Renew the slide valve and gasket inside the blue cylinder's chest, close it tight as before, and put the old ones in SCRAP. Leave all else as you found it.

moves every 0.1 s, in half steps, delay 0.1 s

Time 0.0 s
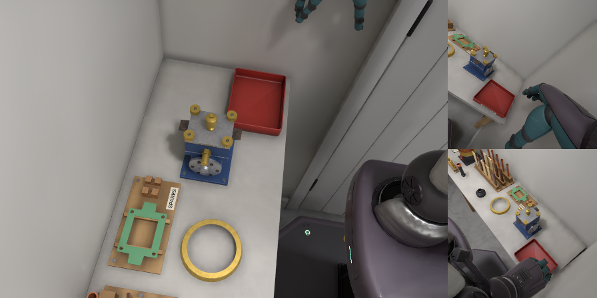C558 R567622400500600500401500515096t515488623i521606624m504606625r487607622l472604602e602542317

hold
R473494483500496500500
R434486459500492500500
R396478435500488500500
R377474422500488500500
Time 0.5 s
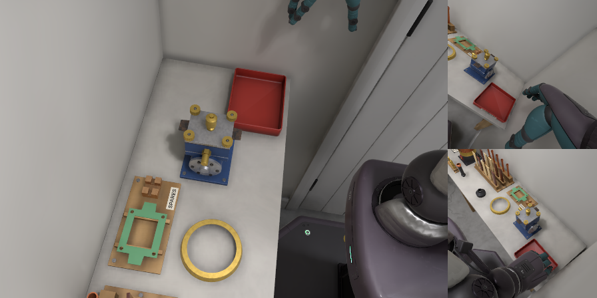C558 R558620395500600500401500511096t515488623i521606624m504606625r487607622l472604602e602542313

R372472417500488500500
R371472415500490500500
R370472417500490502500
R370472417500490502500
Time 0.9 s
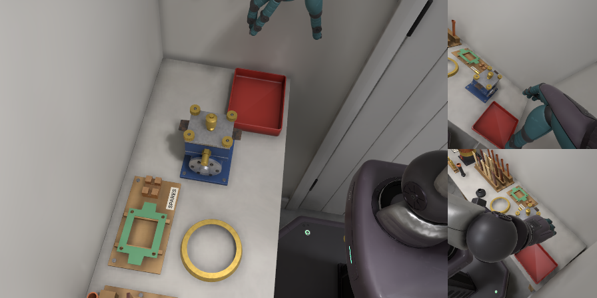C558 R537616381501600500400501505096t515488623i521606624m504606625r487607622l472604602e605542309

R370472417500490502500
R370472417500492502500
R370472417502492500500
R372472419502492500500
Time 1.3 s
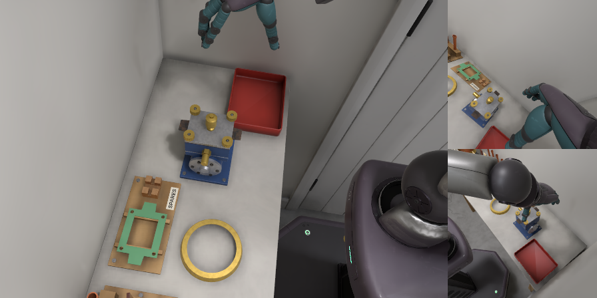C558 R515611367501600500400501500096t515488623i521606624m504606625r487607622l472604602e604542311

R397478434500494502500
R438486460
hold
R495498495
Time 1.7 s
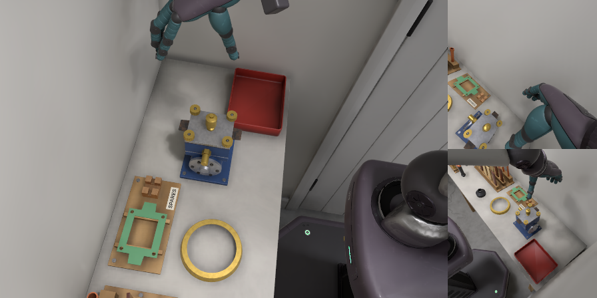C558 R502609359500600500400500497096t515488623i521606624m504606625r487607622l472604602e602542315

hold
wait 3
R503498503
hold
hold
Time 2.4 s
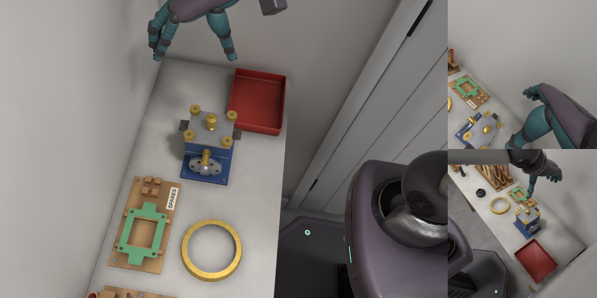C558 R502609359500600500400500497096t515488623i521606624m504606625r487607622l472604602e602542315

hold
B498500500
B489501500
B474502500
B460503500
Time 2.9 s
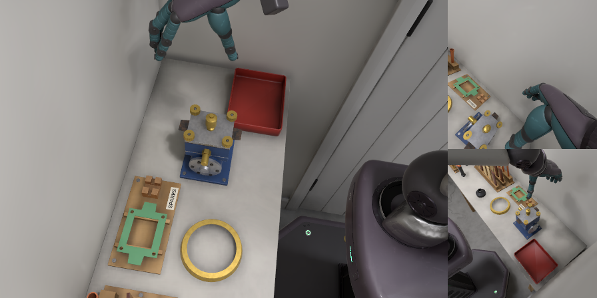C558 R504609358500600500400500497096t515488623i521606624m504606625r487607622l472604602e607542314

B451503500
B452503500
B460502500
B475502500
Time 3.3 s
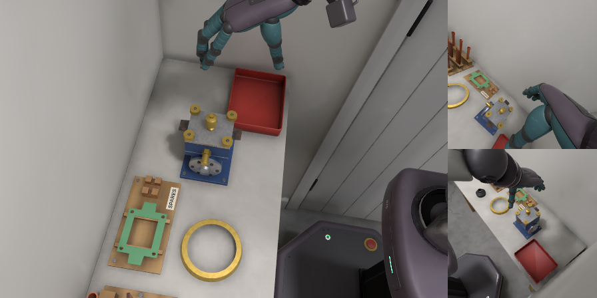C558 R525608354500600500400500497096t515488623i521606624m504606625r487607622l472604602e626542310

hold
hold
hold
hold
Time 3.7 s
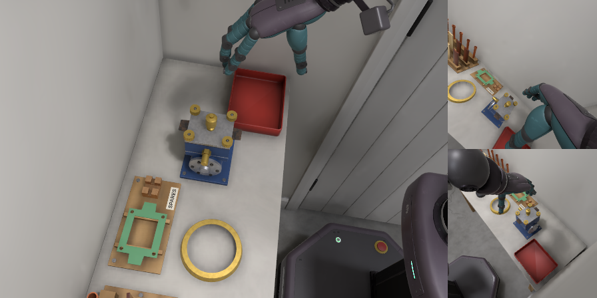C558 R528609353500600500400500497096t515488623i521606624m504606625r487607622l472604602e628542309

hold
hold
hold
hold
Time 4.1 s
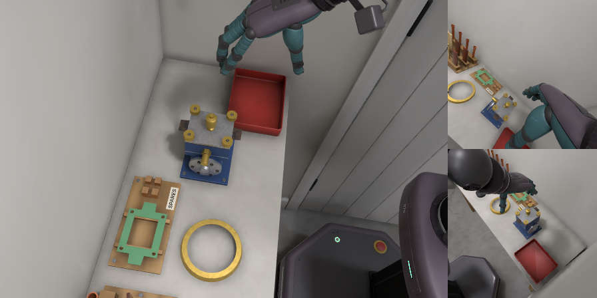C558 R528608353500600500400500497096t515488623i521606624m504606625r487607622l472604602e628542309

R502502500
R502512500e500512500
R502528500e500528500
R502546500e500544500
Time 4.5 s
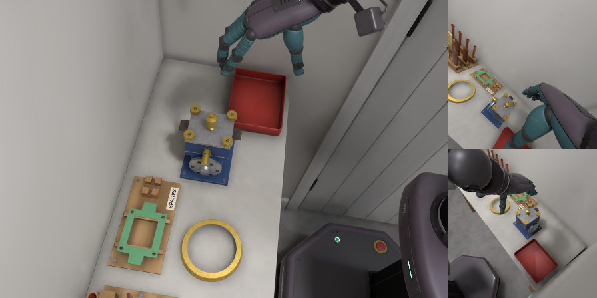C558 R528610353500600500400500497096t515488623i521606624m504606625r487607622l472604602e628543309

R502560500e500552502
R502564500e500554502
R502558500e500554502
R500554500e500554500
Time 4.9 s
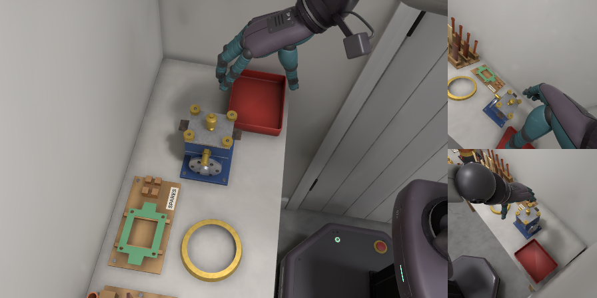C558 R529621353500600500400500497096t515488623i521606624m504606625r487607622l472604602e628552309

R500548500e500554498
R502538500e500552498
R502520500e500536498
hold
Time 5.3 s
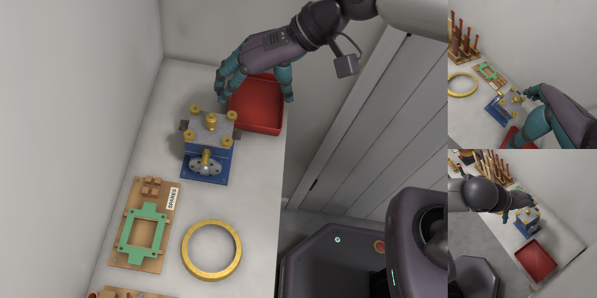C558 R528627353500600500400500497096t515488623i521606624m504606625r487607622l472604602e628560309

hold
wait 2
Rm500497500
Ri498500500m500480498r500487501l500497502
Ri496500500m500453483r500460494l502476507
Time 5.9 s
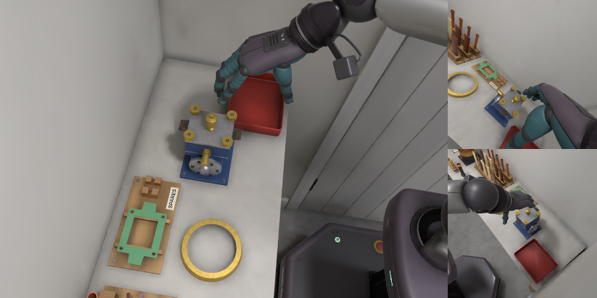C558 R528627353500600500400500497096t515488623i521606624m504604625r487606622l472604602e628561309

Ri495500500m502445459r502439468l506444494
Rm503461454r503450451l507440465
Ri498500500m502485468r502476457l504463454
Rr501495479l501492467
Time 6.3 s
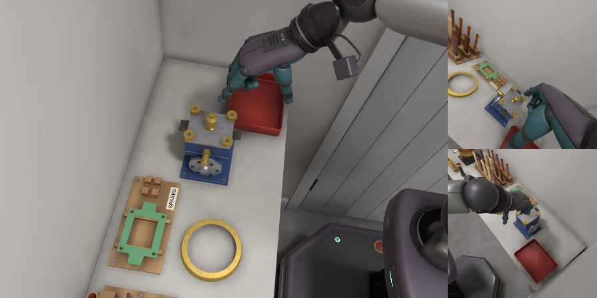C558 R528627353500600500400500497072t515488623i516604624m506545582r490541583l478540584e628561309

Rm500500496l500501486
Rr500500495l501501494
Rr500501495
hold
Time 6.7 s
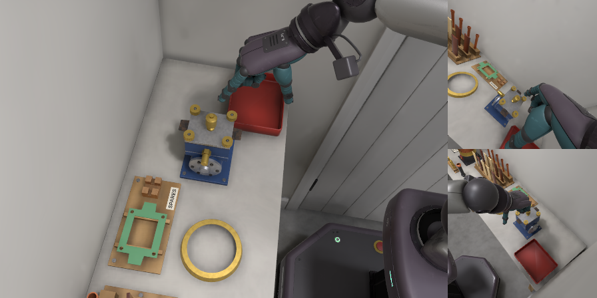C558 R528627353500600500400500497072t515488623i515606624m506544574r490539569l479539560e628561309

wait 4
R500500500
hold
hold
hold
R482534516500502500500t500508502i500493502
R466566531500508500500t500512501i500489501
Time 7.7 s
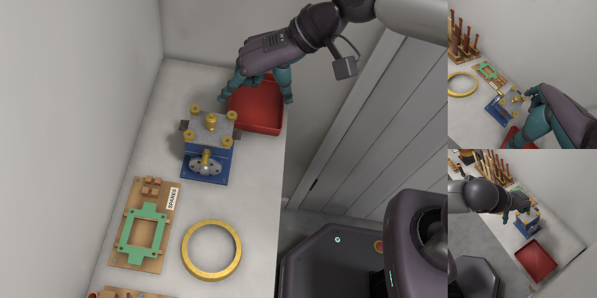C558 R528628353500600500400500497072t515488623i515605624m506544574r490540566l479539559e627561310

R463570532500530500500t500512501i500488501
R476548523500556502500t500511500i500488500
R487526509501574502500t500511500i500488500
R495512505503582505500t500511500i500488500
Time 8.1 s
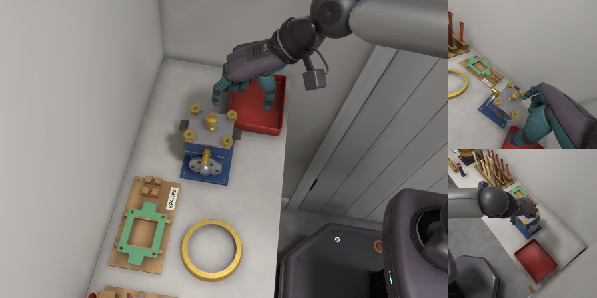C558 R523638358500600499401501517049t515503625i516589625m506544574r490540566l479539559e624561314

R495508503503582505500t500511500i500488500
R495506503503582505500t500510500i500488500
R495506503503584503500t500509500i500489500
R495504505503588503500t500509500i500495500
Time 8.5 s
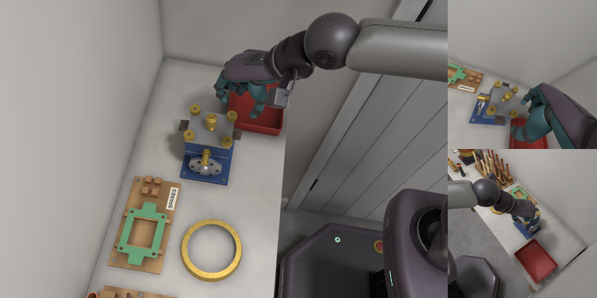C558 R522640358499600500419499559027t515516625i516573626m506544574r490540566l479539559e624561312

R494504507503594503500t500500499i500497500
R494504507505604503500t501515496i502482495m500500498r500500498l500500499
R496504507505616503500t500502500i500498500m500499500r500500499l500500501
R497504505506624501500t501516497i501487496m500500499r500500498l500500499
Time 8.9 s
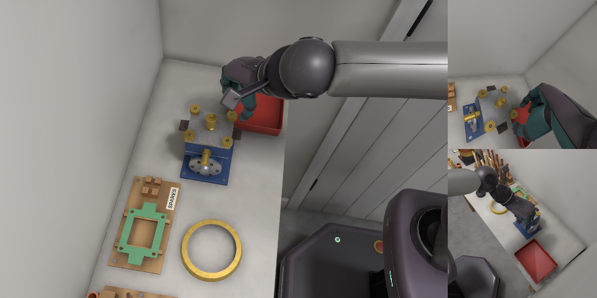C558 R521641359499600502461498592010t516527623i517560623m506544573r490540565l479539559e615562315

R499504504506614499500t499497502i498509502m500500501r500500501l500500501
R500502502504578499500
R502500500502542499500i499509502
hold
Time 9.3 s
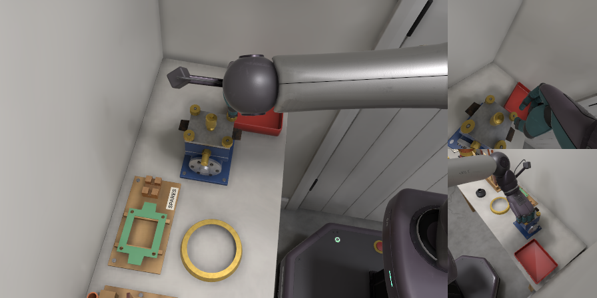C558 R520642359501600505517495598013t515527624i515567625m506544574r490540566l479539560e602566317

hold
hold
hold
hold
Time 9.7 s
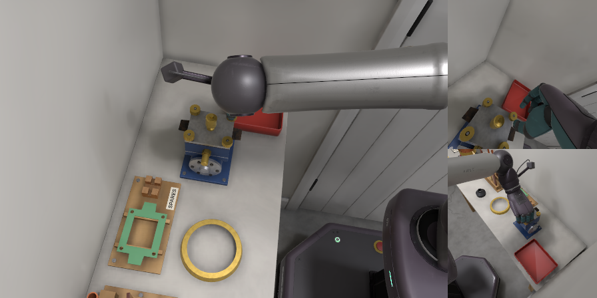C558 R520642359502600505521495598016t515525625i515568625m506544574r490540566l479539560e601566318

hold
R502516500500500502500
R502532500
R502542500
R502540500
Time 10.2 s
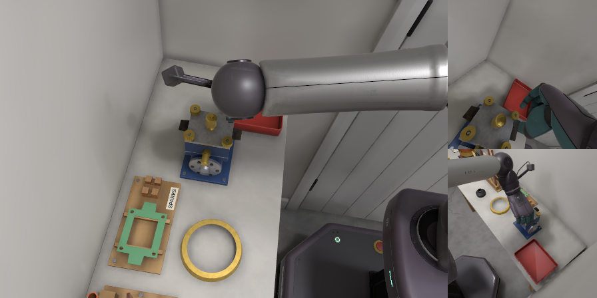C558 R520646359501600505521495598016t515525625i515568625m506544574r490540566l479539560e600566318

R502528500
hold
hold
hold
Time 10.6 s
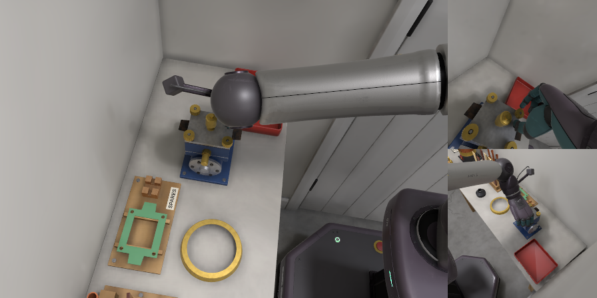C558 R520649359501600505521495598015t515526625i515568625m506544574r490540566l479539560e599567318

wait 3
R504502501500498500500t501507500i500496500
hold
R504502501500496498500i500496500
R504502501500494498500t500506499
R504502501500492500500t500506500i500501500
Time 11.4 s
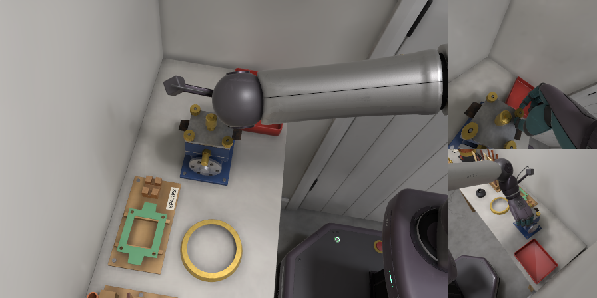C558 R520649359501600505520495598009t515531625i515565625m506544574r490540566l479539560e599567318

R504502501500490500500t500505499i500495499
R503502503500482500500t501513496i502486496m500500498r500500497l500500498
R503502503500472500500t501521492i503477492m500500497l501500497
R503502503500462500500t501523491i504477491m500500497r500500497
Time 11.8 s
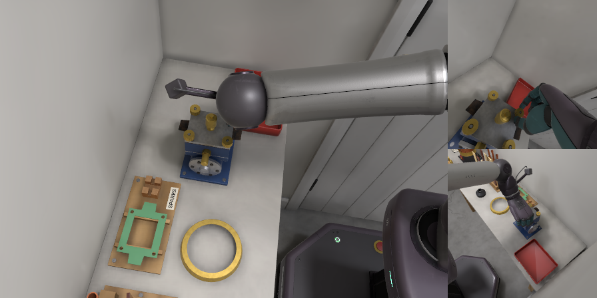C558 R520649359500600505512495599006t516533625i515564625m506544573r490540565l478539559e602566318

R504500501500454500500t501523491i504477491m500500497r500500497l501501497
R504500501500444498500m500500497r500500497
R503500503502434500500t500523491m500500497r500500497l500500498
R503500503502420500500m500500497r500500497l500500498
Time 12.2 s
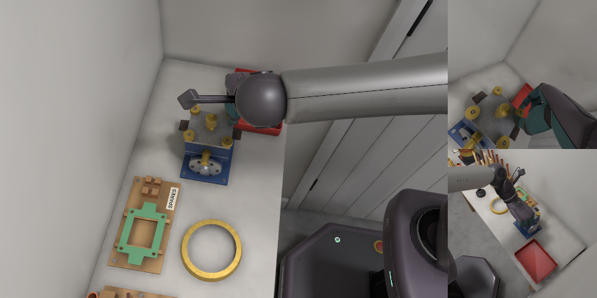C558 R520649359500600504485496599005t517534624i515563625m507544569r490540561l479540555e609564316

R503500503500408500500
R503500503500402500500t499522491m500500497r500501497l500501498
R503500503500410502500
R501500502501420502500m500500497l500501498e536496505
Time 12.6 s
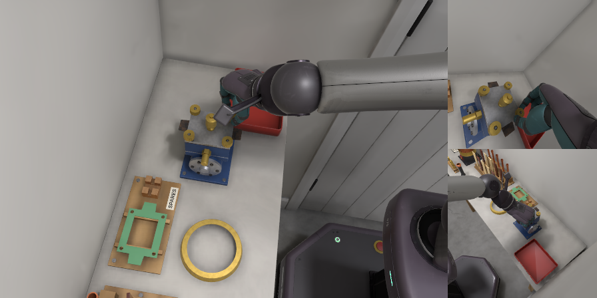C558 R521649359498600503439497579005t517534624i515563625m507544566r490540558l479541553e619562314

R501500502501428502500
R501500502501432502500i504477491m500501498r499501499l500501499
R501500502500432502500
R501500502500432502500
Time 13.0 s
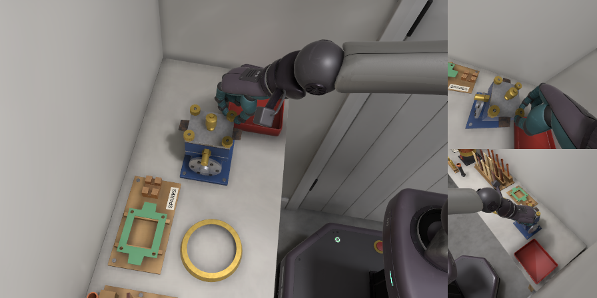C558 R521649359497600502412496548005t517534624i515563625m507544563r490541556l478542551e622562317

R500500502500430502500t499522492r500502499
R500498502500428502500
R500500502498412501500
R500500502498390501500
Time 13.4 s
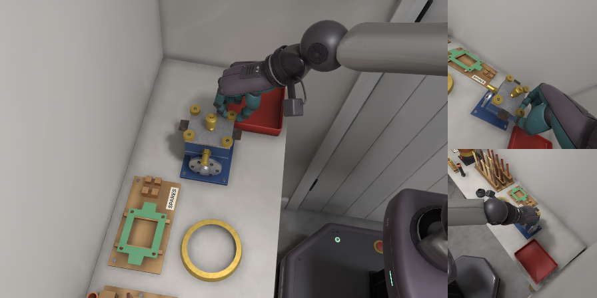C558 R521649359496600501401496510005t516534624i515563625m507545563r490543556l478542551e622563325

R498498501498368501500e483550652
R498498501497356503500
R500498502497352503500
R500498500498350501500
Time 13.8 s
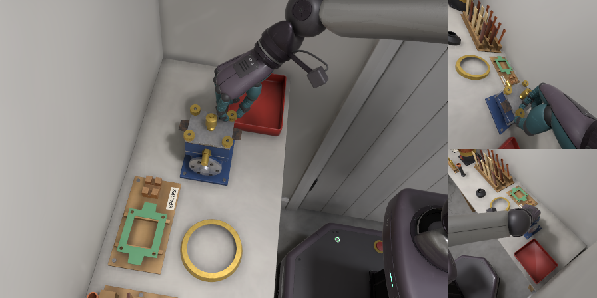C558 R521649359497600498419496442006t516533625i515562625m507545563r490543556l478542551e618572349

R500500500498350500500
R498500500498352500500
R500500500498382500500
R500500498499426498500
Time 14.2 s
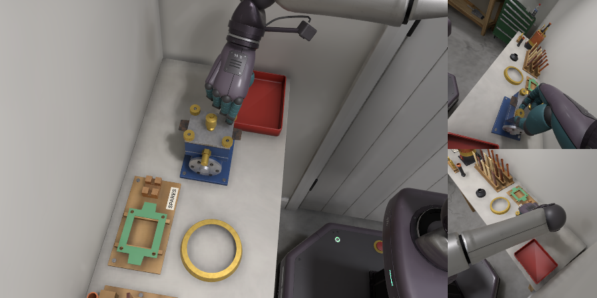C558 R520649360499600496489496401006t516533625i515562625m507545563r490543556l478542551e602587365

R502498499499466498500
hold
hold
hold
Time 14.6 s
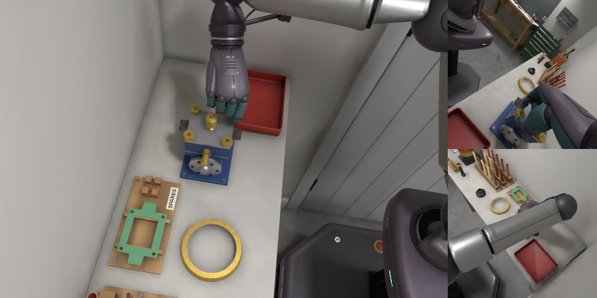C558 R520649360500600495511495401006t515533624i515562625m507545563r490543556l478542551e597590365

R501498496500506500500t501517494i503484495
R501498496500520500500t500505499i501495499
R502496499498558501500t500499500i500501500
R502496499496600501500t500497500i500503500
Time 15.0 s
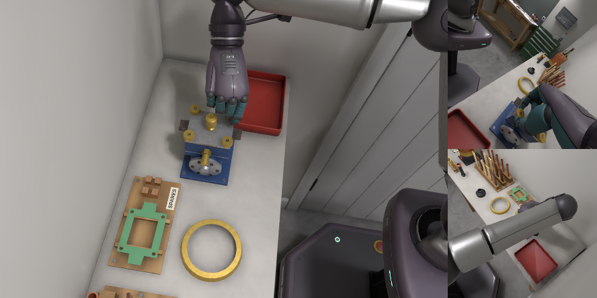C558 R520649360500600495504495400007t515531625i516563625m507545563r490543556l478542551e600588365

R504496499493630502500t500497500i499504500
R504496499491644504500i500503500
R504498499495650505500i500499500
R504500499497648503500
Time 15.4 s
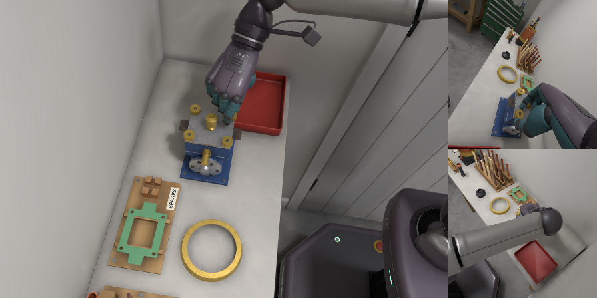C558 R520648359495600493439492421013t514528625i515566625m507545563r490543556l478542551e618574353

R504502501500638500500t501501499
R506500501500624498500
R504500501503612497500
R502498500503596497500t500498500i500501500m500499504r500499502l500499501
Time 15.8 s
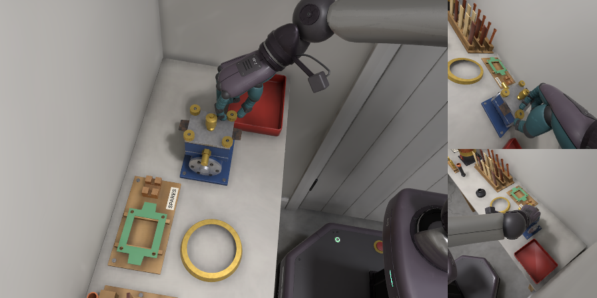C558 R520649359493600498401493486011t515528624i516564625m507545563r490543556l478542551e623564329

R500496498500582498500m500499505l500500503
R500494498500574498500m500500502
R500496498500570498500m500500502r500500502l500500502
R500496498500570500500m500500502r500499502
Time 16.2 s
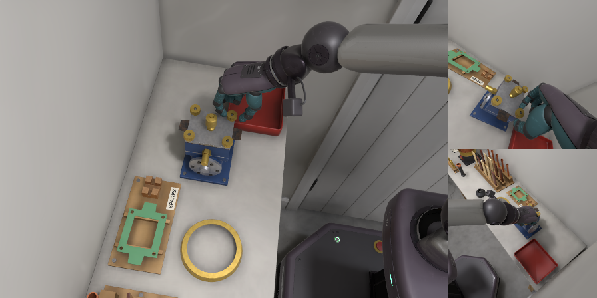C558 R521649359496600501406495533013t515527624i516566625m507544566r490542558l478542554e623562317

R500496500500570500500e485498470
R500496502500572500500r500499502
R500496502502574500500l501499501e472502479
R500498502502584500500
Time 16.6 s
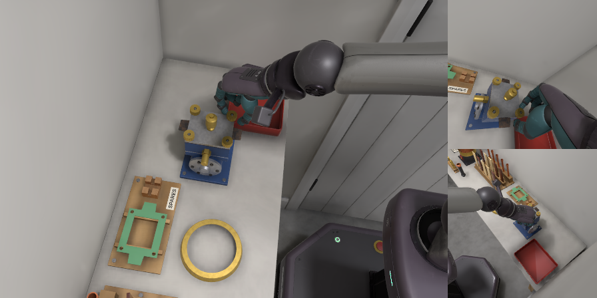C558 R521649359497600502426496567014t515527624i516566625m507544568r490541560l478541554e620561313

R500496500502598500500
R500498500502614500500m500500502r500500501l500499501
R500500500502630500500i499500500r500500502
R500502500502626500500l501499502
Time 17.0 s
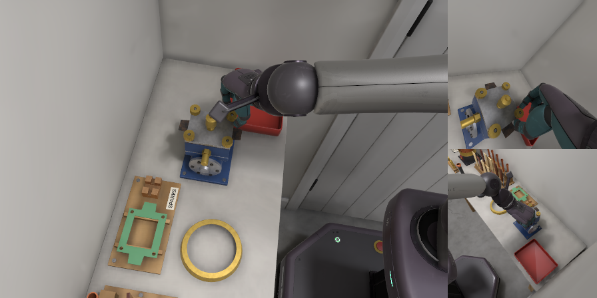C558 R521649359499600504473496596013t515527624i516566625m507544569r490541561l478540556e609564313

R500502498502590500500i500501500m499500502r500500502l501499502
Rr500500502l501499502
Rm500500502r500500502l500500502
Rm500500502r500500502
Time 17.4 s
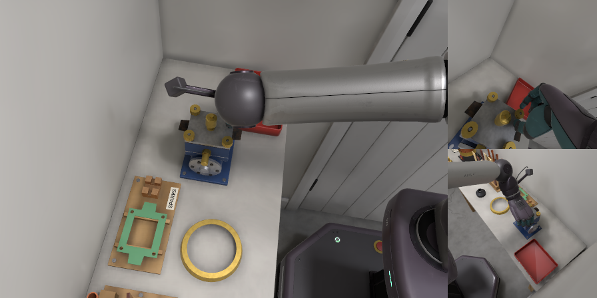C558 R520649359501600505520495598014t515527624i515567625m506543571r490541564l479539558e599567313

Rm500500502
Rt500502500i499499500m500500502l500500501
Rt500505500i500496500
R502500500500498500500
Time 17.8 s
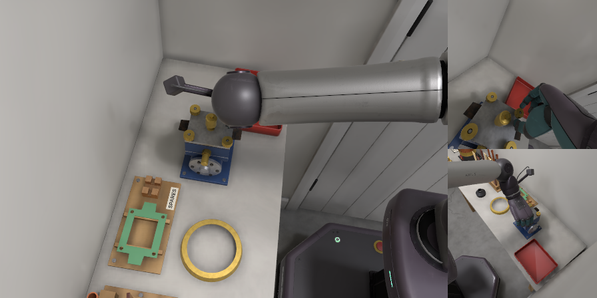C558 R521649359501600505521495598012t515528624i515566625m506543574r490541566l478539560e598567313

R502500500500496500500t500504500i500495500
R502500500500494500500t500504500i499500500
R502500500500494500500t500501500i500498500
R502500500500490500500t501509497i502490497m500500499r500500499l501500499
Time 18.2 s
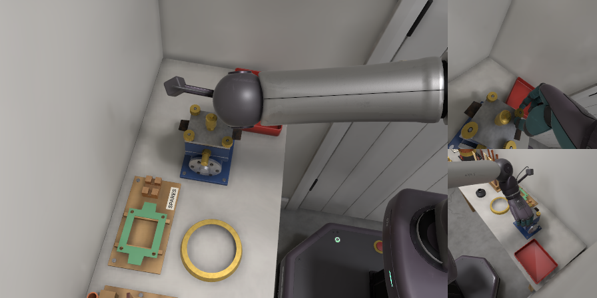C558 R520649359501600505518495598008t515531625i515565626m506543574r490541566l478539560e599566313

R503500503500460500500t501516495i503482494m500500497r500500497l501500497
R501500502500416500500t502520493i504478492
R504500501500388500500m500500497r500500497l501500497
R504500501500382500500t502520493m500500497r500500497l501500497
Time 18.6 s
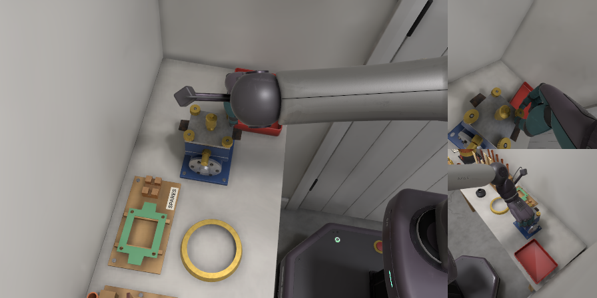C558 R521649359500600504482496598006t515532624i517562625m507543571r490541563l479539557e608564313

R502500499502388500500m500500497
R502500499501402502500m500500497r500500497l500500498
R502498499501414502500m500500497l500500498
R502498500501422502500m500500497r500501497e531496516
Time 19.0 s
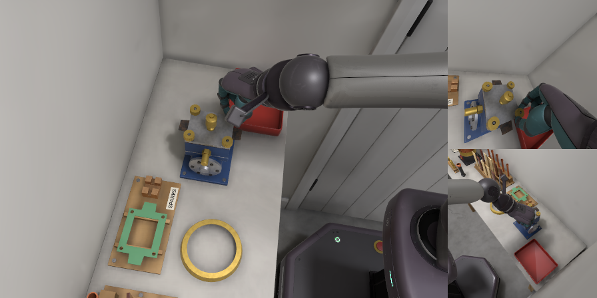C558 R521649359498600503431496572005t514533624i517563625m507543567r490540559l479539554e619562313

R502498500500426502500
R502500500500428502500t504519493m500500497l500501499e518500535
R502500500500426502500
R502498500500426502500t505519493m500501498r499501499l500501499
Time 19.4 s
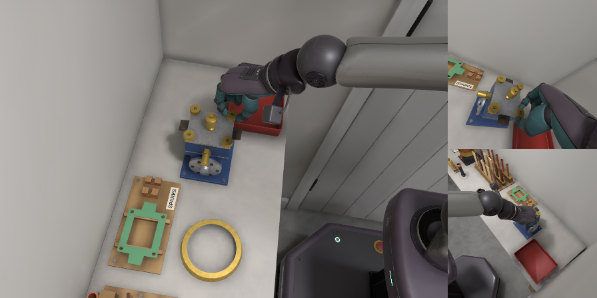C558 R521649360496600502408496538005t514533624i517563625m507544564r490541557l479540552e622561317

R500498500500426502500
R500498500498414501500
R499498498498394501500m500501500r500501499l500501499
R499498498498374501500e482542640
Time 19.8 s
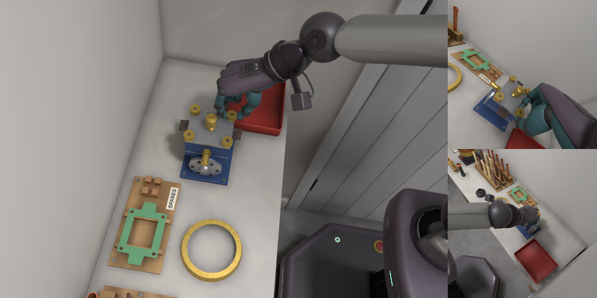C558 R521649360496600500400496492006t516533624i517562625m507545563r490542557l478541551e621563328

R500498498498360501500
R500498498498352501500
R500498498498350501500
R502498499498350500500
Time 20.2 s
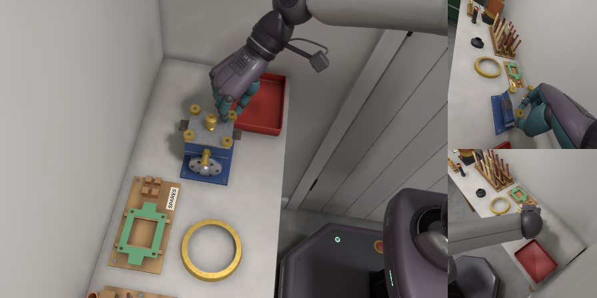C558 R520649360497600497437496422007t515532624i517561625m507545563r490543556l478541551e615574353

R502500499498350500500
R502500499499372498500
R502500499499416498500
hold
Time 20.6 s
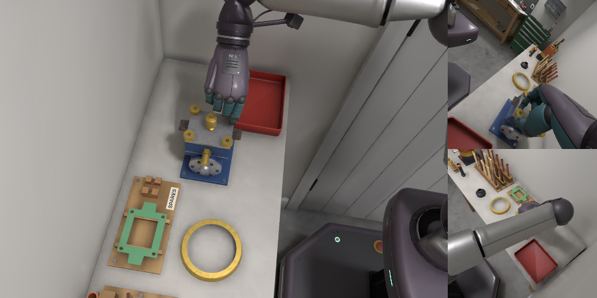C558 R520649360499600495505495400007t516532624i517562625m507545563r490543556l478541551e599588364

hold
hold
hold
R504498499500506498500t503517495i501485495
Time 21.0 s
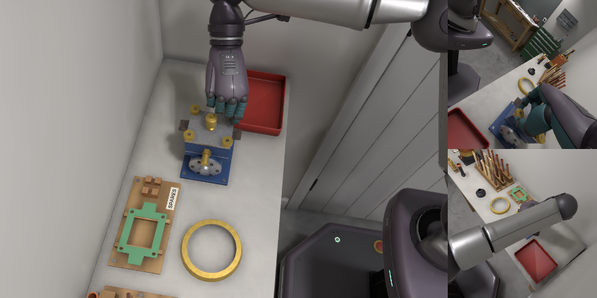C558 R520649360500600495511495401007t515532624i517561625m507545563r490543556l478541551e597589364

R504498499500520498500t501507498i500494498
R504496499498560500500t500499500i500501500
R504496499496600501500t501497500i501503500
R504494499493632502500t501497500i501503500
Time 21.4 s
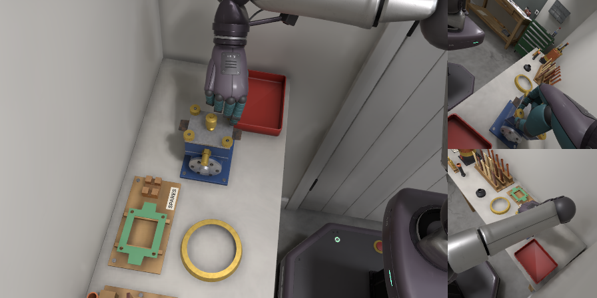C558 R520649359499600494485494401010t514530624i516563625m507545563r490543556l478541551e604585363

R504496499493646504500
R504498499495650505500
R504500501497650503500m500500501r500500501l500500501
R504500501500640500500
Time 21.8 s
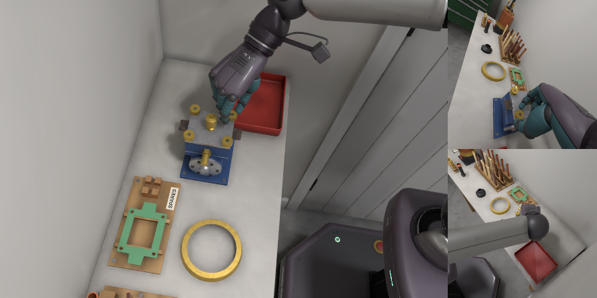C558 R520648359493600495418491444013t515528624i517565625m507545563r490543556l478541551e620570346

R503500503500626498500
R504500501501612496500i499501500m500499503r500499502l500500501
R502498500501598496500t500499500m500499505r500498504l500500503
R502496500500584498500i498501500m500500506r500499504l501498505
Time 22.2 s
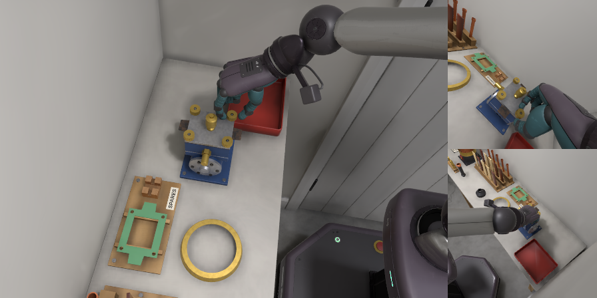C558 R521649359494600500400494507013t515528624i516566625m507544566r490541559l478541553e623562324

R500494500502574499500m500500506l501499503
R500496500500570498500m500500502r500500502
R500496498500570500500m500500502r500500502l500500502e489498460
R500496500500572500500m499500502r500500502
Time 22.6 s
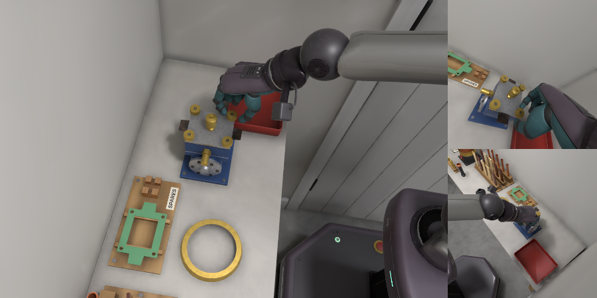C558 R521649359496600502411496546014t515527624i515567625m507544571r490541562l478540556e622561316

R500496500502572500500r500500502e480500472
R500496502502574500500m500500502r500500502l500500502
R500498502502584500500r500500502
R500496502502598500500m500500501
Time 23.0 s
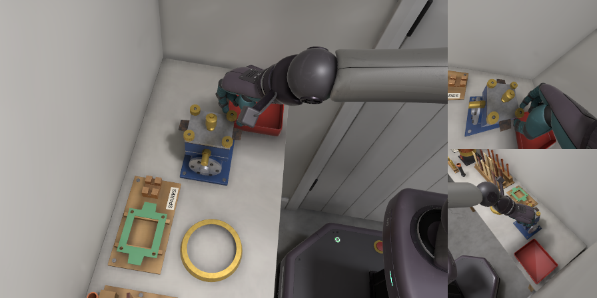C558 R521649359498600503438497578014t515527624i515567625m506544573r490541565l478540559e618562313

R498496501502614500500r500499501l501499501
R498500500502628500500
R500502500502626500500
R501504496502590500500
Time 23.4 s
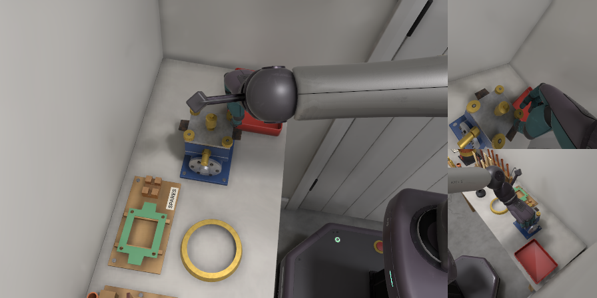C558 R520649360500600504500496600014t515527624i515567625m506544574r490540566l479539560e604565313

R503502497
hold
R504500501500506500500
R502500500
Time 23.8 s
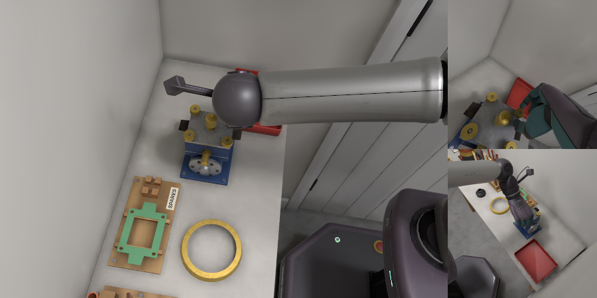C558 R521649359501600505521495598014t515527624i515567625m506544574r490540566l479539560e598566313

hold
Rt500501500i500498500
Rt500504500i500495500
R502500500500496500500
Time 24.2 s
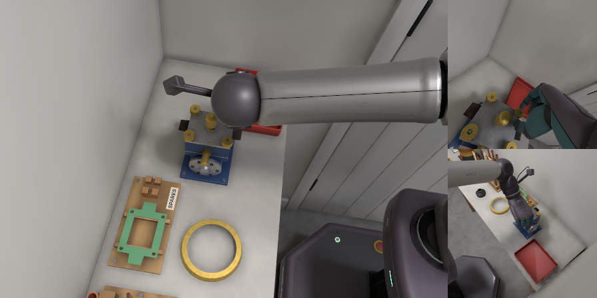C558 R521649359501600505521495598012t515528624i515565625m506544574r490540566l479539560e598567313

Rt500504500i500495500
R502500500500494500500t500503501i500500499
R502500500500494500500t500501500i501496499
R502500500500490500500t501509497i502488496m500500498r500500498l500501498
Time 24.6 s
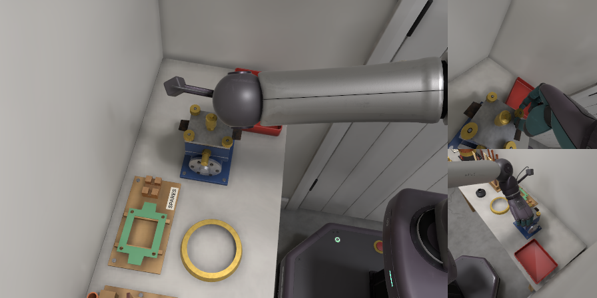C558 R521649359501600505519495598009t515531625i515564625m506544574r490540566l479539560e599566313

R502500500500458500500t501516494i503480494m500500497r500500497l501500497
R502500500498416500500t502520493i504478492m500500497r500500497l501500497
R504498501500388500500m500500497r500500497l501500497
R504498499500382500500t501515495i502483494m500500497r500500497
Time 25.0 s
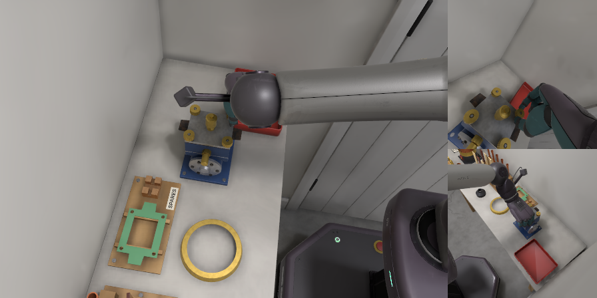C558 R521649360500600504482496598006t515532624i517561625m506544571r490540562l479539556e608563313

R502498499501388502500t501511497i500487496m500500497r500500497l500500498
R502498499501402502500t501513496i501485495m500500497r500500497l500500498
R504498499501414502500t501515495i503483494m500500497l500500498
R502498500500424502500t501516495i503480493m500500497r500501497l500501498e532498514
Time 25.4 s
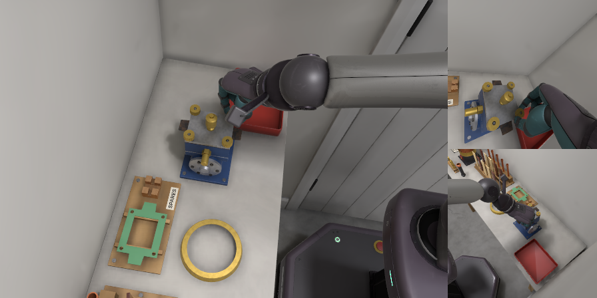C558 R521649359497600503430496572006t516533624i515562626m506544567r490540559l479539554e619561312

R502498500500428502500t502518494i504478492m500500497l500501498
R502498500500428500500m500500497e516502535
R502498500500428500500t501518494m500501498r499501499l500501499
R502498500500428502500
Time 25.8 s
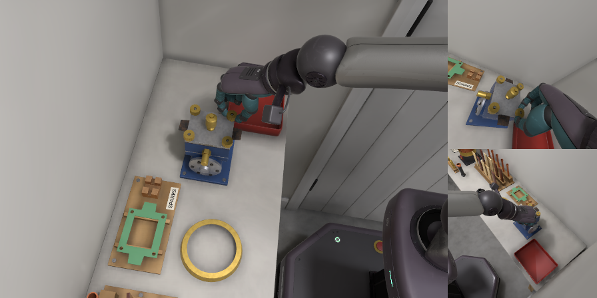C558 R521649360497600502408496538006t516533624i517562626m506545563r490541557l479541552e622562317

R500498500498428501500
R500498500498416501500t502518494i502478491r500502499l500501499
R500498500498396501500
R500498500498378501500e484538632
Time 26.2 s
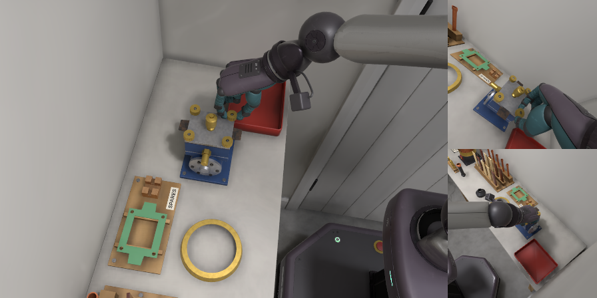C558 R520649359497600500400497493006t516532624i515562625m506545563r490543556l478542551e621563327

R500498500497362503500
R502496500497354503500
R502498500498352501500
R502498500500352502500
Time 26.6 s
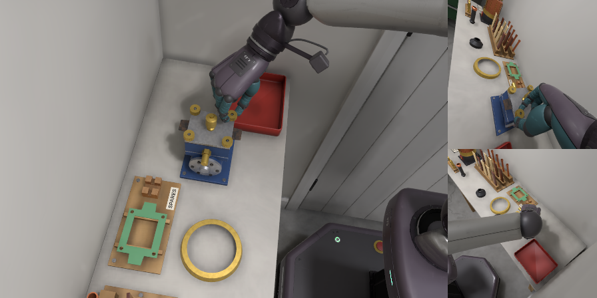C558 R520649359497600497436495423007t516532624i515561625m506545563r490543556l478542551e615574352

R502498500500352500500
R502498500500368500500t501520493i503480493
R502500500499412498500
hold
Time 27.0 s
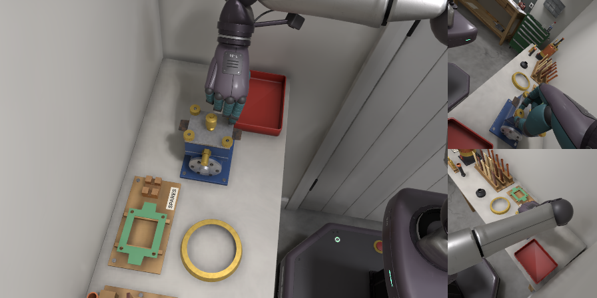C558 R520649360499600495505495400007t516532624i515561625m506545563r490543556l478542551e599588364

R502498499500484498500t501518494i503481493
Rt500511497i502487496
Rt500508498i502491497
Rt500507498i501492498
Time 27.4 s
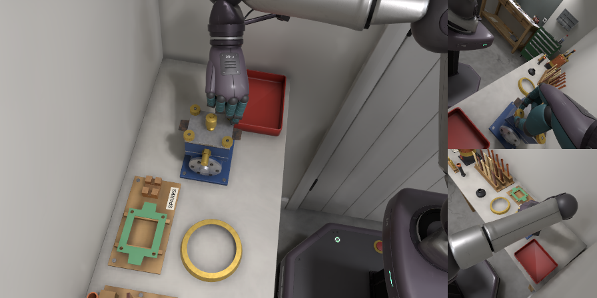C558 R520649360500600495512495401007t516531624i515562626m506545563r490543556l478542551e597589364

R502500499500506500500t500503499i500497499
R502498499500516500500t500500499i500501500
R502496499498552500500t500498500i500502500
R502494499496592501500t500496500i499504500
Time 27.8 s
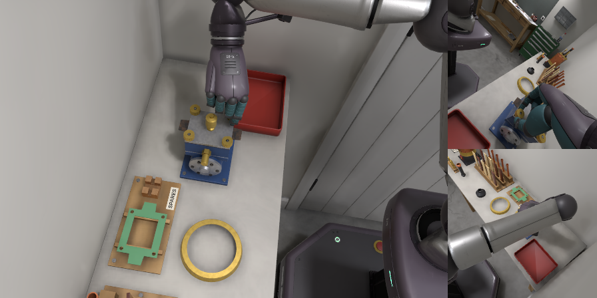C558 R520649359500600495502495400010t516530624i515564626m506545563r490543556l478542551e599587363

R504494499493626502500i499503500
R504496499493642504500i500502500
R504498501495650505500i500501500m500498503r500499504l500499503
R504500501497650503500m500499503
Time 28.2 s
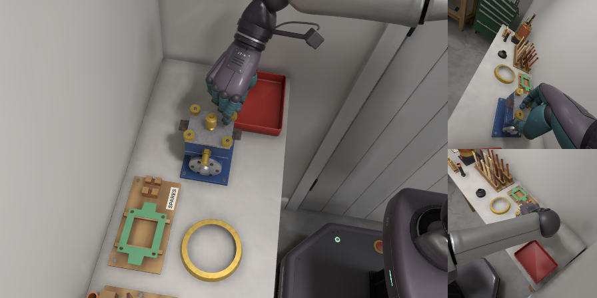C558 R520648359494600493434491425014t516527624i515566626m506545563r490543557l478542551e616574352

R504500501500640500500m500499507r500498507l501498506
R506502501500628498500m500501505l500499503
R504500501503614497500m500500503r500501503l500500503
R502498499502600499500m500500502r500500502l500500502
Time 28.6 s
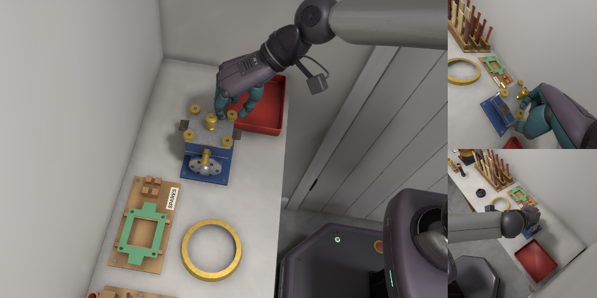C558 R521649360493600499401493490014t516526624i515567626m507544569r490541563l478540556e622564329

R502496499502584499500m500500502r500500502
R500496498500576498500m500500502r500499502
R500496498500570498500t499500500m500500502l501500501
R499496498500570500500m500500502r500499501e491498461
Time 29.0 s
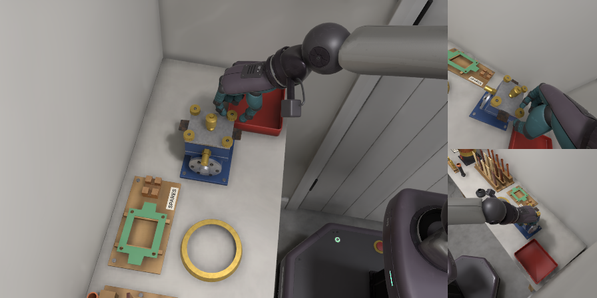C558 R521649359496600502407495536014t515526624i515567626m507544572r490541565l478540558e622562317

R500496500500570500500m500500502
R500496500500572500500m500500502l500499501e480500472
R500496502500572500500
R500496502502582500500
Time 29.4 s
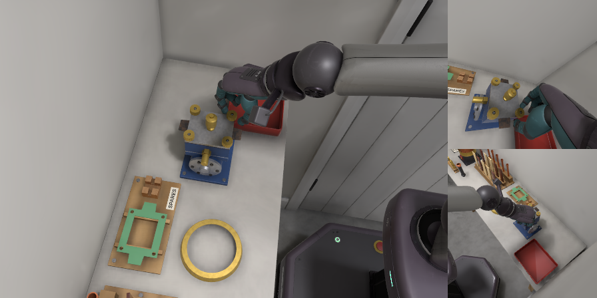C558 R521649359497600502428496569014t515526624i515567626m507543574r490540566l479539559e620561313

R500498502502596500500
R500496502504610501500
R500500502502626500500
R500502500502630500500
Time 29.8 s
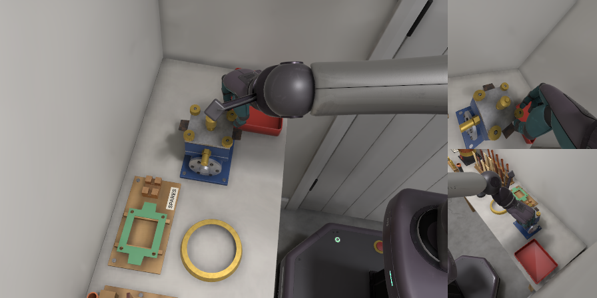C558 R521648360499600504478496597014t515526624i515567626m507543574r490540566l478539560e609563313

R500502498502598500500
R501502496502556500500
hold
hold
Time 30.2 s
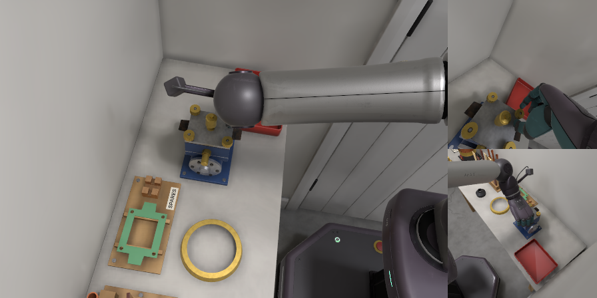C558 R520649359501600505520495598014t515526624i515567626m507543574r490540566l478539560e598566313

hold
hold
Rt500504500i500493499
R502500500498496500500
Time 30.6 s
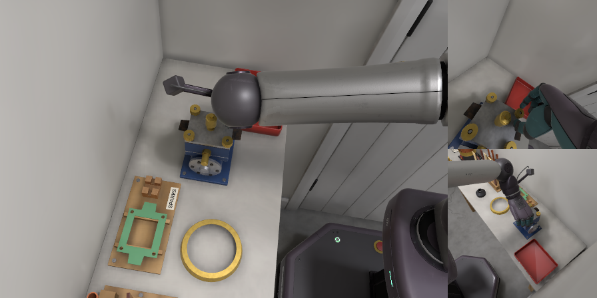C558 R520649359501600505521495598013t515527624i515566626m507543574r490540566l478539560e598567313

Rt501504500i501494500
R502500500500494500500t500504500i500500499
R502500500500492500500t501500500i500498499
R502500500500484500500t501507498i502490497m500500499r500500499l501500499
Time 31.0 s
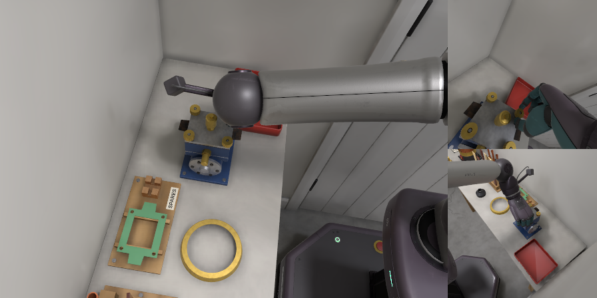C558 R520649359501600505518495598009t515530624i515564625m507544574r490540566l478539560e599566313

R502498500500446500500t501515495i503482494m500500497r500500497l501500497
R502498500500406500500t502520493i504478492
R504498499500384500500t501516495i503482494m500500497r500500497l501500497
R504498499500384500500t500513496i502485495m500500497r500500497l501500497
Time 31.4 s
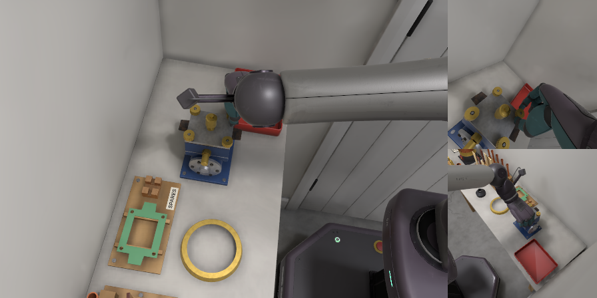C558 R520649360500600504477496597006t516532624i516562625m507544571r490540563l479539556e609563313

R504498499500392502500t500516495i502482494m500500497r500500497
R504498499501406502500t501518494i503479492m500500497r500500497l500500498
R504498501501416502500m500500497r500500497l500500498
R502498500501424502500m500500497l500501498e529498517
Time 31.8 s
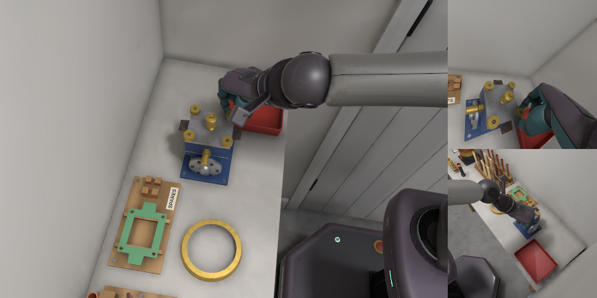C558 R521649359497600503428496569006t516533624i515562625m507544567r490539559l479539553e619561312

R502498500500428502500m500500497r500501498
R504498501500428502500e516502537
R501498502500428502500t500517494m500501497l500501499
R501498502500428502500r499501499
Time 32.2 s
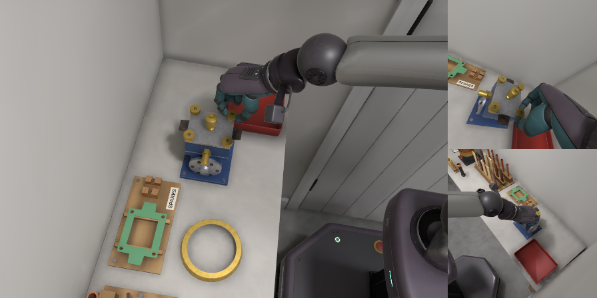C558 R521649359496600502406496535006t516533624i515562625m507544564r491540558l479540552e622562317

R502498500500426502500
R502498500498412501500
R500498500498392501500r500501499l500501499
R500496500496372501500
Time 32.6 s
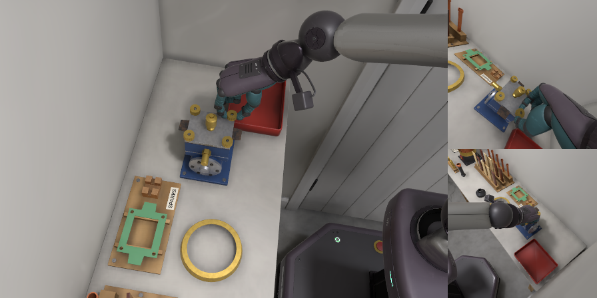C558 R521649359496600501401496488006t516533624i515562625m507545563r490541557l478541551e621563328

R500496500496358501500e462562655
R500496500498352501500i504479492r500502499
R501498502498352501500
R502498500498352501500
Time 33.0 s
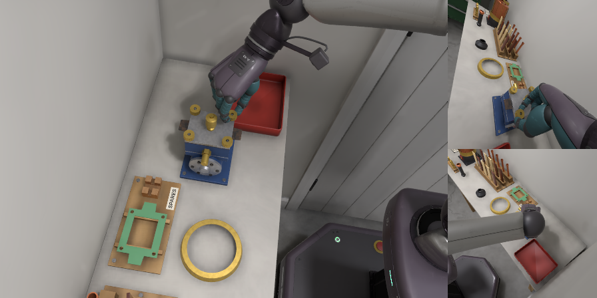C558 R520649359497600497441496420007t515531624i516561625m507545563r490543556l478542551e613574352

R502498500498352500500
R502498500500380500500
R502498500500426498500
R502498500500466498500
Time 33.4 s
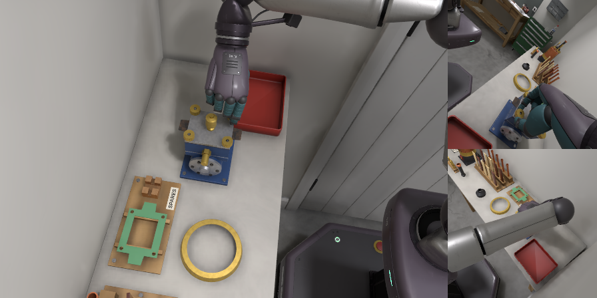C558 R520649359499600495506495400007t515531624i517561625m507545563r490543556l478542550e598587363

hold
Rt502517494i502483493
Rt501511497i500489496
R502498499500502500500t501505498i500494498
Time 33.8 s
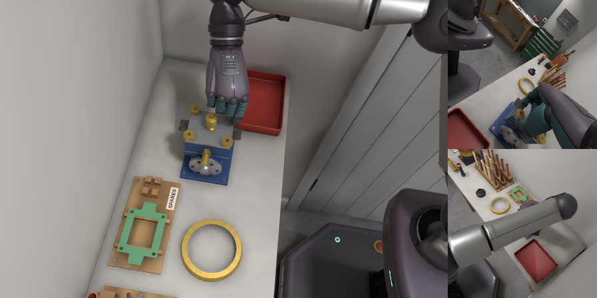C558 R520649360500600495511495401007t515531624i516561625m507545563r490543556l478542550e596589363

R502498499500508500500t500501500i501498500
R500496498500524500500t500499500i501500500
R502496500498564500500t500497500i501502500
R504494499496604501500i500502500
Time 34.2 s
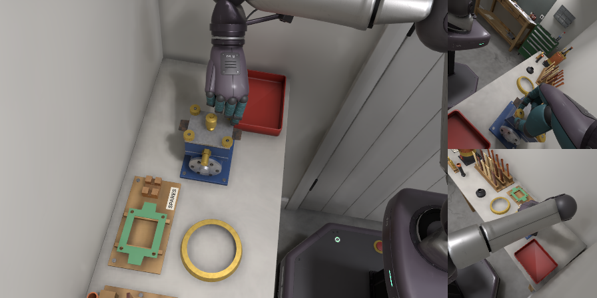C558 R520649359500600495498495400010t515529624i517563626m507545563r490543556l478542550e600586362

R504494499493632502500
R504496499493644504500
R504498499495650505500i499502500m500499505r500498504l500498504
R504500501497648503500m500499506l500499503
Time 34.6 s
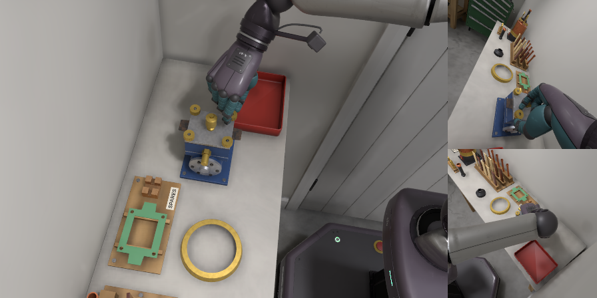C558 R520648359494600494429491430012t515528624i516565626m507545564r490543556l478541551e616572349

R506500501500636500500m499500506r500497504l501498506
R506502501500624498500m499500502r500498503
R504500499503610497500m500500502r500498503l501499504
R502498499503594497500m500500502r500500502l500500502
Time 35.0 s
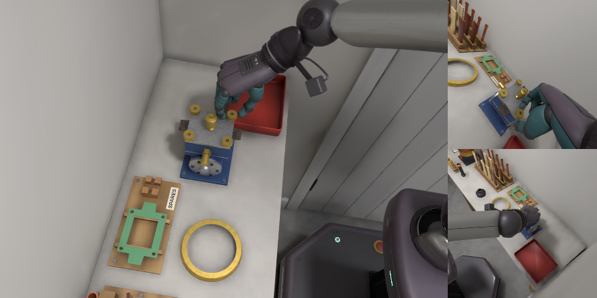C558 R521649360493600499400493495013t515527624i516566626m506544569r490539562l479539557e622563327

R500496498500580498500r500500502l500500502
R499496498500572498500i499500500m500500502r500500502
R499496498500570498500m500500502r500500502
R499496498500570500500m500500502e491496463
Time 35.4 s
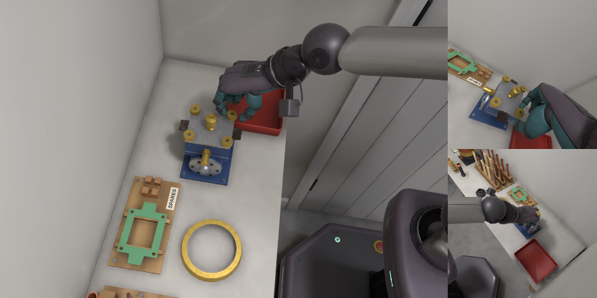C558 R521649359496600502408496538013t515527624i515567626m506544571r490539564l479539559e622562317

R500496500500572500500m500500502r500501501
R500496500500572502500m500500502r500501501e480500474
R500498500502574500500
R500498500502586500500
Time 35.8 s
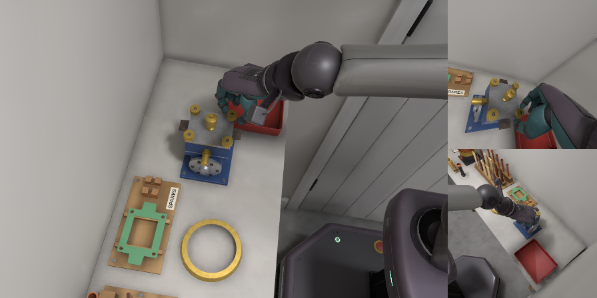C558 R521649359497600502430496571013t515527624i515567626m507544574r490540565l479539559e619561313

R500498502502600500500
R500496502502616500500
R500500502502630500500
R500502500502624500500
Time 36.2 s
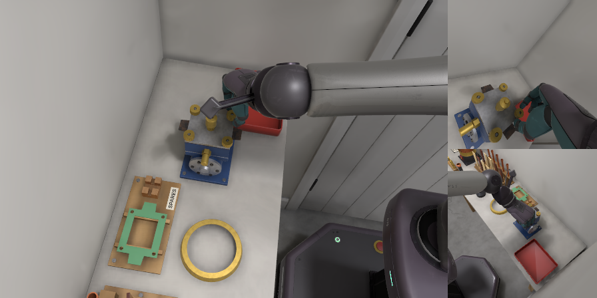C558 R521648360499600504484496599013t515527624i515567626m507544574r490540566l479539559e608563312

R500502498502586499500
hold
hold
hold
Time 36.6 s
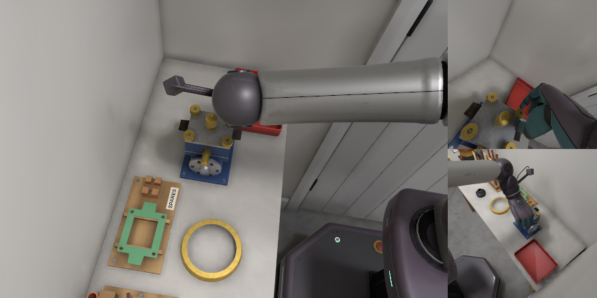C558 R521649359501600505521495598013t515527624i515567626m507544574r490540566l479539559e598567313

hold
Rt500502501i500495500
R502500500500496500500t500503501i500494500
Rt500504501i501493500
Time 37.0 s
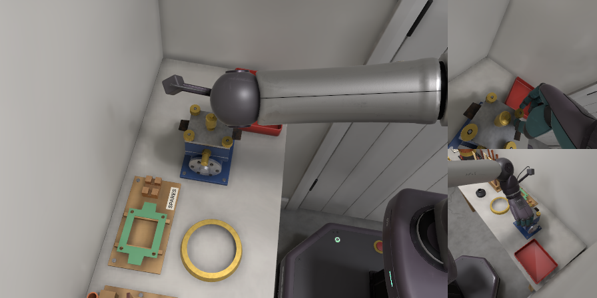C558 R521649359502600505521495598010t515529625i515564626m507544574r490540566l479539559e598567313

R502500500500494502500t500505500i500498500
R502500499500492502500t500502499i500496499
R502500499500484500500t501509497i502489496m500500499
R502500500500446500500t501516494i503480493m500500497r500500497l500500498
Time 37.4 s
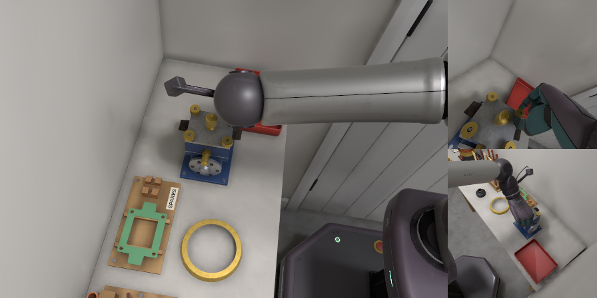C558 R521649359501600505516495599008t515531624i515562626m507544574r490540566l479539559e599566312

R502498500500406500500t502522492i504476490l501500497
R504498501500384500500m500500497r500500497
R504498499500384502500i504477491m500500497r500500497l501501498
R502498499500392502500m500500497l500500498
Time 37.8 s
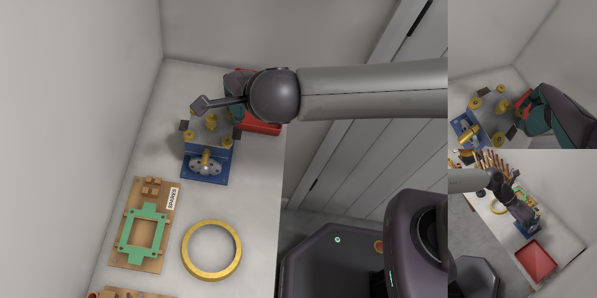C558 R521649360499600504461496592006t515532624i515561626m507544570r490540562l479539556e613562312

R502498499500404502500m500500497r500500497l500500498
R502498499501416502500t502520493m500500497r500500497l500500498
R502498499501424502500e529498517
R502498500501428502500m500500497r499501498l500501498
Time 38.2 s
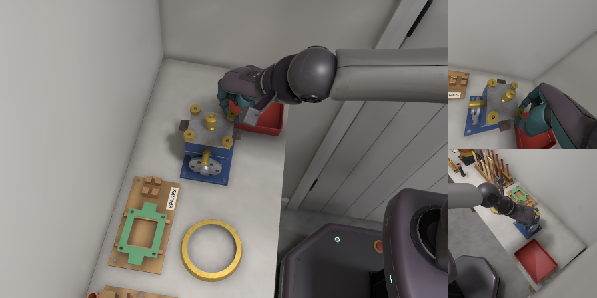C558 R521649359497600503421496561006t514533624i515562626m507544567r491540559l479540553e620561313

R502498500500428500500e515502539
R502498500500426500500m500500497r500501498l500501498
R502498500498426501500
R502498500498424501500
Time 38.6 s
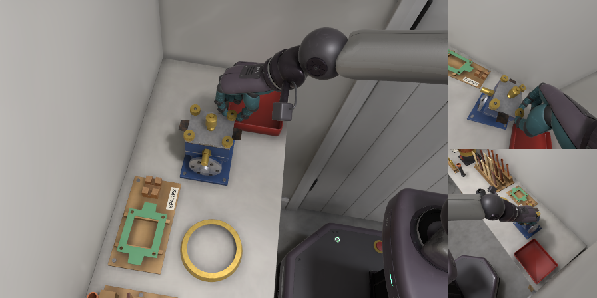C558 R521649360497600502403496525006t515532624i515562626m507544563r490541557l478541551e622562319

R500498500498408501500m500501499r499502499l500501499
R500498498498388501500e490528617
R500496498496370501500
R500496498496358501500
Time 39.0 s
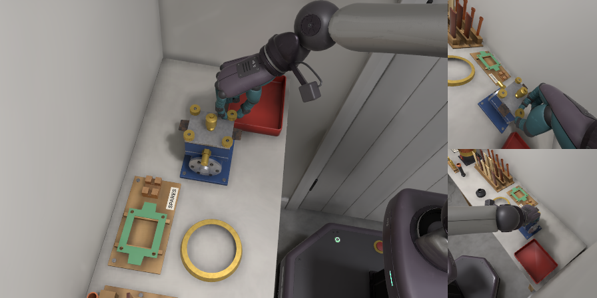C558 R520649360497600500405497468007t514532624i515561626m507545562r490543556l478542551e620565335

R502496500496354501500
R502498500498352501500
R502498500498352501500
R502498500498352500500
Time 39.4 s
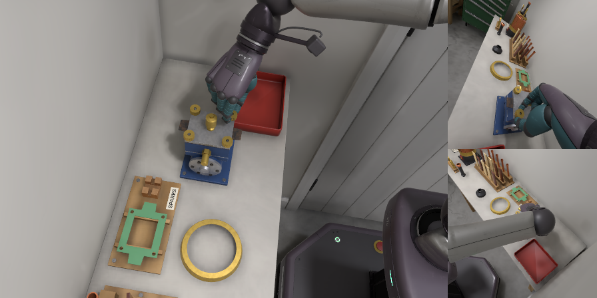C558 R520649359497600496461496408007t514531624i515560626m507545562r490543556l478542551e609579358

R502498500499384498500
R502498500499430498500
hold
hold
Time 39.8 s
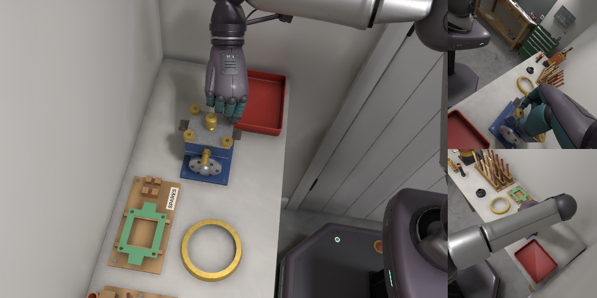C558 R520649359500600495511495401007t515531624i516561626m507545562r490543556l478542551e597589364

hold
hold
R504498499500508500500t502514496i502485495
R504498499500522500500t500503499i500496499
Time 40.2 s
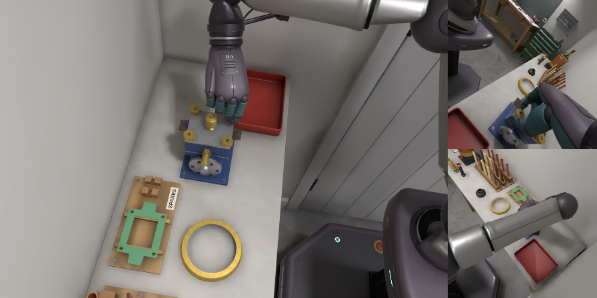C558 R520649359501600495511495401007t515531624i515561626m507545562r490543556l478542551e597589364

R504496501498560500500t500498500i500502500
R504494501496600501500t501496500i500503500
R504494501493630502500t501496500i500504500
R504496499493644504500
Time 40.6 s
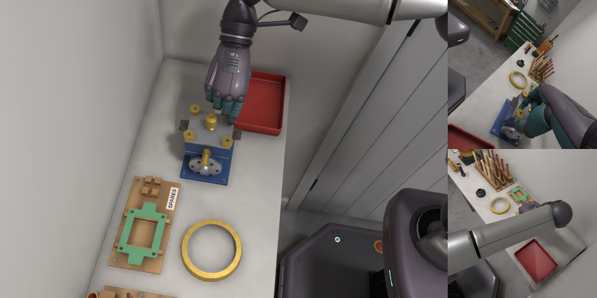C558 R520648359498600494466493406013t515527624i515564626m507545562r490543556l478542550e608581360

R504498499495650505500t500499500i500503500m500500502r500499501l500499501
R504500499497650503500m500499506r500499502l501497503
R504500501500638500500r500498506l500499504
R504502501500626498500m499499504r500499504l501498504
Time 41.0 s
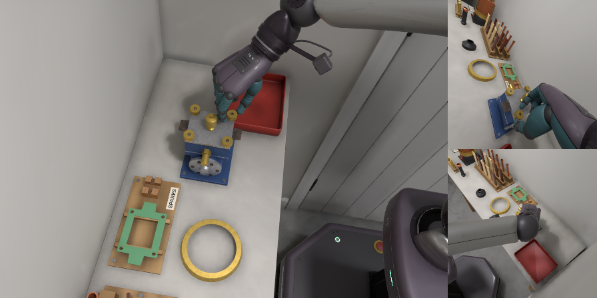C558 R520648359492600496408491461015t515526624i515567626m507544567r490541558l478540553e621566338

R504500501503612497500m499500502l501499505
R502498499503596497500m500500502r500498503
R502496499500582498500i500499499m500500502r500498503l500501503
R500496498500574498500m500500502r500499503l500500502
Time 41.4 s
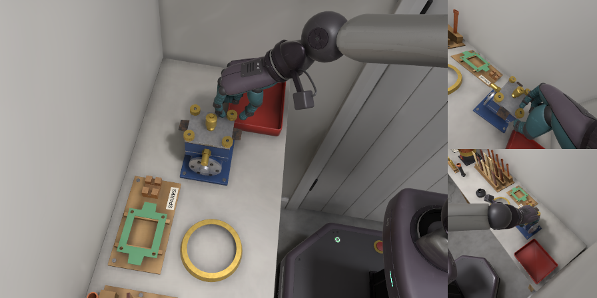C558 R521649359495600501402495518014t515526624i515567626m506544570r490539563l479539558e623562321

R500496498500572498500m500500502
R499496498500570500500m500500502r500501501e491498461
R498496500500572500500m500500502r500501501
R500496500501572502500m500500502r500501501e480500474
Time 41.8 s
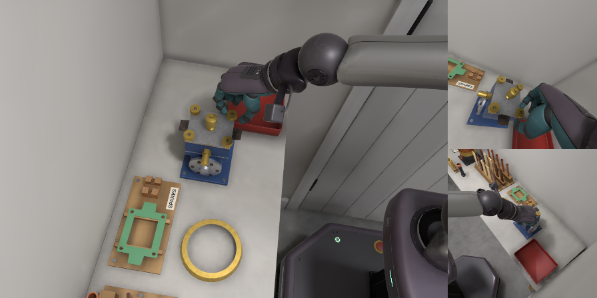C558 R521649359497600502416496555014t515526624i516567625m506544572r490540565l478539559e621561314

R500496502502574500500m500500502
R500496502502582500500r500500501
R500498502502598500500
R500498502502614500500
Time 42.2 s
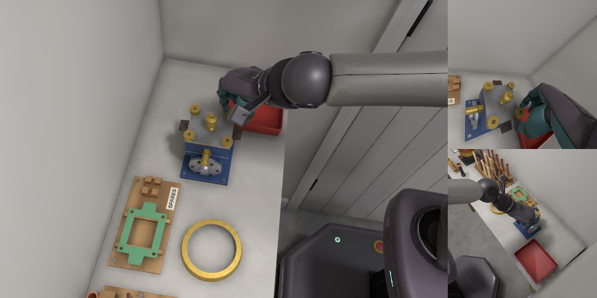C558 R521648359498600503449496586014t515526624i516567625m506543574r490540566l478539559e616562313

R500500500502628500500
R500502500502626500500
R500502498502590500500
hold
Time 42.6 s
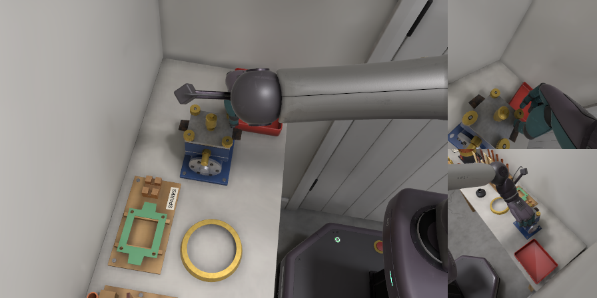C558 R520649360500600505514495599014t515526624i516567625m506543574r490540566l478539559e600566313

hold
hold
hold
Rt500502500
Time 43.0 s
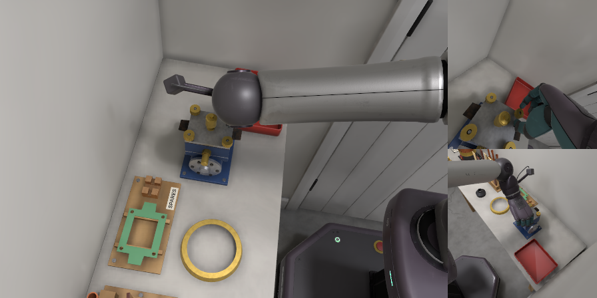C558 R521649359501600505521495598014t515526624i516567625m506543574r490540566l478539559e598566313

R502500500500498500500t501505500i500497500
R502500500500496500500
R502500500500494500500t500504500
R502498500500492500500t500499500i500497500
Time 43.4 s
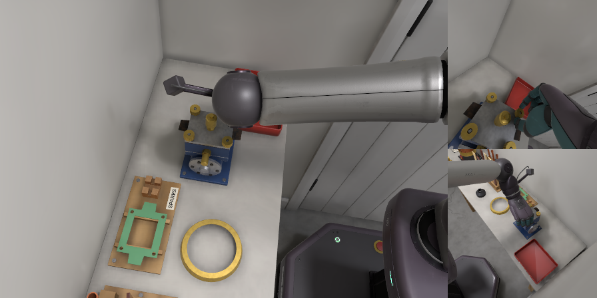C558 R520649359501600505519495598009t515530624i516565625m506543574r490540566l478539559e599566313

R502498500500484500500i500496500
R502498500500446500500t501507498i501494498r500500499
R502500500500406500500t502516496i502487496m500500497r500500497l501501498
R504498499500384500500t502522493i503482493
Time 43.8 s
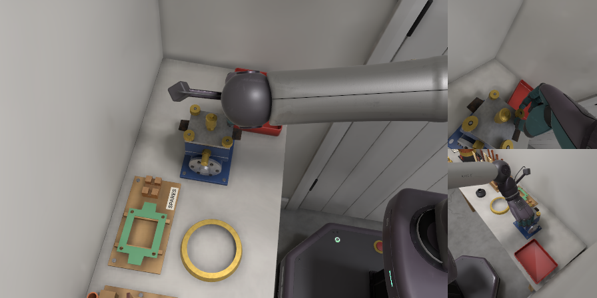C558 R520649359500600505494495600007t516532624i516562625m506544573r490540565l479539559e605564313

R504498499500384500500t501520493m500500497r500500497l501501497
R504498501500392502500t501520493i503481493m500500497r500500497
R504498501500406502500m500500497l500500498
R504496501501416502500t501518494m500500497r500500497l500500498
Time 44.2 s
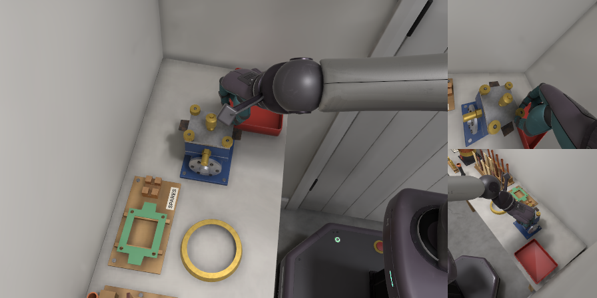C558 R521649359498600503437496577005t516533624i516563625m507544569r490540561l479540556e618561312

R502498500501424502500m500500497l500500498e529500515
R501498502501428502500m500500497r500501497l500501498
R501498502500428502500e515502539
R501498502500426502500m500500497r500501498l500501498
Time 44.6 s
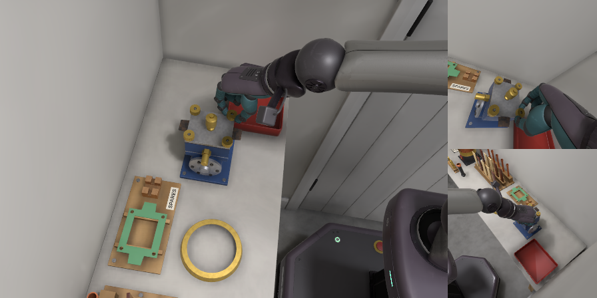C558 R521649359497600502411496545005t516533624i516563625m507544566r490541558l478541553e622561315

R501498502500426502500
R500496502500424502500
R500498502500408502500m500501499r500501499l500501499e497518588
R500498500500388502500
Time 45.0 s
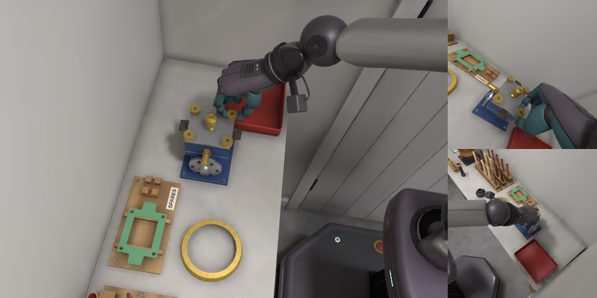C558 R521649359496600500400496503005t515533624i516563625m507544563r490541557l478541552e622563325

R500496500500370502500
R500496500500358502500r499501499
R500496500498354501500
R500498500498350501500t502520492r500501499
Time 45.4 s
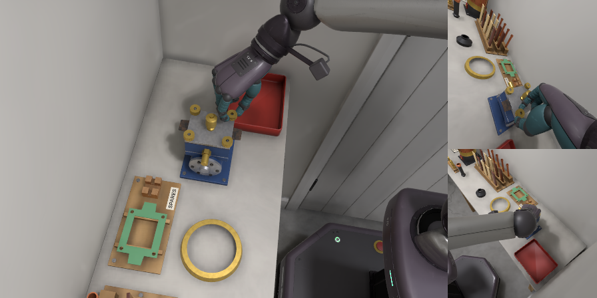C558 R520649359497600497426496433006t515532624i516562625m507545563r490542556l478542551e617571348

R500498500498350501500
R500500500500352500500
R500500500500384498500
R500498498500430498500
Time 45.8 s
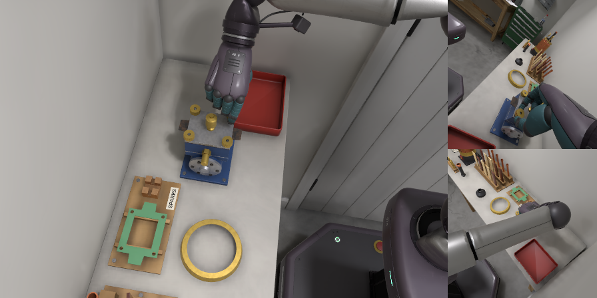C558 R520649360499600495498495400006t516532624i516562625m507545563r490543556l478542551e601587363

hold
hold
hold
hold
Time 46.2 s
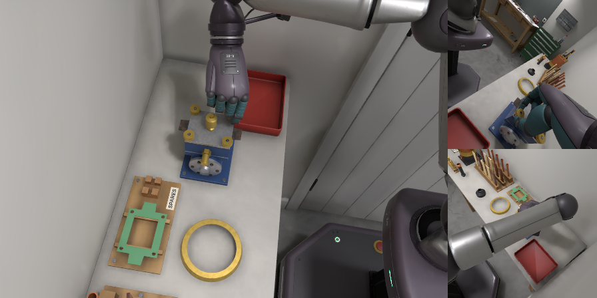C558 R520649360500600494511495401006t516532624i516562625m507545563r490543556l478542551e597589364

R502498499
hold
R503498497
R503496497
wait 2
R503496497500506500500t500514496i501488496
R503496497500520500500t500503499i500497499
R503494497498560501500t500499500i500502500
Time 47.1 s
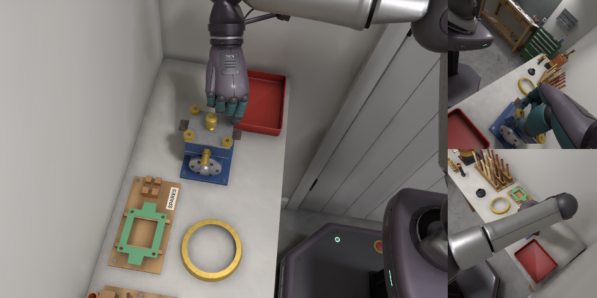C558 R520649359501600495509495401007t516531624i516562625m507545563r490543556l478542551e598588364

R502494499496600501500t501498500i501503500
R504494499493630502500
R504496499493644504500
R504498499495650505500i500499500
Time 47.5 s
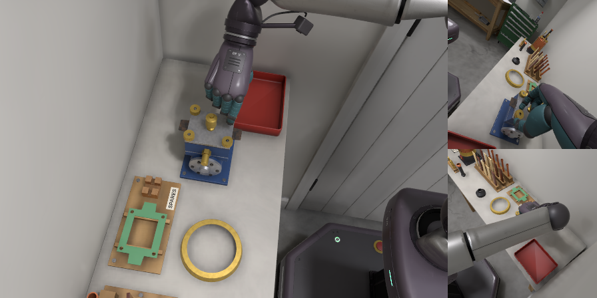C558 R520648359497600493457493410012t516528624i516564625m507545563r490543556l478542551e613577356

R504500501497650503500t500501499i500499500
R506502501500638500500
R506502501500626498500
R504500501503612497500t500501500
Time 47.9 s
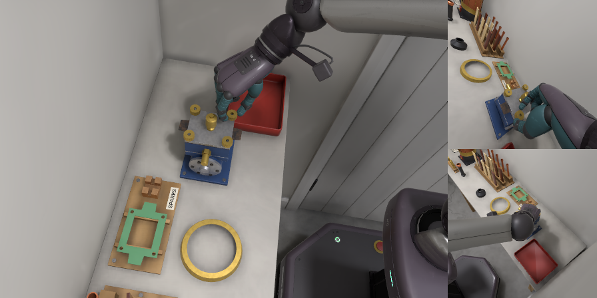C558 R520648359492600497405492470011t516528624i516564625m507545563r490543556l478542551e622564332

R502498500503596497500t500499500i500501500m500499503r500498502l500499502
R502496500500582498500
R502496500500574498500i499500500r500499502
R500496500500570498500i499500500
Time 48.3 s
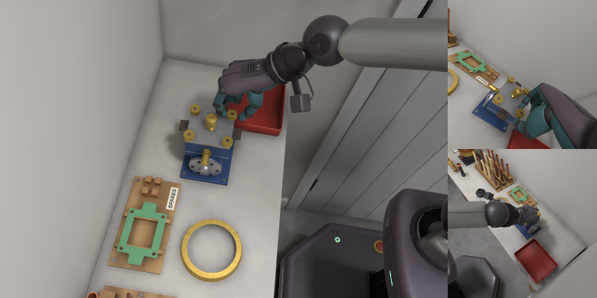C558 R521648359495600501403495523012t516528624i516565625m507544565r490541557l478541553e623562318

R500496498500570498500e490498465
R500496500500570500500i500499500
R500496500500572500500e481500477
R500496502501572502500i500498500
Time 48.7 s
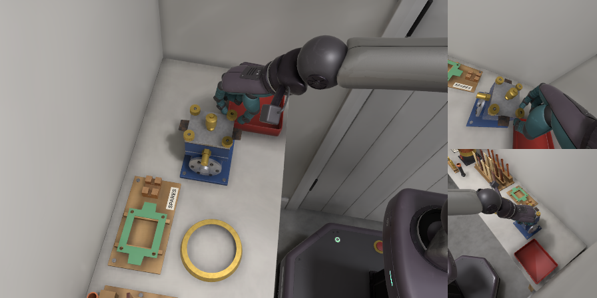C558 R521648359497600502419496559013t516528624i515566625m507544566r490541558l478541553e621561314

R500496500502584500500
R500496500502598500500i500497500
R500498502502614500500
R500500502502630500500
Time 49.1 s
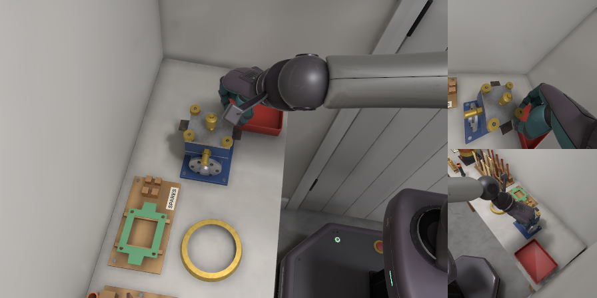C558 R521648359499600503456496590012t516528624i515566626m507544566r490541558l478541553e613562313

R500502500502626500500i501497499
R500502498502590500500
Ri500500499
Ri500501500
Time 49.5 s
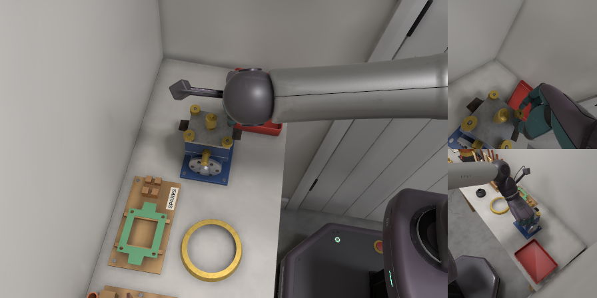C558 R520648359501600505517495598011t516528624i516564625m507544566r490541558l478541553e599566314

hold
hold
hold
hold
hold
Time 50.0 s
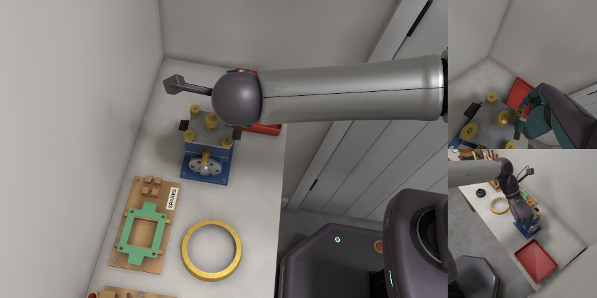C558 R521648359501600505521495598012t516528624i516565625m507544566r490541558l478541553e599566314

R501500502
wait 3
Rt499503501i499497500m499500509r500499508l501498507
R502500500500498500500
R502500500500496500500i499496500
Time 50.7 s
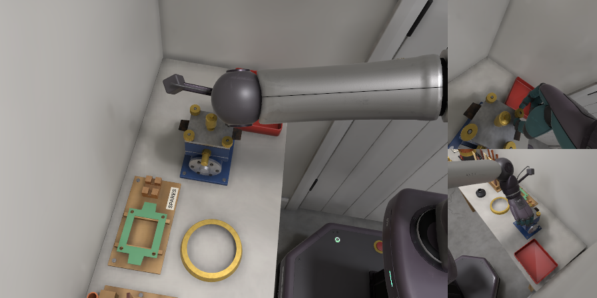C558 R520649359501600505521495598009t515529624i515564625m506543572r490540564l478539558e598567314

R502500500500494500500t500505500i500501500
R502500500500492500500t500504499i500496499
R502498500500484500500t501510497i502489497m500500497r500500498l500500498
R503498503500446500500t501514495i503484495r500500497l501500497
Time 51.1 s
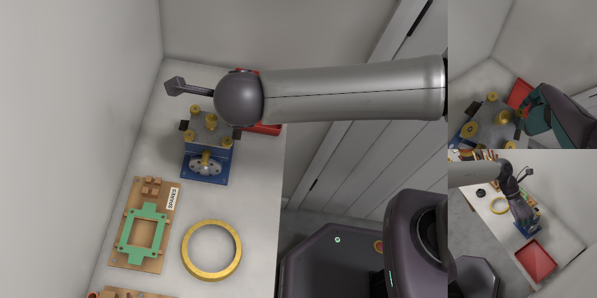C558 R520649359501600505516495599007t515531624i515563625m506544574r490540565l478539559e600566314

R503498503500406500500t501514495i503484495m500500497
R504498501500384500500t501516495m500500497r500500497l501501497
R504498499501384502500t501517495i502484495m500500497r500500497
R502498499501392502500t501520493i502482493m500500497l500500498
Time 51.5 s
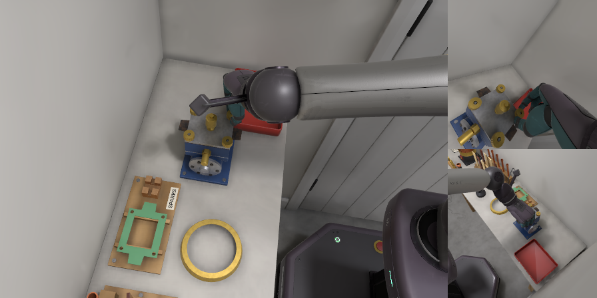C558 R521649360499600504461496592006t516532624i516562625m506544570r490540561l479540556e613562313

R502498499500404502500t501520493i503480492m500500497r500500497l500500498
R502498500500416502500i504479492m500500497l500500498
R502498500501424502500m500500497r500501497l500501498e527498515
R502498500501428502500m500500497l500501498
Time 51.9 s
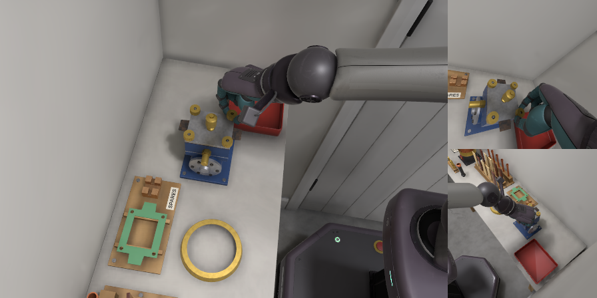C558 R521649359497600503421496562005t516533624i517563625m506544566r491540558l479540553e620561313

R501498502501428502500t501516495i502482493m500500497l500501498e516502535
R501498502500426502500t501513496i501484494m500501498r499501499
R501496502500426502500t502516495i502482493l500501499
R501496502500424502500t502519493i503479492r499501499
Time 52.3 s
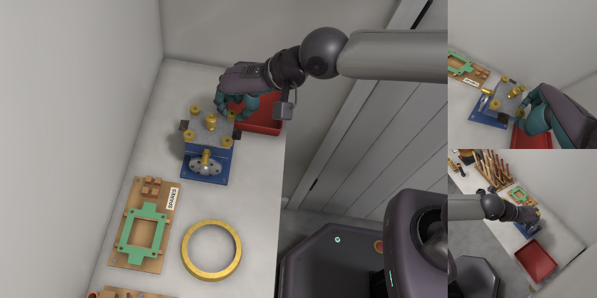C558 R521649359496600501403496525006t516533624i515563625m506545563r490541557l478541551e622562319

R501498502500408502500r500501499
R500498500500388502500r500502499e490530617
R500496500500370502500
R500496500498358501500t500516494i503481493
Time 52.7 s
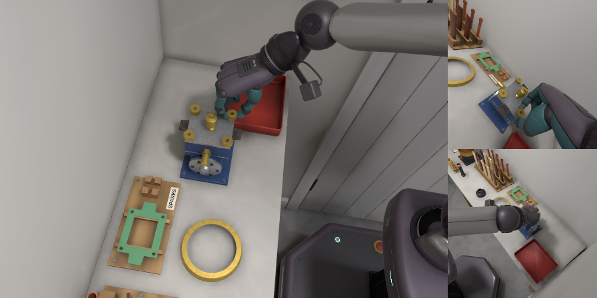C558 R521649359497600499405496468006t516533624i515562625m506545563r490543556l478542551e621566336

R500496500498354501500t500519493i503480492
R502498500498352501500t501520493
R502498500500350502500
R502498500500352500500
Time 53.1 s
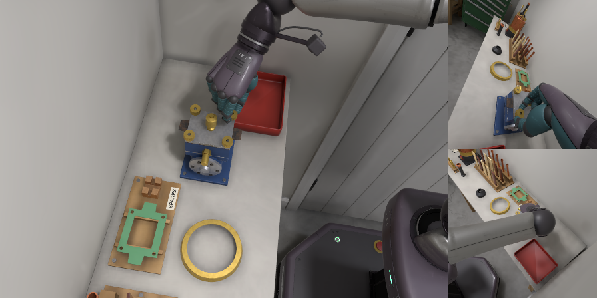C558 R520649359498600496461495408007t516532624i515561625m506545563r490543556l478542551e610579358

R500498500500384498500
R500498500500430498500
hold
Rt500520493i504481493
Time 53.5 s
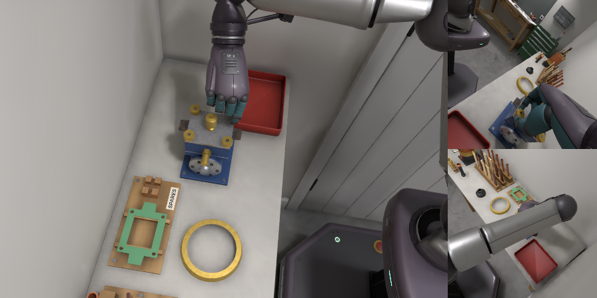C558 R520649360500600494510495401006t516532624i515561625m506545563r490543556l478542551e597589364

Rt499513496i502487496m500500499
Rt498508498i501492498
hold
Ri501491497
R501498496
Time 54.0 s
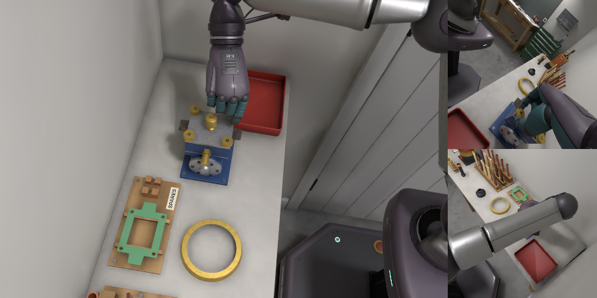C558 R520649360501600495511495401008t515531624i515562625m506545562r490543556l478542551e597589364

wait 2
R500496498500506500500t500509498i501492498
R500496498500520500500t500504499i501497499
R502494499498560501500t500499500i500501500
R502494499496600501500t500498500i500503500
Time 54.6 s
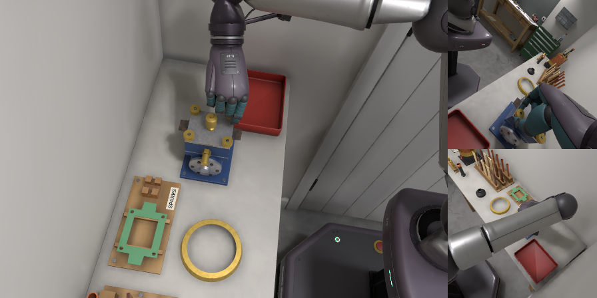C558 R520648359500600495505495400008t515530625i516562625m506545562r490543556l478542551e600587364

R504494499493630502500t500497500i500503500
R504496499493644504500
R504498499495650505500i500501500
R506500501497648503500
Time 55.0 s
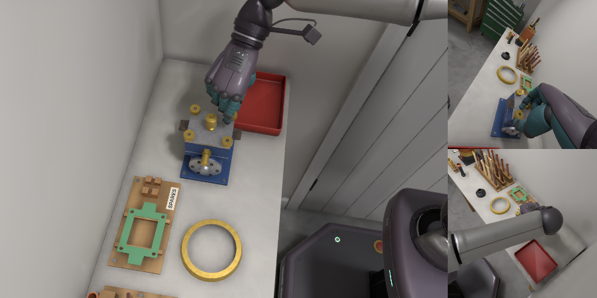C558 R520648359495600493439492421014t515526625i516565625m506545562r490543556l478542551e617573351

R506502501500638500500
R506502501500624498500
R504500499503612497500m500499502r500499502l500499501
R502498499503596497500i499501500m500498507r500498504l500498504
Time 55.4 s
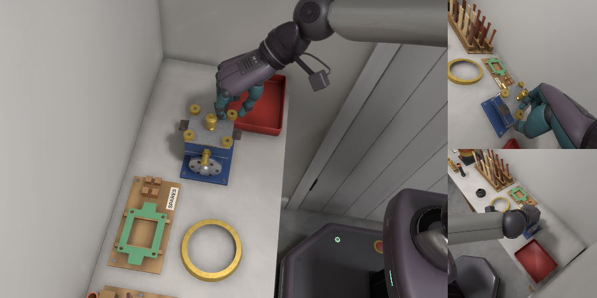C558 R520648359493600498401493486014t515527625i516565625m506545562r490543556l478542551e623563328

R500496498500582498500m500499509r500496505l501497504
R500496500500574498500m500500508r500499506l501499505
R500496500500570498500r500500504
R500496498500570500500r500501503l500500503e491496463
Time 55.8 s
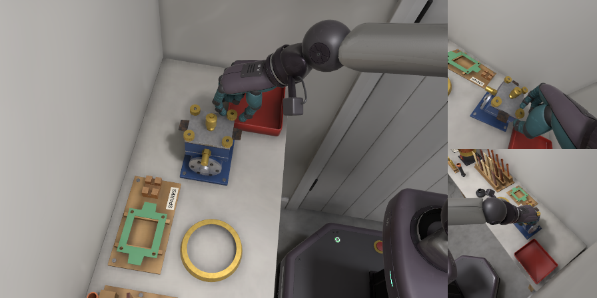C558 R521648359496600502406495533014t515527625i515567625m506543571r490540562l479539556e623562317

R500496498500570500500m500500502r500500502
R500496500500572500500m500500502r500500502l500500502e480500474
R500496502502574500500
R500498502502584500500r500499501
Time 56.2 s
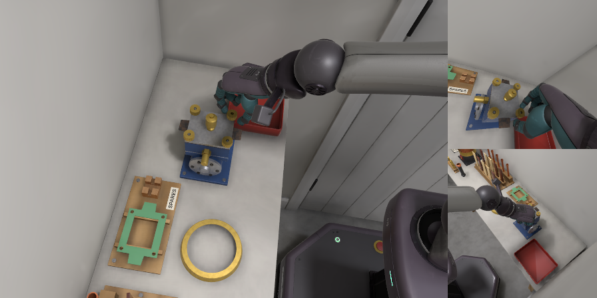C558 R521648359497600502426496567014t515527625i515567625m506543574r490541565l478539559e620561313

R500498500502598500500
R500498502502614500500
R500500502502628500500
R500502500502626500500
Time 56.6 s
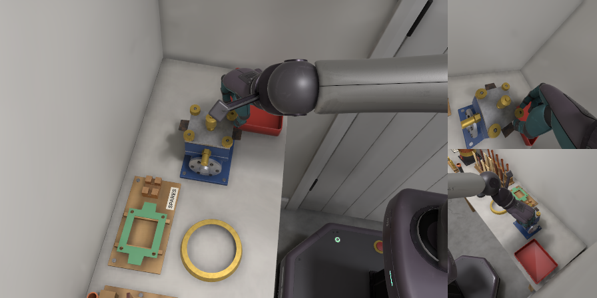C558 R521648359499600504473496596014t515527625i515567625m506543574r490540566l478539559e609563313

R500502498502590500500
hold
R503500497500518498500
hold
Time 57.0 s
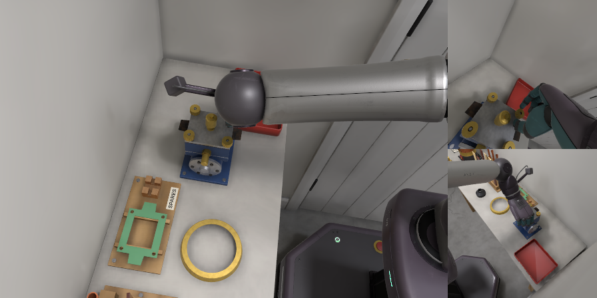C558 R520648359501600505520495598014t515527625i515567625m506543574r490540566l478539559e599566313

hold
R502500500
hold
hold
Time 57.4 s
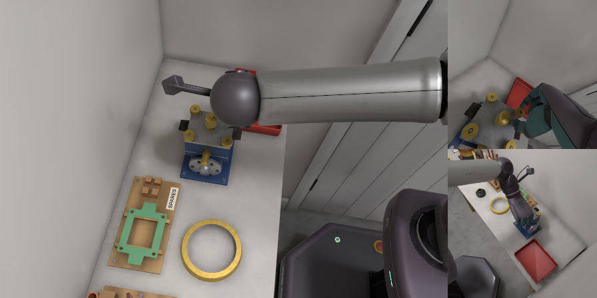C558 R520648359502600505521495598014t515527625i515567625m506543574r490540566l478539559e598567313

hold
R503500503
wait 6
Rt500506500i501496500
R502500500500496502500
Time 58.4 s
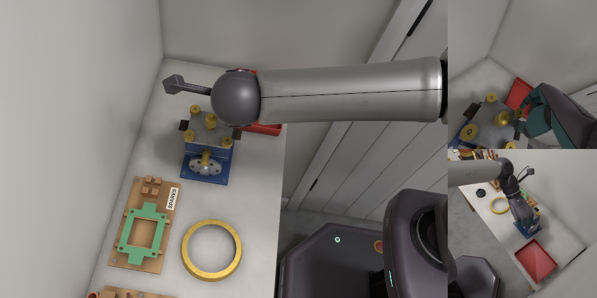C558 R521648359502600505521495598013t515527625i515567625m506543574r490540566l478539559e598567313

Rt500506499i500496500
R501498502500494500500t500501499i499500500
R501498502500492500500t501508498i501493498m500500499l501500499
R501498502500484500500t501516495i502485495m500500497r500500497l501500497
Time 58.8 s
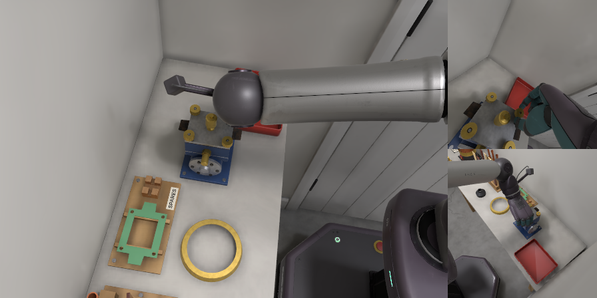C558 R521648359501600505519495598009t515530624i515564625m506543574r490540566l478539559e599566313

R504498501500446500500t502522493i504480493
R503498503500406500500i503481493m500500497r500500497
R504498501500384500500t502521492m500500497r500500497l501500498
R504498501500384502500m500500497l501501498
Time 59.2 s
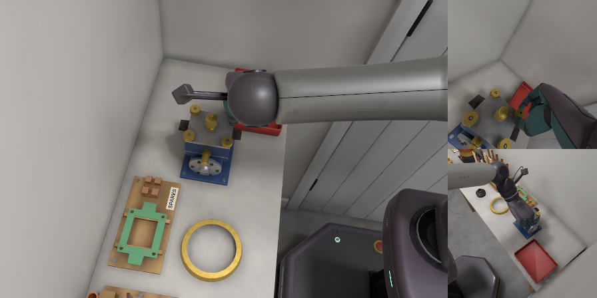C558 R521648360500600504485496599006t515532624i516562625m506543570r490540563l479539556e610563313

R504498501500392502500m500500497r500500497l500501498
R502498500501406502500m500500497r500500497l500500498
R502498500501416502500e539496508
R502498500501424502500t501520493m500500497r500501498l500501498
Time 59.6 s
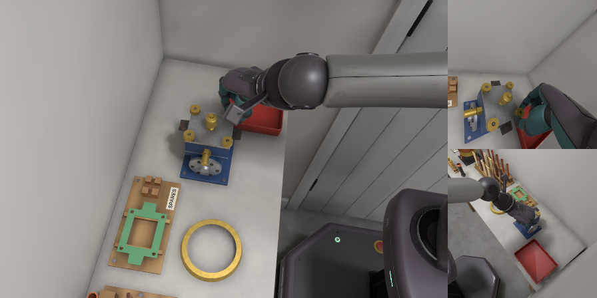C558 R521649359498600503432496573005t515533624i515563625m507544567r490540559l479540554e620562313

R501498502500428502500e520500526
R501498502501428502500
R501498502501428502500i504480493m500501498r500501499l500501499e511502546
R501498502500426502500
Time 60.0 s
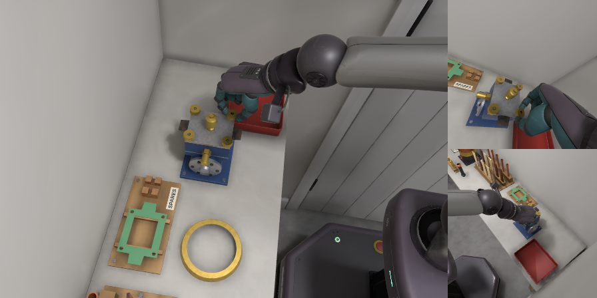C558 R521649359496600502408496540005t514533624i515563625m507544564r490541558l478541552e622562317

R501498502500424502500
R500498502500406502500t504519493m500501500r499501499l500500499
R500498500500384502500
R500496500500366502500
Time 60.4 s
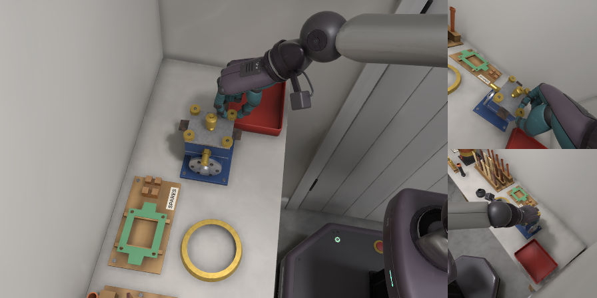C558 R521649360496600500400496494006t513533624i518563625m507545563r490542556l478542551e622564331

R500496500500356502500
R500498500500352502500t506520493i501481493r500501499
R502498500498350501500
R502500500498350500500
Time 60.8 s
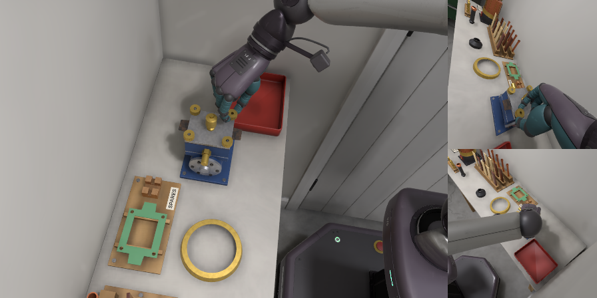C558 R520648359497600497436496424006t514532624i516562625m507545563r490542556l478542551e614576355

R502502500500354500500
R502502500500390498500
R502502500500436498500
hold
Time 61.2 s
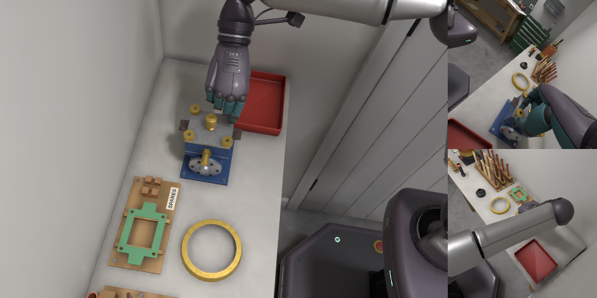C558 R520648360499600495504495400007t516532624i515562625m507545563r490543556l478542551e598589365

hold
hold
hold
R502496499t504520493i503483493
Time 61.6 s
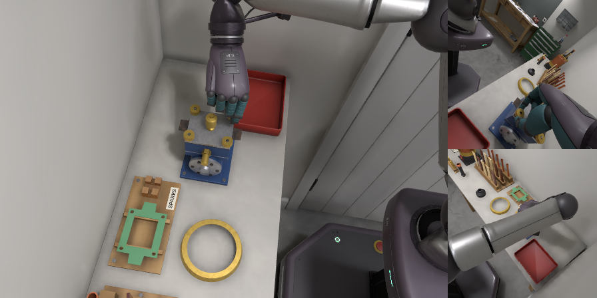C558 R520648360500600495511495401007t515532624i515562625m507545563r490543556l478542551e597590365

R502492499t504519494i503484494
R502488499t504518494i503485494
R502482499t503517495i502485495
R502478499t503516495i502485495
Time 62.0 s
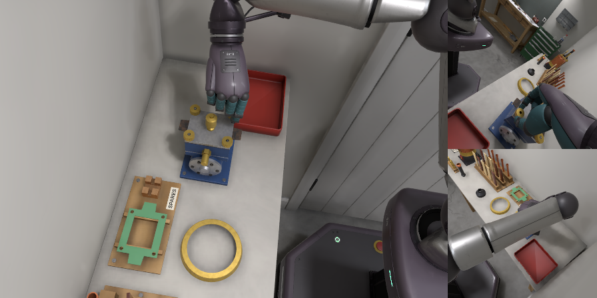C558 R520647360500600495511495401007t516533624i516562625m507545563r490543556l478542551e597589364

R502476499i502486495
R502482499t502516495
Rt501515495
hold
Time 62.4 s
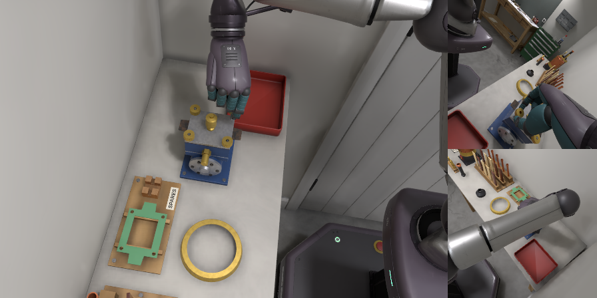C558 R521644360500600495511495401007t517532624i515562625m507545563r490543556l478542551e597589364

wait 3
R500498498
R501498496
hold
hold
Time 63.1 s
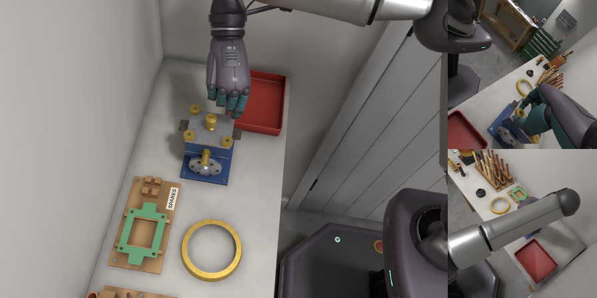C558 R520644359500600495511495401007t517532624i515562625m507545563r490543556l478542551e597589364

hold
Rt500515495i502486496
hold
hold
hold
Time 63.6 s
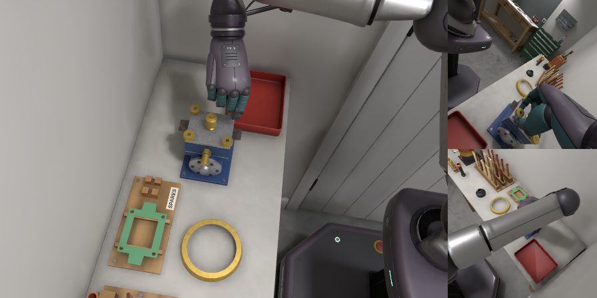C558 R520644359500600495511495401007t515533624i515563625m507545563r490543556l478542551e597588364

hold
hold
R518488500500526500500
R538486503500554500500
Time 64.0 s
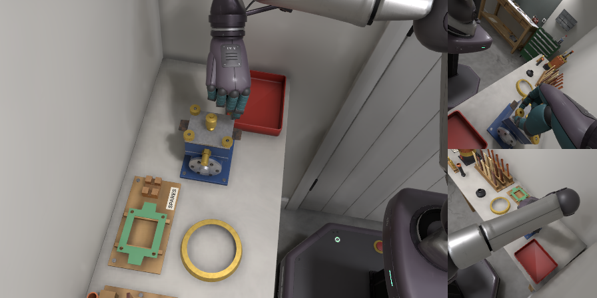C558 R521644359500600495508495400006t515533624i515563625m507545563r490543556l478542551e598588363

R561510505500576500500
R573546506500584500500
R575580506500582500500
R574598508500576500500
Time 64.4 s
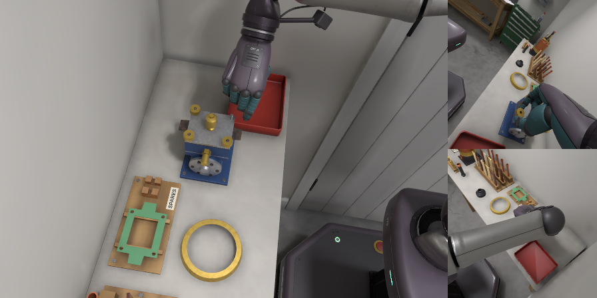C558 R531649360498600495465495407006t515533624i515563625m507545563r490543556l478542551e616577357

R568606506500568500500
R563610505500558500500
R549602504500540500500
R533590502502522500500
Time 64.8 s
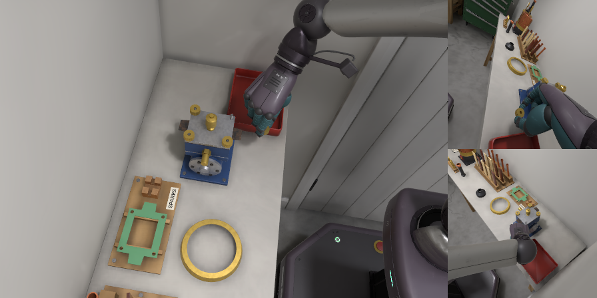C558 R541667361497600496435495424006t515533624i515563625m507545563r490543556l478542551e626573352

R518570500502510500500
R508554500
R504536499
R502526499
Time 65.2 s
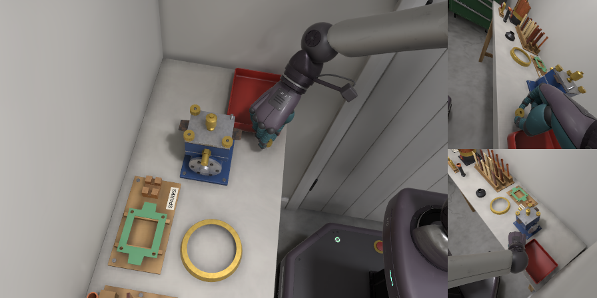C558 R543677362497600496432495427006t515533624i515563625m507545563r490543556l478542551e626575356

hold
hold
hold
Rt501510497i502488496
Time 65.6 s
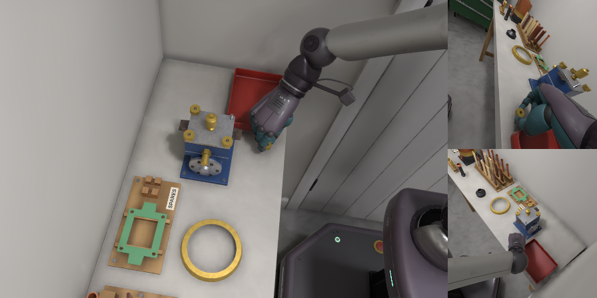C558 R543679362497600497432495427006t515533624i515563625m507545563r490543556l478542551e625576357

Rt500503499i500496499
Rt500499500i500501500
Rt500497500i500503500
Rt500495500i500504500
hold
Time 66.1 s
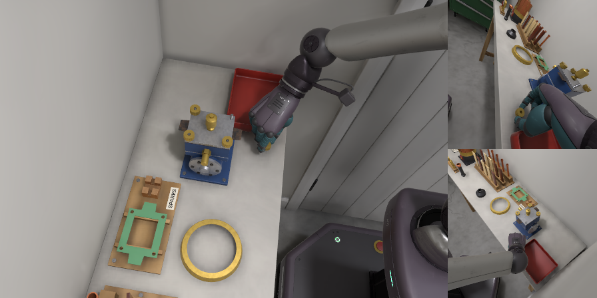C558 R543679362497600497432496427009t515532624i515566625m507545563r490543556l478542551e625576357

hold
Rt500495501i500499500
R500498500t500495501
R500486500t500495501
R500470500t500495501
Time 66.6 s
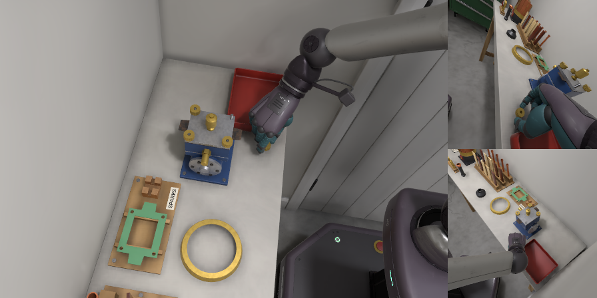C558 R543679362497600497432495427013t515529624i515567625m507545563r490543556l478542551e625576357

R498446500
R496424499m500499502r500499502l500499501
R484396498i500501500m500499506r500499504l500499504
R469376499t500501500r500498508l501498506
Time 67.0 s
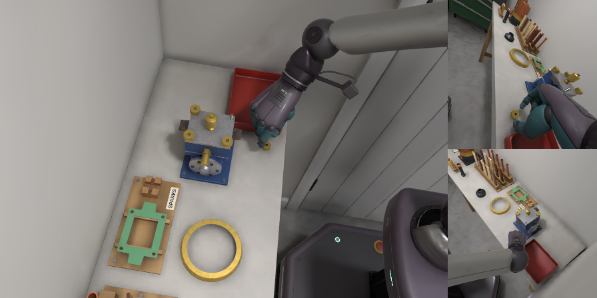C558 R543670362497600497432495427016t515525624i515567625m507545564r490542557l478541551e627572351

R447366499m500498505r500499506l501499504
R426370498m500498504
R403386499m500499504r500500502l500500502
R386406501498506500500r500500502
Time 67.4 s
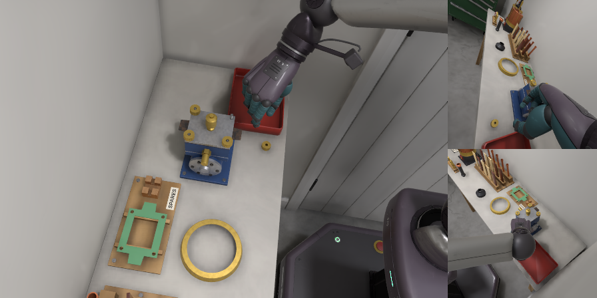C558 R533648362497600497432496427015t515526624i515568625m507542571r490541563l478540556e623570347

R388432501500530500500t500499500r500500502
R399456500500562500500m499501502r500500502l500500502
R424476498502594499500
R445486497502614499500l501500501
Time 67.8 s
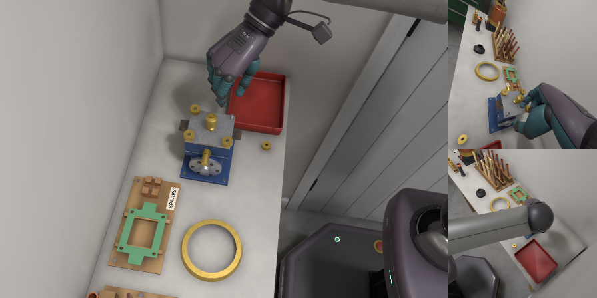C558 R515638362497600497418496442016t515525624i515568625m506543573r490540566l478540559e616570345

R463494499502620499500l501499501
R473496500502616499500
R479498501502610500500
R483498502502604500500
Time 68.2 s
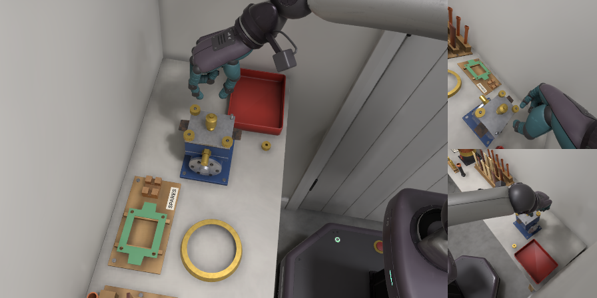C558 R508637362500600499400500504016t515525624i515568625m506543574r490540566l479539560e615564328

R485498502502600500500
R487500501500600500500
R487500503500602498500
R487502503500608498500
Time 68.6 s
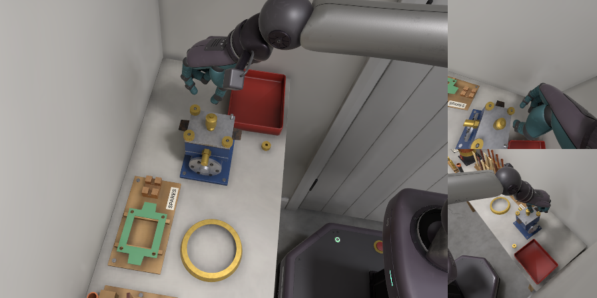C558 R505637362500600499418501557016t515525624i515568625m506543574r490540566l479539560e610564320

R486502505500616498500
R489506503500624498500
R491508504500628498500e394542495
R495520503500618498500
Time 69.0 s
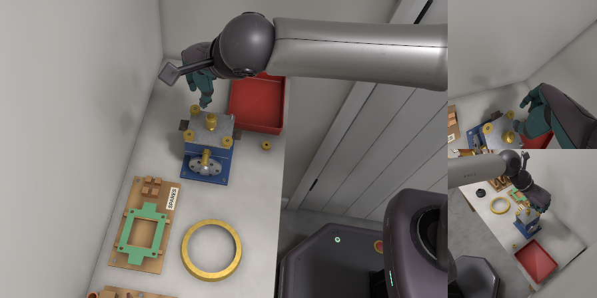C558 R503638362500600497470503595016t515525624i515568625m506543574r490540566l479539560e596568318

R500540502500580498500
R503558503500542498500
R504558501
R504546501
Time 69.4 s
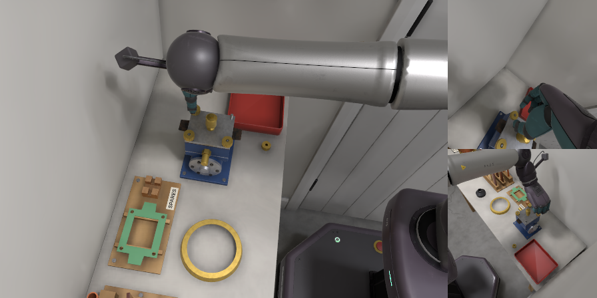C558 R502644362500600497513503599016t515525624i515568625m506543574r490540566l479539560e586573318

R504528501
hold
hold
hold
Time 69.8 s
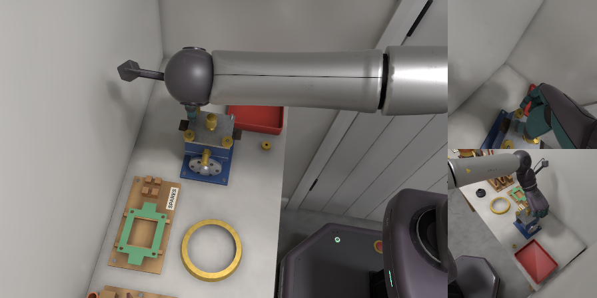C558 R502649362500600497514503599016t515525624i515568625m506543574r490540566l479539560e585573318

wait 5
Rt500505500i500495500
R502500500500498502500
R502500500500496502500t500505500i500495500
Rt500505500i500495500
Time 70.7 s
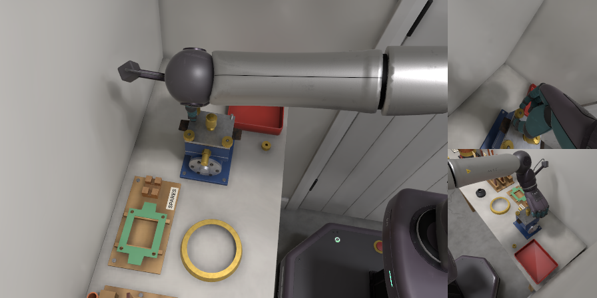C558 R502649362500600497513503599010t515529624i515565626m506543574r490540566l479539560e585573318

R502498500500494500500t500504500i500499500
R502498500500490500500t500503499i500495499
R502498500500480500500t501512496i502486495m500500498r500500498l500501498
R502498500500470500500t502520493i504478492m500500497r500500497l501500497
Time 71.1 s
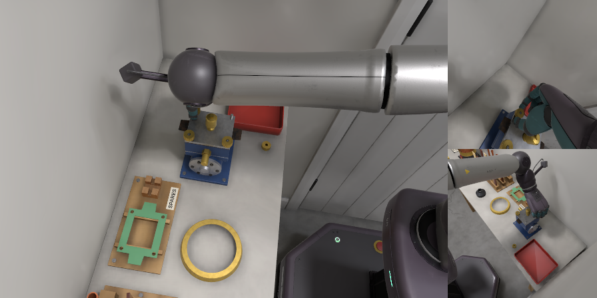C558 R502649362500600497509503600008t515531625i515564626m506543574r490540566l479539560e587572318

R502498500500462500500t502522492i504476491m500500497l501500497
R502498500500456502500t502522492i504477491m500500497r500500497l501500497
R500498500500446502500m500500497r500500497
R502498500500434502500t501523491m500500497r500500497l500500498
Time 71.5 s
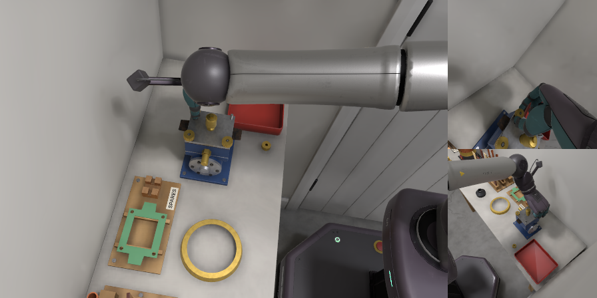C558 R502649362500600497487503599006t516532624i517562625m506543570r490540563l479539556e592570319

R500498500500412500500m500500497r500500497l500500498
R500498500500394500500
R502498500500384502500t505522492m500500497r500501497l500501498
R502498500501384502500e556494559
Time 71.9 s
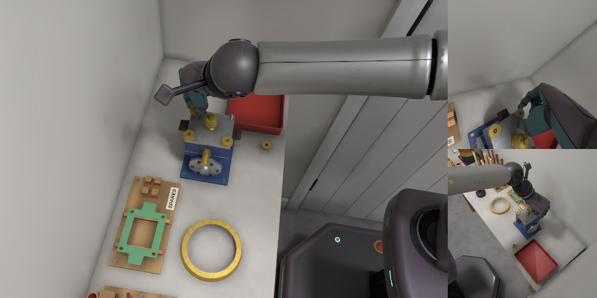C558 R502649362503600497441504581005t513533624i519562626m506543567r490540559l479539554e602566322

R502498500501388502500t506522492m500500497r500501498l500501498
R500498500501388502500
R500498500500388502500m500501498r499501499l500501499
R500498500500382502500
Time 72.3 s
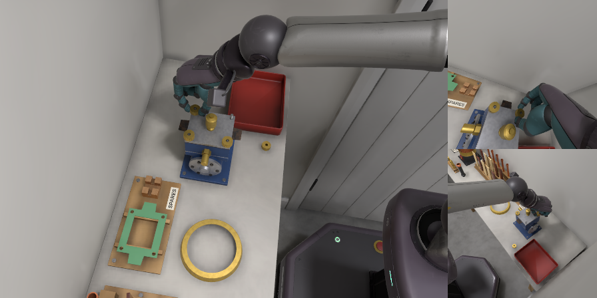C558 R502649362504600499404504529005t515532624i519561625m506544564r490541557l478541552e608568336

R500496498500370502500
R500496498500360502500t505523491r500501499e486592651
R500496498498354501500
R502496499498352501500
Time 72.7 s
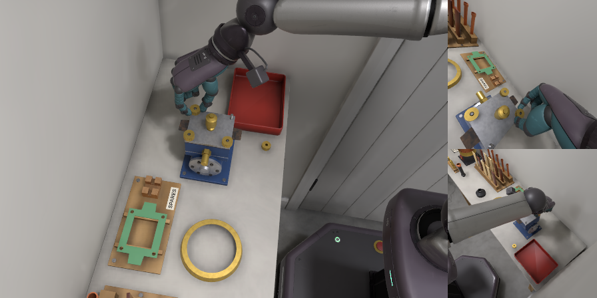C558 R502649362504600502409504458006t516532624i519561625m506544563r490542556l478541551e607581359

R503498497498350501500
R505498497498350500500
R505500497499350498500
R505500497501372496500
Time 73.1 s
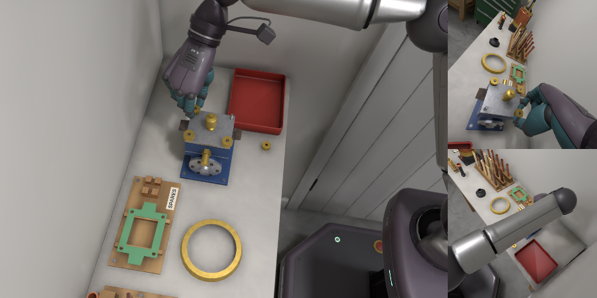C558 R502649362500600503471503404006t518532624i519561625m506544563r490542556l478541551e589599368

R505500497501416496500
hold
hold
hold
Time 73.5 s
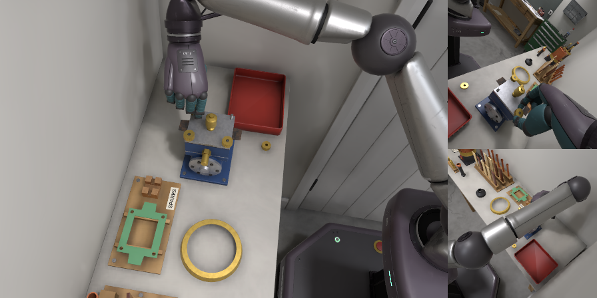C558 R502649362499600502517502401006t519532624i519561625m506544563r490542556l478541551e578606365

hold
R502498499500506498500t502519494i501481493
R502498499500520500500t501507498i500493498
R502496499500558500500t500499500i500501500
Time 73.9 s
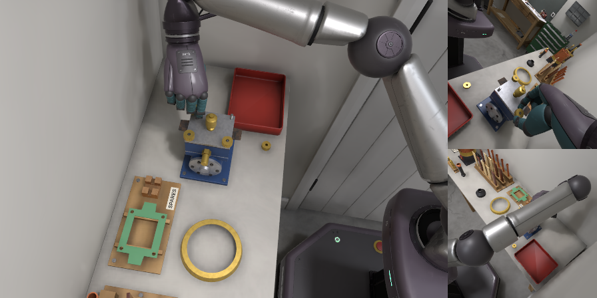C558 R502649362500600503516503401007t518532624i519561626m506544563r490542556l478541551e579605365

R502494500500600500500t500497500i500503500
R502494500500630500500t500497500i500504500
R502494499500644500500
R502498499500650502500t500498500m500500501r500500501e619390451
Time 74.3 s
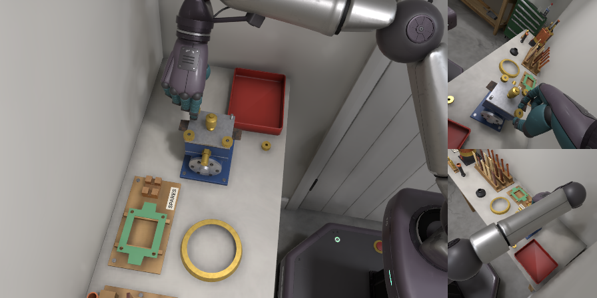C558 R502648362502600503463504407012t518528624i519565626m506544563r490542556l478541551e596593367

R502500499500652502500t499499500i498501500m500499505r500498503l500499504
R502502500500652502500t498499500i497501500m500500506r500498506l500499503
R502500500500650500500m500500506r500499504l501497504
R501498502500640498500m500500506l501499504
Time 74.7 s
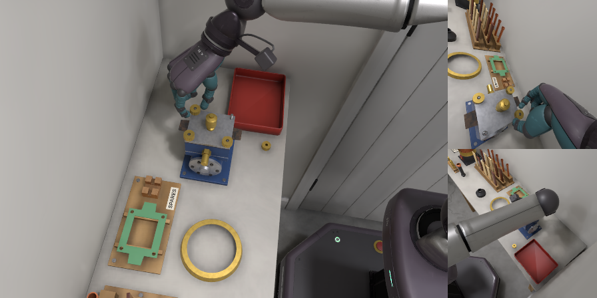C558 R502649362505600501406505467014t516527624i516567626m506544568r490540561l478540554e608575351

R501496502501632496500t499500500m500500505r500500502l501499504
R501494502500624498500i499500500m500499503l500501503
R501492502500622498500m500500502r500500502l500500502
R503492503502622499500r500500502
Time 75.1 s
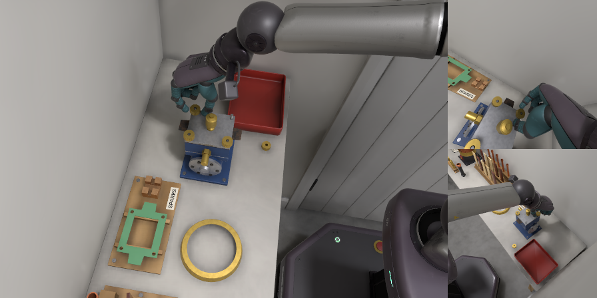C558 R502649362507600495409508540014t515527624i515567626m506543573r490540563l479539559e605567330

R503494503504626499500r500500502e449502440
R502494500506632501500r500500502
R502496500510638502500
R502500499514642501500t500499500
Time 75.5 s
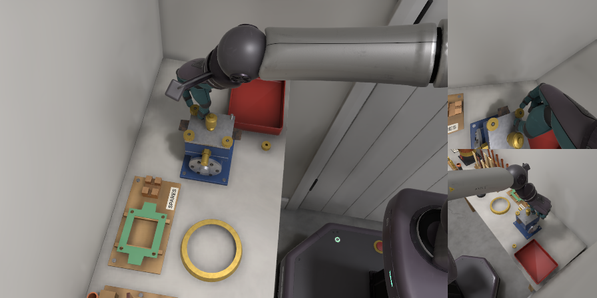C558 R502649362503600492457509590013t515527624i515567626m506543574r490540565l478539559e595568321

R502500499512610501500
R502498499510566500500
hold
hold
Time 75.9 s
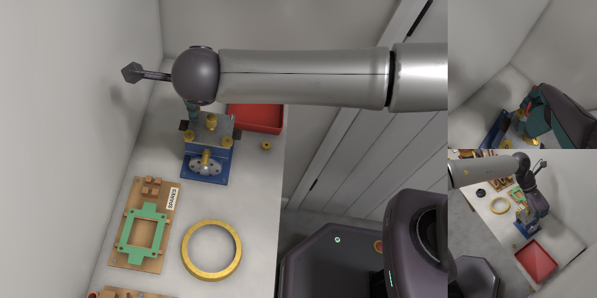C558 R502649362499600497513503599014t515527624i515567626m506543574r490540566l478539559e586573318

hold
hold
R500500498500498500500t500505500i500494500
R502500500498496500500
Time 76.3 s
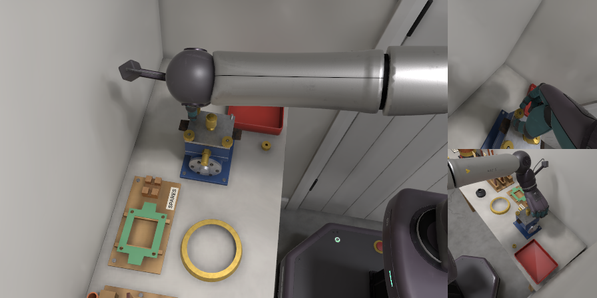C558 R502649362499600498515502599014t515527624i515567626m506543574r490540566l478539559e585573318

R502500500498494500500t500505500i501493500
R502498500500494500500t500504500i500498499
R502498499500492500500t501507498i502490497m500500499r500500499
R502500499500484500500t502515495i503482494m500500497r500500497l501500498
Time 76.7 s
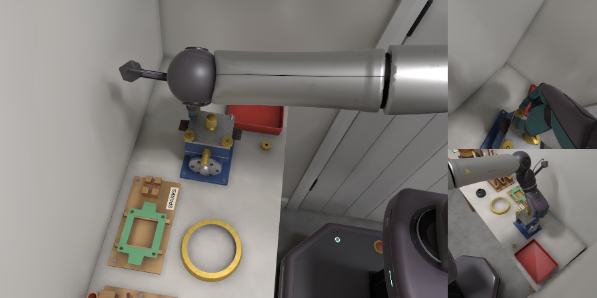C558 R502649362499600497512503599008t515531625i515564626m506544574r490540566l478539559e586573318

R502500500500446500500t502521492i504476491
R500498500500404500500m500500497r500500497l501501497
R502498500500378502500m500500497r500500497
R502498500500370502500t501517494i504480493m500500497l501500497
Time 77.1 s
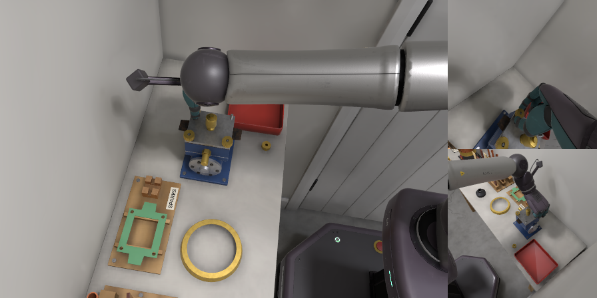C558 R502649362501600497478503597006t516532624i515562626m506544571r490540562l479539557e595568319

R500498498500374502500t501520493i504478491m500500497r500500497l500500498e572482544
R500498498501382502500i504477491m500500497l500500498
R500496500501388502500m500500497r500501497l500500498
R502496500501392502500m500500497l500501498
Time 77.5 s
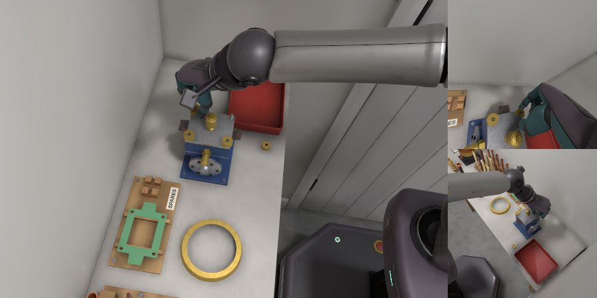C558 R502649362503600497420504560006t515532624i517562626m506544567r490540559l479540554e605566327

R502498500500392502500
R502498500500386502500t504518494i501480492m500501497r500501498l500501498e525542626
R501498502500374502500t504520493i501479492
R501496502500362502500r499501499l500501499
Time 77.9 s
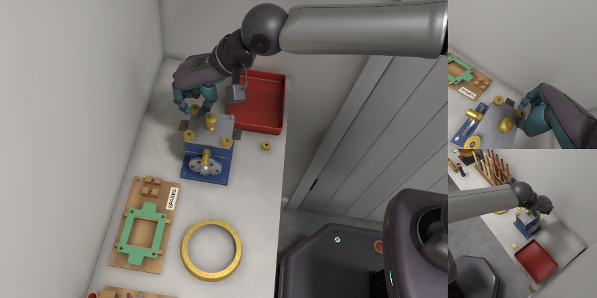C558 R502649361504600500400504501006t515532624i517560625m506545563r490542557l478541552e609572345

R501494502498354501500t502521492r499501499
R501494502498350501500
R501496502498350501500
R501498502498350501500t498521492i502481492r500501500
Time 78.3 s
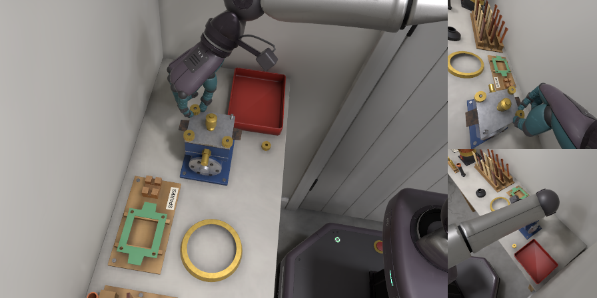C558 R502649362503600503431504428006t519531624i517559625m506545562r490542556l478542551e601589366

R501498502498350500500
R501498502500364498500
R502498500500406498500
R500498498500450498500t495520493i504479492
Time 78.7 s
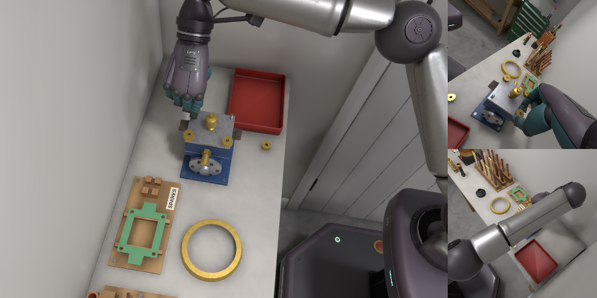C558 R502649362499600503504503400005t521533624i515561626m506545562r490543556l478542551e581604366

hold
Rt494519493i504478491
hold
Rt496518494i501480492
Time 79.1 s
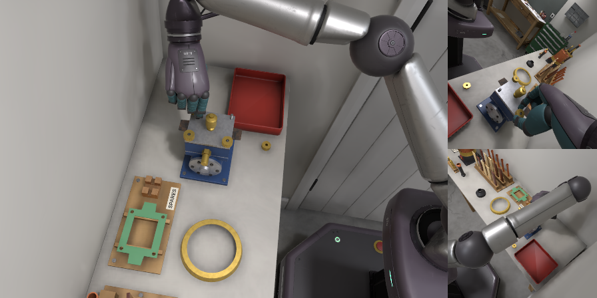C558 R502649362499600502518502402006t518533624i519561626m506545562r490543556l478542551e578606365

R499498498502504499500t500508498i499490497
R499498498500512498500t503500500i499501500
R499496498502546499500t503498500i500503500
R499494498502590499500t501496500i499505500
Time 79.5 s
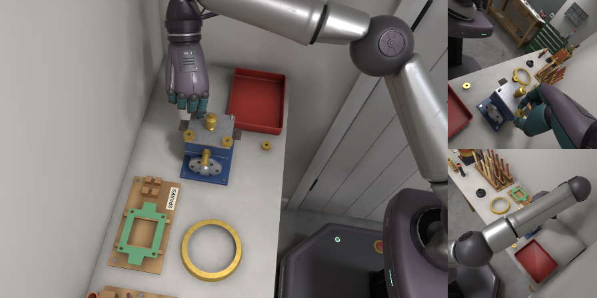C558 R502649362499600501514502401008t519531624i519562626m506545562r490543556l478542551e580605366

R502494499502624499500e621418517
R504496499500642498500
R504498499498648500500t499499500i499502500m500499503r500499502l500499501
R502500499498650500500t498500500m500499507r500500504l501497503
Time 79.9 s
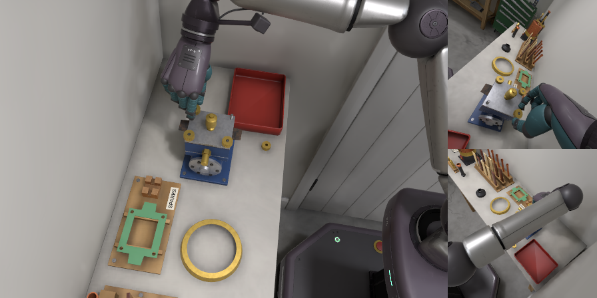C558 R502648362502600503450503414013t519527624i518566626m506545563r490543556l478542551e600590366

R504502501500652500500t497500500i498500499m500498507r500499505l501498505
R504504501500652498500t497500500m500500506r500499503l500499503
R503502503502646499500m500500505r500497504l500500502
R503498503501634496500i499500500m500500502r500498503l500500502
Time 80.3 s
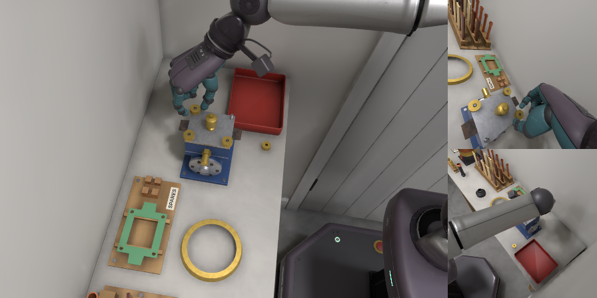C558 R502649362505600500402505481013t516527624i516567625m506543571r490542561l478539555e608572346

R501494502501626496500m500500502r500499503
R503492503501622496500m500500502r500500502l501500502
R503494503500622498500r500500502l501500502
R503494503502626499500e454500437
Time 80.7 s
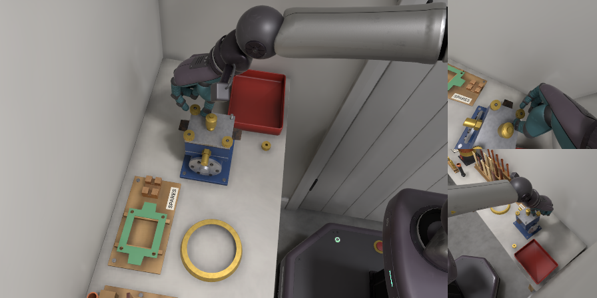C558 R502649362507600495414509550013t515527624i515567625m506543574r490540565l479539558e604567328

R503494503504632501500l500500502
R503496503508638502500t500498500l500500501
R504498501514644501500
R504498501515622499500
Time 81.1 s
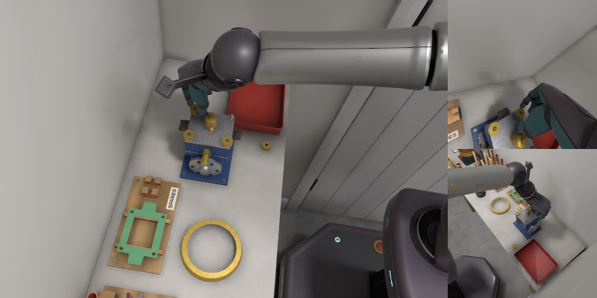C558 R502649362502600491470509595013t515527624i515567625m506543574r490540566l479539560e593569321

R502498499513580499500
hold
hold
hold
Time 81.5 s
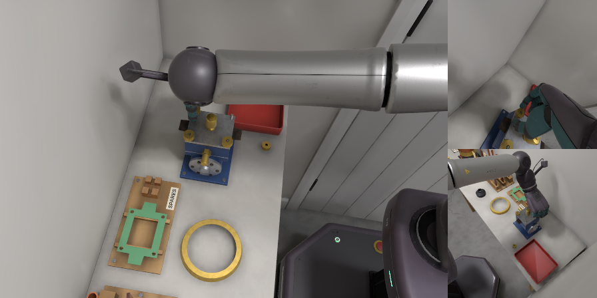C558 R502649362499600497514503599014t515526624i515567625m506543574r490540566l479539560e585573318

hold
R502498500500498500500t500505500i500495500
hold
R502498500500496500500t500505500i500495500
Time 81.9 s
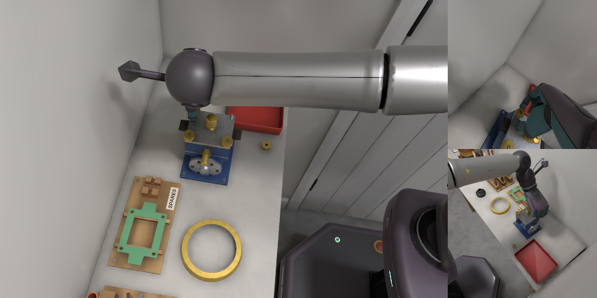C558 R502649362499600497514503599009t515530624i515565626m506543574r490540566l479539560e585573318

R502500500500494500500t500504500i500500499
R502500500500492500500t500504500
R502498500500484500500t501506498i502491498m500500499l500500499
R501498502500446500500t502513495i503482495m500500497r500500497l501500497
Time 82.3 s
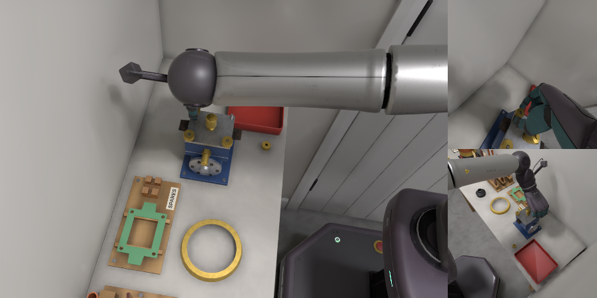C558 R502649362500600497509503600007t515532625i515564625m506543574r490540566l478539559e586572318

R501498502498404500500t502519492i504476492
R502498500500378502500t502520493i503479492m500500497r500500497l501501497
R502498499500370502500m500500497r500500497l501501497
R500498498501374502500m500500497e572482542
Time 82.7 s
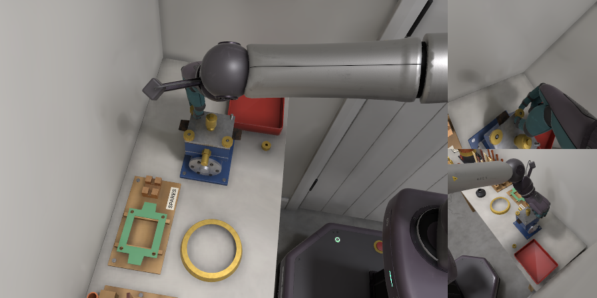C558 R502649362502600496452504588006t515532624i515562625m507543570r490540562l479540555e598567321

R500498498501382502500m500500497r500500497l500500498
R500498498501388502500
R502498500500390502500m500500497r500501497l500500498
R502498500500390502500
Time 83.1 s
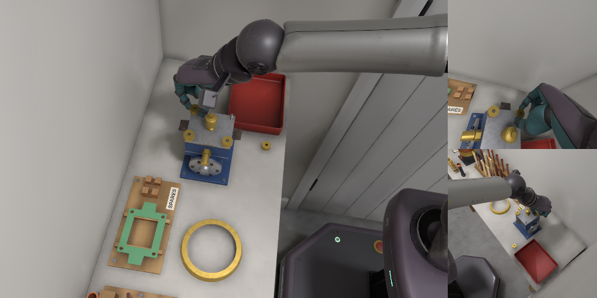C558 R502649362504600498408504540006t515532624i515562625m507543567r490540559l479540553e607567331

R502498500500386502500m500500497r500501498l500501498e523542625
R500498498500374502500
R500496498500362502500
R502496499498354501500i503481493m500501498r499501499l500501499
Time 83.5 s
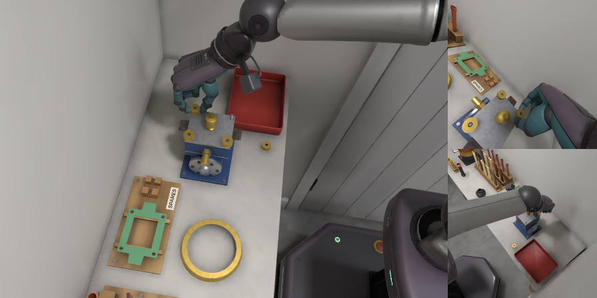C558 R502649362504600501404504473006t515532624i515561625m507543564r490541557l478541551e609575352

R502496499498350501500
R502498499498350501500
R502498499498348500500t502522492m500501500r500502499
R502498499498348500500
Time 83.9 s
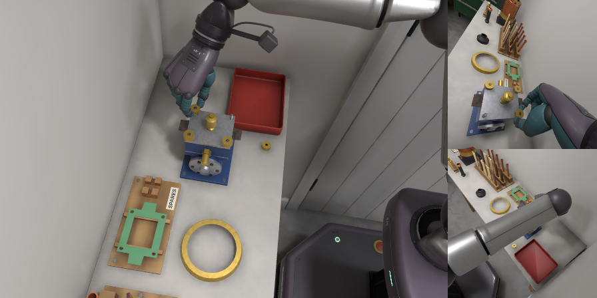C558 R502649362501600503457503410007t517531624i515561625m507545563r490542556l478542551e596594368

R502500499499364498500
R505500497499406498500
R505500497501450496500t498521493
hold
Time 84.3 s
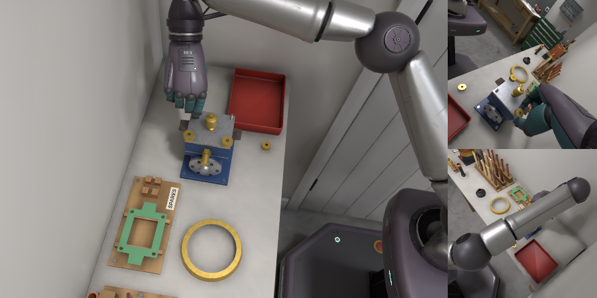C558 R502649362498600502515502401006t518532624i515561625m507545563r490543556l478542551e579605366

hold
hold
R502498499500506498500t500519493i503482494
R500498498500520500500t500509498i501492498
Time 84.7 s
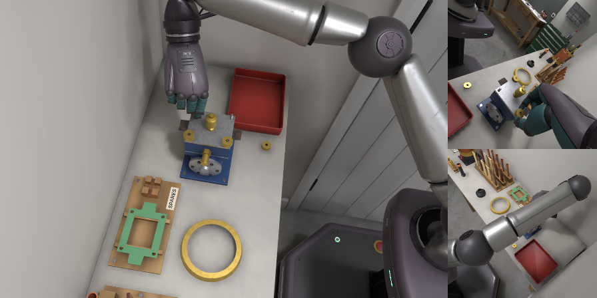C558 R502649362500600503517503402007t515532624i515561625m507545563r490543556l478542551e578606365

R500496498500560500500t500499500i500501500
R500494498500600500500t501497500i500502500e601440527
R502494500500630500500t501496500i500504500
R502494499500644500500
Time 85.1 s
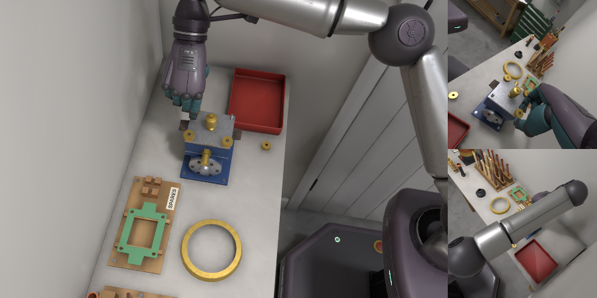C558 R502648362502600503473503404011t516529625i515564625m507545563r490543556l478542551e591598368

R502498499500650500500t500498500i500501500
R502500499500652502500i500501500m500499505r500499502l500499501
R504502501500652502500m500498507r500498506l501498505
R503500503502650500500t499500500m499499507r500498504l500499504
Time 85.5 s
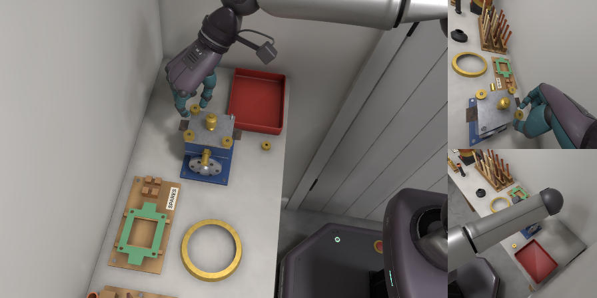C558 R502648362505600501410505457014t516527625i515566625m507544567r490542558l478540552e607579357

R503498503500640498500m499500505r500497504l500500504
R501496502501632496500m500500504r500498504l501499504
R501494504500624498500m500500502l501499504
R501492502500622498500m500500502e468480406
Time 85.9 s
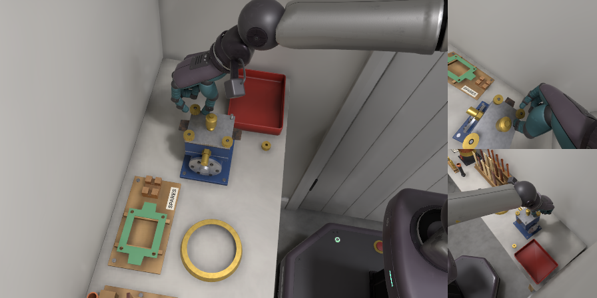C558 R502649362507600496406508532014t515527625i515567625m506543573r490539564l479539558e606568334

R503492503500622498500r500501502l500500502
R503494503502626499500
R503494503506632501500m500500501
R502496500510638502500
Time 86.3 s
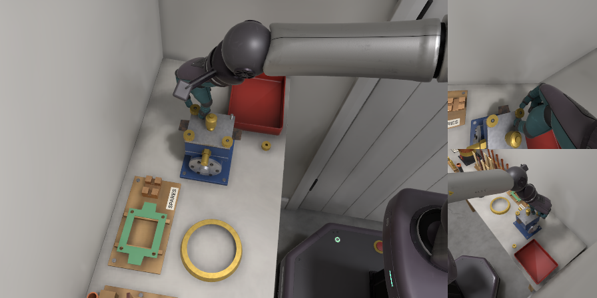C558 R502649362504600491449510585013t515527625i515567625m506543574r490540566l478539560e599568323

R502498499514642501500
R502500499513610499500
R502500499511566498500
hold
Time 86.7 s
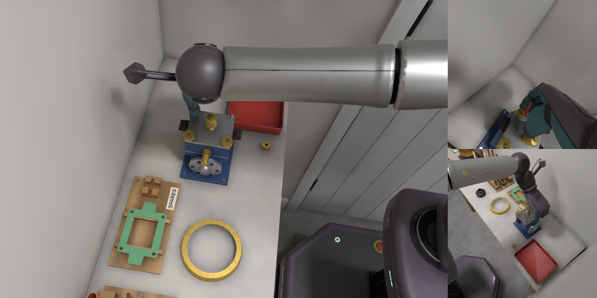C558 R502649362499600496511504599013t515527625i515567625m506543574r490540566l478539560e586573318

hold
hold
hold
R502498500500498500500t500506500i500495500
R502498500500496500500
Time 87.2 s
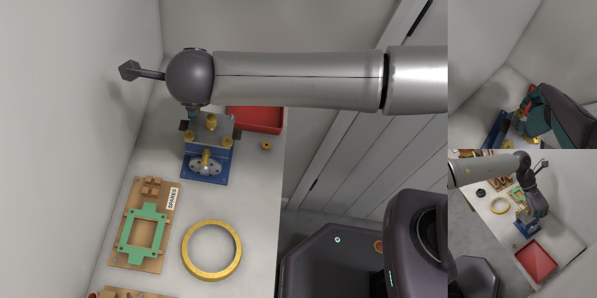C558 R502649362499600498515502599013t515527625i515567625m506543574r490540566l478539560e585573318

R502498500500494500500i500495500
R502498500500494500500t500504499i500496499
R502498500500492500500t501511496i502488496m500500498r500500498l501500498
R502500500500484500500t502519493i503481493m500500497r500500497
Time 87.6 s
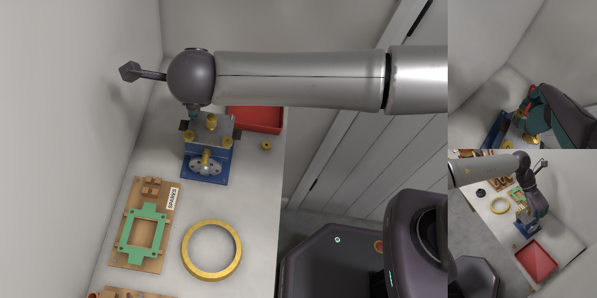C558 R502649362500600498512502599008t515531625i515564626m506543574r490540566l478539560e586573318

R502498500498446500500t502521492i504479492m500500497l501500497
R502498500498406500500m500500497r500500497e574468518
R502498500500378502500m500500497r500500497l501500497
R502498500500370502500m500500497
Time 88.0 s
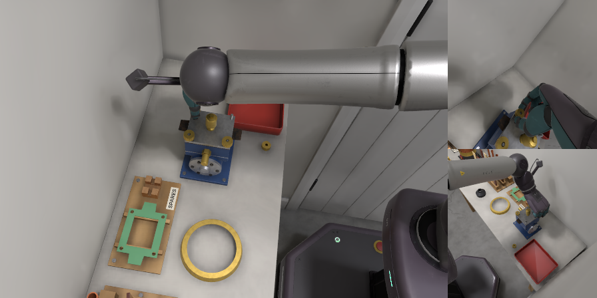C558 R502649362501600496478504598005t515533624i517562625m506543570r490540562l479539557e595569320

R500496500501374502500m500500497r500500497l500500498
R500496500501382502500m500500497l500500498
R500496500501388502500
R500498500501390502500t503520493m500500497r500501498l500501498e538512588
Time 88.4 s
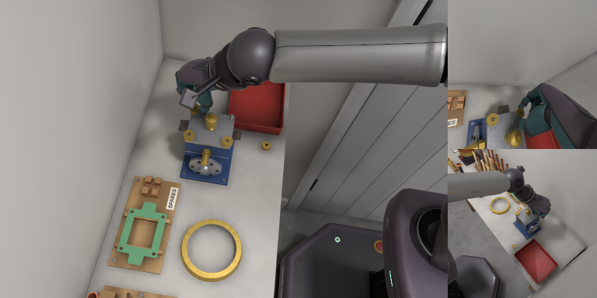C558 R502649362503600497420504560005t515533624i518562625m506544566r490540559l479539554e605566327

R500498500500390502500
R500496500500386502500
R500496500500374502500m500501498r499501499l500501499
R500496500500362502500
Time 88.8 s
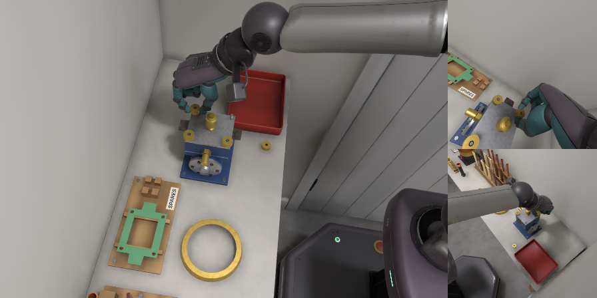C558 R502649362504600500400504501006t515532624i518562625m506544564r490540557l479540552e609572346

R500496498498354501500
R502496499498350501500t503521493i501481493m500501500r500502499l500501499
R502496499498348501500
R502498499498348500500
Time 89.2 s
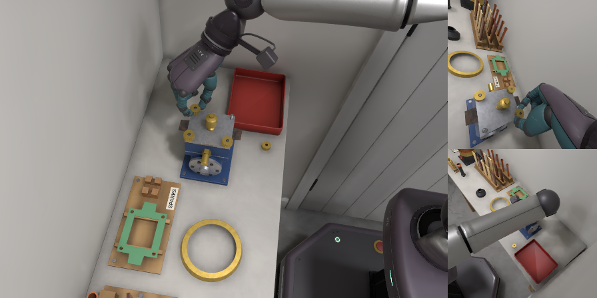C558 R502649362502600503431504428007t517531624i516561625m506545563r490542556l478542551e601589366

R502498499498350500500
R503500497499364498500
R503500497499406496500t497521492
R505500497501450496500
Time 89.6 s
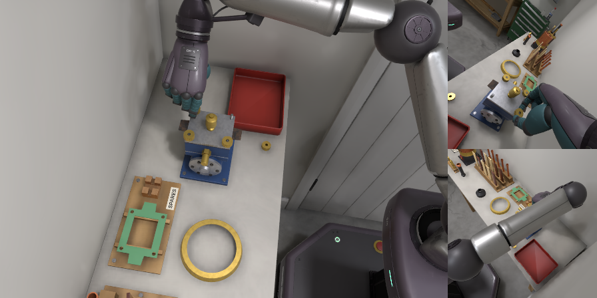C558 R502649362499600502504502400006t520533624i515562625m506545563r490543556l478542551e581604366

hold
hold
hold
R501498496500506498500t498518494i503481493
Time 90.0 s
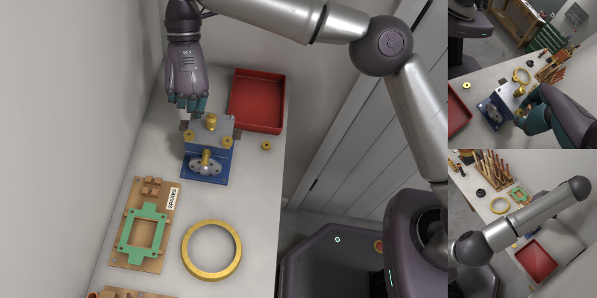C558 R502649362499600502518502402006t518533624i515562625m506545563r490543556l478542551e578606365

R500498498500520498500t499508498i501491498
R500496498500558500500t500499500i500501500e558472524
R500494498500600500500t501498500i500503500
R502494499500630500500t501496500i500505500
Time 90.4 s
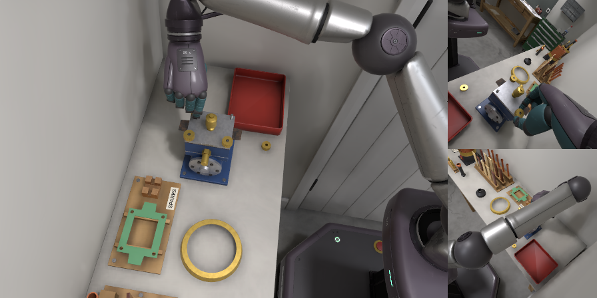C558 R502649362500600503499503400009t518530625i515563626m506545563r490543556l478542551e585602368

R502496499500644500500
R502498499500650500500i500502500
R502500500500650500500t498499500m500499505r500498504l501498504
R504502501500650500500m500499506r500499504l500499503
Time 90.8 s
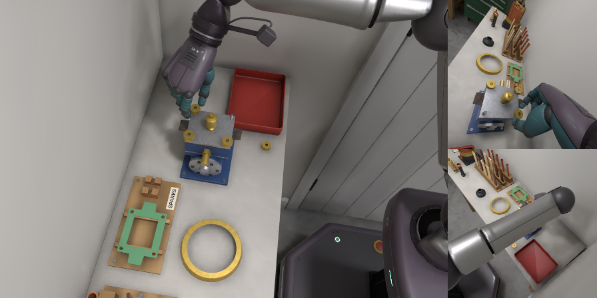C558 R502648362504600502428504431014t518527625i515567626m506545563r490543556l478542551e605584362

R503502503502650500500m500499504r500497504l501498505
R503498503502642499500t499500500m500500502r500498503l500499504
R501494502502632499500t499500500m500500502r500498503l501499504
R501492502500624498500r500500502l501499502
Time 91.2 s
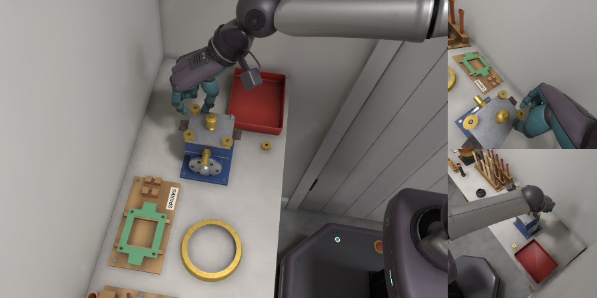C558 R502649362507600499400507506014t516527625i515567626m507544568r490539561l478539557e607569339

R503492503500622498500t499500500m500500502r500500502l500500502e468480406
R503494503500622498500m500500502r500500502l500500502
R503496503502626500500m500500502
R503496503506632501500m500500502r500501502
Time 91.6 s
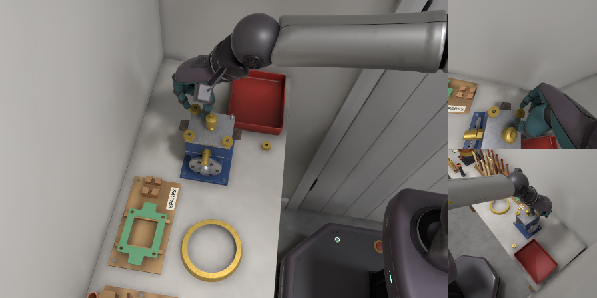C558 R502649362506600493427509568013t515528625i515567626m507544571r490539564l478539559e601567325

R502496500510638502500t500499500m500500502
R504498501512642501500m500500502
R502498500513610499500
R502498499511566498500m500500501
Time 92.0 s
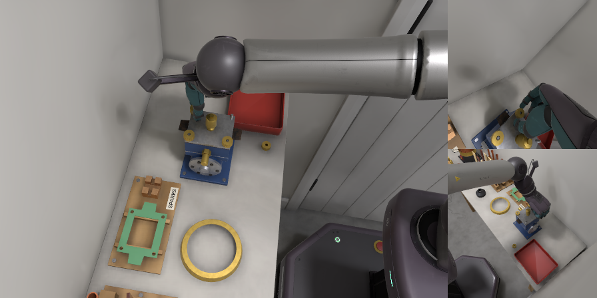C558 R502649362499600494495506600014t515527625i515567626m507544573r490540566l478539560e588572319

hold
hold
hold
hold
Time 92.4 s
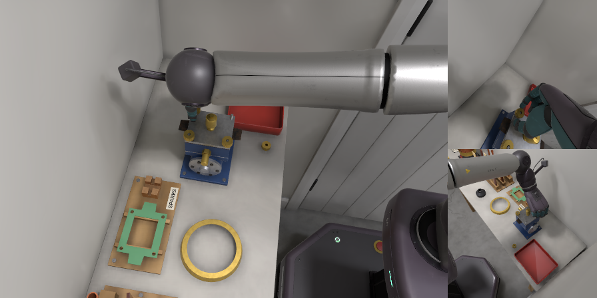C558 R502649362499600498514502599014t515527625i515567626m507544574r490540566l478539560e585573318

Rt500506500i500495500
R502500500498496500500
Ri500494500
R502498500500494500500t500501500i500498500
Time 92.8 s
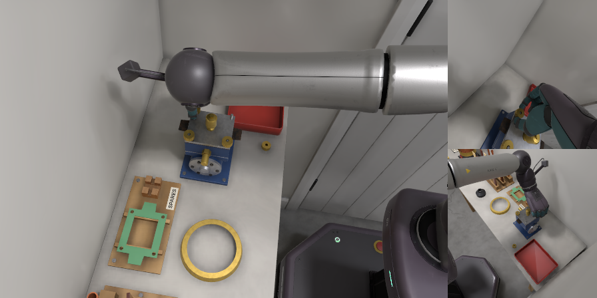C558 R502649362499600497513503599008t515531625i515564626m507544574r490540566l478539560e585573318

R502498500500492500500t501508497i501490497r500500499l500500499
R502500500500484500500t502517494i503483494m500500497r500500497l501500497
R502500500500446502500t502522492i504478491
R502498500500404502500m500500497r500500497l501501497e574466518
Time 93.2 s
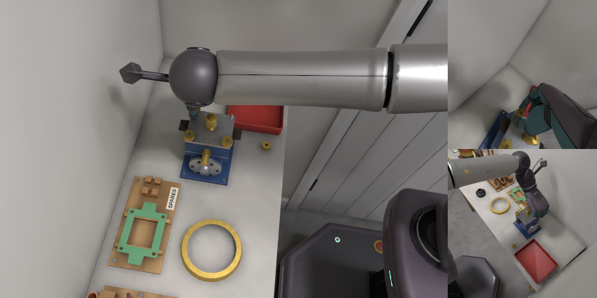C558 R502649362500600497502503600006t515532624i516562625m507544571r490540563l479539557e588572318

R502498500500378500500m500500497r500500497l501500497
R502498500500370500500m500500497l500500498
R500498498501374502500m500500497r500500497l500500498
R502496499501382502500
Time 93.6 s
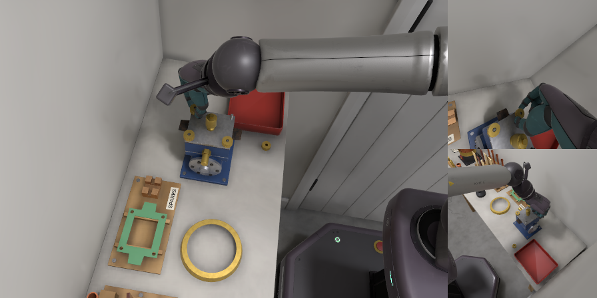C558 R502649362503600497437504578006t515532624i516562625m507544568r490540560l479540555e601567323

R502496500501388502500m500500497r500501497l500501498
R500498500500390502500e538514588
R500498500500390502500m500500497l500501498
R500496500500386502500i503480493r499501499
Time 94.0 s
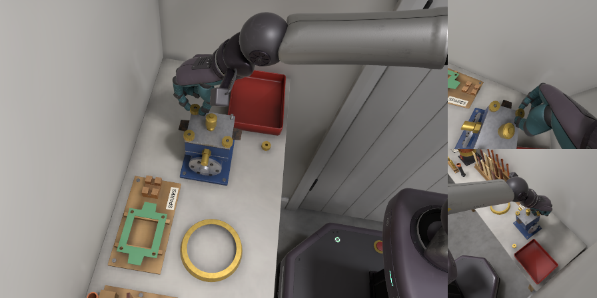C558 R502649362504600499403504525006t515532624i516562625m507544565r490541557l479541552e608568335

R500496500500374502500
R500496500498362501500t503521493m500501499r500501499l500501499
R500496498497354503500e464610648
R500496498497350503500
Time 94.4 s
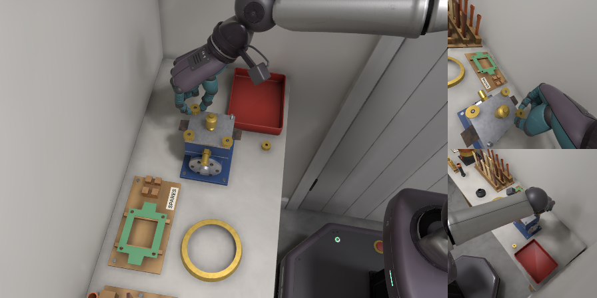C558 R502649362504600502412505453007t515531625i516561625m507545563r490542556l478542551e607580358

R502498499498350501500t502522492r499502499
R502498499498350500500
R502500499499350498500t501523491i502482493
R504500499499364498500
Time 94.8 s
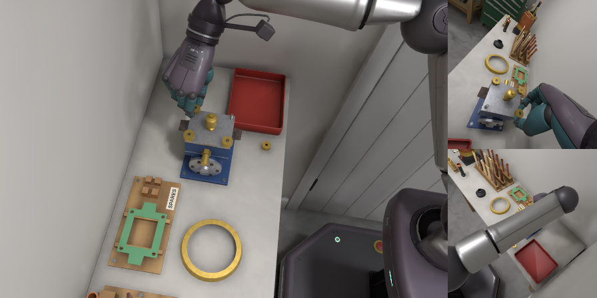C558 R502648362500600503477503403006t517532624i516561625m507545563r490543556l478542551e590598369

R505500497499406498500
hold
R503498497501480496500t499521492i504480492
hold
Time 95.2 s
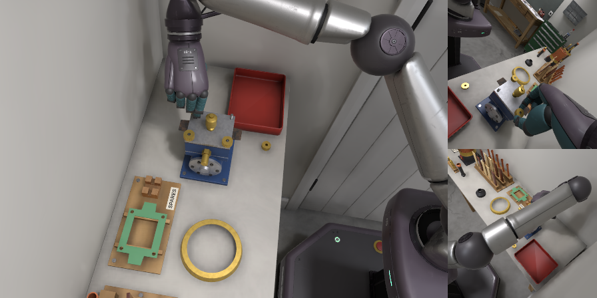C558 R502648362499600502517502401006t517533624i516562625m507545563r490543556l478542551e578606366

hold
hold
R503498497500506500500t500519493i502482493
R502498499500520500500t500509498i500492498
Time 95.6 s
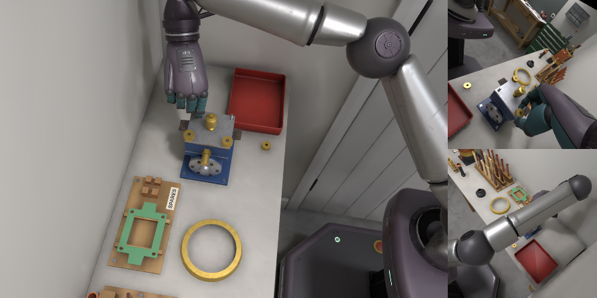C558 R502649362500600502517502402006t516532624i517562625m507545563r490543556l478542551e578606365

R502496499500560500500t501500500i500501500
R500494498500600500500t501498500i500503500
R502494499500630500500t501497500i500504500e629412513
R502496499500644500500
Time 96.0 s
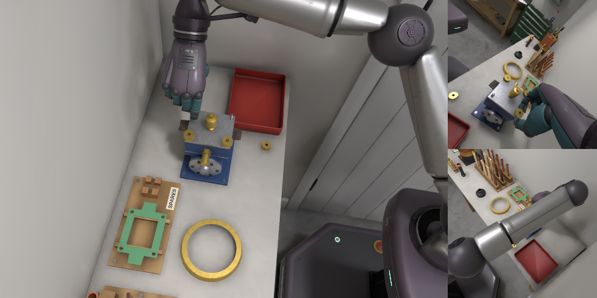C558 R502648362502600503473503404011t516529625i517565625m507545563r490543556l478542551e591598368

R502498499500650500500i500501500
R502500500500652500500
R502500500502652500500
R503500503502650500500
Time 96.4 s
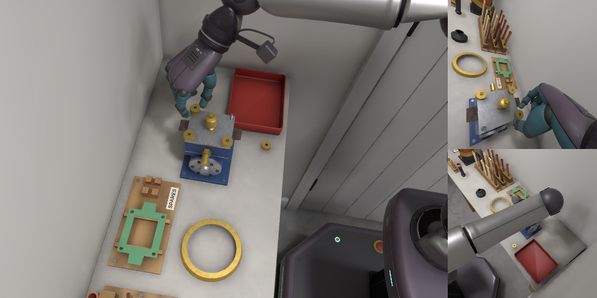C558 R502648362505600501410505457013t516528625i517566625m507545563r490543556l478542551e607579357

R501498502502640499500m500500502r500499501l500499501
R503496505500632498500t499499500i499500500m500499505r500499502l500500503
R501494504500624498500i499501500m499500506r500498506l500499504e475464385
R503492503500622498500i499501500m499500506r500499504l501497504
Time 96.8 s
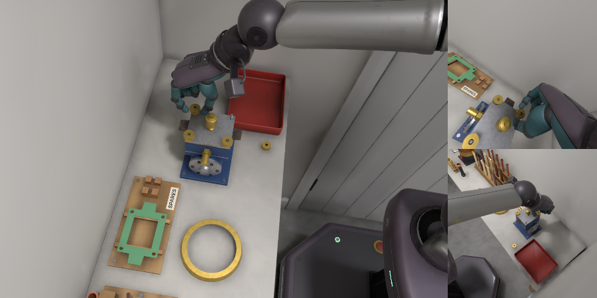C558 R502649362507600496406508532013t516527625i516566625m507544568r490542558l478541554e606568334

R501492502500622498500i499501500m500500502r500499507l501498505
R501494502502626500500i499500500m500500502
R501496502506630501500m500500502r500499503
R504498501510638500500t500499500r500500502l501500501e421526462
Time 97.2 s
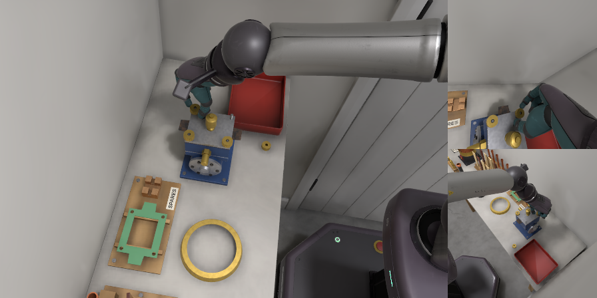C558 R502648362504600491449509585014t515527624i515567625m506544571r490541565l478539558e599567323

R504500499514642501500m500500502
R502498499513610499500m500500502r500500501
R502498499511566498500l500500501
hold
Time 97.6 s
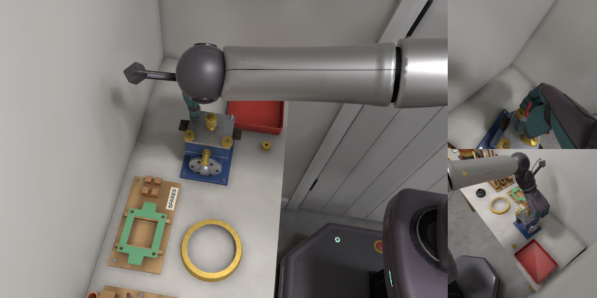C558 R502649362499600496511504599014t515526624i515567625m506544573r490540566l479539559e587573319

Rm500500501
hold
R500498500500500500500
Rt500505500i500495500
R502498500500498500500
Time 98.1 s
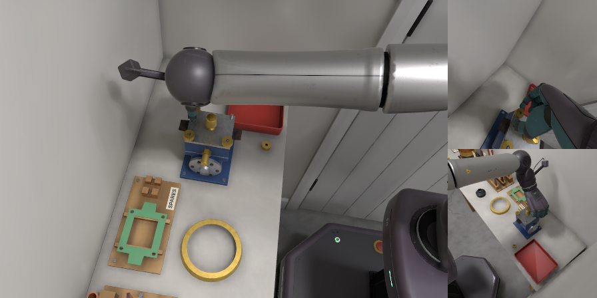C558 R502648362499600498515503599014t515527624i515567626m506544574r490540566l478539560e585573319

R502500500500496500500t500505500i500494500
R502500500500494500500t500505500i500499500
R502500500500494500500t500505498i501493498l500500499
R502498500500492500500t501513496i503485495m500500497r500500497l501500497
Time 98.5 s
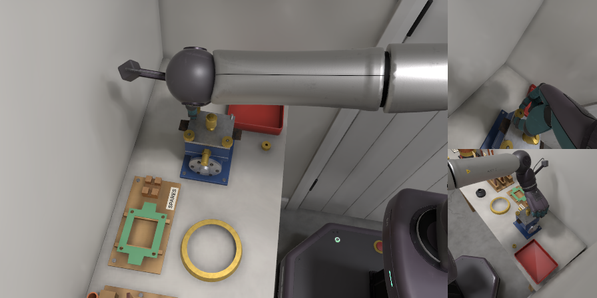C558 R502648362500600497513503599008t515531625i515564626m506544574r490540566l478539560e586573319

R502498500500474500500t502520493i504478492
R502498500500432502500t502520493i504478492m500500497r500500497l501501497
R502498500498394501500i502480493m500500497r500500497l501501497
R504498501500374500500m500500497
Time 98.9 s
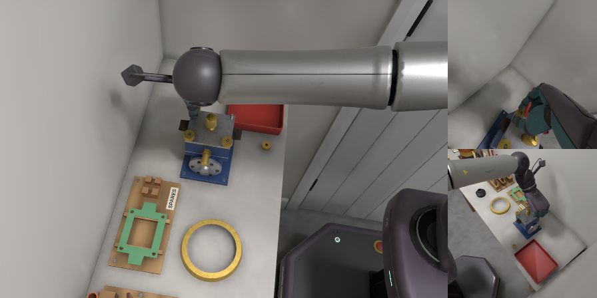C558 R502649362500600497490503599006t516532624i518561625m506544571r490540563l479540556e593570320

R504498501500370500500t501520493i502479492m500500497r500500497l500500498
R504498499501374502500m500500497r500501497l500500498
R504498501501380502500m500500497l500500498e557494559
R504498501501386502500m500500497r500501497l500501498
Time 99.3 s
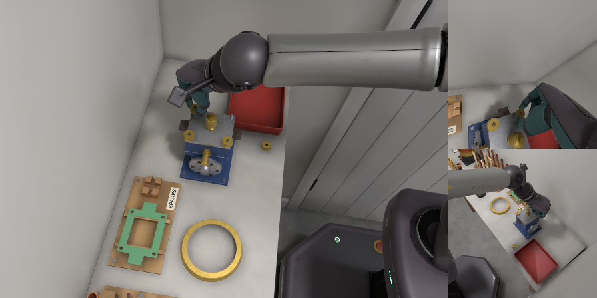C558 R502649362503600497427504568005t517533624i515562625m507544567r490541559l479540553e604566325

R501498502501388502500
R501498502500390502500m500500497r500501498l500501499
R501498502498382501500e520552637
R501496502498368501500
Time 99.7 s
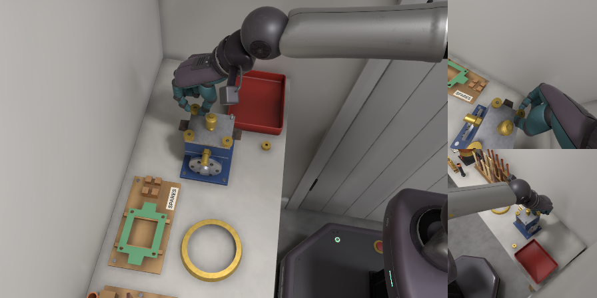C558 R502649362505600500401505512005t517533624i515561625m507544564r490542557l478541552e609570342

R501496502497358503500m500501499r500501499l500501499
R501494504497352503500
R501496504495350503500
R501496502496348501500
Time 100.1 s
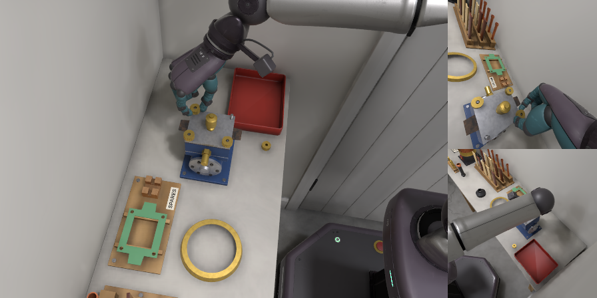C558 R502649362504600503422505438006t518532624i516560625m507545562r490543556l478542551e603586364

R501498502498348501500t497521492i503481492
R501498502498350501500
R502498500498380500500
R500498500498426500500
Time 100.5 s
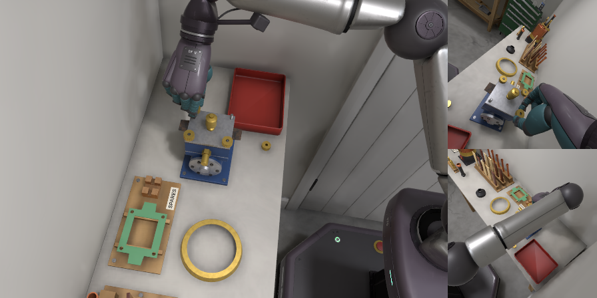C558 R502649362500600504495504400006t519533624i515561625m507545562r490543556l478542551e583603367

R500498498499466498500
Rt495520493i504479492
hold
R499496498
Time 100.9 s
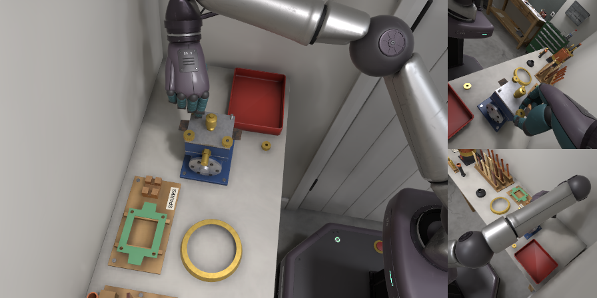C558 R502649362500600503518503402006t518533624i516561625m507545562r490543556l478542551e578606365

hold
hold
R499498498500506502500t499514495i501485495
R499496498500520502500t500504499i500496499
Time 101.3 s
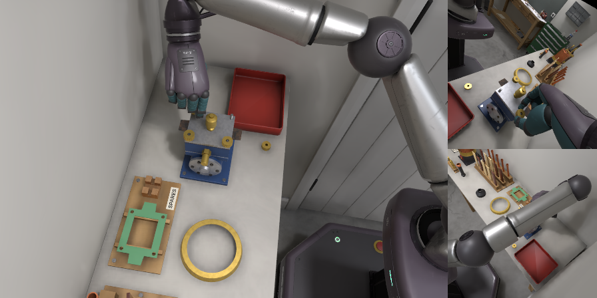C558 R502649362501600503518503402006t516533624i517561625m507545562r490543556l478542551e578606365

R497494497500560502500t500499500i500501500
R497492497500600500500t500497500i500503500e601442527
R500494500500630500500t499496500i500504500
R502494499500644500500
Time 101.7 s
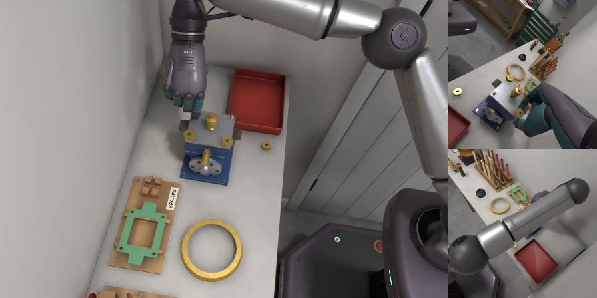C558 R501648362501600503482503402011t516529625i517564626m507545562r490543556l478542551e591598369

R504498499500650502500
R502500499500652502500i499500500m500499505r500498503l500499501
R504502501500652502500i499500500m500499506r500498506l501498505
R503500503500650500500m500500506l500498504
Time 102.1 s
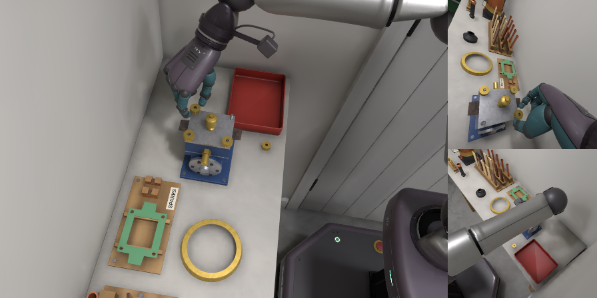C558 R502648362504600502415505448014t516527625i516566626m507544565r490541557l478542551e608579357

R503498503500640498500i499500500m500500506l501498505
R501496502500632498500t499500500m500500502r500500502l500499504
R501494502500624498500m499500502r500500502l501499504
R501492502500622498500m499500502r500500502l500500502
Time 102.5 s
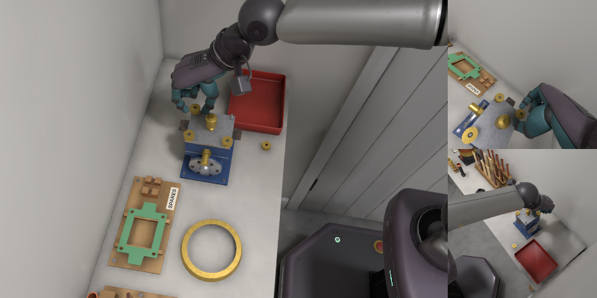C558 R502649362507600497403507524014t515527625i515567626m507544571r490541562l478539558e606568334

R503492503500622498500r500500502l500500501e458494426
R503494503502626500500m500500502r500500502l500500501e450504442
R503494503506632501500m500500502
R504496501510640502500r500500501
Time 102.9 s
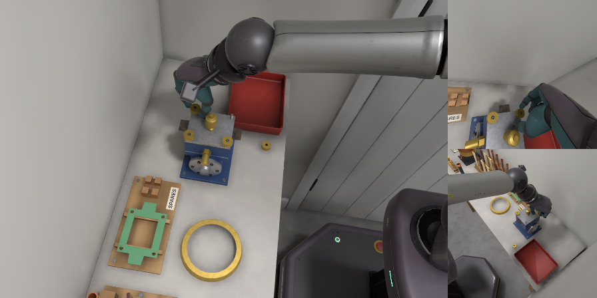C558 R502648362505600492441509580013t514527624i515567626m506544573r490541565l478539559e599567324

R502500499512642501500
R502500499512610501500
R502500499508566500500
hold
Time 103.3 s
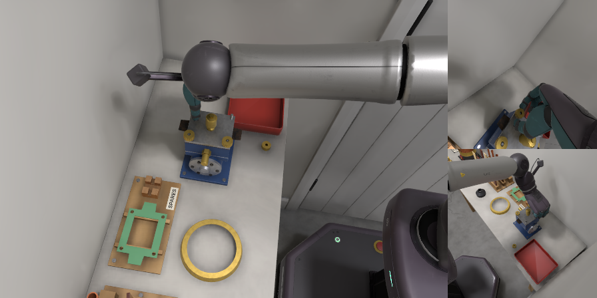C558 R502649362499600496507504600013t515527625i515567626m506544574r490541566l478539560e587572319

R504498501502510499500
hold
hold
hold
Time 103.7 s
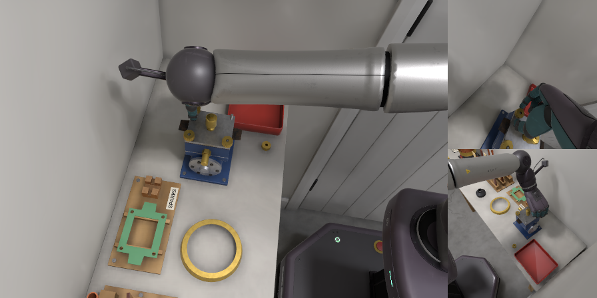C558 R502648362499600497515503599013t515527625i515567626m506544574r490541566l478539560e585573319

R502498500500498500500t500506500i500494500
R502498500500496500500
Ri500493500
R502500500500494500500t500501500i500496499
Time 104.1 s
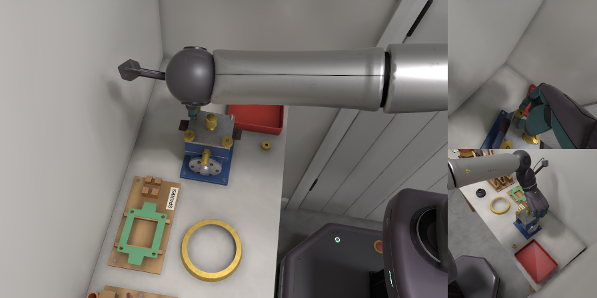C558 R502648362499600498513503599008t515531625i515563627m506544574r490541566l478539560e586573319

R502500500500492500500t501509497i502489496m500500499r500500499l501500499
R502500499500484500500t502517494i503481493m500500497r500500497l501500497
R502498499500446500500t502522492i504477491
R502498500498404500500m500500497r500500497l501500497
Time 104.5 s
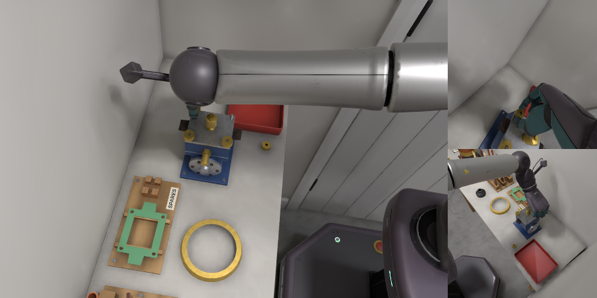C558 R502649362500600497502503600006t515532624i515562626m506544572r490540563l479539557e588572319

R502498500500378500500m500500497r500500497l501500497e589464524
R502498499500370502500m500500497
R500498498500374502500m500500497r500500497l500500498
R500498498500380502500m500500497l500500498
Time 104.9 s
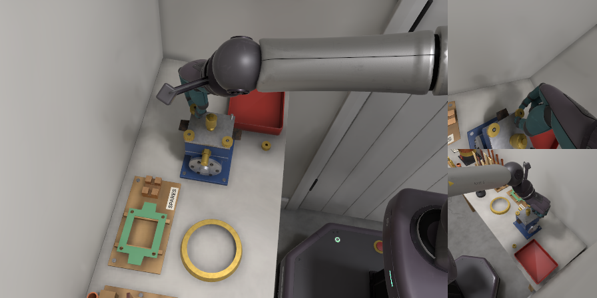C558 R502649362503600497437504578006t515533624i515562626m506544569r491540560l480539554e602567323

R500498498501384502500m500500497r499501497
R502498500501388504500
R502498500499388504500m500500497l500501499e533528609
R502496500500384502500
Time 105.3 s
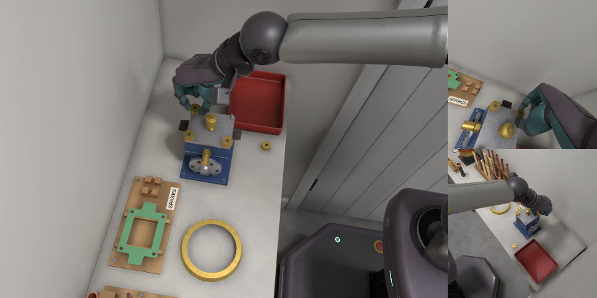C558 R502649362504600499403504524006t514532624i515562626m506545565r490541557l479539553e608568335

R500496500498372501500m500500497r500501499l500501499
R500496498498362501500
R500496500498354501500e460612645
R502496499498350501500i504479492r500501499l500501499
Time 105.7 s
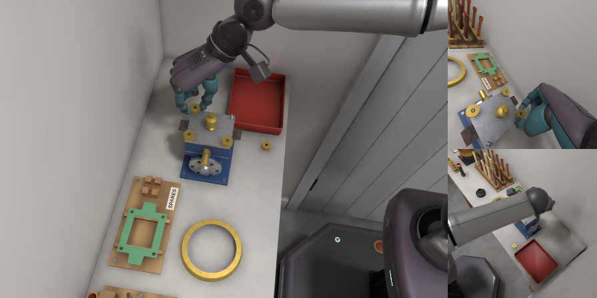C558 R502648362504600502413504452007t514531624i515560625m506545563r490542557l479540552e607580359

R502496500498350501500
R504498499498350500500
R504498499498350500500
R504500499499368498500
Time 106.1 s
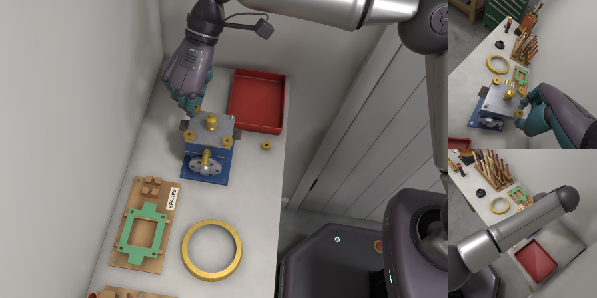C558 R502648362500600503479503402007t515531624i517561626m506545562r490542556l478541551e590599369

R504500499499410498500t503522492l500501500
hold
R504498499
hold
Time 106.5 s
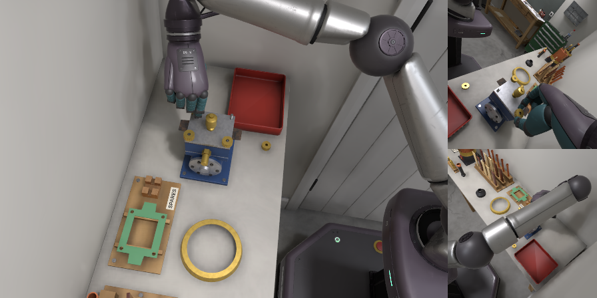C558 R502648362499600502518502402006t516532624i517561626m506545562r490543556l478542551e578606366

hold
R502498499500506498500t502519494i501482493
R502498499500520498500t501508498i500492498
R502496500500560500500t500499500i500501500
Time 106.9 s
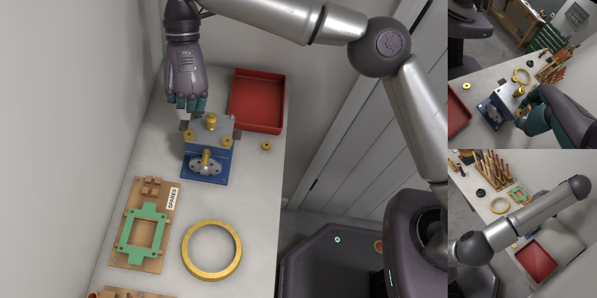C558 R502648362500600502515502401007t515531624i516561626m506545562r490543556l478542551e578606366

R500494500500600500500t500497500i501503500
R502494500500630500500t501496500i501504500e630414515
R502494499500644500500t501496500i500504500m500499504r500500503l501498502
R502498499500650502500t500498500i499503500m500498507r500499504l500499503
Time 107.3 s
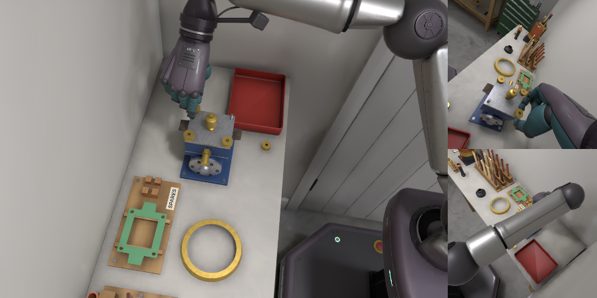C558 R502648362503600503453504412013t516527625i517566626m506544563r490542557l478542551e596594368

R502500499500652502500m500498507r500498507l501498506
R502502500500652500500i498500500m500500506l500499504
R501500502502650500500m500501504r500500504
R501498502502640499500m500501504r500500502l500500502
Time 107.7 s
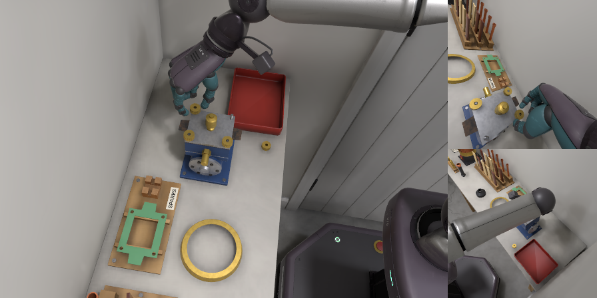C558 R502648362506600500403505477014t515526625i515567626m506543571r490541563l478540557e609575351

R501494502502630499500i500499499r500500502
R503494503500624498500
R503492503500622498500r500500501l501500501e468482406
R503494503500622498500
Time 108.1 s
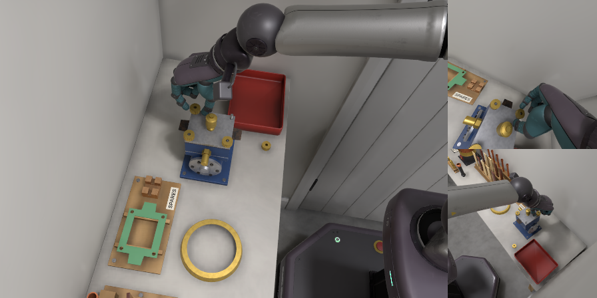C558 R502648362507600495412508547014t515526625i515566625m506543574r490541565l478540558e605567331

R501494502502626500500
R502494500506632501500l500499501
R502496499510638502500
R502500499512642501500
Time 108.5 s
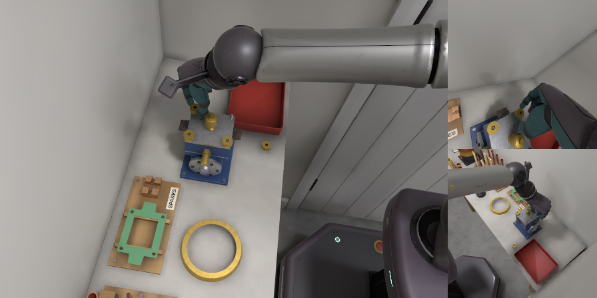C558 R502648362502600492466508594013t515527624i515566625m506543574r490541566l479539559e596569322

R502500499512610501500
R502500499510566500500
hold
R504498501502510499500
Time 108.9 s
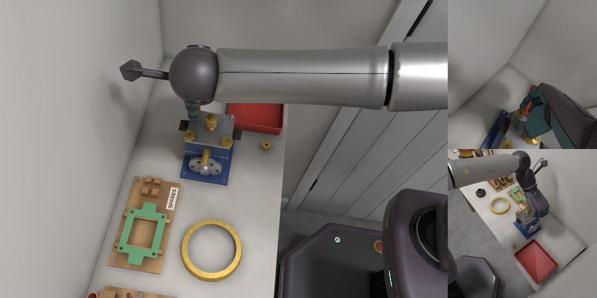C558 R502648362499600497514503599014t515527624i515566625m506543574r490541566l479539560e586573319

hold
hold
hold
hold
hold
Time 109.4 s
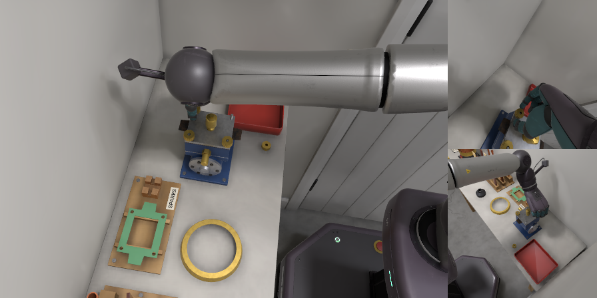C558 R502648362499600498515503599014t515527624i515566625m506543574r490541566l479539560e585573319

hold
R502498500500498500500t500505500i500496500
R502498500500496500500
R502498500500494500500t500505500i500496500
R502498500500494500500i500501500
R502500500500492500500t500507498i501493498m500500499l500501499
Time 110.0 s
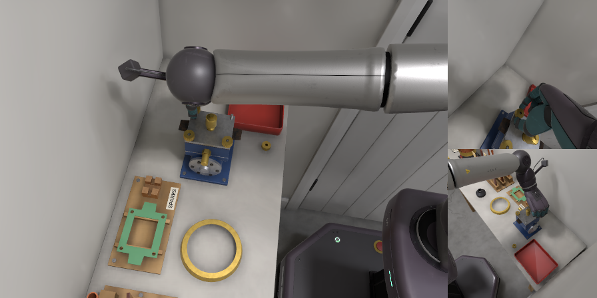C558 R502648362500600498512502599009t515531625i515565626m506543574r490541566l479539560e586573319

R502500500500484500500t501515495i502485495m500500497r500500497l501501498
R502500500500446502500t502521492i504479492l501501497
R502498500498406501500m500500497r500500497e574466518
R502496500500378500500i503480493m500500497r500500497l500500498
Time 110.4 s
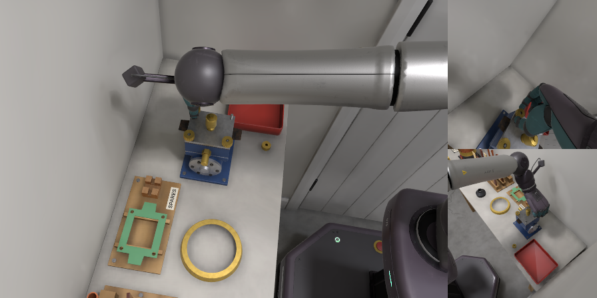C558 R502648362500600497487503599005t515533624i517562625m506543571r490541563l479540557e592570320

R502496500500370500500m500500497r500500497l500500498
R500498500501372502500m500500497l500500498
R502498500501380502500m500500497r500500497l501501498
R502496500501386504500
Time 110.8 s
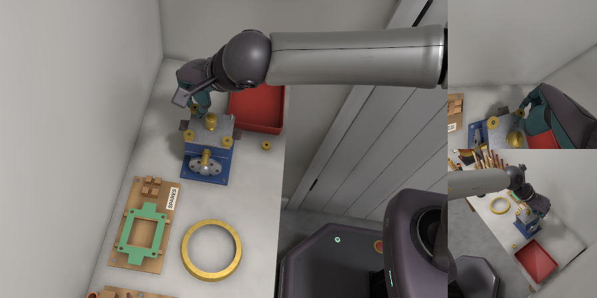C558 R502648362503600497425504566005t516533624i515563625m507544567r490541560l479540554e604566325

R500498502500388502500m500500497r500501497l500501498e540514590
R500498502500388502500
R500496502500384502500
R500496500500372502500m500501498r499501499l500501498
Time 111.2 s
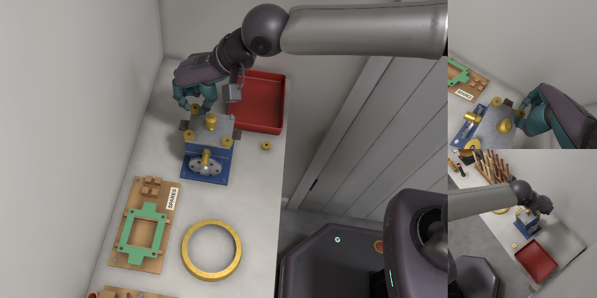C558 R502649362504600500400504508006t516532624i515562625m507544564r490541557l479541552e609570341

R500496500498362501500e489594654
R500496500497354503500
R502496500497350503500
R502496499498348501500
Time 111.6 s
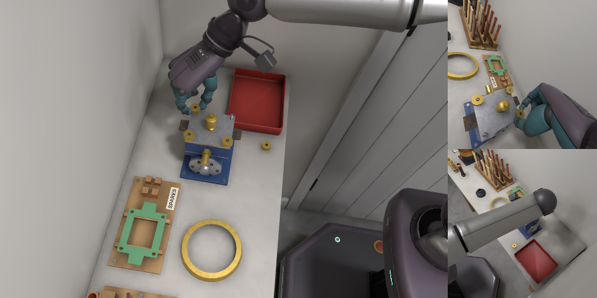C558 R502648362503600502425504434007t517532624i516561625m507545563r490542556l478542551e605585364

R502498499498348500500
R502502499499350498500
R504504499499368498500
R505504497501412496500
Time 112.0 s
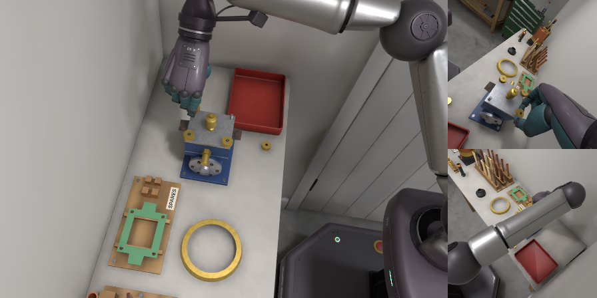C558 R502648362499600503498503400006t517532624i516561625m507545563r490542556l478542551e584603368

R505504497501454496500
Rt499520493r500501499
hold
hold
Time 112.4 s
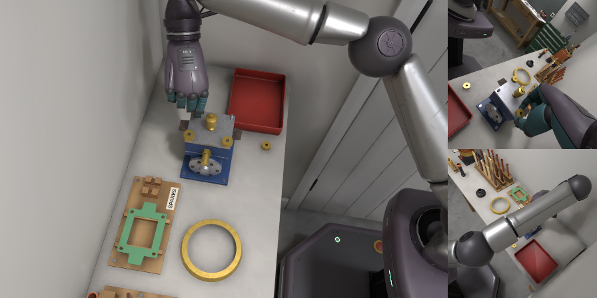C558 R502648362499600502518502402006t516532624i515561625m507545563r490543556l478542550e578606365

R500496498
R500492498t500519494i503483494
R500488498t500518494i503484494
R502484499t500517495
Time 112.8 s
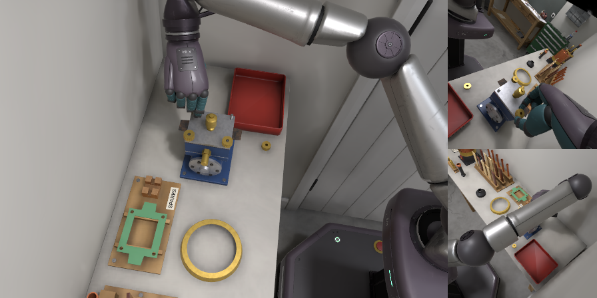C558 R502647362500600503518503402006t515532624i516562625m507545563r490543556l478542550e577606365

R502478499t501516495i502485495
R502476499
R502480499i502486495
hold
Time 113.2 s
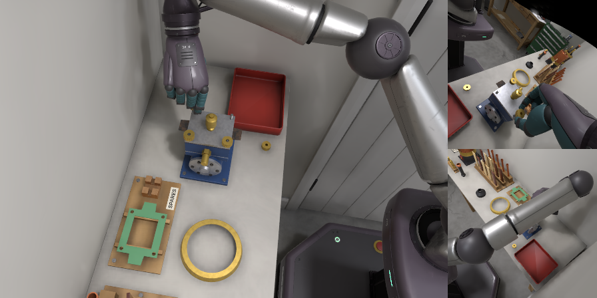C558 R502644362500600503518503402007t514532624i516562625m507545563r490543556l478542550e577606364

hold
hold
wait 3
Rt503515495i502486495
hold
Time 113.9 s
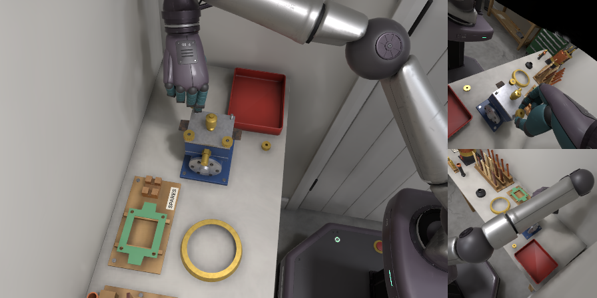C558 R502644362500600503518503402007t514532624i516562625m507545563r490543556l478542550e576606364

hold
R509484498
R516468496
R520456493
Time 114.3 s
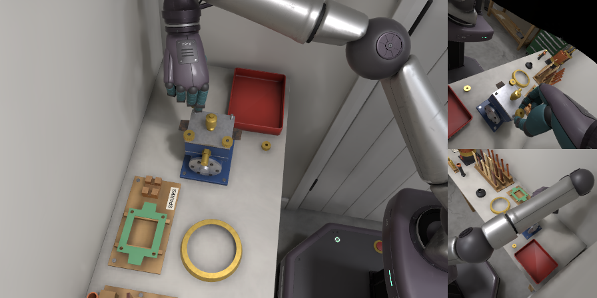C558 R503642362500600503518503402006t516532624i516562625m507545563r490543556l478542550e577605363

R523454491e514468487
R531454491e524444471
R559460486500506500500e566416475
R590474479500518500500
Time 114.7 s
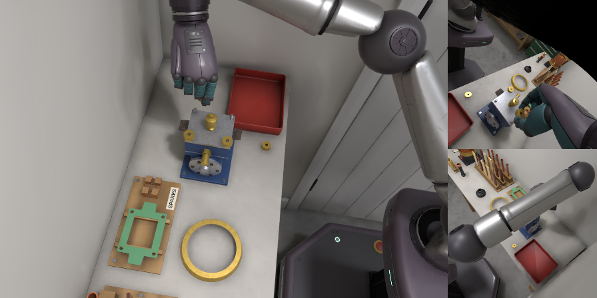C558 R507635360500600503518503402006t516532624i516562625m507545563r490543556l478542550e582596360

R610502473500542500500
R614532470500562500500
R606562470498578500500
R597582472498584500500
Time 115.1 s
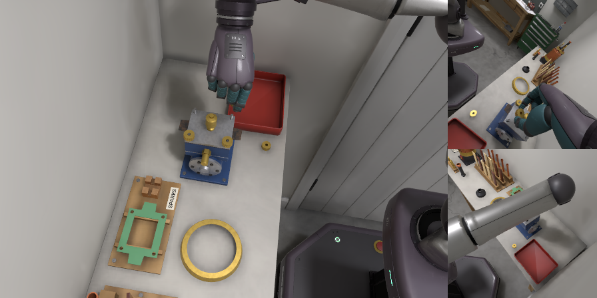C558 R525637356501600503489503401006t516532624i516562625m507545563r490543556l478542550e608578356

R584600475498584500500
R573610479500578500500
R560618484500566500500
R546622489500554500500
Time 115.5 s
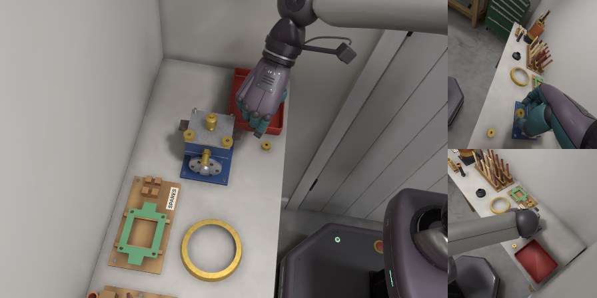C558 R537655353502600502446503416006t516532624i516562625m507545563r490543556l478542550e623569345

R532616494500540500500
R522602495500526500500
R513580497
R507560498
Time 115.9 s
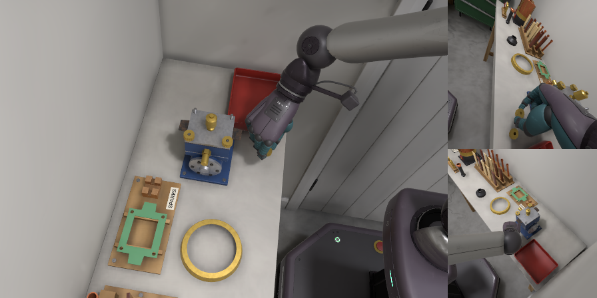C558 R542673352503600501432503427006t516532624i516562625m507545563r490543556l478542550e624570347

R502540499
R500528498
hold
hold
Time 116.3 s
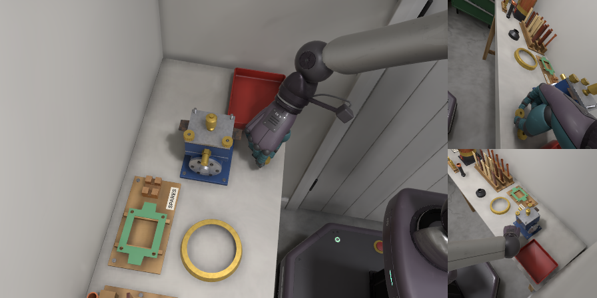C558 R542678352503600501432503427006t516532624i516562625m507545563r490543556l478542550e622572351

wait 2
Rt501507498i501493498
Rt500501500i500499500
Rt500498500i500502500
Rt500496500i500504500
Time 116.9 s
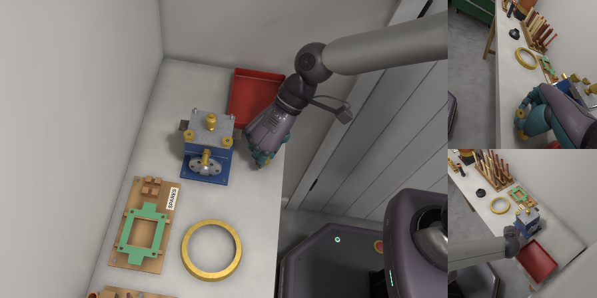C558 R542679352503600501432503427008t516530624i516562625m507545563r490543556l478542550e622572351

Ri500504500
hold
Ri500503500
hold
R502492500
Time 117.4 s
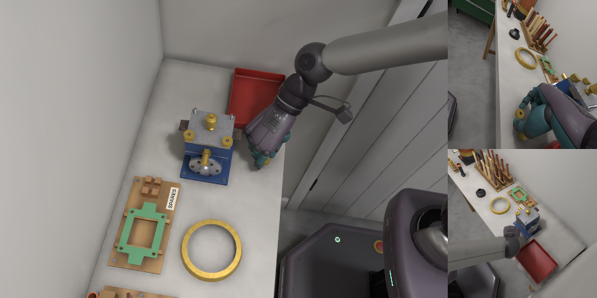C558 R542679352503600501432503427014t516527624i516567625m507545563r490543556l478542550e622572351

R502480500
R500458500t500499500m500499503r500499502l500499501
R499438498i499500500m500499506r500497503l501498505
R490412498t499498500r500498506l500499504
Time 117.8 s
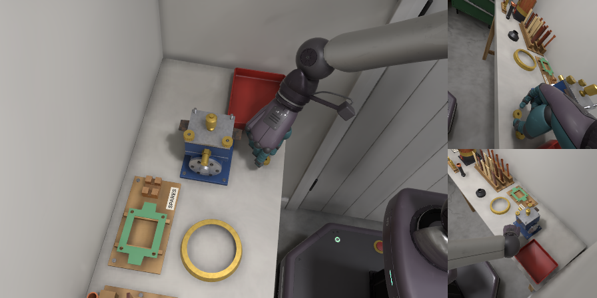C558 R542673352503600502432503427014t516527624i516568625m507544566r490541557l478541552e624570348

R479384495m500500506r500499504l501498504
R460368494m500500506l500499504
R440364492r500500502l501499504
R418374488500500500500r500500502
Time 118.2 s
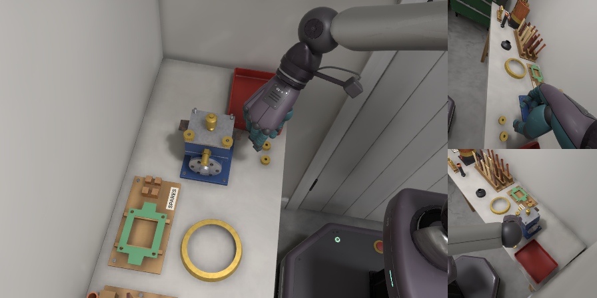C558 R536653351502600502432503427016t515525624i515568625m507543573r490540562l478539558e624566339

R396390487r500500502
R388414487500514500500r500500502l500500501
R388440487500538500500r500500502
R406464487500570500500r500500502
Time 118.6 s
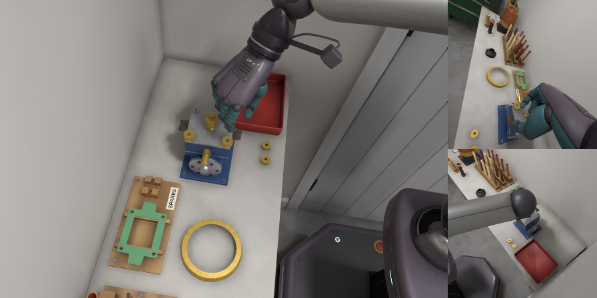C558 R518638349503600502427504432016t515525624i515568625m507543574r490540565l479539559e616568341

R429480489501598502500
R450490494501614502500
R466496496501616504500
R474500498501612504500
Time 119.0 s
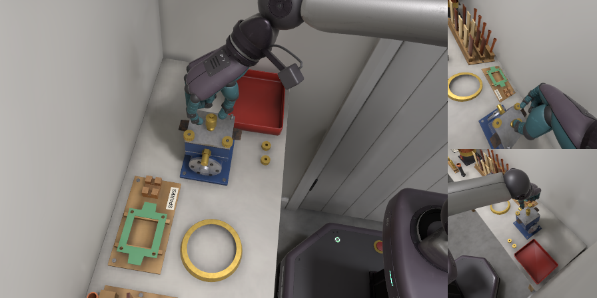C558 R508636348505600500401505484016t515525624i515568625m507543574r490540566l479539559e615565330

R480500499501608504500
R482500500501604502500
R484502500501604502500
R484504500504606501500
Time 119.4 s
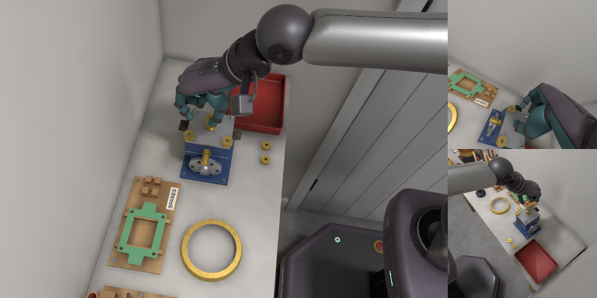C558 R504636347504600497409504542016t515525624i515568625m507543574r490540566l479539559e613563320

R485506501504612501500
R485508501504618501500
R487508503504626501500e407528492
R489514502502630500500e390540494
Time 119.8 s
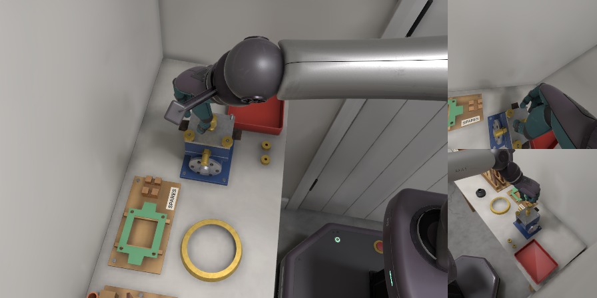C558 R501637347502600496454504588016t515525624i515568625m507543574r490540566l479539559e602565317

R491520502502628499500e386550495
R498538501502596499500
R502552500502558499500
R504556501
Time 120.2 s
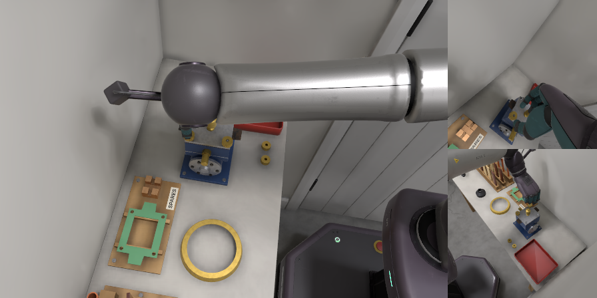C558 R499643347500600497510503599016t515525624i515568625m507543574r490540566l479539559e587572316

R506546501
R504530501
R502514500500502500500
hold
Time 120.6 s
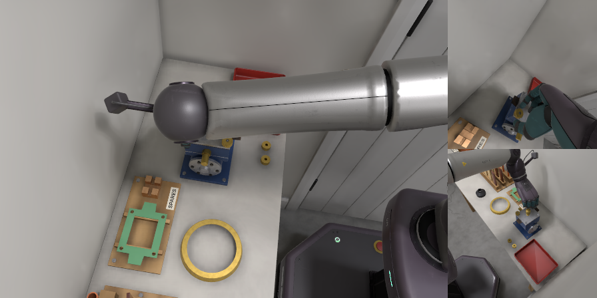C558 R500649347500600497514503599016t515525624i515568625m507543574r490540566l479539559e585573316

hold
hold
hold
hold
R503500503
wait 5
Rr500500501
hold
hold
R502500500500498500500t500504500i500497500
R502500500500496502500
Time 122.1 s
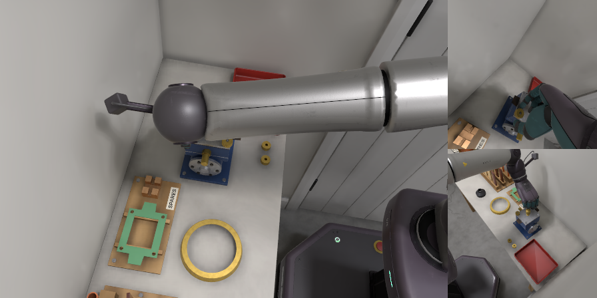C558 R500649347500600498515502599016t515525624i515568625m507543574r490540566l479539559e584574316

R502498500500494502500t500504500i500496500
R504498501500494502500t500504500i500496500
R503498503500492500500
R501500502498488500500t500503500i500501500
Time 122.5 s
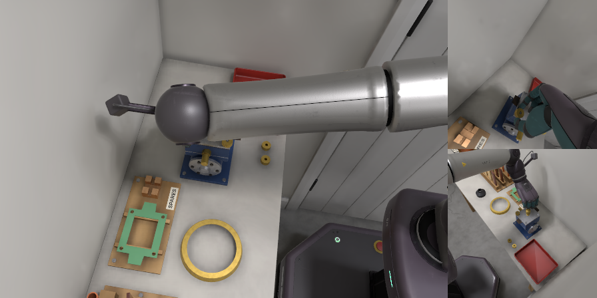C558 R500649347500600498512502599009t515530624i515565625m507543574r490540566l479539559e585573316

R501500502498480500500t500503499i500496499
R502500500500472500500t501512496i502487496m500500498r500500497l500500498
R502498500500462502500t501515495i502483495m500500497l501500497
R502498500500456502500t500509498i501491498m500500497r500500497
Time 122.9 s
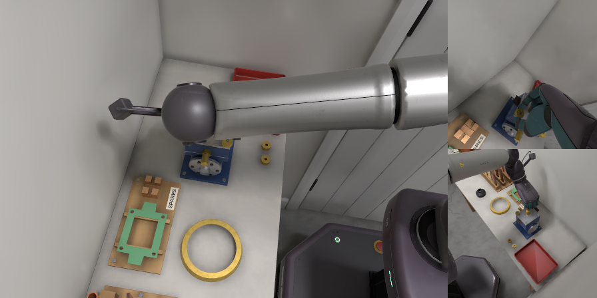C558 R500649347500600497500503600006t515532624i515563625m507543573r490540565l478539558e588571317

R502498500500446502500t500508498m500500497r500500497l501501497
R502498500500432500500m500500497r500500497
R501498502500408500500m500500497r500500497l500500498
R502498500500388500500m500500497r500500497l500500498
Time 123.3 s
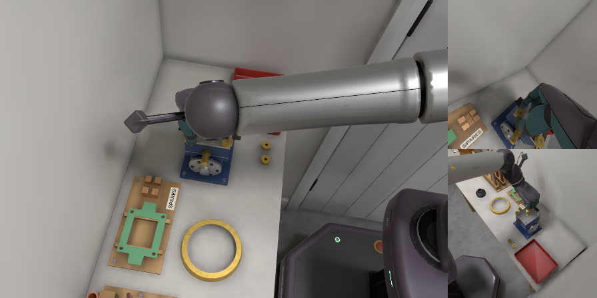C558 R500649347501600497467503594007t516532624i515563625m507544569r490540561l479540555e596568318

R502498500500380502500e567482539
R502498500500382502500t500511496i502489496m500500497r500501497l500501498
R500498500501386502500t500514496i502486495m500500497l500501498
R500498500501388502500t501516495i503483494
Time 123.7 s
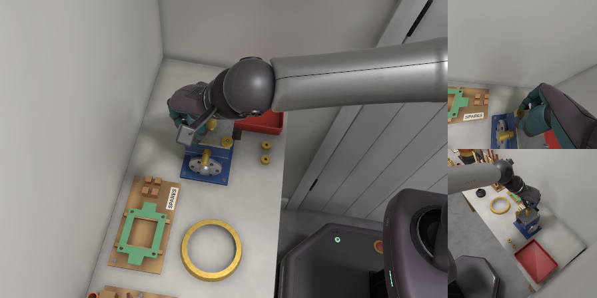C558 R500649347504600498416504554006t516532624i515563625m507544565r490540558l479540553e606566325

R500498500500390502500t501518494i503481493m499501498r500501499l500501499
R502498500500386502500t501516494i503484494e516542629
R500496500498376501500t501518493i503482493r499501499
R502496500498364501500t502521492i504480492r499501499
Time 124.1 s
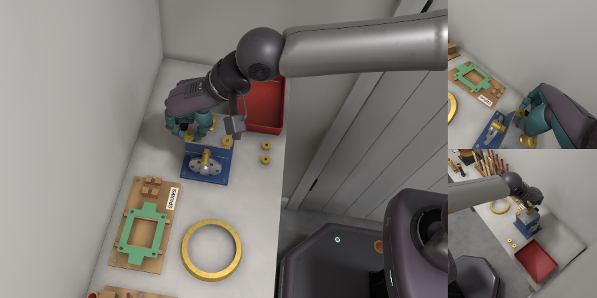C558 R500649347505600501400505494006t515532624i515562625m506545563r490541557l478541551e608571344

R502494500497356503500
R502496500497354503500i503481493r500501499
R502496499498352501500
R502498499498352500500
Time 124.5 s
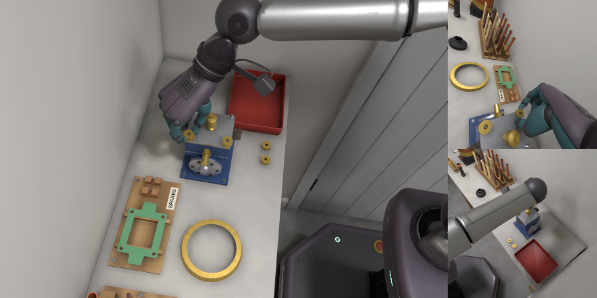C558 R500649347502600503435504424006t516532624i516561625m506545563r490542556l478542551e599589365

R502498499498350500500
R502498499499372498500
R504498499500416498500
hold
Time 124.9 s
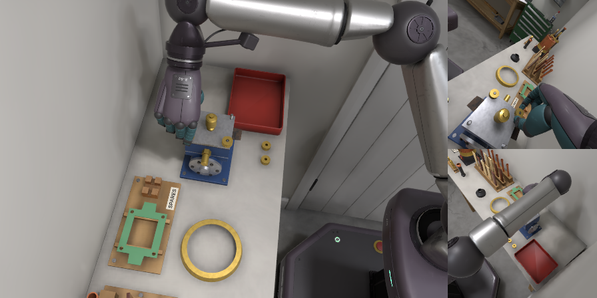C558 R499649347499600502507503400006t517533624i515562625m506545563r490543556l478542551e581603365

Rt499520492i504480492
R502498499t498518494i503482494r500501500
R502498499500498498500t498511497i502489497
Rt499507498i500492498
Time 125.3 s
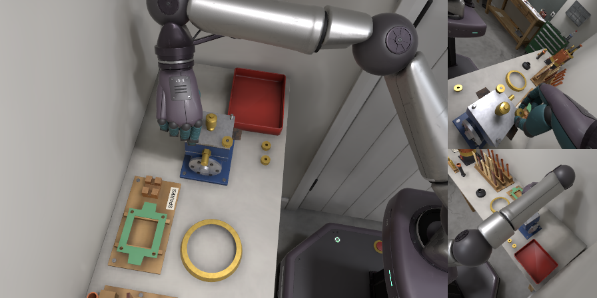C558 R500649347499600503518503402006t515533624i516562625m506545563r490543556l478542551e579604364

hold
Rt500507498i501493498
R502498499500506500500t500503499i501497499
R502498499500518500500t500499500i500501500
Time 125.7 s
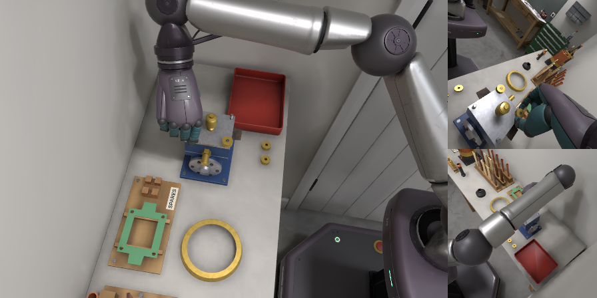C558 R500649347499600503518503402008t515531624i516563625m506545563r490543556l478542551e579604364

R500496498502556499500t500497500i500503500
R500494498506596499500i500503500e589440516
R500494498507628498500
R502496499507642498500t500499500m500500501
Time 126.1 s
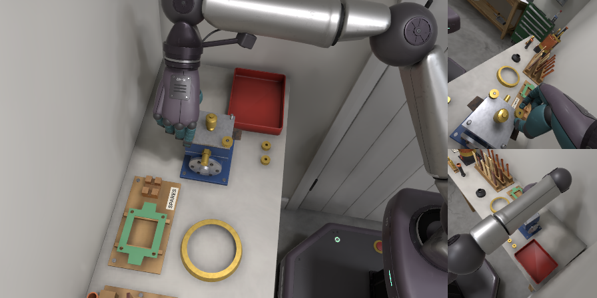C558 R499648347502600505475506403012t515529624i516566625m506545563r490543556l478542551e590596366

R500498500504648499500t500499500m500499505r500500503l500499504
R502500500502650499500m500500506r500498506l500499503
R501500502501650502500t500499500i499500500m500500505r500496505l501498506
R503500505501646506500m500500502r500498505
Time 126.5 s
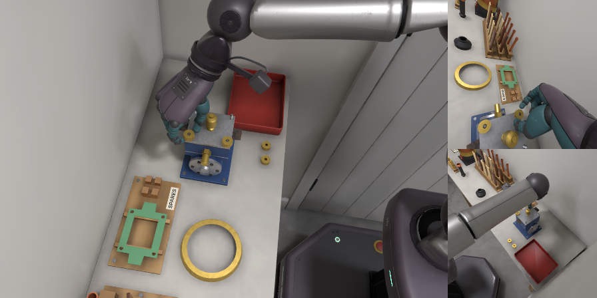C558 R500649347509600504411509455013t515528624i516567625m506544568r490541561l478540555e604578353

R503498503500636510500m500500502r500501503l500500503
R503496503502626511500m500500502r500501503l500500502
R503494503502618511500m500500502r500500502
R504494501502614507500m500500502e486478406
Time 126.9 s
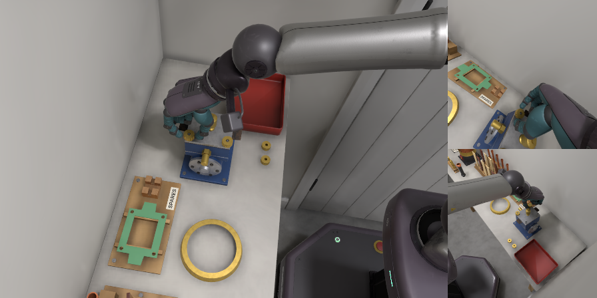C558 R500649347506600498404506527013t515527624i515567625m506544570r490541565l478539559e607567330

R504494501503612505500m500500502r500499501l500500501
R504494501503616503500m500500502
R501494502504628501500m500500502
R501496502504640501500m500500502
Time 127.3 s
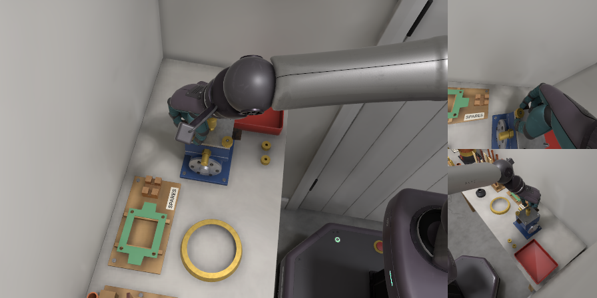C558 R500649347503600496440505580013t515527624i515567625m506543572r490540566l478539560e601566320

R501498502504648501500m500500502
R502500500504628499500
R502500499504584499500
hold
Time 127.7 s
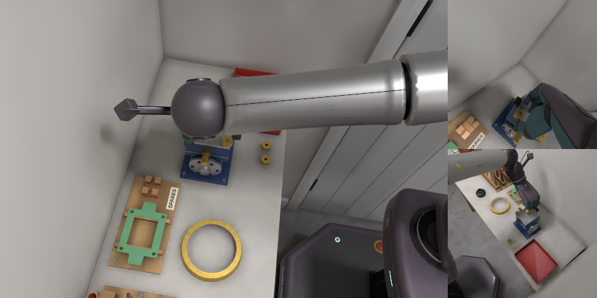C558 R500649347499600496507504600013t515527624i515567625m506543574r490540566l478539560e586572316

R504498499502516499500
hold
R502500500
hold
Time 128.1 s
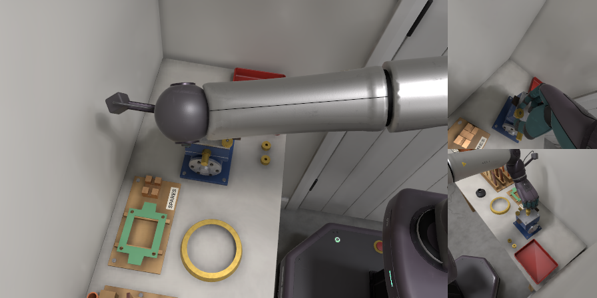C558 R500649347499600497514503599013t515527624i515567625m506543574r490540566l478539560e585573316

Rt500503500i500496500
R502498500500498500500
R502498500500496500500t500503500i500495500
Rt500503500
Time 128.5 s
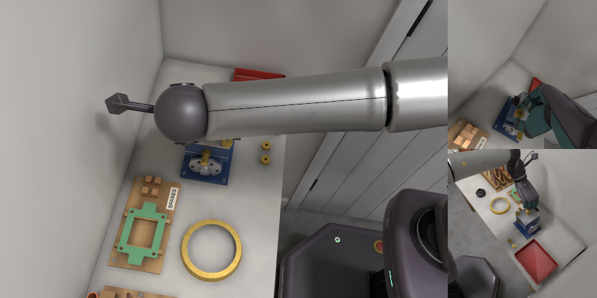C558 R500649347500600497514503599009t515530624i515564626m506543574r490540566l478539560e585573316

R502500500500494500500i500500499
R502500500500492500500t500505499i501492498m500500499l501500499
R502500500500486500500t501513496i503484495m500500497r500500497l501500497e512496509
R501498502498450500500t502519493i504478492
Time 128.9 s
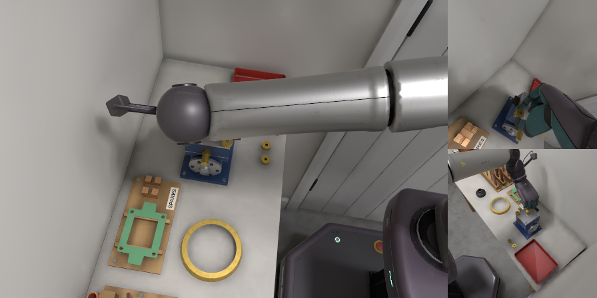C558 R500649347500600498509502600007t515531624i515562625m506543573r490540565l479539559e586573316

R502498500498408500500m500500497r500500497
R502498500500376502500t502519493i503479492m500500497r500500497l501500498
R502498500500362502500m500500497l501500498
R502498499501368502500m500500497r500500497l500500498
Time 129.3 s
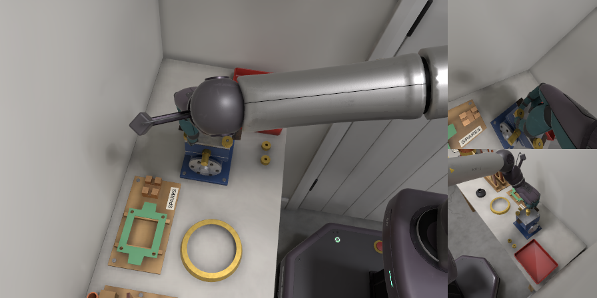C558 R500649347502600497452504588006t515532624i515561625m506544569r490540561l479539555e598567319

R502498499501378502500m500500497r500500497l500500498
R502498499501388502500e546496557
R502498500500392502500m500500497r500501498l500501498
R502498500500392502500
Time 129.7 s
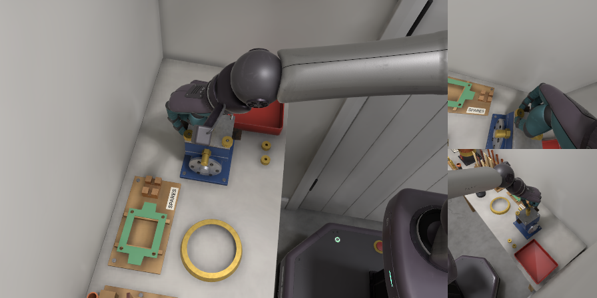C558 R500649347504600499408504539006t515532623i515562625m507544566r490540558l479540553e607566327

R500498500498390501500
R500498500498380501500m500501498r499501499l500501499
R500496498498368501500
R502496499496358501500e467606661
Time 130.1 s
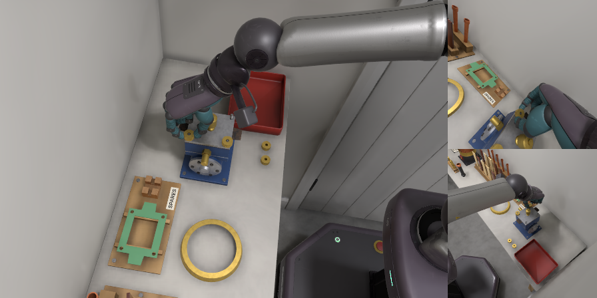C558 R500649347504600502404505474007t515531624i515561625m507545563r490541557l478541552e608573347

R502496499496352501500r500501499l500501499
R504496501496350501500
R504498501498350501500
R504498501498350500500t502520493i503481493r500502499
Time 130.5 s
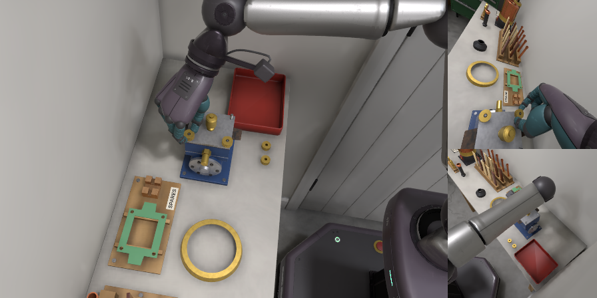C558 R500649347501600504456504410007t516531624i515561625m507545563r490542556l478542551e596592366

R504498501498362500500
R504498499499402498500
R504498499
hold
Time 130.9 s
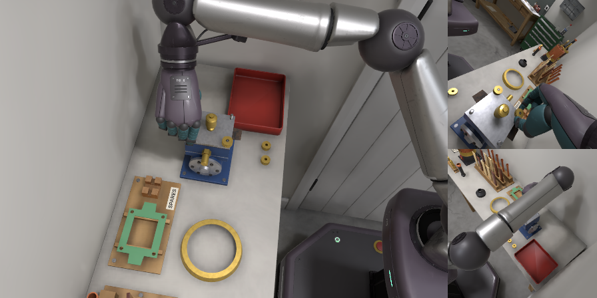C558 R500649347499600502516503401007t516532624i515561625m507545563r490543556l478542551e580604365

hold
hold
Rt501519494
R502498500500506500500t501509497i502491497
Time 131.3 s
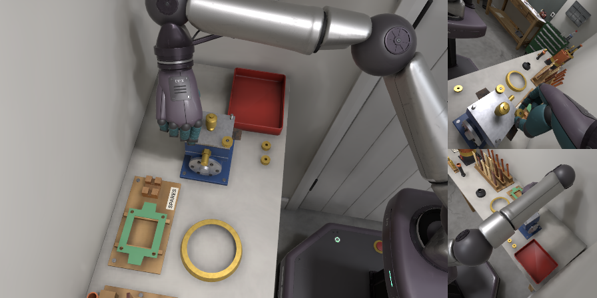C558 R500649347500600503518503402007t515532624i515561625m507545563r490543556l478542551e579604364

R502498500500520500500t500499500i500501500
R502496500504558501500t501498500i500502500
R500494498506600499500t500497500i499503500e593438517
R500494498507630498500
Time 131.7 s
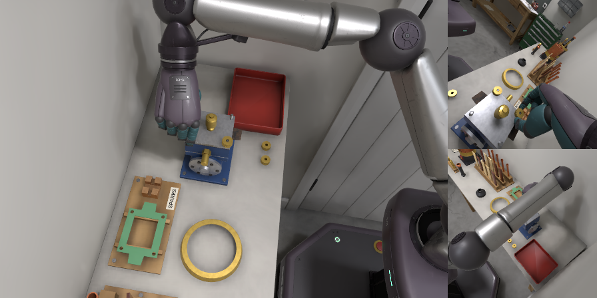C558 R500649347501600505492505400011t516529624i515564625m507545563r490543556l478542551e586599366

R500496498507644498500t500499500i500501500
R500498500504650499500i500501500m500500502r500499501l500499501
R502500500502650500500t500499500i500501500m500498504r500499502l500500503
R501500502499648504500i500501500m500499507r500498506l500499504
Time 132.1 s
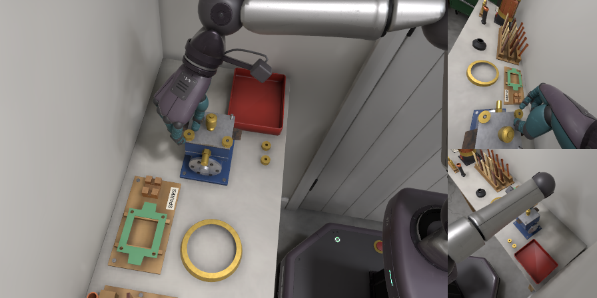C558 R500648347507600505422509439012t515528624i515566625m507544565r490543557l478542552e602582358

R503500503499646506500t500499501m500500504r500499504l501498506
R503498503500636508500m500500503r500498506
R503496503502624511500m500500502r500499505l500499502
R504494501502616511500r500499503l500500502
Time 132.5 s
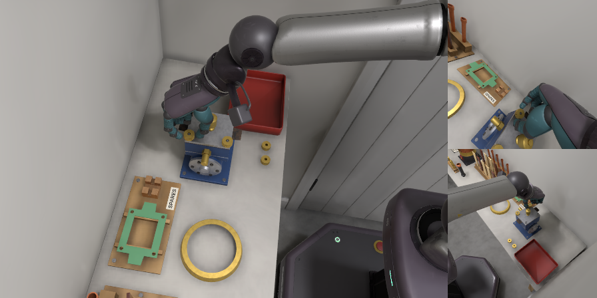C558 R500649347507600499401507512013t515527625i515567626m507543570r490540564l478540558e607568335

R504494501502612507500m499500502r500500502
R504494501503612505500m499500502e472494429
R501494502503618503500m500500502
R501494502504630501500m500500502l501499501
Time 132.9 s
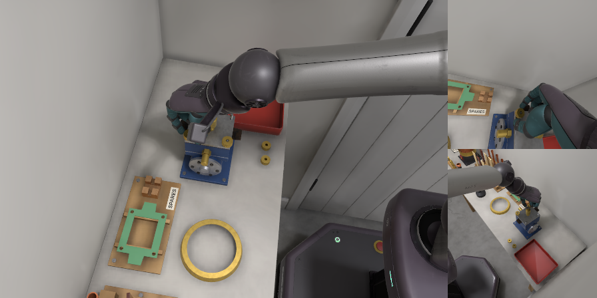C558 R500649347503600496428505569013t515527625i515567626m506543572r490540566l478540559e604566322

R501498502504642501500m500500502
R502500500504648499500m500501502
R502500499504626499500
R502500499504580499500
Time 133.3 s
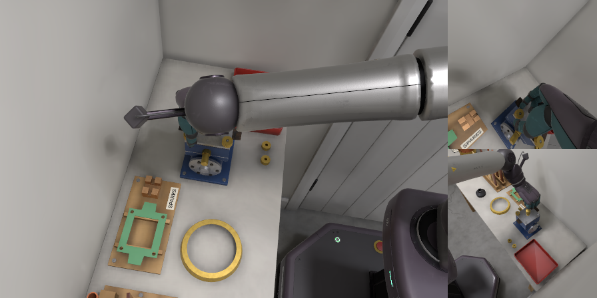C558 R500649347500600496498504600013t515527625i515567626m506543574r490540566l479539560e589571317

R504498499
hold
hold
hold
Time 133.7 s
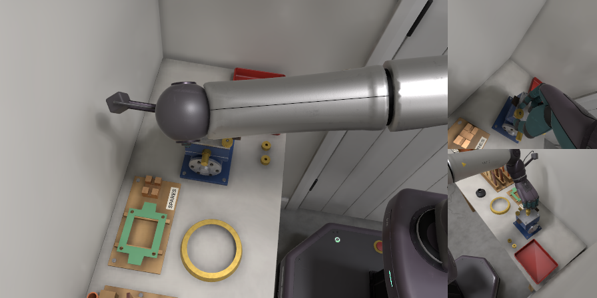C558 R500649347499600497514503599013t515527625i515567626m506544575r490540566l479539560e585573316

Rt500506500i500495500
R502500500500498500500
R502500500500496500500t500506500i501494500
R502498500500494500500t500502499i500498499
R502498500500492500500t500509497i501490497m500500498r500500499l500500499
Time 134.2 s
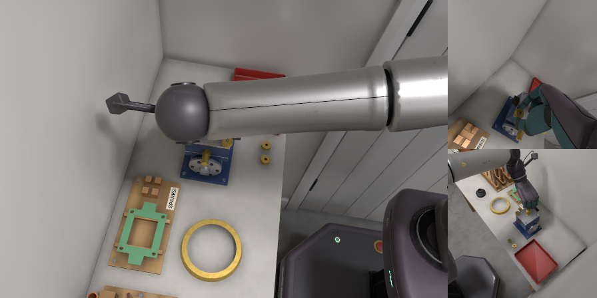C558 R500649347500600497513503599008t515531625i515564626m506544575r490540566l479539560e585573316

R502500500500484500500t501517494i502483494m500500497r500500497l500500497e512494509
R502498500500446500500t502522492i504479492m500500497l501500497
R501498502500404500500i504479492m500500497r500500497
R502498500500374500500m500500497r500500497l501501497
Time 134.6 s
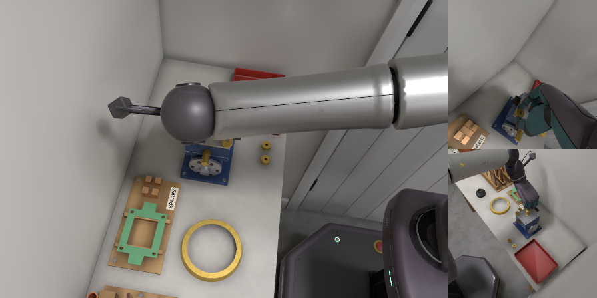C558 R500649347500600497495503600006t515532624i516562625m506544572r490540563l479539557e591570318

R502498500500362502500m500500497
R500498500500368502500m500500497r500500497l500500498
R500498500500378502500m500500497r500500497l500500498
R500498500501388502500e545498558
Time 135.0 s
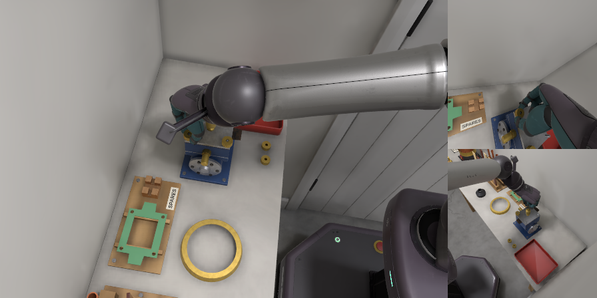C558 R500649347503600497428504570006t515533624i517562625m507544568r490540560l479539554e604566322

R502498500501392502500t503520493m500500497r500501498l500501498
R502498500500394502500
R500498500500388502500m500500497r499501499
R500498500500378502500
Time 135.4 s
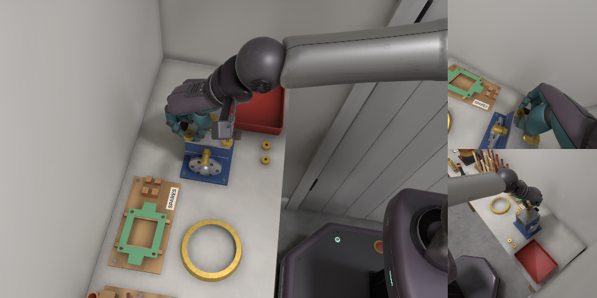C558 R500649347504600500401504515006t515532624i517562625m507544565r491541558l479540552e608568336

R500496498498366501500m500501498r499501499l500501499e489586662
R502496499498358501500
R502496500498352501500
R502496499498350501500t503521492r500502499
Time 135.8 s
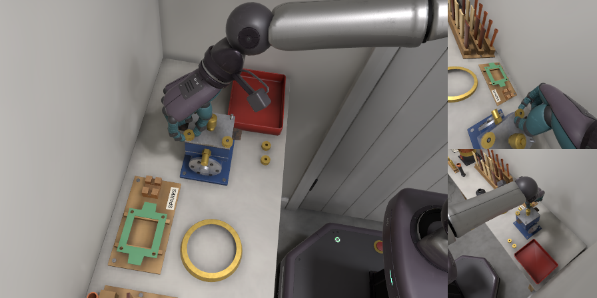C558 R500649347503600503417504444007t516532624i517561625m507545562r490542557l478541551e604583361

R502498499498348500500
R504498499498348500500
R504500499499364498500
R504500499499406498500
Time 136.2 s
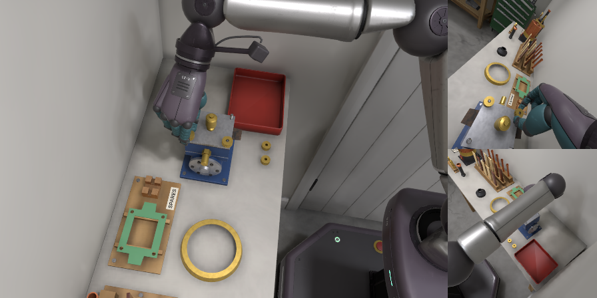C558 R499649347499600503488503401006t518532624i517562625m507545562r490543556l478541551e585601367

hold
hold
hold
hold
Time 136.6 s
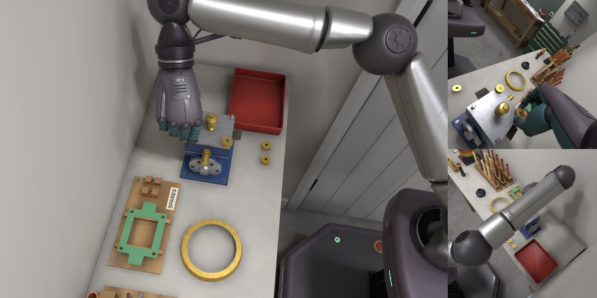C558 R499649347499600502518502402006t518533624i517562625m507545562r490543556l478541551e579604365

R502498499502506499500t500518494i502481493
R502498499502520499500t500508498i501491498
R502496499502558499500t500499500i500501500
R502494499504600499500t501498500i501503500
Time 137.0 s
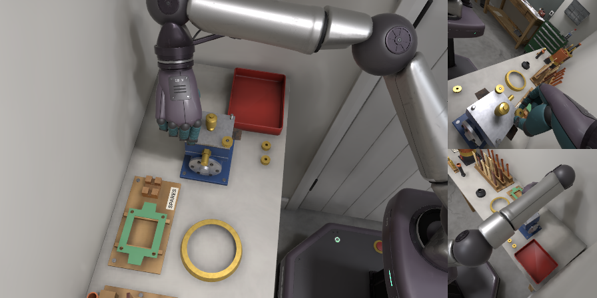C558 R500649347500600503512503401007t517532624i516562626m507545562r490543556l478541551e581602365

R502494499506630499500t501497500i500504500e615412501
R500496498507644498500
R500498500505648497500t500498500i500501500m500500501
R500500500502650499500t499499500i499500500m500499505r500500503l501498503
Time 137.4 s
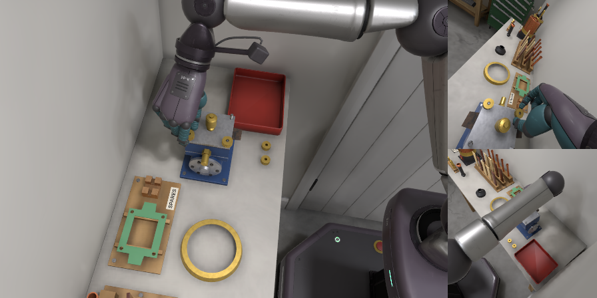C558 R500648347505600506445508417013t517528624i517566626m507545562r490543556l478541551e599587363

R501500502501648502500t498499500i499500500m500499506r500497506l500498505
R503500503501646506500t498499500m500500506r500499504l500499504
R503498503500636510500m500500503r500498505l500500502
R503496503502624511500m500500502r500499505l501500502
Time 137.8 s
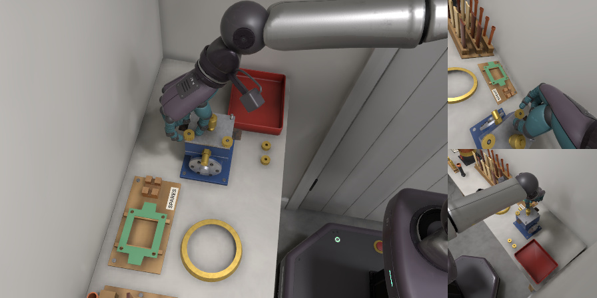C558 R500649347509600501401509486013t516527624i516566626m507544569r490541561l478540556e607570341

R503494503502616511500m500500502r500498503
R504494501502612507500r500500502l500500502e484480407
R504492501503612505500m500500502l500500502
R502494500503618503500m499500502
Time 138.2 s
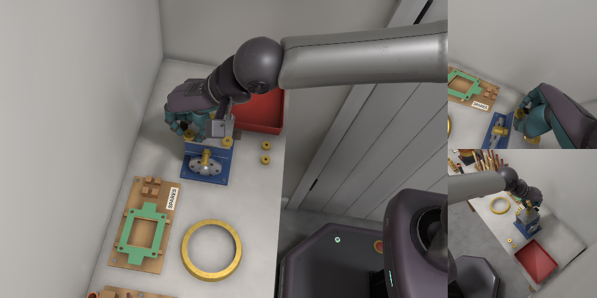C558 R500649347504600497413505550013t515527624i516566626m507544571r490540565l478539558e605566324

R501494502504630501500r500500501
R501498502504642499500m500500502l501500501
R502498500504648499500
R502500499504624499500e403546484
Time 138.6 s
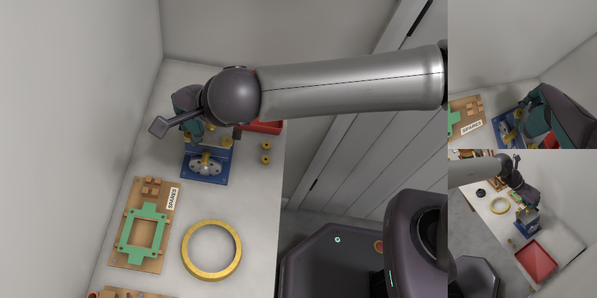C558 R500649347501600495469505595013t515527624i516566626m506544573r490540566l479539559e593569318

R503500497504580499500
hold
hold
hold
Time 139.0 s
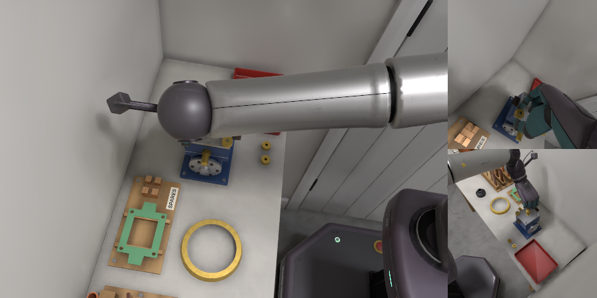C558 R500649347499600497514503599013t515527624i516566626m507544574r490540566l479539559e585573317

hold
R501500502500498500500t500505500i500495500
R501500502500496500500
R501498502500494500500t500505500i500494500
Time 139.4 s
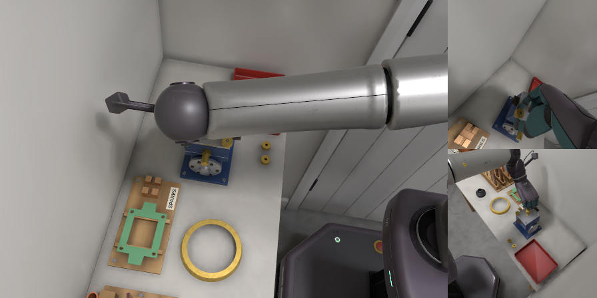C558 R500649347499600497514503599009t515530625i516564626m507544574r490540566l479539559e585573317

R502498500500494500500t500501499i500497499
R502498500500492500500t500509498i501490497m500500499r500500498l500500499
R502498500500484500500t501517495i503483494m500500497r500500497l500500497
R502498500500446500500t502522493i504478492
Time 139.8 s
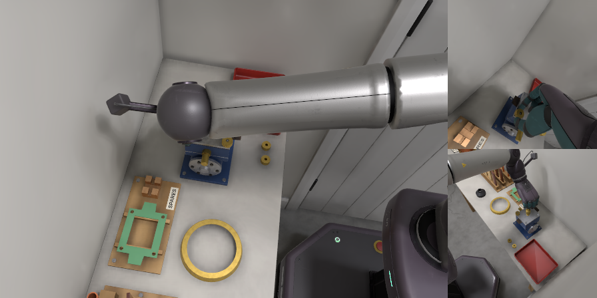C558 R500649347500600497509503600007t515531624i515562626m507544573r490540565l479539558e586573317

R502498500500404500500m500500497r500500497l501500497
R502498500500374500500t502522492m500500497r500500497
R502498499500364502500m500500497r500500497l501501498
R502498499500370502500i502479492m500500497r500500497l500500498
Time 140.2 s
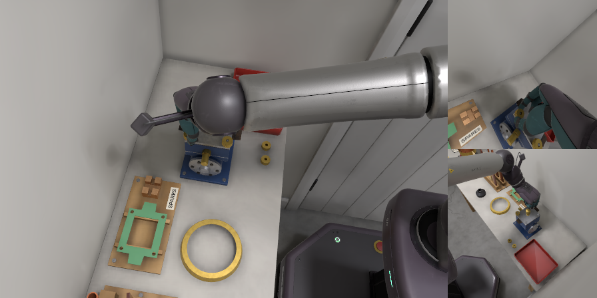C558 R500649347503600497450504587006t515532624i517561626m507544569r490540561l479540555e599567319

R502498500501378502500e561486544
R502498500501388502500i503478491m500500497r500501497l500500498
R502498500500392502500
R502498500500394502500
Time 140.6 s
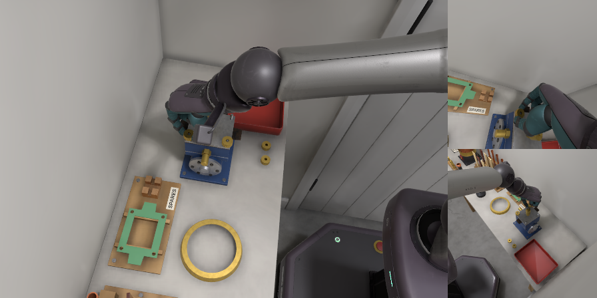C558 R500649347504600499407504537006t516532624i516562626m507544565r490540558l479540553e607566328

R502498500498388501500t501520493m500501497r500501498l500501499e517538624
R502498500498378501500
R502496500498366501500
R502496500498358501500r499501499l500501499
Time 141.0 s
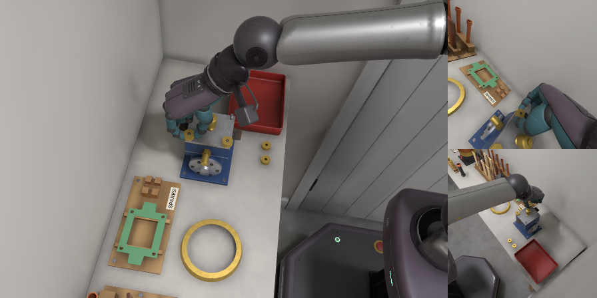C558 R500649347504600502404505471007t516532624i516561625m507545563r490541557l478541552e608574349

R502496500496352501500
R502496500496350501500
R502498500498350501500
R504498501498350501500
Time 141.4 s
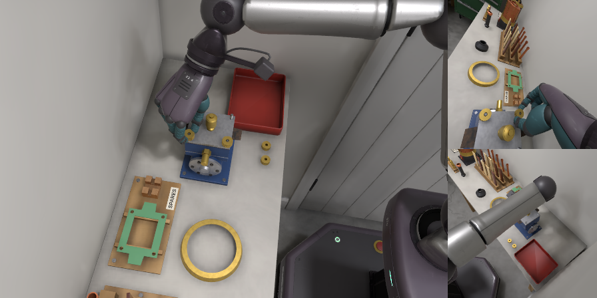C558 R500649347501600504458504409007t517532624i516561625m507545562r490542556l478542551e595592366

R504498499498364500500
R504500499499408498500
R502498499500452498500
R502498499500482498500
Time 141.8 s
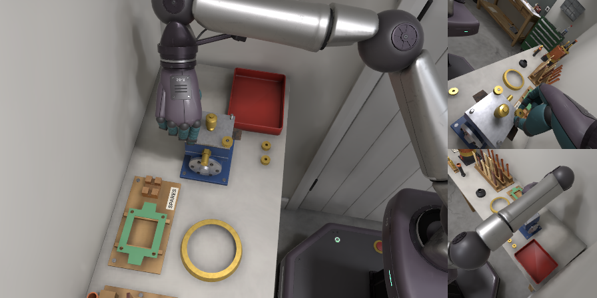C558 R500649347499600502516503401007t517532624i516561625m507545562r490542556l478542551e580603365

R502498500
hold
hold
R502498500500506498500t500519493i502481493r500501500
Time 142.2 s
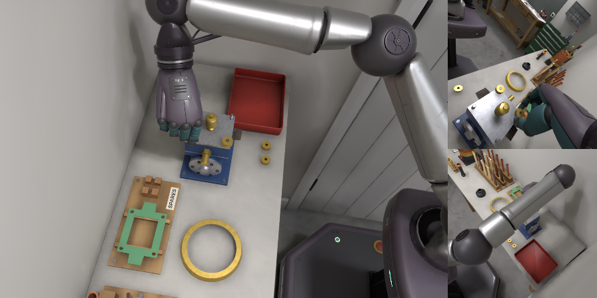C558 R500649347499600502518503402007t516532624i516561625m507545562r490542556l478542551e578604364

R502498500502520500500t500509497i501491497e516496512
R502496500504560501500t500499500i501500500r500499500
R500494498506600499500t501497500i501502500r500499500
R500494498506630499500t500495500i500504500
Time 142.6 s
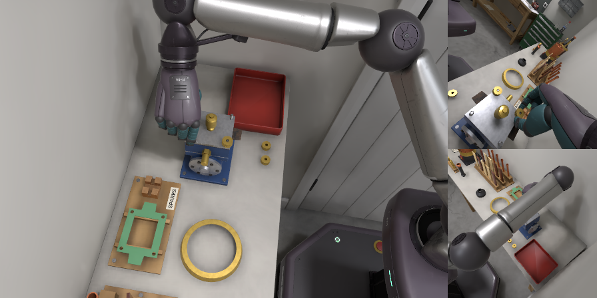C558 R500648347501600505492505400010t516530624i516564626m507545562r490542556l478542551e586600367

R500496498505644497500
R500498500504650499500
R502500500502650499500m500499505r500500503l500498504
R501500502500648502500t499500500i499500500m500498507r500499504l500499503
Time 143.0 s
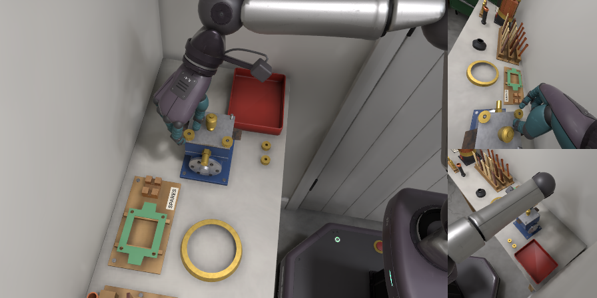C558 R499648347507600505422509439015t516526624i516567626m507545563r490541557l478541552e602582358

R503500503499646506500m500499508r500499507l501498506
R503498503500636510500m500498504l501499504
R505496503502626511500m500499503r500500502l500500503
R506494501502616511500m499500502r500500502l500500502
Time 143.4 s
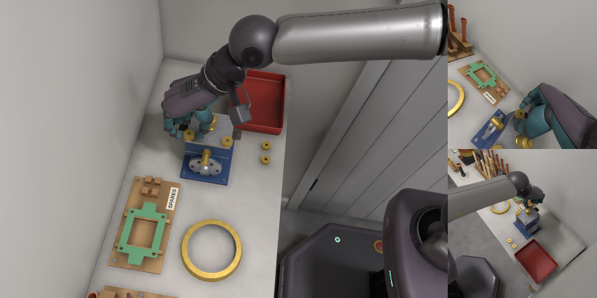C558 R500649347507600499401507512013t515526624i515567626m507542571r490540563l478539557e607568335

R504494501502612507500r500500502e486480408
R502494500503612505500m500501502
R501494502503620503500r500500502l501500501
R501494502504630501500m500501502
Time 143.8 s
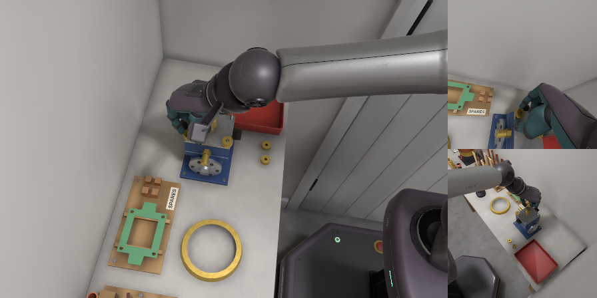C558 R500649347503600496428505569014t515526624i515567626m506543573r490540565l478539559e604566322

R501496502504642501500
R502500500504648499500e392544478
R504500501504626499500
R504500499504580499500
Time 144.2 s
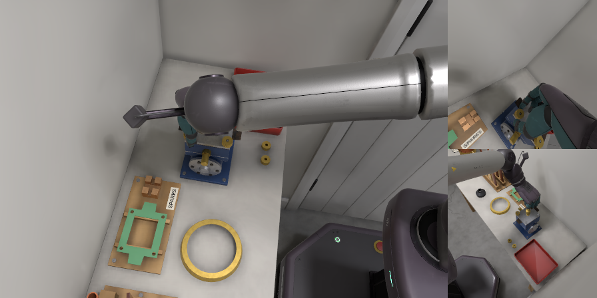C558 R500649347500600496498504600014t515526624i515567626m506544574r490540566l479539559e589571318

hold
hold
hold
R502500500
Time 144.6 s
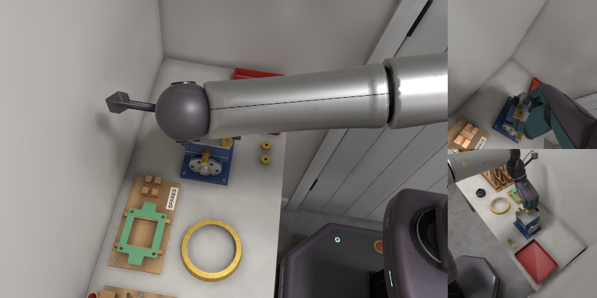C558 R500648347499600497514503599014t515526624i515567626m506544574r490540566l479539559e585573317

Rt500505500i501494500
hold
R502500500500498500500i500493500
R502500500500496500500t500499500i500497499
R502498500500494500500t500507498i501490497m500500499r500500499l500500499
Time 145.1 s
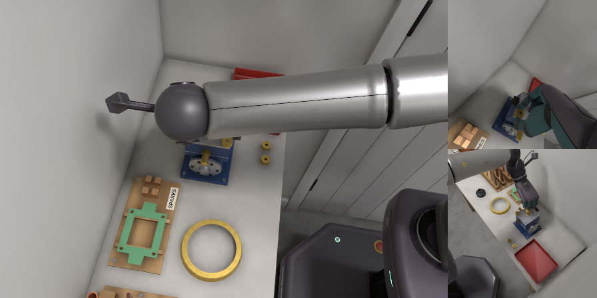C558 R500649347499600497513503599009t515530625i515563627m506544574r490540566l479539559e585573317

R502498500500492500500t501516495i503483494m500500497r500500497l500500497
R502498499500484500500t502522492i504478491
R502498500498446500500t502521493m500500497r500500497l501500497
R502498500498404500500i503478491m500500497r500500497l501501498
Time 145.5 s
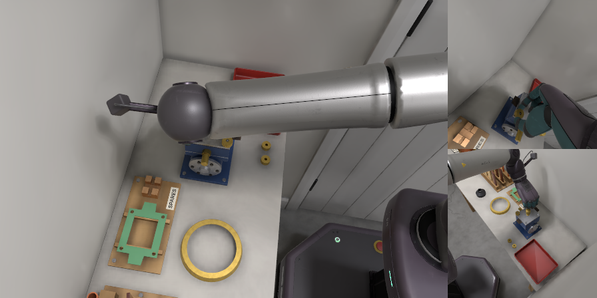C558 R500649347500600497507503600006t515531624i517561626m506544572r490540563l479539557e588572317

R502498500500372500500m500500497l501501498
R502498499500362502500i502479492m500500497r500500497l500500498
R502498499501366502500
R502498499501376502500m500500497r500501497l500500498e563488546
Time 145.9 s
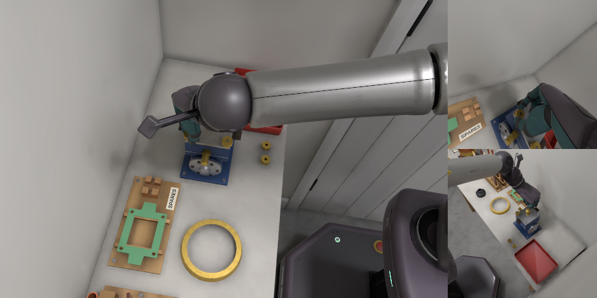C558 R500649347503600497442504581006t515532624i518561626m506544568r490540560l479540554e602566321

R502498500501384502500
R504498501500388502500t503519493m500500497r500501498l500501498
R503498503500388502500
R501498502500384502500m500501498r500501498l500501499
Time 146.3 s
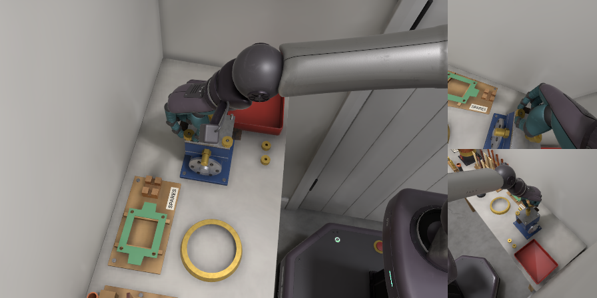C558 R500649346504600499404504528005t515533624i519561626m506544565r490541557l479541552e608567332

R501496502498374501500e503568655
R501496502497364503500
R501494504495356503500t503520493m500500499r499501499
R503494505495352503500
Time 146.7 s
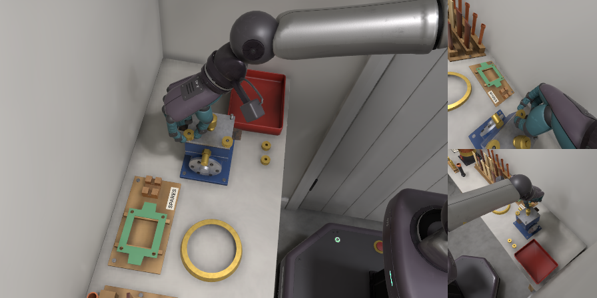C558 R500649346504600503409505458006t516532624i519559625m506545563r490542556l478541551e606579356

R501496504498350501500
R501496504498348501500
R501498502498348500500
R501498502498370500500
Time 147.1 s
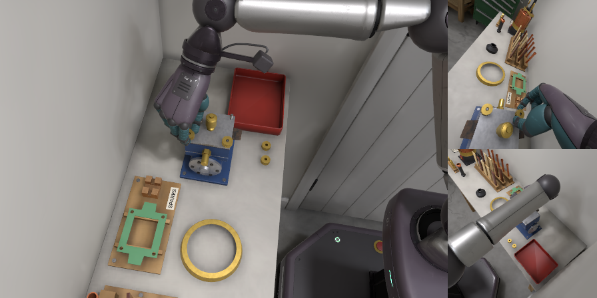C558 R500649346501600504471504404006t519532624i519560626m506545563r490543556l478541551e589598367

R501498502498416500500
hold
hold
R502498500500496498500
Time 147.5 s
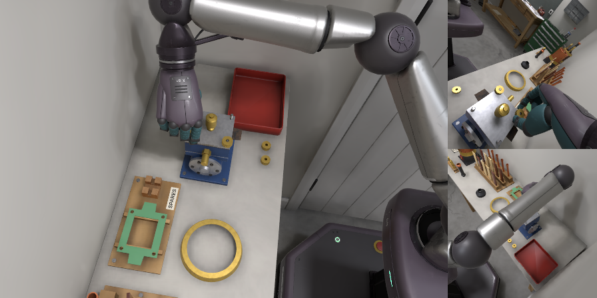C558 R500649347499600503517503402006t520532624i519560626m506545563r490543556l478541551e579604365

R500498500
hold
Rt499516495i500482493
R500498500500506500500t500506498i500493498
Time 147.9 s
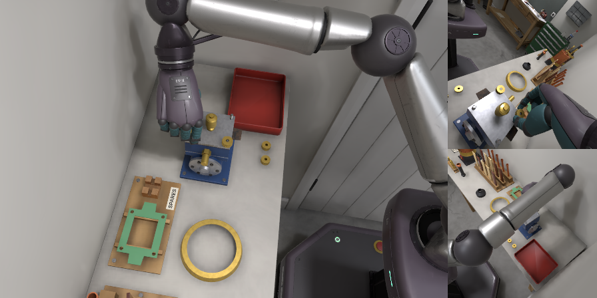C558 R500649347500600503518503402006t519532624i519560626m506545563r490543556l478541551e578604364

R500496500500518500500t500499500i500501500
R500494500502556500500t500497500i501503500
R500494500504596499500t500496500i501504500e590442520
R502494500507628498500t500497500
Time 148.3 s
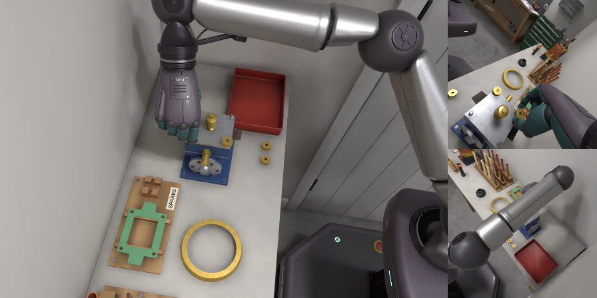C558 R499648347501600504493504400011t519529624i519564626m506545563r490543556l478541551e585600366

R502496500507644498500t500499500i500502500
R500498500504650499500t498500500i498502500m500499504r500500503l500499502
R500500500502650499500t497500500i497501499m500499506r500499503l501498505
R502500500500648502500i497501499m500500506r500498507
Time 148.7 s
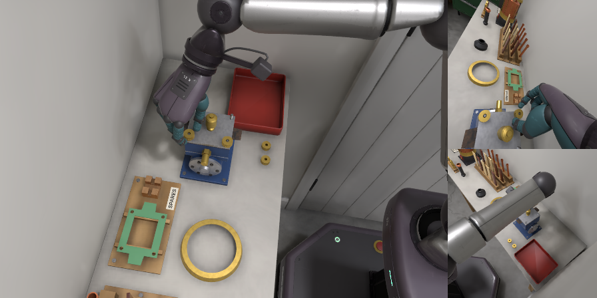C558 R499648347507600505423509437013t517528624i518566626m506544566r490542558l478540553e602582359

R503500503499646506500t498499500m500500506r500499504
R503498503500636508500i499500500m500500505r500500504l500500502
R505496503502626511500i499500500m500499504r500500502l500500502
R503494503502618511500t499500500m500500502r500500502
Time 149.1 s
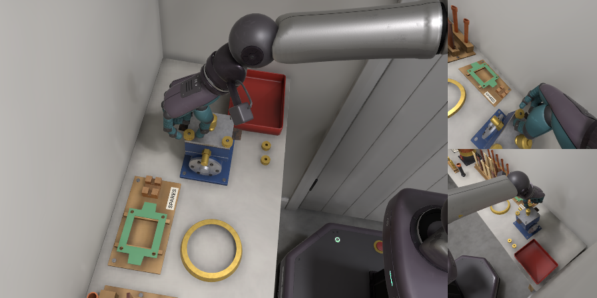C558 R500649347507600499401507510014t516527624i516567625m506544573r490541563l478539557e607568336

R503494503502614509500m500500502r500500502l500500502e486478404
R503494503503612505500m500500501
R503496503503618503500l501500501
R501496502504630501500r500499501
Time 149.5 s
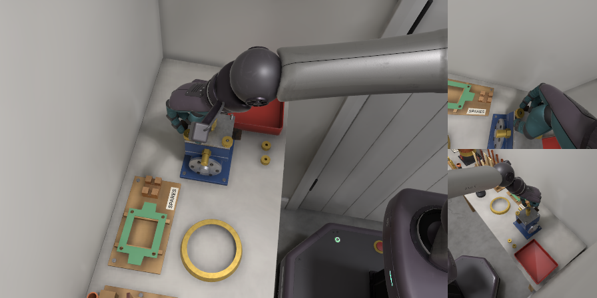C558 R500648347503600496427505568014t515527624i515567625m506543574r490541565l478539559e604566322

R501498502504640501500
R502498500504648499500e394544478
R502500500504630499500
R502500499504586499500
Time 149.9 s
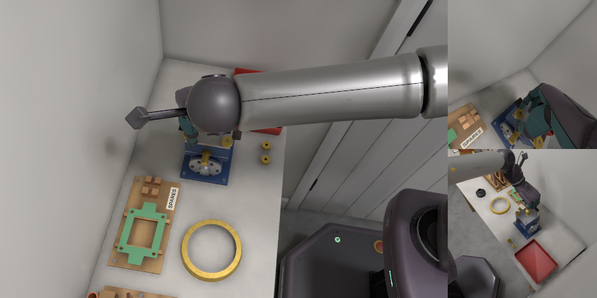C558 R500648347500600496496504600014t515527624i515567625m506543574r490540566l479539559e589571318

hold
R504498499
hold
hold
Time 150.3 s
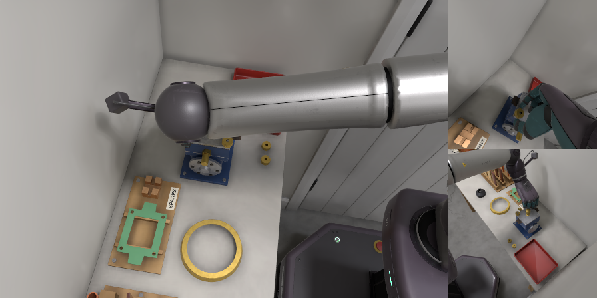C558 R500648347499600497514503599014t515527624i515567625m506543574r490540566l479539559e585573317

R502500500500498500500t500504500i500496500
hold
R502498500500496500500t500504500i500495500
R502498500500494500500t500504500i500495500
R502498500500492500500t500499500i500499500
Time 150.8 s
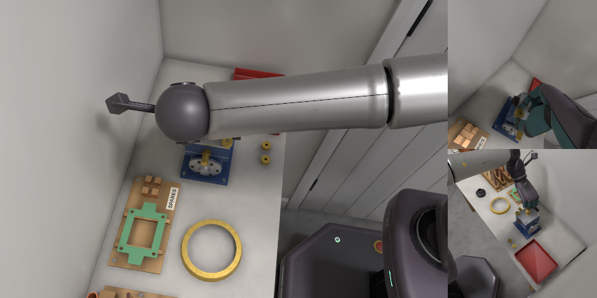C558 R500648347500600497513503599008t515530624i515564626m506543574r490540566l479539559e585573317

R502498500500484500500t500507498i501492497m500500499r500500499
R501498502498446500500t501515495i502484494m500500497r500500497l500500497
R501498502498404500500t502521493i504479492
R502498500500374500500i503481493m500500497r500500497l501500497
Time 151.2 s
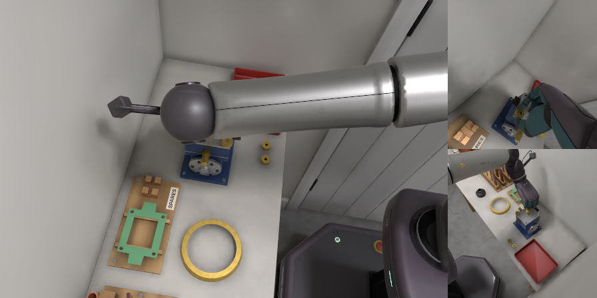C558 R500649347501600497495503600006t515532624i515562625m506544572r490540564l479539558e591570318

R502498500500362502500i503481493m500500497r500500497l501501498
R502498499501368502500m500500497l501501498
R502498499501376502500m500500497r500500497l500500498e563488544
R502498499501384502500m500500497l500500498
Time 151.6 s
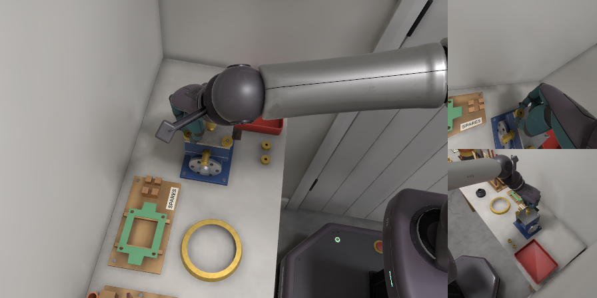C558 R500649347503600497428504570006t515532624i515562625m507544569r490540561l479540555e604566323

R502498500500388502500m500500497r500501497l500500498
R500498500500390502500
R500498500498384501500m500500497r500501498l500501498e515542631
R500498500498374501500
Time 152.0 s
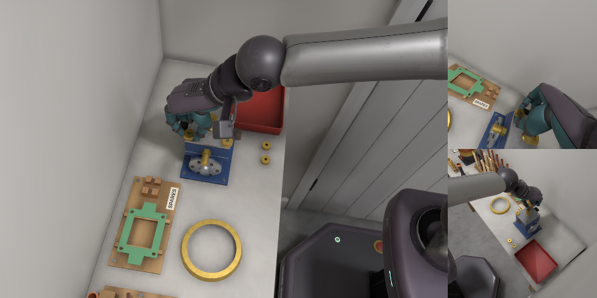C558 R500649347504600501401504513006t515532624i515562625m507544566r490541558l479540553e608568337

R502496500496364501500
R502496499495356503500m500501499r500501499l500501499
R502496499496352501500
R502496499496350501500
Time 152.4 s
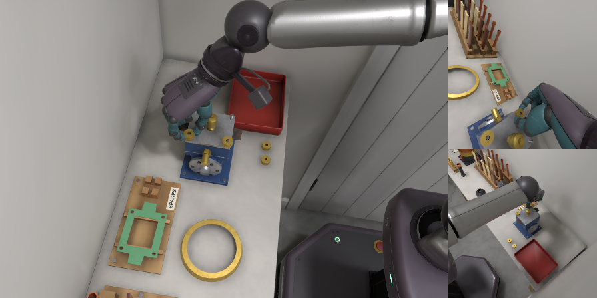C558 R500649347503600503420505441006t515532624i515562625m507544563r490541556l478541551e604584361

R502498499496350499500r499502499
R504498499496348499500
R504498499499370498500
R504498499499416498500
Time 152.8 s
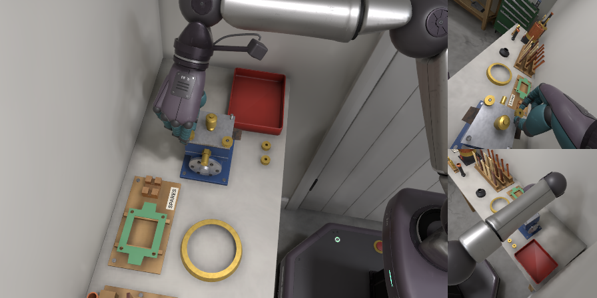C558 R499648347499600504492504400006t517532624i515562625m507545563r490543556l478542551e584601366

R504498499499458498500
hold
hold
hold
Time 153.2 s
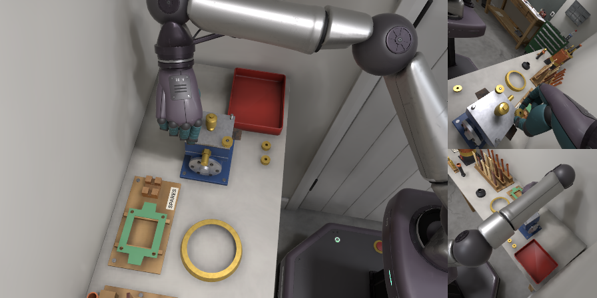C558 R500648347499600503518503402006t516532624i515562625m507545563r490543556l478542551e579604365

R502498499500506498500t500516495i503484495
R502498499500520498500t500506498i501494498
R502496499502560499500t500499500i500501500e555470520
R502494499506600499500t500497500i499503500
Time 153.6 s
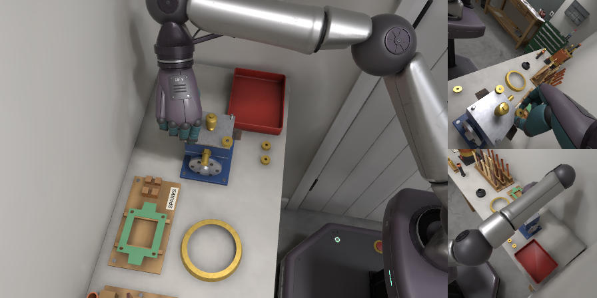C558 R500648347500600503512503401008t516531624i516562625m507545563r490543556l478542551e581603366

R502494500506630499500t501497500i500503500
R500496498507644498500i500502500
R500498500504650499500
R500500500502650499500t500499500m500499505r500498504l500498504
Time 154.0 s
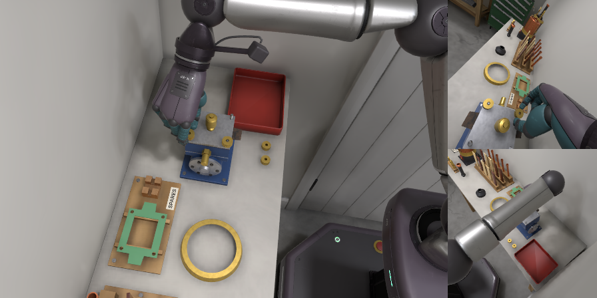C558 R500648347505600506445508417012t516528624i515566625m507545563r490543556l478542551e599587363

R501500502501648502500t499499500m500498507l500499503
R503500503499646506500i500501500r500498507l501498506
R503498503500636510500m500498504r500500504l501500503e525422356
R503496503502626511500m500500502r500500504l500500503
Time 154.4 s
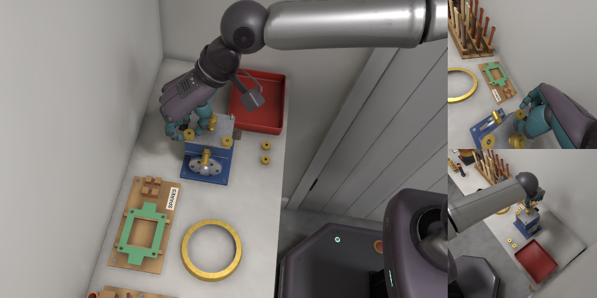C558 R500648347509600501401509485013t516527624i515567625m507543569r490541561l478540556e607570341

R503494503502616509500m500500502l500500502
R503494503502612507500m499500502r500500502
R503494503503612505500m499500502r500500502
R503494503503618503500m500501502l501500501e455504448
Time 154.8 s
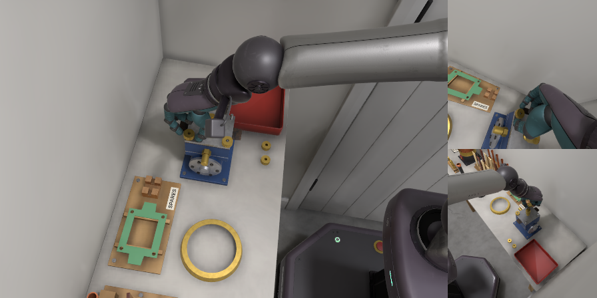C558 R500648347504600497413505550013t515527624i515567625m506542572r490541564l478540558e605566324

R501494502504630501500r500499501
R501498502504642501500m500501501
R502500500504648499500m500501501l500499501
R502500499506626499500
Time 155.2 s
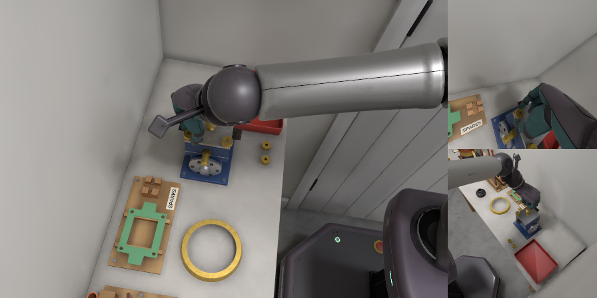C558 R500648347501600495469505595013t515527624i515567625m506543574r490540566l479540559e593569319

R502500499504580499500
R504498499
hold
hold
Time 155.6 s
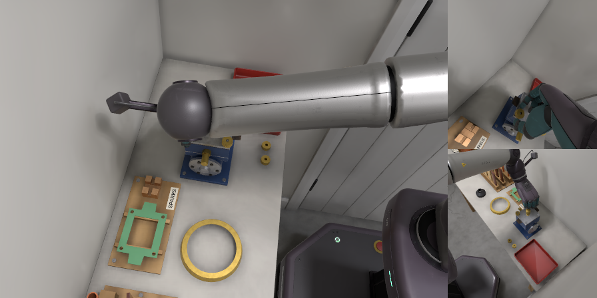C558 R500648347499600497513503599013t515527624i515567625m507543574r490540566l478539560e585573317

hold
Rt500504500i500495500
R502498500500498500500
R502498500500496500500t500504500i500495500
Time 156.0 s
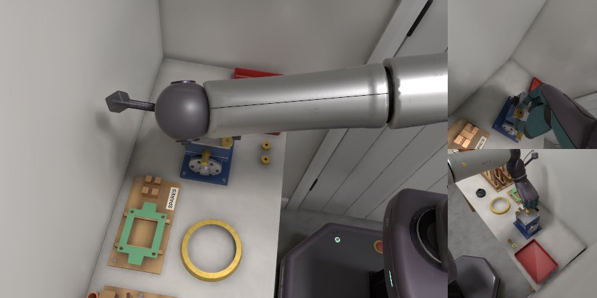C558 R500648347499600497514503599009t516530624i515564626m507543574r490540566l478539560e585573317

R502498500500494500500t500501500i500499500
R502500500500492500500t500506498i501492497m500500499r500500499l501501499
R502500500500484500500t501514496i503484495m500500497r500500497l501501497
R502500500500446500500t502520493i504479492
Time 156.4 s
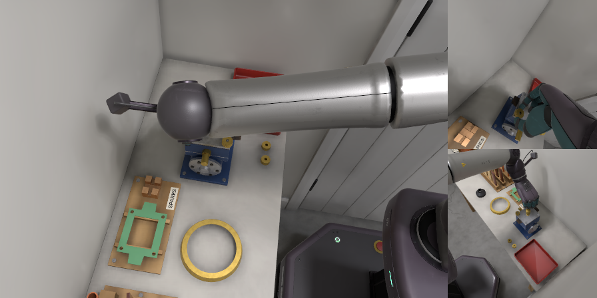C558 R500648347500600497509503600007t515531624i516562625m507544573r490540565l479539558e586572317

R502498500500404500500m500500497r500500497l501500497e574466518
R502498500500372500500t502520493m500500497r500500497l501500498
R500498500500362500500m500500497l500500498
R500498500501368502500m500500497r500500497l500500498
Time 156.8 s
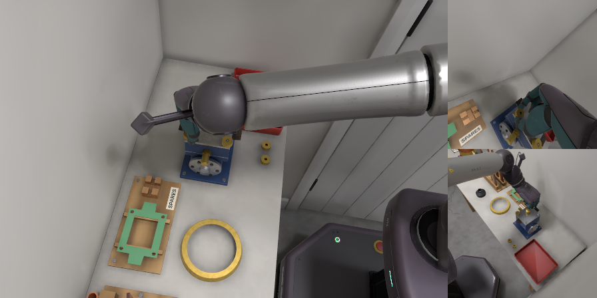C558 R500649347503600497450504587006t515532624i518561625m507544569r490540561l479540555e599567320

R500498498501376502500m500500497l500500498
R502498499501384502500m500500497r500501497l500501498
R502498500500388502500e536510581
R502498500500390502500t504519493m500500497r500501498l500501498
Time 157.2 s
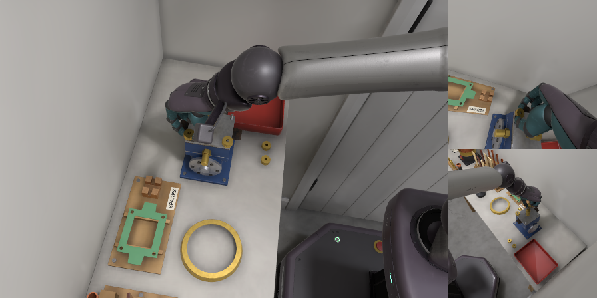C558 R500649347504600499407504535006t515532624i518562625m507544566r490541558l478540553e607566328

R502498500500384502500
R502496500500374502500
R502496499498362501500m500501499r500501499l500501499e484594665
R502496499498356501500
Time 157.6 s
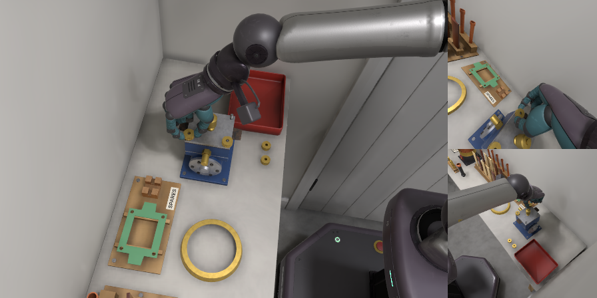C558 R500649347504600502405505468006t516532624i518561625m507544563r490541557l478541551e608574350

R502496500496352501500
R502496500498350501500i501481493r499502499
R502498499498350501500
R504498499498350500500
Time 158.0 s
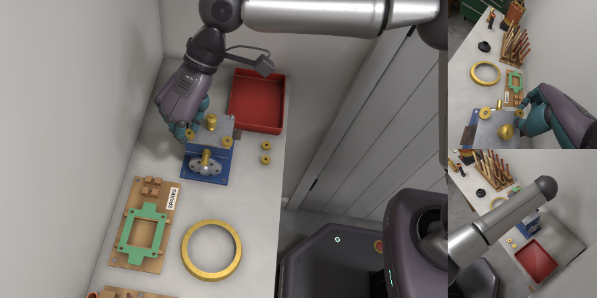C558 R499648347501600504461503408006t518532624i516561625m507545563r490543556l478542551e595594368

R504498499499370498500
R504500499499416498500
R504498499500458498500
hold
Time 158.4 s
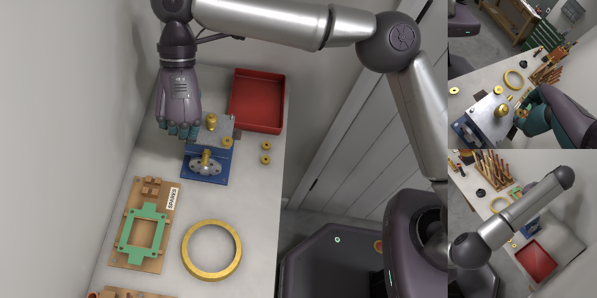C558 R500648347499600502516502401006t519532624i515562625m507545563r489543556l478542551e579604365

Rt499518494
hold
Rt499515495i503484494
R502498499500506498500t500506498i501494498
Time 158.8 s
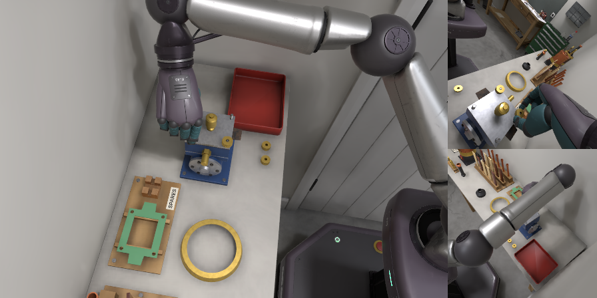C558 R500648347499600502518503402006t518532624i515562625m507545563r489543556l478542551e579605365

R502498499500518498500t501499500i500501500
R500496498502556499500t501497500i500503500
R500494498506596499500i500503500e590442520
R502494500506628499500
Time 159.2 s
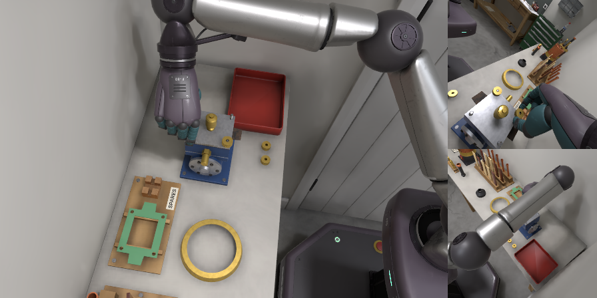C558 R499648347501600504493504400011t519529624i515565625m507545563r489543556l478542551e585600367

R500496498506642499500
R500498500504648499500t499499500i500501500m500499504r500498504l501499503
R500500500502650499500t498498500m500498507r500499503l500499503
R501500502500650502500t497498501m500499508r500498507l501498506
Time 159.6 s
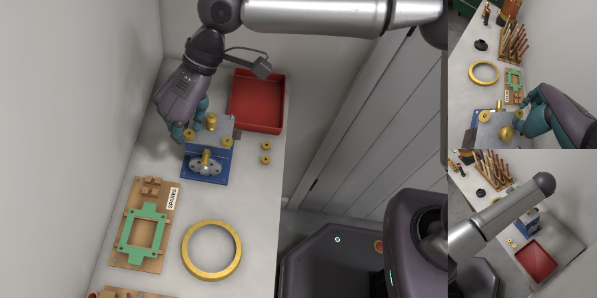C558 R500648347507600505423509437012t518528624i515566625m507543567r490542558l478541553e602583360

R503500503501646506500m500500506r500500504l500499503
R503498503500636508500m499501504r500500504l500500503
R504494501502626511500t499500500r500500502l500500502
R504494501502618511500m500500502r500500502
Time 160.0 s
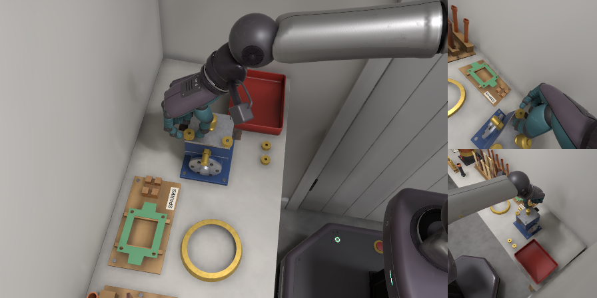C558 R500649347507600499401507510013t516527625i515567625m506543573r490541563l478540557e607568337

R504492501502614509500e487478402
R501494502503612505500m500500501r500499501l501500501e472492429
R501494502503616503500r500499501
R501494502504628501500
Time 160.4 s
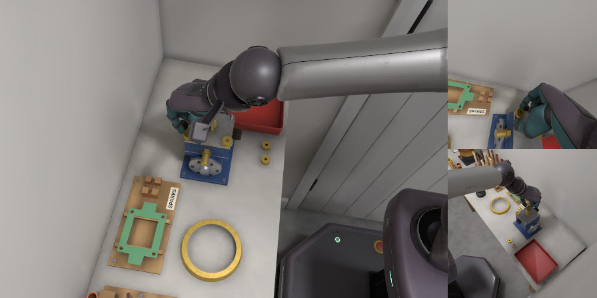C558 R500648347503600496427505568013t515527624i516567625m506543574r490541565l478540559e604566323

R502496500504640501500r500500501l500499501
R502498500504648499500r500500501
R502500500504628499500e399546483
R502500499504584499500
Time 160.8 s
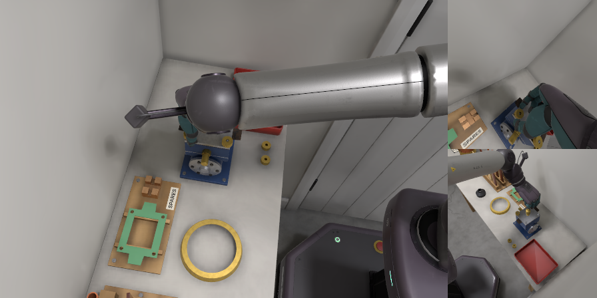C558 R500648347500600496496504600013t515527624i516567625m506543574r490540566l478539560e589571318

R504500499
hold
hold
R502498500500502500500
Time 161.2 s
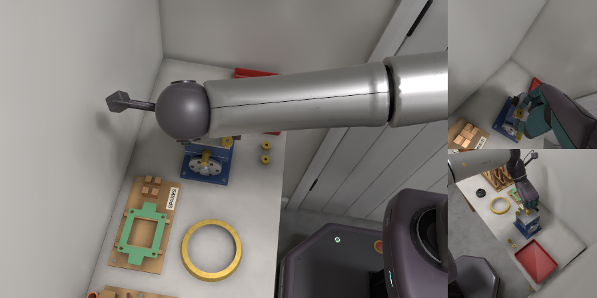C558 R500648347499600497514503599013t515527624i516567625m506543574r490540566l478539560e585573318

hold
hold
R502500500
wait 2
R502500500500498500500t500505500i500496500
R502498500500496500500
R502498500500494500500t500505500i500496500
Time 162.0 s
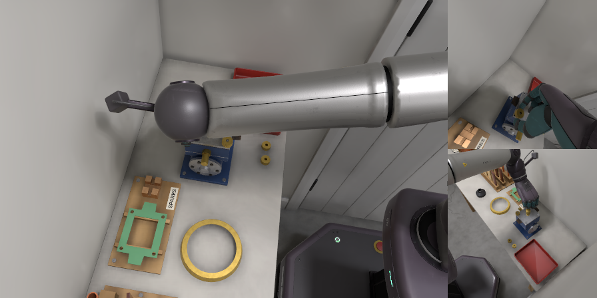C558 R500648347499600497513503599009t515530625i516564625m506543574r490540566l478539560e585573318

R502498500500494500500t500501500i500499500
R502498500500494500500t500508498i501492498m500500499r500500499l501500499
R502498500500484500500t501516495i502484495m500500497r500500497l501500497
R501498502500446500500t502521492i503479492
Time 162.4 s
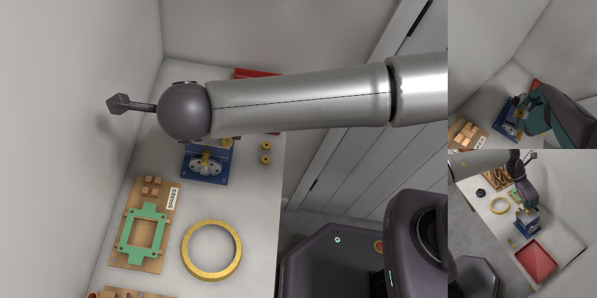C558 R500648347500600497509503600007t515532624i516563625m506543573r490540565l479539558e586573318

R501498502500404500500m500500497r500500497l501501497
R501498502500374500500t502521492i504479492m500500497r500500497l501501497
R502498500500362502500m500500497
R502498500500368502500t501521493m500500497r500500497l500500498e580478536
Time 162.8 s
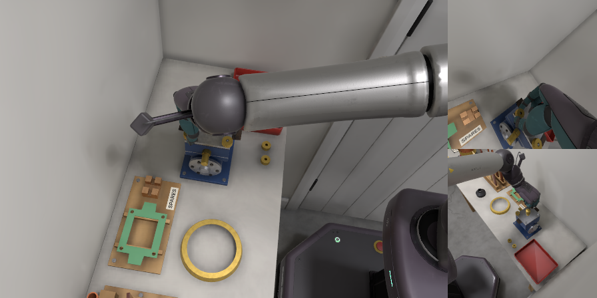C558 R500648347503600497450504587006t516532624i516562625m506543569r490540561l479540555e599567320

R502496500501376502500m500500497l500500498
R500498500501384502500m500500497r500501497l500500498
R500498500501388502500
R500498500500390502500m500500497r500501498l500501498e524524603
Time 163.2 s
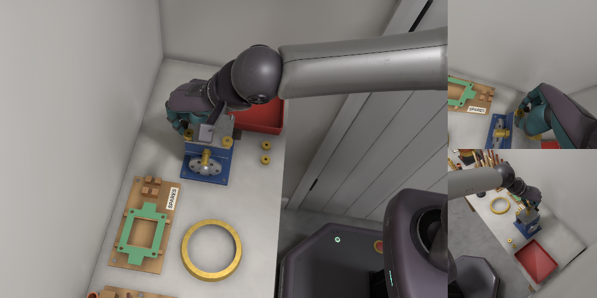C558 R500649347504600499407504536005t515532624i517562625m506543565r490541558l479540552e607566329

R502498500500384502500
R502496500498374501500
R502496500498362501500t503521492m500502499r500501499l500501500
R502496500497356503500
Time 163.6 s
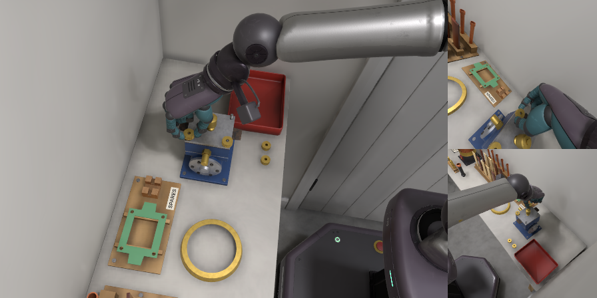C558 R500648347505600502405505468006t515532624i517562625m506544563r490541557l478541551e608575351

R502496500497352503500
R502496499498350501500
R502500499498348500500
R504502499499348498500
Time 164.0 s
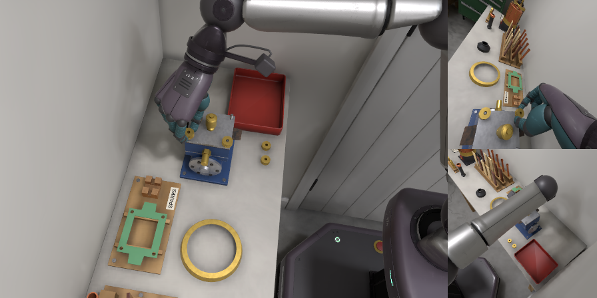C558 R499647347500600503461503408007t516532624i517562625m506545563r490542556l478542551e595594367

R504504499499370498500
R504504499501416496500
R504504499501458496500
R504502499
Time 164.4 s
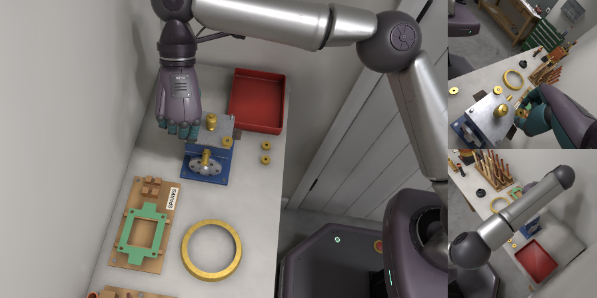C558 R499648347499600502516503401006t516532624i517562625m506545563r490542556l478542551e579604365

hold
hold
R502496499
R502492499t502519493i501482493r499501499
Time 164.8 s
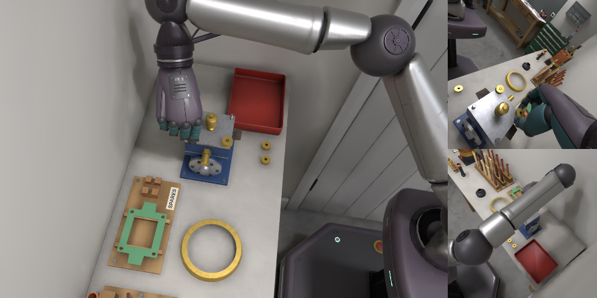C558 R500648347500600503518503402006t516532624i517562625m506545563r490542556l478542551e578604364

R502488499t502518494i501483494
R502484499t502517494
R502480499t502517495i503484495
R502476499t501516495e495502497
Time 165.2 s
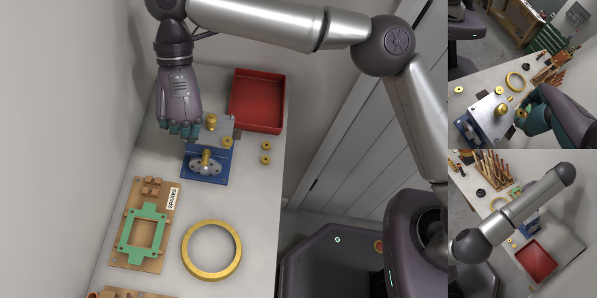C558 R500646347500600503518503402007t517533624i515562625m506545563r489543556l478542551e578604364

R502480499
hold
hold
R502498500
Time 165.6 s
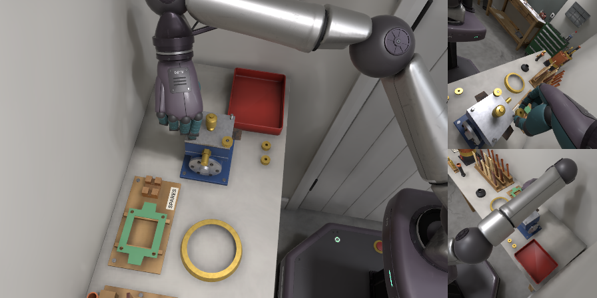C558 R500644347500600503518503402007t517533624i516563625m506545563r489543556l478542551e578604363

hold
hold
Rt500515495
hold
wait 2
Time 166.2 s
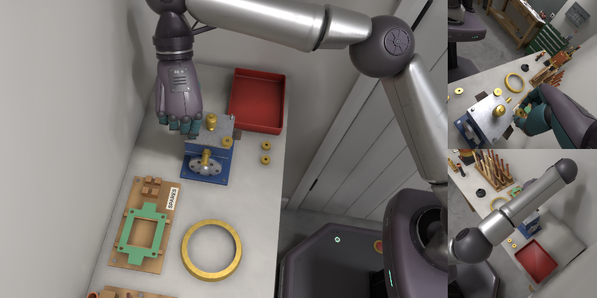C558 R500644347500600503518503402007t516533624i516563625m506545563r489543556l478542551e578604364

hold
R500498498
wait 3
R524464496
R547434493
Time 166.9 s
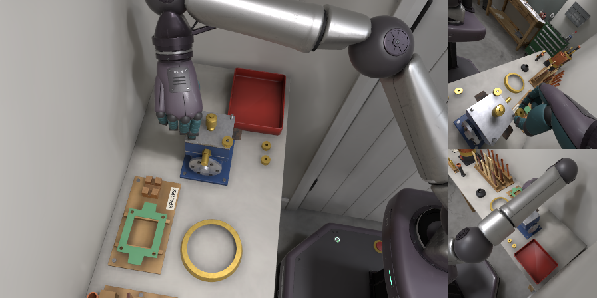C558 R500643347500600503518503402006t516533624i516563626m506545563r489543556l478542551e578604363

R580436491
R608468487
R621512486
R621544486500504500500e630460532
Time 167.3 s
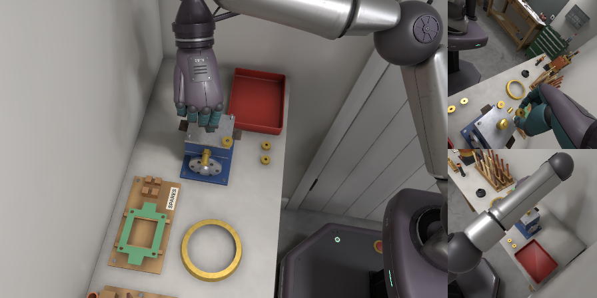C558 R513635345499600503518503402006t516533624i516563626m506545563r489543556l478542551e594594367

R611568486498526500500
R598582487498552500500
R583586489498576500500
R568590490500590500500
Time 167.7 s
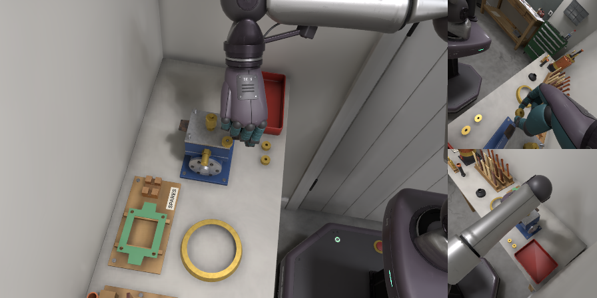C558 R530646344500600503501503400006t516533624i516563626m506545563r489543556l478542551e617587369

R553594492500596500500
R543600494500596500500
R532604497500582502500
R521600499500564502500
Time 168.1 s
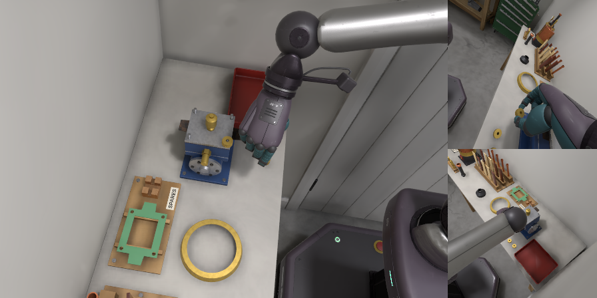C558 R539662342502600503450504413006t516533624i516563626m506545563r489543556l478542551e632580362

R510582500500540502500
R504562501
R502542499
R502530499t501514496
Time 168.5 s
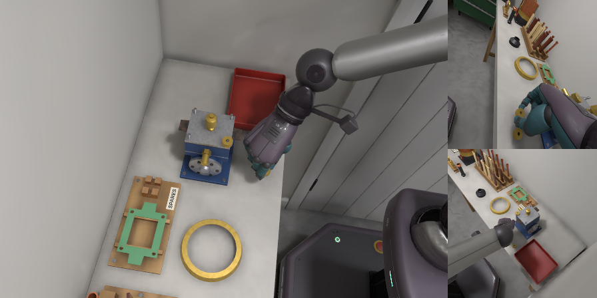C558 R540676342502600502432503427006t516533624i516563626m506545563r489543556l478542551e632580363

hold
hold
hold
R500500500
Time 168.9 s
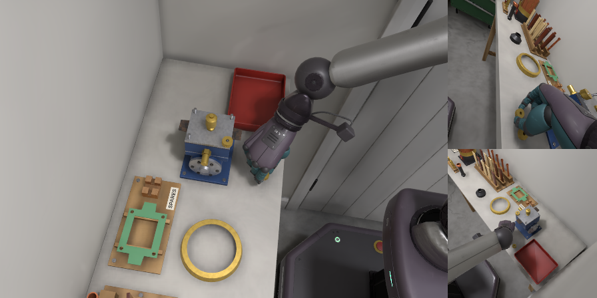C558 R541679342502600502432503427007t516532624i516562625m506545563r489543556l478542551e631581364

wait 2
Rt501508498i501492498
Rt500501500i499500500
Rt500498500i500502500
Rt500496500i500504500
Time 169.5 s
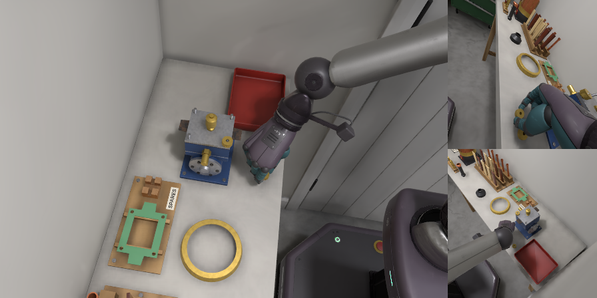C558 R541679342502600502432503427009t516530625i516563626m506545563r489543556l478542551e631581364

Rt500495500i500506500m500500502r500499502l500499501
Rt499495499i499507500m500498507r501497503l500500503
Rt500498500i499507500m500498507r500498506l500499504
Ri499505500m500499507r500499504l501497504
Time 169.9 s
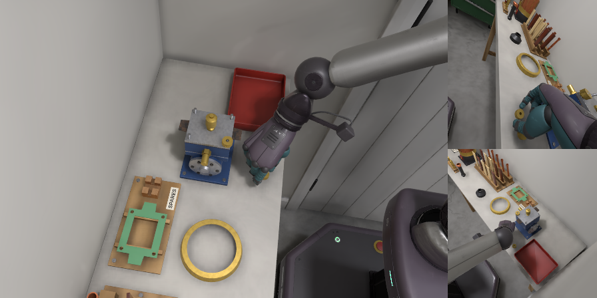C558 R541679342502600502432503427017t515525624i516569625m506544568r490540559l478541554e631581364

R500492498500502500500i499503500m500500505l501498505
R500480498500504500500m500500502r500500502
R500472498500528500500i500499501m500500502r500500502
R500474498500570502500i500497500r500500502l501500502
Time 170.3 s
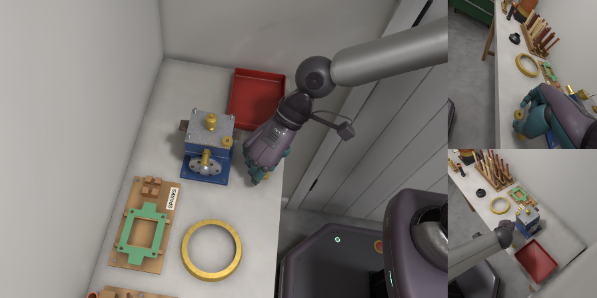C558 R540676342502600502429503430018t516525625i515572625m506543573r490540563l478539559e632579361

R500482500500606502500t499500500r500500502
R500488500499628504500r500500502
R500490502499618504500r500500502
R501492502501590504500i500499500
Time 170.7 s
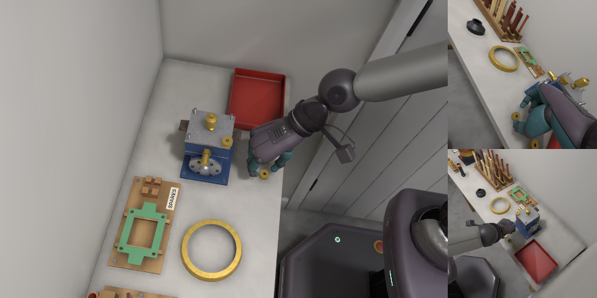C558 R540674342502600500401502486016t515525625i515569625m507543574r490540565l479539560e633566336

R501494502501564504500
R500496502501548502500
R500496500500540502500
R500496500500538502500
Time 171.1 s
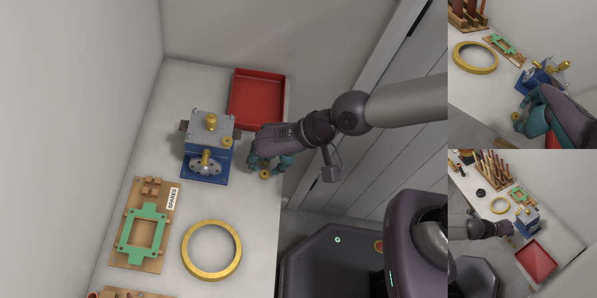C558 R540673342500600500402500519016t515525625i515569625m507543574r490540566l479539560e629562319

R502496500500538502500
R500494500502538500500
R499494498502536500500
R498492500501536502500
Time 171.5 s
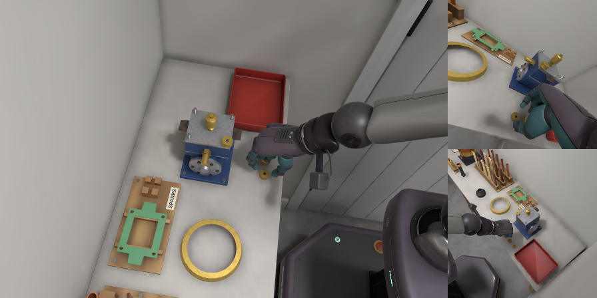C558 R540673342500600500408500539016t515525625i515569625m507543574r490540566l479539560e627561312

R500494500500536502500
R500494502500536502500
R500494502501536502500
R498494501501536502500
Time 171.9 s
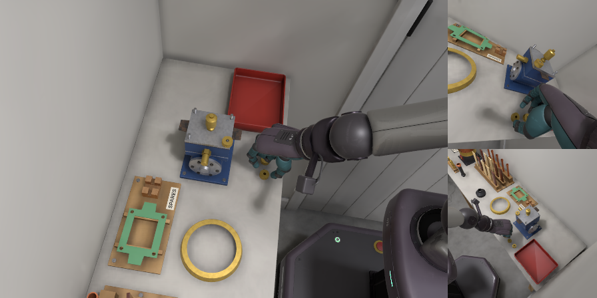C558 R540672342500600500418499557016t515525625i515569625m507543574r490540566l479539560e627561310

R498494501501536502500
R498492501501550502500
R496490501502578500500
R494486501504606501500
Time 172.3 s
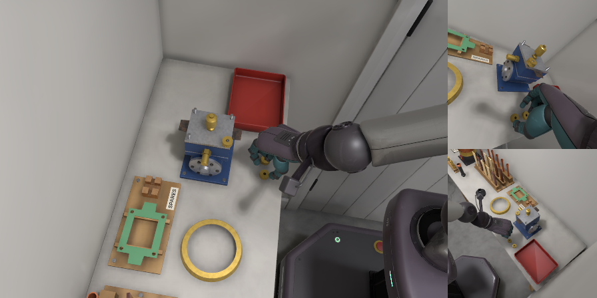C558 R539671342499600501437498577016t515525625i515569625m507543574r490540566l479539560e625561312

R491480502506626501500
R487468501506628501500
R477446501504610501500
R465420500502584499500
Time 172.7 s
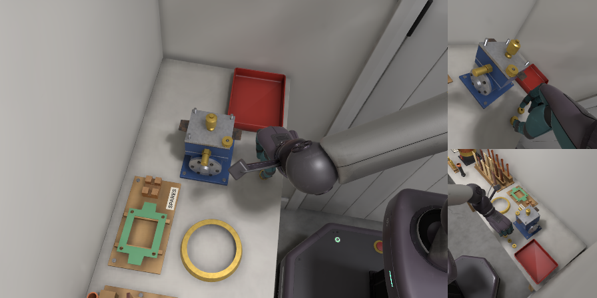C558 R537666343500600504500496600016t515525625i515569625m507543574r490540566l479539560e611564321

R450390502500550498500
R439370504
R433358506
R433376504
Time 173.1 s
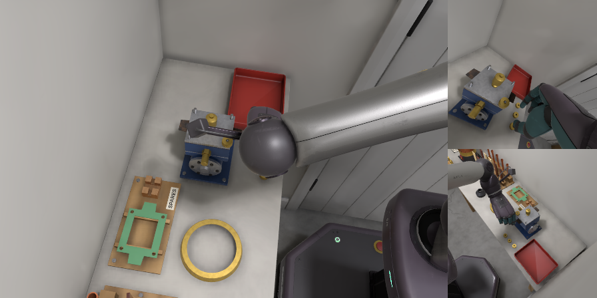C558 R527646343501600505521495598016t515525625i515569625m507543574r490540566l479539560e606565322

R441428504
R456488504
R474540504
R489562502
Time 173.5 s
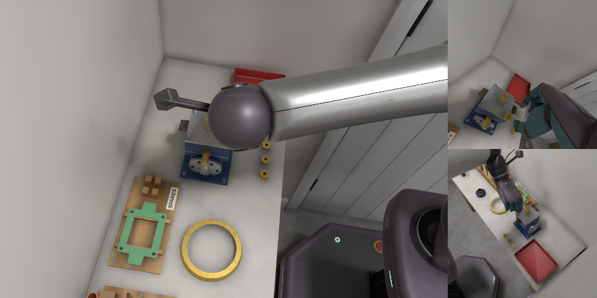C558 R519640344502600504522495598016t515525625i515569625m507543574r490540566l479539560e600568324

R498562500
R502548500
hold
R502512500
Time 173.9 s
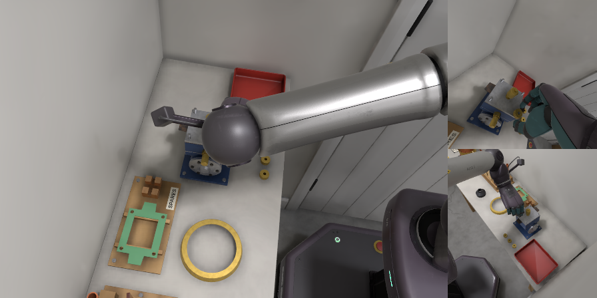C558 R518649344502600505521495598016t515525625i515569625m507543574r490540566l479539560e597569325

hold
hold
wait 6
R503498503
hold
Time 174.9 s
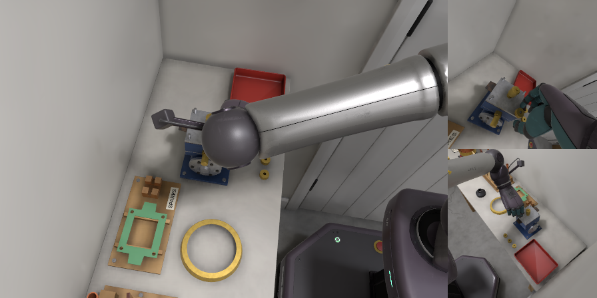C558 R518649344502600505521495598016t515525625i515569625m507543574r490540566l479539560e597569325

hold
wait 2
R502500500502498500500t500506500i500496500
R501500502501496502500
Rt500506500i500495500
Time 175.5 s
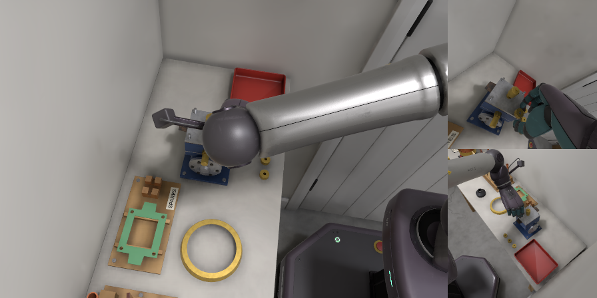C558 R518649344502600505521495598012t515528625i515567625m507543574r490540566l479539560e597569324

R501498502500494500500t500506500i500495500
R502498500500492500500t500501499i500495500
R502498500500490500500t501505498i501496499
R502498500500482500500t502514495i502488496m500500498r500500498l500500498
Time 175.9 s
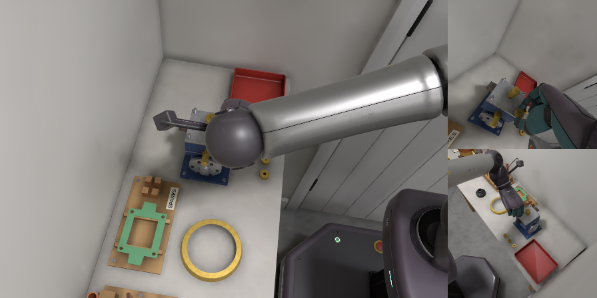C558 R518649344501600505517495598008t515530625i515563626m507543574r490540566l479539560e598568324

R502498500500472500500t502523492i503481492m500500497r500500497l500500497
R504498501500462500500t503525491i504478491m500500497l501500497e537486499
R504498501500454500500m500500497r500500497l501500497
R504498501500444502500m500500497r500500497
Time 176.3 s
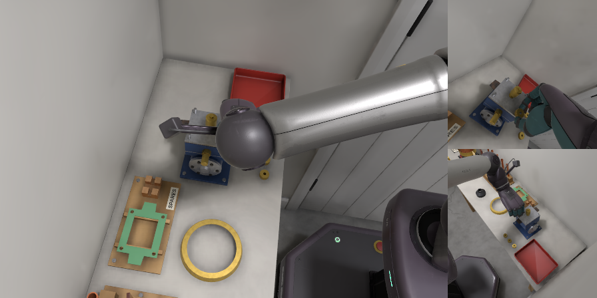C558 R518649344500600505501495600006t515532624i516562625m507544571r490540563l479539557e604566324

R501498502500432502500m500500497l500500497
R501498502500412502500t502523491m500500497r500500497
R502498500500392500500
R504498501502392500500m500500497r500501497l500501498
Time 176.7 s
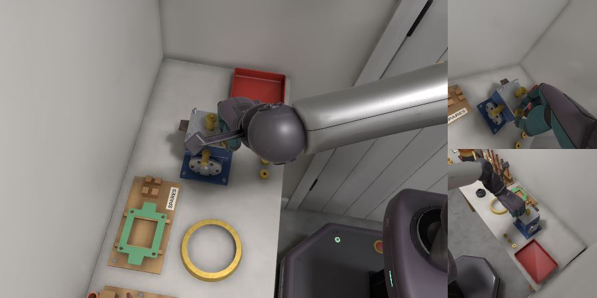C558 R518649344498600504461496592005t515533624i517562625m507544567r490540560l479539554e616563320

R504498501501404502500
R501498502501418502500
R501498502500424502500t502522492m500501498r500501499l500501499e529498499
R501498502500428502500
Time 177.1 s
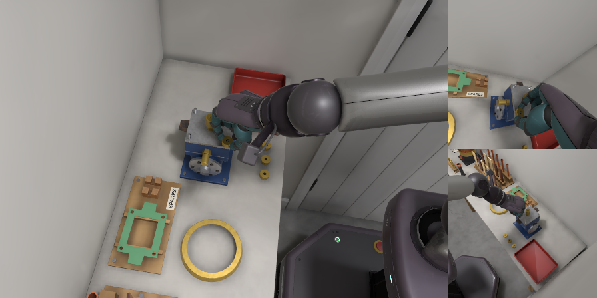C558 R518649344497600503419496558005t515533624i517563625m507544564r490541557l479540552e624561315

R501498502500428502500
R500498502501430502500t503522492r500501499l500501499e513506557
R500498502501428502500
R500498502500418502500
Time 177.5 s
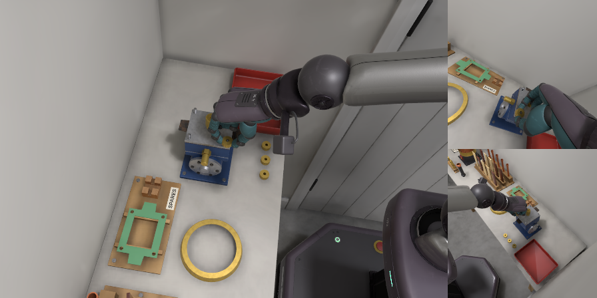C558 R518649344496600501402496521006t515533624i517562625m507545563r490542556l478541551e626562323

R500496502500398502500e517552673
R500496502498380501500
R500496502498364501500
R500496502498356501500t504523492r499501500
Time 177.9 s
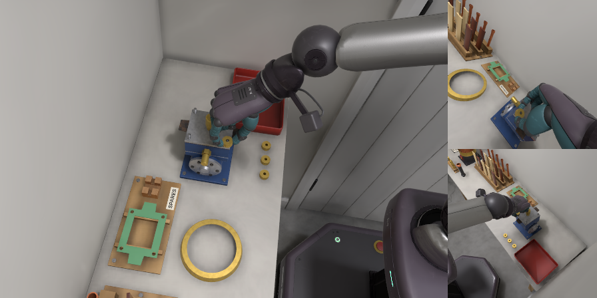C558 R518649344496600498407496465006t515533624i517562625m507545563r490542556l478542551e627573353

R500498502500352502500
R500500500500352502500
R500500500500352500500
R500500498500368498500
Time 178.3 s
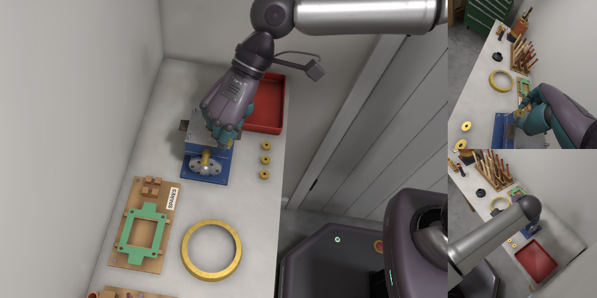C558 R518649344497600495463494407006t517532625i517562625m507545563r490543556l478542551e611593374

R500500498500412498500
R502500499501454496500
hold
hold
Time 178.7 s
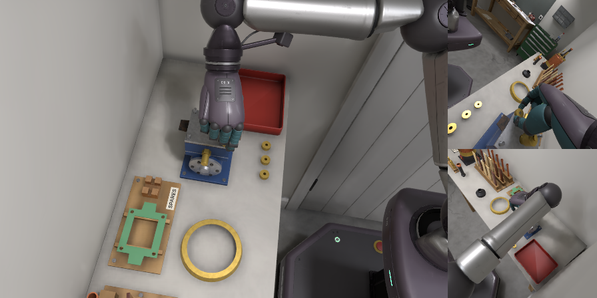C558 R518649344500600494510494401006t517533625i517562625m507545563r490543556l478542551e599600375

hold
R502498499502506500500t501520493i501482493
R502498499502520500500t500509498i500492498
R502496499502560500500t500499500i501501500
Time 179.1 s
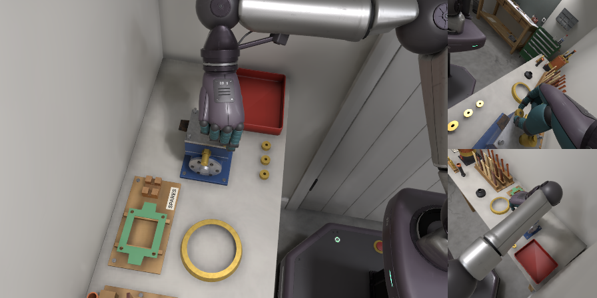C558 R518649344501600495510495401006t517533625i516562625m507545563r490543556l478542551e600600375

R502494499500600500500t500497500i501503500
R502494499500630500500t501497500i501503500
R504496499498644501500
R502500499500648502500t500497500i500501500m500500502r500499501l500499501
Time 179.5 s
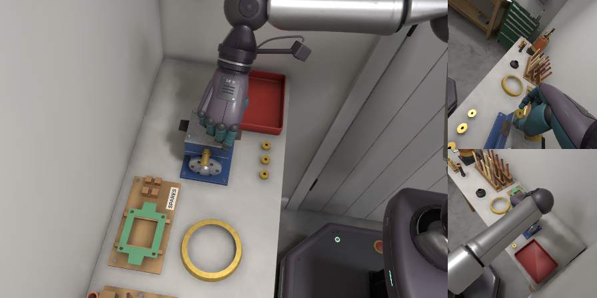C558 R518648344499600496457496410011t517529625i517565625m507545563r490543556l478542551e618586369

R502502499500650502500i499500500m500499506r500500503
R502502499499646504500t498498499i498500500m500498507r500499504l501498505
R504504501499642504500i498501500m500499507l501499504
R504502501501620506500t499500500m500500502r501497504
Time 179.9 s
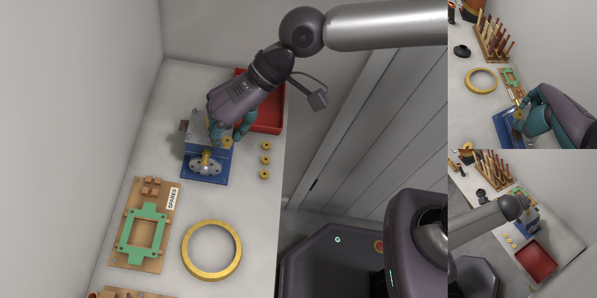C558 R518648344496600498404495472013t516527624i516566625m507543569r490542560l478540554e628566339

R504498501502596507500m500500502r500498504l501499503
R504494501502578507500m500500502
R504494499502568507500r500500502l501499502
R502494499502564507500m499501502r500500502l500500502
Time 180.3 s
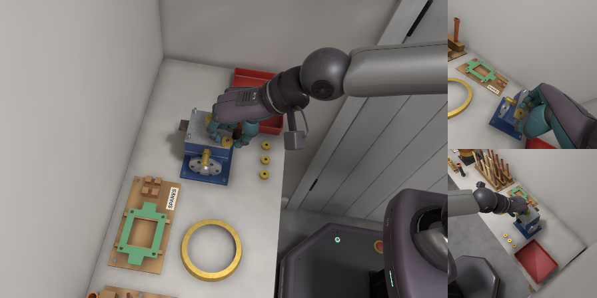C558 R518649344493600502404493527014t515527625i515567625m507543572r490540564l479539558e626561316

R500496498503566505500
R500496500501568504500
R500496502501570502500m500500501
R500496502503572503500
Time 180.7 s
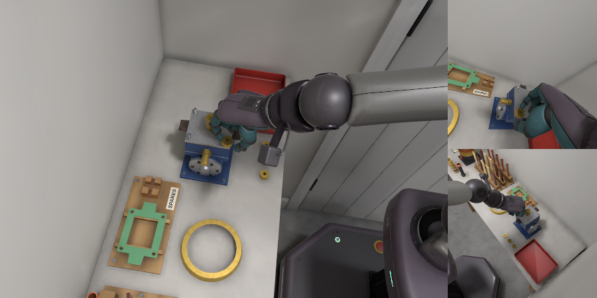C558 R519649344493600505420491560014t515527625i515567625m506543574r490540566l479539559e624561314

R498496501501592502500e439510532
R498496501498616500500
R497498503494636499500
R500502502494642499500
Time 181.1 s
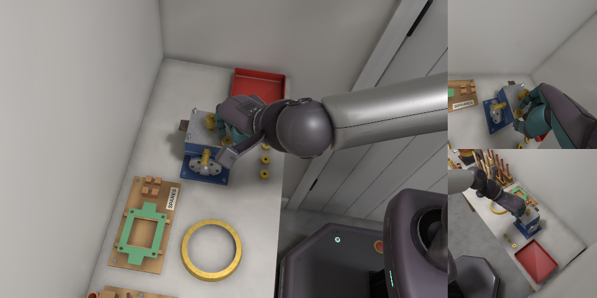C558 R518648344496600507463492593014t515527625i515567625m506543574r490540566l479539559e611563321

R502504500494612499500
R503504497497566497500
R504502499499528498500
R504500499
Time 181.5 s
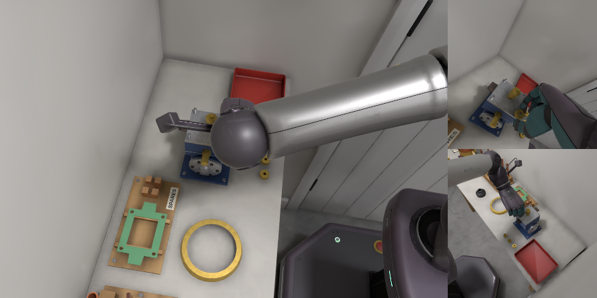C558 R518649344501600506519494598014t515527625i515567625m506543574r490540566l479539559e598568324

hold
hold
R502500500500498500500t499506500i500496500
R502500500500496500500
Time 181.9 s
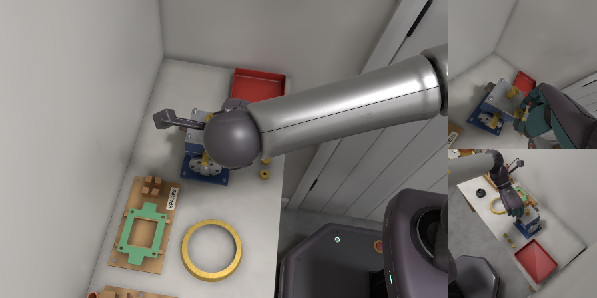C558 R518649344501600506521494598012t515528625i515566625m506543574r490540566l479539559e597568324

Rt500506500i500496500
R502498500500494500500t500500499i500495500
R501498502500492500500t501505498i501496499
R501498502500484500500t501514496i502488496m500500498r500501498l500501498
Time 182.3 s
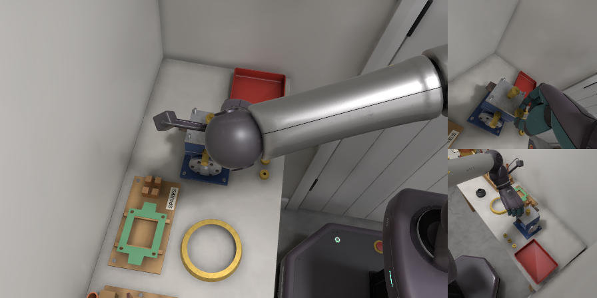C558 R518649344501600506518494598008t515530624i515563626m506543574r490540566l479539559e598568324

R502498500500446502500t502522493i503482493m500500497r500500497l501500497
R502498500500404502500t502523493i503481493m500500497r500500497l501501497
R504498501500376500500t503519494i503484495m500500497r500500497l501501497
R504498501500366500500t502513496i502489497m500500497r500500497
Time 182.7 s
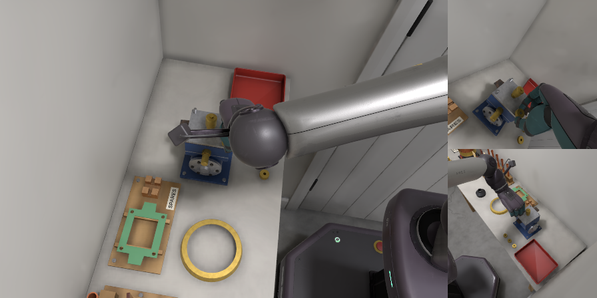C558 R518649344499600505476495597006t515532624i516562625m506543571r490540562l479540556e610564321

R504498501502380500500t501515495i502487496m500500497r500500497l500500498
R504498501501400502500t501517494i502484494m500500497r500500497l500500498
R502498500501416502500t501519493i503482493m500500497l500500498
R501498502500426502500t501520493i503480492m500500497r500501498l500501498e530498495
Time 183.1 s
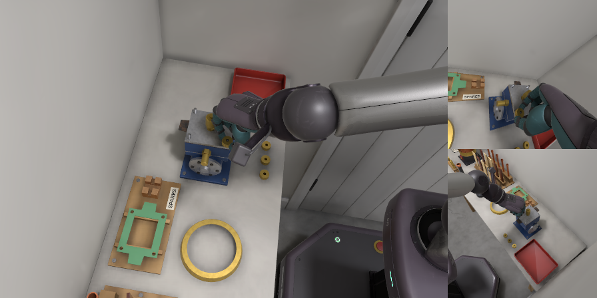C558 R518649344497600503424495564005t516533624i515563625m506544567r490540559l479540553e623561315

R501498502500428502500m500500497r500501498
R501498504500430502500m500500497l500501499
R501498502500430502500t501517494i503481493m500501498r500501499l500501499
R500498502500430502500t501519493i504479492e510508560
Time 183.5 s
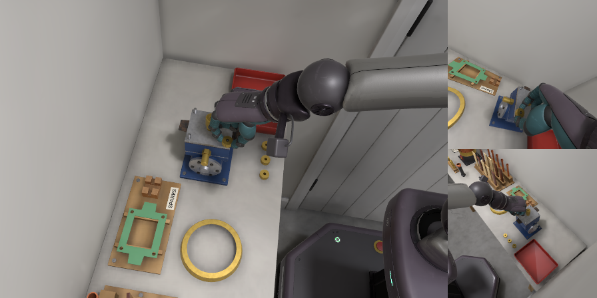C558 R518649344496600501405496530005t515533624i515563625m506544563r490541557l478541551e625561317

R500498502500422502500m500501499r499501499
R500498502500400502500r499501499e515540658
R500496502500378502500i503480493r500502499
R500496502499362504500
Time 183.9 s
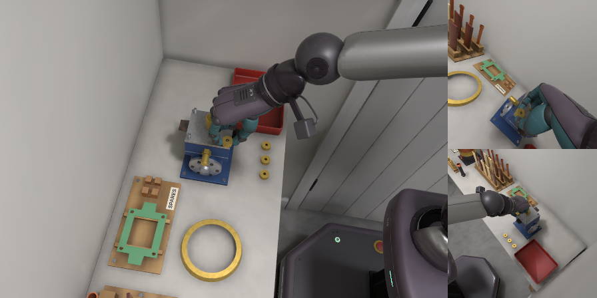C558 R518649344496600499403496478006t515533624i516562625m506545563r490542556l478542551e627566338

R500496502499354504500
R500496502500350502500
R500498500500348500500
R500500500500348500500
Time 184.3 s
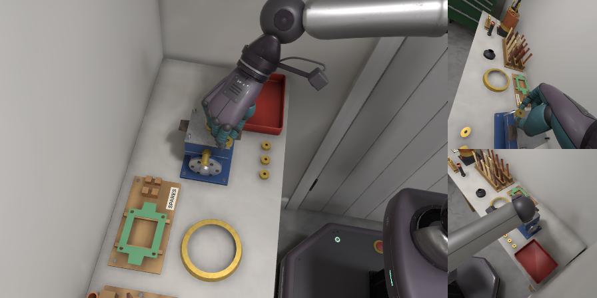C558 R518649344497600496451495413006t515533624i516562625m506545562r490543556l478542551e617585368

R500500500499364498500
R500500500499406498500
R500500498
hold
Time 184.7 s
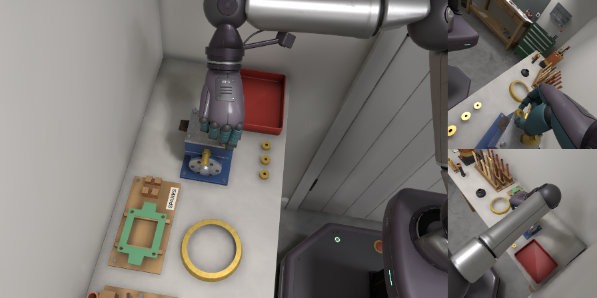C558 R518649344500600493509493401006t515533624i516562625m506545562r490543556l478542551e600598373

R502500499502494499500t502520493i502481493
R500500498t502514496i501488496
Rt501508498i501493498
R500500498502504500500t501504499i501497499
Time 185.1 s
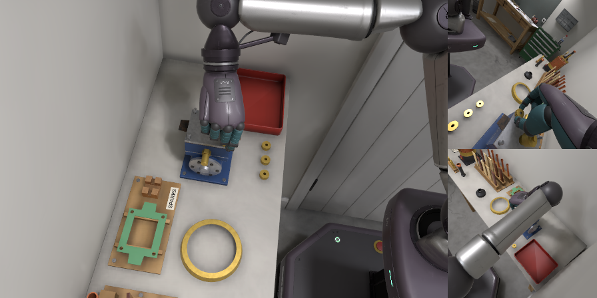C558 R518649344501600494511494401007t515532624i515563625m506545562r490543556l478542551e599598373

R502498499502514500500t499500500i501500500
R502498499502546500500t500498500i500502500
R502496499500588500500t500497500i500503500
R504494499500624500500
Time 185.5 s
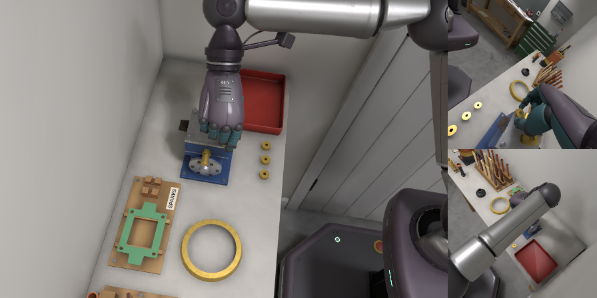C558 R518649344500600495490495401011t515530625i516565625m506545562r490543556l478542551e605594372

R504496499498642500500i500501500
R504498499498648501500t500498500m500499502r500499502l500499501
R502500499500650502500m500499506r500498504l500498504
R502502499500648502500i499500500r500496505l501497504
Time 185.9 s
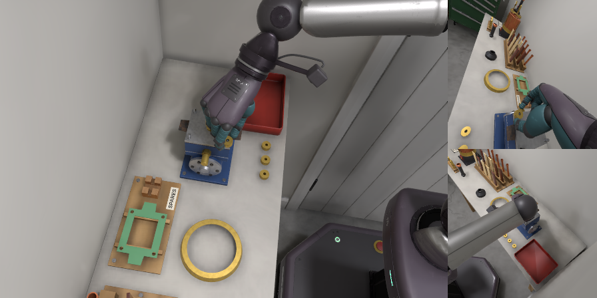C558 R518648344497600497421495439013t515528624i516566625m506544565r490542558l478541552e624576357

R504504499499644504500m500500506r500498506l501499505
R504502501501628506500m500501504r500500504
R503498503502604507500m500501504r500501503l500500503
R504494501502582507500m500500502r500500502
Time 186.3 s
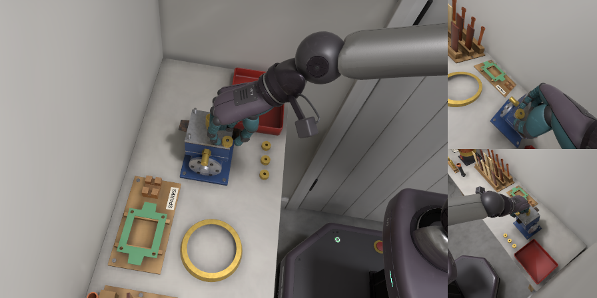C558 R518649344495600500401495509014t515527624i515566625m507544571r490541563l479539557e626562324

R502494500502568507500m500500502r500500502l500500502
R502494499502564507500
R502496499501564504500m500500502r500500501
R502496499501566504500
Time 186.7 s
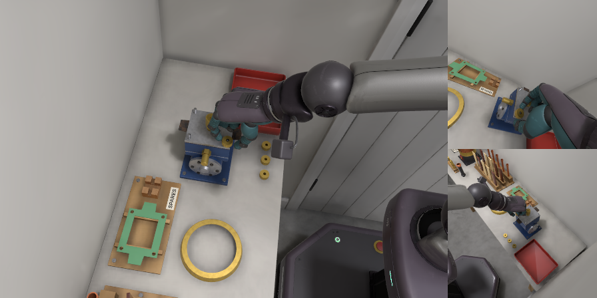C558 R519649344493600504411492545013t515527624i515566625m507544573r490541565l478539559e626561314

R500496500501568504500
R500496502503570503500
R497496503501582502500e449506524
R497496503500606500500
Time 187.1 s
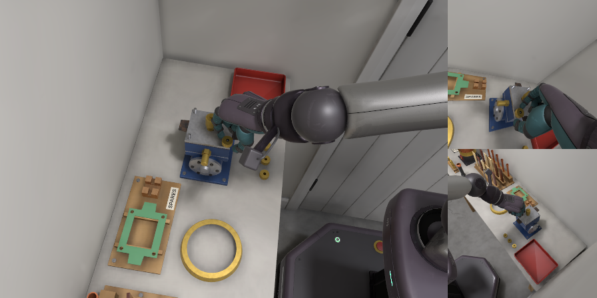C558 R519648344494600507436491576013t515527624i515567625m507544574r490540566l478539559e622561315

R498498501496628499500
R498502501494644499500
R500504500494628499500
R502504499497584497500
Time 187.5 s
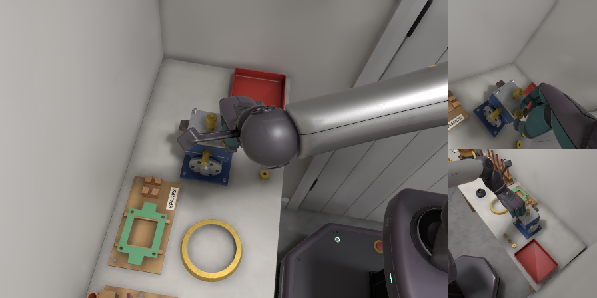C558 R518648344499600506503494600013t515527624i515567625m507544574r490540566l478539559e602566322

R505502497499542498500
hold
hold
hold
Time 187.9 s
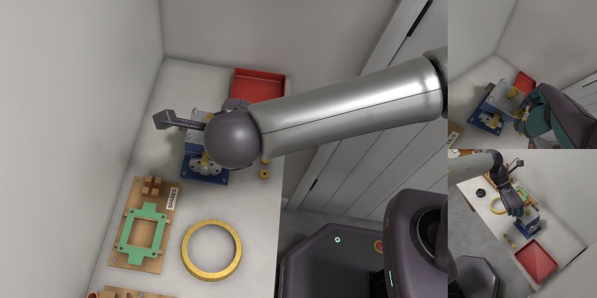C558 R518649344501600506521494598013t515527624i515567625m507544574r490540566l478539559e597568323

R501500502500498500500t500505500i500495500
R501500502500496500500
R501498502500494500500t500505500i501495500
R502498500498494500500t500501499i500498499
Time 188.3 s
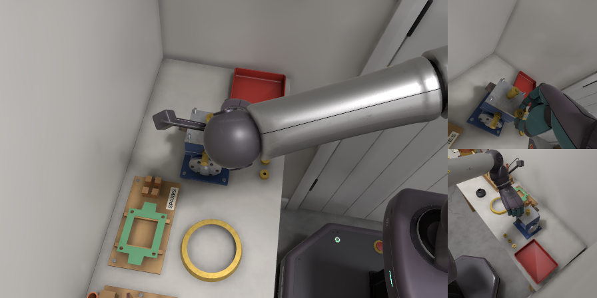C558 R518649344501600506520494598009t515530625i515563626m507544574r490540566l478539559e597568323

R502498500500492500500t501509497i502491497m500500499r500500499l501500499
R502500500500484500500t502517494i503483494m500500497r500500497l501500497
R502498500500446502500t502522493i504479493e552482496
R502498500500404502500t502520493i503480492m500500497r500500497
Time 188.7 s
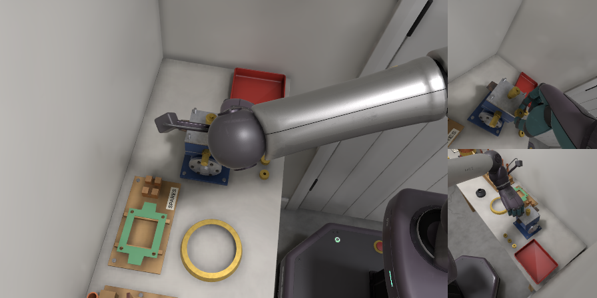C558 R518649344501600506509494599006t515532624i516562625m507544572r491540563l479539557e600567323

R504498501500376502500m500500497r500500497l500500498
R504498501500366500500t504520493m500500497l500500498
R504498499502380500500i503481493m500500497r499500497l500501498
R504498499501400502500m500500497r499500497l501501498
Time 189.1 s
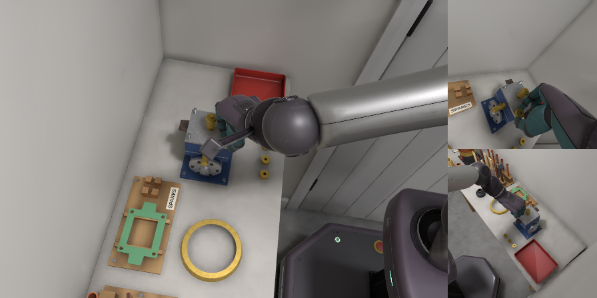C558 R518649344498600503442496582006t516532624i515561625m507544568r490540560l479540555e619562317

R502498499501416502500
R502498500500426502500m500500497r500501498l500501498
R502498500500430502500
R501498502500432502500t501518494m500500497r500501498l500501498e512502519
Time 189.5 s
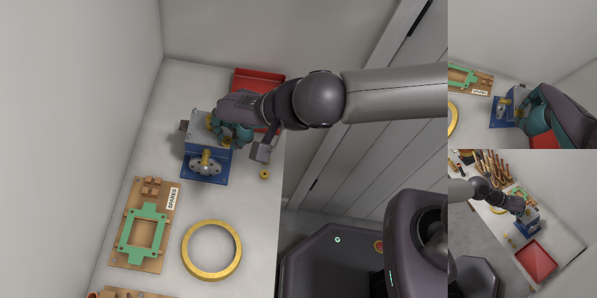C558 R518649344496600502412495548006t516533624i515562625m507544565r490541558l478541552e624561314

R501498502500432502500
R501498502500432502500
R500498500498426501500i504479492m500501499r500502499
R500498500498406500500
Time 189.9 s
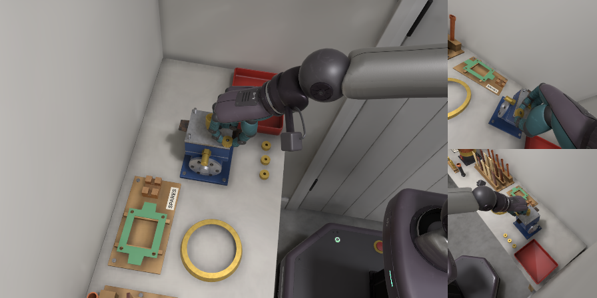C558 R518649344495600501401495511006t516532624i515562625m507544563r490542556l478542551e626562321

R500498500498384501500e505554680
R500496500498366501500
R500496500496356501500
R501496502498352501500t504520493
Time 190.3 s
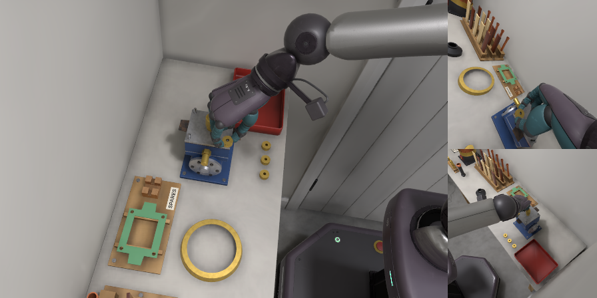C558 R518649344496600498417496444007t514532624i517561625m507545562r490543556l478542551e624572351

R501498502498350501500
R502498500498350500500
R502500500498358500500
R502500500499398498500
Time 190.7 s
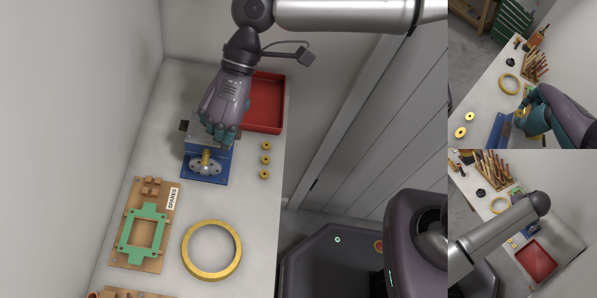C558 R518649344499600495487495401007t515532624i517561625m507545562r490543556l478542551e606591370

hold
hold
hold
hold
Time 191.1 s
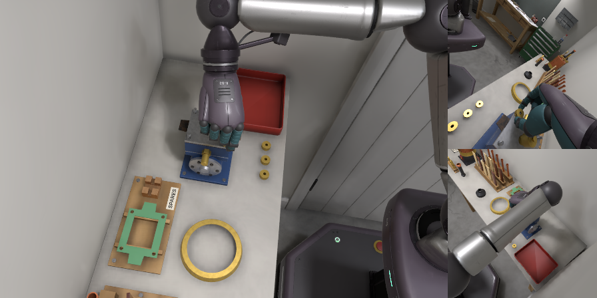C558 R518649344501600494511494401007t515532624i517561625m507545562r490543556l478542551e598596371

R502498500500500500500
hold
R502498499500504500500t502510497i501490497
R502498499502512500500t500499500i500499500
R504496499502540500500t500498500i500502500
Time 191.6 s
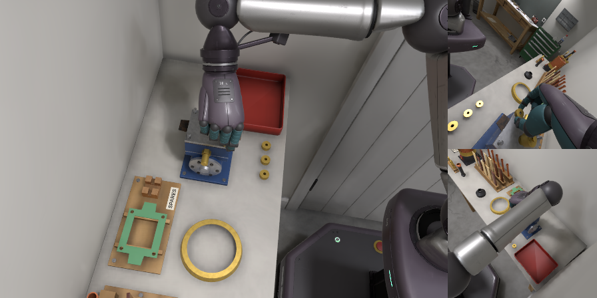C558 R518649344501600494510494401008t515531624i517562626m507545562r490543556l478542551e599596371

R504494499502580500500t500496500i500503500
R504494501500618500500
R504496499500638502500
R502498499498648501500i500501500m500499502r500499501l500499501
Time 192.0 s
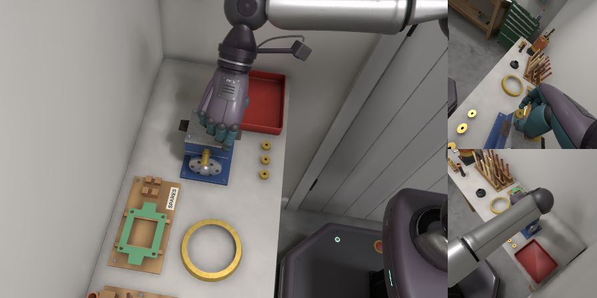C558 R518648344498600496457495410013t515528624i517565626m507545562r490543556l478542551e614584366

R502500499500650502500i499501500m500499506r500499502
R502502500500648502500r500498506l500498505
R504502501499640504500i499501500m499500506r500499504l500499504
R504502501501628506500m499500503r500499503l501498504
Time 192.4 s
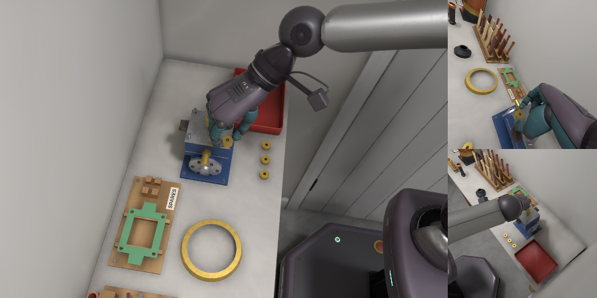C558 R518648344496600498404496471013t515527624i516566626m507544569r490541560l478540555e626567339

R504500501501606506500r500498503l501499504
R504496501502584507500m500500502r500498503l501500504
R502494500502570507500r500500502
R502496499502564507500m500500502r500500502
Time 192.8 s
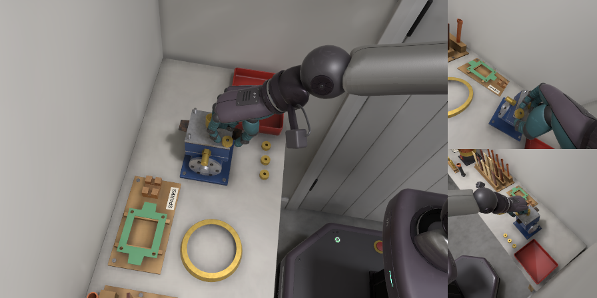C558 R518649344493600502403493525013t515527624i516567626m506544571r490539564l479539559e626561316

R500496498501562506500m500500502
R502496499501562504500m500500502r500500502
R500496500501564502500m500500502r500501501
R500496502501568502500
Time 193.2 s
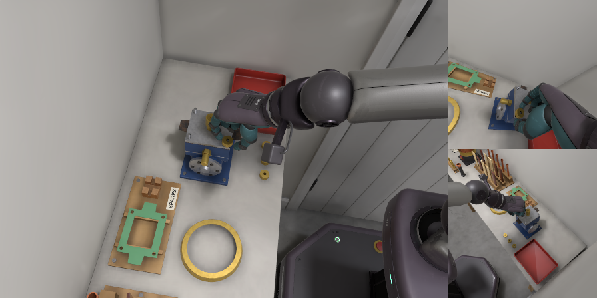C558 R519649344493600505418492556013t515527624i516567626m506544573r490540566l479539560e625561313

R500496502503570503500
R500498502501586502500e442506527
R498496501498612500500
R498498501496634499500
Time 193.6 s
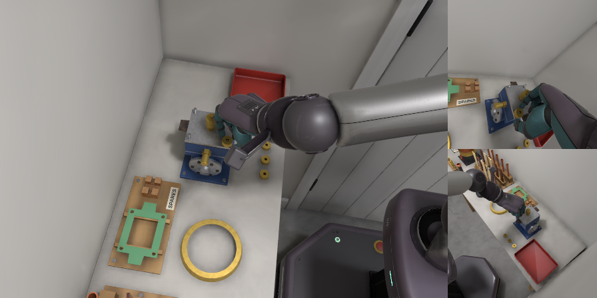C558 R518648344495600507453491588013t515527624i516567626m506544574r491540566l479539560e617562317

R498502501494644499500
R502504500494614499500
R502504499497570497500
hold
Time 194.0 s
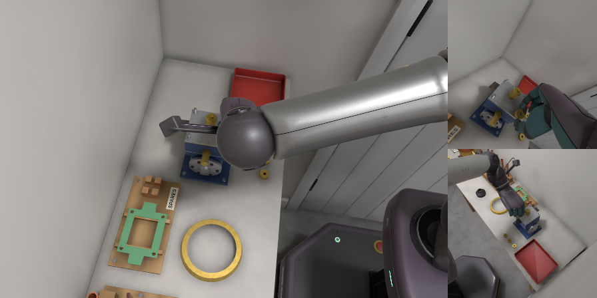C558 R518649344500600506517494598013t515527624i516567626m506544574r491540566l479539560e599567323

hold
hold
hold
R502500500500498500500t500504501i500495500
R502500500500496502500
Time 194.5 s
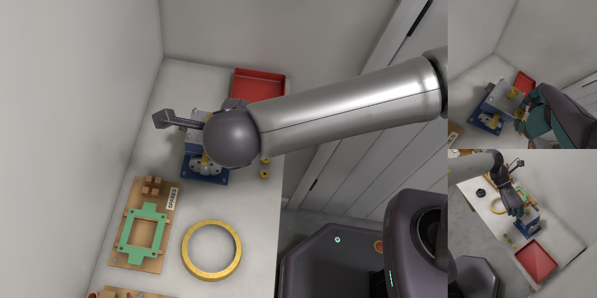C558 R518649344501600506521494598013t515527624i516567626m506544574r491540566l479539560e597568323

R502498500500494502500t500505500i500494500
Rt500502499i500498499
R502498500500492500500t501509497i501491497m500500499r500500499l500500499
R502500500500484500500t502517495i503483494m500500497r500500497l500500497
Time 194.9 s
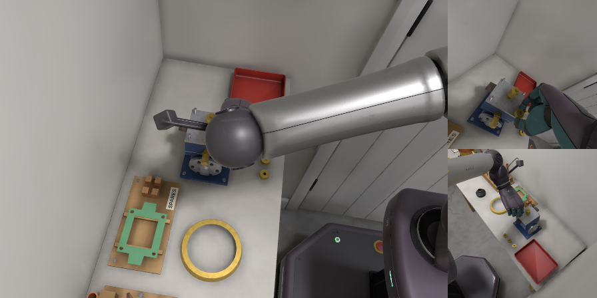C558 R518649344501600506519494598009t515530625i515563626m506544574r491540566l479539560e598568323

R502498500500446500500t502522493i503478492
R504498501500404500500m500500497r500500497l501500497
R504498501500376500500i504479492m500500497r500500497l501501498
R504498501500366500500t502521492m500500497l501501498
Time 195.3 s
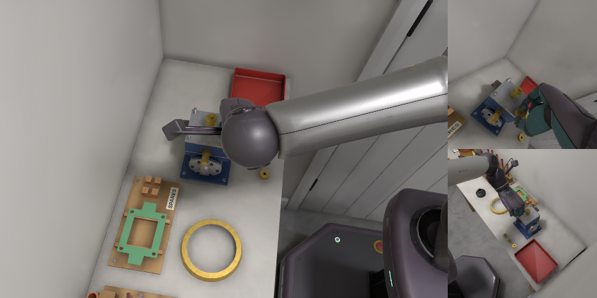C558 R518649344499600505485495599006t515532624i515561625m506544571r491540562l479539556e610564320

R504498501500380500500m500500497r499500497l500500498
R504498501501400502500
R502498500501416502500t501520493m500500497r500501497l500500498
R502498500500426502500
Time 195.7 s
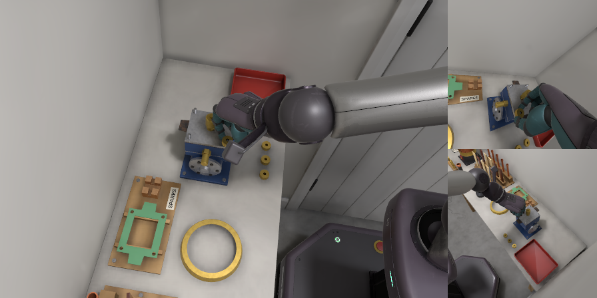C558 R518649344497600503427496569006t516533624i517562625m506544567r490540559l479540554e622561314

R502498500500430502500m500500497r500501498l500501498e521500505
R501498502500432502500
R501498502500432502500
R501498502500434502500t502519493m500501498r500501499l500501499
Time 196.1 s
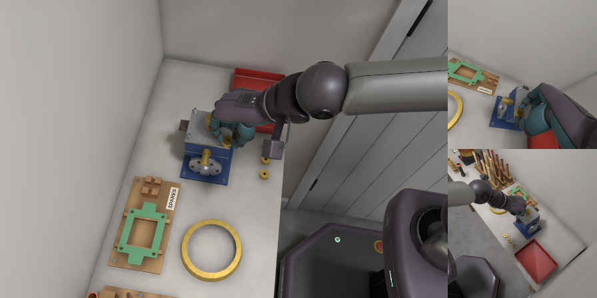C558 R518649344496600502406496535006t515533624i517562625m507544564r490541557l479541552e625561316

R501498502498430501500
R500498502498412501500
R500498500498394501500r499502499e503540655
R500496500496376501500
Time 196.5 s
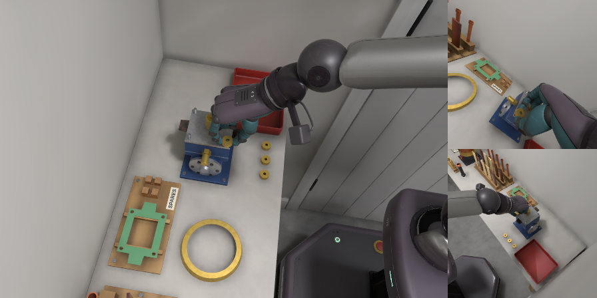C558 R518649344496600501400496492006t515533624i517562625m507545562r490542556l478542551e625564331

R500494500495364503500
R500496502496354501500
R500496502498352501500
R500498502498350501500
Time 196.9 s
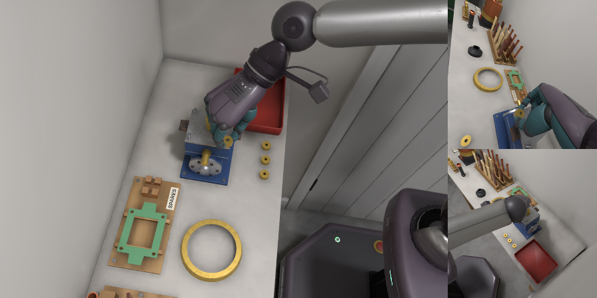C558 R518649344497600497434495425007t515532624i517561625m507545562r490543555l478542551e618579361

R500498500498352500500
R502498500499384498500
R502498500499430498500
hold
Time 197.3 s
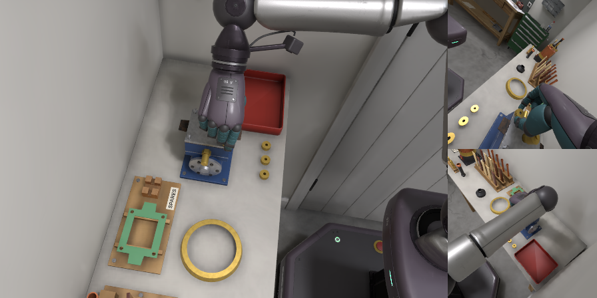C558 R518649344500600495504495400006t516532624i517561625m507545562r490543555l478542551e600593370

hold
hold
hold
R502498499502508500500t501514496i501486495
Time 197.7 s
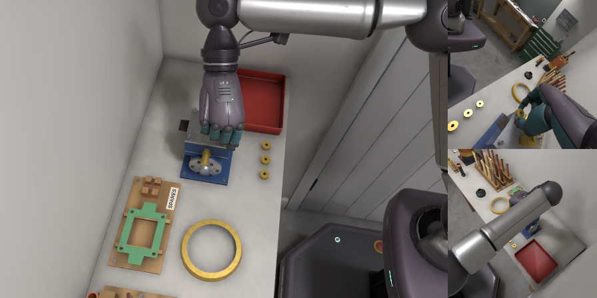C558 R518649344501600494512494401006t515532624i517562625m507545562r490543555l478542551e598594370

R502496499502522500500t500503499i500497499
R502494499502560500500t500498500i500502500
R502494499500600500500t500497500i500503500
R502494499500630500500t500497500i500503500
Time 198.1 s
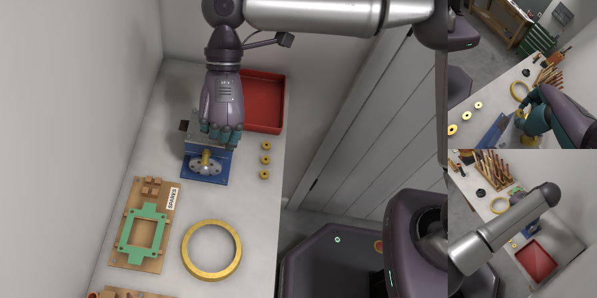C558 R518648344500600495492495400010t515530624i516564626m507545562r490543555l478542551e606589368

R504496499498644501500
R504498499500648502500m500499503r500498502l500499502
R504502501500648502500t500499500i499501500m500498507r500499504l501498503
R504502501500640502500m500498508r500498507l501498505
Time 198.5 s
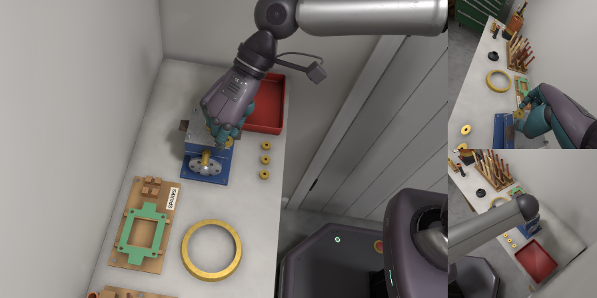C558 R518648344497600497424495436013t515528624i516566625m507544564r490542557l478541552e624571349

R504504501499630504500m500499507l500499503
R504500501501614506500m500501504r500500503
R502498500502594507500m500500502r500500502l500500502
R502496499502576507500m500501502r500500502
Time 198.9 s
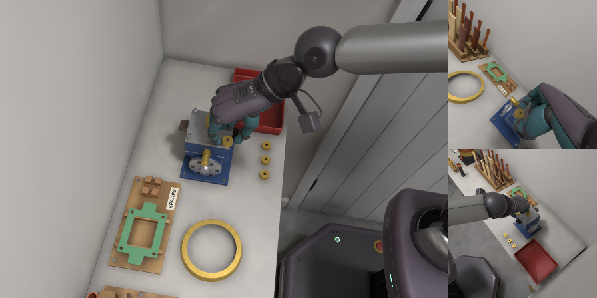C558 R518649344495600500400495502013t515527624i515567625m507543572r490541563l478540556e626562321

R502496499502566507500r500500502
R502496499501562506500r500500502l501500502
R502496499501562504500
R500496498501564504500
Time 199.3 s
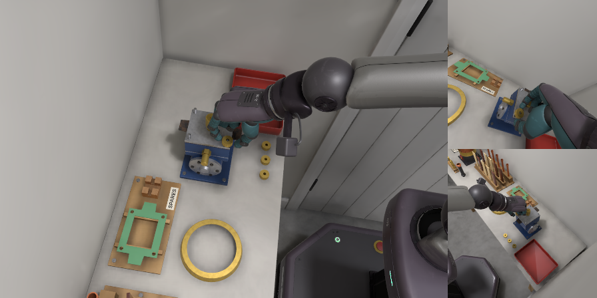C558 R519649344492600503408492539013t515527624i515567625m507544574r490541565l478539558e626561313

R500496500501566502500r500499501
R500496502503568503500
R499496504503572503500
R498496501500594502500e433510531
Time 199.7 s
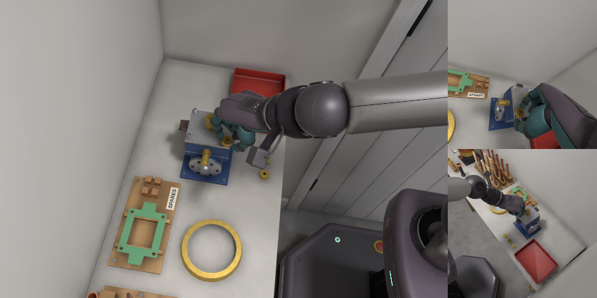C558 R519648344494600506429491570013t515527624i515567626m507544574r490540566l479539559e622561315

R498496501498618500500
R498500501494638499500
R500504502494638499500
R502504500494602499500
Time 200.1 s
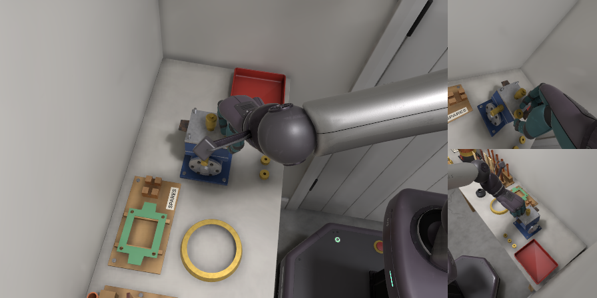C558 R518648344498600507486493599013t515527624i515567626m507544574r490540566l479539559e605565321

R504502499497558497500
hold
R504500499
hold
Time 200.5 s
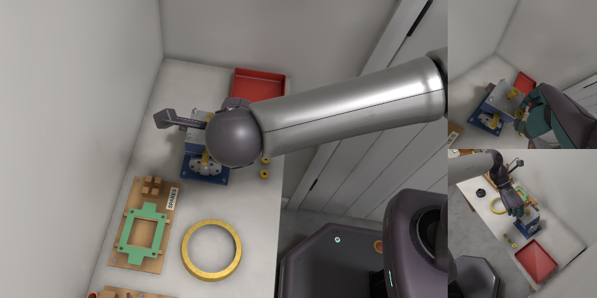C558 R518648344501600506521494598013t515527624i515567626m507544574r490540566l479539559e597568323

R500500500500500500500
hold
Rt500504500i500495500
R502500500500498500500
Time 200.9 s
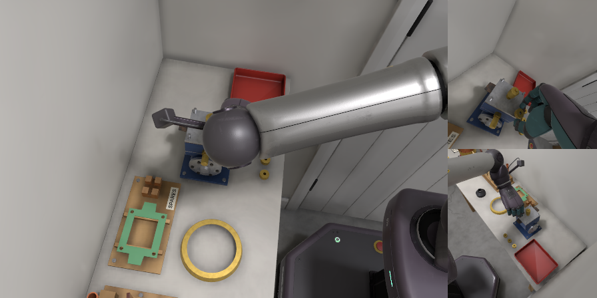C558 R518649344501600506521494598012t515528624i515566626m507544574r490540566l479539559e597568323

R502500500500496500500t500504500i500495500
R502498500500494500500t500501500i500499500
R502498500500492500500t501506498i501491497r500500499
R502498500500492502500t501514495i502484494m500500497r500500497l500500498
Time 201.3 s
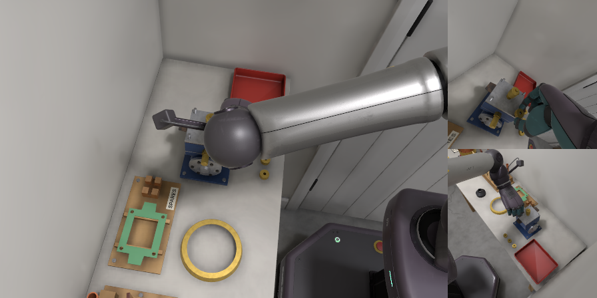C558 R518649344501600506519494598008t515530624i515563626m507544574r490540566l479539559e598568322

R502500500500466502500t502520493i504479492
R502498500500424502500m500500497r500500497l501500497
R504498501500388500500m500500497r500500497
R504498501500368500500m500500497r500500497l501501498
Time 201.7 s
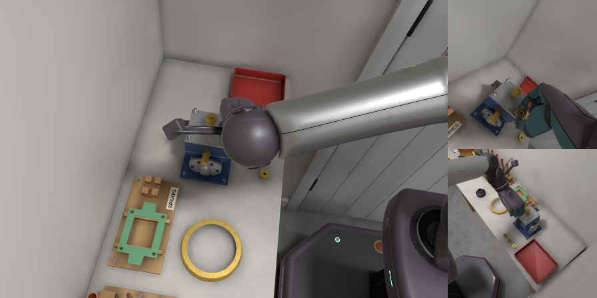C558 R518649344499600505485495599006t514531624i517561625m507544570r490540562l479540556e607564320

R504498499500372500500t504520493m500500497r500500497l500500498
R504498499501390502500
R502498499501410502500m500500497r500501497l500500498
R502498500501424502500
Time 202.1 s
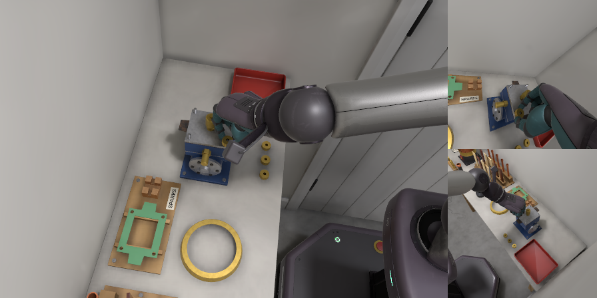C558 R518649344497600503427495569006t515533623i517562625m507544567r490540559l479540554e622561314

R502498500500430502500t503518494m500500497r500501498l500501498
R502498500500432502500e516500510
R502498500500434502500t504518494m500501498r500501498
R501498502500434502500
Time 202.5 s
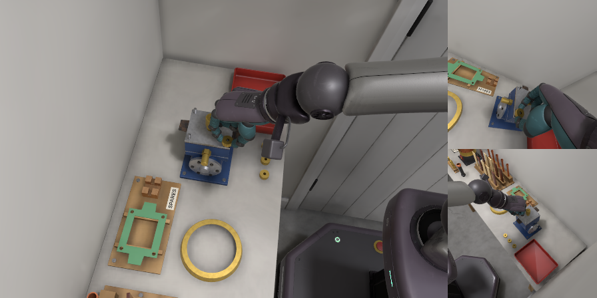C558 R518649344496600502407495535006t515533623i517562625m507544564r490541557l478541552e625561315

R500498500498434501500r500501499l500501499
R500498500498422500500
R500498500498406500500i502479492r499502499
R500498500498386501500e496544660
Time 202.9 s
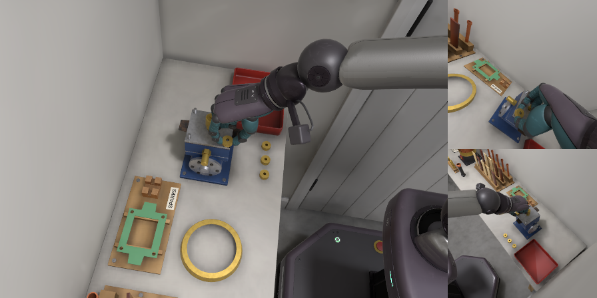C558 R518649344496600500400496494006t516532624i517562625m507545563r490542556l478542551e625563326

R500496500498370501500
R502496500497358503500
R502498500498354501500
R502498500498352501500
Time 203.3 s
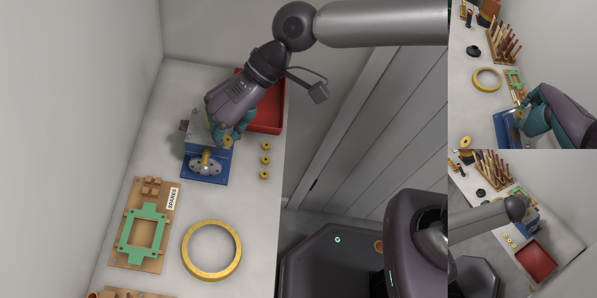C558 R518648344497600496433495426007t516531624i517561625m507545563r490543556l478542551e620575355

R502498500498352500500
R502500500500362500500
R502500500500402498500
hold
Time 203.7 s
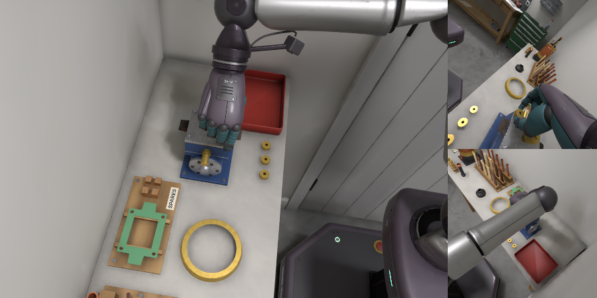C558 R518649344500600495503495400007t517531624i517561625m507545563r490543556l478542551e601591368

hold
R504498501
hold
Ri502481493
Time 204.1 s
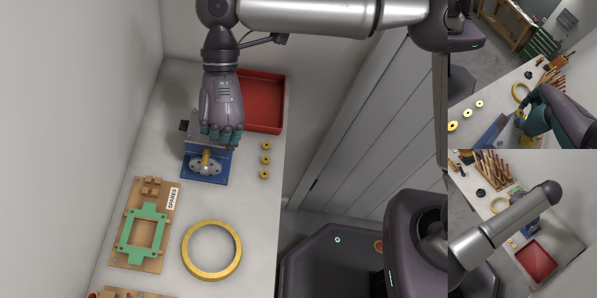C558 R518648344501600495512495401007t516532624i517561625m507545563r490543556l478542551e598593368

R504498501500504500500t501509497i500491497
R502498500500512500500t500499500i501500500
R502496499500544500500t500497500i501502500
R502494499500586500500t501496500i501503500
R504494499500620500500
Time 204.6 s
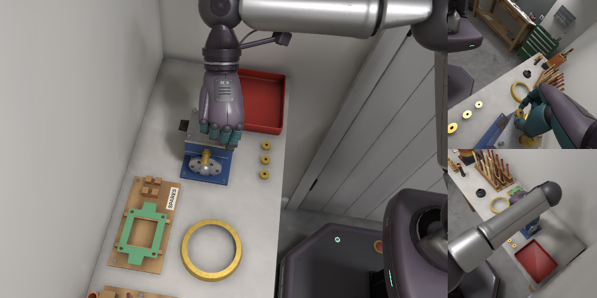C558 R518648344501600495498495400010t515529624i517564626m507545563r490543556l478542551e604589367

R504496499500640500500
R504498499500648502500i499501500m500499504r500498504l501498502
R502500499500650502500t499500501i499501500m500499506r500499504l501498503
R504502501500644502500t499499501i499501500m500500506r500498507l501498506
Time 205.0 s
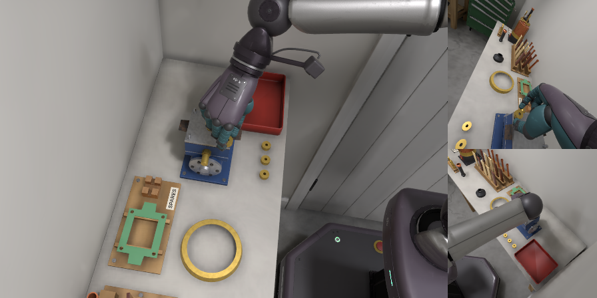C558 R518647344497600496429495429013t516527624i516566625m507544565r490542558l478541552e622572350

R504502501499632504500m500500503r500500504
R503502503501620504500m500500502r500500503
R504500501501600506500m499500502r500500502l500500502
R502496500502582507500r500500502l500500502
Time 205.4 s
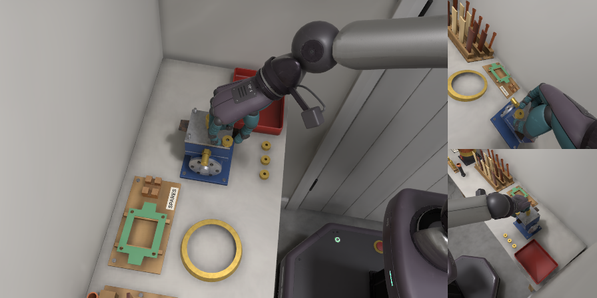C558 R518648344495600499400495496014t515526625i516567626m507544570r490541563l479539557e625562323

R502496499502568507500m500500502
R502496499502562507500m500500502r500500501
R502496499501560504500m500500502r500499501
R502496499501562504500m500500502
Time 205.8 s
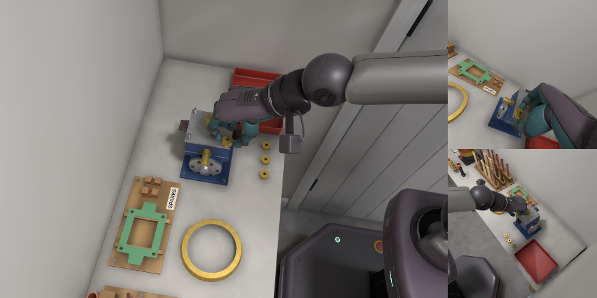C558 R518648344492600503407492535014t515526625i516567626m506544572r490541565l478539559e626561313

R500496500501564502500r500499501
R500496500501566502500
R500496502503568503500m500500501
R499498504501580502500
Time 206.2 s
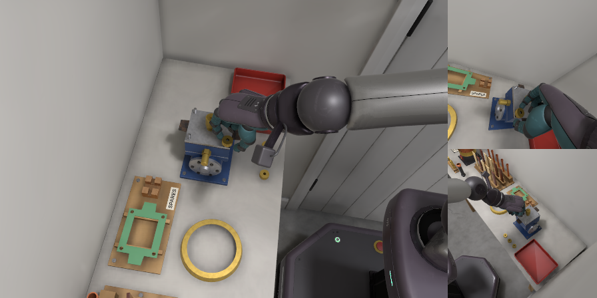C558 R519648344493600506425491565014t515526625i516567626m506544574r490540566l478539559e623561314

R498498501500604502500e417512535
R498498501496628499500
R498500501494642499500
R500504500494628499500
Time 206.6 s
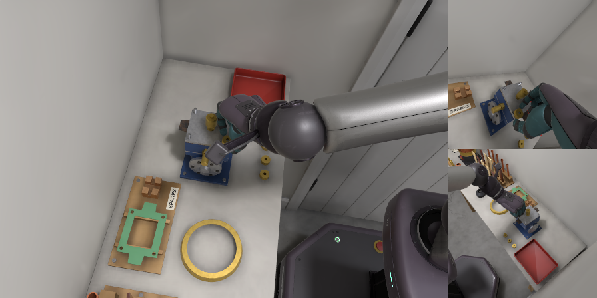C558 R518648344497600507474492596014t515526625i516567626m506544574r490540566l478539559e608564320

R502504499497584497500
R504502499499542498500
hold
hold
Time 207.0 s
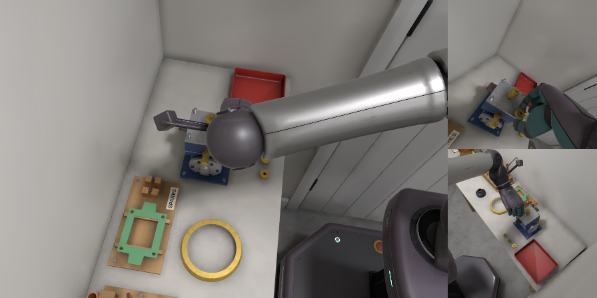C558 R518648344501600506520494598014t515526625i516567626m506544574r490540566l478539559e598568322

R502500500
Rt500506500i500495500
hold
R502500500500496500500t500506500i500495500
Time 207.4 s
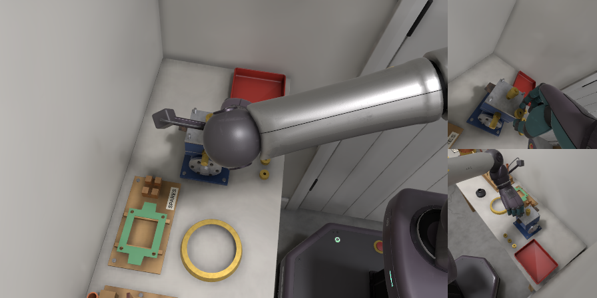C558 R518648344501600506521494598010t515529625i516565626m506544574r490540566l478539559e597568322

Rt500503499i500496499
R502498500500494500500t501511496i502489496m500500498r500500498l501500499
R502500500500492502500t501518493i503481493m500500497r500500497l501500497
R502498500500486502500t502522492i504479492m500500497
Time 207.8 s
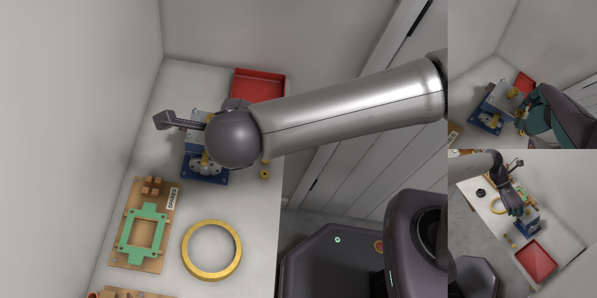C558 R518649344501600506519494598007t515531624i516563625m506544573r490540565l479539559e598567322

R502498500498450501500t502521493m500500497r500500497l501500497
R501498502498408500500m500500497r500500497
R504498501500378500500t503520493i501480492m500500497l500501498
R504498501502366500500m500500497r500500497l500500498
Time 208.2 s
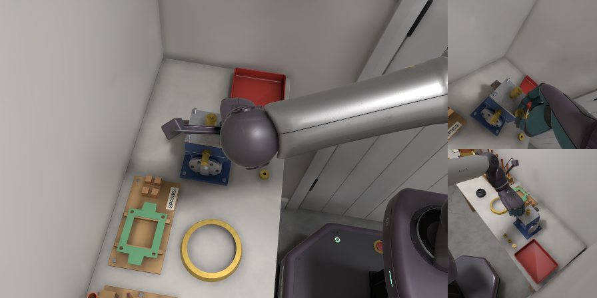C558 R518649344499600504486496599006t514532624i518561625m506544569r490540561l479539555e609564319

R504498501502380500500
R504498501501400502500m500500497r500501497l500501498
R504498501500416502500
R504498501500426502500m500500497r500501498l500501498
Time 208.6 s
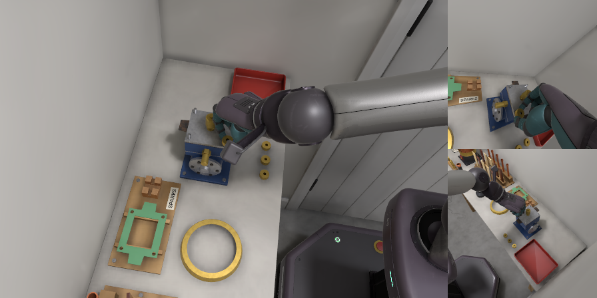C558 R518649344497600503429496570006t517532624i515562625m507544566r490540558l479540553e622561314

R504498501500430502500
R501498502500432502500e514502512
R501498502500434502500t500519493m500501499r500501499l500501499
R501498502500434502500
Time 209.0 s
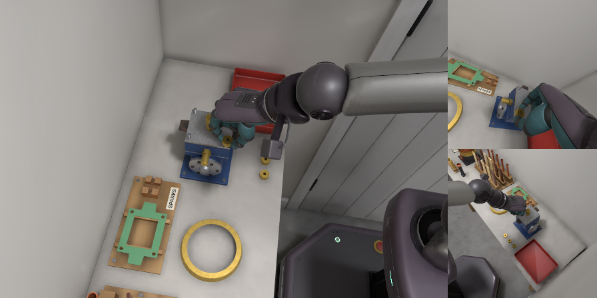C558 R518649344496600502407496536005t517533624i515562625m507544564r490541557l478541551e625561315

R501498502500432502500e503506556
R500498502498418501500r499502499
R500496502498402501500
R500496500496384501500
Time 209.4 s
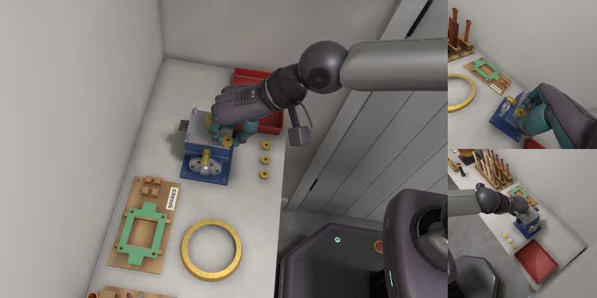C558 R518649344496600501400496496006t517533624i515562625m507545563r490543556l478542550e625563327

R500496500496368501500
R500496500496358501500
R500496502496352501500
R500496502498350501500
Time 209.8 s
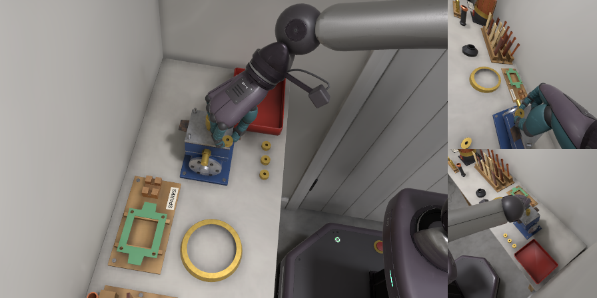C558 R518648344497600497429496430006t517532624i515562625m507545563r490543555l478542550e618575355

R500498500498350500500
R500498500499372498500
R502498500499416498500
R502498500499458498500
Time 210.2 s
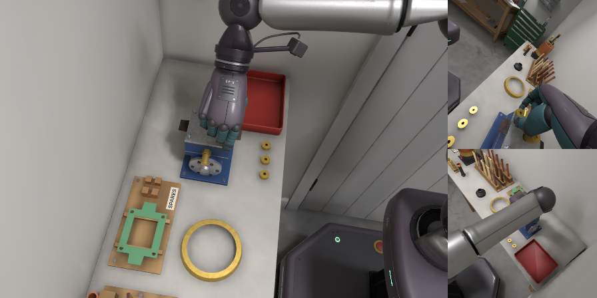C558 R518649344499600495500495400006t517532624i515562625m507545563r490543555l478542550e600590367

Rt498520493
hold
hold
R500498498500506498500t499516495i503483494
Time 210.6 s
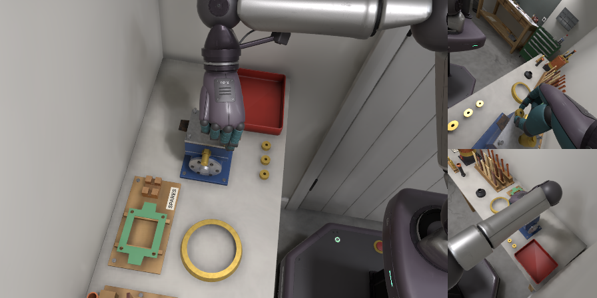C558 R518648344501600495511495401006t516533624i515562625m507545563r490543555l478542550e598591367

R500496498500520500500t500506498i501493498
R502494499500560500500t501499500i500501500
R502492499500600500500t501497500i500503500
R504494499500630500500i500503500
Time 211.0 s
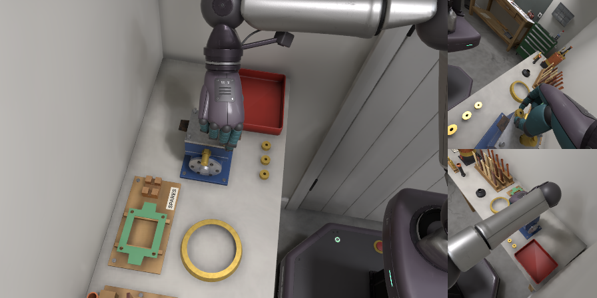C558 R518648344500600495493495400009t516530624i515564625m507545563r490543555l478542550e605586365

R504496499500644502500i500502500
R504500499500650502500t500499500i500501500
R504502499500650502500
R504502501500638502500
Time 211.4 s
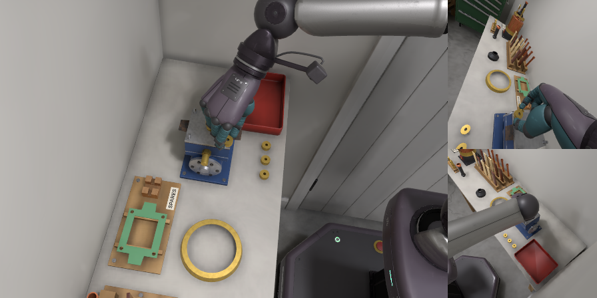C558 R518647344497600497424495436012t516528624i515566625m507545563r490543555l478542550e622569345

R504502501499626504500
R504500501499612506500m500500501r500499501l500500501
R504498501501592506500t500499500m500499505r500498504l500499503
R504496499502576507500t499499500m500498507l501497504
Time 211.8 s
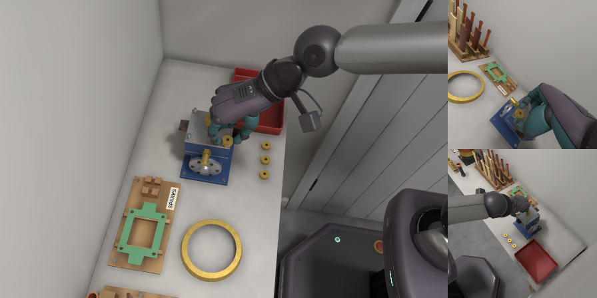C558 R518648344495600500400495501012t516528624i515566625m507545564r490542556l478542551e625562320

R502496499502564507500i500501500m500499507r500499506l501499504
R502496499501560506500m500501504l501499502
R500496498501560504500m499501503l500500502
R500498498501564502500r500500502l500500502
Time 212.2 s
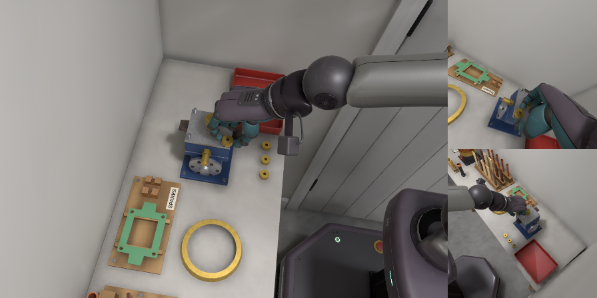C558 R519648344492600503408492538013t515527624i516567625m507544571r490541562l478540555e626561313

R500496500501566502500m500500502r500500502l500500502
R500496502503568503500m500500502r500500502
R499496504503570503500r500500502l501500502
R498498501501588502500
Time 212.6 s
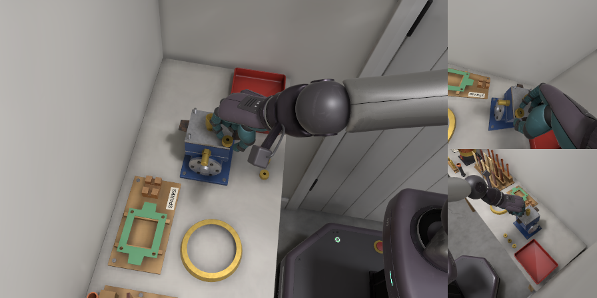C558 R519648344494600506428491568013t515527624i516567625m506544574r490541565l478540558e623561314

R498496501498614501500r500499501e406516539
R498498501494634501500l500500501
R500502502492642498500
R502504500495612497500
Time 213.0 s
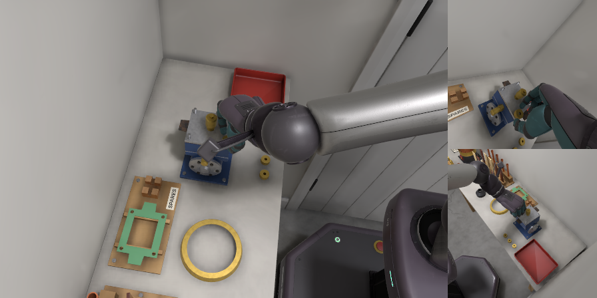C558 R518648344497600507482493598013t515527624i516567625m506544574r490540566l478539559e606565320

R502504499497566497500
hold
hold
hold
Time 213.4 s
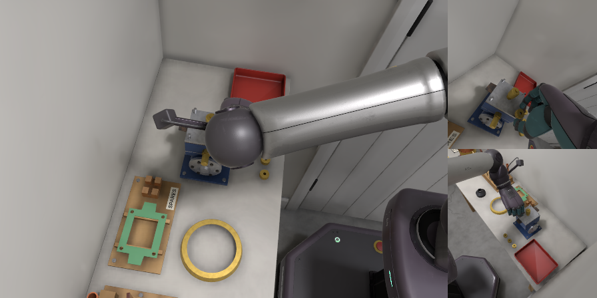C558 R518648344501600506521494598013t515527624i516567625m506544574r490540566l478539559e598568322

hold
Rt500504500i500496500
R504498501500498500500
R504498501500496500500t500504500i500496500
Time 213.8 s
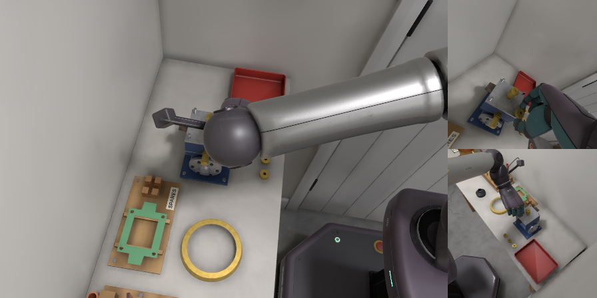C558 R518648344501600505521495598011t515529624i516565625m506544574r490540566l478539559e597568322

R502498500500494500500t500501500i500495500
R502500500500492500500t500504499i500496499
R502500500500484500500t501512496i502488496m500500497r500501498l501500498
R502500500500446500500t501520493i503481493r500500497
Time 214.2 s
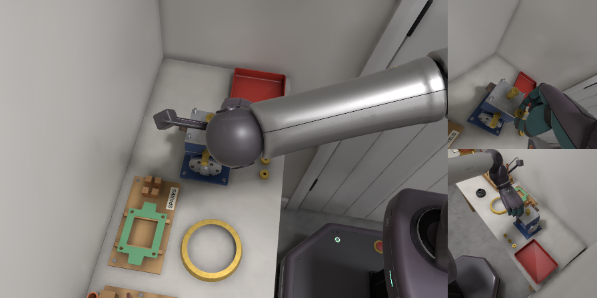C558 R518648344501600505517494598008t515531624i515563626m506544574r490540566l478539559e599567322

R502498500500404500500t501520493i503481493m500500497l501500497
R504498501500376500500t501520493i503480493m500500497r500500497
R506498501500366502500i503481493m500500497r500500497l501500498
R504498501501380502500m500500497r500500497l500500498
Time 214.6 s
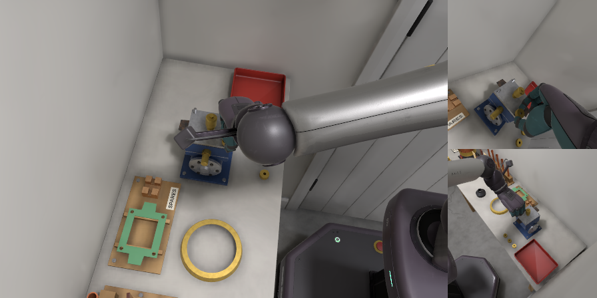C558 R518649344499600504467496594006t516532624i516562625m506544570r490540562l479540556e615562318

R504498501501400502500m500500497r500500497l500500498
R504498501501418502500
R504498501500426502500m500500497r500501497l500501498
R501498502500430502500
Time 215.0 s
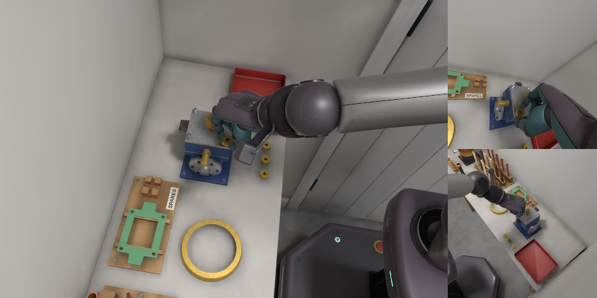C558 R518649344497600503421496561006t516533624i515562625m506544567r490540559l479540554e624561314

R501498502500432502500m500500497l500501498
R501498502500434502500e506502526
R501498502500434502500t500518494i504479492m500501498r500501499l500501499
R501498502500432502500
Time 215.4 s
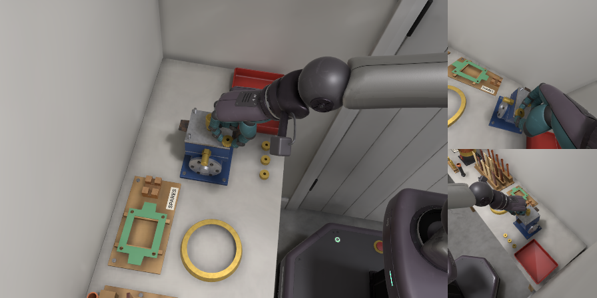C558 R518649344496600502404495526006t516533624i515563625m506544563r490541557l478541552e625561316

R500498502498416501500
R500498502498400501500r500501499
R500496502498382501500e488546660
R500496500498368501500
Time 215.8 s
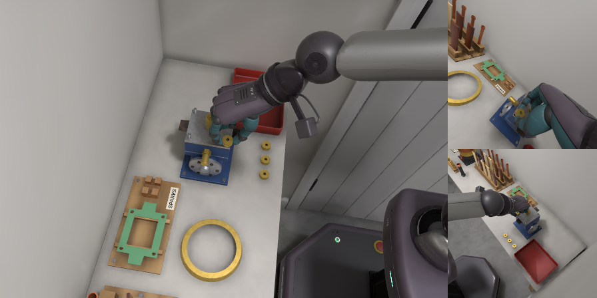C558 R518649344496600500402496479006t515533624i517562625m506545563r490542556l478542551e624564333

R500496500496356501500
R500496502498352501500
R500498502498350501500t502520493i502481493r499501500
R500498500498350500500
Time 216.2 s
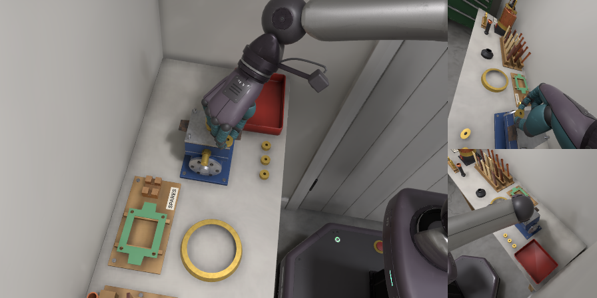C558 R518648344497600496448495415007t515532624i517561625m506545563r490542556l478542551e613579360

R500498500499376498500
R500500500499422498500
hold
hold
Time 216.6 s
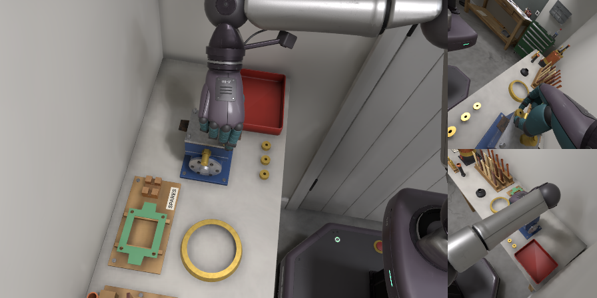C558 R518648344500600494508494401007t517532624i516562625m506545562r490543556l478542551e599590366

R502498499500496498500
hold
hold
R502498499502506500500t499515495i502485495
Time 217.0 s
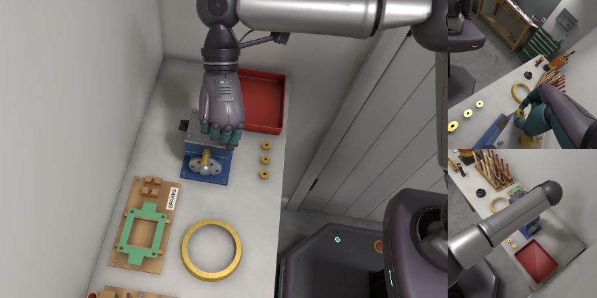C558 R518648344501600494511494401007t517532624i516562625m506545562r490543556l478542551e598591366

R502498499502520500500t500505499i501495499
R502496499502560500500t500499500i500501500
R502494499500600500500t500497500i500503500
R502494499498630501500t501497500i500503500
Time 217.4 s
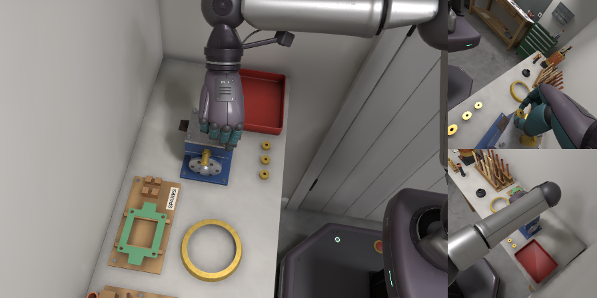C558 R518648344500600495493495400009t516530624i516563626m506545562r490543556l478542551e605585364

R504496499498644501500t501498500
R504498501500648502500
R504500501500648500500m500500501
R504502501500636502500t499499500i500501500m500499505r500498503l501498502
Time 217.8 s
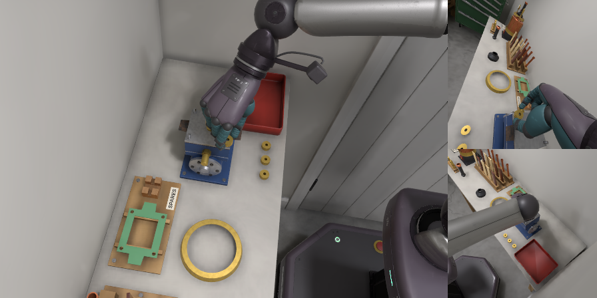C558 R518647344497600496424495436013t517528624i516566626m506545562r490543556l478542551e622569344

R504500501499620504500m500498507r501497504l500499503
R504500501501606506500t498499500m500500505r500498506l501498506
R502498500501590506500m500500502
R502498499502576507500i499500500m500500502r500500503l500500503
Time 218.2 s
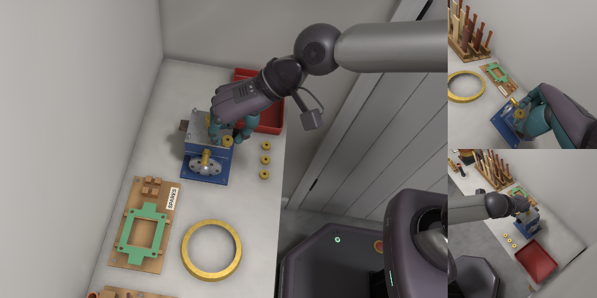C558 R518648344494600499400494499014t516527624i516567626m506544569r490540562l478540556e625562320

R502496499503566505500m500500502r500500502l500500502
R502496499501560504500m500500502r500500502
R500496498501560504500m500500502r500500502
R500498498501562504500m500500502r500500502l501500501
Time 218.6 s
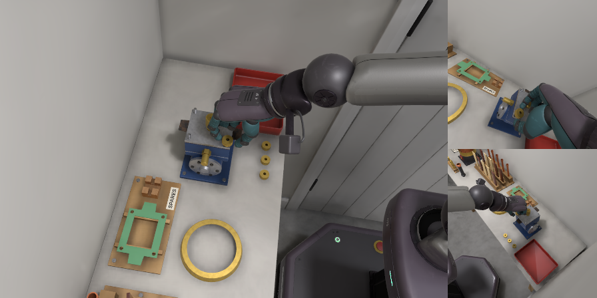C558 R519648344493600503407492536014t515527624i515567626m507544571r490540565l478539559e626561313

R500496500501564504500m500500502
R500496502503566503500m500500502
R500496502503568503500m500500502
R500496502501582502500e449506523
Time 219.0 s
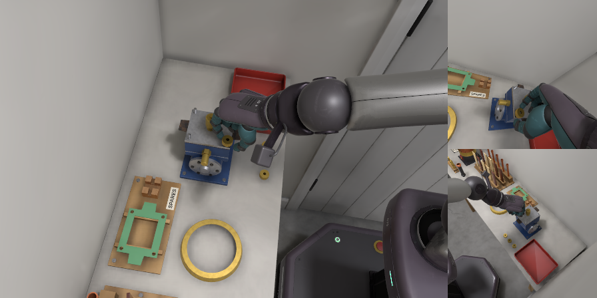C558 R519648344493600506425491566014t515527624i515567626m507543573r490540566l479539559e623561314

R497498503498608500500
R498498501496630499500
R498502501494644499500
R500502500494622499500
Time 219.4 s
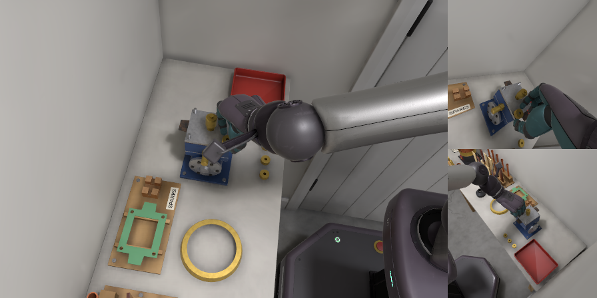C558 R518648344497600507477492597014t515527624i515567626m507543574r490540566l479539559e607564320

R502504499497578497500
R504502499499538498500
hold
hold
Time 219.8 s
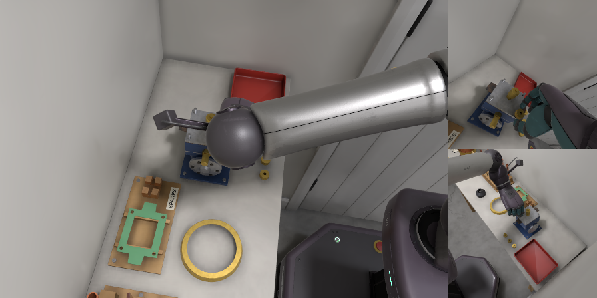C558 R518648344501600506520494598014t515527624i515567626m507543574r490540566l479539559e597568322

hold
hold
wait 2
R502498500500498502500t500505500i501494500
R502498500500496502500
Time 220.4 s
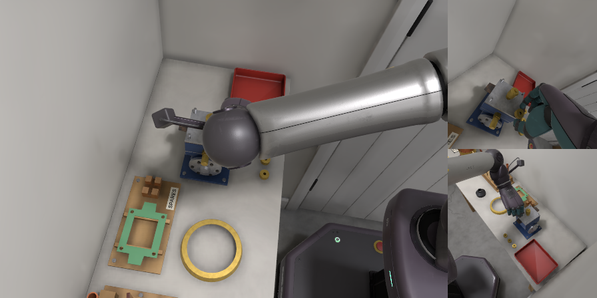C558 R518648344501600506521494598014t515527624i515567626m507543574r490540566l479539559e597568322

R502498500500494500500t500505500i501494500
R502500500498494500500t500501499i500497499
R502500500498492500500t500508498i501490497m500500499r500500499l500500499
R502500500500484500500t502516495i503482494m500500497r500500497l500500497
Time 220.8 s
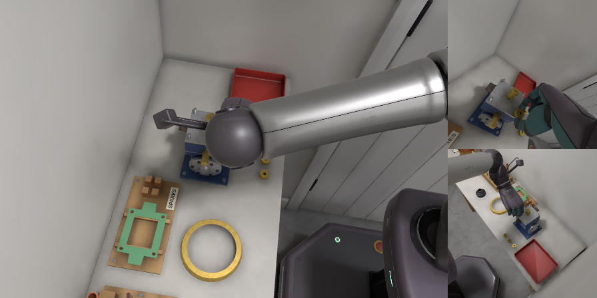C558 R518648344501600505518494598009t515530624i515563626m507543574r490540566l479539559e598567322

R502498500500446500500t502521493i504478492
R502498500500404500500m500500497r500500497l501500497
R506498501500376500500t502521493m500500497r500500497l501501498
R506498499500368502500m500500497l501501498
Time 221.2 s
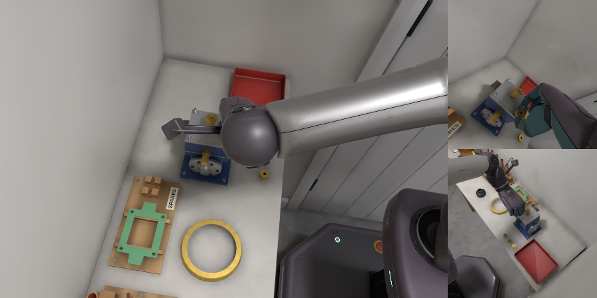C558 R518648344499600505485495599006t515531624i517561626m507544571r490540562l479539556e610564319

R504498499501380502500m500500497r500500497l500500498
R504498501501402502500
R504498501501418502500m500500497r500501497l500500498
R504498501500426502500
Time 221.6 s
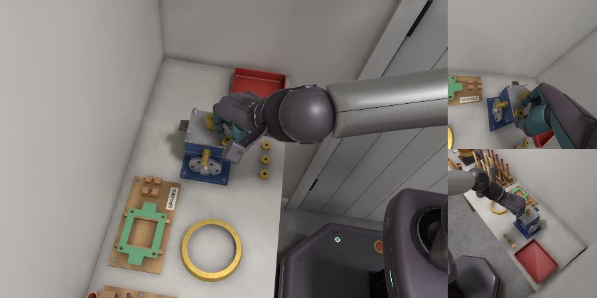C558 R518648344497600503428495569006t516532624i517562626m507544567r490540559l479540554e623561314

R502498500500430502500i503478491m500500497r500501498l500501498
R501498502500432502500
R501498502500434502500e506502526
R501498504500434502500t504519494i499478491m500501499r500501499l500501499
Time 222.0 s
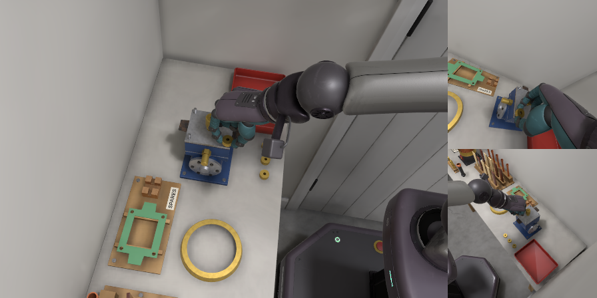C558 R518648344496600502407496535004t514533624i521561626m507544564r490541557l478541552e625561314

R501498504500432502500
R499498504500418502500t506519493m500501499r499501499
R500498502498402501500
R499496504498386501500
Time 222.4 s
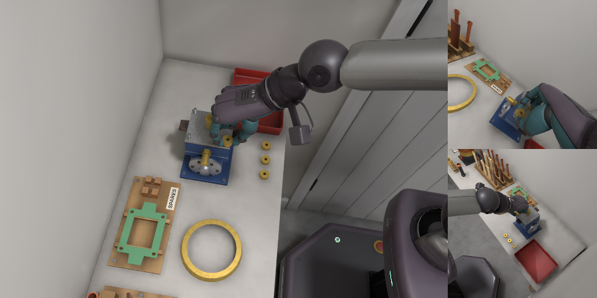C558 R518648344496600501400496495005t516533624i521560626m507545563r490542556l478542551e624563325

R500496502496370501500
R500496502496360501500
R499498504496352501500
R501498504498350501500t505520493i499480492r500501500
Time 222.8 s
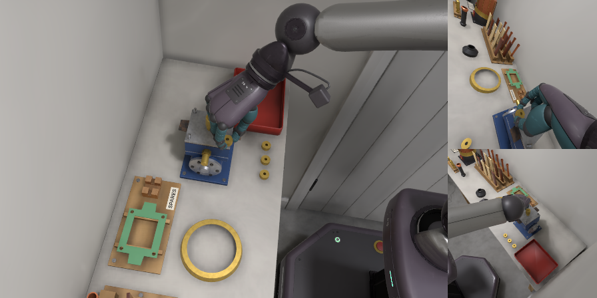C558 R518648344497600497429496430006t517532624i520559625m507545563r490542556l478542551e617573352

R500500502498350500500
R500500502499372498500
R500502502499416498500
R501500502t499520493i501480492
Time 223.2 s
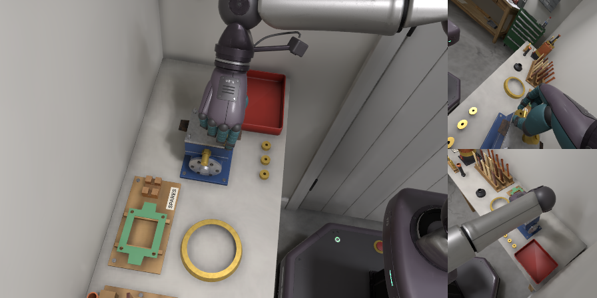C558 R518648344500600495500495400006t521532624i518560626m507545563r490543556l478542551e600588364

hold
hold
Rt497519493
Rt497515495i502484494
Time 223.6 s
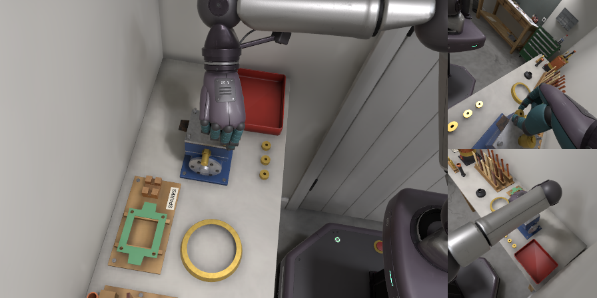C558 R518648344500600495511495401005t522533624i516560626m507545563r490543556l478542551e598589365

Rt499506498i501494498
Rt500499500i500501500
Rt500497500i500502500
Rt500495500i500504500
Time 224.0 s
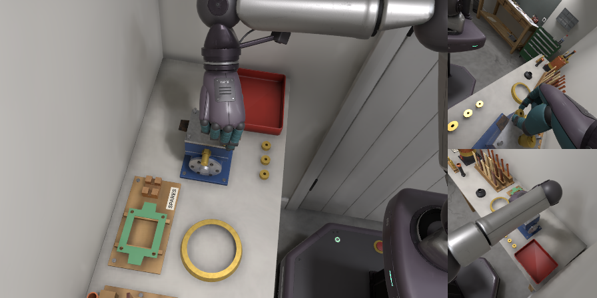C558 R518648344500600495511495401007t522532624i515563626m507545563r490543556l478542551e598589365

Rt497494500i500505499m500500502r500499504l500499501
Rt495496500m500499507l501498505
Rt495499501i500501500m499500507r500497504l500499504
Rt496500500m499500506r500499505l501498504
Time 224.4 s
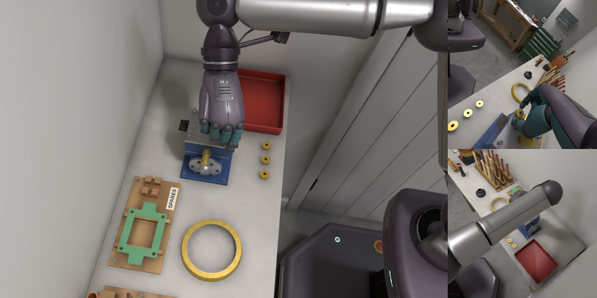C558 R518648344501600495511495401015t518526624i515568625m507544567r490542560l478540554e598589365

R502498499502506500500m500500502r500499505l501498503
R502498499502516500500m500500502l501499503
R502496499502550500500t499500500m500500502r500500502
R502494499500588500500m500500502r500500501
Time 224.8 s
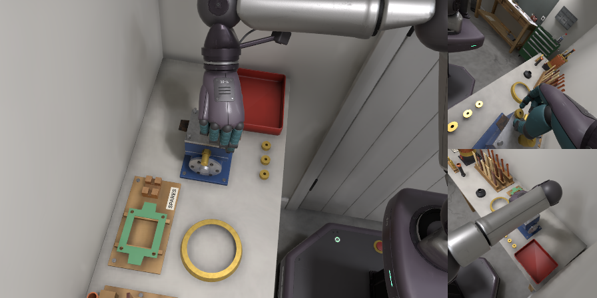C558 R518648344501600495506495400014t516527624i516567626m506544571r490540565l479538558e600587364

R504494499498616500500m500500502r500500501l500500501
R504496499498630501500
R504502501498636501500m500500502
R504504501500632502500
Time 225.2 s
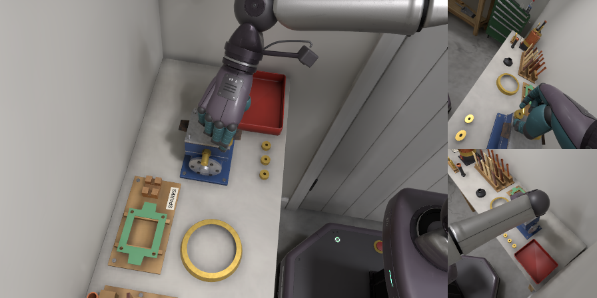C558 R518647344498600496446495416014t515527624i516567626m506544573r490540566l478538559e617574352

R503504503500598502500
R503502503500556502500
hold
hold
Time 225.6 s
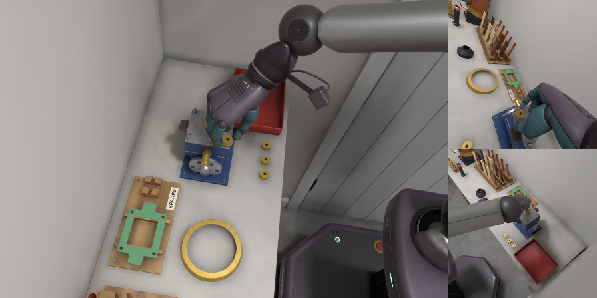C558 R518648344495600497411495454014t515527624i516567626m506544574r490540566l478538559e623567339

hold
hold
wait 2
R501498496
hold
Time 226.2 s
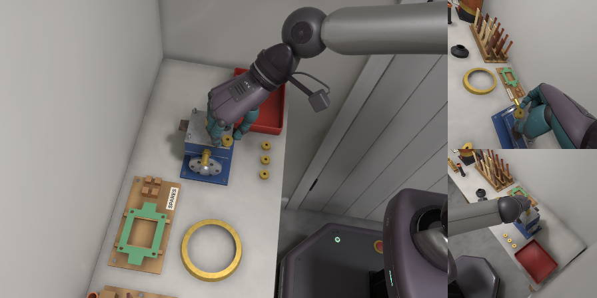C558 R518648344495600497411494455014t515527624i516567626m506544574r490540566l478538559e623566338

hold
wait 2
Rt500504500i500495500
R502500500500498500500
R502500500500496500500t500504500i500494500
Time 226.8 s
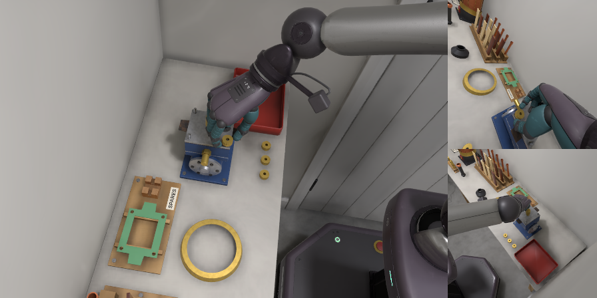C558 R518648344495600497411494455011t515529624i516565626m506544574r490540566l478538559e623566338

R502500500500494500500t500504500i500494500
R502498500500492500500t500504499i500494498m500500499
R502500500502486500500t501512496i502487495m500500497r500501498l501501498
R500500500502466500500t502520493i504480492r500500497
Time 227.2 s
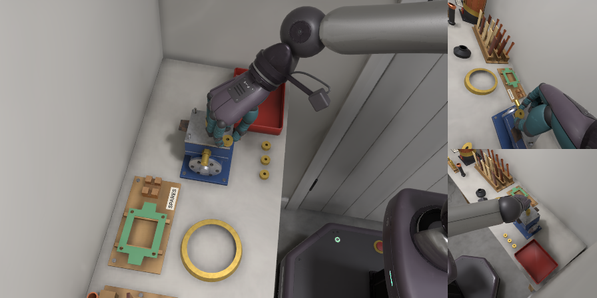C558 R518648344495600497413494452008t515530624i515562626m506544574r490540566l478539559e622567340

R500500500500442500500t502521493i504480492m500500497r500500497l501501497
R500498500500426500500i503479492m500500497r500500497
R502498500500418500500m500500497r500500497l500500498
R502498500500416500500m500500497r500500497l500500498
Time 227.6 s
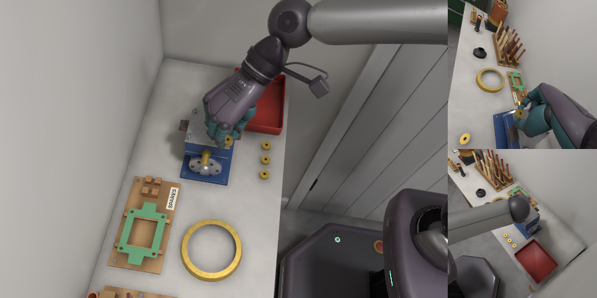C558 R518648344497600496432495427007t515531624i515560625m506544570r490540562l479540556e617574352

R502498500500414500500i504480492m500500497r500500497l500500498
R502500500498414500500
R500500500498418500500m500500497r500501497l500501498
R500500500500442500500
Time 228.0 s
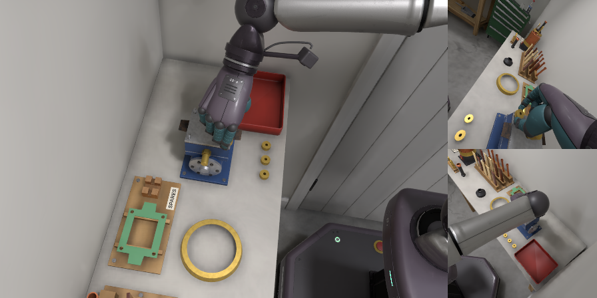C558 R518648344498600495475494403007t515531624i518560625m507544567r490540559l479540553e606584362

Rt503521493m500500497l500501498
hold
Rm500501498r500501499l500501499
hold
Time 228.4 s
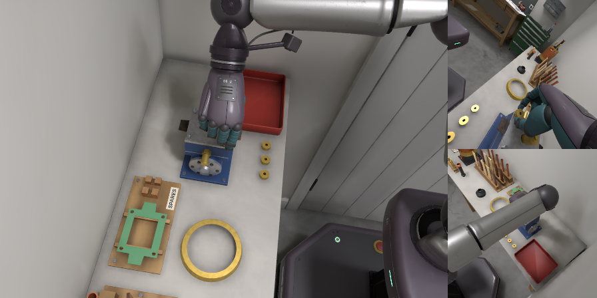C558 R518648344499600495494495400007t515531624i518560625m507544563r490541557l478541551e603586364

hold
R502496499t504519494i501482493r499501499
R502492499t504518494
R502488499t503517495i500483494
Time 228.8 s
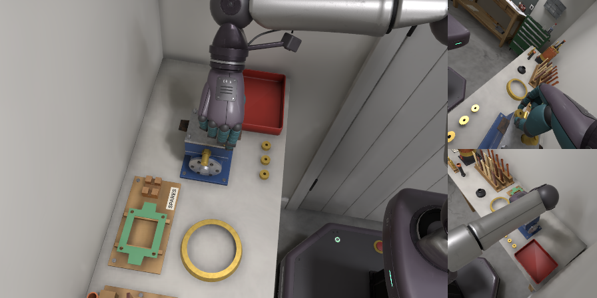C558 R518648344500600495494495400007t516531624i517560625m507545563r490542556l478542551e603586364

R502482499i501484494
R502478499t501516495i502485495
R502476499
R502482499
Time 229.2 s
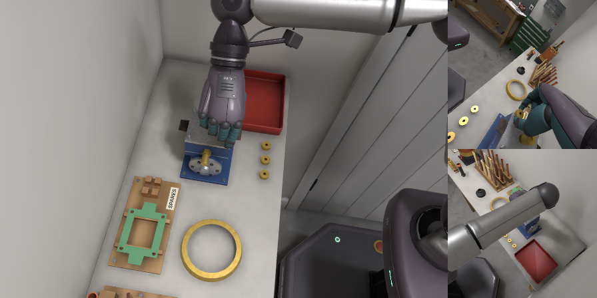C558 R518645344499600495494495400007t517531624i515561625m507545563r489543556l478542551e603585363

hold
hold
hold
hold
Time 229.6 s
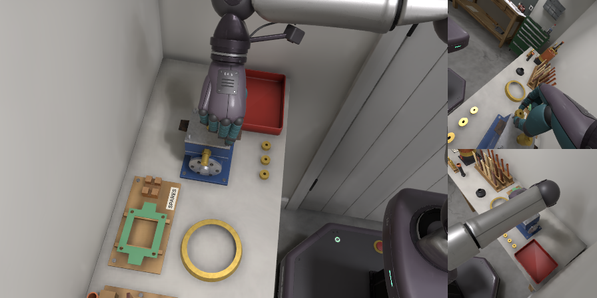C558 R518644344500600495494495400007t517531624i515561626m507545563r489543556l478542551e603585363

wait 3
R512490495500532500500
R523486489500564500500
R540496479500590500500t500515495
R552518474500596500500e615420409
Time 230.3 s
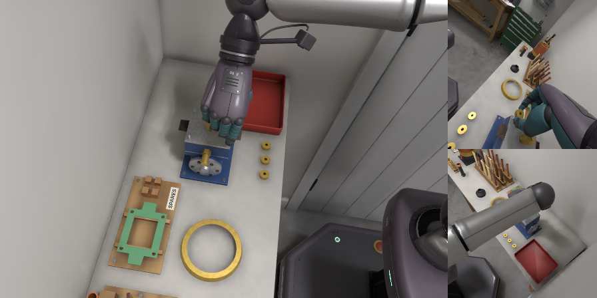C558 R521642343498600495467495406007t517531624i515561626m507545563r489543556l478542551e613578357

R564554466498580500500e601434407
R571582464498560500500
R571606464500534500500
R565616469
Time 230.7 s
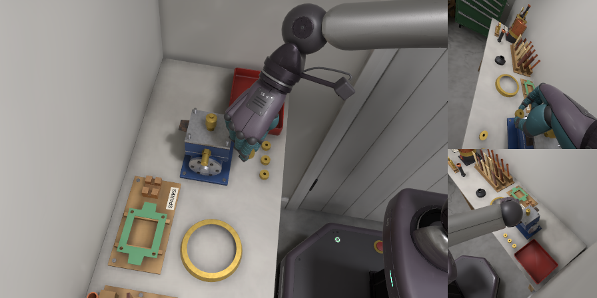C558 R531654337497600495434494425007t516531624i515561626m507545563r489543556l478542551e627569344

R552616474500506500500
R538608480
R524590487
R514568493
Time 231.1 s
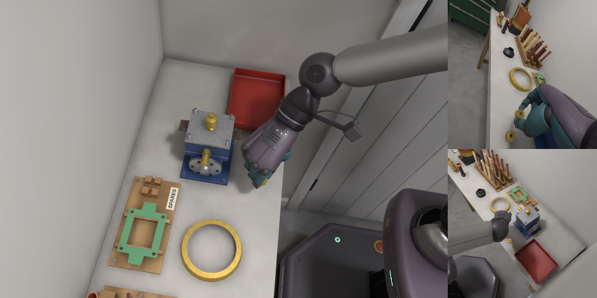C558 R538672333497600495432494427007t516531624i515561626m507545563r489543556l478542551e627571349

R507546498
R502530499
R502518500
hold
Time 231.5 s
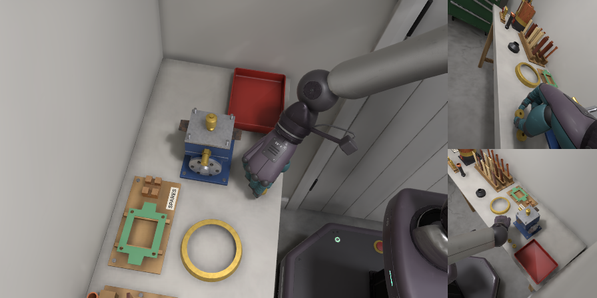C558 R539678333497600495432494427007t516531624i515561626m507545563r489543556l478542551e626574354

hold
Rt500515495
hold
hold
Rt500507498i502492498
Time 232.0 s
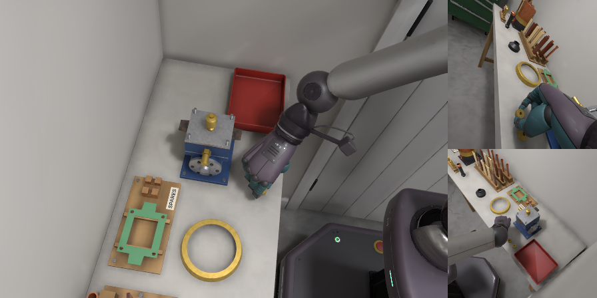C558 R539679333497600496432495427007t516531624i515561626m507545563r489543556l478542551e626574354

R500500498t501500500i500499500
Rt500498500i499502500
Rt500496500i499504499
Rt500491500i500508499m500500502r500499502l500499501
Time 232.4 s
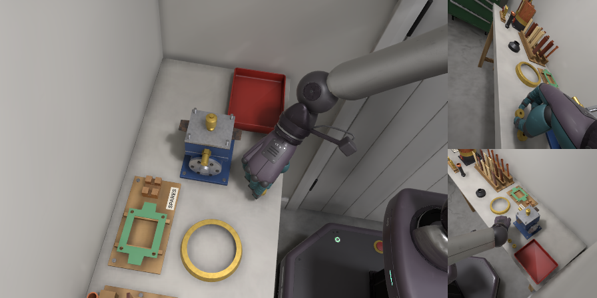C558 R539679333497600496432495427009t516530624i515564626m507545563r489543556l478542551e626574354

Rt500490500i500508499m500497504r501497503l501497503
Rt499489501i500505500m500499505r500498506l500499504
Rt499491501i500501500m500500506r500499504l501499503
R502492500m500500506r500500503l500501504
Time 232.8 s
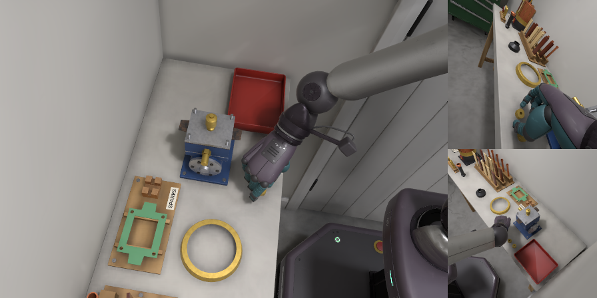C558 R539679333497600496432495427020t516523624i515571625m507544567r490540560l478540554e626574354

R501480502t499494501m500500506r500500502l501499504
R497460503t500498500m500499503r500500502l501499504
R490438508t500505500m500500502r500500502
R475416517r500500502
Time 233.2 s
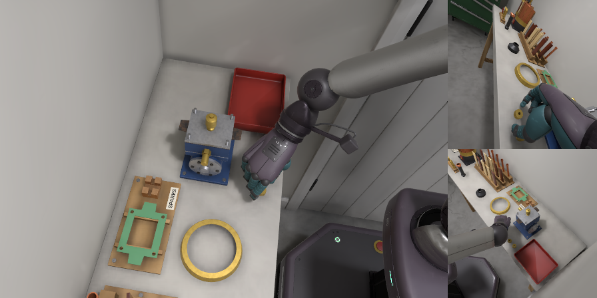C558 R539675333497600496432494427025t515517624i515571625m507543573r490540564l479539559e627572350

R460394529t500505500r500500502
R443378540
R433372547
R426374552500506500500
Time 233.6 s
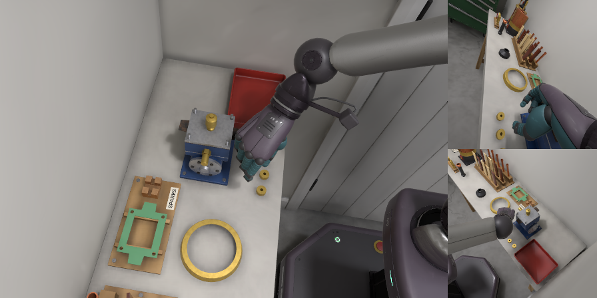C558 R531657338497600496432494427020t515523624i515571625m507543574r490540566l479539560e626569346

R423380555500516500500
R427396554502536499500
R436418544503562497500
R448440535503582497500
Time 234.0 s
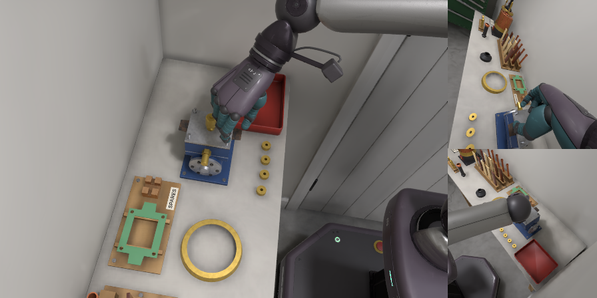C558 R519639347497600496423495436019t515523624i515571625m507543574r490540566l479539560e621569344

R461456525503594497500
R470474521503598497500
R477490517503600497500
R483516512502584499500
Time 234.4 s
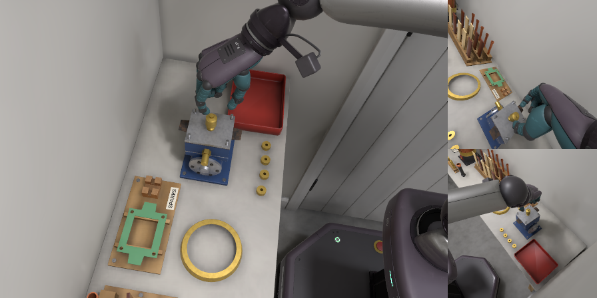C558 R512632352500600499402499483019t515523624i515571625m507543574r490540566l479539560e620564330

R490550506500554500500
R497568503500528500500
R502568500500510500500
R504550501
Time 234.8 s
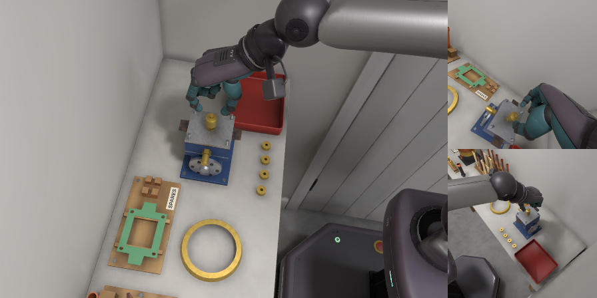C558 R510640353500600499401500514019t515523624i515571625m507543574r490540566l479539560e618564327

R504528499
hold
hold
hold
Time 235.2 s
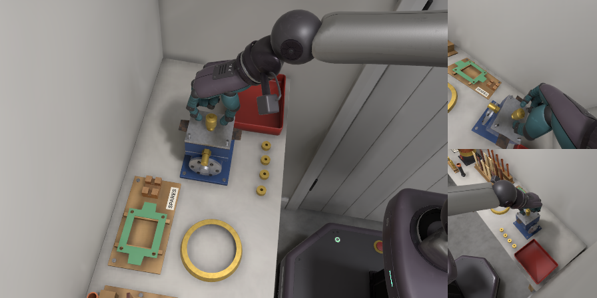C558 R510645353500600499401500514019t515523624i515571625m507543574r490540566l479539560e617564328

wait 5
Rt500504500i500496500
hold
Rt500504500i500496500
Rt500504500i500496500
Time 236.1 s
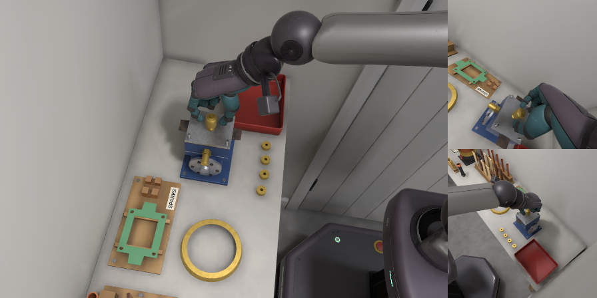C558 R510645353500600499401500514015t515526624i515568625m507543574r490540566l479539560e617564328

Rt500504500i500496500
Rt500504500i500496500
Rt500504500i500496500
Rt500502499i500498499
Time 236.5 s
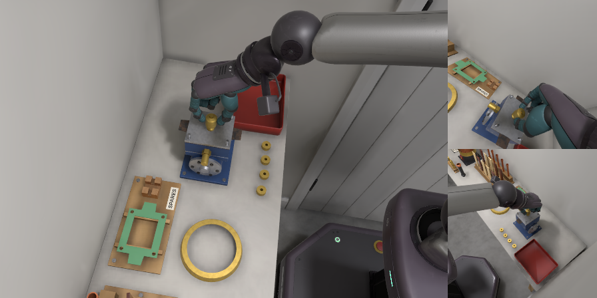C558 R510645353500600499401500514009t515530624i515564625m507543574r490540565l479539559e617564328

Rt500509497i501491497m500500498r500501499l500501498
Rt501516495i502485495m500500497r500500497l500500497
R502492500t502518494i503483494m500500497l501500497
R502482500m500500497r500500497l501501497
R502472500m500500497r500500497l501501497
R502464500m500500497
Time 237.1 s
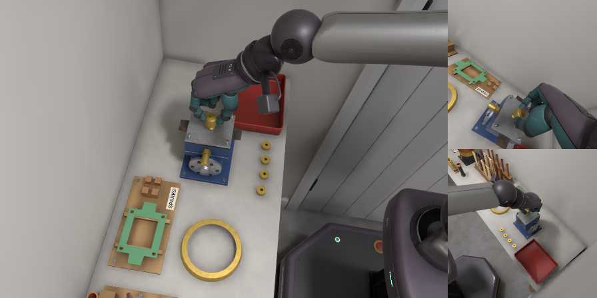C558 R510643353500600499401500514007t515531624i516563625m507544569r490540561l479540555e618564327

R503458505m500500497r500500497l500500498
R501450513
R502442533m500500497r500501497l500500498
R501434562500498500500
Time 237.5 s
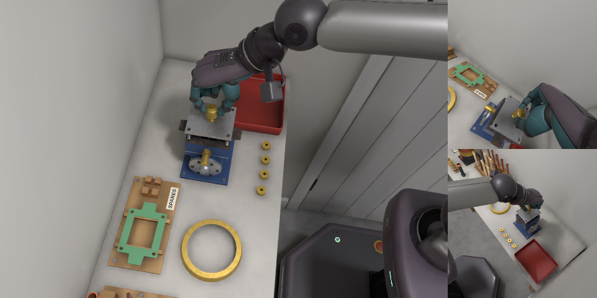C558 R510636355500600500401500514007t515532624i516563625m507544566r490540559l479540553e619563326

R501438595m500500497l500501498
R502450624e486520567
R504484635500498500500m500501498r500501499
R504526633
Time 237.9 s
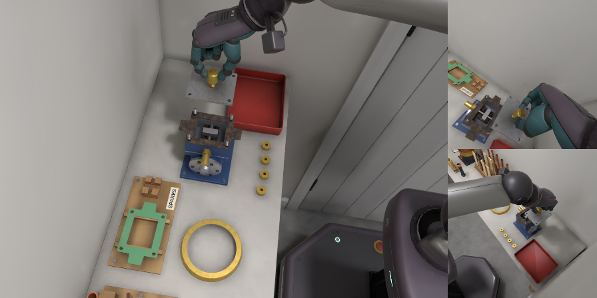C558 R510628373500600499401500513007t515532624i516563625m507544563r490541557l478541551e617566335

R502572616
R503606589r499501499l500501500
R503630565
R503642540
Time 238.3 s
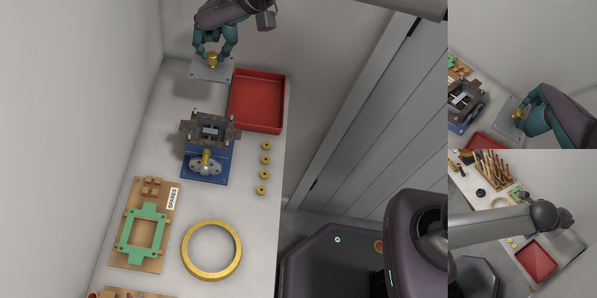C558 R510643390501600499401501513007t515532624i516563625m507545563r490542556l478542551e613572348

R503638523
R502622511
R503598503
R502572499
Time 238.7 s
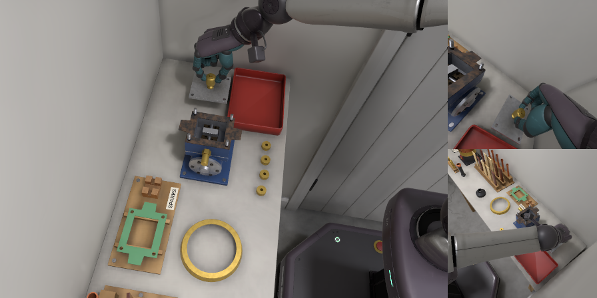C558 R510665393500600499401501513007t515532624i516563625m507545563r490542556l478542551e610578356

R503548497
R500532498
R500518498
hold
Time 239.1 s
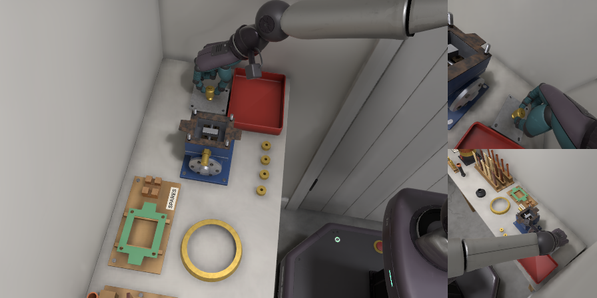C558 R510672393500600500401500512007t515532624i516563625m507545563r490542556l478542551e608580359

R502502499
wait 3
R502500499t501513496i502487496r500501500
Rt500504499i500496499r500501500
Rt500499500i500501500r500499500
R502498499500498500500t500497500i500503500r500499500
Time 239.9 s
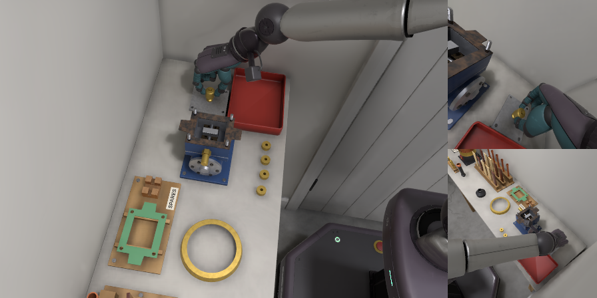C558 R510673393500600500401500513009t515530624i515564625m507545563r490543556l478542551e608580359

Rt500495500i500505500
Rt500492500i500507500m500499505r500499504l501498502
R500498498t500494500i500505500m500498507l500499503
Rm499499509r500499507l501498506
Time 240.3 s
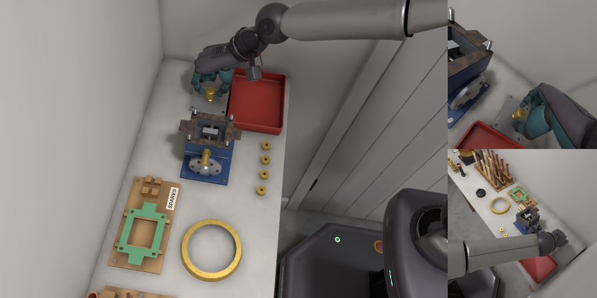C558 R510673393500600500401500512019t515523624i515571625m507543567r490541559l478540553e608580359

R500496498m499500506l500499504
R500484498500506500500m500501504r500500504l500500502
R501468496500512500500r500500502l500500502
R502448484500532500500r500500502l501499502
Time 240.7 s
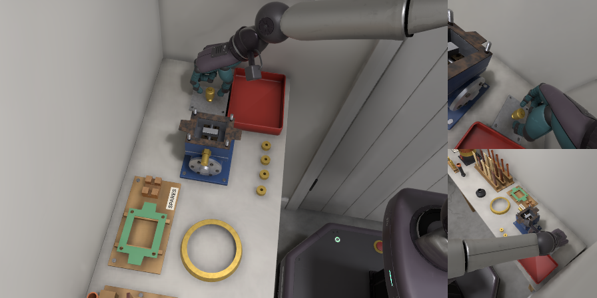C558 R510671393500600499401500514020t515522624i516571625m507544573r490541564l478540557e608579357

R501432471498552500500m500500501l501499503
R499422452498572501500
R500420440498582501500
R500422432497588503500
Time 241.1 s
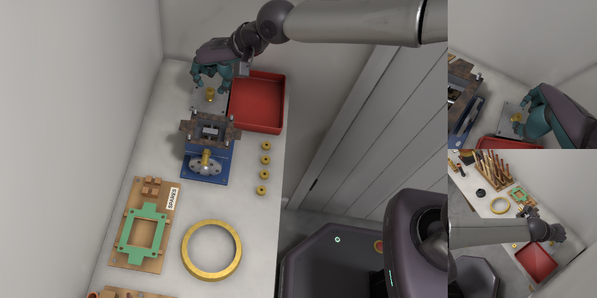C558 R510660386500600498412501547021t515522624i516571625m507543574r490540566l479539560e605570338

R502428426499590504500
R501432422499592504500e493480393
R500436416499598504500
R501440414501602504500
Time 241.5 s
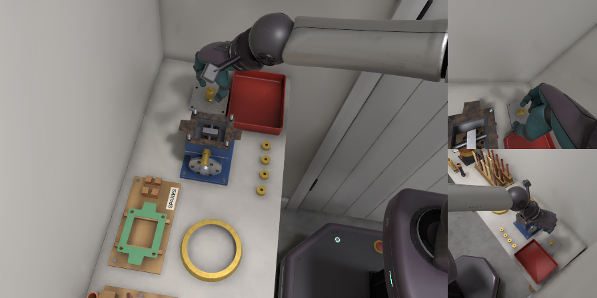C558 R509649373497600496447501585021t515522624i516571625m507543574r490540566l479539560e603565318

R500446407501604502500
R500460407501598502500
R501482414501582502500
R501498430502560500500
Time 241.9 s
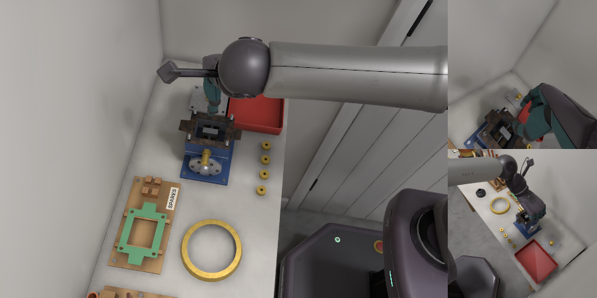C558 R509642359493600499499501600021t515522624i516571625m507543574r490540566l479539560e598566310

R502504457500536500500
hold
hold
hold
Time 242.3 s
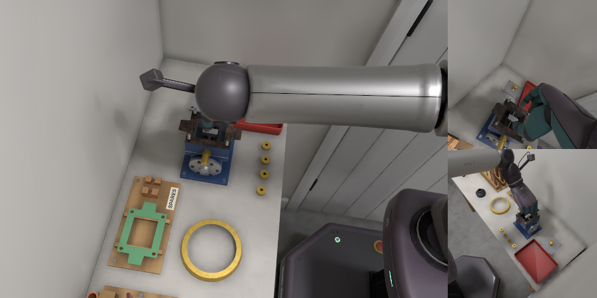C558 R509642353493600501515500599021t515522624i516571625m507543574r490540566l479539560e595567308

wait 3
R501500502
hold
hold
Rt500499501i500501501
Rt500493502i500509502m499501507r500499503
Rt500481502i501517502m498509530r500500522l502496510
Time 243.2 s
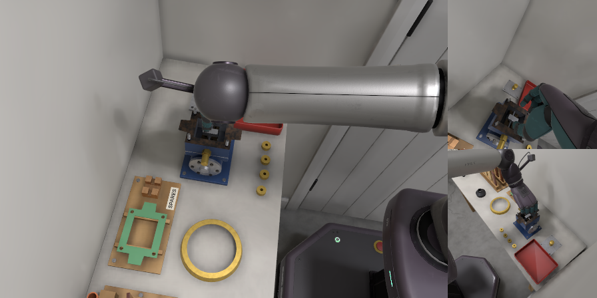C558 R509643353493600501514500599024t515520625i515574626m506543576r490540567l479539560e595568308

Rt500472499i503524500m497536547r498523549l499507535
Rt500474497i502524497m497558540r496553551l495538547
Rt500483497i505517497m499552520r497564530l491562532
Rm501527502r500540507l493552509
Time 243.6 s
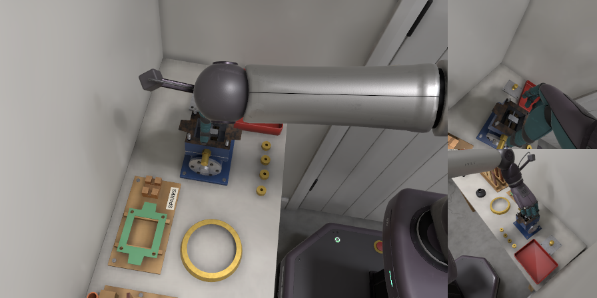C558 R509643353493600501514500599095t515490624i519603625m503596626r487586624l474572610e595568308

Rm501511499r501520498l499527495
Rl500513494
Rr500505499
hold
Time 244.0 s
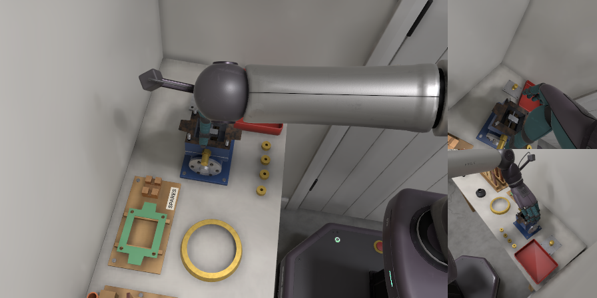C558 R509643353493600501514500599096t515487623i521606624m504606625r487606622l472603603e595568308

hold
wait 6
R504514501t500507501i500495501m500496500r500496500l500498501
R504530501t500508501i500492501m500494500r500495500l500497502
R504542501m500494500r500495500
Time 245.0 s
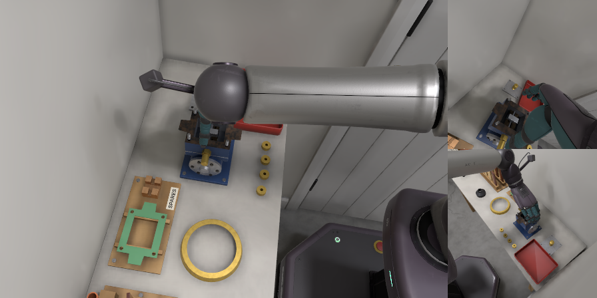C558 R509645353493600500514500599094t515493624i521601625m504603625r487603622l472603603e595568308

R502544500i500499500m500499500r500495500l500497502
R502544500i500499500m500497500l501496502
R502540500
R502528500
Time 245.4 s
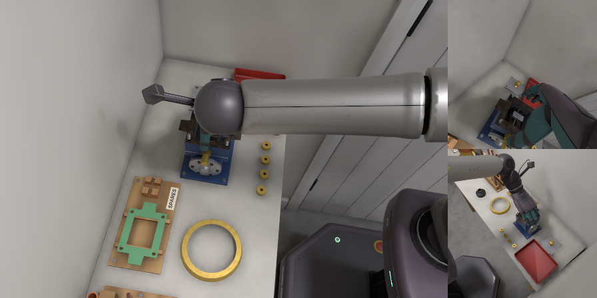C558 R509652353493600501514500599088t515495624i521598625m504599625r488598622l472599605e592569308

hold
hold
hold
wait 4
Rt500507500i500494500m500489500r500490500l500492503
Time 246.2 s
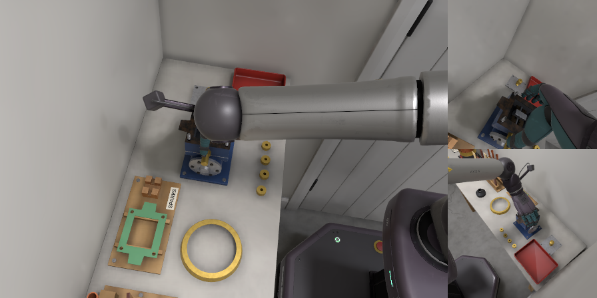C558 R509654353493600501514500599088t515495624i521597625m504598625r488598622l472598606e592569308

hold
Rt500507500i500495500m500495500r500495500
Rt500506500i500495500l500498501
Rt500506501i500498500m500499500r500499500l500497501
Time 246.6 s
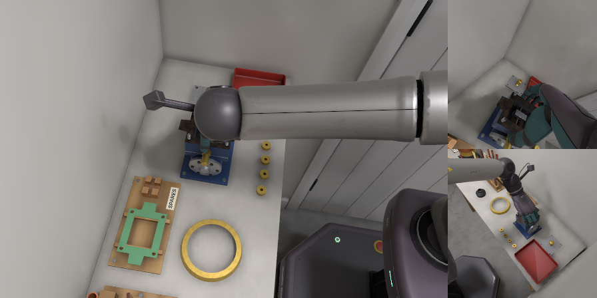C558 R509654354493600501514500599074t515502624i521591625m504591625r488591622l472591609e592569308

Rt500507501i500498500m500497500
Rt500508500i500497500m500495500l500497500
Rt500507500
Rm500496500
hold
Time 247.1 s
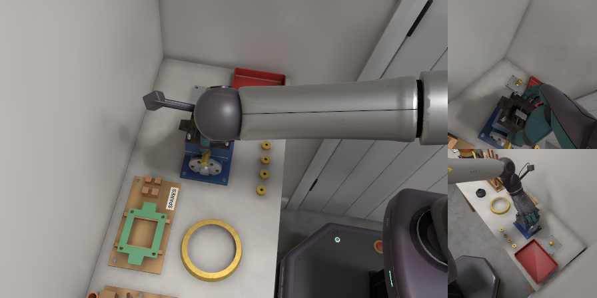C558 R509654353493600500514501599073t515503624i521590625m504590625r488591621l472587609e592569308

hold
R502494500
R502488500
R502482500
R502480500
R502480500
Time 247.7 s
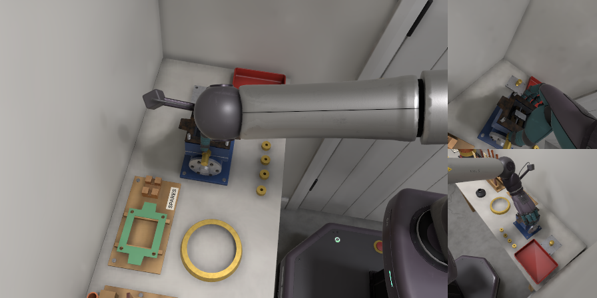C558 R509652354493600501514500599071t515504624i521590625m504590625r488590621l472587609e593569308

R502482500
R504482501
R504480501
R502476500
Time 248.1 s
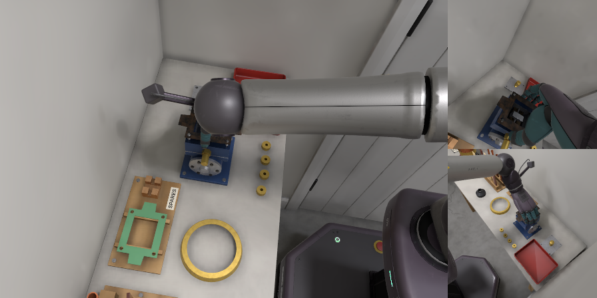C558 R509649353493600501514500599071t515504624i521590625m504588625r488590621l472587609e594568308

R502474500
R502480500i499496501m500499500
hold
R502494500
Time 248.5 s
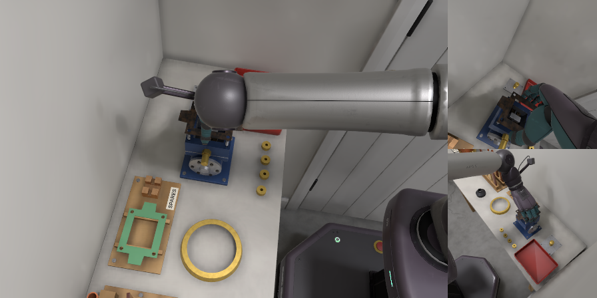C558 R509646353493600501514500599071t515504624i521590625m504588625r488590621l472587609e594568308

hold
hold
hold
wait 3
R511488513502478500500
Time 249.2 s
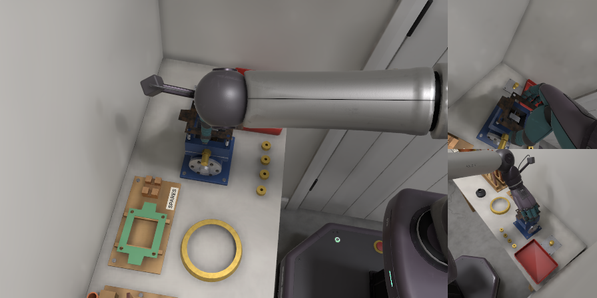C558 R509645353493600501514500599071t515504624i521590626m504588625r488590621l472587609e595568308

R522478528502456500500
R537476544502438500500
R544484556500432500500
R548494563500432500500
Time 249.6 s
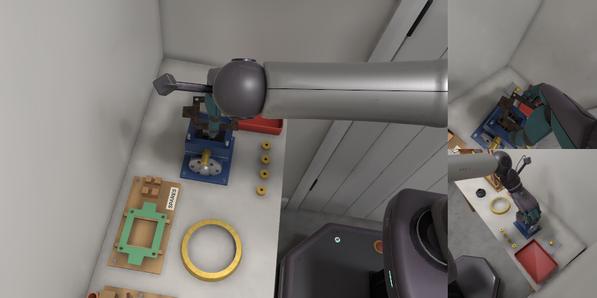C558 R512643358493600499490500600071t515504624i521590626m504588625r488590621l472587609e605564310

R551504568500432500500
R557512572502430500500
R558518574502430500500
R558522574504434501500
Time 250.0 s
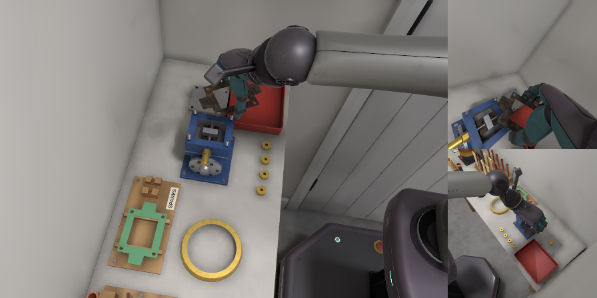C558 R521644369495600496453501588071t515504624i521590626m504588625r488590621l472587609e615562312

R557526572504436501500e525500533
R555532571504440501500
R553540571502442500500
R553548571501444502500
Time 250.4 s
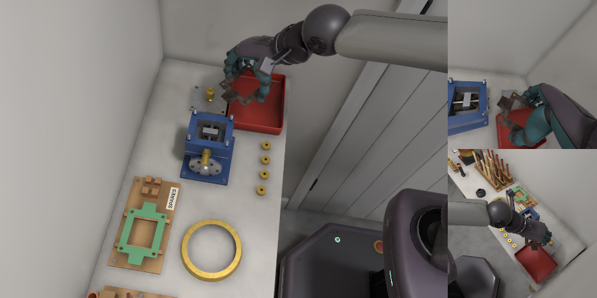C558 R529649380496600495425500566071t515504624i521590626m504588625r488590621l472587609e618562318

R549564568501446502500
R545576560501454502500i501497500
R534580545501468502500
R522572528
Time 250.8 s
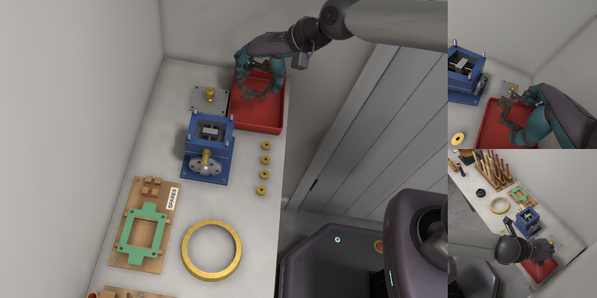C558 R537660391497600495409500542071t515504624i521590626m504588625r488590621l472587609e617565331

R514548512
hold
hold
hold
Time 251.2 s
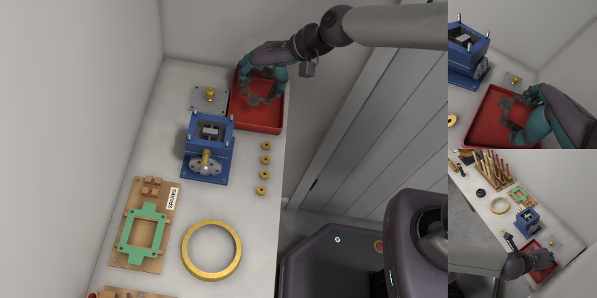C558 R539668393497600495407499537071t515504624i522590625m504588625r488590621l472587609e617566336

hold
hold
hold
R500498498
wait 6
R502514499
R502532499
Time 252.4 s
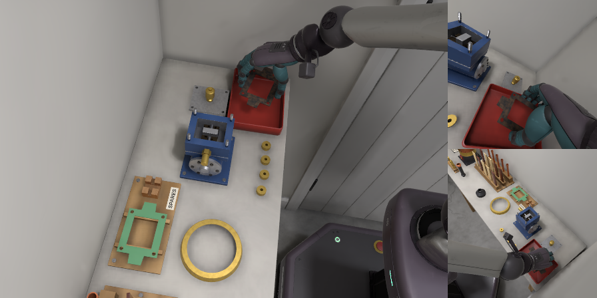C558 R539668393497600495407499538071t515504624i522590625m504588625r488590621l472587609e616566336

R502544499
R502544499
R502536499
R500528498
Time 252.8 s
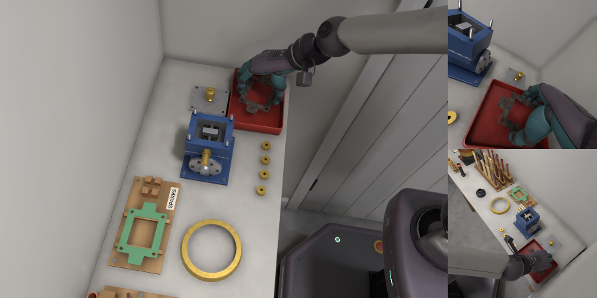C558 R539675393497600495407499537071t515504624i522590625m504588625r488590621l472587609e616568340

R500516498
R500508500
Rt501506501i499497500
hold
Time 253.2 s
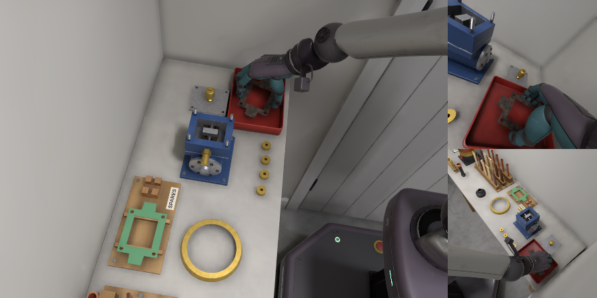C558 R539677393497600495407499538071t515504624i521590625m504588625r488590621l472587609e615569342

hold
R502498499
Rt500503500i500498500
Rt499500500i501500500m500499500r500499500
Rt500498500i500502500m500502500r500502500l500502500
Rt500496500i500504500m500505500r500505500
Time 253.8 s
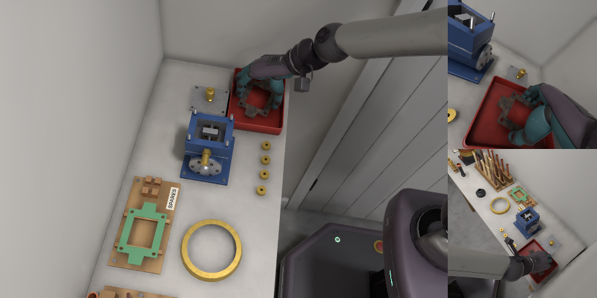C558 R539677393497600495407499537073t515503625i521591625m504589625r488590621l472587609e615569342

Rt500495500i500505500m500508500r500506500l500510497
Rm500506500
Rm500503500
hold
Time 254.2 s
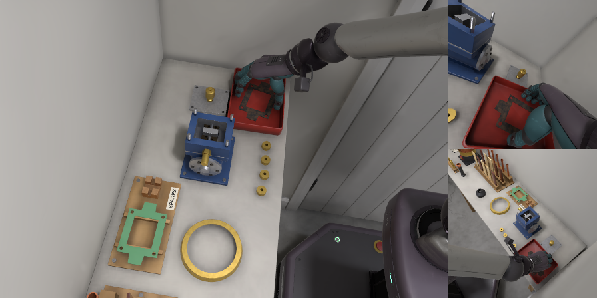C558 R539677393497600495407499537084t515498625i521596625m504596625r487596622l472597606e615569342

R502494499
R502482499
R500466498
R500452500
R500438500
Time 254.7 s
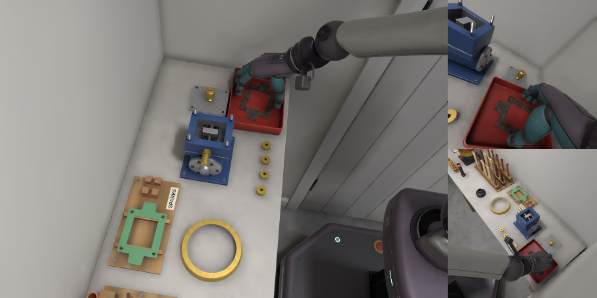C558 R539674393497600495407499537084t515497625i521596625m504596625r487596622l472597606e616567339

R502428500
R502436499
R502458499
hold
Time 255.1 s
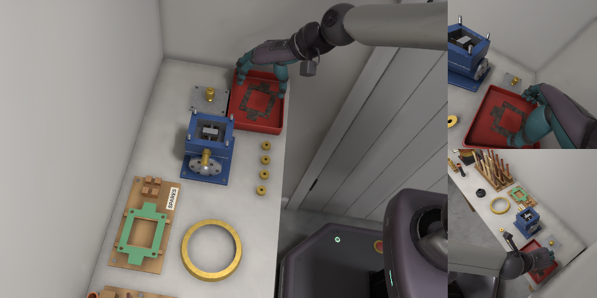C558 R539664393497600495407499537084t515497625i521596625m504596625r487596622l472597606e617565333

hold
hold
hold
Rm500499500
Rt500498500i498503500m500486498r500493500l500498501
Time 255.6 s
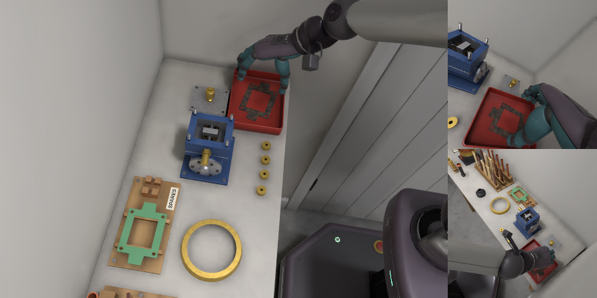C558 R539662393497600495407499538084t515497625i521596625m504596625r487596622l472597606e617565332

Rt500494500i496506500m501460482r500467492l502480504
Rt500492499i495508499m502454464r502448469l506452493
Rt500493498i496506498m502466458r503456451l507445467
Rt500496499m501486471r502479456l503467453
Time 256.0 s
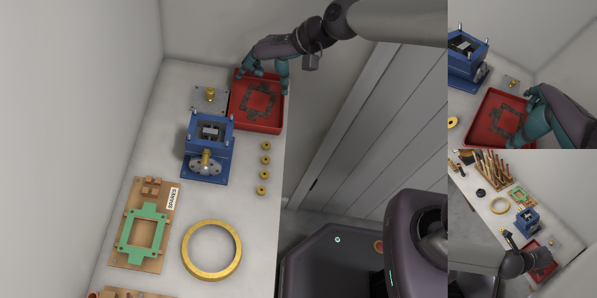C558 R539662393497600495407499538071t515490624i516604624m506547591r489544591l477548598e617565332

Rr501496476l501490466
Rm500499494r500500493l500501483
Ri500503499m500500496r500500498
Rr500500498l500501497
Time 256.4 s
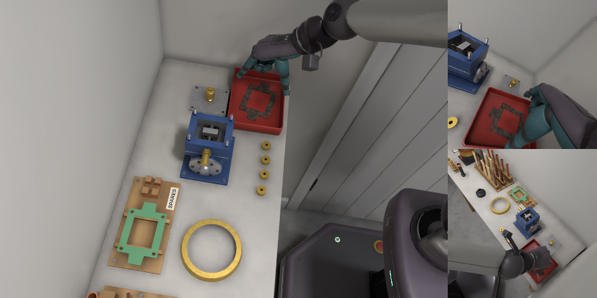C558 R539662393497600495407499538071t515488623i515603625m506543576r490540568l478539561e617565332

Rl501500499
hold
hold
R485464470511494497500t500508501i500492501
R467430440523490491500t500512501i500488501
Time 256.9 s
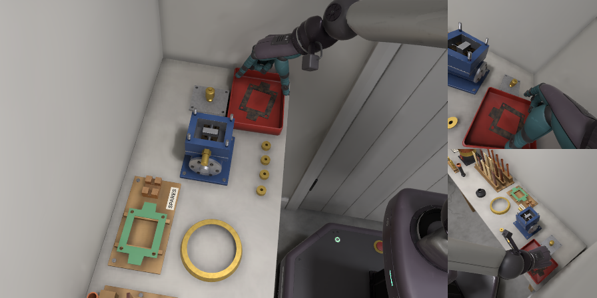C558 R539662393497600495407499537071t515488623i515604624m506543575r490540566l479539560e617565331

R452404412528486488500t500514501i500488501
R448402401527486490500t500513500
R445406396527486492500t500513500i500492499
R444410394527488492500t500513500i500491499
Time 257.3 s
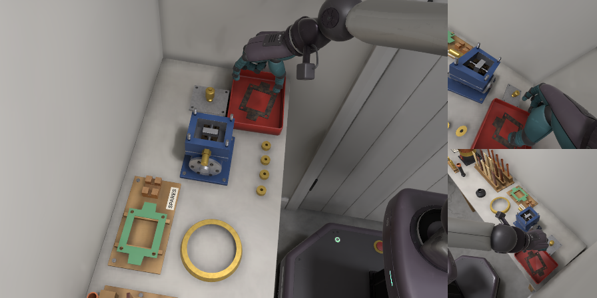C558 R532648380502600510405499530047t515505624i515590626m506543575r490540566l479539560e621562317

R440416391527488492500t500512500i500490499
R437422386527488492500t500510500i500488500
R434434383526488494500t500509500i500488500
R433452379526486494500t500508500i500488500
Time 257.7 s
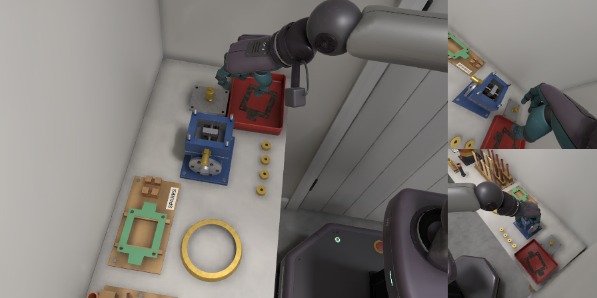C558 R522635362506597525403500523026t515519624i516576625m506543575r490540566l479539560e624561311

R435486379526486494500t500499500i500499500
R437524386526488496500t500506499i500493499m500500498r500500499l500501499
R452572412519492498500t500503500i499496500m500500499r500500501
R467604440t500504500i499496500r500500501
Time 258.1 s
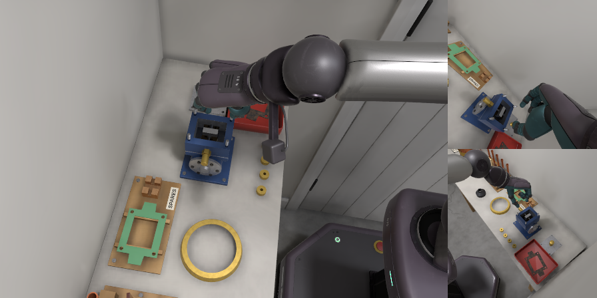C558 R511633343507592539401500516016t515525624i516567625m506543574r490540566l479539559e619561312

R485616470t500502500i500498500r500500501
R495610486t501514496i502486496m500500498r500500498l500500499
R501588496t500505499i501495499m500500501r500500499l500499500
R504564501t501511497i502489497m500500498r500500497l500500498e470508513
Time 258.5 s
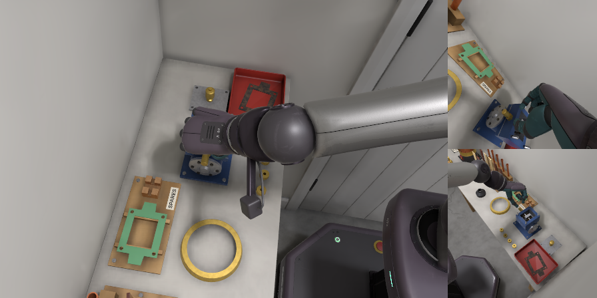C558 R508651338506590542401500515002t516534623i516558623m506543572r490540565l479540559e610563314

R504536501t499493502i498508502m500500502r500500501l500500501e483504510
R504518501i498508502
Rt500491502i498510502
Rt500496501i499504501
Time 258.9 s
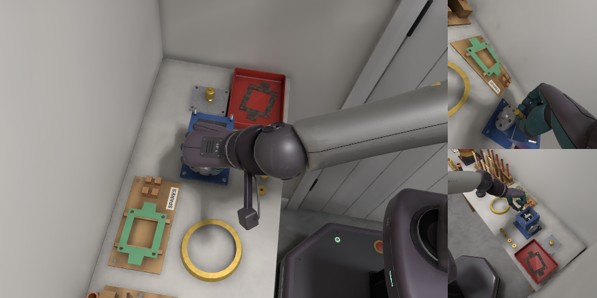C558 R508658337506590542401500514009t515530624i515563625m506543574r490540566l478539559e608564315

Rt500499500
hold
Rt500501500i500499500
hold
R503498503
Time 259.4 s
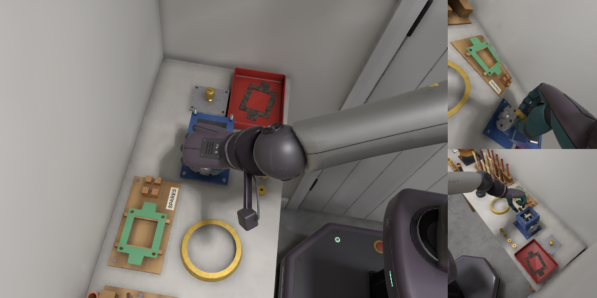C558 R508658337506591542401500515012t515528624i515565626m506543575r490540566l478539559e608564315

hold
R503498503
hold
hold
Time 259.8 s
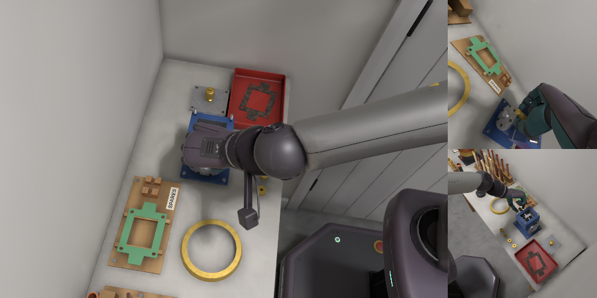C558 R508658338506591542401500515011t515528624i515565626m506543574r490540566l478539559e608564315

hold
hold
hold
hold
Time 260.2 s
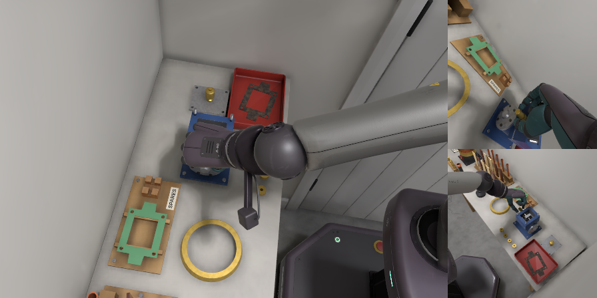C558 R508658338506591542401500515011t515528624i515565626m506543574r490540566l478539559e608564315

Rt500502500i500497500
Rt500505500i501494500
hold
Rt500504500i501494500
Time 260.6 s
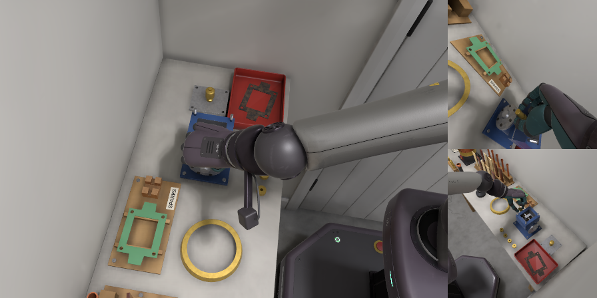C558 R508658338506591542401500515005t515532624i516560626m506543574r490540566l478539559e608564315

Rt500504500i500494500
Rt500502500i500499499
Rt501504499i501494498m500500499r500500499
Rt501510497i502489496m500500497r500500497l501500498
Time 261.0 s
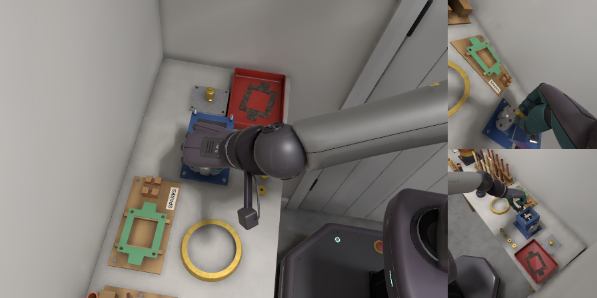C558 R508658338506591542401500515003t515533625i516559626m506543574r490540566l478539559e608564315

Rt501514495i502484494
R501498496m500500497r500500497l501500497
R500498492t501514495i503484494m500500497r500500497
R500498484m500500497r500500497l501500498
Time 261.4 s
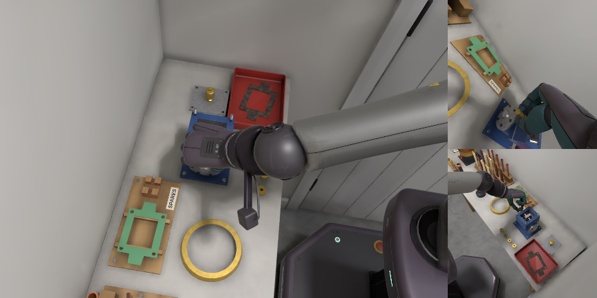C558 R508658337506591542401500515002t515534624i516558625m506544571r490540562l479539556e608564315

R499498477m500500497r500500497l500500498
R497500470
R496500464m500500497r500501497l500500498
R497500462
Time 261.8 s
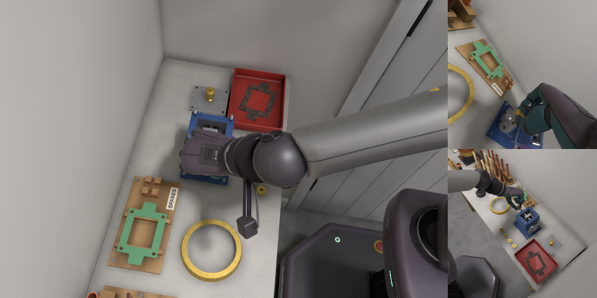C558 R507658333506591542401500515002t515534624i516558626m506544567r490540559l479539554e607564314

R497498462m500500497r500501498l500501498
R496498466
R497500470m500501497r499501499l500501498
R498500475498500500500
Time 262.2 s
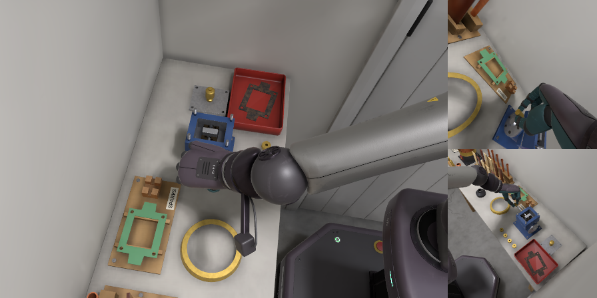C558 R506658327506590542401499515002t515534624i516558626m506544564r490541557l478541552e606564313

R499500479
R501498486r500501499l500501499
R502498492
hold
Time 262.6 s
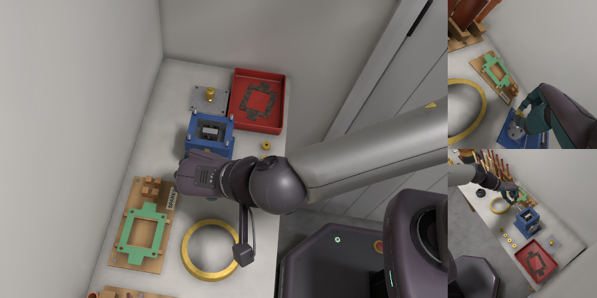C558 R506658324506591542401500515002t515534624i516558626m506545563r490542556l478542551e606564313

hold
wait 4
Rt501507498i501492498
Rt499500500i500499500
Rt500498500i500502500
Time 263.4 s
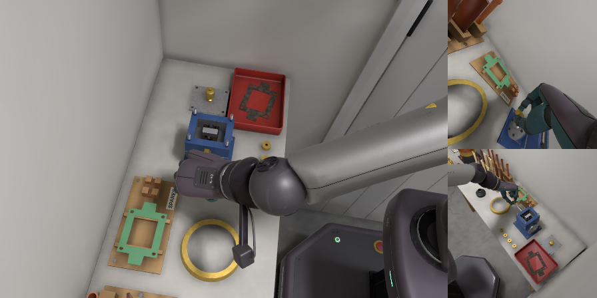C558 R506658324506591542401500515003t515534624i516559626m506545563r490542556l478542551e606564313

Rt500498500
hold
Ri500501500
R502492500t500501500
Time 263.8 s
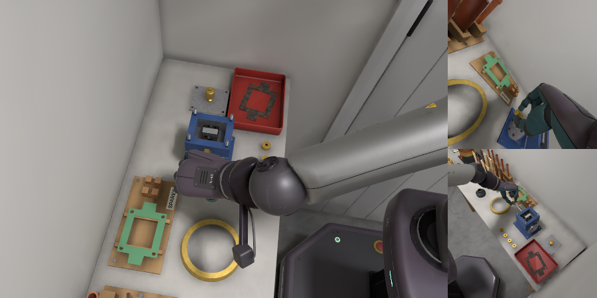C558 R506658324506591542401500515006t515532624i516560626m506545563r490542556l478542551e606564313

R502478500i499502500m500500502r500499502l500499501
R502468509496516501500m500499505r500499504l500499503
R503464521488546505500t500499500m500499504l501498506
R504466536482572508500t500499500m500499507r500499506l500500504
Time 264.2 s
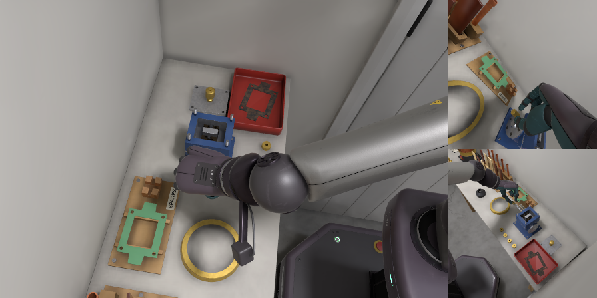C558 R506654325509592539403499523006t515533624i516562626m506544567r490541559l478540554e607564313

R507470549478588513500m500500504r500499505l500500502
R508472558480594516500m500501504r500499505l500500502
R511474563481596520500m500500502r500500502
R512478567485594521500m500500502r500500502
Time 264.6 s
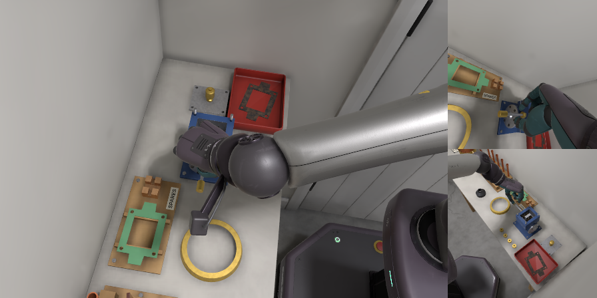C558 R507650333516597520427498568006t515532624i516562626m506544572r490540565l478540557e602565313

R514480569488594524500m500500502l501500502
R515482572492594525500m500500502
R515484572496594526500
R516488570498590524500l500499501
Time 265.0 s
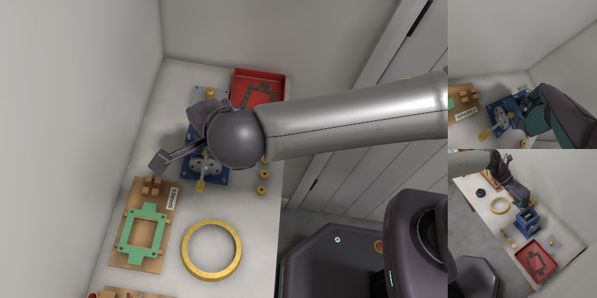C558 R509647344510599507473496596006t515532624i515562626m506543574r490540566l479540559e598567313

R514496567501582523500e464516514
R511502554502562517500
R508502535502536511500
R506500516501516504500
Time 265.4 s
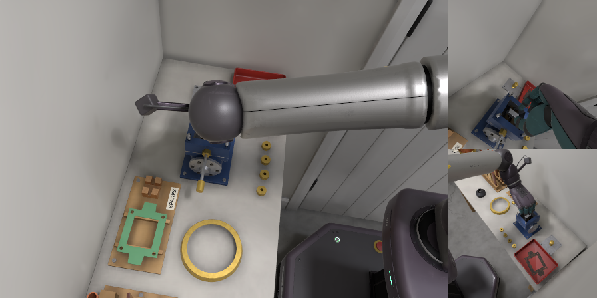C558 R510647353501600505512495599006t515532624i515562626m506543574r490540566l478539560e593569315

hold
hold
R502500500
hold
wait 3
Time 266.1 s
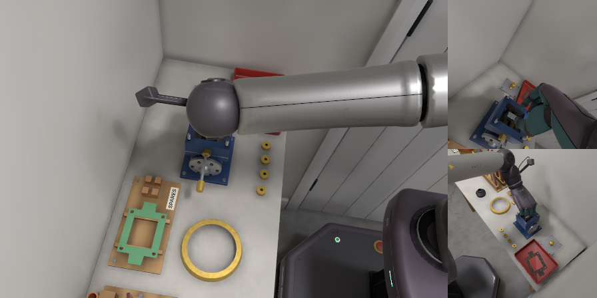C558 R510647353501600505514495599006t515532624i515562626m506543574r490540566l478539560e593569315

R500518498
R500536498
R500546498
R500540498
R502526500
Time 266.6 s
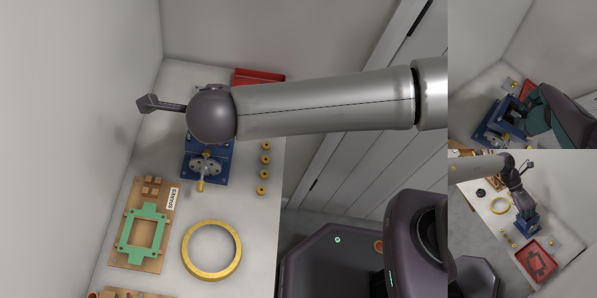C558 R510652353501600505514495599006t515532624i515562626m506543574r490540566l478539560e591570315

hold
hold
Rt500497501
Rt500496501
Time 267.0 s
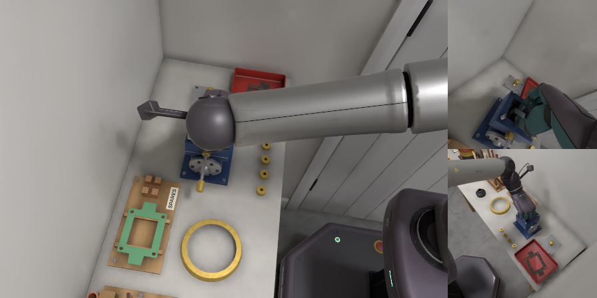C558 R510654353501600505514495599003t515534624i516562626m506543574r490540566l478539560e590570315

hold
Rt500502501i501494500
R502502499
Rt500503501i501494500
Rt500502499i500495498r500500499
R502504500t501506497i501491496m500500498r500501498l501501498
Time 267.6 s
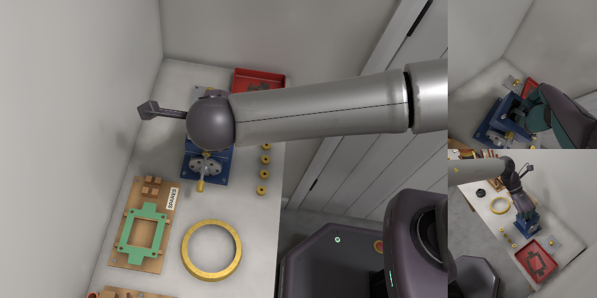C558 R510654353501600505514495599000t515536625i516559627m506543574r490540566l478539560e590570315

Rt501510496i502487495m500500497r500500497
R502498500m500500497r500500497l501500497
R502490500m500500497r500500497l500500497
R502480500t501509497m500500497r500500497
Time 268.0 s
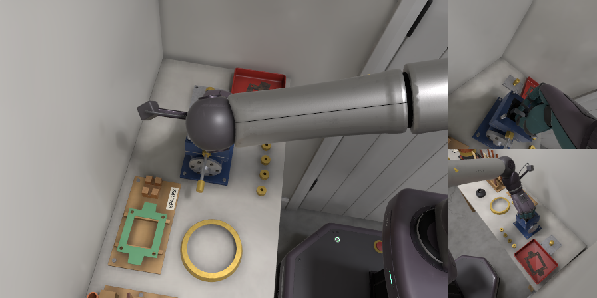C558 R510654353501600505514495599000t515536624i516558626m506544571r490540563l479539556e590570315

R502472500t501510497i502489496m500500497r500500497l500500498
R502464499m500500497r500500497l501501498
R501458496
R500444482m500500497r500501497l500501498
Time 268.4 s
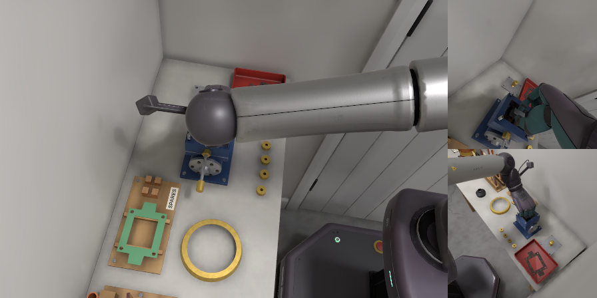C558 R510649353501600505514495599000t515535624i517557625m507544567r490540559l479540554e592569314

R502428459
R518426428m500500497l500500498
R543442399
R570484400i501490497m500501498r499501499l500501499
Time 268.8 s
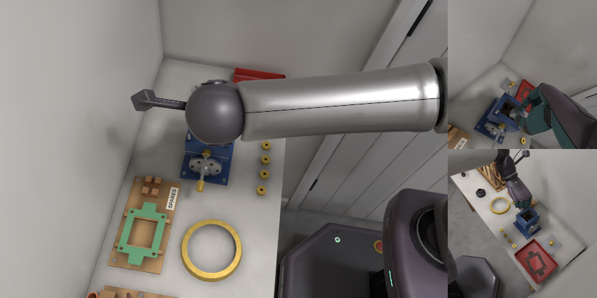C558 R512638343500600505514495599000t515535624i517557625m507544564r490541557l479541552e597567311

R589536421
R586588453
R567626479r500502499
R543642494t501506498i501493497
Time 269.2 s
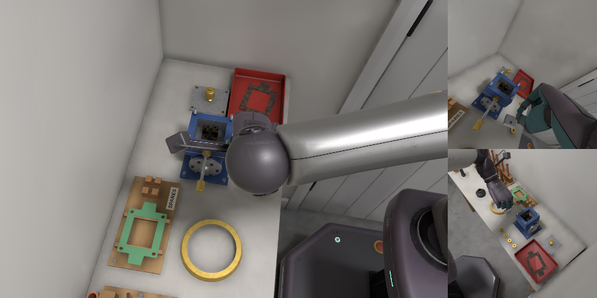C558 R525649332500600506514494599000t515541622i517552624m507545563r490542556l478542551e605564309

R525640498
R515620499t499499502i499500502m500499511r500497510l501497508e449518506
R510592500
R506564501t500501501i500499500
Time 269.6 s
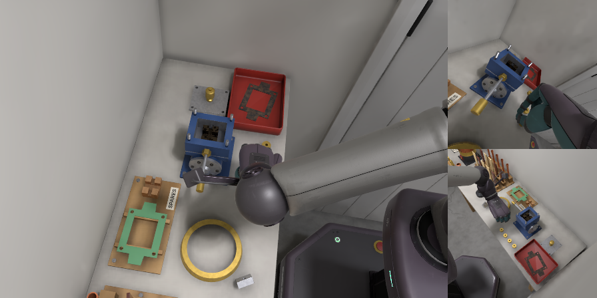C558 R528670332501600505514495599000t515539624i516553626m507543571r490540563l479539557e597567309

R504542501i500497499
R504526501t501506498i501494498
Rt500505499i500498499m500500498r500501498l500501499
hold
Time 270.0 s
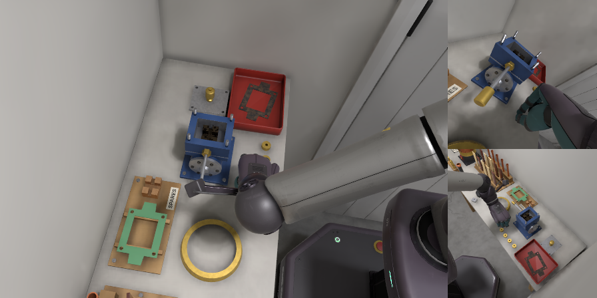C558 R529676332501600505514495599000t515539625i517549625m507544573r490540565l479539559e594568309

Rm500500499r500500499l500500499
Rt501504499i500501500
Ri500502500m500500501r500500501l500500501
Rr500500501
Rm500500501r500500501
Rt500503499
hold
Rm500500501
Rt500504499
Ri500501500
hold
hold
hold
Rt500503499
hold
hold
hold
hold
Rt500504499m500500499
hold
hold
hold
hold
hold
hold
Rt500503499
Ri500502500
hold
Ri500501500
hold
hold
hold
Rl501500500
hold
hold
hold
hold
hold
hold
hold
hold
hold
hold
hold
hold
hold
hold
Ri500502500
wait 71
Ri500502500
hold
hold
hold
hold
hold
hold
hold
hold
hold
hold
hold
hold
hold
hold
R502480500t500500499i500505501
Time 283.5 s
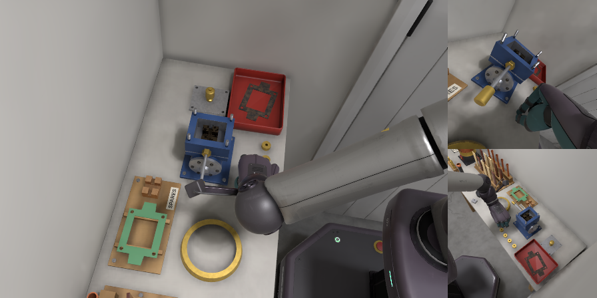C558 R529676332501600505514495599000t514538625i518550625m507544573r490540565l479540559e594568309

R503462495500498502500t500491500i498514502
R508458467500490508500t500481500i498525502m500500501
R513466431498480516500t500480500i497529501r500500501
R517480395497474520500i499516498
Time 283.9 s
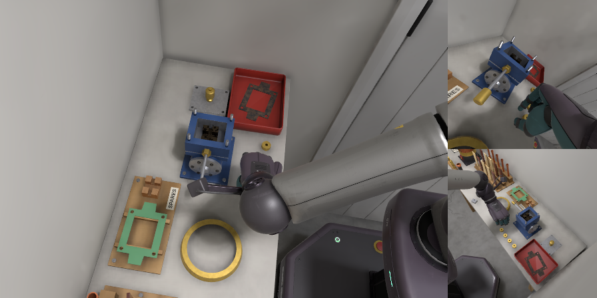C558 R529670328497600505510495599020t514522625i516571628m507544574r490540566l479540559e600566308

R519492373497472522500
R522502361497472522500t501499500
R521506355495474519500
R524508353495474519500i500499500
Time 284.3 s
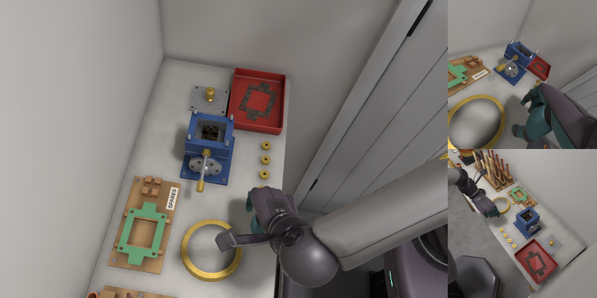C558 R532670305484599502494497600028t515517624i515577626m507544574r490540566l479540559e607564305

R521508355493476519500
R523510357493476519500
R522510361492478517500
R519510379495482513500t500501500
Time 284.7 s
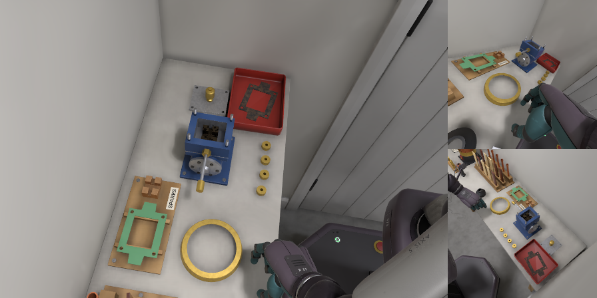C558 R535671281474596496481499598028t515517624i515576626m507544574r490540566l479540559e606564300

R515506405496488509500
R510504441497492505500
hold
hold
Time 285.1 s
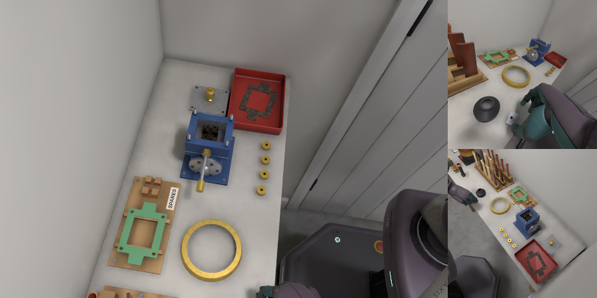C558 R536672268470595493475500597027t515518625i515576626m507544574r490540566l479540559e604565296

hold
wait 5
R498506500
R495516497
R495526497
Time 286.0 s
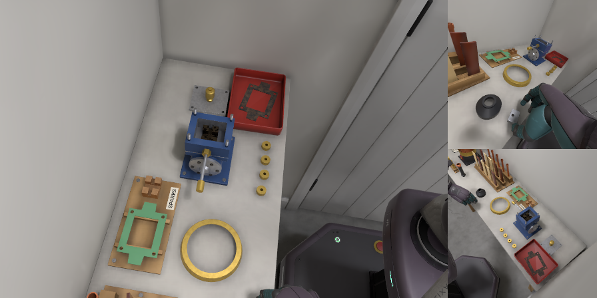C558 R536673268470595492475500597027t515518625i515576626m507544574r490540566l479540559e603566296

R499530498e469512490
R500528500
R502524500
R501516502
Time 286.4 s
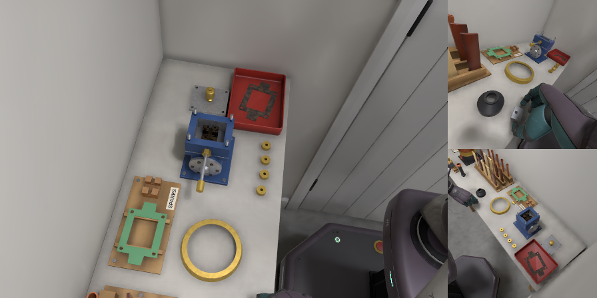C558 R535678267470595492475500597027t515518625i515576626m507544574r490540566l479540559e598567294

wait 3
Ri499499499
hold
hold
Rt499505500i500496500
hold
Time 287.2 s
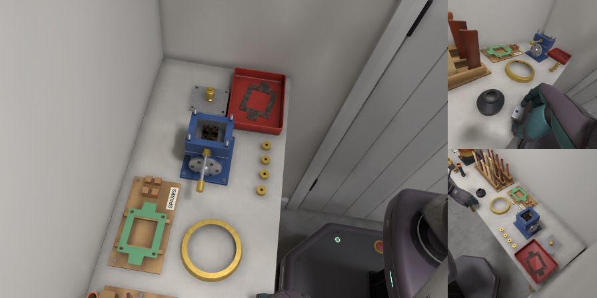C558 R535679267470595492475501597026t515518624i515575625m507544574r490540566l479540559e598568294

Ri500496500
Rt499506500i500496500
Ri500496500
Ri500496500
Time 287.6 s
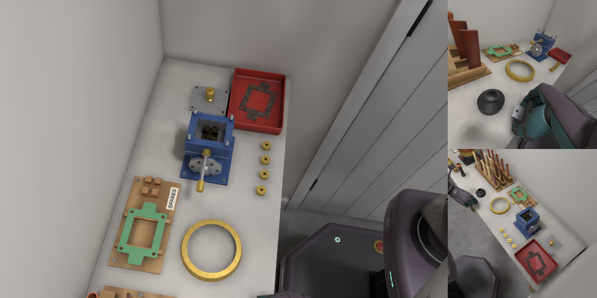C558 R536679267470595491475501597022t515520625i515570625m507544574r490540566l479540559e598568294

Rt499507499i500496500
Rt499508499i500496500
Ri500496500
Ri500495500
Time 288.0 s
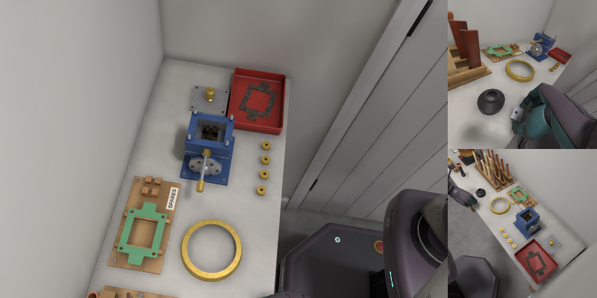C558 R536679267470595491475501597018t515522625i515566625m507544574r490540566l479540559e598568294

Rt499502500i500499500
Rt500508498i501495498m500500499r500500499
Rt501514497i502490497m500500497r500500497l500500498
Rt501517496i502487496
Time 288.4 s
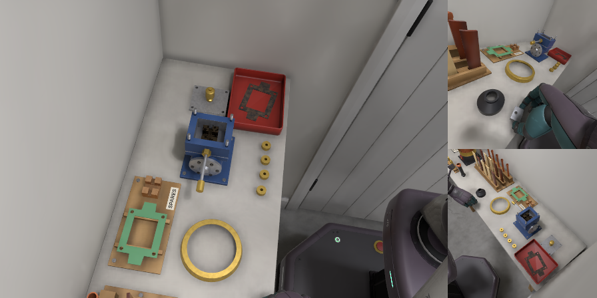C558 R535679267470595491475501597016t516523625i515564625m507544573r490540565l479540559e598568294

R501502504m500500497r500500497l501500497
R501496504m500500497r500500497
R501490504m500500497r500500497l501500498
R501482502m500500497r500500497l500500498
R502474500t500511498i501492498m500500497r500500497l500500498
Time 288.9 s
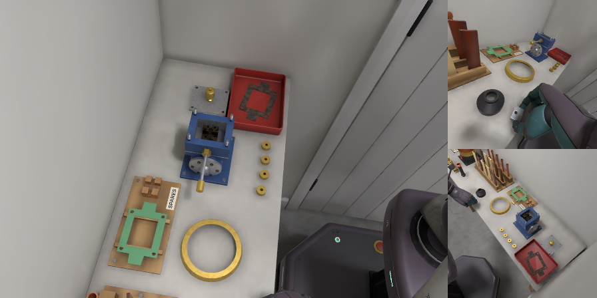C558 R535678268470595492475500597015t515524624i515564625m507544569r490540561l479540555e599567295

R502466500t500507499i500495499m500500497l500500498
R501462502i501495499m500500497r500501498l500501498
R501470502t501509498i501493498m500501498
Rt501510498i501491498m500501498
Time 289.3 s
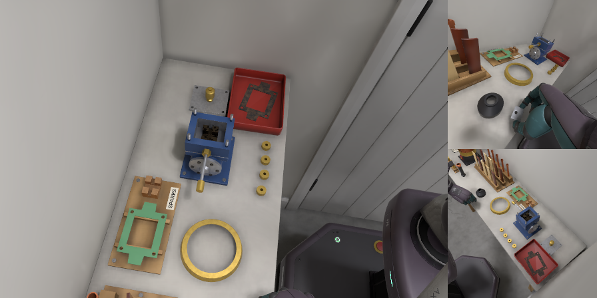C558 R535673268470595492475500597016t515524625i515565625m507544565r490540558l479540553e602566296

R502492500t501512497i501489497r499501499l500501499
Rt501513497i502488496
Rt501514497i502486496r500501499
Rm500500499r500501499
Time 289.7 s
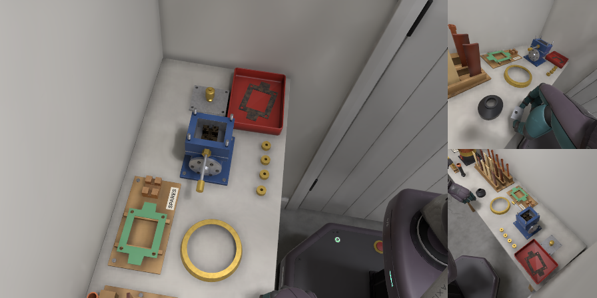C558 R535672267470595492475500597015t515525624i515565625m507545564r490541557l478541552e603566297

hold
Rr500501499
Rt502515497
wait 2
R496490540
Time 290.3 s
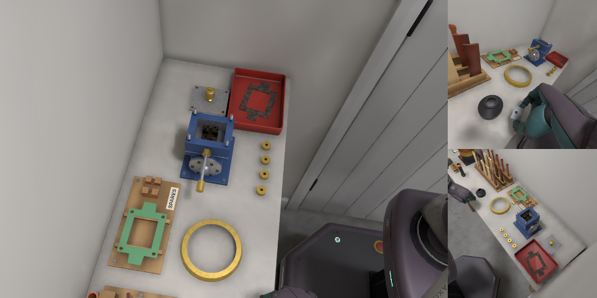C558 R535672267470595492475500597015t516525625i515565625m507545563r490543556l478542551e603566297

R491482578
R488476608501496496500
R486474614505490489500
R487476604508478475500
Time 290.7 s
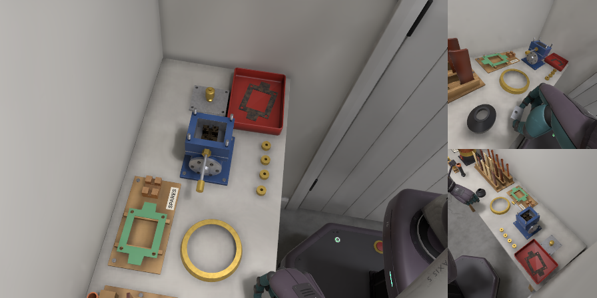C558 R534669279472596492474500596015t516525625i515565625m507545563r490543556l478542551e610563302

R486480591513468464500
R485482579519460457500
R485486568521458456500
R487488563525456457500
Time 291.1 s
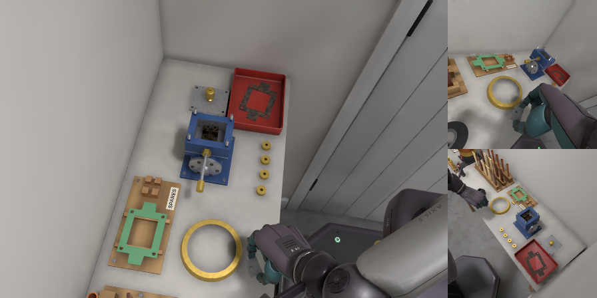C558 R532666294492600496457500590015t516525625i515565625m507545563r490543556l478542551e613562306

R488490557529456458500
R489492553531456458500
R490494549534456461500
R491496545536456463500
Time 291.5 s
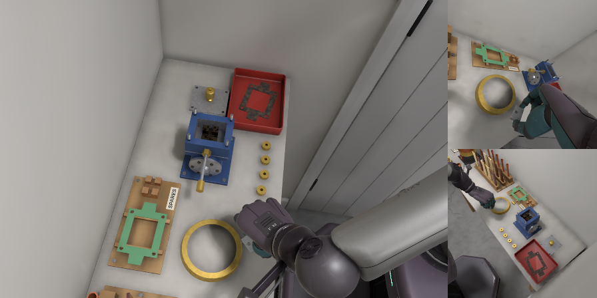C558 R530665304515598513436500577015t516525625i515565625m507545563r490543556l478542551e609563306

R493496544537456466500
R494498542539458466500
R496500540543458469500
R495502538544458474500
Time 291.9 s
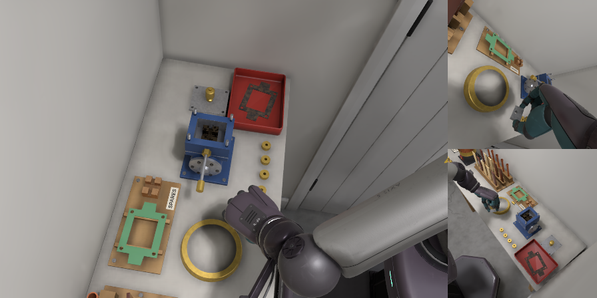C558 R529664312528588539419500558015t516525625i515565625m507545563r490543556l478542551e604565306

R497502536545456476500
R500506535546456478500
R500508533548456481500
R501514531549456485500t500514496
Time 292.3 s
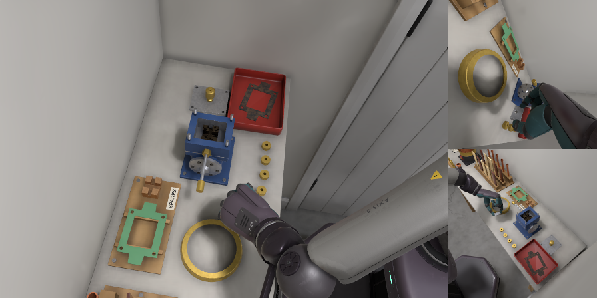C558 R528664319526570567407499536015t516525625i515565625m507545563r490543556l478542551e600566304

R502520527546458489500t500512497i502488496
R503540521532470494500t499507498i501492498
R503558513519484497500t500506499i501493499m500500501e440526492
R502560509r500500501l500500501
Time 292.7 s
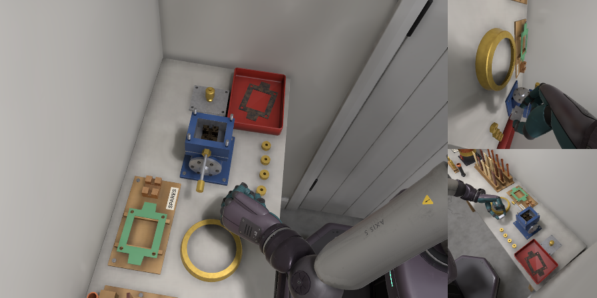C558 R528668324513550585401499516016t515524625i515565625m507545563r490543556l478542551e593569302

R501550504i501493498m499500502
R501536502
R504524501
R504514501498500500500
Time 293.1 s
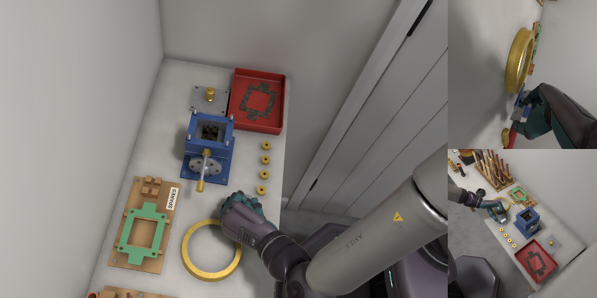C558 R528676325512548587401499515016t515524625i515565625m506545564r490543557l478542552e586572301

hold
hold
hold
hold
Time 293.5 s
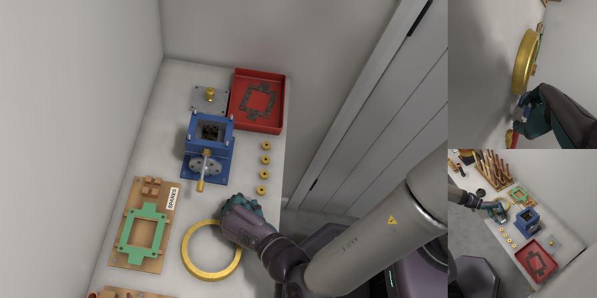C558 R528677324512549586401500515016t515524625i515565625m506545565r490543557l478542552e586572301

R501500502
hold
Rt501508498i501492498
Rt502510498i502491498m500500499
Rt502512497i502489497r500500499l501500499
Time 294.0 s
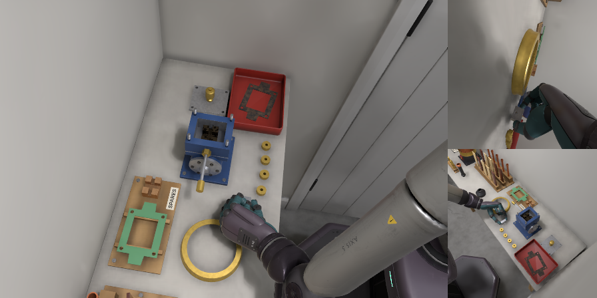C558 R528677324513549586401500515016t515524624i515565625m506545564r490543557l478542552e586572301

Rt502513497i502488497
Rt502514497i502487496m500500499l500500499
Rt501507499i501493499
Rt500499500i500501500m500500501r500500501l500500501
Rt500498500i500502500m500500501
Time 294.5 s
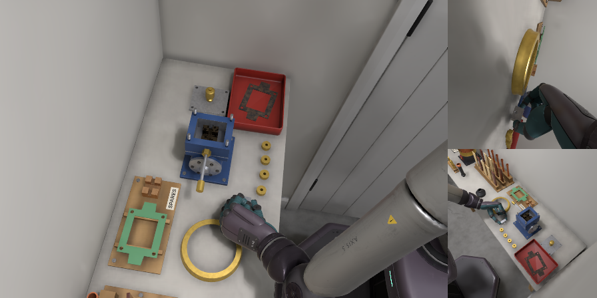C558 R528677324513549586401500515016t515524625i516565625m506545563r490542556l478542551e586572301

Rt500496500i500504500
Rt500492500i500509500m500500502r500499502l500500501
Rt500494500i500509500m500499505r500500503l500498504
Rt500497500m500500506r500499504l500499503
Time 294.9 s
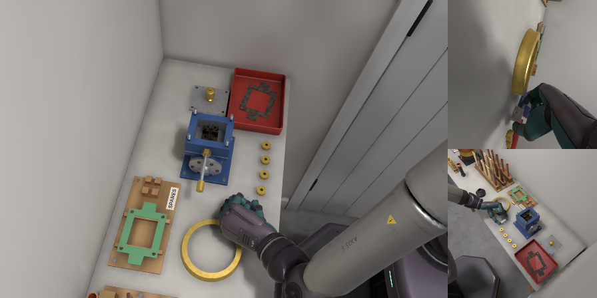C558 R528678325513549586401500515025t515518625i515572626m506545565r490542558l478541553e586573301

Rt500501500m500500506r500500504l501498505
R502492500m500499505r499500503l501499504
R502482500r500500502
R502474500r500500502
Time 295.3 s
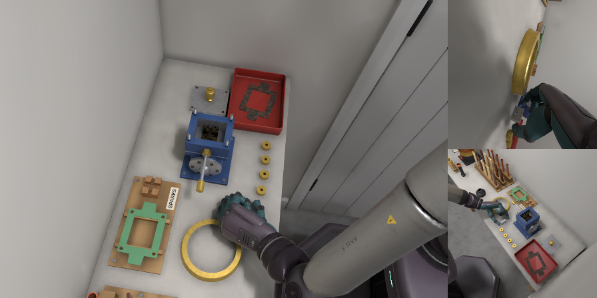C558 R528677325513549586401500515027t515518625i515576625m506544573r490542563l479539558e587572301

R501468502m500500501l500500501
R499460504495500503500r500499501
R498452508488504505500r500499501
R489434518477506511500
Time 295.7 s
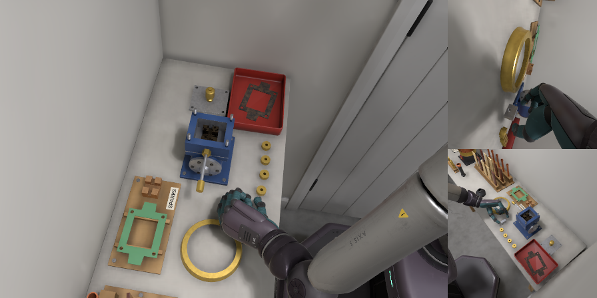C558 R528672325512550586401499515027t515518625i515576625m506543574r490541565l479539559e593569303

R477412534463510518500r500499501
R463394551451512523500
R453382567444514527500
R444382579440514533500
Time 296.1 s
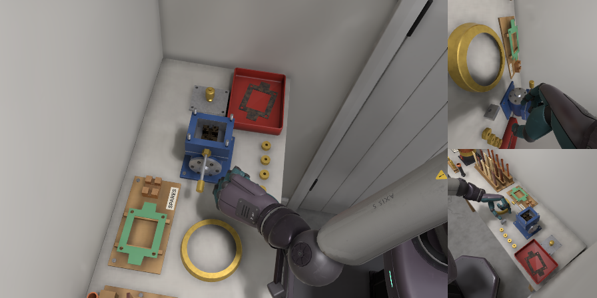C558 R523659330512568572402494521027t515518625i516576625m506543574r490540566l479539560e610563308

R437384588438514536500
R431392596436510542500
R425404603435510546500
R422434607439508547500
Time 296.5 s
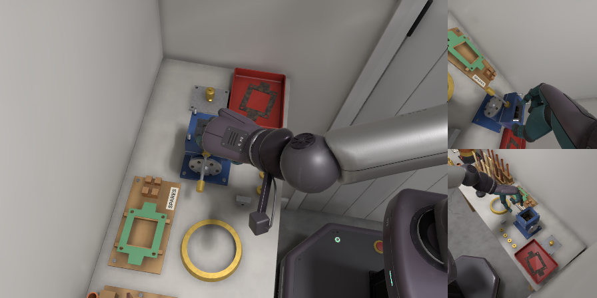C558 R512642342501590543407485533027t515518625i516576625m506543574r490540566l479539560e620561310

R425480605443506546500
R439524590456504539500
R460556560
R482558531
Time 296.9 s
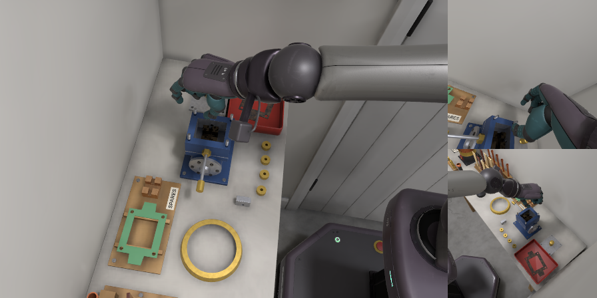C558 R499639357480597514412475542027t515518625i516576625m506543574r490540566l479539560e613563317

R494542509
hold
hold
hold
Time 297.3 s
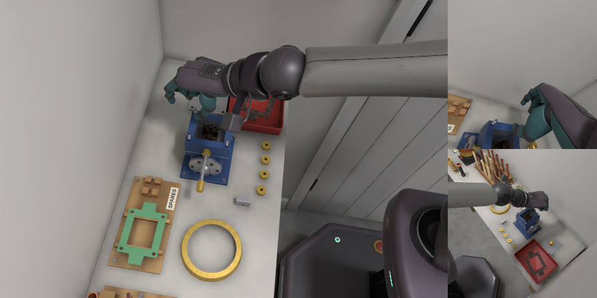C558 R497645360477597511413474543027t515518625i516576625m506543574r490540566l479539560e609564318

hold
hold
hold
R502500499
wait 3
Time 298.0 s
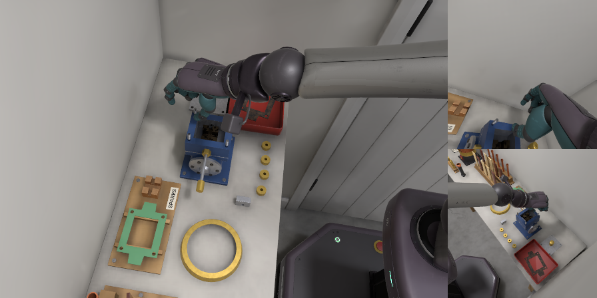C558 R497646359477597511413474543027t515518625i516576625m506543574r490540566l479539560e609564318

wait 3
Rt500488500i499511500
Rt500476500i499523500
Rt500472498i500527498
hold
hold
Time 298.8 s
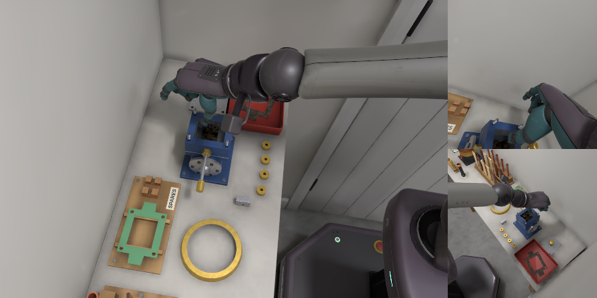C558 R497646359477597511413474543065t515493624i515602625m506543574r490540566l479539560e609564318

hold
hold
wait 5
R502504499500498502500
R502516499500494502500
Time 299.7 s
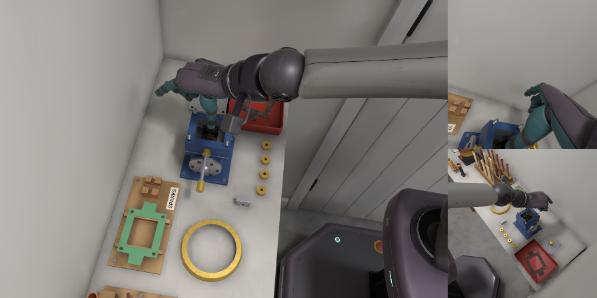C558 R497646359477597511413474543072t515488623i515605624m506543574r490540566l479539560e609564318

R503524497500492500500
R502528499500492500500
R502526499
R502522500
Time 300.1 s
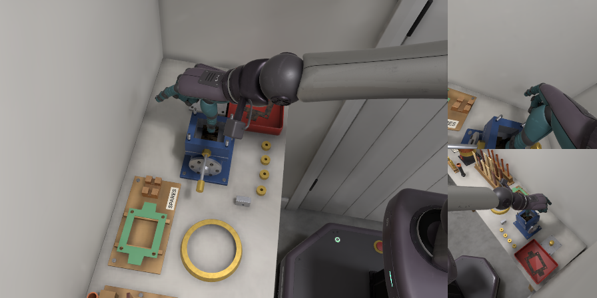C558 R497650359476597510412474539072t515488623i515605624m506543574r490540566l479539560e608564320

R502518500
R502514500
R502512499
R502512499
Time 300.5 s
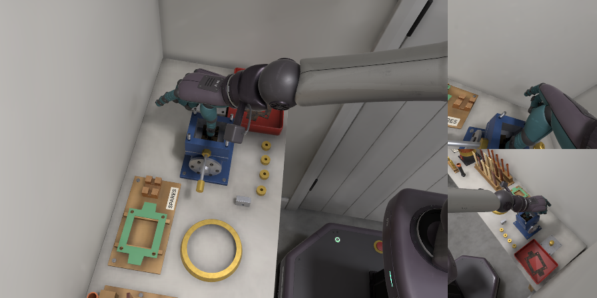C558 R497653359476597510412474539071t515488623i515605624m506543574r490540566l479539560e607565320

R502512500
Rt501499500
hold
hold
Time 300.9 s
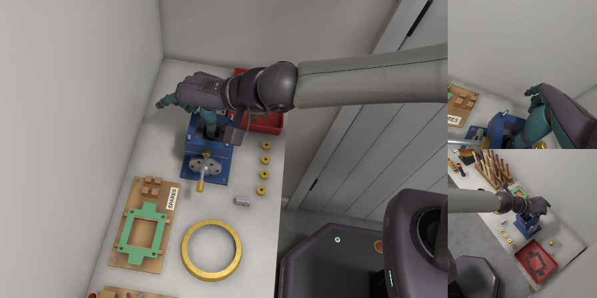C558 R497654359476597510412474539072t515487623i515605624m506543574r490540566l479539560e606565320

hold
R504492501t501501500
R504486501
R502478500
R502472500
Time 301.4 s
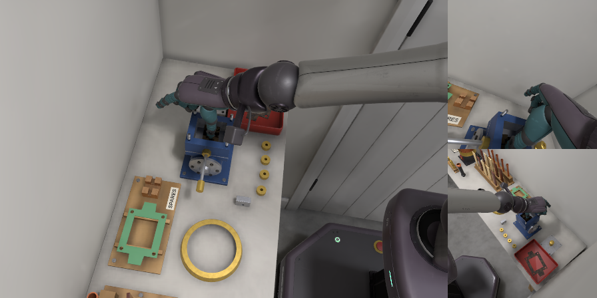C558 R498653359476597510412474539071t516488623i515605624m506543574r490540566l479539560e607565320

R502464500t499500499
R502458500
R502452500t499502500
R502452499t501503501
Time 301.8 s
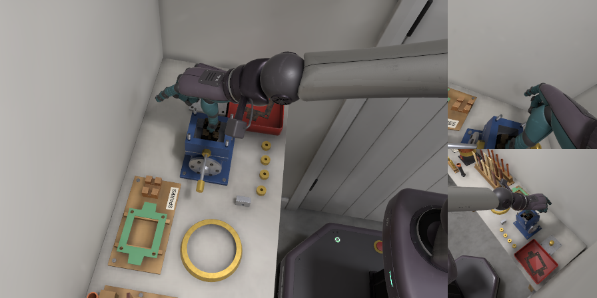C558 R497647359476596510412474539071t515489622i515605624m506543574r490540566l479539560e610564320

R502464499t501504501
R502480500
Rt500501500
Rt499500500
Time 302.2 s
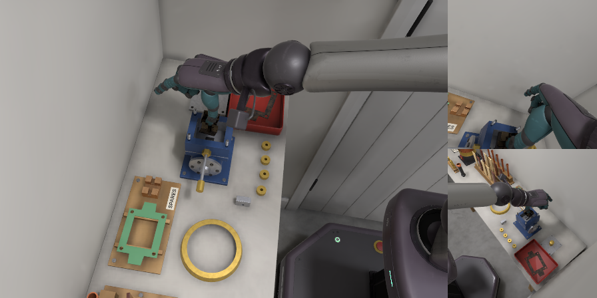C558 R497643359476596510412474539067t516493623i515605624m506543574r490540566l479539560e612563320

hold
hold
hold
hold
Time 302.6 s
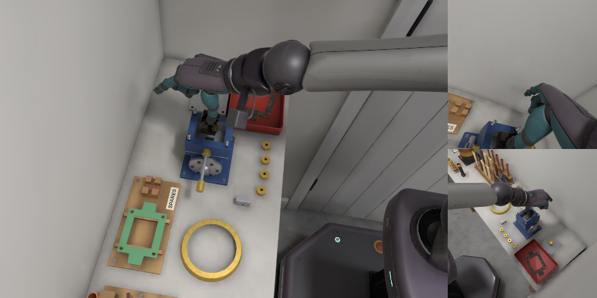C558 R497643359476596510412474539067t516492623i515605624m506543574r490540566l479539560e612563320

hold
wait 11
R504476501
R506456508
R518442529500502500500
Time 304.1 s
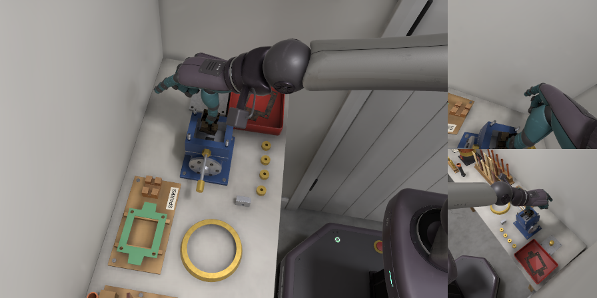C558 R498640359476596510412474539067t516492623i515605624m506543574r490540566l479539560e613563320

R530450553
R541476576
R548508588500502500500
R550534590
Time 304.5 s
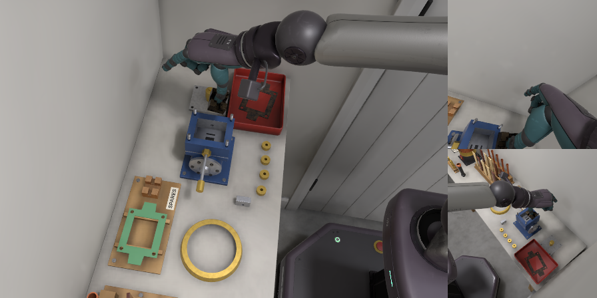C558 R503635370476596511412474540067t515492623i515605624m506543574r490540566l479539560e617563322

R550550589500502500500
R549560586500502500500
R548566582t501500500
R545572577500502498500
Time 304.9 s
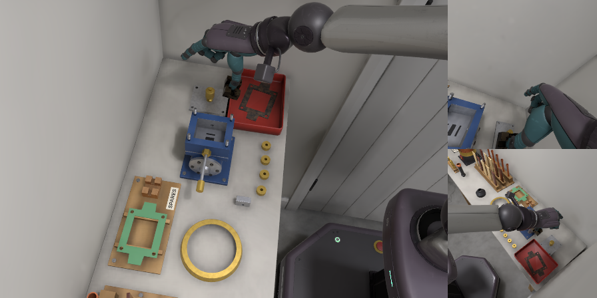C558 R511645384476596511412474541067t516492623i515605624m506543574r490540566l479539560e618565331

R542576572
R535576560500502500500
R528572546
R518550527t499500500
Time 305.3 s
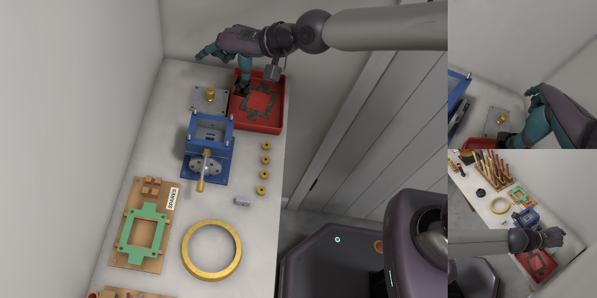C558 R516658395476597511413474541067t516492623i515605624m506543574r490540566l479539560e620569344

hold
hold
hold
hold
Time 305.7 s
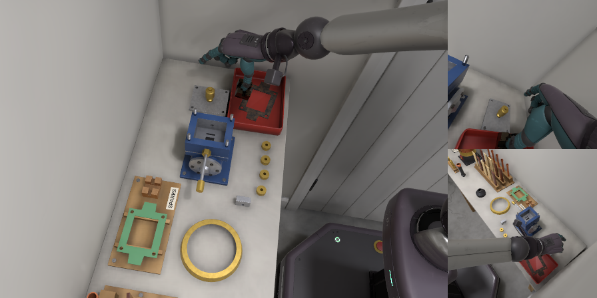C558 R517661396476597511413474541067t516492623i515605624m506543574r490540566l479539560e621571347

hold
hold
hold
R502496499
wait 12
R500510500498500493500
R498520501495500488500
R496530501494500484500
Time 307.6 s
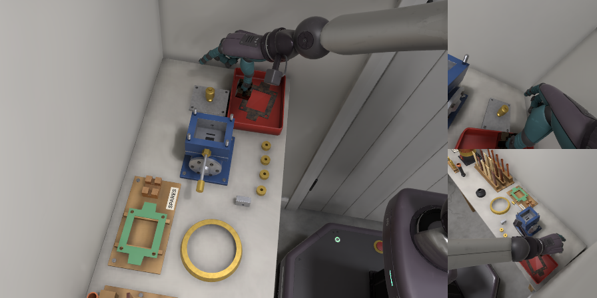C558 R517662397479597510412477542067t516492623i515605624m506543574r490540566l479539560e619571347

R496532501492502484500
R496532501492502484500
R496532501494500484500
R496530501495500488500
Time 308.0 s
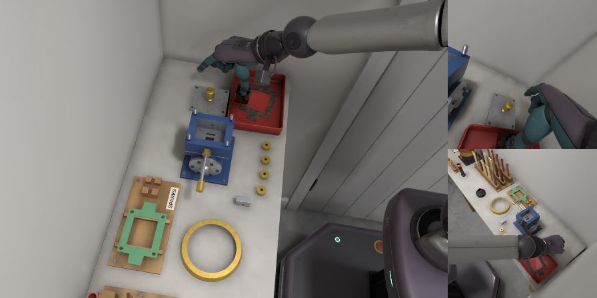C558 R516668397488599506411487543067t516492623i515605624m506543574r490540566l479539560e611572346

R494528501
R494522501
R494516501
R496508499
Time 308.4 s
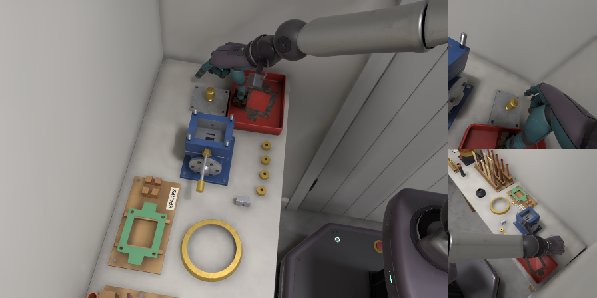C558 R515673397491599504410490543067t516492623i515605624m506543574r490540566l479539560e608573348

R494504499
R494500501
R492500500500498500500
R493498494500488500500
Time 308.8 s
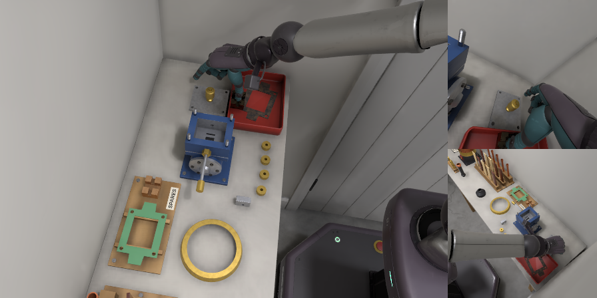C558 R514673397491599504410490543068t515492623i515605624m506543574r490540566l479539560e607574348

R494498490500478500500
R497496487500470500500
R498494485500468500500
R498494483500466500500e539526553
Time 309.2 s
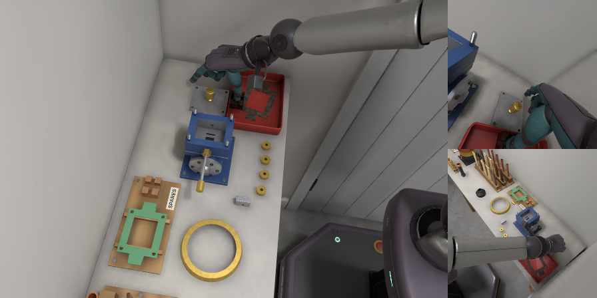C558 R513673395490599503405490530068t515492623i515605624m506543574r490540566l479539560e611576355

R498494483500466500500
R499496485500466500500t501500500
R499496485500466500500
R500496484500466500500
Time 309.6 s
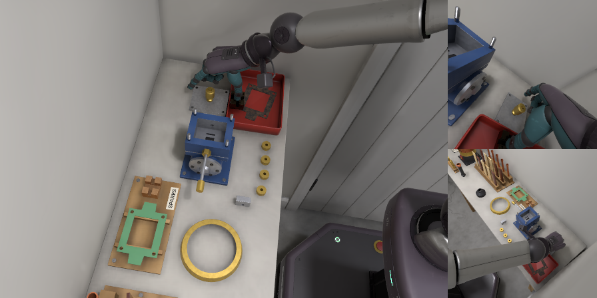C558 R512673393490600502401490511068t516492623i515605624m506543574r490540566l479539560e616581363

R502494482500466500500
R504496483500466500500
R504496483500466500500t499498500
R503498488500476500500t499496500
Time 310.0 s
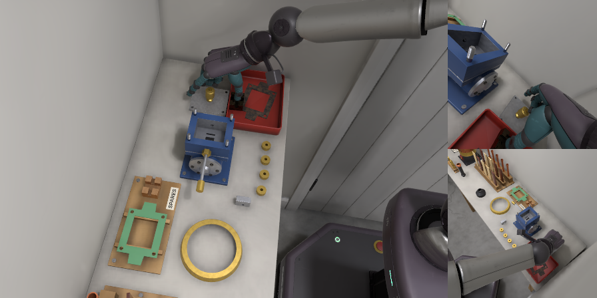C558 R513673390490600500401490491068t516492623i515605624m506543574r490540566l479539560e620586369

hold
Rt499497499
hold
hold
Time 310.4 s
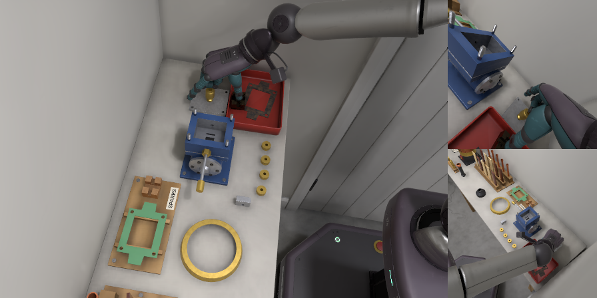C558 R513673389490600499402490486072t515488623i515605624m506543574r490540566l479539560e620587370

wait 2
Rt499499499
Rt499500499
R500500498
Rt500502500
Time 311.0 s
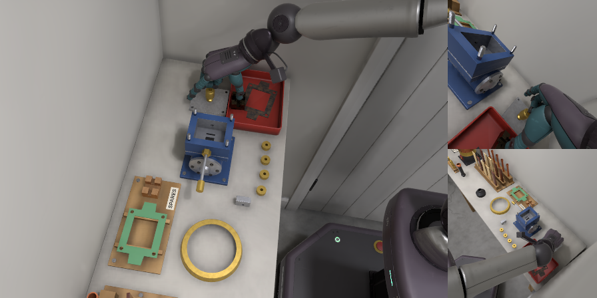C558 R513673389490600499401490486072t515487622i515605624m506543574r490540566l479539560e620587370

Rt500503501
Rt500501501
Rt500499501
hold
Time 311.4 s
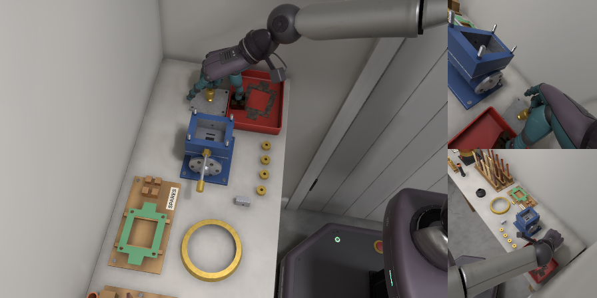C558 R512673389490600499402490486071t515489623i515605624m506543574r490540566l479539560e620587370

hold
R502494499t501499500
R502490499
R502484499500500502500
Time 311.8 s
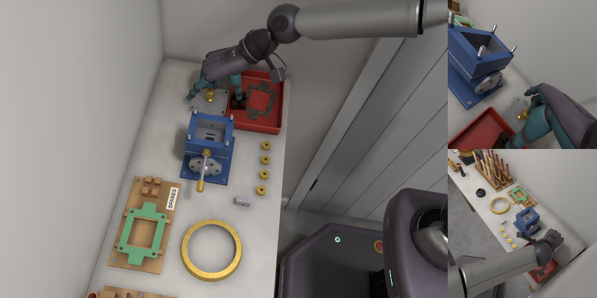C558 R512672389490600499402490486072t515488623i515605624m506543574r490540566l479539560e620587370

R505480497
R509472498498500508500
R514462495497500514500
R519454497497500520500
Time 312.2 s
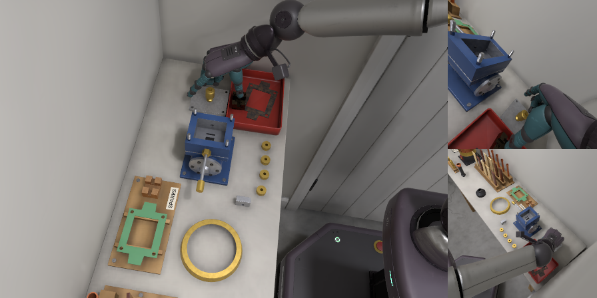C558 R513668389487599498402487486072t515487623i515605624m506543574r490540566l479539560e623586370

R524448496496500524500
R519458497497500522500
R513474497
hold
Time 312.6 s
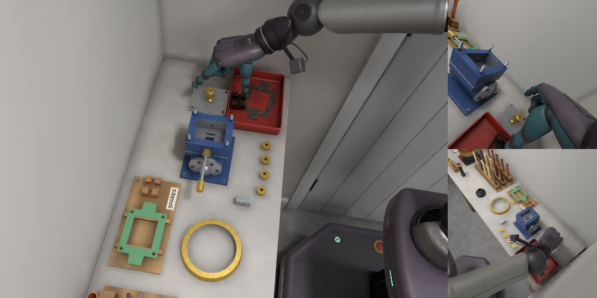C558 R516661389475597497404475486072t515487623i515605624m506543574r490540566l479539560e633587371

hold
hold
hold
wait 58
R480470464501506494500t500506502i500490502
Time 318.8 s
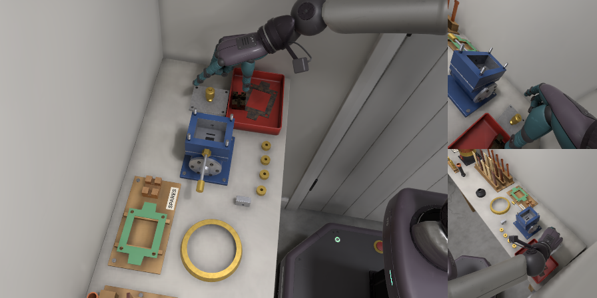C558 R516661389475597496404474486072t515487623i515605624m506543574r490540566l479539560e633588371

R460444428501514486500t500512502i500482502
R441424397502518482500i500484501
R435420385502518484500t500511500i500489500
R434424383501518486500t500509499i500489500
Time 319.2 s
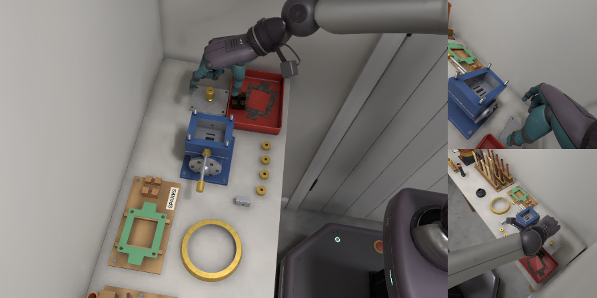C558 R508652375483598499402483494050t516500625i515587625m506543574r490540566l479539560e623575356

R433430380501516486500t500509499i500488500
R431440378501516486500t500511500i500496500
R430450376501516486500t500512500i500496500
R428472373499516485500t500506500i501493499
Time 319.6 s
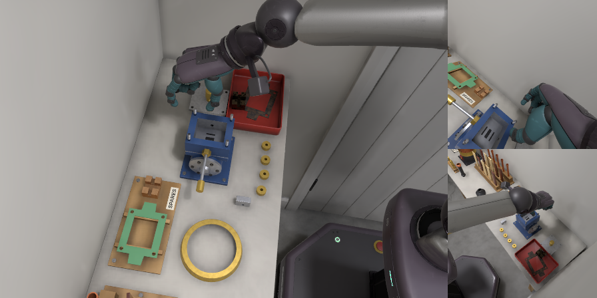C558 R497642356491600500400491503032t516513625i515578626m506543574r490540566l479539560e612568338

R429496371499516487500i500497500
R433536380499514487500t500501500i500497500
R441570397500512490500t500512498i500490498m500500498r500501498l500500498
R457602424499508494500t499502500i499502500m500500501r500501500l501500500
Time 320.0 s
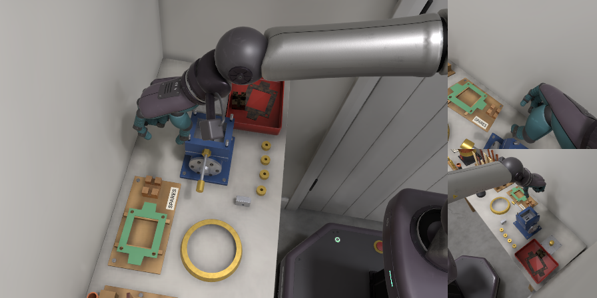C558 R486645336499600500401499511024t516519624i516571625m506543573r490540566l478539559e599569330

R472620446m500500501r500500501
R485616468t500496501l500500501e445526499
R494596484i500502500e456524502
R499560494e472516504
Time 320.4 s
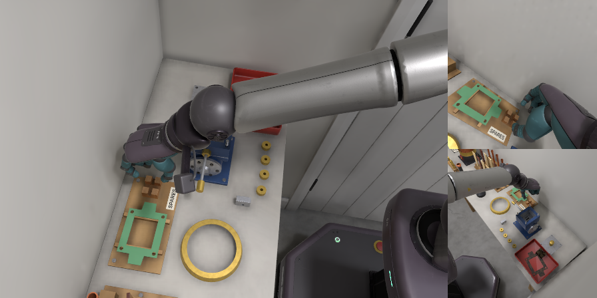C558 R482664329500600500401500513026t515519624i515575625m506543574r490540566l479539560e589573329

Re487508501
hold
R502502500
hold
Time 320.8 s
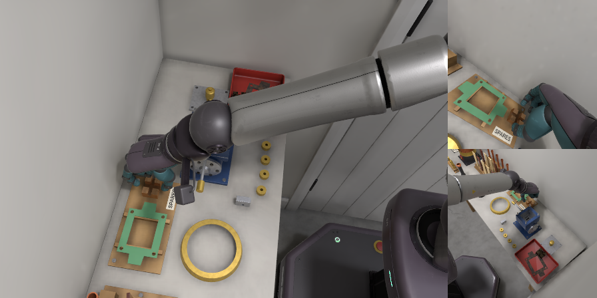C558 R482668329500600500401500513026t515518625i515575625m506543574r490540566l478539560e588574329

hold
R502498500
hold
R501496502
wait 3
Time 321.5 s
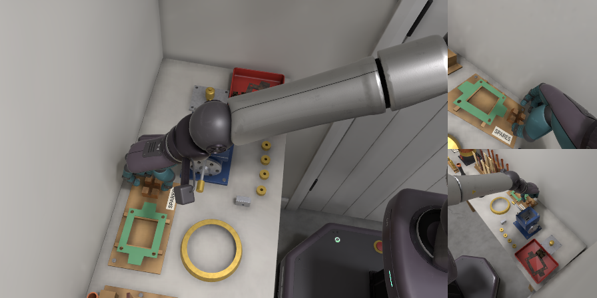C558 R482668329500600500401500513026t515518625i515575625m506543574r490540566l478539560e588574329

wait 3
R500514502500502500500
R497530503500504500500
R498540501
R500538502
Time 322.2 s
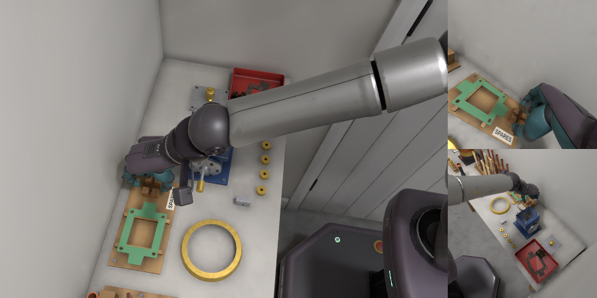C558 R481671329500600500401500515026t515518625i515575625m506543574r490540566l478539560e586575329

R502526500
hold
hold
hold
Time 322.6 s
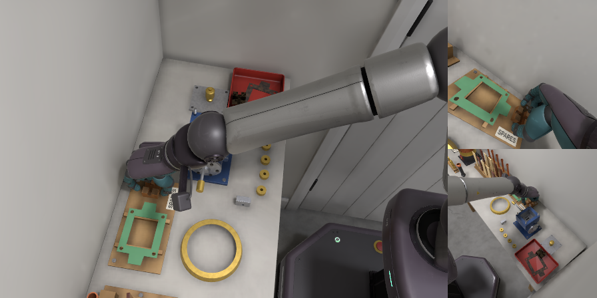C558 R481675329500600500401500515026t515518625i515575625m506543574r490540566l478539560e584576328

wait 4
Rt500506500i500495500
hold
Rt500506500i500495500
Rt500505500i500495500
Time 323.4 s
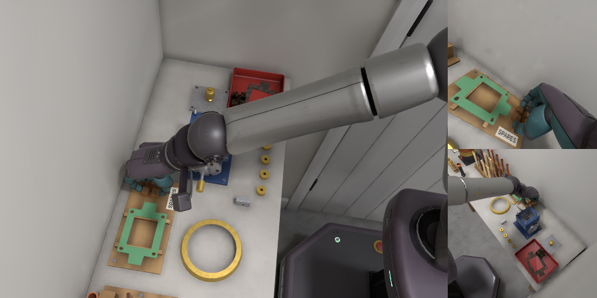C558 R481675329500600500401500515018t515524625i515571625m506543574r490540566l478539560e584576328

Rt500504500i500495500
Rt500501500i500499500
Rt500505499i500495499m500500499r500500499
Rt500509498i501491498m500500497r500500497l501500497
Rt501512497i502489497
Rt501511497m500500497r500500497
R502492500t501512497i501488497m500500497r500500497l501500497
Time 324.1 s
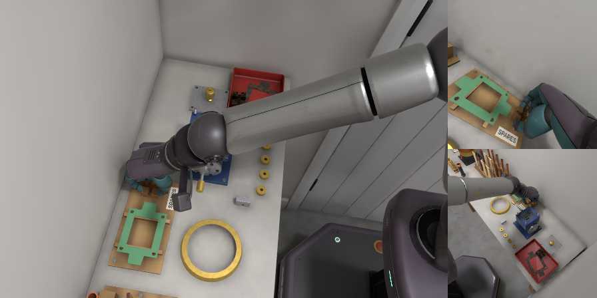C558 R481675329500600500401500515015t515526624i516568625m506543572r490540564l479539557e584576328

R502478500m500500497r500500497
R508458500m500500497r500500497
R515436499m500500497r500500497l500500498
R529418499
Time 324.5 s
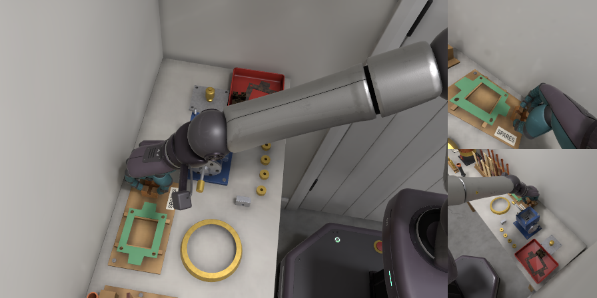C558 R482671329500600500401500515015t515526624i515568625m506543568r491540560l479539554e587574328

R543400500m500500497r499501498l500501498
R555390503
R564386509
R568388517m500501498r500501499l500501499
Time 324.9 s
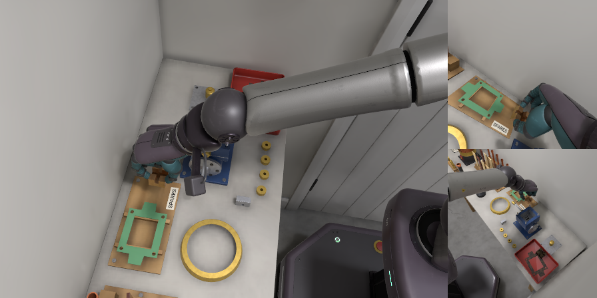C558 R488655329500600500401500515015t515526624i515568625m506543565r490540558l479540552e600568326

R573394528
R576408543
R579426563m500501499r500501499l500501499
R571460579
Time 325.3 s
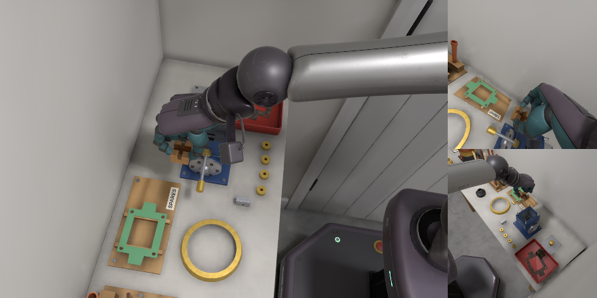C558 R500639335500600500401500515015t515526624i515568625m506544563r490541557l478541551e614563322

R559500589
R540538580t500512497r499501499e511502523
R524564555
R513562530
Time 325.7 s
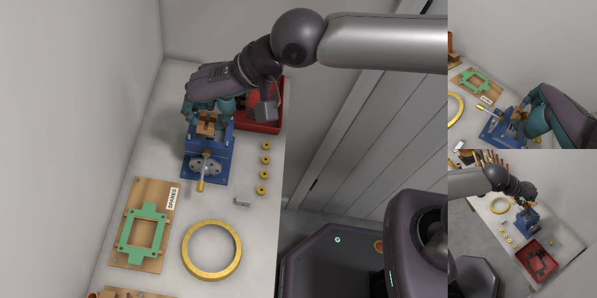C558 R509639348500600500401500515016t515526624i515568625m506545562r490542556l478542551e618563324

R505540512
R503518503
hold
hold
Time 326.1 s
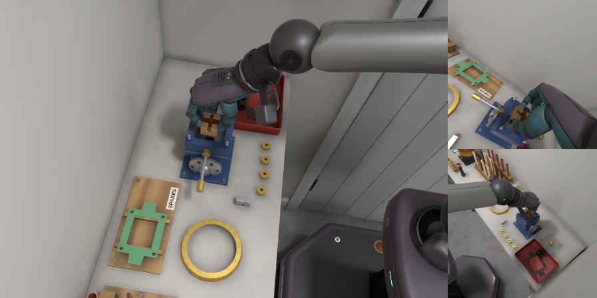C558 R510646350500600500401500515016t515526624i515568625m506545562r489542556l478542551e617564326

hold
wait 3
R503500503493498502500
R503504503487498503500
R503512505
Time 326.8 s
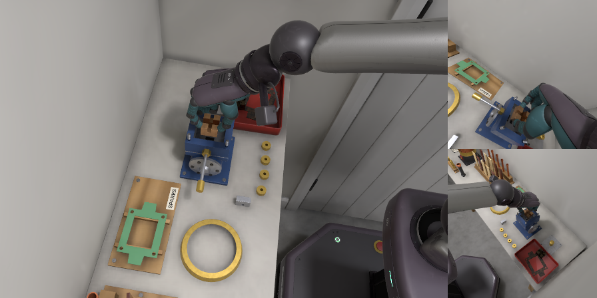C558 R510646350500600498401500514016t515526624i515568625m506545562r489542556l478542551e617564327

R503520503
R502526500
R502528499
R502524500
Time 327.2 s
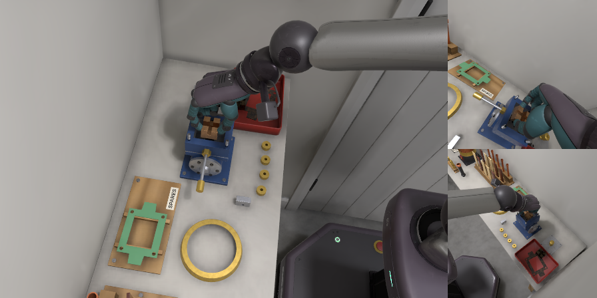C558 R510650351499600494401500514016t515526624i515568625m506545562r489542556l478542551e616564329

R502520500
R503512503494500501500
R503506505487500503500
R504502509483500504500
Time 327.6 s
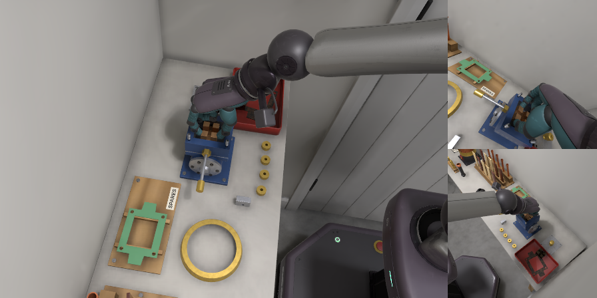C558 R510653351499600493401500514016t515527624i515569625m506545562r489542556l478542551e615565332

R504500507481500503500
R504500507481500503500
R502500507481500503500
R504498509481500503500
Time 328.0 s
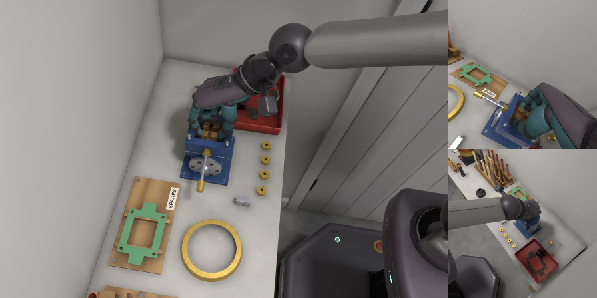C558 R510654352497598482401500514015t515527624i515569625m506545562r489542556l478542551e616567337

R504498509483500502500
R502498507487500503500
hold
hold
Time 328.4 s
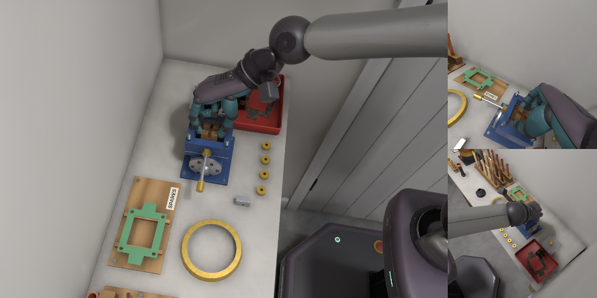C558 R510654352496596473401500514015t515527624i515569625m506545562r489542556l478542551e616568341

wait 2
Rt500506499i501494499
Rt500501500i500500501
R502496500t500498500i500502500
Rt500497500i500503500
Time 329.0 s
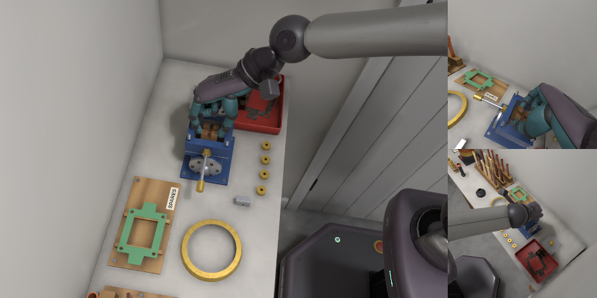C558 R510654352495596472401499514016t515526624i515569626m506545562r489542556l478542551e616568341

R502496499
R502496499
R502496499
R502494499502500499500i499503500
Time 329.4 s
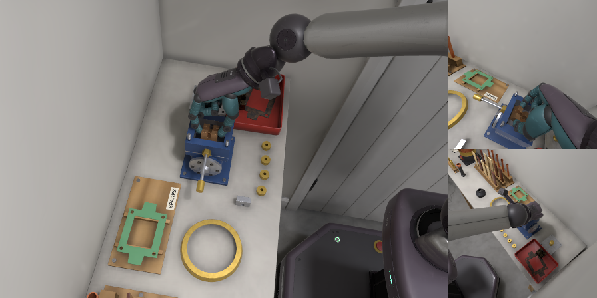C558 R510653353495596472401499514017t515526624i515570625m506545562r489542556l478542551e617568341

R501486494511500497500t499497500
R500478490524500496500t499496500
R500468484538500495500t500497500i500502500
R499462479547500493500i500499500m500499505r500498503l500499501
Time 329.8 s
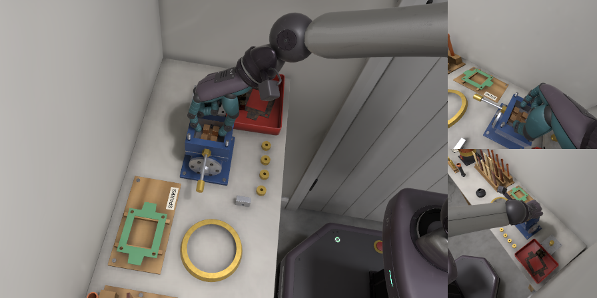C558 R510651352497598480401500514021t515523624i514573625m506545562r489542556l478542551e616566334

R500468484538500495500i501498500m500499506r500498506l501498505
Rm500500506r500499505l500498504
Rm500500506l500500504
Rm500500502r500500502l501499504
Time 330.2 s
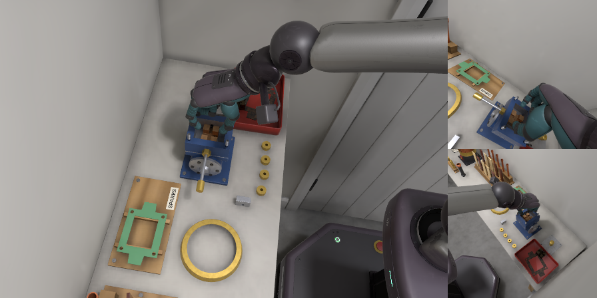C558 R510647350500600499401500514021t515522624i515571625m506544569r490541561l478540555e617564326

Rm500500502l501499504
Rm500500502r500500502
Rr500500502
Rm500500502r500500502
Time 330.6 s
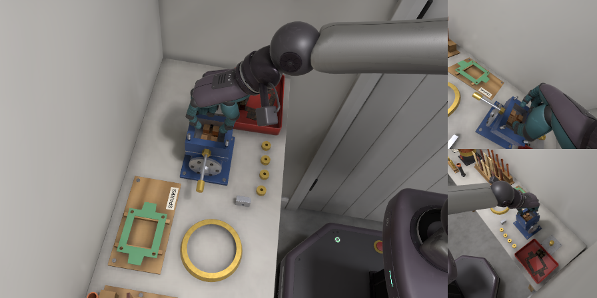C558 R510647350500600500401500514021t515522624i515571625m506544573r490540565l479539559e617564326

R502498500m500500502r500500502
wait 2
R504498499500526500500t500504500i500495500
R505498497500554500500
R505496495501576502500t500504500i500495500
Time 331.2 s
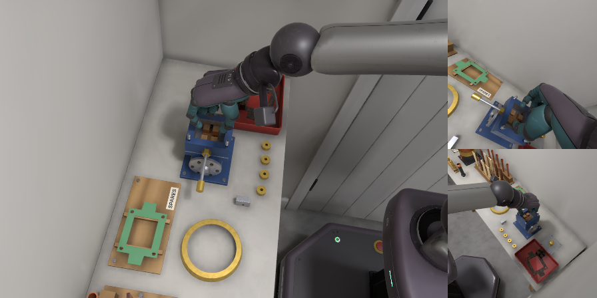C558 R510647350500600499403500526016t515525624i515568625m506544574r490540566l479539559e617563323

R503494495503584503500t500499500i500499500
R505494495503588505500t500504499i500495499m500500499
R505492497503592505500t500501500i500498500m499500500
R505490497505596505500t500505499i500494498m500500499r500500499l500500499
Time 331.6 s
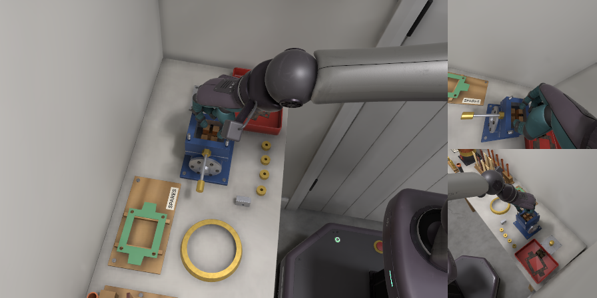C558 R511647349499600500426499568012t515527624i515564625m506544574r490540566l479539559e614562316

R505490495505598503500t500498500i500501500m500500501r500500501l500500501
R506492493506598501500t500502500i500497500m500499500r501500500l501500500
R508492492504598501500t501506499i501495499m500500498r500500498l501501498
R514488483504594501500t501510498i502491497m500500497r500500497e432520502
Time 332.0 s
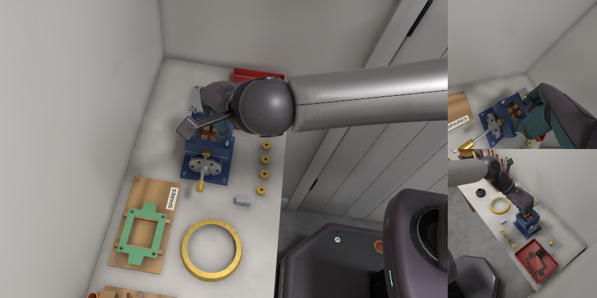C558 R511645348499600504473496596007t515530623i516561625m506543573r490540565l479539559e606564315

R521484472502586499500t499498501i499505501m500500501r500500501l500500501
R541482448502564499500t499495502m500500502l500500502
R563484421500538498500
R577510406m500500501l500500501
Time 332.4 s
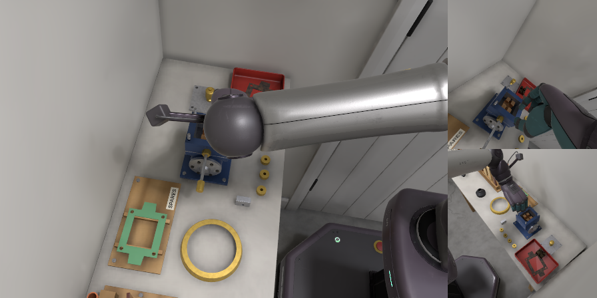C558 R517643341500600505513494599010t515529625i515565625m506544574r490540566l479539559e601566313

R576548408
R561590426
R541618448
R526622469
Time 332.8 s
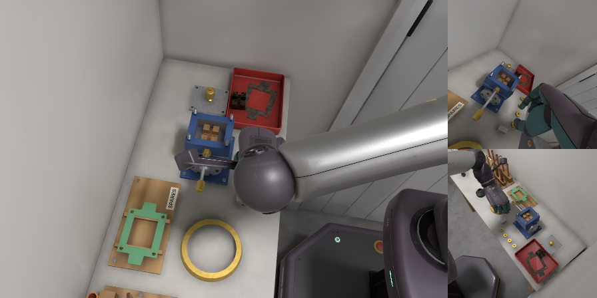C558 R527654328501600506515494599011t515528625i515565626m506543574r490540566l479539560e603565310

R516608485
R510576494
R506542499
hold
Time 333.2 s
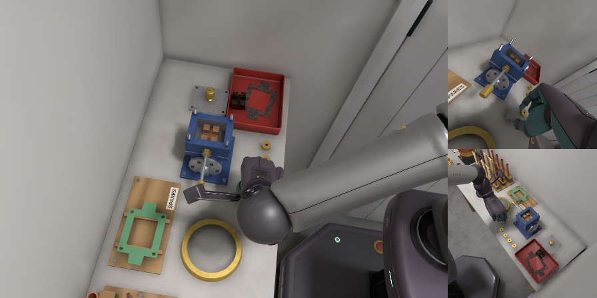C558 R529669326501600505515494599011t515528625i515565626m506543574r490540566l479539560e597567310

hold
hold
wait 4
R500512502
R500524502500500502500
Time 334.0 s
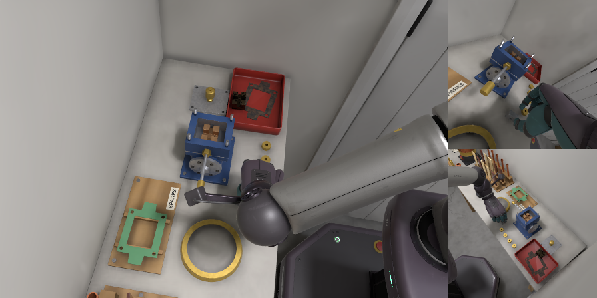C558 R529670326501600505515495599011t515528625i515565626m506543574r490540566l479539560e597567310

R501534502
R504534501
R504524501
hold
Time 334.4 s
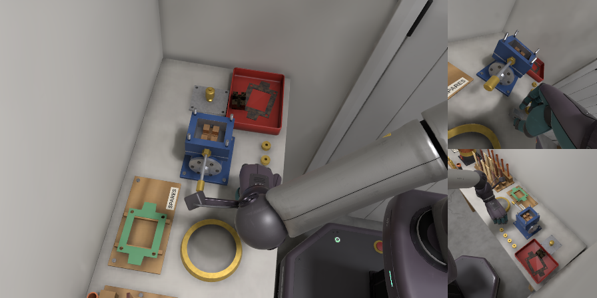C558 R529675326501600505515495599011t515528625i515565626m506543574r490540566l479539560e594568310

R501504502
hold
hold
hold
hold
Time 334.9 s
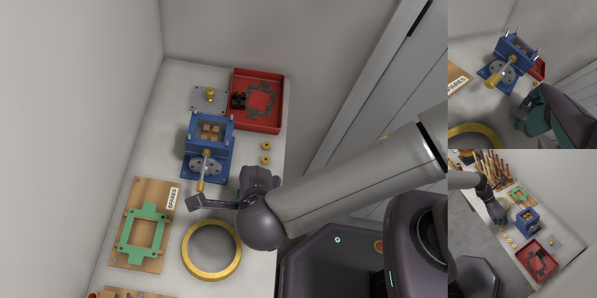C558 R529676326500600505515495599011t515528625i515565626m506543574r490540566l479539560e593568310

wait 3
Rt500507500i501494500
hold
Rt500507500i501494500
Rt500506500i500494500
Rt500502499i500498499
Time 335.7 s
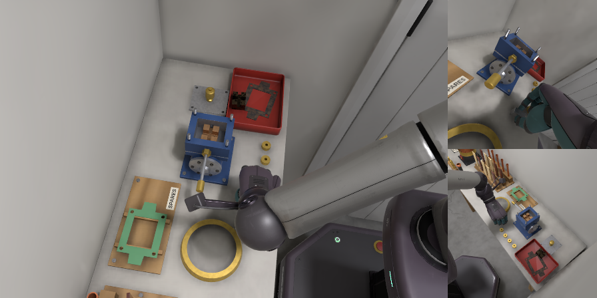C558 R529676326500600505515495599002t515535625i516559626m506543574r490540566l479539560e593568310

Rt501506498i501494498m500500499r500500499l500500499
Rt501510496i502490496m500500497r500500497l500500497
Rt501512496i502488496l501500497
R502490500m500500497r500500497
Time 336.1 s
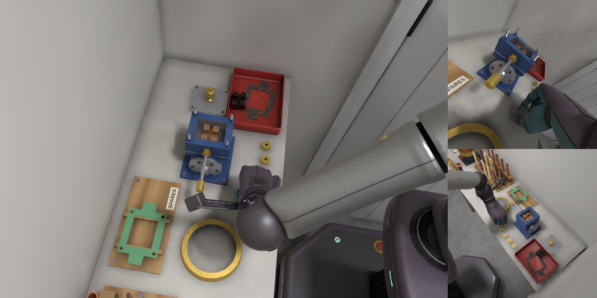C558 R529676326501600505515495599000t515536624i516558625m506544572r490540564l479539558e593569310

R500476500502500500500m500500497r500500497l501501498
R494452501504500499500m500500497l500500498
R485430502506500499500t501512496m500500497r500500497l500500498e517492504
R473412508508500500500m500500497r500500497l500500498e516494504
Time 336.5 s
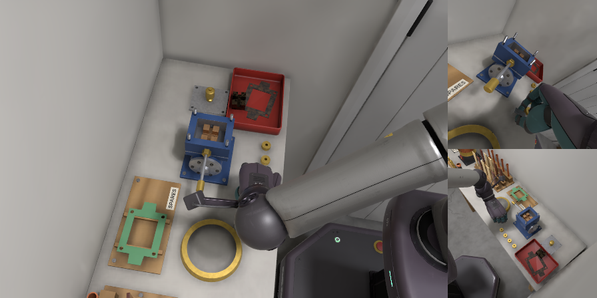C558 R528670326501600507515493599000t515536624i516558625m507544569r490540561l479540555e595567310

R462402511511500498500
R454398518513502499500m500500497r500501497l500501498
R451396523513502497500
R449400533515502498500m500500497l500501498
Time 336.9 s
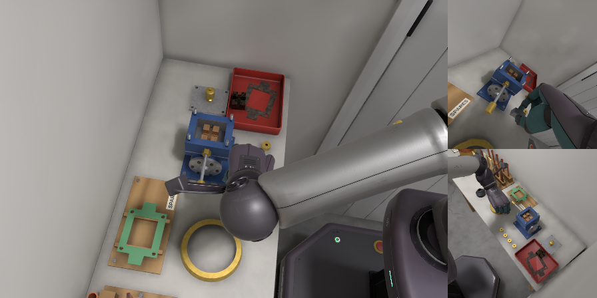C558 R520654329502599513515486598000t515536624i516558625m507544565r490541557l479541553e596567310

R448406545517500498500
R450422562519500498500m500501498r499501499l500501499
R458442580521502497500
R469476591521502497500
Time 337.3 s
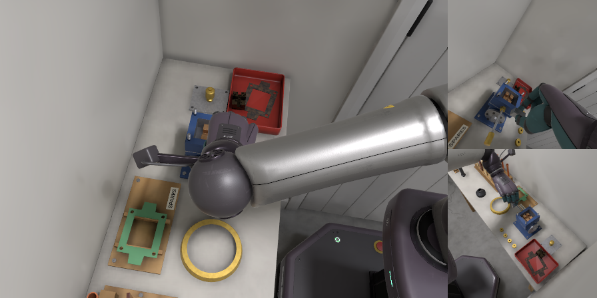C558 R512640338503597523515476596000t515536624i516558625m507545563r490542556l478542551e592569310

R484518591519502498500
R496548573515500499500
R503566548
R504558524
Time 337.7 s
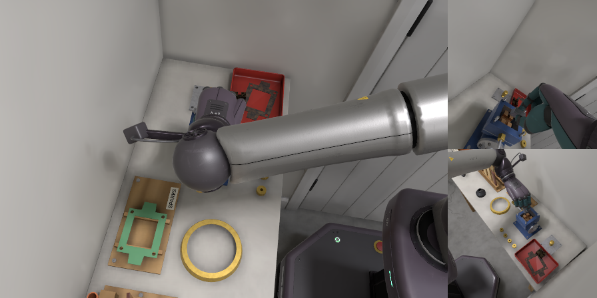C558 R510645351505595532516468593000t515536624i516558625m507545563r490542556l478542551e588571312

R504538509e487508509
R503516503
hold
hold
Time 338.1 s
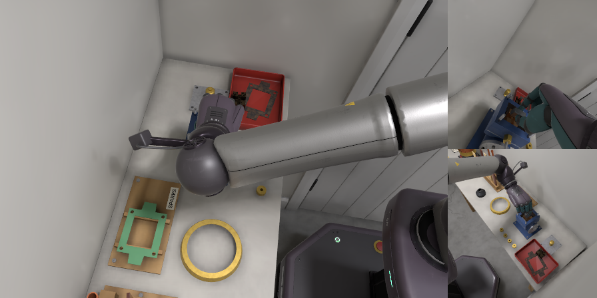C558 R510650352505594533516467593000t515536624i516558625m507545563r490542556l478542551e586572313

hold
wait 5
R502504500500506500500t502511497r500501499
R502508500500510500500
R502512500
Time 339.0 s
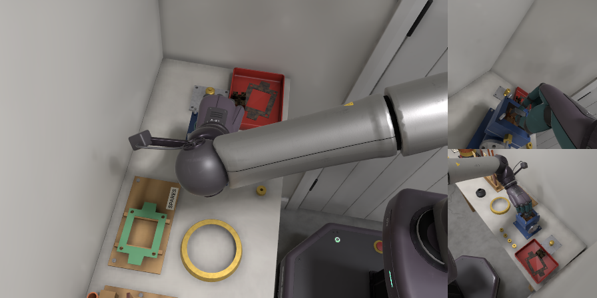C558 R510651352505594532518467593000t515536624i516558625m507545563r490543556l478542551e585573313

hold
R502504500
R502502499
R501500496
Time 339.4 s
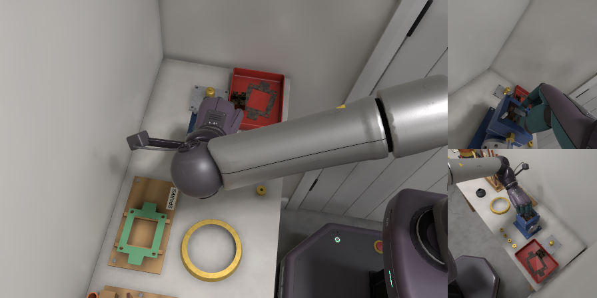C558 R510652352506594532520467592000t515536625i516558625m507545563r490543556l478542551e584574313

hold
R502498500491500502500
R503498505481500503500
R502498507474500506500
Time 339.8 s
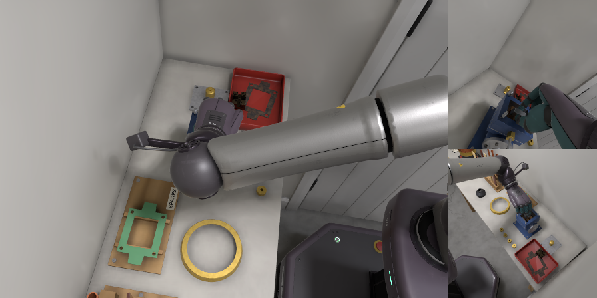C558 R510652351505596528520471594000t515536625i516558626m507545563r490543556l478542551e585573313

R504498509472500505500
R504500509472500504500
R504502509474500504500
R502504509479500503500
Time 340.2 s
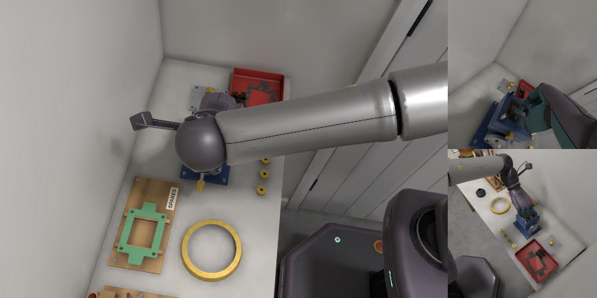C558 R510653352503599513521486597000t515536625i516558626m507545563r490543556l478542551e588572316

R502504507483500504500
hold
hold
hold
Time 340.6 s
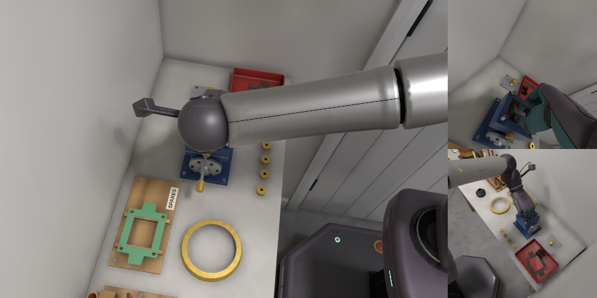C558 R510653353502600506521494598000t515536625i516558625m507545563r490543556l478542551e589571318

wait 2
R501500502
R501504502500498500500
R503506503
R503508503
R503504503500498500500
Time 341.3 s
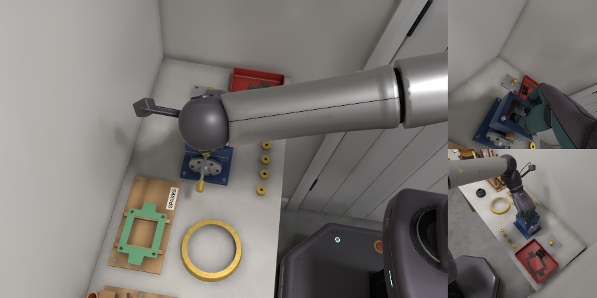C558 R510654353502600506520494598000t515536625i516558625m507545563r490543556l478542551e589571318

hold
hold
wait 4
Rt501506498i501494498
Rt501500500i500499500
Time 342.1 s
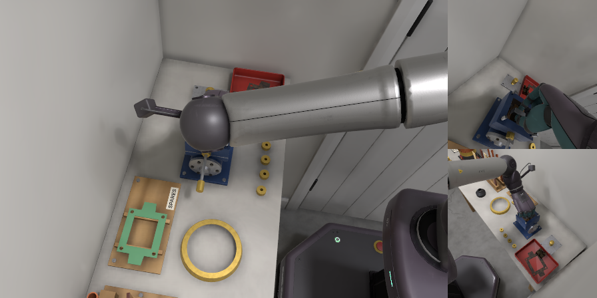C558 R510654353502600505519494598000t515536625i516558625m507545563r490543556l478542551e589571318

Rt500498500i500502500
Rt500496500i499504500
Rt500493500i499506500m500500502r500499502l500499501
Rt500492500m500497504r500498506l500500503
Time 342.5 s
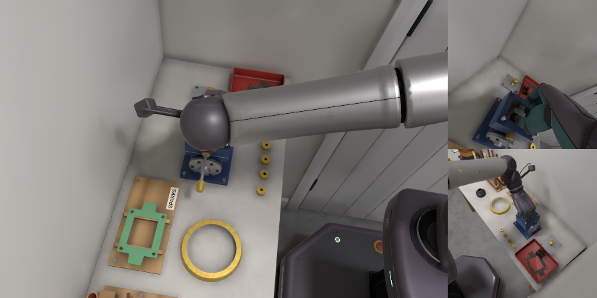C558 R510654353502600505519494598004t515534624i516561626m507545563r490543556l478542551e589571318

Rt500492500i500503500m500500505r500499504l500499504
Rt500492501m500500504r500499503
R502498499t499491501i499505500m499502505r500499505l501498505
R502488499t499491502m499500506l501498503
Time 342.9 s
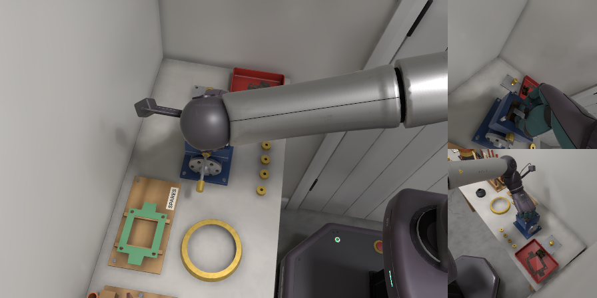C558 R510654353502600506519494598005t516533623i516561625m507544568r490541561l478541555e589571318

R500478498500498500500t499490502i498506501r500500504l501499503
R500470498499494498500t499494501i499504501m500499503l500500502
R500466492499476494500t500503500i500497500m500500501l500500501
R497468481497450487500t501510498i502490498m500500497r500500497l500501498
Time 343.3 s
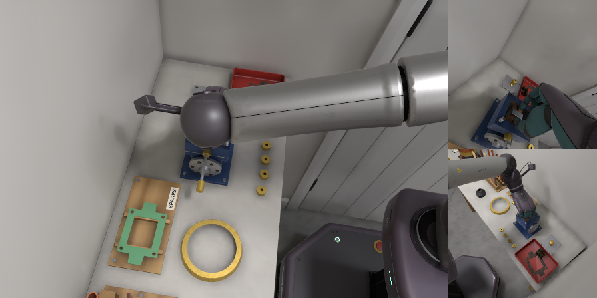C558 R510651353502600505517494598013t515527624i515566625m506544574r490540566l478539559e591570318

R495474468498426481500t501513497i502489497m500500497l501501497
R494484457499412477500t500497501i500503501m500500501r500500501l501500501
R492494449502408476500r500500502l500500502
R492502442506406475500r500500502e539486501
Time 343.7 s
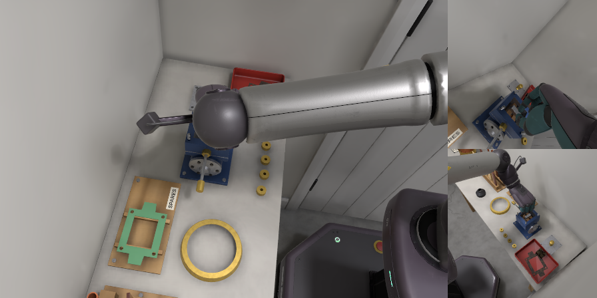C558 R509647348511599507476496597002t515535623i516560625m506543572r490540564l479539558e598567317

R491508436510406476500i499502500m500500501r500500501l500500501
R493510435513404479500i499501500
R494514433515404481500
R494516431517404481500
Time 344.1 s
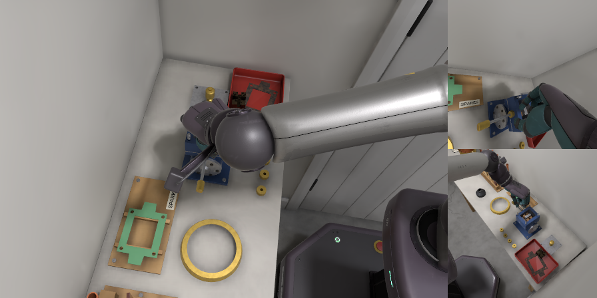C558 R508648338517596521429497570010t515529625i515564625m506544574r490540566l479539560e604565316

R494520431518410484500
R494522431519416488500
R497518444516434494500
R500510465
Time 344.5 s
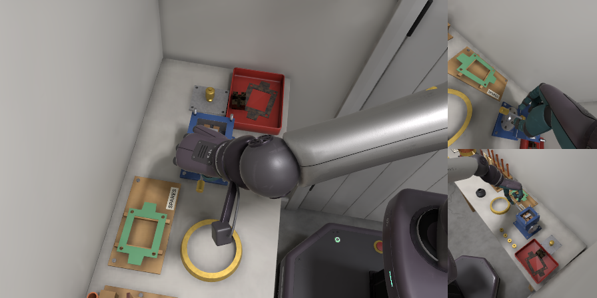C558 R506652327511592538404500527010t515529625i515564625m506544574r490540566l479539560e607564315

R501504486502482499500
hold
hold
hold
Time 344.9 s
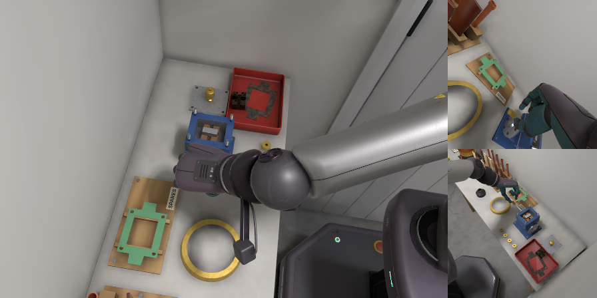C558 R506653324507591542401501515010t515529625i515564625m506544574r490540566l479539560e608564315

hold
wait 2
R504508501
R506518501501500502500
R506530501
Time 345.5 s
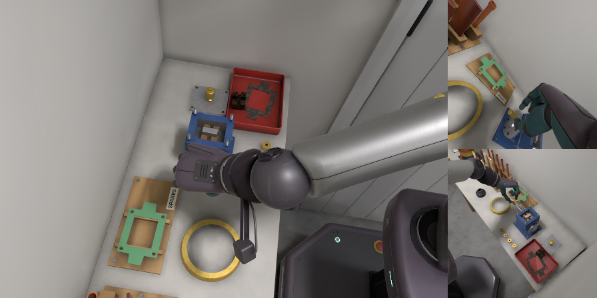C558 R506654324506591542401500515010t515529625i515564625m506544574r490540566l479539560e608564315

R504534501
R502526500
hold
hold
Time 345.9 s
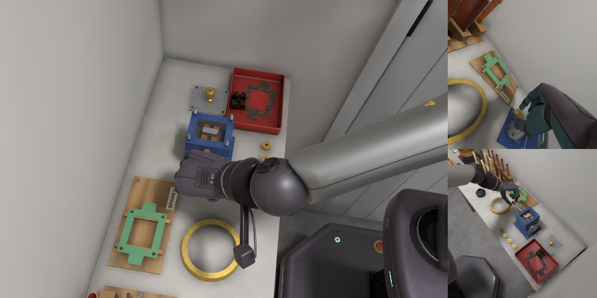C558 R506659324506591542401500515010t515529625i515564625m506544574r490540566l479539560e605564315

hold
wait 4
Rt500506500i501495500
hold
Rt500506500i501494500
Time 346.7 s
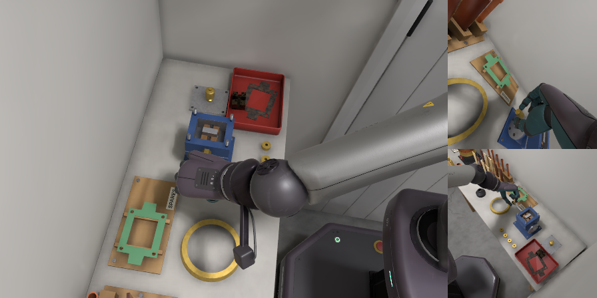C558 R506659324506591542401500515004t515533625i516561626m506544574r490540566l479539560e605564315

hold
Rt500506498i500494498l500500499
Rt501511496i501489496m500500497r500500497l500500497
Rt501515494i502486494l501500497
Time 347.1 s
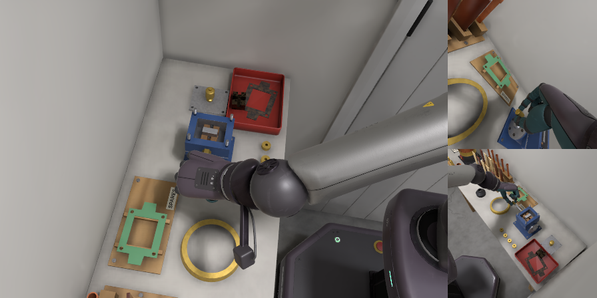C558 R506659324506591542401500515002t515534625i516559626m506544574r490540565l478539559e605564315

Rm500500497r500500497
R503498503t501515495i502486495m500500497r500500497l501501498
R502496507m500500497l501500498
R502496511m500500497r500500497l500500498
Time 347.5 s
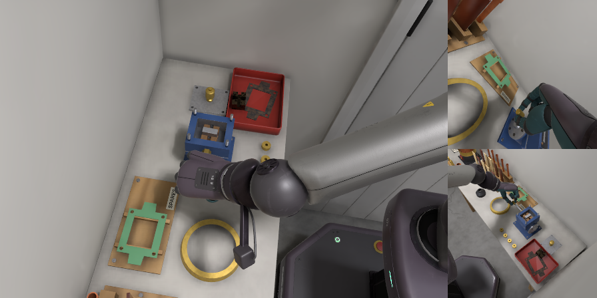C558 R506659324506591542401500515001t515535624i516559625m506544569r490540561l479540555e606564315

R501496513m500500497r500500497l500500498
R502496515498500500500
R504498517m500500497r500501497l500501498
R505498520
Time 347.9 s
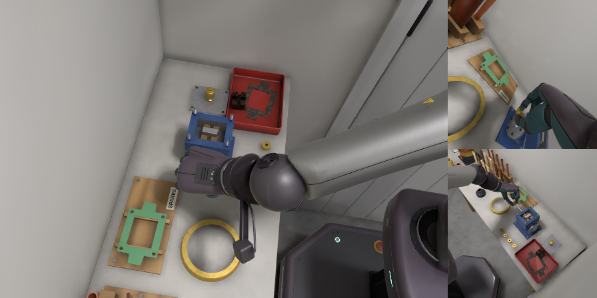C558 R506658326506591542401500515002t515535624i516559625m506544566r490540558l479540553e606564316

R505498520500500500500m500500497l500501498
R505498520
R505498520m500501498r499501499l500501499
R504498517
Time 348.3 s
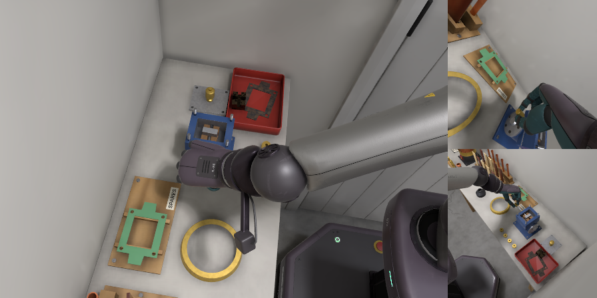C558 R507658330506591542401500515002t515535624i516559625m506544563r490541557l478541551e607564316

hold
Rr500502499
hold
hold
hold
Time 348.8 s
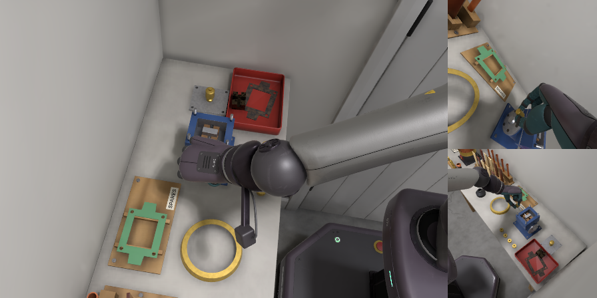C558 R507658331506591542401500515002t515535624i516559625m506545563r490543556l478542551e607564316

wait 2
R503498511
R505498520
R507498529
R507498531
R508498527
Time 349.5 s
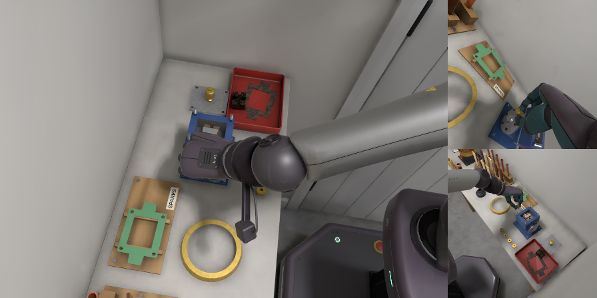C558 R507658334506591542401500515002t515535624i516559625m506545563r490543556l478542551e608564317

R507498522
R505498520
R504498516
R503498511
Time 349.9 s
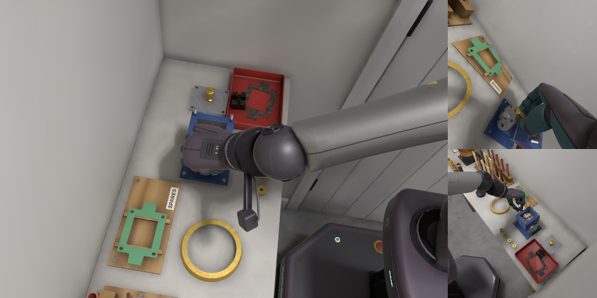C558 R508658338506591542401500515002t515535624i516559625m506545563r490543556l478542551e608564317

hold
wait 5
Rt500507498i501493498
Rt499500500i500499500
Rt500498500i500502500
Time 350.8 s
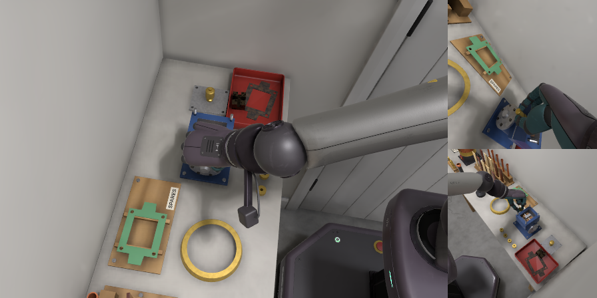C558 R508658338506591542401500514003t515535624i516559626m506545563r490543556l478542551e608564317

Rt500496500i500504500
Rt500490500i499510500m500500502r500499502l500499501
Rt500489500i499511500m500498506r500496503l500500503
Rt500492500i500508500m500499504r500498506l500499503
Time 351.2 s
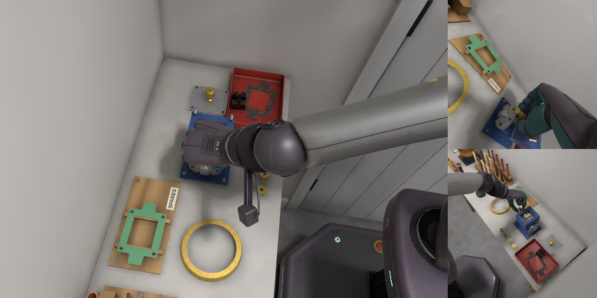C558 R508658339506591542401500515016t515526624i515569626m506544565r490541557l478541552e608564317

Ri500503500m500499506r500499504l501498506
Rm500500506r500500503
Rr500500502l500500503
R502492500500498500500r500500502l500500502
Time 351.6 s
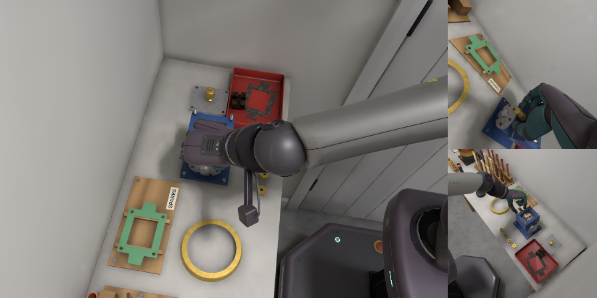C558 R508658339506591542401500515021t515522624i515572626m507543573r490540562l478540558e608564317

R502478500500496500500m500500502r500500502
R499462496496482501500r500500502
R493450488492464500500r500500502
R485450478487444501500r500500502
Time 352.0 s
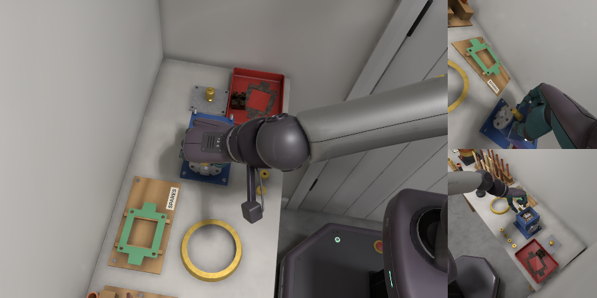C558 R508654338503591540400501506021t515522624i515572626m507543574r490540565l478539559e612563317

R473466469485432501500e521502548
R464482462484424500500e502514585
R456502454482414500500
R447516446480406497500
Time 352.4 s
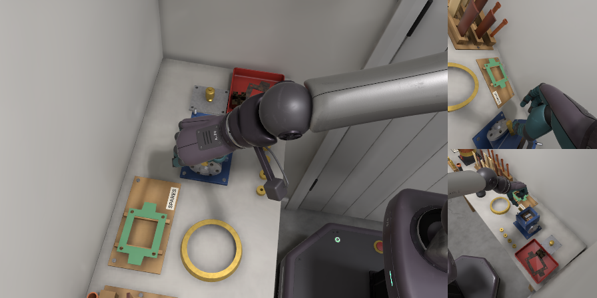C558 R502650331490595531406501466021t515522624i515572626m507543574r490540566l478539559e613565328

R441530440479400495500
R436540435477398492500
R432554432480396489500
R429564429483396486500
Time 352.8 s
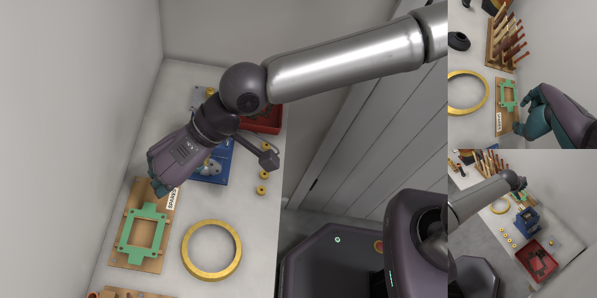C558 R491656320482598511440498420021t515522624i515572626m507543574r490540566l478539559e597583356

R434568432487408485500
R443566439491426485500
R461550456494450490500
R480528474
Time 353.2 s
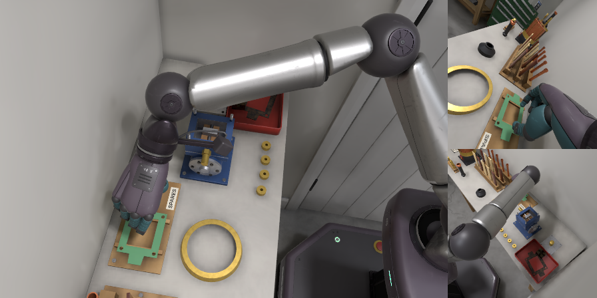C558 R481667309489599498481496402021t515522624i515572626m507543574r490540566l478539559e573605360

hold
hold
hold
hold
hold
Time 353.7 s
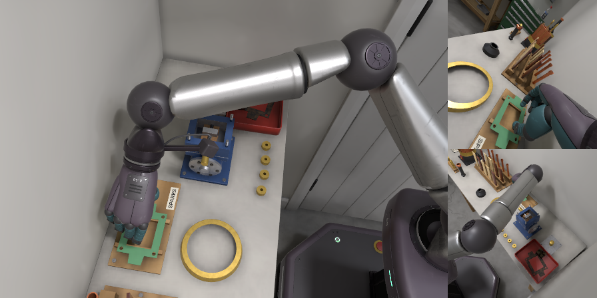C558 R480668308489599497485495401021t515522624i515572626m507543574r490540566l478539559e571607359

hold
Rt500497501i500505500m500501502
Rt500481501i500522498m499506515r500498507l501499503
Rt498462496i501542490m497534537r498515535l501500520
Rt499452486i505547484m497564536r495553548l496527543
Rt499462483i506531487m499576516r496580532l490568534
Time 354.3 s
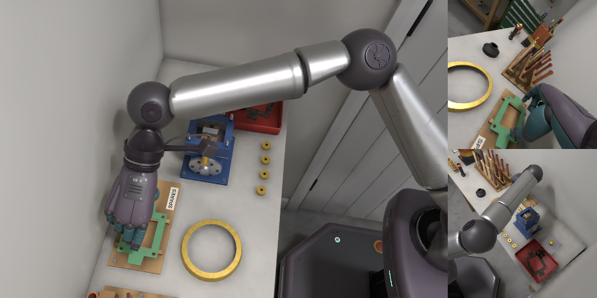C558 R480668308489599497485495401073t514495624i515604621m504561604r489544590l480538573e571607359

Rt499478485i505518489m501551498r500574503l489583502
Rt501491492m501526493l495555485
Rt501497496m500510496r501517491l500523482
Rl501507492
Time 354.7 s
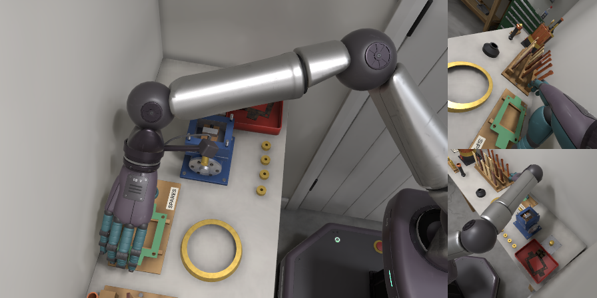C558 R480668308489599497485495401096t514464607i521629607m504627610r488627607l469620589e571607359

hold
Rr500501500
hold
hold
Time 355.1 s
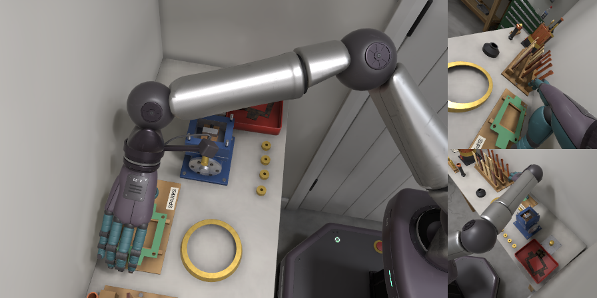C558 R480668308489599497485495401096t515464606i521630607m504631609r487631605l469625583e571607359

R502504499
R501514496501498502500
R501536496
R500554498
R500558500
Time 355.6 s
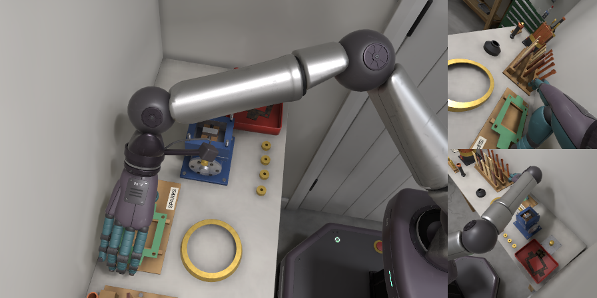C558 R480673307489599497486496401096t515464606i521630607m504631609r487631605l469625583e570609359

R502548500
R502530499
hold
R502504500
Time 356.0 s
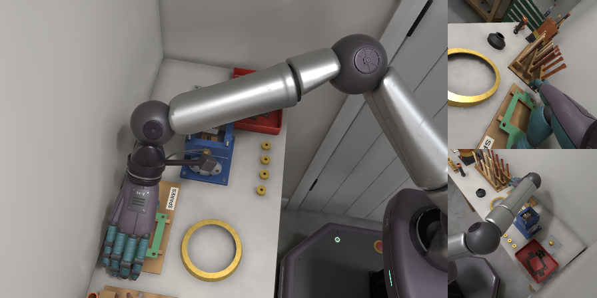C558 R480680307489599497486496401096t515464606i521630607m504631609r487631605l469625583e569612360

R502500500
hold
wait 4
Rt500507507i500488510m500487510r500488510l503490511
Rt500512510
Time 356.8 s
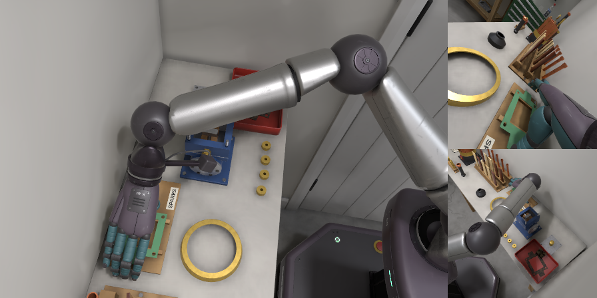C558 R480680307488599497486496401096t515464606i521629607m504630609r487630605l469625583e569612360

Ri500488509m500487509r500487510l502489511
Rt501508506i500488508m500487508r500487508l500488509
Rt501506503i500489507m500488507r500487507l500489508
Rt501497499i500500499m500500499r500496502l500496503
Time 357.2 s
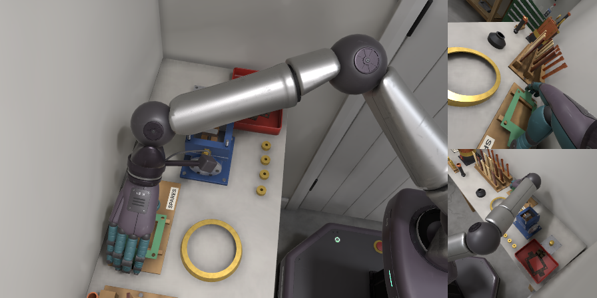C558 R480680307488599498486496401096t515474615i521615619m504614622r487613618l472609599e569612360

Rt500497497i500501498m500504497l500501499
Ri500502498
Rt500502501i500497502m500497502r500497502l500498502
hold
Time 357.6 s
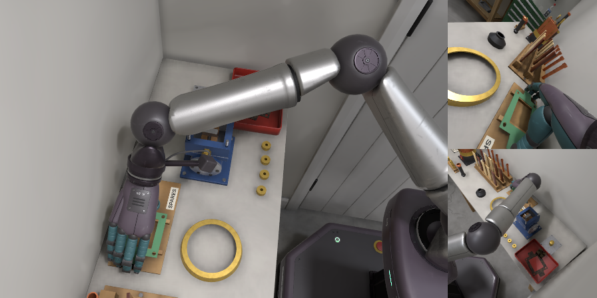C558 R480680307488599497486496401096t515471613i521615618m504616620r487611619l472608600e569612360

Rt500502501r500496502l500496503
Rt500497498i500501500m500495503r500496501
Ri500502499m500495503
Rt500497498m500494502
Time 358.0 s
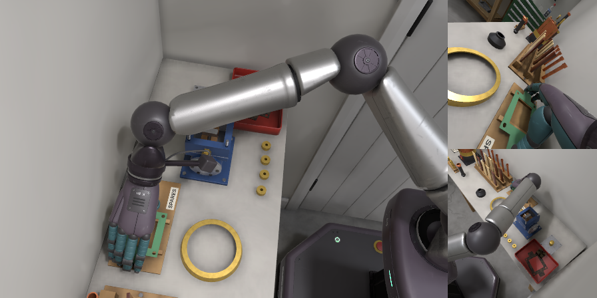C558 R480680307488599497486496401096t515471613i521614620m504611623r487606622l472604603e569612360

Rt500501501i500498501m500498500r500501500
Rt500504502i500496502m500498500
hold
hold
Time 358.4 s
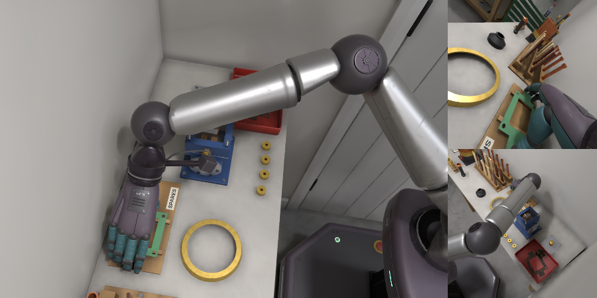C558 R480680307488599497486495401096t515472614i521613620m504611624r487606622l472603603e569612360

Rt500501501i500497501m500497501r500499500
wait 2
R502496500m500496501
R502490500
R502482500
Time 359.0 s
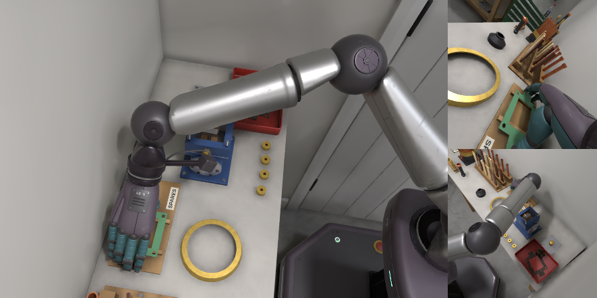C558 R480679307489599497486496401096t515473615i521612620m504611624r487605622l472603603e569612360

R502476500
R502470500
R502468499
R502476499
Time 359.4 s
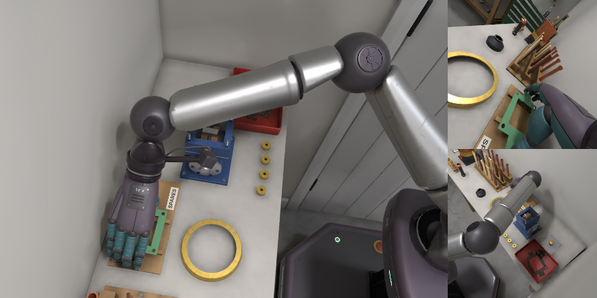C558 R480675308488599497486496401096t516473615i521612621m504609624r487605622l472603603e570610360

R502486499
hold
hold
hold
hold
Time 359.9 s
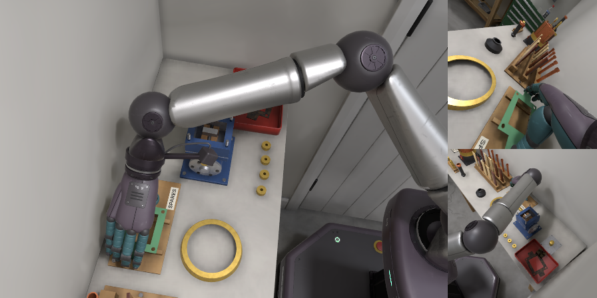C558 R480673307488599497486496401096t516473615i521612621m504609624r487605622l472603603e570609359

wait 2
R508486502500524500500
R513474505500550498500
R522464510499568498500
R528464513499574498500e573412489
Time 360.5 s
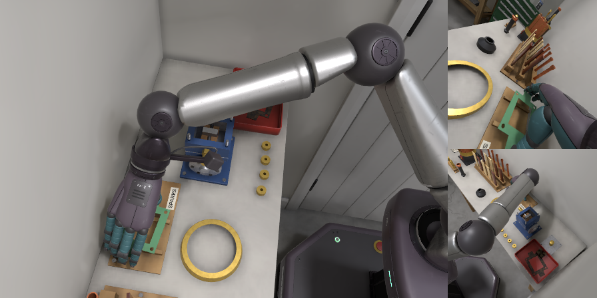C558 R481670308489599500465496406096t516473615i521612621m504609624r487605622l472603603e576601359

R529466515498576500500
R533466518498576500500
R534464521498576500500
R536464523498576500500
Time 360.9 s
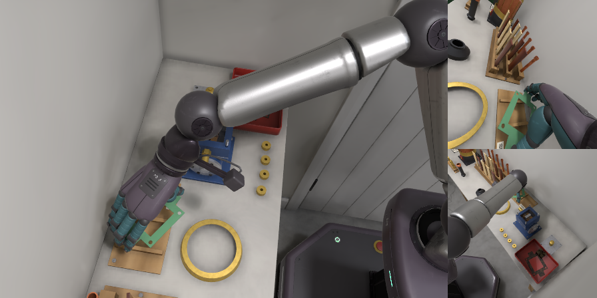C558 R486665311491600504429496430096t516473615i521612621m504609624r487605622l472603603e589585353

R537464526498576500500
R538464528498576500500
R539462534500576500500
R541458541500576500500
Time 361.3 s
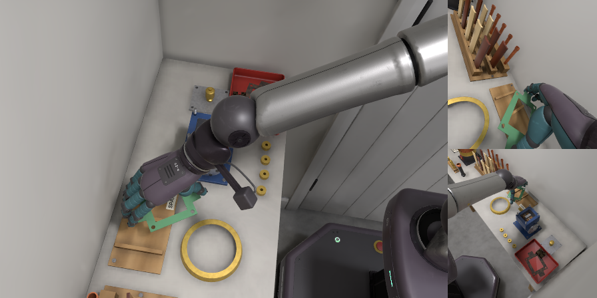C558 R492660316494600506406496466096t516473615i521612621m504609624r487605622l472603603e599571336

R543452550498576500500
R549446561498572501500
R556440584498556501500
R562438608500536500500
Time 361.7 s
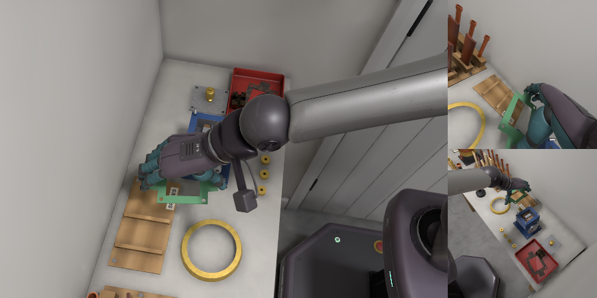C558 R500651325496600507400496506096t516473615i521612621m504609624r487605622l472603603e610564320

R561448630
R551468638
R534498620
R519524589
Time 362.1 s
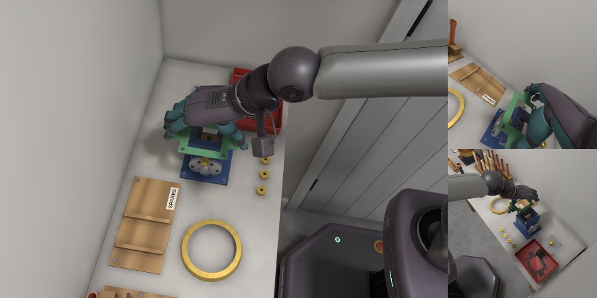C558 R508645347497600508401496514096t516473615i521612621m504609624r487605622l472603603e617563320

R508528551
hold
R502506509
Rt499500499m501498500
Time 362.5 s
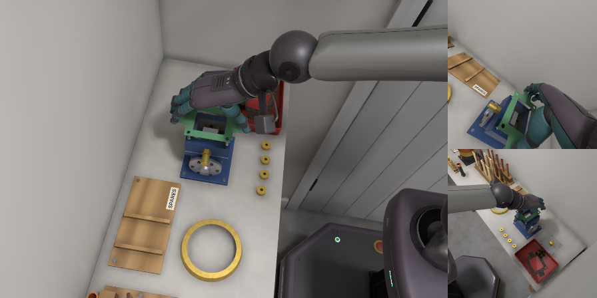C558 R509649353497600508401496513096t516473615i521612621m504609624r487605622l472603603e615563324

hold
hold
hold
hold
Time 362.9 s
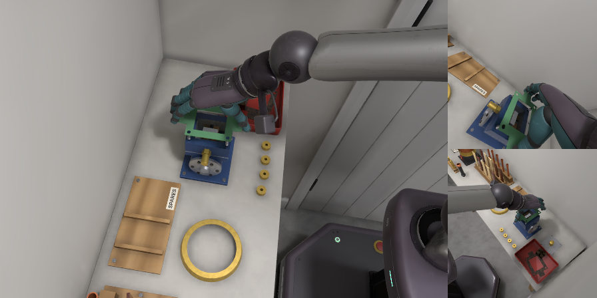C558 R509649353497600508401496513096t513473614i521611621m505609624r487605622l472603603e615563324

hold
R504498499496502501500t503500500m499498501
R504498499493502502500
R504502499
R502504499
R502508499
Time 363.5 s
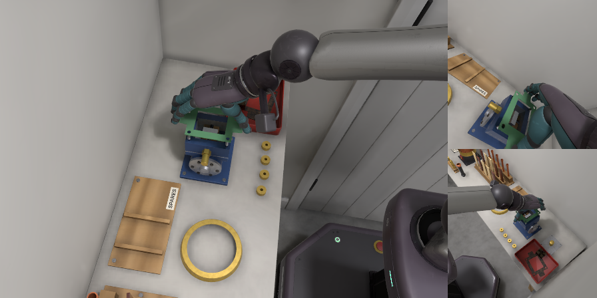C558 R509649353496600505401496514096t515472614i521611621m504609624r487605622l472603603e615563324

R502508500
R502508500
R502508500
R502508500
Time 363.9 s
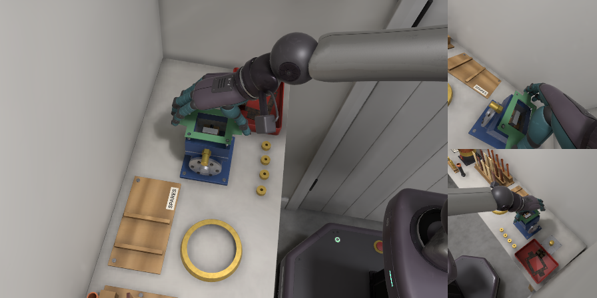C558 R509651353496600505401496514096t515472614i521611621m504609624r487605622l472603603e615564325

R502506500
R502504500
hold
hold
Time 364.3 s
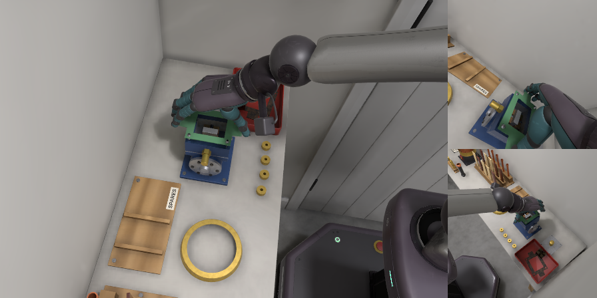C558 R509652353496600505401496514096t515472614i521611621m504609624r487605622l472603603e615564325

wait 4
R502502499
R502506499
R502510500
R502510500
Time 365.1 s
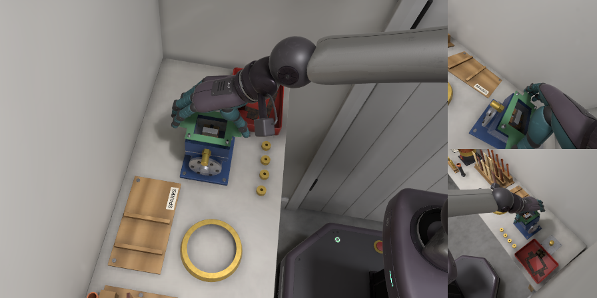C558 R509653353496600505401496514096t515472614i521611621m504609624r487605622l472603603e614564325

R502508500
hold
Rt500501500m501499500
hold
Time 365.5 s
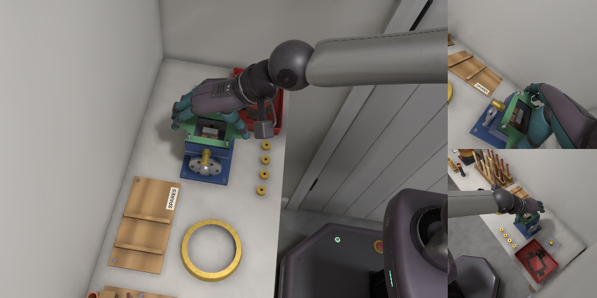C558 R509654353496600505401496514096t515472614i521611621m504609624r487605622l472603603e614564326

hold
Rt501500500i500499500m500499500
Rt501499500i500501500m499500500
Rt501497498i500503498m499502499r500502499l500502498
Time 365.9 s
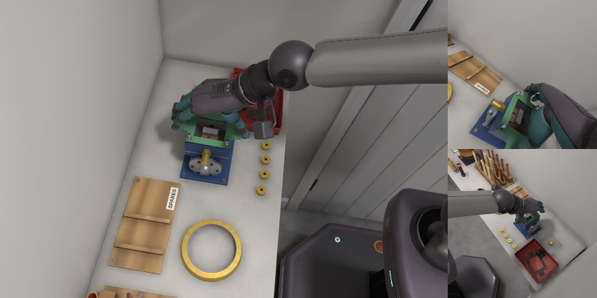C558 R509654353496600505401496514096t514473614i521611621m504609624r487605622l472603603e614564326

Rt501496497i500505497m500505497r500505498l500504497
Rt500494495i500510493m500514491r500514492l500511492
Rt500498498i500510493m500514490r500517489l499514489
Rt500501501l499512490
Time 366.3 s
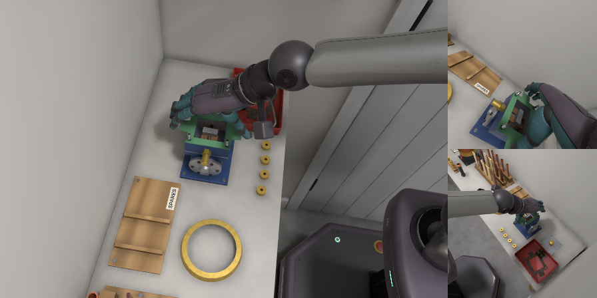C558 R509654353496600505401496514096t515468610i521619616m504619618r487614617l472611597e614564326

Rm500503497r500507495
R502492500
R502484500
R502470500
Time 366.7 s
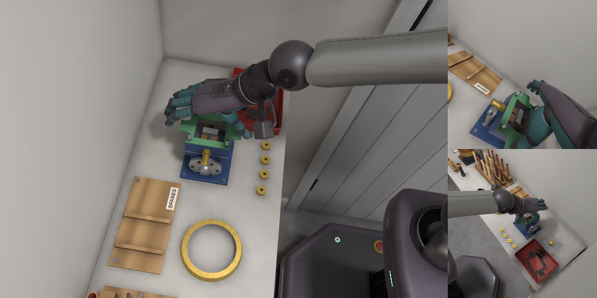C558 R509654353496600505401496514096t515470612i522624612m504624613r487624610l471620589e614564325

R504456499
R504444499
R502434499
R502442500
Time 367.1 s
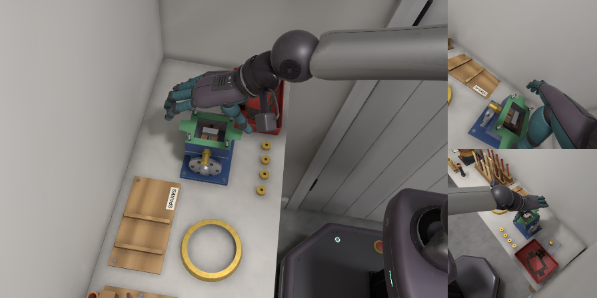C558 R509647353496600505401496515096t515470612i522624612m504624613r487624610l471620589e617563323

R502462500
R502482500
hold
hold
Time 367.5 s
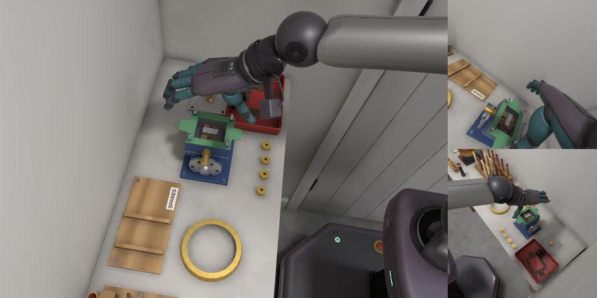C558 R509641353496600505401496514096t515470612i522624612m504624613r487624610l471620589e618563321

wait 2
Rt500501501i499498502m500493502r500499501
Rt500506505i496492506m500462503r500476507l501494506
Rt501512509i495486510m501432485r501436497l503463517
Rt500515509i495485509m502434466r502424471l507429502
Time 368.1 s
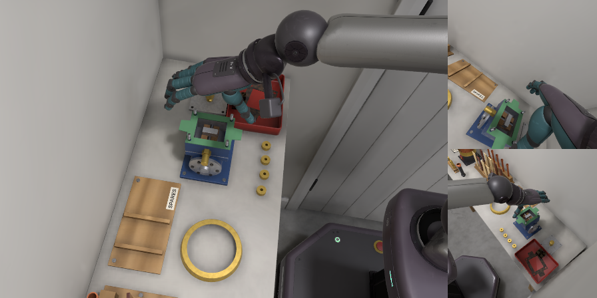C558 R509641353496600505401496514096t515473615i519619616m504599617r487609615l471616593e618563321

Rt500512506m502460461r502445454l507429468
Rr501480463l504459457
Ri500498501r501496481l501489470
Rm500499496l500500489
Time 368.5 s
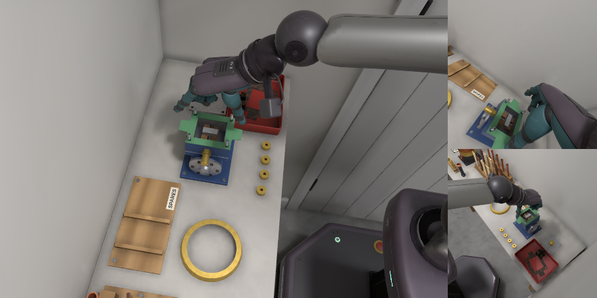C558 R509641353496600505401496514074t515487623i515606623m506544577r489541571l478538567e618563321

Rr501499497l501500496
Rr500500498
Rl501500498
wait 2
R503502538498500500500t500512502i500488502
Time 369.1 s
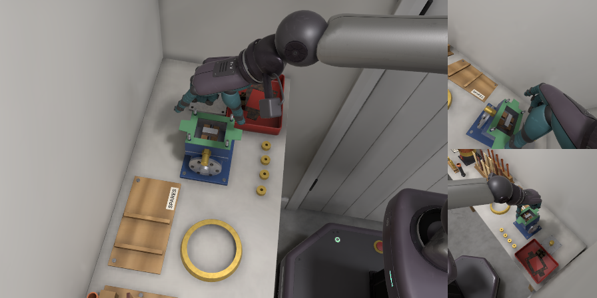C558 R509641353496600505401496514073t515487623i515606624m506544574r490541566l479539560e618563322

R504508575497500497500
R505528606495500497500t500513501i500487501
R505546614495500497500t500510500i500489500e474526582
R506562617495498497500t500509500i500489500
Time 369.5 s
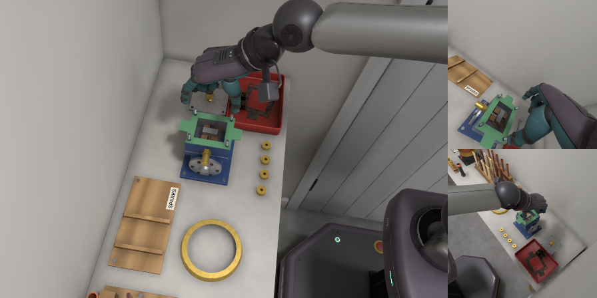C558 R509643364498600503401498514051t515501625i515591626m506544574r490541566l479539560e614565330

R507570615t500510500i500490500
R506574609t500510500i500489500
R506574600498500500500t500509500i500489500
R505568581498500500500t500509500i500495500
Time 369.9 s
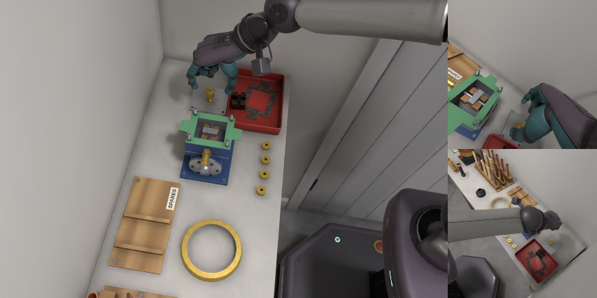C558 R510655383499600501401499513032t515513625i515577626m506544574r490541566l479539560e610572345

R506558561t500500499
R504538536t500505499i500490498m500500499r500500499l500501499
Ri500497500m501500500r500499500l500501500
Rm500500501
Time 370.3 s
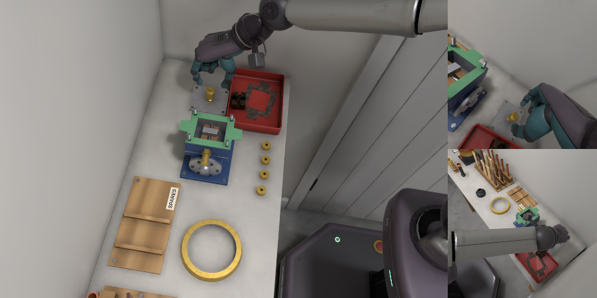C558 R510664393500600500401500513023t515519624i516569625m506543574r490540565l479539559e608576352

Rt500506499i500496499m500501500
Rt499501501i499501500m499500500
Rr500501500
Rt500498501
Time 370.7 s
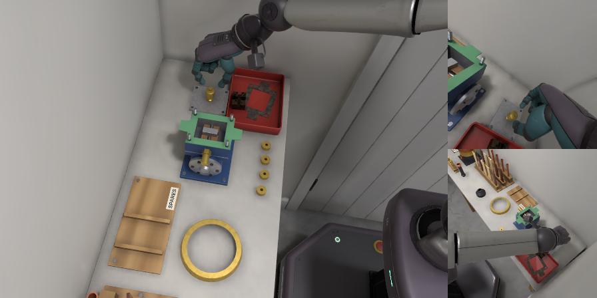C558 R510664393500600500401500514018t515523624i515569625m506544574r490540566l478540559e608576353

hold
R501498496i500501500
hold
hold
hold
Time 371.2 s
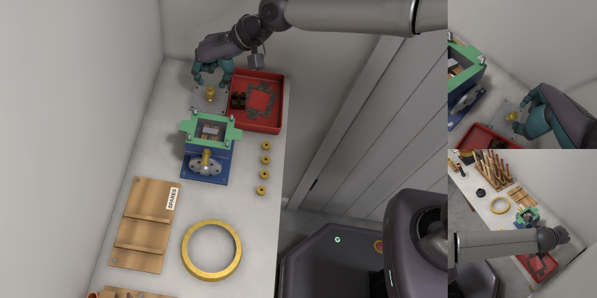C558 R510664393500600500401500514021t515522625i515571626m506543574r490540566l478540559e608576352

Rm501500500
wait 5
R502520500
R502540500500500498500
R502548500
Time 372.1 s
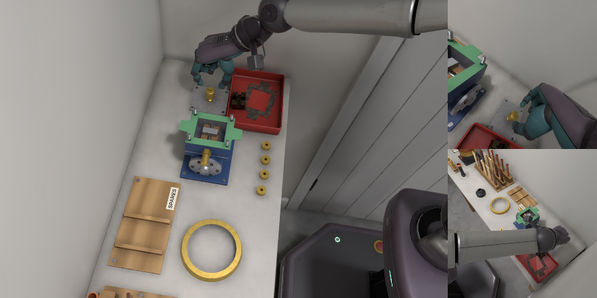C558 R510667393500600500401500514021t515522625i515571626m507543574r490540566l478540559e607577353

R502542499
R502526499
hold
hold
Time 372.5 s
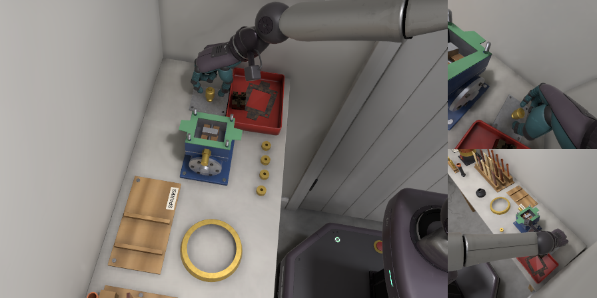C558 R510673393501600500401501514021t515522625i515571626m507543574r490540566l478540559e606578355

R502500499
hold
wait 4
Rt500506500i500494500
hold
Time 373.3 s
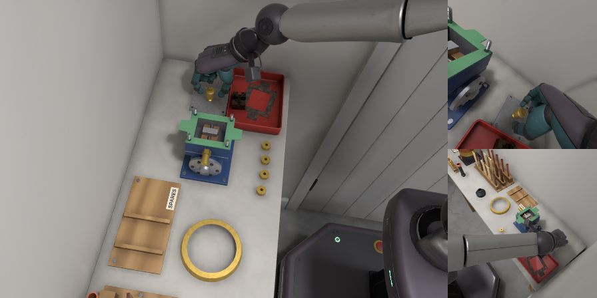C558 R510673393501600500401501514019t515523625i515570626m507543574r490540566l478540559e606578355

Rt500506500i500494500
Rt500506500i500494500
Rt500505500i501494500
Rt500505500i500499500
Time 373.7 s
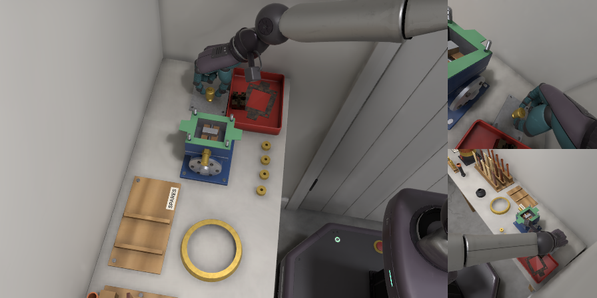C558 R510673393501600500401501514009t515530625i515565626m507543574r490540566l478540559e606578355

Rt500504498i501494498
Rt501511496i502487496m500500498r500500498l501500498
Rt501517494i503480493m500500497r500500497
Rt501519494i503480493m500500497l501500497
R502486499t501516495i502483494m500500497r500500497
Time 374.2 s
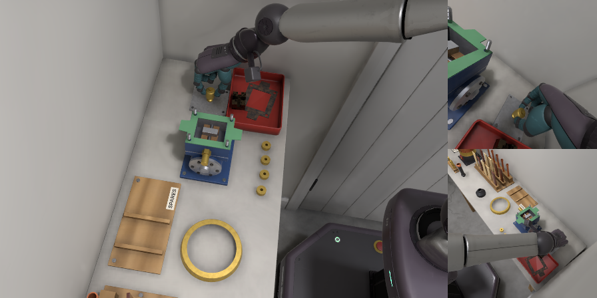C558 R510673393501600500401501514007t515531624i516563625m507544571r490540564l479540557e606578355

R502464499t501510497i501489497m500500497r500500497l500500498
R502432492t501509497i501490497m500500497l500500498
R500400482t501511497i502488497m500500497r500500497l500500498
R500376465t501514496i502486496m500500497l500501498
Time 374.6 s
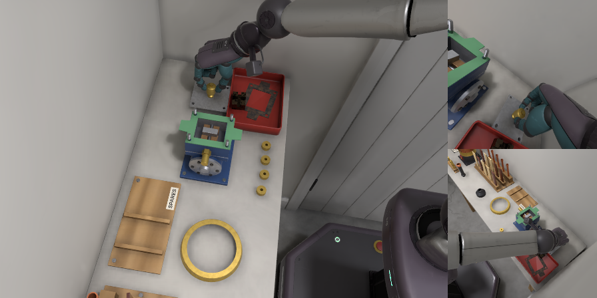C558 R510665392501600500401501514008t515531624i515563626m507544568r490540560l479540555e607576352

R500366449t502516495i503484495m500500497r500501497l500501498
R500368432t502518495i503483494m500500497l500501498
R502378416t502519494i503481493m500500497r500501498l500501498
R502390400500502500500m500501498r500501498
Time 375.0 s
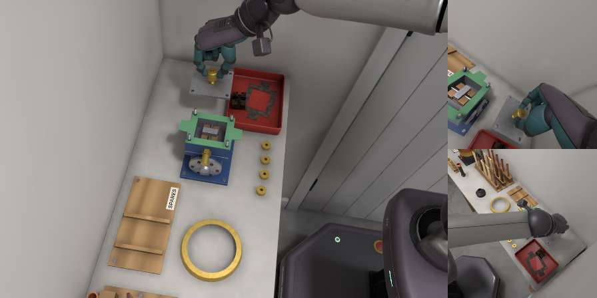C558 R510644382500600500401500514007t515531624i515563626m507544564r490541558l478541552e612569339

R503404387l500501499
R501432377r500501499
R502466375
R502506391
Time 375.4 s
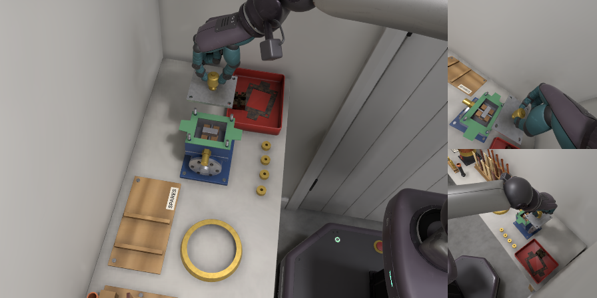C558 R510632363500600500401500515008t515531624i515563626m507545563r490542556l478542551e617564326

R502538424
R502546459
R502532484
hold
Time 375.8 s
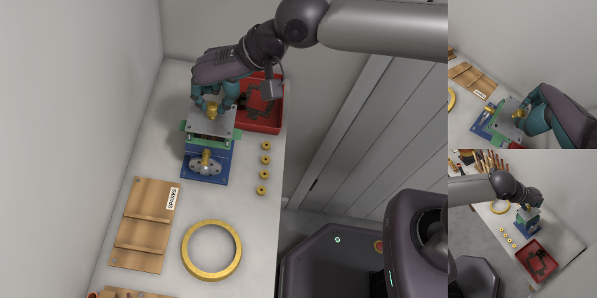C558 R510638353501600500401501515008t515531624i515563626m507545563r490542556l478542551e618563323

hold
hold
hold
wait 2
R504498501
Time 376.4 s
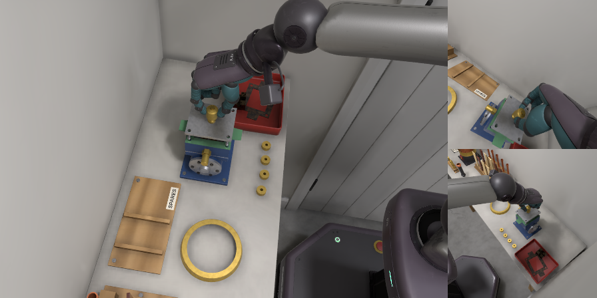C558 R510639353501600500401501515008t515531624i515563626m507545563r490542556l478542551e618563323

hold
hold
R502496500
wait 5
R502498500500500502500
R502500499499500504500
R502504499
R502506499
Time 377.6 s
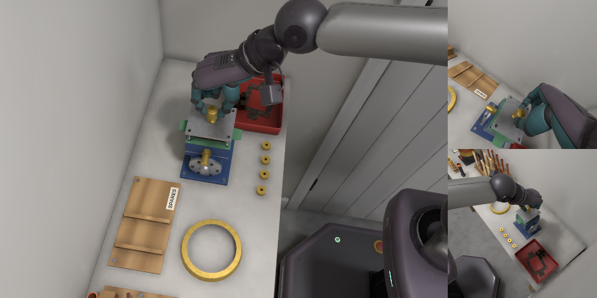C558 R510639353499600500401499515008t515531624i515563626m507545563r490542556l478542551e618563323

R502508499
R502506500
R502508500
R502510500
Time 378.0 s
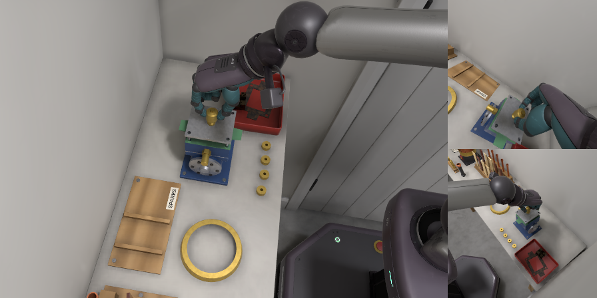C558 R510641353499600500401499515008t515531624i515563626m507545563r490542556l478542551e618563323

R502514500
R502514499
R502514499
R502510500
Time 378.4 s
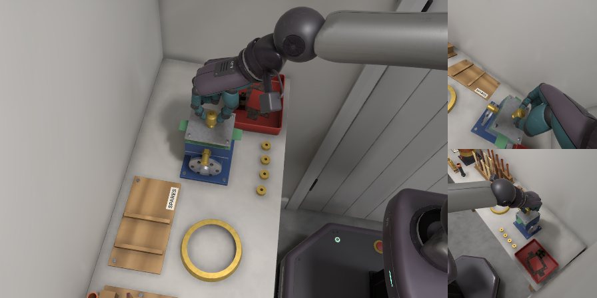C558 R510643353499600500401499515008t515531624i515563626m507545563r490542556l478542551e617563324

R502506500
hold
hold
hold
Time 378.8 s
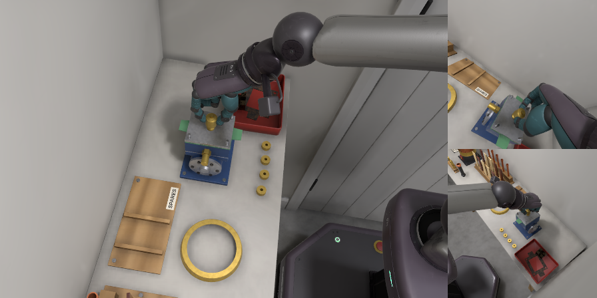C558 R510645353499600500401499515008t515531624i515563626m507545563r490542556l478542551e617563324

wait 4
R502498500t501510497i501490497
Rt499500500i500499500
Rt500498500i500502500
Rt500496500i500504500
Rt500493500i500507500m500500502r500499502l500499501
Ri500506500m500500504r500497503l501498505
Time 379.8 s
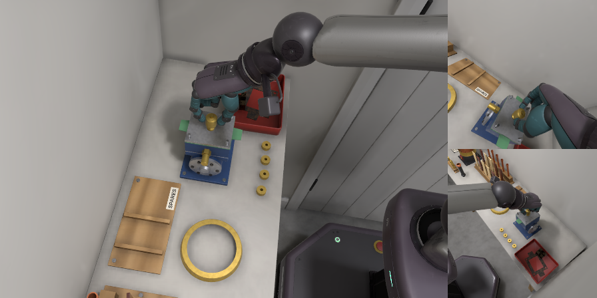C558 R510645353499600500401499515015t515527625i515567626m507545563r490542556l478542551e617563324

Rm499500506r500499506l500499503
Rt500499500m499500506r500500504l501498505
Rm499500506r500500503l501499504
Ri500499500m500500502r500500502
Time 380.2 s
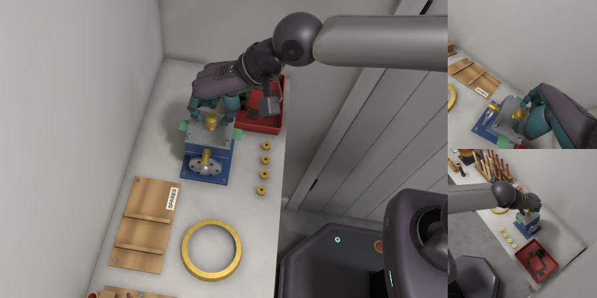C558 R510645353499600500401499515020t515523625i515571626m506544571r490540562l479539557e617563324

R502492500m500500502r500500502l500500502
R502478499500498500500m500500502r500500502
R505458497500492500500m500499503r500500502l500500501
R510438494500484500500r500500502
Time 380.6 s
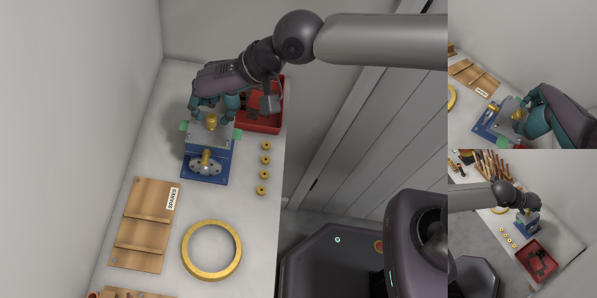C558 R510642353499600500401499513020t515523625i515571626m506544573r490540565l479539559e617563323

R527442484500466502500
R551460467500442502500
R574502452499424504500
R584546442499416506500
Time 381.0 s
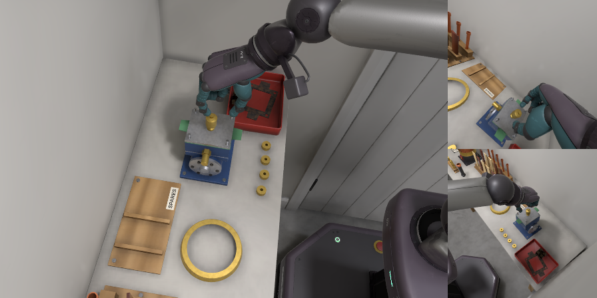C558 R517635349499600500401499486019t515523625i515571626m506543574r490540566l479539559e622562321

R587584441499418506500
R584608444497424505500e507504531
R578622449497432503500e500508551
R571628454497438503500
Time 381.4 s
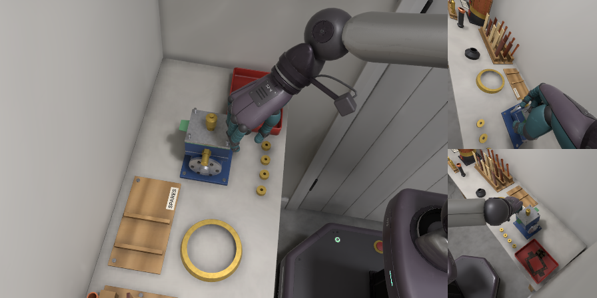C558 R530651340496600498416496445019t515523625i515571626m506543574r490540566l479539559e624562324

R559620461498452501500
R544604470498468501500
R530574480500482500500
R517542490
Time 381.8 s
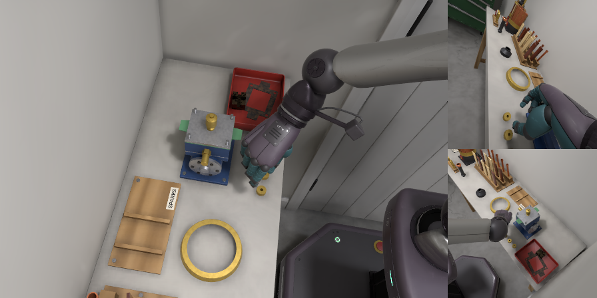C558 R538669334496600496430494428019t515523625i515571626m506543574r490540566l479539559e622565334

hold
hold
hold
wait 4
R499516498
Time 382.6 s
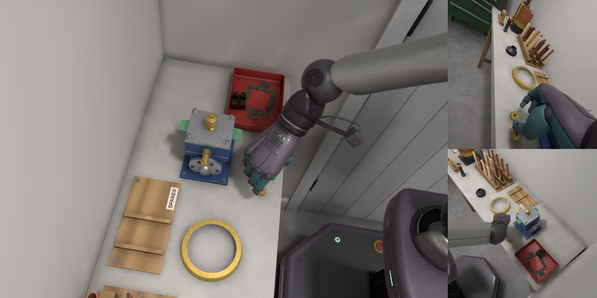C558 R539671334497600496432495427019t515523625i515571626m506543574r490540566l479539559e621566336

R497530497
R499540498
R500538500
R500526498
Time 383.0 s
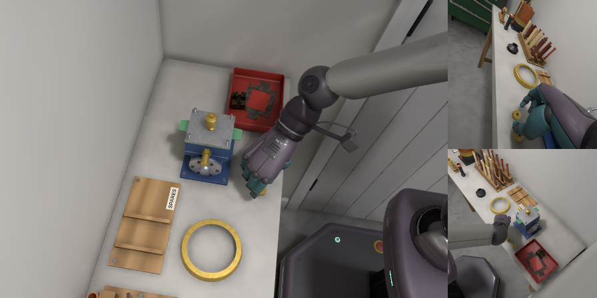C558 R539677333497600496432495427019t515523625i515571626m506543574r490540566l479539559e619568340

hold
R500504500
R502502500
hold
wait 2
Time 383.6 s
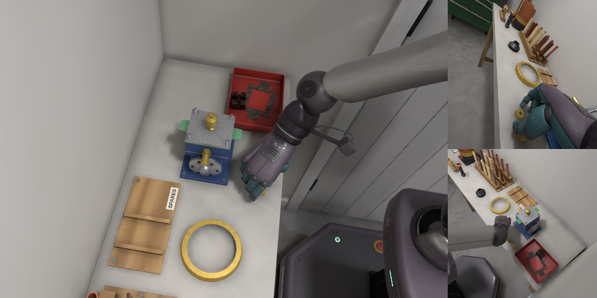C558 R539678333497600496432495427019t515523624i515571626m506543574r490540566l479539559e619568341

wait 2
Rt500505500i500493500
hold
Rt500505500i500493500
Rt500507500i500493500
Ri500493499
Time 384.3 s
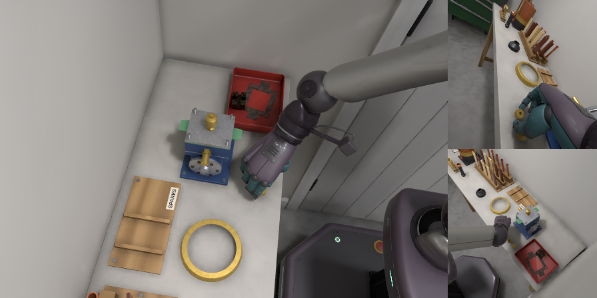C558 R539678333497600496432495427013t515525625i515562626m506543574r490540566l479539559e619568341

Rt500508499i501492499
Rt500509499
Rt501510498i501495499m500500499
Rt501515496i502490496m500500497r500500497l500500498
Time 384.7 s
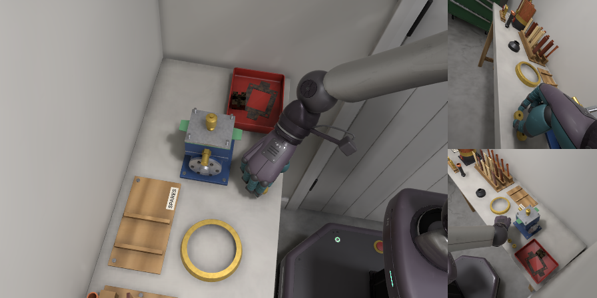C558 R539678333497600496431495427009t515527626i516558626m506543574r490540566l479539559e619568341

Rt502519494i503485494
R498490500500498502500m500500497r500500497l501500497
R498468500500494502500m500500497r500500497
R493434504500482502500t502516495m500500497l501501498
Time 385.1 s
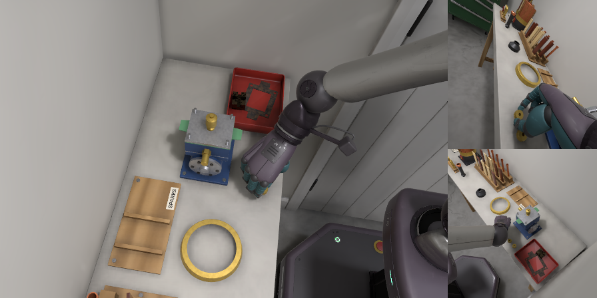C558 R538677333497600496432495427007t515529625i517558626m506543570r491540562l479539556e619568341

R488402507500468500500m500500497r500500497l500500498
R474380514500452500500
R462368520500438500500m500500497r499500497l500500498
R452366527500428500500
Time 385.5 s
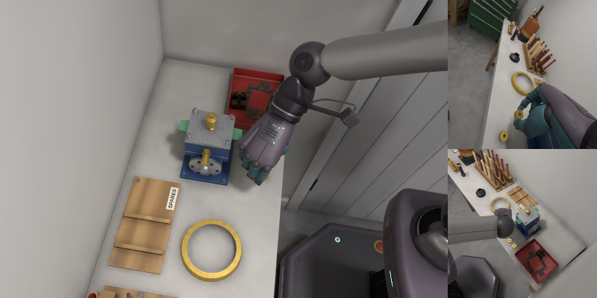C558 R534659335497600495452494413008t515529624i517558626m506544567r490540559l479540554e619567338

R442372533500418500500m500500497r500501498l500501498
R435392540500412498500
R430426543500410498500
R437472538500424498500t503516496i501485494m500501498r499501499l500501499
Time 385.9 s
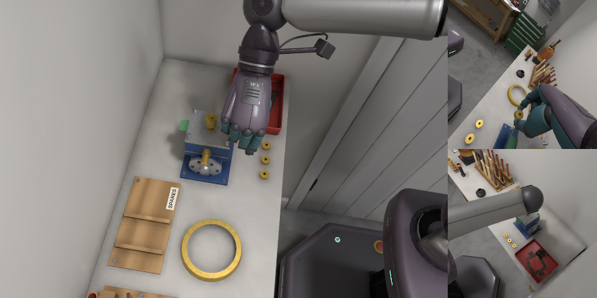C558 R524640341499600495498495400007t515529624i517558626m506544564r491541557l479541552e605575350

R455520526500450498500
R476542513
R491534504500490500500r500502499l500501499
R498516501
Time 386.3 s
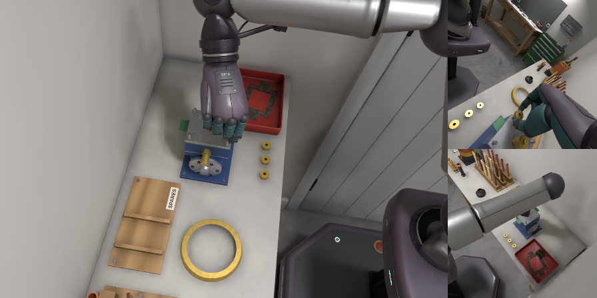C558 R518644344501600495519495402008t516528625i516558625m506545563r490542556l478542551e594584356

hold
hold
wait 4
R502494499
R502488499
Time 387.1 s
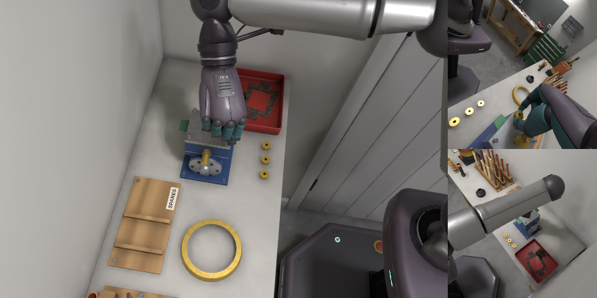C558 R518645344501600495520495402008t516528625i516558625m506545563r490543556l478542551e594584356

R501484496
R501486494
R499496494
R501504494t500517496
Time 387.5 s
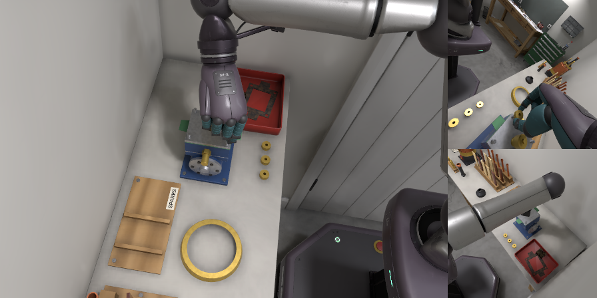C558 R518643344501600495520495402008t516528625i516558625m506545563r490543556l478542551e594584356

R501512496
R503516497
R502516499
R502514499
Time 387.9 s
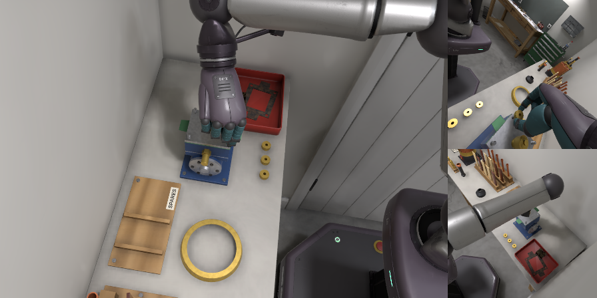C558 R518645343501600495520495402008t515528625i516558625m506545563r490543556l478542551e594584356

R502510500
hold
hold
hold
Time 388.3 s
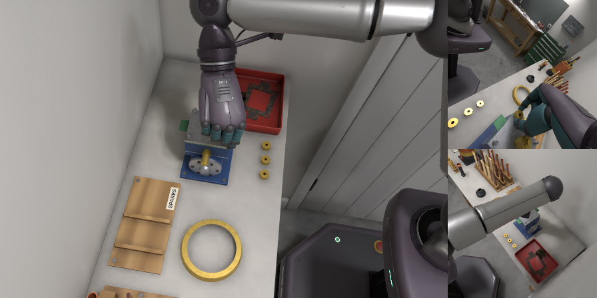C558 R518647343501600495520495402008t515528625i516558625m506545563r490543556l478542551e594584356

hold
R502502499t502520494i503482493
R502504499t503521493
R502506499i504481492
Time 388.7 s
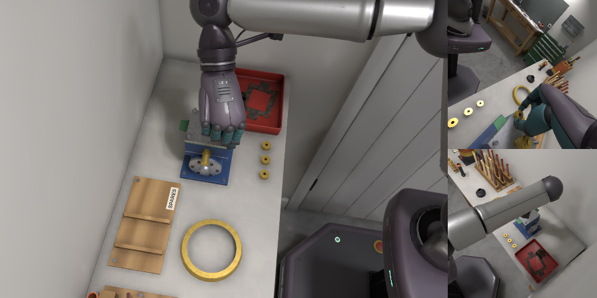C558 R518647343501600495520495402008t515529625i516558625m506545563r490543556l478542551e594584356

R502506499500508500500
R502504499500544500500
R502502499500586500500
R502500500500618500500
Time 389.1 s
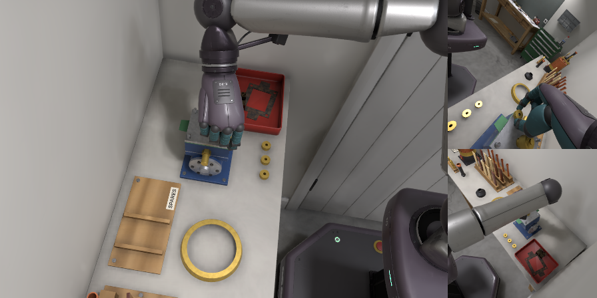C558 R518648343500600495500495400007t512529625i521557625m506545563r490543556l478542551e598581355

R500500500500632500500t507521493
R500500502500638500500
R500500502500640500500t510521493
R500500502500642500500
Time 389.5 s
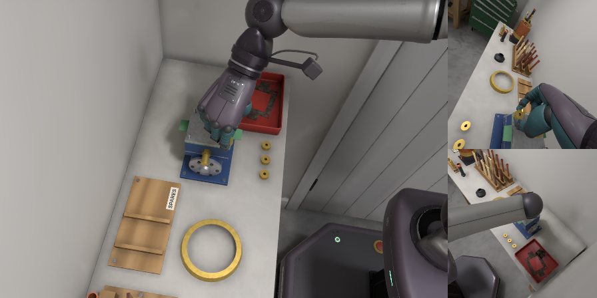C558 R517648344497600497432496427007t512529624i521557625m506545563r490543556l478542551e613569341

R501500502500638502500
R504498501500622502500
R504498501500604502500t509521493
R504500501501590502500
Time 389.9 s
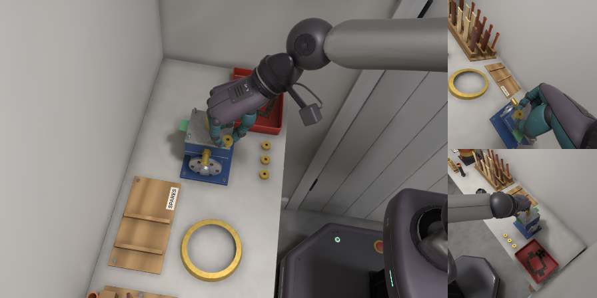C558 R517648344496600499401496489007t514529624i521557625m506545563r490543556l478542551e621562321

R502500500501582502500
R502498499501576502500e510496451
R502498499500572502500
R501498496500568502500t508520494i499480492
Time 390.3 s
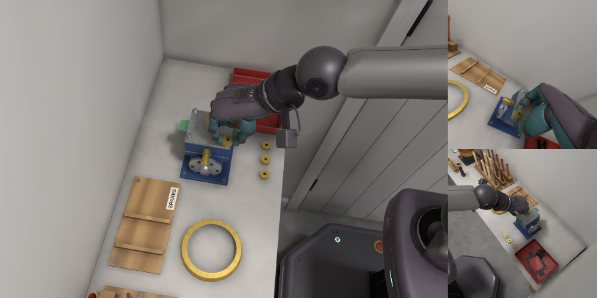C558 R518648345496600501406496533007t516529624i521558626m506545563r490543556l478542551e623561313

R500500498500572502500
R500500498502578500500
R500498498502582500500e469502492
R500498500504590501500i496479491
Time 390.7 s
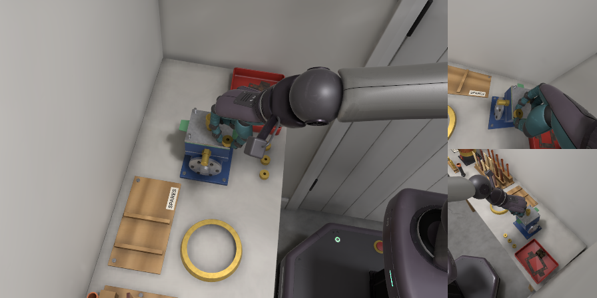C558 R518648345497600502427497569007t516530624i524558626m506545563r490543556l478542551e621561312

R500498498504608501500
R500498498504624501500
R500498500504634501500t508521493i491481490
R503498503504626501500
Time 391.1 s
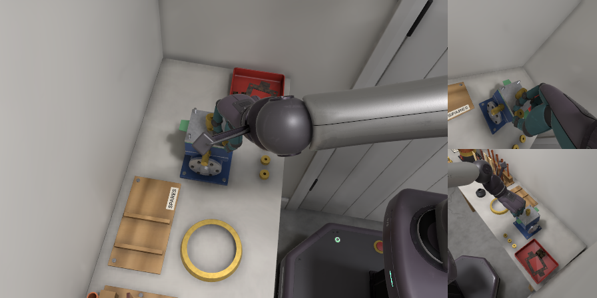C558 R517648344499600504483496598000t524537623i525551624m506545563r490543556l478542551e608564311

R511498505502588499500t493513496i494489495
Ri500488495
R516496492500518498500
Rt492502500i502486494
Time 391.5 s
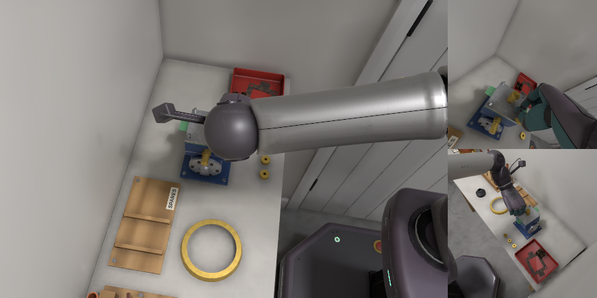C558 R518648347500600505521495598000t526550619i517552624m506545563r490543556l478542551e598567311

Ri502485494
Rt493500500
Rt492496501i502489495m500500502r500499501l501499501
Rt490487504i500501499m500499505r500499502l501498504
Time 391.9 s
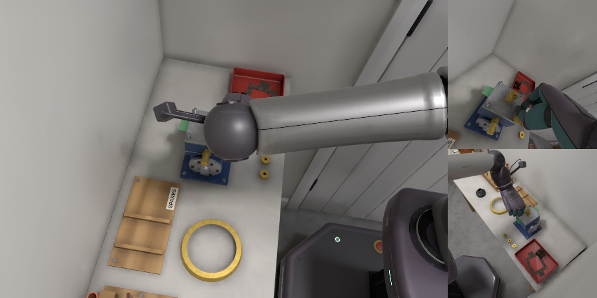C558 R518648347501600506522494597000t526551618i517552625m506545563r490543556l478542551e598567311

Rt489478506i499512501m500499510r500497506l501498507
R503498488t489475506i499514501m500500506r500498506l500499504
Rt486470507i499511501m500500503r500499504
Rt484466507m500500502r500500502l500500502
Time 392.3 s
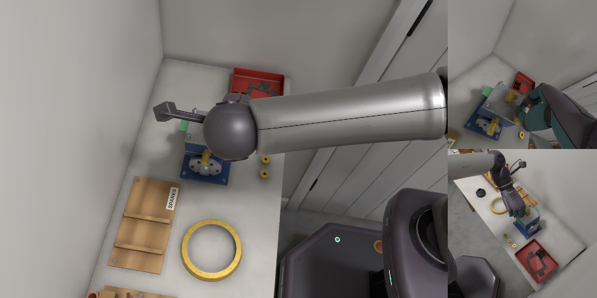C558 R518648347501600506522494597000t527547618i516565625m506544571r490540562l478540556e597567311

Rt481464506m500500502r500500502
Rt480465505m500500502r500500502
R508506494500494498500t480476500m500500502r500500502
R499500496500486500500t500505500r500500502l500499501
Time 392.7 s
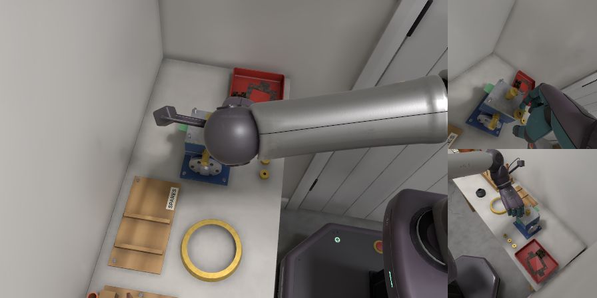C558 R519648344501600505521494598030t507510624i515566625m506543574r490540565l478540558e598567310

R499498496502452500500t507515500
R501496496506410501500t509516500l501499501
R504494499508374502500t505509500
R504496499508356502500
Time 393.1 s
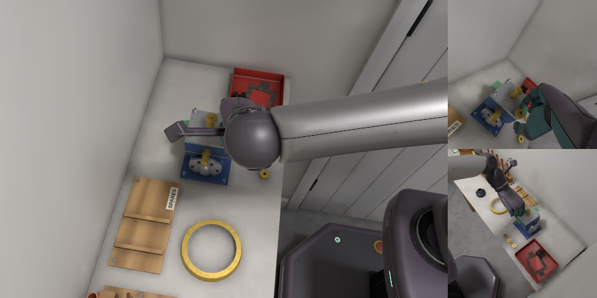C558 R518648344498600507481493598015t514525624i515566625m507543574r490540566l479539560e609563310

R504496499506370501500
R504496499503398503500
R504496501501422502500
R501496502500436502500
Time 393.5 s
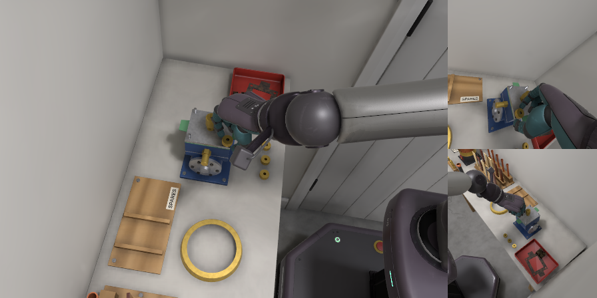C558 R518648344494600506426491566014t515526625i515566625m507543574r490540566l479539560e623561310

R501496502500442502500
R501498504500444500500
R501498504500444500500
R501498504500444498500
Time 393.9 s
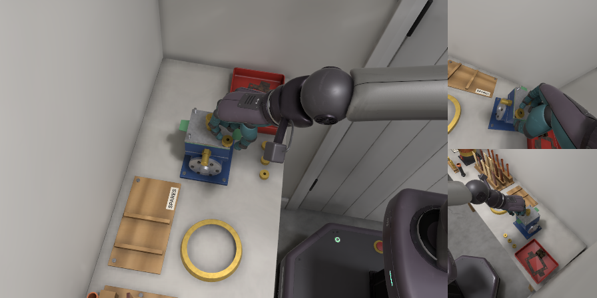C558 R519648344493600503408492539014t515526625i515566625m507543574r490540566l479539560e625561310

R500498502499444498500
R500498502499444498500
R498496500499442498500e484502531
R500496502500426498500
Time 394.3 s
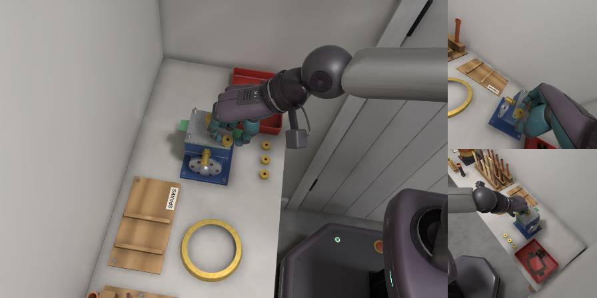C558 R518648344494600501401494509014t515526625i515566625m507543574r490540566l479539560e622561313

R500498502500408498500
R500498502500388500500
R498498500498370501500
R500498500498358501500
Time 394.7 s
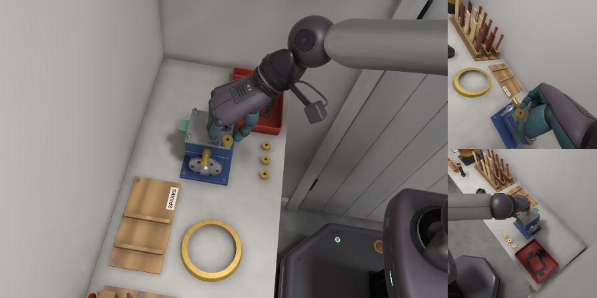C558 R518648344496600498412496453014t515526625i515566625m507543574r490540566l479539560e615563324

R501498502498350500500e410558624
R501500502500348500500
R503502503500346500500
R503504503498360500500
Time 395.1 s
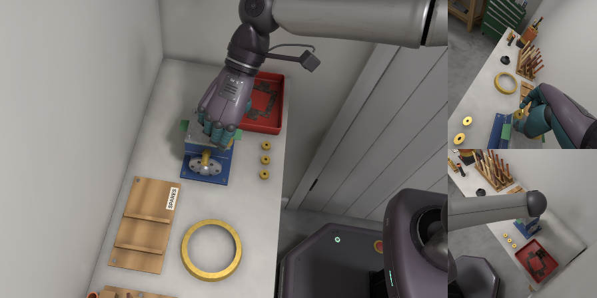C558 R518648344498600496478495403014t515526625i515566625m506543574r490540566l479539560e600573343

R503504503499404498500
hold
hold
hold
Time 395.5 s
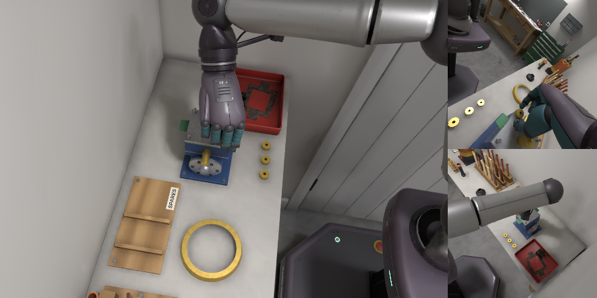C558 R518648344501600494519494402014t515526625i515566625m506543574r490540566l479539560e591580348

hold
hold
hold
Rt500506500i500496500
R502500499500502500500
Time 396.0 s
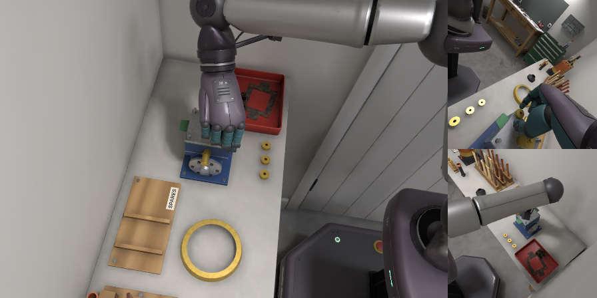C558 R518648344501600495520495402012t515528625i515566625m507543574r490540566l479539560e590581348

R502500499500504500500t500506500i500495500
R502500499500506500500t500501500i500495500
R502498499500508500500t501506498i501495499m500500499
R502500500500516500500t502515495i502488496m500500497r500500497l500500498
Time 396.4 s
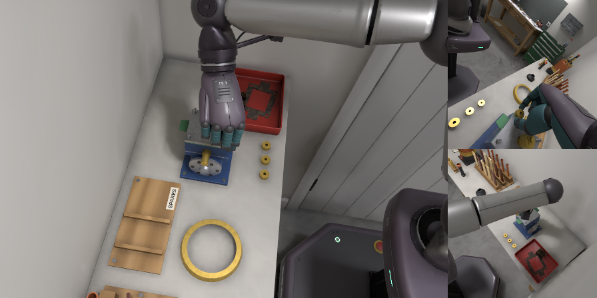C558 R518648344501600495517494402008t514530625i515562626m507544574r490540566l479539560e591580348

R502500500502556500500t503523492i503482492
R502498499502600500500t503523492i503481492m500500497r500500497l501500497
R502498499501632502500i503480492m500500497r500500497l501501497
R502498499500646502500m500500497r500500497
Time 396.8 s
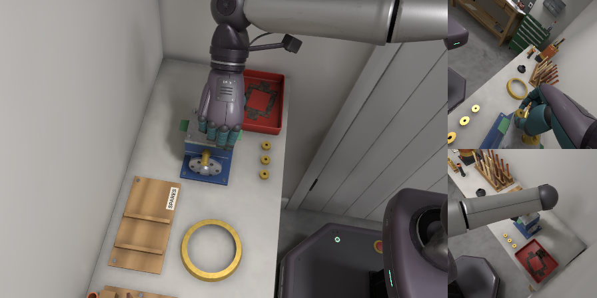C558 R518649344499600496473496404006t515532624i516561625m507544570r490540562l479539556e601573343

R502498500500652502500t503523492i503481493m500500497r500500497l500500498
R502498500500652502500m500500497r500500497l500500498
R504498501500638502500
R504498501500620502500m500500497r500501497l500501498
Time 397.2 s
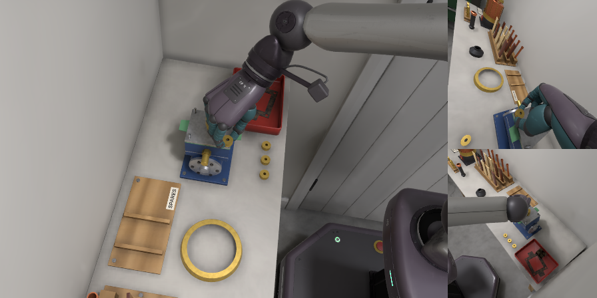C558 R518649344497600498410496456006t514532624i515561625m507544567r490540559l479540554e615563325

R504498501501606502500
R502498499501590502500t503522492m500500497l500501498
R502498499501578502500
R502498500500568502500i504479492m500501498r499501499l500501499
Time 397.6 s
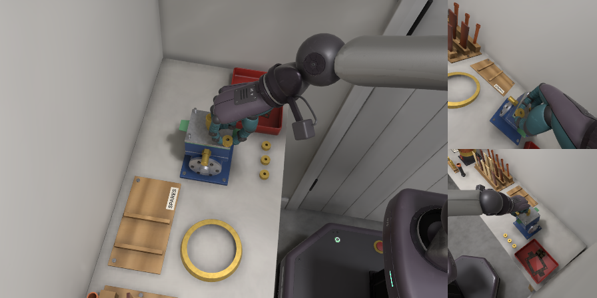C558 R518649344496600501401496510005t515533624i515562625m507544564r490541557l478541552e622561314

R500498500500564502500e509500471
R502498500500564502500
R500498498500566500500r500502499
R500498500502570500500
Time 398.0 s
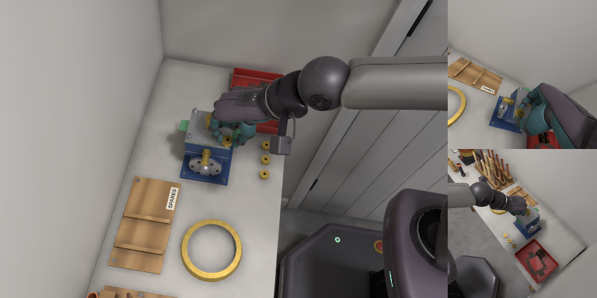C558 R518649344496600501410496544006t513533624i517562625m507545563r490542556l478541551e623561310

R500498500502570500500
R501498502502572500500
R501498502502586500500t506520493
R500498502502610500500
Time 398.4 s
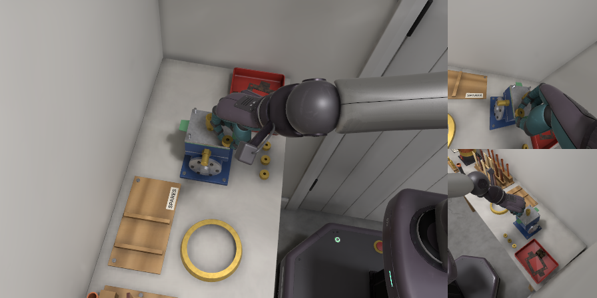C558 R518649344498600503436496576006t514533624i517562625m507545563r490543556l478542551e619562310

R500498500502632500500
R500498500501646502500
R500498500502626500500
R500498500502582500500
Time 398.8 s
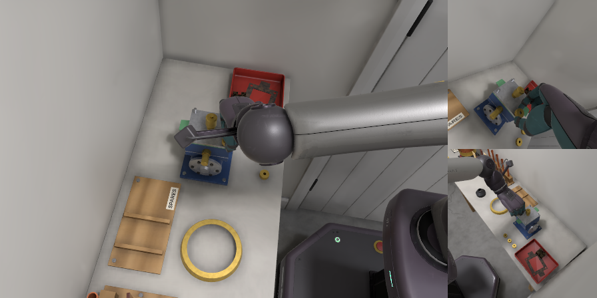C558 R518648344500600505505495600006t515532624i517562625m507545563r490543556l478542551e602565308

hold
hold
hold
hold
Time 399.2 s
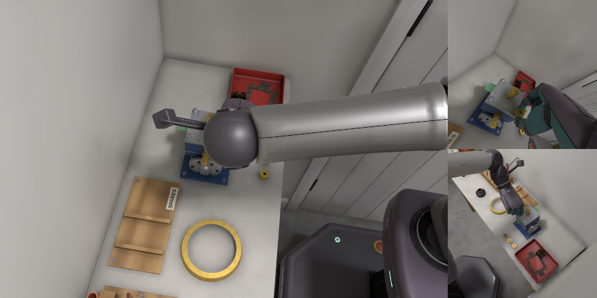C558 R518648344501600506522494597006t515533624i517562625m507545563r490543556l478542551e597567308

R502498500498494500500t503516495i501484495
R502498500500480500500t501506499i500495499
R504496501504438501500t500499500i500501500
R504496501508396502500t500497500i501503500
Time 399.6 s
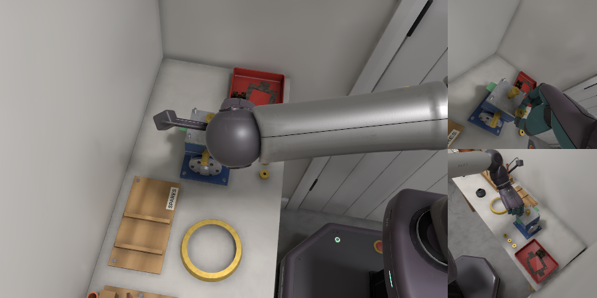C558 R518648344500600506510494599008t515531625i516563626m507545563r490543556l478542551e600566308

R506496501508366502500t500496500i501504500
R506498499508358502500
R506498499504378501500i500501500
R504498499501406502500t500499500i499500500m500499504r500499502l500499502
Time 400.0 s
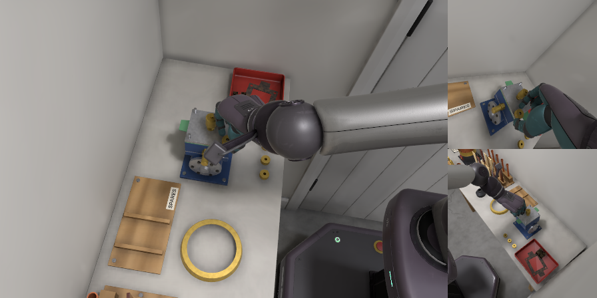C558 R518648344495600507440492580013t515528625i517567626m507545563r490543556l478542551e619562309

R502496500500428502500m500498507r500498506l500499503
R501496502500438502500i499500500m500498507r500499504l501497504
R501496502500442500500i499500500m499500506r500497504l501499505
R501498504500444500500m500500502r500498504
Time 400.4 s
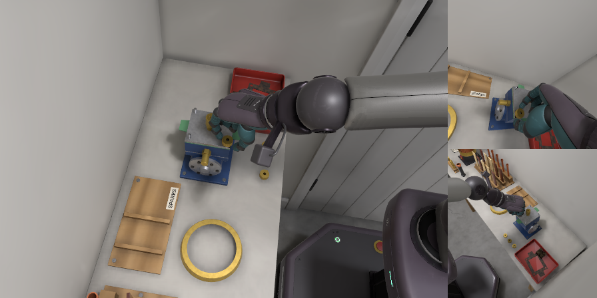C558 R518648344493600504414492551013t515527625i516567626m507543570r490541561l479539556e625561309

R501498504500444500500m500500502l500500503
R501498504500444498500m500500502
R500498502500444498500r500500502l500500502
R500498500499444498500m500501502
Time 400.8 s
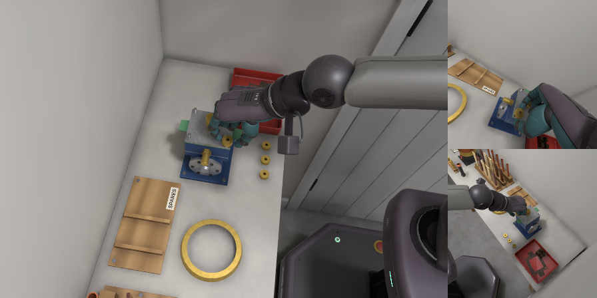C558 R519648344494600502403493522013t515527625i515567626m506543573r490539564l478539559e624561310

R498498500499438498500r500501501e478502530
R498498500499422498500r500501501
R500496502500402500500
R500496502500384500500
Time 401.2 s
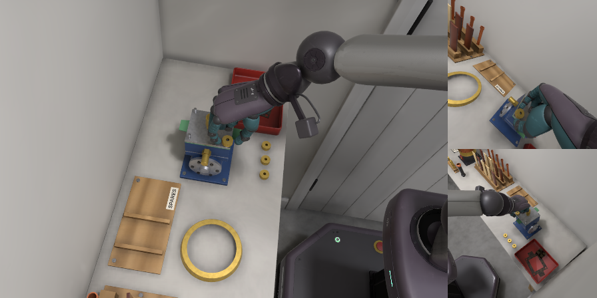C558 R518648344496600499402496481013t515527625i515567626m507544574r490540566l478539560e618562316

R500496502498366501500
R500498502498354501500
R501500502498348500500
R501502502500346500500
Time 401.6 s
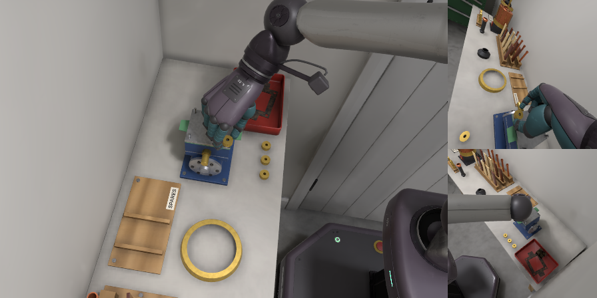C558 R518648344497600496444495417013t515527625i515567626m507544574r490540566l478539560e605568332

R504504501500346500500
R504504501499372498500
R503504503499420498500
R504502501500462498500
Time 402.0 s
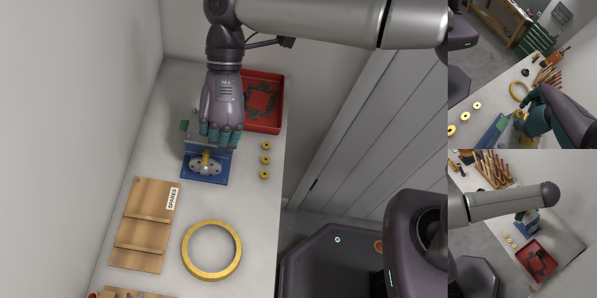C558 R518648344500600495514495401013t515527625i515567626m507544574r490540566l478539560e590578343

hold
R502500499
hold
hold
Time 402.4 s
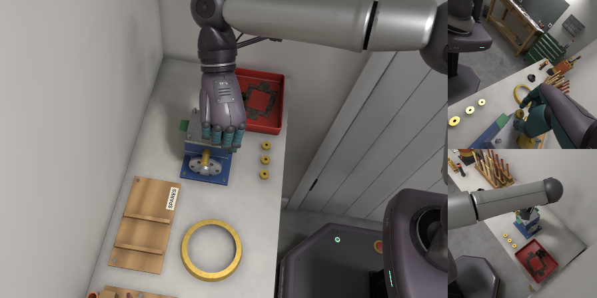C558 R518648344501600495520495402013t515527625i515567626m507544574r490540566l478539560e589579343

hold
R502498500500502500500t500506500i500494500
R502498500500504500500
Rt500506500i500493500
R502500499500506500500t500504499i500495499
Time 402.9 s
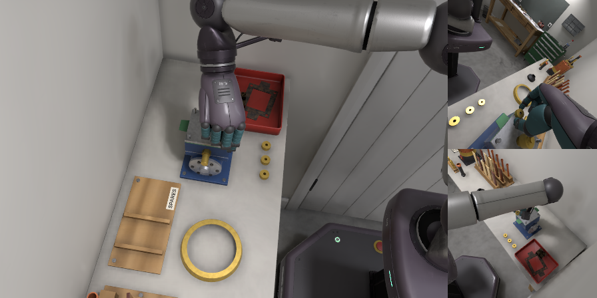C558 R518648344501600495519495402009t515530625i515563626m507544574r490540566l478539560e589579343

R502500499500508500500t501512496i502487496m500500498r500500498l501500498
R502500500500516500500t502520493i504480492m500500497r500500497
R502498500500554500500t502523491i504478491m500500497l501500497
R502498500500598500500t502524492i503478491m500500497r500500497
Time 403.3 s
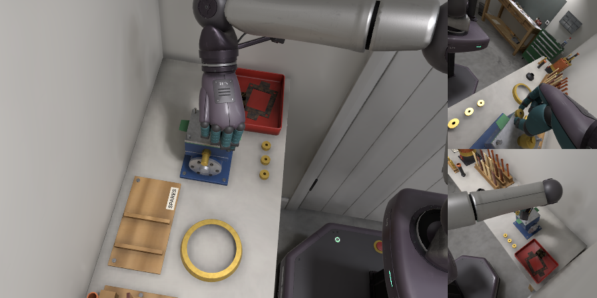C558 R518649344501600495512495401007t515531625i516561626m507544572r490540564l479539558e591577342

R504498499500632500500t502523492i503478491m500500497r500500497l501500498
R504498499500648500500m500500497r500500497l500500498
R502498500500652502500t505523492m500500497r500500497l500500498
R502498500500650502500
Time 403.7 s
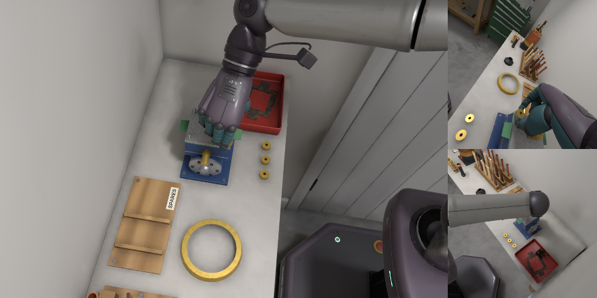C558 R518649344498600496444496417006t513531624i516561625m507544568r490540561l479540555e607567330

R504498501501636502500m500500497r500501497l500501498
R504498501501620502500
R504498499501606502500m500500497l500501498
R504498499501592502500
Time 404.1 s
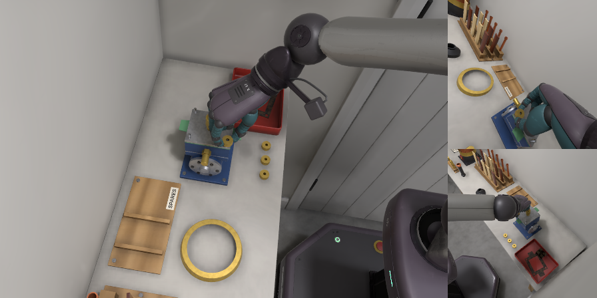C558 R518649344496600499402496479006t514532624i516561625m507544565r490541558l479541553e619562316

R502498499501578502500m500501498r499501499l500501498
R502498499502568500500
R502498499500564500500e509498473
R502498499500564500500t505522492r500502499
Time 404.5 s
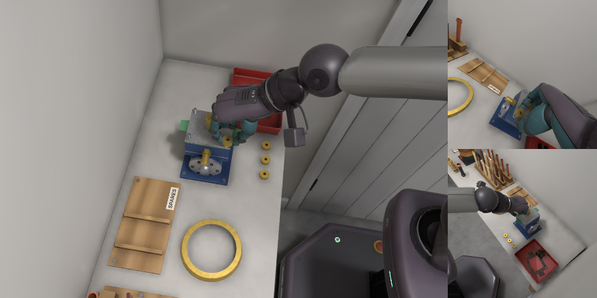C558 R518649344496600501403496525006t514532624i516562626m507545563r490542557l478542551e623561311

R502498499502566500500
R500498498502568500500
R500498500502568500500
R500498500502568499500
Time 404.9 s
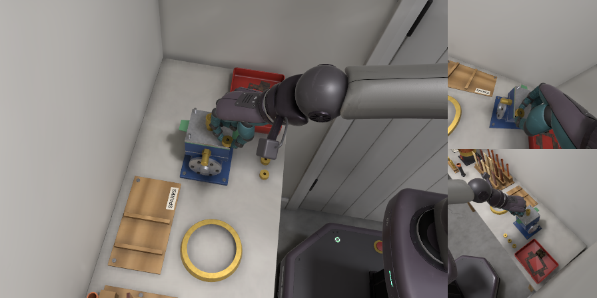C558 R518649344496600501419496558006t514533624i516562626m507545563r490543556l478542551e622561309

R500498500502586499500
R500498500502612499500
R500498500502636499500e388522468
R500498500505648497500
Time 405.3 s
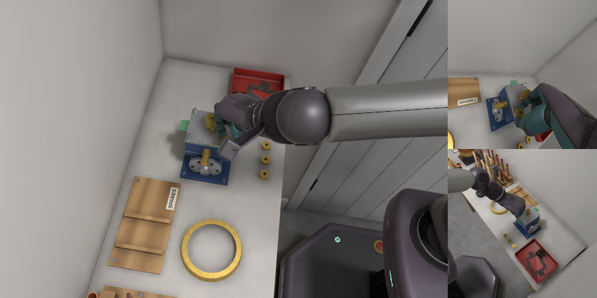C558 R518649344497600502458497591006t515533624i516562626m507545563r490543556l478542551e612563306

R500498498505622497500
R500498498505576497500
hold
hold
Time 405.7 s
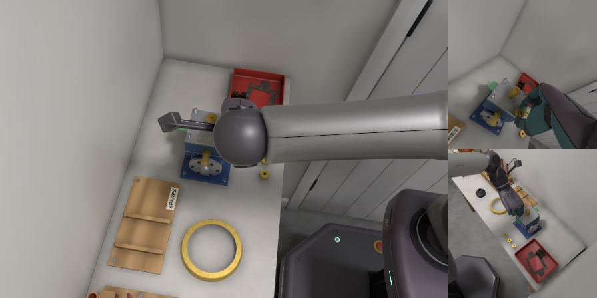C558 R518649344500600505519495598006t515532624i516562626m507545563r490543556l478542551e598567302

hold
hold
R502498500500494500500t503516495i502484495
R502498500500480500500t501505499i501495499
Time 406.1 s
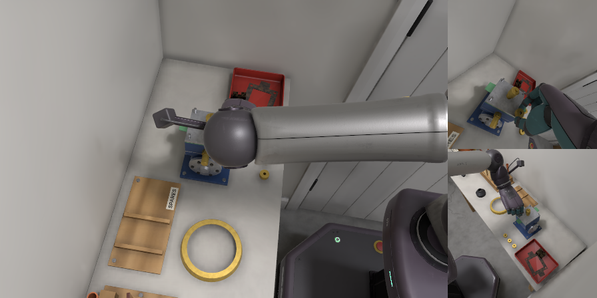C558 R518649344501600505521495598006t515532624i516562626m507545563r490543556l478542551e597567302

R502496500504440499500t500499500i500501500
R504494501508398500500t500497500i500503500
R504494501508366502500t500496500i500504500
R506496499508358502500
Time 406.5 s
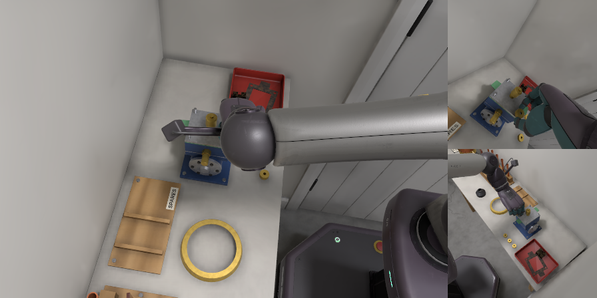C558 R518648344499600507485493599011t515529625i515564626m507545563r490543556l478542551e610563305

R506498499503378503500m500500501
R504498499501406502500m500499505r500499502l500499501
R502498500500428502500m500498507r500498506l500498505
R501496502500440502500m499498508r500499504l500499504
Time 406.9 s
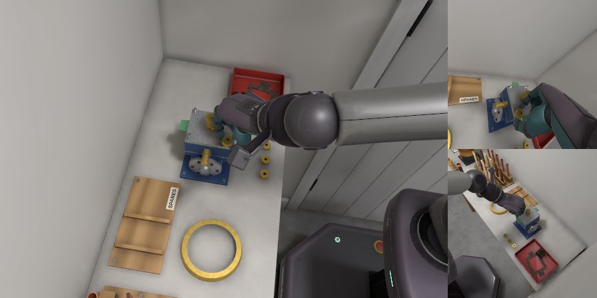C558 R518648344494600506427492568014t515527625i515567626m507544566r490542557l478541551e623561308

R501498504500444500500m499500505r500499506l501499506
R503496505500446500500m500501503r500499505
R501498504500446500500m500500502l501499504
R501498504500444498500m500500502l500500502
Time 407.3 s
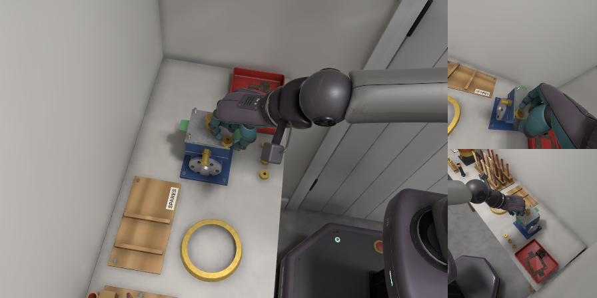C558 R518648344493600503409492541014t515527625i515567626m506543572r490541564l479539558e624561309

R499498504500444498500r500500501l500500501
R500496502500444498500
R500496500499442498500e478502523
R500498500499428498500
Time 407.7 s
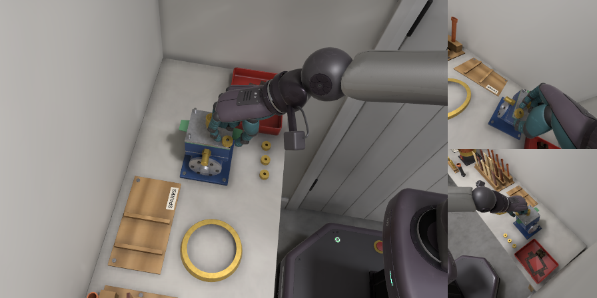C558 R518648344494600501401494512013t515527625i515567626m506543574r490540566l478539559e621561311

R500498502498410500500
R498498501500390500500
R498496501500372502500
R500498500500358502500
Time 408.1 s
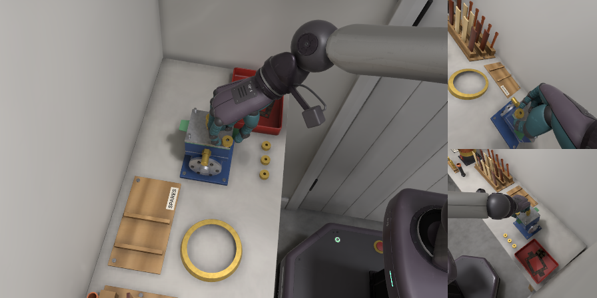C558 R518648344496600499408496461014t515527625i515567626m506543574r490541566l478539559e612563319

R502500500498350500500
R502502500500348500500
R503504503499346498500
R503504503499360498500
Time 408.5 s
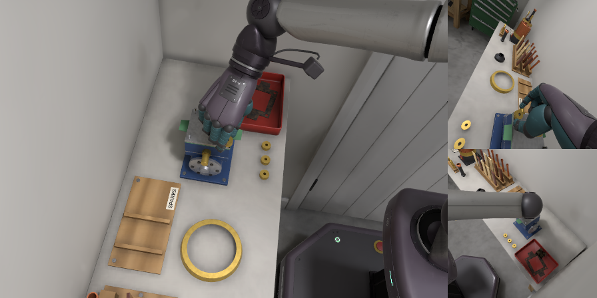C558 R518648344498600496468496406014t515527625i515567626m506543574r490541566l478539559e595572333

R503502503499404498500
hold
hold
hold
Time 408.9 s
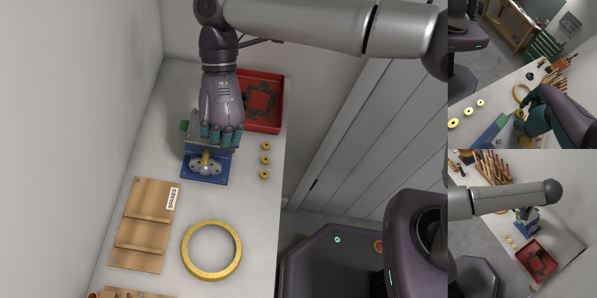C558 R518648344501600495519495402014t515527625i515567626m506543574r490541566l478539559e586578338

hold
hold
hold
R502500500t500506500i500493500
R502500500500502500500
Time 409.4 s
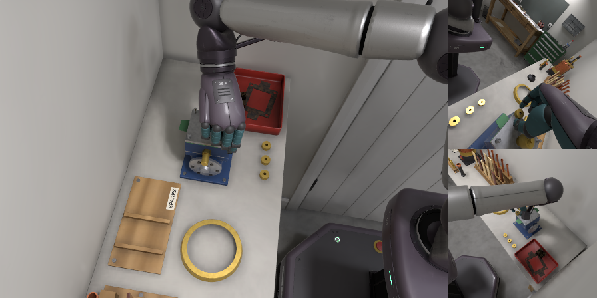C558 R518648344501600495520495402013t515527625i515567626m506543574r490541566l478539559e586578338

R502500500500504500500t500506499i500492499
R502500499500506500500t500502499
R502500499500508500500t501510497i502488496m500500499r500500499l500500499
R502498500500516500500t502518494i503481493m500500497r500500497l501500497
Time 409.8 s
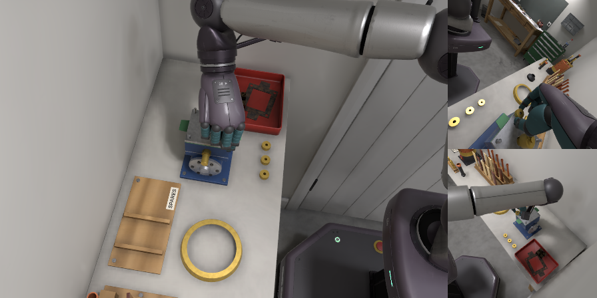C558 R518649344501600495517495402008t515530625i515562626m506543574r490541566l478539559e586578338

R502498500500556500500t502523492i504477491
R502498500500600500500t503523492m500500497r500500497l501501497
R504498501500632502500m500500497r500500497l501500498
R504498501500646502500m500500497l500500498
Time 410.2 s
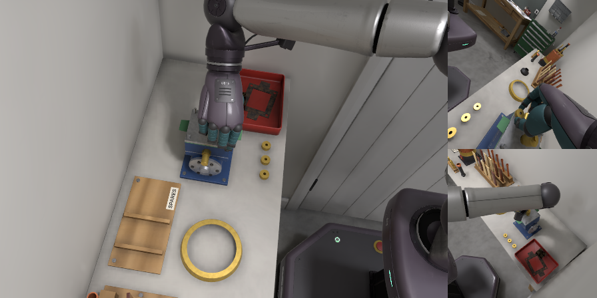C558 R518649344500600495482495402006t515531624i515560626m506544571r490540562l479540556e595572334

R504498501500652502500m500500497r500500497l500500498
R504498501500652500500
R504498501500638500500t503522492m500500497r500501497l500501498
R504498499501622502500
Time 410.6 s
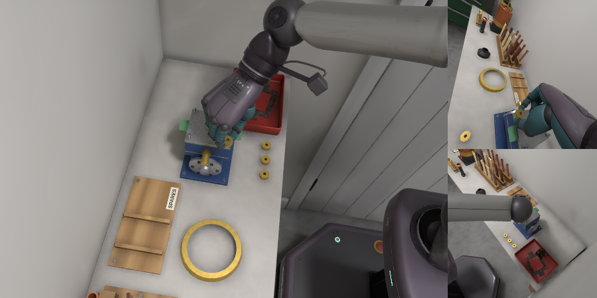C558 R518649344497600497414496448006t514531624i515561626m506544567r490540559l479540554e612563319

R504500499501608502500m500500497l500501498
R504498499501592502500r499501498
R504498499501578502500
R502498499502568500500m500501498r500501499l500501499
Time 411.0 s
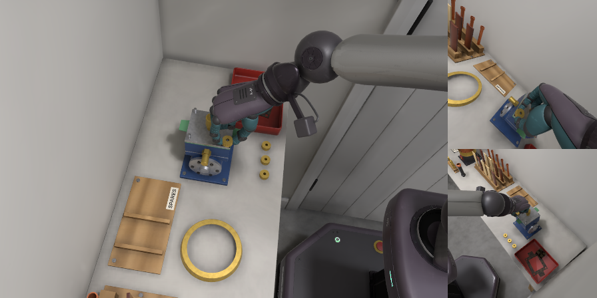C558 R518649344496600500400496507006t515532624i515561626m507544564r490542557l478541551e621561311

R502498499502564500500
R502498499502564500500e503500480
R502498499502566500500
R502498499502570500500
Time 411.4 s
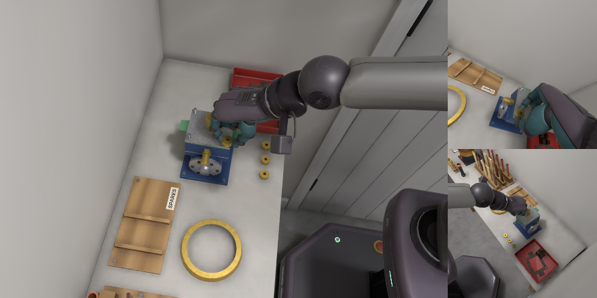C558 R518649344495600501409495542006t515532624i515562626m507545562r490542556l478542551e623561309

R500498500502572499500
R500498500502576499500
R500498500502596499500e440510469
R502498500502620499500
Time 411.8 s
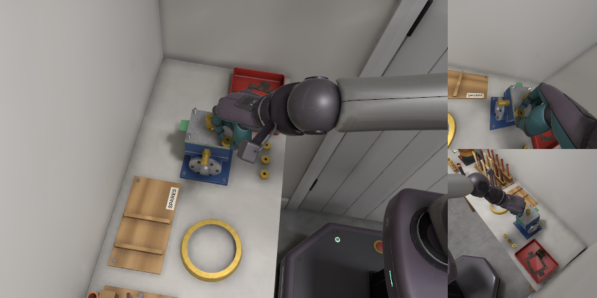C558 R518649344497600502434496575006t515533624i515562626m507545562r490542556l478542551e618562306

R500498500502640499500
R500498500504644499500
R500498498504610499500
hold
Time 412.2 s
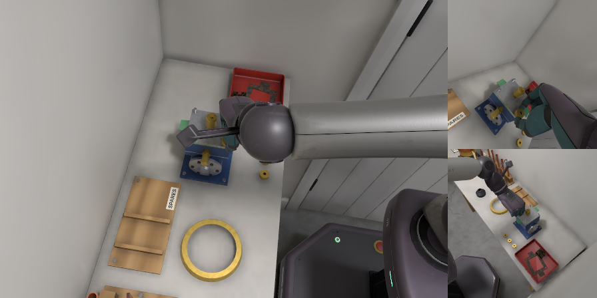C558 R518649344499600504504496600006t515532624i516561626m507545562r490542556l478542551e600567298

R502498499500526498500
hold
hold
hold
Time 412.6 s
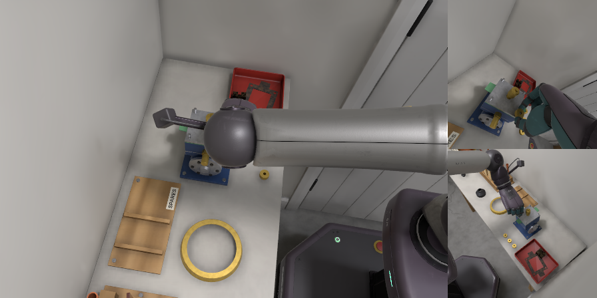C558 R518649344501600505522495597006t515532624i516561626m507545562r490542556l478542551e596568296

R502498500500492500500t502512497i502487496
R502498500500478500500t500501500i500499500
R502496500504438501500t500498500i500502500
R504494501508398500500t500496500i500504500
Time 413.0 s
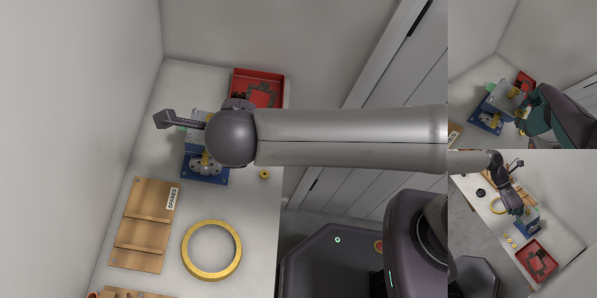C558 R518649344501600505515495599008t515531624i515563626m507545562r490542556l478542551e599567297

R504494499508366502500t500495499i500505499m500500502r500499502l500499501
R506496499508358502500t500496500m500499505r500499504l500498504
R504498499505378503500t500499500i499502499m500498507l501497504
R504498499503406503500m500499507r500499506l501499505
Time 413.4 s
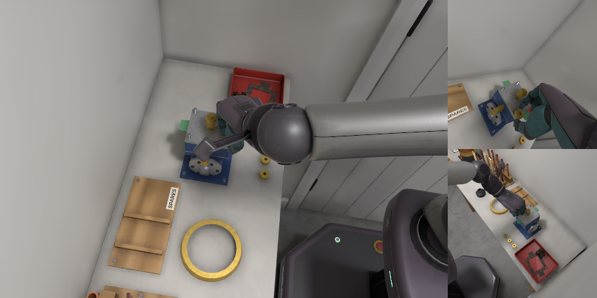C558 R518648344496600507447492584015t515526624i515568625m507544566r490541559l478540553e618562305

R502498499500428502500i500499500m500500505
R504498501500438500500m500501504r500499504l500500503
R503498505500442500500
R501498504500442500500m499500502r500500502l500500502
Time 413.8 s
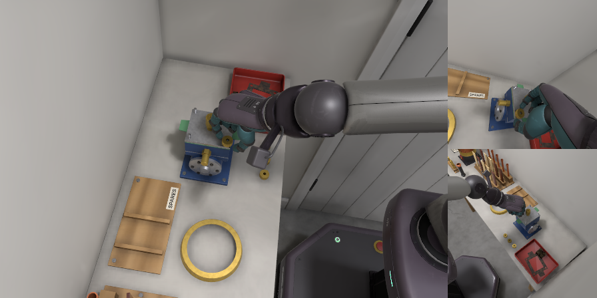C558 R518649344493600505417492554014t515526624i515567625m507543572r490540564l479539558e624561307

R501496504500444500500
R499496504500444498500
R500496502499444498500e486500517
R500498502499444498500
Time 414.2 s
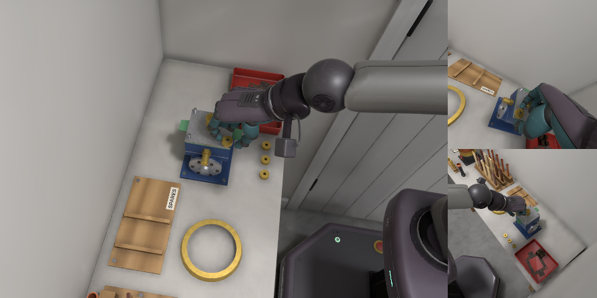C558 R519648344493600502404493526014t515526624i515567625m506543574r490540566l478539559e623561309

R500498502499438498500
R500498500499422498500e462506538
R498498500500404500500
R500498502500388500500
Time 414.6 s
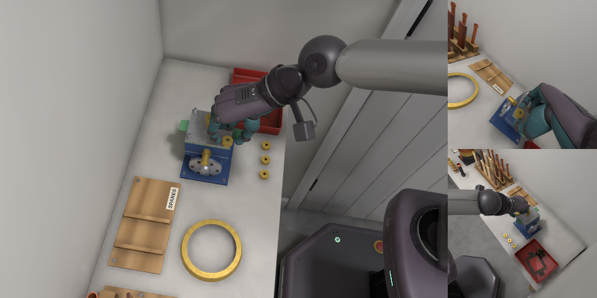C558 R518648344496600500401496489014t515526624i515567625m506543574r490540566l478539559e617562314

R500498502500370502500
R500498500498356501500
R501498502498348500500
R501500502499346498500
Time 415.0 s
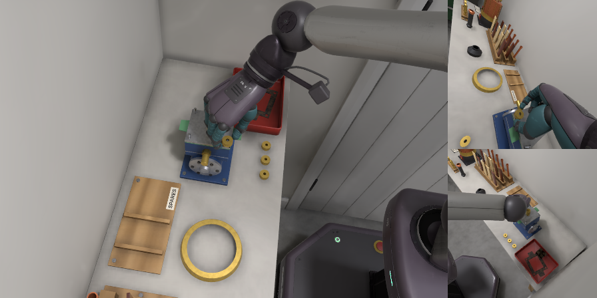C558 R518648344497600497434495425014t515526624i515567625m506543574r490540566l478539559e602567327

R503504503499346498500
R504506501498368500500
R504504501498414500500
hold
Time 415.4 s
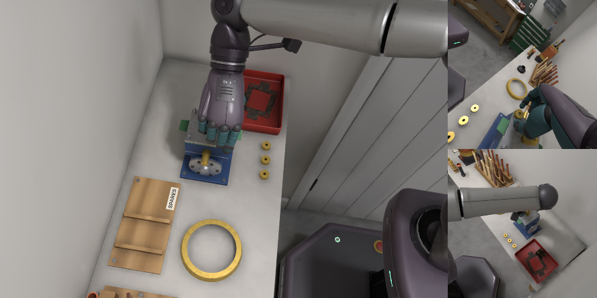C558 R518649344500600495509495401014t515526624i515567625m506543574r490540566l478539559e587577337

hold
hold
hold
hold
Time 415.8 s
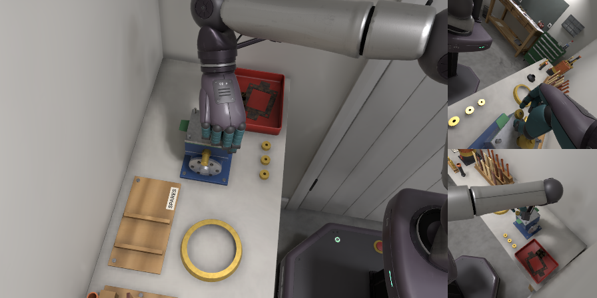C558 R518649344501600495520494402014t515526624i515567625m506543574r490540566l478539559e586578338

hold
Rt500504500i500496500
R502500500500504500500
Rt500504500i500495500
R502498500500506500500t500504500i500495500
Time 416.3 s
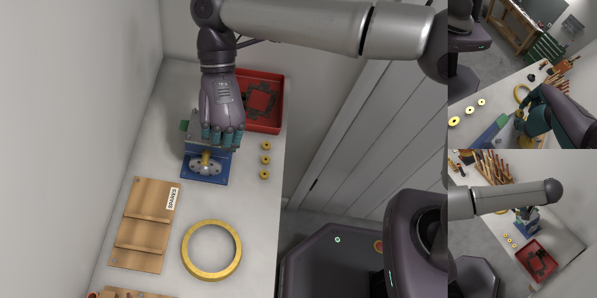C558 R518649344501600495519495402009t515529624i516564626m506543574r490540566l478539559e586578338

R502498500500508500500t501500500i500499500
R502498500500516500500t501508498i501492497m500500499r500500499l501500499
R502500499500556500500t502516495i503484494m500500497r500500497l501500497
R502498499502598500500t502520493i503480492
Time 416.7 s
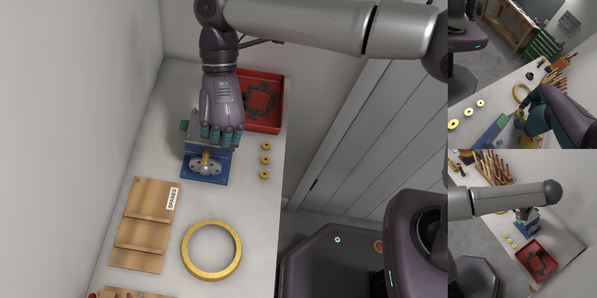C558 R518649344501600495507495400007t515531624i516562625m506543573r490540565l479539558e588577337

R504498499500632500500t502520493m500500497r500500497
R504498501500646500500t503520493i503481493m500500497r500500497l500500498
R504498501500652502500m500500497l500500498
R504498501500652502500t505520493m500500497r500500497l500501498
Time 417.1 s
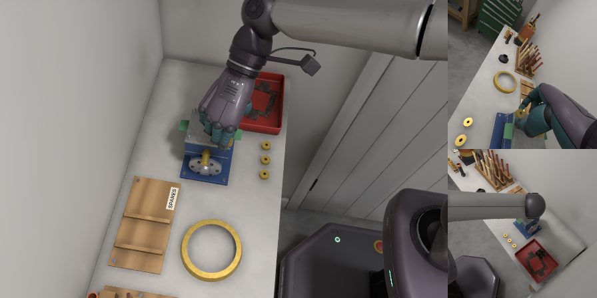C558 R518649344498600496435496424006t513532624i517561625m506543569r491540561l479539555e604567327

R504498499500638502500
R504498499500622502500t506520493m500500497r499500497l500501498
R504498499502608500500
R504498499502592500500t507519493m500500497r500501498l500501498
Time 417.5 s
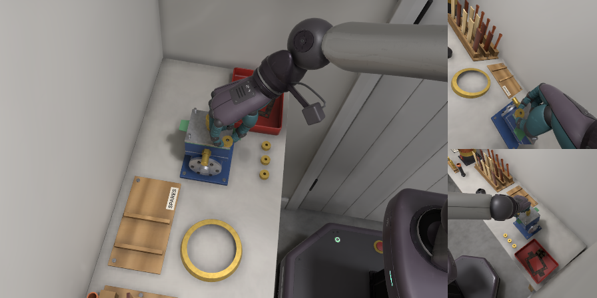C558 R518649344496600499401496487005t513533623i518562625m506544565r490540558l478541553e618562314

R502498499501578502500
R502498499501568502500
R500498498501564502500t506518494m500501499r499501499l500501499
R501498496502562500500
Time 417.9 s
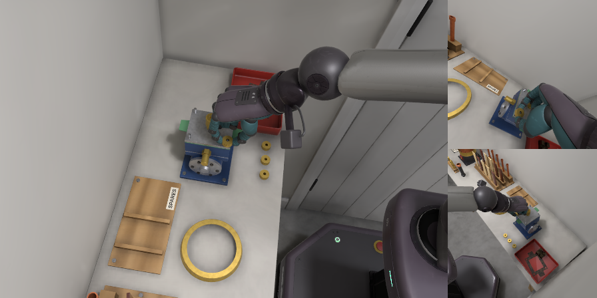C558 R518649344496600501405496530005t515533623i518562625m506544563r490541557l478542551e623561310

R501498496502564500500e495500480
R500498498502568500500r500502499
R500498498502572500500
R500498500502576500500
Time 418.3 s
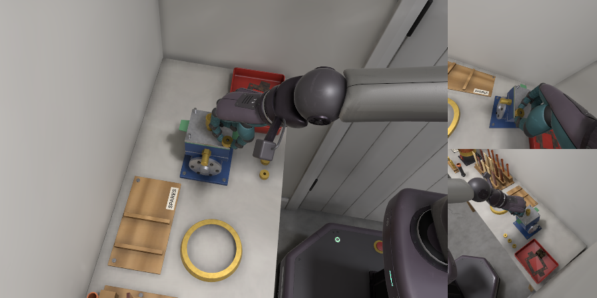C558 R518649344496600502422496562006t515533623i518562625m506545563r490543556l478542551e621561307

R500498500502594499500e442510467
R500498500502618499500
R498498500502640499500
R498498500504648499500
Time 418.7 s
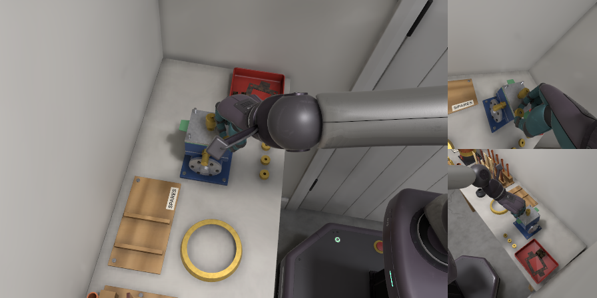C558 R518649344498600503471497596006t516532624i518561625m506545563r490543556l478542551e610563301

R499498498504614499500
R500498498503568497500
hold
Rt506519493
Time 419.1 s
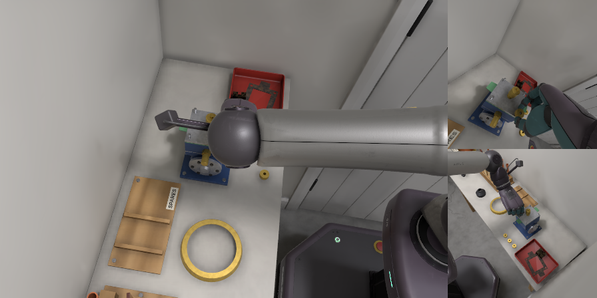C558 R518649344501600505521495598006t515532624i518561625m506545563r490543556l478542551e596568296

hold
R500498500500500500500
R500498500500496500500t502512497i500488496
R500498500500490500500t500502500i500498500
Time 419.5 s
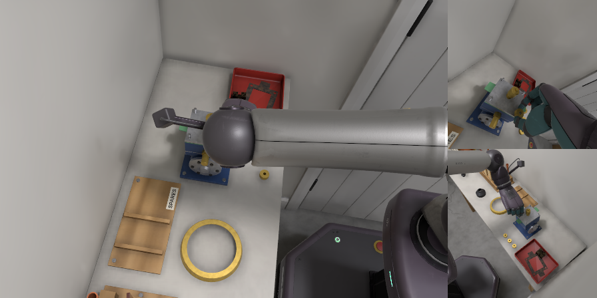C558 R518649344501600505521495598006t517532624i517562625m506545563r490543556l478542551e596568296

R502498500502468500500t499498500i500501500
R504496501506428501500t500496500i501503500
R504494501508388502500
R506496499508362502500
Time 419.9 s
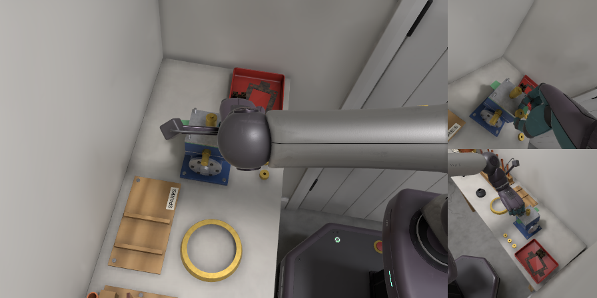C558 R518649344499600507489493599012t516528624i517565626m506545563r490543556l478542551e605565299

R505498497505362503500
R504498499503386503500i499501500m500499505r500499502l500500502
R504498499501412502500t499499500m500498507r500498506l501498505
R504496501501432502500i498501500m500499507r500498504l501497506
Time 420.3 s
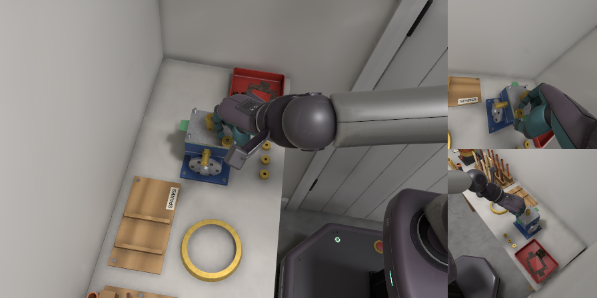C558 R518649344494600506428491569012t516527624i517566626m506543567r490542558l478542553e621561306

R503496503500440500500m500500505r500497504l500499503
R501498504500444500500m500501504r500499505l500500502
R501498504500444500500m500500502l500500502
R501498504500444498500m500501502
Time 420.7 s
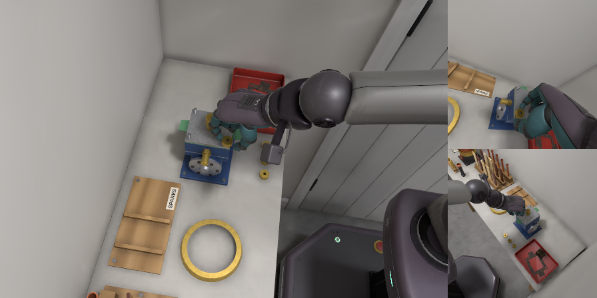C558 R518649344493600503410492542013t515527624i515567626m506543573r490540564l478540557e624561308

R501496504500444498500r500500502
R500496502499444498500r500500501l501500501e485500519
R498498500499442498500m500500501
R500498500499434498500l500499501
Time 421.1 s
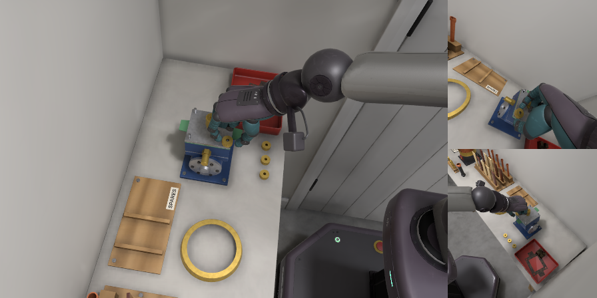C558 R519648344494600501401494513014t515527624i515567626m506544574r490540566l479540559e622561310

R500498502498416500500l500499501
R500496502500400500500e442512552
R498498501500380500500
R498498501500364502500
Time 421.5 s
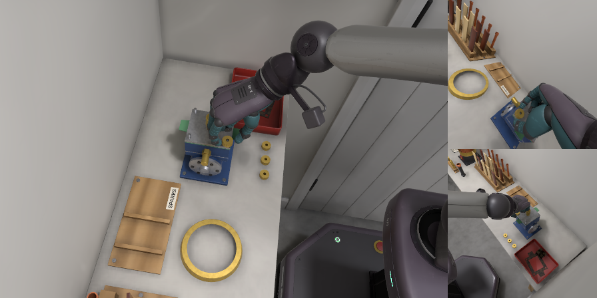C558 R518648344496600499408496461014t515527624i515567626m506543574r490540566l479539560e613563317

R500498502498354501500
R501500502498348500500
R503502503498346500500
R504504501499348498500
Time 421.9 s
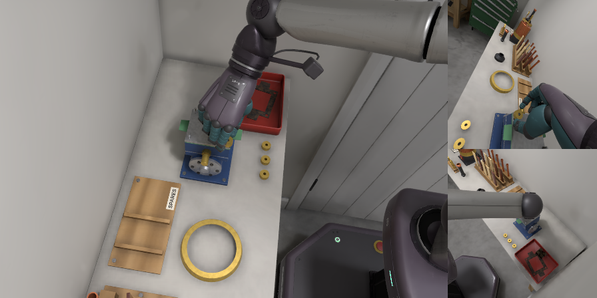C558 R518648344498600496468495405014t515527624i515567626m506543574r490540566l479539560e596571331

R503504503499382498500
R504502501499428498500
hold
hold
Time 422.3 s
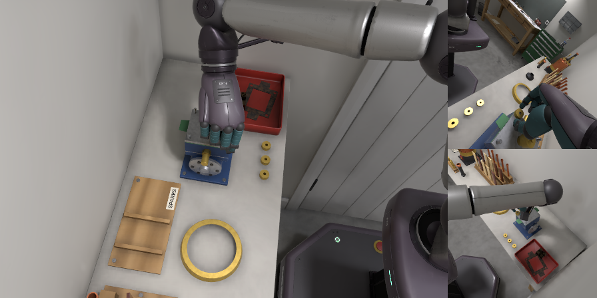C558 R518649344501600494519494402014t515527624i515567626m506543574r490540566l479539560e586578337

R502500500
hold
hold
hold
hold
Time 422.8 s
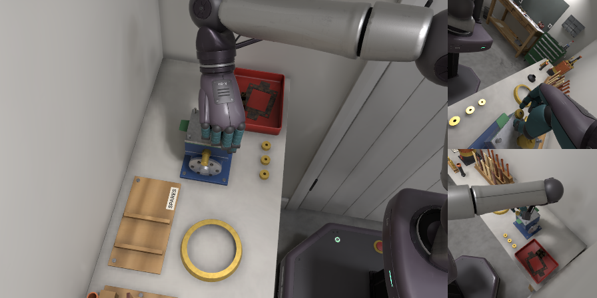C558 R518649344502600495520494402014t515527624i515567626m506543574r490540566l479539560e585578337

hold
R502500499502502500500t500504500i500494500
R502500499502504500500
R502498499500506500500i500494500
R502498500500506500500t499499500i500498499
R502498500500508500500t500507498i501491497m500500499r500500499l500500499
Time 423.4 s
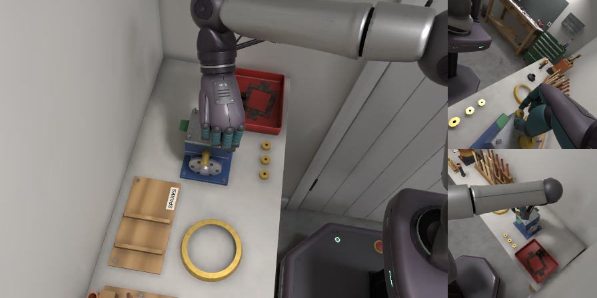C558 R518649344501600495518495402009t515529624i515562626m506544574r490540566l479539560e586578337

R502498500500516502500t501516495i503483494m500500497r500500497l501500497
R502498500500554502500t502521493i504478491
R502498500500598502500i504479492m500500497r500500497l501501497
R502498500500632500500m500500497r500500497l501501497
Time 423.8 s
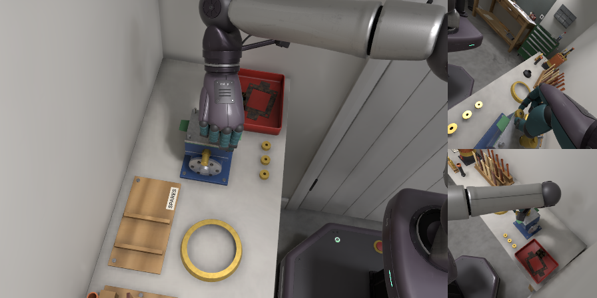C558 R518649344500600495492495400007t515531624i516560625m506544571r490540563l479539557e591574335

R504498501500648500500m500500497r500500497
R504498501500652500500t504520494m500500497r500500497l500500498
R504498501500652502500
R504498501500638502500t506520494m500500497r500501497l500500498
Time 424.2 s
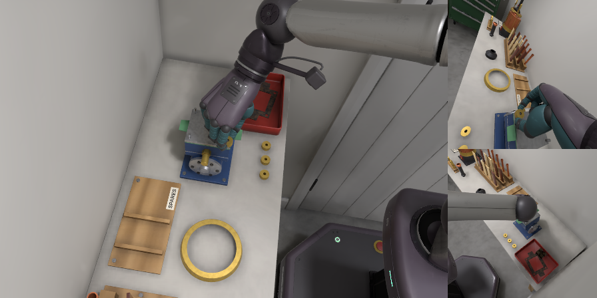C558 R518649344497600497420496439006t513531624i518560625m506544568r490540560l479540554e608565322

R506498501500622502500
R504498499501608502500m500500497l500501498
R504498499502592500500
R504498499501578502500m500501498r499501499l500501499
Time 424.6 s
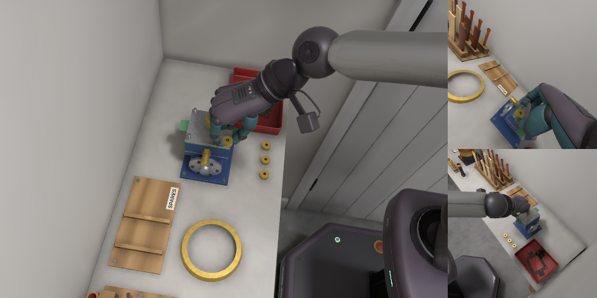C558 R518649344496600500400496501006t514532624i518561626m506544564r490541557l479541552e620561312

R502498499501568502500
R502498499502564500500
R503500497502562500500t505518493m500500499r500502499l500501500
R501500496500564500500e495500480
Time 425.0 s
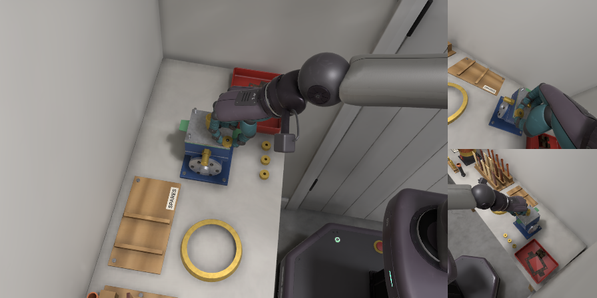C558 R518649344496600501408496538006t515532624i518561626m506545563r490542556l478541551e623561309

R500498498502568500500
R500498498502572500500
R500498498502576499500
R500498498502594499500
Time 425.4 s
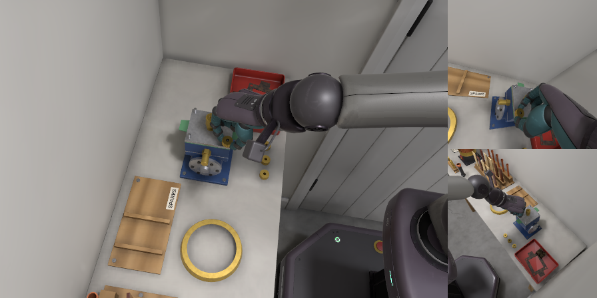C558 R518649344496600502429496570006t516532623i518561626m506545563r490543556l478542551e620561307

R500498498502618499500
R500498498502640499500
R499498498504646499500
R499498498504614499500
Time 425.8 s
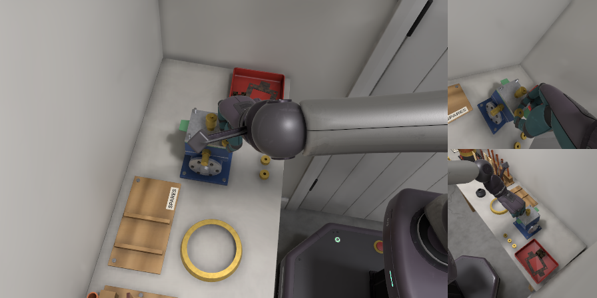C558 R518649344499600504492496600007t517531624i518561626m506545563r490543556l478542551e605565300

R499498496502568499500
Rt505519494
R500498498500508498500
hold
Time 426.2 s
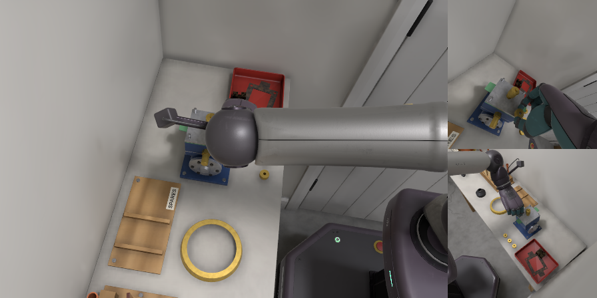C558 R518649344500600505522495597007t517531624i518561626m506545563r490543556l478542551e596568297

hold
R500498498500492498500t503512497i500487496
R500498498500478498500t500502499i500498499
R500496498504438499500t500498500i500502500
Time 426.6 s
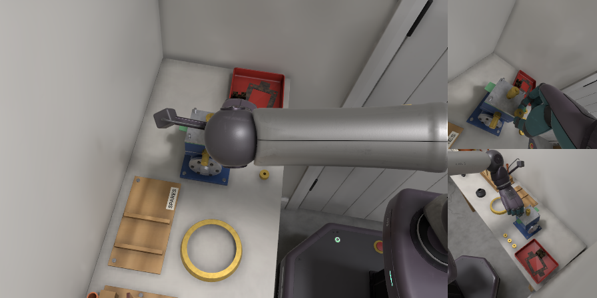C558 R518649344501600505518495598008t517531624i517562626m506545563r490543556l478542551e597567298

R502494500508398502500t500496500i501503500
R504494499508366502500t500496500i501503500
R506496499507358504500
R504498499505378503500t499500500i499502500m500499504r500499504l501498502
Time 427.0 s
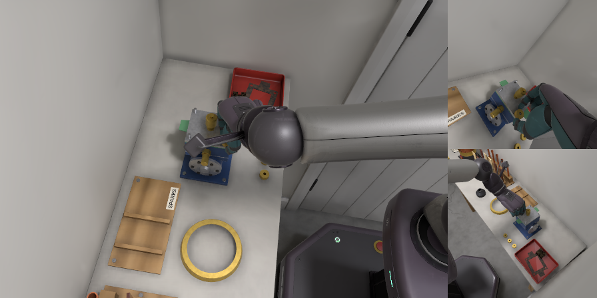C558 R518649344496600507455492589014t517527624i518565626m506545563r490543556l478542551e614562304

R504498499503406503500i498502499m500498507l500499503
R502498500502428500500m500499509r500498507l501498505
R501498502500438500500t499500501i498501500l500499504
R503498505500442500500m500501504r500501503
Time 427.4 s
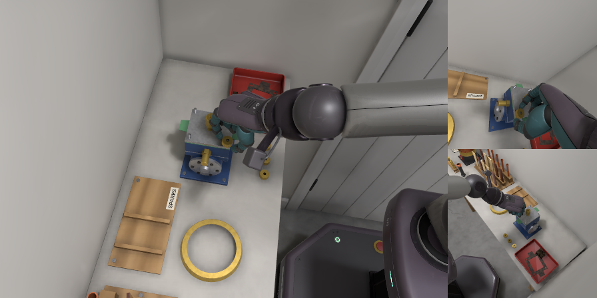C558 R518649344493600505419491558013t516527624i516567625m506543571r490541563l478540556e623561307

R501496504500444500500m500500502r500500502l500500502
R501496504500444498500m500500502r500500502
R501496502500444498500r500499502l501500502
R500498502499444498500e487502518
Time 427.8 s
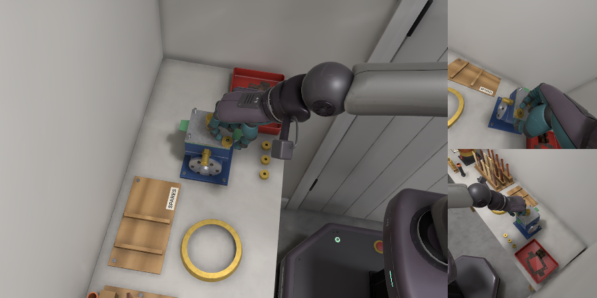C558 R519649344493600503405493530014t515527625i515568626m506543574r490541565l478540558e623561308

R500498500499444498500
R500498502499438498500
R498496500499422498500
R498496500498404500500e447510549
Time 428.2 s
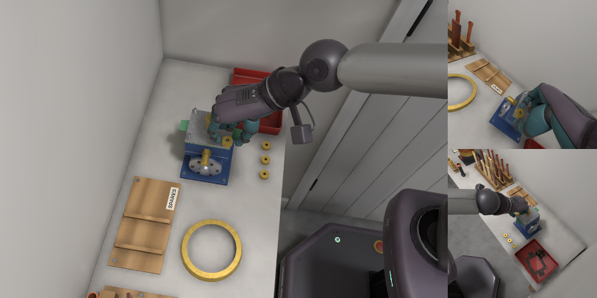C558 R518649344495600500400495496014t515527625i515567626m506543574r490541566l479540559e619562312

R498498501500386500500
R500498502500370502500
R501498502500358502500
R501500502498350500500
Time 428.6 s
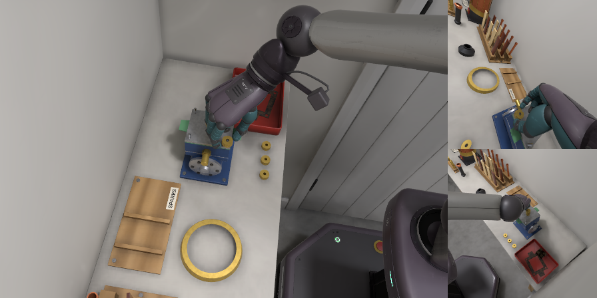C558 R518648344497600498426496433014t515527625i515567626m506543574r490541566l479540559e607565323

R503502503498346500500
R503504503499346498500
R503504503498368500500
R504502501499414498500
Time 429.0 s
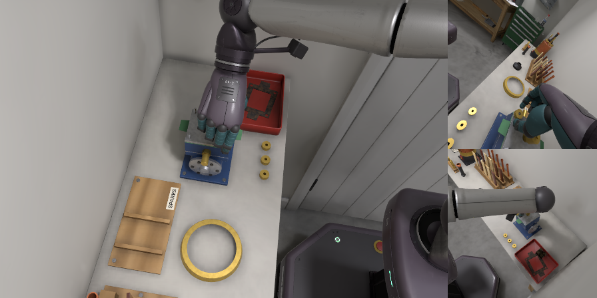C558 R518649344499600495501495400014t515527625i515567626m506543574r490541566l479540559e590575336

hold
hold
R502500500
hold
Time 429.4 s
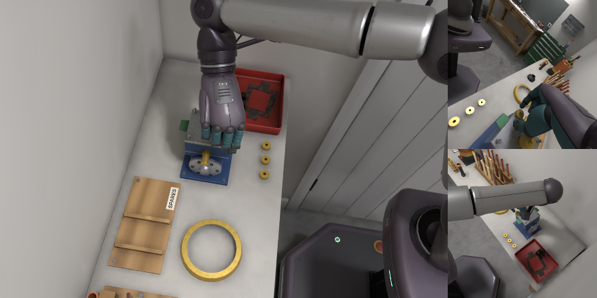C558 R518649344501600495520495402014t515527625i515567626m506543574r490541566l479540559e586578338

Rt499506500i500494500
hold
R502500500500502500500t500507500i501494500
R502500499500504500500t500503499i500497499
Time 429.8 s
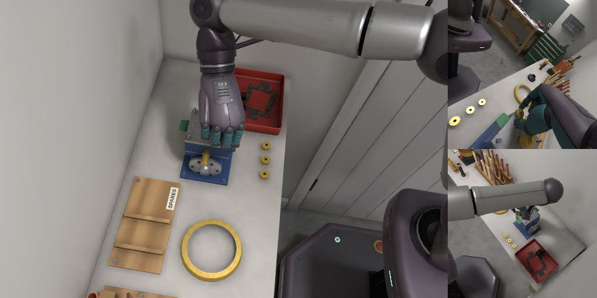C558 R518649344501600495519495402008t515530625i515564626m506543574r490541566l479540559e586578338

R502500499500506500500t501510497i501490497m500500499r500500499
R502500499500508500500t502518494i503483494m500500497r500500497l500500497
R502500500500514500500t503524491i504478491
R502500499500550500500i504479492m500500497r500500497
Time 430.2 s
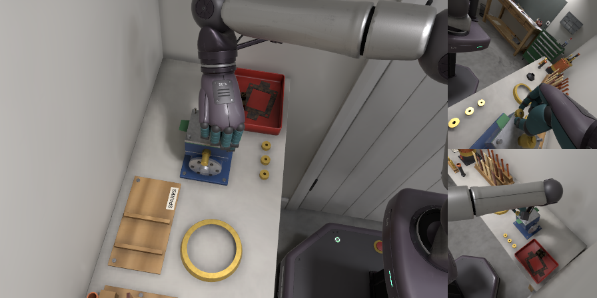C558 R518649344501600495515495401006t514532625i516562625m507543572r490540563l479540557e587578338

R502498499500594502500i503479492m500500497r500500497l501501498
R504498499500630502500m500500497l501501498
R504498499500646502500m500500497r500500497l501501498
R502498499500652500500m500500497l500500498
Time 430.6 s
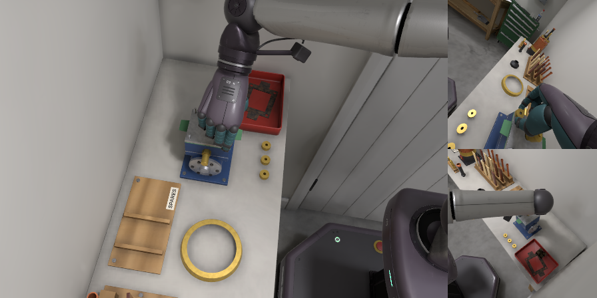C558 R518649344498600496455495411006t514532624i516561625m507543568r490540560l479541554e599569331

R502498499500652500500m500500497r500501497l500500498
R502498500500640502500
R504498501501626502500t504523492m500500497r500501498l500501498
R504498499501612502500
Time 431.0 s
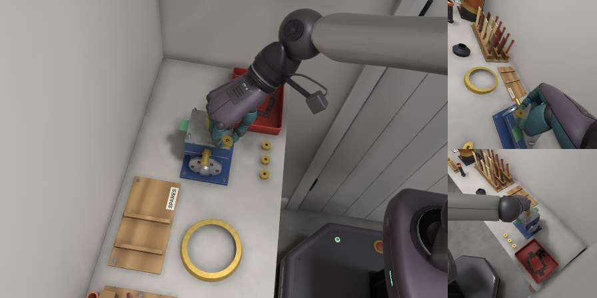C558 R518649344497600498405496471006t514532624i515562625m507544565r490541557l479541552e615562317

R502498499501594502500
R502498499501578502500m500501499r499501499
R502498499501568502500
R502498499501564502500
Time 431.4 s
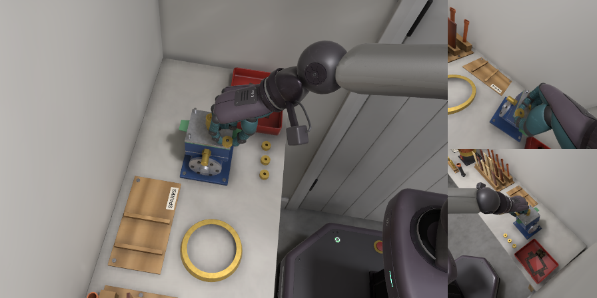C558 R518649344496600500402496520006t515533624i515562626m507544563r490542556l478542551e622561311

R500498498502564500500
R500498498500566500500e496500483
R500498500502568500500
R500498500502570500500e477502476
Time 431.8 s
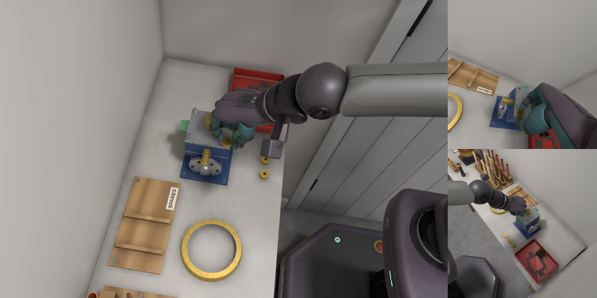C558 R518649344496600501415496553006t515533624i515562626m507544563r490542556l478542551e622561308

R500498500502574500500
R500498500502592500500
R500498500502616499500
R500498502502638499500
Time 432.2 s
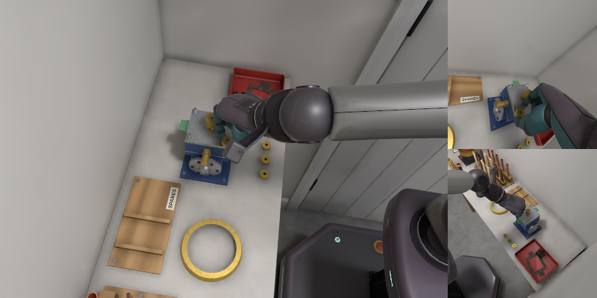C558 R518649344497600502451497587006t515533624i515562626m507544563r490542556l478542551e615562304

R500498500504648499500
R500498500504618499500
R500498498502572499500
hold
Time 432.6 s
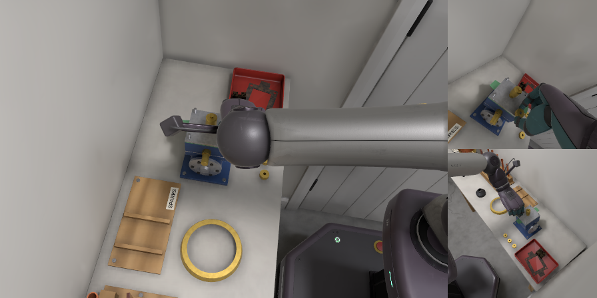C558 R518649344500600505517495598006t515533624i515562625m507544563r490542556l478542551e598568297

hold
hold
hold
R502498500500494498500t501514495i502485495
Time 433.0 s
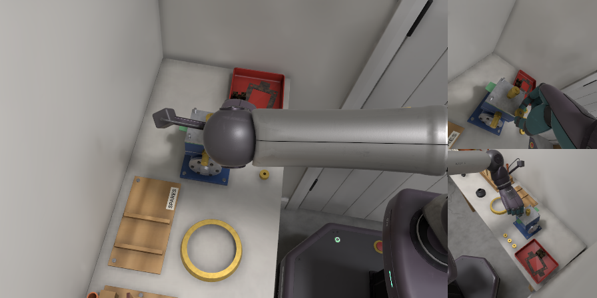C558 R518649344501600505522495598006t515533624i515562625m507544563r490542556l478542551e596568296

R502498500502480499500t500503499i500496499
R504496501504438501500t500498500i500502500
R504494501508396502500t500497500i500504500
R506494501508366502500t500496500i500504500
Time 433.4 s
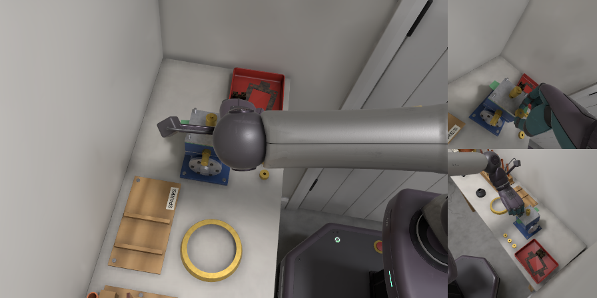C558 R518649344499600507494493600010t516530625i515564626m507544563r490542556l478542551e604565299

R506498499508358502500
R504498499505378503500t500498500
R504498499501406502500m500499505r500498503l500499503
R504498501500428502500m500498507r500498506
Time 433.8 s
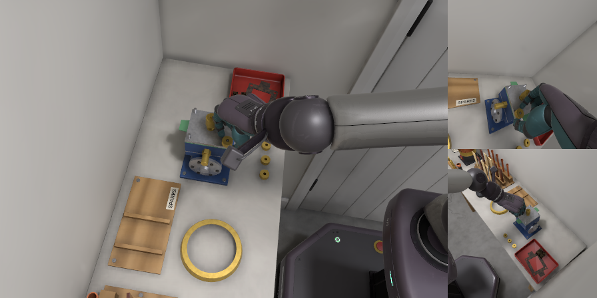C558 R518649344494600507431491571014t515527624i515567626m507544564r490542557l478541552e621561306

R501498502500438500500i500499500m500499508r500500505l501497504
R501498504500442500500m499500506r500500503l501499504
R501496504500444500500m499501504r500500502l501499504
R501496504500444500500r500500502
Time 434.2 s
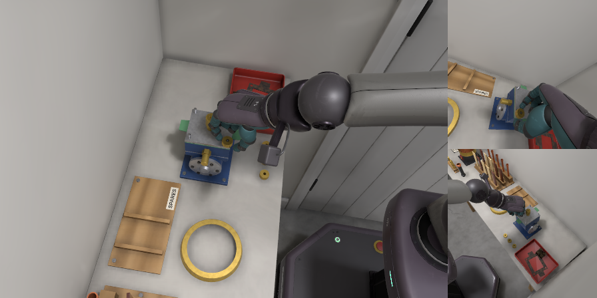C558 R518649344493600504411492544013t515527625i515567626m506543572r490541562l479539557e624561308

R501496504500444498500m500501502r500500502
R500498502500444498500r500500502l500500502e487500519
R500498502499444498500m500500501r500500502
R500498502499438498500
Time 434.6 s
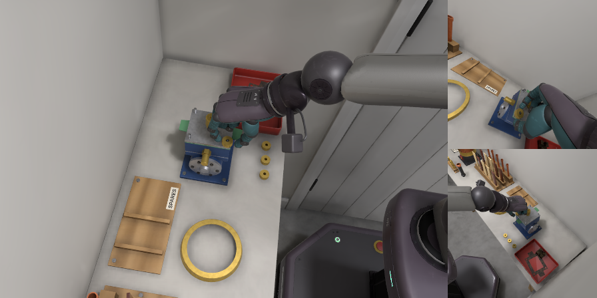C558 R518649344494600502401494515014t515527625i515567626m506544574r490541565l479539560e622561310

R500498502498420500500e465506543
R500498500498404500500
R500498502500388500500
R500496502500370502500
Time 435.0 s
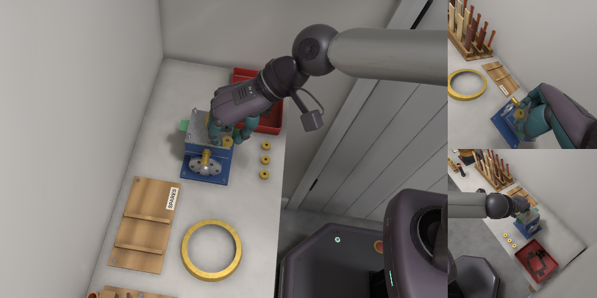C558 R518649344496600499406496466014t515527625i515567626m506543574r490541566l478539560e615562317

R500498502500356502500
R501500502500350500500
R501502502500346498500
R504504501499346498500
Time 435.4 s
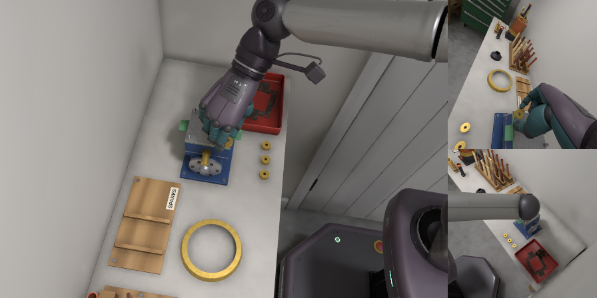C558 R518648344497600496461496408014t515527625i515567626m506543574r490541566l478539560e599570332

R503504503499368498500
R503504503499414498500
hold
hold
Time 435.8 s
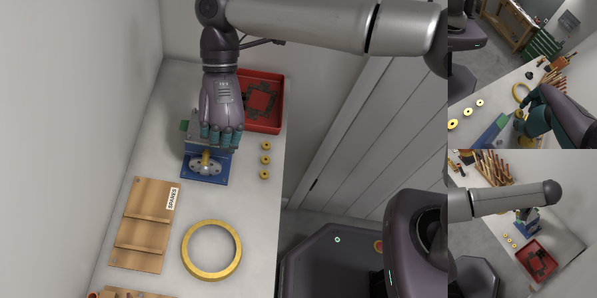C558 R518649344501600495518495402013t515527624i515567626m506543574r490541566l478539560e587578339

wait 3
Rt499500500
hold
R502502499
hold
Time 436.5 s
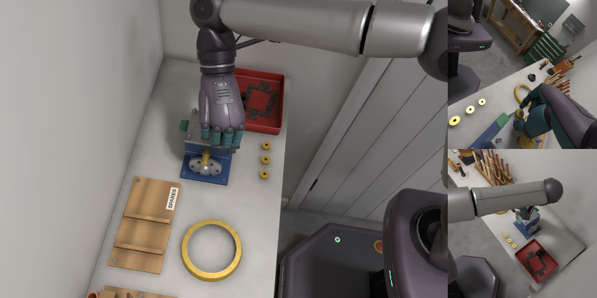C558 R518649344501600495520495402013t515527624i515567626m506543574r490541566l478539560e586578339

hold
Rt499505500i500494500
R502502499500502500500t500505500
R502502499500504500500t500506500i501493500
R502502499498506500500t500506500i500498500
R502502500498508500500t501508498i501490497m500500499l500500499
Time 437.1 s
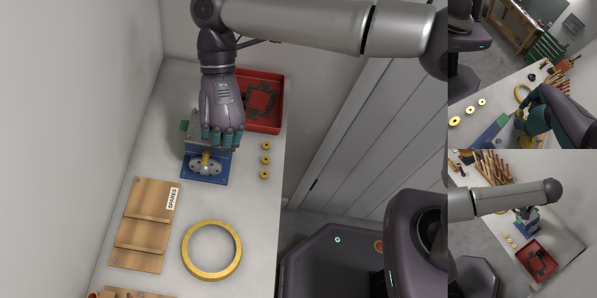C558 R518649344501600496518495402009t515529625i515562626m506543574r490541566l478539560e587578339

R502502500500516500500t502516495i503483494m500500497r500500497l501500497
R502502499500550500500t503522491i504477490
R502502500500588500500t503522492m500500497r500500497l501501497
R504500501500618502500t504523492i504478491m500500497r500500497l501501497
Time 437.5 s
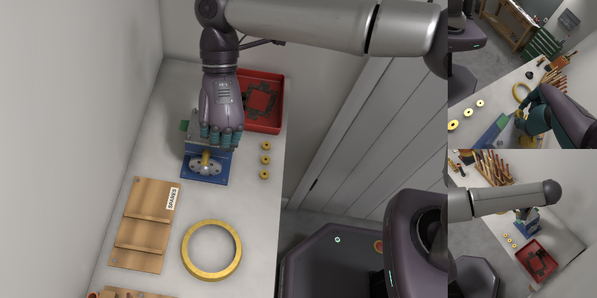C558 R518649344501600495503495400006t513531624i515560625m506544572r490541563l479539557e591575337

R504500501500632502500m500500497
R506500501500638502500i504479492m500500497r500500497l500500498
R506500499498638501500
R506500499498638501500t509522493m500500497r500501497l500500498
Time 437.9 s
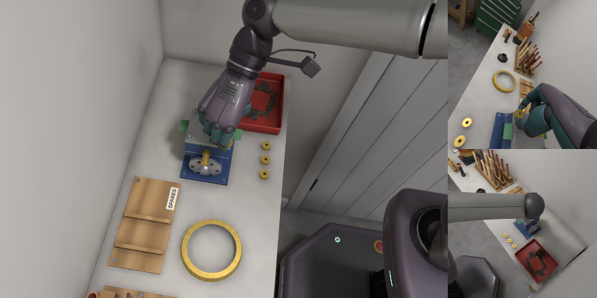C558 R518649344497600497436496423005t510532624i518560626m506544568r490541560l479540554e606566326

R506500499500636502500
R506500499500618502500t511523492m500500497r500501498l500501498
R506500499501598502500
R504500499500582502500t512522492i500478491m500501498r500501498
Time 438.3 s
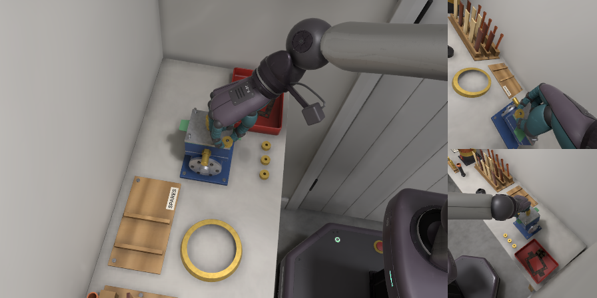C558 R518649344496600499401496485005t511532624i519560626m506544565r490541557l478540552e619562314

R504500499500574500500
R504500499500568500500m500501499r499501499l500501499
R502500499501564502500t504521492i504477491
R503500497501562502500
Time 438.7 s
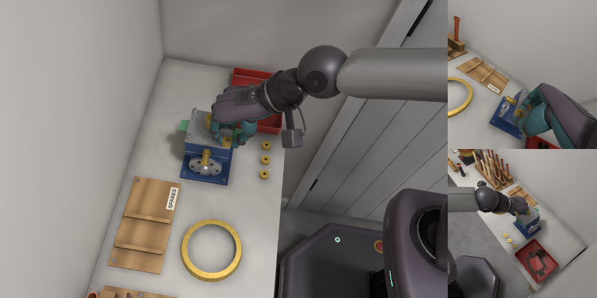C558 R518649344496600501404496527006t519533624i515561626m506545563r490542556l478541551e622561310

R503500497501562502500t501520493r500501500
R503500497500568500500e485502484
R500500498500578500500
R500500498502586500500
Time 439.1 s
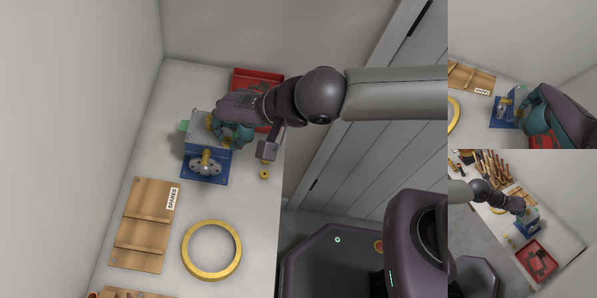C558 R518649344496600502419496558006t518533624i515562626m506545563r490543556l478542551e621561308

R502500499502600500500
R502500499502614500500
R502500499502600500500t501520493
R500500498502566500500
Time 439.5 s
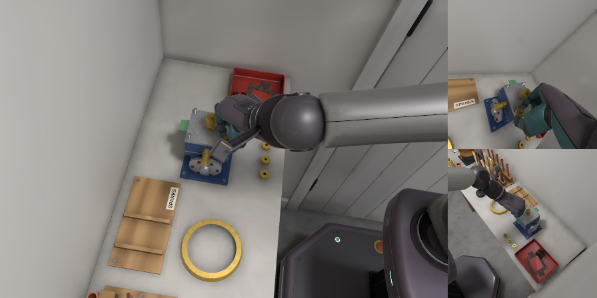C558 R518649344498600504463496593006t518532624i515561626m506545563r490543556l478542551e611563305

R502500499
hold
hold
hold
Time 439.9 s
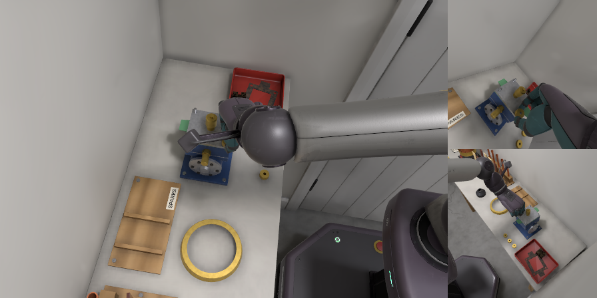C558 R518649344499600505482495598006t516532624i515561626m506545563r490543556l478542551e607564303

R502498499502494500500t502515495i503483494
R504498499504480501500t501504499i501495499
R504496499506446501500t500499500i500501500
R504496499508414502500t500496500i499503500
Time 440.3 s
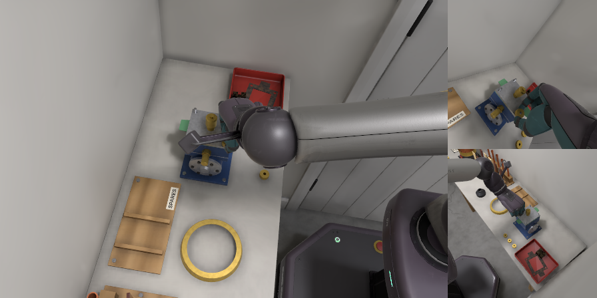C558 R518649344498600506476493597007t516532624i515563626m506545563r490543556l478542551e610563304

R504496501505404503500t499495500i499505499m500500501
R504498501503408503500t499494500m500501503r500500503l500499501
R504498501501416502500t499498500m500499506r500498506l501498505
R504498501500426500500i501500500m500499504r500496505l501499504
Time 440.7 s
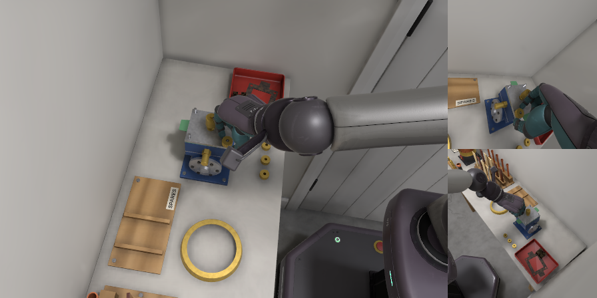C558 R518649344494600507432491572016t516526624i515568626m506545565r490543558l478541551e621561307

R501498502498434500500i500499500m500499506r500498505l500500504
R501498504499440498500m500499505r500501503l500499504
R499498506499442496500i500499500m500500505r500501503
R499498504499444496500r500500502l501499503
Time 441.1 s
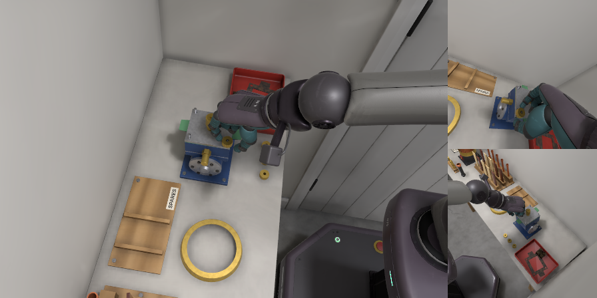C558 R519649344494600503410493542014t515527624i515568626m506543572r490541564l478539557e623561309

R500500502499460498500
Rr500499501
hold
hold
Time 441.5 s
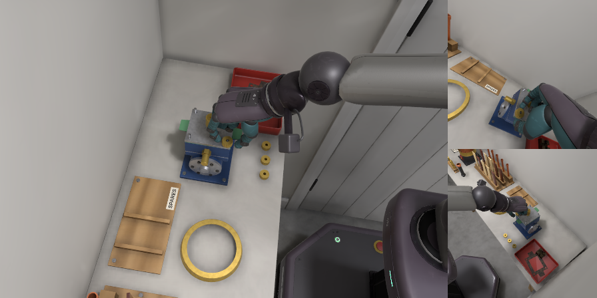C558 R518649344495600501403495522014t515527624i515567626m506544574r490540566l479539559e622561310

hold
hold
Rt500504500i500494500
R502498500500502500500
R502498500500504500500t499504500i500494500
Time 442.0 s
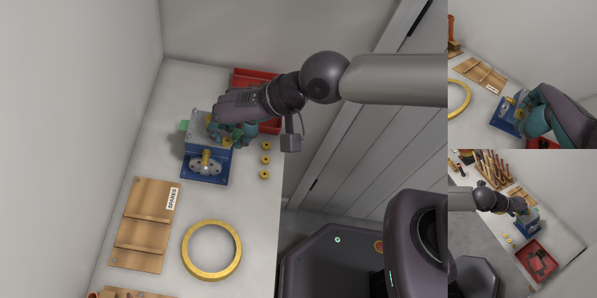C558 R518649344495600501403495522011t515528624i515565626m506544574r490540566l479539560e622561310

R502498500500506500500t500504500i500498499
R502500500500508500500
R502500500500512500500t501506498i502490497l500500499
R502500500498526500500t501513496i503482495m500500497r500500497l500500498
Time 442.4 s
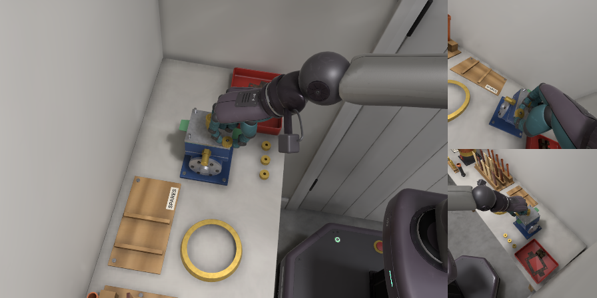C558 R518649344495600501403495526008t515531624i515564625m506544574r490540566l479539560e622561309

R502500500498542500500t502520493i504476492l501500497
R502500499500554500500m500500497r500500497
R502500499500560500500m500500497r500500497l501501497
R504500499500566500500m500500497r500500497
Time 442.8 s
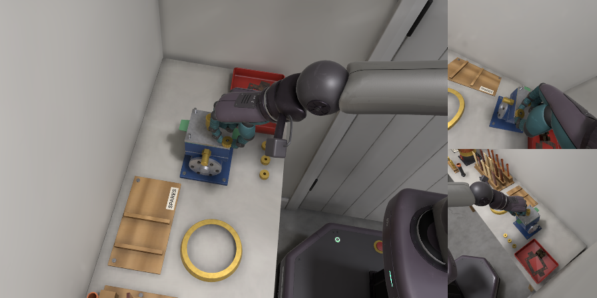C558 R518649344496600502412495547006t513532624i516561626m506544571r490540563l479539557e622561308

R504500501500578500500t506519493m500500497r500500497l500500498
R504500501502590500500t508519493m500500497r500501497l500500498
R503500503504580499500
R504498501504554499500m500500497r500501498l500501498
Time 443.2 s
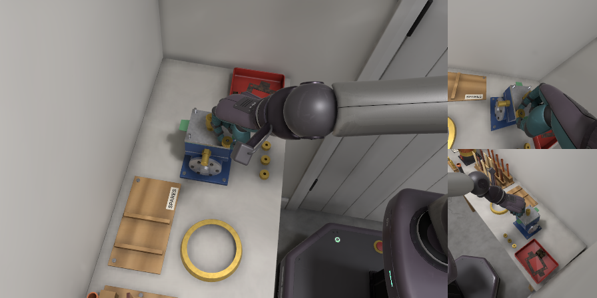C558 R518649344497600503440496580005t511533623i517561626m507544567r490540559l479540554e617562306

hold
R506498501500510500500t509520493m500500497r500501498
hold
Rm500501498l500501499
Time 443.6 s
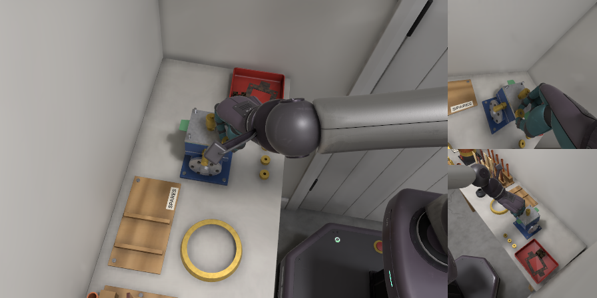C558 R518649344497600505454494588006t513532624i517561626m507544564r490541557l478541552e615562305

Rr499501499
hold
hold
hold
R502500499498536500500
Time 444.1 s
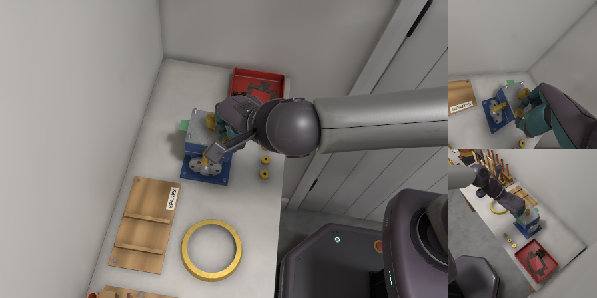C558 R518649344497600505454494589007t514532624i517561626m507545562r490542556l478541551e615562305

R502500499498568500500t508520493r500501500e439514473
R502500499500566500500
hold
hold
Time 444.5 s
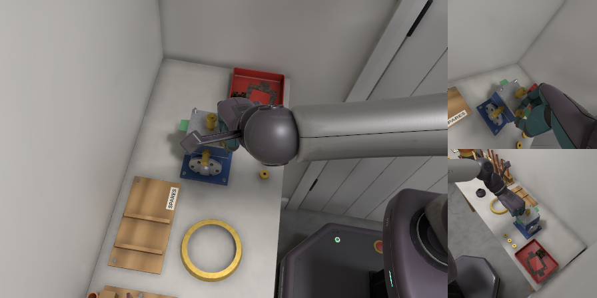C558 R518649344498600505483494598006t518533624i517561626m507545562r490543556l478542551e607564302

hold
R506500499499502498500
hold
hold
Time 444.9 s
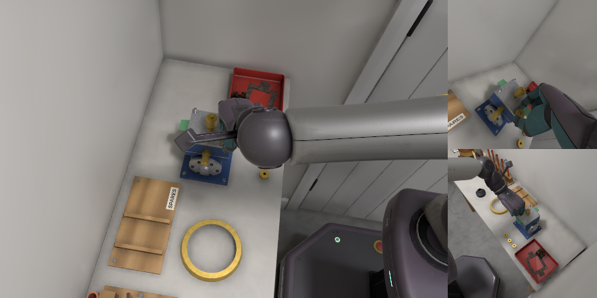C558 R518649344499600505485494599006t518533624i517561626m507545562r490543556l478542551e606564301

Rt503518493
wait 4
R506500501500538500500
R506500501500568500500t502518494
R504500499500566500500
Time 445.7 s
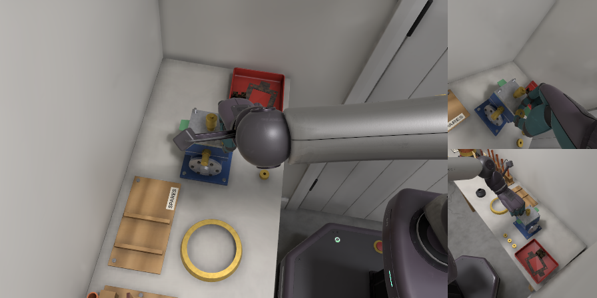C558 R518649344499600505495495600006t518533624i517561626m507545562r490543556l478542551e602565300

hold
Rt498516494
R511500498499506498500
hold
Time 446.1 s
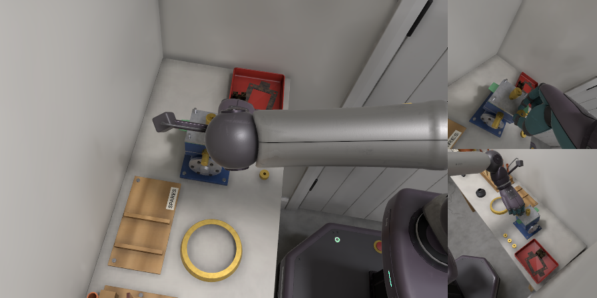C558 R517649344500600506517494598003t521535623i517560626m507545562r490543556l478542551e597567298

hold
hold
hold
Rt497515494i503479491
hold
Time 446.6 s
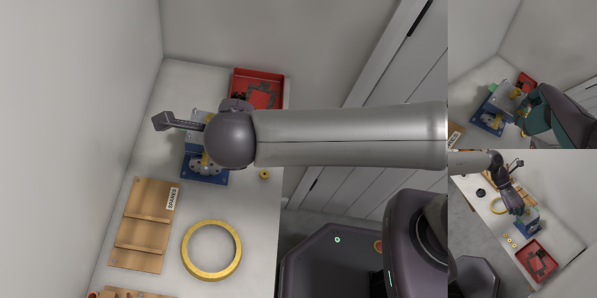C558 R517649344500600506518494598003t521535623i518560626m507545562r490543556l478542551e597567298

hold
R509500498
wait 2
Rt498508498i498488496
Rt500499500i500499500
R508500500t500498500i500502500
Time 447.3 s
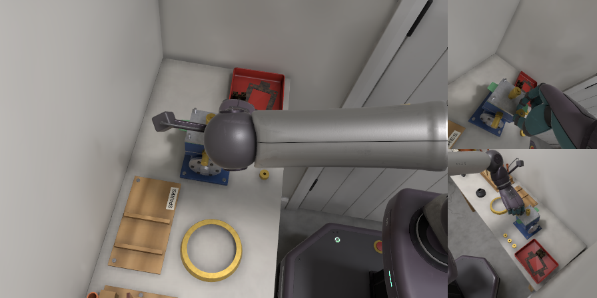C558 R518649344501600506519494598004t521534623i521560626m507545562r490543556l478542551e597567298

Rt500496500i501503500
Rt497491500i499509499m500499503r500499502l500499501
Rt495490501i497509499m500499506r500500504l500499504
Rt495494501i495507499r500499504l500499503
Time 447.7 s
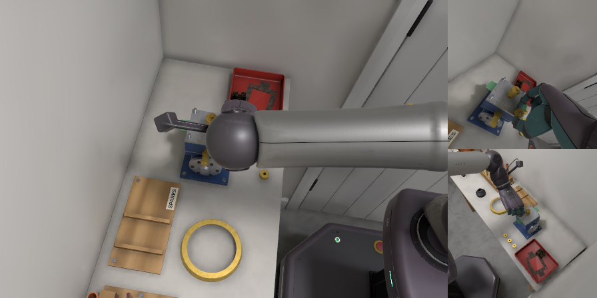C558 R518649344501600506518494598016t519525624i521569625m507544565r490542558l478541553e597567298

Ri496502500m500500506r500497504l501499505
R502490500498496500500i497500500m500500506r500498504l501500503
R502478500498492500500i498499500r500499505l500500503
R506468501498474501500t499500500m500500503l500500502
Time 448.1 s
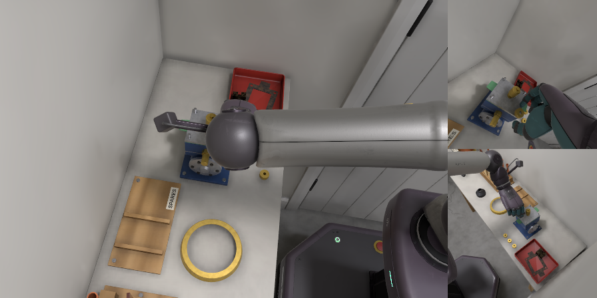C558 R518648344501600505517495598020t516523624i516571625m507544573r490540564l478540557e598567299

R511468505498446501500
R519474507498422501500r500500501
R524484510498406500500
R528492511498400500500l501499501
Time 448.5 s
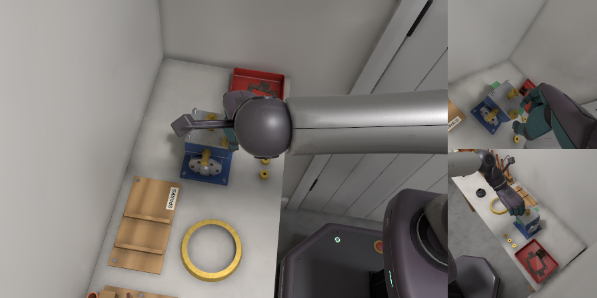C558 R520644345500600503480497598019t515523624i515571625m507544574r490540566l478540559e611563303

R530496512498398500500
R531498510498402500500
R531498510498410500500
R529498509498418500500
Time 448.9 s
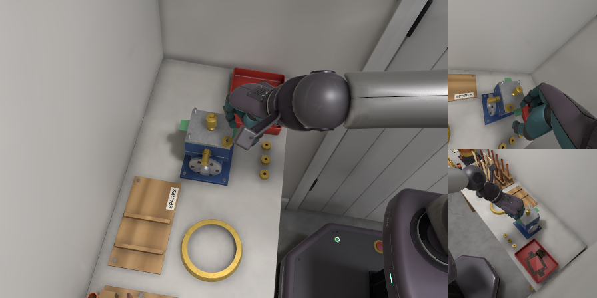C558 R525644346500600501431499572019t515523624i515570625m507544574r490540566l479539560e627561308

R526496511500422500500
R526496511500426500500
R524498510500428500500
R524498510500428500500
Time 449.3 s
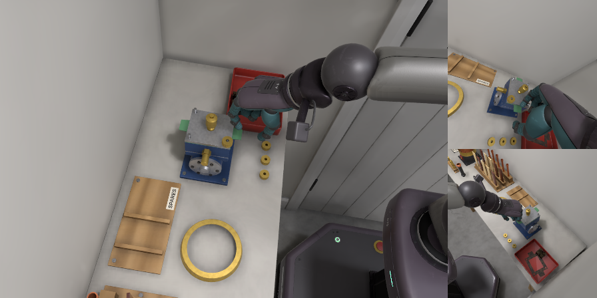C558 R529644347500600500407500537019t515523624i515570625m507544574r490540566l479539560e632561308

R524498510500426500500
R526498511500420500500
R528496511500412500500
R531498510500404500500
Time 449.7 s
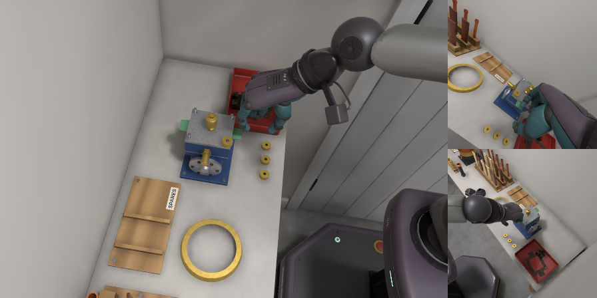C558 R534644349502600500400502494019t515523624i515570625m507544574r490540566l479539560e628561308

R532496512500398500500
R533508510500400500500
R533538510500410498500
R529574509500428498500
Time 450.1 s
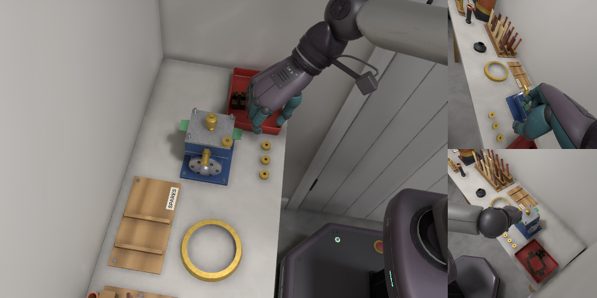C558 R539645351502600502418502442019t515523624i515570625m507544574r490540566l479539560e615562309

R521612507500454498500e404524522
R514628503e412526522
R510622502e425526521
R508596502e444522517
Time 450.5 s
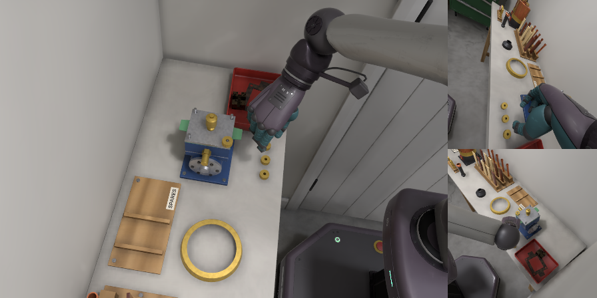C558 R541664352502600502431503427019t515523624i515570625m507544574r490540566l479539560e600566313

R506558501
hold
hold
hold
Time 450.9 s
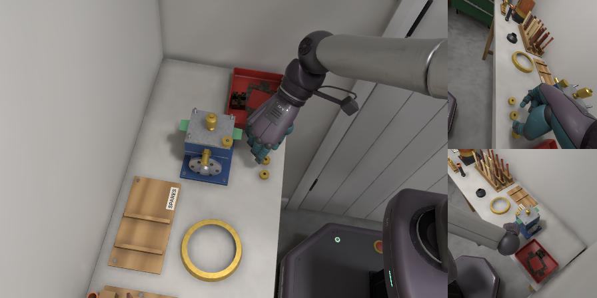C558 R542672352502600502431503427019t515523624i515570625m507544574r490540566l479539560e596568314

hold
hold
hold
R500496500
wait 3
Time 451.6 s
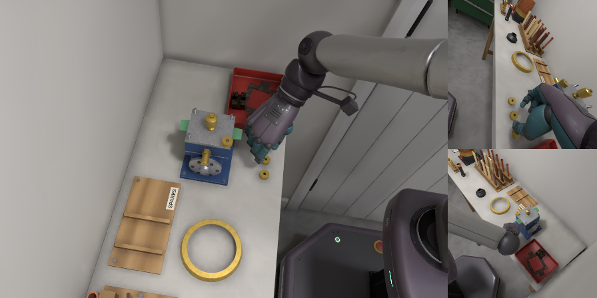C558 R541672352502600502431503427019t515523624i515570625m507544574r490540566l479539560e596568314

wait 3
R504514501500500502500
R504528501
R504540501
R504538501
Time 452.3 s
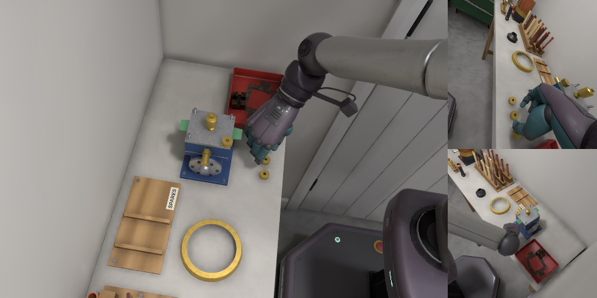C558 R542674352502600502431503427019t515523624i515570625m507544574r490540566l479539560e594569316

R502526499
hold
hold
R502500500
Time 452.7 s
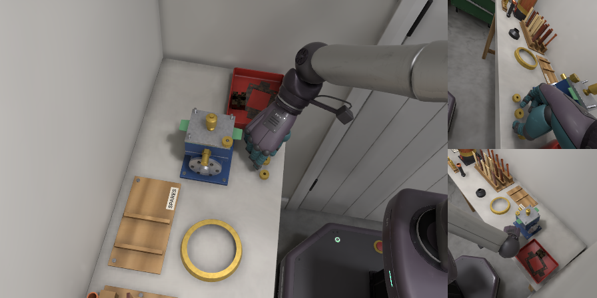C558 R542678352502600502431503427019t515523624i515570625m507544574r490540566l479539560e592570316

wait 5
Rt500505500i500496500
hold
Rt500505500i500495500
Rt500504500i500495500
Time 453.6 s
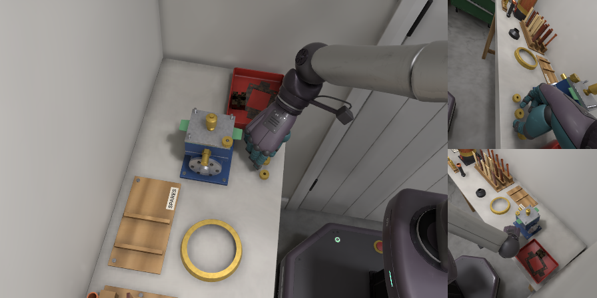C558 R542678352502600502431503427014t515527624i515568625m507544574r490540566l479539560e592570317

Rt500504500i500495500
Rt500504500i500495500
Rt500504500i501494500
Rt500500499i500497500
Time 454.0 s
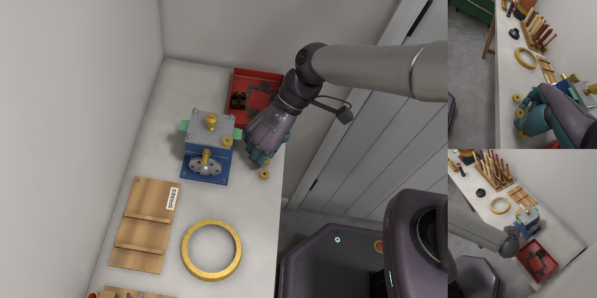C558 R542678352501600502431502427009t515531625i515565626m507544574r490540566l479539560e592570316

Rt500505498i501493498r500500499l500500499
Rt501511497i502488496m500500497r500500497l500500498
Rt501515496i502485495l501500497
Rm500500497r500500497
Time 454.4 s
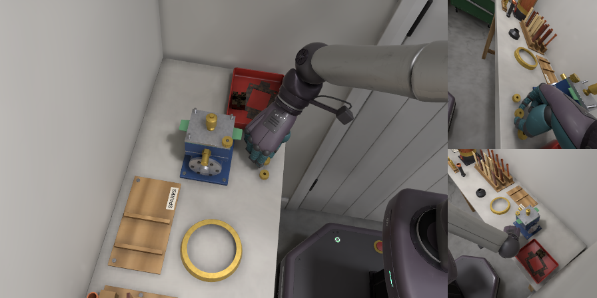C558 R542678352502600502431502427007t515532624i516562625m507544572r490540564l479539558e592570317

Rm500500497r500500497l501501497e504498507
Rm500500497r500500497e518494521
Rm500500497r500500497l500500498e531490532
Rm500500497r500501497l500500498e538490538
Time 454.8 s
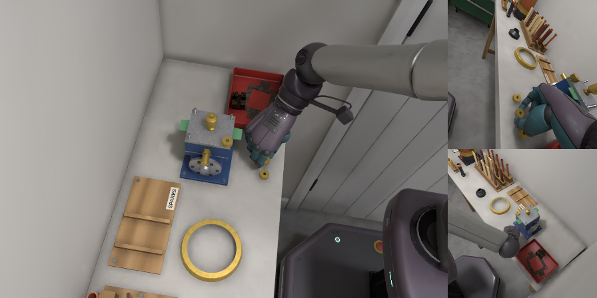C558 R542678352502600502431503427006t515532624i515562625m507544569r490540561l479540555e594569319

Re539492541
Rm500500497r500501498l500501498e539494541
Re538494540
Rm500500497r500501498e536496538
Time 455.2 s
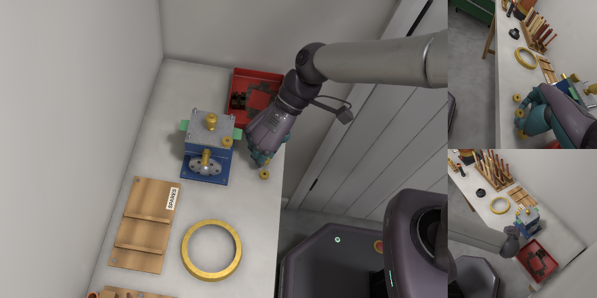C558 R542678352502600502431503427006t515532624i515562625m507544565r490541558l479540552e601567326

Re534498537
Rm500501498r500501499l500501499e534500537
Re534502537
Rr499501499e534504539
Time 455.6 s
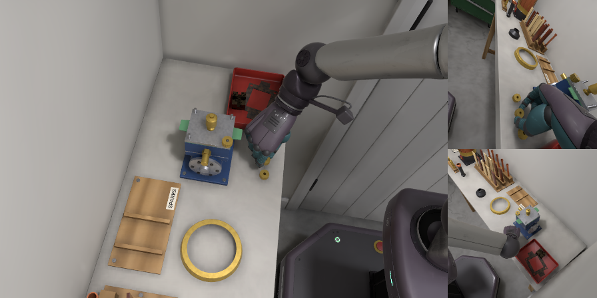C558 R542679352502600502431503427007t515532624i515562625m507545563r490542557l478541551e607567332

Re534504539
Re536506540
Re535508542
Re537510542
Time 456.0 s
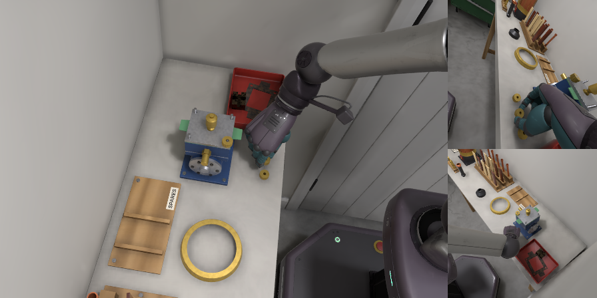C558 R542679352502600502431503427007t515532624i515562625m507545562r490542556l478542551e612568338

Re537512542
R501482502
R499456506
R491420512
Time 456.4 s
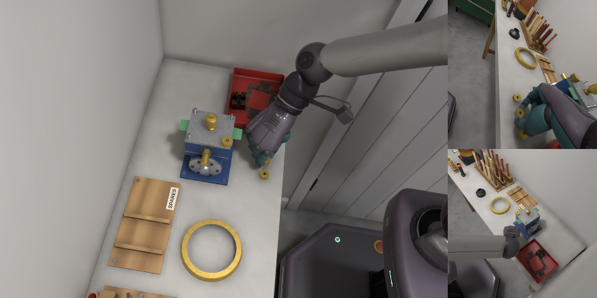C558 R542677352502600502431503427007t515532624i515562625m507545562r490542556l478542551e618569342

R482390522
R470366532
R462356538
R449358539
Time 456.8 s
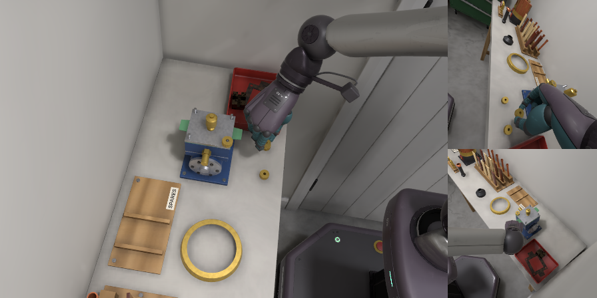C558 R538659356501600502431502427007t515532624i515562625m507545562r490542556l478542551e619566336

R438366542
R412398540498496500500
R388438536498488500500
R383474525500466500500
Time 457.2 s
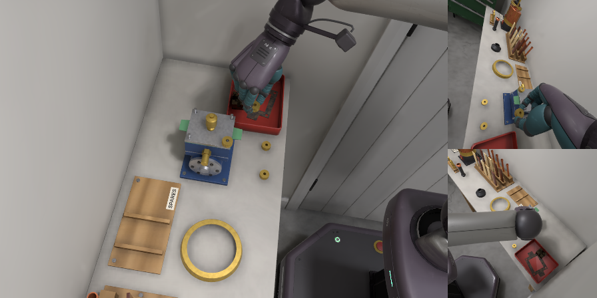C558 R526639363501600502432502426007t515532624i515562625m507545562r490542556l478542551e613569342

R397492510500438500500
R418498496500416502500
R438500491500404502500
R451502488500400502500
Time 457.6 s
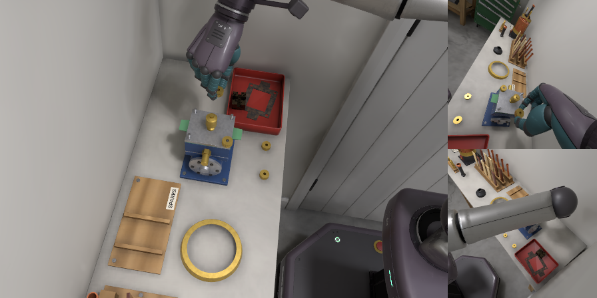C558 R510637365501600502462502408007t515532624i515562625m507545562r490542556l478542551e593584355

R460506486502400500500
R472524487500416500500e392594502
R484548490500436500500e427568496
R495548495500462500500
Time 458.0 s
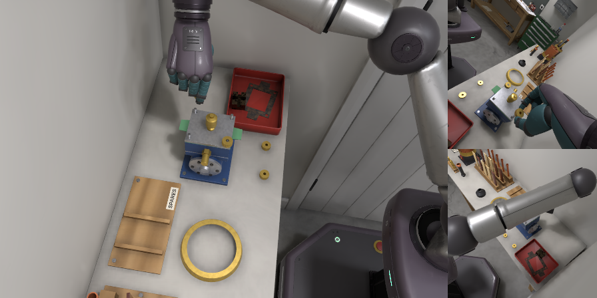C558 R503640362499600502514502401007t515532624i515562625m507545562r490542556l478542551e575599356

R500532498500480500500
hold
hold
hold
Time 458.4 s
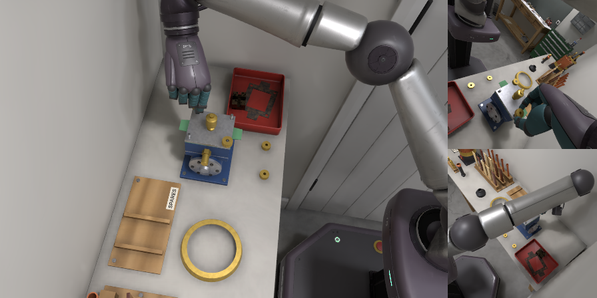C558 R502645362499600502527502404007t515532624i515562625m507545562r490542556l478542551e573601356

hold
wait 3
R500498498500512500500
R498498500500522500500
R498500500500520500500
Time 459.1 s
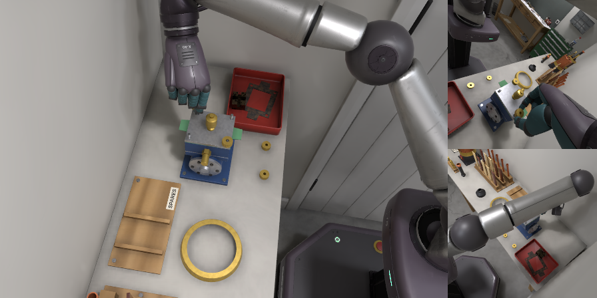C558 R502645362499600502522502402007t515532624i515562625m507545562r490542556l478542551e574600357

R500502500
R500504498
R502504499500502500500
R502506499
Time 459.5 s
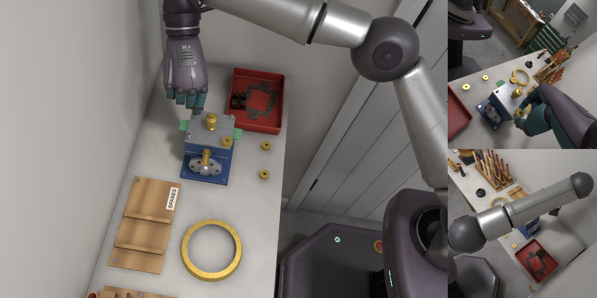C558 R502646362500600502517502401007t515532624i515562625m507545562r490542556l478542551e575599357

R502506499
hold
hold
hold
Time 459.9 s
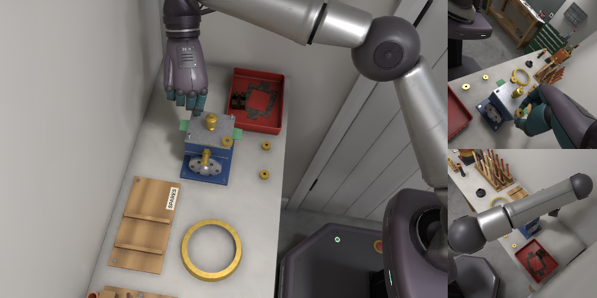C558 R502647362500600502517502401007t515532624i515562625m507545562r490542556l478542551e576599357

hold
R502502499t502518494i503483494r500501500
R502504499i503482494
R502506499502500500500t502519494
R502506500502508500500
R502504500502548500500
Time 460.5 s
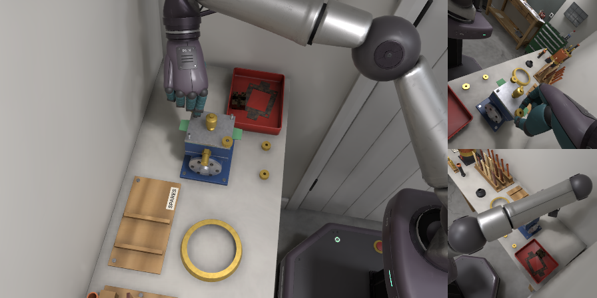C558 R502648362500600502516502401006t516533624i515562626m507545562r490543556l478542551e576599357

R500502498500594500500
R502498499500628500500
R502498500500644500500
R502498500500650502500
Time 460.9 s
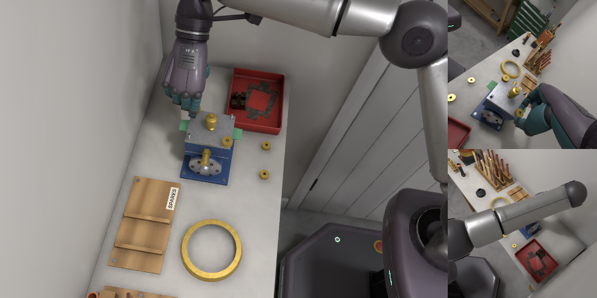C558 R502648362502600503466503406007t516532624i515562626m507545562r490543556l478542551e591586356

R502500500500652502500
R502500500500650502500
R502500500501646502500
R502498500501634502500
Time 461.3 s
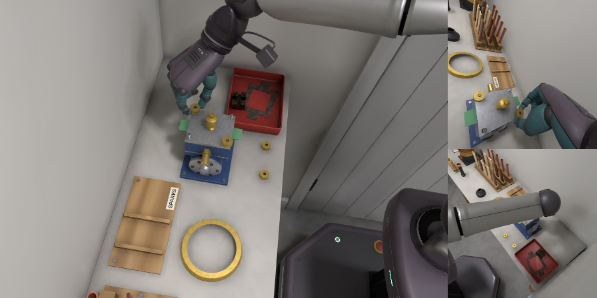C558 R502648362504600501407504464007t515532624i515562625m507545562r490543556l478542551e603571339

R502498500501620502500
R502498500501610502500
R502498499501606502500
R502498499502604500500
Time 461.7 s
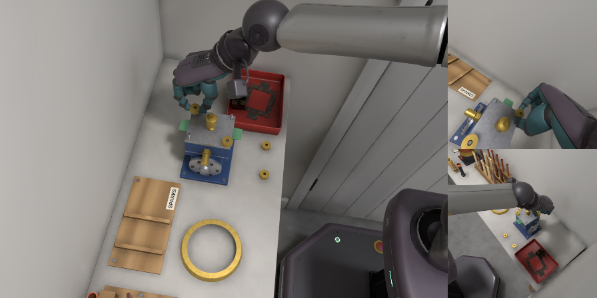C558 R502648362503600498405504532007t515532624i515562625m507545562r490543556l478542551e604566323

R502498499502606500500
R502498500502614499500
R502498500502624499500
R502498500504634499500
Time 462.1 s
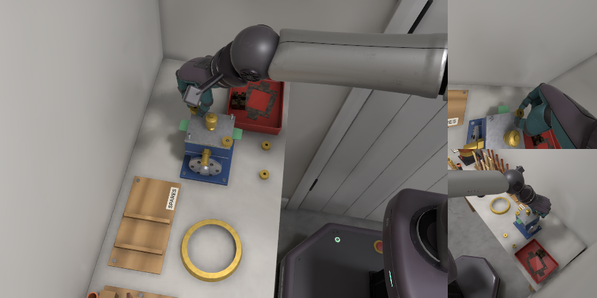C558 R502648362501600495441504581007t515532624i515562626m507545562r490543556l478542551e597567312

R502498499505640497500
R500498498505610497500
R500498498503566497500
hold
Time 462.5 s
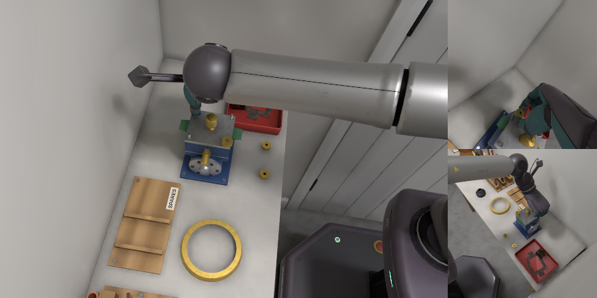C558 R502648362499600497507504600007t514532624i515562626m507545562r490543556l478542551e583574306

hold
hold
hold
R502498500500494500500t502512497i502489497
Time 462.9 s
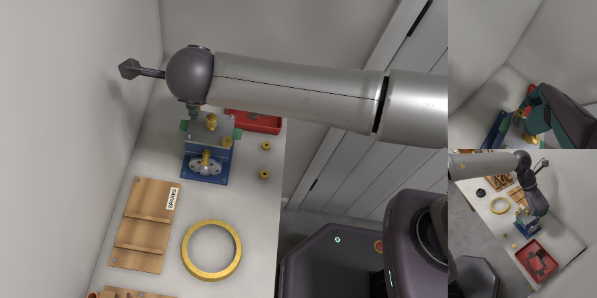C558 R502648362499600497514503599007t514532624i515562626m507545562r490543556l478542551e582575306

R502498500500480500500t500502500i500498500
R501496502496440499500t500498500i500502500
R500496502492398500500t500496500i500503500
R501496502490374498500t500495499i500504499
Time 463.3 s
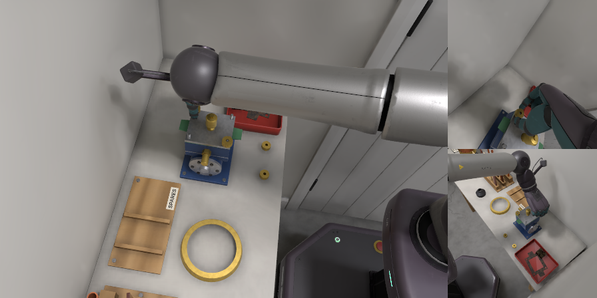C558 R502648362501600496496504600010t515530625i515564626m507545562r490543556l478542551e588571308

R501496502494368499500
R500496500498372501500t500498500m500499503r500499502l500499501
R500496500501380504500m500499506r500497504l501497503
R500496500502386507500l501498505
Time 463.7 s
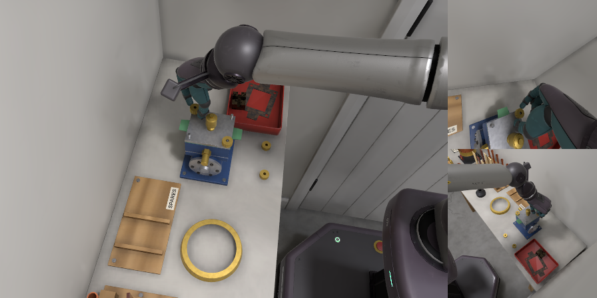C558 R502648362507600494430509571015t515527624i515567625m507545564r490542557l478541552e599567317

R502496500502390507500i500499500m499500506r500498503
R502496500502390509500m499499505r500500502
R502496500500388508500m499499505r500500502l500500502
R500496500498376508500r500500502
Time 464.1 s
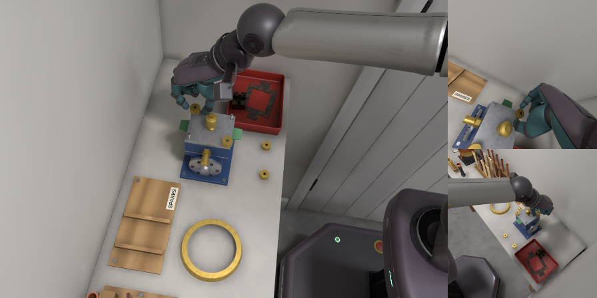C558 R502648362507600499402507516014t515526625i515567625m506543571r490540561l479539556e603567329

R500496500498362508500r500500502l500500502
R500496500497352505500m500501501r500500502
R502496500495346505500m500501501r500500502l501500502
R504496501495344503500r500500502
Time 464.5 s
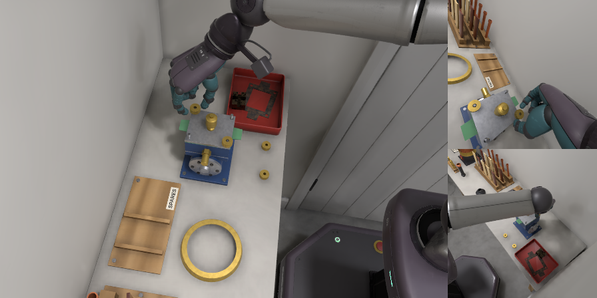C558 R502648362504600503418505443014t515526625i515567625m506543573r490540564l478539558e597577347

R506498501496344501500r500500502
R506502501496346499500
R506504501499354498500
R504504499499396498500
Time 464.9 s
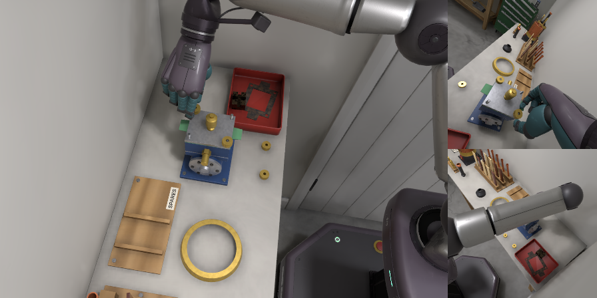C558 R501648362499600503492503400014t515526625i515567625m506544574r490540566l479539560e580595357

R505502497499442498500
hold
hold
hold
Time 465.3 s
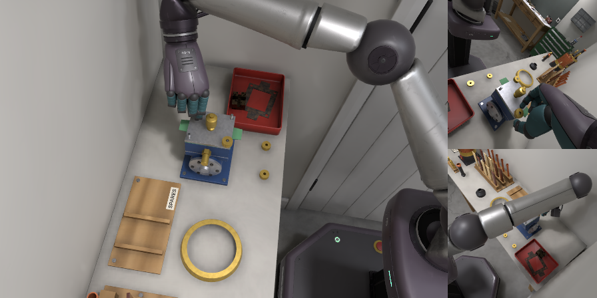C558 R502648362499600502526503404014t515526625i515567625m506544574r490540566l479539560e573600356

R502500500
hold
Rt500506500i500496500
R502500499500502500500
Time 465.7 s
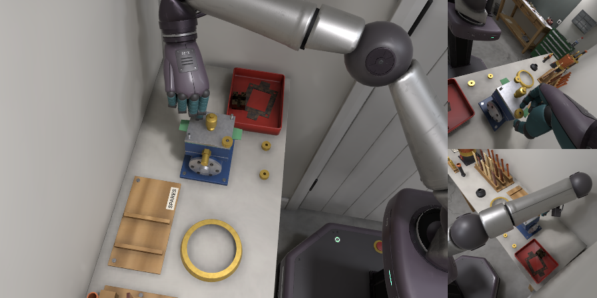C558 R502648362499600502527502404014t515526625i515567625m506544574r490540566l479539560e573601356

R502498499500504500500t500506500i500496500
R502498499500506500500t500501500i500495500
R502498499500506500500t501505499i500496499
R502500499500508500500t502513496i502488496m500500498r500501498l500500498
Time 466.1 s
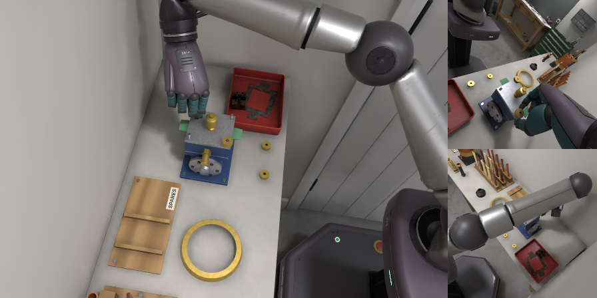C558 R502648362500600502525502403009t514530625i515563626m506544574r490540566l479539560e574600356

R502500500502534500500t503521492i503482493m500500497r500500497
R500498500502578500500t503522492i503481493m500500497r500500497l501500497
R502496500500618500500t503522492i503481493m500500497r500500497
R504496499500642500500m500500497r500500497l501501497
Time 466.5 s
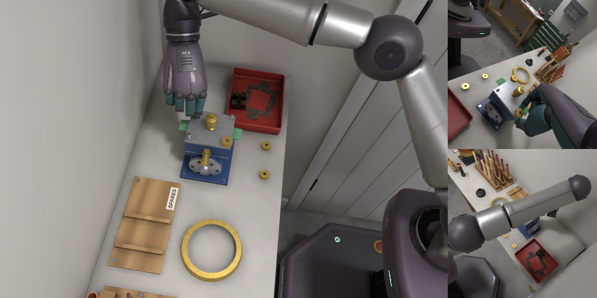C558 R501648362500600503500503400006t514533624i515562625m506544571r490540563l479539557e582593357

R502498499500652502500m500500497r500500497
R502498499500654502500m500500497r500500497l500500498
R502498499500654502500t505522492m500500497r500501497l500500498
R504498499500652502500
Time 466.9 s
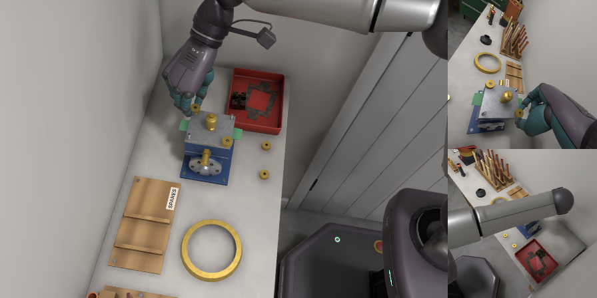C558 R502649362503600502425504434006t513532624i515561625m506544567r490540559l479540554e599576346

R504498499501644502500m500500497r500501498l500501498
R502496499501630504500
R502496499501618504500
R502496499501610504500t506522492m500501498r499501499l500501499
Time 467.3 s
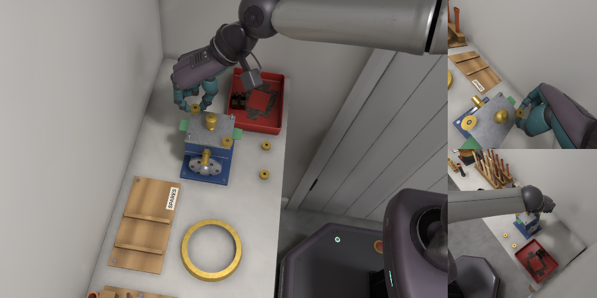C558 R502649363504600499400504507006t513532624i515561625m506544564r490541557l479541552e604567328

R500496498501606502500
R500496498501604502500
R501498496502608500500t506522492r500502499
R500498498502616500500
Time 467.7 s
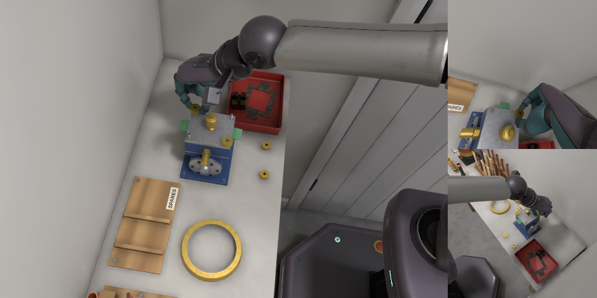C558 R502649363503600497422504562006t513533624i515561625m506545563r490542556l478541551e600566315

R500498498502624500500
R499498498504636499500
R499496498504634499500
R499496498504598499500
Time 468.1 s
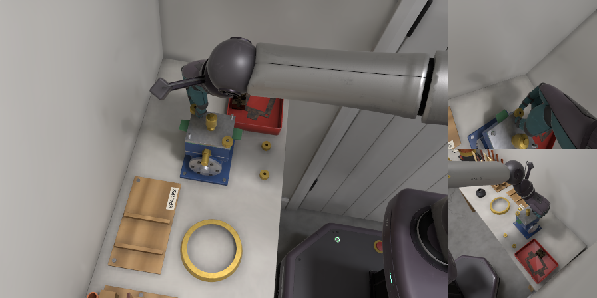C558 R502649362501600496481504598006t513532624i515561625m506545562r490543556l478542551e587572306

hold
R500498500502522500500
R500498500
R498498500500502500500
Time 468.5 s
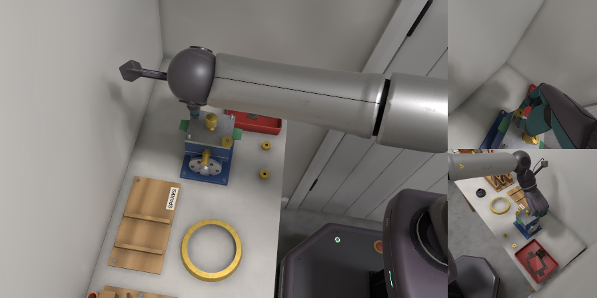C558 R502649362500600497514503599006t513533624i515562625m506545562r490543556l478542551e582575304

Rt507522492
Rt507521493i503482494
R500498500500496500500t503510497i501491497
R500498500500488500500t499500500i500500499
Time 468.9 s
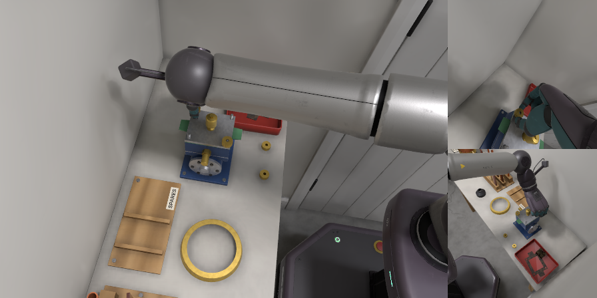C558 R502648362500600497515503599006t514533624i515562625m506545562r490543556l478542551e582575304

R500496502496456501500t499498500i500502500
R499494504492412500500t500496500i500503500
R499494504490382500500
R501494502494370499500
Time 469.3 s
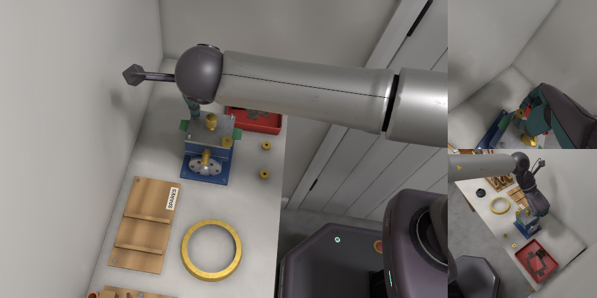C558 R502648362502600494485506599011t513529624i515565625m506545562r490543556l478542551e590570308

R500496500498370501500t501498500m500499505r500499502l501498502
R500496498501376502500m500499506r500498506l501498506
R500496500503384505500r500498504l500499504
R502496500502388507500t501500500m500498505r500498506l500499503
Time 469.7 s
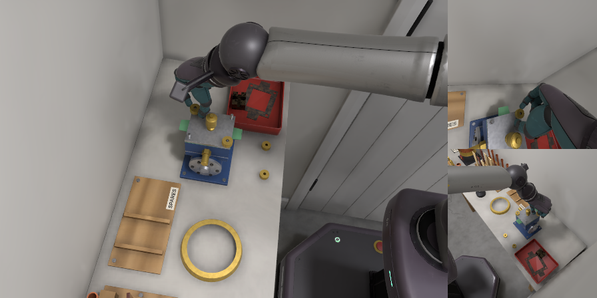C558 R502648362507600495423509564013t514527624i515566625m506544567r490542560l479539555e600566318

R502496500502390509500t501500500m500498504r500499505l500500502
R502496500500390508500m500499504e521512590
R502496500500382508500r500500502l501500502
R500496500499368506500r500500501
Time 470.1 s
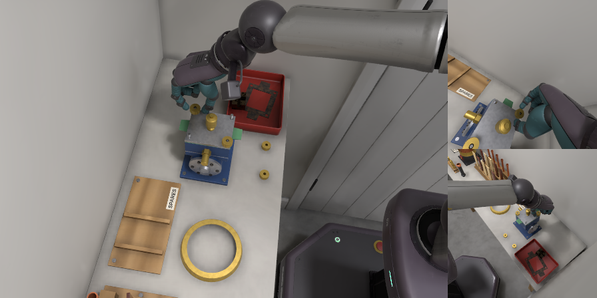C558 R502648362506600500400506507012t515527624i515566625m506542572r490540565l478539557e603568331

R500496500497354505500m500501501l500500502
R500496498495348503500i500501500m500501501
R504496501495346503500m500501501l500500501
R506498501493346502500m500501501
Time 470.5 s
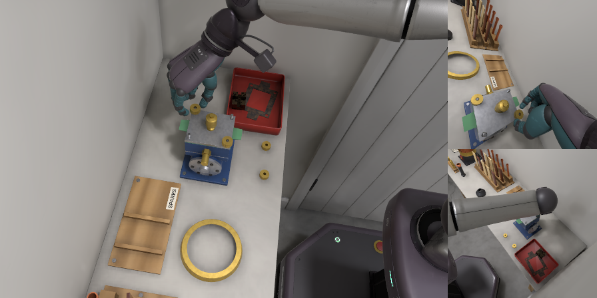C558 R501648362503600503426505433013t515527624i515567625m506543573r490540566l478539559e595579350

R506500501496344501500
R506504501498346500500
R504504499499376498500
R504504499499424496500
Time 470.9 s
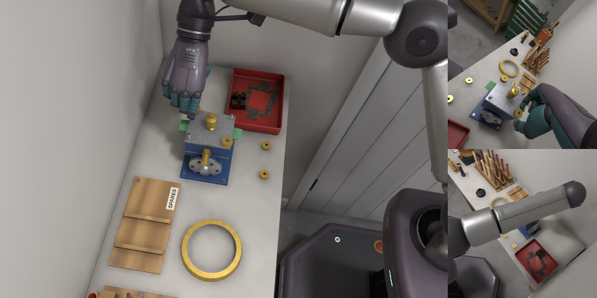C558 R501648362499600503504503400014t515527624i515568625m507544574r490540566l478539560e577597357

hold
R506500499500488498500
hold
hold
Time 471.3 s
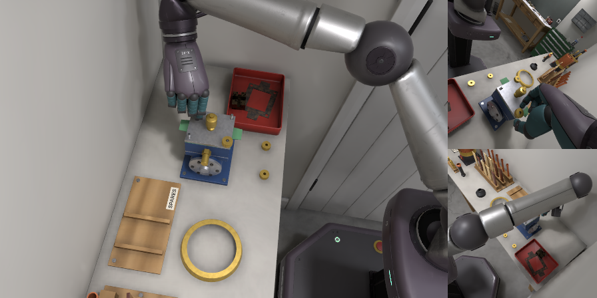C558 R502648362499600503527503404014t515527624i515568625m507544574r490540566l478539560e573601356

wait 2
Rt500501500
R502498499500502500500t500504500i500496500
R502498499500504500500t500504500
Rt500504500i500496500
R502498499500506500500t500504500i500496500
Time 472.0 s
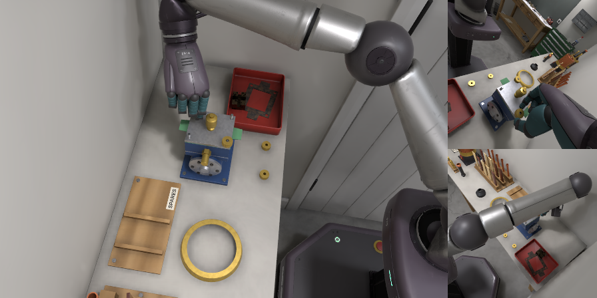C558 R502648362500600503526503403009t515530624i515564625m507544574r490540566l478539560e573600356

R500498498500508500500t500499500i500496500
R500500498500516500500t500504499i500497499
R500500500500554500500t501512496i501489496m500500498r500500498l501500498
R502498500500598500500t502520493i503483493m500500497r500500497
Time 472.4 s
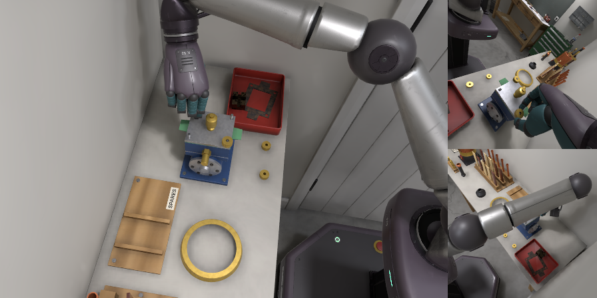C558 R502648362500600503519503402008t515530624i515562625m507544574r490540566l478539559e576598356

R502496500500632502500t502521492i503482493m500500497l501500497
R502496500500648502500t502520493i503481493m500500497r500500497
R502498499500652502500t503520493m500500497r500500497l501500497
R502498500500654502500m500500497r500500497
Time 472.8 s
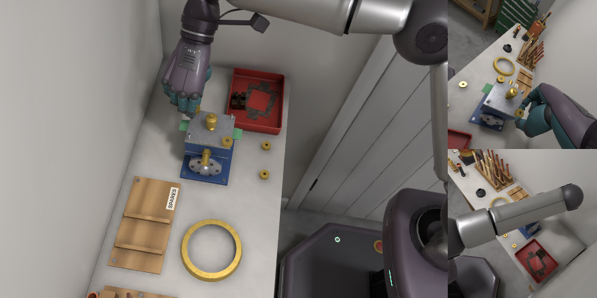C558 R502649362502600503450503413006t514532624i515561625m507544570r490540562l479539556e594581352

R502498500500652502500i503482494m500500497r500500497l500500498
R502498500501648502500m500500497r500501497l500500498
R502498500501636502500
R502498500501622502500i503482493m500500497r500501498l500501498
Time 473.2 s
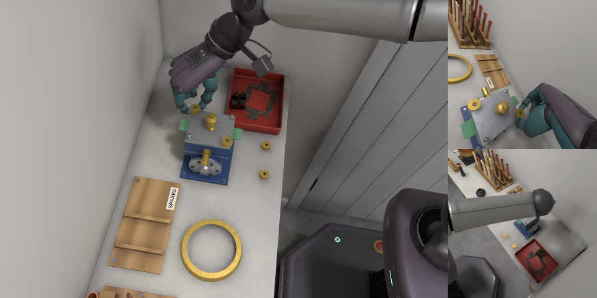C558 R502649362504600500402504481006t514532624i515561625m507544566r490540559l479539553e603569334

R502496499501612502500
R502498499501606502500
R502498499502604500500t504521493m500501498r499501499l500501499
R502498499502604500500
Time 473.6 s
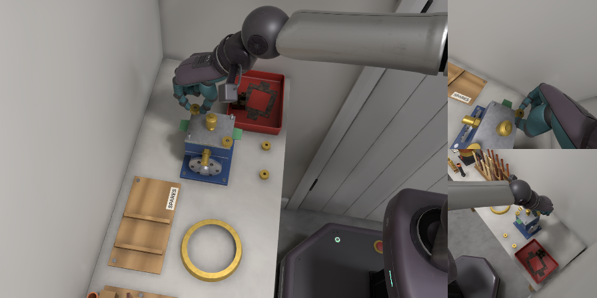C558 R502649362503600497410504544006t514532624i515561625m507544564r490541557l479540552e602566319

R502498499502610499500
R500498500504618499500t504520493r500501499l500501500
R500498500504630499500
R500498500504642499500
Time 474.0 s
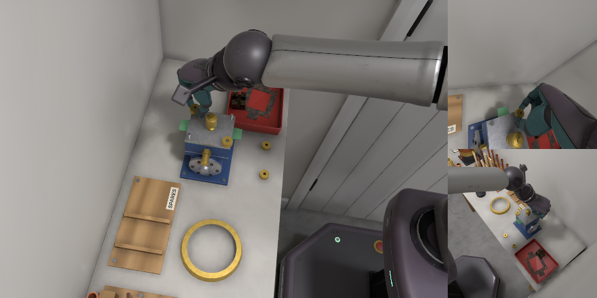C558 R502649362501600496453505588006t514532624i515562625m507545562r490542556l478542551e593568309

R500496498504618499500
R500498498504576499500
R502498499502534499500
hold
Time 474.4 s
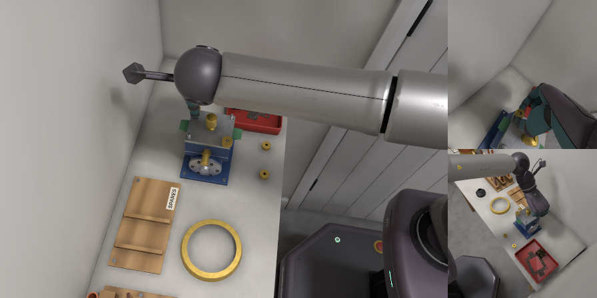C558 R502649362499600497512503599006t513532624i515561625m507545562r490543556l478542551e582574304

hold
hold
R500498500500494498500t503515496i502487496
R500496500498480500500t501504499i501496499
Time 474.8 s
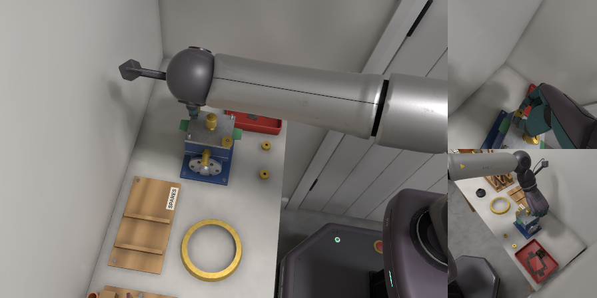C558 R502649362499600497514503599007t514532624i515561625m507545562r490543556l478542551e582575304

R500496502494440499500t500499500i500501500
R500494502490398500500t500497500i500503500
R501496502492374498500t500497500
R502494500494368499500
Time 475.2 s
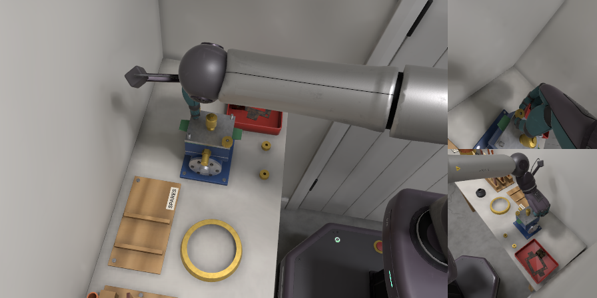C558 R502648362502600493478507597011t514529624i515565625m507545562r490543556l478542551e591569309

R502496500498374501500t500498500m500500501r500500501
R500496500501380504500m500499505r500498503l500500502
R502496500502386507500
R502496500502388507500t501499500i500501500m500499505r500498503l501498505
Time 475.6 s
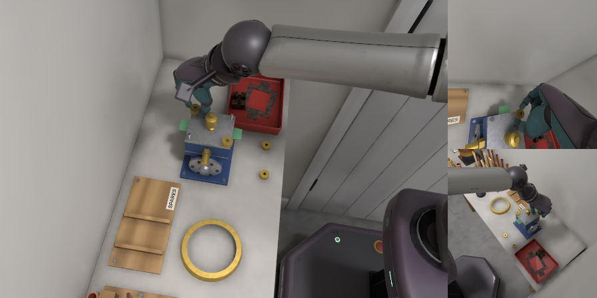C558 R502648362507600495419509559013t514527624i515565625m507544565r490541558l478542552e600566319

R502496500502390509500m499501504r500498503l500499503
R502498500500388508500m499501504r500500505l500500503
R502498500498376508500l501498503
R500496500497362505500m500500502r500501503l501498503
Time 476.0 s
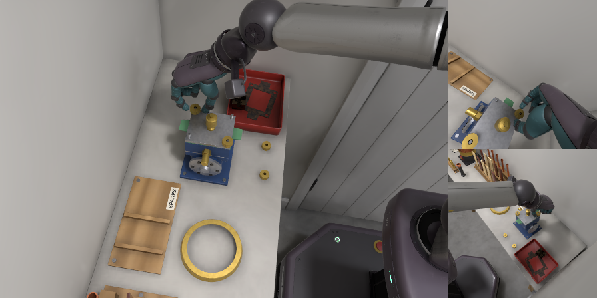C558 R502648362506600501400506500014t515527624i515567625m506545570r490540563l478541556e603568332

R500496500497352505500m500500502r500500502
R502496500495348505500r500500502l500500501
R504498499495346503500m500500502
R506498501496346501500
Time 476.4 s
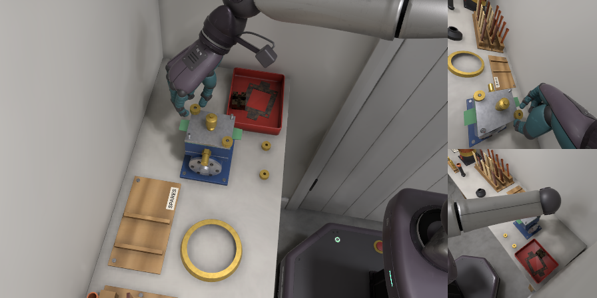C558 R501648362502600503432504426014t515527624i515567625m506544572r490540566l479539559e594580350

R506502501496346499500m500499501
R506504501499354498500m500499501
R506506499499394498500
hold
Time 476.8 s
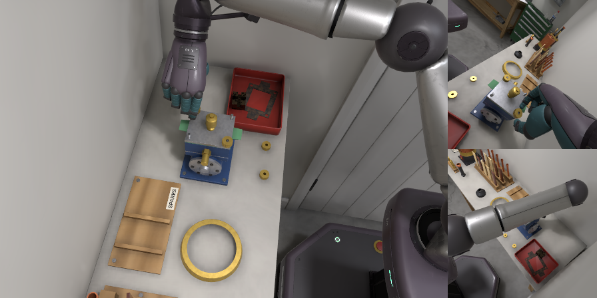C558 R501648362498600503510503401014t515527624i515567625m506543574r490540566l478539559e576598356

hold
R504500499500492498500
R502500499
hold
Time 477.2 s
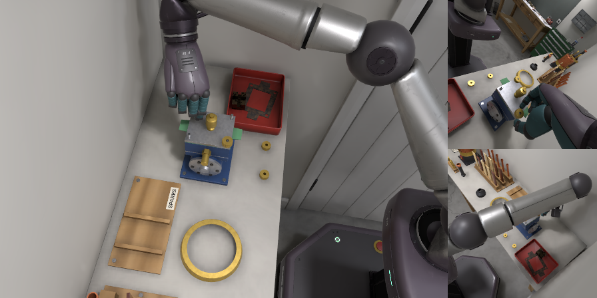C558 R502648362499600502527503404014t515527624i515567625m506543574r490540566l478539559e573600355

hold
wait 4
R504500499500502500500t501504500i500496500
R502500499500504500500
R502498499500506500500t500504500i500496500
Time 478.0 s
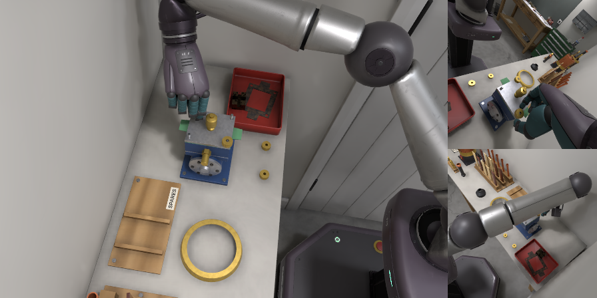C558 R502649362500600503527503404011t515528624i515565625m506543574r490540566l478539559e573600355

R502498499500506500500t500499500i500495500
R502498499500508500500t500503499i500497499
R502498499500516500500t501511497i501489496m500500498r500500498l500500499
R502498500500554500500t502519494i503483493m500500497r500500497l501500497
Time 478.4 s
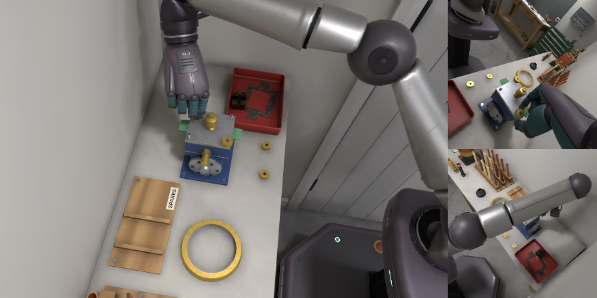C558 R502649362500600503523503403009t515529624i515562625m506543574r490540566l478539559e574599355

R500498500500598500500t502521493i503481493m500500497
R502496500500632500500m500500497r500500497l501501497
R502496500500648502500m500500497r500500497
R502498500500654502500t504520493m500500497l501501498
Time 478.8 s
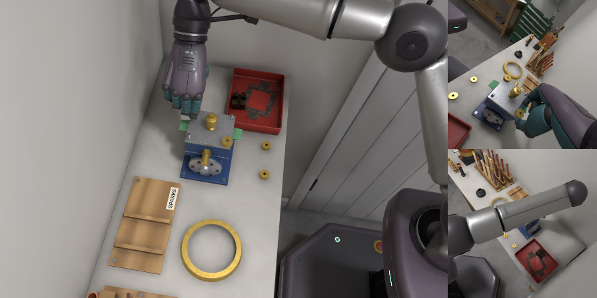C558 R502649362502600503470503405006t513531624i516561625m506544570r490540562l479540556e589585354

R502498500500654502500t505520493m500500497r500500497l500500498
R504498501501654502500
R504498501501650502500m500500497r500501497l500500498
R504498501501636502500
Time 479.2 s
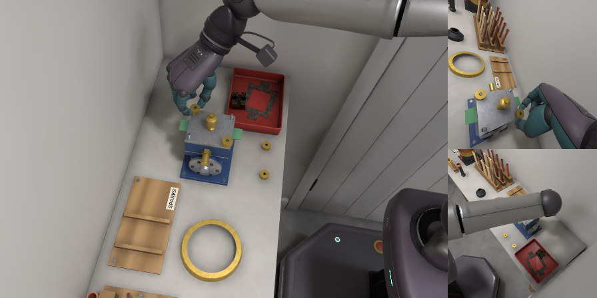C558 R502649362504600501408504461006t513531624i516561625m506544567r490540559l479540553e602571338

R504496501501622504500m500500497l500501498
R504496501501610502500r499501499
R502498499501604502500
R502498499501602502500t505519494m500501498r500501499l500501499
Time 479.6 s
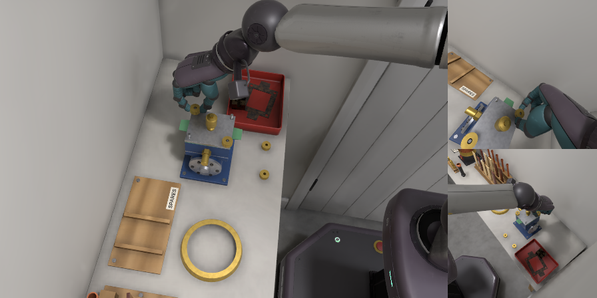C558 R502649362504600498404504529006t514532623i515561625m507544564r490541557l478541551e603566322

R502498499502604500500
R502498499502610500500
R502498499502618500500r500501499
R502498499502630499500
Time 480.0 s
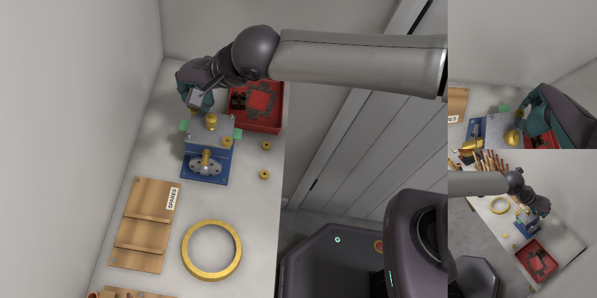C558 R502649362502600496437504578007t515532624i515561625m507545562r490542556l478542551e597567311

R502498499502640499500
R501498496504622499500
R501498496504580499500
hold
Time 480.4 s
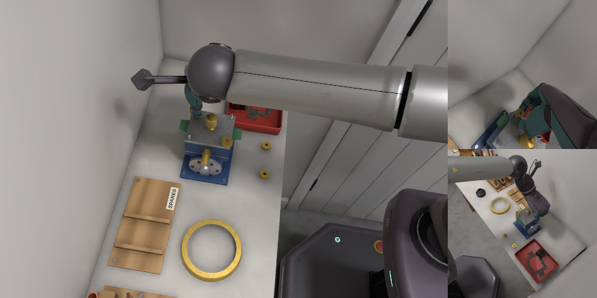C558 R502649362499600497504503600007t515532624i515561625m507545562r490543556l478542551e583574304

hold
hold
hold
R502498499500494500500t502514495i502486495
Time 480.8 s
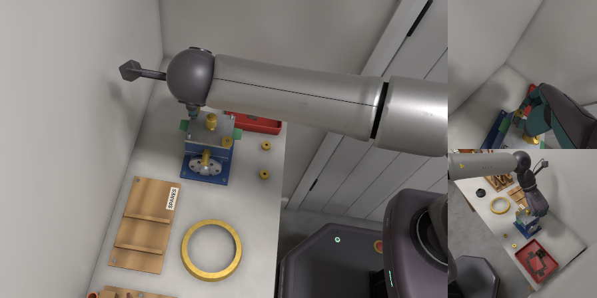C558 R502649362499600498514503599007t515532624i515561625m507545562r490543556l478542551e581575303

R502498500498480500500t501505499i501495499
R502496500494440499500t500499500i500501500
R500494502490398500500t500496500i500503500
R500494502492374500500
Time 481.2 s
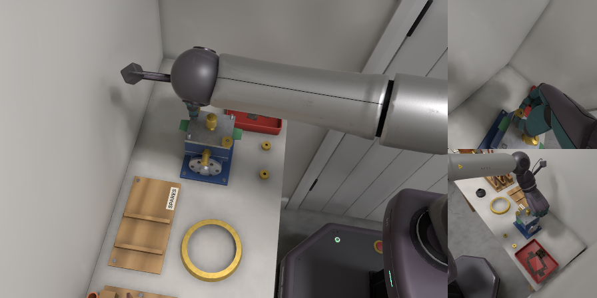C558 R502649362501600495495505600009t516531624i515564625m507545562r490543556l478542551e587571306

R500494502494368501500
R502496500500374502500
R502496500501382502500
R502496500503386505500
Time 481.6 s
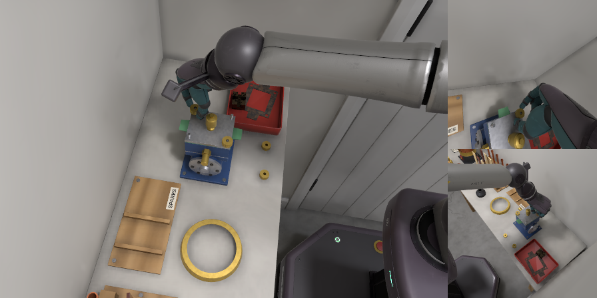C558 R502648362506600494430509571012t516528624i515566625m507545562r490543556l478542551e599567315

R502496500502388507500
R501498502502390509500
R501498502500388508500m500500501r500500501
R501498502498376508500t500499500m500499505r500497503l500499501
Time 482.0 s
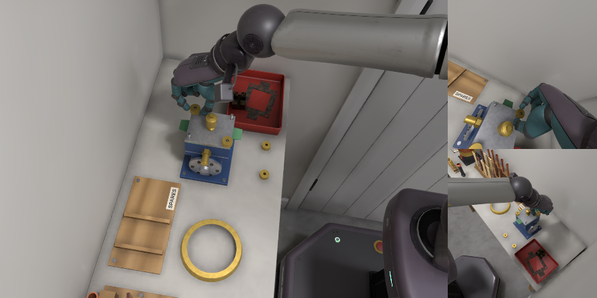C558 R502648362506600499401506516012t516528624i515566625m507545562r490543556l478542551e602567327

R502496500496362507500i500501500m500498507r500498506l501498505
R502496500497352505500t500499501m500499505r500499504l500499504
R502496500497348505500r500500506l501499506
R504496501495346503500m500500502
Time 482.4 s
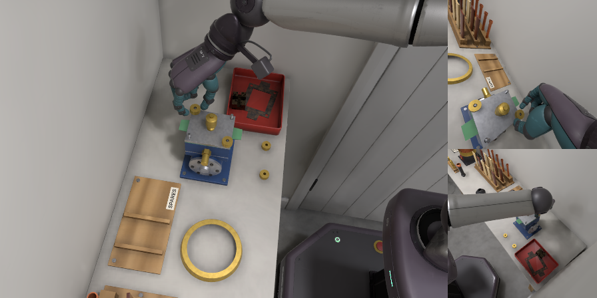C558 R502648362503600503418505443013t515527624i515567625m507543569r490541561l478540555e597576345

R505498503496346501500m500500502r500500504l501499504
R505502503496346499500m500500502l500500502
R506506501499354498500m500500502l500500501
R506506499499396498500m500500502
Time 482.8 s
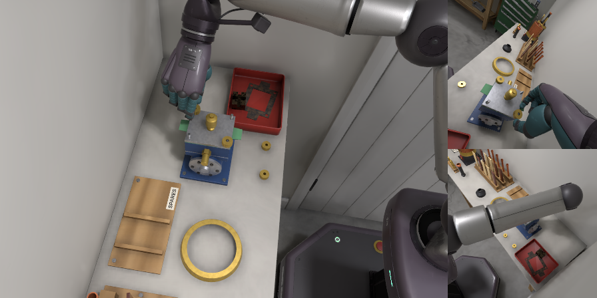C558 R501648362499600503492503400013t515527625i515567625m507543571r490540566l479539559e579594355

R506504499499442496500m500500502
Rm500500502
hold
Rm499501502
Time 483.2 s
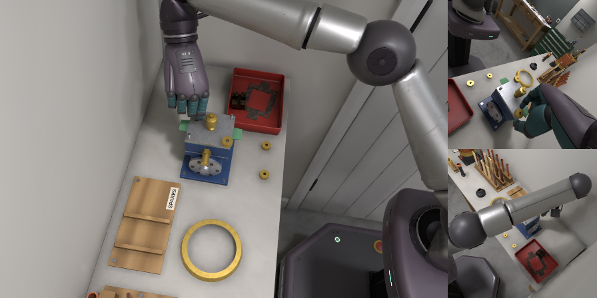C558 R502649362499600502527502404013t515527625i515567625m507543573r490540566l479539559e573600355

hold
Rt500506500i500496500
R502498499502502500500
R502498499502504500500t500506500i500496500
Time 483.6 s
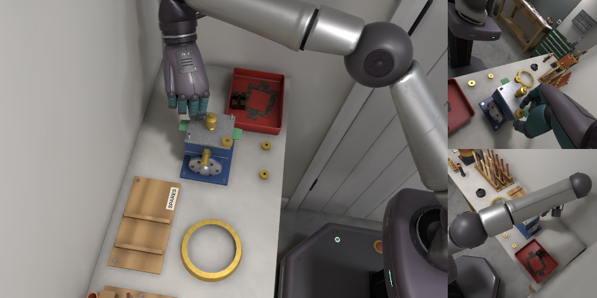C558 R502649362500600502527502404010t516529625i515565625m506543574r490540566l479539559e573600355

R502498499500506500500t499500499i500495500
R502498499500506500500i500497500
R502498499500508502500t501510497i501493498m500500499
R502498500500534502500t502519495i502486495m500500497r500500497l500500497
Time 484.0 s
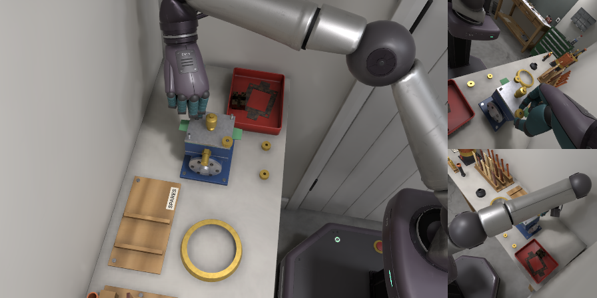C558 R502649362500600503524503403009t515529624i515562626m506544574r490540566l479539559e574599355

R502498500500578500500t502525492i503481492
R502498499500618500500t503524492m500500497r500500497l501500497
R502498499500642500500i504481492m500500497r500500497l501501498
R500498498500650502500m500500497l501501498
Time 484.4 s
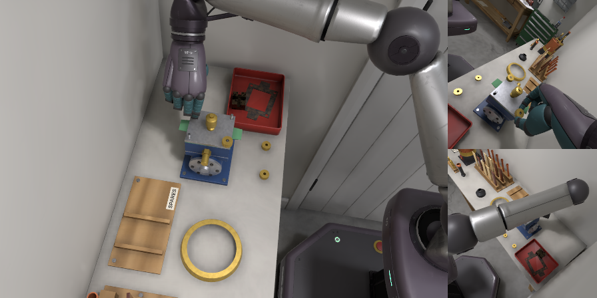C558 R502649362501600503480503402006t515532624i515562625m506544571r490540562l479539556e587587354

R502498499500654502500i503481493m500500497r500500497l500500498
R502498499500652502500m500500497r500500497l500500498
R502498500500650502500
R502498500501642502500t506523492m500500497r499501498l500501498
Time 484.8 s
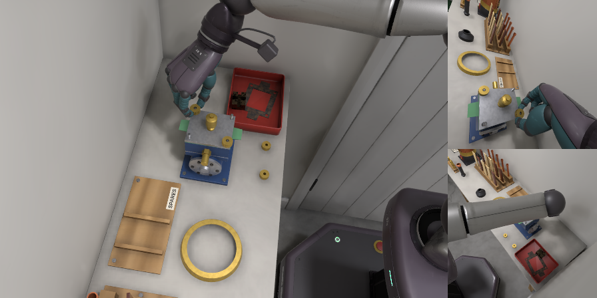C558 R502649362504600501413504452006t513532624i516561625m506544567r491540559l479540553e601572340

R502498500501628502500
R502498499501614502500m500500497r500501498
R502498499501606502500
R502498499501602502500m500501498r500501499l500501499
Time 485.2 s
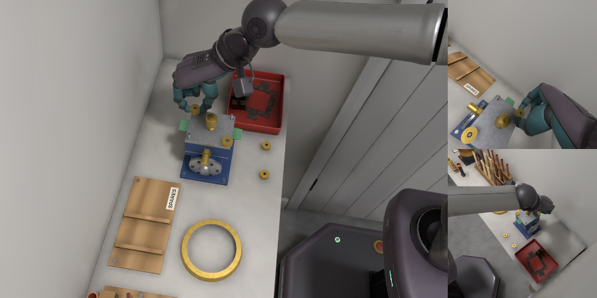C558 R502649362504600498403504522006t515533624i516562625m506544564r490541557l479541552e603566323

R500498498502602500500
R500498498502606500500
R500498498502614499500
R502498499504622499500
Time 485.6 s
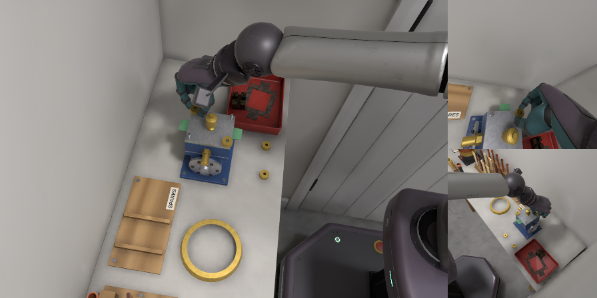C558 R502649362502600496431504573006t515533624i516562625m506545563r490542556l478542551e598567311

R502498500504634499500
R502498500505636497500
R500498498505602497500
R500498498502558499500
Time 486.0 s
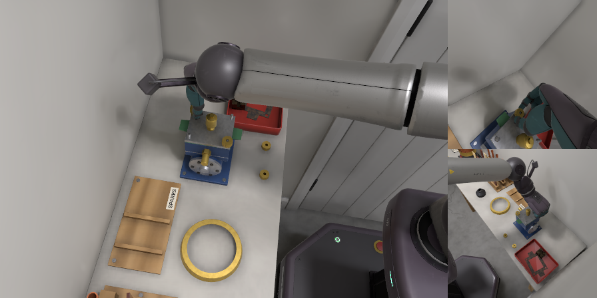C558 R502649362499600496498504600006t515533624i516562625m506545563r490542556l478542551e584574303

R502498499502524499500
hold
hold
hold
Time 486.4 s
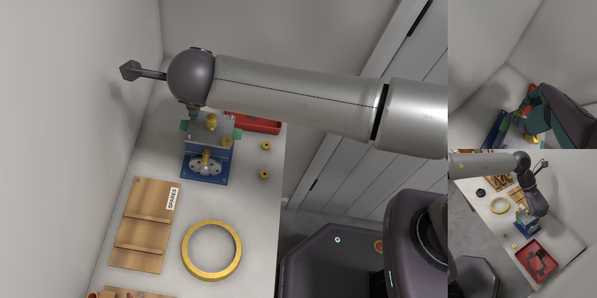C558 R502649362499600497515503599006t516533624i516562625m506545563r490542556l478542551e581575302

R502498500500492500500t502511497i501490497
R502498500498478500500t499500500i500499500
R501496502494438499500t500498500i500502500
R499496504490398500500t500496500i500504500
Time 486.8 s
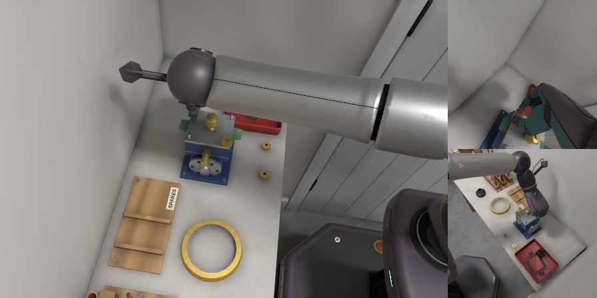C558 R502649362500600497507503600008t516532625i516564626m506545563r490542556l478542551e584573303

R501494502492376500500t500496500
R501494502494370501500
R500494500500374502500t500498500i500499500m500499504r500499502l500499501
R500496500501380502500i500499500m500498507r500498506l500499503
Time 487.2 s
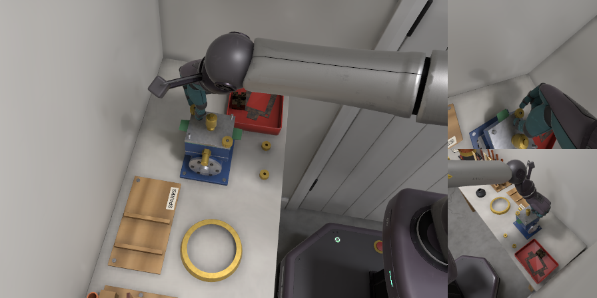C558 R502649362505600493444509582014t515528625i516567626m506545563r490542556l478542551e596567312

R500496500503386505500m500498508r500499506l500499503
R502496500502388507500m500500504r500500503l501498506
R502496500502390509500m500501504r500500502
R502496500500388510500i499500500m500500502r500500502l500500503
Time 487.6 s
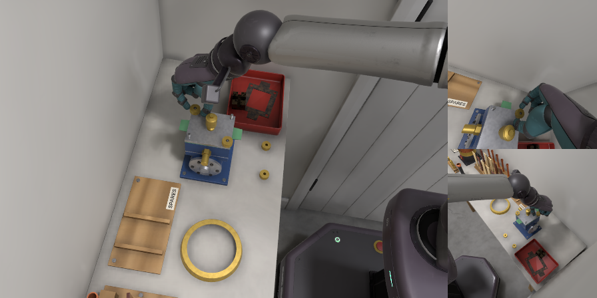C558 R502649362507600498405508531013t515527625i516566626m506543570r490541562l479539556e602567324

R500498500498376508500m500500502l500500502
R500496500498362508500m500500502r500500502
R500496500497352505500r500500502
R502496499495346503500
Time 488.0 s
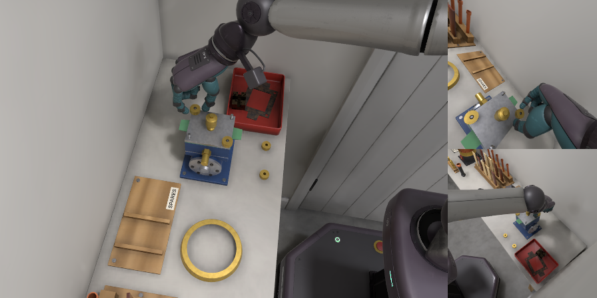C558 R502649362504600502408505462013t515527625i515567626m506543573r490540565l479539559e599573340

R504496499495346503500
R506498501496346501500
R506502501496346499500
R506504501499354498500
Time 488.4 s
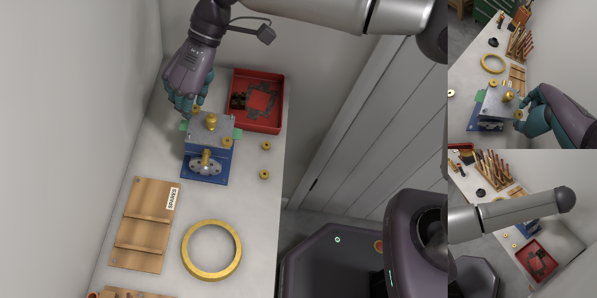C558 R502648362500600503470503405013t515527625i515567626m506543574r490540566l479539559e584589354

R504504499499394498500
R504502499
hold
hold
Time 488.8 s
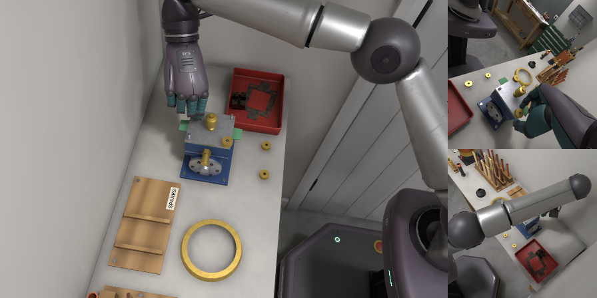C558 R502649362499600502525503403013t515527625i515567626m506543574r490540566l479539559e573599354

hold
hold
hold
hold
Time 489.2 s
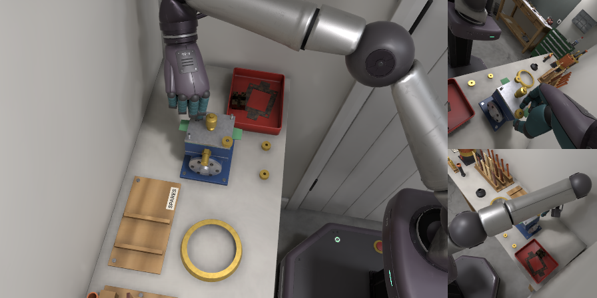C558 R502649362499600502527502404013t515527625i515567626m506543574r490540566l479539559e573600354

hold
Rt500506500i501494500
R502500499500502500500
R502500499500504500500t500506500i501494500
R502498499500506500500t500504499i500495499
R502498499500508500500t501512496i502488496m500500498r500500498l500500499
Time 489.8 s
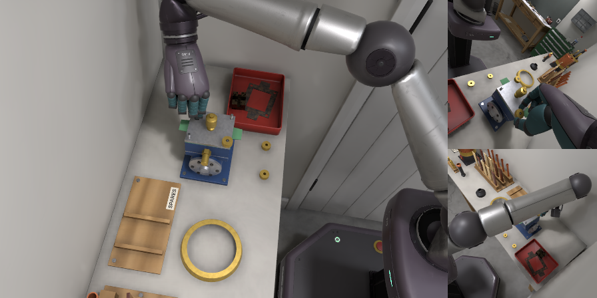C558 R502649362500600502525502403008t515530625i516563626m506543574r490540566l479539559e573599355

R502498499500516500500t502520493i503481493m500500497r500500497l501500497
R502498500502554500500t502523492i503479492m500500497
R502498500502598500500t503523492i503479492m500500497r500500497l501501497
R502498500500632500500m500500497r500500497
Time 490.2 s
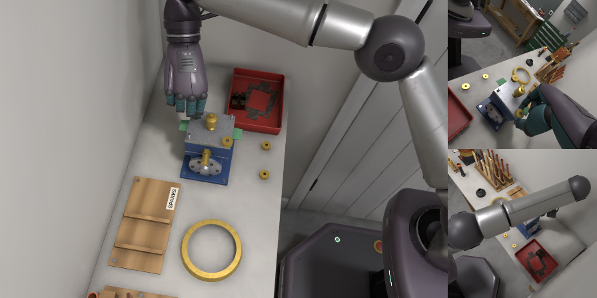C558 R502649362501600503500503400006t515531624i515561625m506543571r490540562l479539556e579594355

R500498500500648502500m500500497l500500498
R502498500500654502500m500500497r500500497l500500498
R502498500500654502500
R504498501500652502500m500500497r500501497l500501498
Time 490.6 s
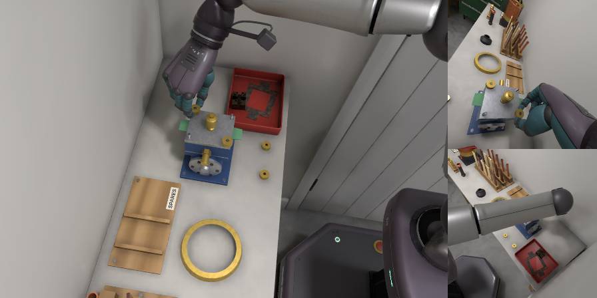C558 R502649362503600502425504434006t514531624i517561626m506544567r490540559l479540554e596577346

R504498501501648502500
R504498501501636502500t504523492m500500497l500501498
R504498501501622502500m500501498r499501499
R502498499501610502500
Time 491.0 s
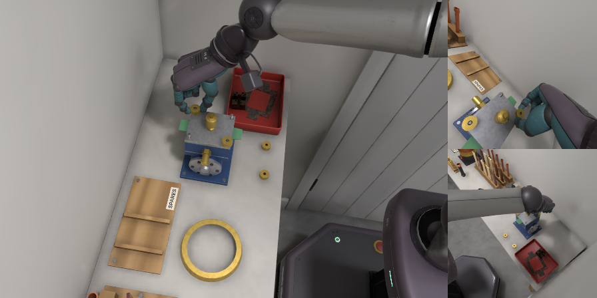C558 R502649362504600499400504507006t514532624i517561626m506544564r490541557l478541551e603567328

R502498499501604502500
R502498499501602502500t505522492m500501499r500501499l500501499
R502498499502602500500
R502498499502610500500
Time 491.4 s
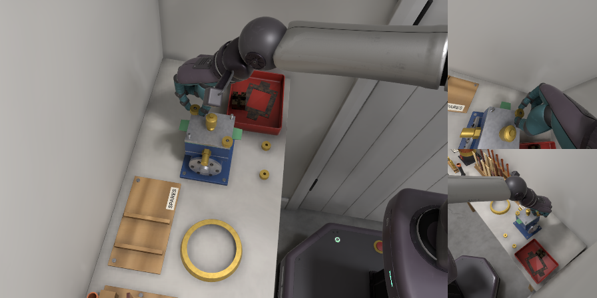C558 R502649362502600497421504561007t515532624i517562626m506545563r490542556l478542551e601566315

R502498499502618499500
R502498499502630499500
R500498498503640497500
R500498498505622497500
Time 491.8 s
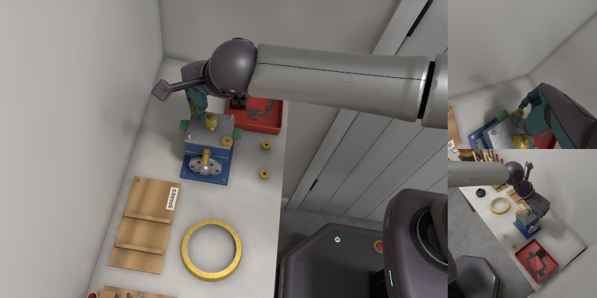C558 R502649362500600495480505598007t516532624i517561626m506545562r490543556l478542550e589570305

R500498498505580497500
hold
hold
hold
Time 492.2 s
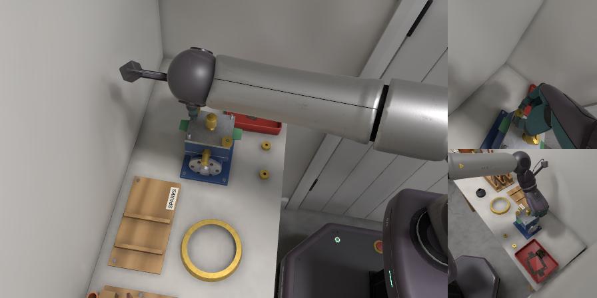C558 R502649362499600497514503599007t516532624i517562626m506545562r490543556l478542550e581575302

hold
R502498499500494500500t503516495i502483494
R502498500498480501500t501506499i500494499
R500496500494438501500t500499500i500501500
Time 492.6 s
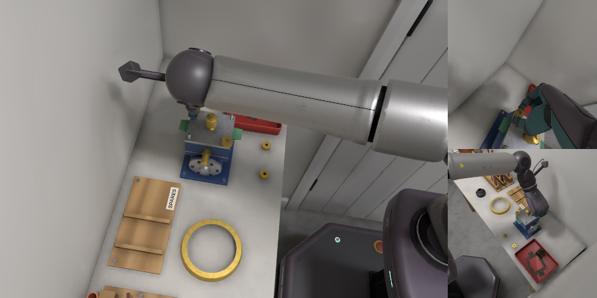C558 R502649362500600497511503599007t516532625i516562626m506545562r490543556l478542550e582575302

R500496502490398500500t500497500i500503500
R500494502492374498500t499495500i500504500
R502496500494368499500
R502496500500374502500m500500501r500500501l500500501
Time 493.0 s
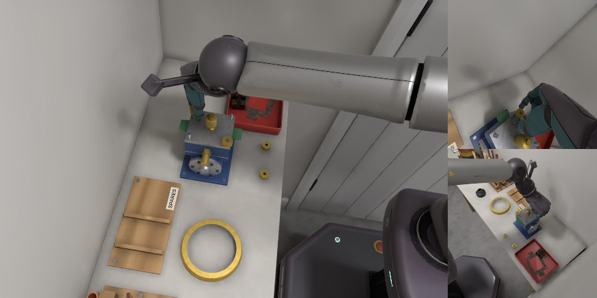C558 R502649362505600493451509587014t516527625i516567626m506545562r490543556l478542550e593568309

R502496500501380504500i500501499m500499505r500500503l500498504
R502496500503386505500i499500499m500498507r500499504l500499503
R502496500502388507500m500499505r500499502
R502496500502390509500m500499503r500500502l500500502
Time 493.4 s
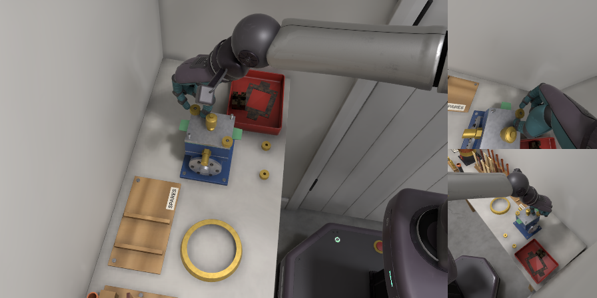C558 R502649362507600497408508538014t516527625i515567625m506543569r490542559l478541554e601566320

R501496502500388508500m500499503r500500502
R502496500498376508500m500499503l501498504
R500496500499362506500m500500502r500500502
R500496500497352505500m500500502r500500502l501499503
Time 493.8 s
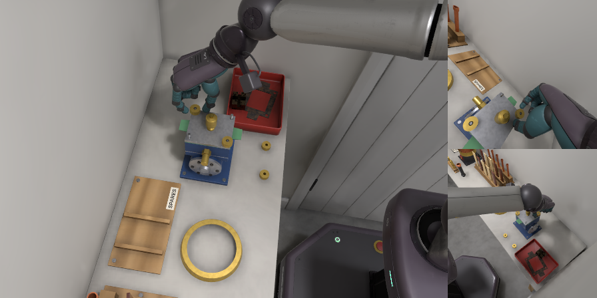C558 R502649362505600502404505472014t516526625i515567625m507542571r490542562l478539557e601570335

R502496500495348503500r500500502
R504498501495346503500m500501502r500500502l500500502
R506500501493346502500r500500502
R506502501496346499500
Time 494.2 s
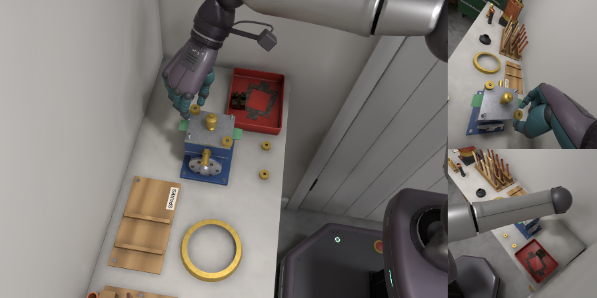C558 R501648362501600503460503409014t516526625i515567625m507543573r490542564l478539560e589584352

R508504502499354498500r500499501
R506504501500394498500r500499501
hold
R506500499499476498500
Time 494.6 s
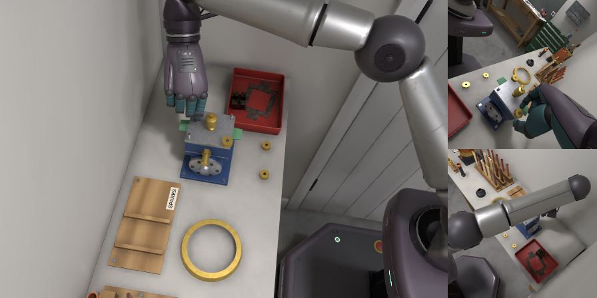C558 R502649362498600503524503403014t515526625i515567625m507543574r490541566l478539560e574598354

hold
hold
R502500499500500498500
hold
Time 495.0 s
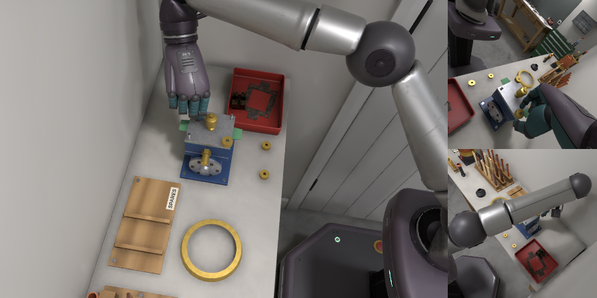C558 R502649362499600502527502404014t515526625i515567625m507543574r490541566l478539560e573600354

Rt499506500i500495500
R502498500500502500500
R502498500500504500500t500506500i500495500
R502498499500506500500t500501500i500494500
R500500498500506500500t501508498i501492498l501500499
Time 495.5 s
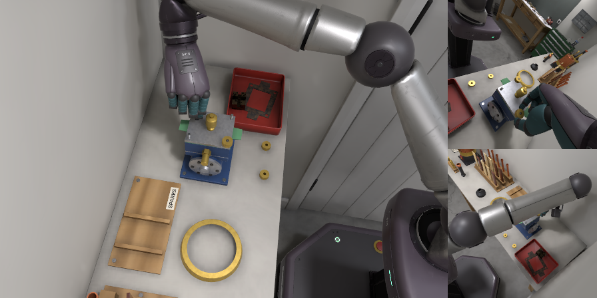C558 R502649362500600502526502403009t515530625i515564626m507543574r490541566l478539560e573599354

R500500498500508500500t502517494i503485494m500500497r500500497l501500497
R500500500502534500500t503524491i504480491
R502498499502578500500t502523492m500500497r500500497l501500497
R502496499501618502500i503480492m500500497r500500497l501501497
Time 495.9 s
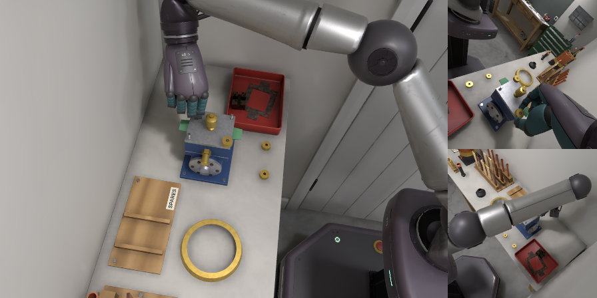C558 R502649362500600503515503401006t515532624i516562625m507543571r490541563l479539557e577595355

R502496499500642502500m500500497
R502498500500650502500t504522492i502480493m500500497r500500497l500500498
R502498500500654502500t505522492m500500497r500500497l500500498
R502498500500652502500
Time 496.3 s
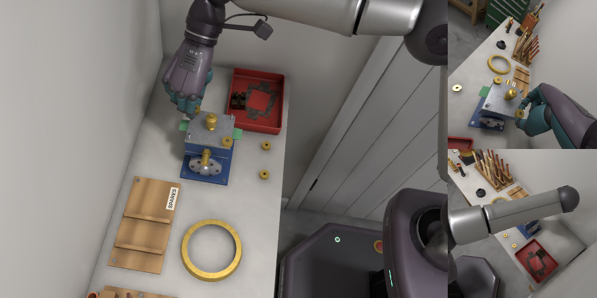C558 R502649362503600503441504419006t513532624i516561625m507544568r490540560l479540554e595578348

R502498500500650502500t506523492i503481493m500500497r500501498l500501498
R502498500501642502500
R504498501501628502500
R504498501501614502500m500501498r499501499l500501499
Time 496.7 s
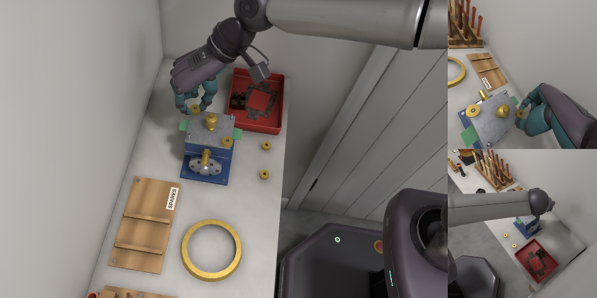C558 R502649362505600500401504490006t513532624i515561625m507544565r490541557l479540552e603568330

R502498500501606502500
R502498500501602502500
R502498499502602500500r500501499
R502498499502606500500
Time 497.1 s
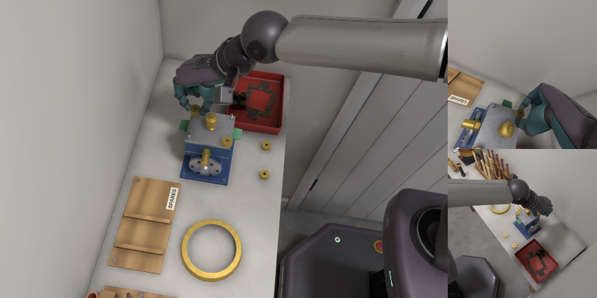C558 R502649362502600497413504549006t514532624i515562625m507545563r490542557l478541551e601566316

R502498499502614499500
R502498500503622497500
R502498500503634497500
R502498499505636497500
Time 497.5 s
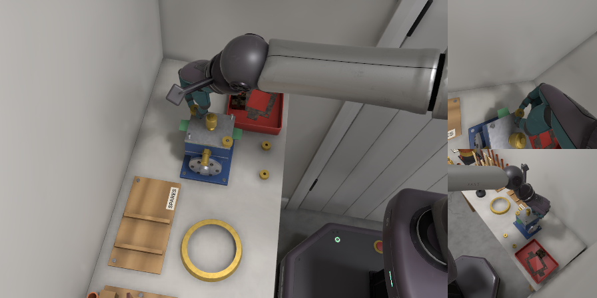C558 R502649362501600495461505592006t515532624i515562625m507545563r490543556l478541551e591569306

R502498499505602497500
R500498498505558497500
R502498499
hold
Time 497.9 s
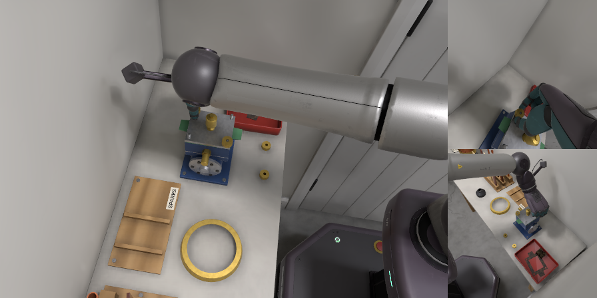C558 R502649362499600497513503599006t515532624i515562625m507545563r490543556l478541551e581575301

hold
hold
R502498500498492500500t502511497i501489497
R502498500498480500500t499500500i500499500
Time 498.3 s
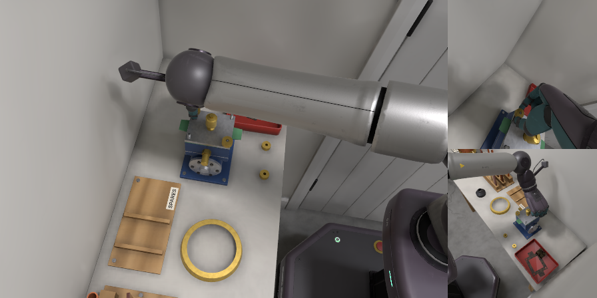C558 R502649362500600498514502599006t515532624i515562625m507545563r490543556l478541551e581576301

R501496502494442501500t500498500i500502500
R501496502492402500500t500496500i500504500
R501494502492378500500t500496500
R500494500494370499500i500502500
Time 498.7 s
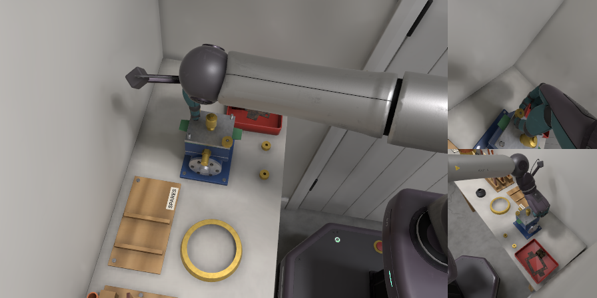C558 R502649362502600494479507598011t515529625i515566626m507545563r490543556l478541551e590570306

R500496500498374500500m500499505r500498503l501498502
R500496500501382502500m500499506r500498506l500498505
R502496500503388505500t500499500m500500506
R502496500502390509500r500500504l500500503
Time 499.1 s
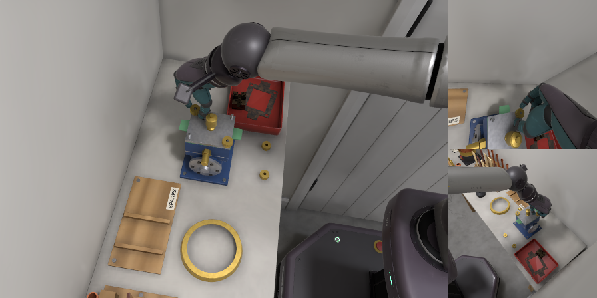C558 R502649362507600495421509560013t515527625i515567626m507544568r490541560l478539555e599566317

R502496500502390509500m499500502r500500502l501500502
R501496502500386508500m499500502r500500502
R502496500500378508500m500500502r500500502l500500502
R500496500498368508500m500500502r500500502l500500502
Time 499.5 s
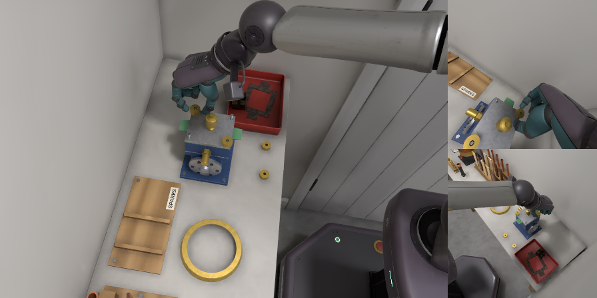C558 R502649362506600500400506502014t515527625i515567626m506544571r490541564l479539557e602568330

R500496500497360505500m500500502r500500502
R502496500495354503500m500500502
R504498501495352503500m500500502
R506500501496352501500
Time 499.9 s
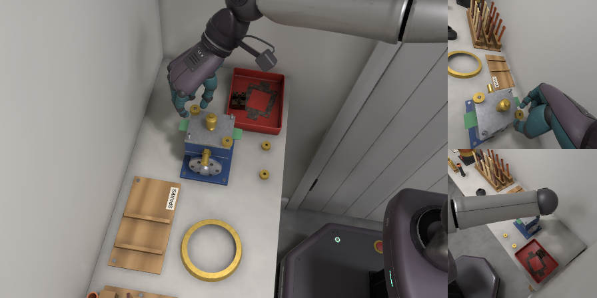C558 R502648362503600503428504430014t515527625i515567626m506544573r490541566l478539559e594578347

R506502501496352499500
R504504501499366498500
R504504501499408498500
hold
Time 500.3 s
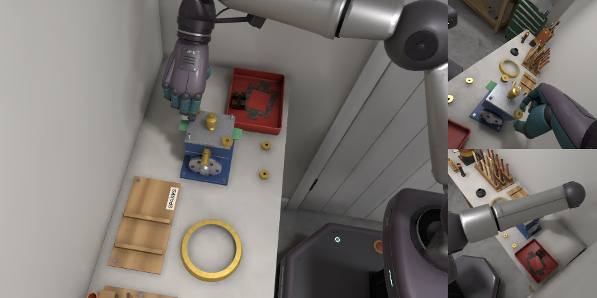C558 R502649362499600503500503400014t515527625i515567626m506544574r490541566l478539559e578594355

hold
hold
hold
Rt500503500i500496500
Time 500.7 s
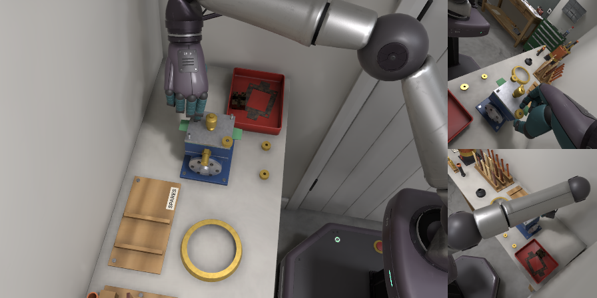C558 R502649362500600503513503401014t515527625i515567626m506544574r490541566l478539559e576596355

R502500499500504500500t500506500i500493500
Ri500493500
R502500500500506500500t501500500i501492500
R502500500500508500500t501505498i501493498
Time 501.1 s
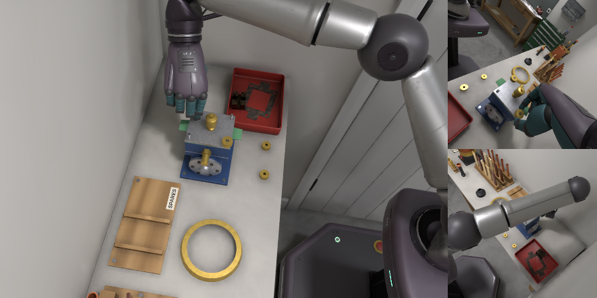C558 R502649362500600503511503401009t514529625i515563626m506544574r490541566l478539559e577596355

R502500500500518500500t501514496i502486495m500500498r500500498l501500499
R502500500502556500500t502522493i503480492m500500497r500500497l501500497
R502498500502600500500t503523492i504478491m500500497
R502498500500634500500t504523492m500500497r500500497l501500497
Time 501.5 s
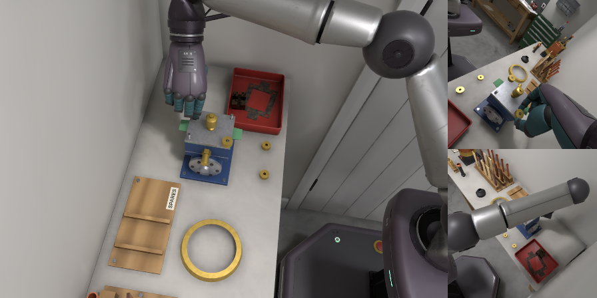C558 R502649362501600503493503400007t513531624i515560626m506544572r490541563l479539557e583590354

R502498500500650500500m500500497r500500497
R504498501500656502500t506523492m500500497l500500498
R504500501500656502500m500500497r500500497l500500498
R506500501500648502500
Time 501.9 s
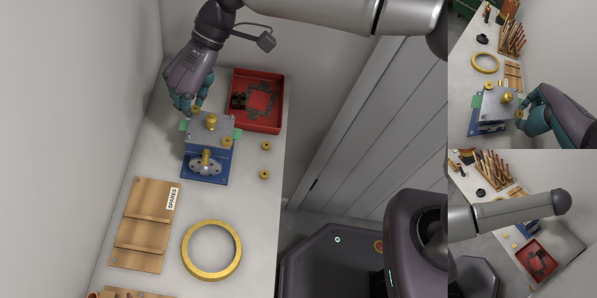C558 R502649362504600502422504437006t512531624i516560626m507544568r490540560l479539554e598574343

R506498501501638502500t507522493m500500497r500501497l500501498
R504498499501626502500
R504498499501616502500m500500497
R503498497501608502500r499501499l500501499
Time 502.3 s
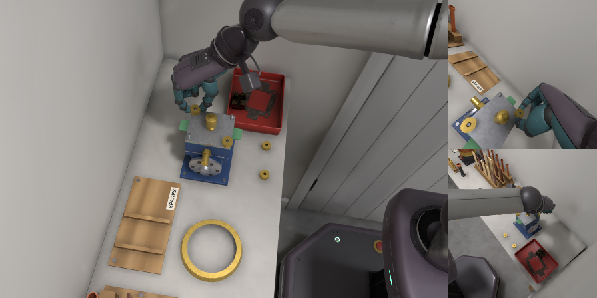C558 R502649363504600499401504510006t514532624i515561626m507544565r490541557l479540552e603567325

R503498497501606502500
R503498497501606502500m500501499l500501499
R501498496502608500500r500501499
R501498496502588500500
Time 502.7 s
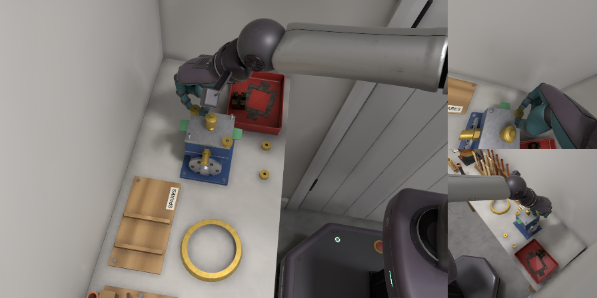C558 R502649363502600497424504564006t514532624i516561626m507545563r490542557l478541551e599566312

R502496499
R502496499502526500500
hold
hold
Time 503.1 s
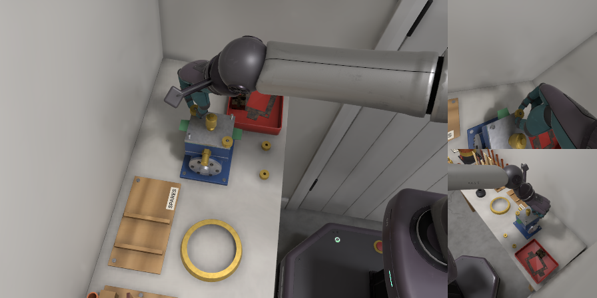C558 R502649362501600497447503585007t513532624i516561626m507545563r490542556l478542551e596567308

hold
Rt507521492
R502498499500508500500
R502498499500540500500
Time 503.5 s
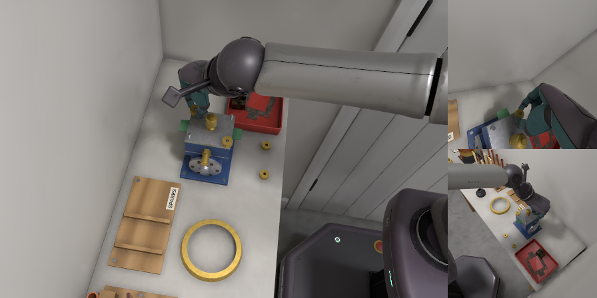C558 R502649362501600497448503586006t513532624i516561626m507545563r490542556l478542551e595568308

R502498499500566500500
R502498499500560500500
Rt508521493
R504498499500516500500
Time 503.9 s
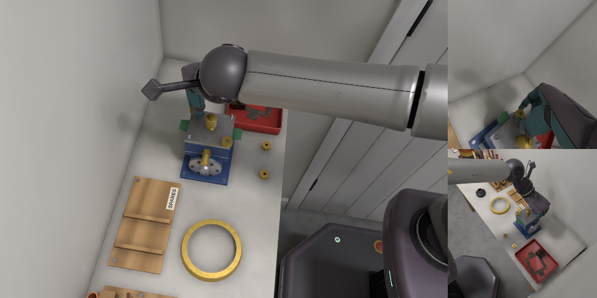C558 R502649362500600497475503597006t513532624i516561626m507545563r490542556l478542551e590570304

hold
hold
R502498499500508500500
R502498499500538500500
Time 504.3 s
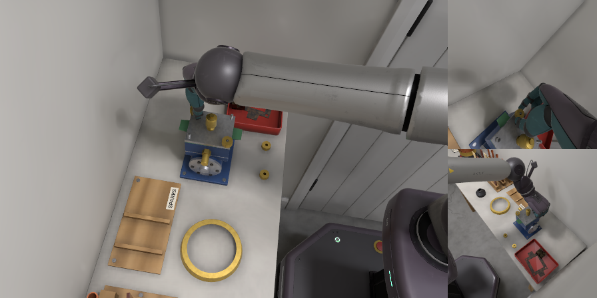C558 R502649362500600497479503598007t513532624i516561626m507545563r490542556l478542551e589571304

R504498499500566498500
R502500499500562498500
Rt509522492
R504498499498516500500
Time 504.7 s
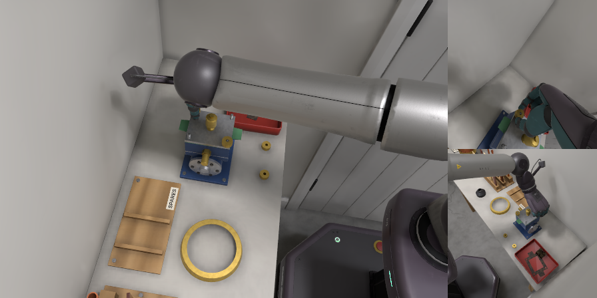C558 R502649362500600498508502600007t513532624i516561626m507545563r490542556l478542551e582575301

hold
hold
hold
R496498499500494502500t504511497i502489497
R496498499498480501500t499500500i501500500
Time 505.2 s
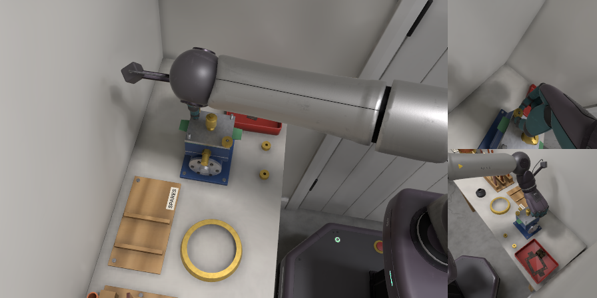C558 R503649362500600497511503599006t515532624i516561626m507545563r490542556l478542551e582575301

R498496500496450501500t500498500i500502500
R498496501492418500500t500496500i499503500
R500494502492396500500t501495500i499504499m500500502r500499502l500499501
R501496502494388499500t501497500m500501504r500497503l501497503
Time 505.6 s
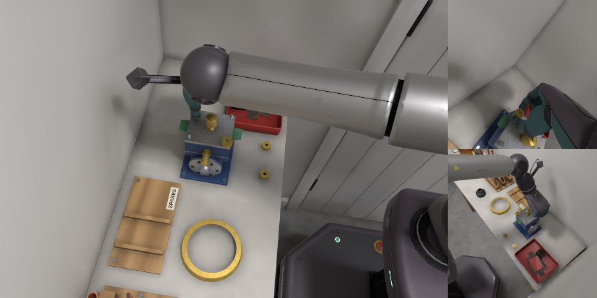C558 R502649362502600494481506598012t514529624i515565626m507545563r490542556l478542551e589570305

R502496500498384500500i500502499m500500505r500498506l501498505
R500496500501384502500m499498508r500499504l500499503
R502498500502388507500i500499500m500497505r500500503l500500502
R504500501505394512500m500499504r500500502l500501503
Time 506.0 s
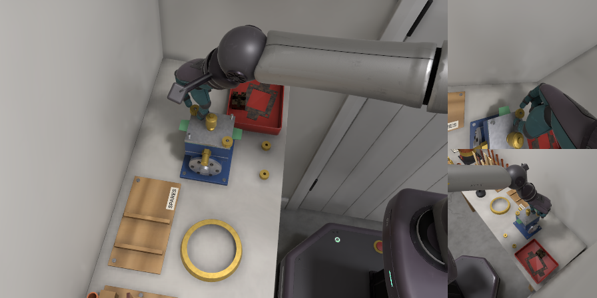C558 R502649362507600494426509566013t516528624i515568625m506544571r490540562l478539555e599567315

R504498501505418512500m500500502r500500502
R501498502504452509500r500500502
Rm500501502r500500502l500500501
Rr500500502
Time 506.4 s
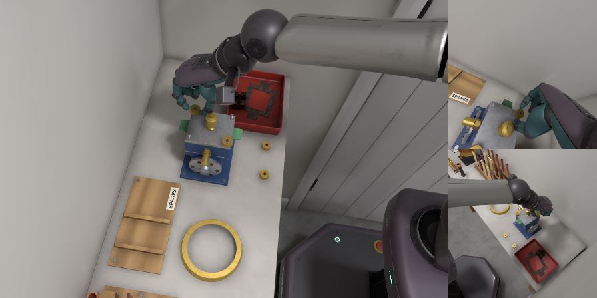C558 R502649362503600499405503530013t515527624i515567625m506543573r490540564l478540558e603566322

hold
Rl501499501
Rt499504500i500495500
R502498500500502500500
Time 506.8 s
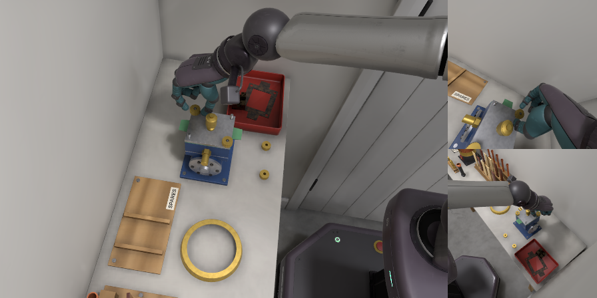C558 R502649362503600499404503528013t515528624i515566625m507544574r490540566l479539559e603566322

R502498500500504500500t500504500i500495500
R502498499500504500500t500499500i500495500
R502498499500506500500t501505499i501494499
R502500499500508500500t501514496i502487495m500500497r500501498l500501498
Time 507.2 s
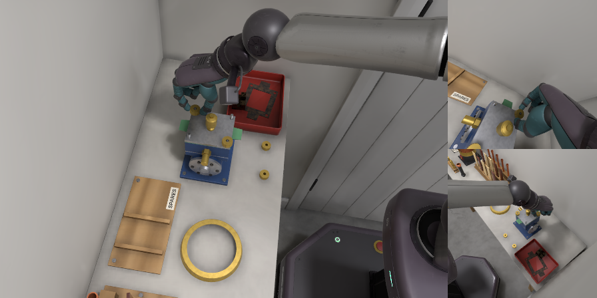C558 R502649362503600499405503530009t515529624i515562626m507544574r490540566l479539559e603566321

R504500501500516500500t502521493i504479491r500500497l501500497
R504500501500536500500t502521493i504478491m500500497r500500497l501500497
R504498501500558500500t503521493m500500497r500500497l501500498
R502498499500572500500m500500497r500500497l500500498
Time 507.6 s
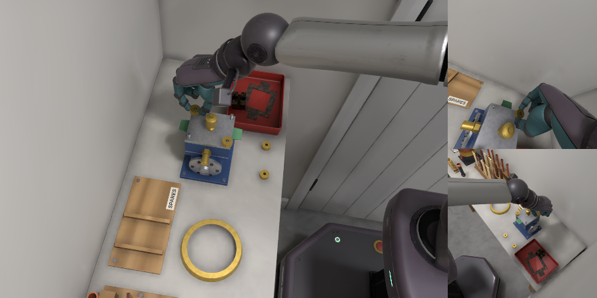C558 R502649362503600498411503546006t513532624i516561625m507544571r490540562l479539556e602566318

R504498501500570500500m500500497r500500497l500500498
R504498501502550500500t507521493m500500497r500500497l500500498
R505498503502528500500
Rt508521493m500500497r500501497l500501498
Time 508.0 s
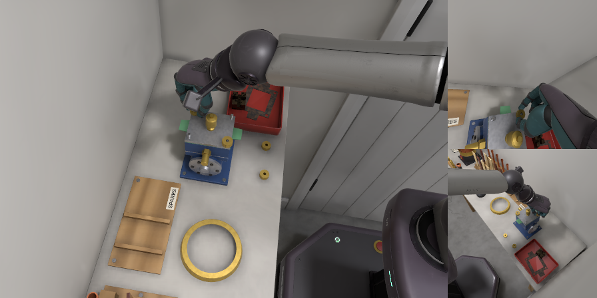C558 R501649362501600498430502571005t513532624i516561625m507544567r490540559l479540554e599566311

hold
Ri503479492m500500497l500501498
hold
Rm500501498r499501499l500501499
R505498503
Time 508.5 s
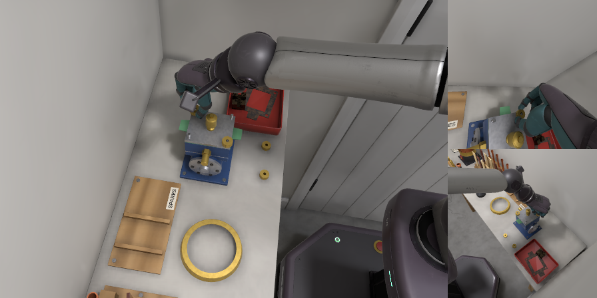C558 R502649362501600498431502572006t515532624i518561625m507545563r490541556l478541551e599566311

hold
Rr500502499
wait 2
Rt504513496i501486495
Rt501503499i500497499r500499500
Rt500498500i500501500
Rt500497500i500503500
Rt500494500i500506500m500500501r500500501l500500501
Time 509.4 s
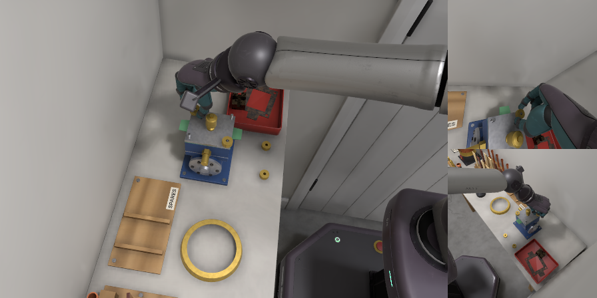C558 R502649362501600498431502572010t515530624i517564626m507545563r490542556l478542551e599566311

Rt500492500i498507499m500499505r500498503l500499504
Rt500491500m500498507r500499506l500499503
Rt500491501m500498508l501498505
R503496497500498500500t500491501m499500506r500500503l500500503
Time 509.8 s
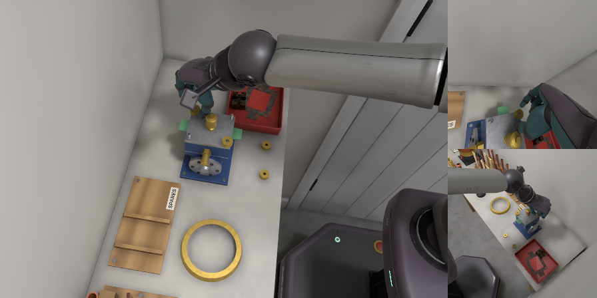C558 R502649363502600498431502573015t515527624i516571625m507543570r490541561l478540555e598566311

R505482497500494500500t500491501i499500501r500500502l500500503
R505466495500484500500t501491501m500500502r500500502l500500502
R505444495500464500500t501491500r500500502
R505430495500442500500t501491501m500500501r500500502
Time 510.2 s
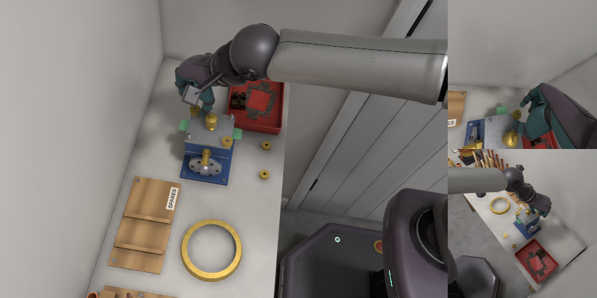C558 R502645362502600498425503567021t515521624i515571626m506543574r490541564l478540558e601565312

R507422498500422500500t500495500r500500502l501500501
R507422498500410500500t500500501
R509428498500404502500t499505500
R509432496500400502500t499506500l500499501
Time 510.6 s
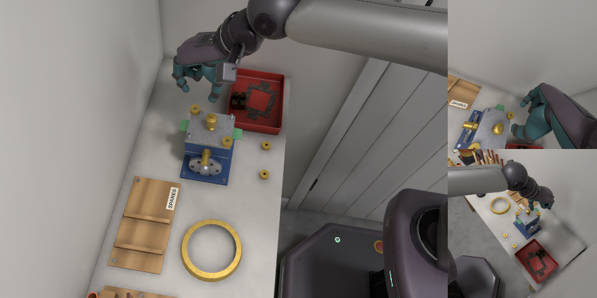C558 R503633362504600499404504526024t515519625i515571626m506543574r490541566l479540559e606564318

R512438495500398502500
R512440493500398502500
R516444492498398501500t500501500
R521442491498400501500
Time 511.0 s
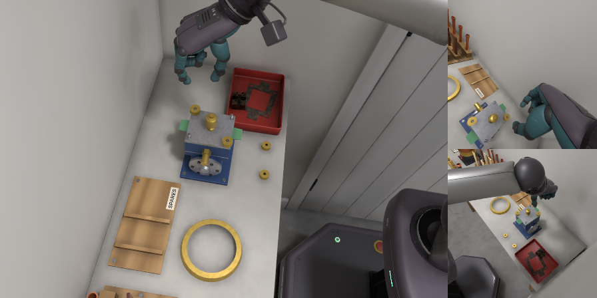C558 R505623360503600502405504469020t515523625i515571626m506543574r490541566l479539560e604566327

R530434487498406501500
R546426478498422500500
R575426465500448500500
R599446450
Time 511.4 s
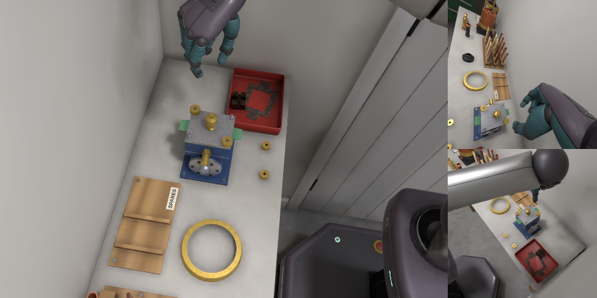C558 R511612357502600502428503430020t515523625i515571626m506543574r490541566l479539560e602569333

R613494441
R611548443
R595594449
R578624459
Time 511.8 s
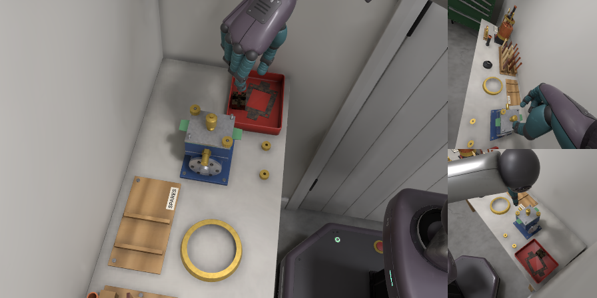C558 R529615348501600502431503427020t515523625i515571626m506543574r490541566l479539560e617563321

R561640468
R549648477
R537652482
R530654487
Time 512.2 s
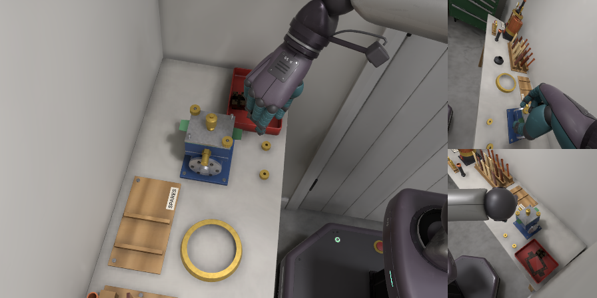C558 R537639344502600502431503427020t515523625i515571626m506543574r490541566l479539560e621562317

R523654491
R516648494
R509628496
R507598498
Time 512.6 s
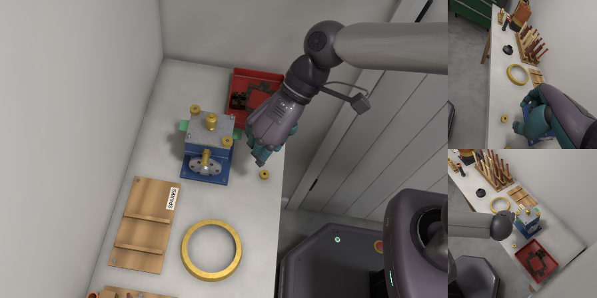C558 R540664343502600502431503427020t515523625i515571626m506543574r490541566l479539560e616563323

R505560497
R502528499500500500500
hold
R502500500
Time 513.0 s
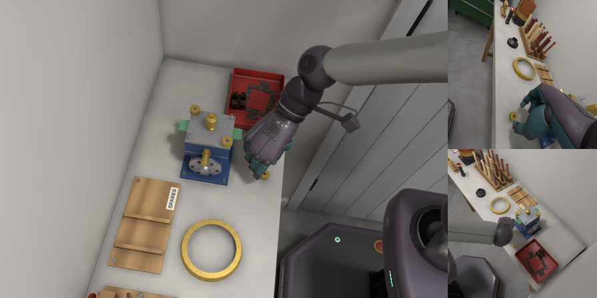C558 R540672342502600502431503427020t515523625i515571626m506543574r490541566l479539560e613564326

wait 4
R500498502
hold
hold
hold
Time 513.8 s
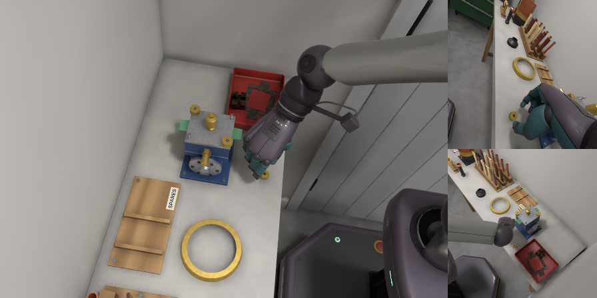C558 R540671343502600502431503427020t515523625i515571626m506543574r490541566l479539560e613564326

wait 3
R504514499
R506530499
R506540501
R504538501
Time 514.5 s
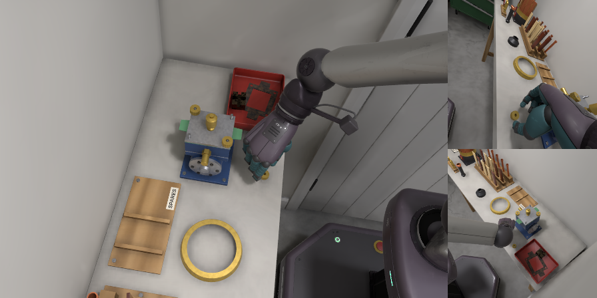C558 R541675343502600502432503427020t515523625i515571626m506543574r490541566l479539560e611565328

R504526501
hold
hold
hold
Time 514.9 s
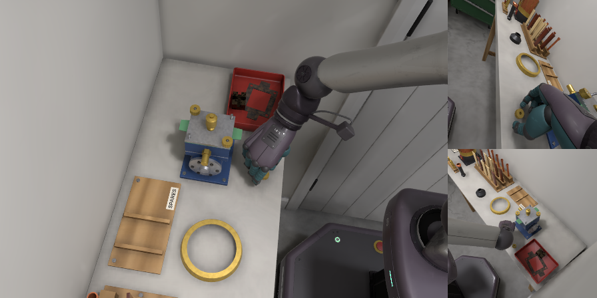C558 R541678343502600502431503427019t515523625i515571625m506543574r490541566l479539560e610566330

Ri500499499
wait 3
Rt500506500i500497501
hold
Rt500506499i500496500
Rt500506500i500493500
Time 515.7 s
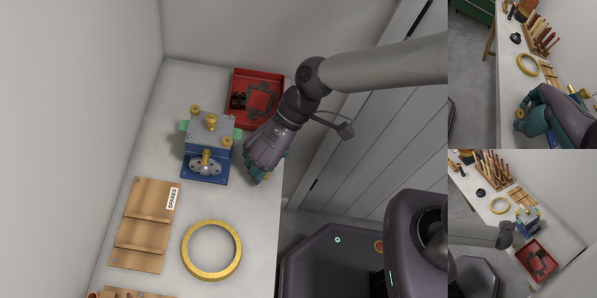C558 R541678343502600502431503427013t515528625i515569626m506543574r490541566l479539560e610566330

Ri500493500
Ri500493500
Rt500503500i500496499
Rt501506498i502491498l500500499
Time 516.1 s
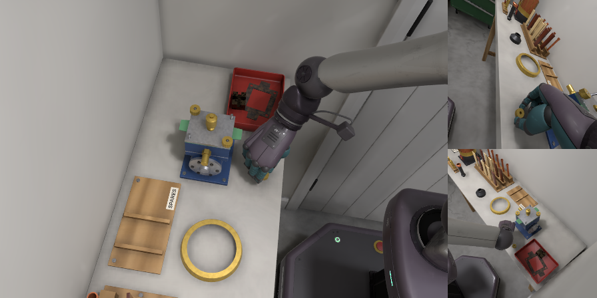C558 R541678343502600502431503427008t515531625i515564626m506543574r490541566l479539560e610566330

Rt501512496i502487496m500500497r500500497l501500497
Rt502516495i503483495
R502496500t501515495m500500497r500500497l501501497
R500474500500496500500m500500497r500500497l501501497
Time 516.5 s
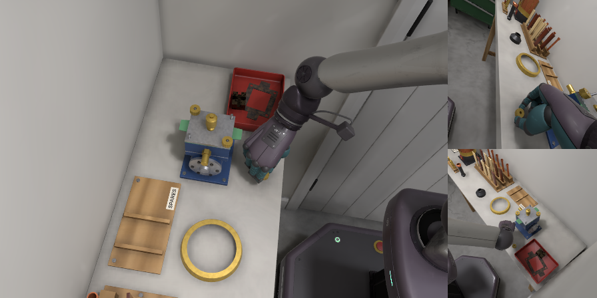C558 R541678343502600502431503427006t515533624i516563626m506544571r490541563l479539557e610566330

R497444497500492500500m500500497
R488406491500482502500m500500497r500500497l500500498
R479376485500472500500m500500497r500500497l500500498
R462358478500462500500
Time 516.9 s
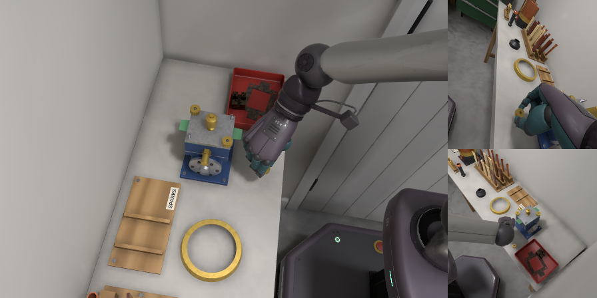C558 R539666342501600502438502422006t515533624i516563626m506544568r490540559l479540554e613564325

R448352477500454500500t502515495m500500497r500501497l500501498
R430360477500442500500
R412372482500432500500m500500497
R394406495500424498500m500501498r499501499l500501499
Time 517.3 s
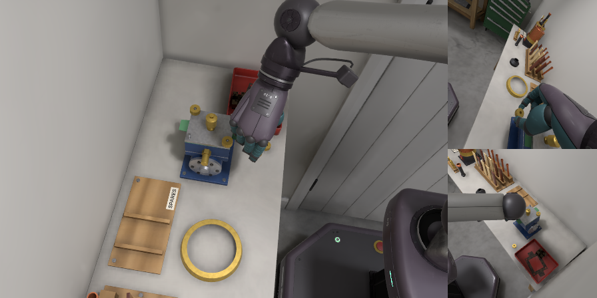C558 R528642338500600503464503407006t515533624i516563626m506544564r490541557l479541552e610565327

R380438510500418500500
R382476527500420500500
R388502545498426500500
R405526551498438500500
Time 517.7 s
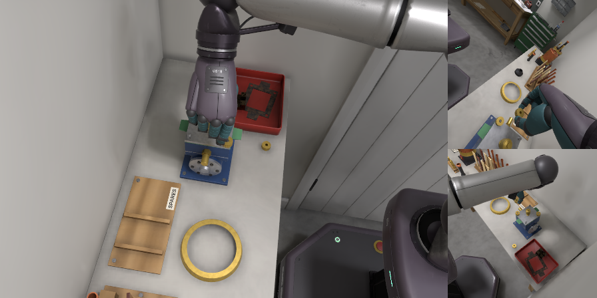C558 R509635341499600503509503400006t515533624i516563626m506545563r490542556l478541551e586579339

R434552542500458500500
R465566526
R486552513
R497528505
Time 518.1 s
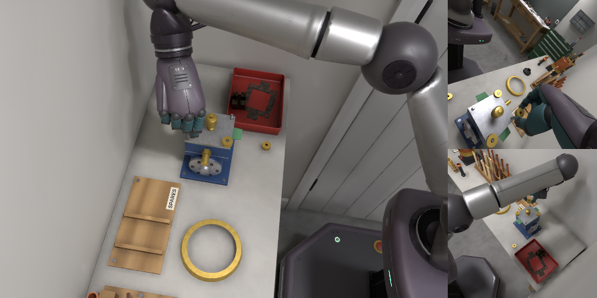C558 R500643347499600503527503404006t515533624i516563626m506545563r490542556l478541551e573591344

hold
hold
hold
hold
hold
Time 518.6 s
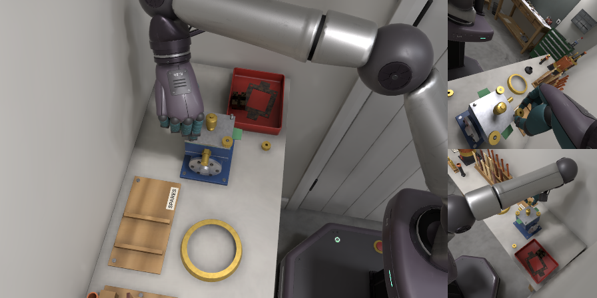C558 R500645347499600503527503404006t515533624i516563626m506545563r490542556l478541551e573592344

hold
Rt503514496r500501499
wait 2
R502496500
R502494500
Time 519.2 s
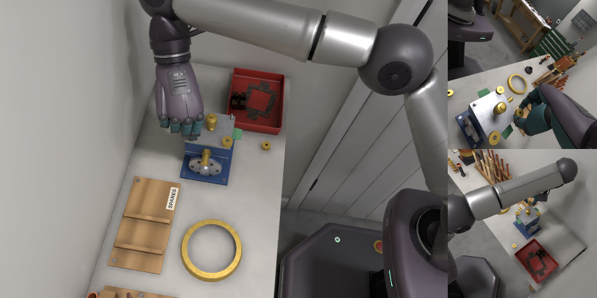C558 R500645347499600503527503404006t517533624i516563626m506545563r490543556l478542551e573592344

R500498500
R500506500
R502512500
R502514500
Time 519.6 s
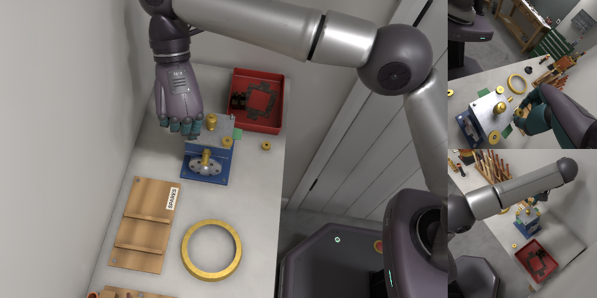C558 R499645347499600503527503404006t517533624i516563626m506545563r490543556l478542551e572592344

R502510500t500515495
hold
hold
hold
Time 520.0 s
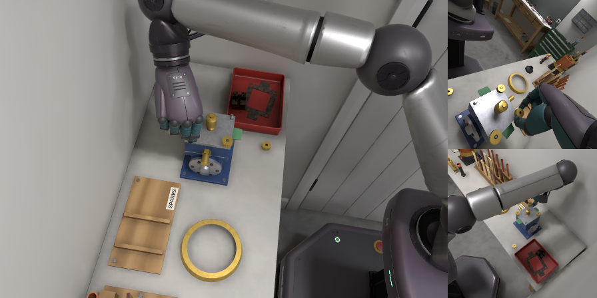C558 R499647347499600503527503404006t516533624i516563626m506545563r490543556l478542551e572592344

R502502499t501517494i502481493
R504504499t502518494i503480493
R504506499
R504506501500506500500t502519494
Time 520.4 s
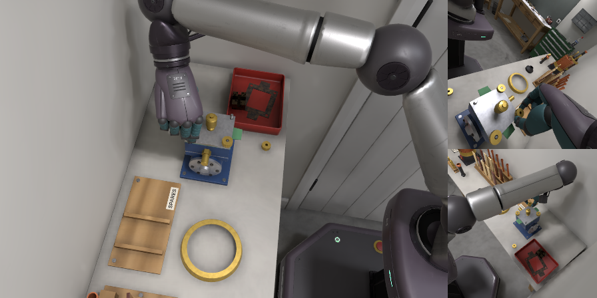C558 R500647347499600503527503404006t516533624i516562626m506545563r490543556l478542551e572592344

R502506500500542500500
R502502500500586500500i502480492
R504500501500618500500
R504500501500634500500
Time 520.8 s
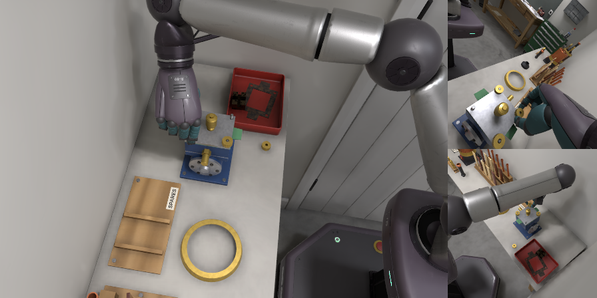C558 R500648347500600503499503400006t516532625i516562626m506545563r490543556l478542551e580585344

R502500500500638502500
R504500501500640502500
R504500501500640502500
R504500501500638502500
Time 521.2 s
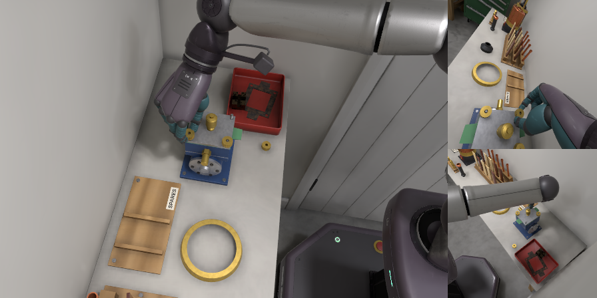C558 R500648347503600502430503429006t515532625i515562625m506545563r490543556l478542551e595572333

R504500501500630502500
R504500501501622502500
R504500501501614502500
R504500499501608502500
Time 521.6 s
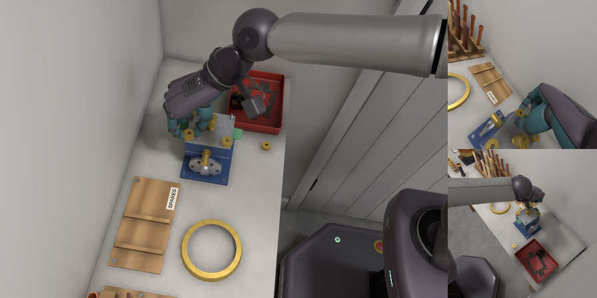C558 R500648347504600500400504495006t515533625i515562626m506545563r490543556l478542551e603565319

R504500499501602502500
R502500499502602500500
R502500500502604500500e468510420
R502500500502608500500
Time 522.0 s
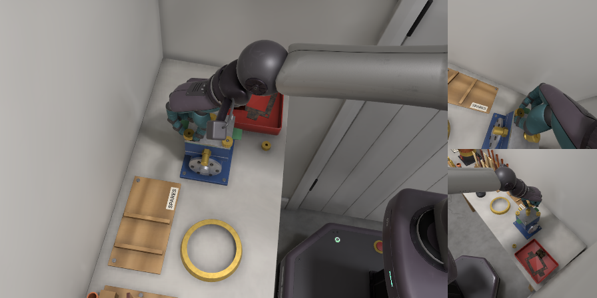C558 R500648347503600498414504551006t516533625i515563626m506545563r490543556l478542551e602565307

R502500500502618500500
R502500500502628499500
R502500500502636499500
R502500499504630499500
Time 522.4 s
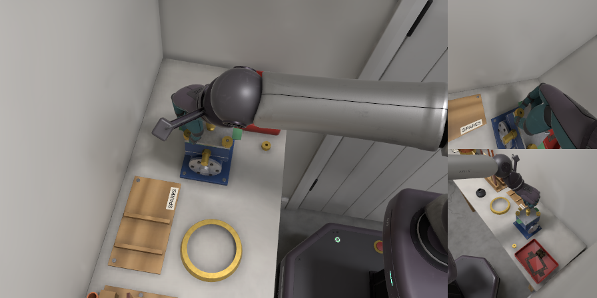C558 R500648347501600496465504593006t516533625i515562625m506545563r490543556l478542551e590571295

R502500499504592499500
hold
R502500499500520498500
hold
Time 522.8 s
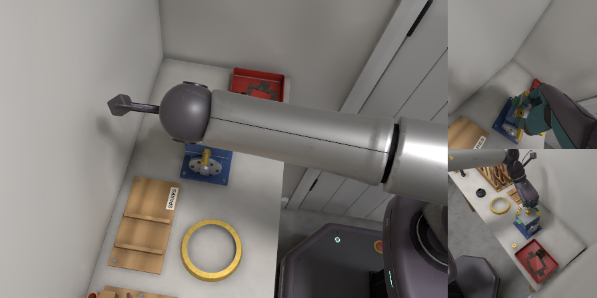C558 R500648347499600498513502599006t516533625i515562625m506545563r490543556l478542551e581577290

hold
hold
R502500500500498500500t501518493i503482494
R502500500500492500500t500509498i501491498
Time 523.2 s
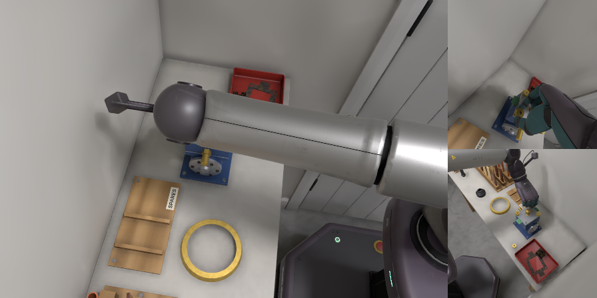C558 R500648347500600498514502599006t516533625i515562625m506545563r490543556l478542551e581578290

R501498502500480500500t500499500i500501500
R501496502500440500500t500497500i500502500
R501496502500398500500t500496500i500504500
R503496503500372500500t500496500i500504500
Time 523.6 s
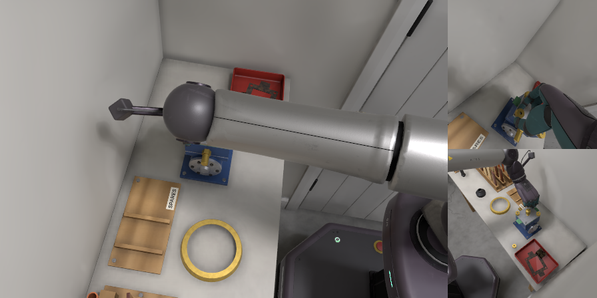C558 R500648347501600497487503599011t516530625i515565626m506545563r490543556l478542551e587573293

R504496501500366502500i500502500
R502496500501372502500t500497500m500499504r500499502l500499502
R500494502501384502500t500499500i500499500m500500506r500498506l500498505
R500494502501394502500m500499504r500499504l500499504
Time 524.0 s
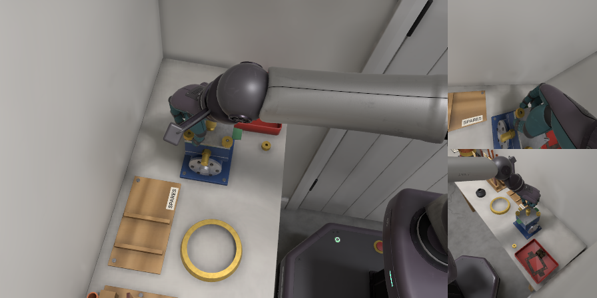C558 R500648347504600498424504565015t516526625i515568626m506544566r490541558l478540553e600566304

R501494502500398500500m500498504r500498504
R501494502498398500500m500498504r500499505l501500502
R499494504499398498500
R500496502497390497500m500500502r500501503
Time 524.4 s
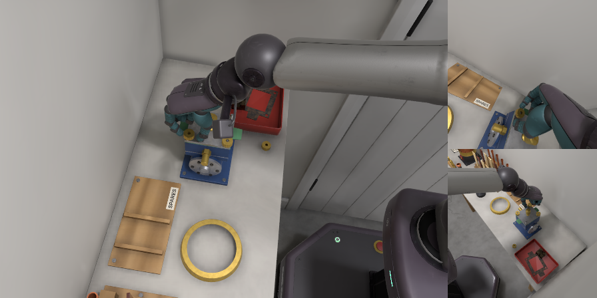C558 R500648347506600500401506513013t516526625i515567626m507542571r490540564l479540557e602565316

R500496500499376496500m500501502l500500502
R500496500499362498500r500500501
R500496500496352501500
R502496500493348504500m500501502l500500501
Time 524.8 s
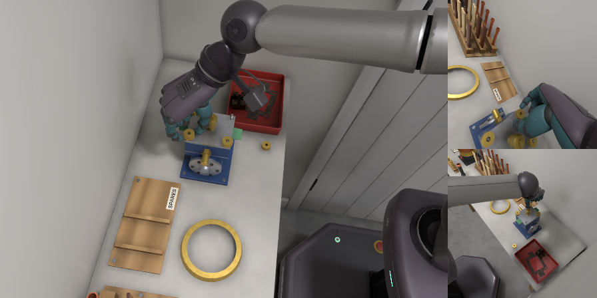C558 R500648346507600506418509443014t516526625i515567626m507543573r490540566l478540558e595571330

R503498503490346506500
R505498503489346503500l501499501
R505502503492346500500
R505504503494372499500
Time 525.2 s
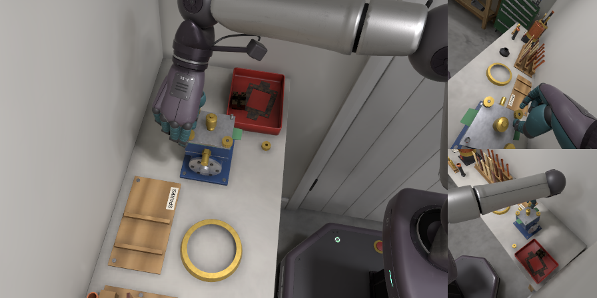C558 R499648346500600504492504400014t516526625i515567626m507543574r490540566l479539560e580584343

R505504503496420499500
R506500501497462497500
hold
hold
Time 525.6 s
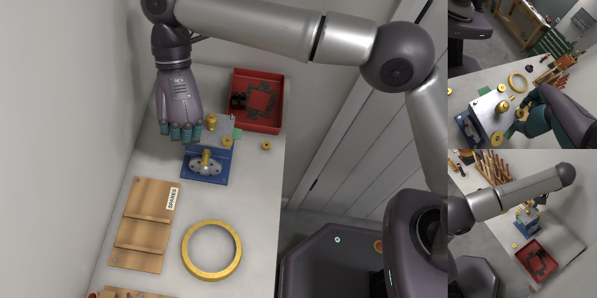C558 R500648347499600502527502404014t516526625i515567626m507544575r490540566l479539560e573592345

R502500500
Rt499506500i500493500
R502498500502502500500
R502498500502504500500t500506500i501493500
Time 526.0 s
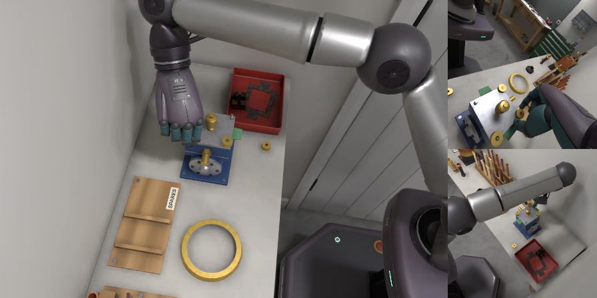C558 R500648347500600502527502404009t515530625i515563626m507544575r490540566l479539560e573592345

R502498500500506500500t501505498i501494498
R502500500500506500500t501513496i502486495m500500497r500501498l500501498
R502500500500508500500t502520493i503479492r500500497l500500497
R502498500500516500500t502522492i504477491m500500497r500500497
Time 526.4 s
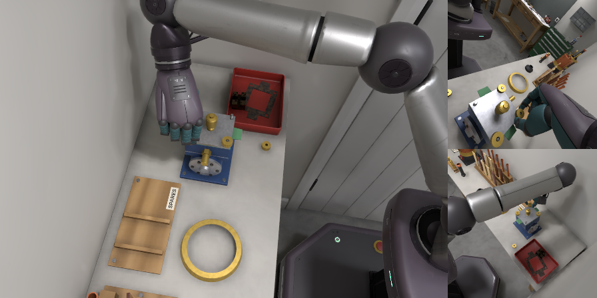C558 R500648347500600502524502403007t515531624i515562626m507544572r490540564l479540558e573592345

R502498500500554500500m500500497r500500497l501500498e537462491
R500498500500598502500m500500497r500500497l501501498
R502498500500632502500m500500497r500500497l501501498
R502498500500648502500m500500497r500500497l500500498
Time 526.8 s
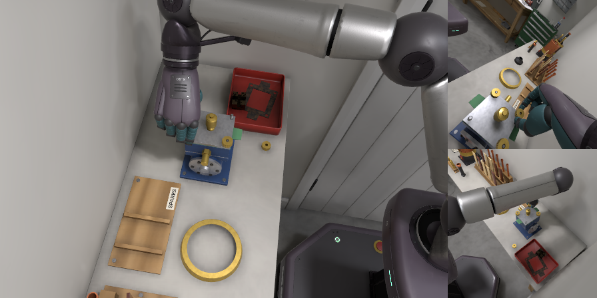C558 R500649347501600503480503402006t515532624i515561626m507544569r490540561l479540555e582583343

R502498500500652500500
R501498502500652500500t503522492m500500497r500501497l500500498
R501498502501646502500
R503498503501638502500m500500497l500501498
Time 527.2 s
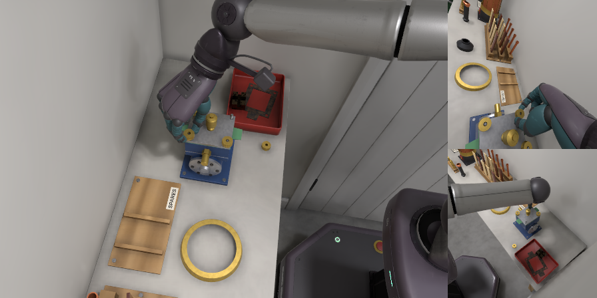C558 R500649347504600501413504451006t514532624i515561626m507544566r490541558l479540553e597570330

R504498501501626502500
R504498501501614502500m500501498r499501499l500501499
R502498500501604502500
R502498500502600500500
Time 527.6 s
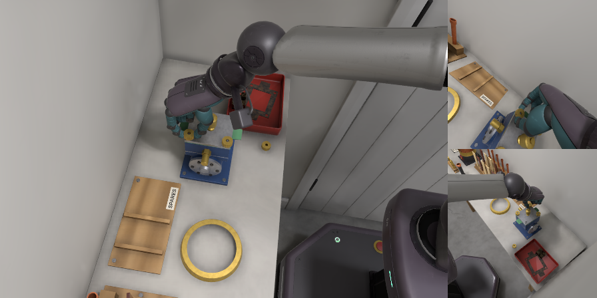C558 R500649347503600499402503517006t515532624i515562626m507545563r490542557l478541551e603565316

R502498500502598500500t503521493r500502499l500501499
R502498500502598500500
R502498500502606499500
R502498500502620499500e435532414
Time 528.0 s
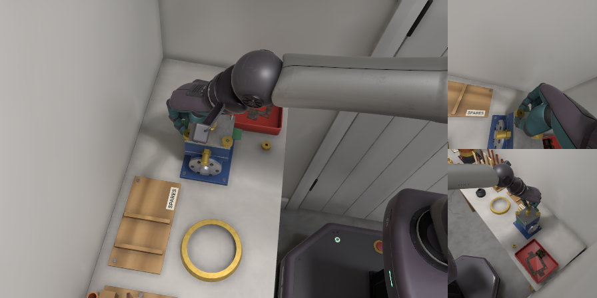C558 R500649347501600496426503568007t515532624i515561626m507545563r490543556l478542551e600566305

R502498500503634497500
R502498499505646497500
R502498499505632497500
R503498497505590497500
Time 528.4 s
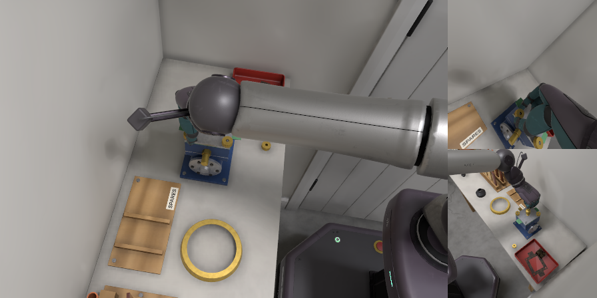C558 R500649347500600496494504600007t515531624i515561626m507545563r490543556l478542551e585574292

R502498499502546499500
hold
hold
hold
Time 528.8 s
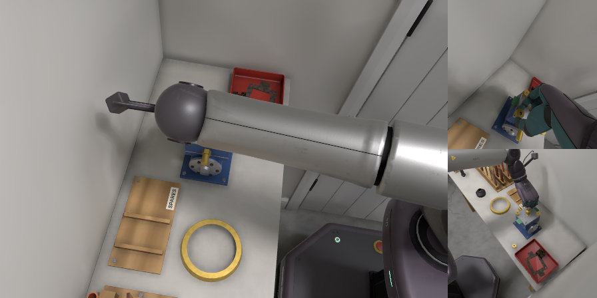C558 R500649347499600498514502599007t515531624i516561626m507545563r490543556l478542551e581578290

R502498499500492500500t502519494i503481493
R502498499500478500500t501508498i501492498
R502496500500440500500t500499500i500501500
R502494500500398500500t500497500i500502500
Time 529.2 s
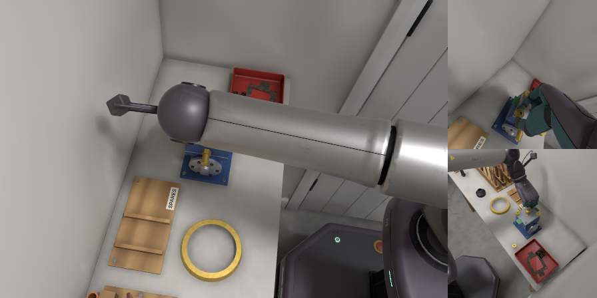C558 R500649347500600498502502600008t516531625i515563626m507545563r490543556l478542551e583576291

R502494500500372500500t499495500i500504500
R502496500500364500500t499495500i500504499m500498503r500498504l500498503
R502496500501372502500t500498500m500498505r500499503
R501496502501384502500i500501500m499499508r500498507l501498506
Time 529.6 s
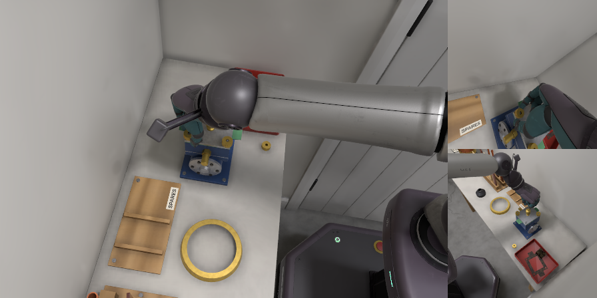C558 R500648347503600497435504576014t515526625i515567625m507543566r490542558l478540553e598567301

R501494502501394502500t500501500r500500504l501500504
R500496502500398500500m500500504r500500504l501500502
R500496502499400498500m500500502r500500502l500500502
R500496502499398498500m500500502r500500502
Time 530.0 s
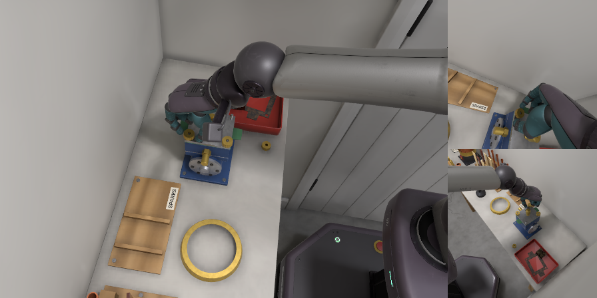C558 R500648347505600500404505527014t515527625i515567626m507543572r490541563l479540557e602565313

R500496500497388497500
R500496500499374496500m500501502r500499501l500500501
R500496500499362498500r500499501
R500496498496352501500l501500501
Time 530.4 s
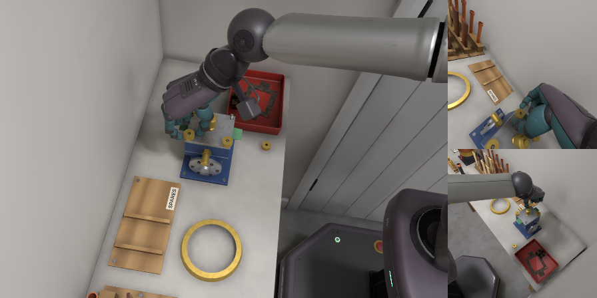C558 R500648347508600505408509461014t515527625i515567626m506544574r490541565l478540559e598569326

R502496499493348504500r500500501
R504498501491346504500r500500501
R505500503489346503500
R507502504492346500500
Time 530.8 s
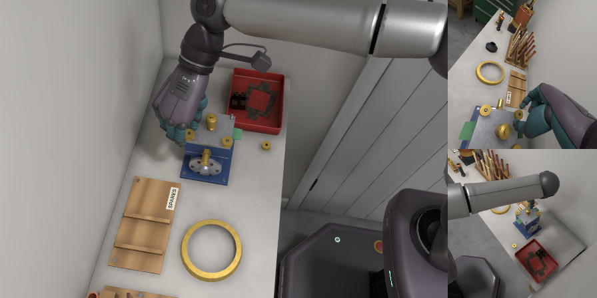C558 R499648346501600506470506405014t515527625i515567626m506544574r490541566l479540559e585580341

R507504504492372498500
R505504503494418499500
hold
R504500501
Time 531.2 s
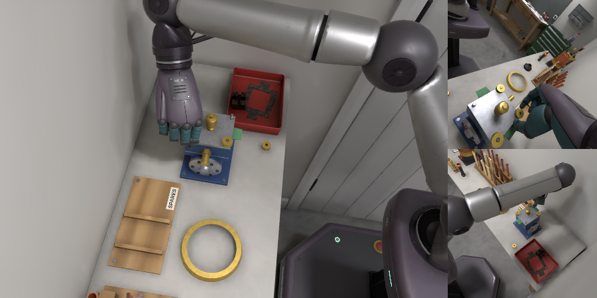C558 R500648347499600502526502403014t515527625i515567626m506544574r490541566l479540559e573592345

hold
hold
R502498500502502500500t500506500i500494500
R502498500502504500500
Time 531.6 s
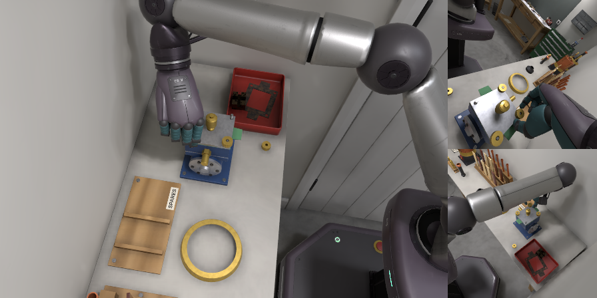C558 R500649347499600502527502404012t515528625i515566626m506544574r490541566l479540559e573592345

R502498500500506500500i500493500
R502498499500506500500t500504499i501495499
R502500499500508500500t501512496i502487495m500500498r500500498l500500499
R502500500500516500500t502519493i504480492m500500497r500500497l500500497
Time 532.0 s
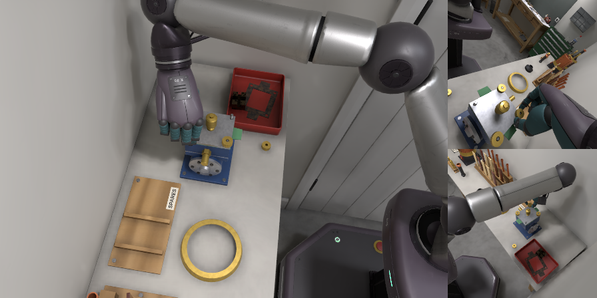C558 R500648347499600502524502403008t515531625i515562626m506544574r490541566l479540559e573592345

R502498500500554500500t502522492i504478491m500500497
R502498500500598500500i503479492m500500497r500500497l501500498e569432480
R502498500500632500500t501518494i501482493m500500497r500500497l501501498
R502498500500648500500t503520493i502480492m500500497l501501498
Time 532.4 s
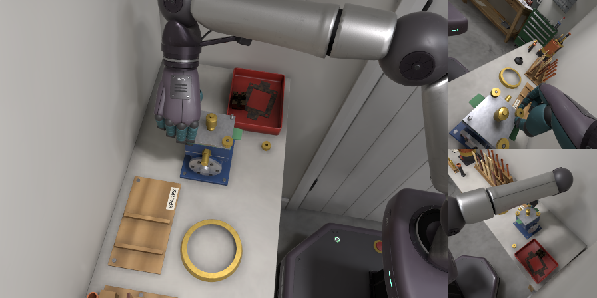C558 R500649347501600503480503402006t514531624i515561625m507544570r490540562l479540556e582583342

R502498500500652502500t504521492m500500497r500500497l500500498
R501498502500652502500m500500497l500500498
R501498502501646502500m500500497r500501497l500500498
R503498503501638502500
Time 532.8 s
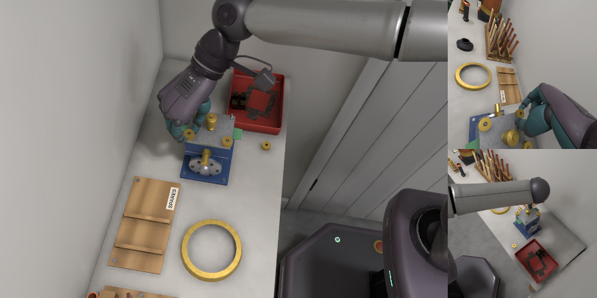C558 R500649347503600501413504451006t514532624i515561625m507544566r490541559l479540553e597570329

R504496501501626502500t505521493m500500497r500501498l500501498
R504496501501614502500
R502498500501604502500m500501498r499501498
R502498500501600502500
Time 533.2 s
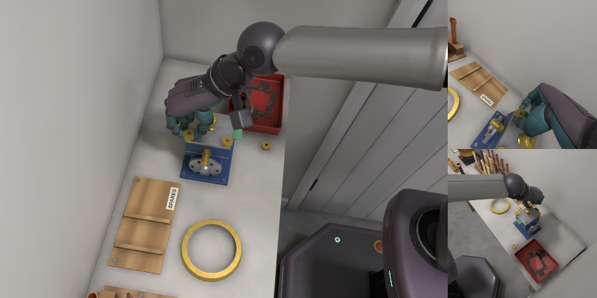C558 R500649347503600499402503518006t515532624i515562625m507545563r490542557l478541551e603565316

R502498500502598500500
R502498500502598500500
R502498500502606499500
R502498500502620499500
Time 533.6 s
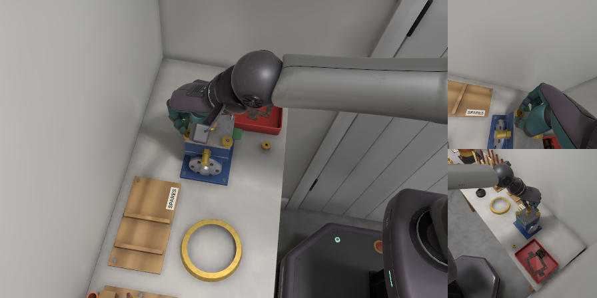C558 R500649347502600497426504568007t515532624i515562625m507545563r490542556l478541551e600566304

R502498500502634499500
R502498500504646499500
R502496499505632497500
R502498499505590497500
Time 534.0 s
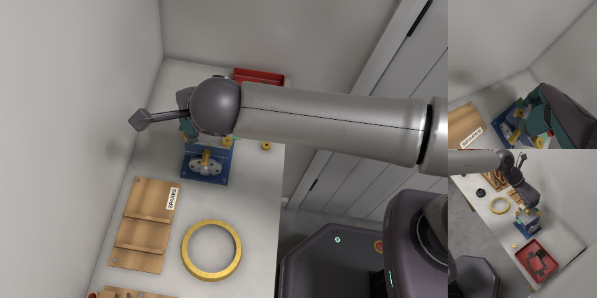C558 R500649347499600497494503600007t515532624i515561625m507545563r490542556l478541551e586574293

R502498499502546499500
hold
hold
hold
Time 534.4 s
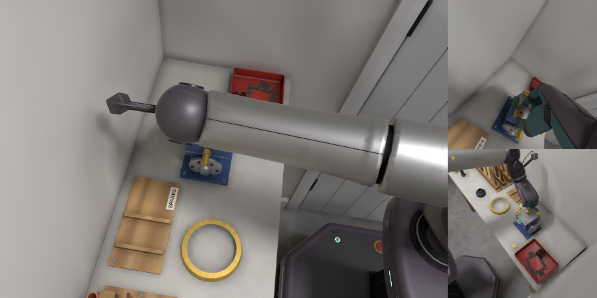C558 R500649347499600498514502599007t515532624i515561625m507545563r490542556l478541551e581577291

R502498500500494498500t503518494i503483494r500501500
R502496500500480500500t501508498i501493498
R502496500500440500500t500499500i500501500r500499500
R502494500498398500500t500497500i500503500r500499500
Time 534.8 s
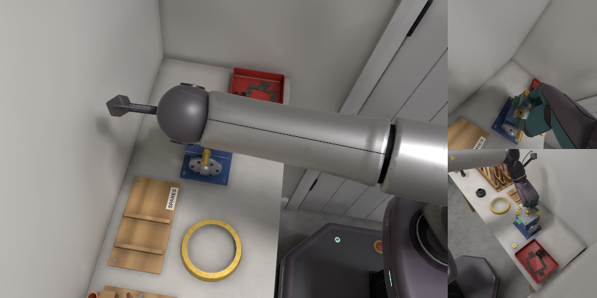C558 R500649347500600498503502600008t516531624i515563625m507545563r490542556l478541551e584576291

R502494500500372500500t500496500i500503500
R502496500500364500500
R500496500501372502500
R500496502500384502500m500499503r500499502l500499501
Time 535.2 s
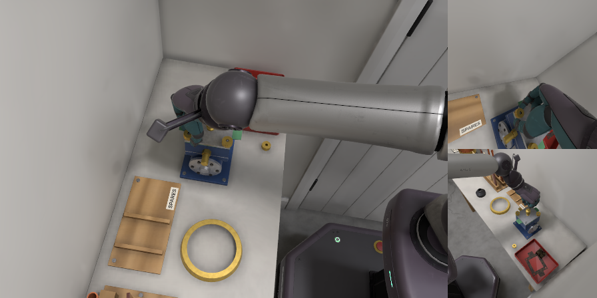C558 R500649347503600497435504576014t515527624i515566625m507545563r490542556l478541551e598567302

R501496502500394502500m500499504l500499502
R501496502500398500500m500500502r500501504l501498505
R501496502500400500500i500501500m500498504r500500504l501499504
R500496502499398498500m500497505
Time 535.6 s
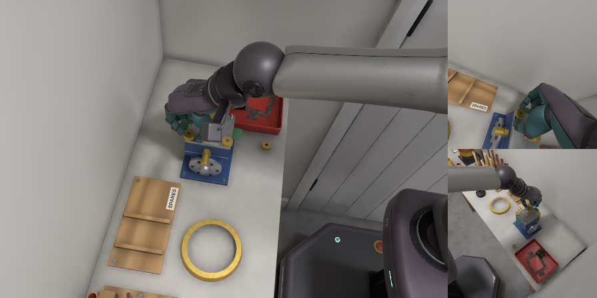C558 R500648347505600500404505527013t515527624i515566625m507544566r490541560l479539555e603565313

R500496502497388495500r500500502l500500502
R498496500497374495500m500500502r500500502
R500496498497362497500m500501502r500500502l500500502
R502496499496352501500r500500502
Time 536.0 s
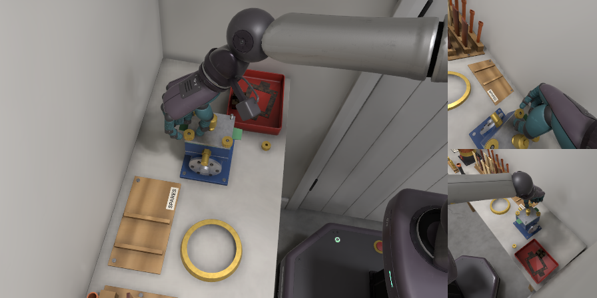C558 R500648347508600504408509461013t515527624i515567626m507542571r490541563l478539557e598569326

R504498501493348504500r500500502l500500502e424564592
R504498501490346506500m499501502
R505500503489346503500r500499501l501500501
R505502503492346500500r500499501
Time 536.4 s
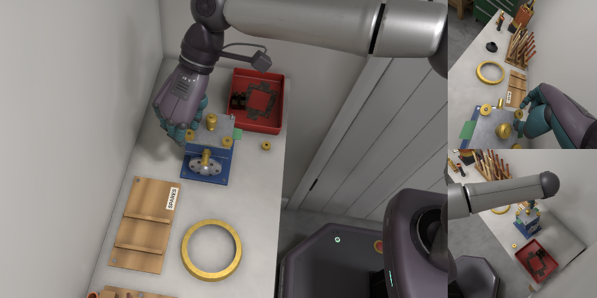C558 R499648346501600505471505405013t515527624i515567626m506543573r490541565l478539559e585580340

R505504503494372499500m500501501
R506504501497420497500
R506502501497462497500
hold
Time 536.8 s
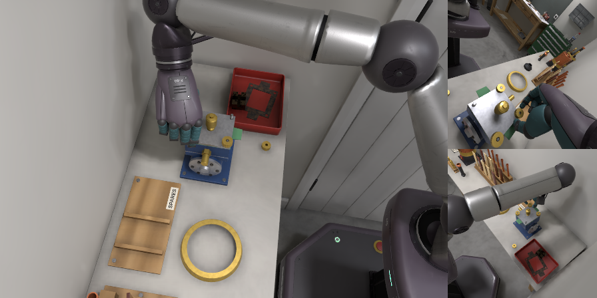C558 R500649347499600503526503403014t515527624i515567626m506544574r490540566l479539559e573591344

hold
hold
R502498499500502500500t500505500i500495500
R502498499500504500500
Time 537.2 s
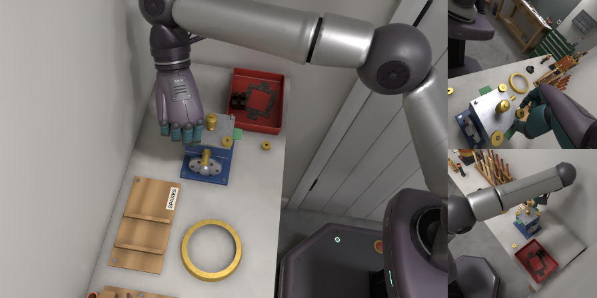C558 R500649347499600502527502404012t515528624i515566626m506544574r490540566l479539559e572592345

R502498500500506500500i500494500
R502498500500506500500t499499500i500494500
R502500500500508500500t500504499i501495499
R502500500500516500500t501513496i502488495m500500498r500501498l500500498
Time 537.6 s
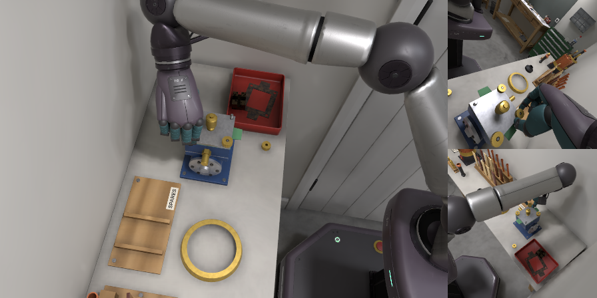C558 R500648347499600502524502403009t515529625i515562626m506544574r490540566l479539559e573592345

R502500500502556500500t502521493i503481492m500500497r500500497
R500498500502598500500t502522493i503480492m500500497r500500497l501500497
R502496500500632500500t502520493m500500497r500500497
R502498500500648502500m500500497r500500497l501500498
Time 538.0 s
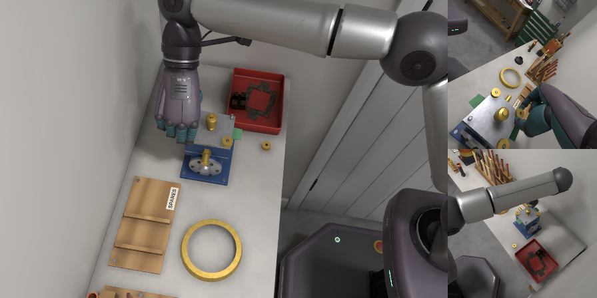C558 R500649347501600503480503402006t515532624i515561625m506544571r490540562l479539557e582583343

R502498500500652502500m500500497r500500497l500500498
R501498502500652502500m500500497r500500497l500500498
R501498502500646502500
R501498502501638502500t503520493m500500497r500501497l500501498
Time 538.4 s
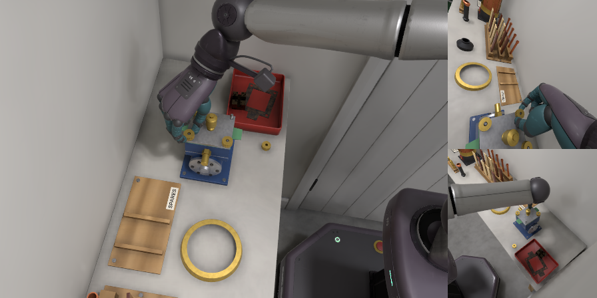C558 R500649347503600501413504451006t515532624i515561625m506544567r490540559l479539554e598569330

R504498501501626502500
R504498501501614502500m500500497l500501498
R502498500501604502500
R502498500501600502500m500501498r499501499l500501499
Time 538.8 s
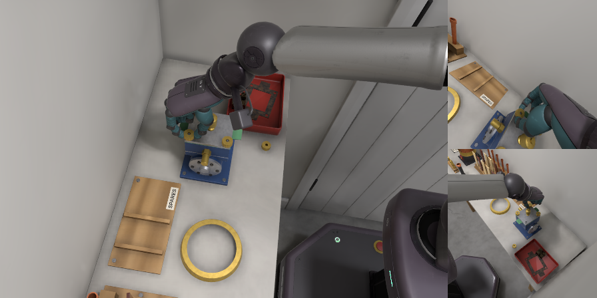C558 R500649347503600499402503517006t515532624i515562625m506544564r490541557l479541552e603565316

R502498500502598500500
R502498500502598500500e472510421
R502498500502606499500r500502499
R502498500502620499500
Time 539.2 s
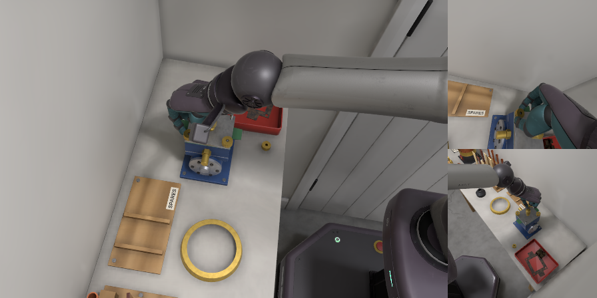C558 R500649347502600497426504567007t515532624i515562625m506545563r490542556l478542551e600566304

R502498500502634499500
R504498501504646499500
R504498499504634499500
R502498499502590499500
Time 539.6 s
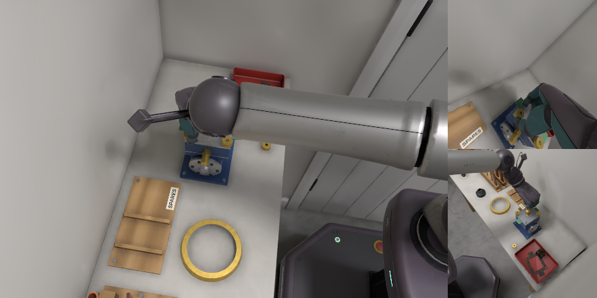C558 R500649347499600497494503600007t515532624i515561625m506545563r490543556l478542551e586574291

R502498499502546499500
R502498500500516498500
hold
hold
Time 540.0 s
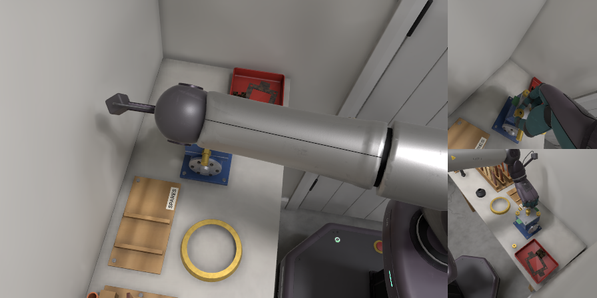C558 R500649347500600498514502599007t515532624i515561625m506545563r490543556l478542551e580578290

R502498500500494500500t502517495i503483494
R502498500500480500500t501507498i501493498
R502496500500438500500t500499500i500501500
R502494500498398500500t500497500i500503500
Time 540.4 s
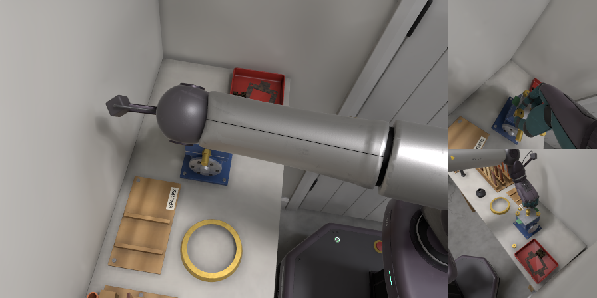C558 R500649347500600498502502600008t516531624i515563625m506545563r490543556l478542551e583576290

R502494500498372500500t500496500i500503500
R502496500500366502500
R502496500501372502500t500499500
R502496500501384502500i500501500m500498503r500498504l500499502
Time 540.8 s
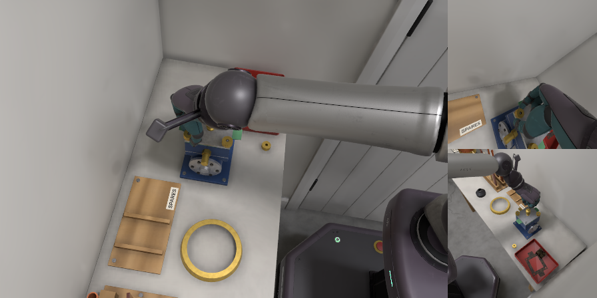C558 R500649347503600497436504576013t516528624i515566625m506545563r490543556l478542551e598567301

R501496502500394502500t500499500m500499503r500499504
R501496502500398500500l501497503
R500496502498398500500m500500507r500500502l501498503
R500494502499398498500r500500502l501498503
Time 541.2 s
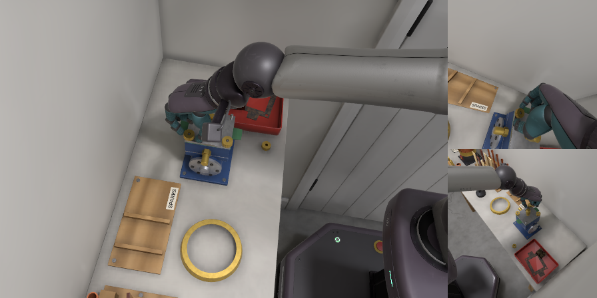C558 R500649347505600500404505527014t516527624i515567625m507544567r490542560l479539555e602565313

R500496500497388497500m500500504l500501504
R500496500499374496500m500500502r500500502l500501503
R500496498499362498500m500500502r500500502l500501503
R500496498496352501500r500500502
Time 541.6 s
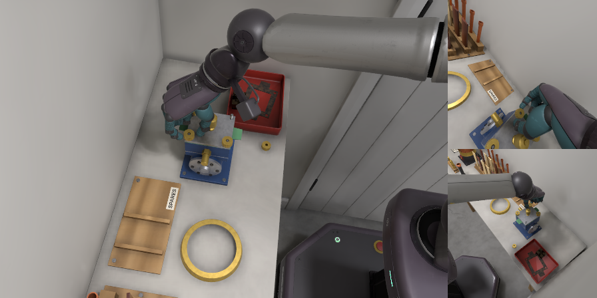C558 R500648347508600505408509461013t516527624i515567626m507543572r490542563l478539559e598569326

R502496499493348504500m500500502r500500502
R503498503490346506500
R505500503489346503500r500499501
R505502503490346500500r500499501
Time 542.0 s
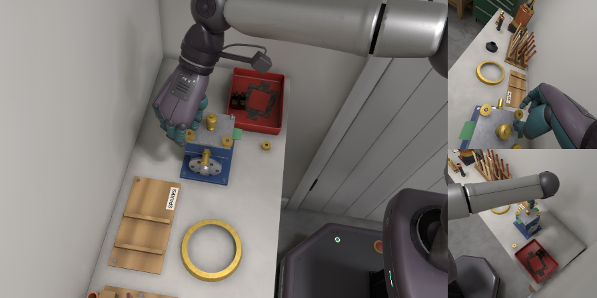C558 R499648346501600506470506405013t516527624i515567626m507543574r490542565l479539560e585580341

R505504503492372498500
R505504503496418499500r500499501
hold
hold
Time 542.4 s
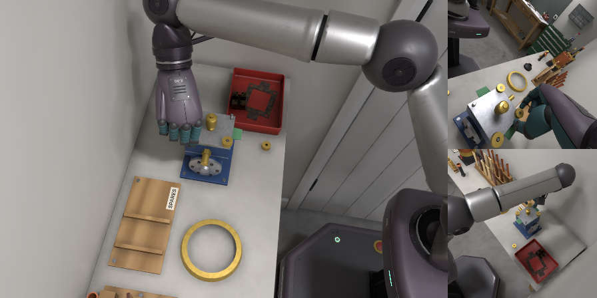C558 R500649347498600503526503403013t516527624i515567626m507543574r490540566l479539560e573592345

hold
hold
R502498499500502498500t499504500i500495500
R502498499500504498500
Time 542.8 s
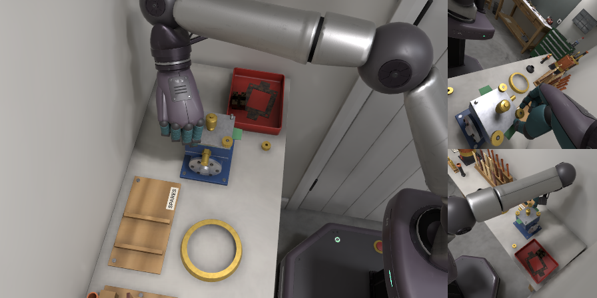C558 R500649347499600503527503404012t515527624i515566626m507543574r490540566l479539560e573592345

R502498499500506500500i500495500
R502498500500506500500t500499500i500498499
R502498500500508500500t501507498i501491497m500500499r500500499l500500499
R502500500500516500500t502515495i503484494m500500497r500500497l500500497
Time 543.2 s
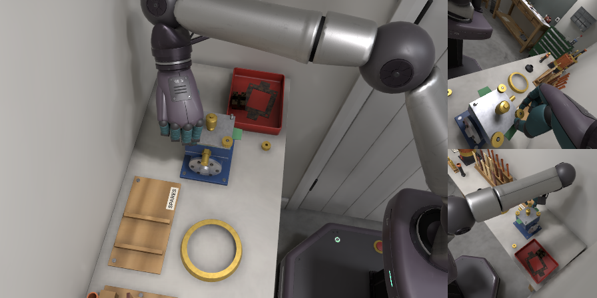C558 R500649347500600503524503403009t515530624i515562625m507543574r490540566l479539559e573592345

R500500500500554500500t502517495i503482494l501500497e537464493
R500498500500598500500t501510498i502489497m500500497r500500497
R500498500500632502500t501507499i501491498m500500497r500500497l501501498
R501498502500648502500t501509498m500500497l501500498
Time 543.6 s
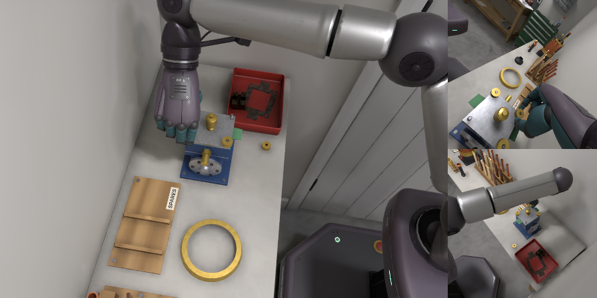C558 R500649347501600503480503402007t514530624i516561625m507544570r490540562l479540556e582583343

R503498503500654502500t502512497i501489497m500500497r500500497l500500498
R503498503500654502500t503514496i502487496m500500497l500500498
R503500503500646502500t503516495i502485494m500500497r500501497l500500498
R503500503500638502500t504518494i503483493m500500497l500501498
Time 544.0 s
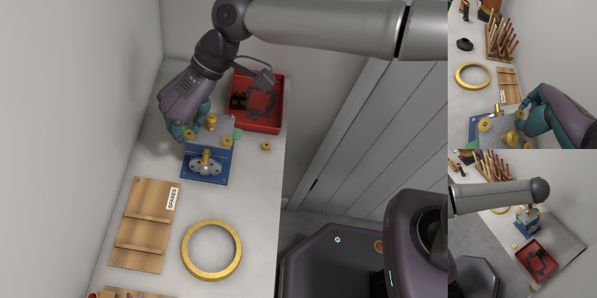C558 R500649347503600501413503451007t514531624i516561625m507544566r490540559l479540553e597570330

R504498501501626502500t504519493i503481492m500500497l500501498
R504498501501614502500m500501498r499501498
R504498501501606502500t504518494m500501498l500501499
R502498500501600502500r500501499
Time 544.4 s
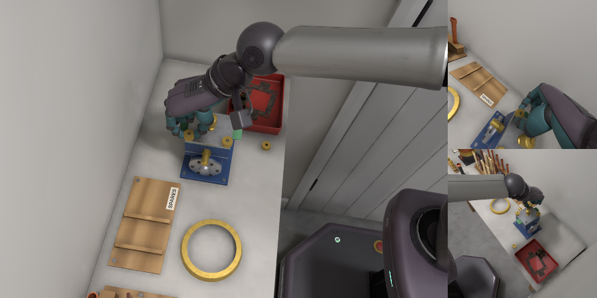C558 R500649347503600499402503517006t514532623i516561625m507544563r490541556l478541551e603565316

R502498500502600500500
R502498499502598500500t504518494i503480492r500502499
R502498499502606499500
R502498500502620499500e437532412
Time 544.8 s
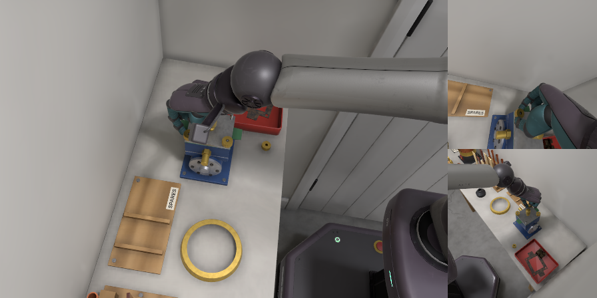C558 R500649347502600497426504567006t515532624i516561625m507545563r490543556l478542551e600566305

R502498500502636499500
R502498499504646499500
R502498499504634499500
R503498497504590499500
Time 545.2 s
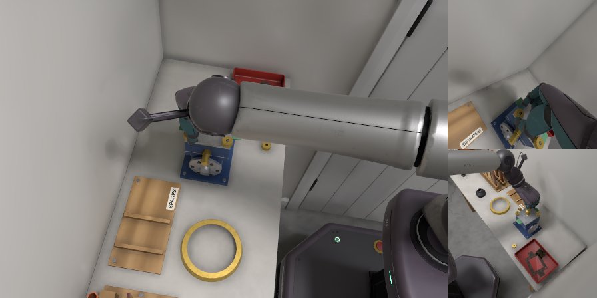C558 R500649347500600496494504600007t515531624i516561625m507545563r490543556l478542551e585574292

R503498497502546499500
R502498499
hold
hold
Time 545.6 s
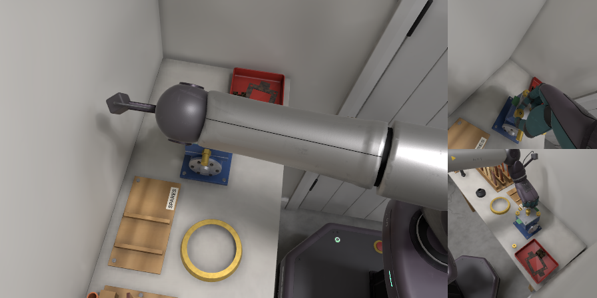C558 R500649347499600498514502599007t515531624i516561625m507545563r490543556l478542551e581578290

R502498499500494498500t504516495i502484494
R502498499500480500500t502507498i501493498
R502496500500438500500t500499500i500501500
R502494500500398500500t499497500i500502500
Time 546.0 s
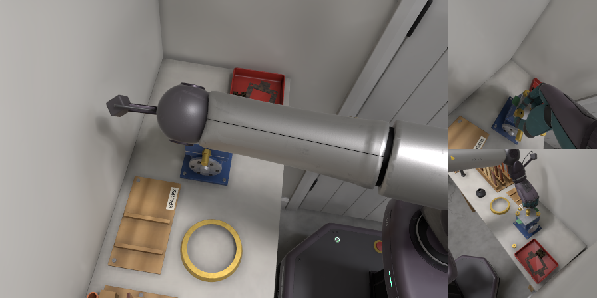C558 R500649347500600497502503600008t515531624i516563625m507545563r490543556l478542551e583576290

R502494500500372500500i500501500
R502496500500366500500
R502496500500372502500t500499500
R502496500500384502500
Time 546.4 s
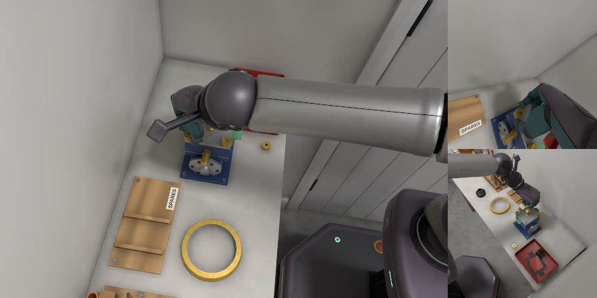C558 R500649347503600497436504576012t515528624i516565625m507545563r490543556l478542551e598567301

R501496502501394502500i501499499
R501496502500398502500
R500496502498398500500
R500494502499398498500
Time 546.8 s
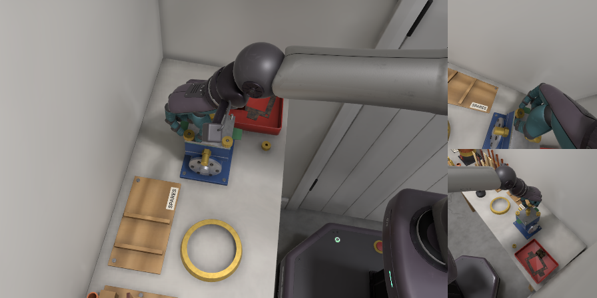C558 R500649347505600499404505527012t515528624i516565625m507545563r490543556l478542551e602565313

R500496500499390496500
R500498500499376496500
R500498498499362498500
R502498500496352501500
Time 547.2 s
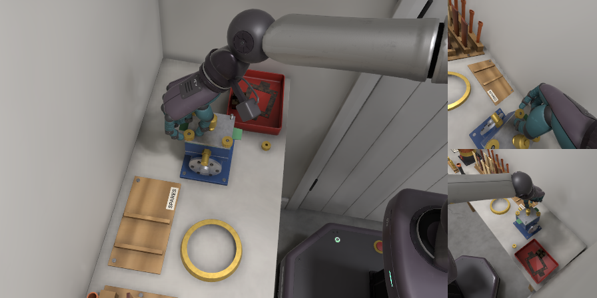C558 R500649347508600504408509461012t515528624i517564625m507545563r490543556l478542551e597569326

R504496501493348504500i499501500m500499503r500498502l500499502
R505498503491346504500m500499505r500498504l501498502
R505500503491346504500l501498502
R505504503492346500500l500500502
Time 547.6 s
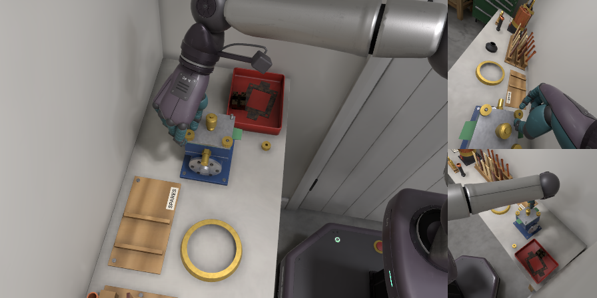C558 R499648347501600505470505405012t515528624i516565625m507544567r490541559l479540553e585580341

R505504503494372499500r500500501l500500501
R506504501497418497500t500499501i499501501m500500502r500500502l500500502
Rm500499504l501498503
Rr500500502
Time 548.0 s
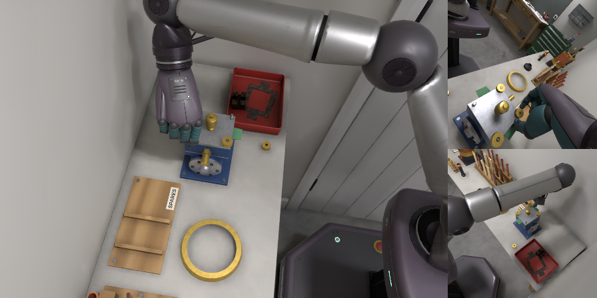C558 R500649347499600503526503403013t515527625i515567625m507543569r490541561l478539556e573592345

Rm499499503r500500502l501499502
Rm499500502r500500502l500500502
Rr500500502
Rm500501502r500500502
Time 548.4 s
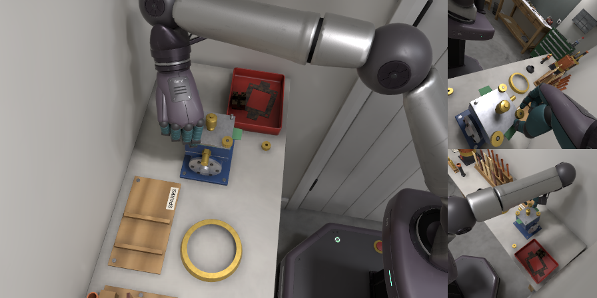C558 R500649347499600503527503404013t514527625i515567626m506543573r490541564l479538559e573592345

Rr500500502l500501501
hold
Rm500501501r500499501
Rr500499501
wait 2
R502498500500502500500t501507500i501494500
R502498500500504500500
Rt500506500i500494500
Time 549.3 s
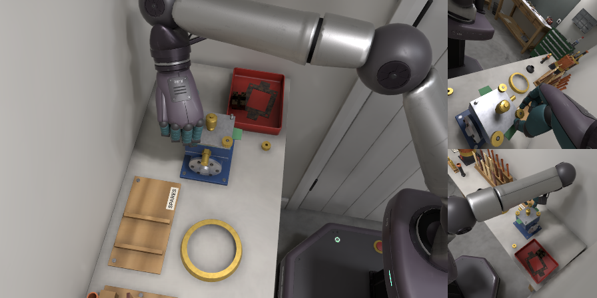C558 R500649347500600503526503404008t515530625i515563626m506544574r490540566l478539559e573592345

R502498499500506500500t500505499i500495499
R502500499500508500500t501513496i502487496m500500498r500500498l500500498
R502500500500516500500t502520492i503480492m500500497r500500497l501500497
R500500500500554502500t503522491i504478491m500500497
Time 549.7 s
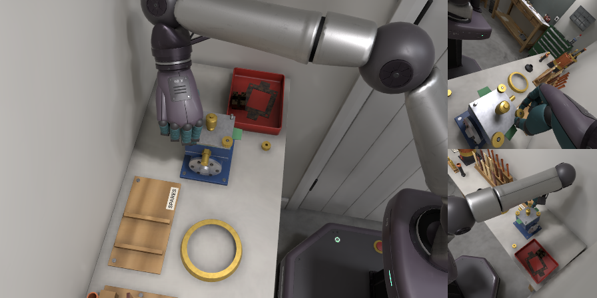C558 R500649347500600503522503402006t514532625i515562626m506544573r490540564l479539558e574591345

R500498500500598502500t503523491i504478491m500500497r500500497l501501497e571430480
R502496500500632502500t503523492m500500497r500500497
R502498500500648500500m500500497r500500497l500500498
R502498500500652500500i504479492m500500497r500500497l500500498
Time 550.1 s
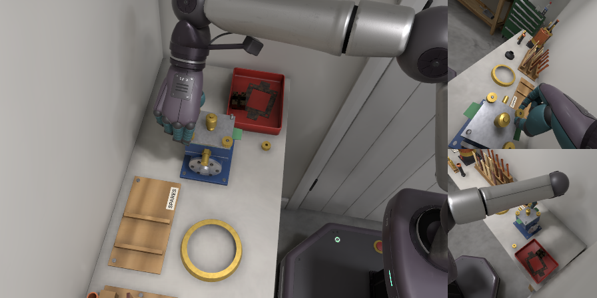C558 R500649347502600503460503408006t515531624i515561625m507544569r490540561l479540555e587579340

R501498502500652502500
R501498502500646502500m500500497r500501497l500501498
R504498501501638502500
R504498501501626502500t506523492m500500497l500501498
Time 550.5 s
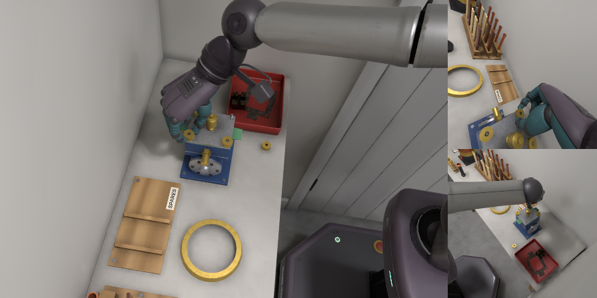C558 R500649347504600500405504469006t513532624i519561626m507544566r491541558l479541552e600568326

R502498500501614502500r499501499
R502498500501604502500
R502498500502600500500t506522492i501478491m500501499r499501499l500501500
R502498499502598500500
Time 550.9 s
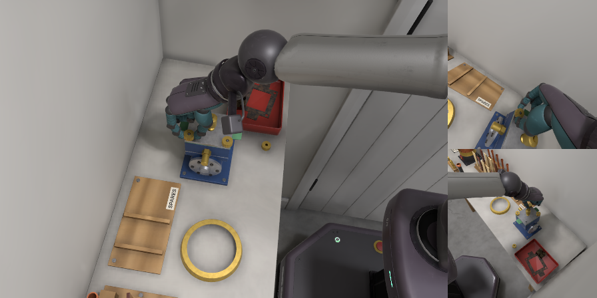C558 R500649347503600498405503531006t514532624i519562626m507544564r490542557l478541551e603565313

R502498499502598500500
R502498499502606499500t506522492r500501499
R500498500502620499500
R500498500503634497500
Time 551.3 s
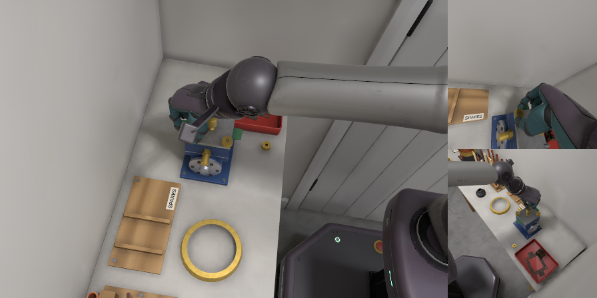C558 R500649347501600496439504579006t515532624i519561626m507545563r490542556l478542551e598567301

R500498500505644497500e391566416
R500498498505632497500t506523492i500478491r500501500
R501498496505590497500
hold
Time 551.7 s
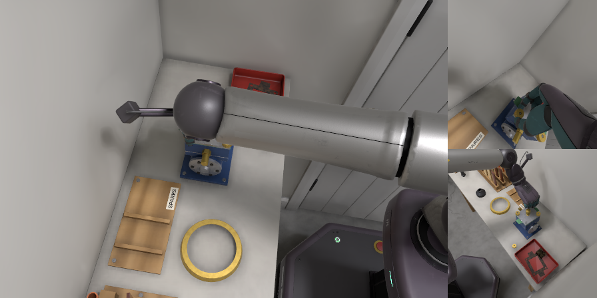C558 R500649347499600497507503600007t516531625i516561625m507545563r490543556l478542551e582576290

Rt506524491i503480492
hold
Rt502524491
R500498500500500500500
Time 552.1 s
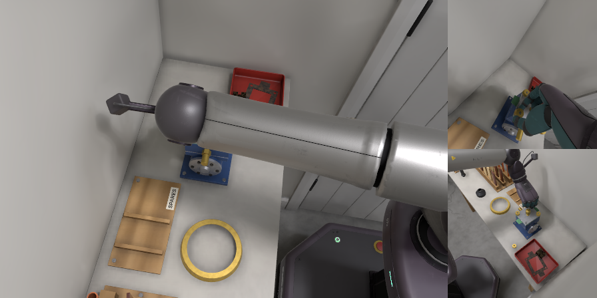C558 R500649347500600498514502599006t519532624i515561625m507545563r490543556l478542551e580578289

Rt501522492i504479492
R500498500500498500500t500514496i502487496
R500498500500492500500t500502499i500498499
R500498502500470500500t500498500i499502500
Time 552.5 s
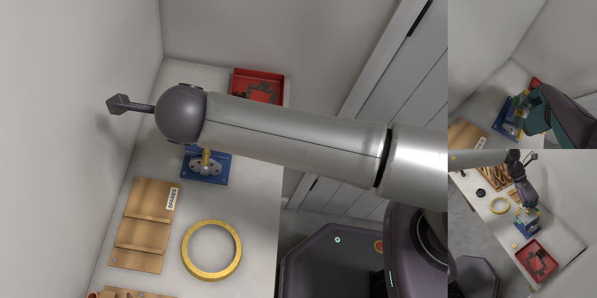C558 R500649347500600498513502599007t519532624i515562626m507545563r490543556l478542551e581578289

R501496502500426500500t501496500i500503500
R501494502500388500500t501496500i500503500
R504494501500368500500
R504496501500366502500t498498500m500498503r500498503l501498502
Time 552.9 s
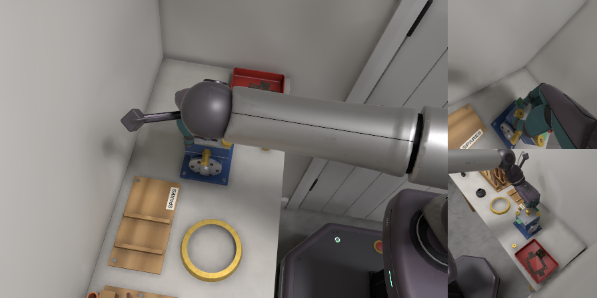C558 R500649347502600497463503593013t520528624i515566626m507545563r490543556l478542551e592570295

R502498500500376502500t497499500m500498505r500499503l500499503
R502496500501388502500t497500500m500499508r500498507l501498505
R502496500501396502500t498500500l500499504
R501496502500398500500t498500500m500500504r500500504
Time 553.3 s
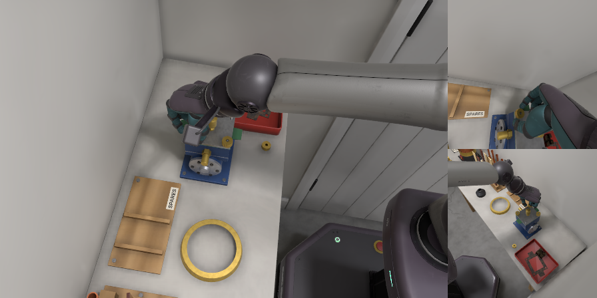C558 R500649347504600499413504549013t516527624i515567626m507543571r490541562l479540556e601565308

R501496502499398498500m500500502r500500502l500500502
R500496502499396498500m500500502r500500502
R500496500499384496500l500500502
R500496498499370496500m499501502
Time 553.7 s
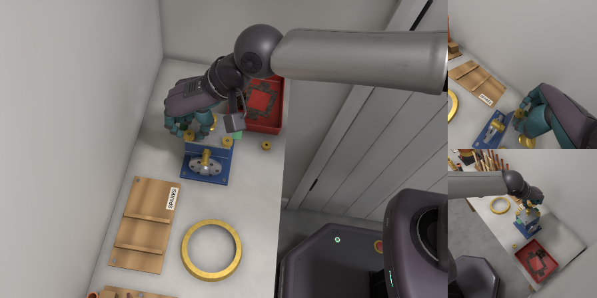C558 R500649347507600502401507493013t515527624i515567626m507543573r490541565l478540558e601566320

R500496498497358497500r500499501l501500501
R502496499496350501500
R504498501493348504500l501499501
R505498503490346506500
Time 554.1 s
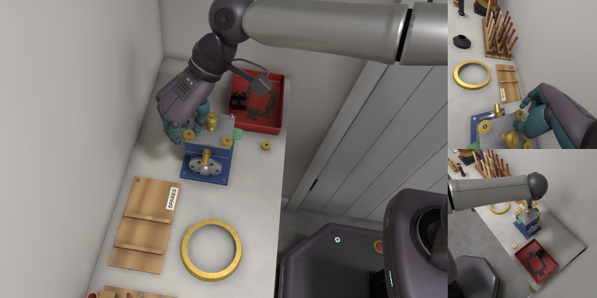C558 R499648346504600507438508422014t515527624i515567626m506544574r490540566l479539559e591574335

R505500503489346502500
R505504503490348500500
R505504503494386499500
R506504501497434497500
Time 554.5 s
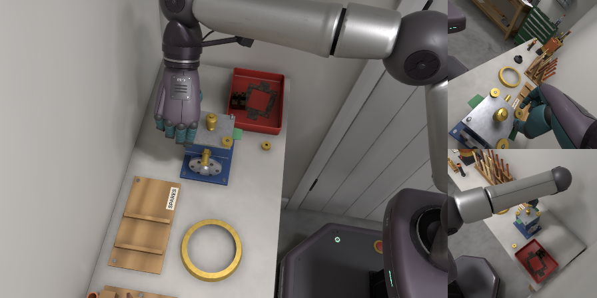C558 R499649347498600503515503401014t515527624i515567626m506544574r490540566l479539560e575589345

R506500501499472498500
hold
hold
hold
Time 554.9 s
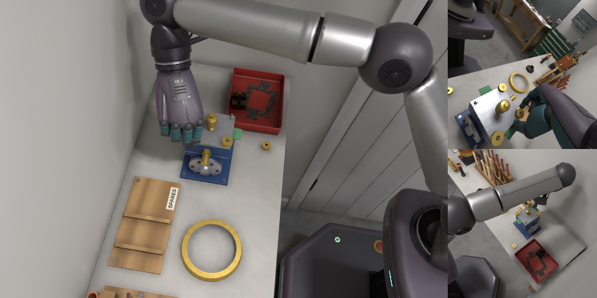C558 R500649347499600502527502404014t515527624i515567626m506544574r490540566l479539560e573592345

R502498499500502500500t500505500i500494500
R502498499500504500500
R502498500500506500500t500505500i500493500
R502500500500506500500t500501499i500497499
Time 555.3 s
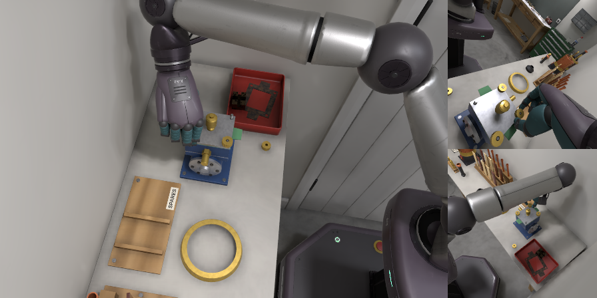C558 R500649347499600502526502403009t515530625i515563626m506544574r490540566l479539560e573592345

R502500500500508500500t501509497i502490496m500500499r500501499l500501499
R502500500500516500500t501517494i503482493m500500497r500500497l500500497
R502498500500554500500t502521493i504478492l501500497e537462491
R502498500500598500500m500500497r500500497l501500497
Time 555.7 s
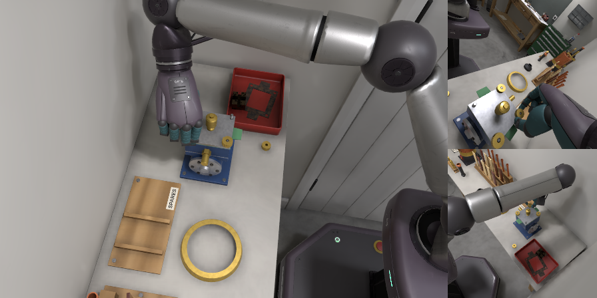C558 R500649347500600502515502401006t515531624i516561625m506544572r490540564l479539558e575590345

R502496500500632500500m500500497r500500497l501501497
R501498502500648500500t504521493i502480492m500500497r500500497
R501498502500654500500m500500497r500500497l500500498
R503498503500654502500m500500497r500500497l500500498
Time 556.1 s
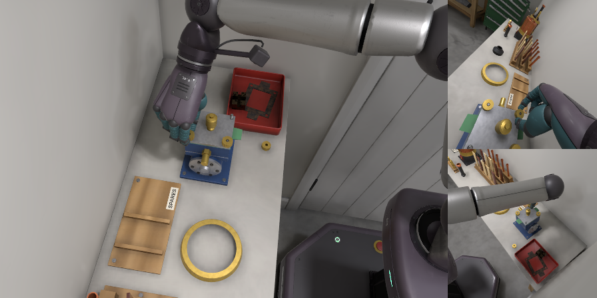C558 R499649347503600502441503419007t514531624i517560625m506544568r490540560l479540554e590575337

R503498503501646502500
R503498503501638502500t505522492m500500497r500501498l500501498
R504498501501626502500
R504498501501614502500t505521493m500500497
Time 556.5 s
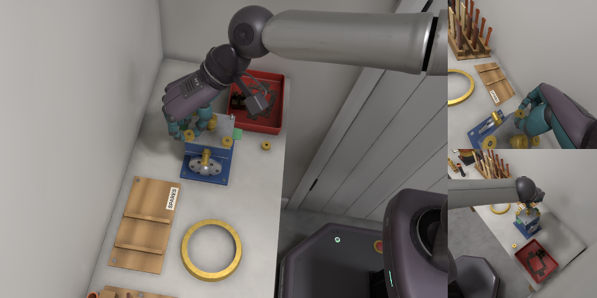C558 R500649347504600500401504486006t515532624i516561626m506544565r490540558l479541552e601567322

R504498501501606502500m500501498r499501499l500501499
R502498500501602502500
R502498499501600502500
R502498499502598500500t503520493r500501499
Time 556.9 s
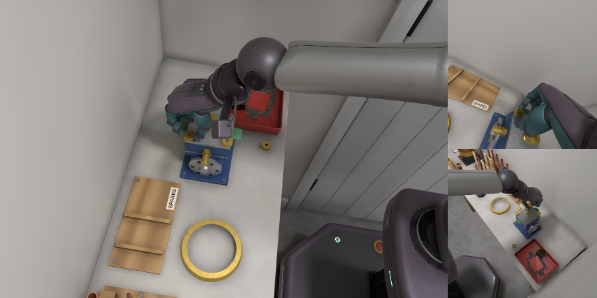C558 R500649347503600498410503544007t516532624i516561626m506545563r490541557l478542551e602565310

R502498499502606500500
R502498499502620499500
R502498499502636499500e413548409
R502498499502646499500
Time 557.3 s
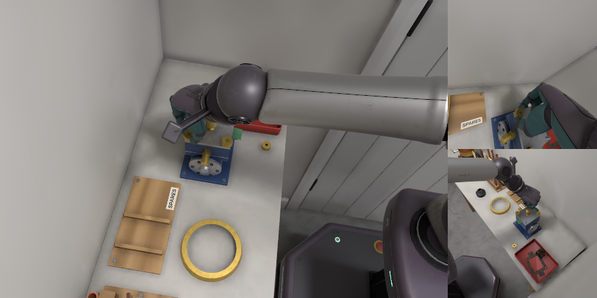C558 R500649347501600496455504589007t516532624i516561625m506545563r490542556l478542551e594569298

R502498499504634499500
R502498499504590499500
R502500499502546499500
hold
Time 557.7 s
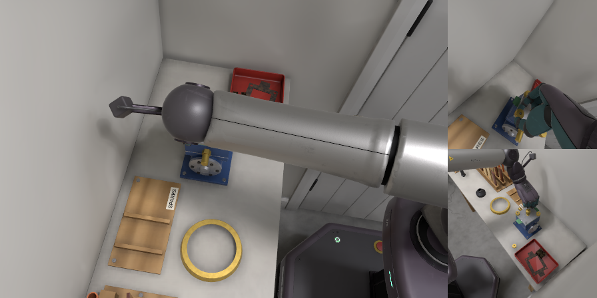C558 R500649347499600498512502599007t515531624i516561625m506545563r490542556l478542551e581577289

hold
hold
R502498499500494498500t504518494i502483493r500501499
R502498500500480498500t502507498i501493498r500501500
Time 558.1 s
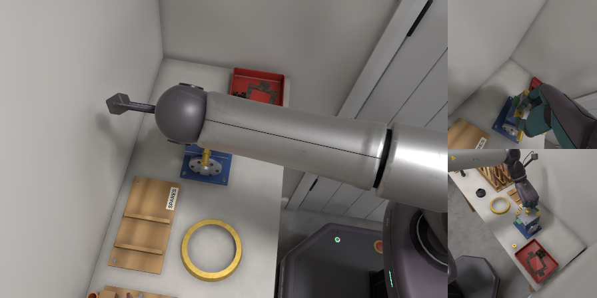C558 R500649347500600498514502599007t515531624i516561625m506545563r490542556l478542551e580578289

R502496500500442500500t500499500i500501500r500499500
R502494500498404500500t499497500i500502500r500499500
R502496500498376500500t499496500i500504500
R502496500500366502500
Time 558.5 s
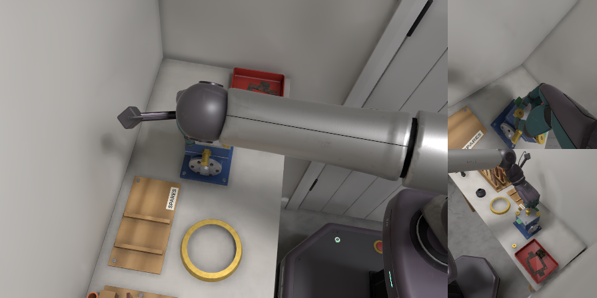C558 R500649347502600497470503595012t516529624i516565626m506545563r490542556l478542551e590571294

R500496500500372502500
R502496500501382502500i500501500m500499504r500499504l501498502
R501496502500392502500m500498507l501498506
R501496502500396500500m500499507r500499507
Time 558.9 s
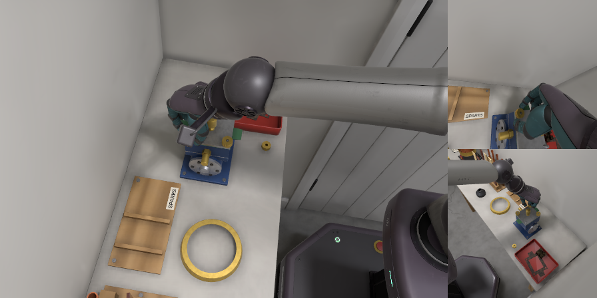C558 R500649347504600498416504554014t515527624i516567626m506544567r490541559l479540554e601565307

R499494504498398500500i499500500l500499503
R500494502499394498500m500501503r500500504l500500502
R500496500499386498500m500500502r500500502l500500502
R500496500499376498500m500500502r500500502
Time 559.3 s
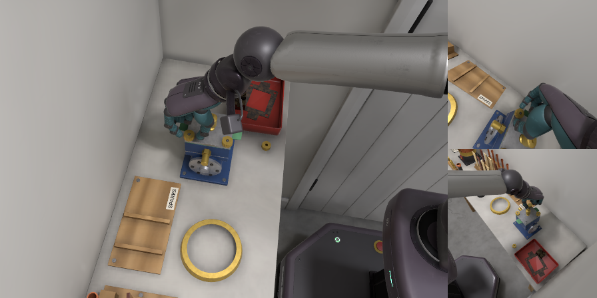C558 R500649347507600502400507497014t515527624i515567626m506544572r490540565l479539558e601566319

R500496500499368498500m500500502l500500502
R500496500496362499500m500500502
R502498500493358502500
R504500501491356504500
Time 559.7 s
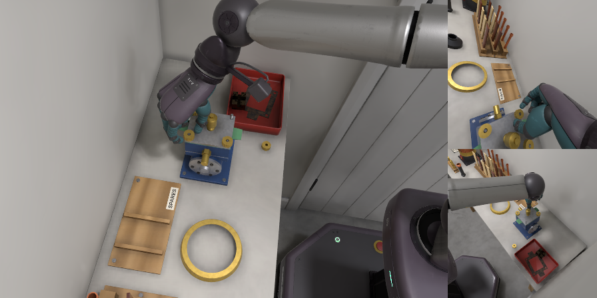C558 R499649347505600507430508429014t515527624i515567626m506543574r490540566l479539560e592573333

R506502501489356503500
R507502504489370502500
R507502506492412500500
R505502503494454499500
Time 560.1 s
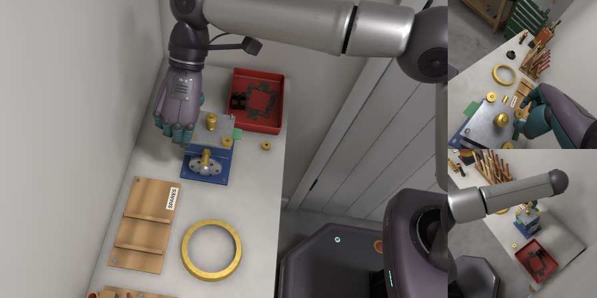C558 R499649347500600503495503400014t515527624i515567626m506543574r490540566l479539560e580585344

hold
hold
hold
Rt500502500i500497500
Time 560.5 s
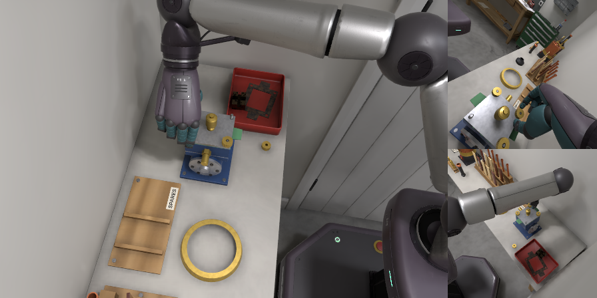C558 R500649347500600502502502400014t515527624i515567626m506543574r490540566l479539560e578587345

R502498500500504500500t500504500i501494500
Rt500504500
R502498500502506500500t500504500i501494500
R502500500500508500500t500504500i500499499
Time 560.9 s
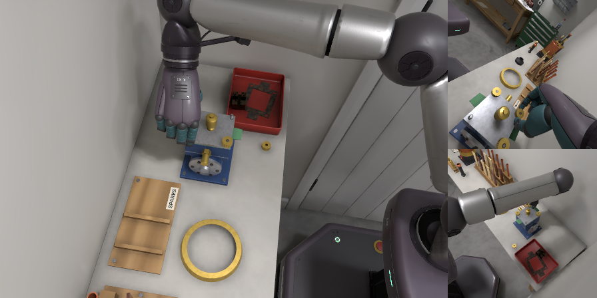C558 R500649347500600502501502400009t515530624i516563626m506544574r490540566l479539560e578587345

R502500500500516500500t500506498i501491497l500500499
R502498500500554500500t501514496i502483494m500500497r500500497l500500497
R502498499500596500500t502520493i503477492l501500497
R502498500502628500500m500500497r500500497e587418439
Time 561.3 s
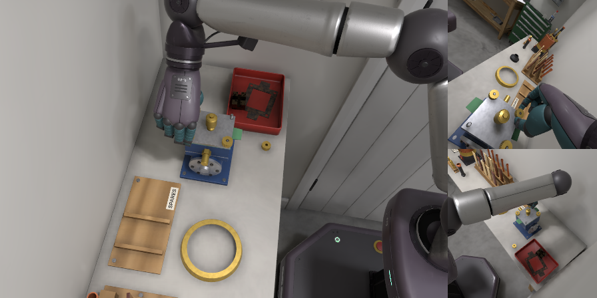C558 R500649347501600502476503403007t515531624i515561625m506544572r490540564l479539557e583582343

R502498500502644500500t503521493m500500497r500500497l501501498
R501498502500648502500m500500497l501500498
R503498503500648502500m500500497r500500497l500500498
R503498503500636502500m500500497r500500497l500500498
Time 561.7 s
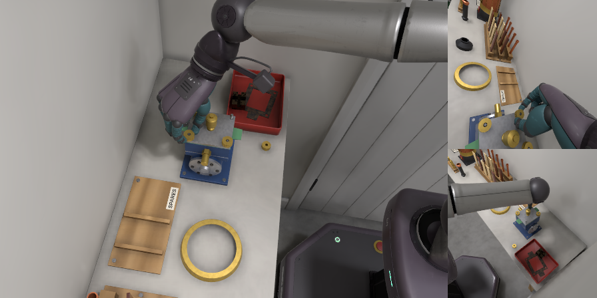C558 R499649347503600501412504452006t514531624i515560626m506544568r490540561l479540555e597570329

R503498503501624502500
R503498503501612502500m500500497r500501498l500501498
R504498501501606502500
R504498501501602502500m500500497r499501498l500501498
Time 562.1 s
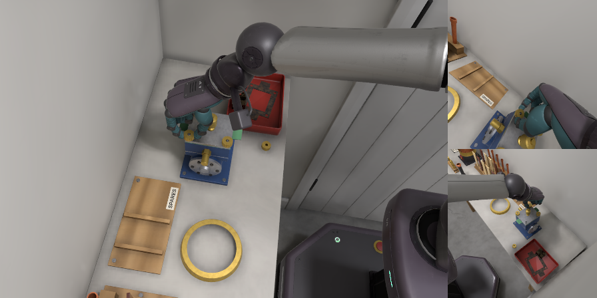C558 R500649347503600499402503517006t515531624i515561626m507544565r491541558l479540552e603565316

R504498499502600500500
R504498499502604500500
R504498501502608499500m500501499r500502499l500501499
R504498501504592499500
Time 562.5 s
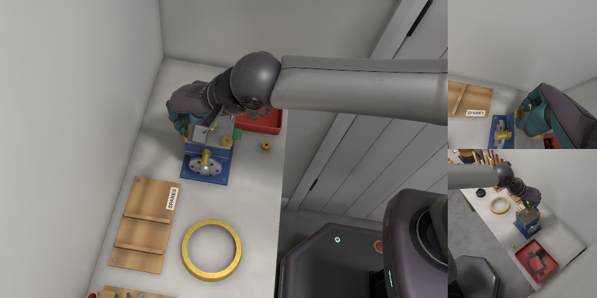C558 R500649347502600497427504569006t513532624i515561626m507544563r490541556l478541551e600566304

R504498501504560499500
hold
hold
Rt508520493
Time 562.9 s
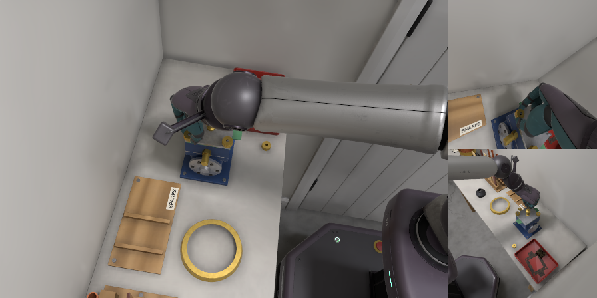C558 R500649347501600498447502585006t512532624i515561626m507545563r490543556l478542551e596568299

hold
R504498501500506498500
R504498501500536498500
R504498501500566498500
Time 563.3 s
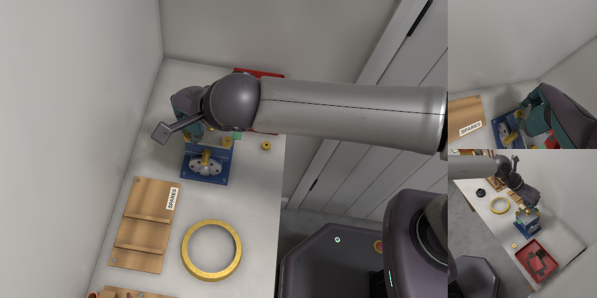C558 R500649347501600498452502588007t512532624i515561626m507545563r490543556l478542551e595569298

R504498499500562498500
R499498496500540500500
Rt508521493
hold
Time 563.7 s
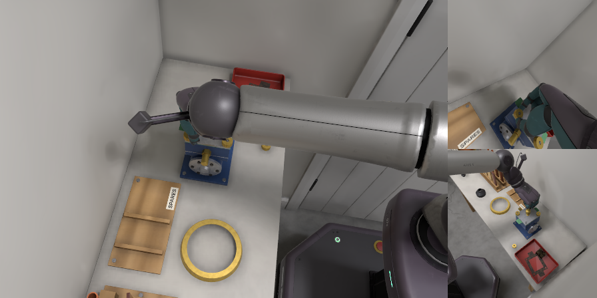C558 R500649347500600498477502597006t511532624i515560626m507545563r490543556l478542551e590572294

Rt510520493
hold
Rt511521492i504480492
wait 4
R497500497500536500500e464524477
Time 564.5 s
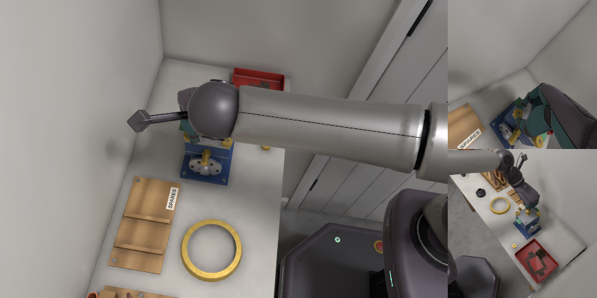C558 R501649348500600498479502598006t513532624i518560626m507545563r490543556l478542551e589572293

R497500497500566500500t511521493
R497500495500564498500
hold
hold
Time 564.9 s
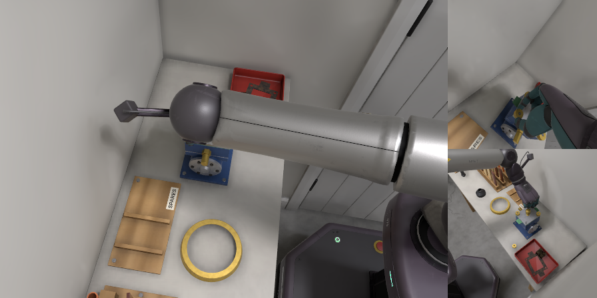C558 R500649347499600498507502600007t514531624i519560626m507545563r490543556l478542551e582577289

Rt511522492
hold
hold
Rt506511497i500489496
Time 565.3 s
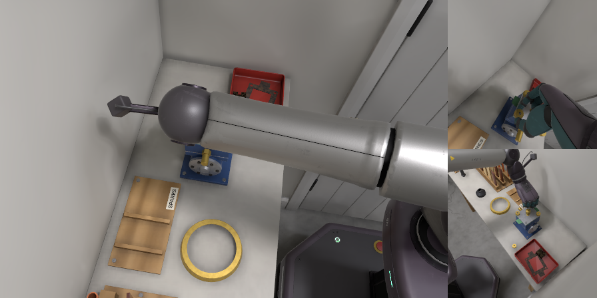C558 R500649347500600498510502599007t516531624i519560626m507545563r490543556l478542551e581578289

Rt494499500i500499500
Rt493497500i500502500
Rt495495500i500504500
Rt498491500i500509500m500499503r500499502l500499501
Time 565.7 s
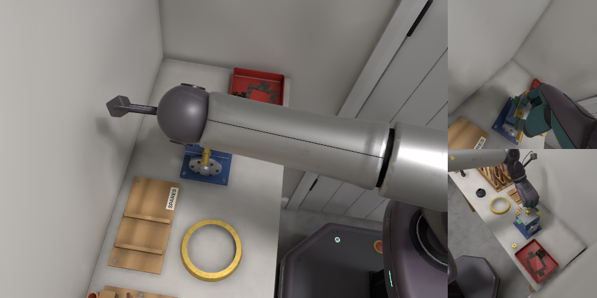C558 R500649347500600498510502599010t515529624i519563626m507545563r490543556l478542551e581578289

Rt500494500i498510499m500499507r500497503l501497503
Ri497509499m500498507r500498506l500499504
R501498502t501500500i497507499m500499507r500499504l500499503
R501490502i497504500m500500505r500500503l501499506
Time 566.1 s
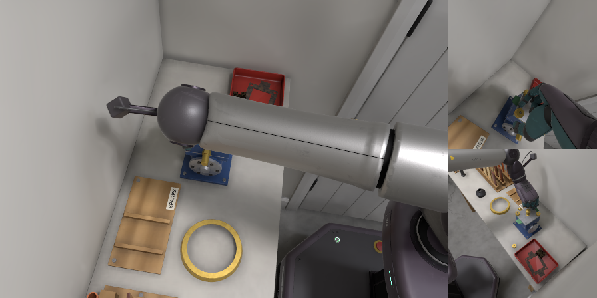C558 R500649347500600498510502599020t514523624i516572625m507543570r490540560l478540554e581578289

R501478502i498501500r500500502
R504468501500482500500i499497501r500500502
R504464501502450500500i500496500r500500502
R506468499502422500500i501496500r500500502
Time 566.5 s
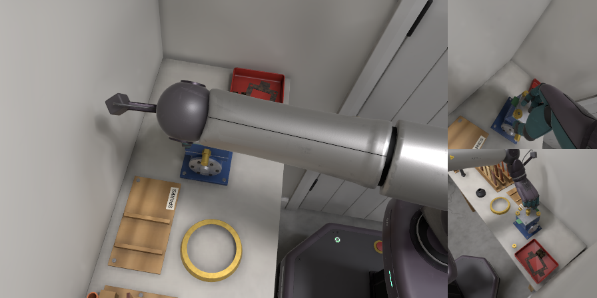C558 R500646347500600498505502600021t515523624i514573625m507543573r490540563l479539559e584575290

R508474500504406501500r500500502
R509480498503400503500
R509484498503400503500
R511484498503398503500
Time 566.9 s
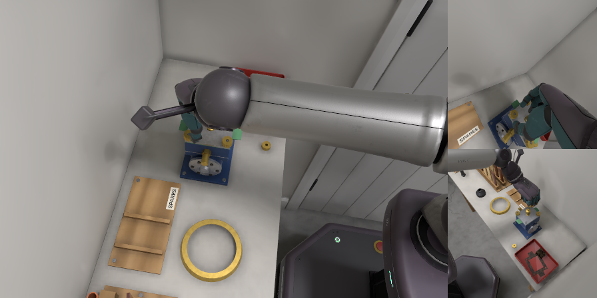C558 R501642347501600499455501589019t515523624i515571625m507543573r490540565l479539559e599567298

R511486497503398505500
R513486499503400505500
R513488499503404505500
R515488499501406504500
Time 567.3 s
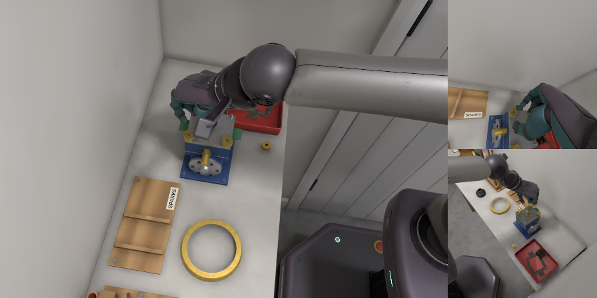C558 R502640346500600501413499550019t515523624i515570625m507543573r490540566l479539559e609563307

R515490499501408504500
R515490499499406506500
R515490499499404506500
R519490498499400506500
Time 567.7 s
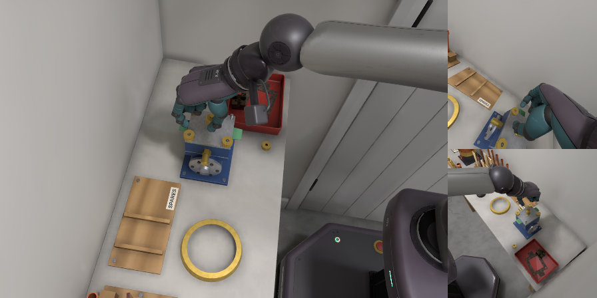C558 R504639346498600501400498500019t515523624i515570625m507543573r490540566l479539559e610563314

R525490498497400505500
R539490499497406505500
R579494505497434503500
R618500513
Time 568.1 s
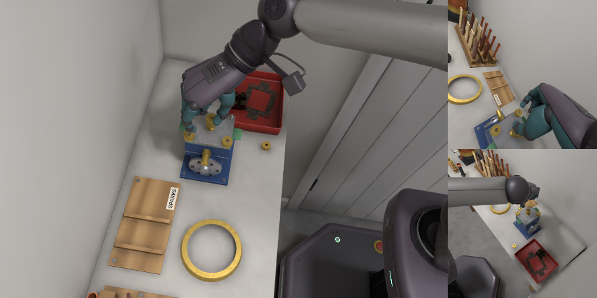C558 R509638345496600498414495449019t515523624i515570625m507543573r490540566l479539559e607565321

R641516528
R639540545
R620572558
R596600563
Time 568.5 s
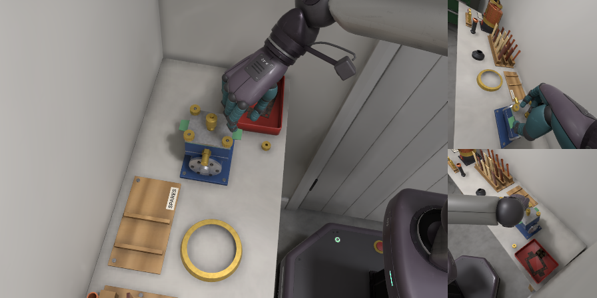C558 R530641351495600497420494440019t515523624i515570625m507543573r490540566l479539559e616562318

R572622559
R552632548
R533622533
R518600519
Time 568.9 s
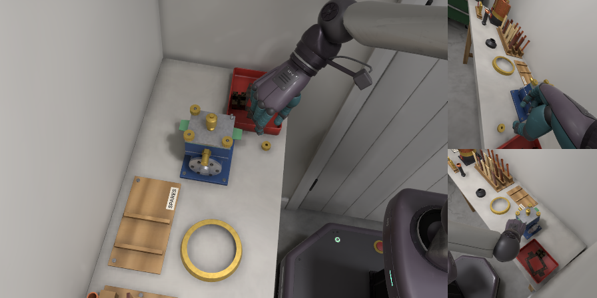C558 R542661360495600497420494441019t515523624i515570625m507543573r490540566l479539559e611565325

R508562508
hold
hold
hold
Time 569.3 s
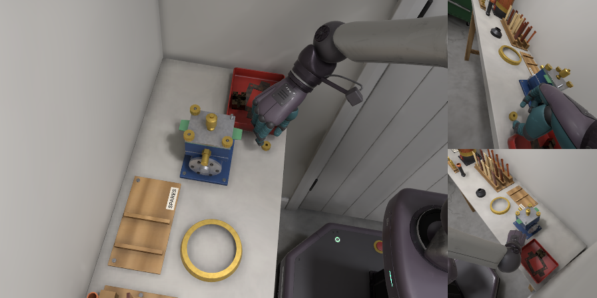C558 R543671362496600497420494440019t515523624i515570625m507543573r490540566l479539559e608566329

hold
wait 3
R500506498500482500500
R500512498500466500500
R500524500500466500500e465518526
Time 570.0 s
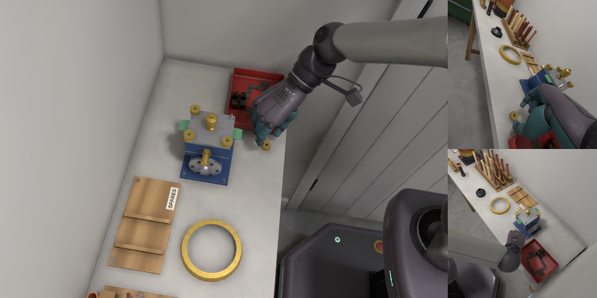C558 R543672361496600497423495437019t515523624i515570625m507543573r490540566l479539559e606567331

R500532500500478500500
R500532498
R500528498500496500500
R502518500
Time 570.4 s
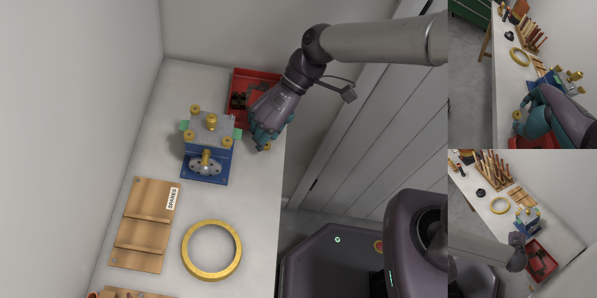C558 R543677361496600496431495427019t515523624i515570625m507543573r490540566l479539559e602569334

hold
hold
hold
hold
hold
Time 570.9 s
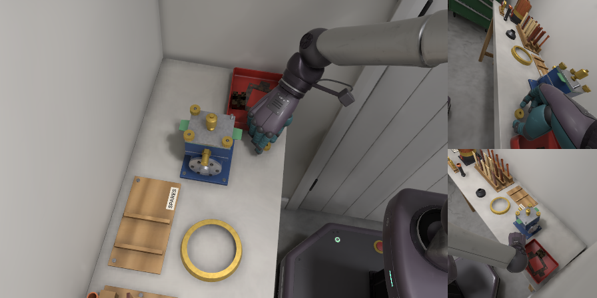C558 R543678361496600496432495427018t515524624i515570625m507543573r490540566l479539559e601570335

hold
Rt500503500i500496500
hold
Ri500496500
Rt500504500i500496500
Rt499504500i500496500
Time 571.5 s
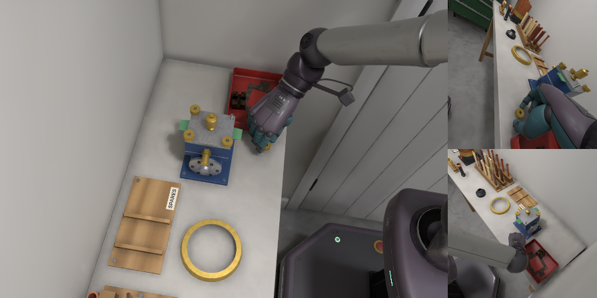C558 R543678362496600496432495427014t516526624i515566625m507543573r490540566l479539559e601570335

Rt499504500i500496500
Rt499505500i500496500
Ri500496500
Rt500505500i501495500
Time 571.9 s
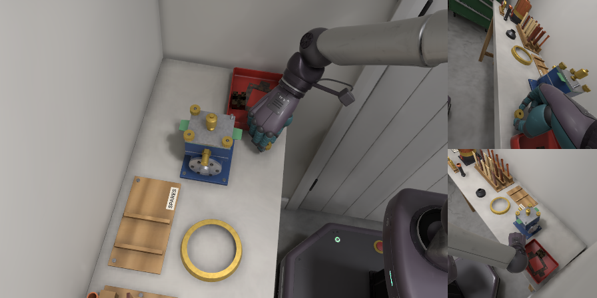C558 R543678362496600496432495427009t515529625i515562626m507543574r490540566l479539559e601570335

Rt500504499i500497499
Rt501510497i501492497m500500498r500500498l500501498
Rt501515495i502487495m500500497r500500497l500500497
R500488498500498500500t501515495m500500497l501500497
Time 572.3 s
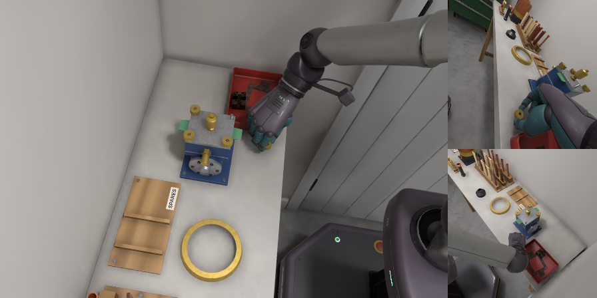C558 R543678362496600496432495427007t515530624i516560625m507544572r490540564l479539558e601570335

R500466498500492500500t501516496i502487496m500500497r500500497l501500497
R494434499500482500500t501515496m500500497r500500497
R484402498500468500500m500500497l500500498
R472380497500452500500t502514496m500500497r500500497l500500498
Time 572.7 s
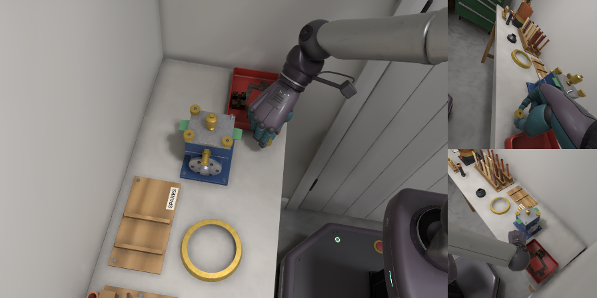C558 R542670361497600496438495421007t515531624i515561625m507544568r490540560l479539555e603569333

R460368496500438500500
R448366495500428500500m500500497r500501497l500501498
R435372494500418500500
R427394494500412500500m500500497
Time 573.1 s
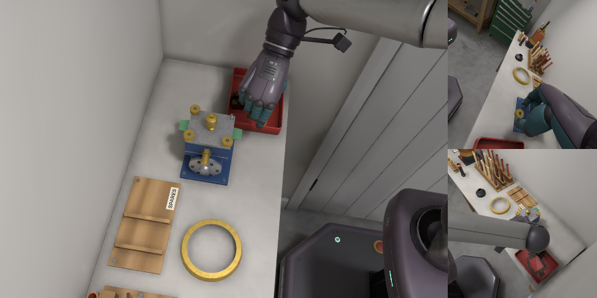C558 R533648361498600495472495404007t515531624i515561625m507544565r490541557l479540552e599570334

R421426493499410498500m500501498r499501499l500501499
R432470494499424498500
R450518494498450500500
R474538498500474500500r500502499l500501499
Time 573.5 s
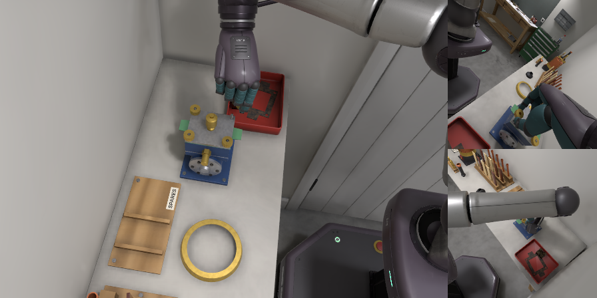C558 R522641360501600495516495401007t515531624i515561625m507545563r490541557l478541551e586580341

R490532498
R498516500
hold
hold
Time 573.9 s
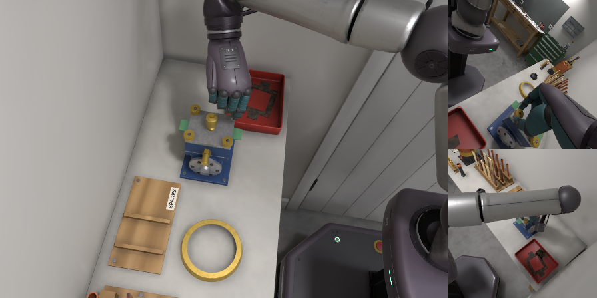C558 R520645360501600495520495402007t515531624i515561625m507545563r490543556l478542551e583582342

hold
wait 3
R500494498
R499492498
R499498498
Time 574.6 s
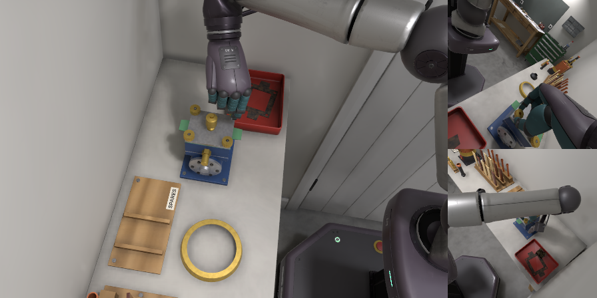C558 R520644359501600495520495402007t515531624i515561625m507545563r490543556l478542551e583582342

R500506500
R502512500
R502514500
R502510499
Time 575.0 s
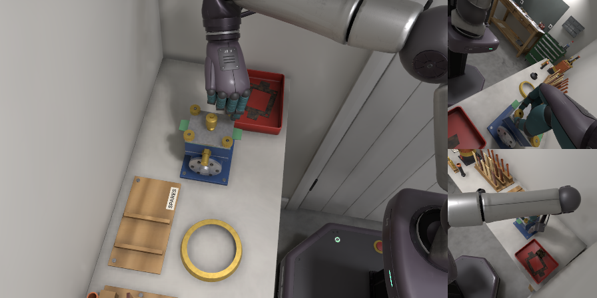C558 R520646359501600495520495402007t515531624i515561625m507545563r490543556l478542551e583582342

hold
hold
hold
R502502500t502516495i503484494
R502504500t502517494i503482493
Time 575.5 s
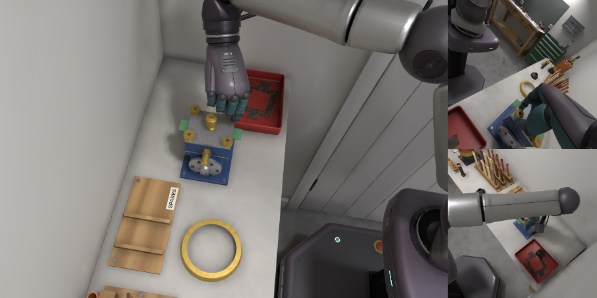C558 R520647359501600495520495402007t515531624i516561625m507545563r490543556l478542551e583582342

R502508499t502518494
R502508499500508502500
R502506499500544502500
R502502500500586500500e550456471
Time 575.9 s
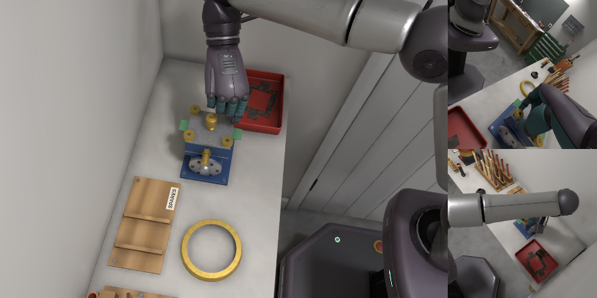C558 R520648359501600495514495401007t515531624i516560625m507545563r490543556l478542551e584581342

R502498500500618500500
R502498500500632500500
R502498500500638502500
R502500500500638502500
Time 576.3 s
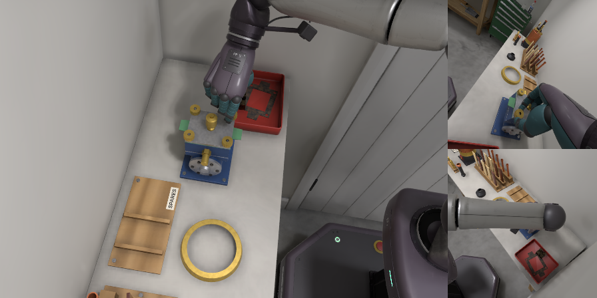C558 R520648359498600496447495416007t515531624i516560625m507545563r490543556l478542551e596571333

R502500500500638502500
R502500500500636502500
R504498501501626502500
R504498501501612502500
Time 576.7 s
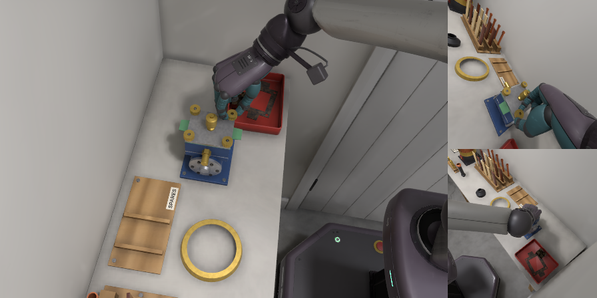C558 R520648360496600498403496477007t514531624i516560625m507545563r490543556l478542551e611563319

R504500501502600500500
R502500500502588500500
R502498500502578500500e519496457
R500498500502572500500
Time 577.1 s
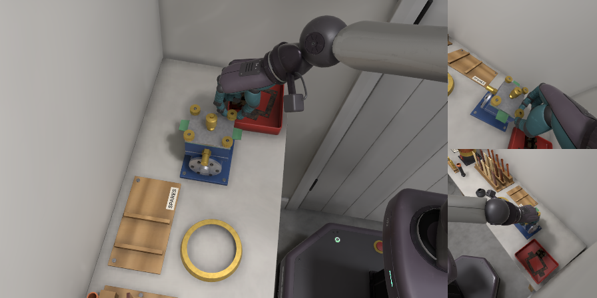C558 R520648360496600501405496530007t515531624i515561625m507545563r490543556l478542551e618562311

R500500498502572500500e494500457
R500500498502574500500
R500500500502572500500
R502498500502572499500t504517495
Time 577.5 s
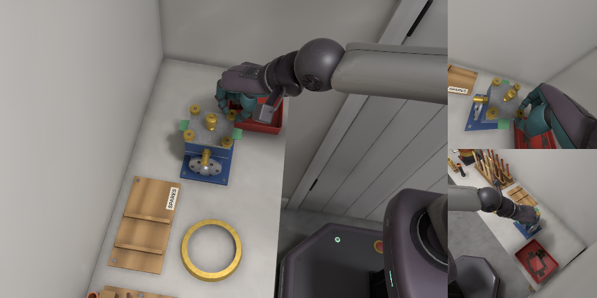C558 R520648360496600502424496565007t514532624i515561625m507545563r490543556l478542551e617562305

R502498500502582499500
R502498500502604499500e419526427
R502498500504622499500
R500498500505634497500
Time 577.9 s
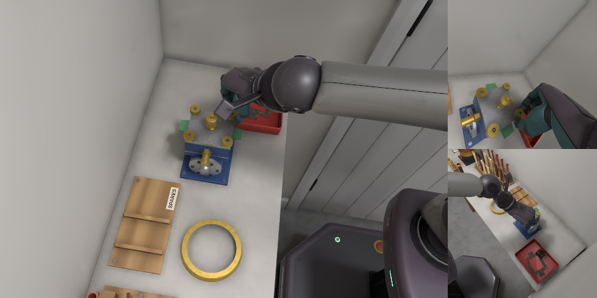C558 R521648360498600503469496595007t516531624i516561625m507545563r490543556l478542551e606565295

R500498498505618497500
R500500498503578497500
hold
hold
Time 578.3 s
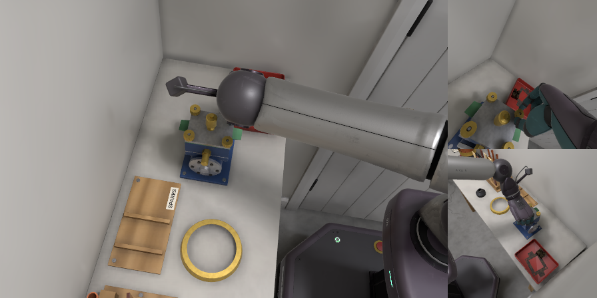C558 R521648360501600505520495598007t515531624i516560625m507545563r490543556l478542551e591573286

hold
hold
R500500500500494500500t502515495i502486495
R500498498500480500500t501506499i501495499
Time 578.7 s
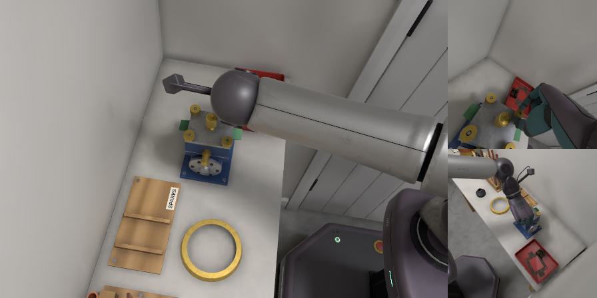C558 R521648360502600505521495598007t515531624i516561625m507545563r490543556l478542551e590573286

R502496500500440500500t500499500i500501500
R502496500500400500500t500497500i500502500
R502496500500380500500t500496500i500503500
R502498499500378502500
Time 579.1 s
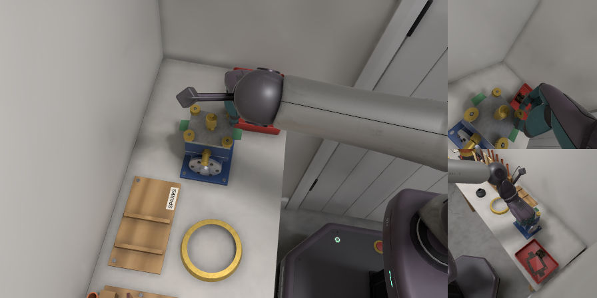C558 R520648360500600505476495597012t515528624i515564625m507545563r490543556l478542551e603566293

R502498500500388502500
R504498501501404502500m500499505r500498504l500498504
R503496503501418502500i500501500m500499506r500499504l500499503
R503496503501426502500m500499503r500497504l501498504
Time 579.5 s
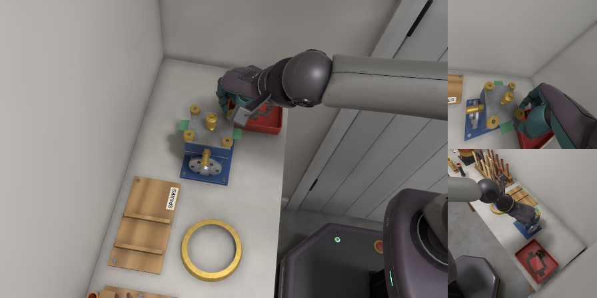C558 R520648359497600503427496568013t515527624i515566626m507544567r490542559l478540553e616562304

R501496502501428502500m499498504r500499505l501499504
R503496503501430504500m499498504l500500503
R503496503501430504500r500500504l500500503e504500536
R501496502501428506500m500500502
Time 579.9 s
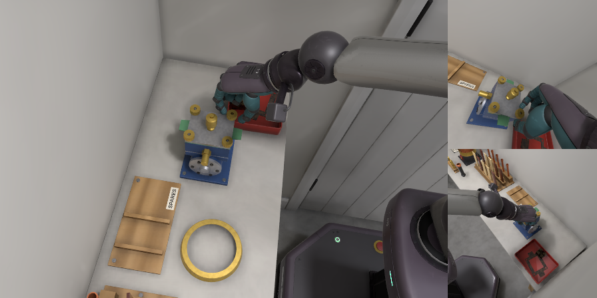C558 R521648359496600502406495535013t515527624i515567626m506542571r490540564l478540557e618561309

R501496502501426506500r500500502l501499502
R500496502500416508500m500501501
R500498502500400508500m500501501
R499498504500384508500m500501501
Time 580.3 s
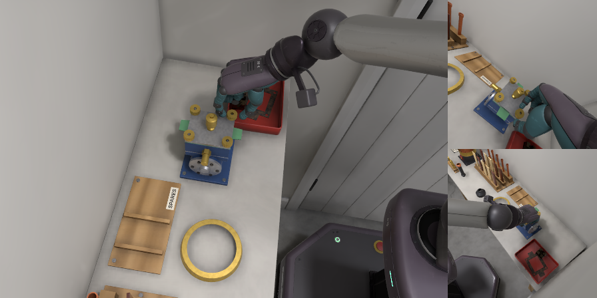C558 R521648359493600499401493489013t515527624i515567626m506542572r490540566l479539559e613562316

R499498504499368506500m500501501
R499498504500356502500m500501501
R501500502502348499500m500501501
R504502501505346495500
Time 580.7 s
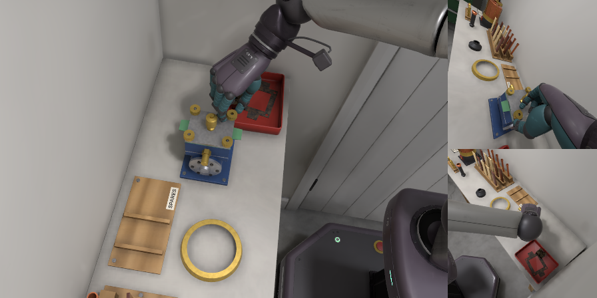C558 R520648359493600494437491422014t515527624i515566626m506543574r490540566l479539559e598569330

R504504501505346495500
R504504501505358495500
R504502501503400497500
hold
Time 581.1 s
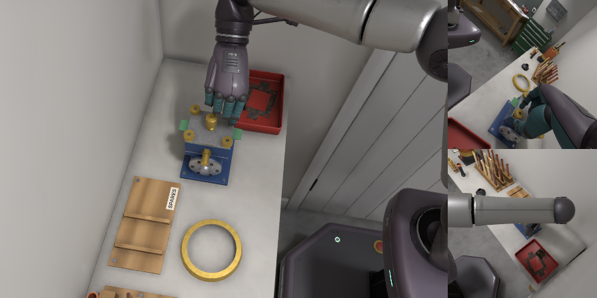C558 R520648360499600494511494401014t515527624i515566626m506543574r490540566l479539559e584580340

hold
R502500500500494498500
hold
hold
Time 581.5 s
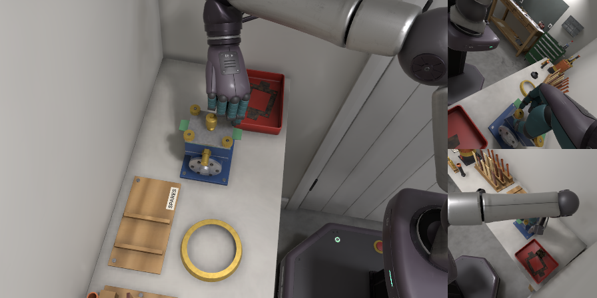C558 R520648360501600494520494402014t515527624i515566626m506543574r490540566l479539559e582582341

Rt500501500i500498500
Rt500505500i500495500
R502500499500504500500i500495500
Rt500505500i500494500
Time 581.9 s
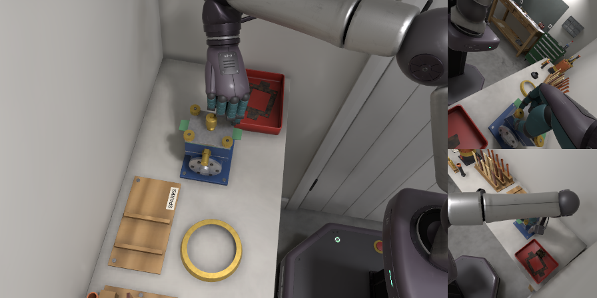C558 R520648360501600494520494402009t515530625i515563626m506543574r490540566l479539559e582582341

R502500500500506500500t500501500i500498500
R502500500500508500500t500508498i501490497m500500499r500500499
R502500500500516500500t502517495i503483494m500500497r500500497l500500498
R502498500502554500500t502522492i504478491l501500497
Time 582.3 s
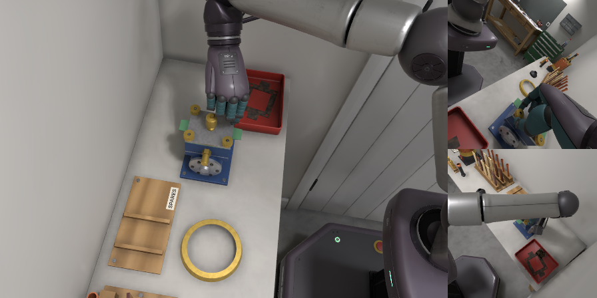C558 R520648359501600494515494401007t515531624i515561626m506544573r490540565l479539559e583581340

R502498500502598500500m500500497r500500497
R504498499502632500500t502522492i503478491m500500497r500500497l501501497
R504498499500648502500m500500497r500500497
R502498500500652502500m500500497r500500497l500500498
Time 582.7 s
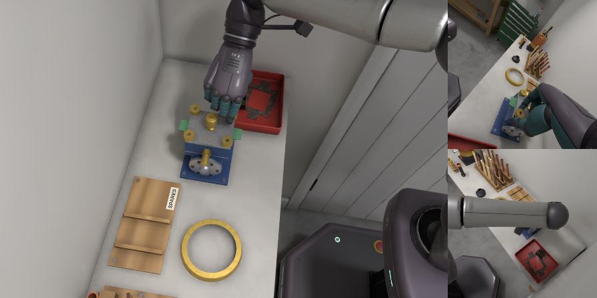C558 R520649359498600496453496412006t514531624i515561625m507544569r490540561l479540555e595572333

R502498500500652502500m500500497r500500497l500500498
R504498499500646502500
R504498499501638502500t503522492i504479492m500500497r500501498l500501498
R504498499501620502500
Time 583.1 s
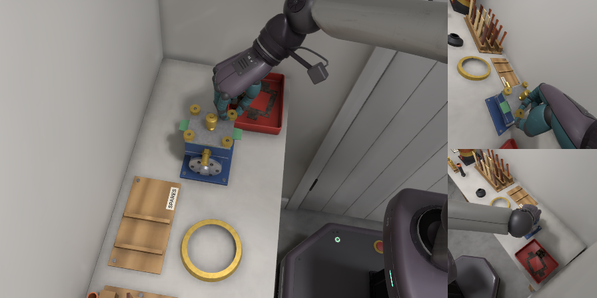C558 R520649360496600499403496476006t514532624i515561625m507544566r490540558l479540553e610563319

R502498499501600502500
R502498500501584502500t504521492i503478491m500501498r499501499l500501499
R502498499502574500500e520496462
R500498498502570500500
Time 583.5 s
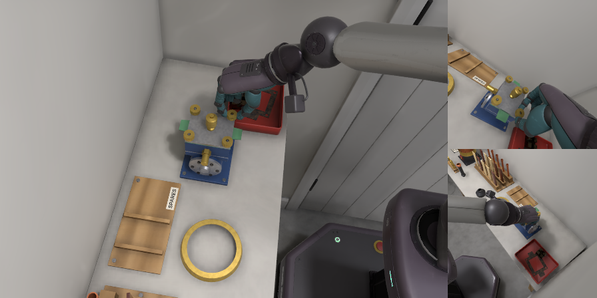C558 R521649360496600501404495529006t515533624i515562626m507545563r490541557l478541551e618561311

R500498498502568500500t503520493r500501499e497502462
R500498498502568500500
R500498500502568499500
R500498500502570499500
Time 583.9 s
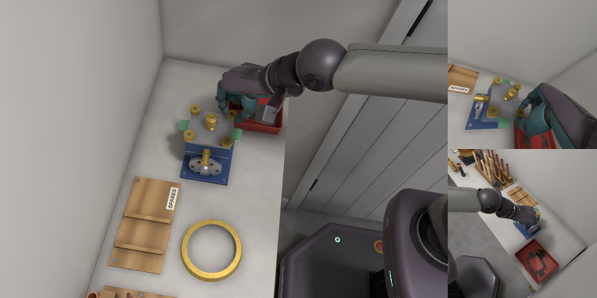C558 R521649359496600502423495563006t515533624i515562626m507545563r490542556l478541551e617562305

R500498500502584499500
R500498500502602499500
R500498500503622497500e391538414
R500496500505636497500
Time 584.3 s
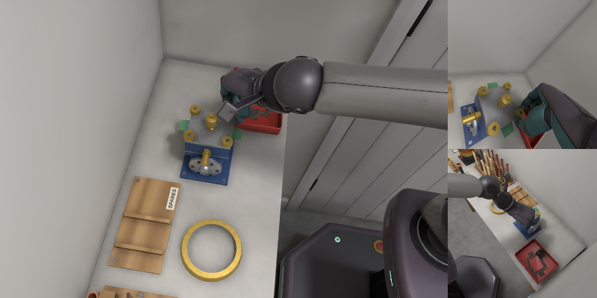C558 R521649360498600503466497594006t515532624i515561625m507545563r490542556l478541551e607564296

R499498498505624497500
R499498498505584497500
hold
hold
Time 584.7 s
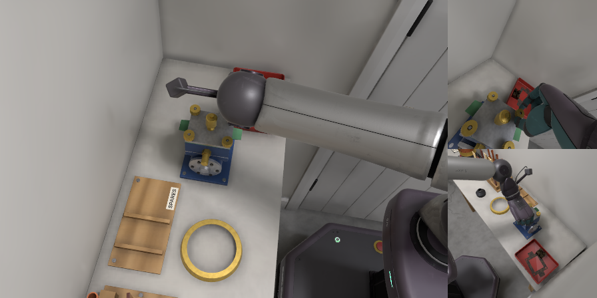C558 R520649359501600505520495598006t515532624i515561625m507545563r490542556l478541551e591572287

hold
hold
R502498500498494500500t503517495i503482494r500501500
R502498500498480500500t501507498i501493498
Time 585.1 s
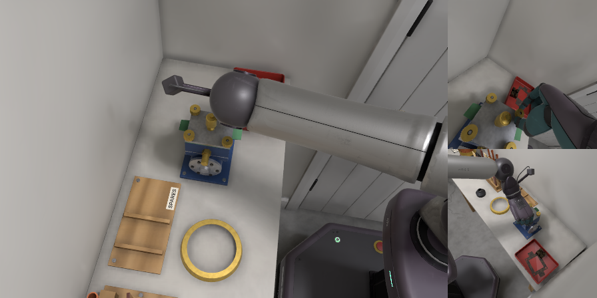C558 R520649359502600505521494598007t515532624i515562626m507545563r490542556l478541551e590573286

R502496500500440500500t500499500i500501500r500499500
R502494500500398500500t500497500i500503500r500499500
R504494501500380502500t500496500i500504500
R504496501500380502500
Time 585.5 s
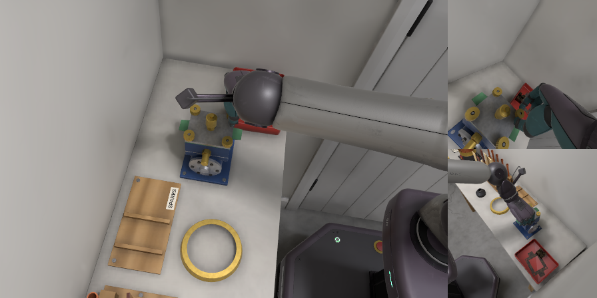C558 R520648359500600504476496597011t515529624i515565626m507545563r490542556l478541551e604566293

R504498501500388502500m500500501r500500501l500500501
R502498500501404502500t500499500m500499505r500500503l500500503
R503496503501418502500m500500506r500499503l500499503
R503496503501428502500m500497505r500499507l501498505
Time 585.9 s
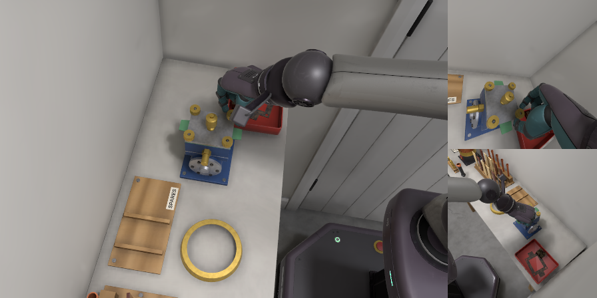C558 R520648359497600503427496568014t515527624i515567626m507544567r490541559l478541553e616562304

R503496503501430502500m500498504l500499503
R503498503501430502500m500499504l500500503
R501498502503430505500r500500502l500500502e504500534
R501496502502430507500r500500502
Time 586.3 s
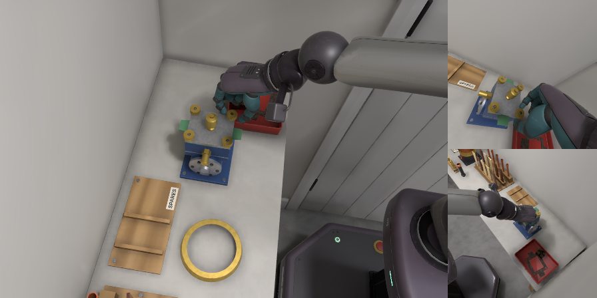C558 R521648359496600502406495535013t515527624i515567626m507542572r490541565l478540558e618561309

R501496502501428506500m499501502l501500501
R501496502501420506500l501500501
R500498502498402508500
R500498502498384508500e434522575
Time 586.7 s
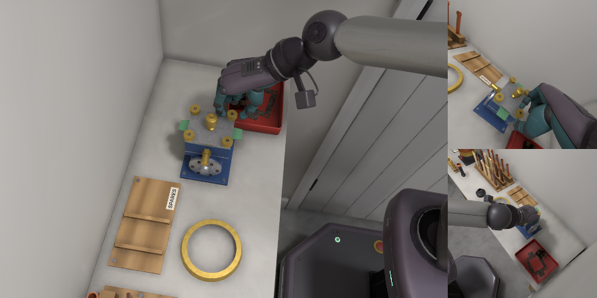C558 R521648359493600500401493491013t515527624i515567626m506543573r490541566l479539559e614562315

R499498504499368506500
R499498504499356504500m500500501
R501500502500350498500
R501500502503348497500
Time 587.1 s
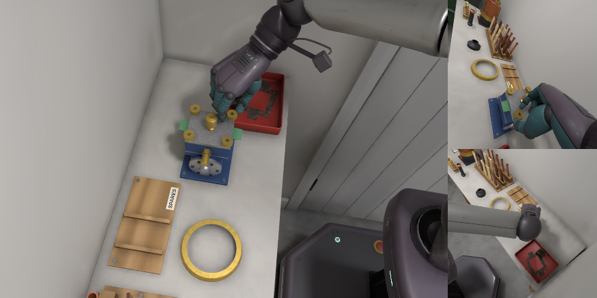C558 R520648359493600494436491424014t515527624i515567626m506543574r490541566l479539559e599569331

R504502501505346495500
R504504501505354497500
R504504501505394497500
hold
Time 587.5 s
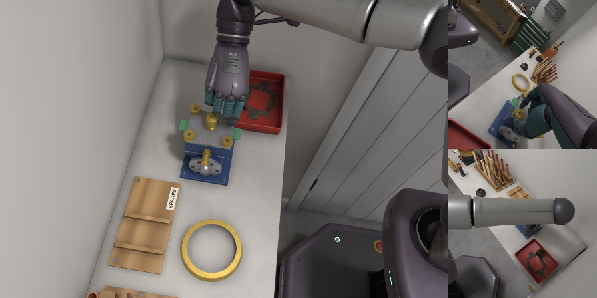C558 R520648359499600494510494401014t515527624i515567626m506543574r490541566l479539559e585580341

hold
hold
R502500500500498498500
hold
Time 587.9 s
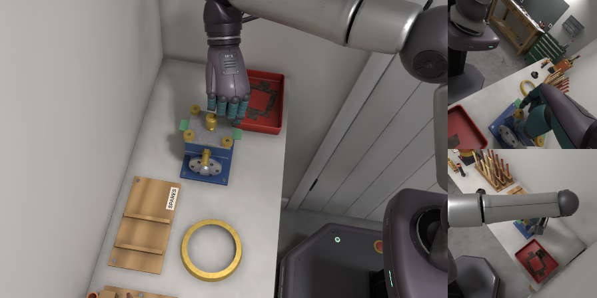C558 R520648360500600495520495402014t515527624i515567626m506543574r490541566l479539559e583582342

hold
hold
R502500499500502500500t500505500i500494500
R502500499500504500500
Ri501493499
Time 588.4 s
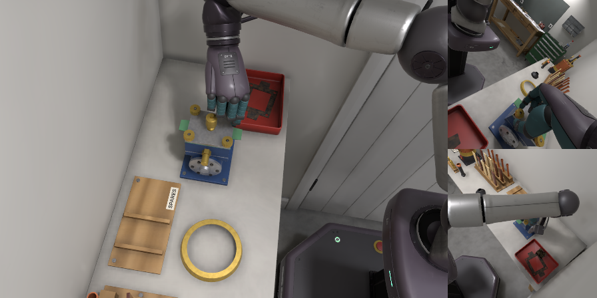C558 R520649360501600495520495402010t515529624i515564626m506543574r490541566l479539559e583582342

R502498499500506500500t500501500i500496499
R500498500500508500500t500508498i501489497m500500498r500500499
R502498500500516500500t502517495i503482494m500500497r500500497l500500497
R502498500500554500500t502522492i504478491m500500497e530472480
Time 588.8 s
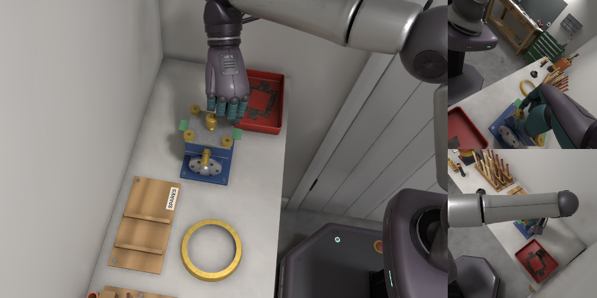C558 R520649359501600495516494401008t515530624i515562626m506543573r490541566l479539559e583581342

R502498500502598500500m500500497r500500497
R504498501501632502500t502521492i503478491m500500497r500500497l501501498
R504498501500648502500t503521493m500500497l501501498
R504498501500652502500i504479492m500500497r500500497l500501498
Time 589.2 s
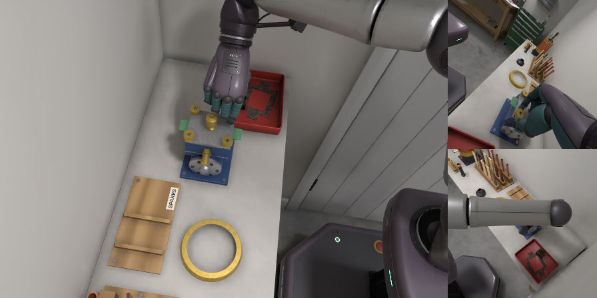C558 R520649359498600496463496407006t514531624i515560625m506544570r490541562l479540555e595572334

R502498500500652502500
R504498499500646502500t505522492m500500497r500500497l500500498
R504498499500638502500
R504498499501620502500m500500497r500501498l500501498
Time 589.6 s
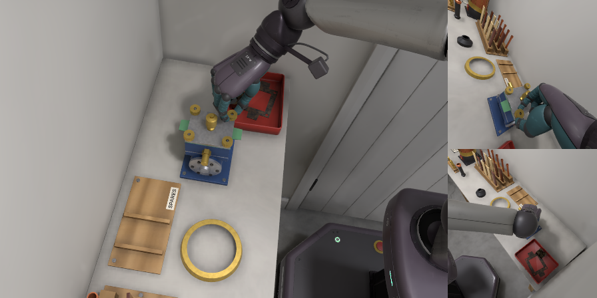C558 R520649360496600498406496467006t513531624i518560626m506544566r490541559l479541553e610563319

R504498499502600500500
R502498499502582500500
R502498499502574500500t508520493m500501499r499501499e520496462
R500498498502570500500
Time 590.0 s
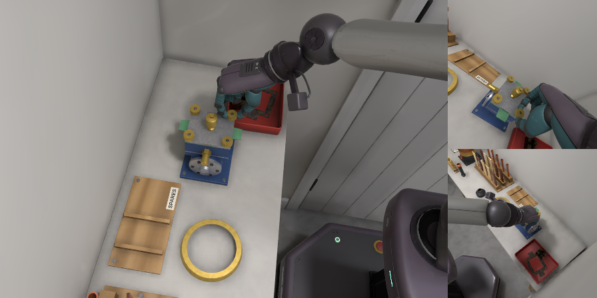C558 R520649360496600501403496524005t513532623i518561626m506544564r490541557l478542552e618562311

R501498496502568500500e497500460
R501498496502568500500
R499498496502568499500
R500498498502568499500
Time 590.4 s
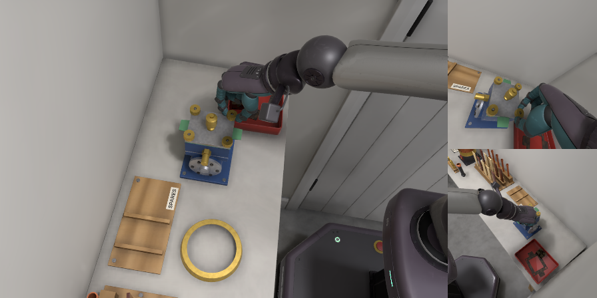C558 R521649360496600502420495560006t515532624i518561626m506545563r490542557l478542551e617562305

R500498498502582499500
R500498498502602499500
R498498500503622497500
R498498500505636497500
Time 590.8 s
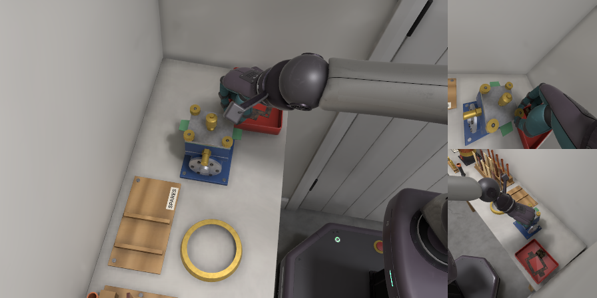C558 R521649360497600502458497590006t516532624i518561626m506545563r490542557l478542551e607564297

R499498498505624497500
R499498498505584497500
R499498498
hold
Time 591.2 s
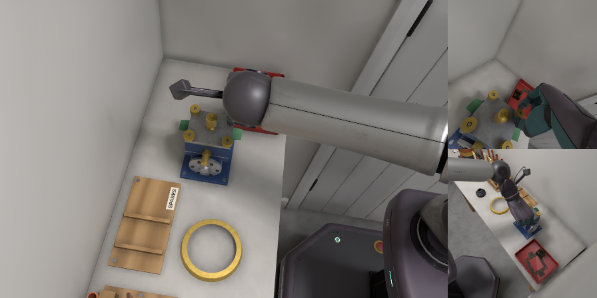C558 R521649360500600505518495598006t516532624i518561626m506545563r490542557l478542551e591572287

hold
hold
R500498500498492500500t504517494i501482493r500501499
R500498500498478500500t502507498i500493498
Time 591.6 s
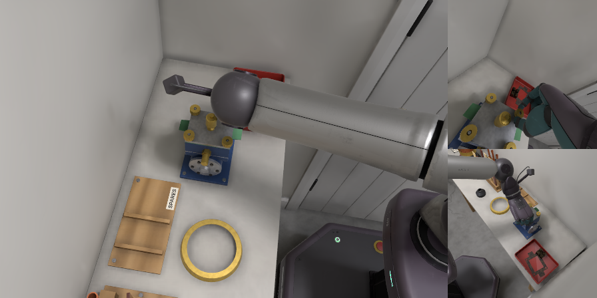C558 R521649360501600505522495597006t516532624i518561626m506545563r490542557l478542551e591572287

R500496500500438500500t500499500i500501500r500499500
R502494500500400500500t500497500i501503500r500499500
R502494500500382500500t500496500i501504500
R504496501502382500500
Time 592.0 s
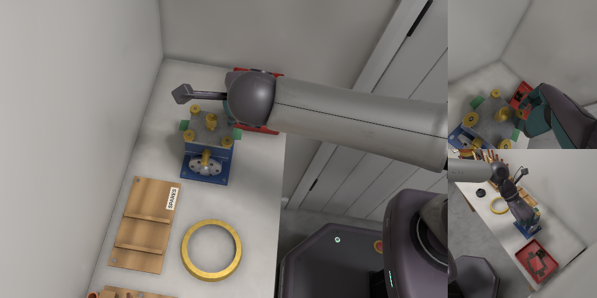C558 R520648359500600504485496599010t516529624i517564626m506545563r490542556l478542551e604566294

R504498499502390500500t500499500i500503500m500500502r500500502l500499501
R504498501501404502500i499501499m500499506r500499504l500500503
R504496501501416502500t499500500i498501499m500498507r500499503l500498505
R501496502501426502500i498500500m500499507r500499506l500499503
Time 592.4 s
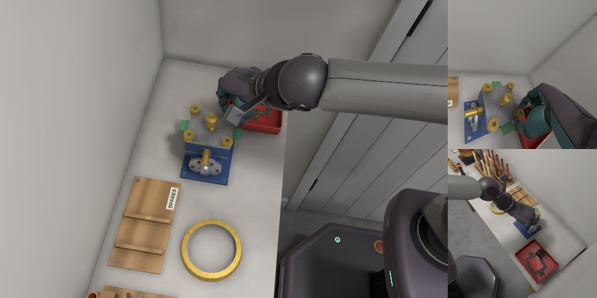C558 R520649359498600503431496572013t516527624i517567625m506544567r490541559l478541553e616562304

R501496502501430502500m500500505
R503498503501430502500m500500502r500500504l501500502e512500534
R503498503501430504500m500501502r500500502
R501496502501430506500r500500502e499502539
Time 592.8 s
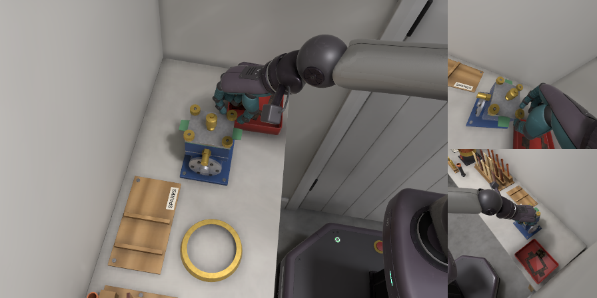C558 R521649359496600502408496540013t515527624i515567626m506543573r490540564l478540557e618562310

R501496502501428506500l500500502
R501496502501422506500
R501496504500406508500
R500498502498388508500l500499501
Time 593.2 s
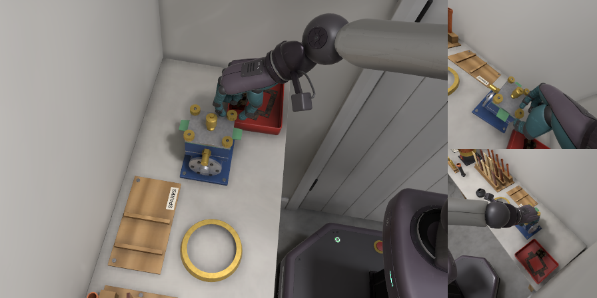C558 R521648359493600500400493499013t515527624i515567626m506544574r490540566l478540559e615562316

R499498504499370506500
R499498504499358504500
R501500502502350499500
R502502500505346497500
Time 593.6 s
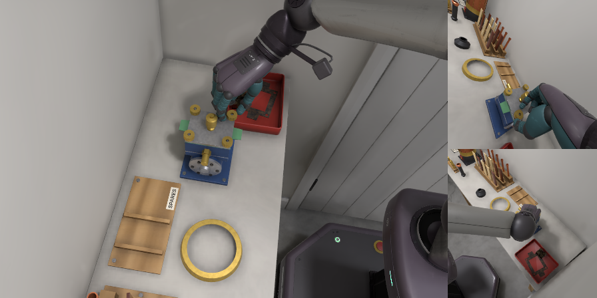C558 R520648359493600495426491433013t515527624i515567626m506544574r490540566l478539560e601569331

R504504501505346495500
R504504501505352495500
R504504501503390497500
R502502500
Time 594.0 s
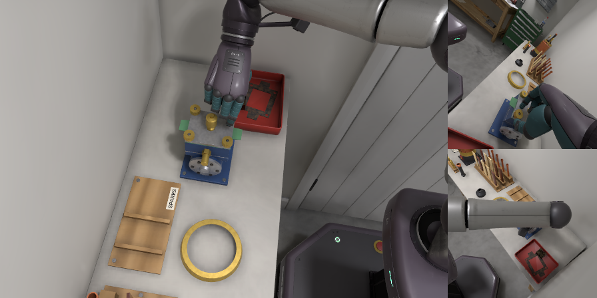C558 R520648359499600494502494400013t515527624i515567626m506544574r490540566l478539560e586580342

hold
R502500500500492498500
R502500500
hold
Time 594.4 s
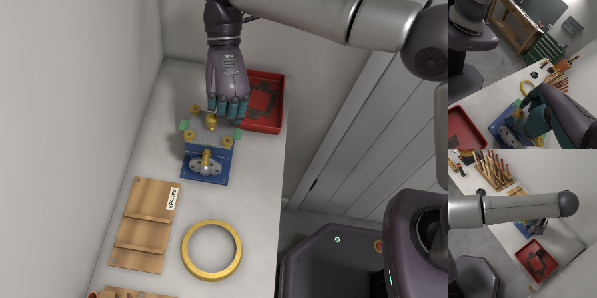C558 R520649360500600494520494402013t515527624i515567626m506544574r490540566l478539560e583582343

hold
R502498499502502500500t500504501i500494500
R502498499502504500500
Rt500504500i501494500
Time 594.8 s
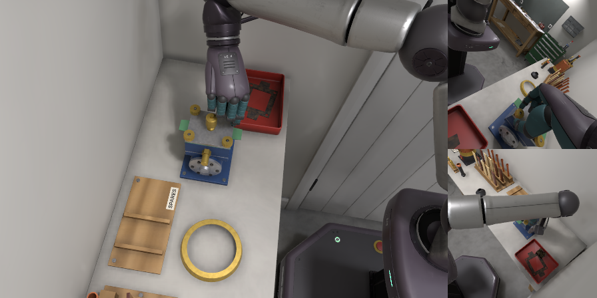C558 R520649360501600495519495402009t515529625i515563626m506544574r490540566l478539560e583582343

R502500500500506500500t500503500i500498500
R502500500500508500500t500509497i501491497m500500499r500500499l501500499
R502500500500518500500t501517495i502483494m500500497r500500497l501500497
R502500500500554500500t502522492i504477491
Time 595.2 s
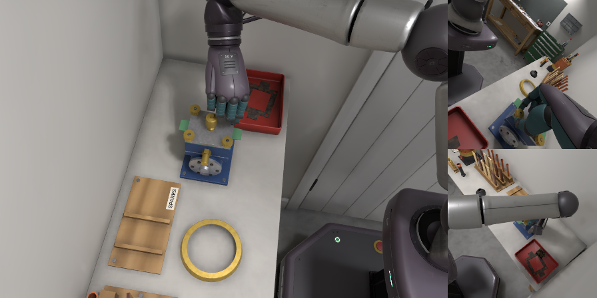C558 R520649360501600495515495401007t515531624i515562626m506544573r490540565l479539559e584581342

R502498499500598500500m500500497r500500497l501500497
R502498499500632500500m500500497r500500497l501501497
R502498499500648502500m500500497
R502498499500652502500t503522492m500500497r500500497l500500498
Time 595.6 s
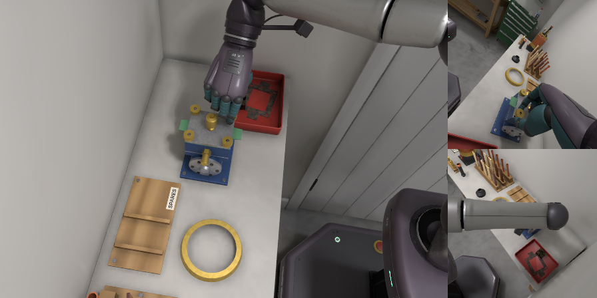C558 R520649359498600496453495412006t514531624i516561626m506544569r490540561l479540555e596572335

R504498501500652502500m500500497r500500497l500500498
R504498499500646502500
R504498499500638502500t504522492m500500497r500501498l500501498
R504498499501620502500
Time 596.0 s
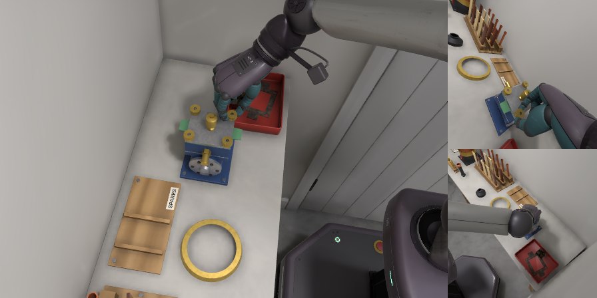C558 R520649360496600498403496476006t514532624i516561626m507544566r490540558l479540553e611563320

R502498499502598500500
R502498499502582500500m500501498r500501499l500501499
R502498499502572500500e518496461
R500498498502570500500
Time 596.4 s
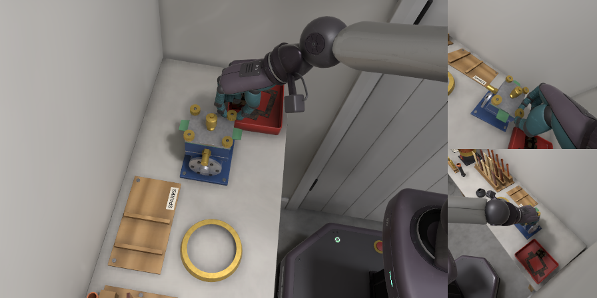C558 R521649360496600501404496529006t515532624i516562626m507545563r490541557l478541551e618562312

R500498498502568500500t503520493r499501499e497500462
R500498498502568500500
R500498498502568500500
R500498498502570499500
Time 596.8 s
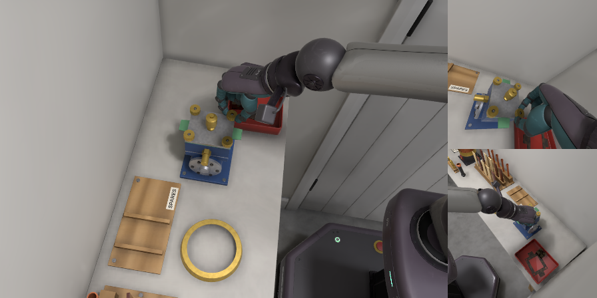C558 R521649360496600502422495563006t515532624i516562626m507545563r490542556l478541551e618562306

R500498498502584499500
R500498500503604497500e425520438
R500498500503622497500
R500498500505638497500
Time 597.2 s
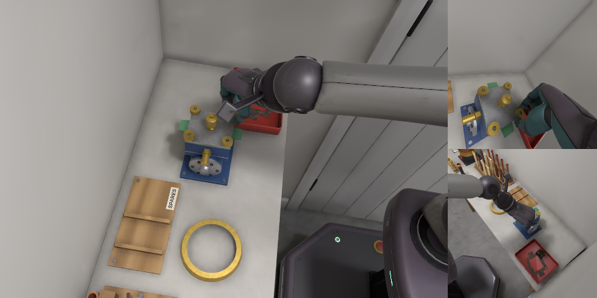C558 R521649360498600503466497594007t515532624i516561626m507545563r490542556l478541551e608564298

R499498498505624497500
R499498498505584497500
hold
hold
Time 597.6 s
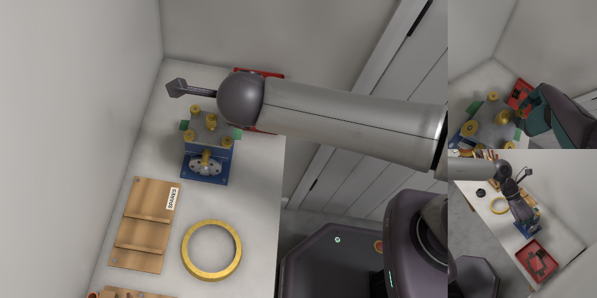C558 R520649360501600505520495598007t515532624i516561626m507545563r490542556l478541551e592571290

hold
hold
R502498500500494500500t504517495i503482494r500501499
R502498500500480500500t502507498i501493498r500501500
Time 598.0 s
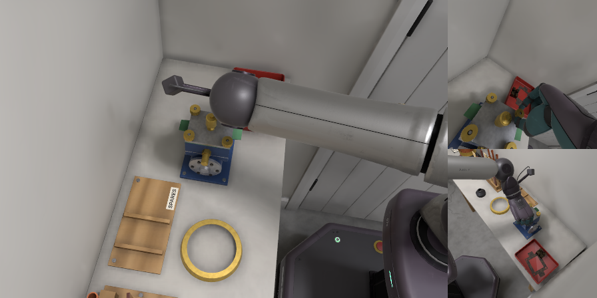C558 R520649359502600505521494598007t515532624i516561626m507545563r490542556l478541551e591572290

R502496500498438500500t500499500i500501500r500499500
R502494500500400500500t499497500i499503500r500499500
R504494501500380502500t499495500i499504500
R504496501500382502500
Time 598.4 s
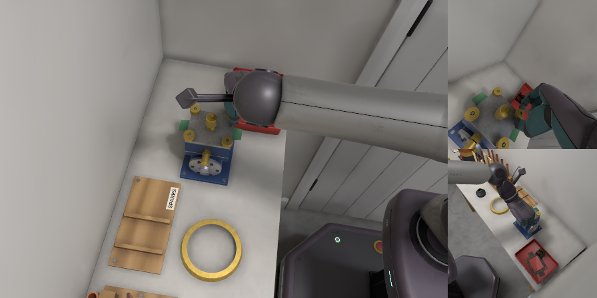C558 R520648359500600505476495597012t515528624i515565626m507545563r490542556l478541551e605565296

R504498501500390502500t500498500i500503500m500500502r500500501l500499501
R502498500501404502500i500501500m500501504r500499504l501498503
R504498501501418502500m500500505l501498505
R503496503501426502500m500498507r500499506
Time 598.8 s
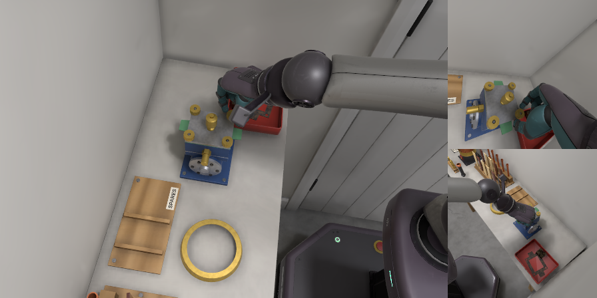C558 R520649359497600503427496569015t515526624i515567626m507546566r490541560l479540554e616562305

R503496503501430502500m500498506e521496534
R503498505503430503500i500499499m500500503r500500504l500500502
R503498503503430505500m500500502r500500502e505500536
R501496502502430507500m499500502r500500502l500500502
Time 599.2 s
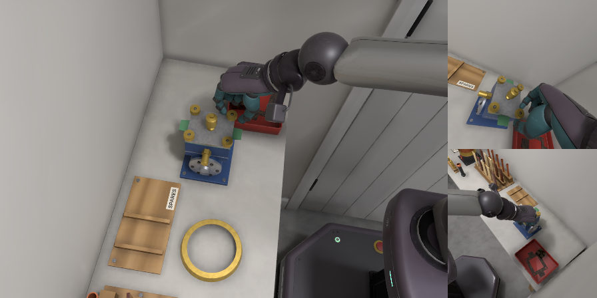C558 R521649359496600502407495535014t515526624i515566625m507544572r490540564l479539557e619561310

R501496502501430506500
R500496502501422506500m500500502r500500501l500500502
R500498502499404506500m500500501
R500498502498388508500e442520578
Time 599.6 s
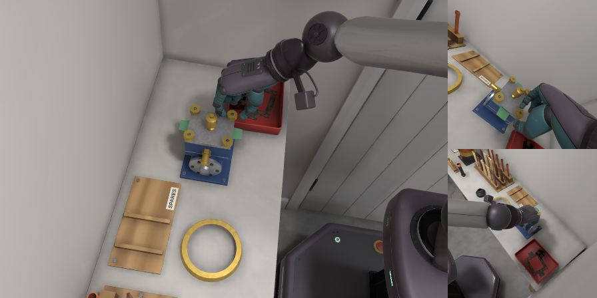C558 R521648359493600500401493492014t515526624i515567625m506543574r490540566l478539559e615562316

R499498504499370506500
R501498504499358504500
R501498502500350498500
R502500500503348497500
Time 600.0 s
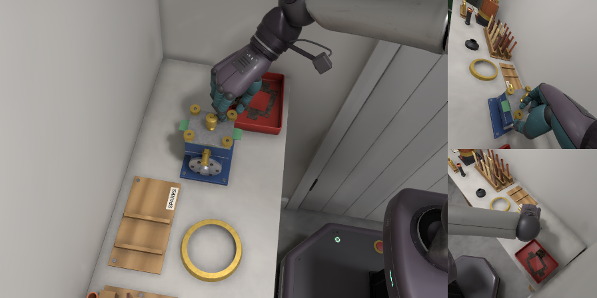C558 R520648359493600494434491425014t515526624i515566625m506543574r490540566l478539559e602569333

R504502501505346495500
R504506501507352498500
R504504501505390497500
R502502500503438497500
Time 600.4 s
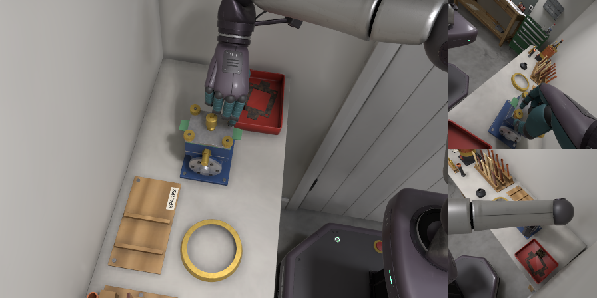C558 R520649359499600494509494401014t515526624i515566625m506543574r490540566l478539559e587580344

R502500500
R502500500500492498500
hold
hold
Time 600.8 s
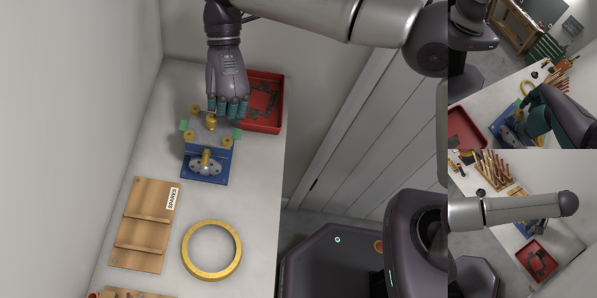C558 R520649360501600494520494402014t515526624i515566625m506543574r490540566l478539559e584582345

R502500499500502500500t500505500i500497500
R502500499500504500500
Rt500505500i500496500
R502498500500506500500t500499500i500496500
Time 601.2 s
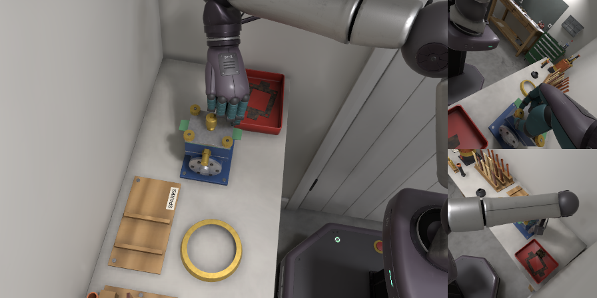C558 R520649360501600494519494402009t515530625i515564625m506543574r490540566l478539559e585582345

R502498499500508500500t500501500i499500500
R502498499500516500500t501509498i501493498m500500499r500500499l501500499
R502498500502554500500t502517495i503486495m500500497r500500497l501500497
R502500500502598500500t502522492i503480492e559448461
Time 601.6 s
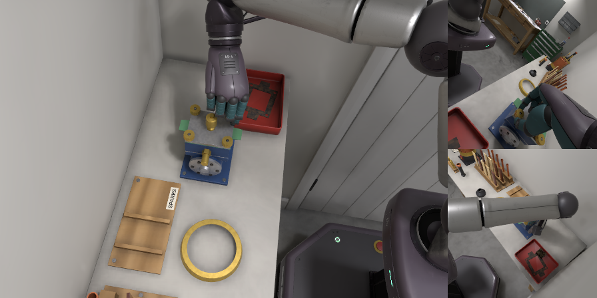C558 R520649360500600495508495400007t515531624i516562625m506543573r490540565l479539558e587580344

R504498499500632500500i503482493m500500497r500500497l501500497
R504498499500648502500t503520493i503481493m500500497r500500497l501501498
R502498499500652502500t504521493m500500497l501501498
R502498499500652502500t505521493m500500497r500500497l500500498
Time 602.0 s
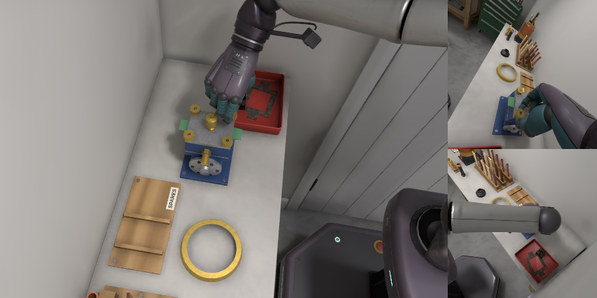C558 R520649360497600497435495424006t513532624i516561625m506544569r490540561l479540555e601569332

R504498499500646502500
R504498499500638502500t506521493i502483494m500500497r500501497l500500498
R504498499501620502500
R502498499501600502500m500500497l500501498
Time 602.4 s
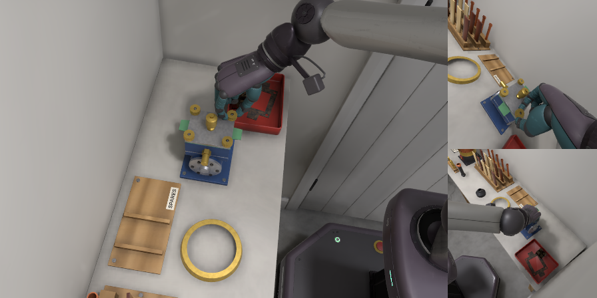C558 R520649360496600499400496493006t513532624i516562625m506544566r490541558l479540553e614563317

R500498498501582502500
R500498498502574500500i503481493m500501498r499501499l500501499e518496461
R500498498502570500500
R500498498502568500500e497500462
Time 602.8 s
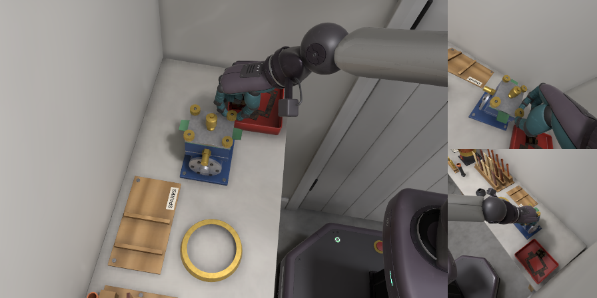C558 R521649360496600502408496538006t514533624i516562625m506545563r490541557l478541551e619561311

R500498498502568500500t505520493r500501499l500501499
R499498498502570500500
R499498498502572500500
R500498500502584500500
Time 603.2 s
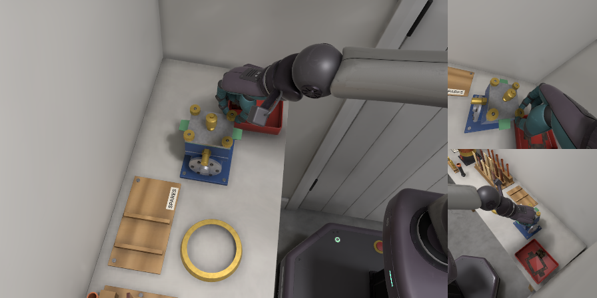C558 R521649359496600503429495570006t514533624i516562625m506545563r490542556l478542551e617562306

R500498500502600499500
R500498500502618499500
R498498500502634499500e374546426
R498498500502626499500
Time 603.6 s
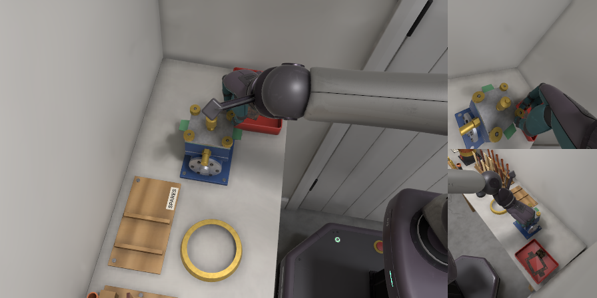C558 R521649360499600504483496598006t515532624i516562625m506545563r490542556l478542551e604565297

R498498500502588499500
hold
hold
hold
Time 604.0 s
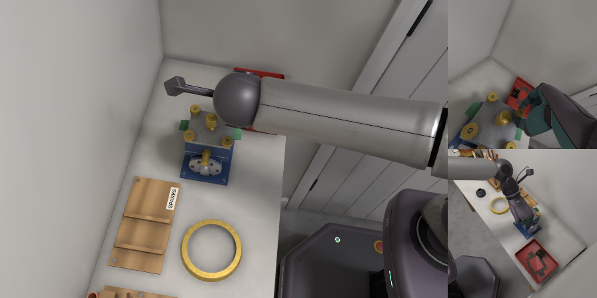C558 R520649359501600505521495598006t515532624i516562625m506545563r490542556l478542551e592571292

hold
R502498500500494498500t504517494i502484494r500501500
R502498500500480500500t502507498i501493498
R502496500500440500500t500499500i500501500r500499500
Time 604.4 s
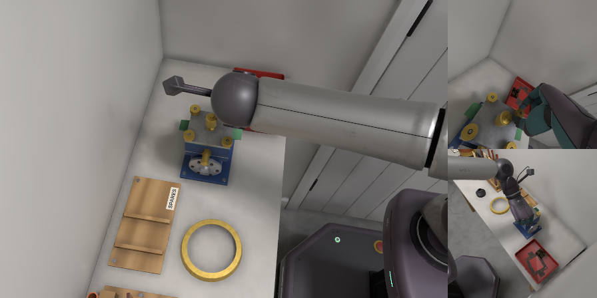C558 R520649359501600505518495598007t515532624i515562625m506545563r490543556l478542550e593570292

R501494502500400500500t500497500i500503500r500499500
R504494501500382500500t499497500i500503500
R504496501500382500500
R504498499500390500500t500499500i500501500
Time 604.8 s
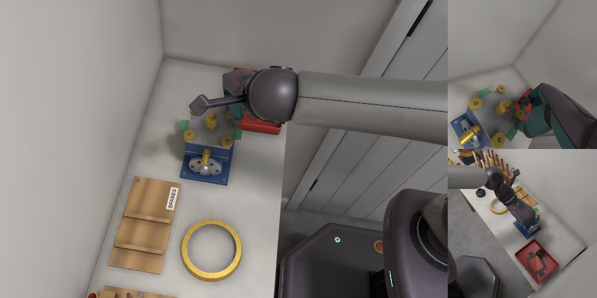C558 R520648360499600504461496592012t515528624i515566625m506545563r490542556l478542550e609563300

R502498500501404502500t500498500m500499503r500499502l500500502
R504498501501418502500m500499507r500499506l500499503
R503498503501428502500i500501500m500498505r500499505l501498506
R503496503501430502500m500500506l500499503
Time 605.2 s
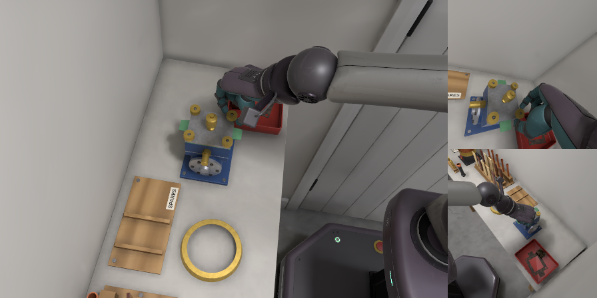C558 R520649359497600503421496561013t514527624i515566625m506543569r490541561l478541554e617562307

R503498503501432502500m500500505r500500502l501498504e514498534
R501496502501430504500m500501504r500500502l501498503
R501496502501430506500r500500502l501499503
R501496502501428506500m500500501r500500502e490504539
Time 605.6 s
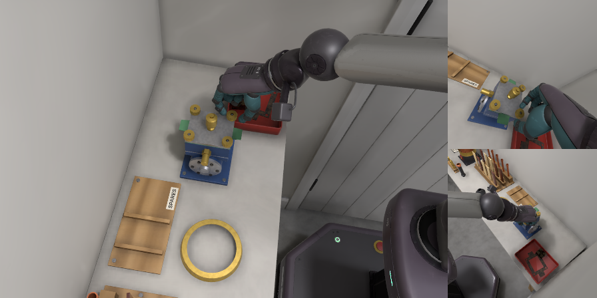C558 R521649359495600502404495527014t514527624i515567625m507543573r490541563l479538558e619561312

R501496502500422508500r500500502
R501498502500406508500r500500502l500500501
R501498504498390508500
R499498504499372506500
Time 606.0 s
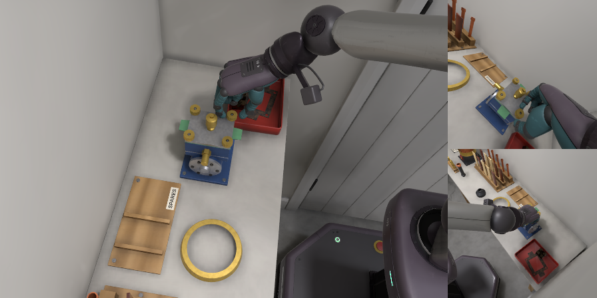C558 R520648359492600498403492478014t514527624i515567625m507543574r490540566l479539559e614563320

R499498504500358502500
R500500502500350498500
R502502500503346497500
R504504501505346495500
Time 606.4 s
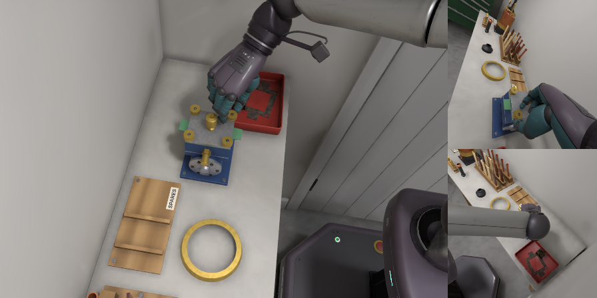C558 R520648359495600494450492414014t514526624i515567625m507543574r490541566l479539560e599571337

R504504501507350498500
R504504501505386497500
R502502500503434497500
R502500500501472496500
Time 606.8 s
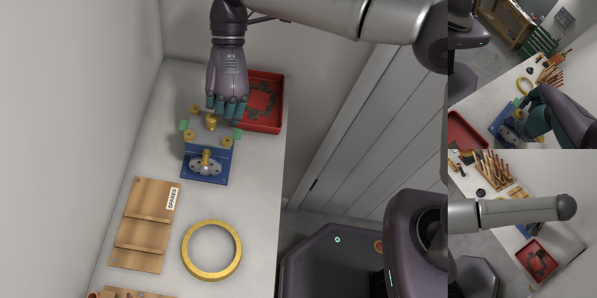C558 R520649360500600494516495401014t514527624i515567625m507543574r490541566l479539560e586582345

hold
hold
hold
hold
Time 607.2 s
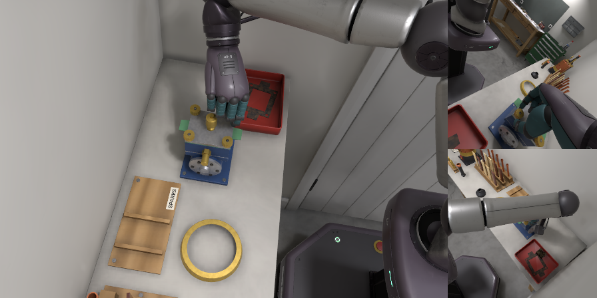C558 R520649360501600495520494402014t514527624i515567625m507543574r490541566l479539560e585583345

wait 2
R502500499500502500500t501505500i500496500
R502500499500504500500
Ri500496500
R502498500500506500500t500499500i500496500
R502498500500508500500t500503499i500497499
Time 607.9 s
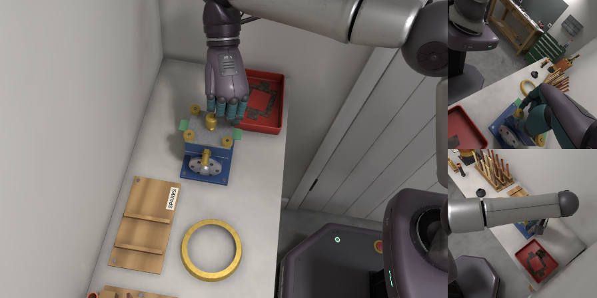C558 R520649360501600495518494402009t515530625i515564625m507543574r490541566l479539560e585582345

R502498500500516500500t501512497i501490497m500500498r500500498l500501498
R504500501502554500500t502519494i503483494m500500497r500500497l501500497
R504500499502598500500t502521493i503481493m500500497l501500497
R504498499500632502500t503517495i503483494m500500497r500500497l501501497
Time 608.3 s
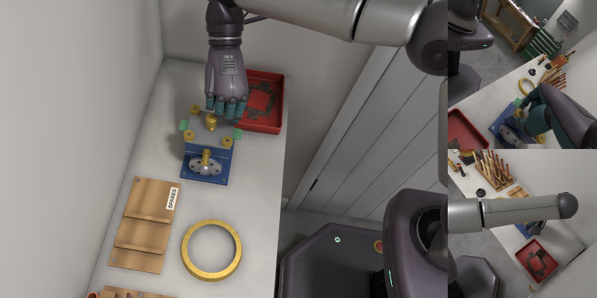C558 R520649360500600495501495400006t514532624i516562625m507543572r490541563l479539557e590578343

R504498499500648502500t504519494i503481493m500500497r500500497l501500497
R504498499500654502500t505520493m500500497l500500498
R504498499500654500500t506520493m500500497r500500497l500500498
R505498497500648502500m500500497l500500498
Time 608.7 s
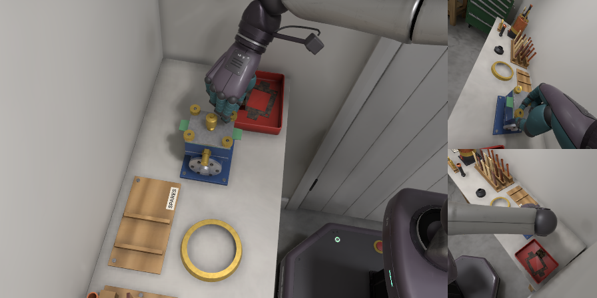C558 R520649360497600497428496431005t513532624i516561625m507543568r490540560l479539554e605567330

R505498497500638502500
R505498497500622502500m500500497r500501498l500501498
R503498497501600502500
R503498497501584502500
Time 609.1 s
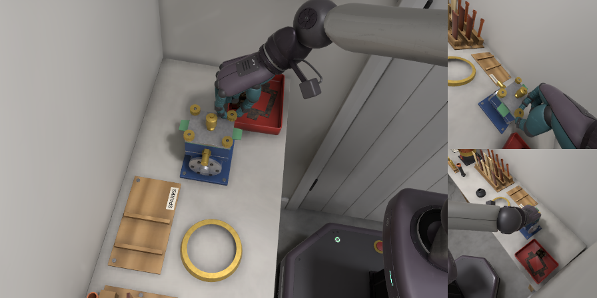C558 R520649360496600500400496500005t514533624i515561625m507543565r491541558l479540552e616562316

R501498496501574502500m500501499r499501499l500501499e519496457
R501498494501570502500
R499498494501568502500e497500460
R499498494502568500500m500501499r500501499l500501500
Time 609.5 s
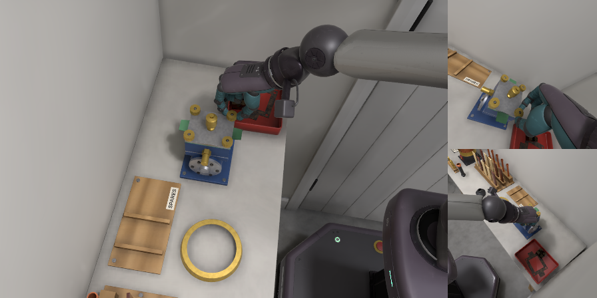C558 R521649360496600502409496542006t514533624i515562625m507544563r490542556l478541551e619562310

R499498496502568500500
R499498496502570500500
R499498498502582500500e457508458
R497498497502598500500
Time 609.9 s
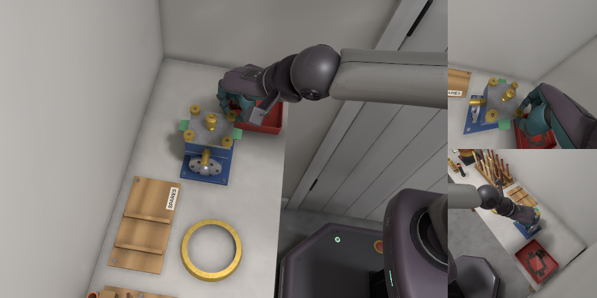C558 R521649360497600503432496573006t514533624i515562625m507545562r490543556l478542551e615562305

R497498497502616500500
R496498499502632499500
R497498497504630499500
R497498497504592499500
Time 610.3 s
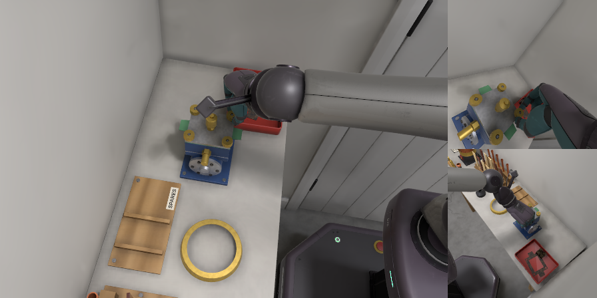C558 R521649360500600504491496599006t514532624i515561625m507545562r490543556l478542551e599567294

Rt506520493
R498498500500518500500
hold
hold
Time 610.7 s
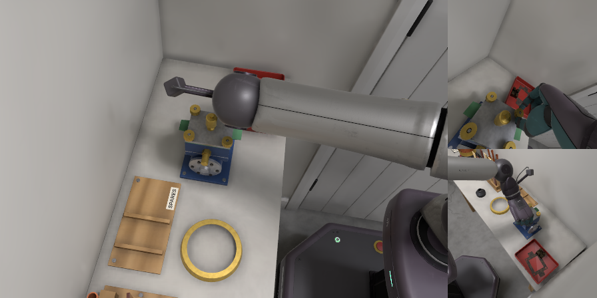C558 R521649359501600505521495598006t513532624i515561625m507545562r490543556l478542551e592571292

hold
hold
R498498500500492500500t505514496i502487496
R498498500500478500500t502504499i501496499
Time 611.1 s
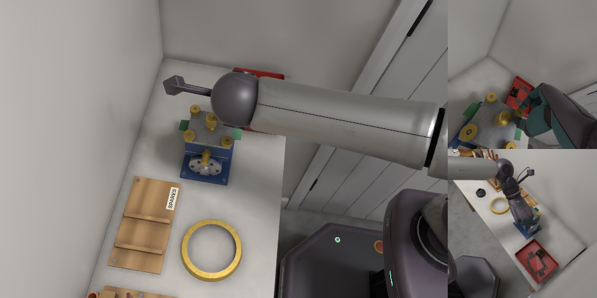C558 R521649359502600505521495598006t513532624i515561625m507545562r490543556l478542551e592571292

R500496502500438500500t500499500i500501500
R500494502500400500500t500497500i500503500
R502494500500380500500t500497500
R504496499501382502500i500502500
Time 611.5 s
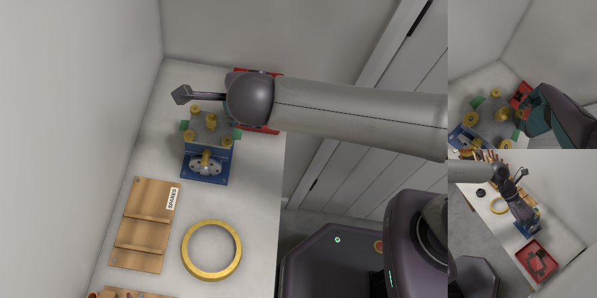C558 R520649360500600504485496599011t514529624i515564625m507545562r490543556l478542551e605565298

R502498499501390502500
R502498499501404502500m500499503r500499502l500499502
R502496500501418502500t501499500i500501500m500498507r500499504l500499503
R503496503501428502500m499499508r500497505l501498506
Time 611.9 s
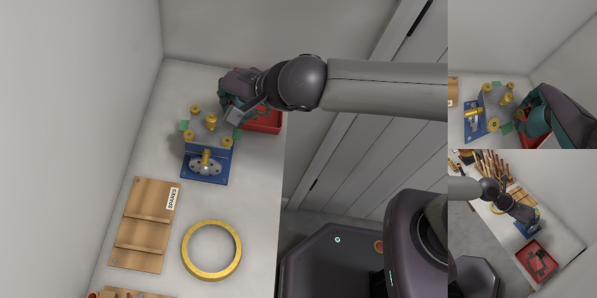C558 R520649359498600503431496572012t513528624i515566625m507544564r490542557l478542552e616562306

R503496503501432502500m499500507r500499506l500499503
R503498503501432502500m500500505r500500504l501498503e512498534
R501496502501430504500m500500502r500501503l501499503
R501496502501428504500m500500502r500500502e500502541
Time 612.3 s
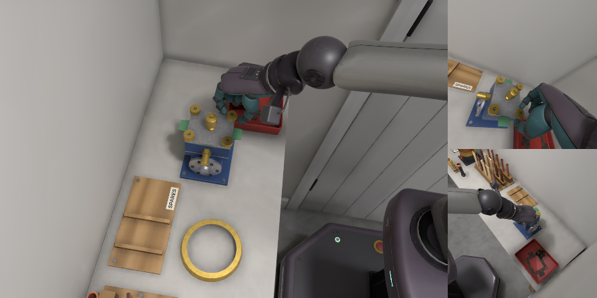C558 R521649359496600502409495542013t514527624i515567625m506543573r490541563l478539557e619561310

R501496502501428506500r500500502
R501496502500424508500l500500501
R500496502500406508500r500500501l500500501
R499498504498388508500
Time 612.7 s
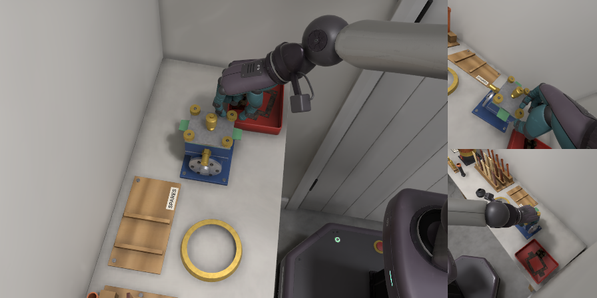C558 R521649359493600500400493501013t514527624i515567625m506543574r490541566l479539559e616562317

R499498504499372506500
R499498504499358504500
R501500502500350500500
R501502502505348497500t501500500
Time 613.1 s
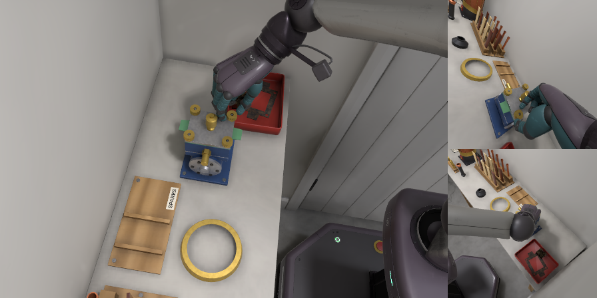C558 R520648359492600495425491434013t514527624i515566625m506543574r490541566l479539559e603569333

R504504501505346495500
R504504501507350496500
R504504501505386497500
R502502500503434497500
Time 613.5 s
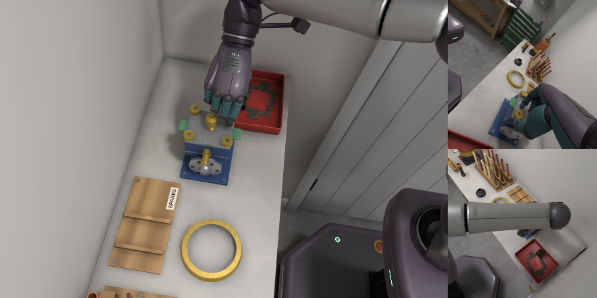C558 R520649359498600494501494400013t515527624i515566625m506543574r490541566l479539560e588580344

hold
hold
hold
R502500500
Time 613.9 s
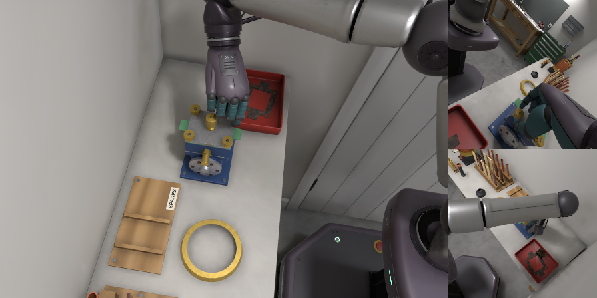C558 R520649359501600495520495402013t515527624i515566625m506543574r490541566l479539560e585582345

Rt500504500i500496500
R502500500500502500500
Rt500504500i500495500
R502498499500504500500t500503500i500497500
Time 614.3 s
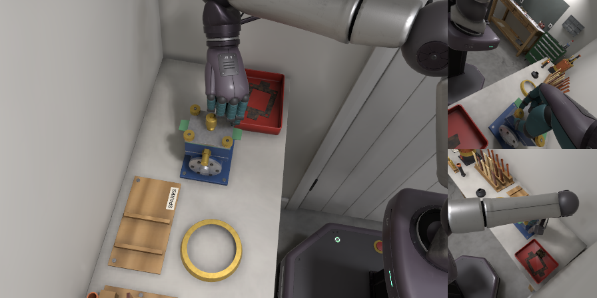C558 R520649360501600495519495402009t515530624i515564625m506543574r490541566l479539560e585583345

R502498499500506500500t500502500i500497499
R502498499500508500500t501510497i502489496m500500498r500500498l500500498
R502500500500526500500t502518494i503482493m500500497r500500497l501500497
R502500500500568500500t502520493i503481493m500500497
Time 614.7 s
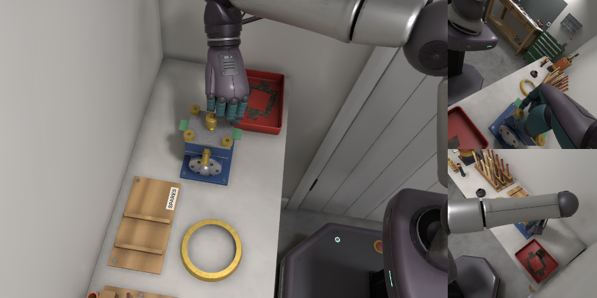C558 R520649359501600495516495401007t515531624i516562625m506543573r490541565l479539558e586582345

R504498499500610500500t502520493i503480493m500500497r500500497l501501497
R504498499500638500500m500500497r500500497
R502498499500650502500m500500497l500500498
R502498499500654502500m500500497r500500497l500500498
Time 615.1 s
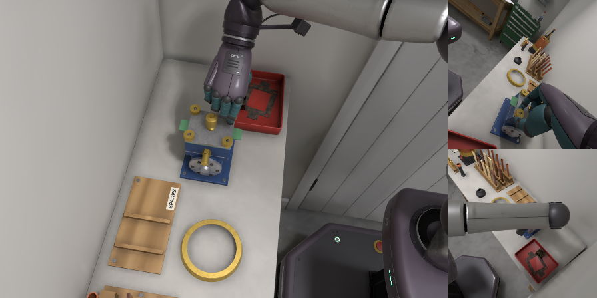C558 R520649359498600495457495410006t514531624i516561625m506544569r490541561l479540555e599571337

R504498501501652502500
R504498499501644502500i503482493m500500497r500501497l500501498
R504498499501634502500
R504498499501614502500t504521493m500500497r500501498l500501498
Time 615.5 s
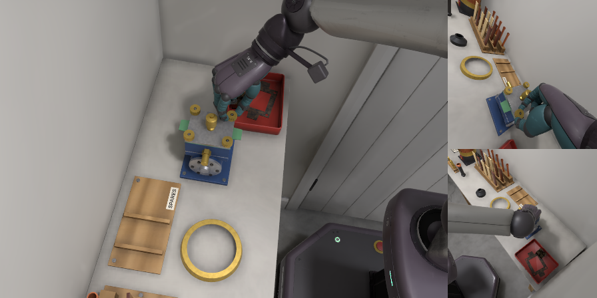C558 R520649360496600499404496472006t514531624i516561625m507544566r490541558l479540553e613563320

R502498499501594502500
R502498499501578502500
R502498499502572500500t503519493m500501499r499501499l500501499e512496460
R500500498500568500500
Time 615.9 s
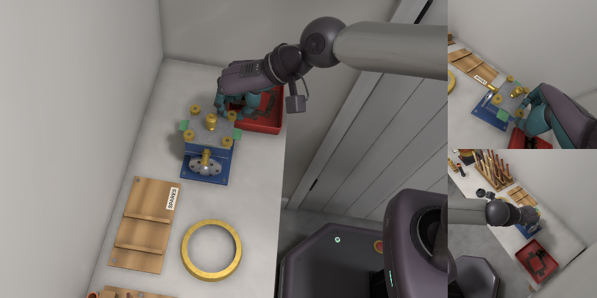C558 R521649360495600501404495526006t515532624i516562625m507544563r490542557l478541551e619562312

R500500498500568500500e491500461
R500498498502570500500
R500498498502568500500
R500498500502572499500
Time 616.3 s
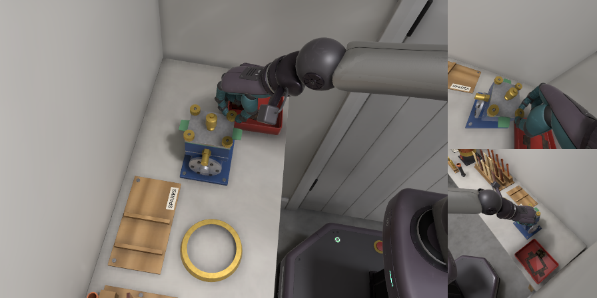C558 R521649359496600502421496561006t514533624i515562625m507545563r490542556l478542551e617562307

R500498500502586499500e449510457
R500498500502602499500
R500498500502620499500
R500498500502636499500
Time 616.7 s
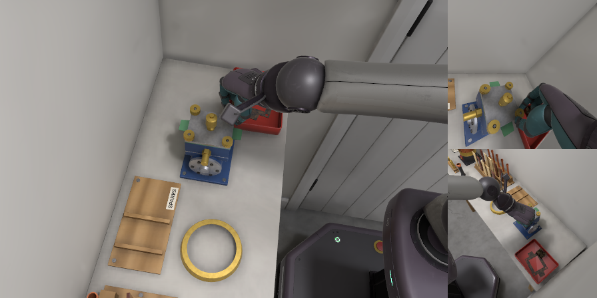C558 R521649359498600503459496591006t514532624i515562625m507545563r490542556l478542551e608564299

R500498500502620499500
R500498498503580497500
Rt504520493r500501500
hold
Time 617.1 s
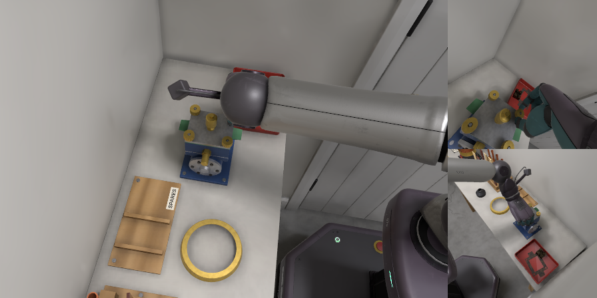C558 R520649360501600505518495598006t514532624i516561625m507545563r490542556l478542551e593570292

hold
R500500500500500500500
hold
hold
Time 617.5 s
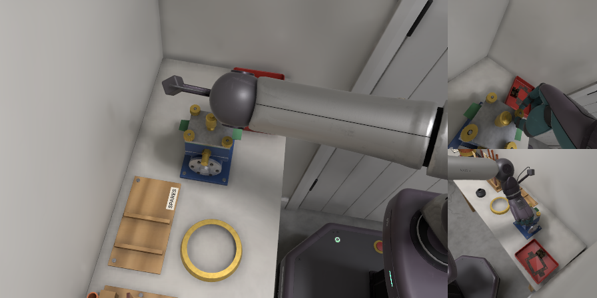C558 R520649359502600505521495598006t515532624i515561625m507545563r490543556l478542550e592571292

R502498500500494500500t503515495i502485495
R502498500500480500500t501505499i501495499
R502496500500442500500t500499500i500501500
R502494500500406500500t500497500i500503500
R504496501500384500500t500497500i500503500
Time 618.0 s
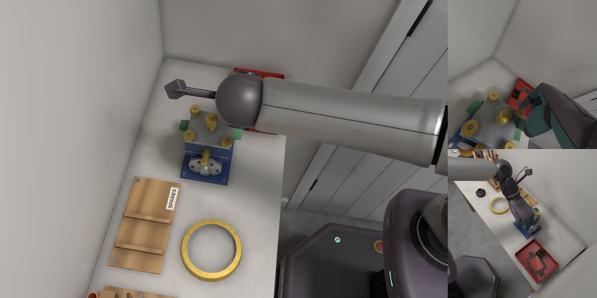C558 R520649359501600505503495600009t515530624i515564626m507545563r490543556l478542550e600567295

R506496501500378502500
R504498501500388502500m500500501r500500501l500500501
R504498501501404502500t500499500i500501500m500499505r500498503l500498504
R501496502501420502500m500498507r500499503l501497504
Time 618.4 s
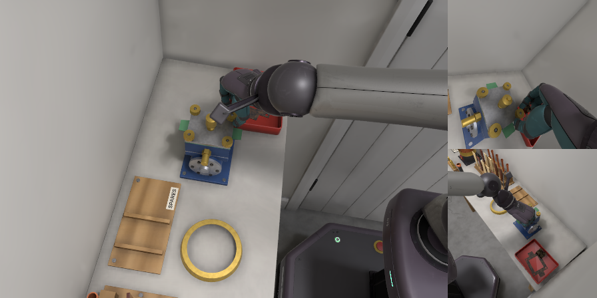C558 R520649359498600503441496581012t515528624i515566626m507545563r490543557l478542551e615562304

R503496503501428502500m500499507r500498506l500499504
R503496505501430502500r500499504l500500502e523498532
R503498503501430502500m499501504r500500504l500500502
R503496503501432504500r500500502l501500502
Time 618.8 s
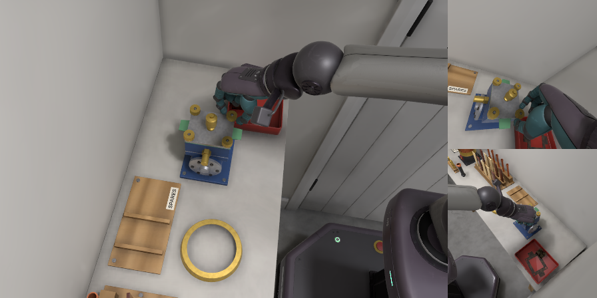C558 R520649359497600502413496550012t515528624i515567626m507543571r490541563l478540556e619562309

R501496502501432506500m500500502r500500502e500502535
R501498502501426506500m500500502r500500502l501500502
R501498502501416506500m500500501r500500502l500500502e482506555
R500496502500404508500
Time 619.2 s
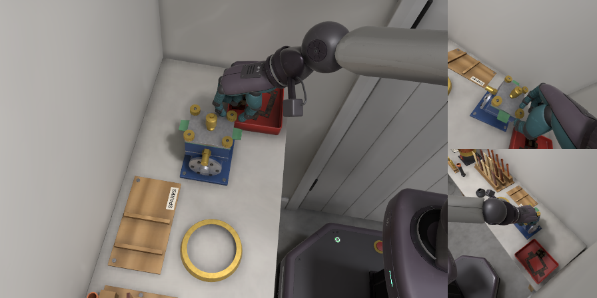C558 R521649359494600501401494512013t515528624i515567626m506543574r490541565l479540558e617562315

R499496504498390508500
R499496504498376508500l501499501
R501498504499366504500
R501500502500360500500
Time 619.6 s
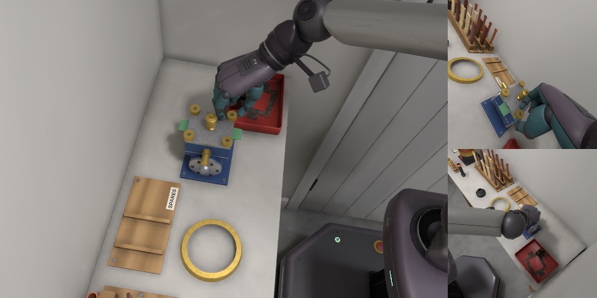C558 R520648359492600496413491452013t515527624i515566626m506543574r490541566l479539560e608566330

R501502502503356497500t500499501
R502506500507356496500
R503506503507386496500
R504504501505430495500
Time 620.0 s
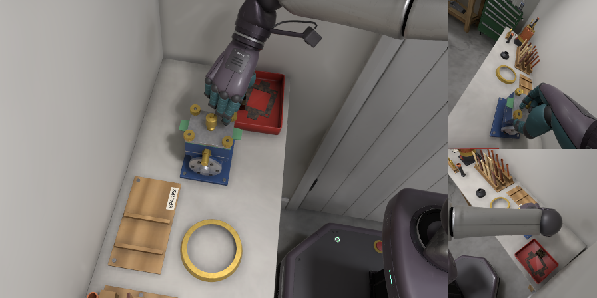C558 R520649359496600494474493404014t515526625i515566626m506543574r490541566l479539560e594577344

hold
hold
hold
hold
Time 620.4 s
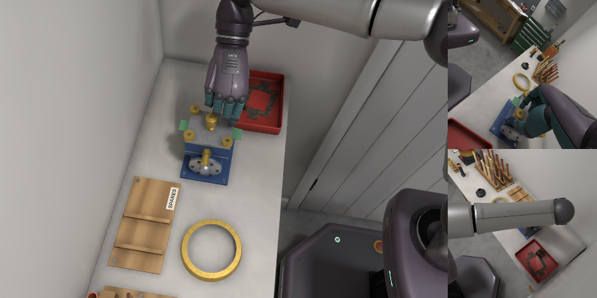C558 R520649360499600495495495400014t515526625i515566626m506543574r490541566l479539560e591579345

R502500500500500500500
Rt500503500i499498500
Rt500507500i500495500
R502498499500502500500i500494500
R502498499500504500500t500507500i501494500
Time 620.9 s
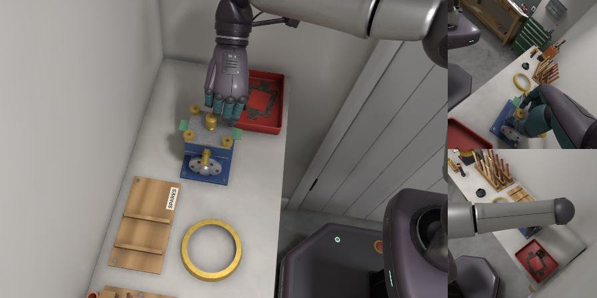C558 R520649360500600495495495400009t515530625i515564626m506543574r490541566l479539560e591579345

R502498499500506500500t501507498i501494498
R502498499500506500500t501515495i502487495m500500497r500500497l500500498
R502500499500508500500t502522492i503480492
R502498499500536500500t502523491i503479492m500500497r500500497l501500497
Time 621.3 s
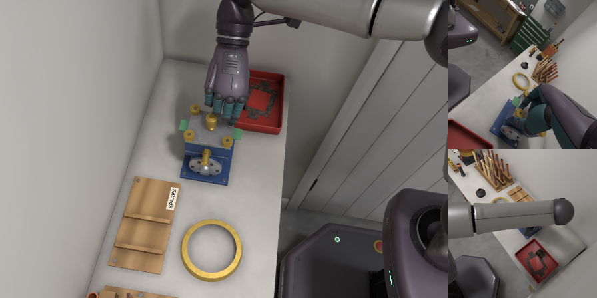C558 R520649360500600495492495400006t515532625i515562625m506544573r490541565l479539559e591578345

R502498499500580500500i504479492m500500497r500500497l501501497
R502498499500618500500m500500497r500500497
R502498499500640500500m500500497r500500497l500500498
R502498499500648502500t504523492m500500497r500500497l500500498
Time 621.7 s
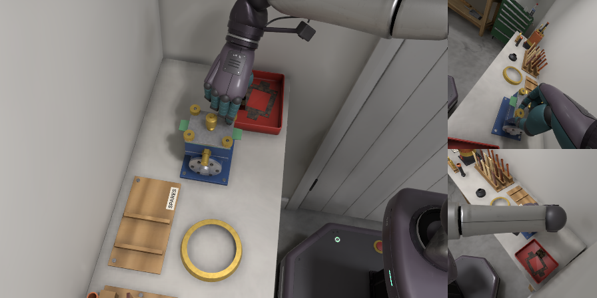C558 R520649360498600496450495414005t513532624i517561625m506544569r490541561l479540555e602570337

R502498499501650502500
R502498499501638502500t507523492m500500497r500501497l500501498
R502496499501618502500
R502498500501600502500t508523492m500500497l500501498
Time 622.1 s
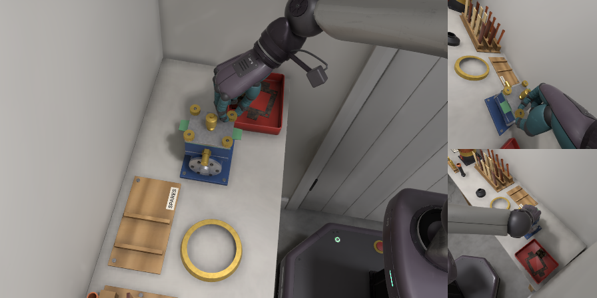C558 R520649360496600499403496478006t512532624i517561625m506544565r490541558l479540553e614563320

R502498499502590500500m500501498r500501498
R502498499502580500500
R500498498502574500500e510496457
R500498498501570502500r499501499l500501499
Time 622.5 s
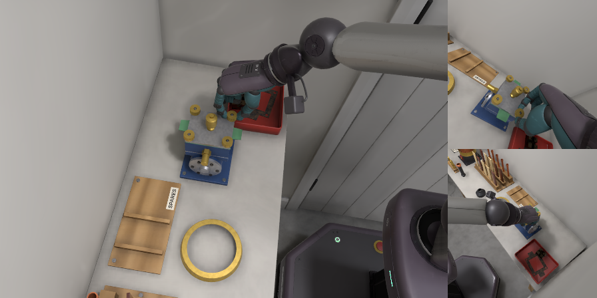C558 R521649360496600501404496529006t514533624i517562625m506545563r490542556l478541551e619562313

R500498498502568500500e491500461
R500498498502570500500
R500498498502572500500
R500498500502576500500t508522492
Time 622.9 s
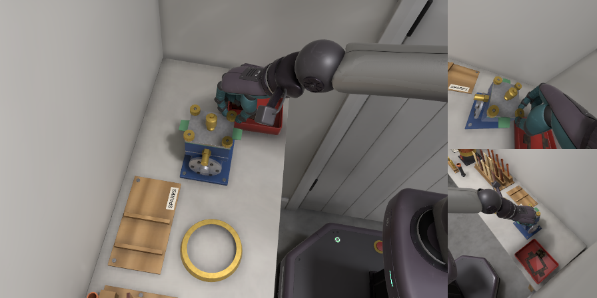C558 R521649359496600502422496563006t513533624i517562625m506545563r490543555l478542550e617562307

R500496500502574499500
R500496500504556499500
Rt510522492
R500496500502514499500
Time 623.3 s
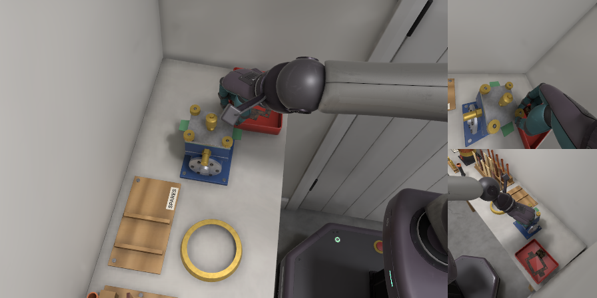C558 R521649359497600504451495587006t514533624i517562625m506545563r490543555l478542550e613562304

hold
hold
R500498500
R500498500500516500500
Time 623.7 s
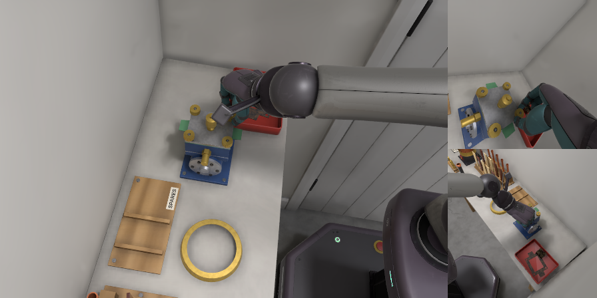C558 R521649359498600505454495589006t516532625i517562625m506545563r490543555l478542550e612563303

R500498500500552500500
R500498500500568500500
R500498500502554500500
R500498500502530500500t511523491
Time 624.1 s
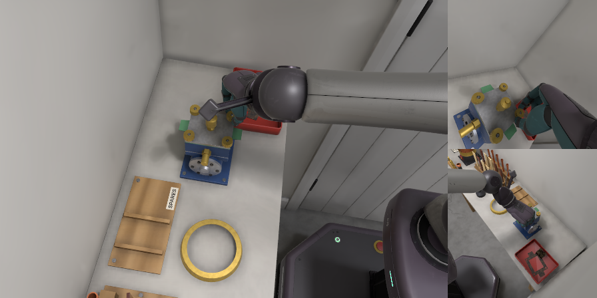C558 R520649359499600505477495597006t512532624i518562625m506545563r490543555l478542550e605564300

R502498500t514524491
hold
hold
hold
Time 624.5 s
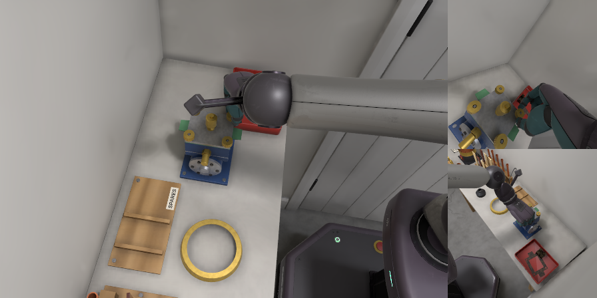C558 R520649359500600505484495599006t511533624i518562625m506545563r490543555l478542550e604565300

hold
hold
Rt508512497i500489497
Rt499500500i500499500
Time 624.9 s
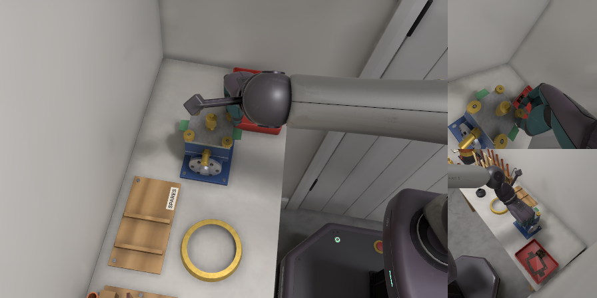C558 R520649359500600505484495599006t511532624i518562626m506545563r490543555l478542550e604565300

Rt500498500i500502500
Rt500496500i500504500
Rt502489500i500510500m500499503r500499502l500499501
Rt504482499i499519499m500500506r500498506l501498505
Rt504486500i498513500m500500506r500499504l500499504
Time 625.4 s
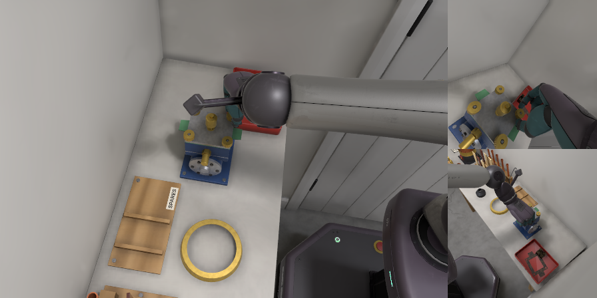C558 R520649359499600505485495599018t511525625i518570626m506544565r490542557l478541551e604565299

Rt503493500i498506500m500500506r501498504l501498504
Rm500499505r500499505l501499504
Ri499499500m500499504l501499504
R502492500500498500500r500501503
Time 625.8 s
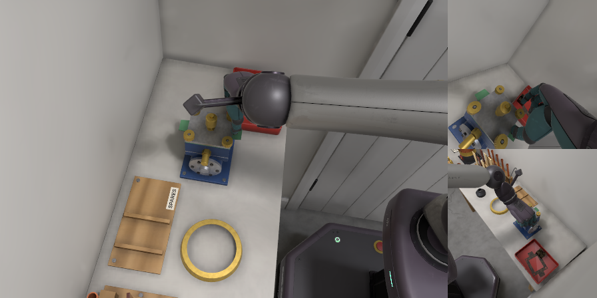C558 R520649359500600505485495599033t515514624i516579626m506543572r490540563l479539557e604565299

R502480499500492500500r500500502
R502462490498480500500l500500501
R505448479496462499500r500500501
R506432460494444499500
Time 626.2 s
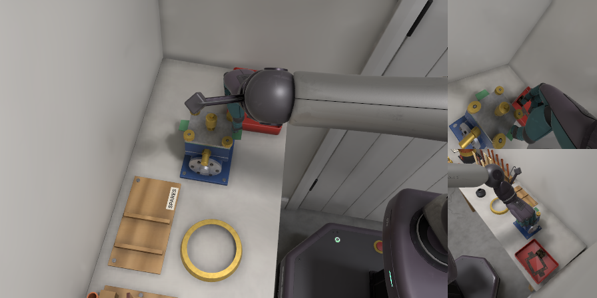C558 R520646358500600505479495598032t515514624i515579626m506543574r490540566l479539559e609563301

R506418442494426499500
R506414434494422499500
R506422435497430497500
R504442450497448497500
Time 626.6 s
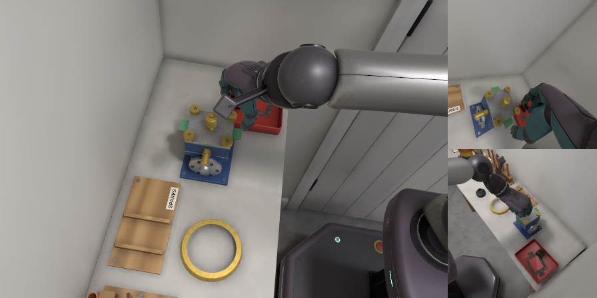C558 R521633349500600501443499582032t515514624i515579626m506543574r490540566l479539560e625561307

R503466470
hold
hold
R502498500
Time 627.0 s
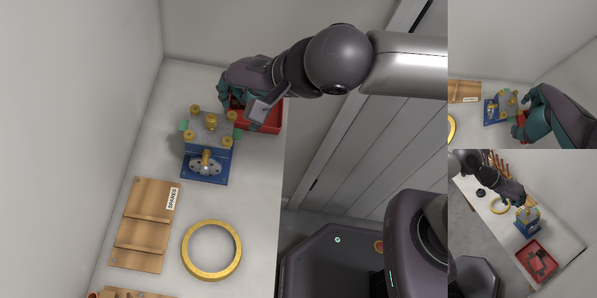C558 R521627344501600500429500571032t515514624i515579626m506543574r490540566l479539560e628561308

hold
hold
hold
hold
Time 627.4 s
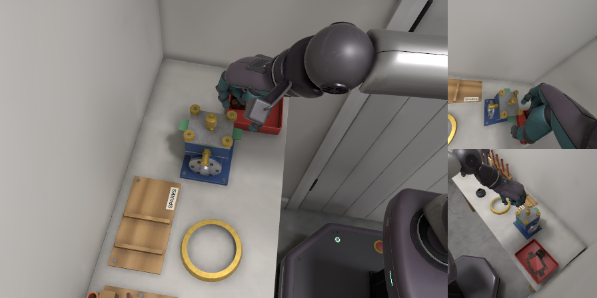C558 R521627344501600500429500571032t515514624i515579626m506543574r490540566l479539560e628561308

hold
hold
hold
hold
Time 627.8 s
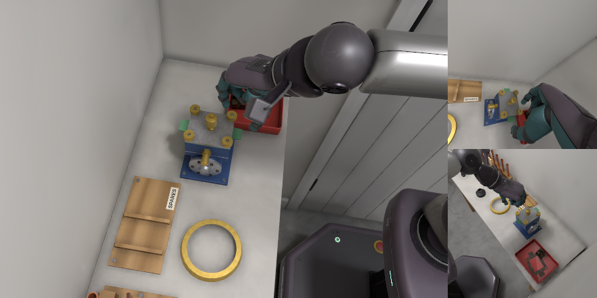C558 R521627344501600500429500571032t515514624i515579626m506543574r490540566l479539560e628561308

done
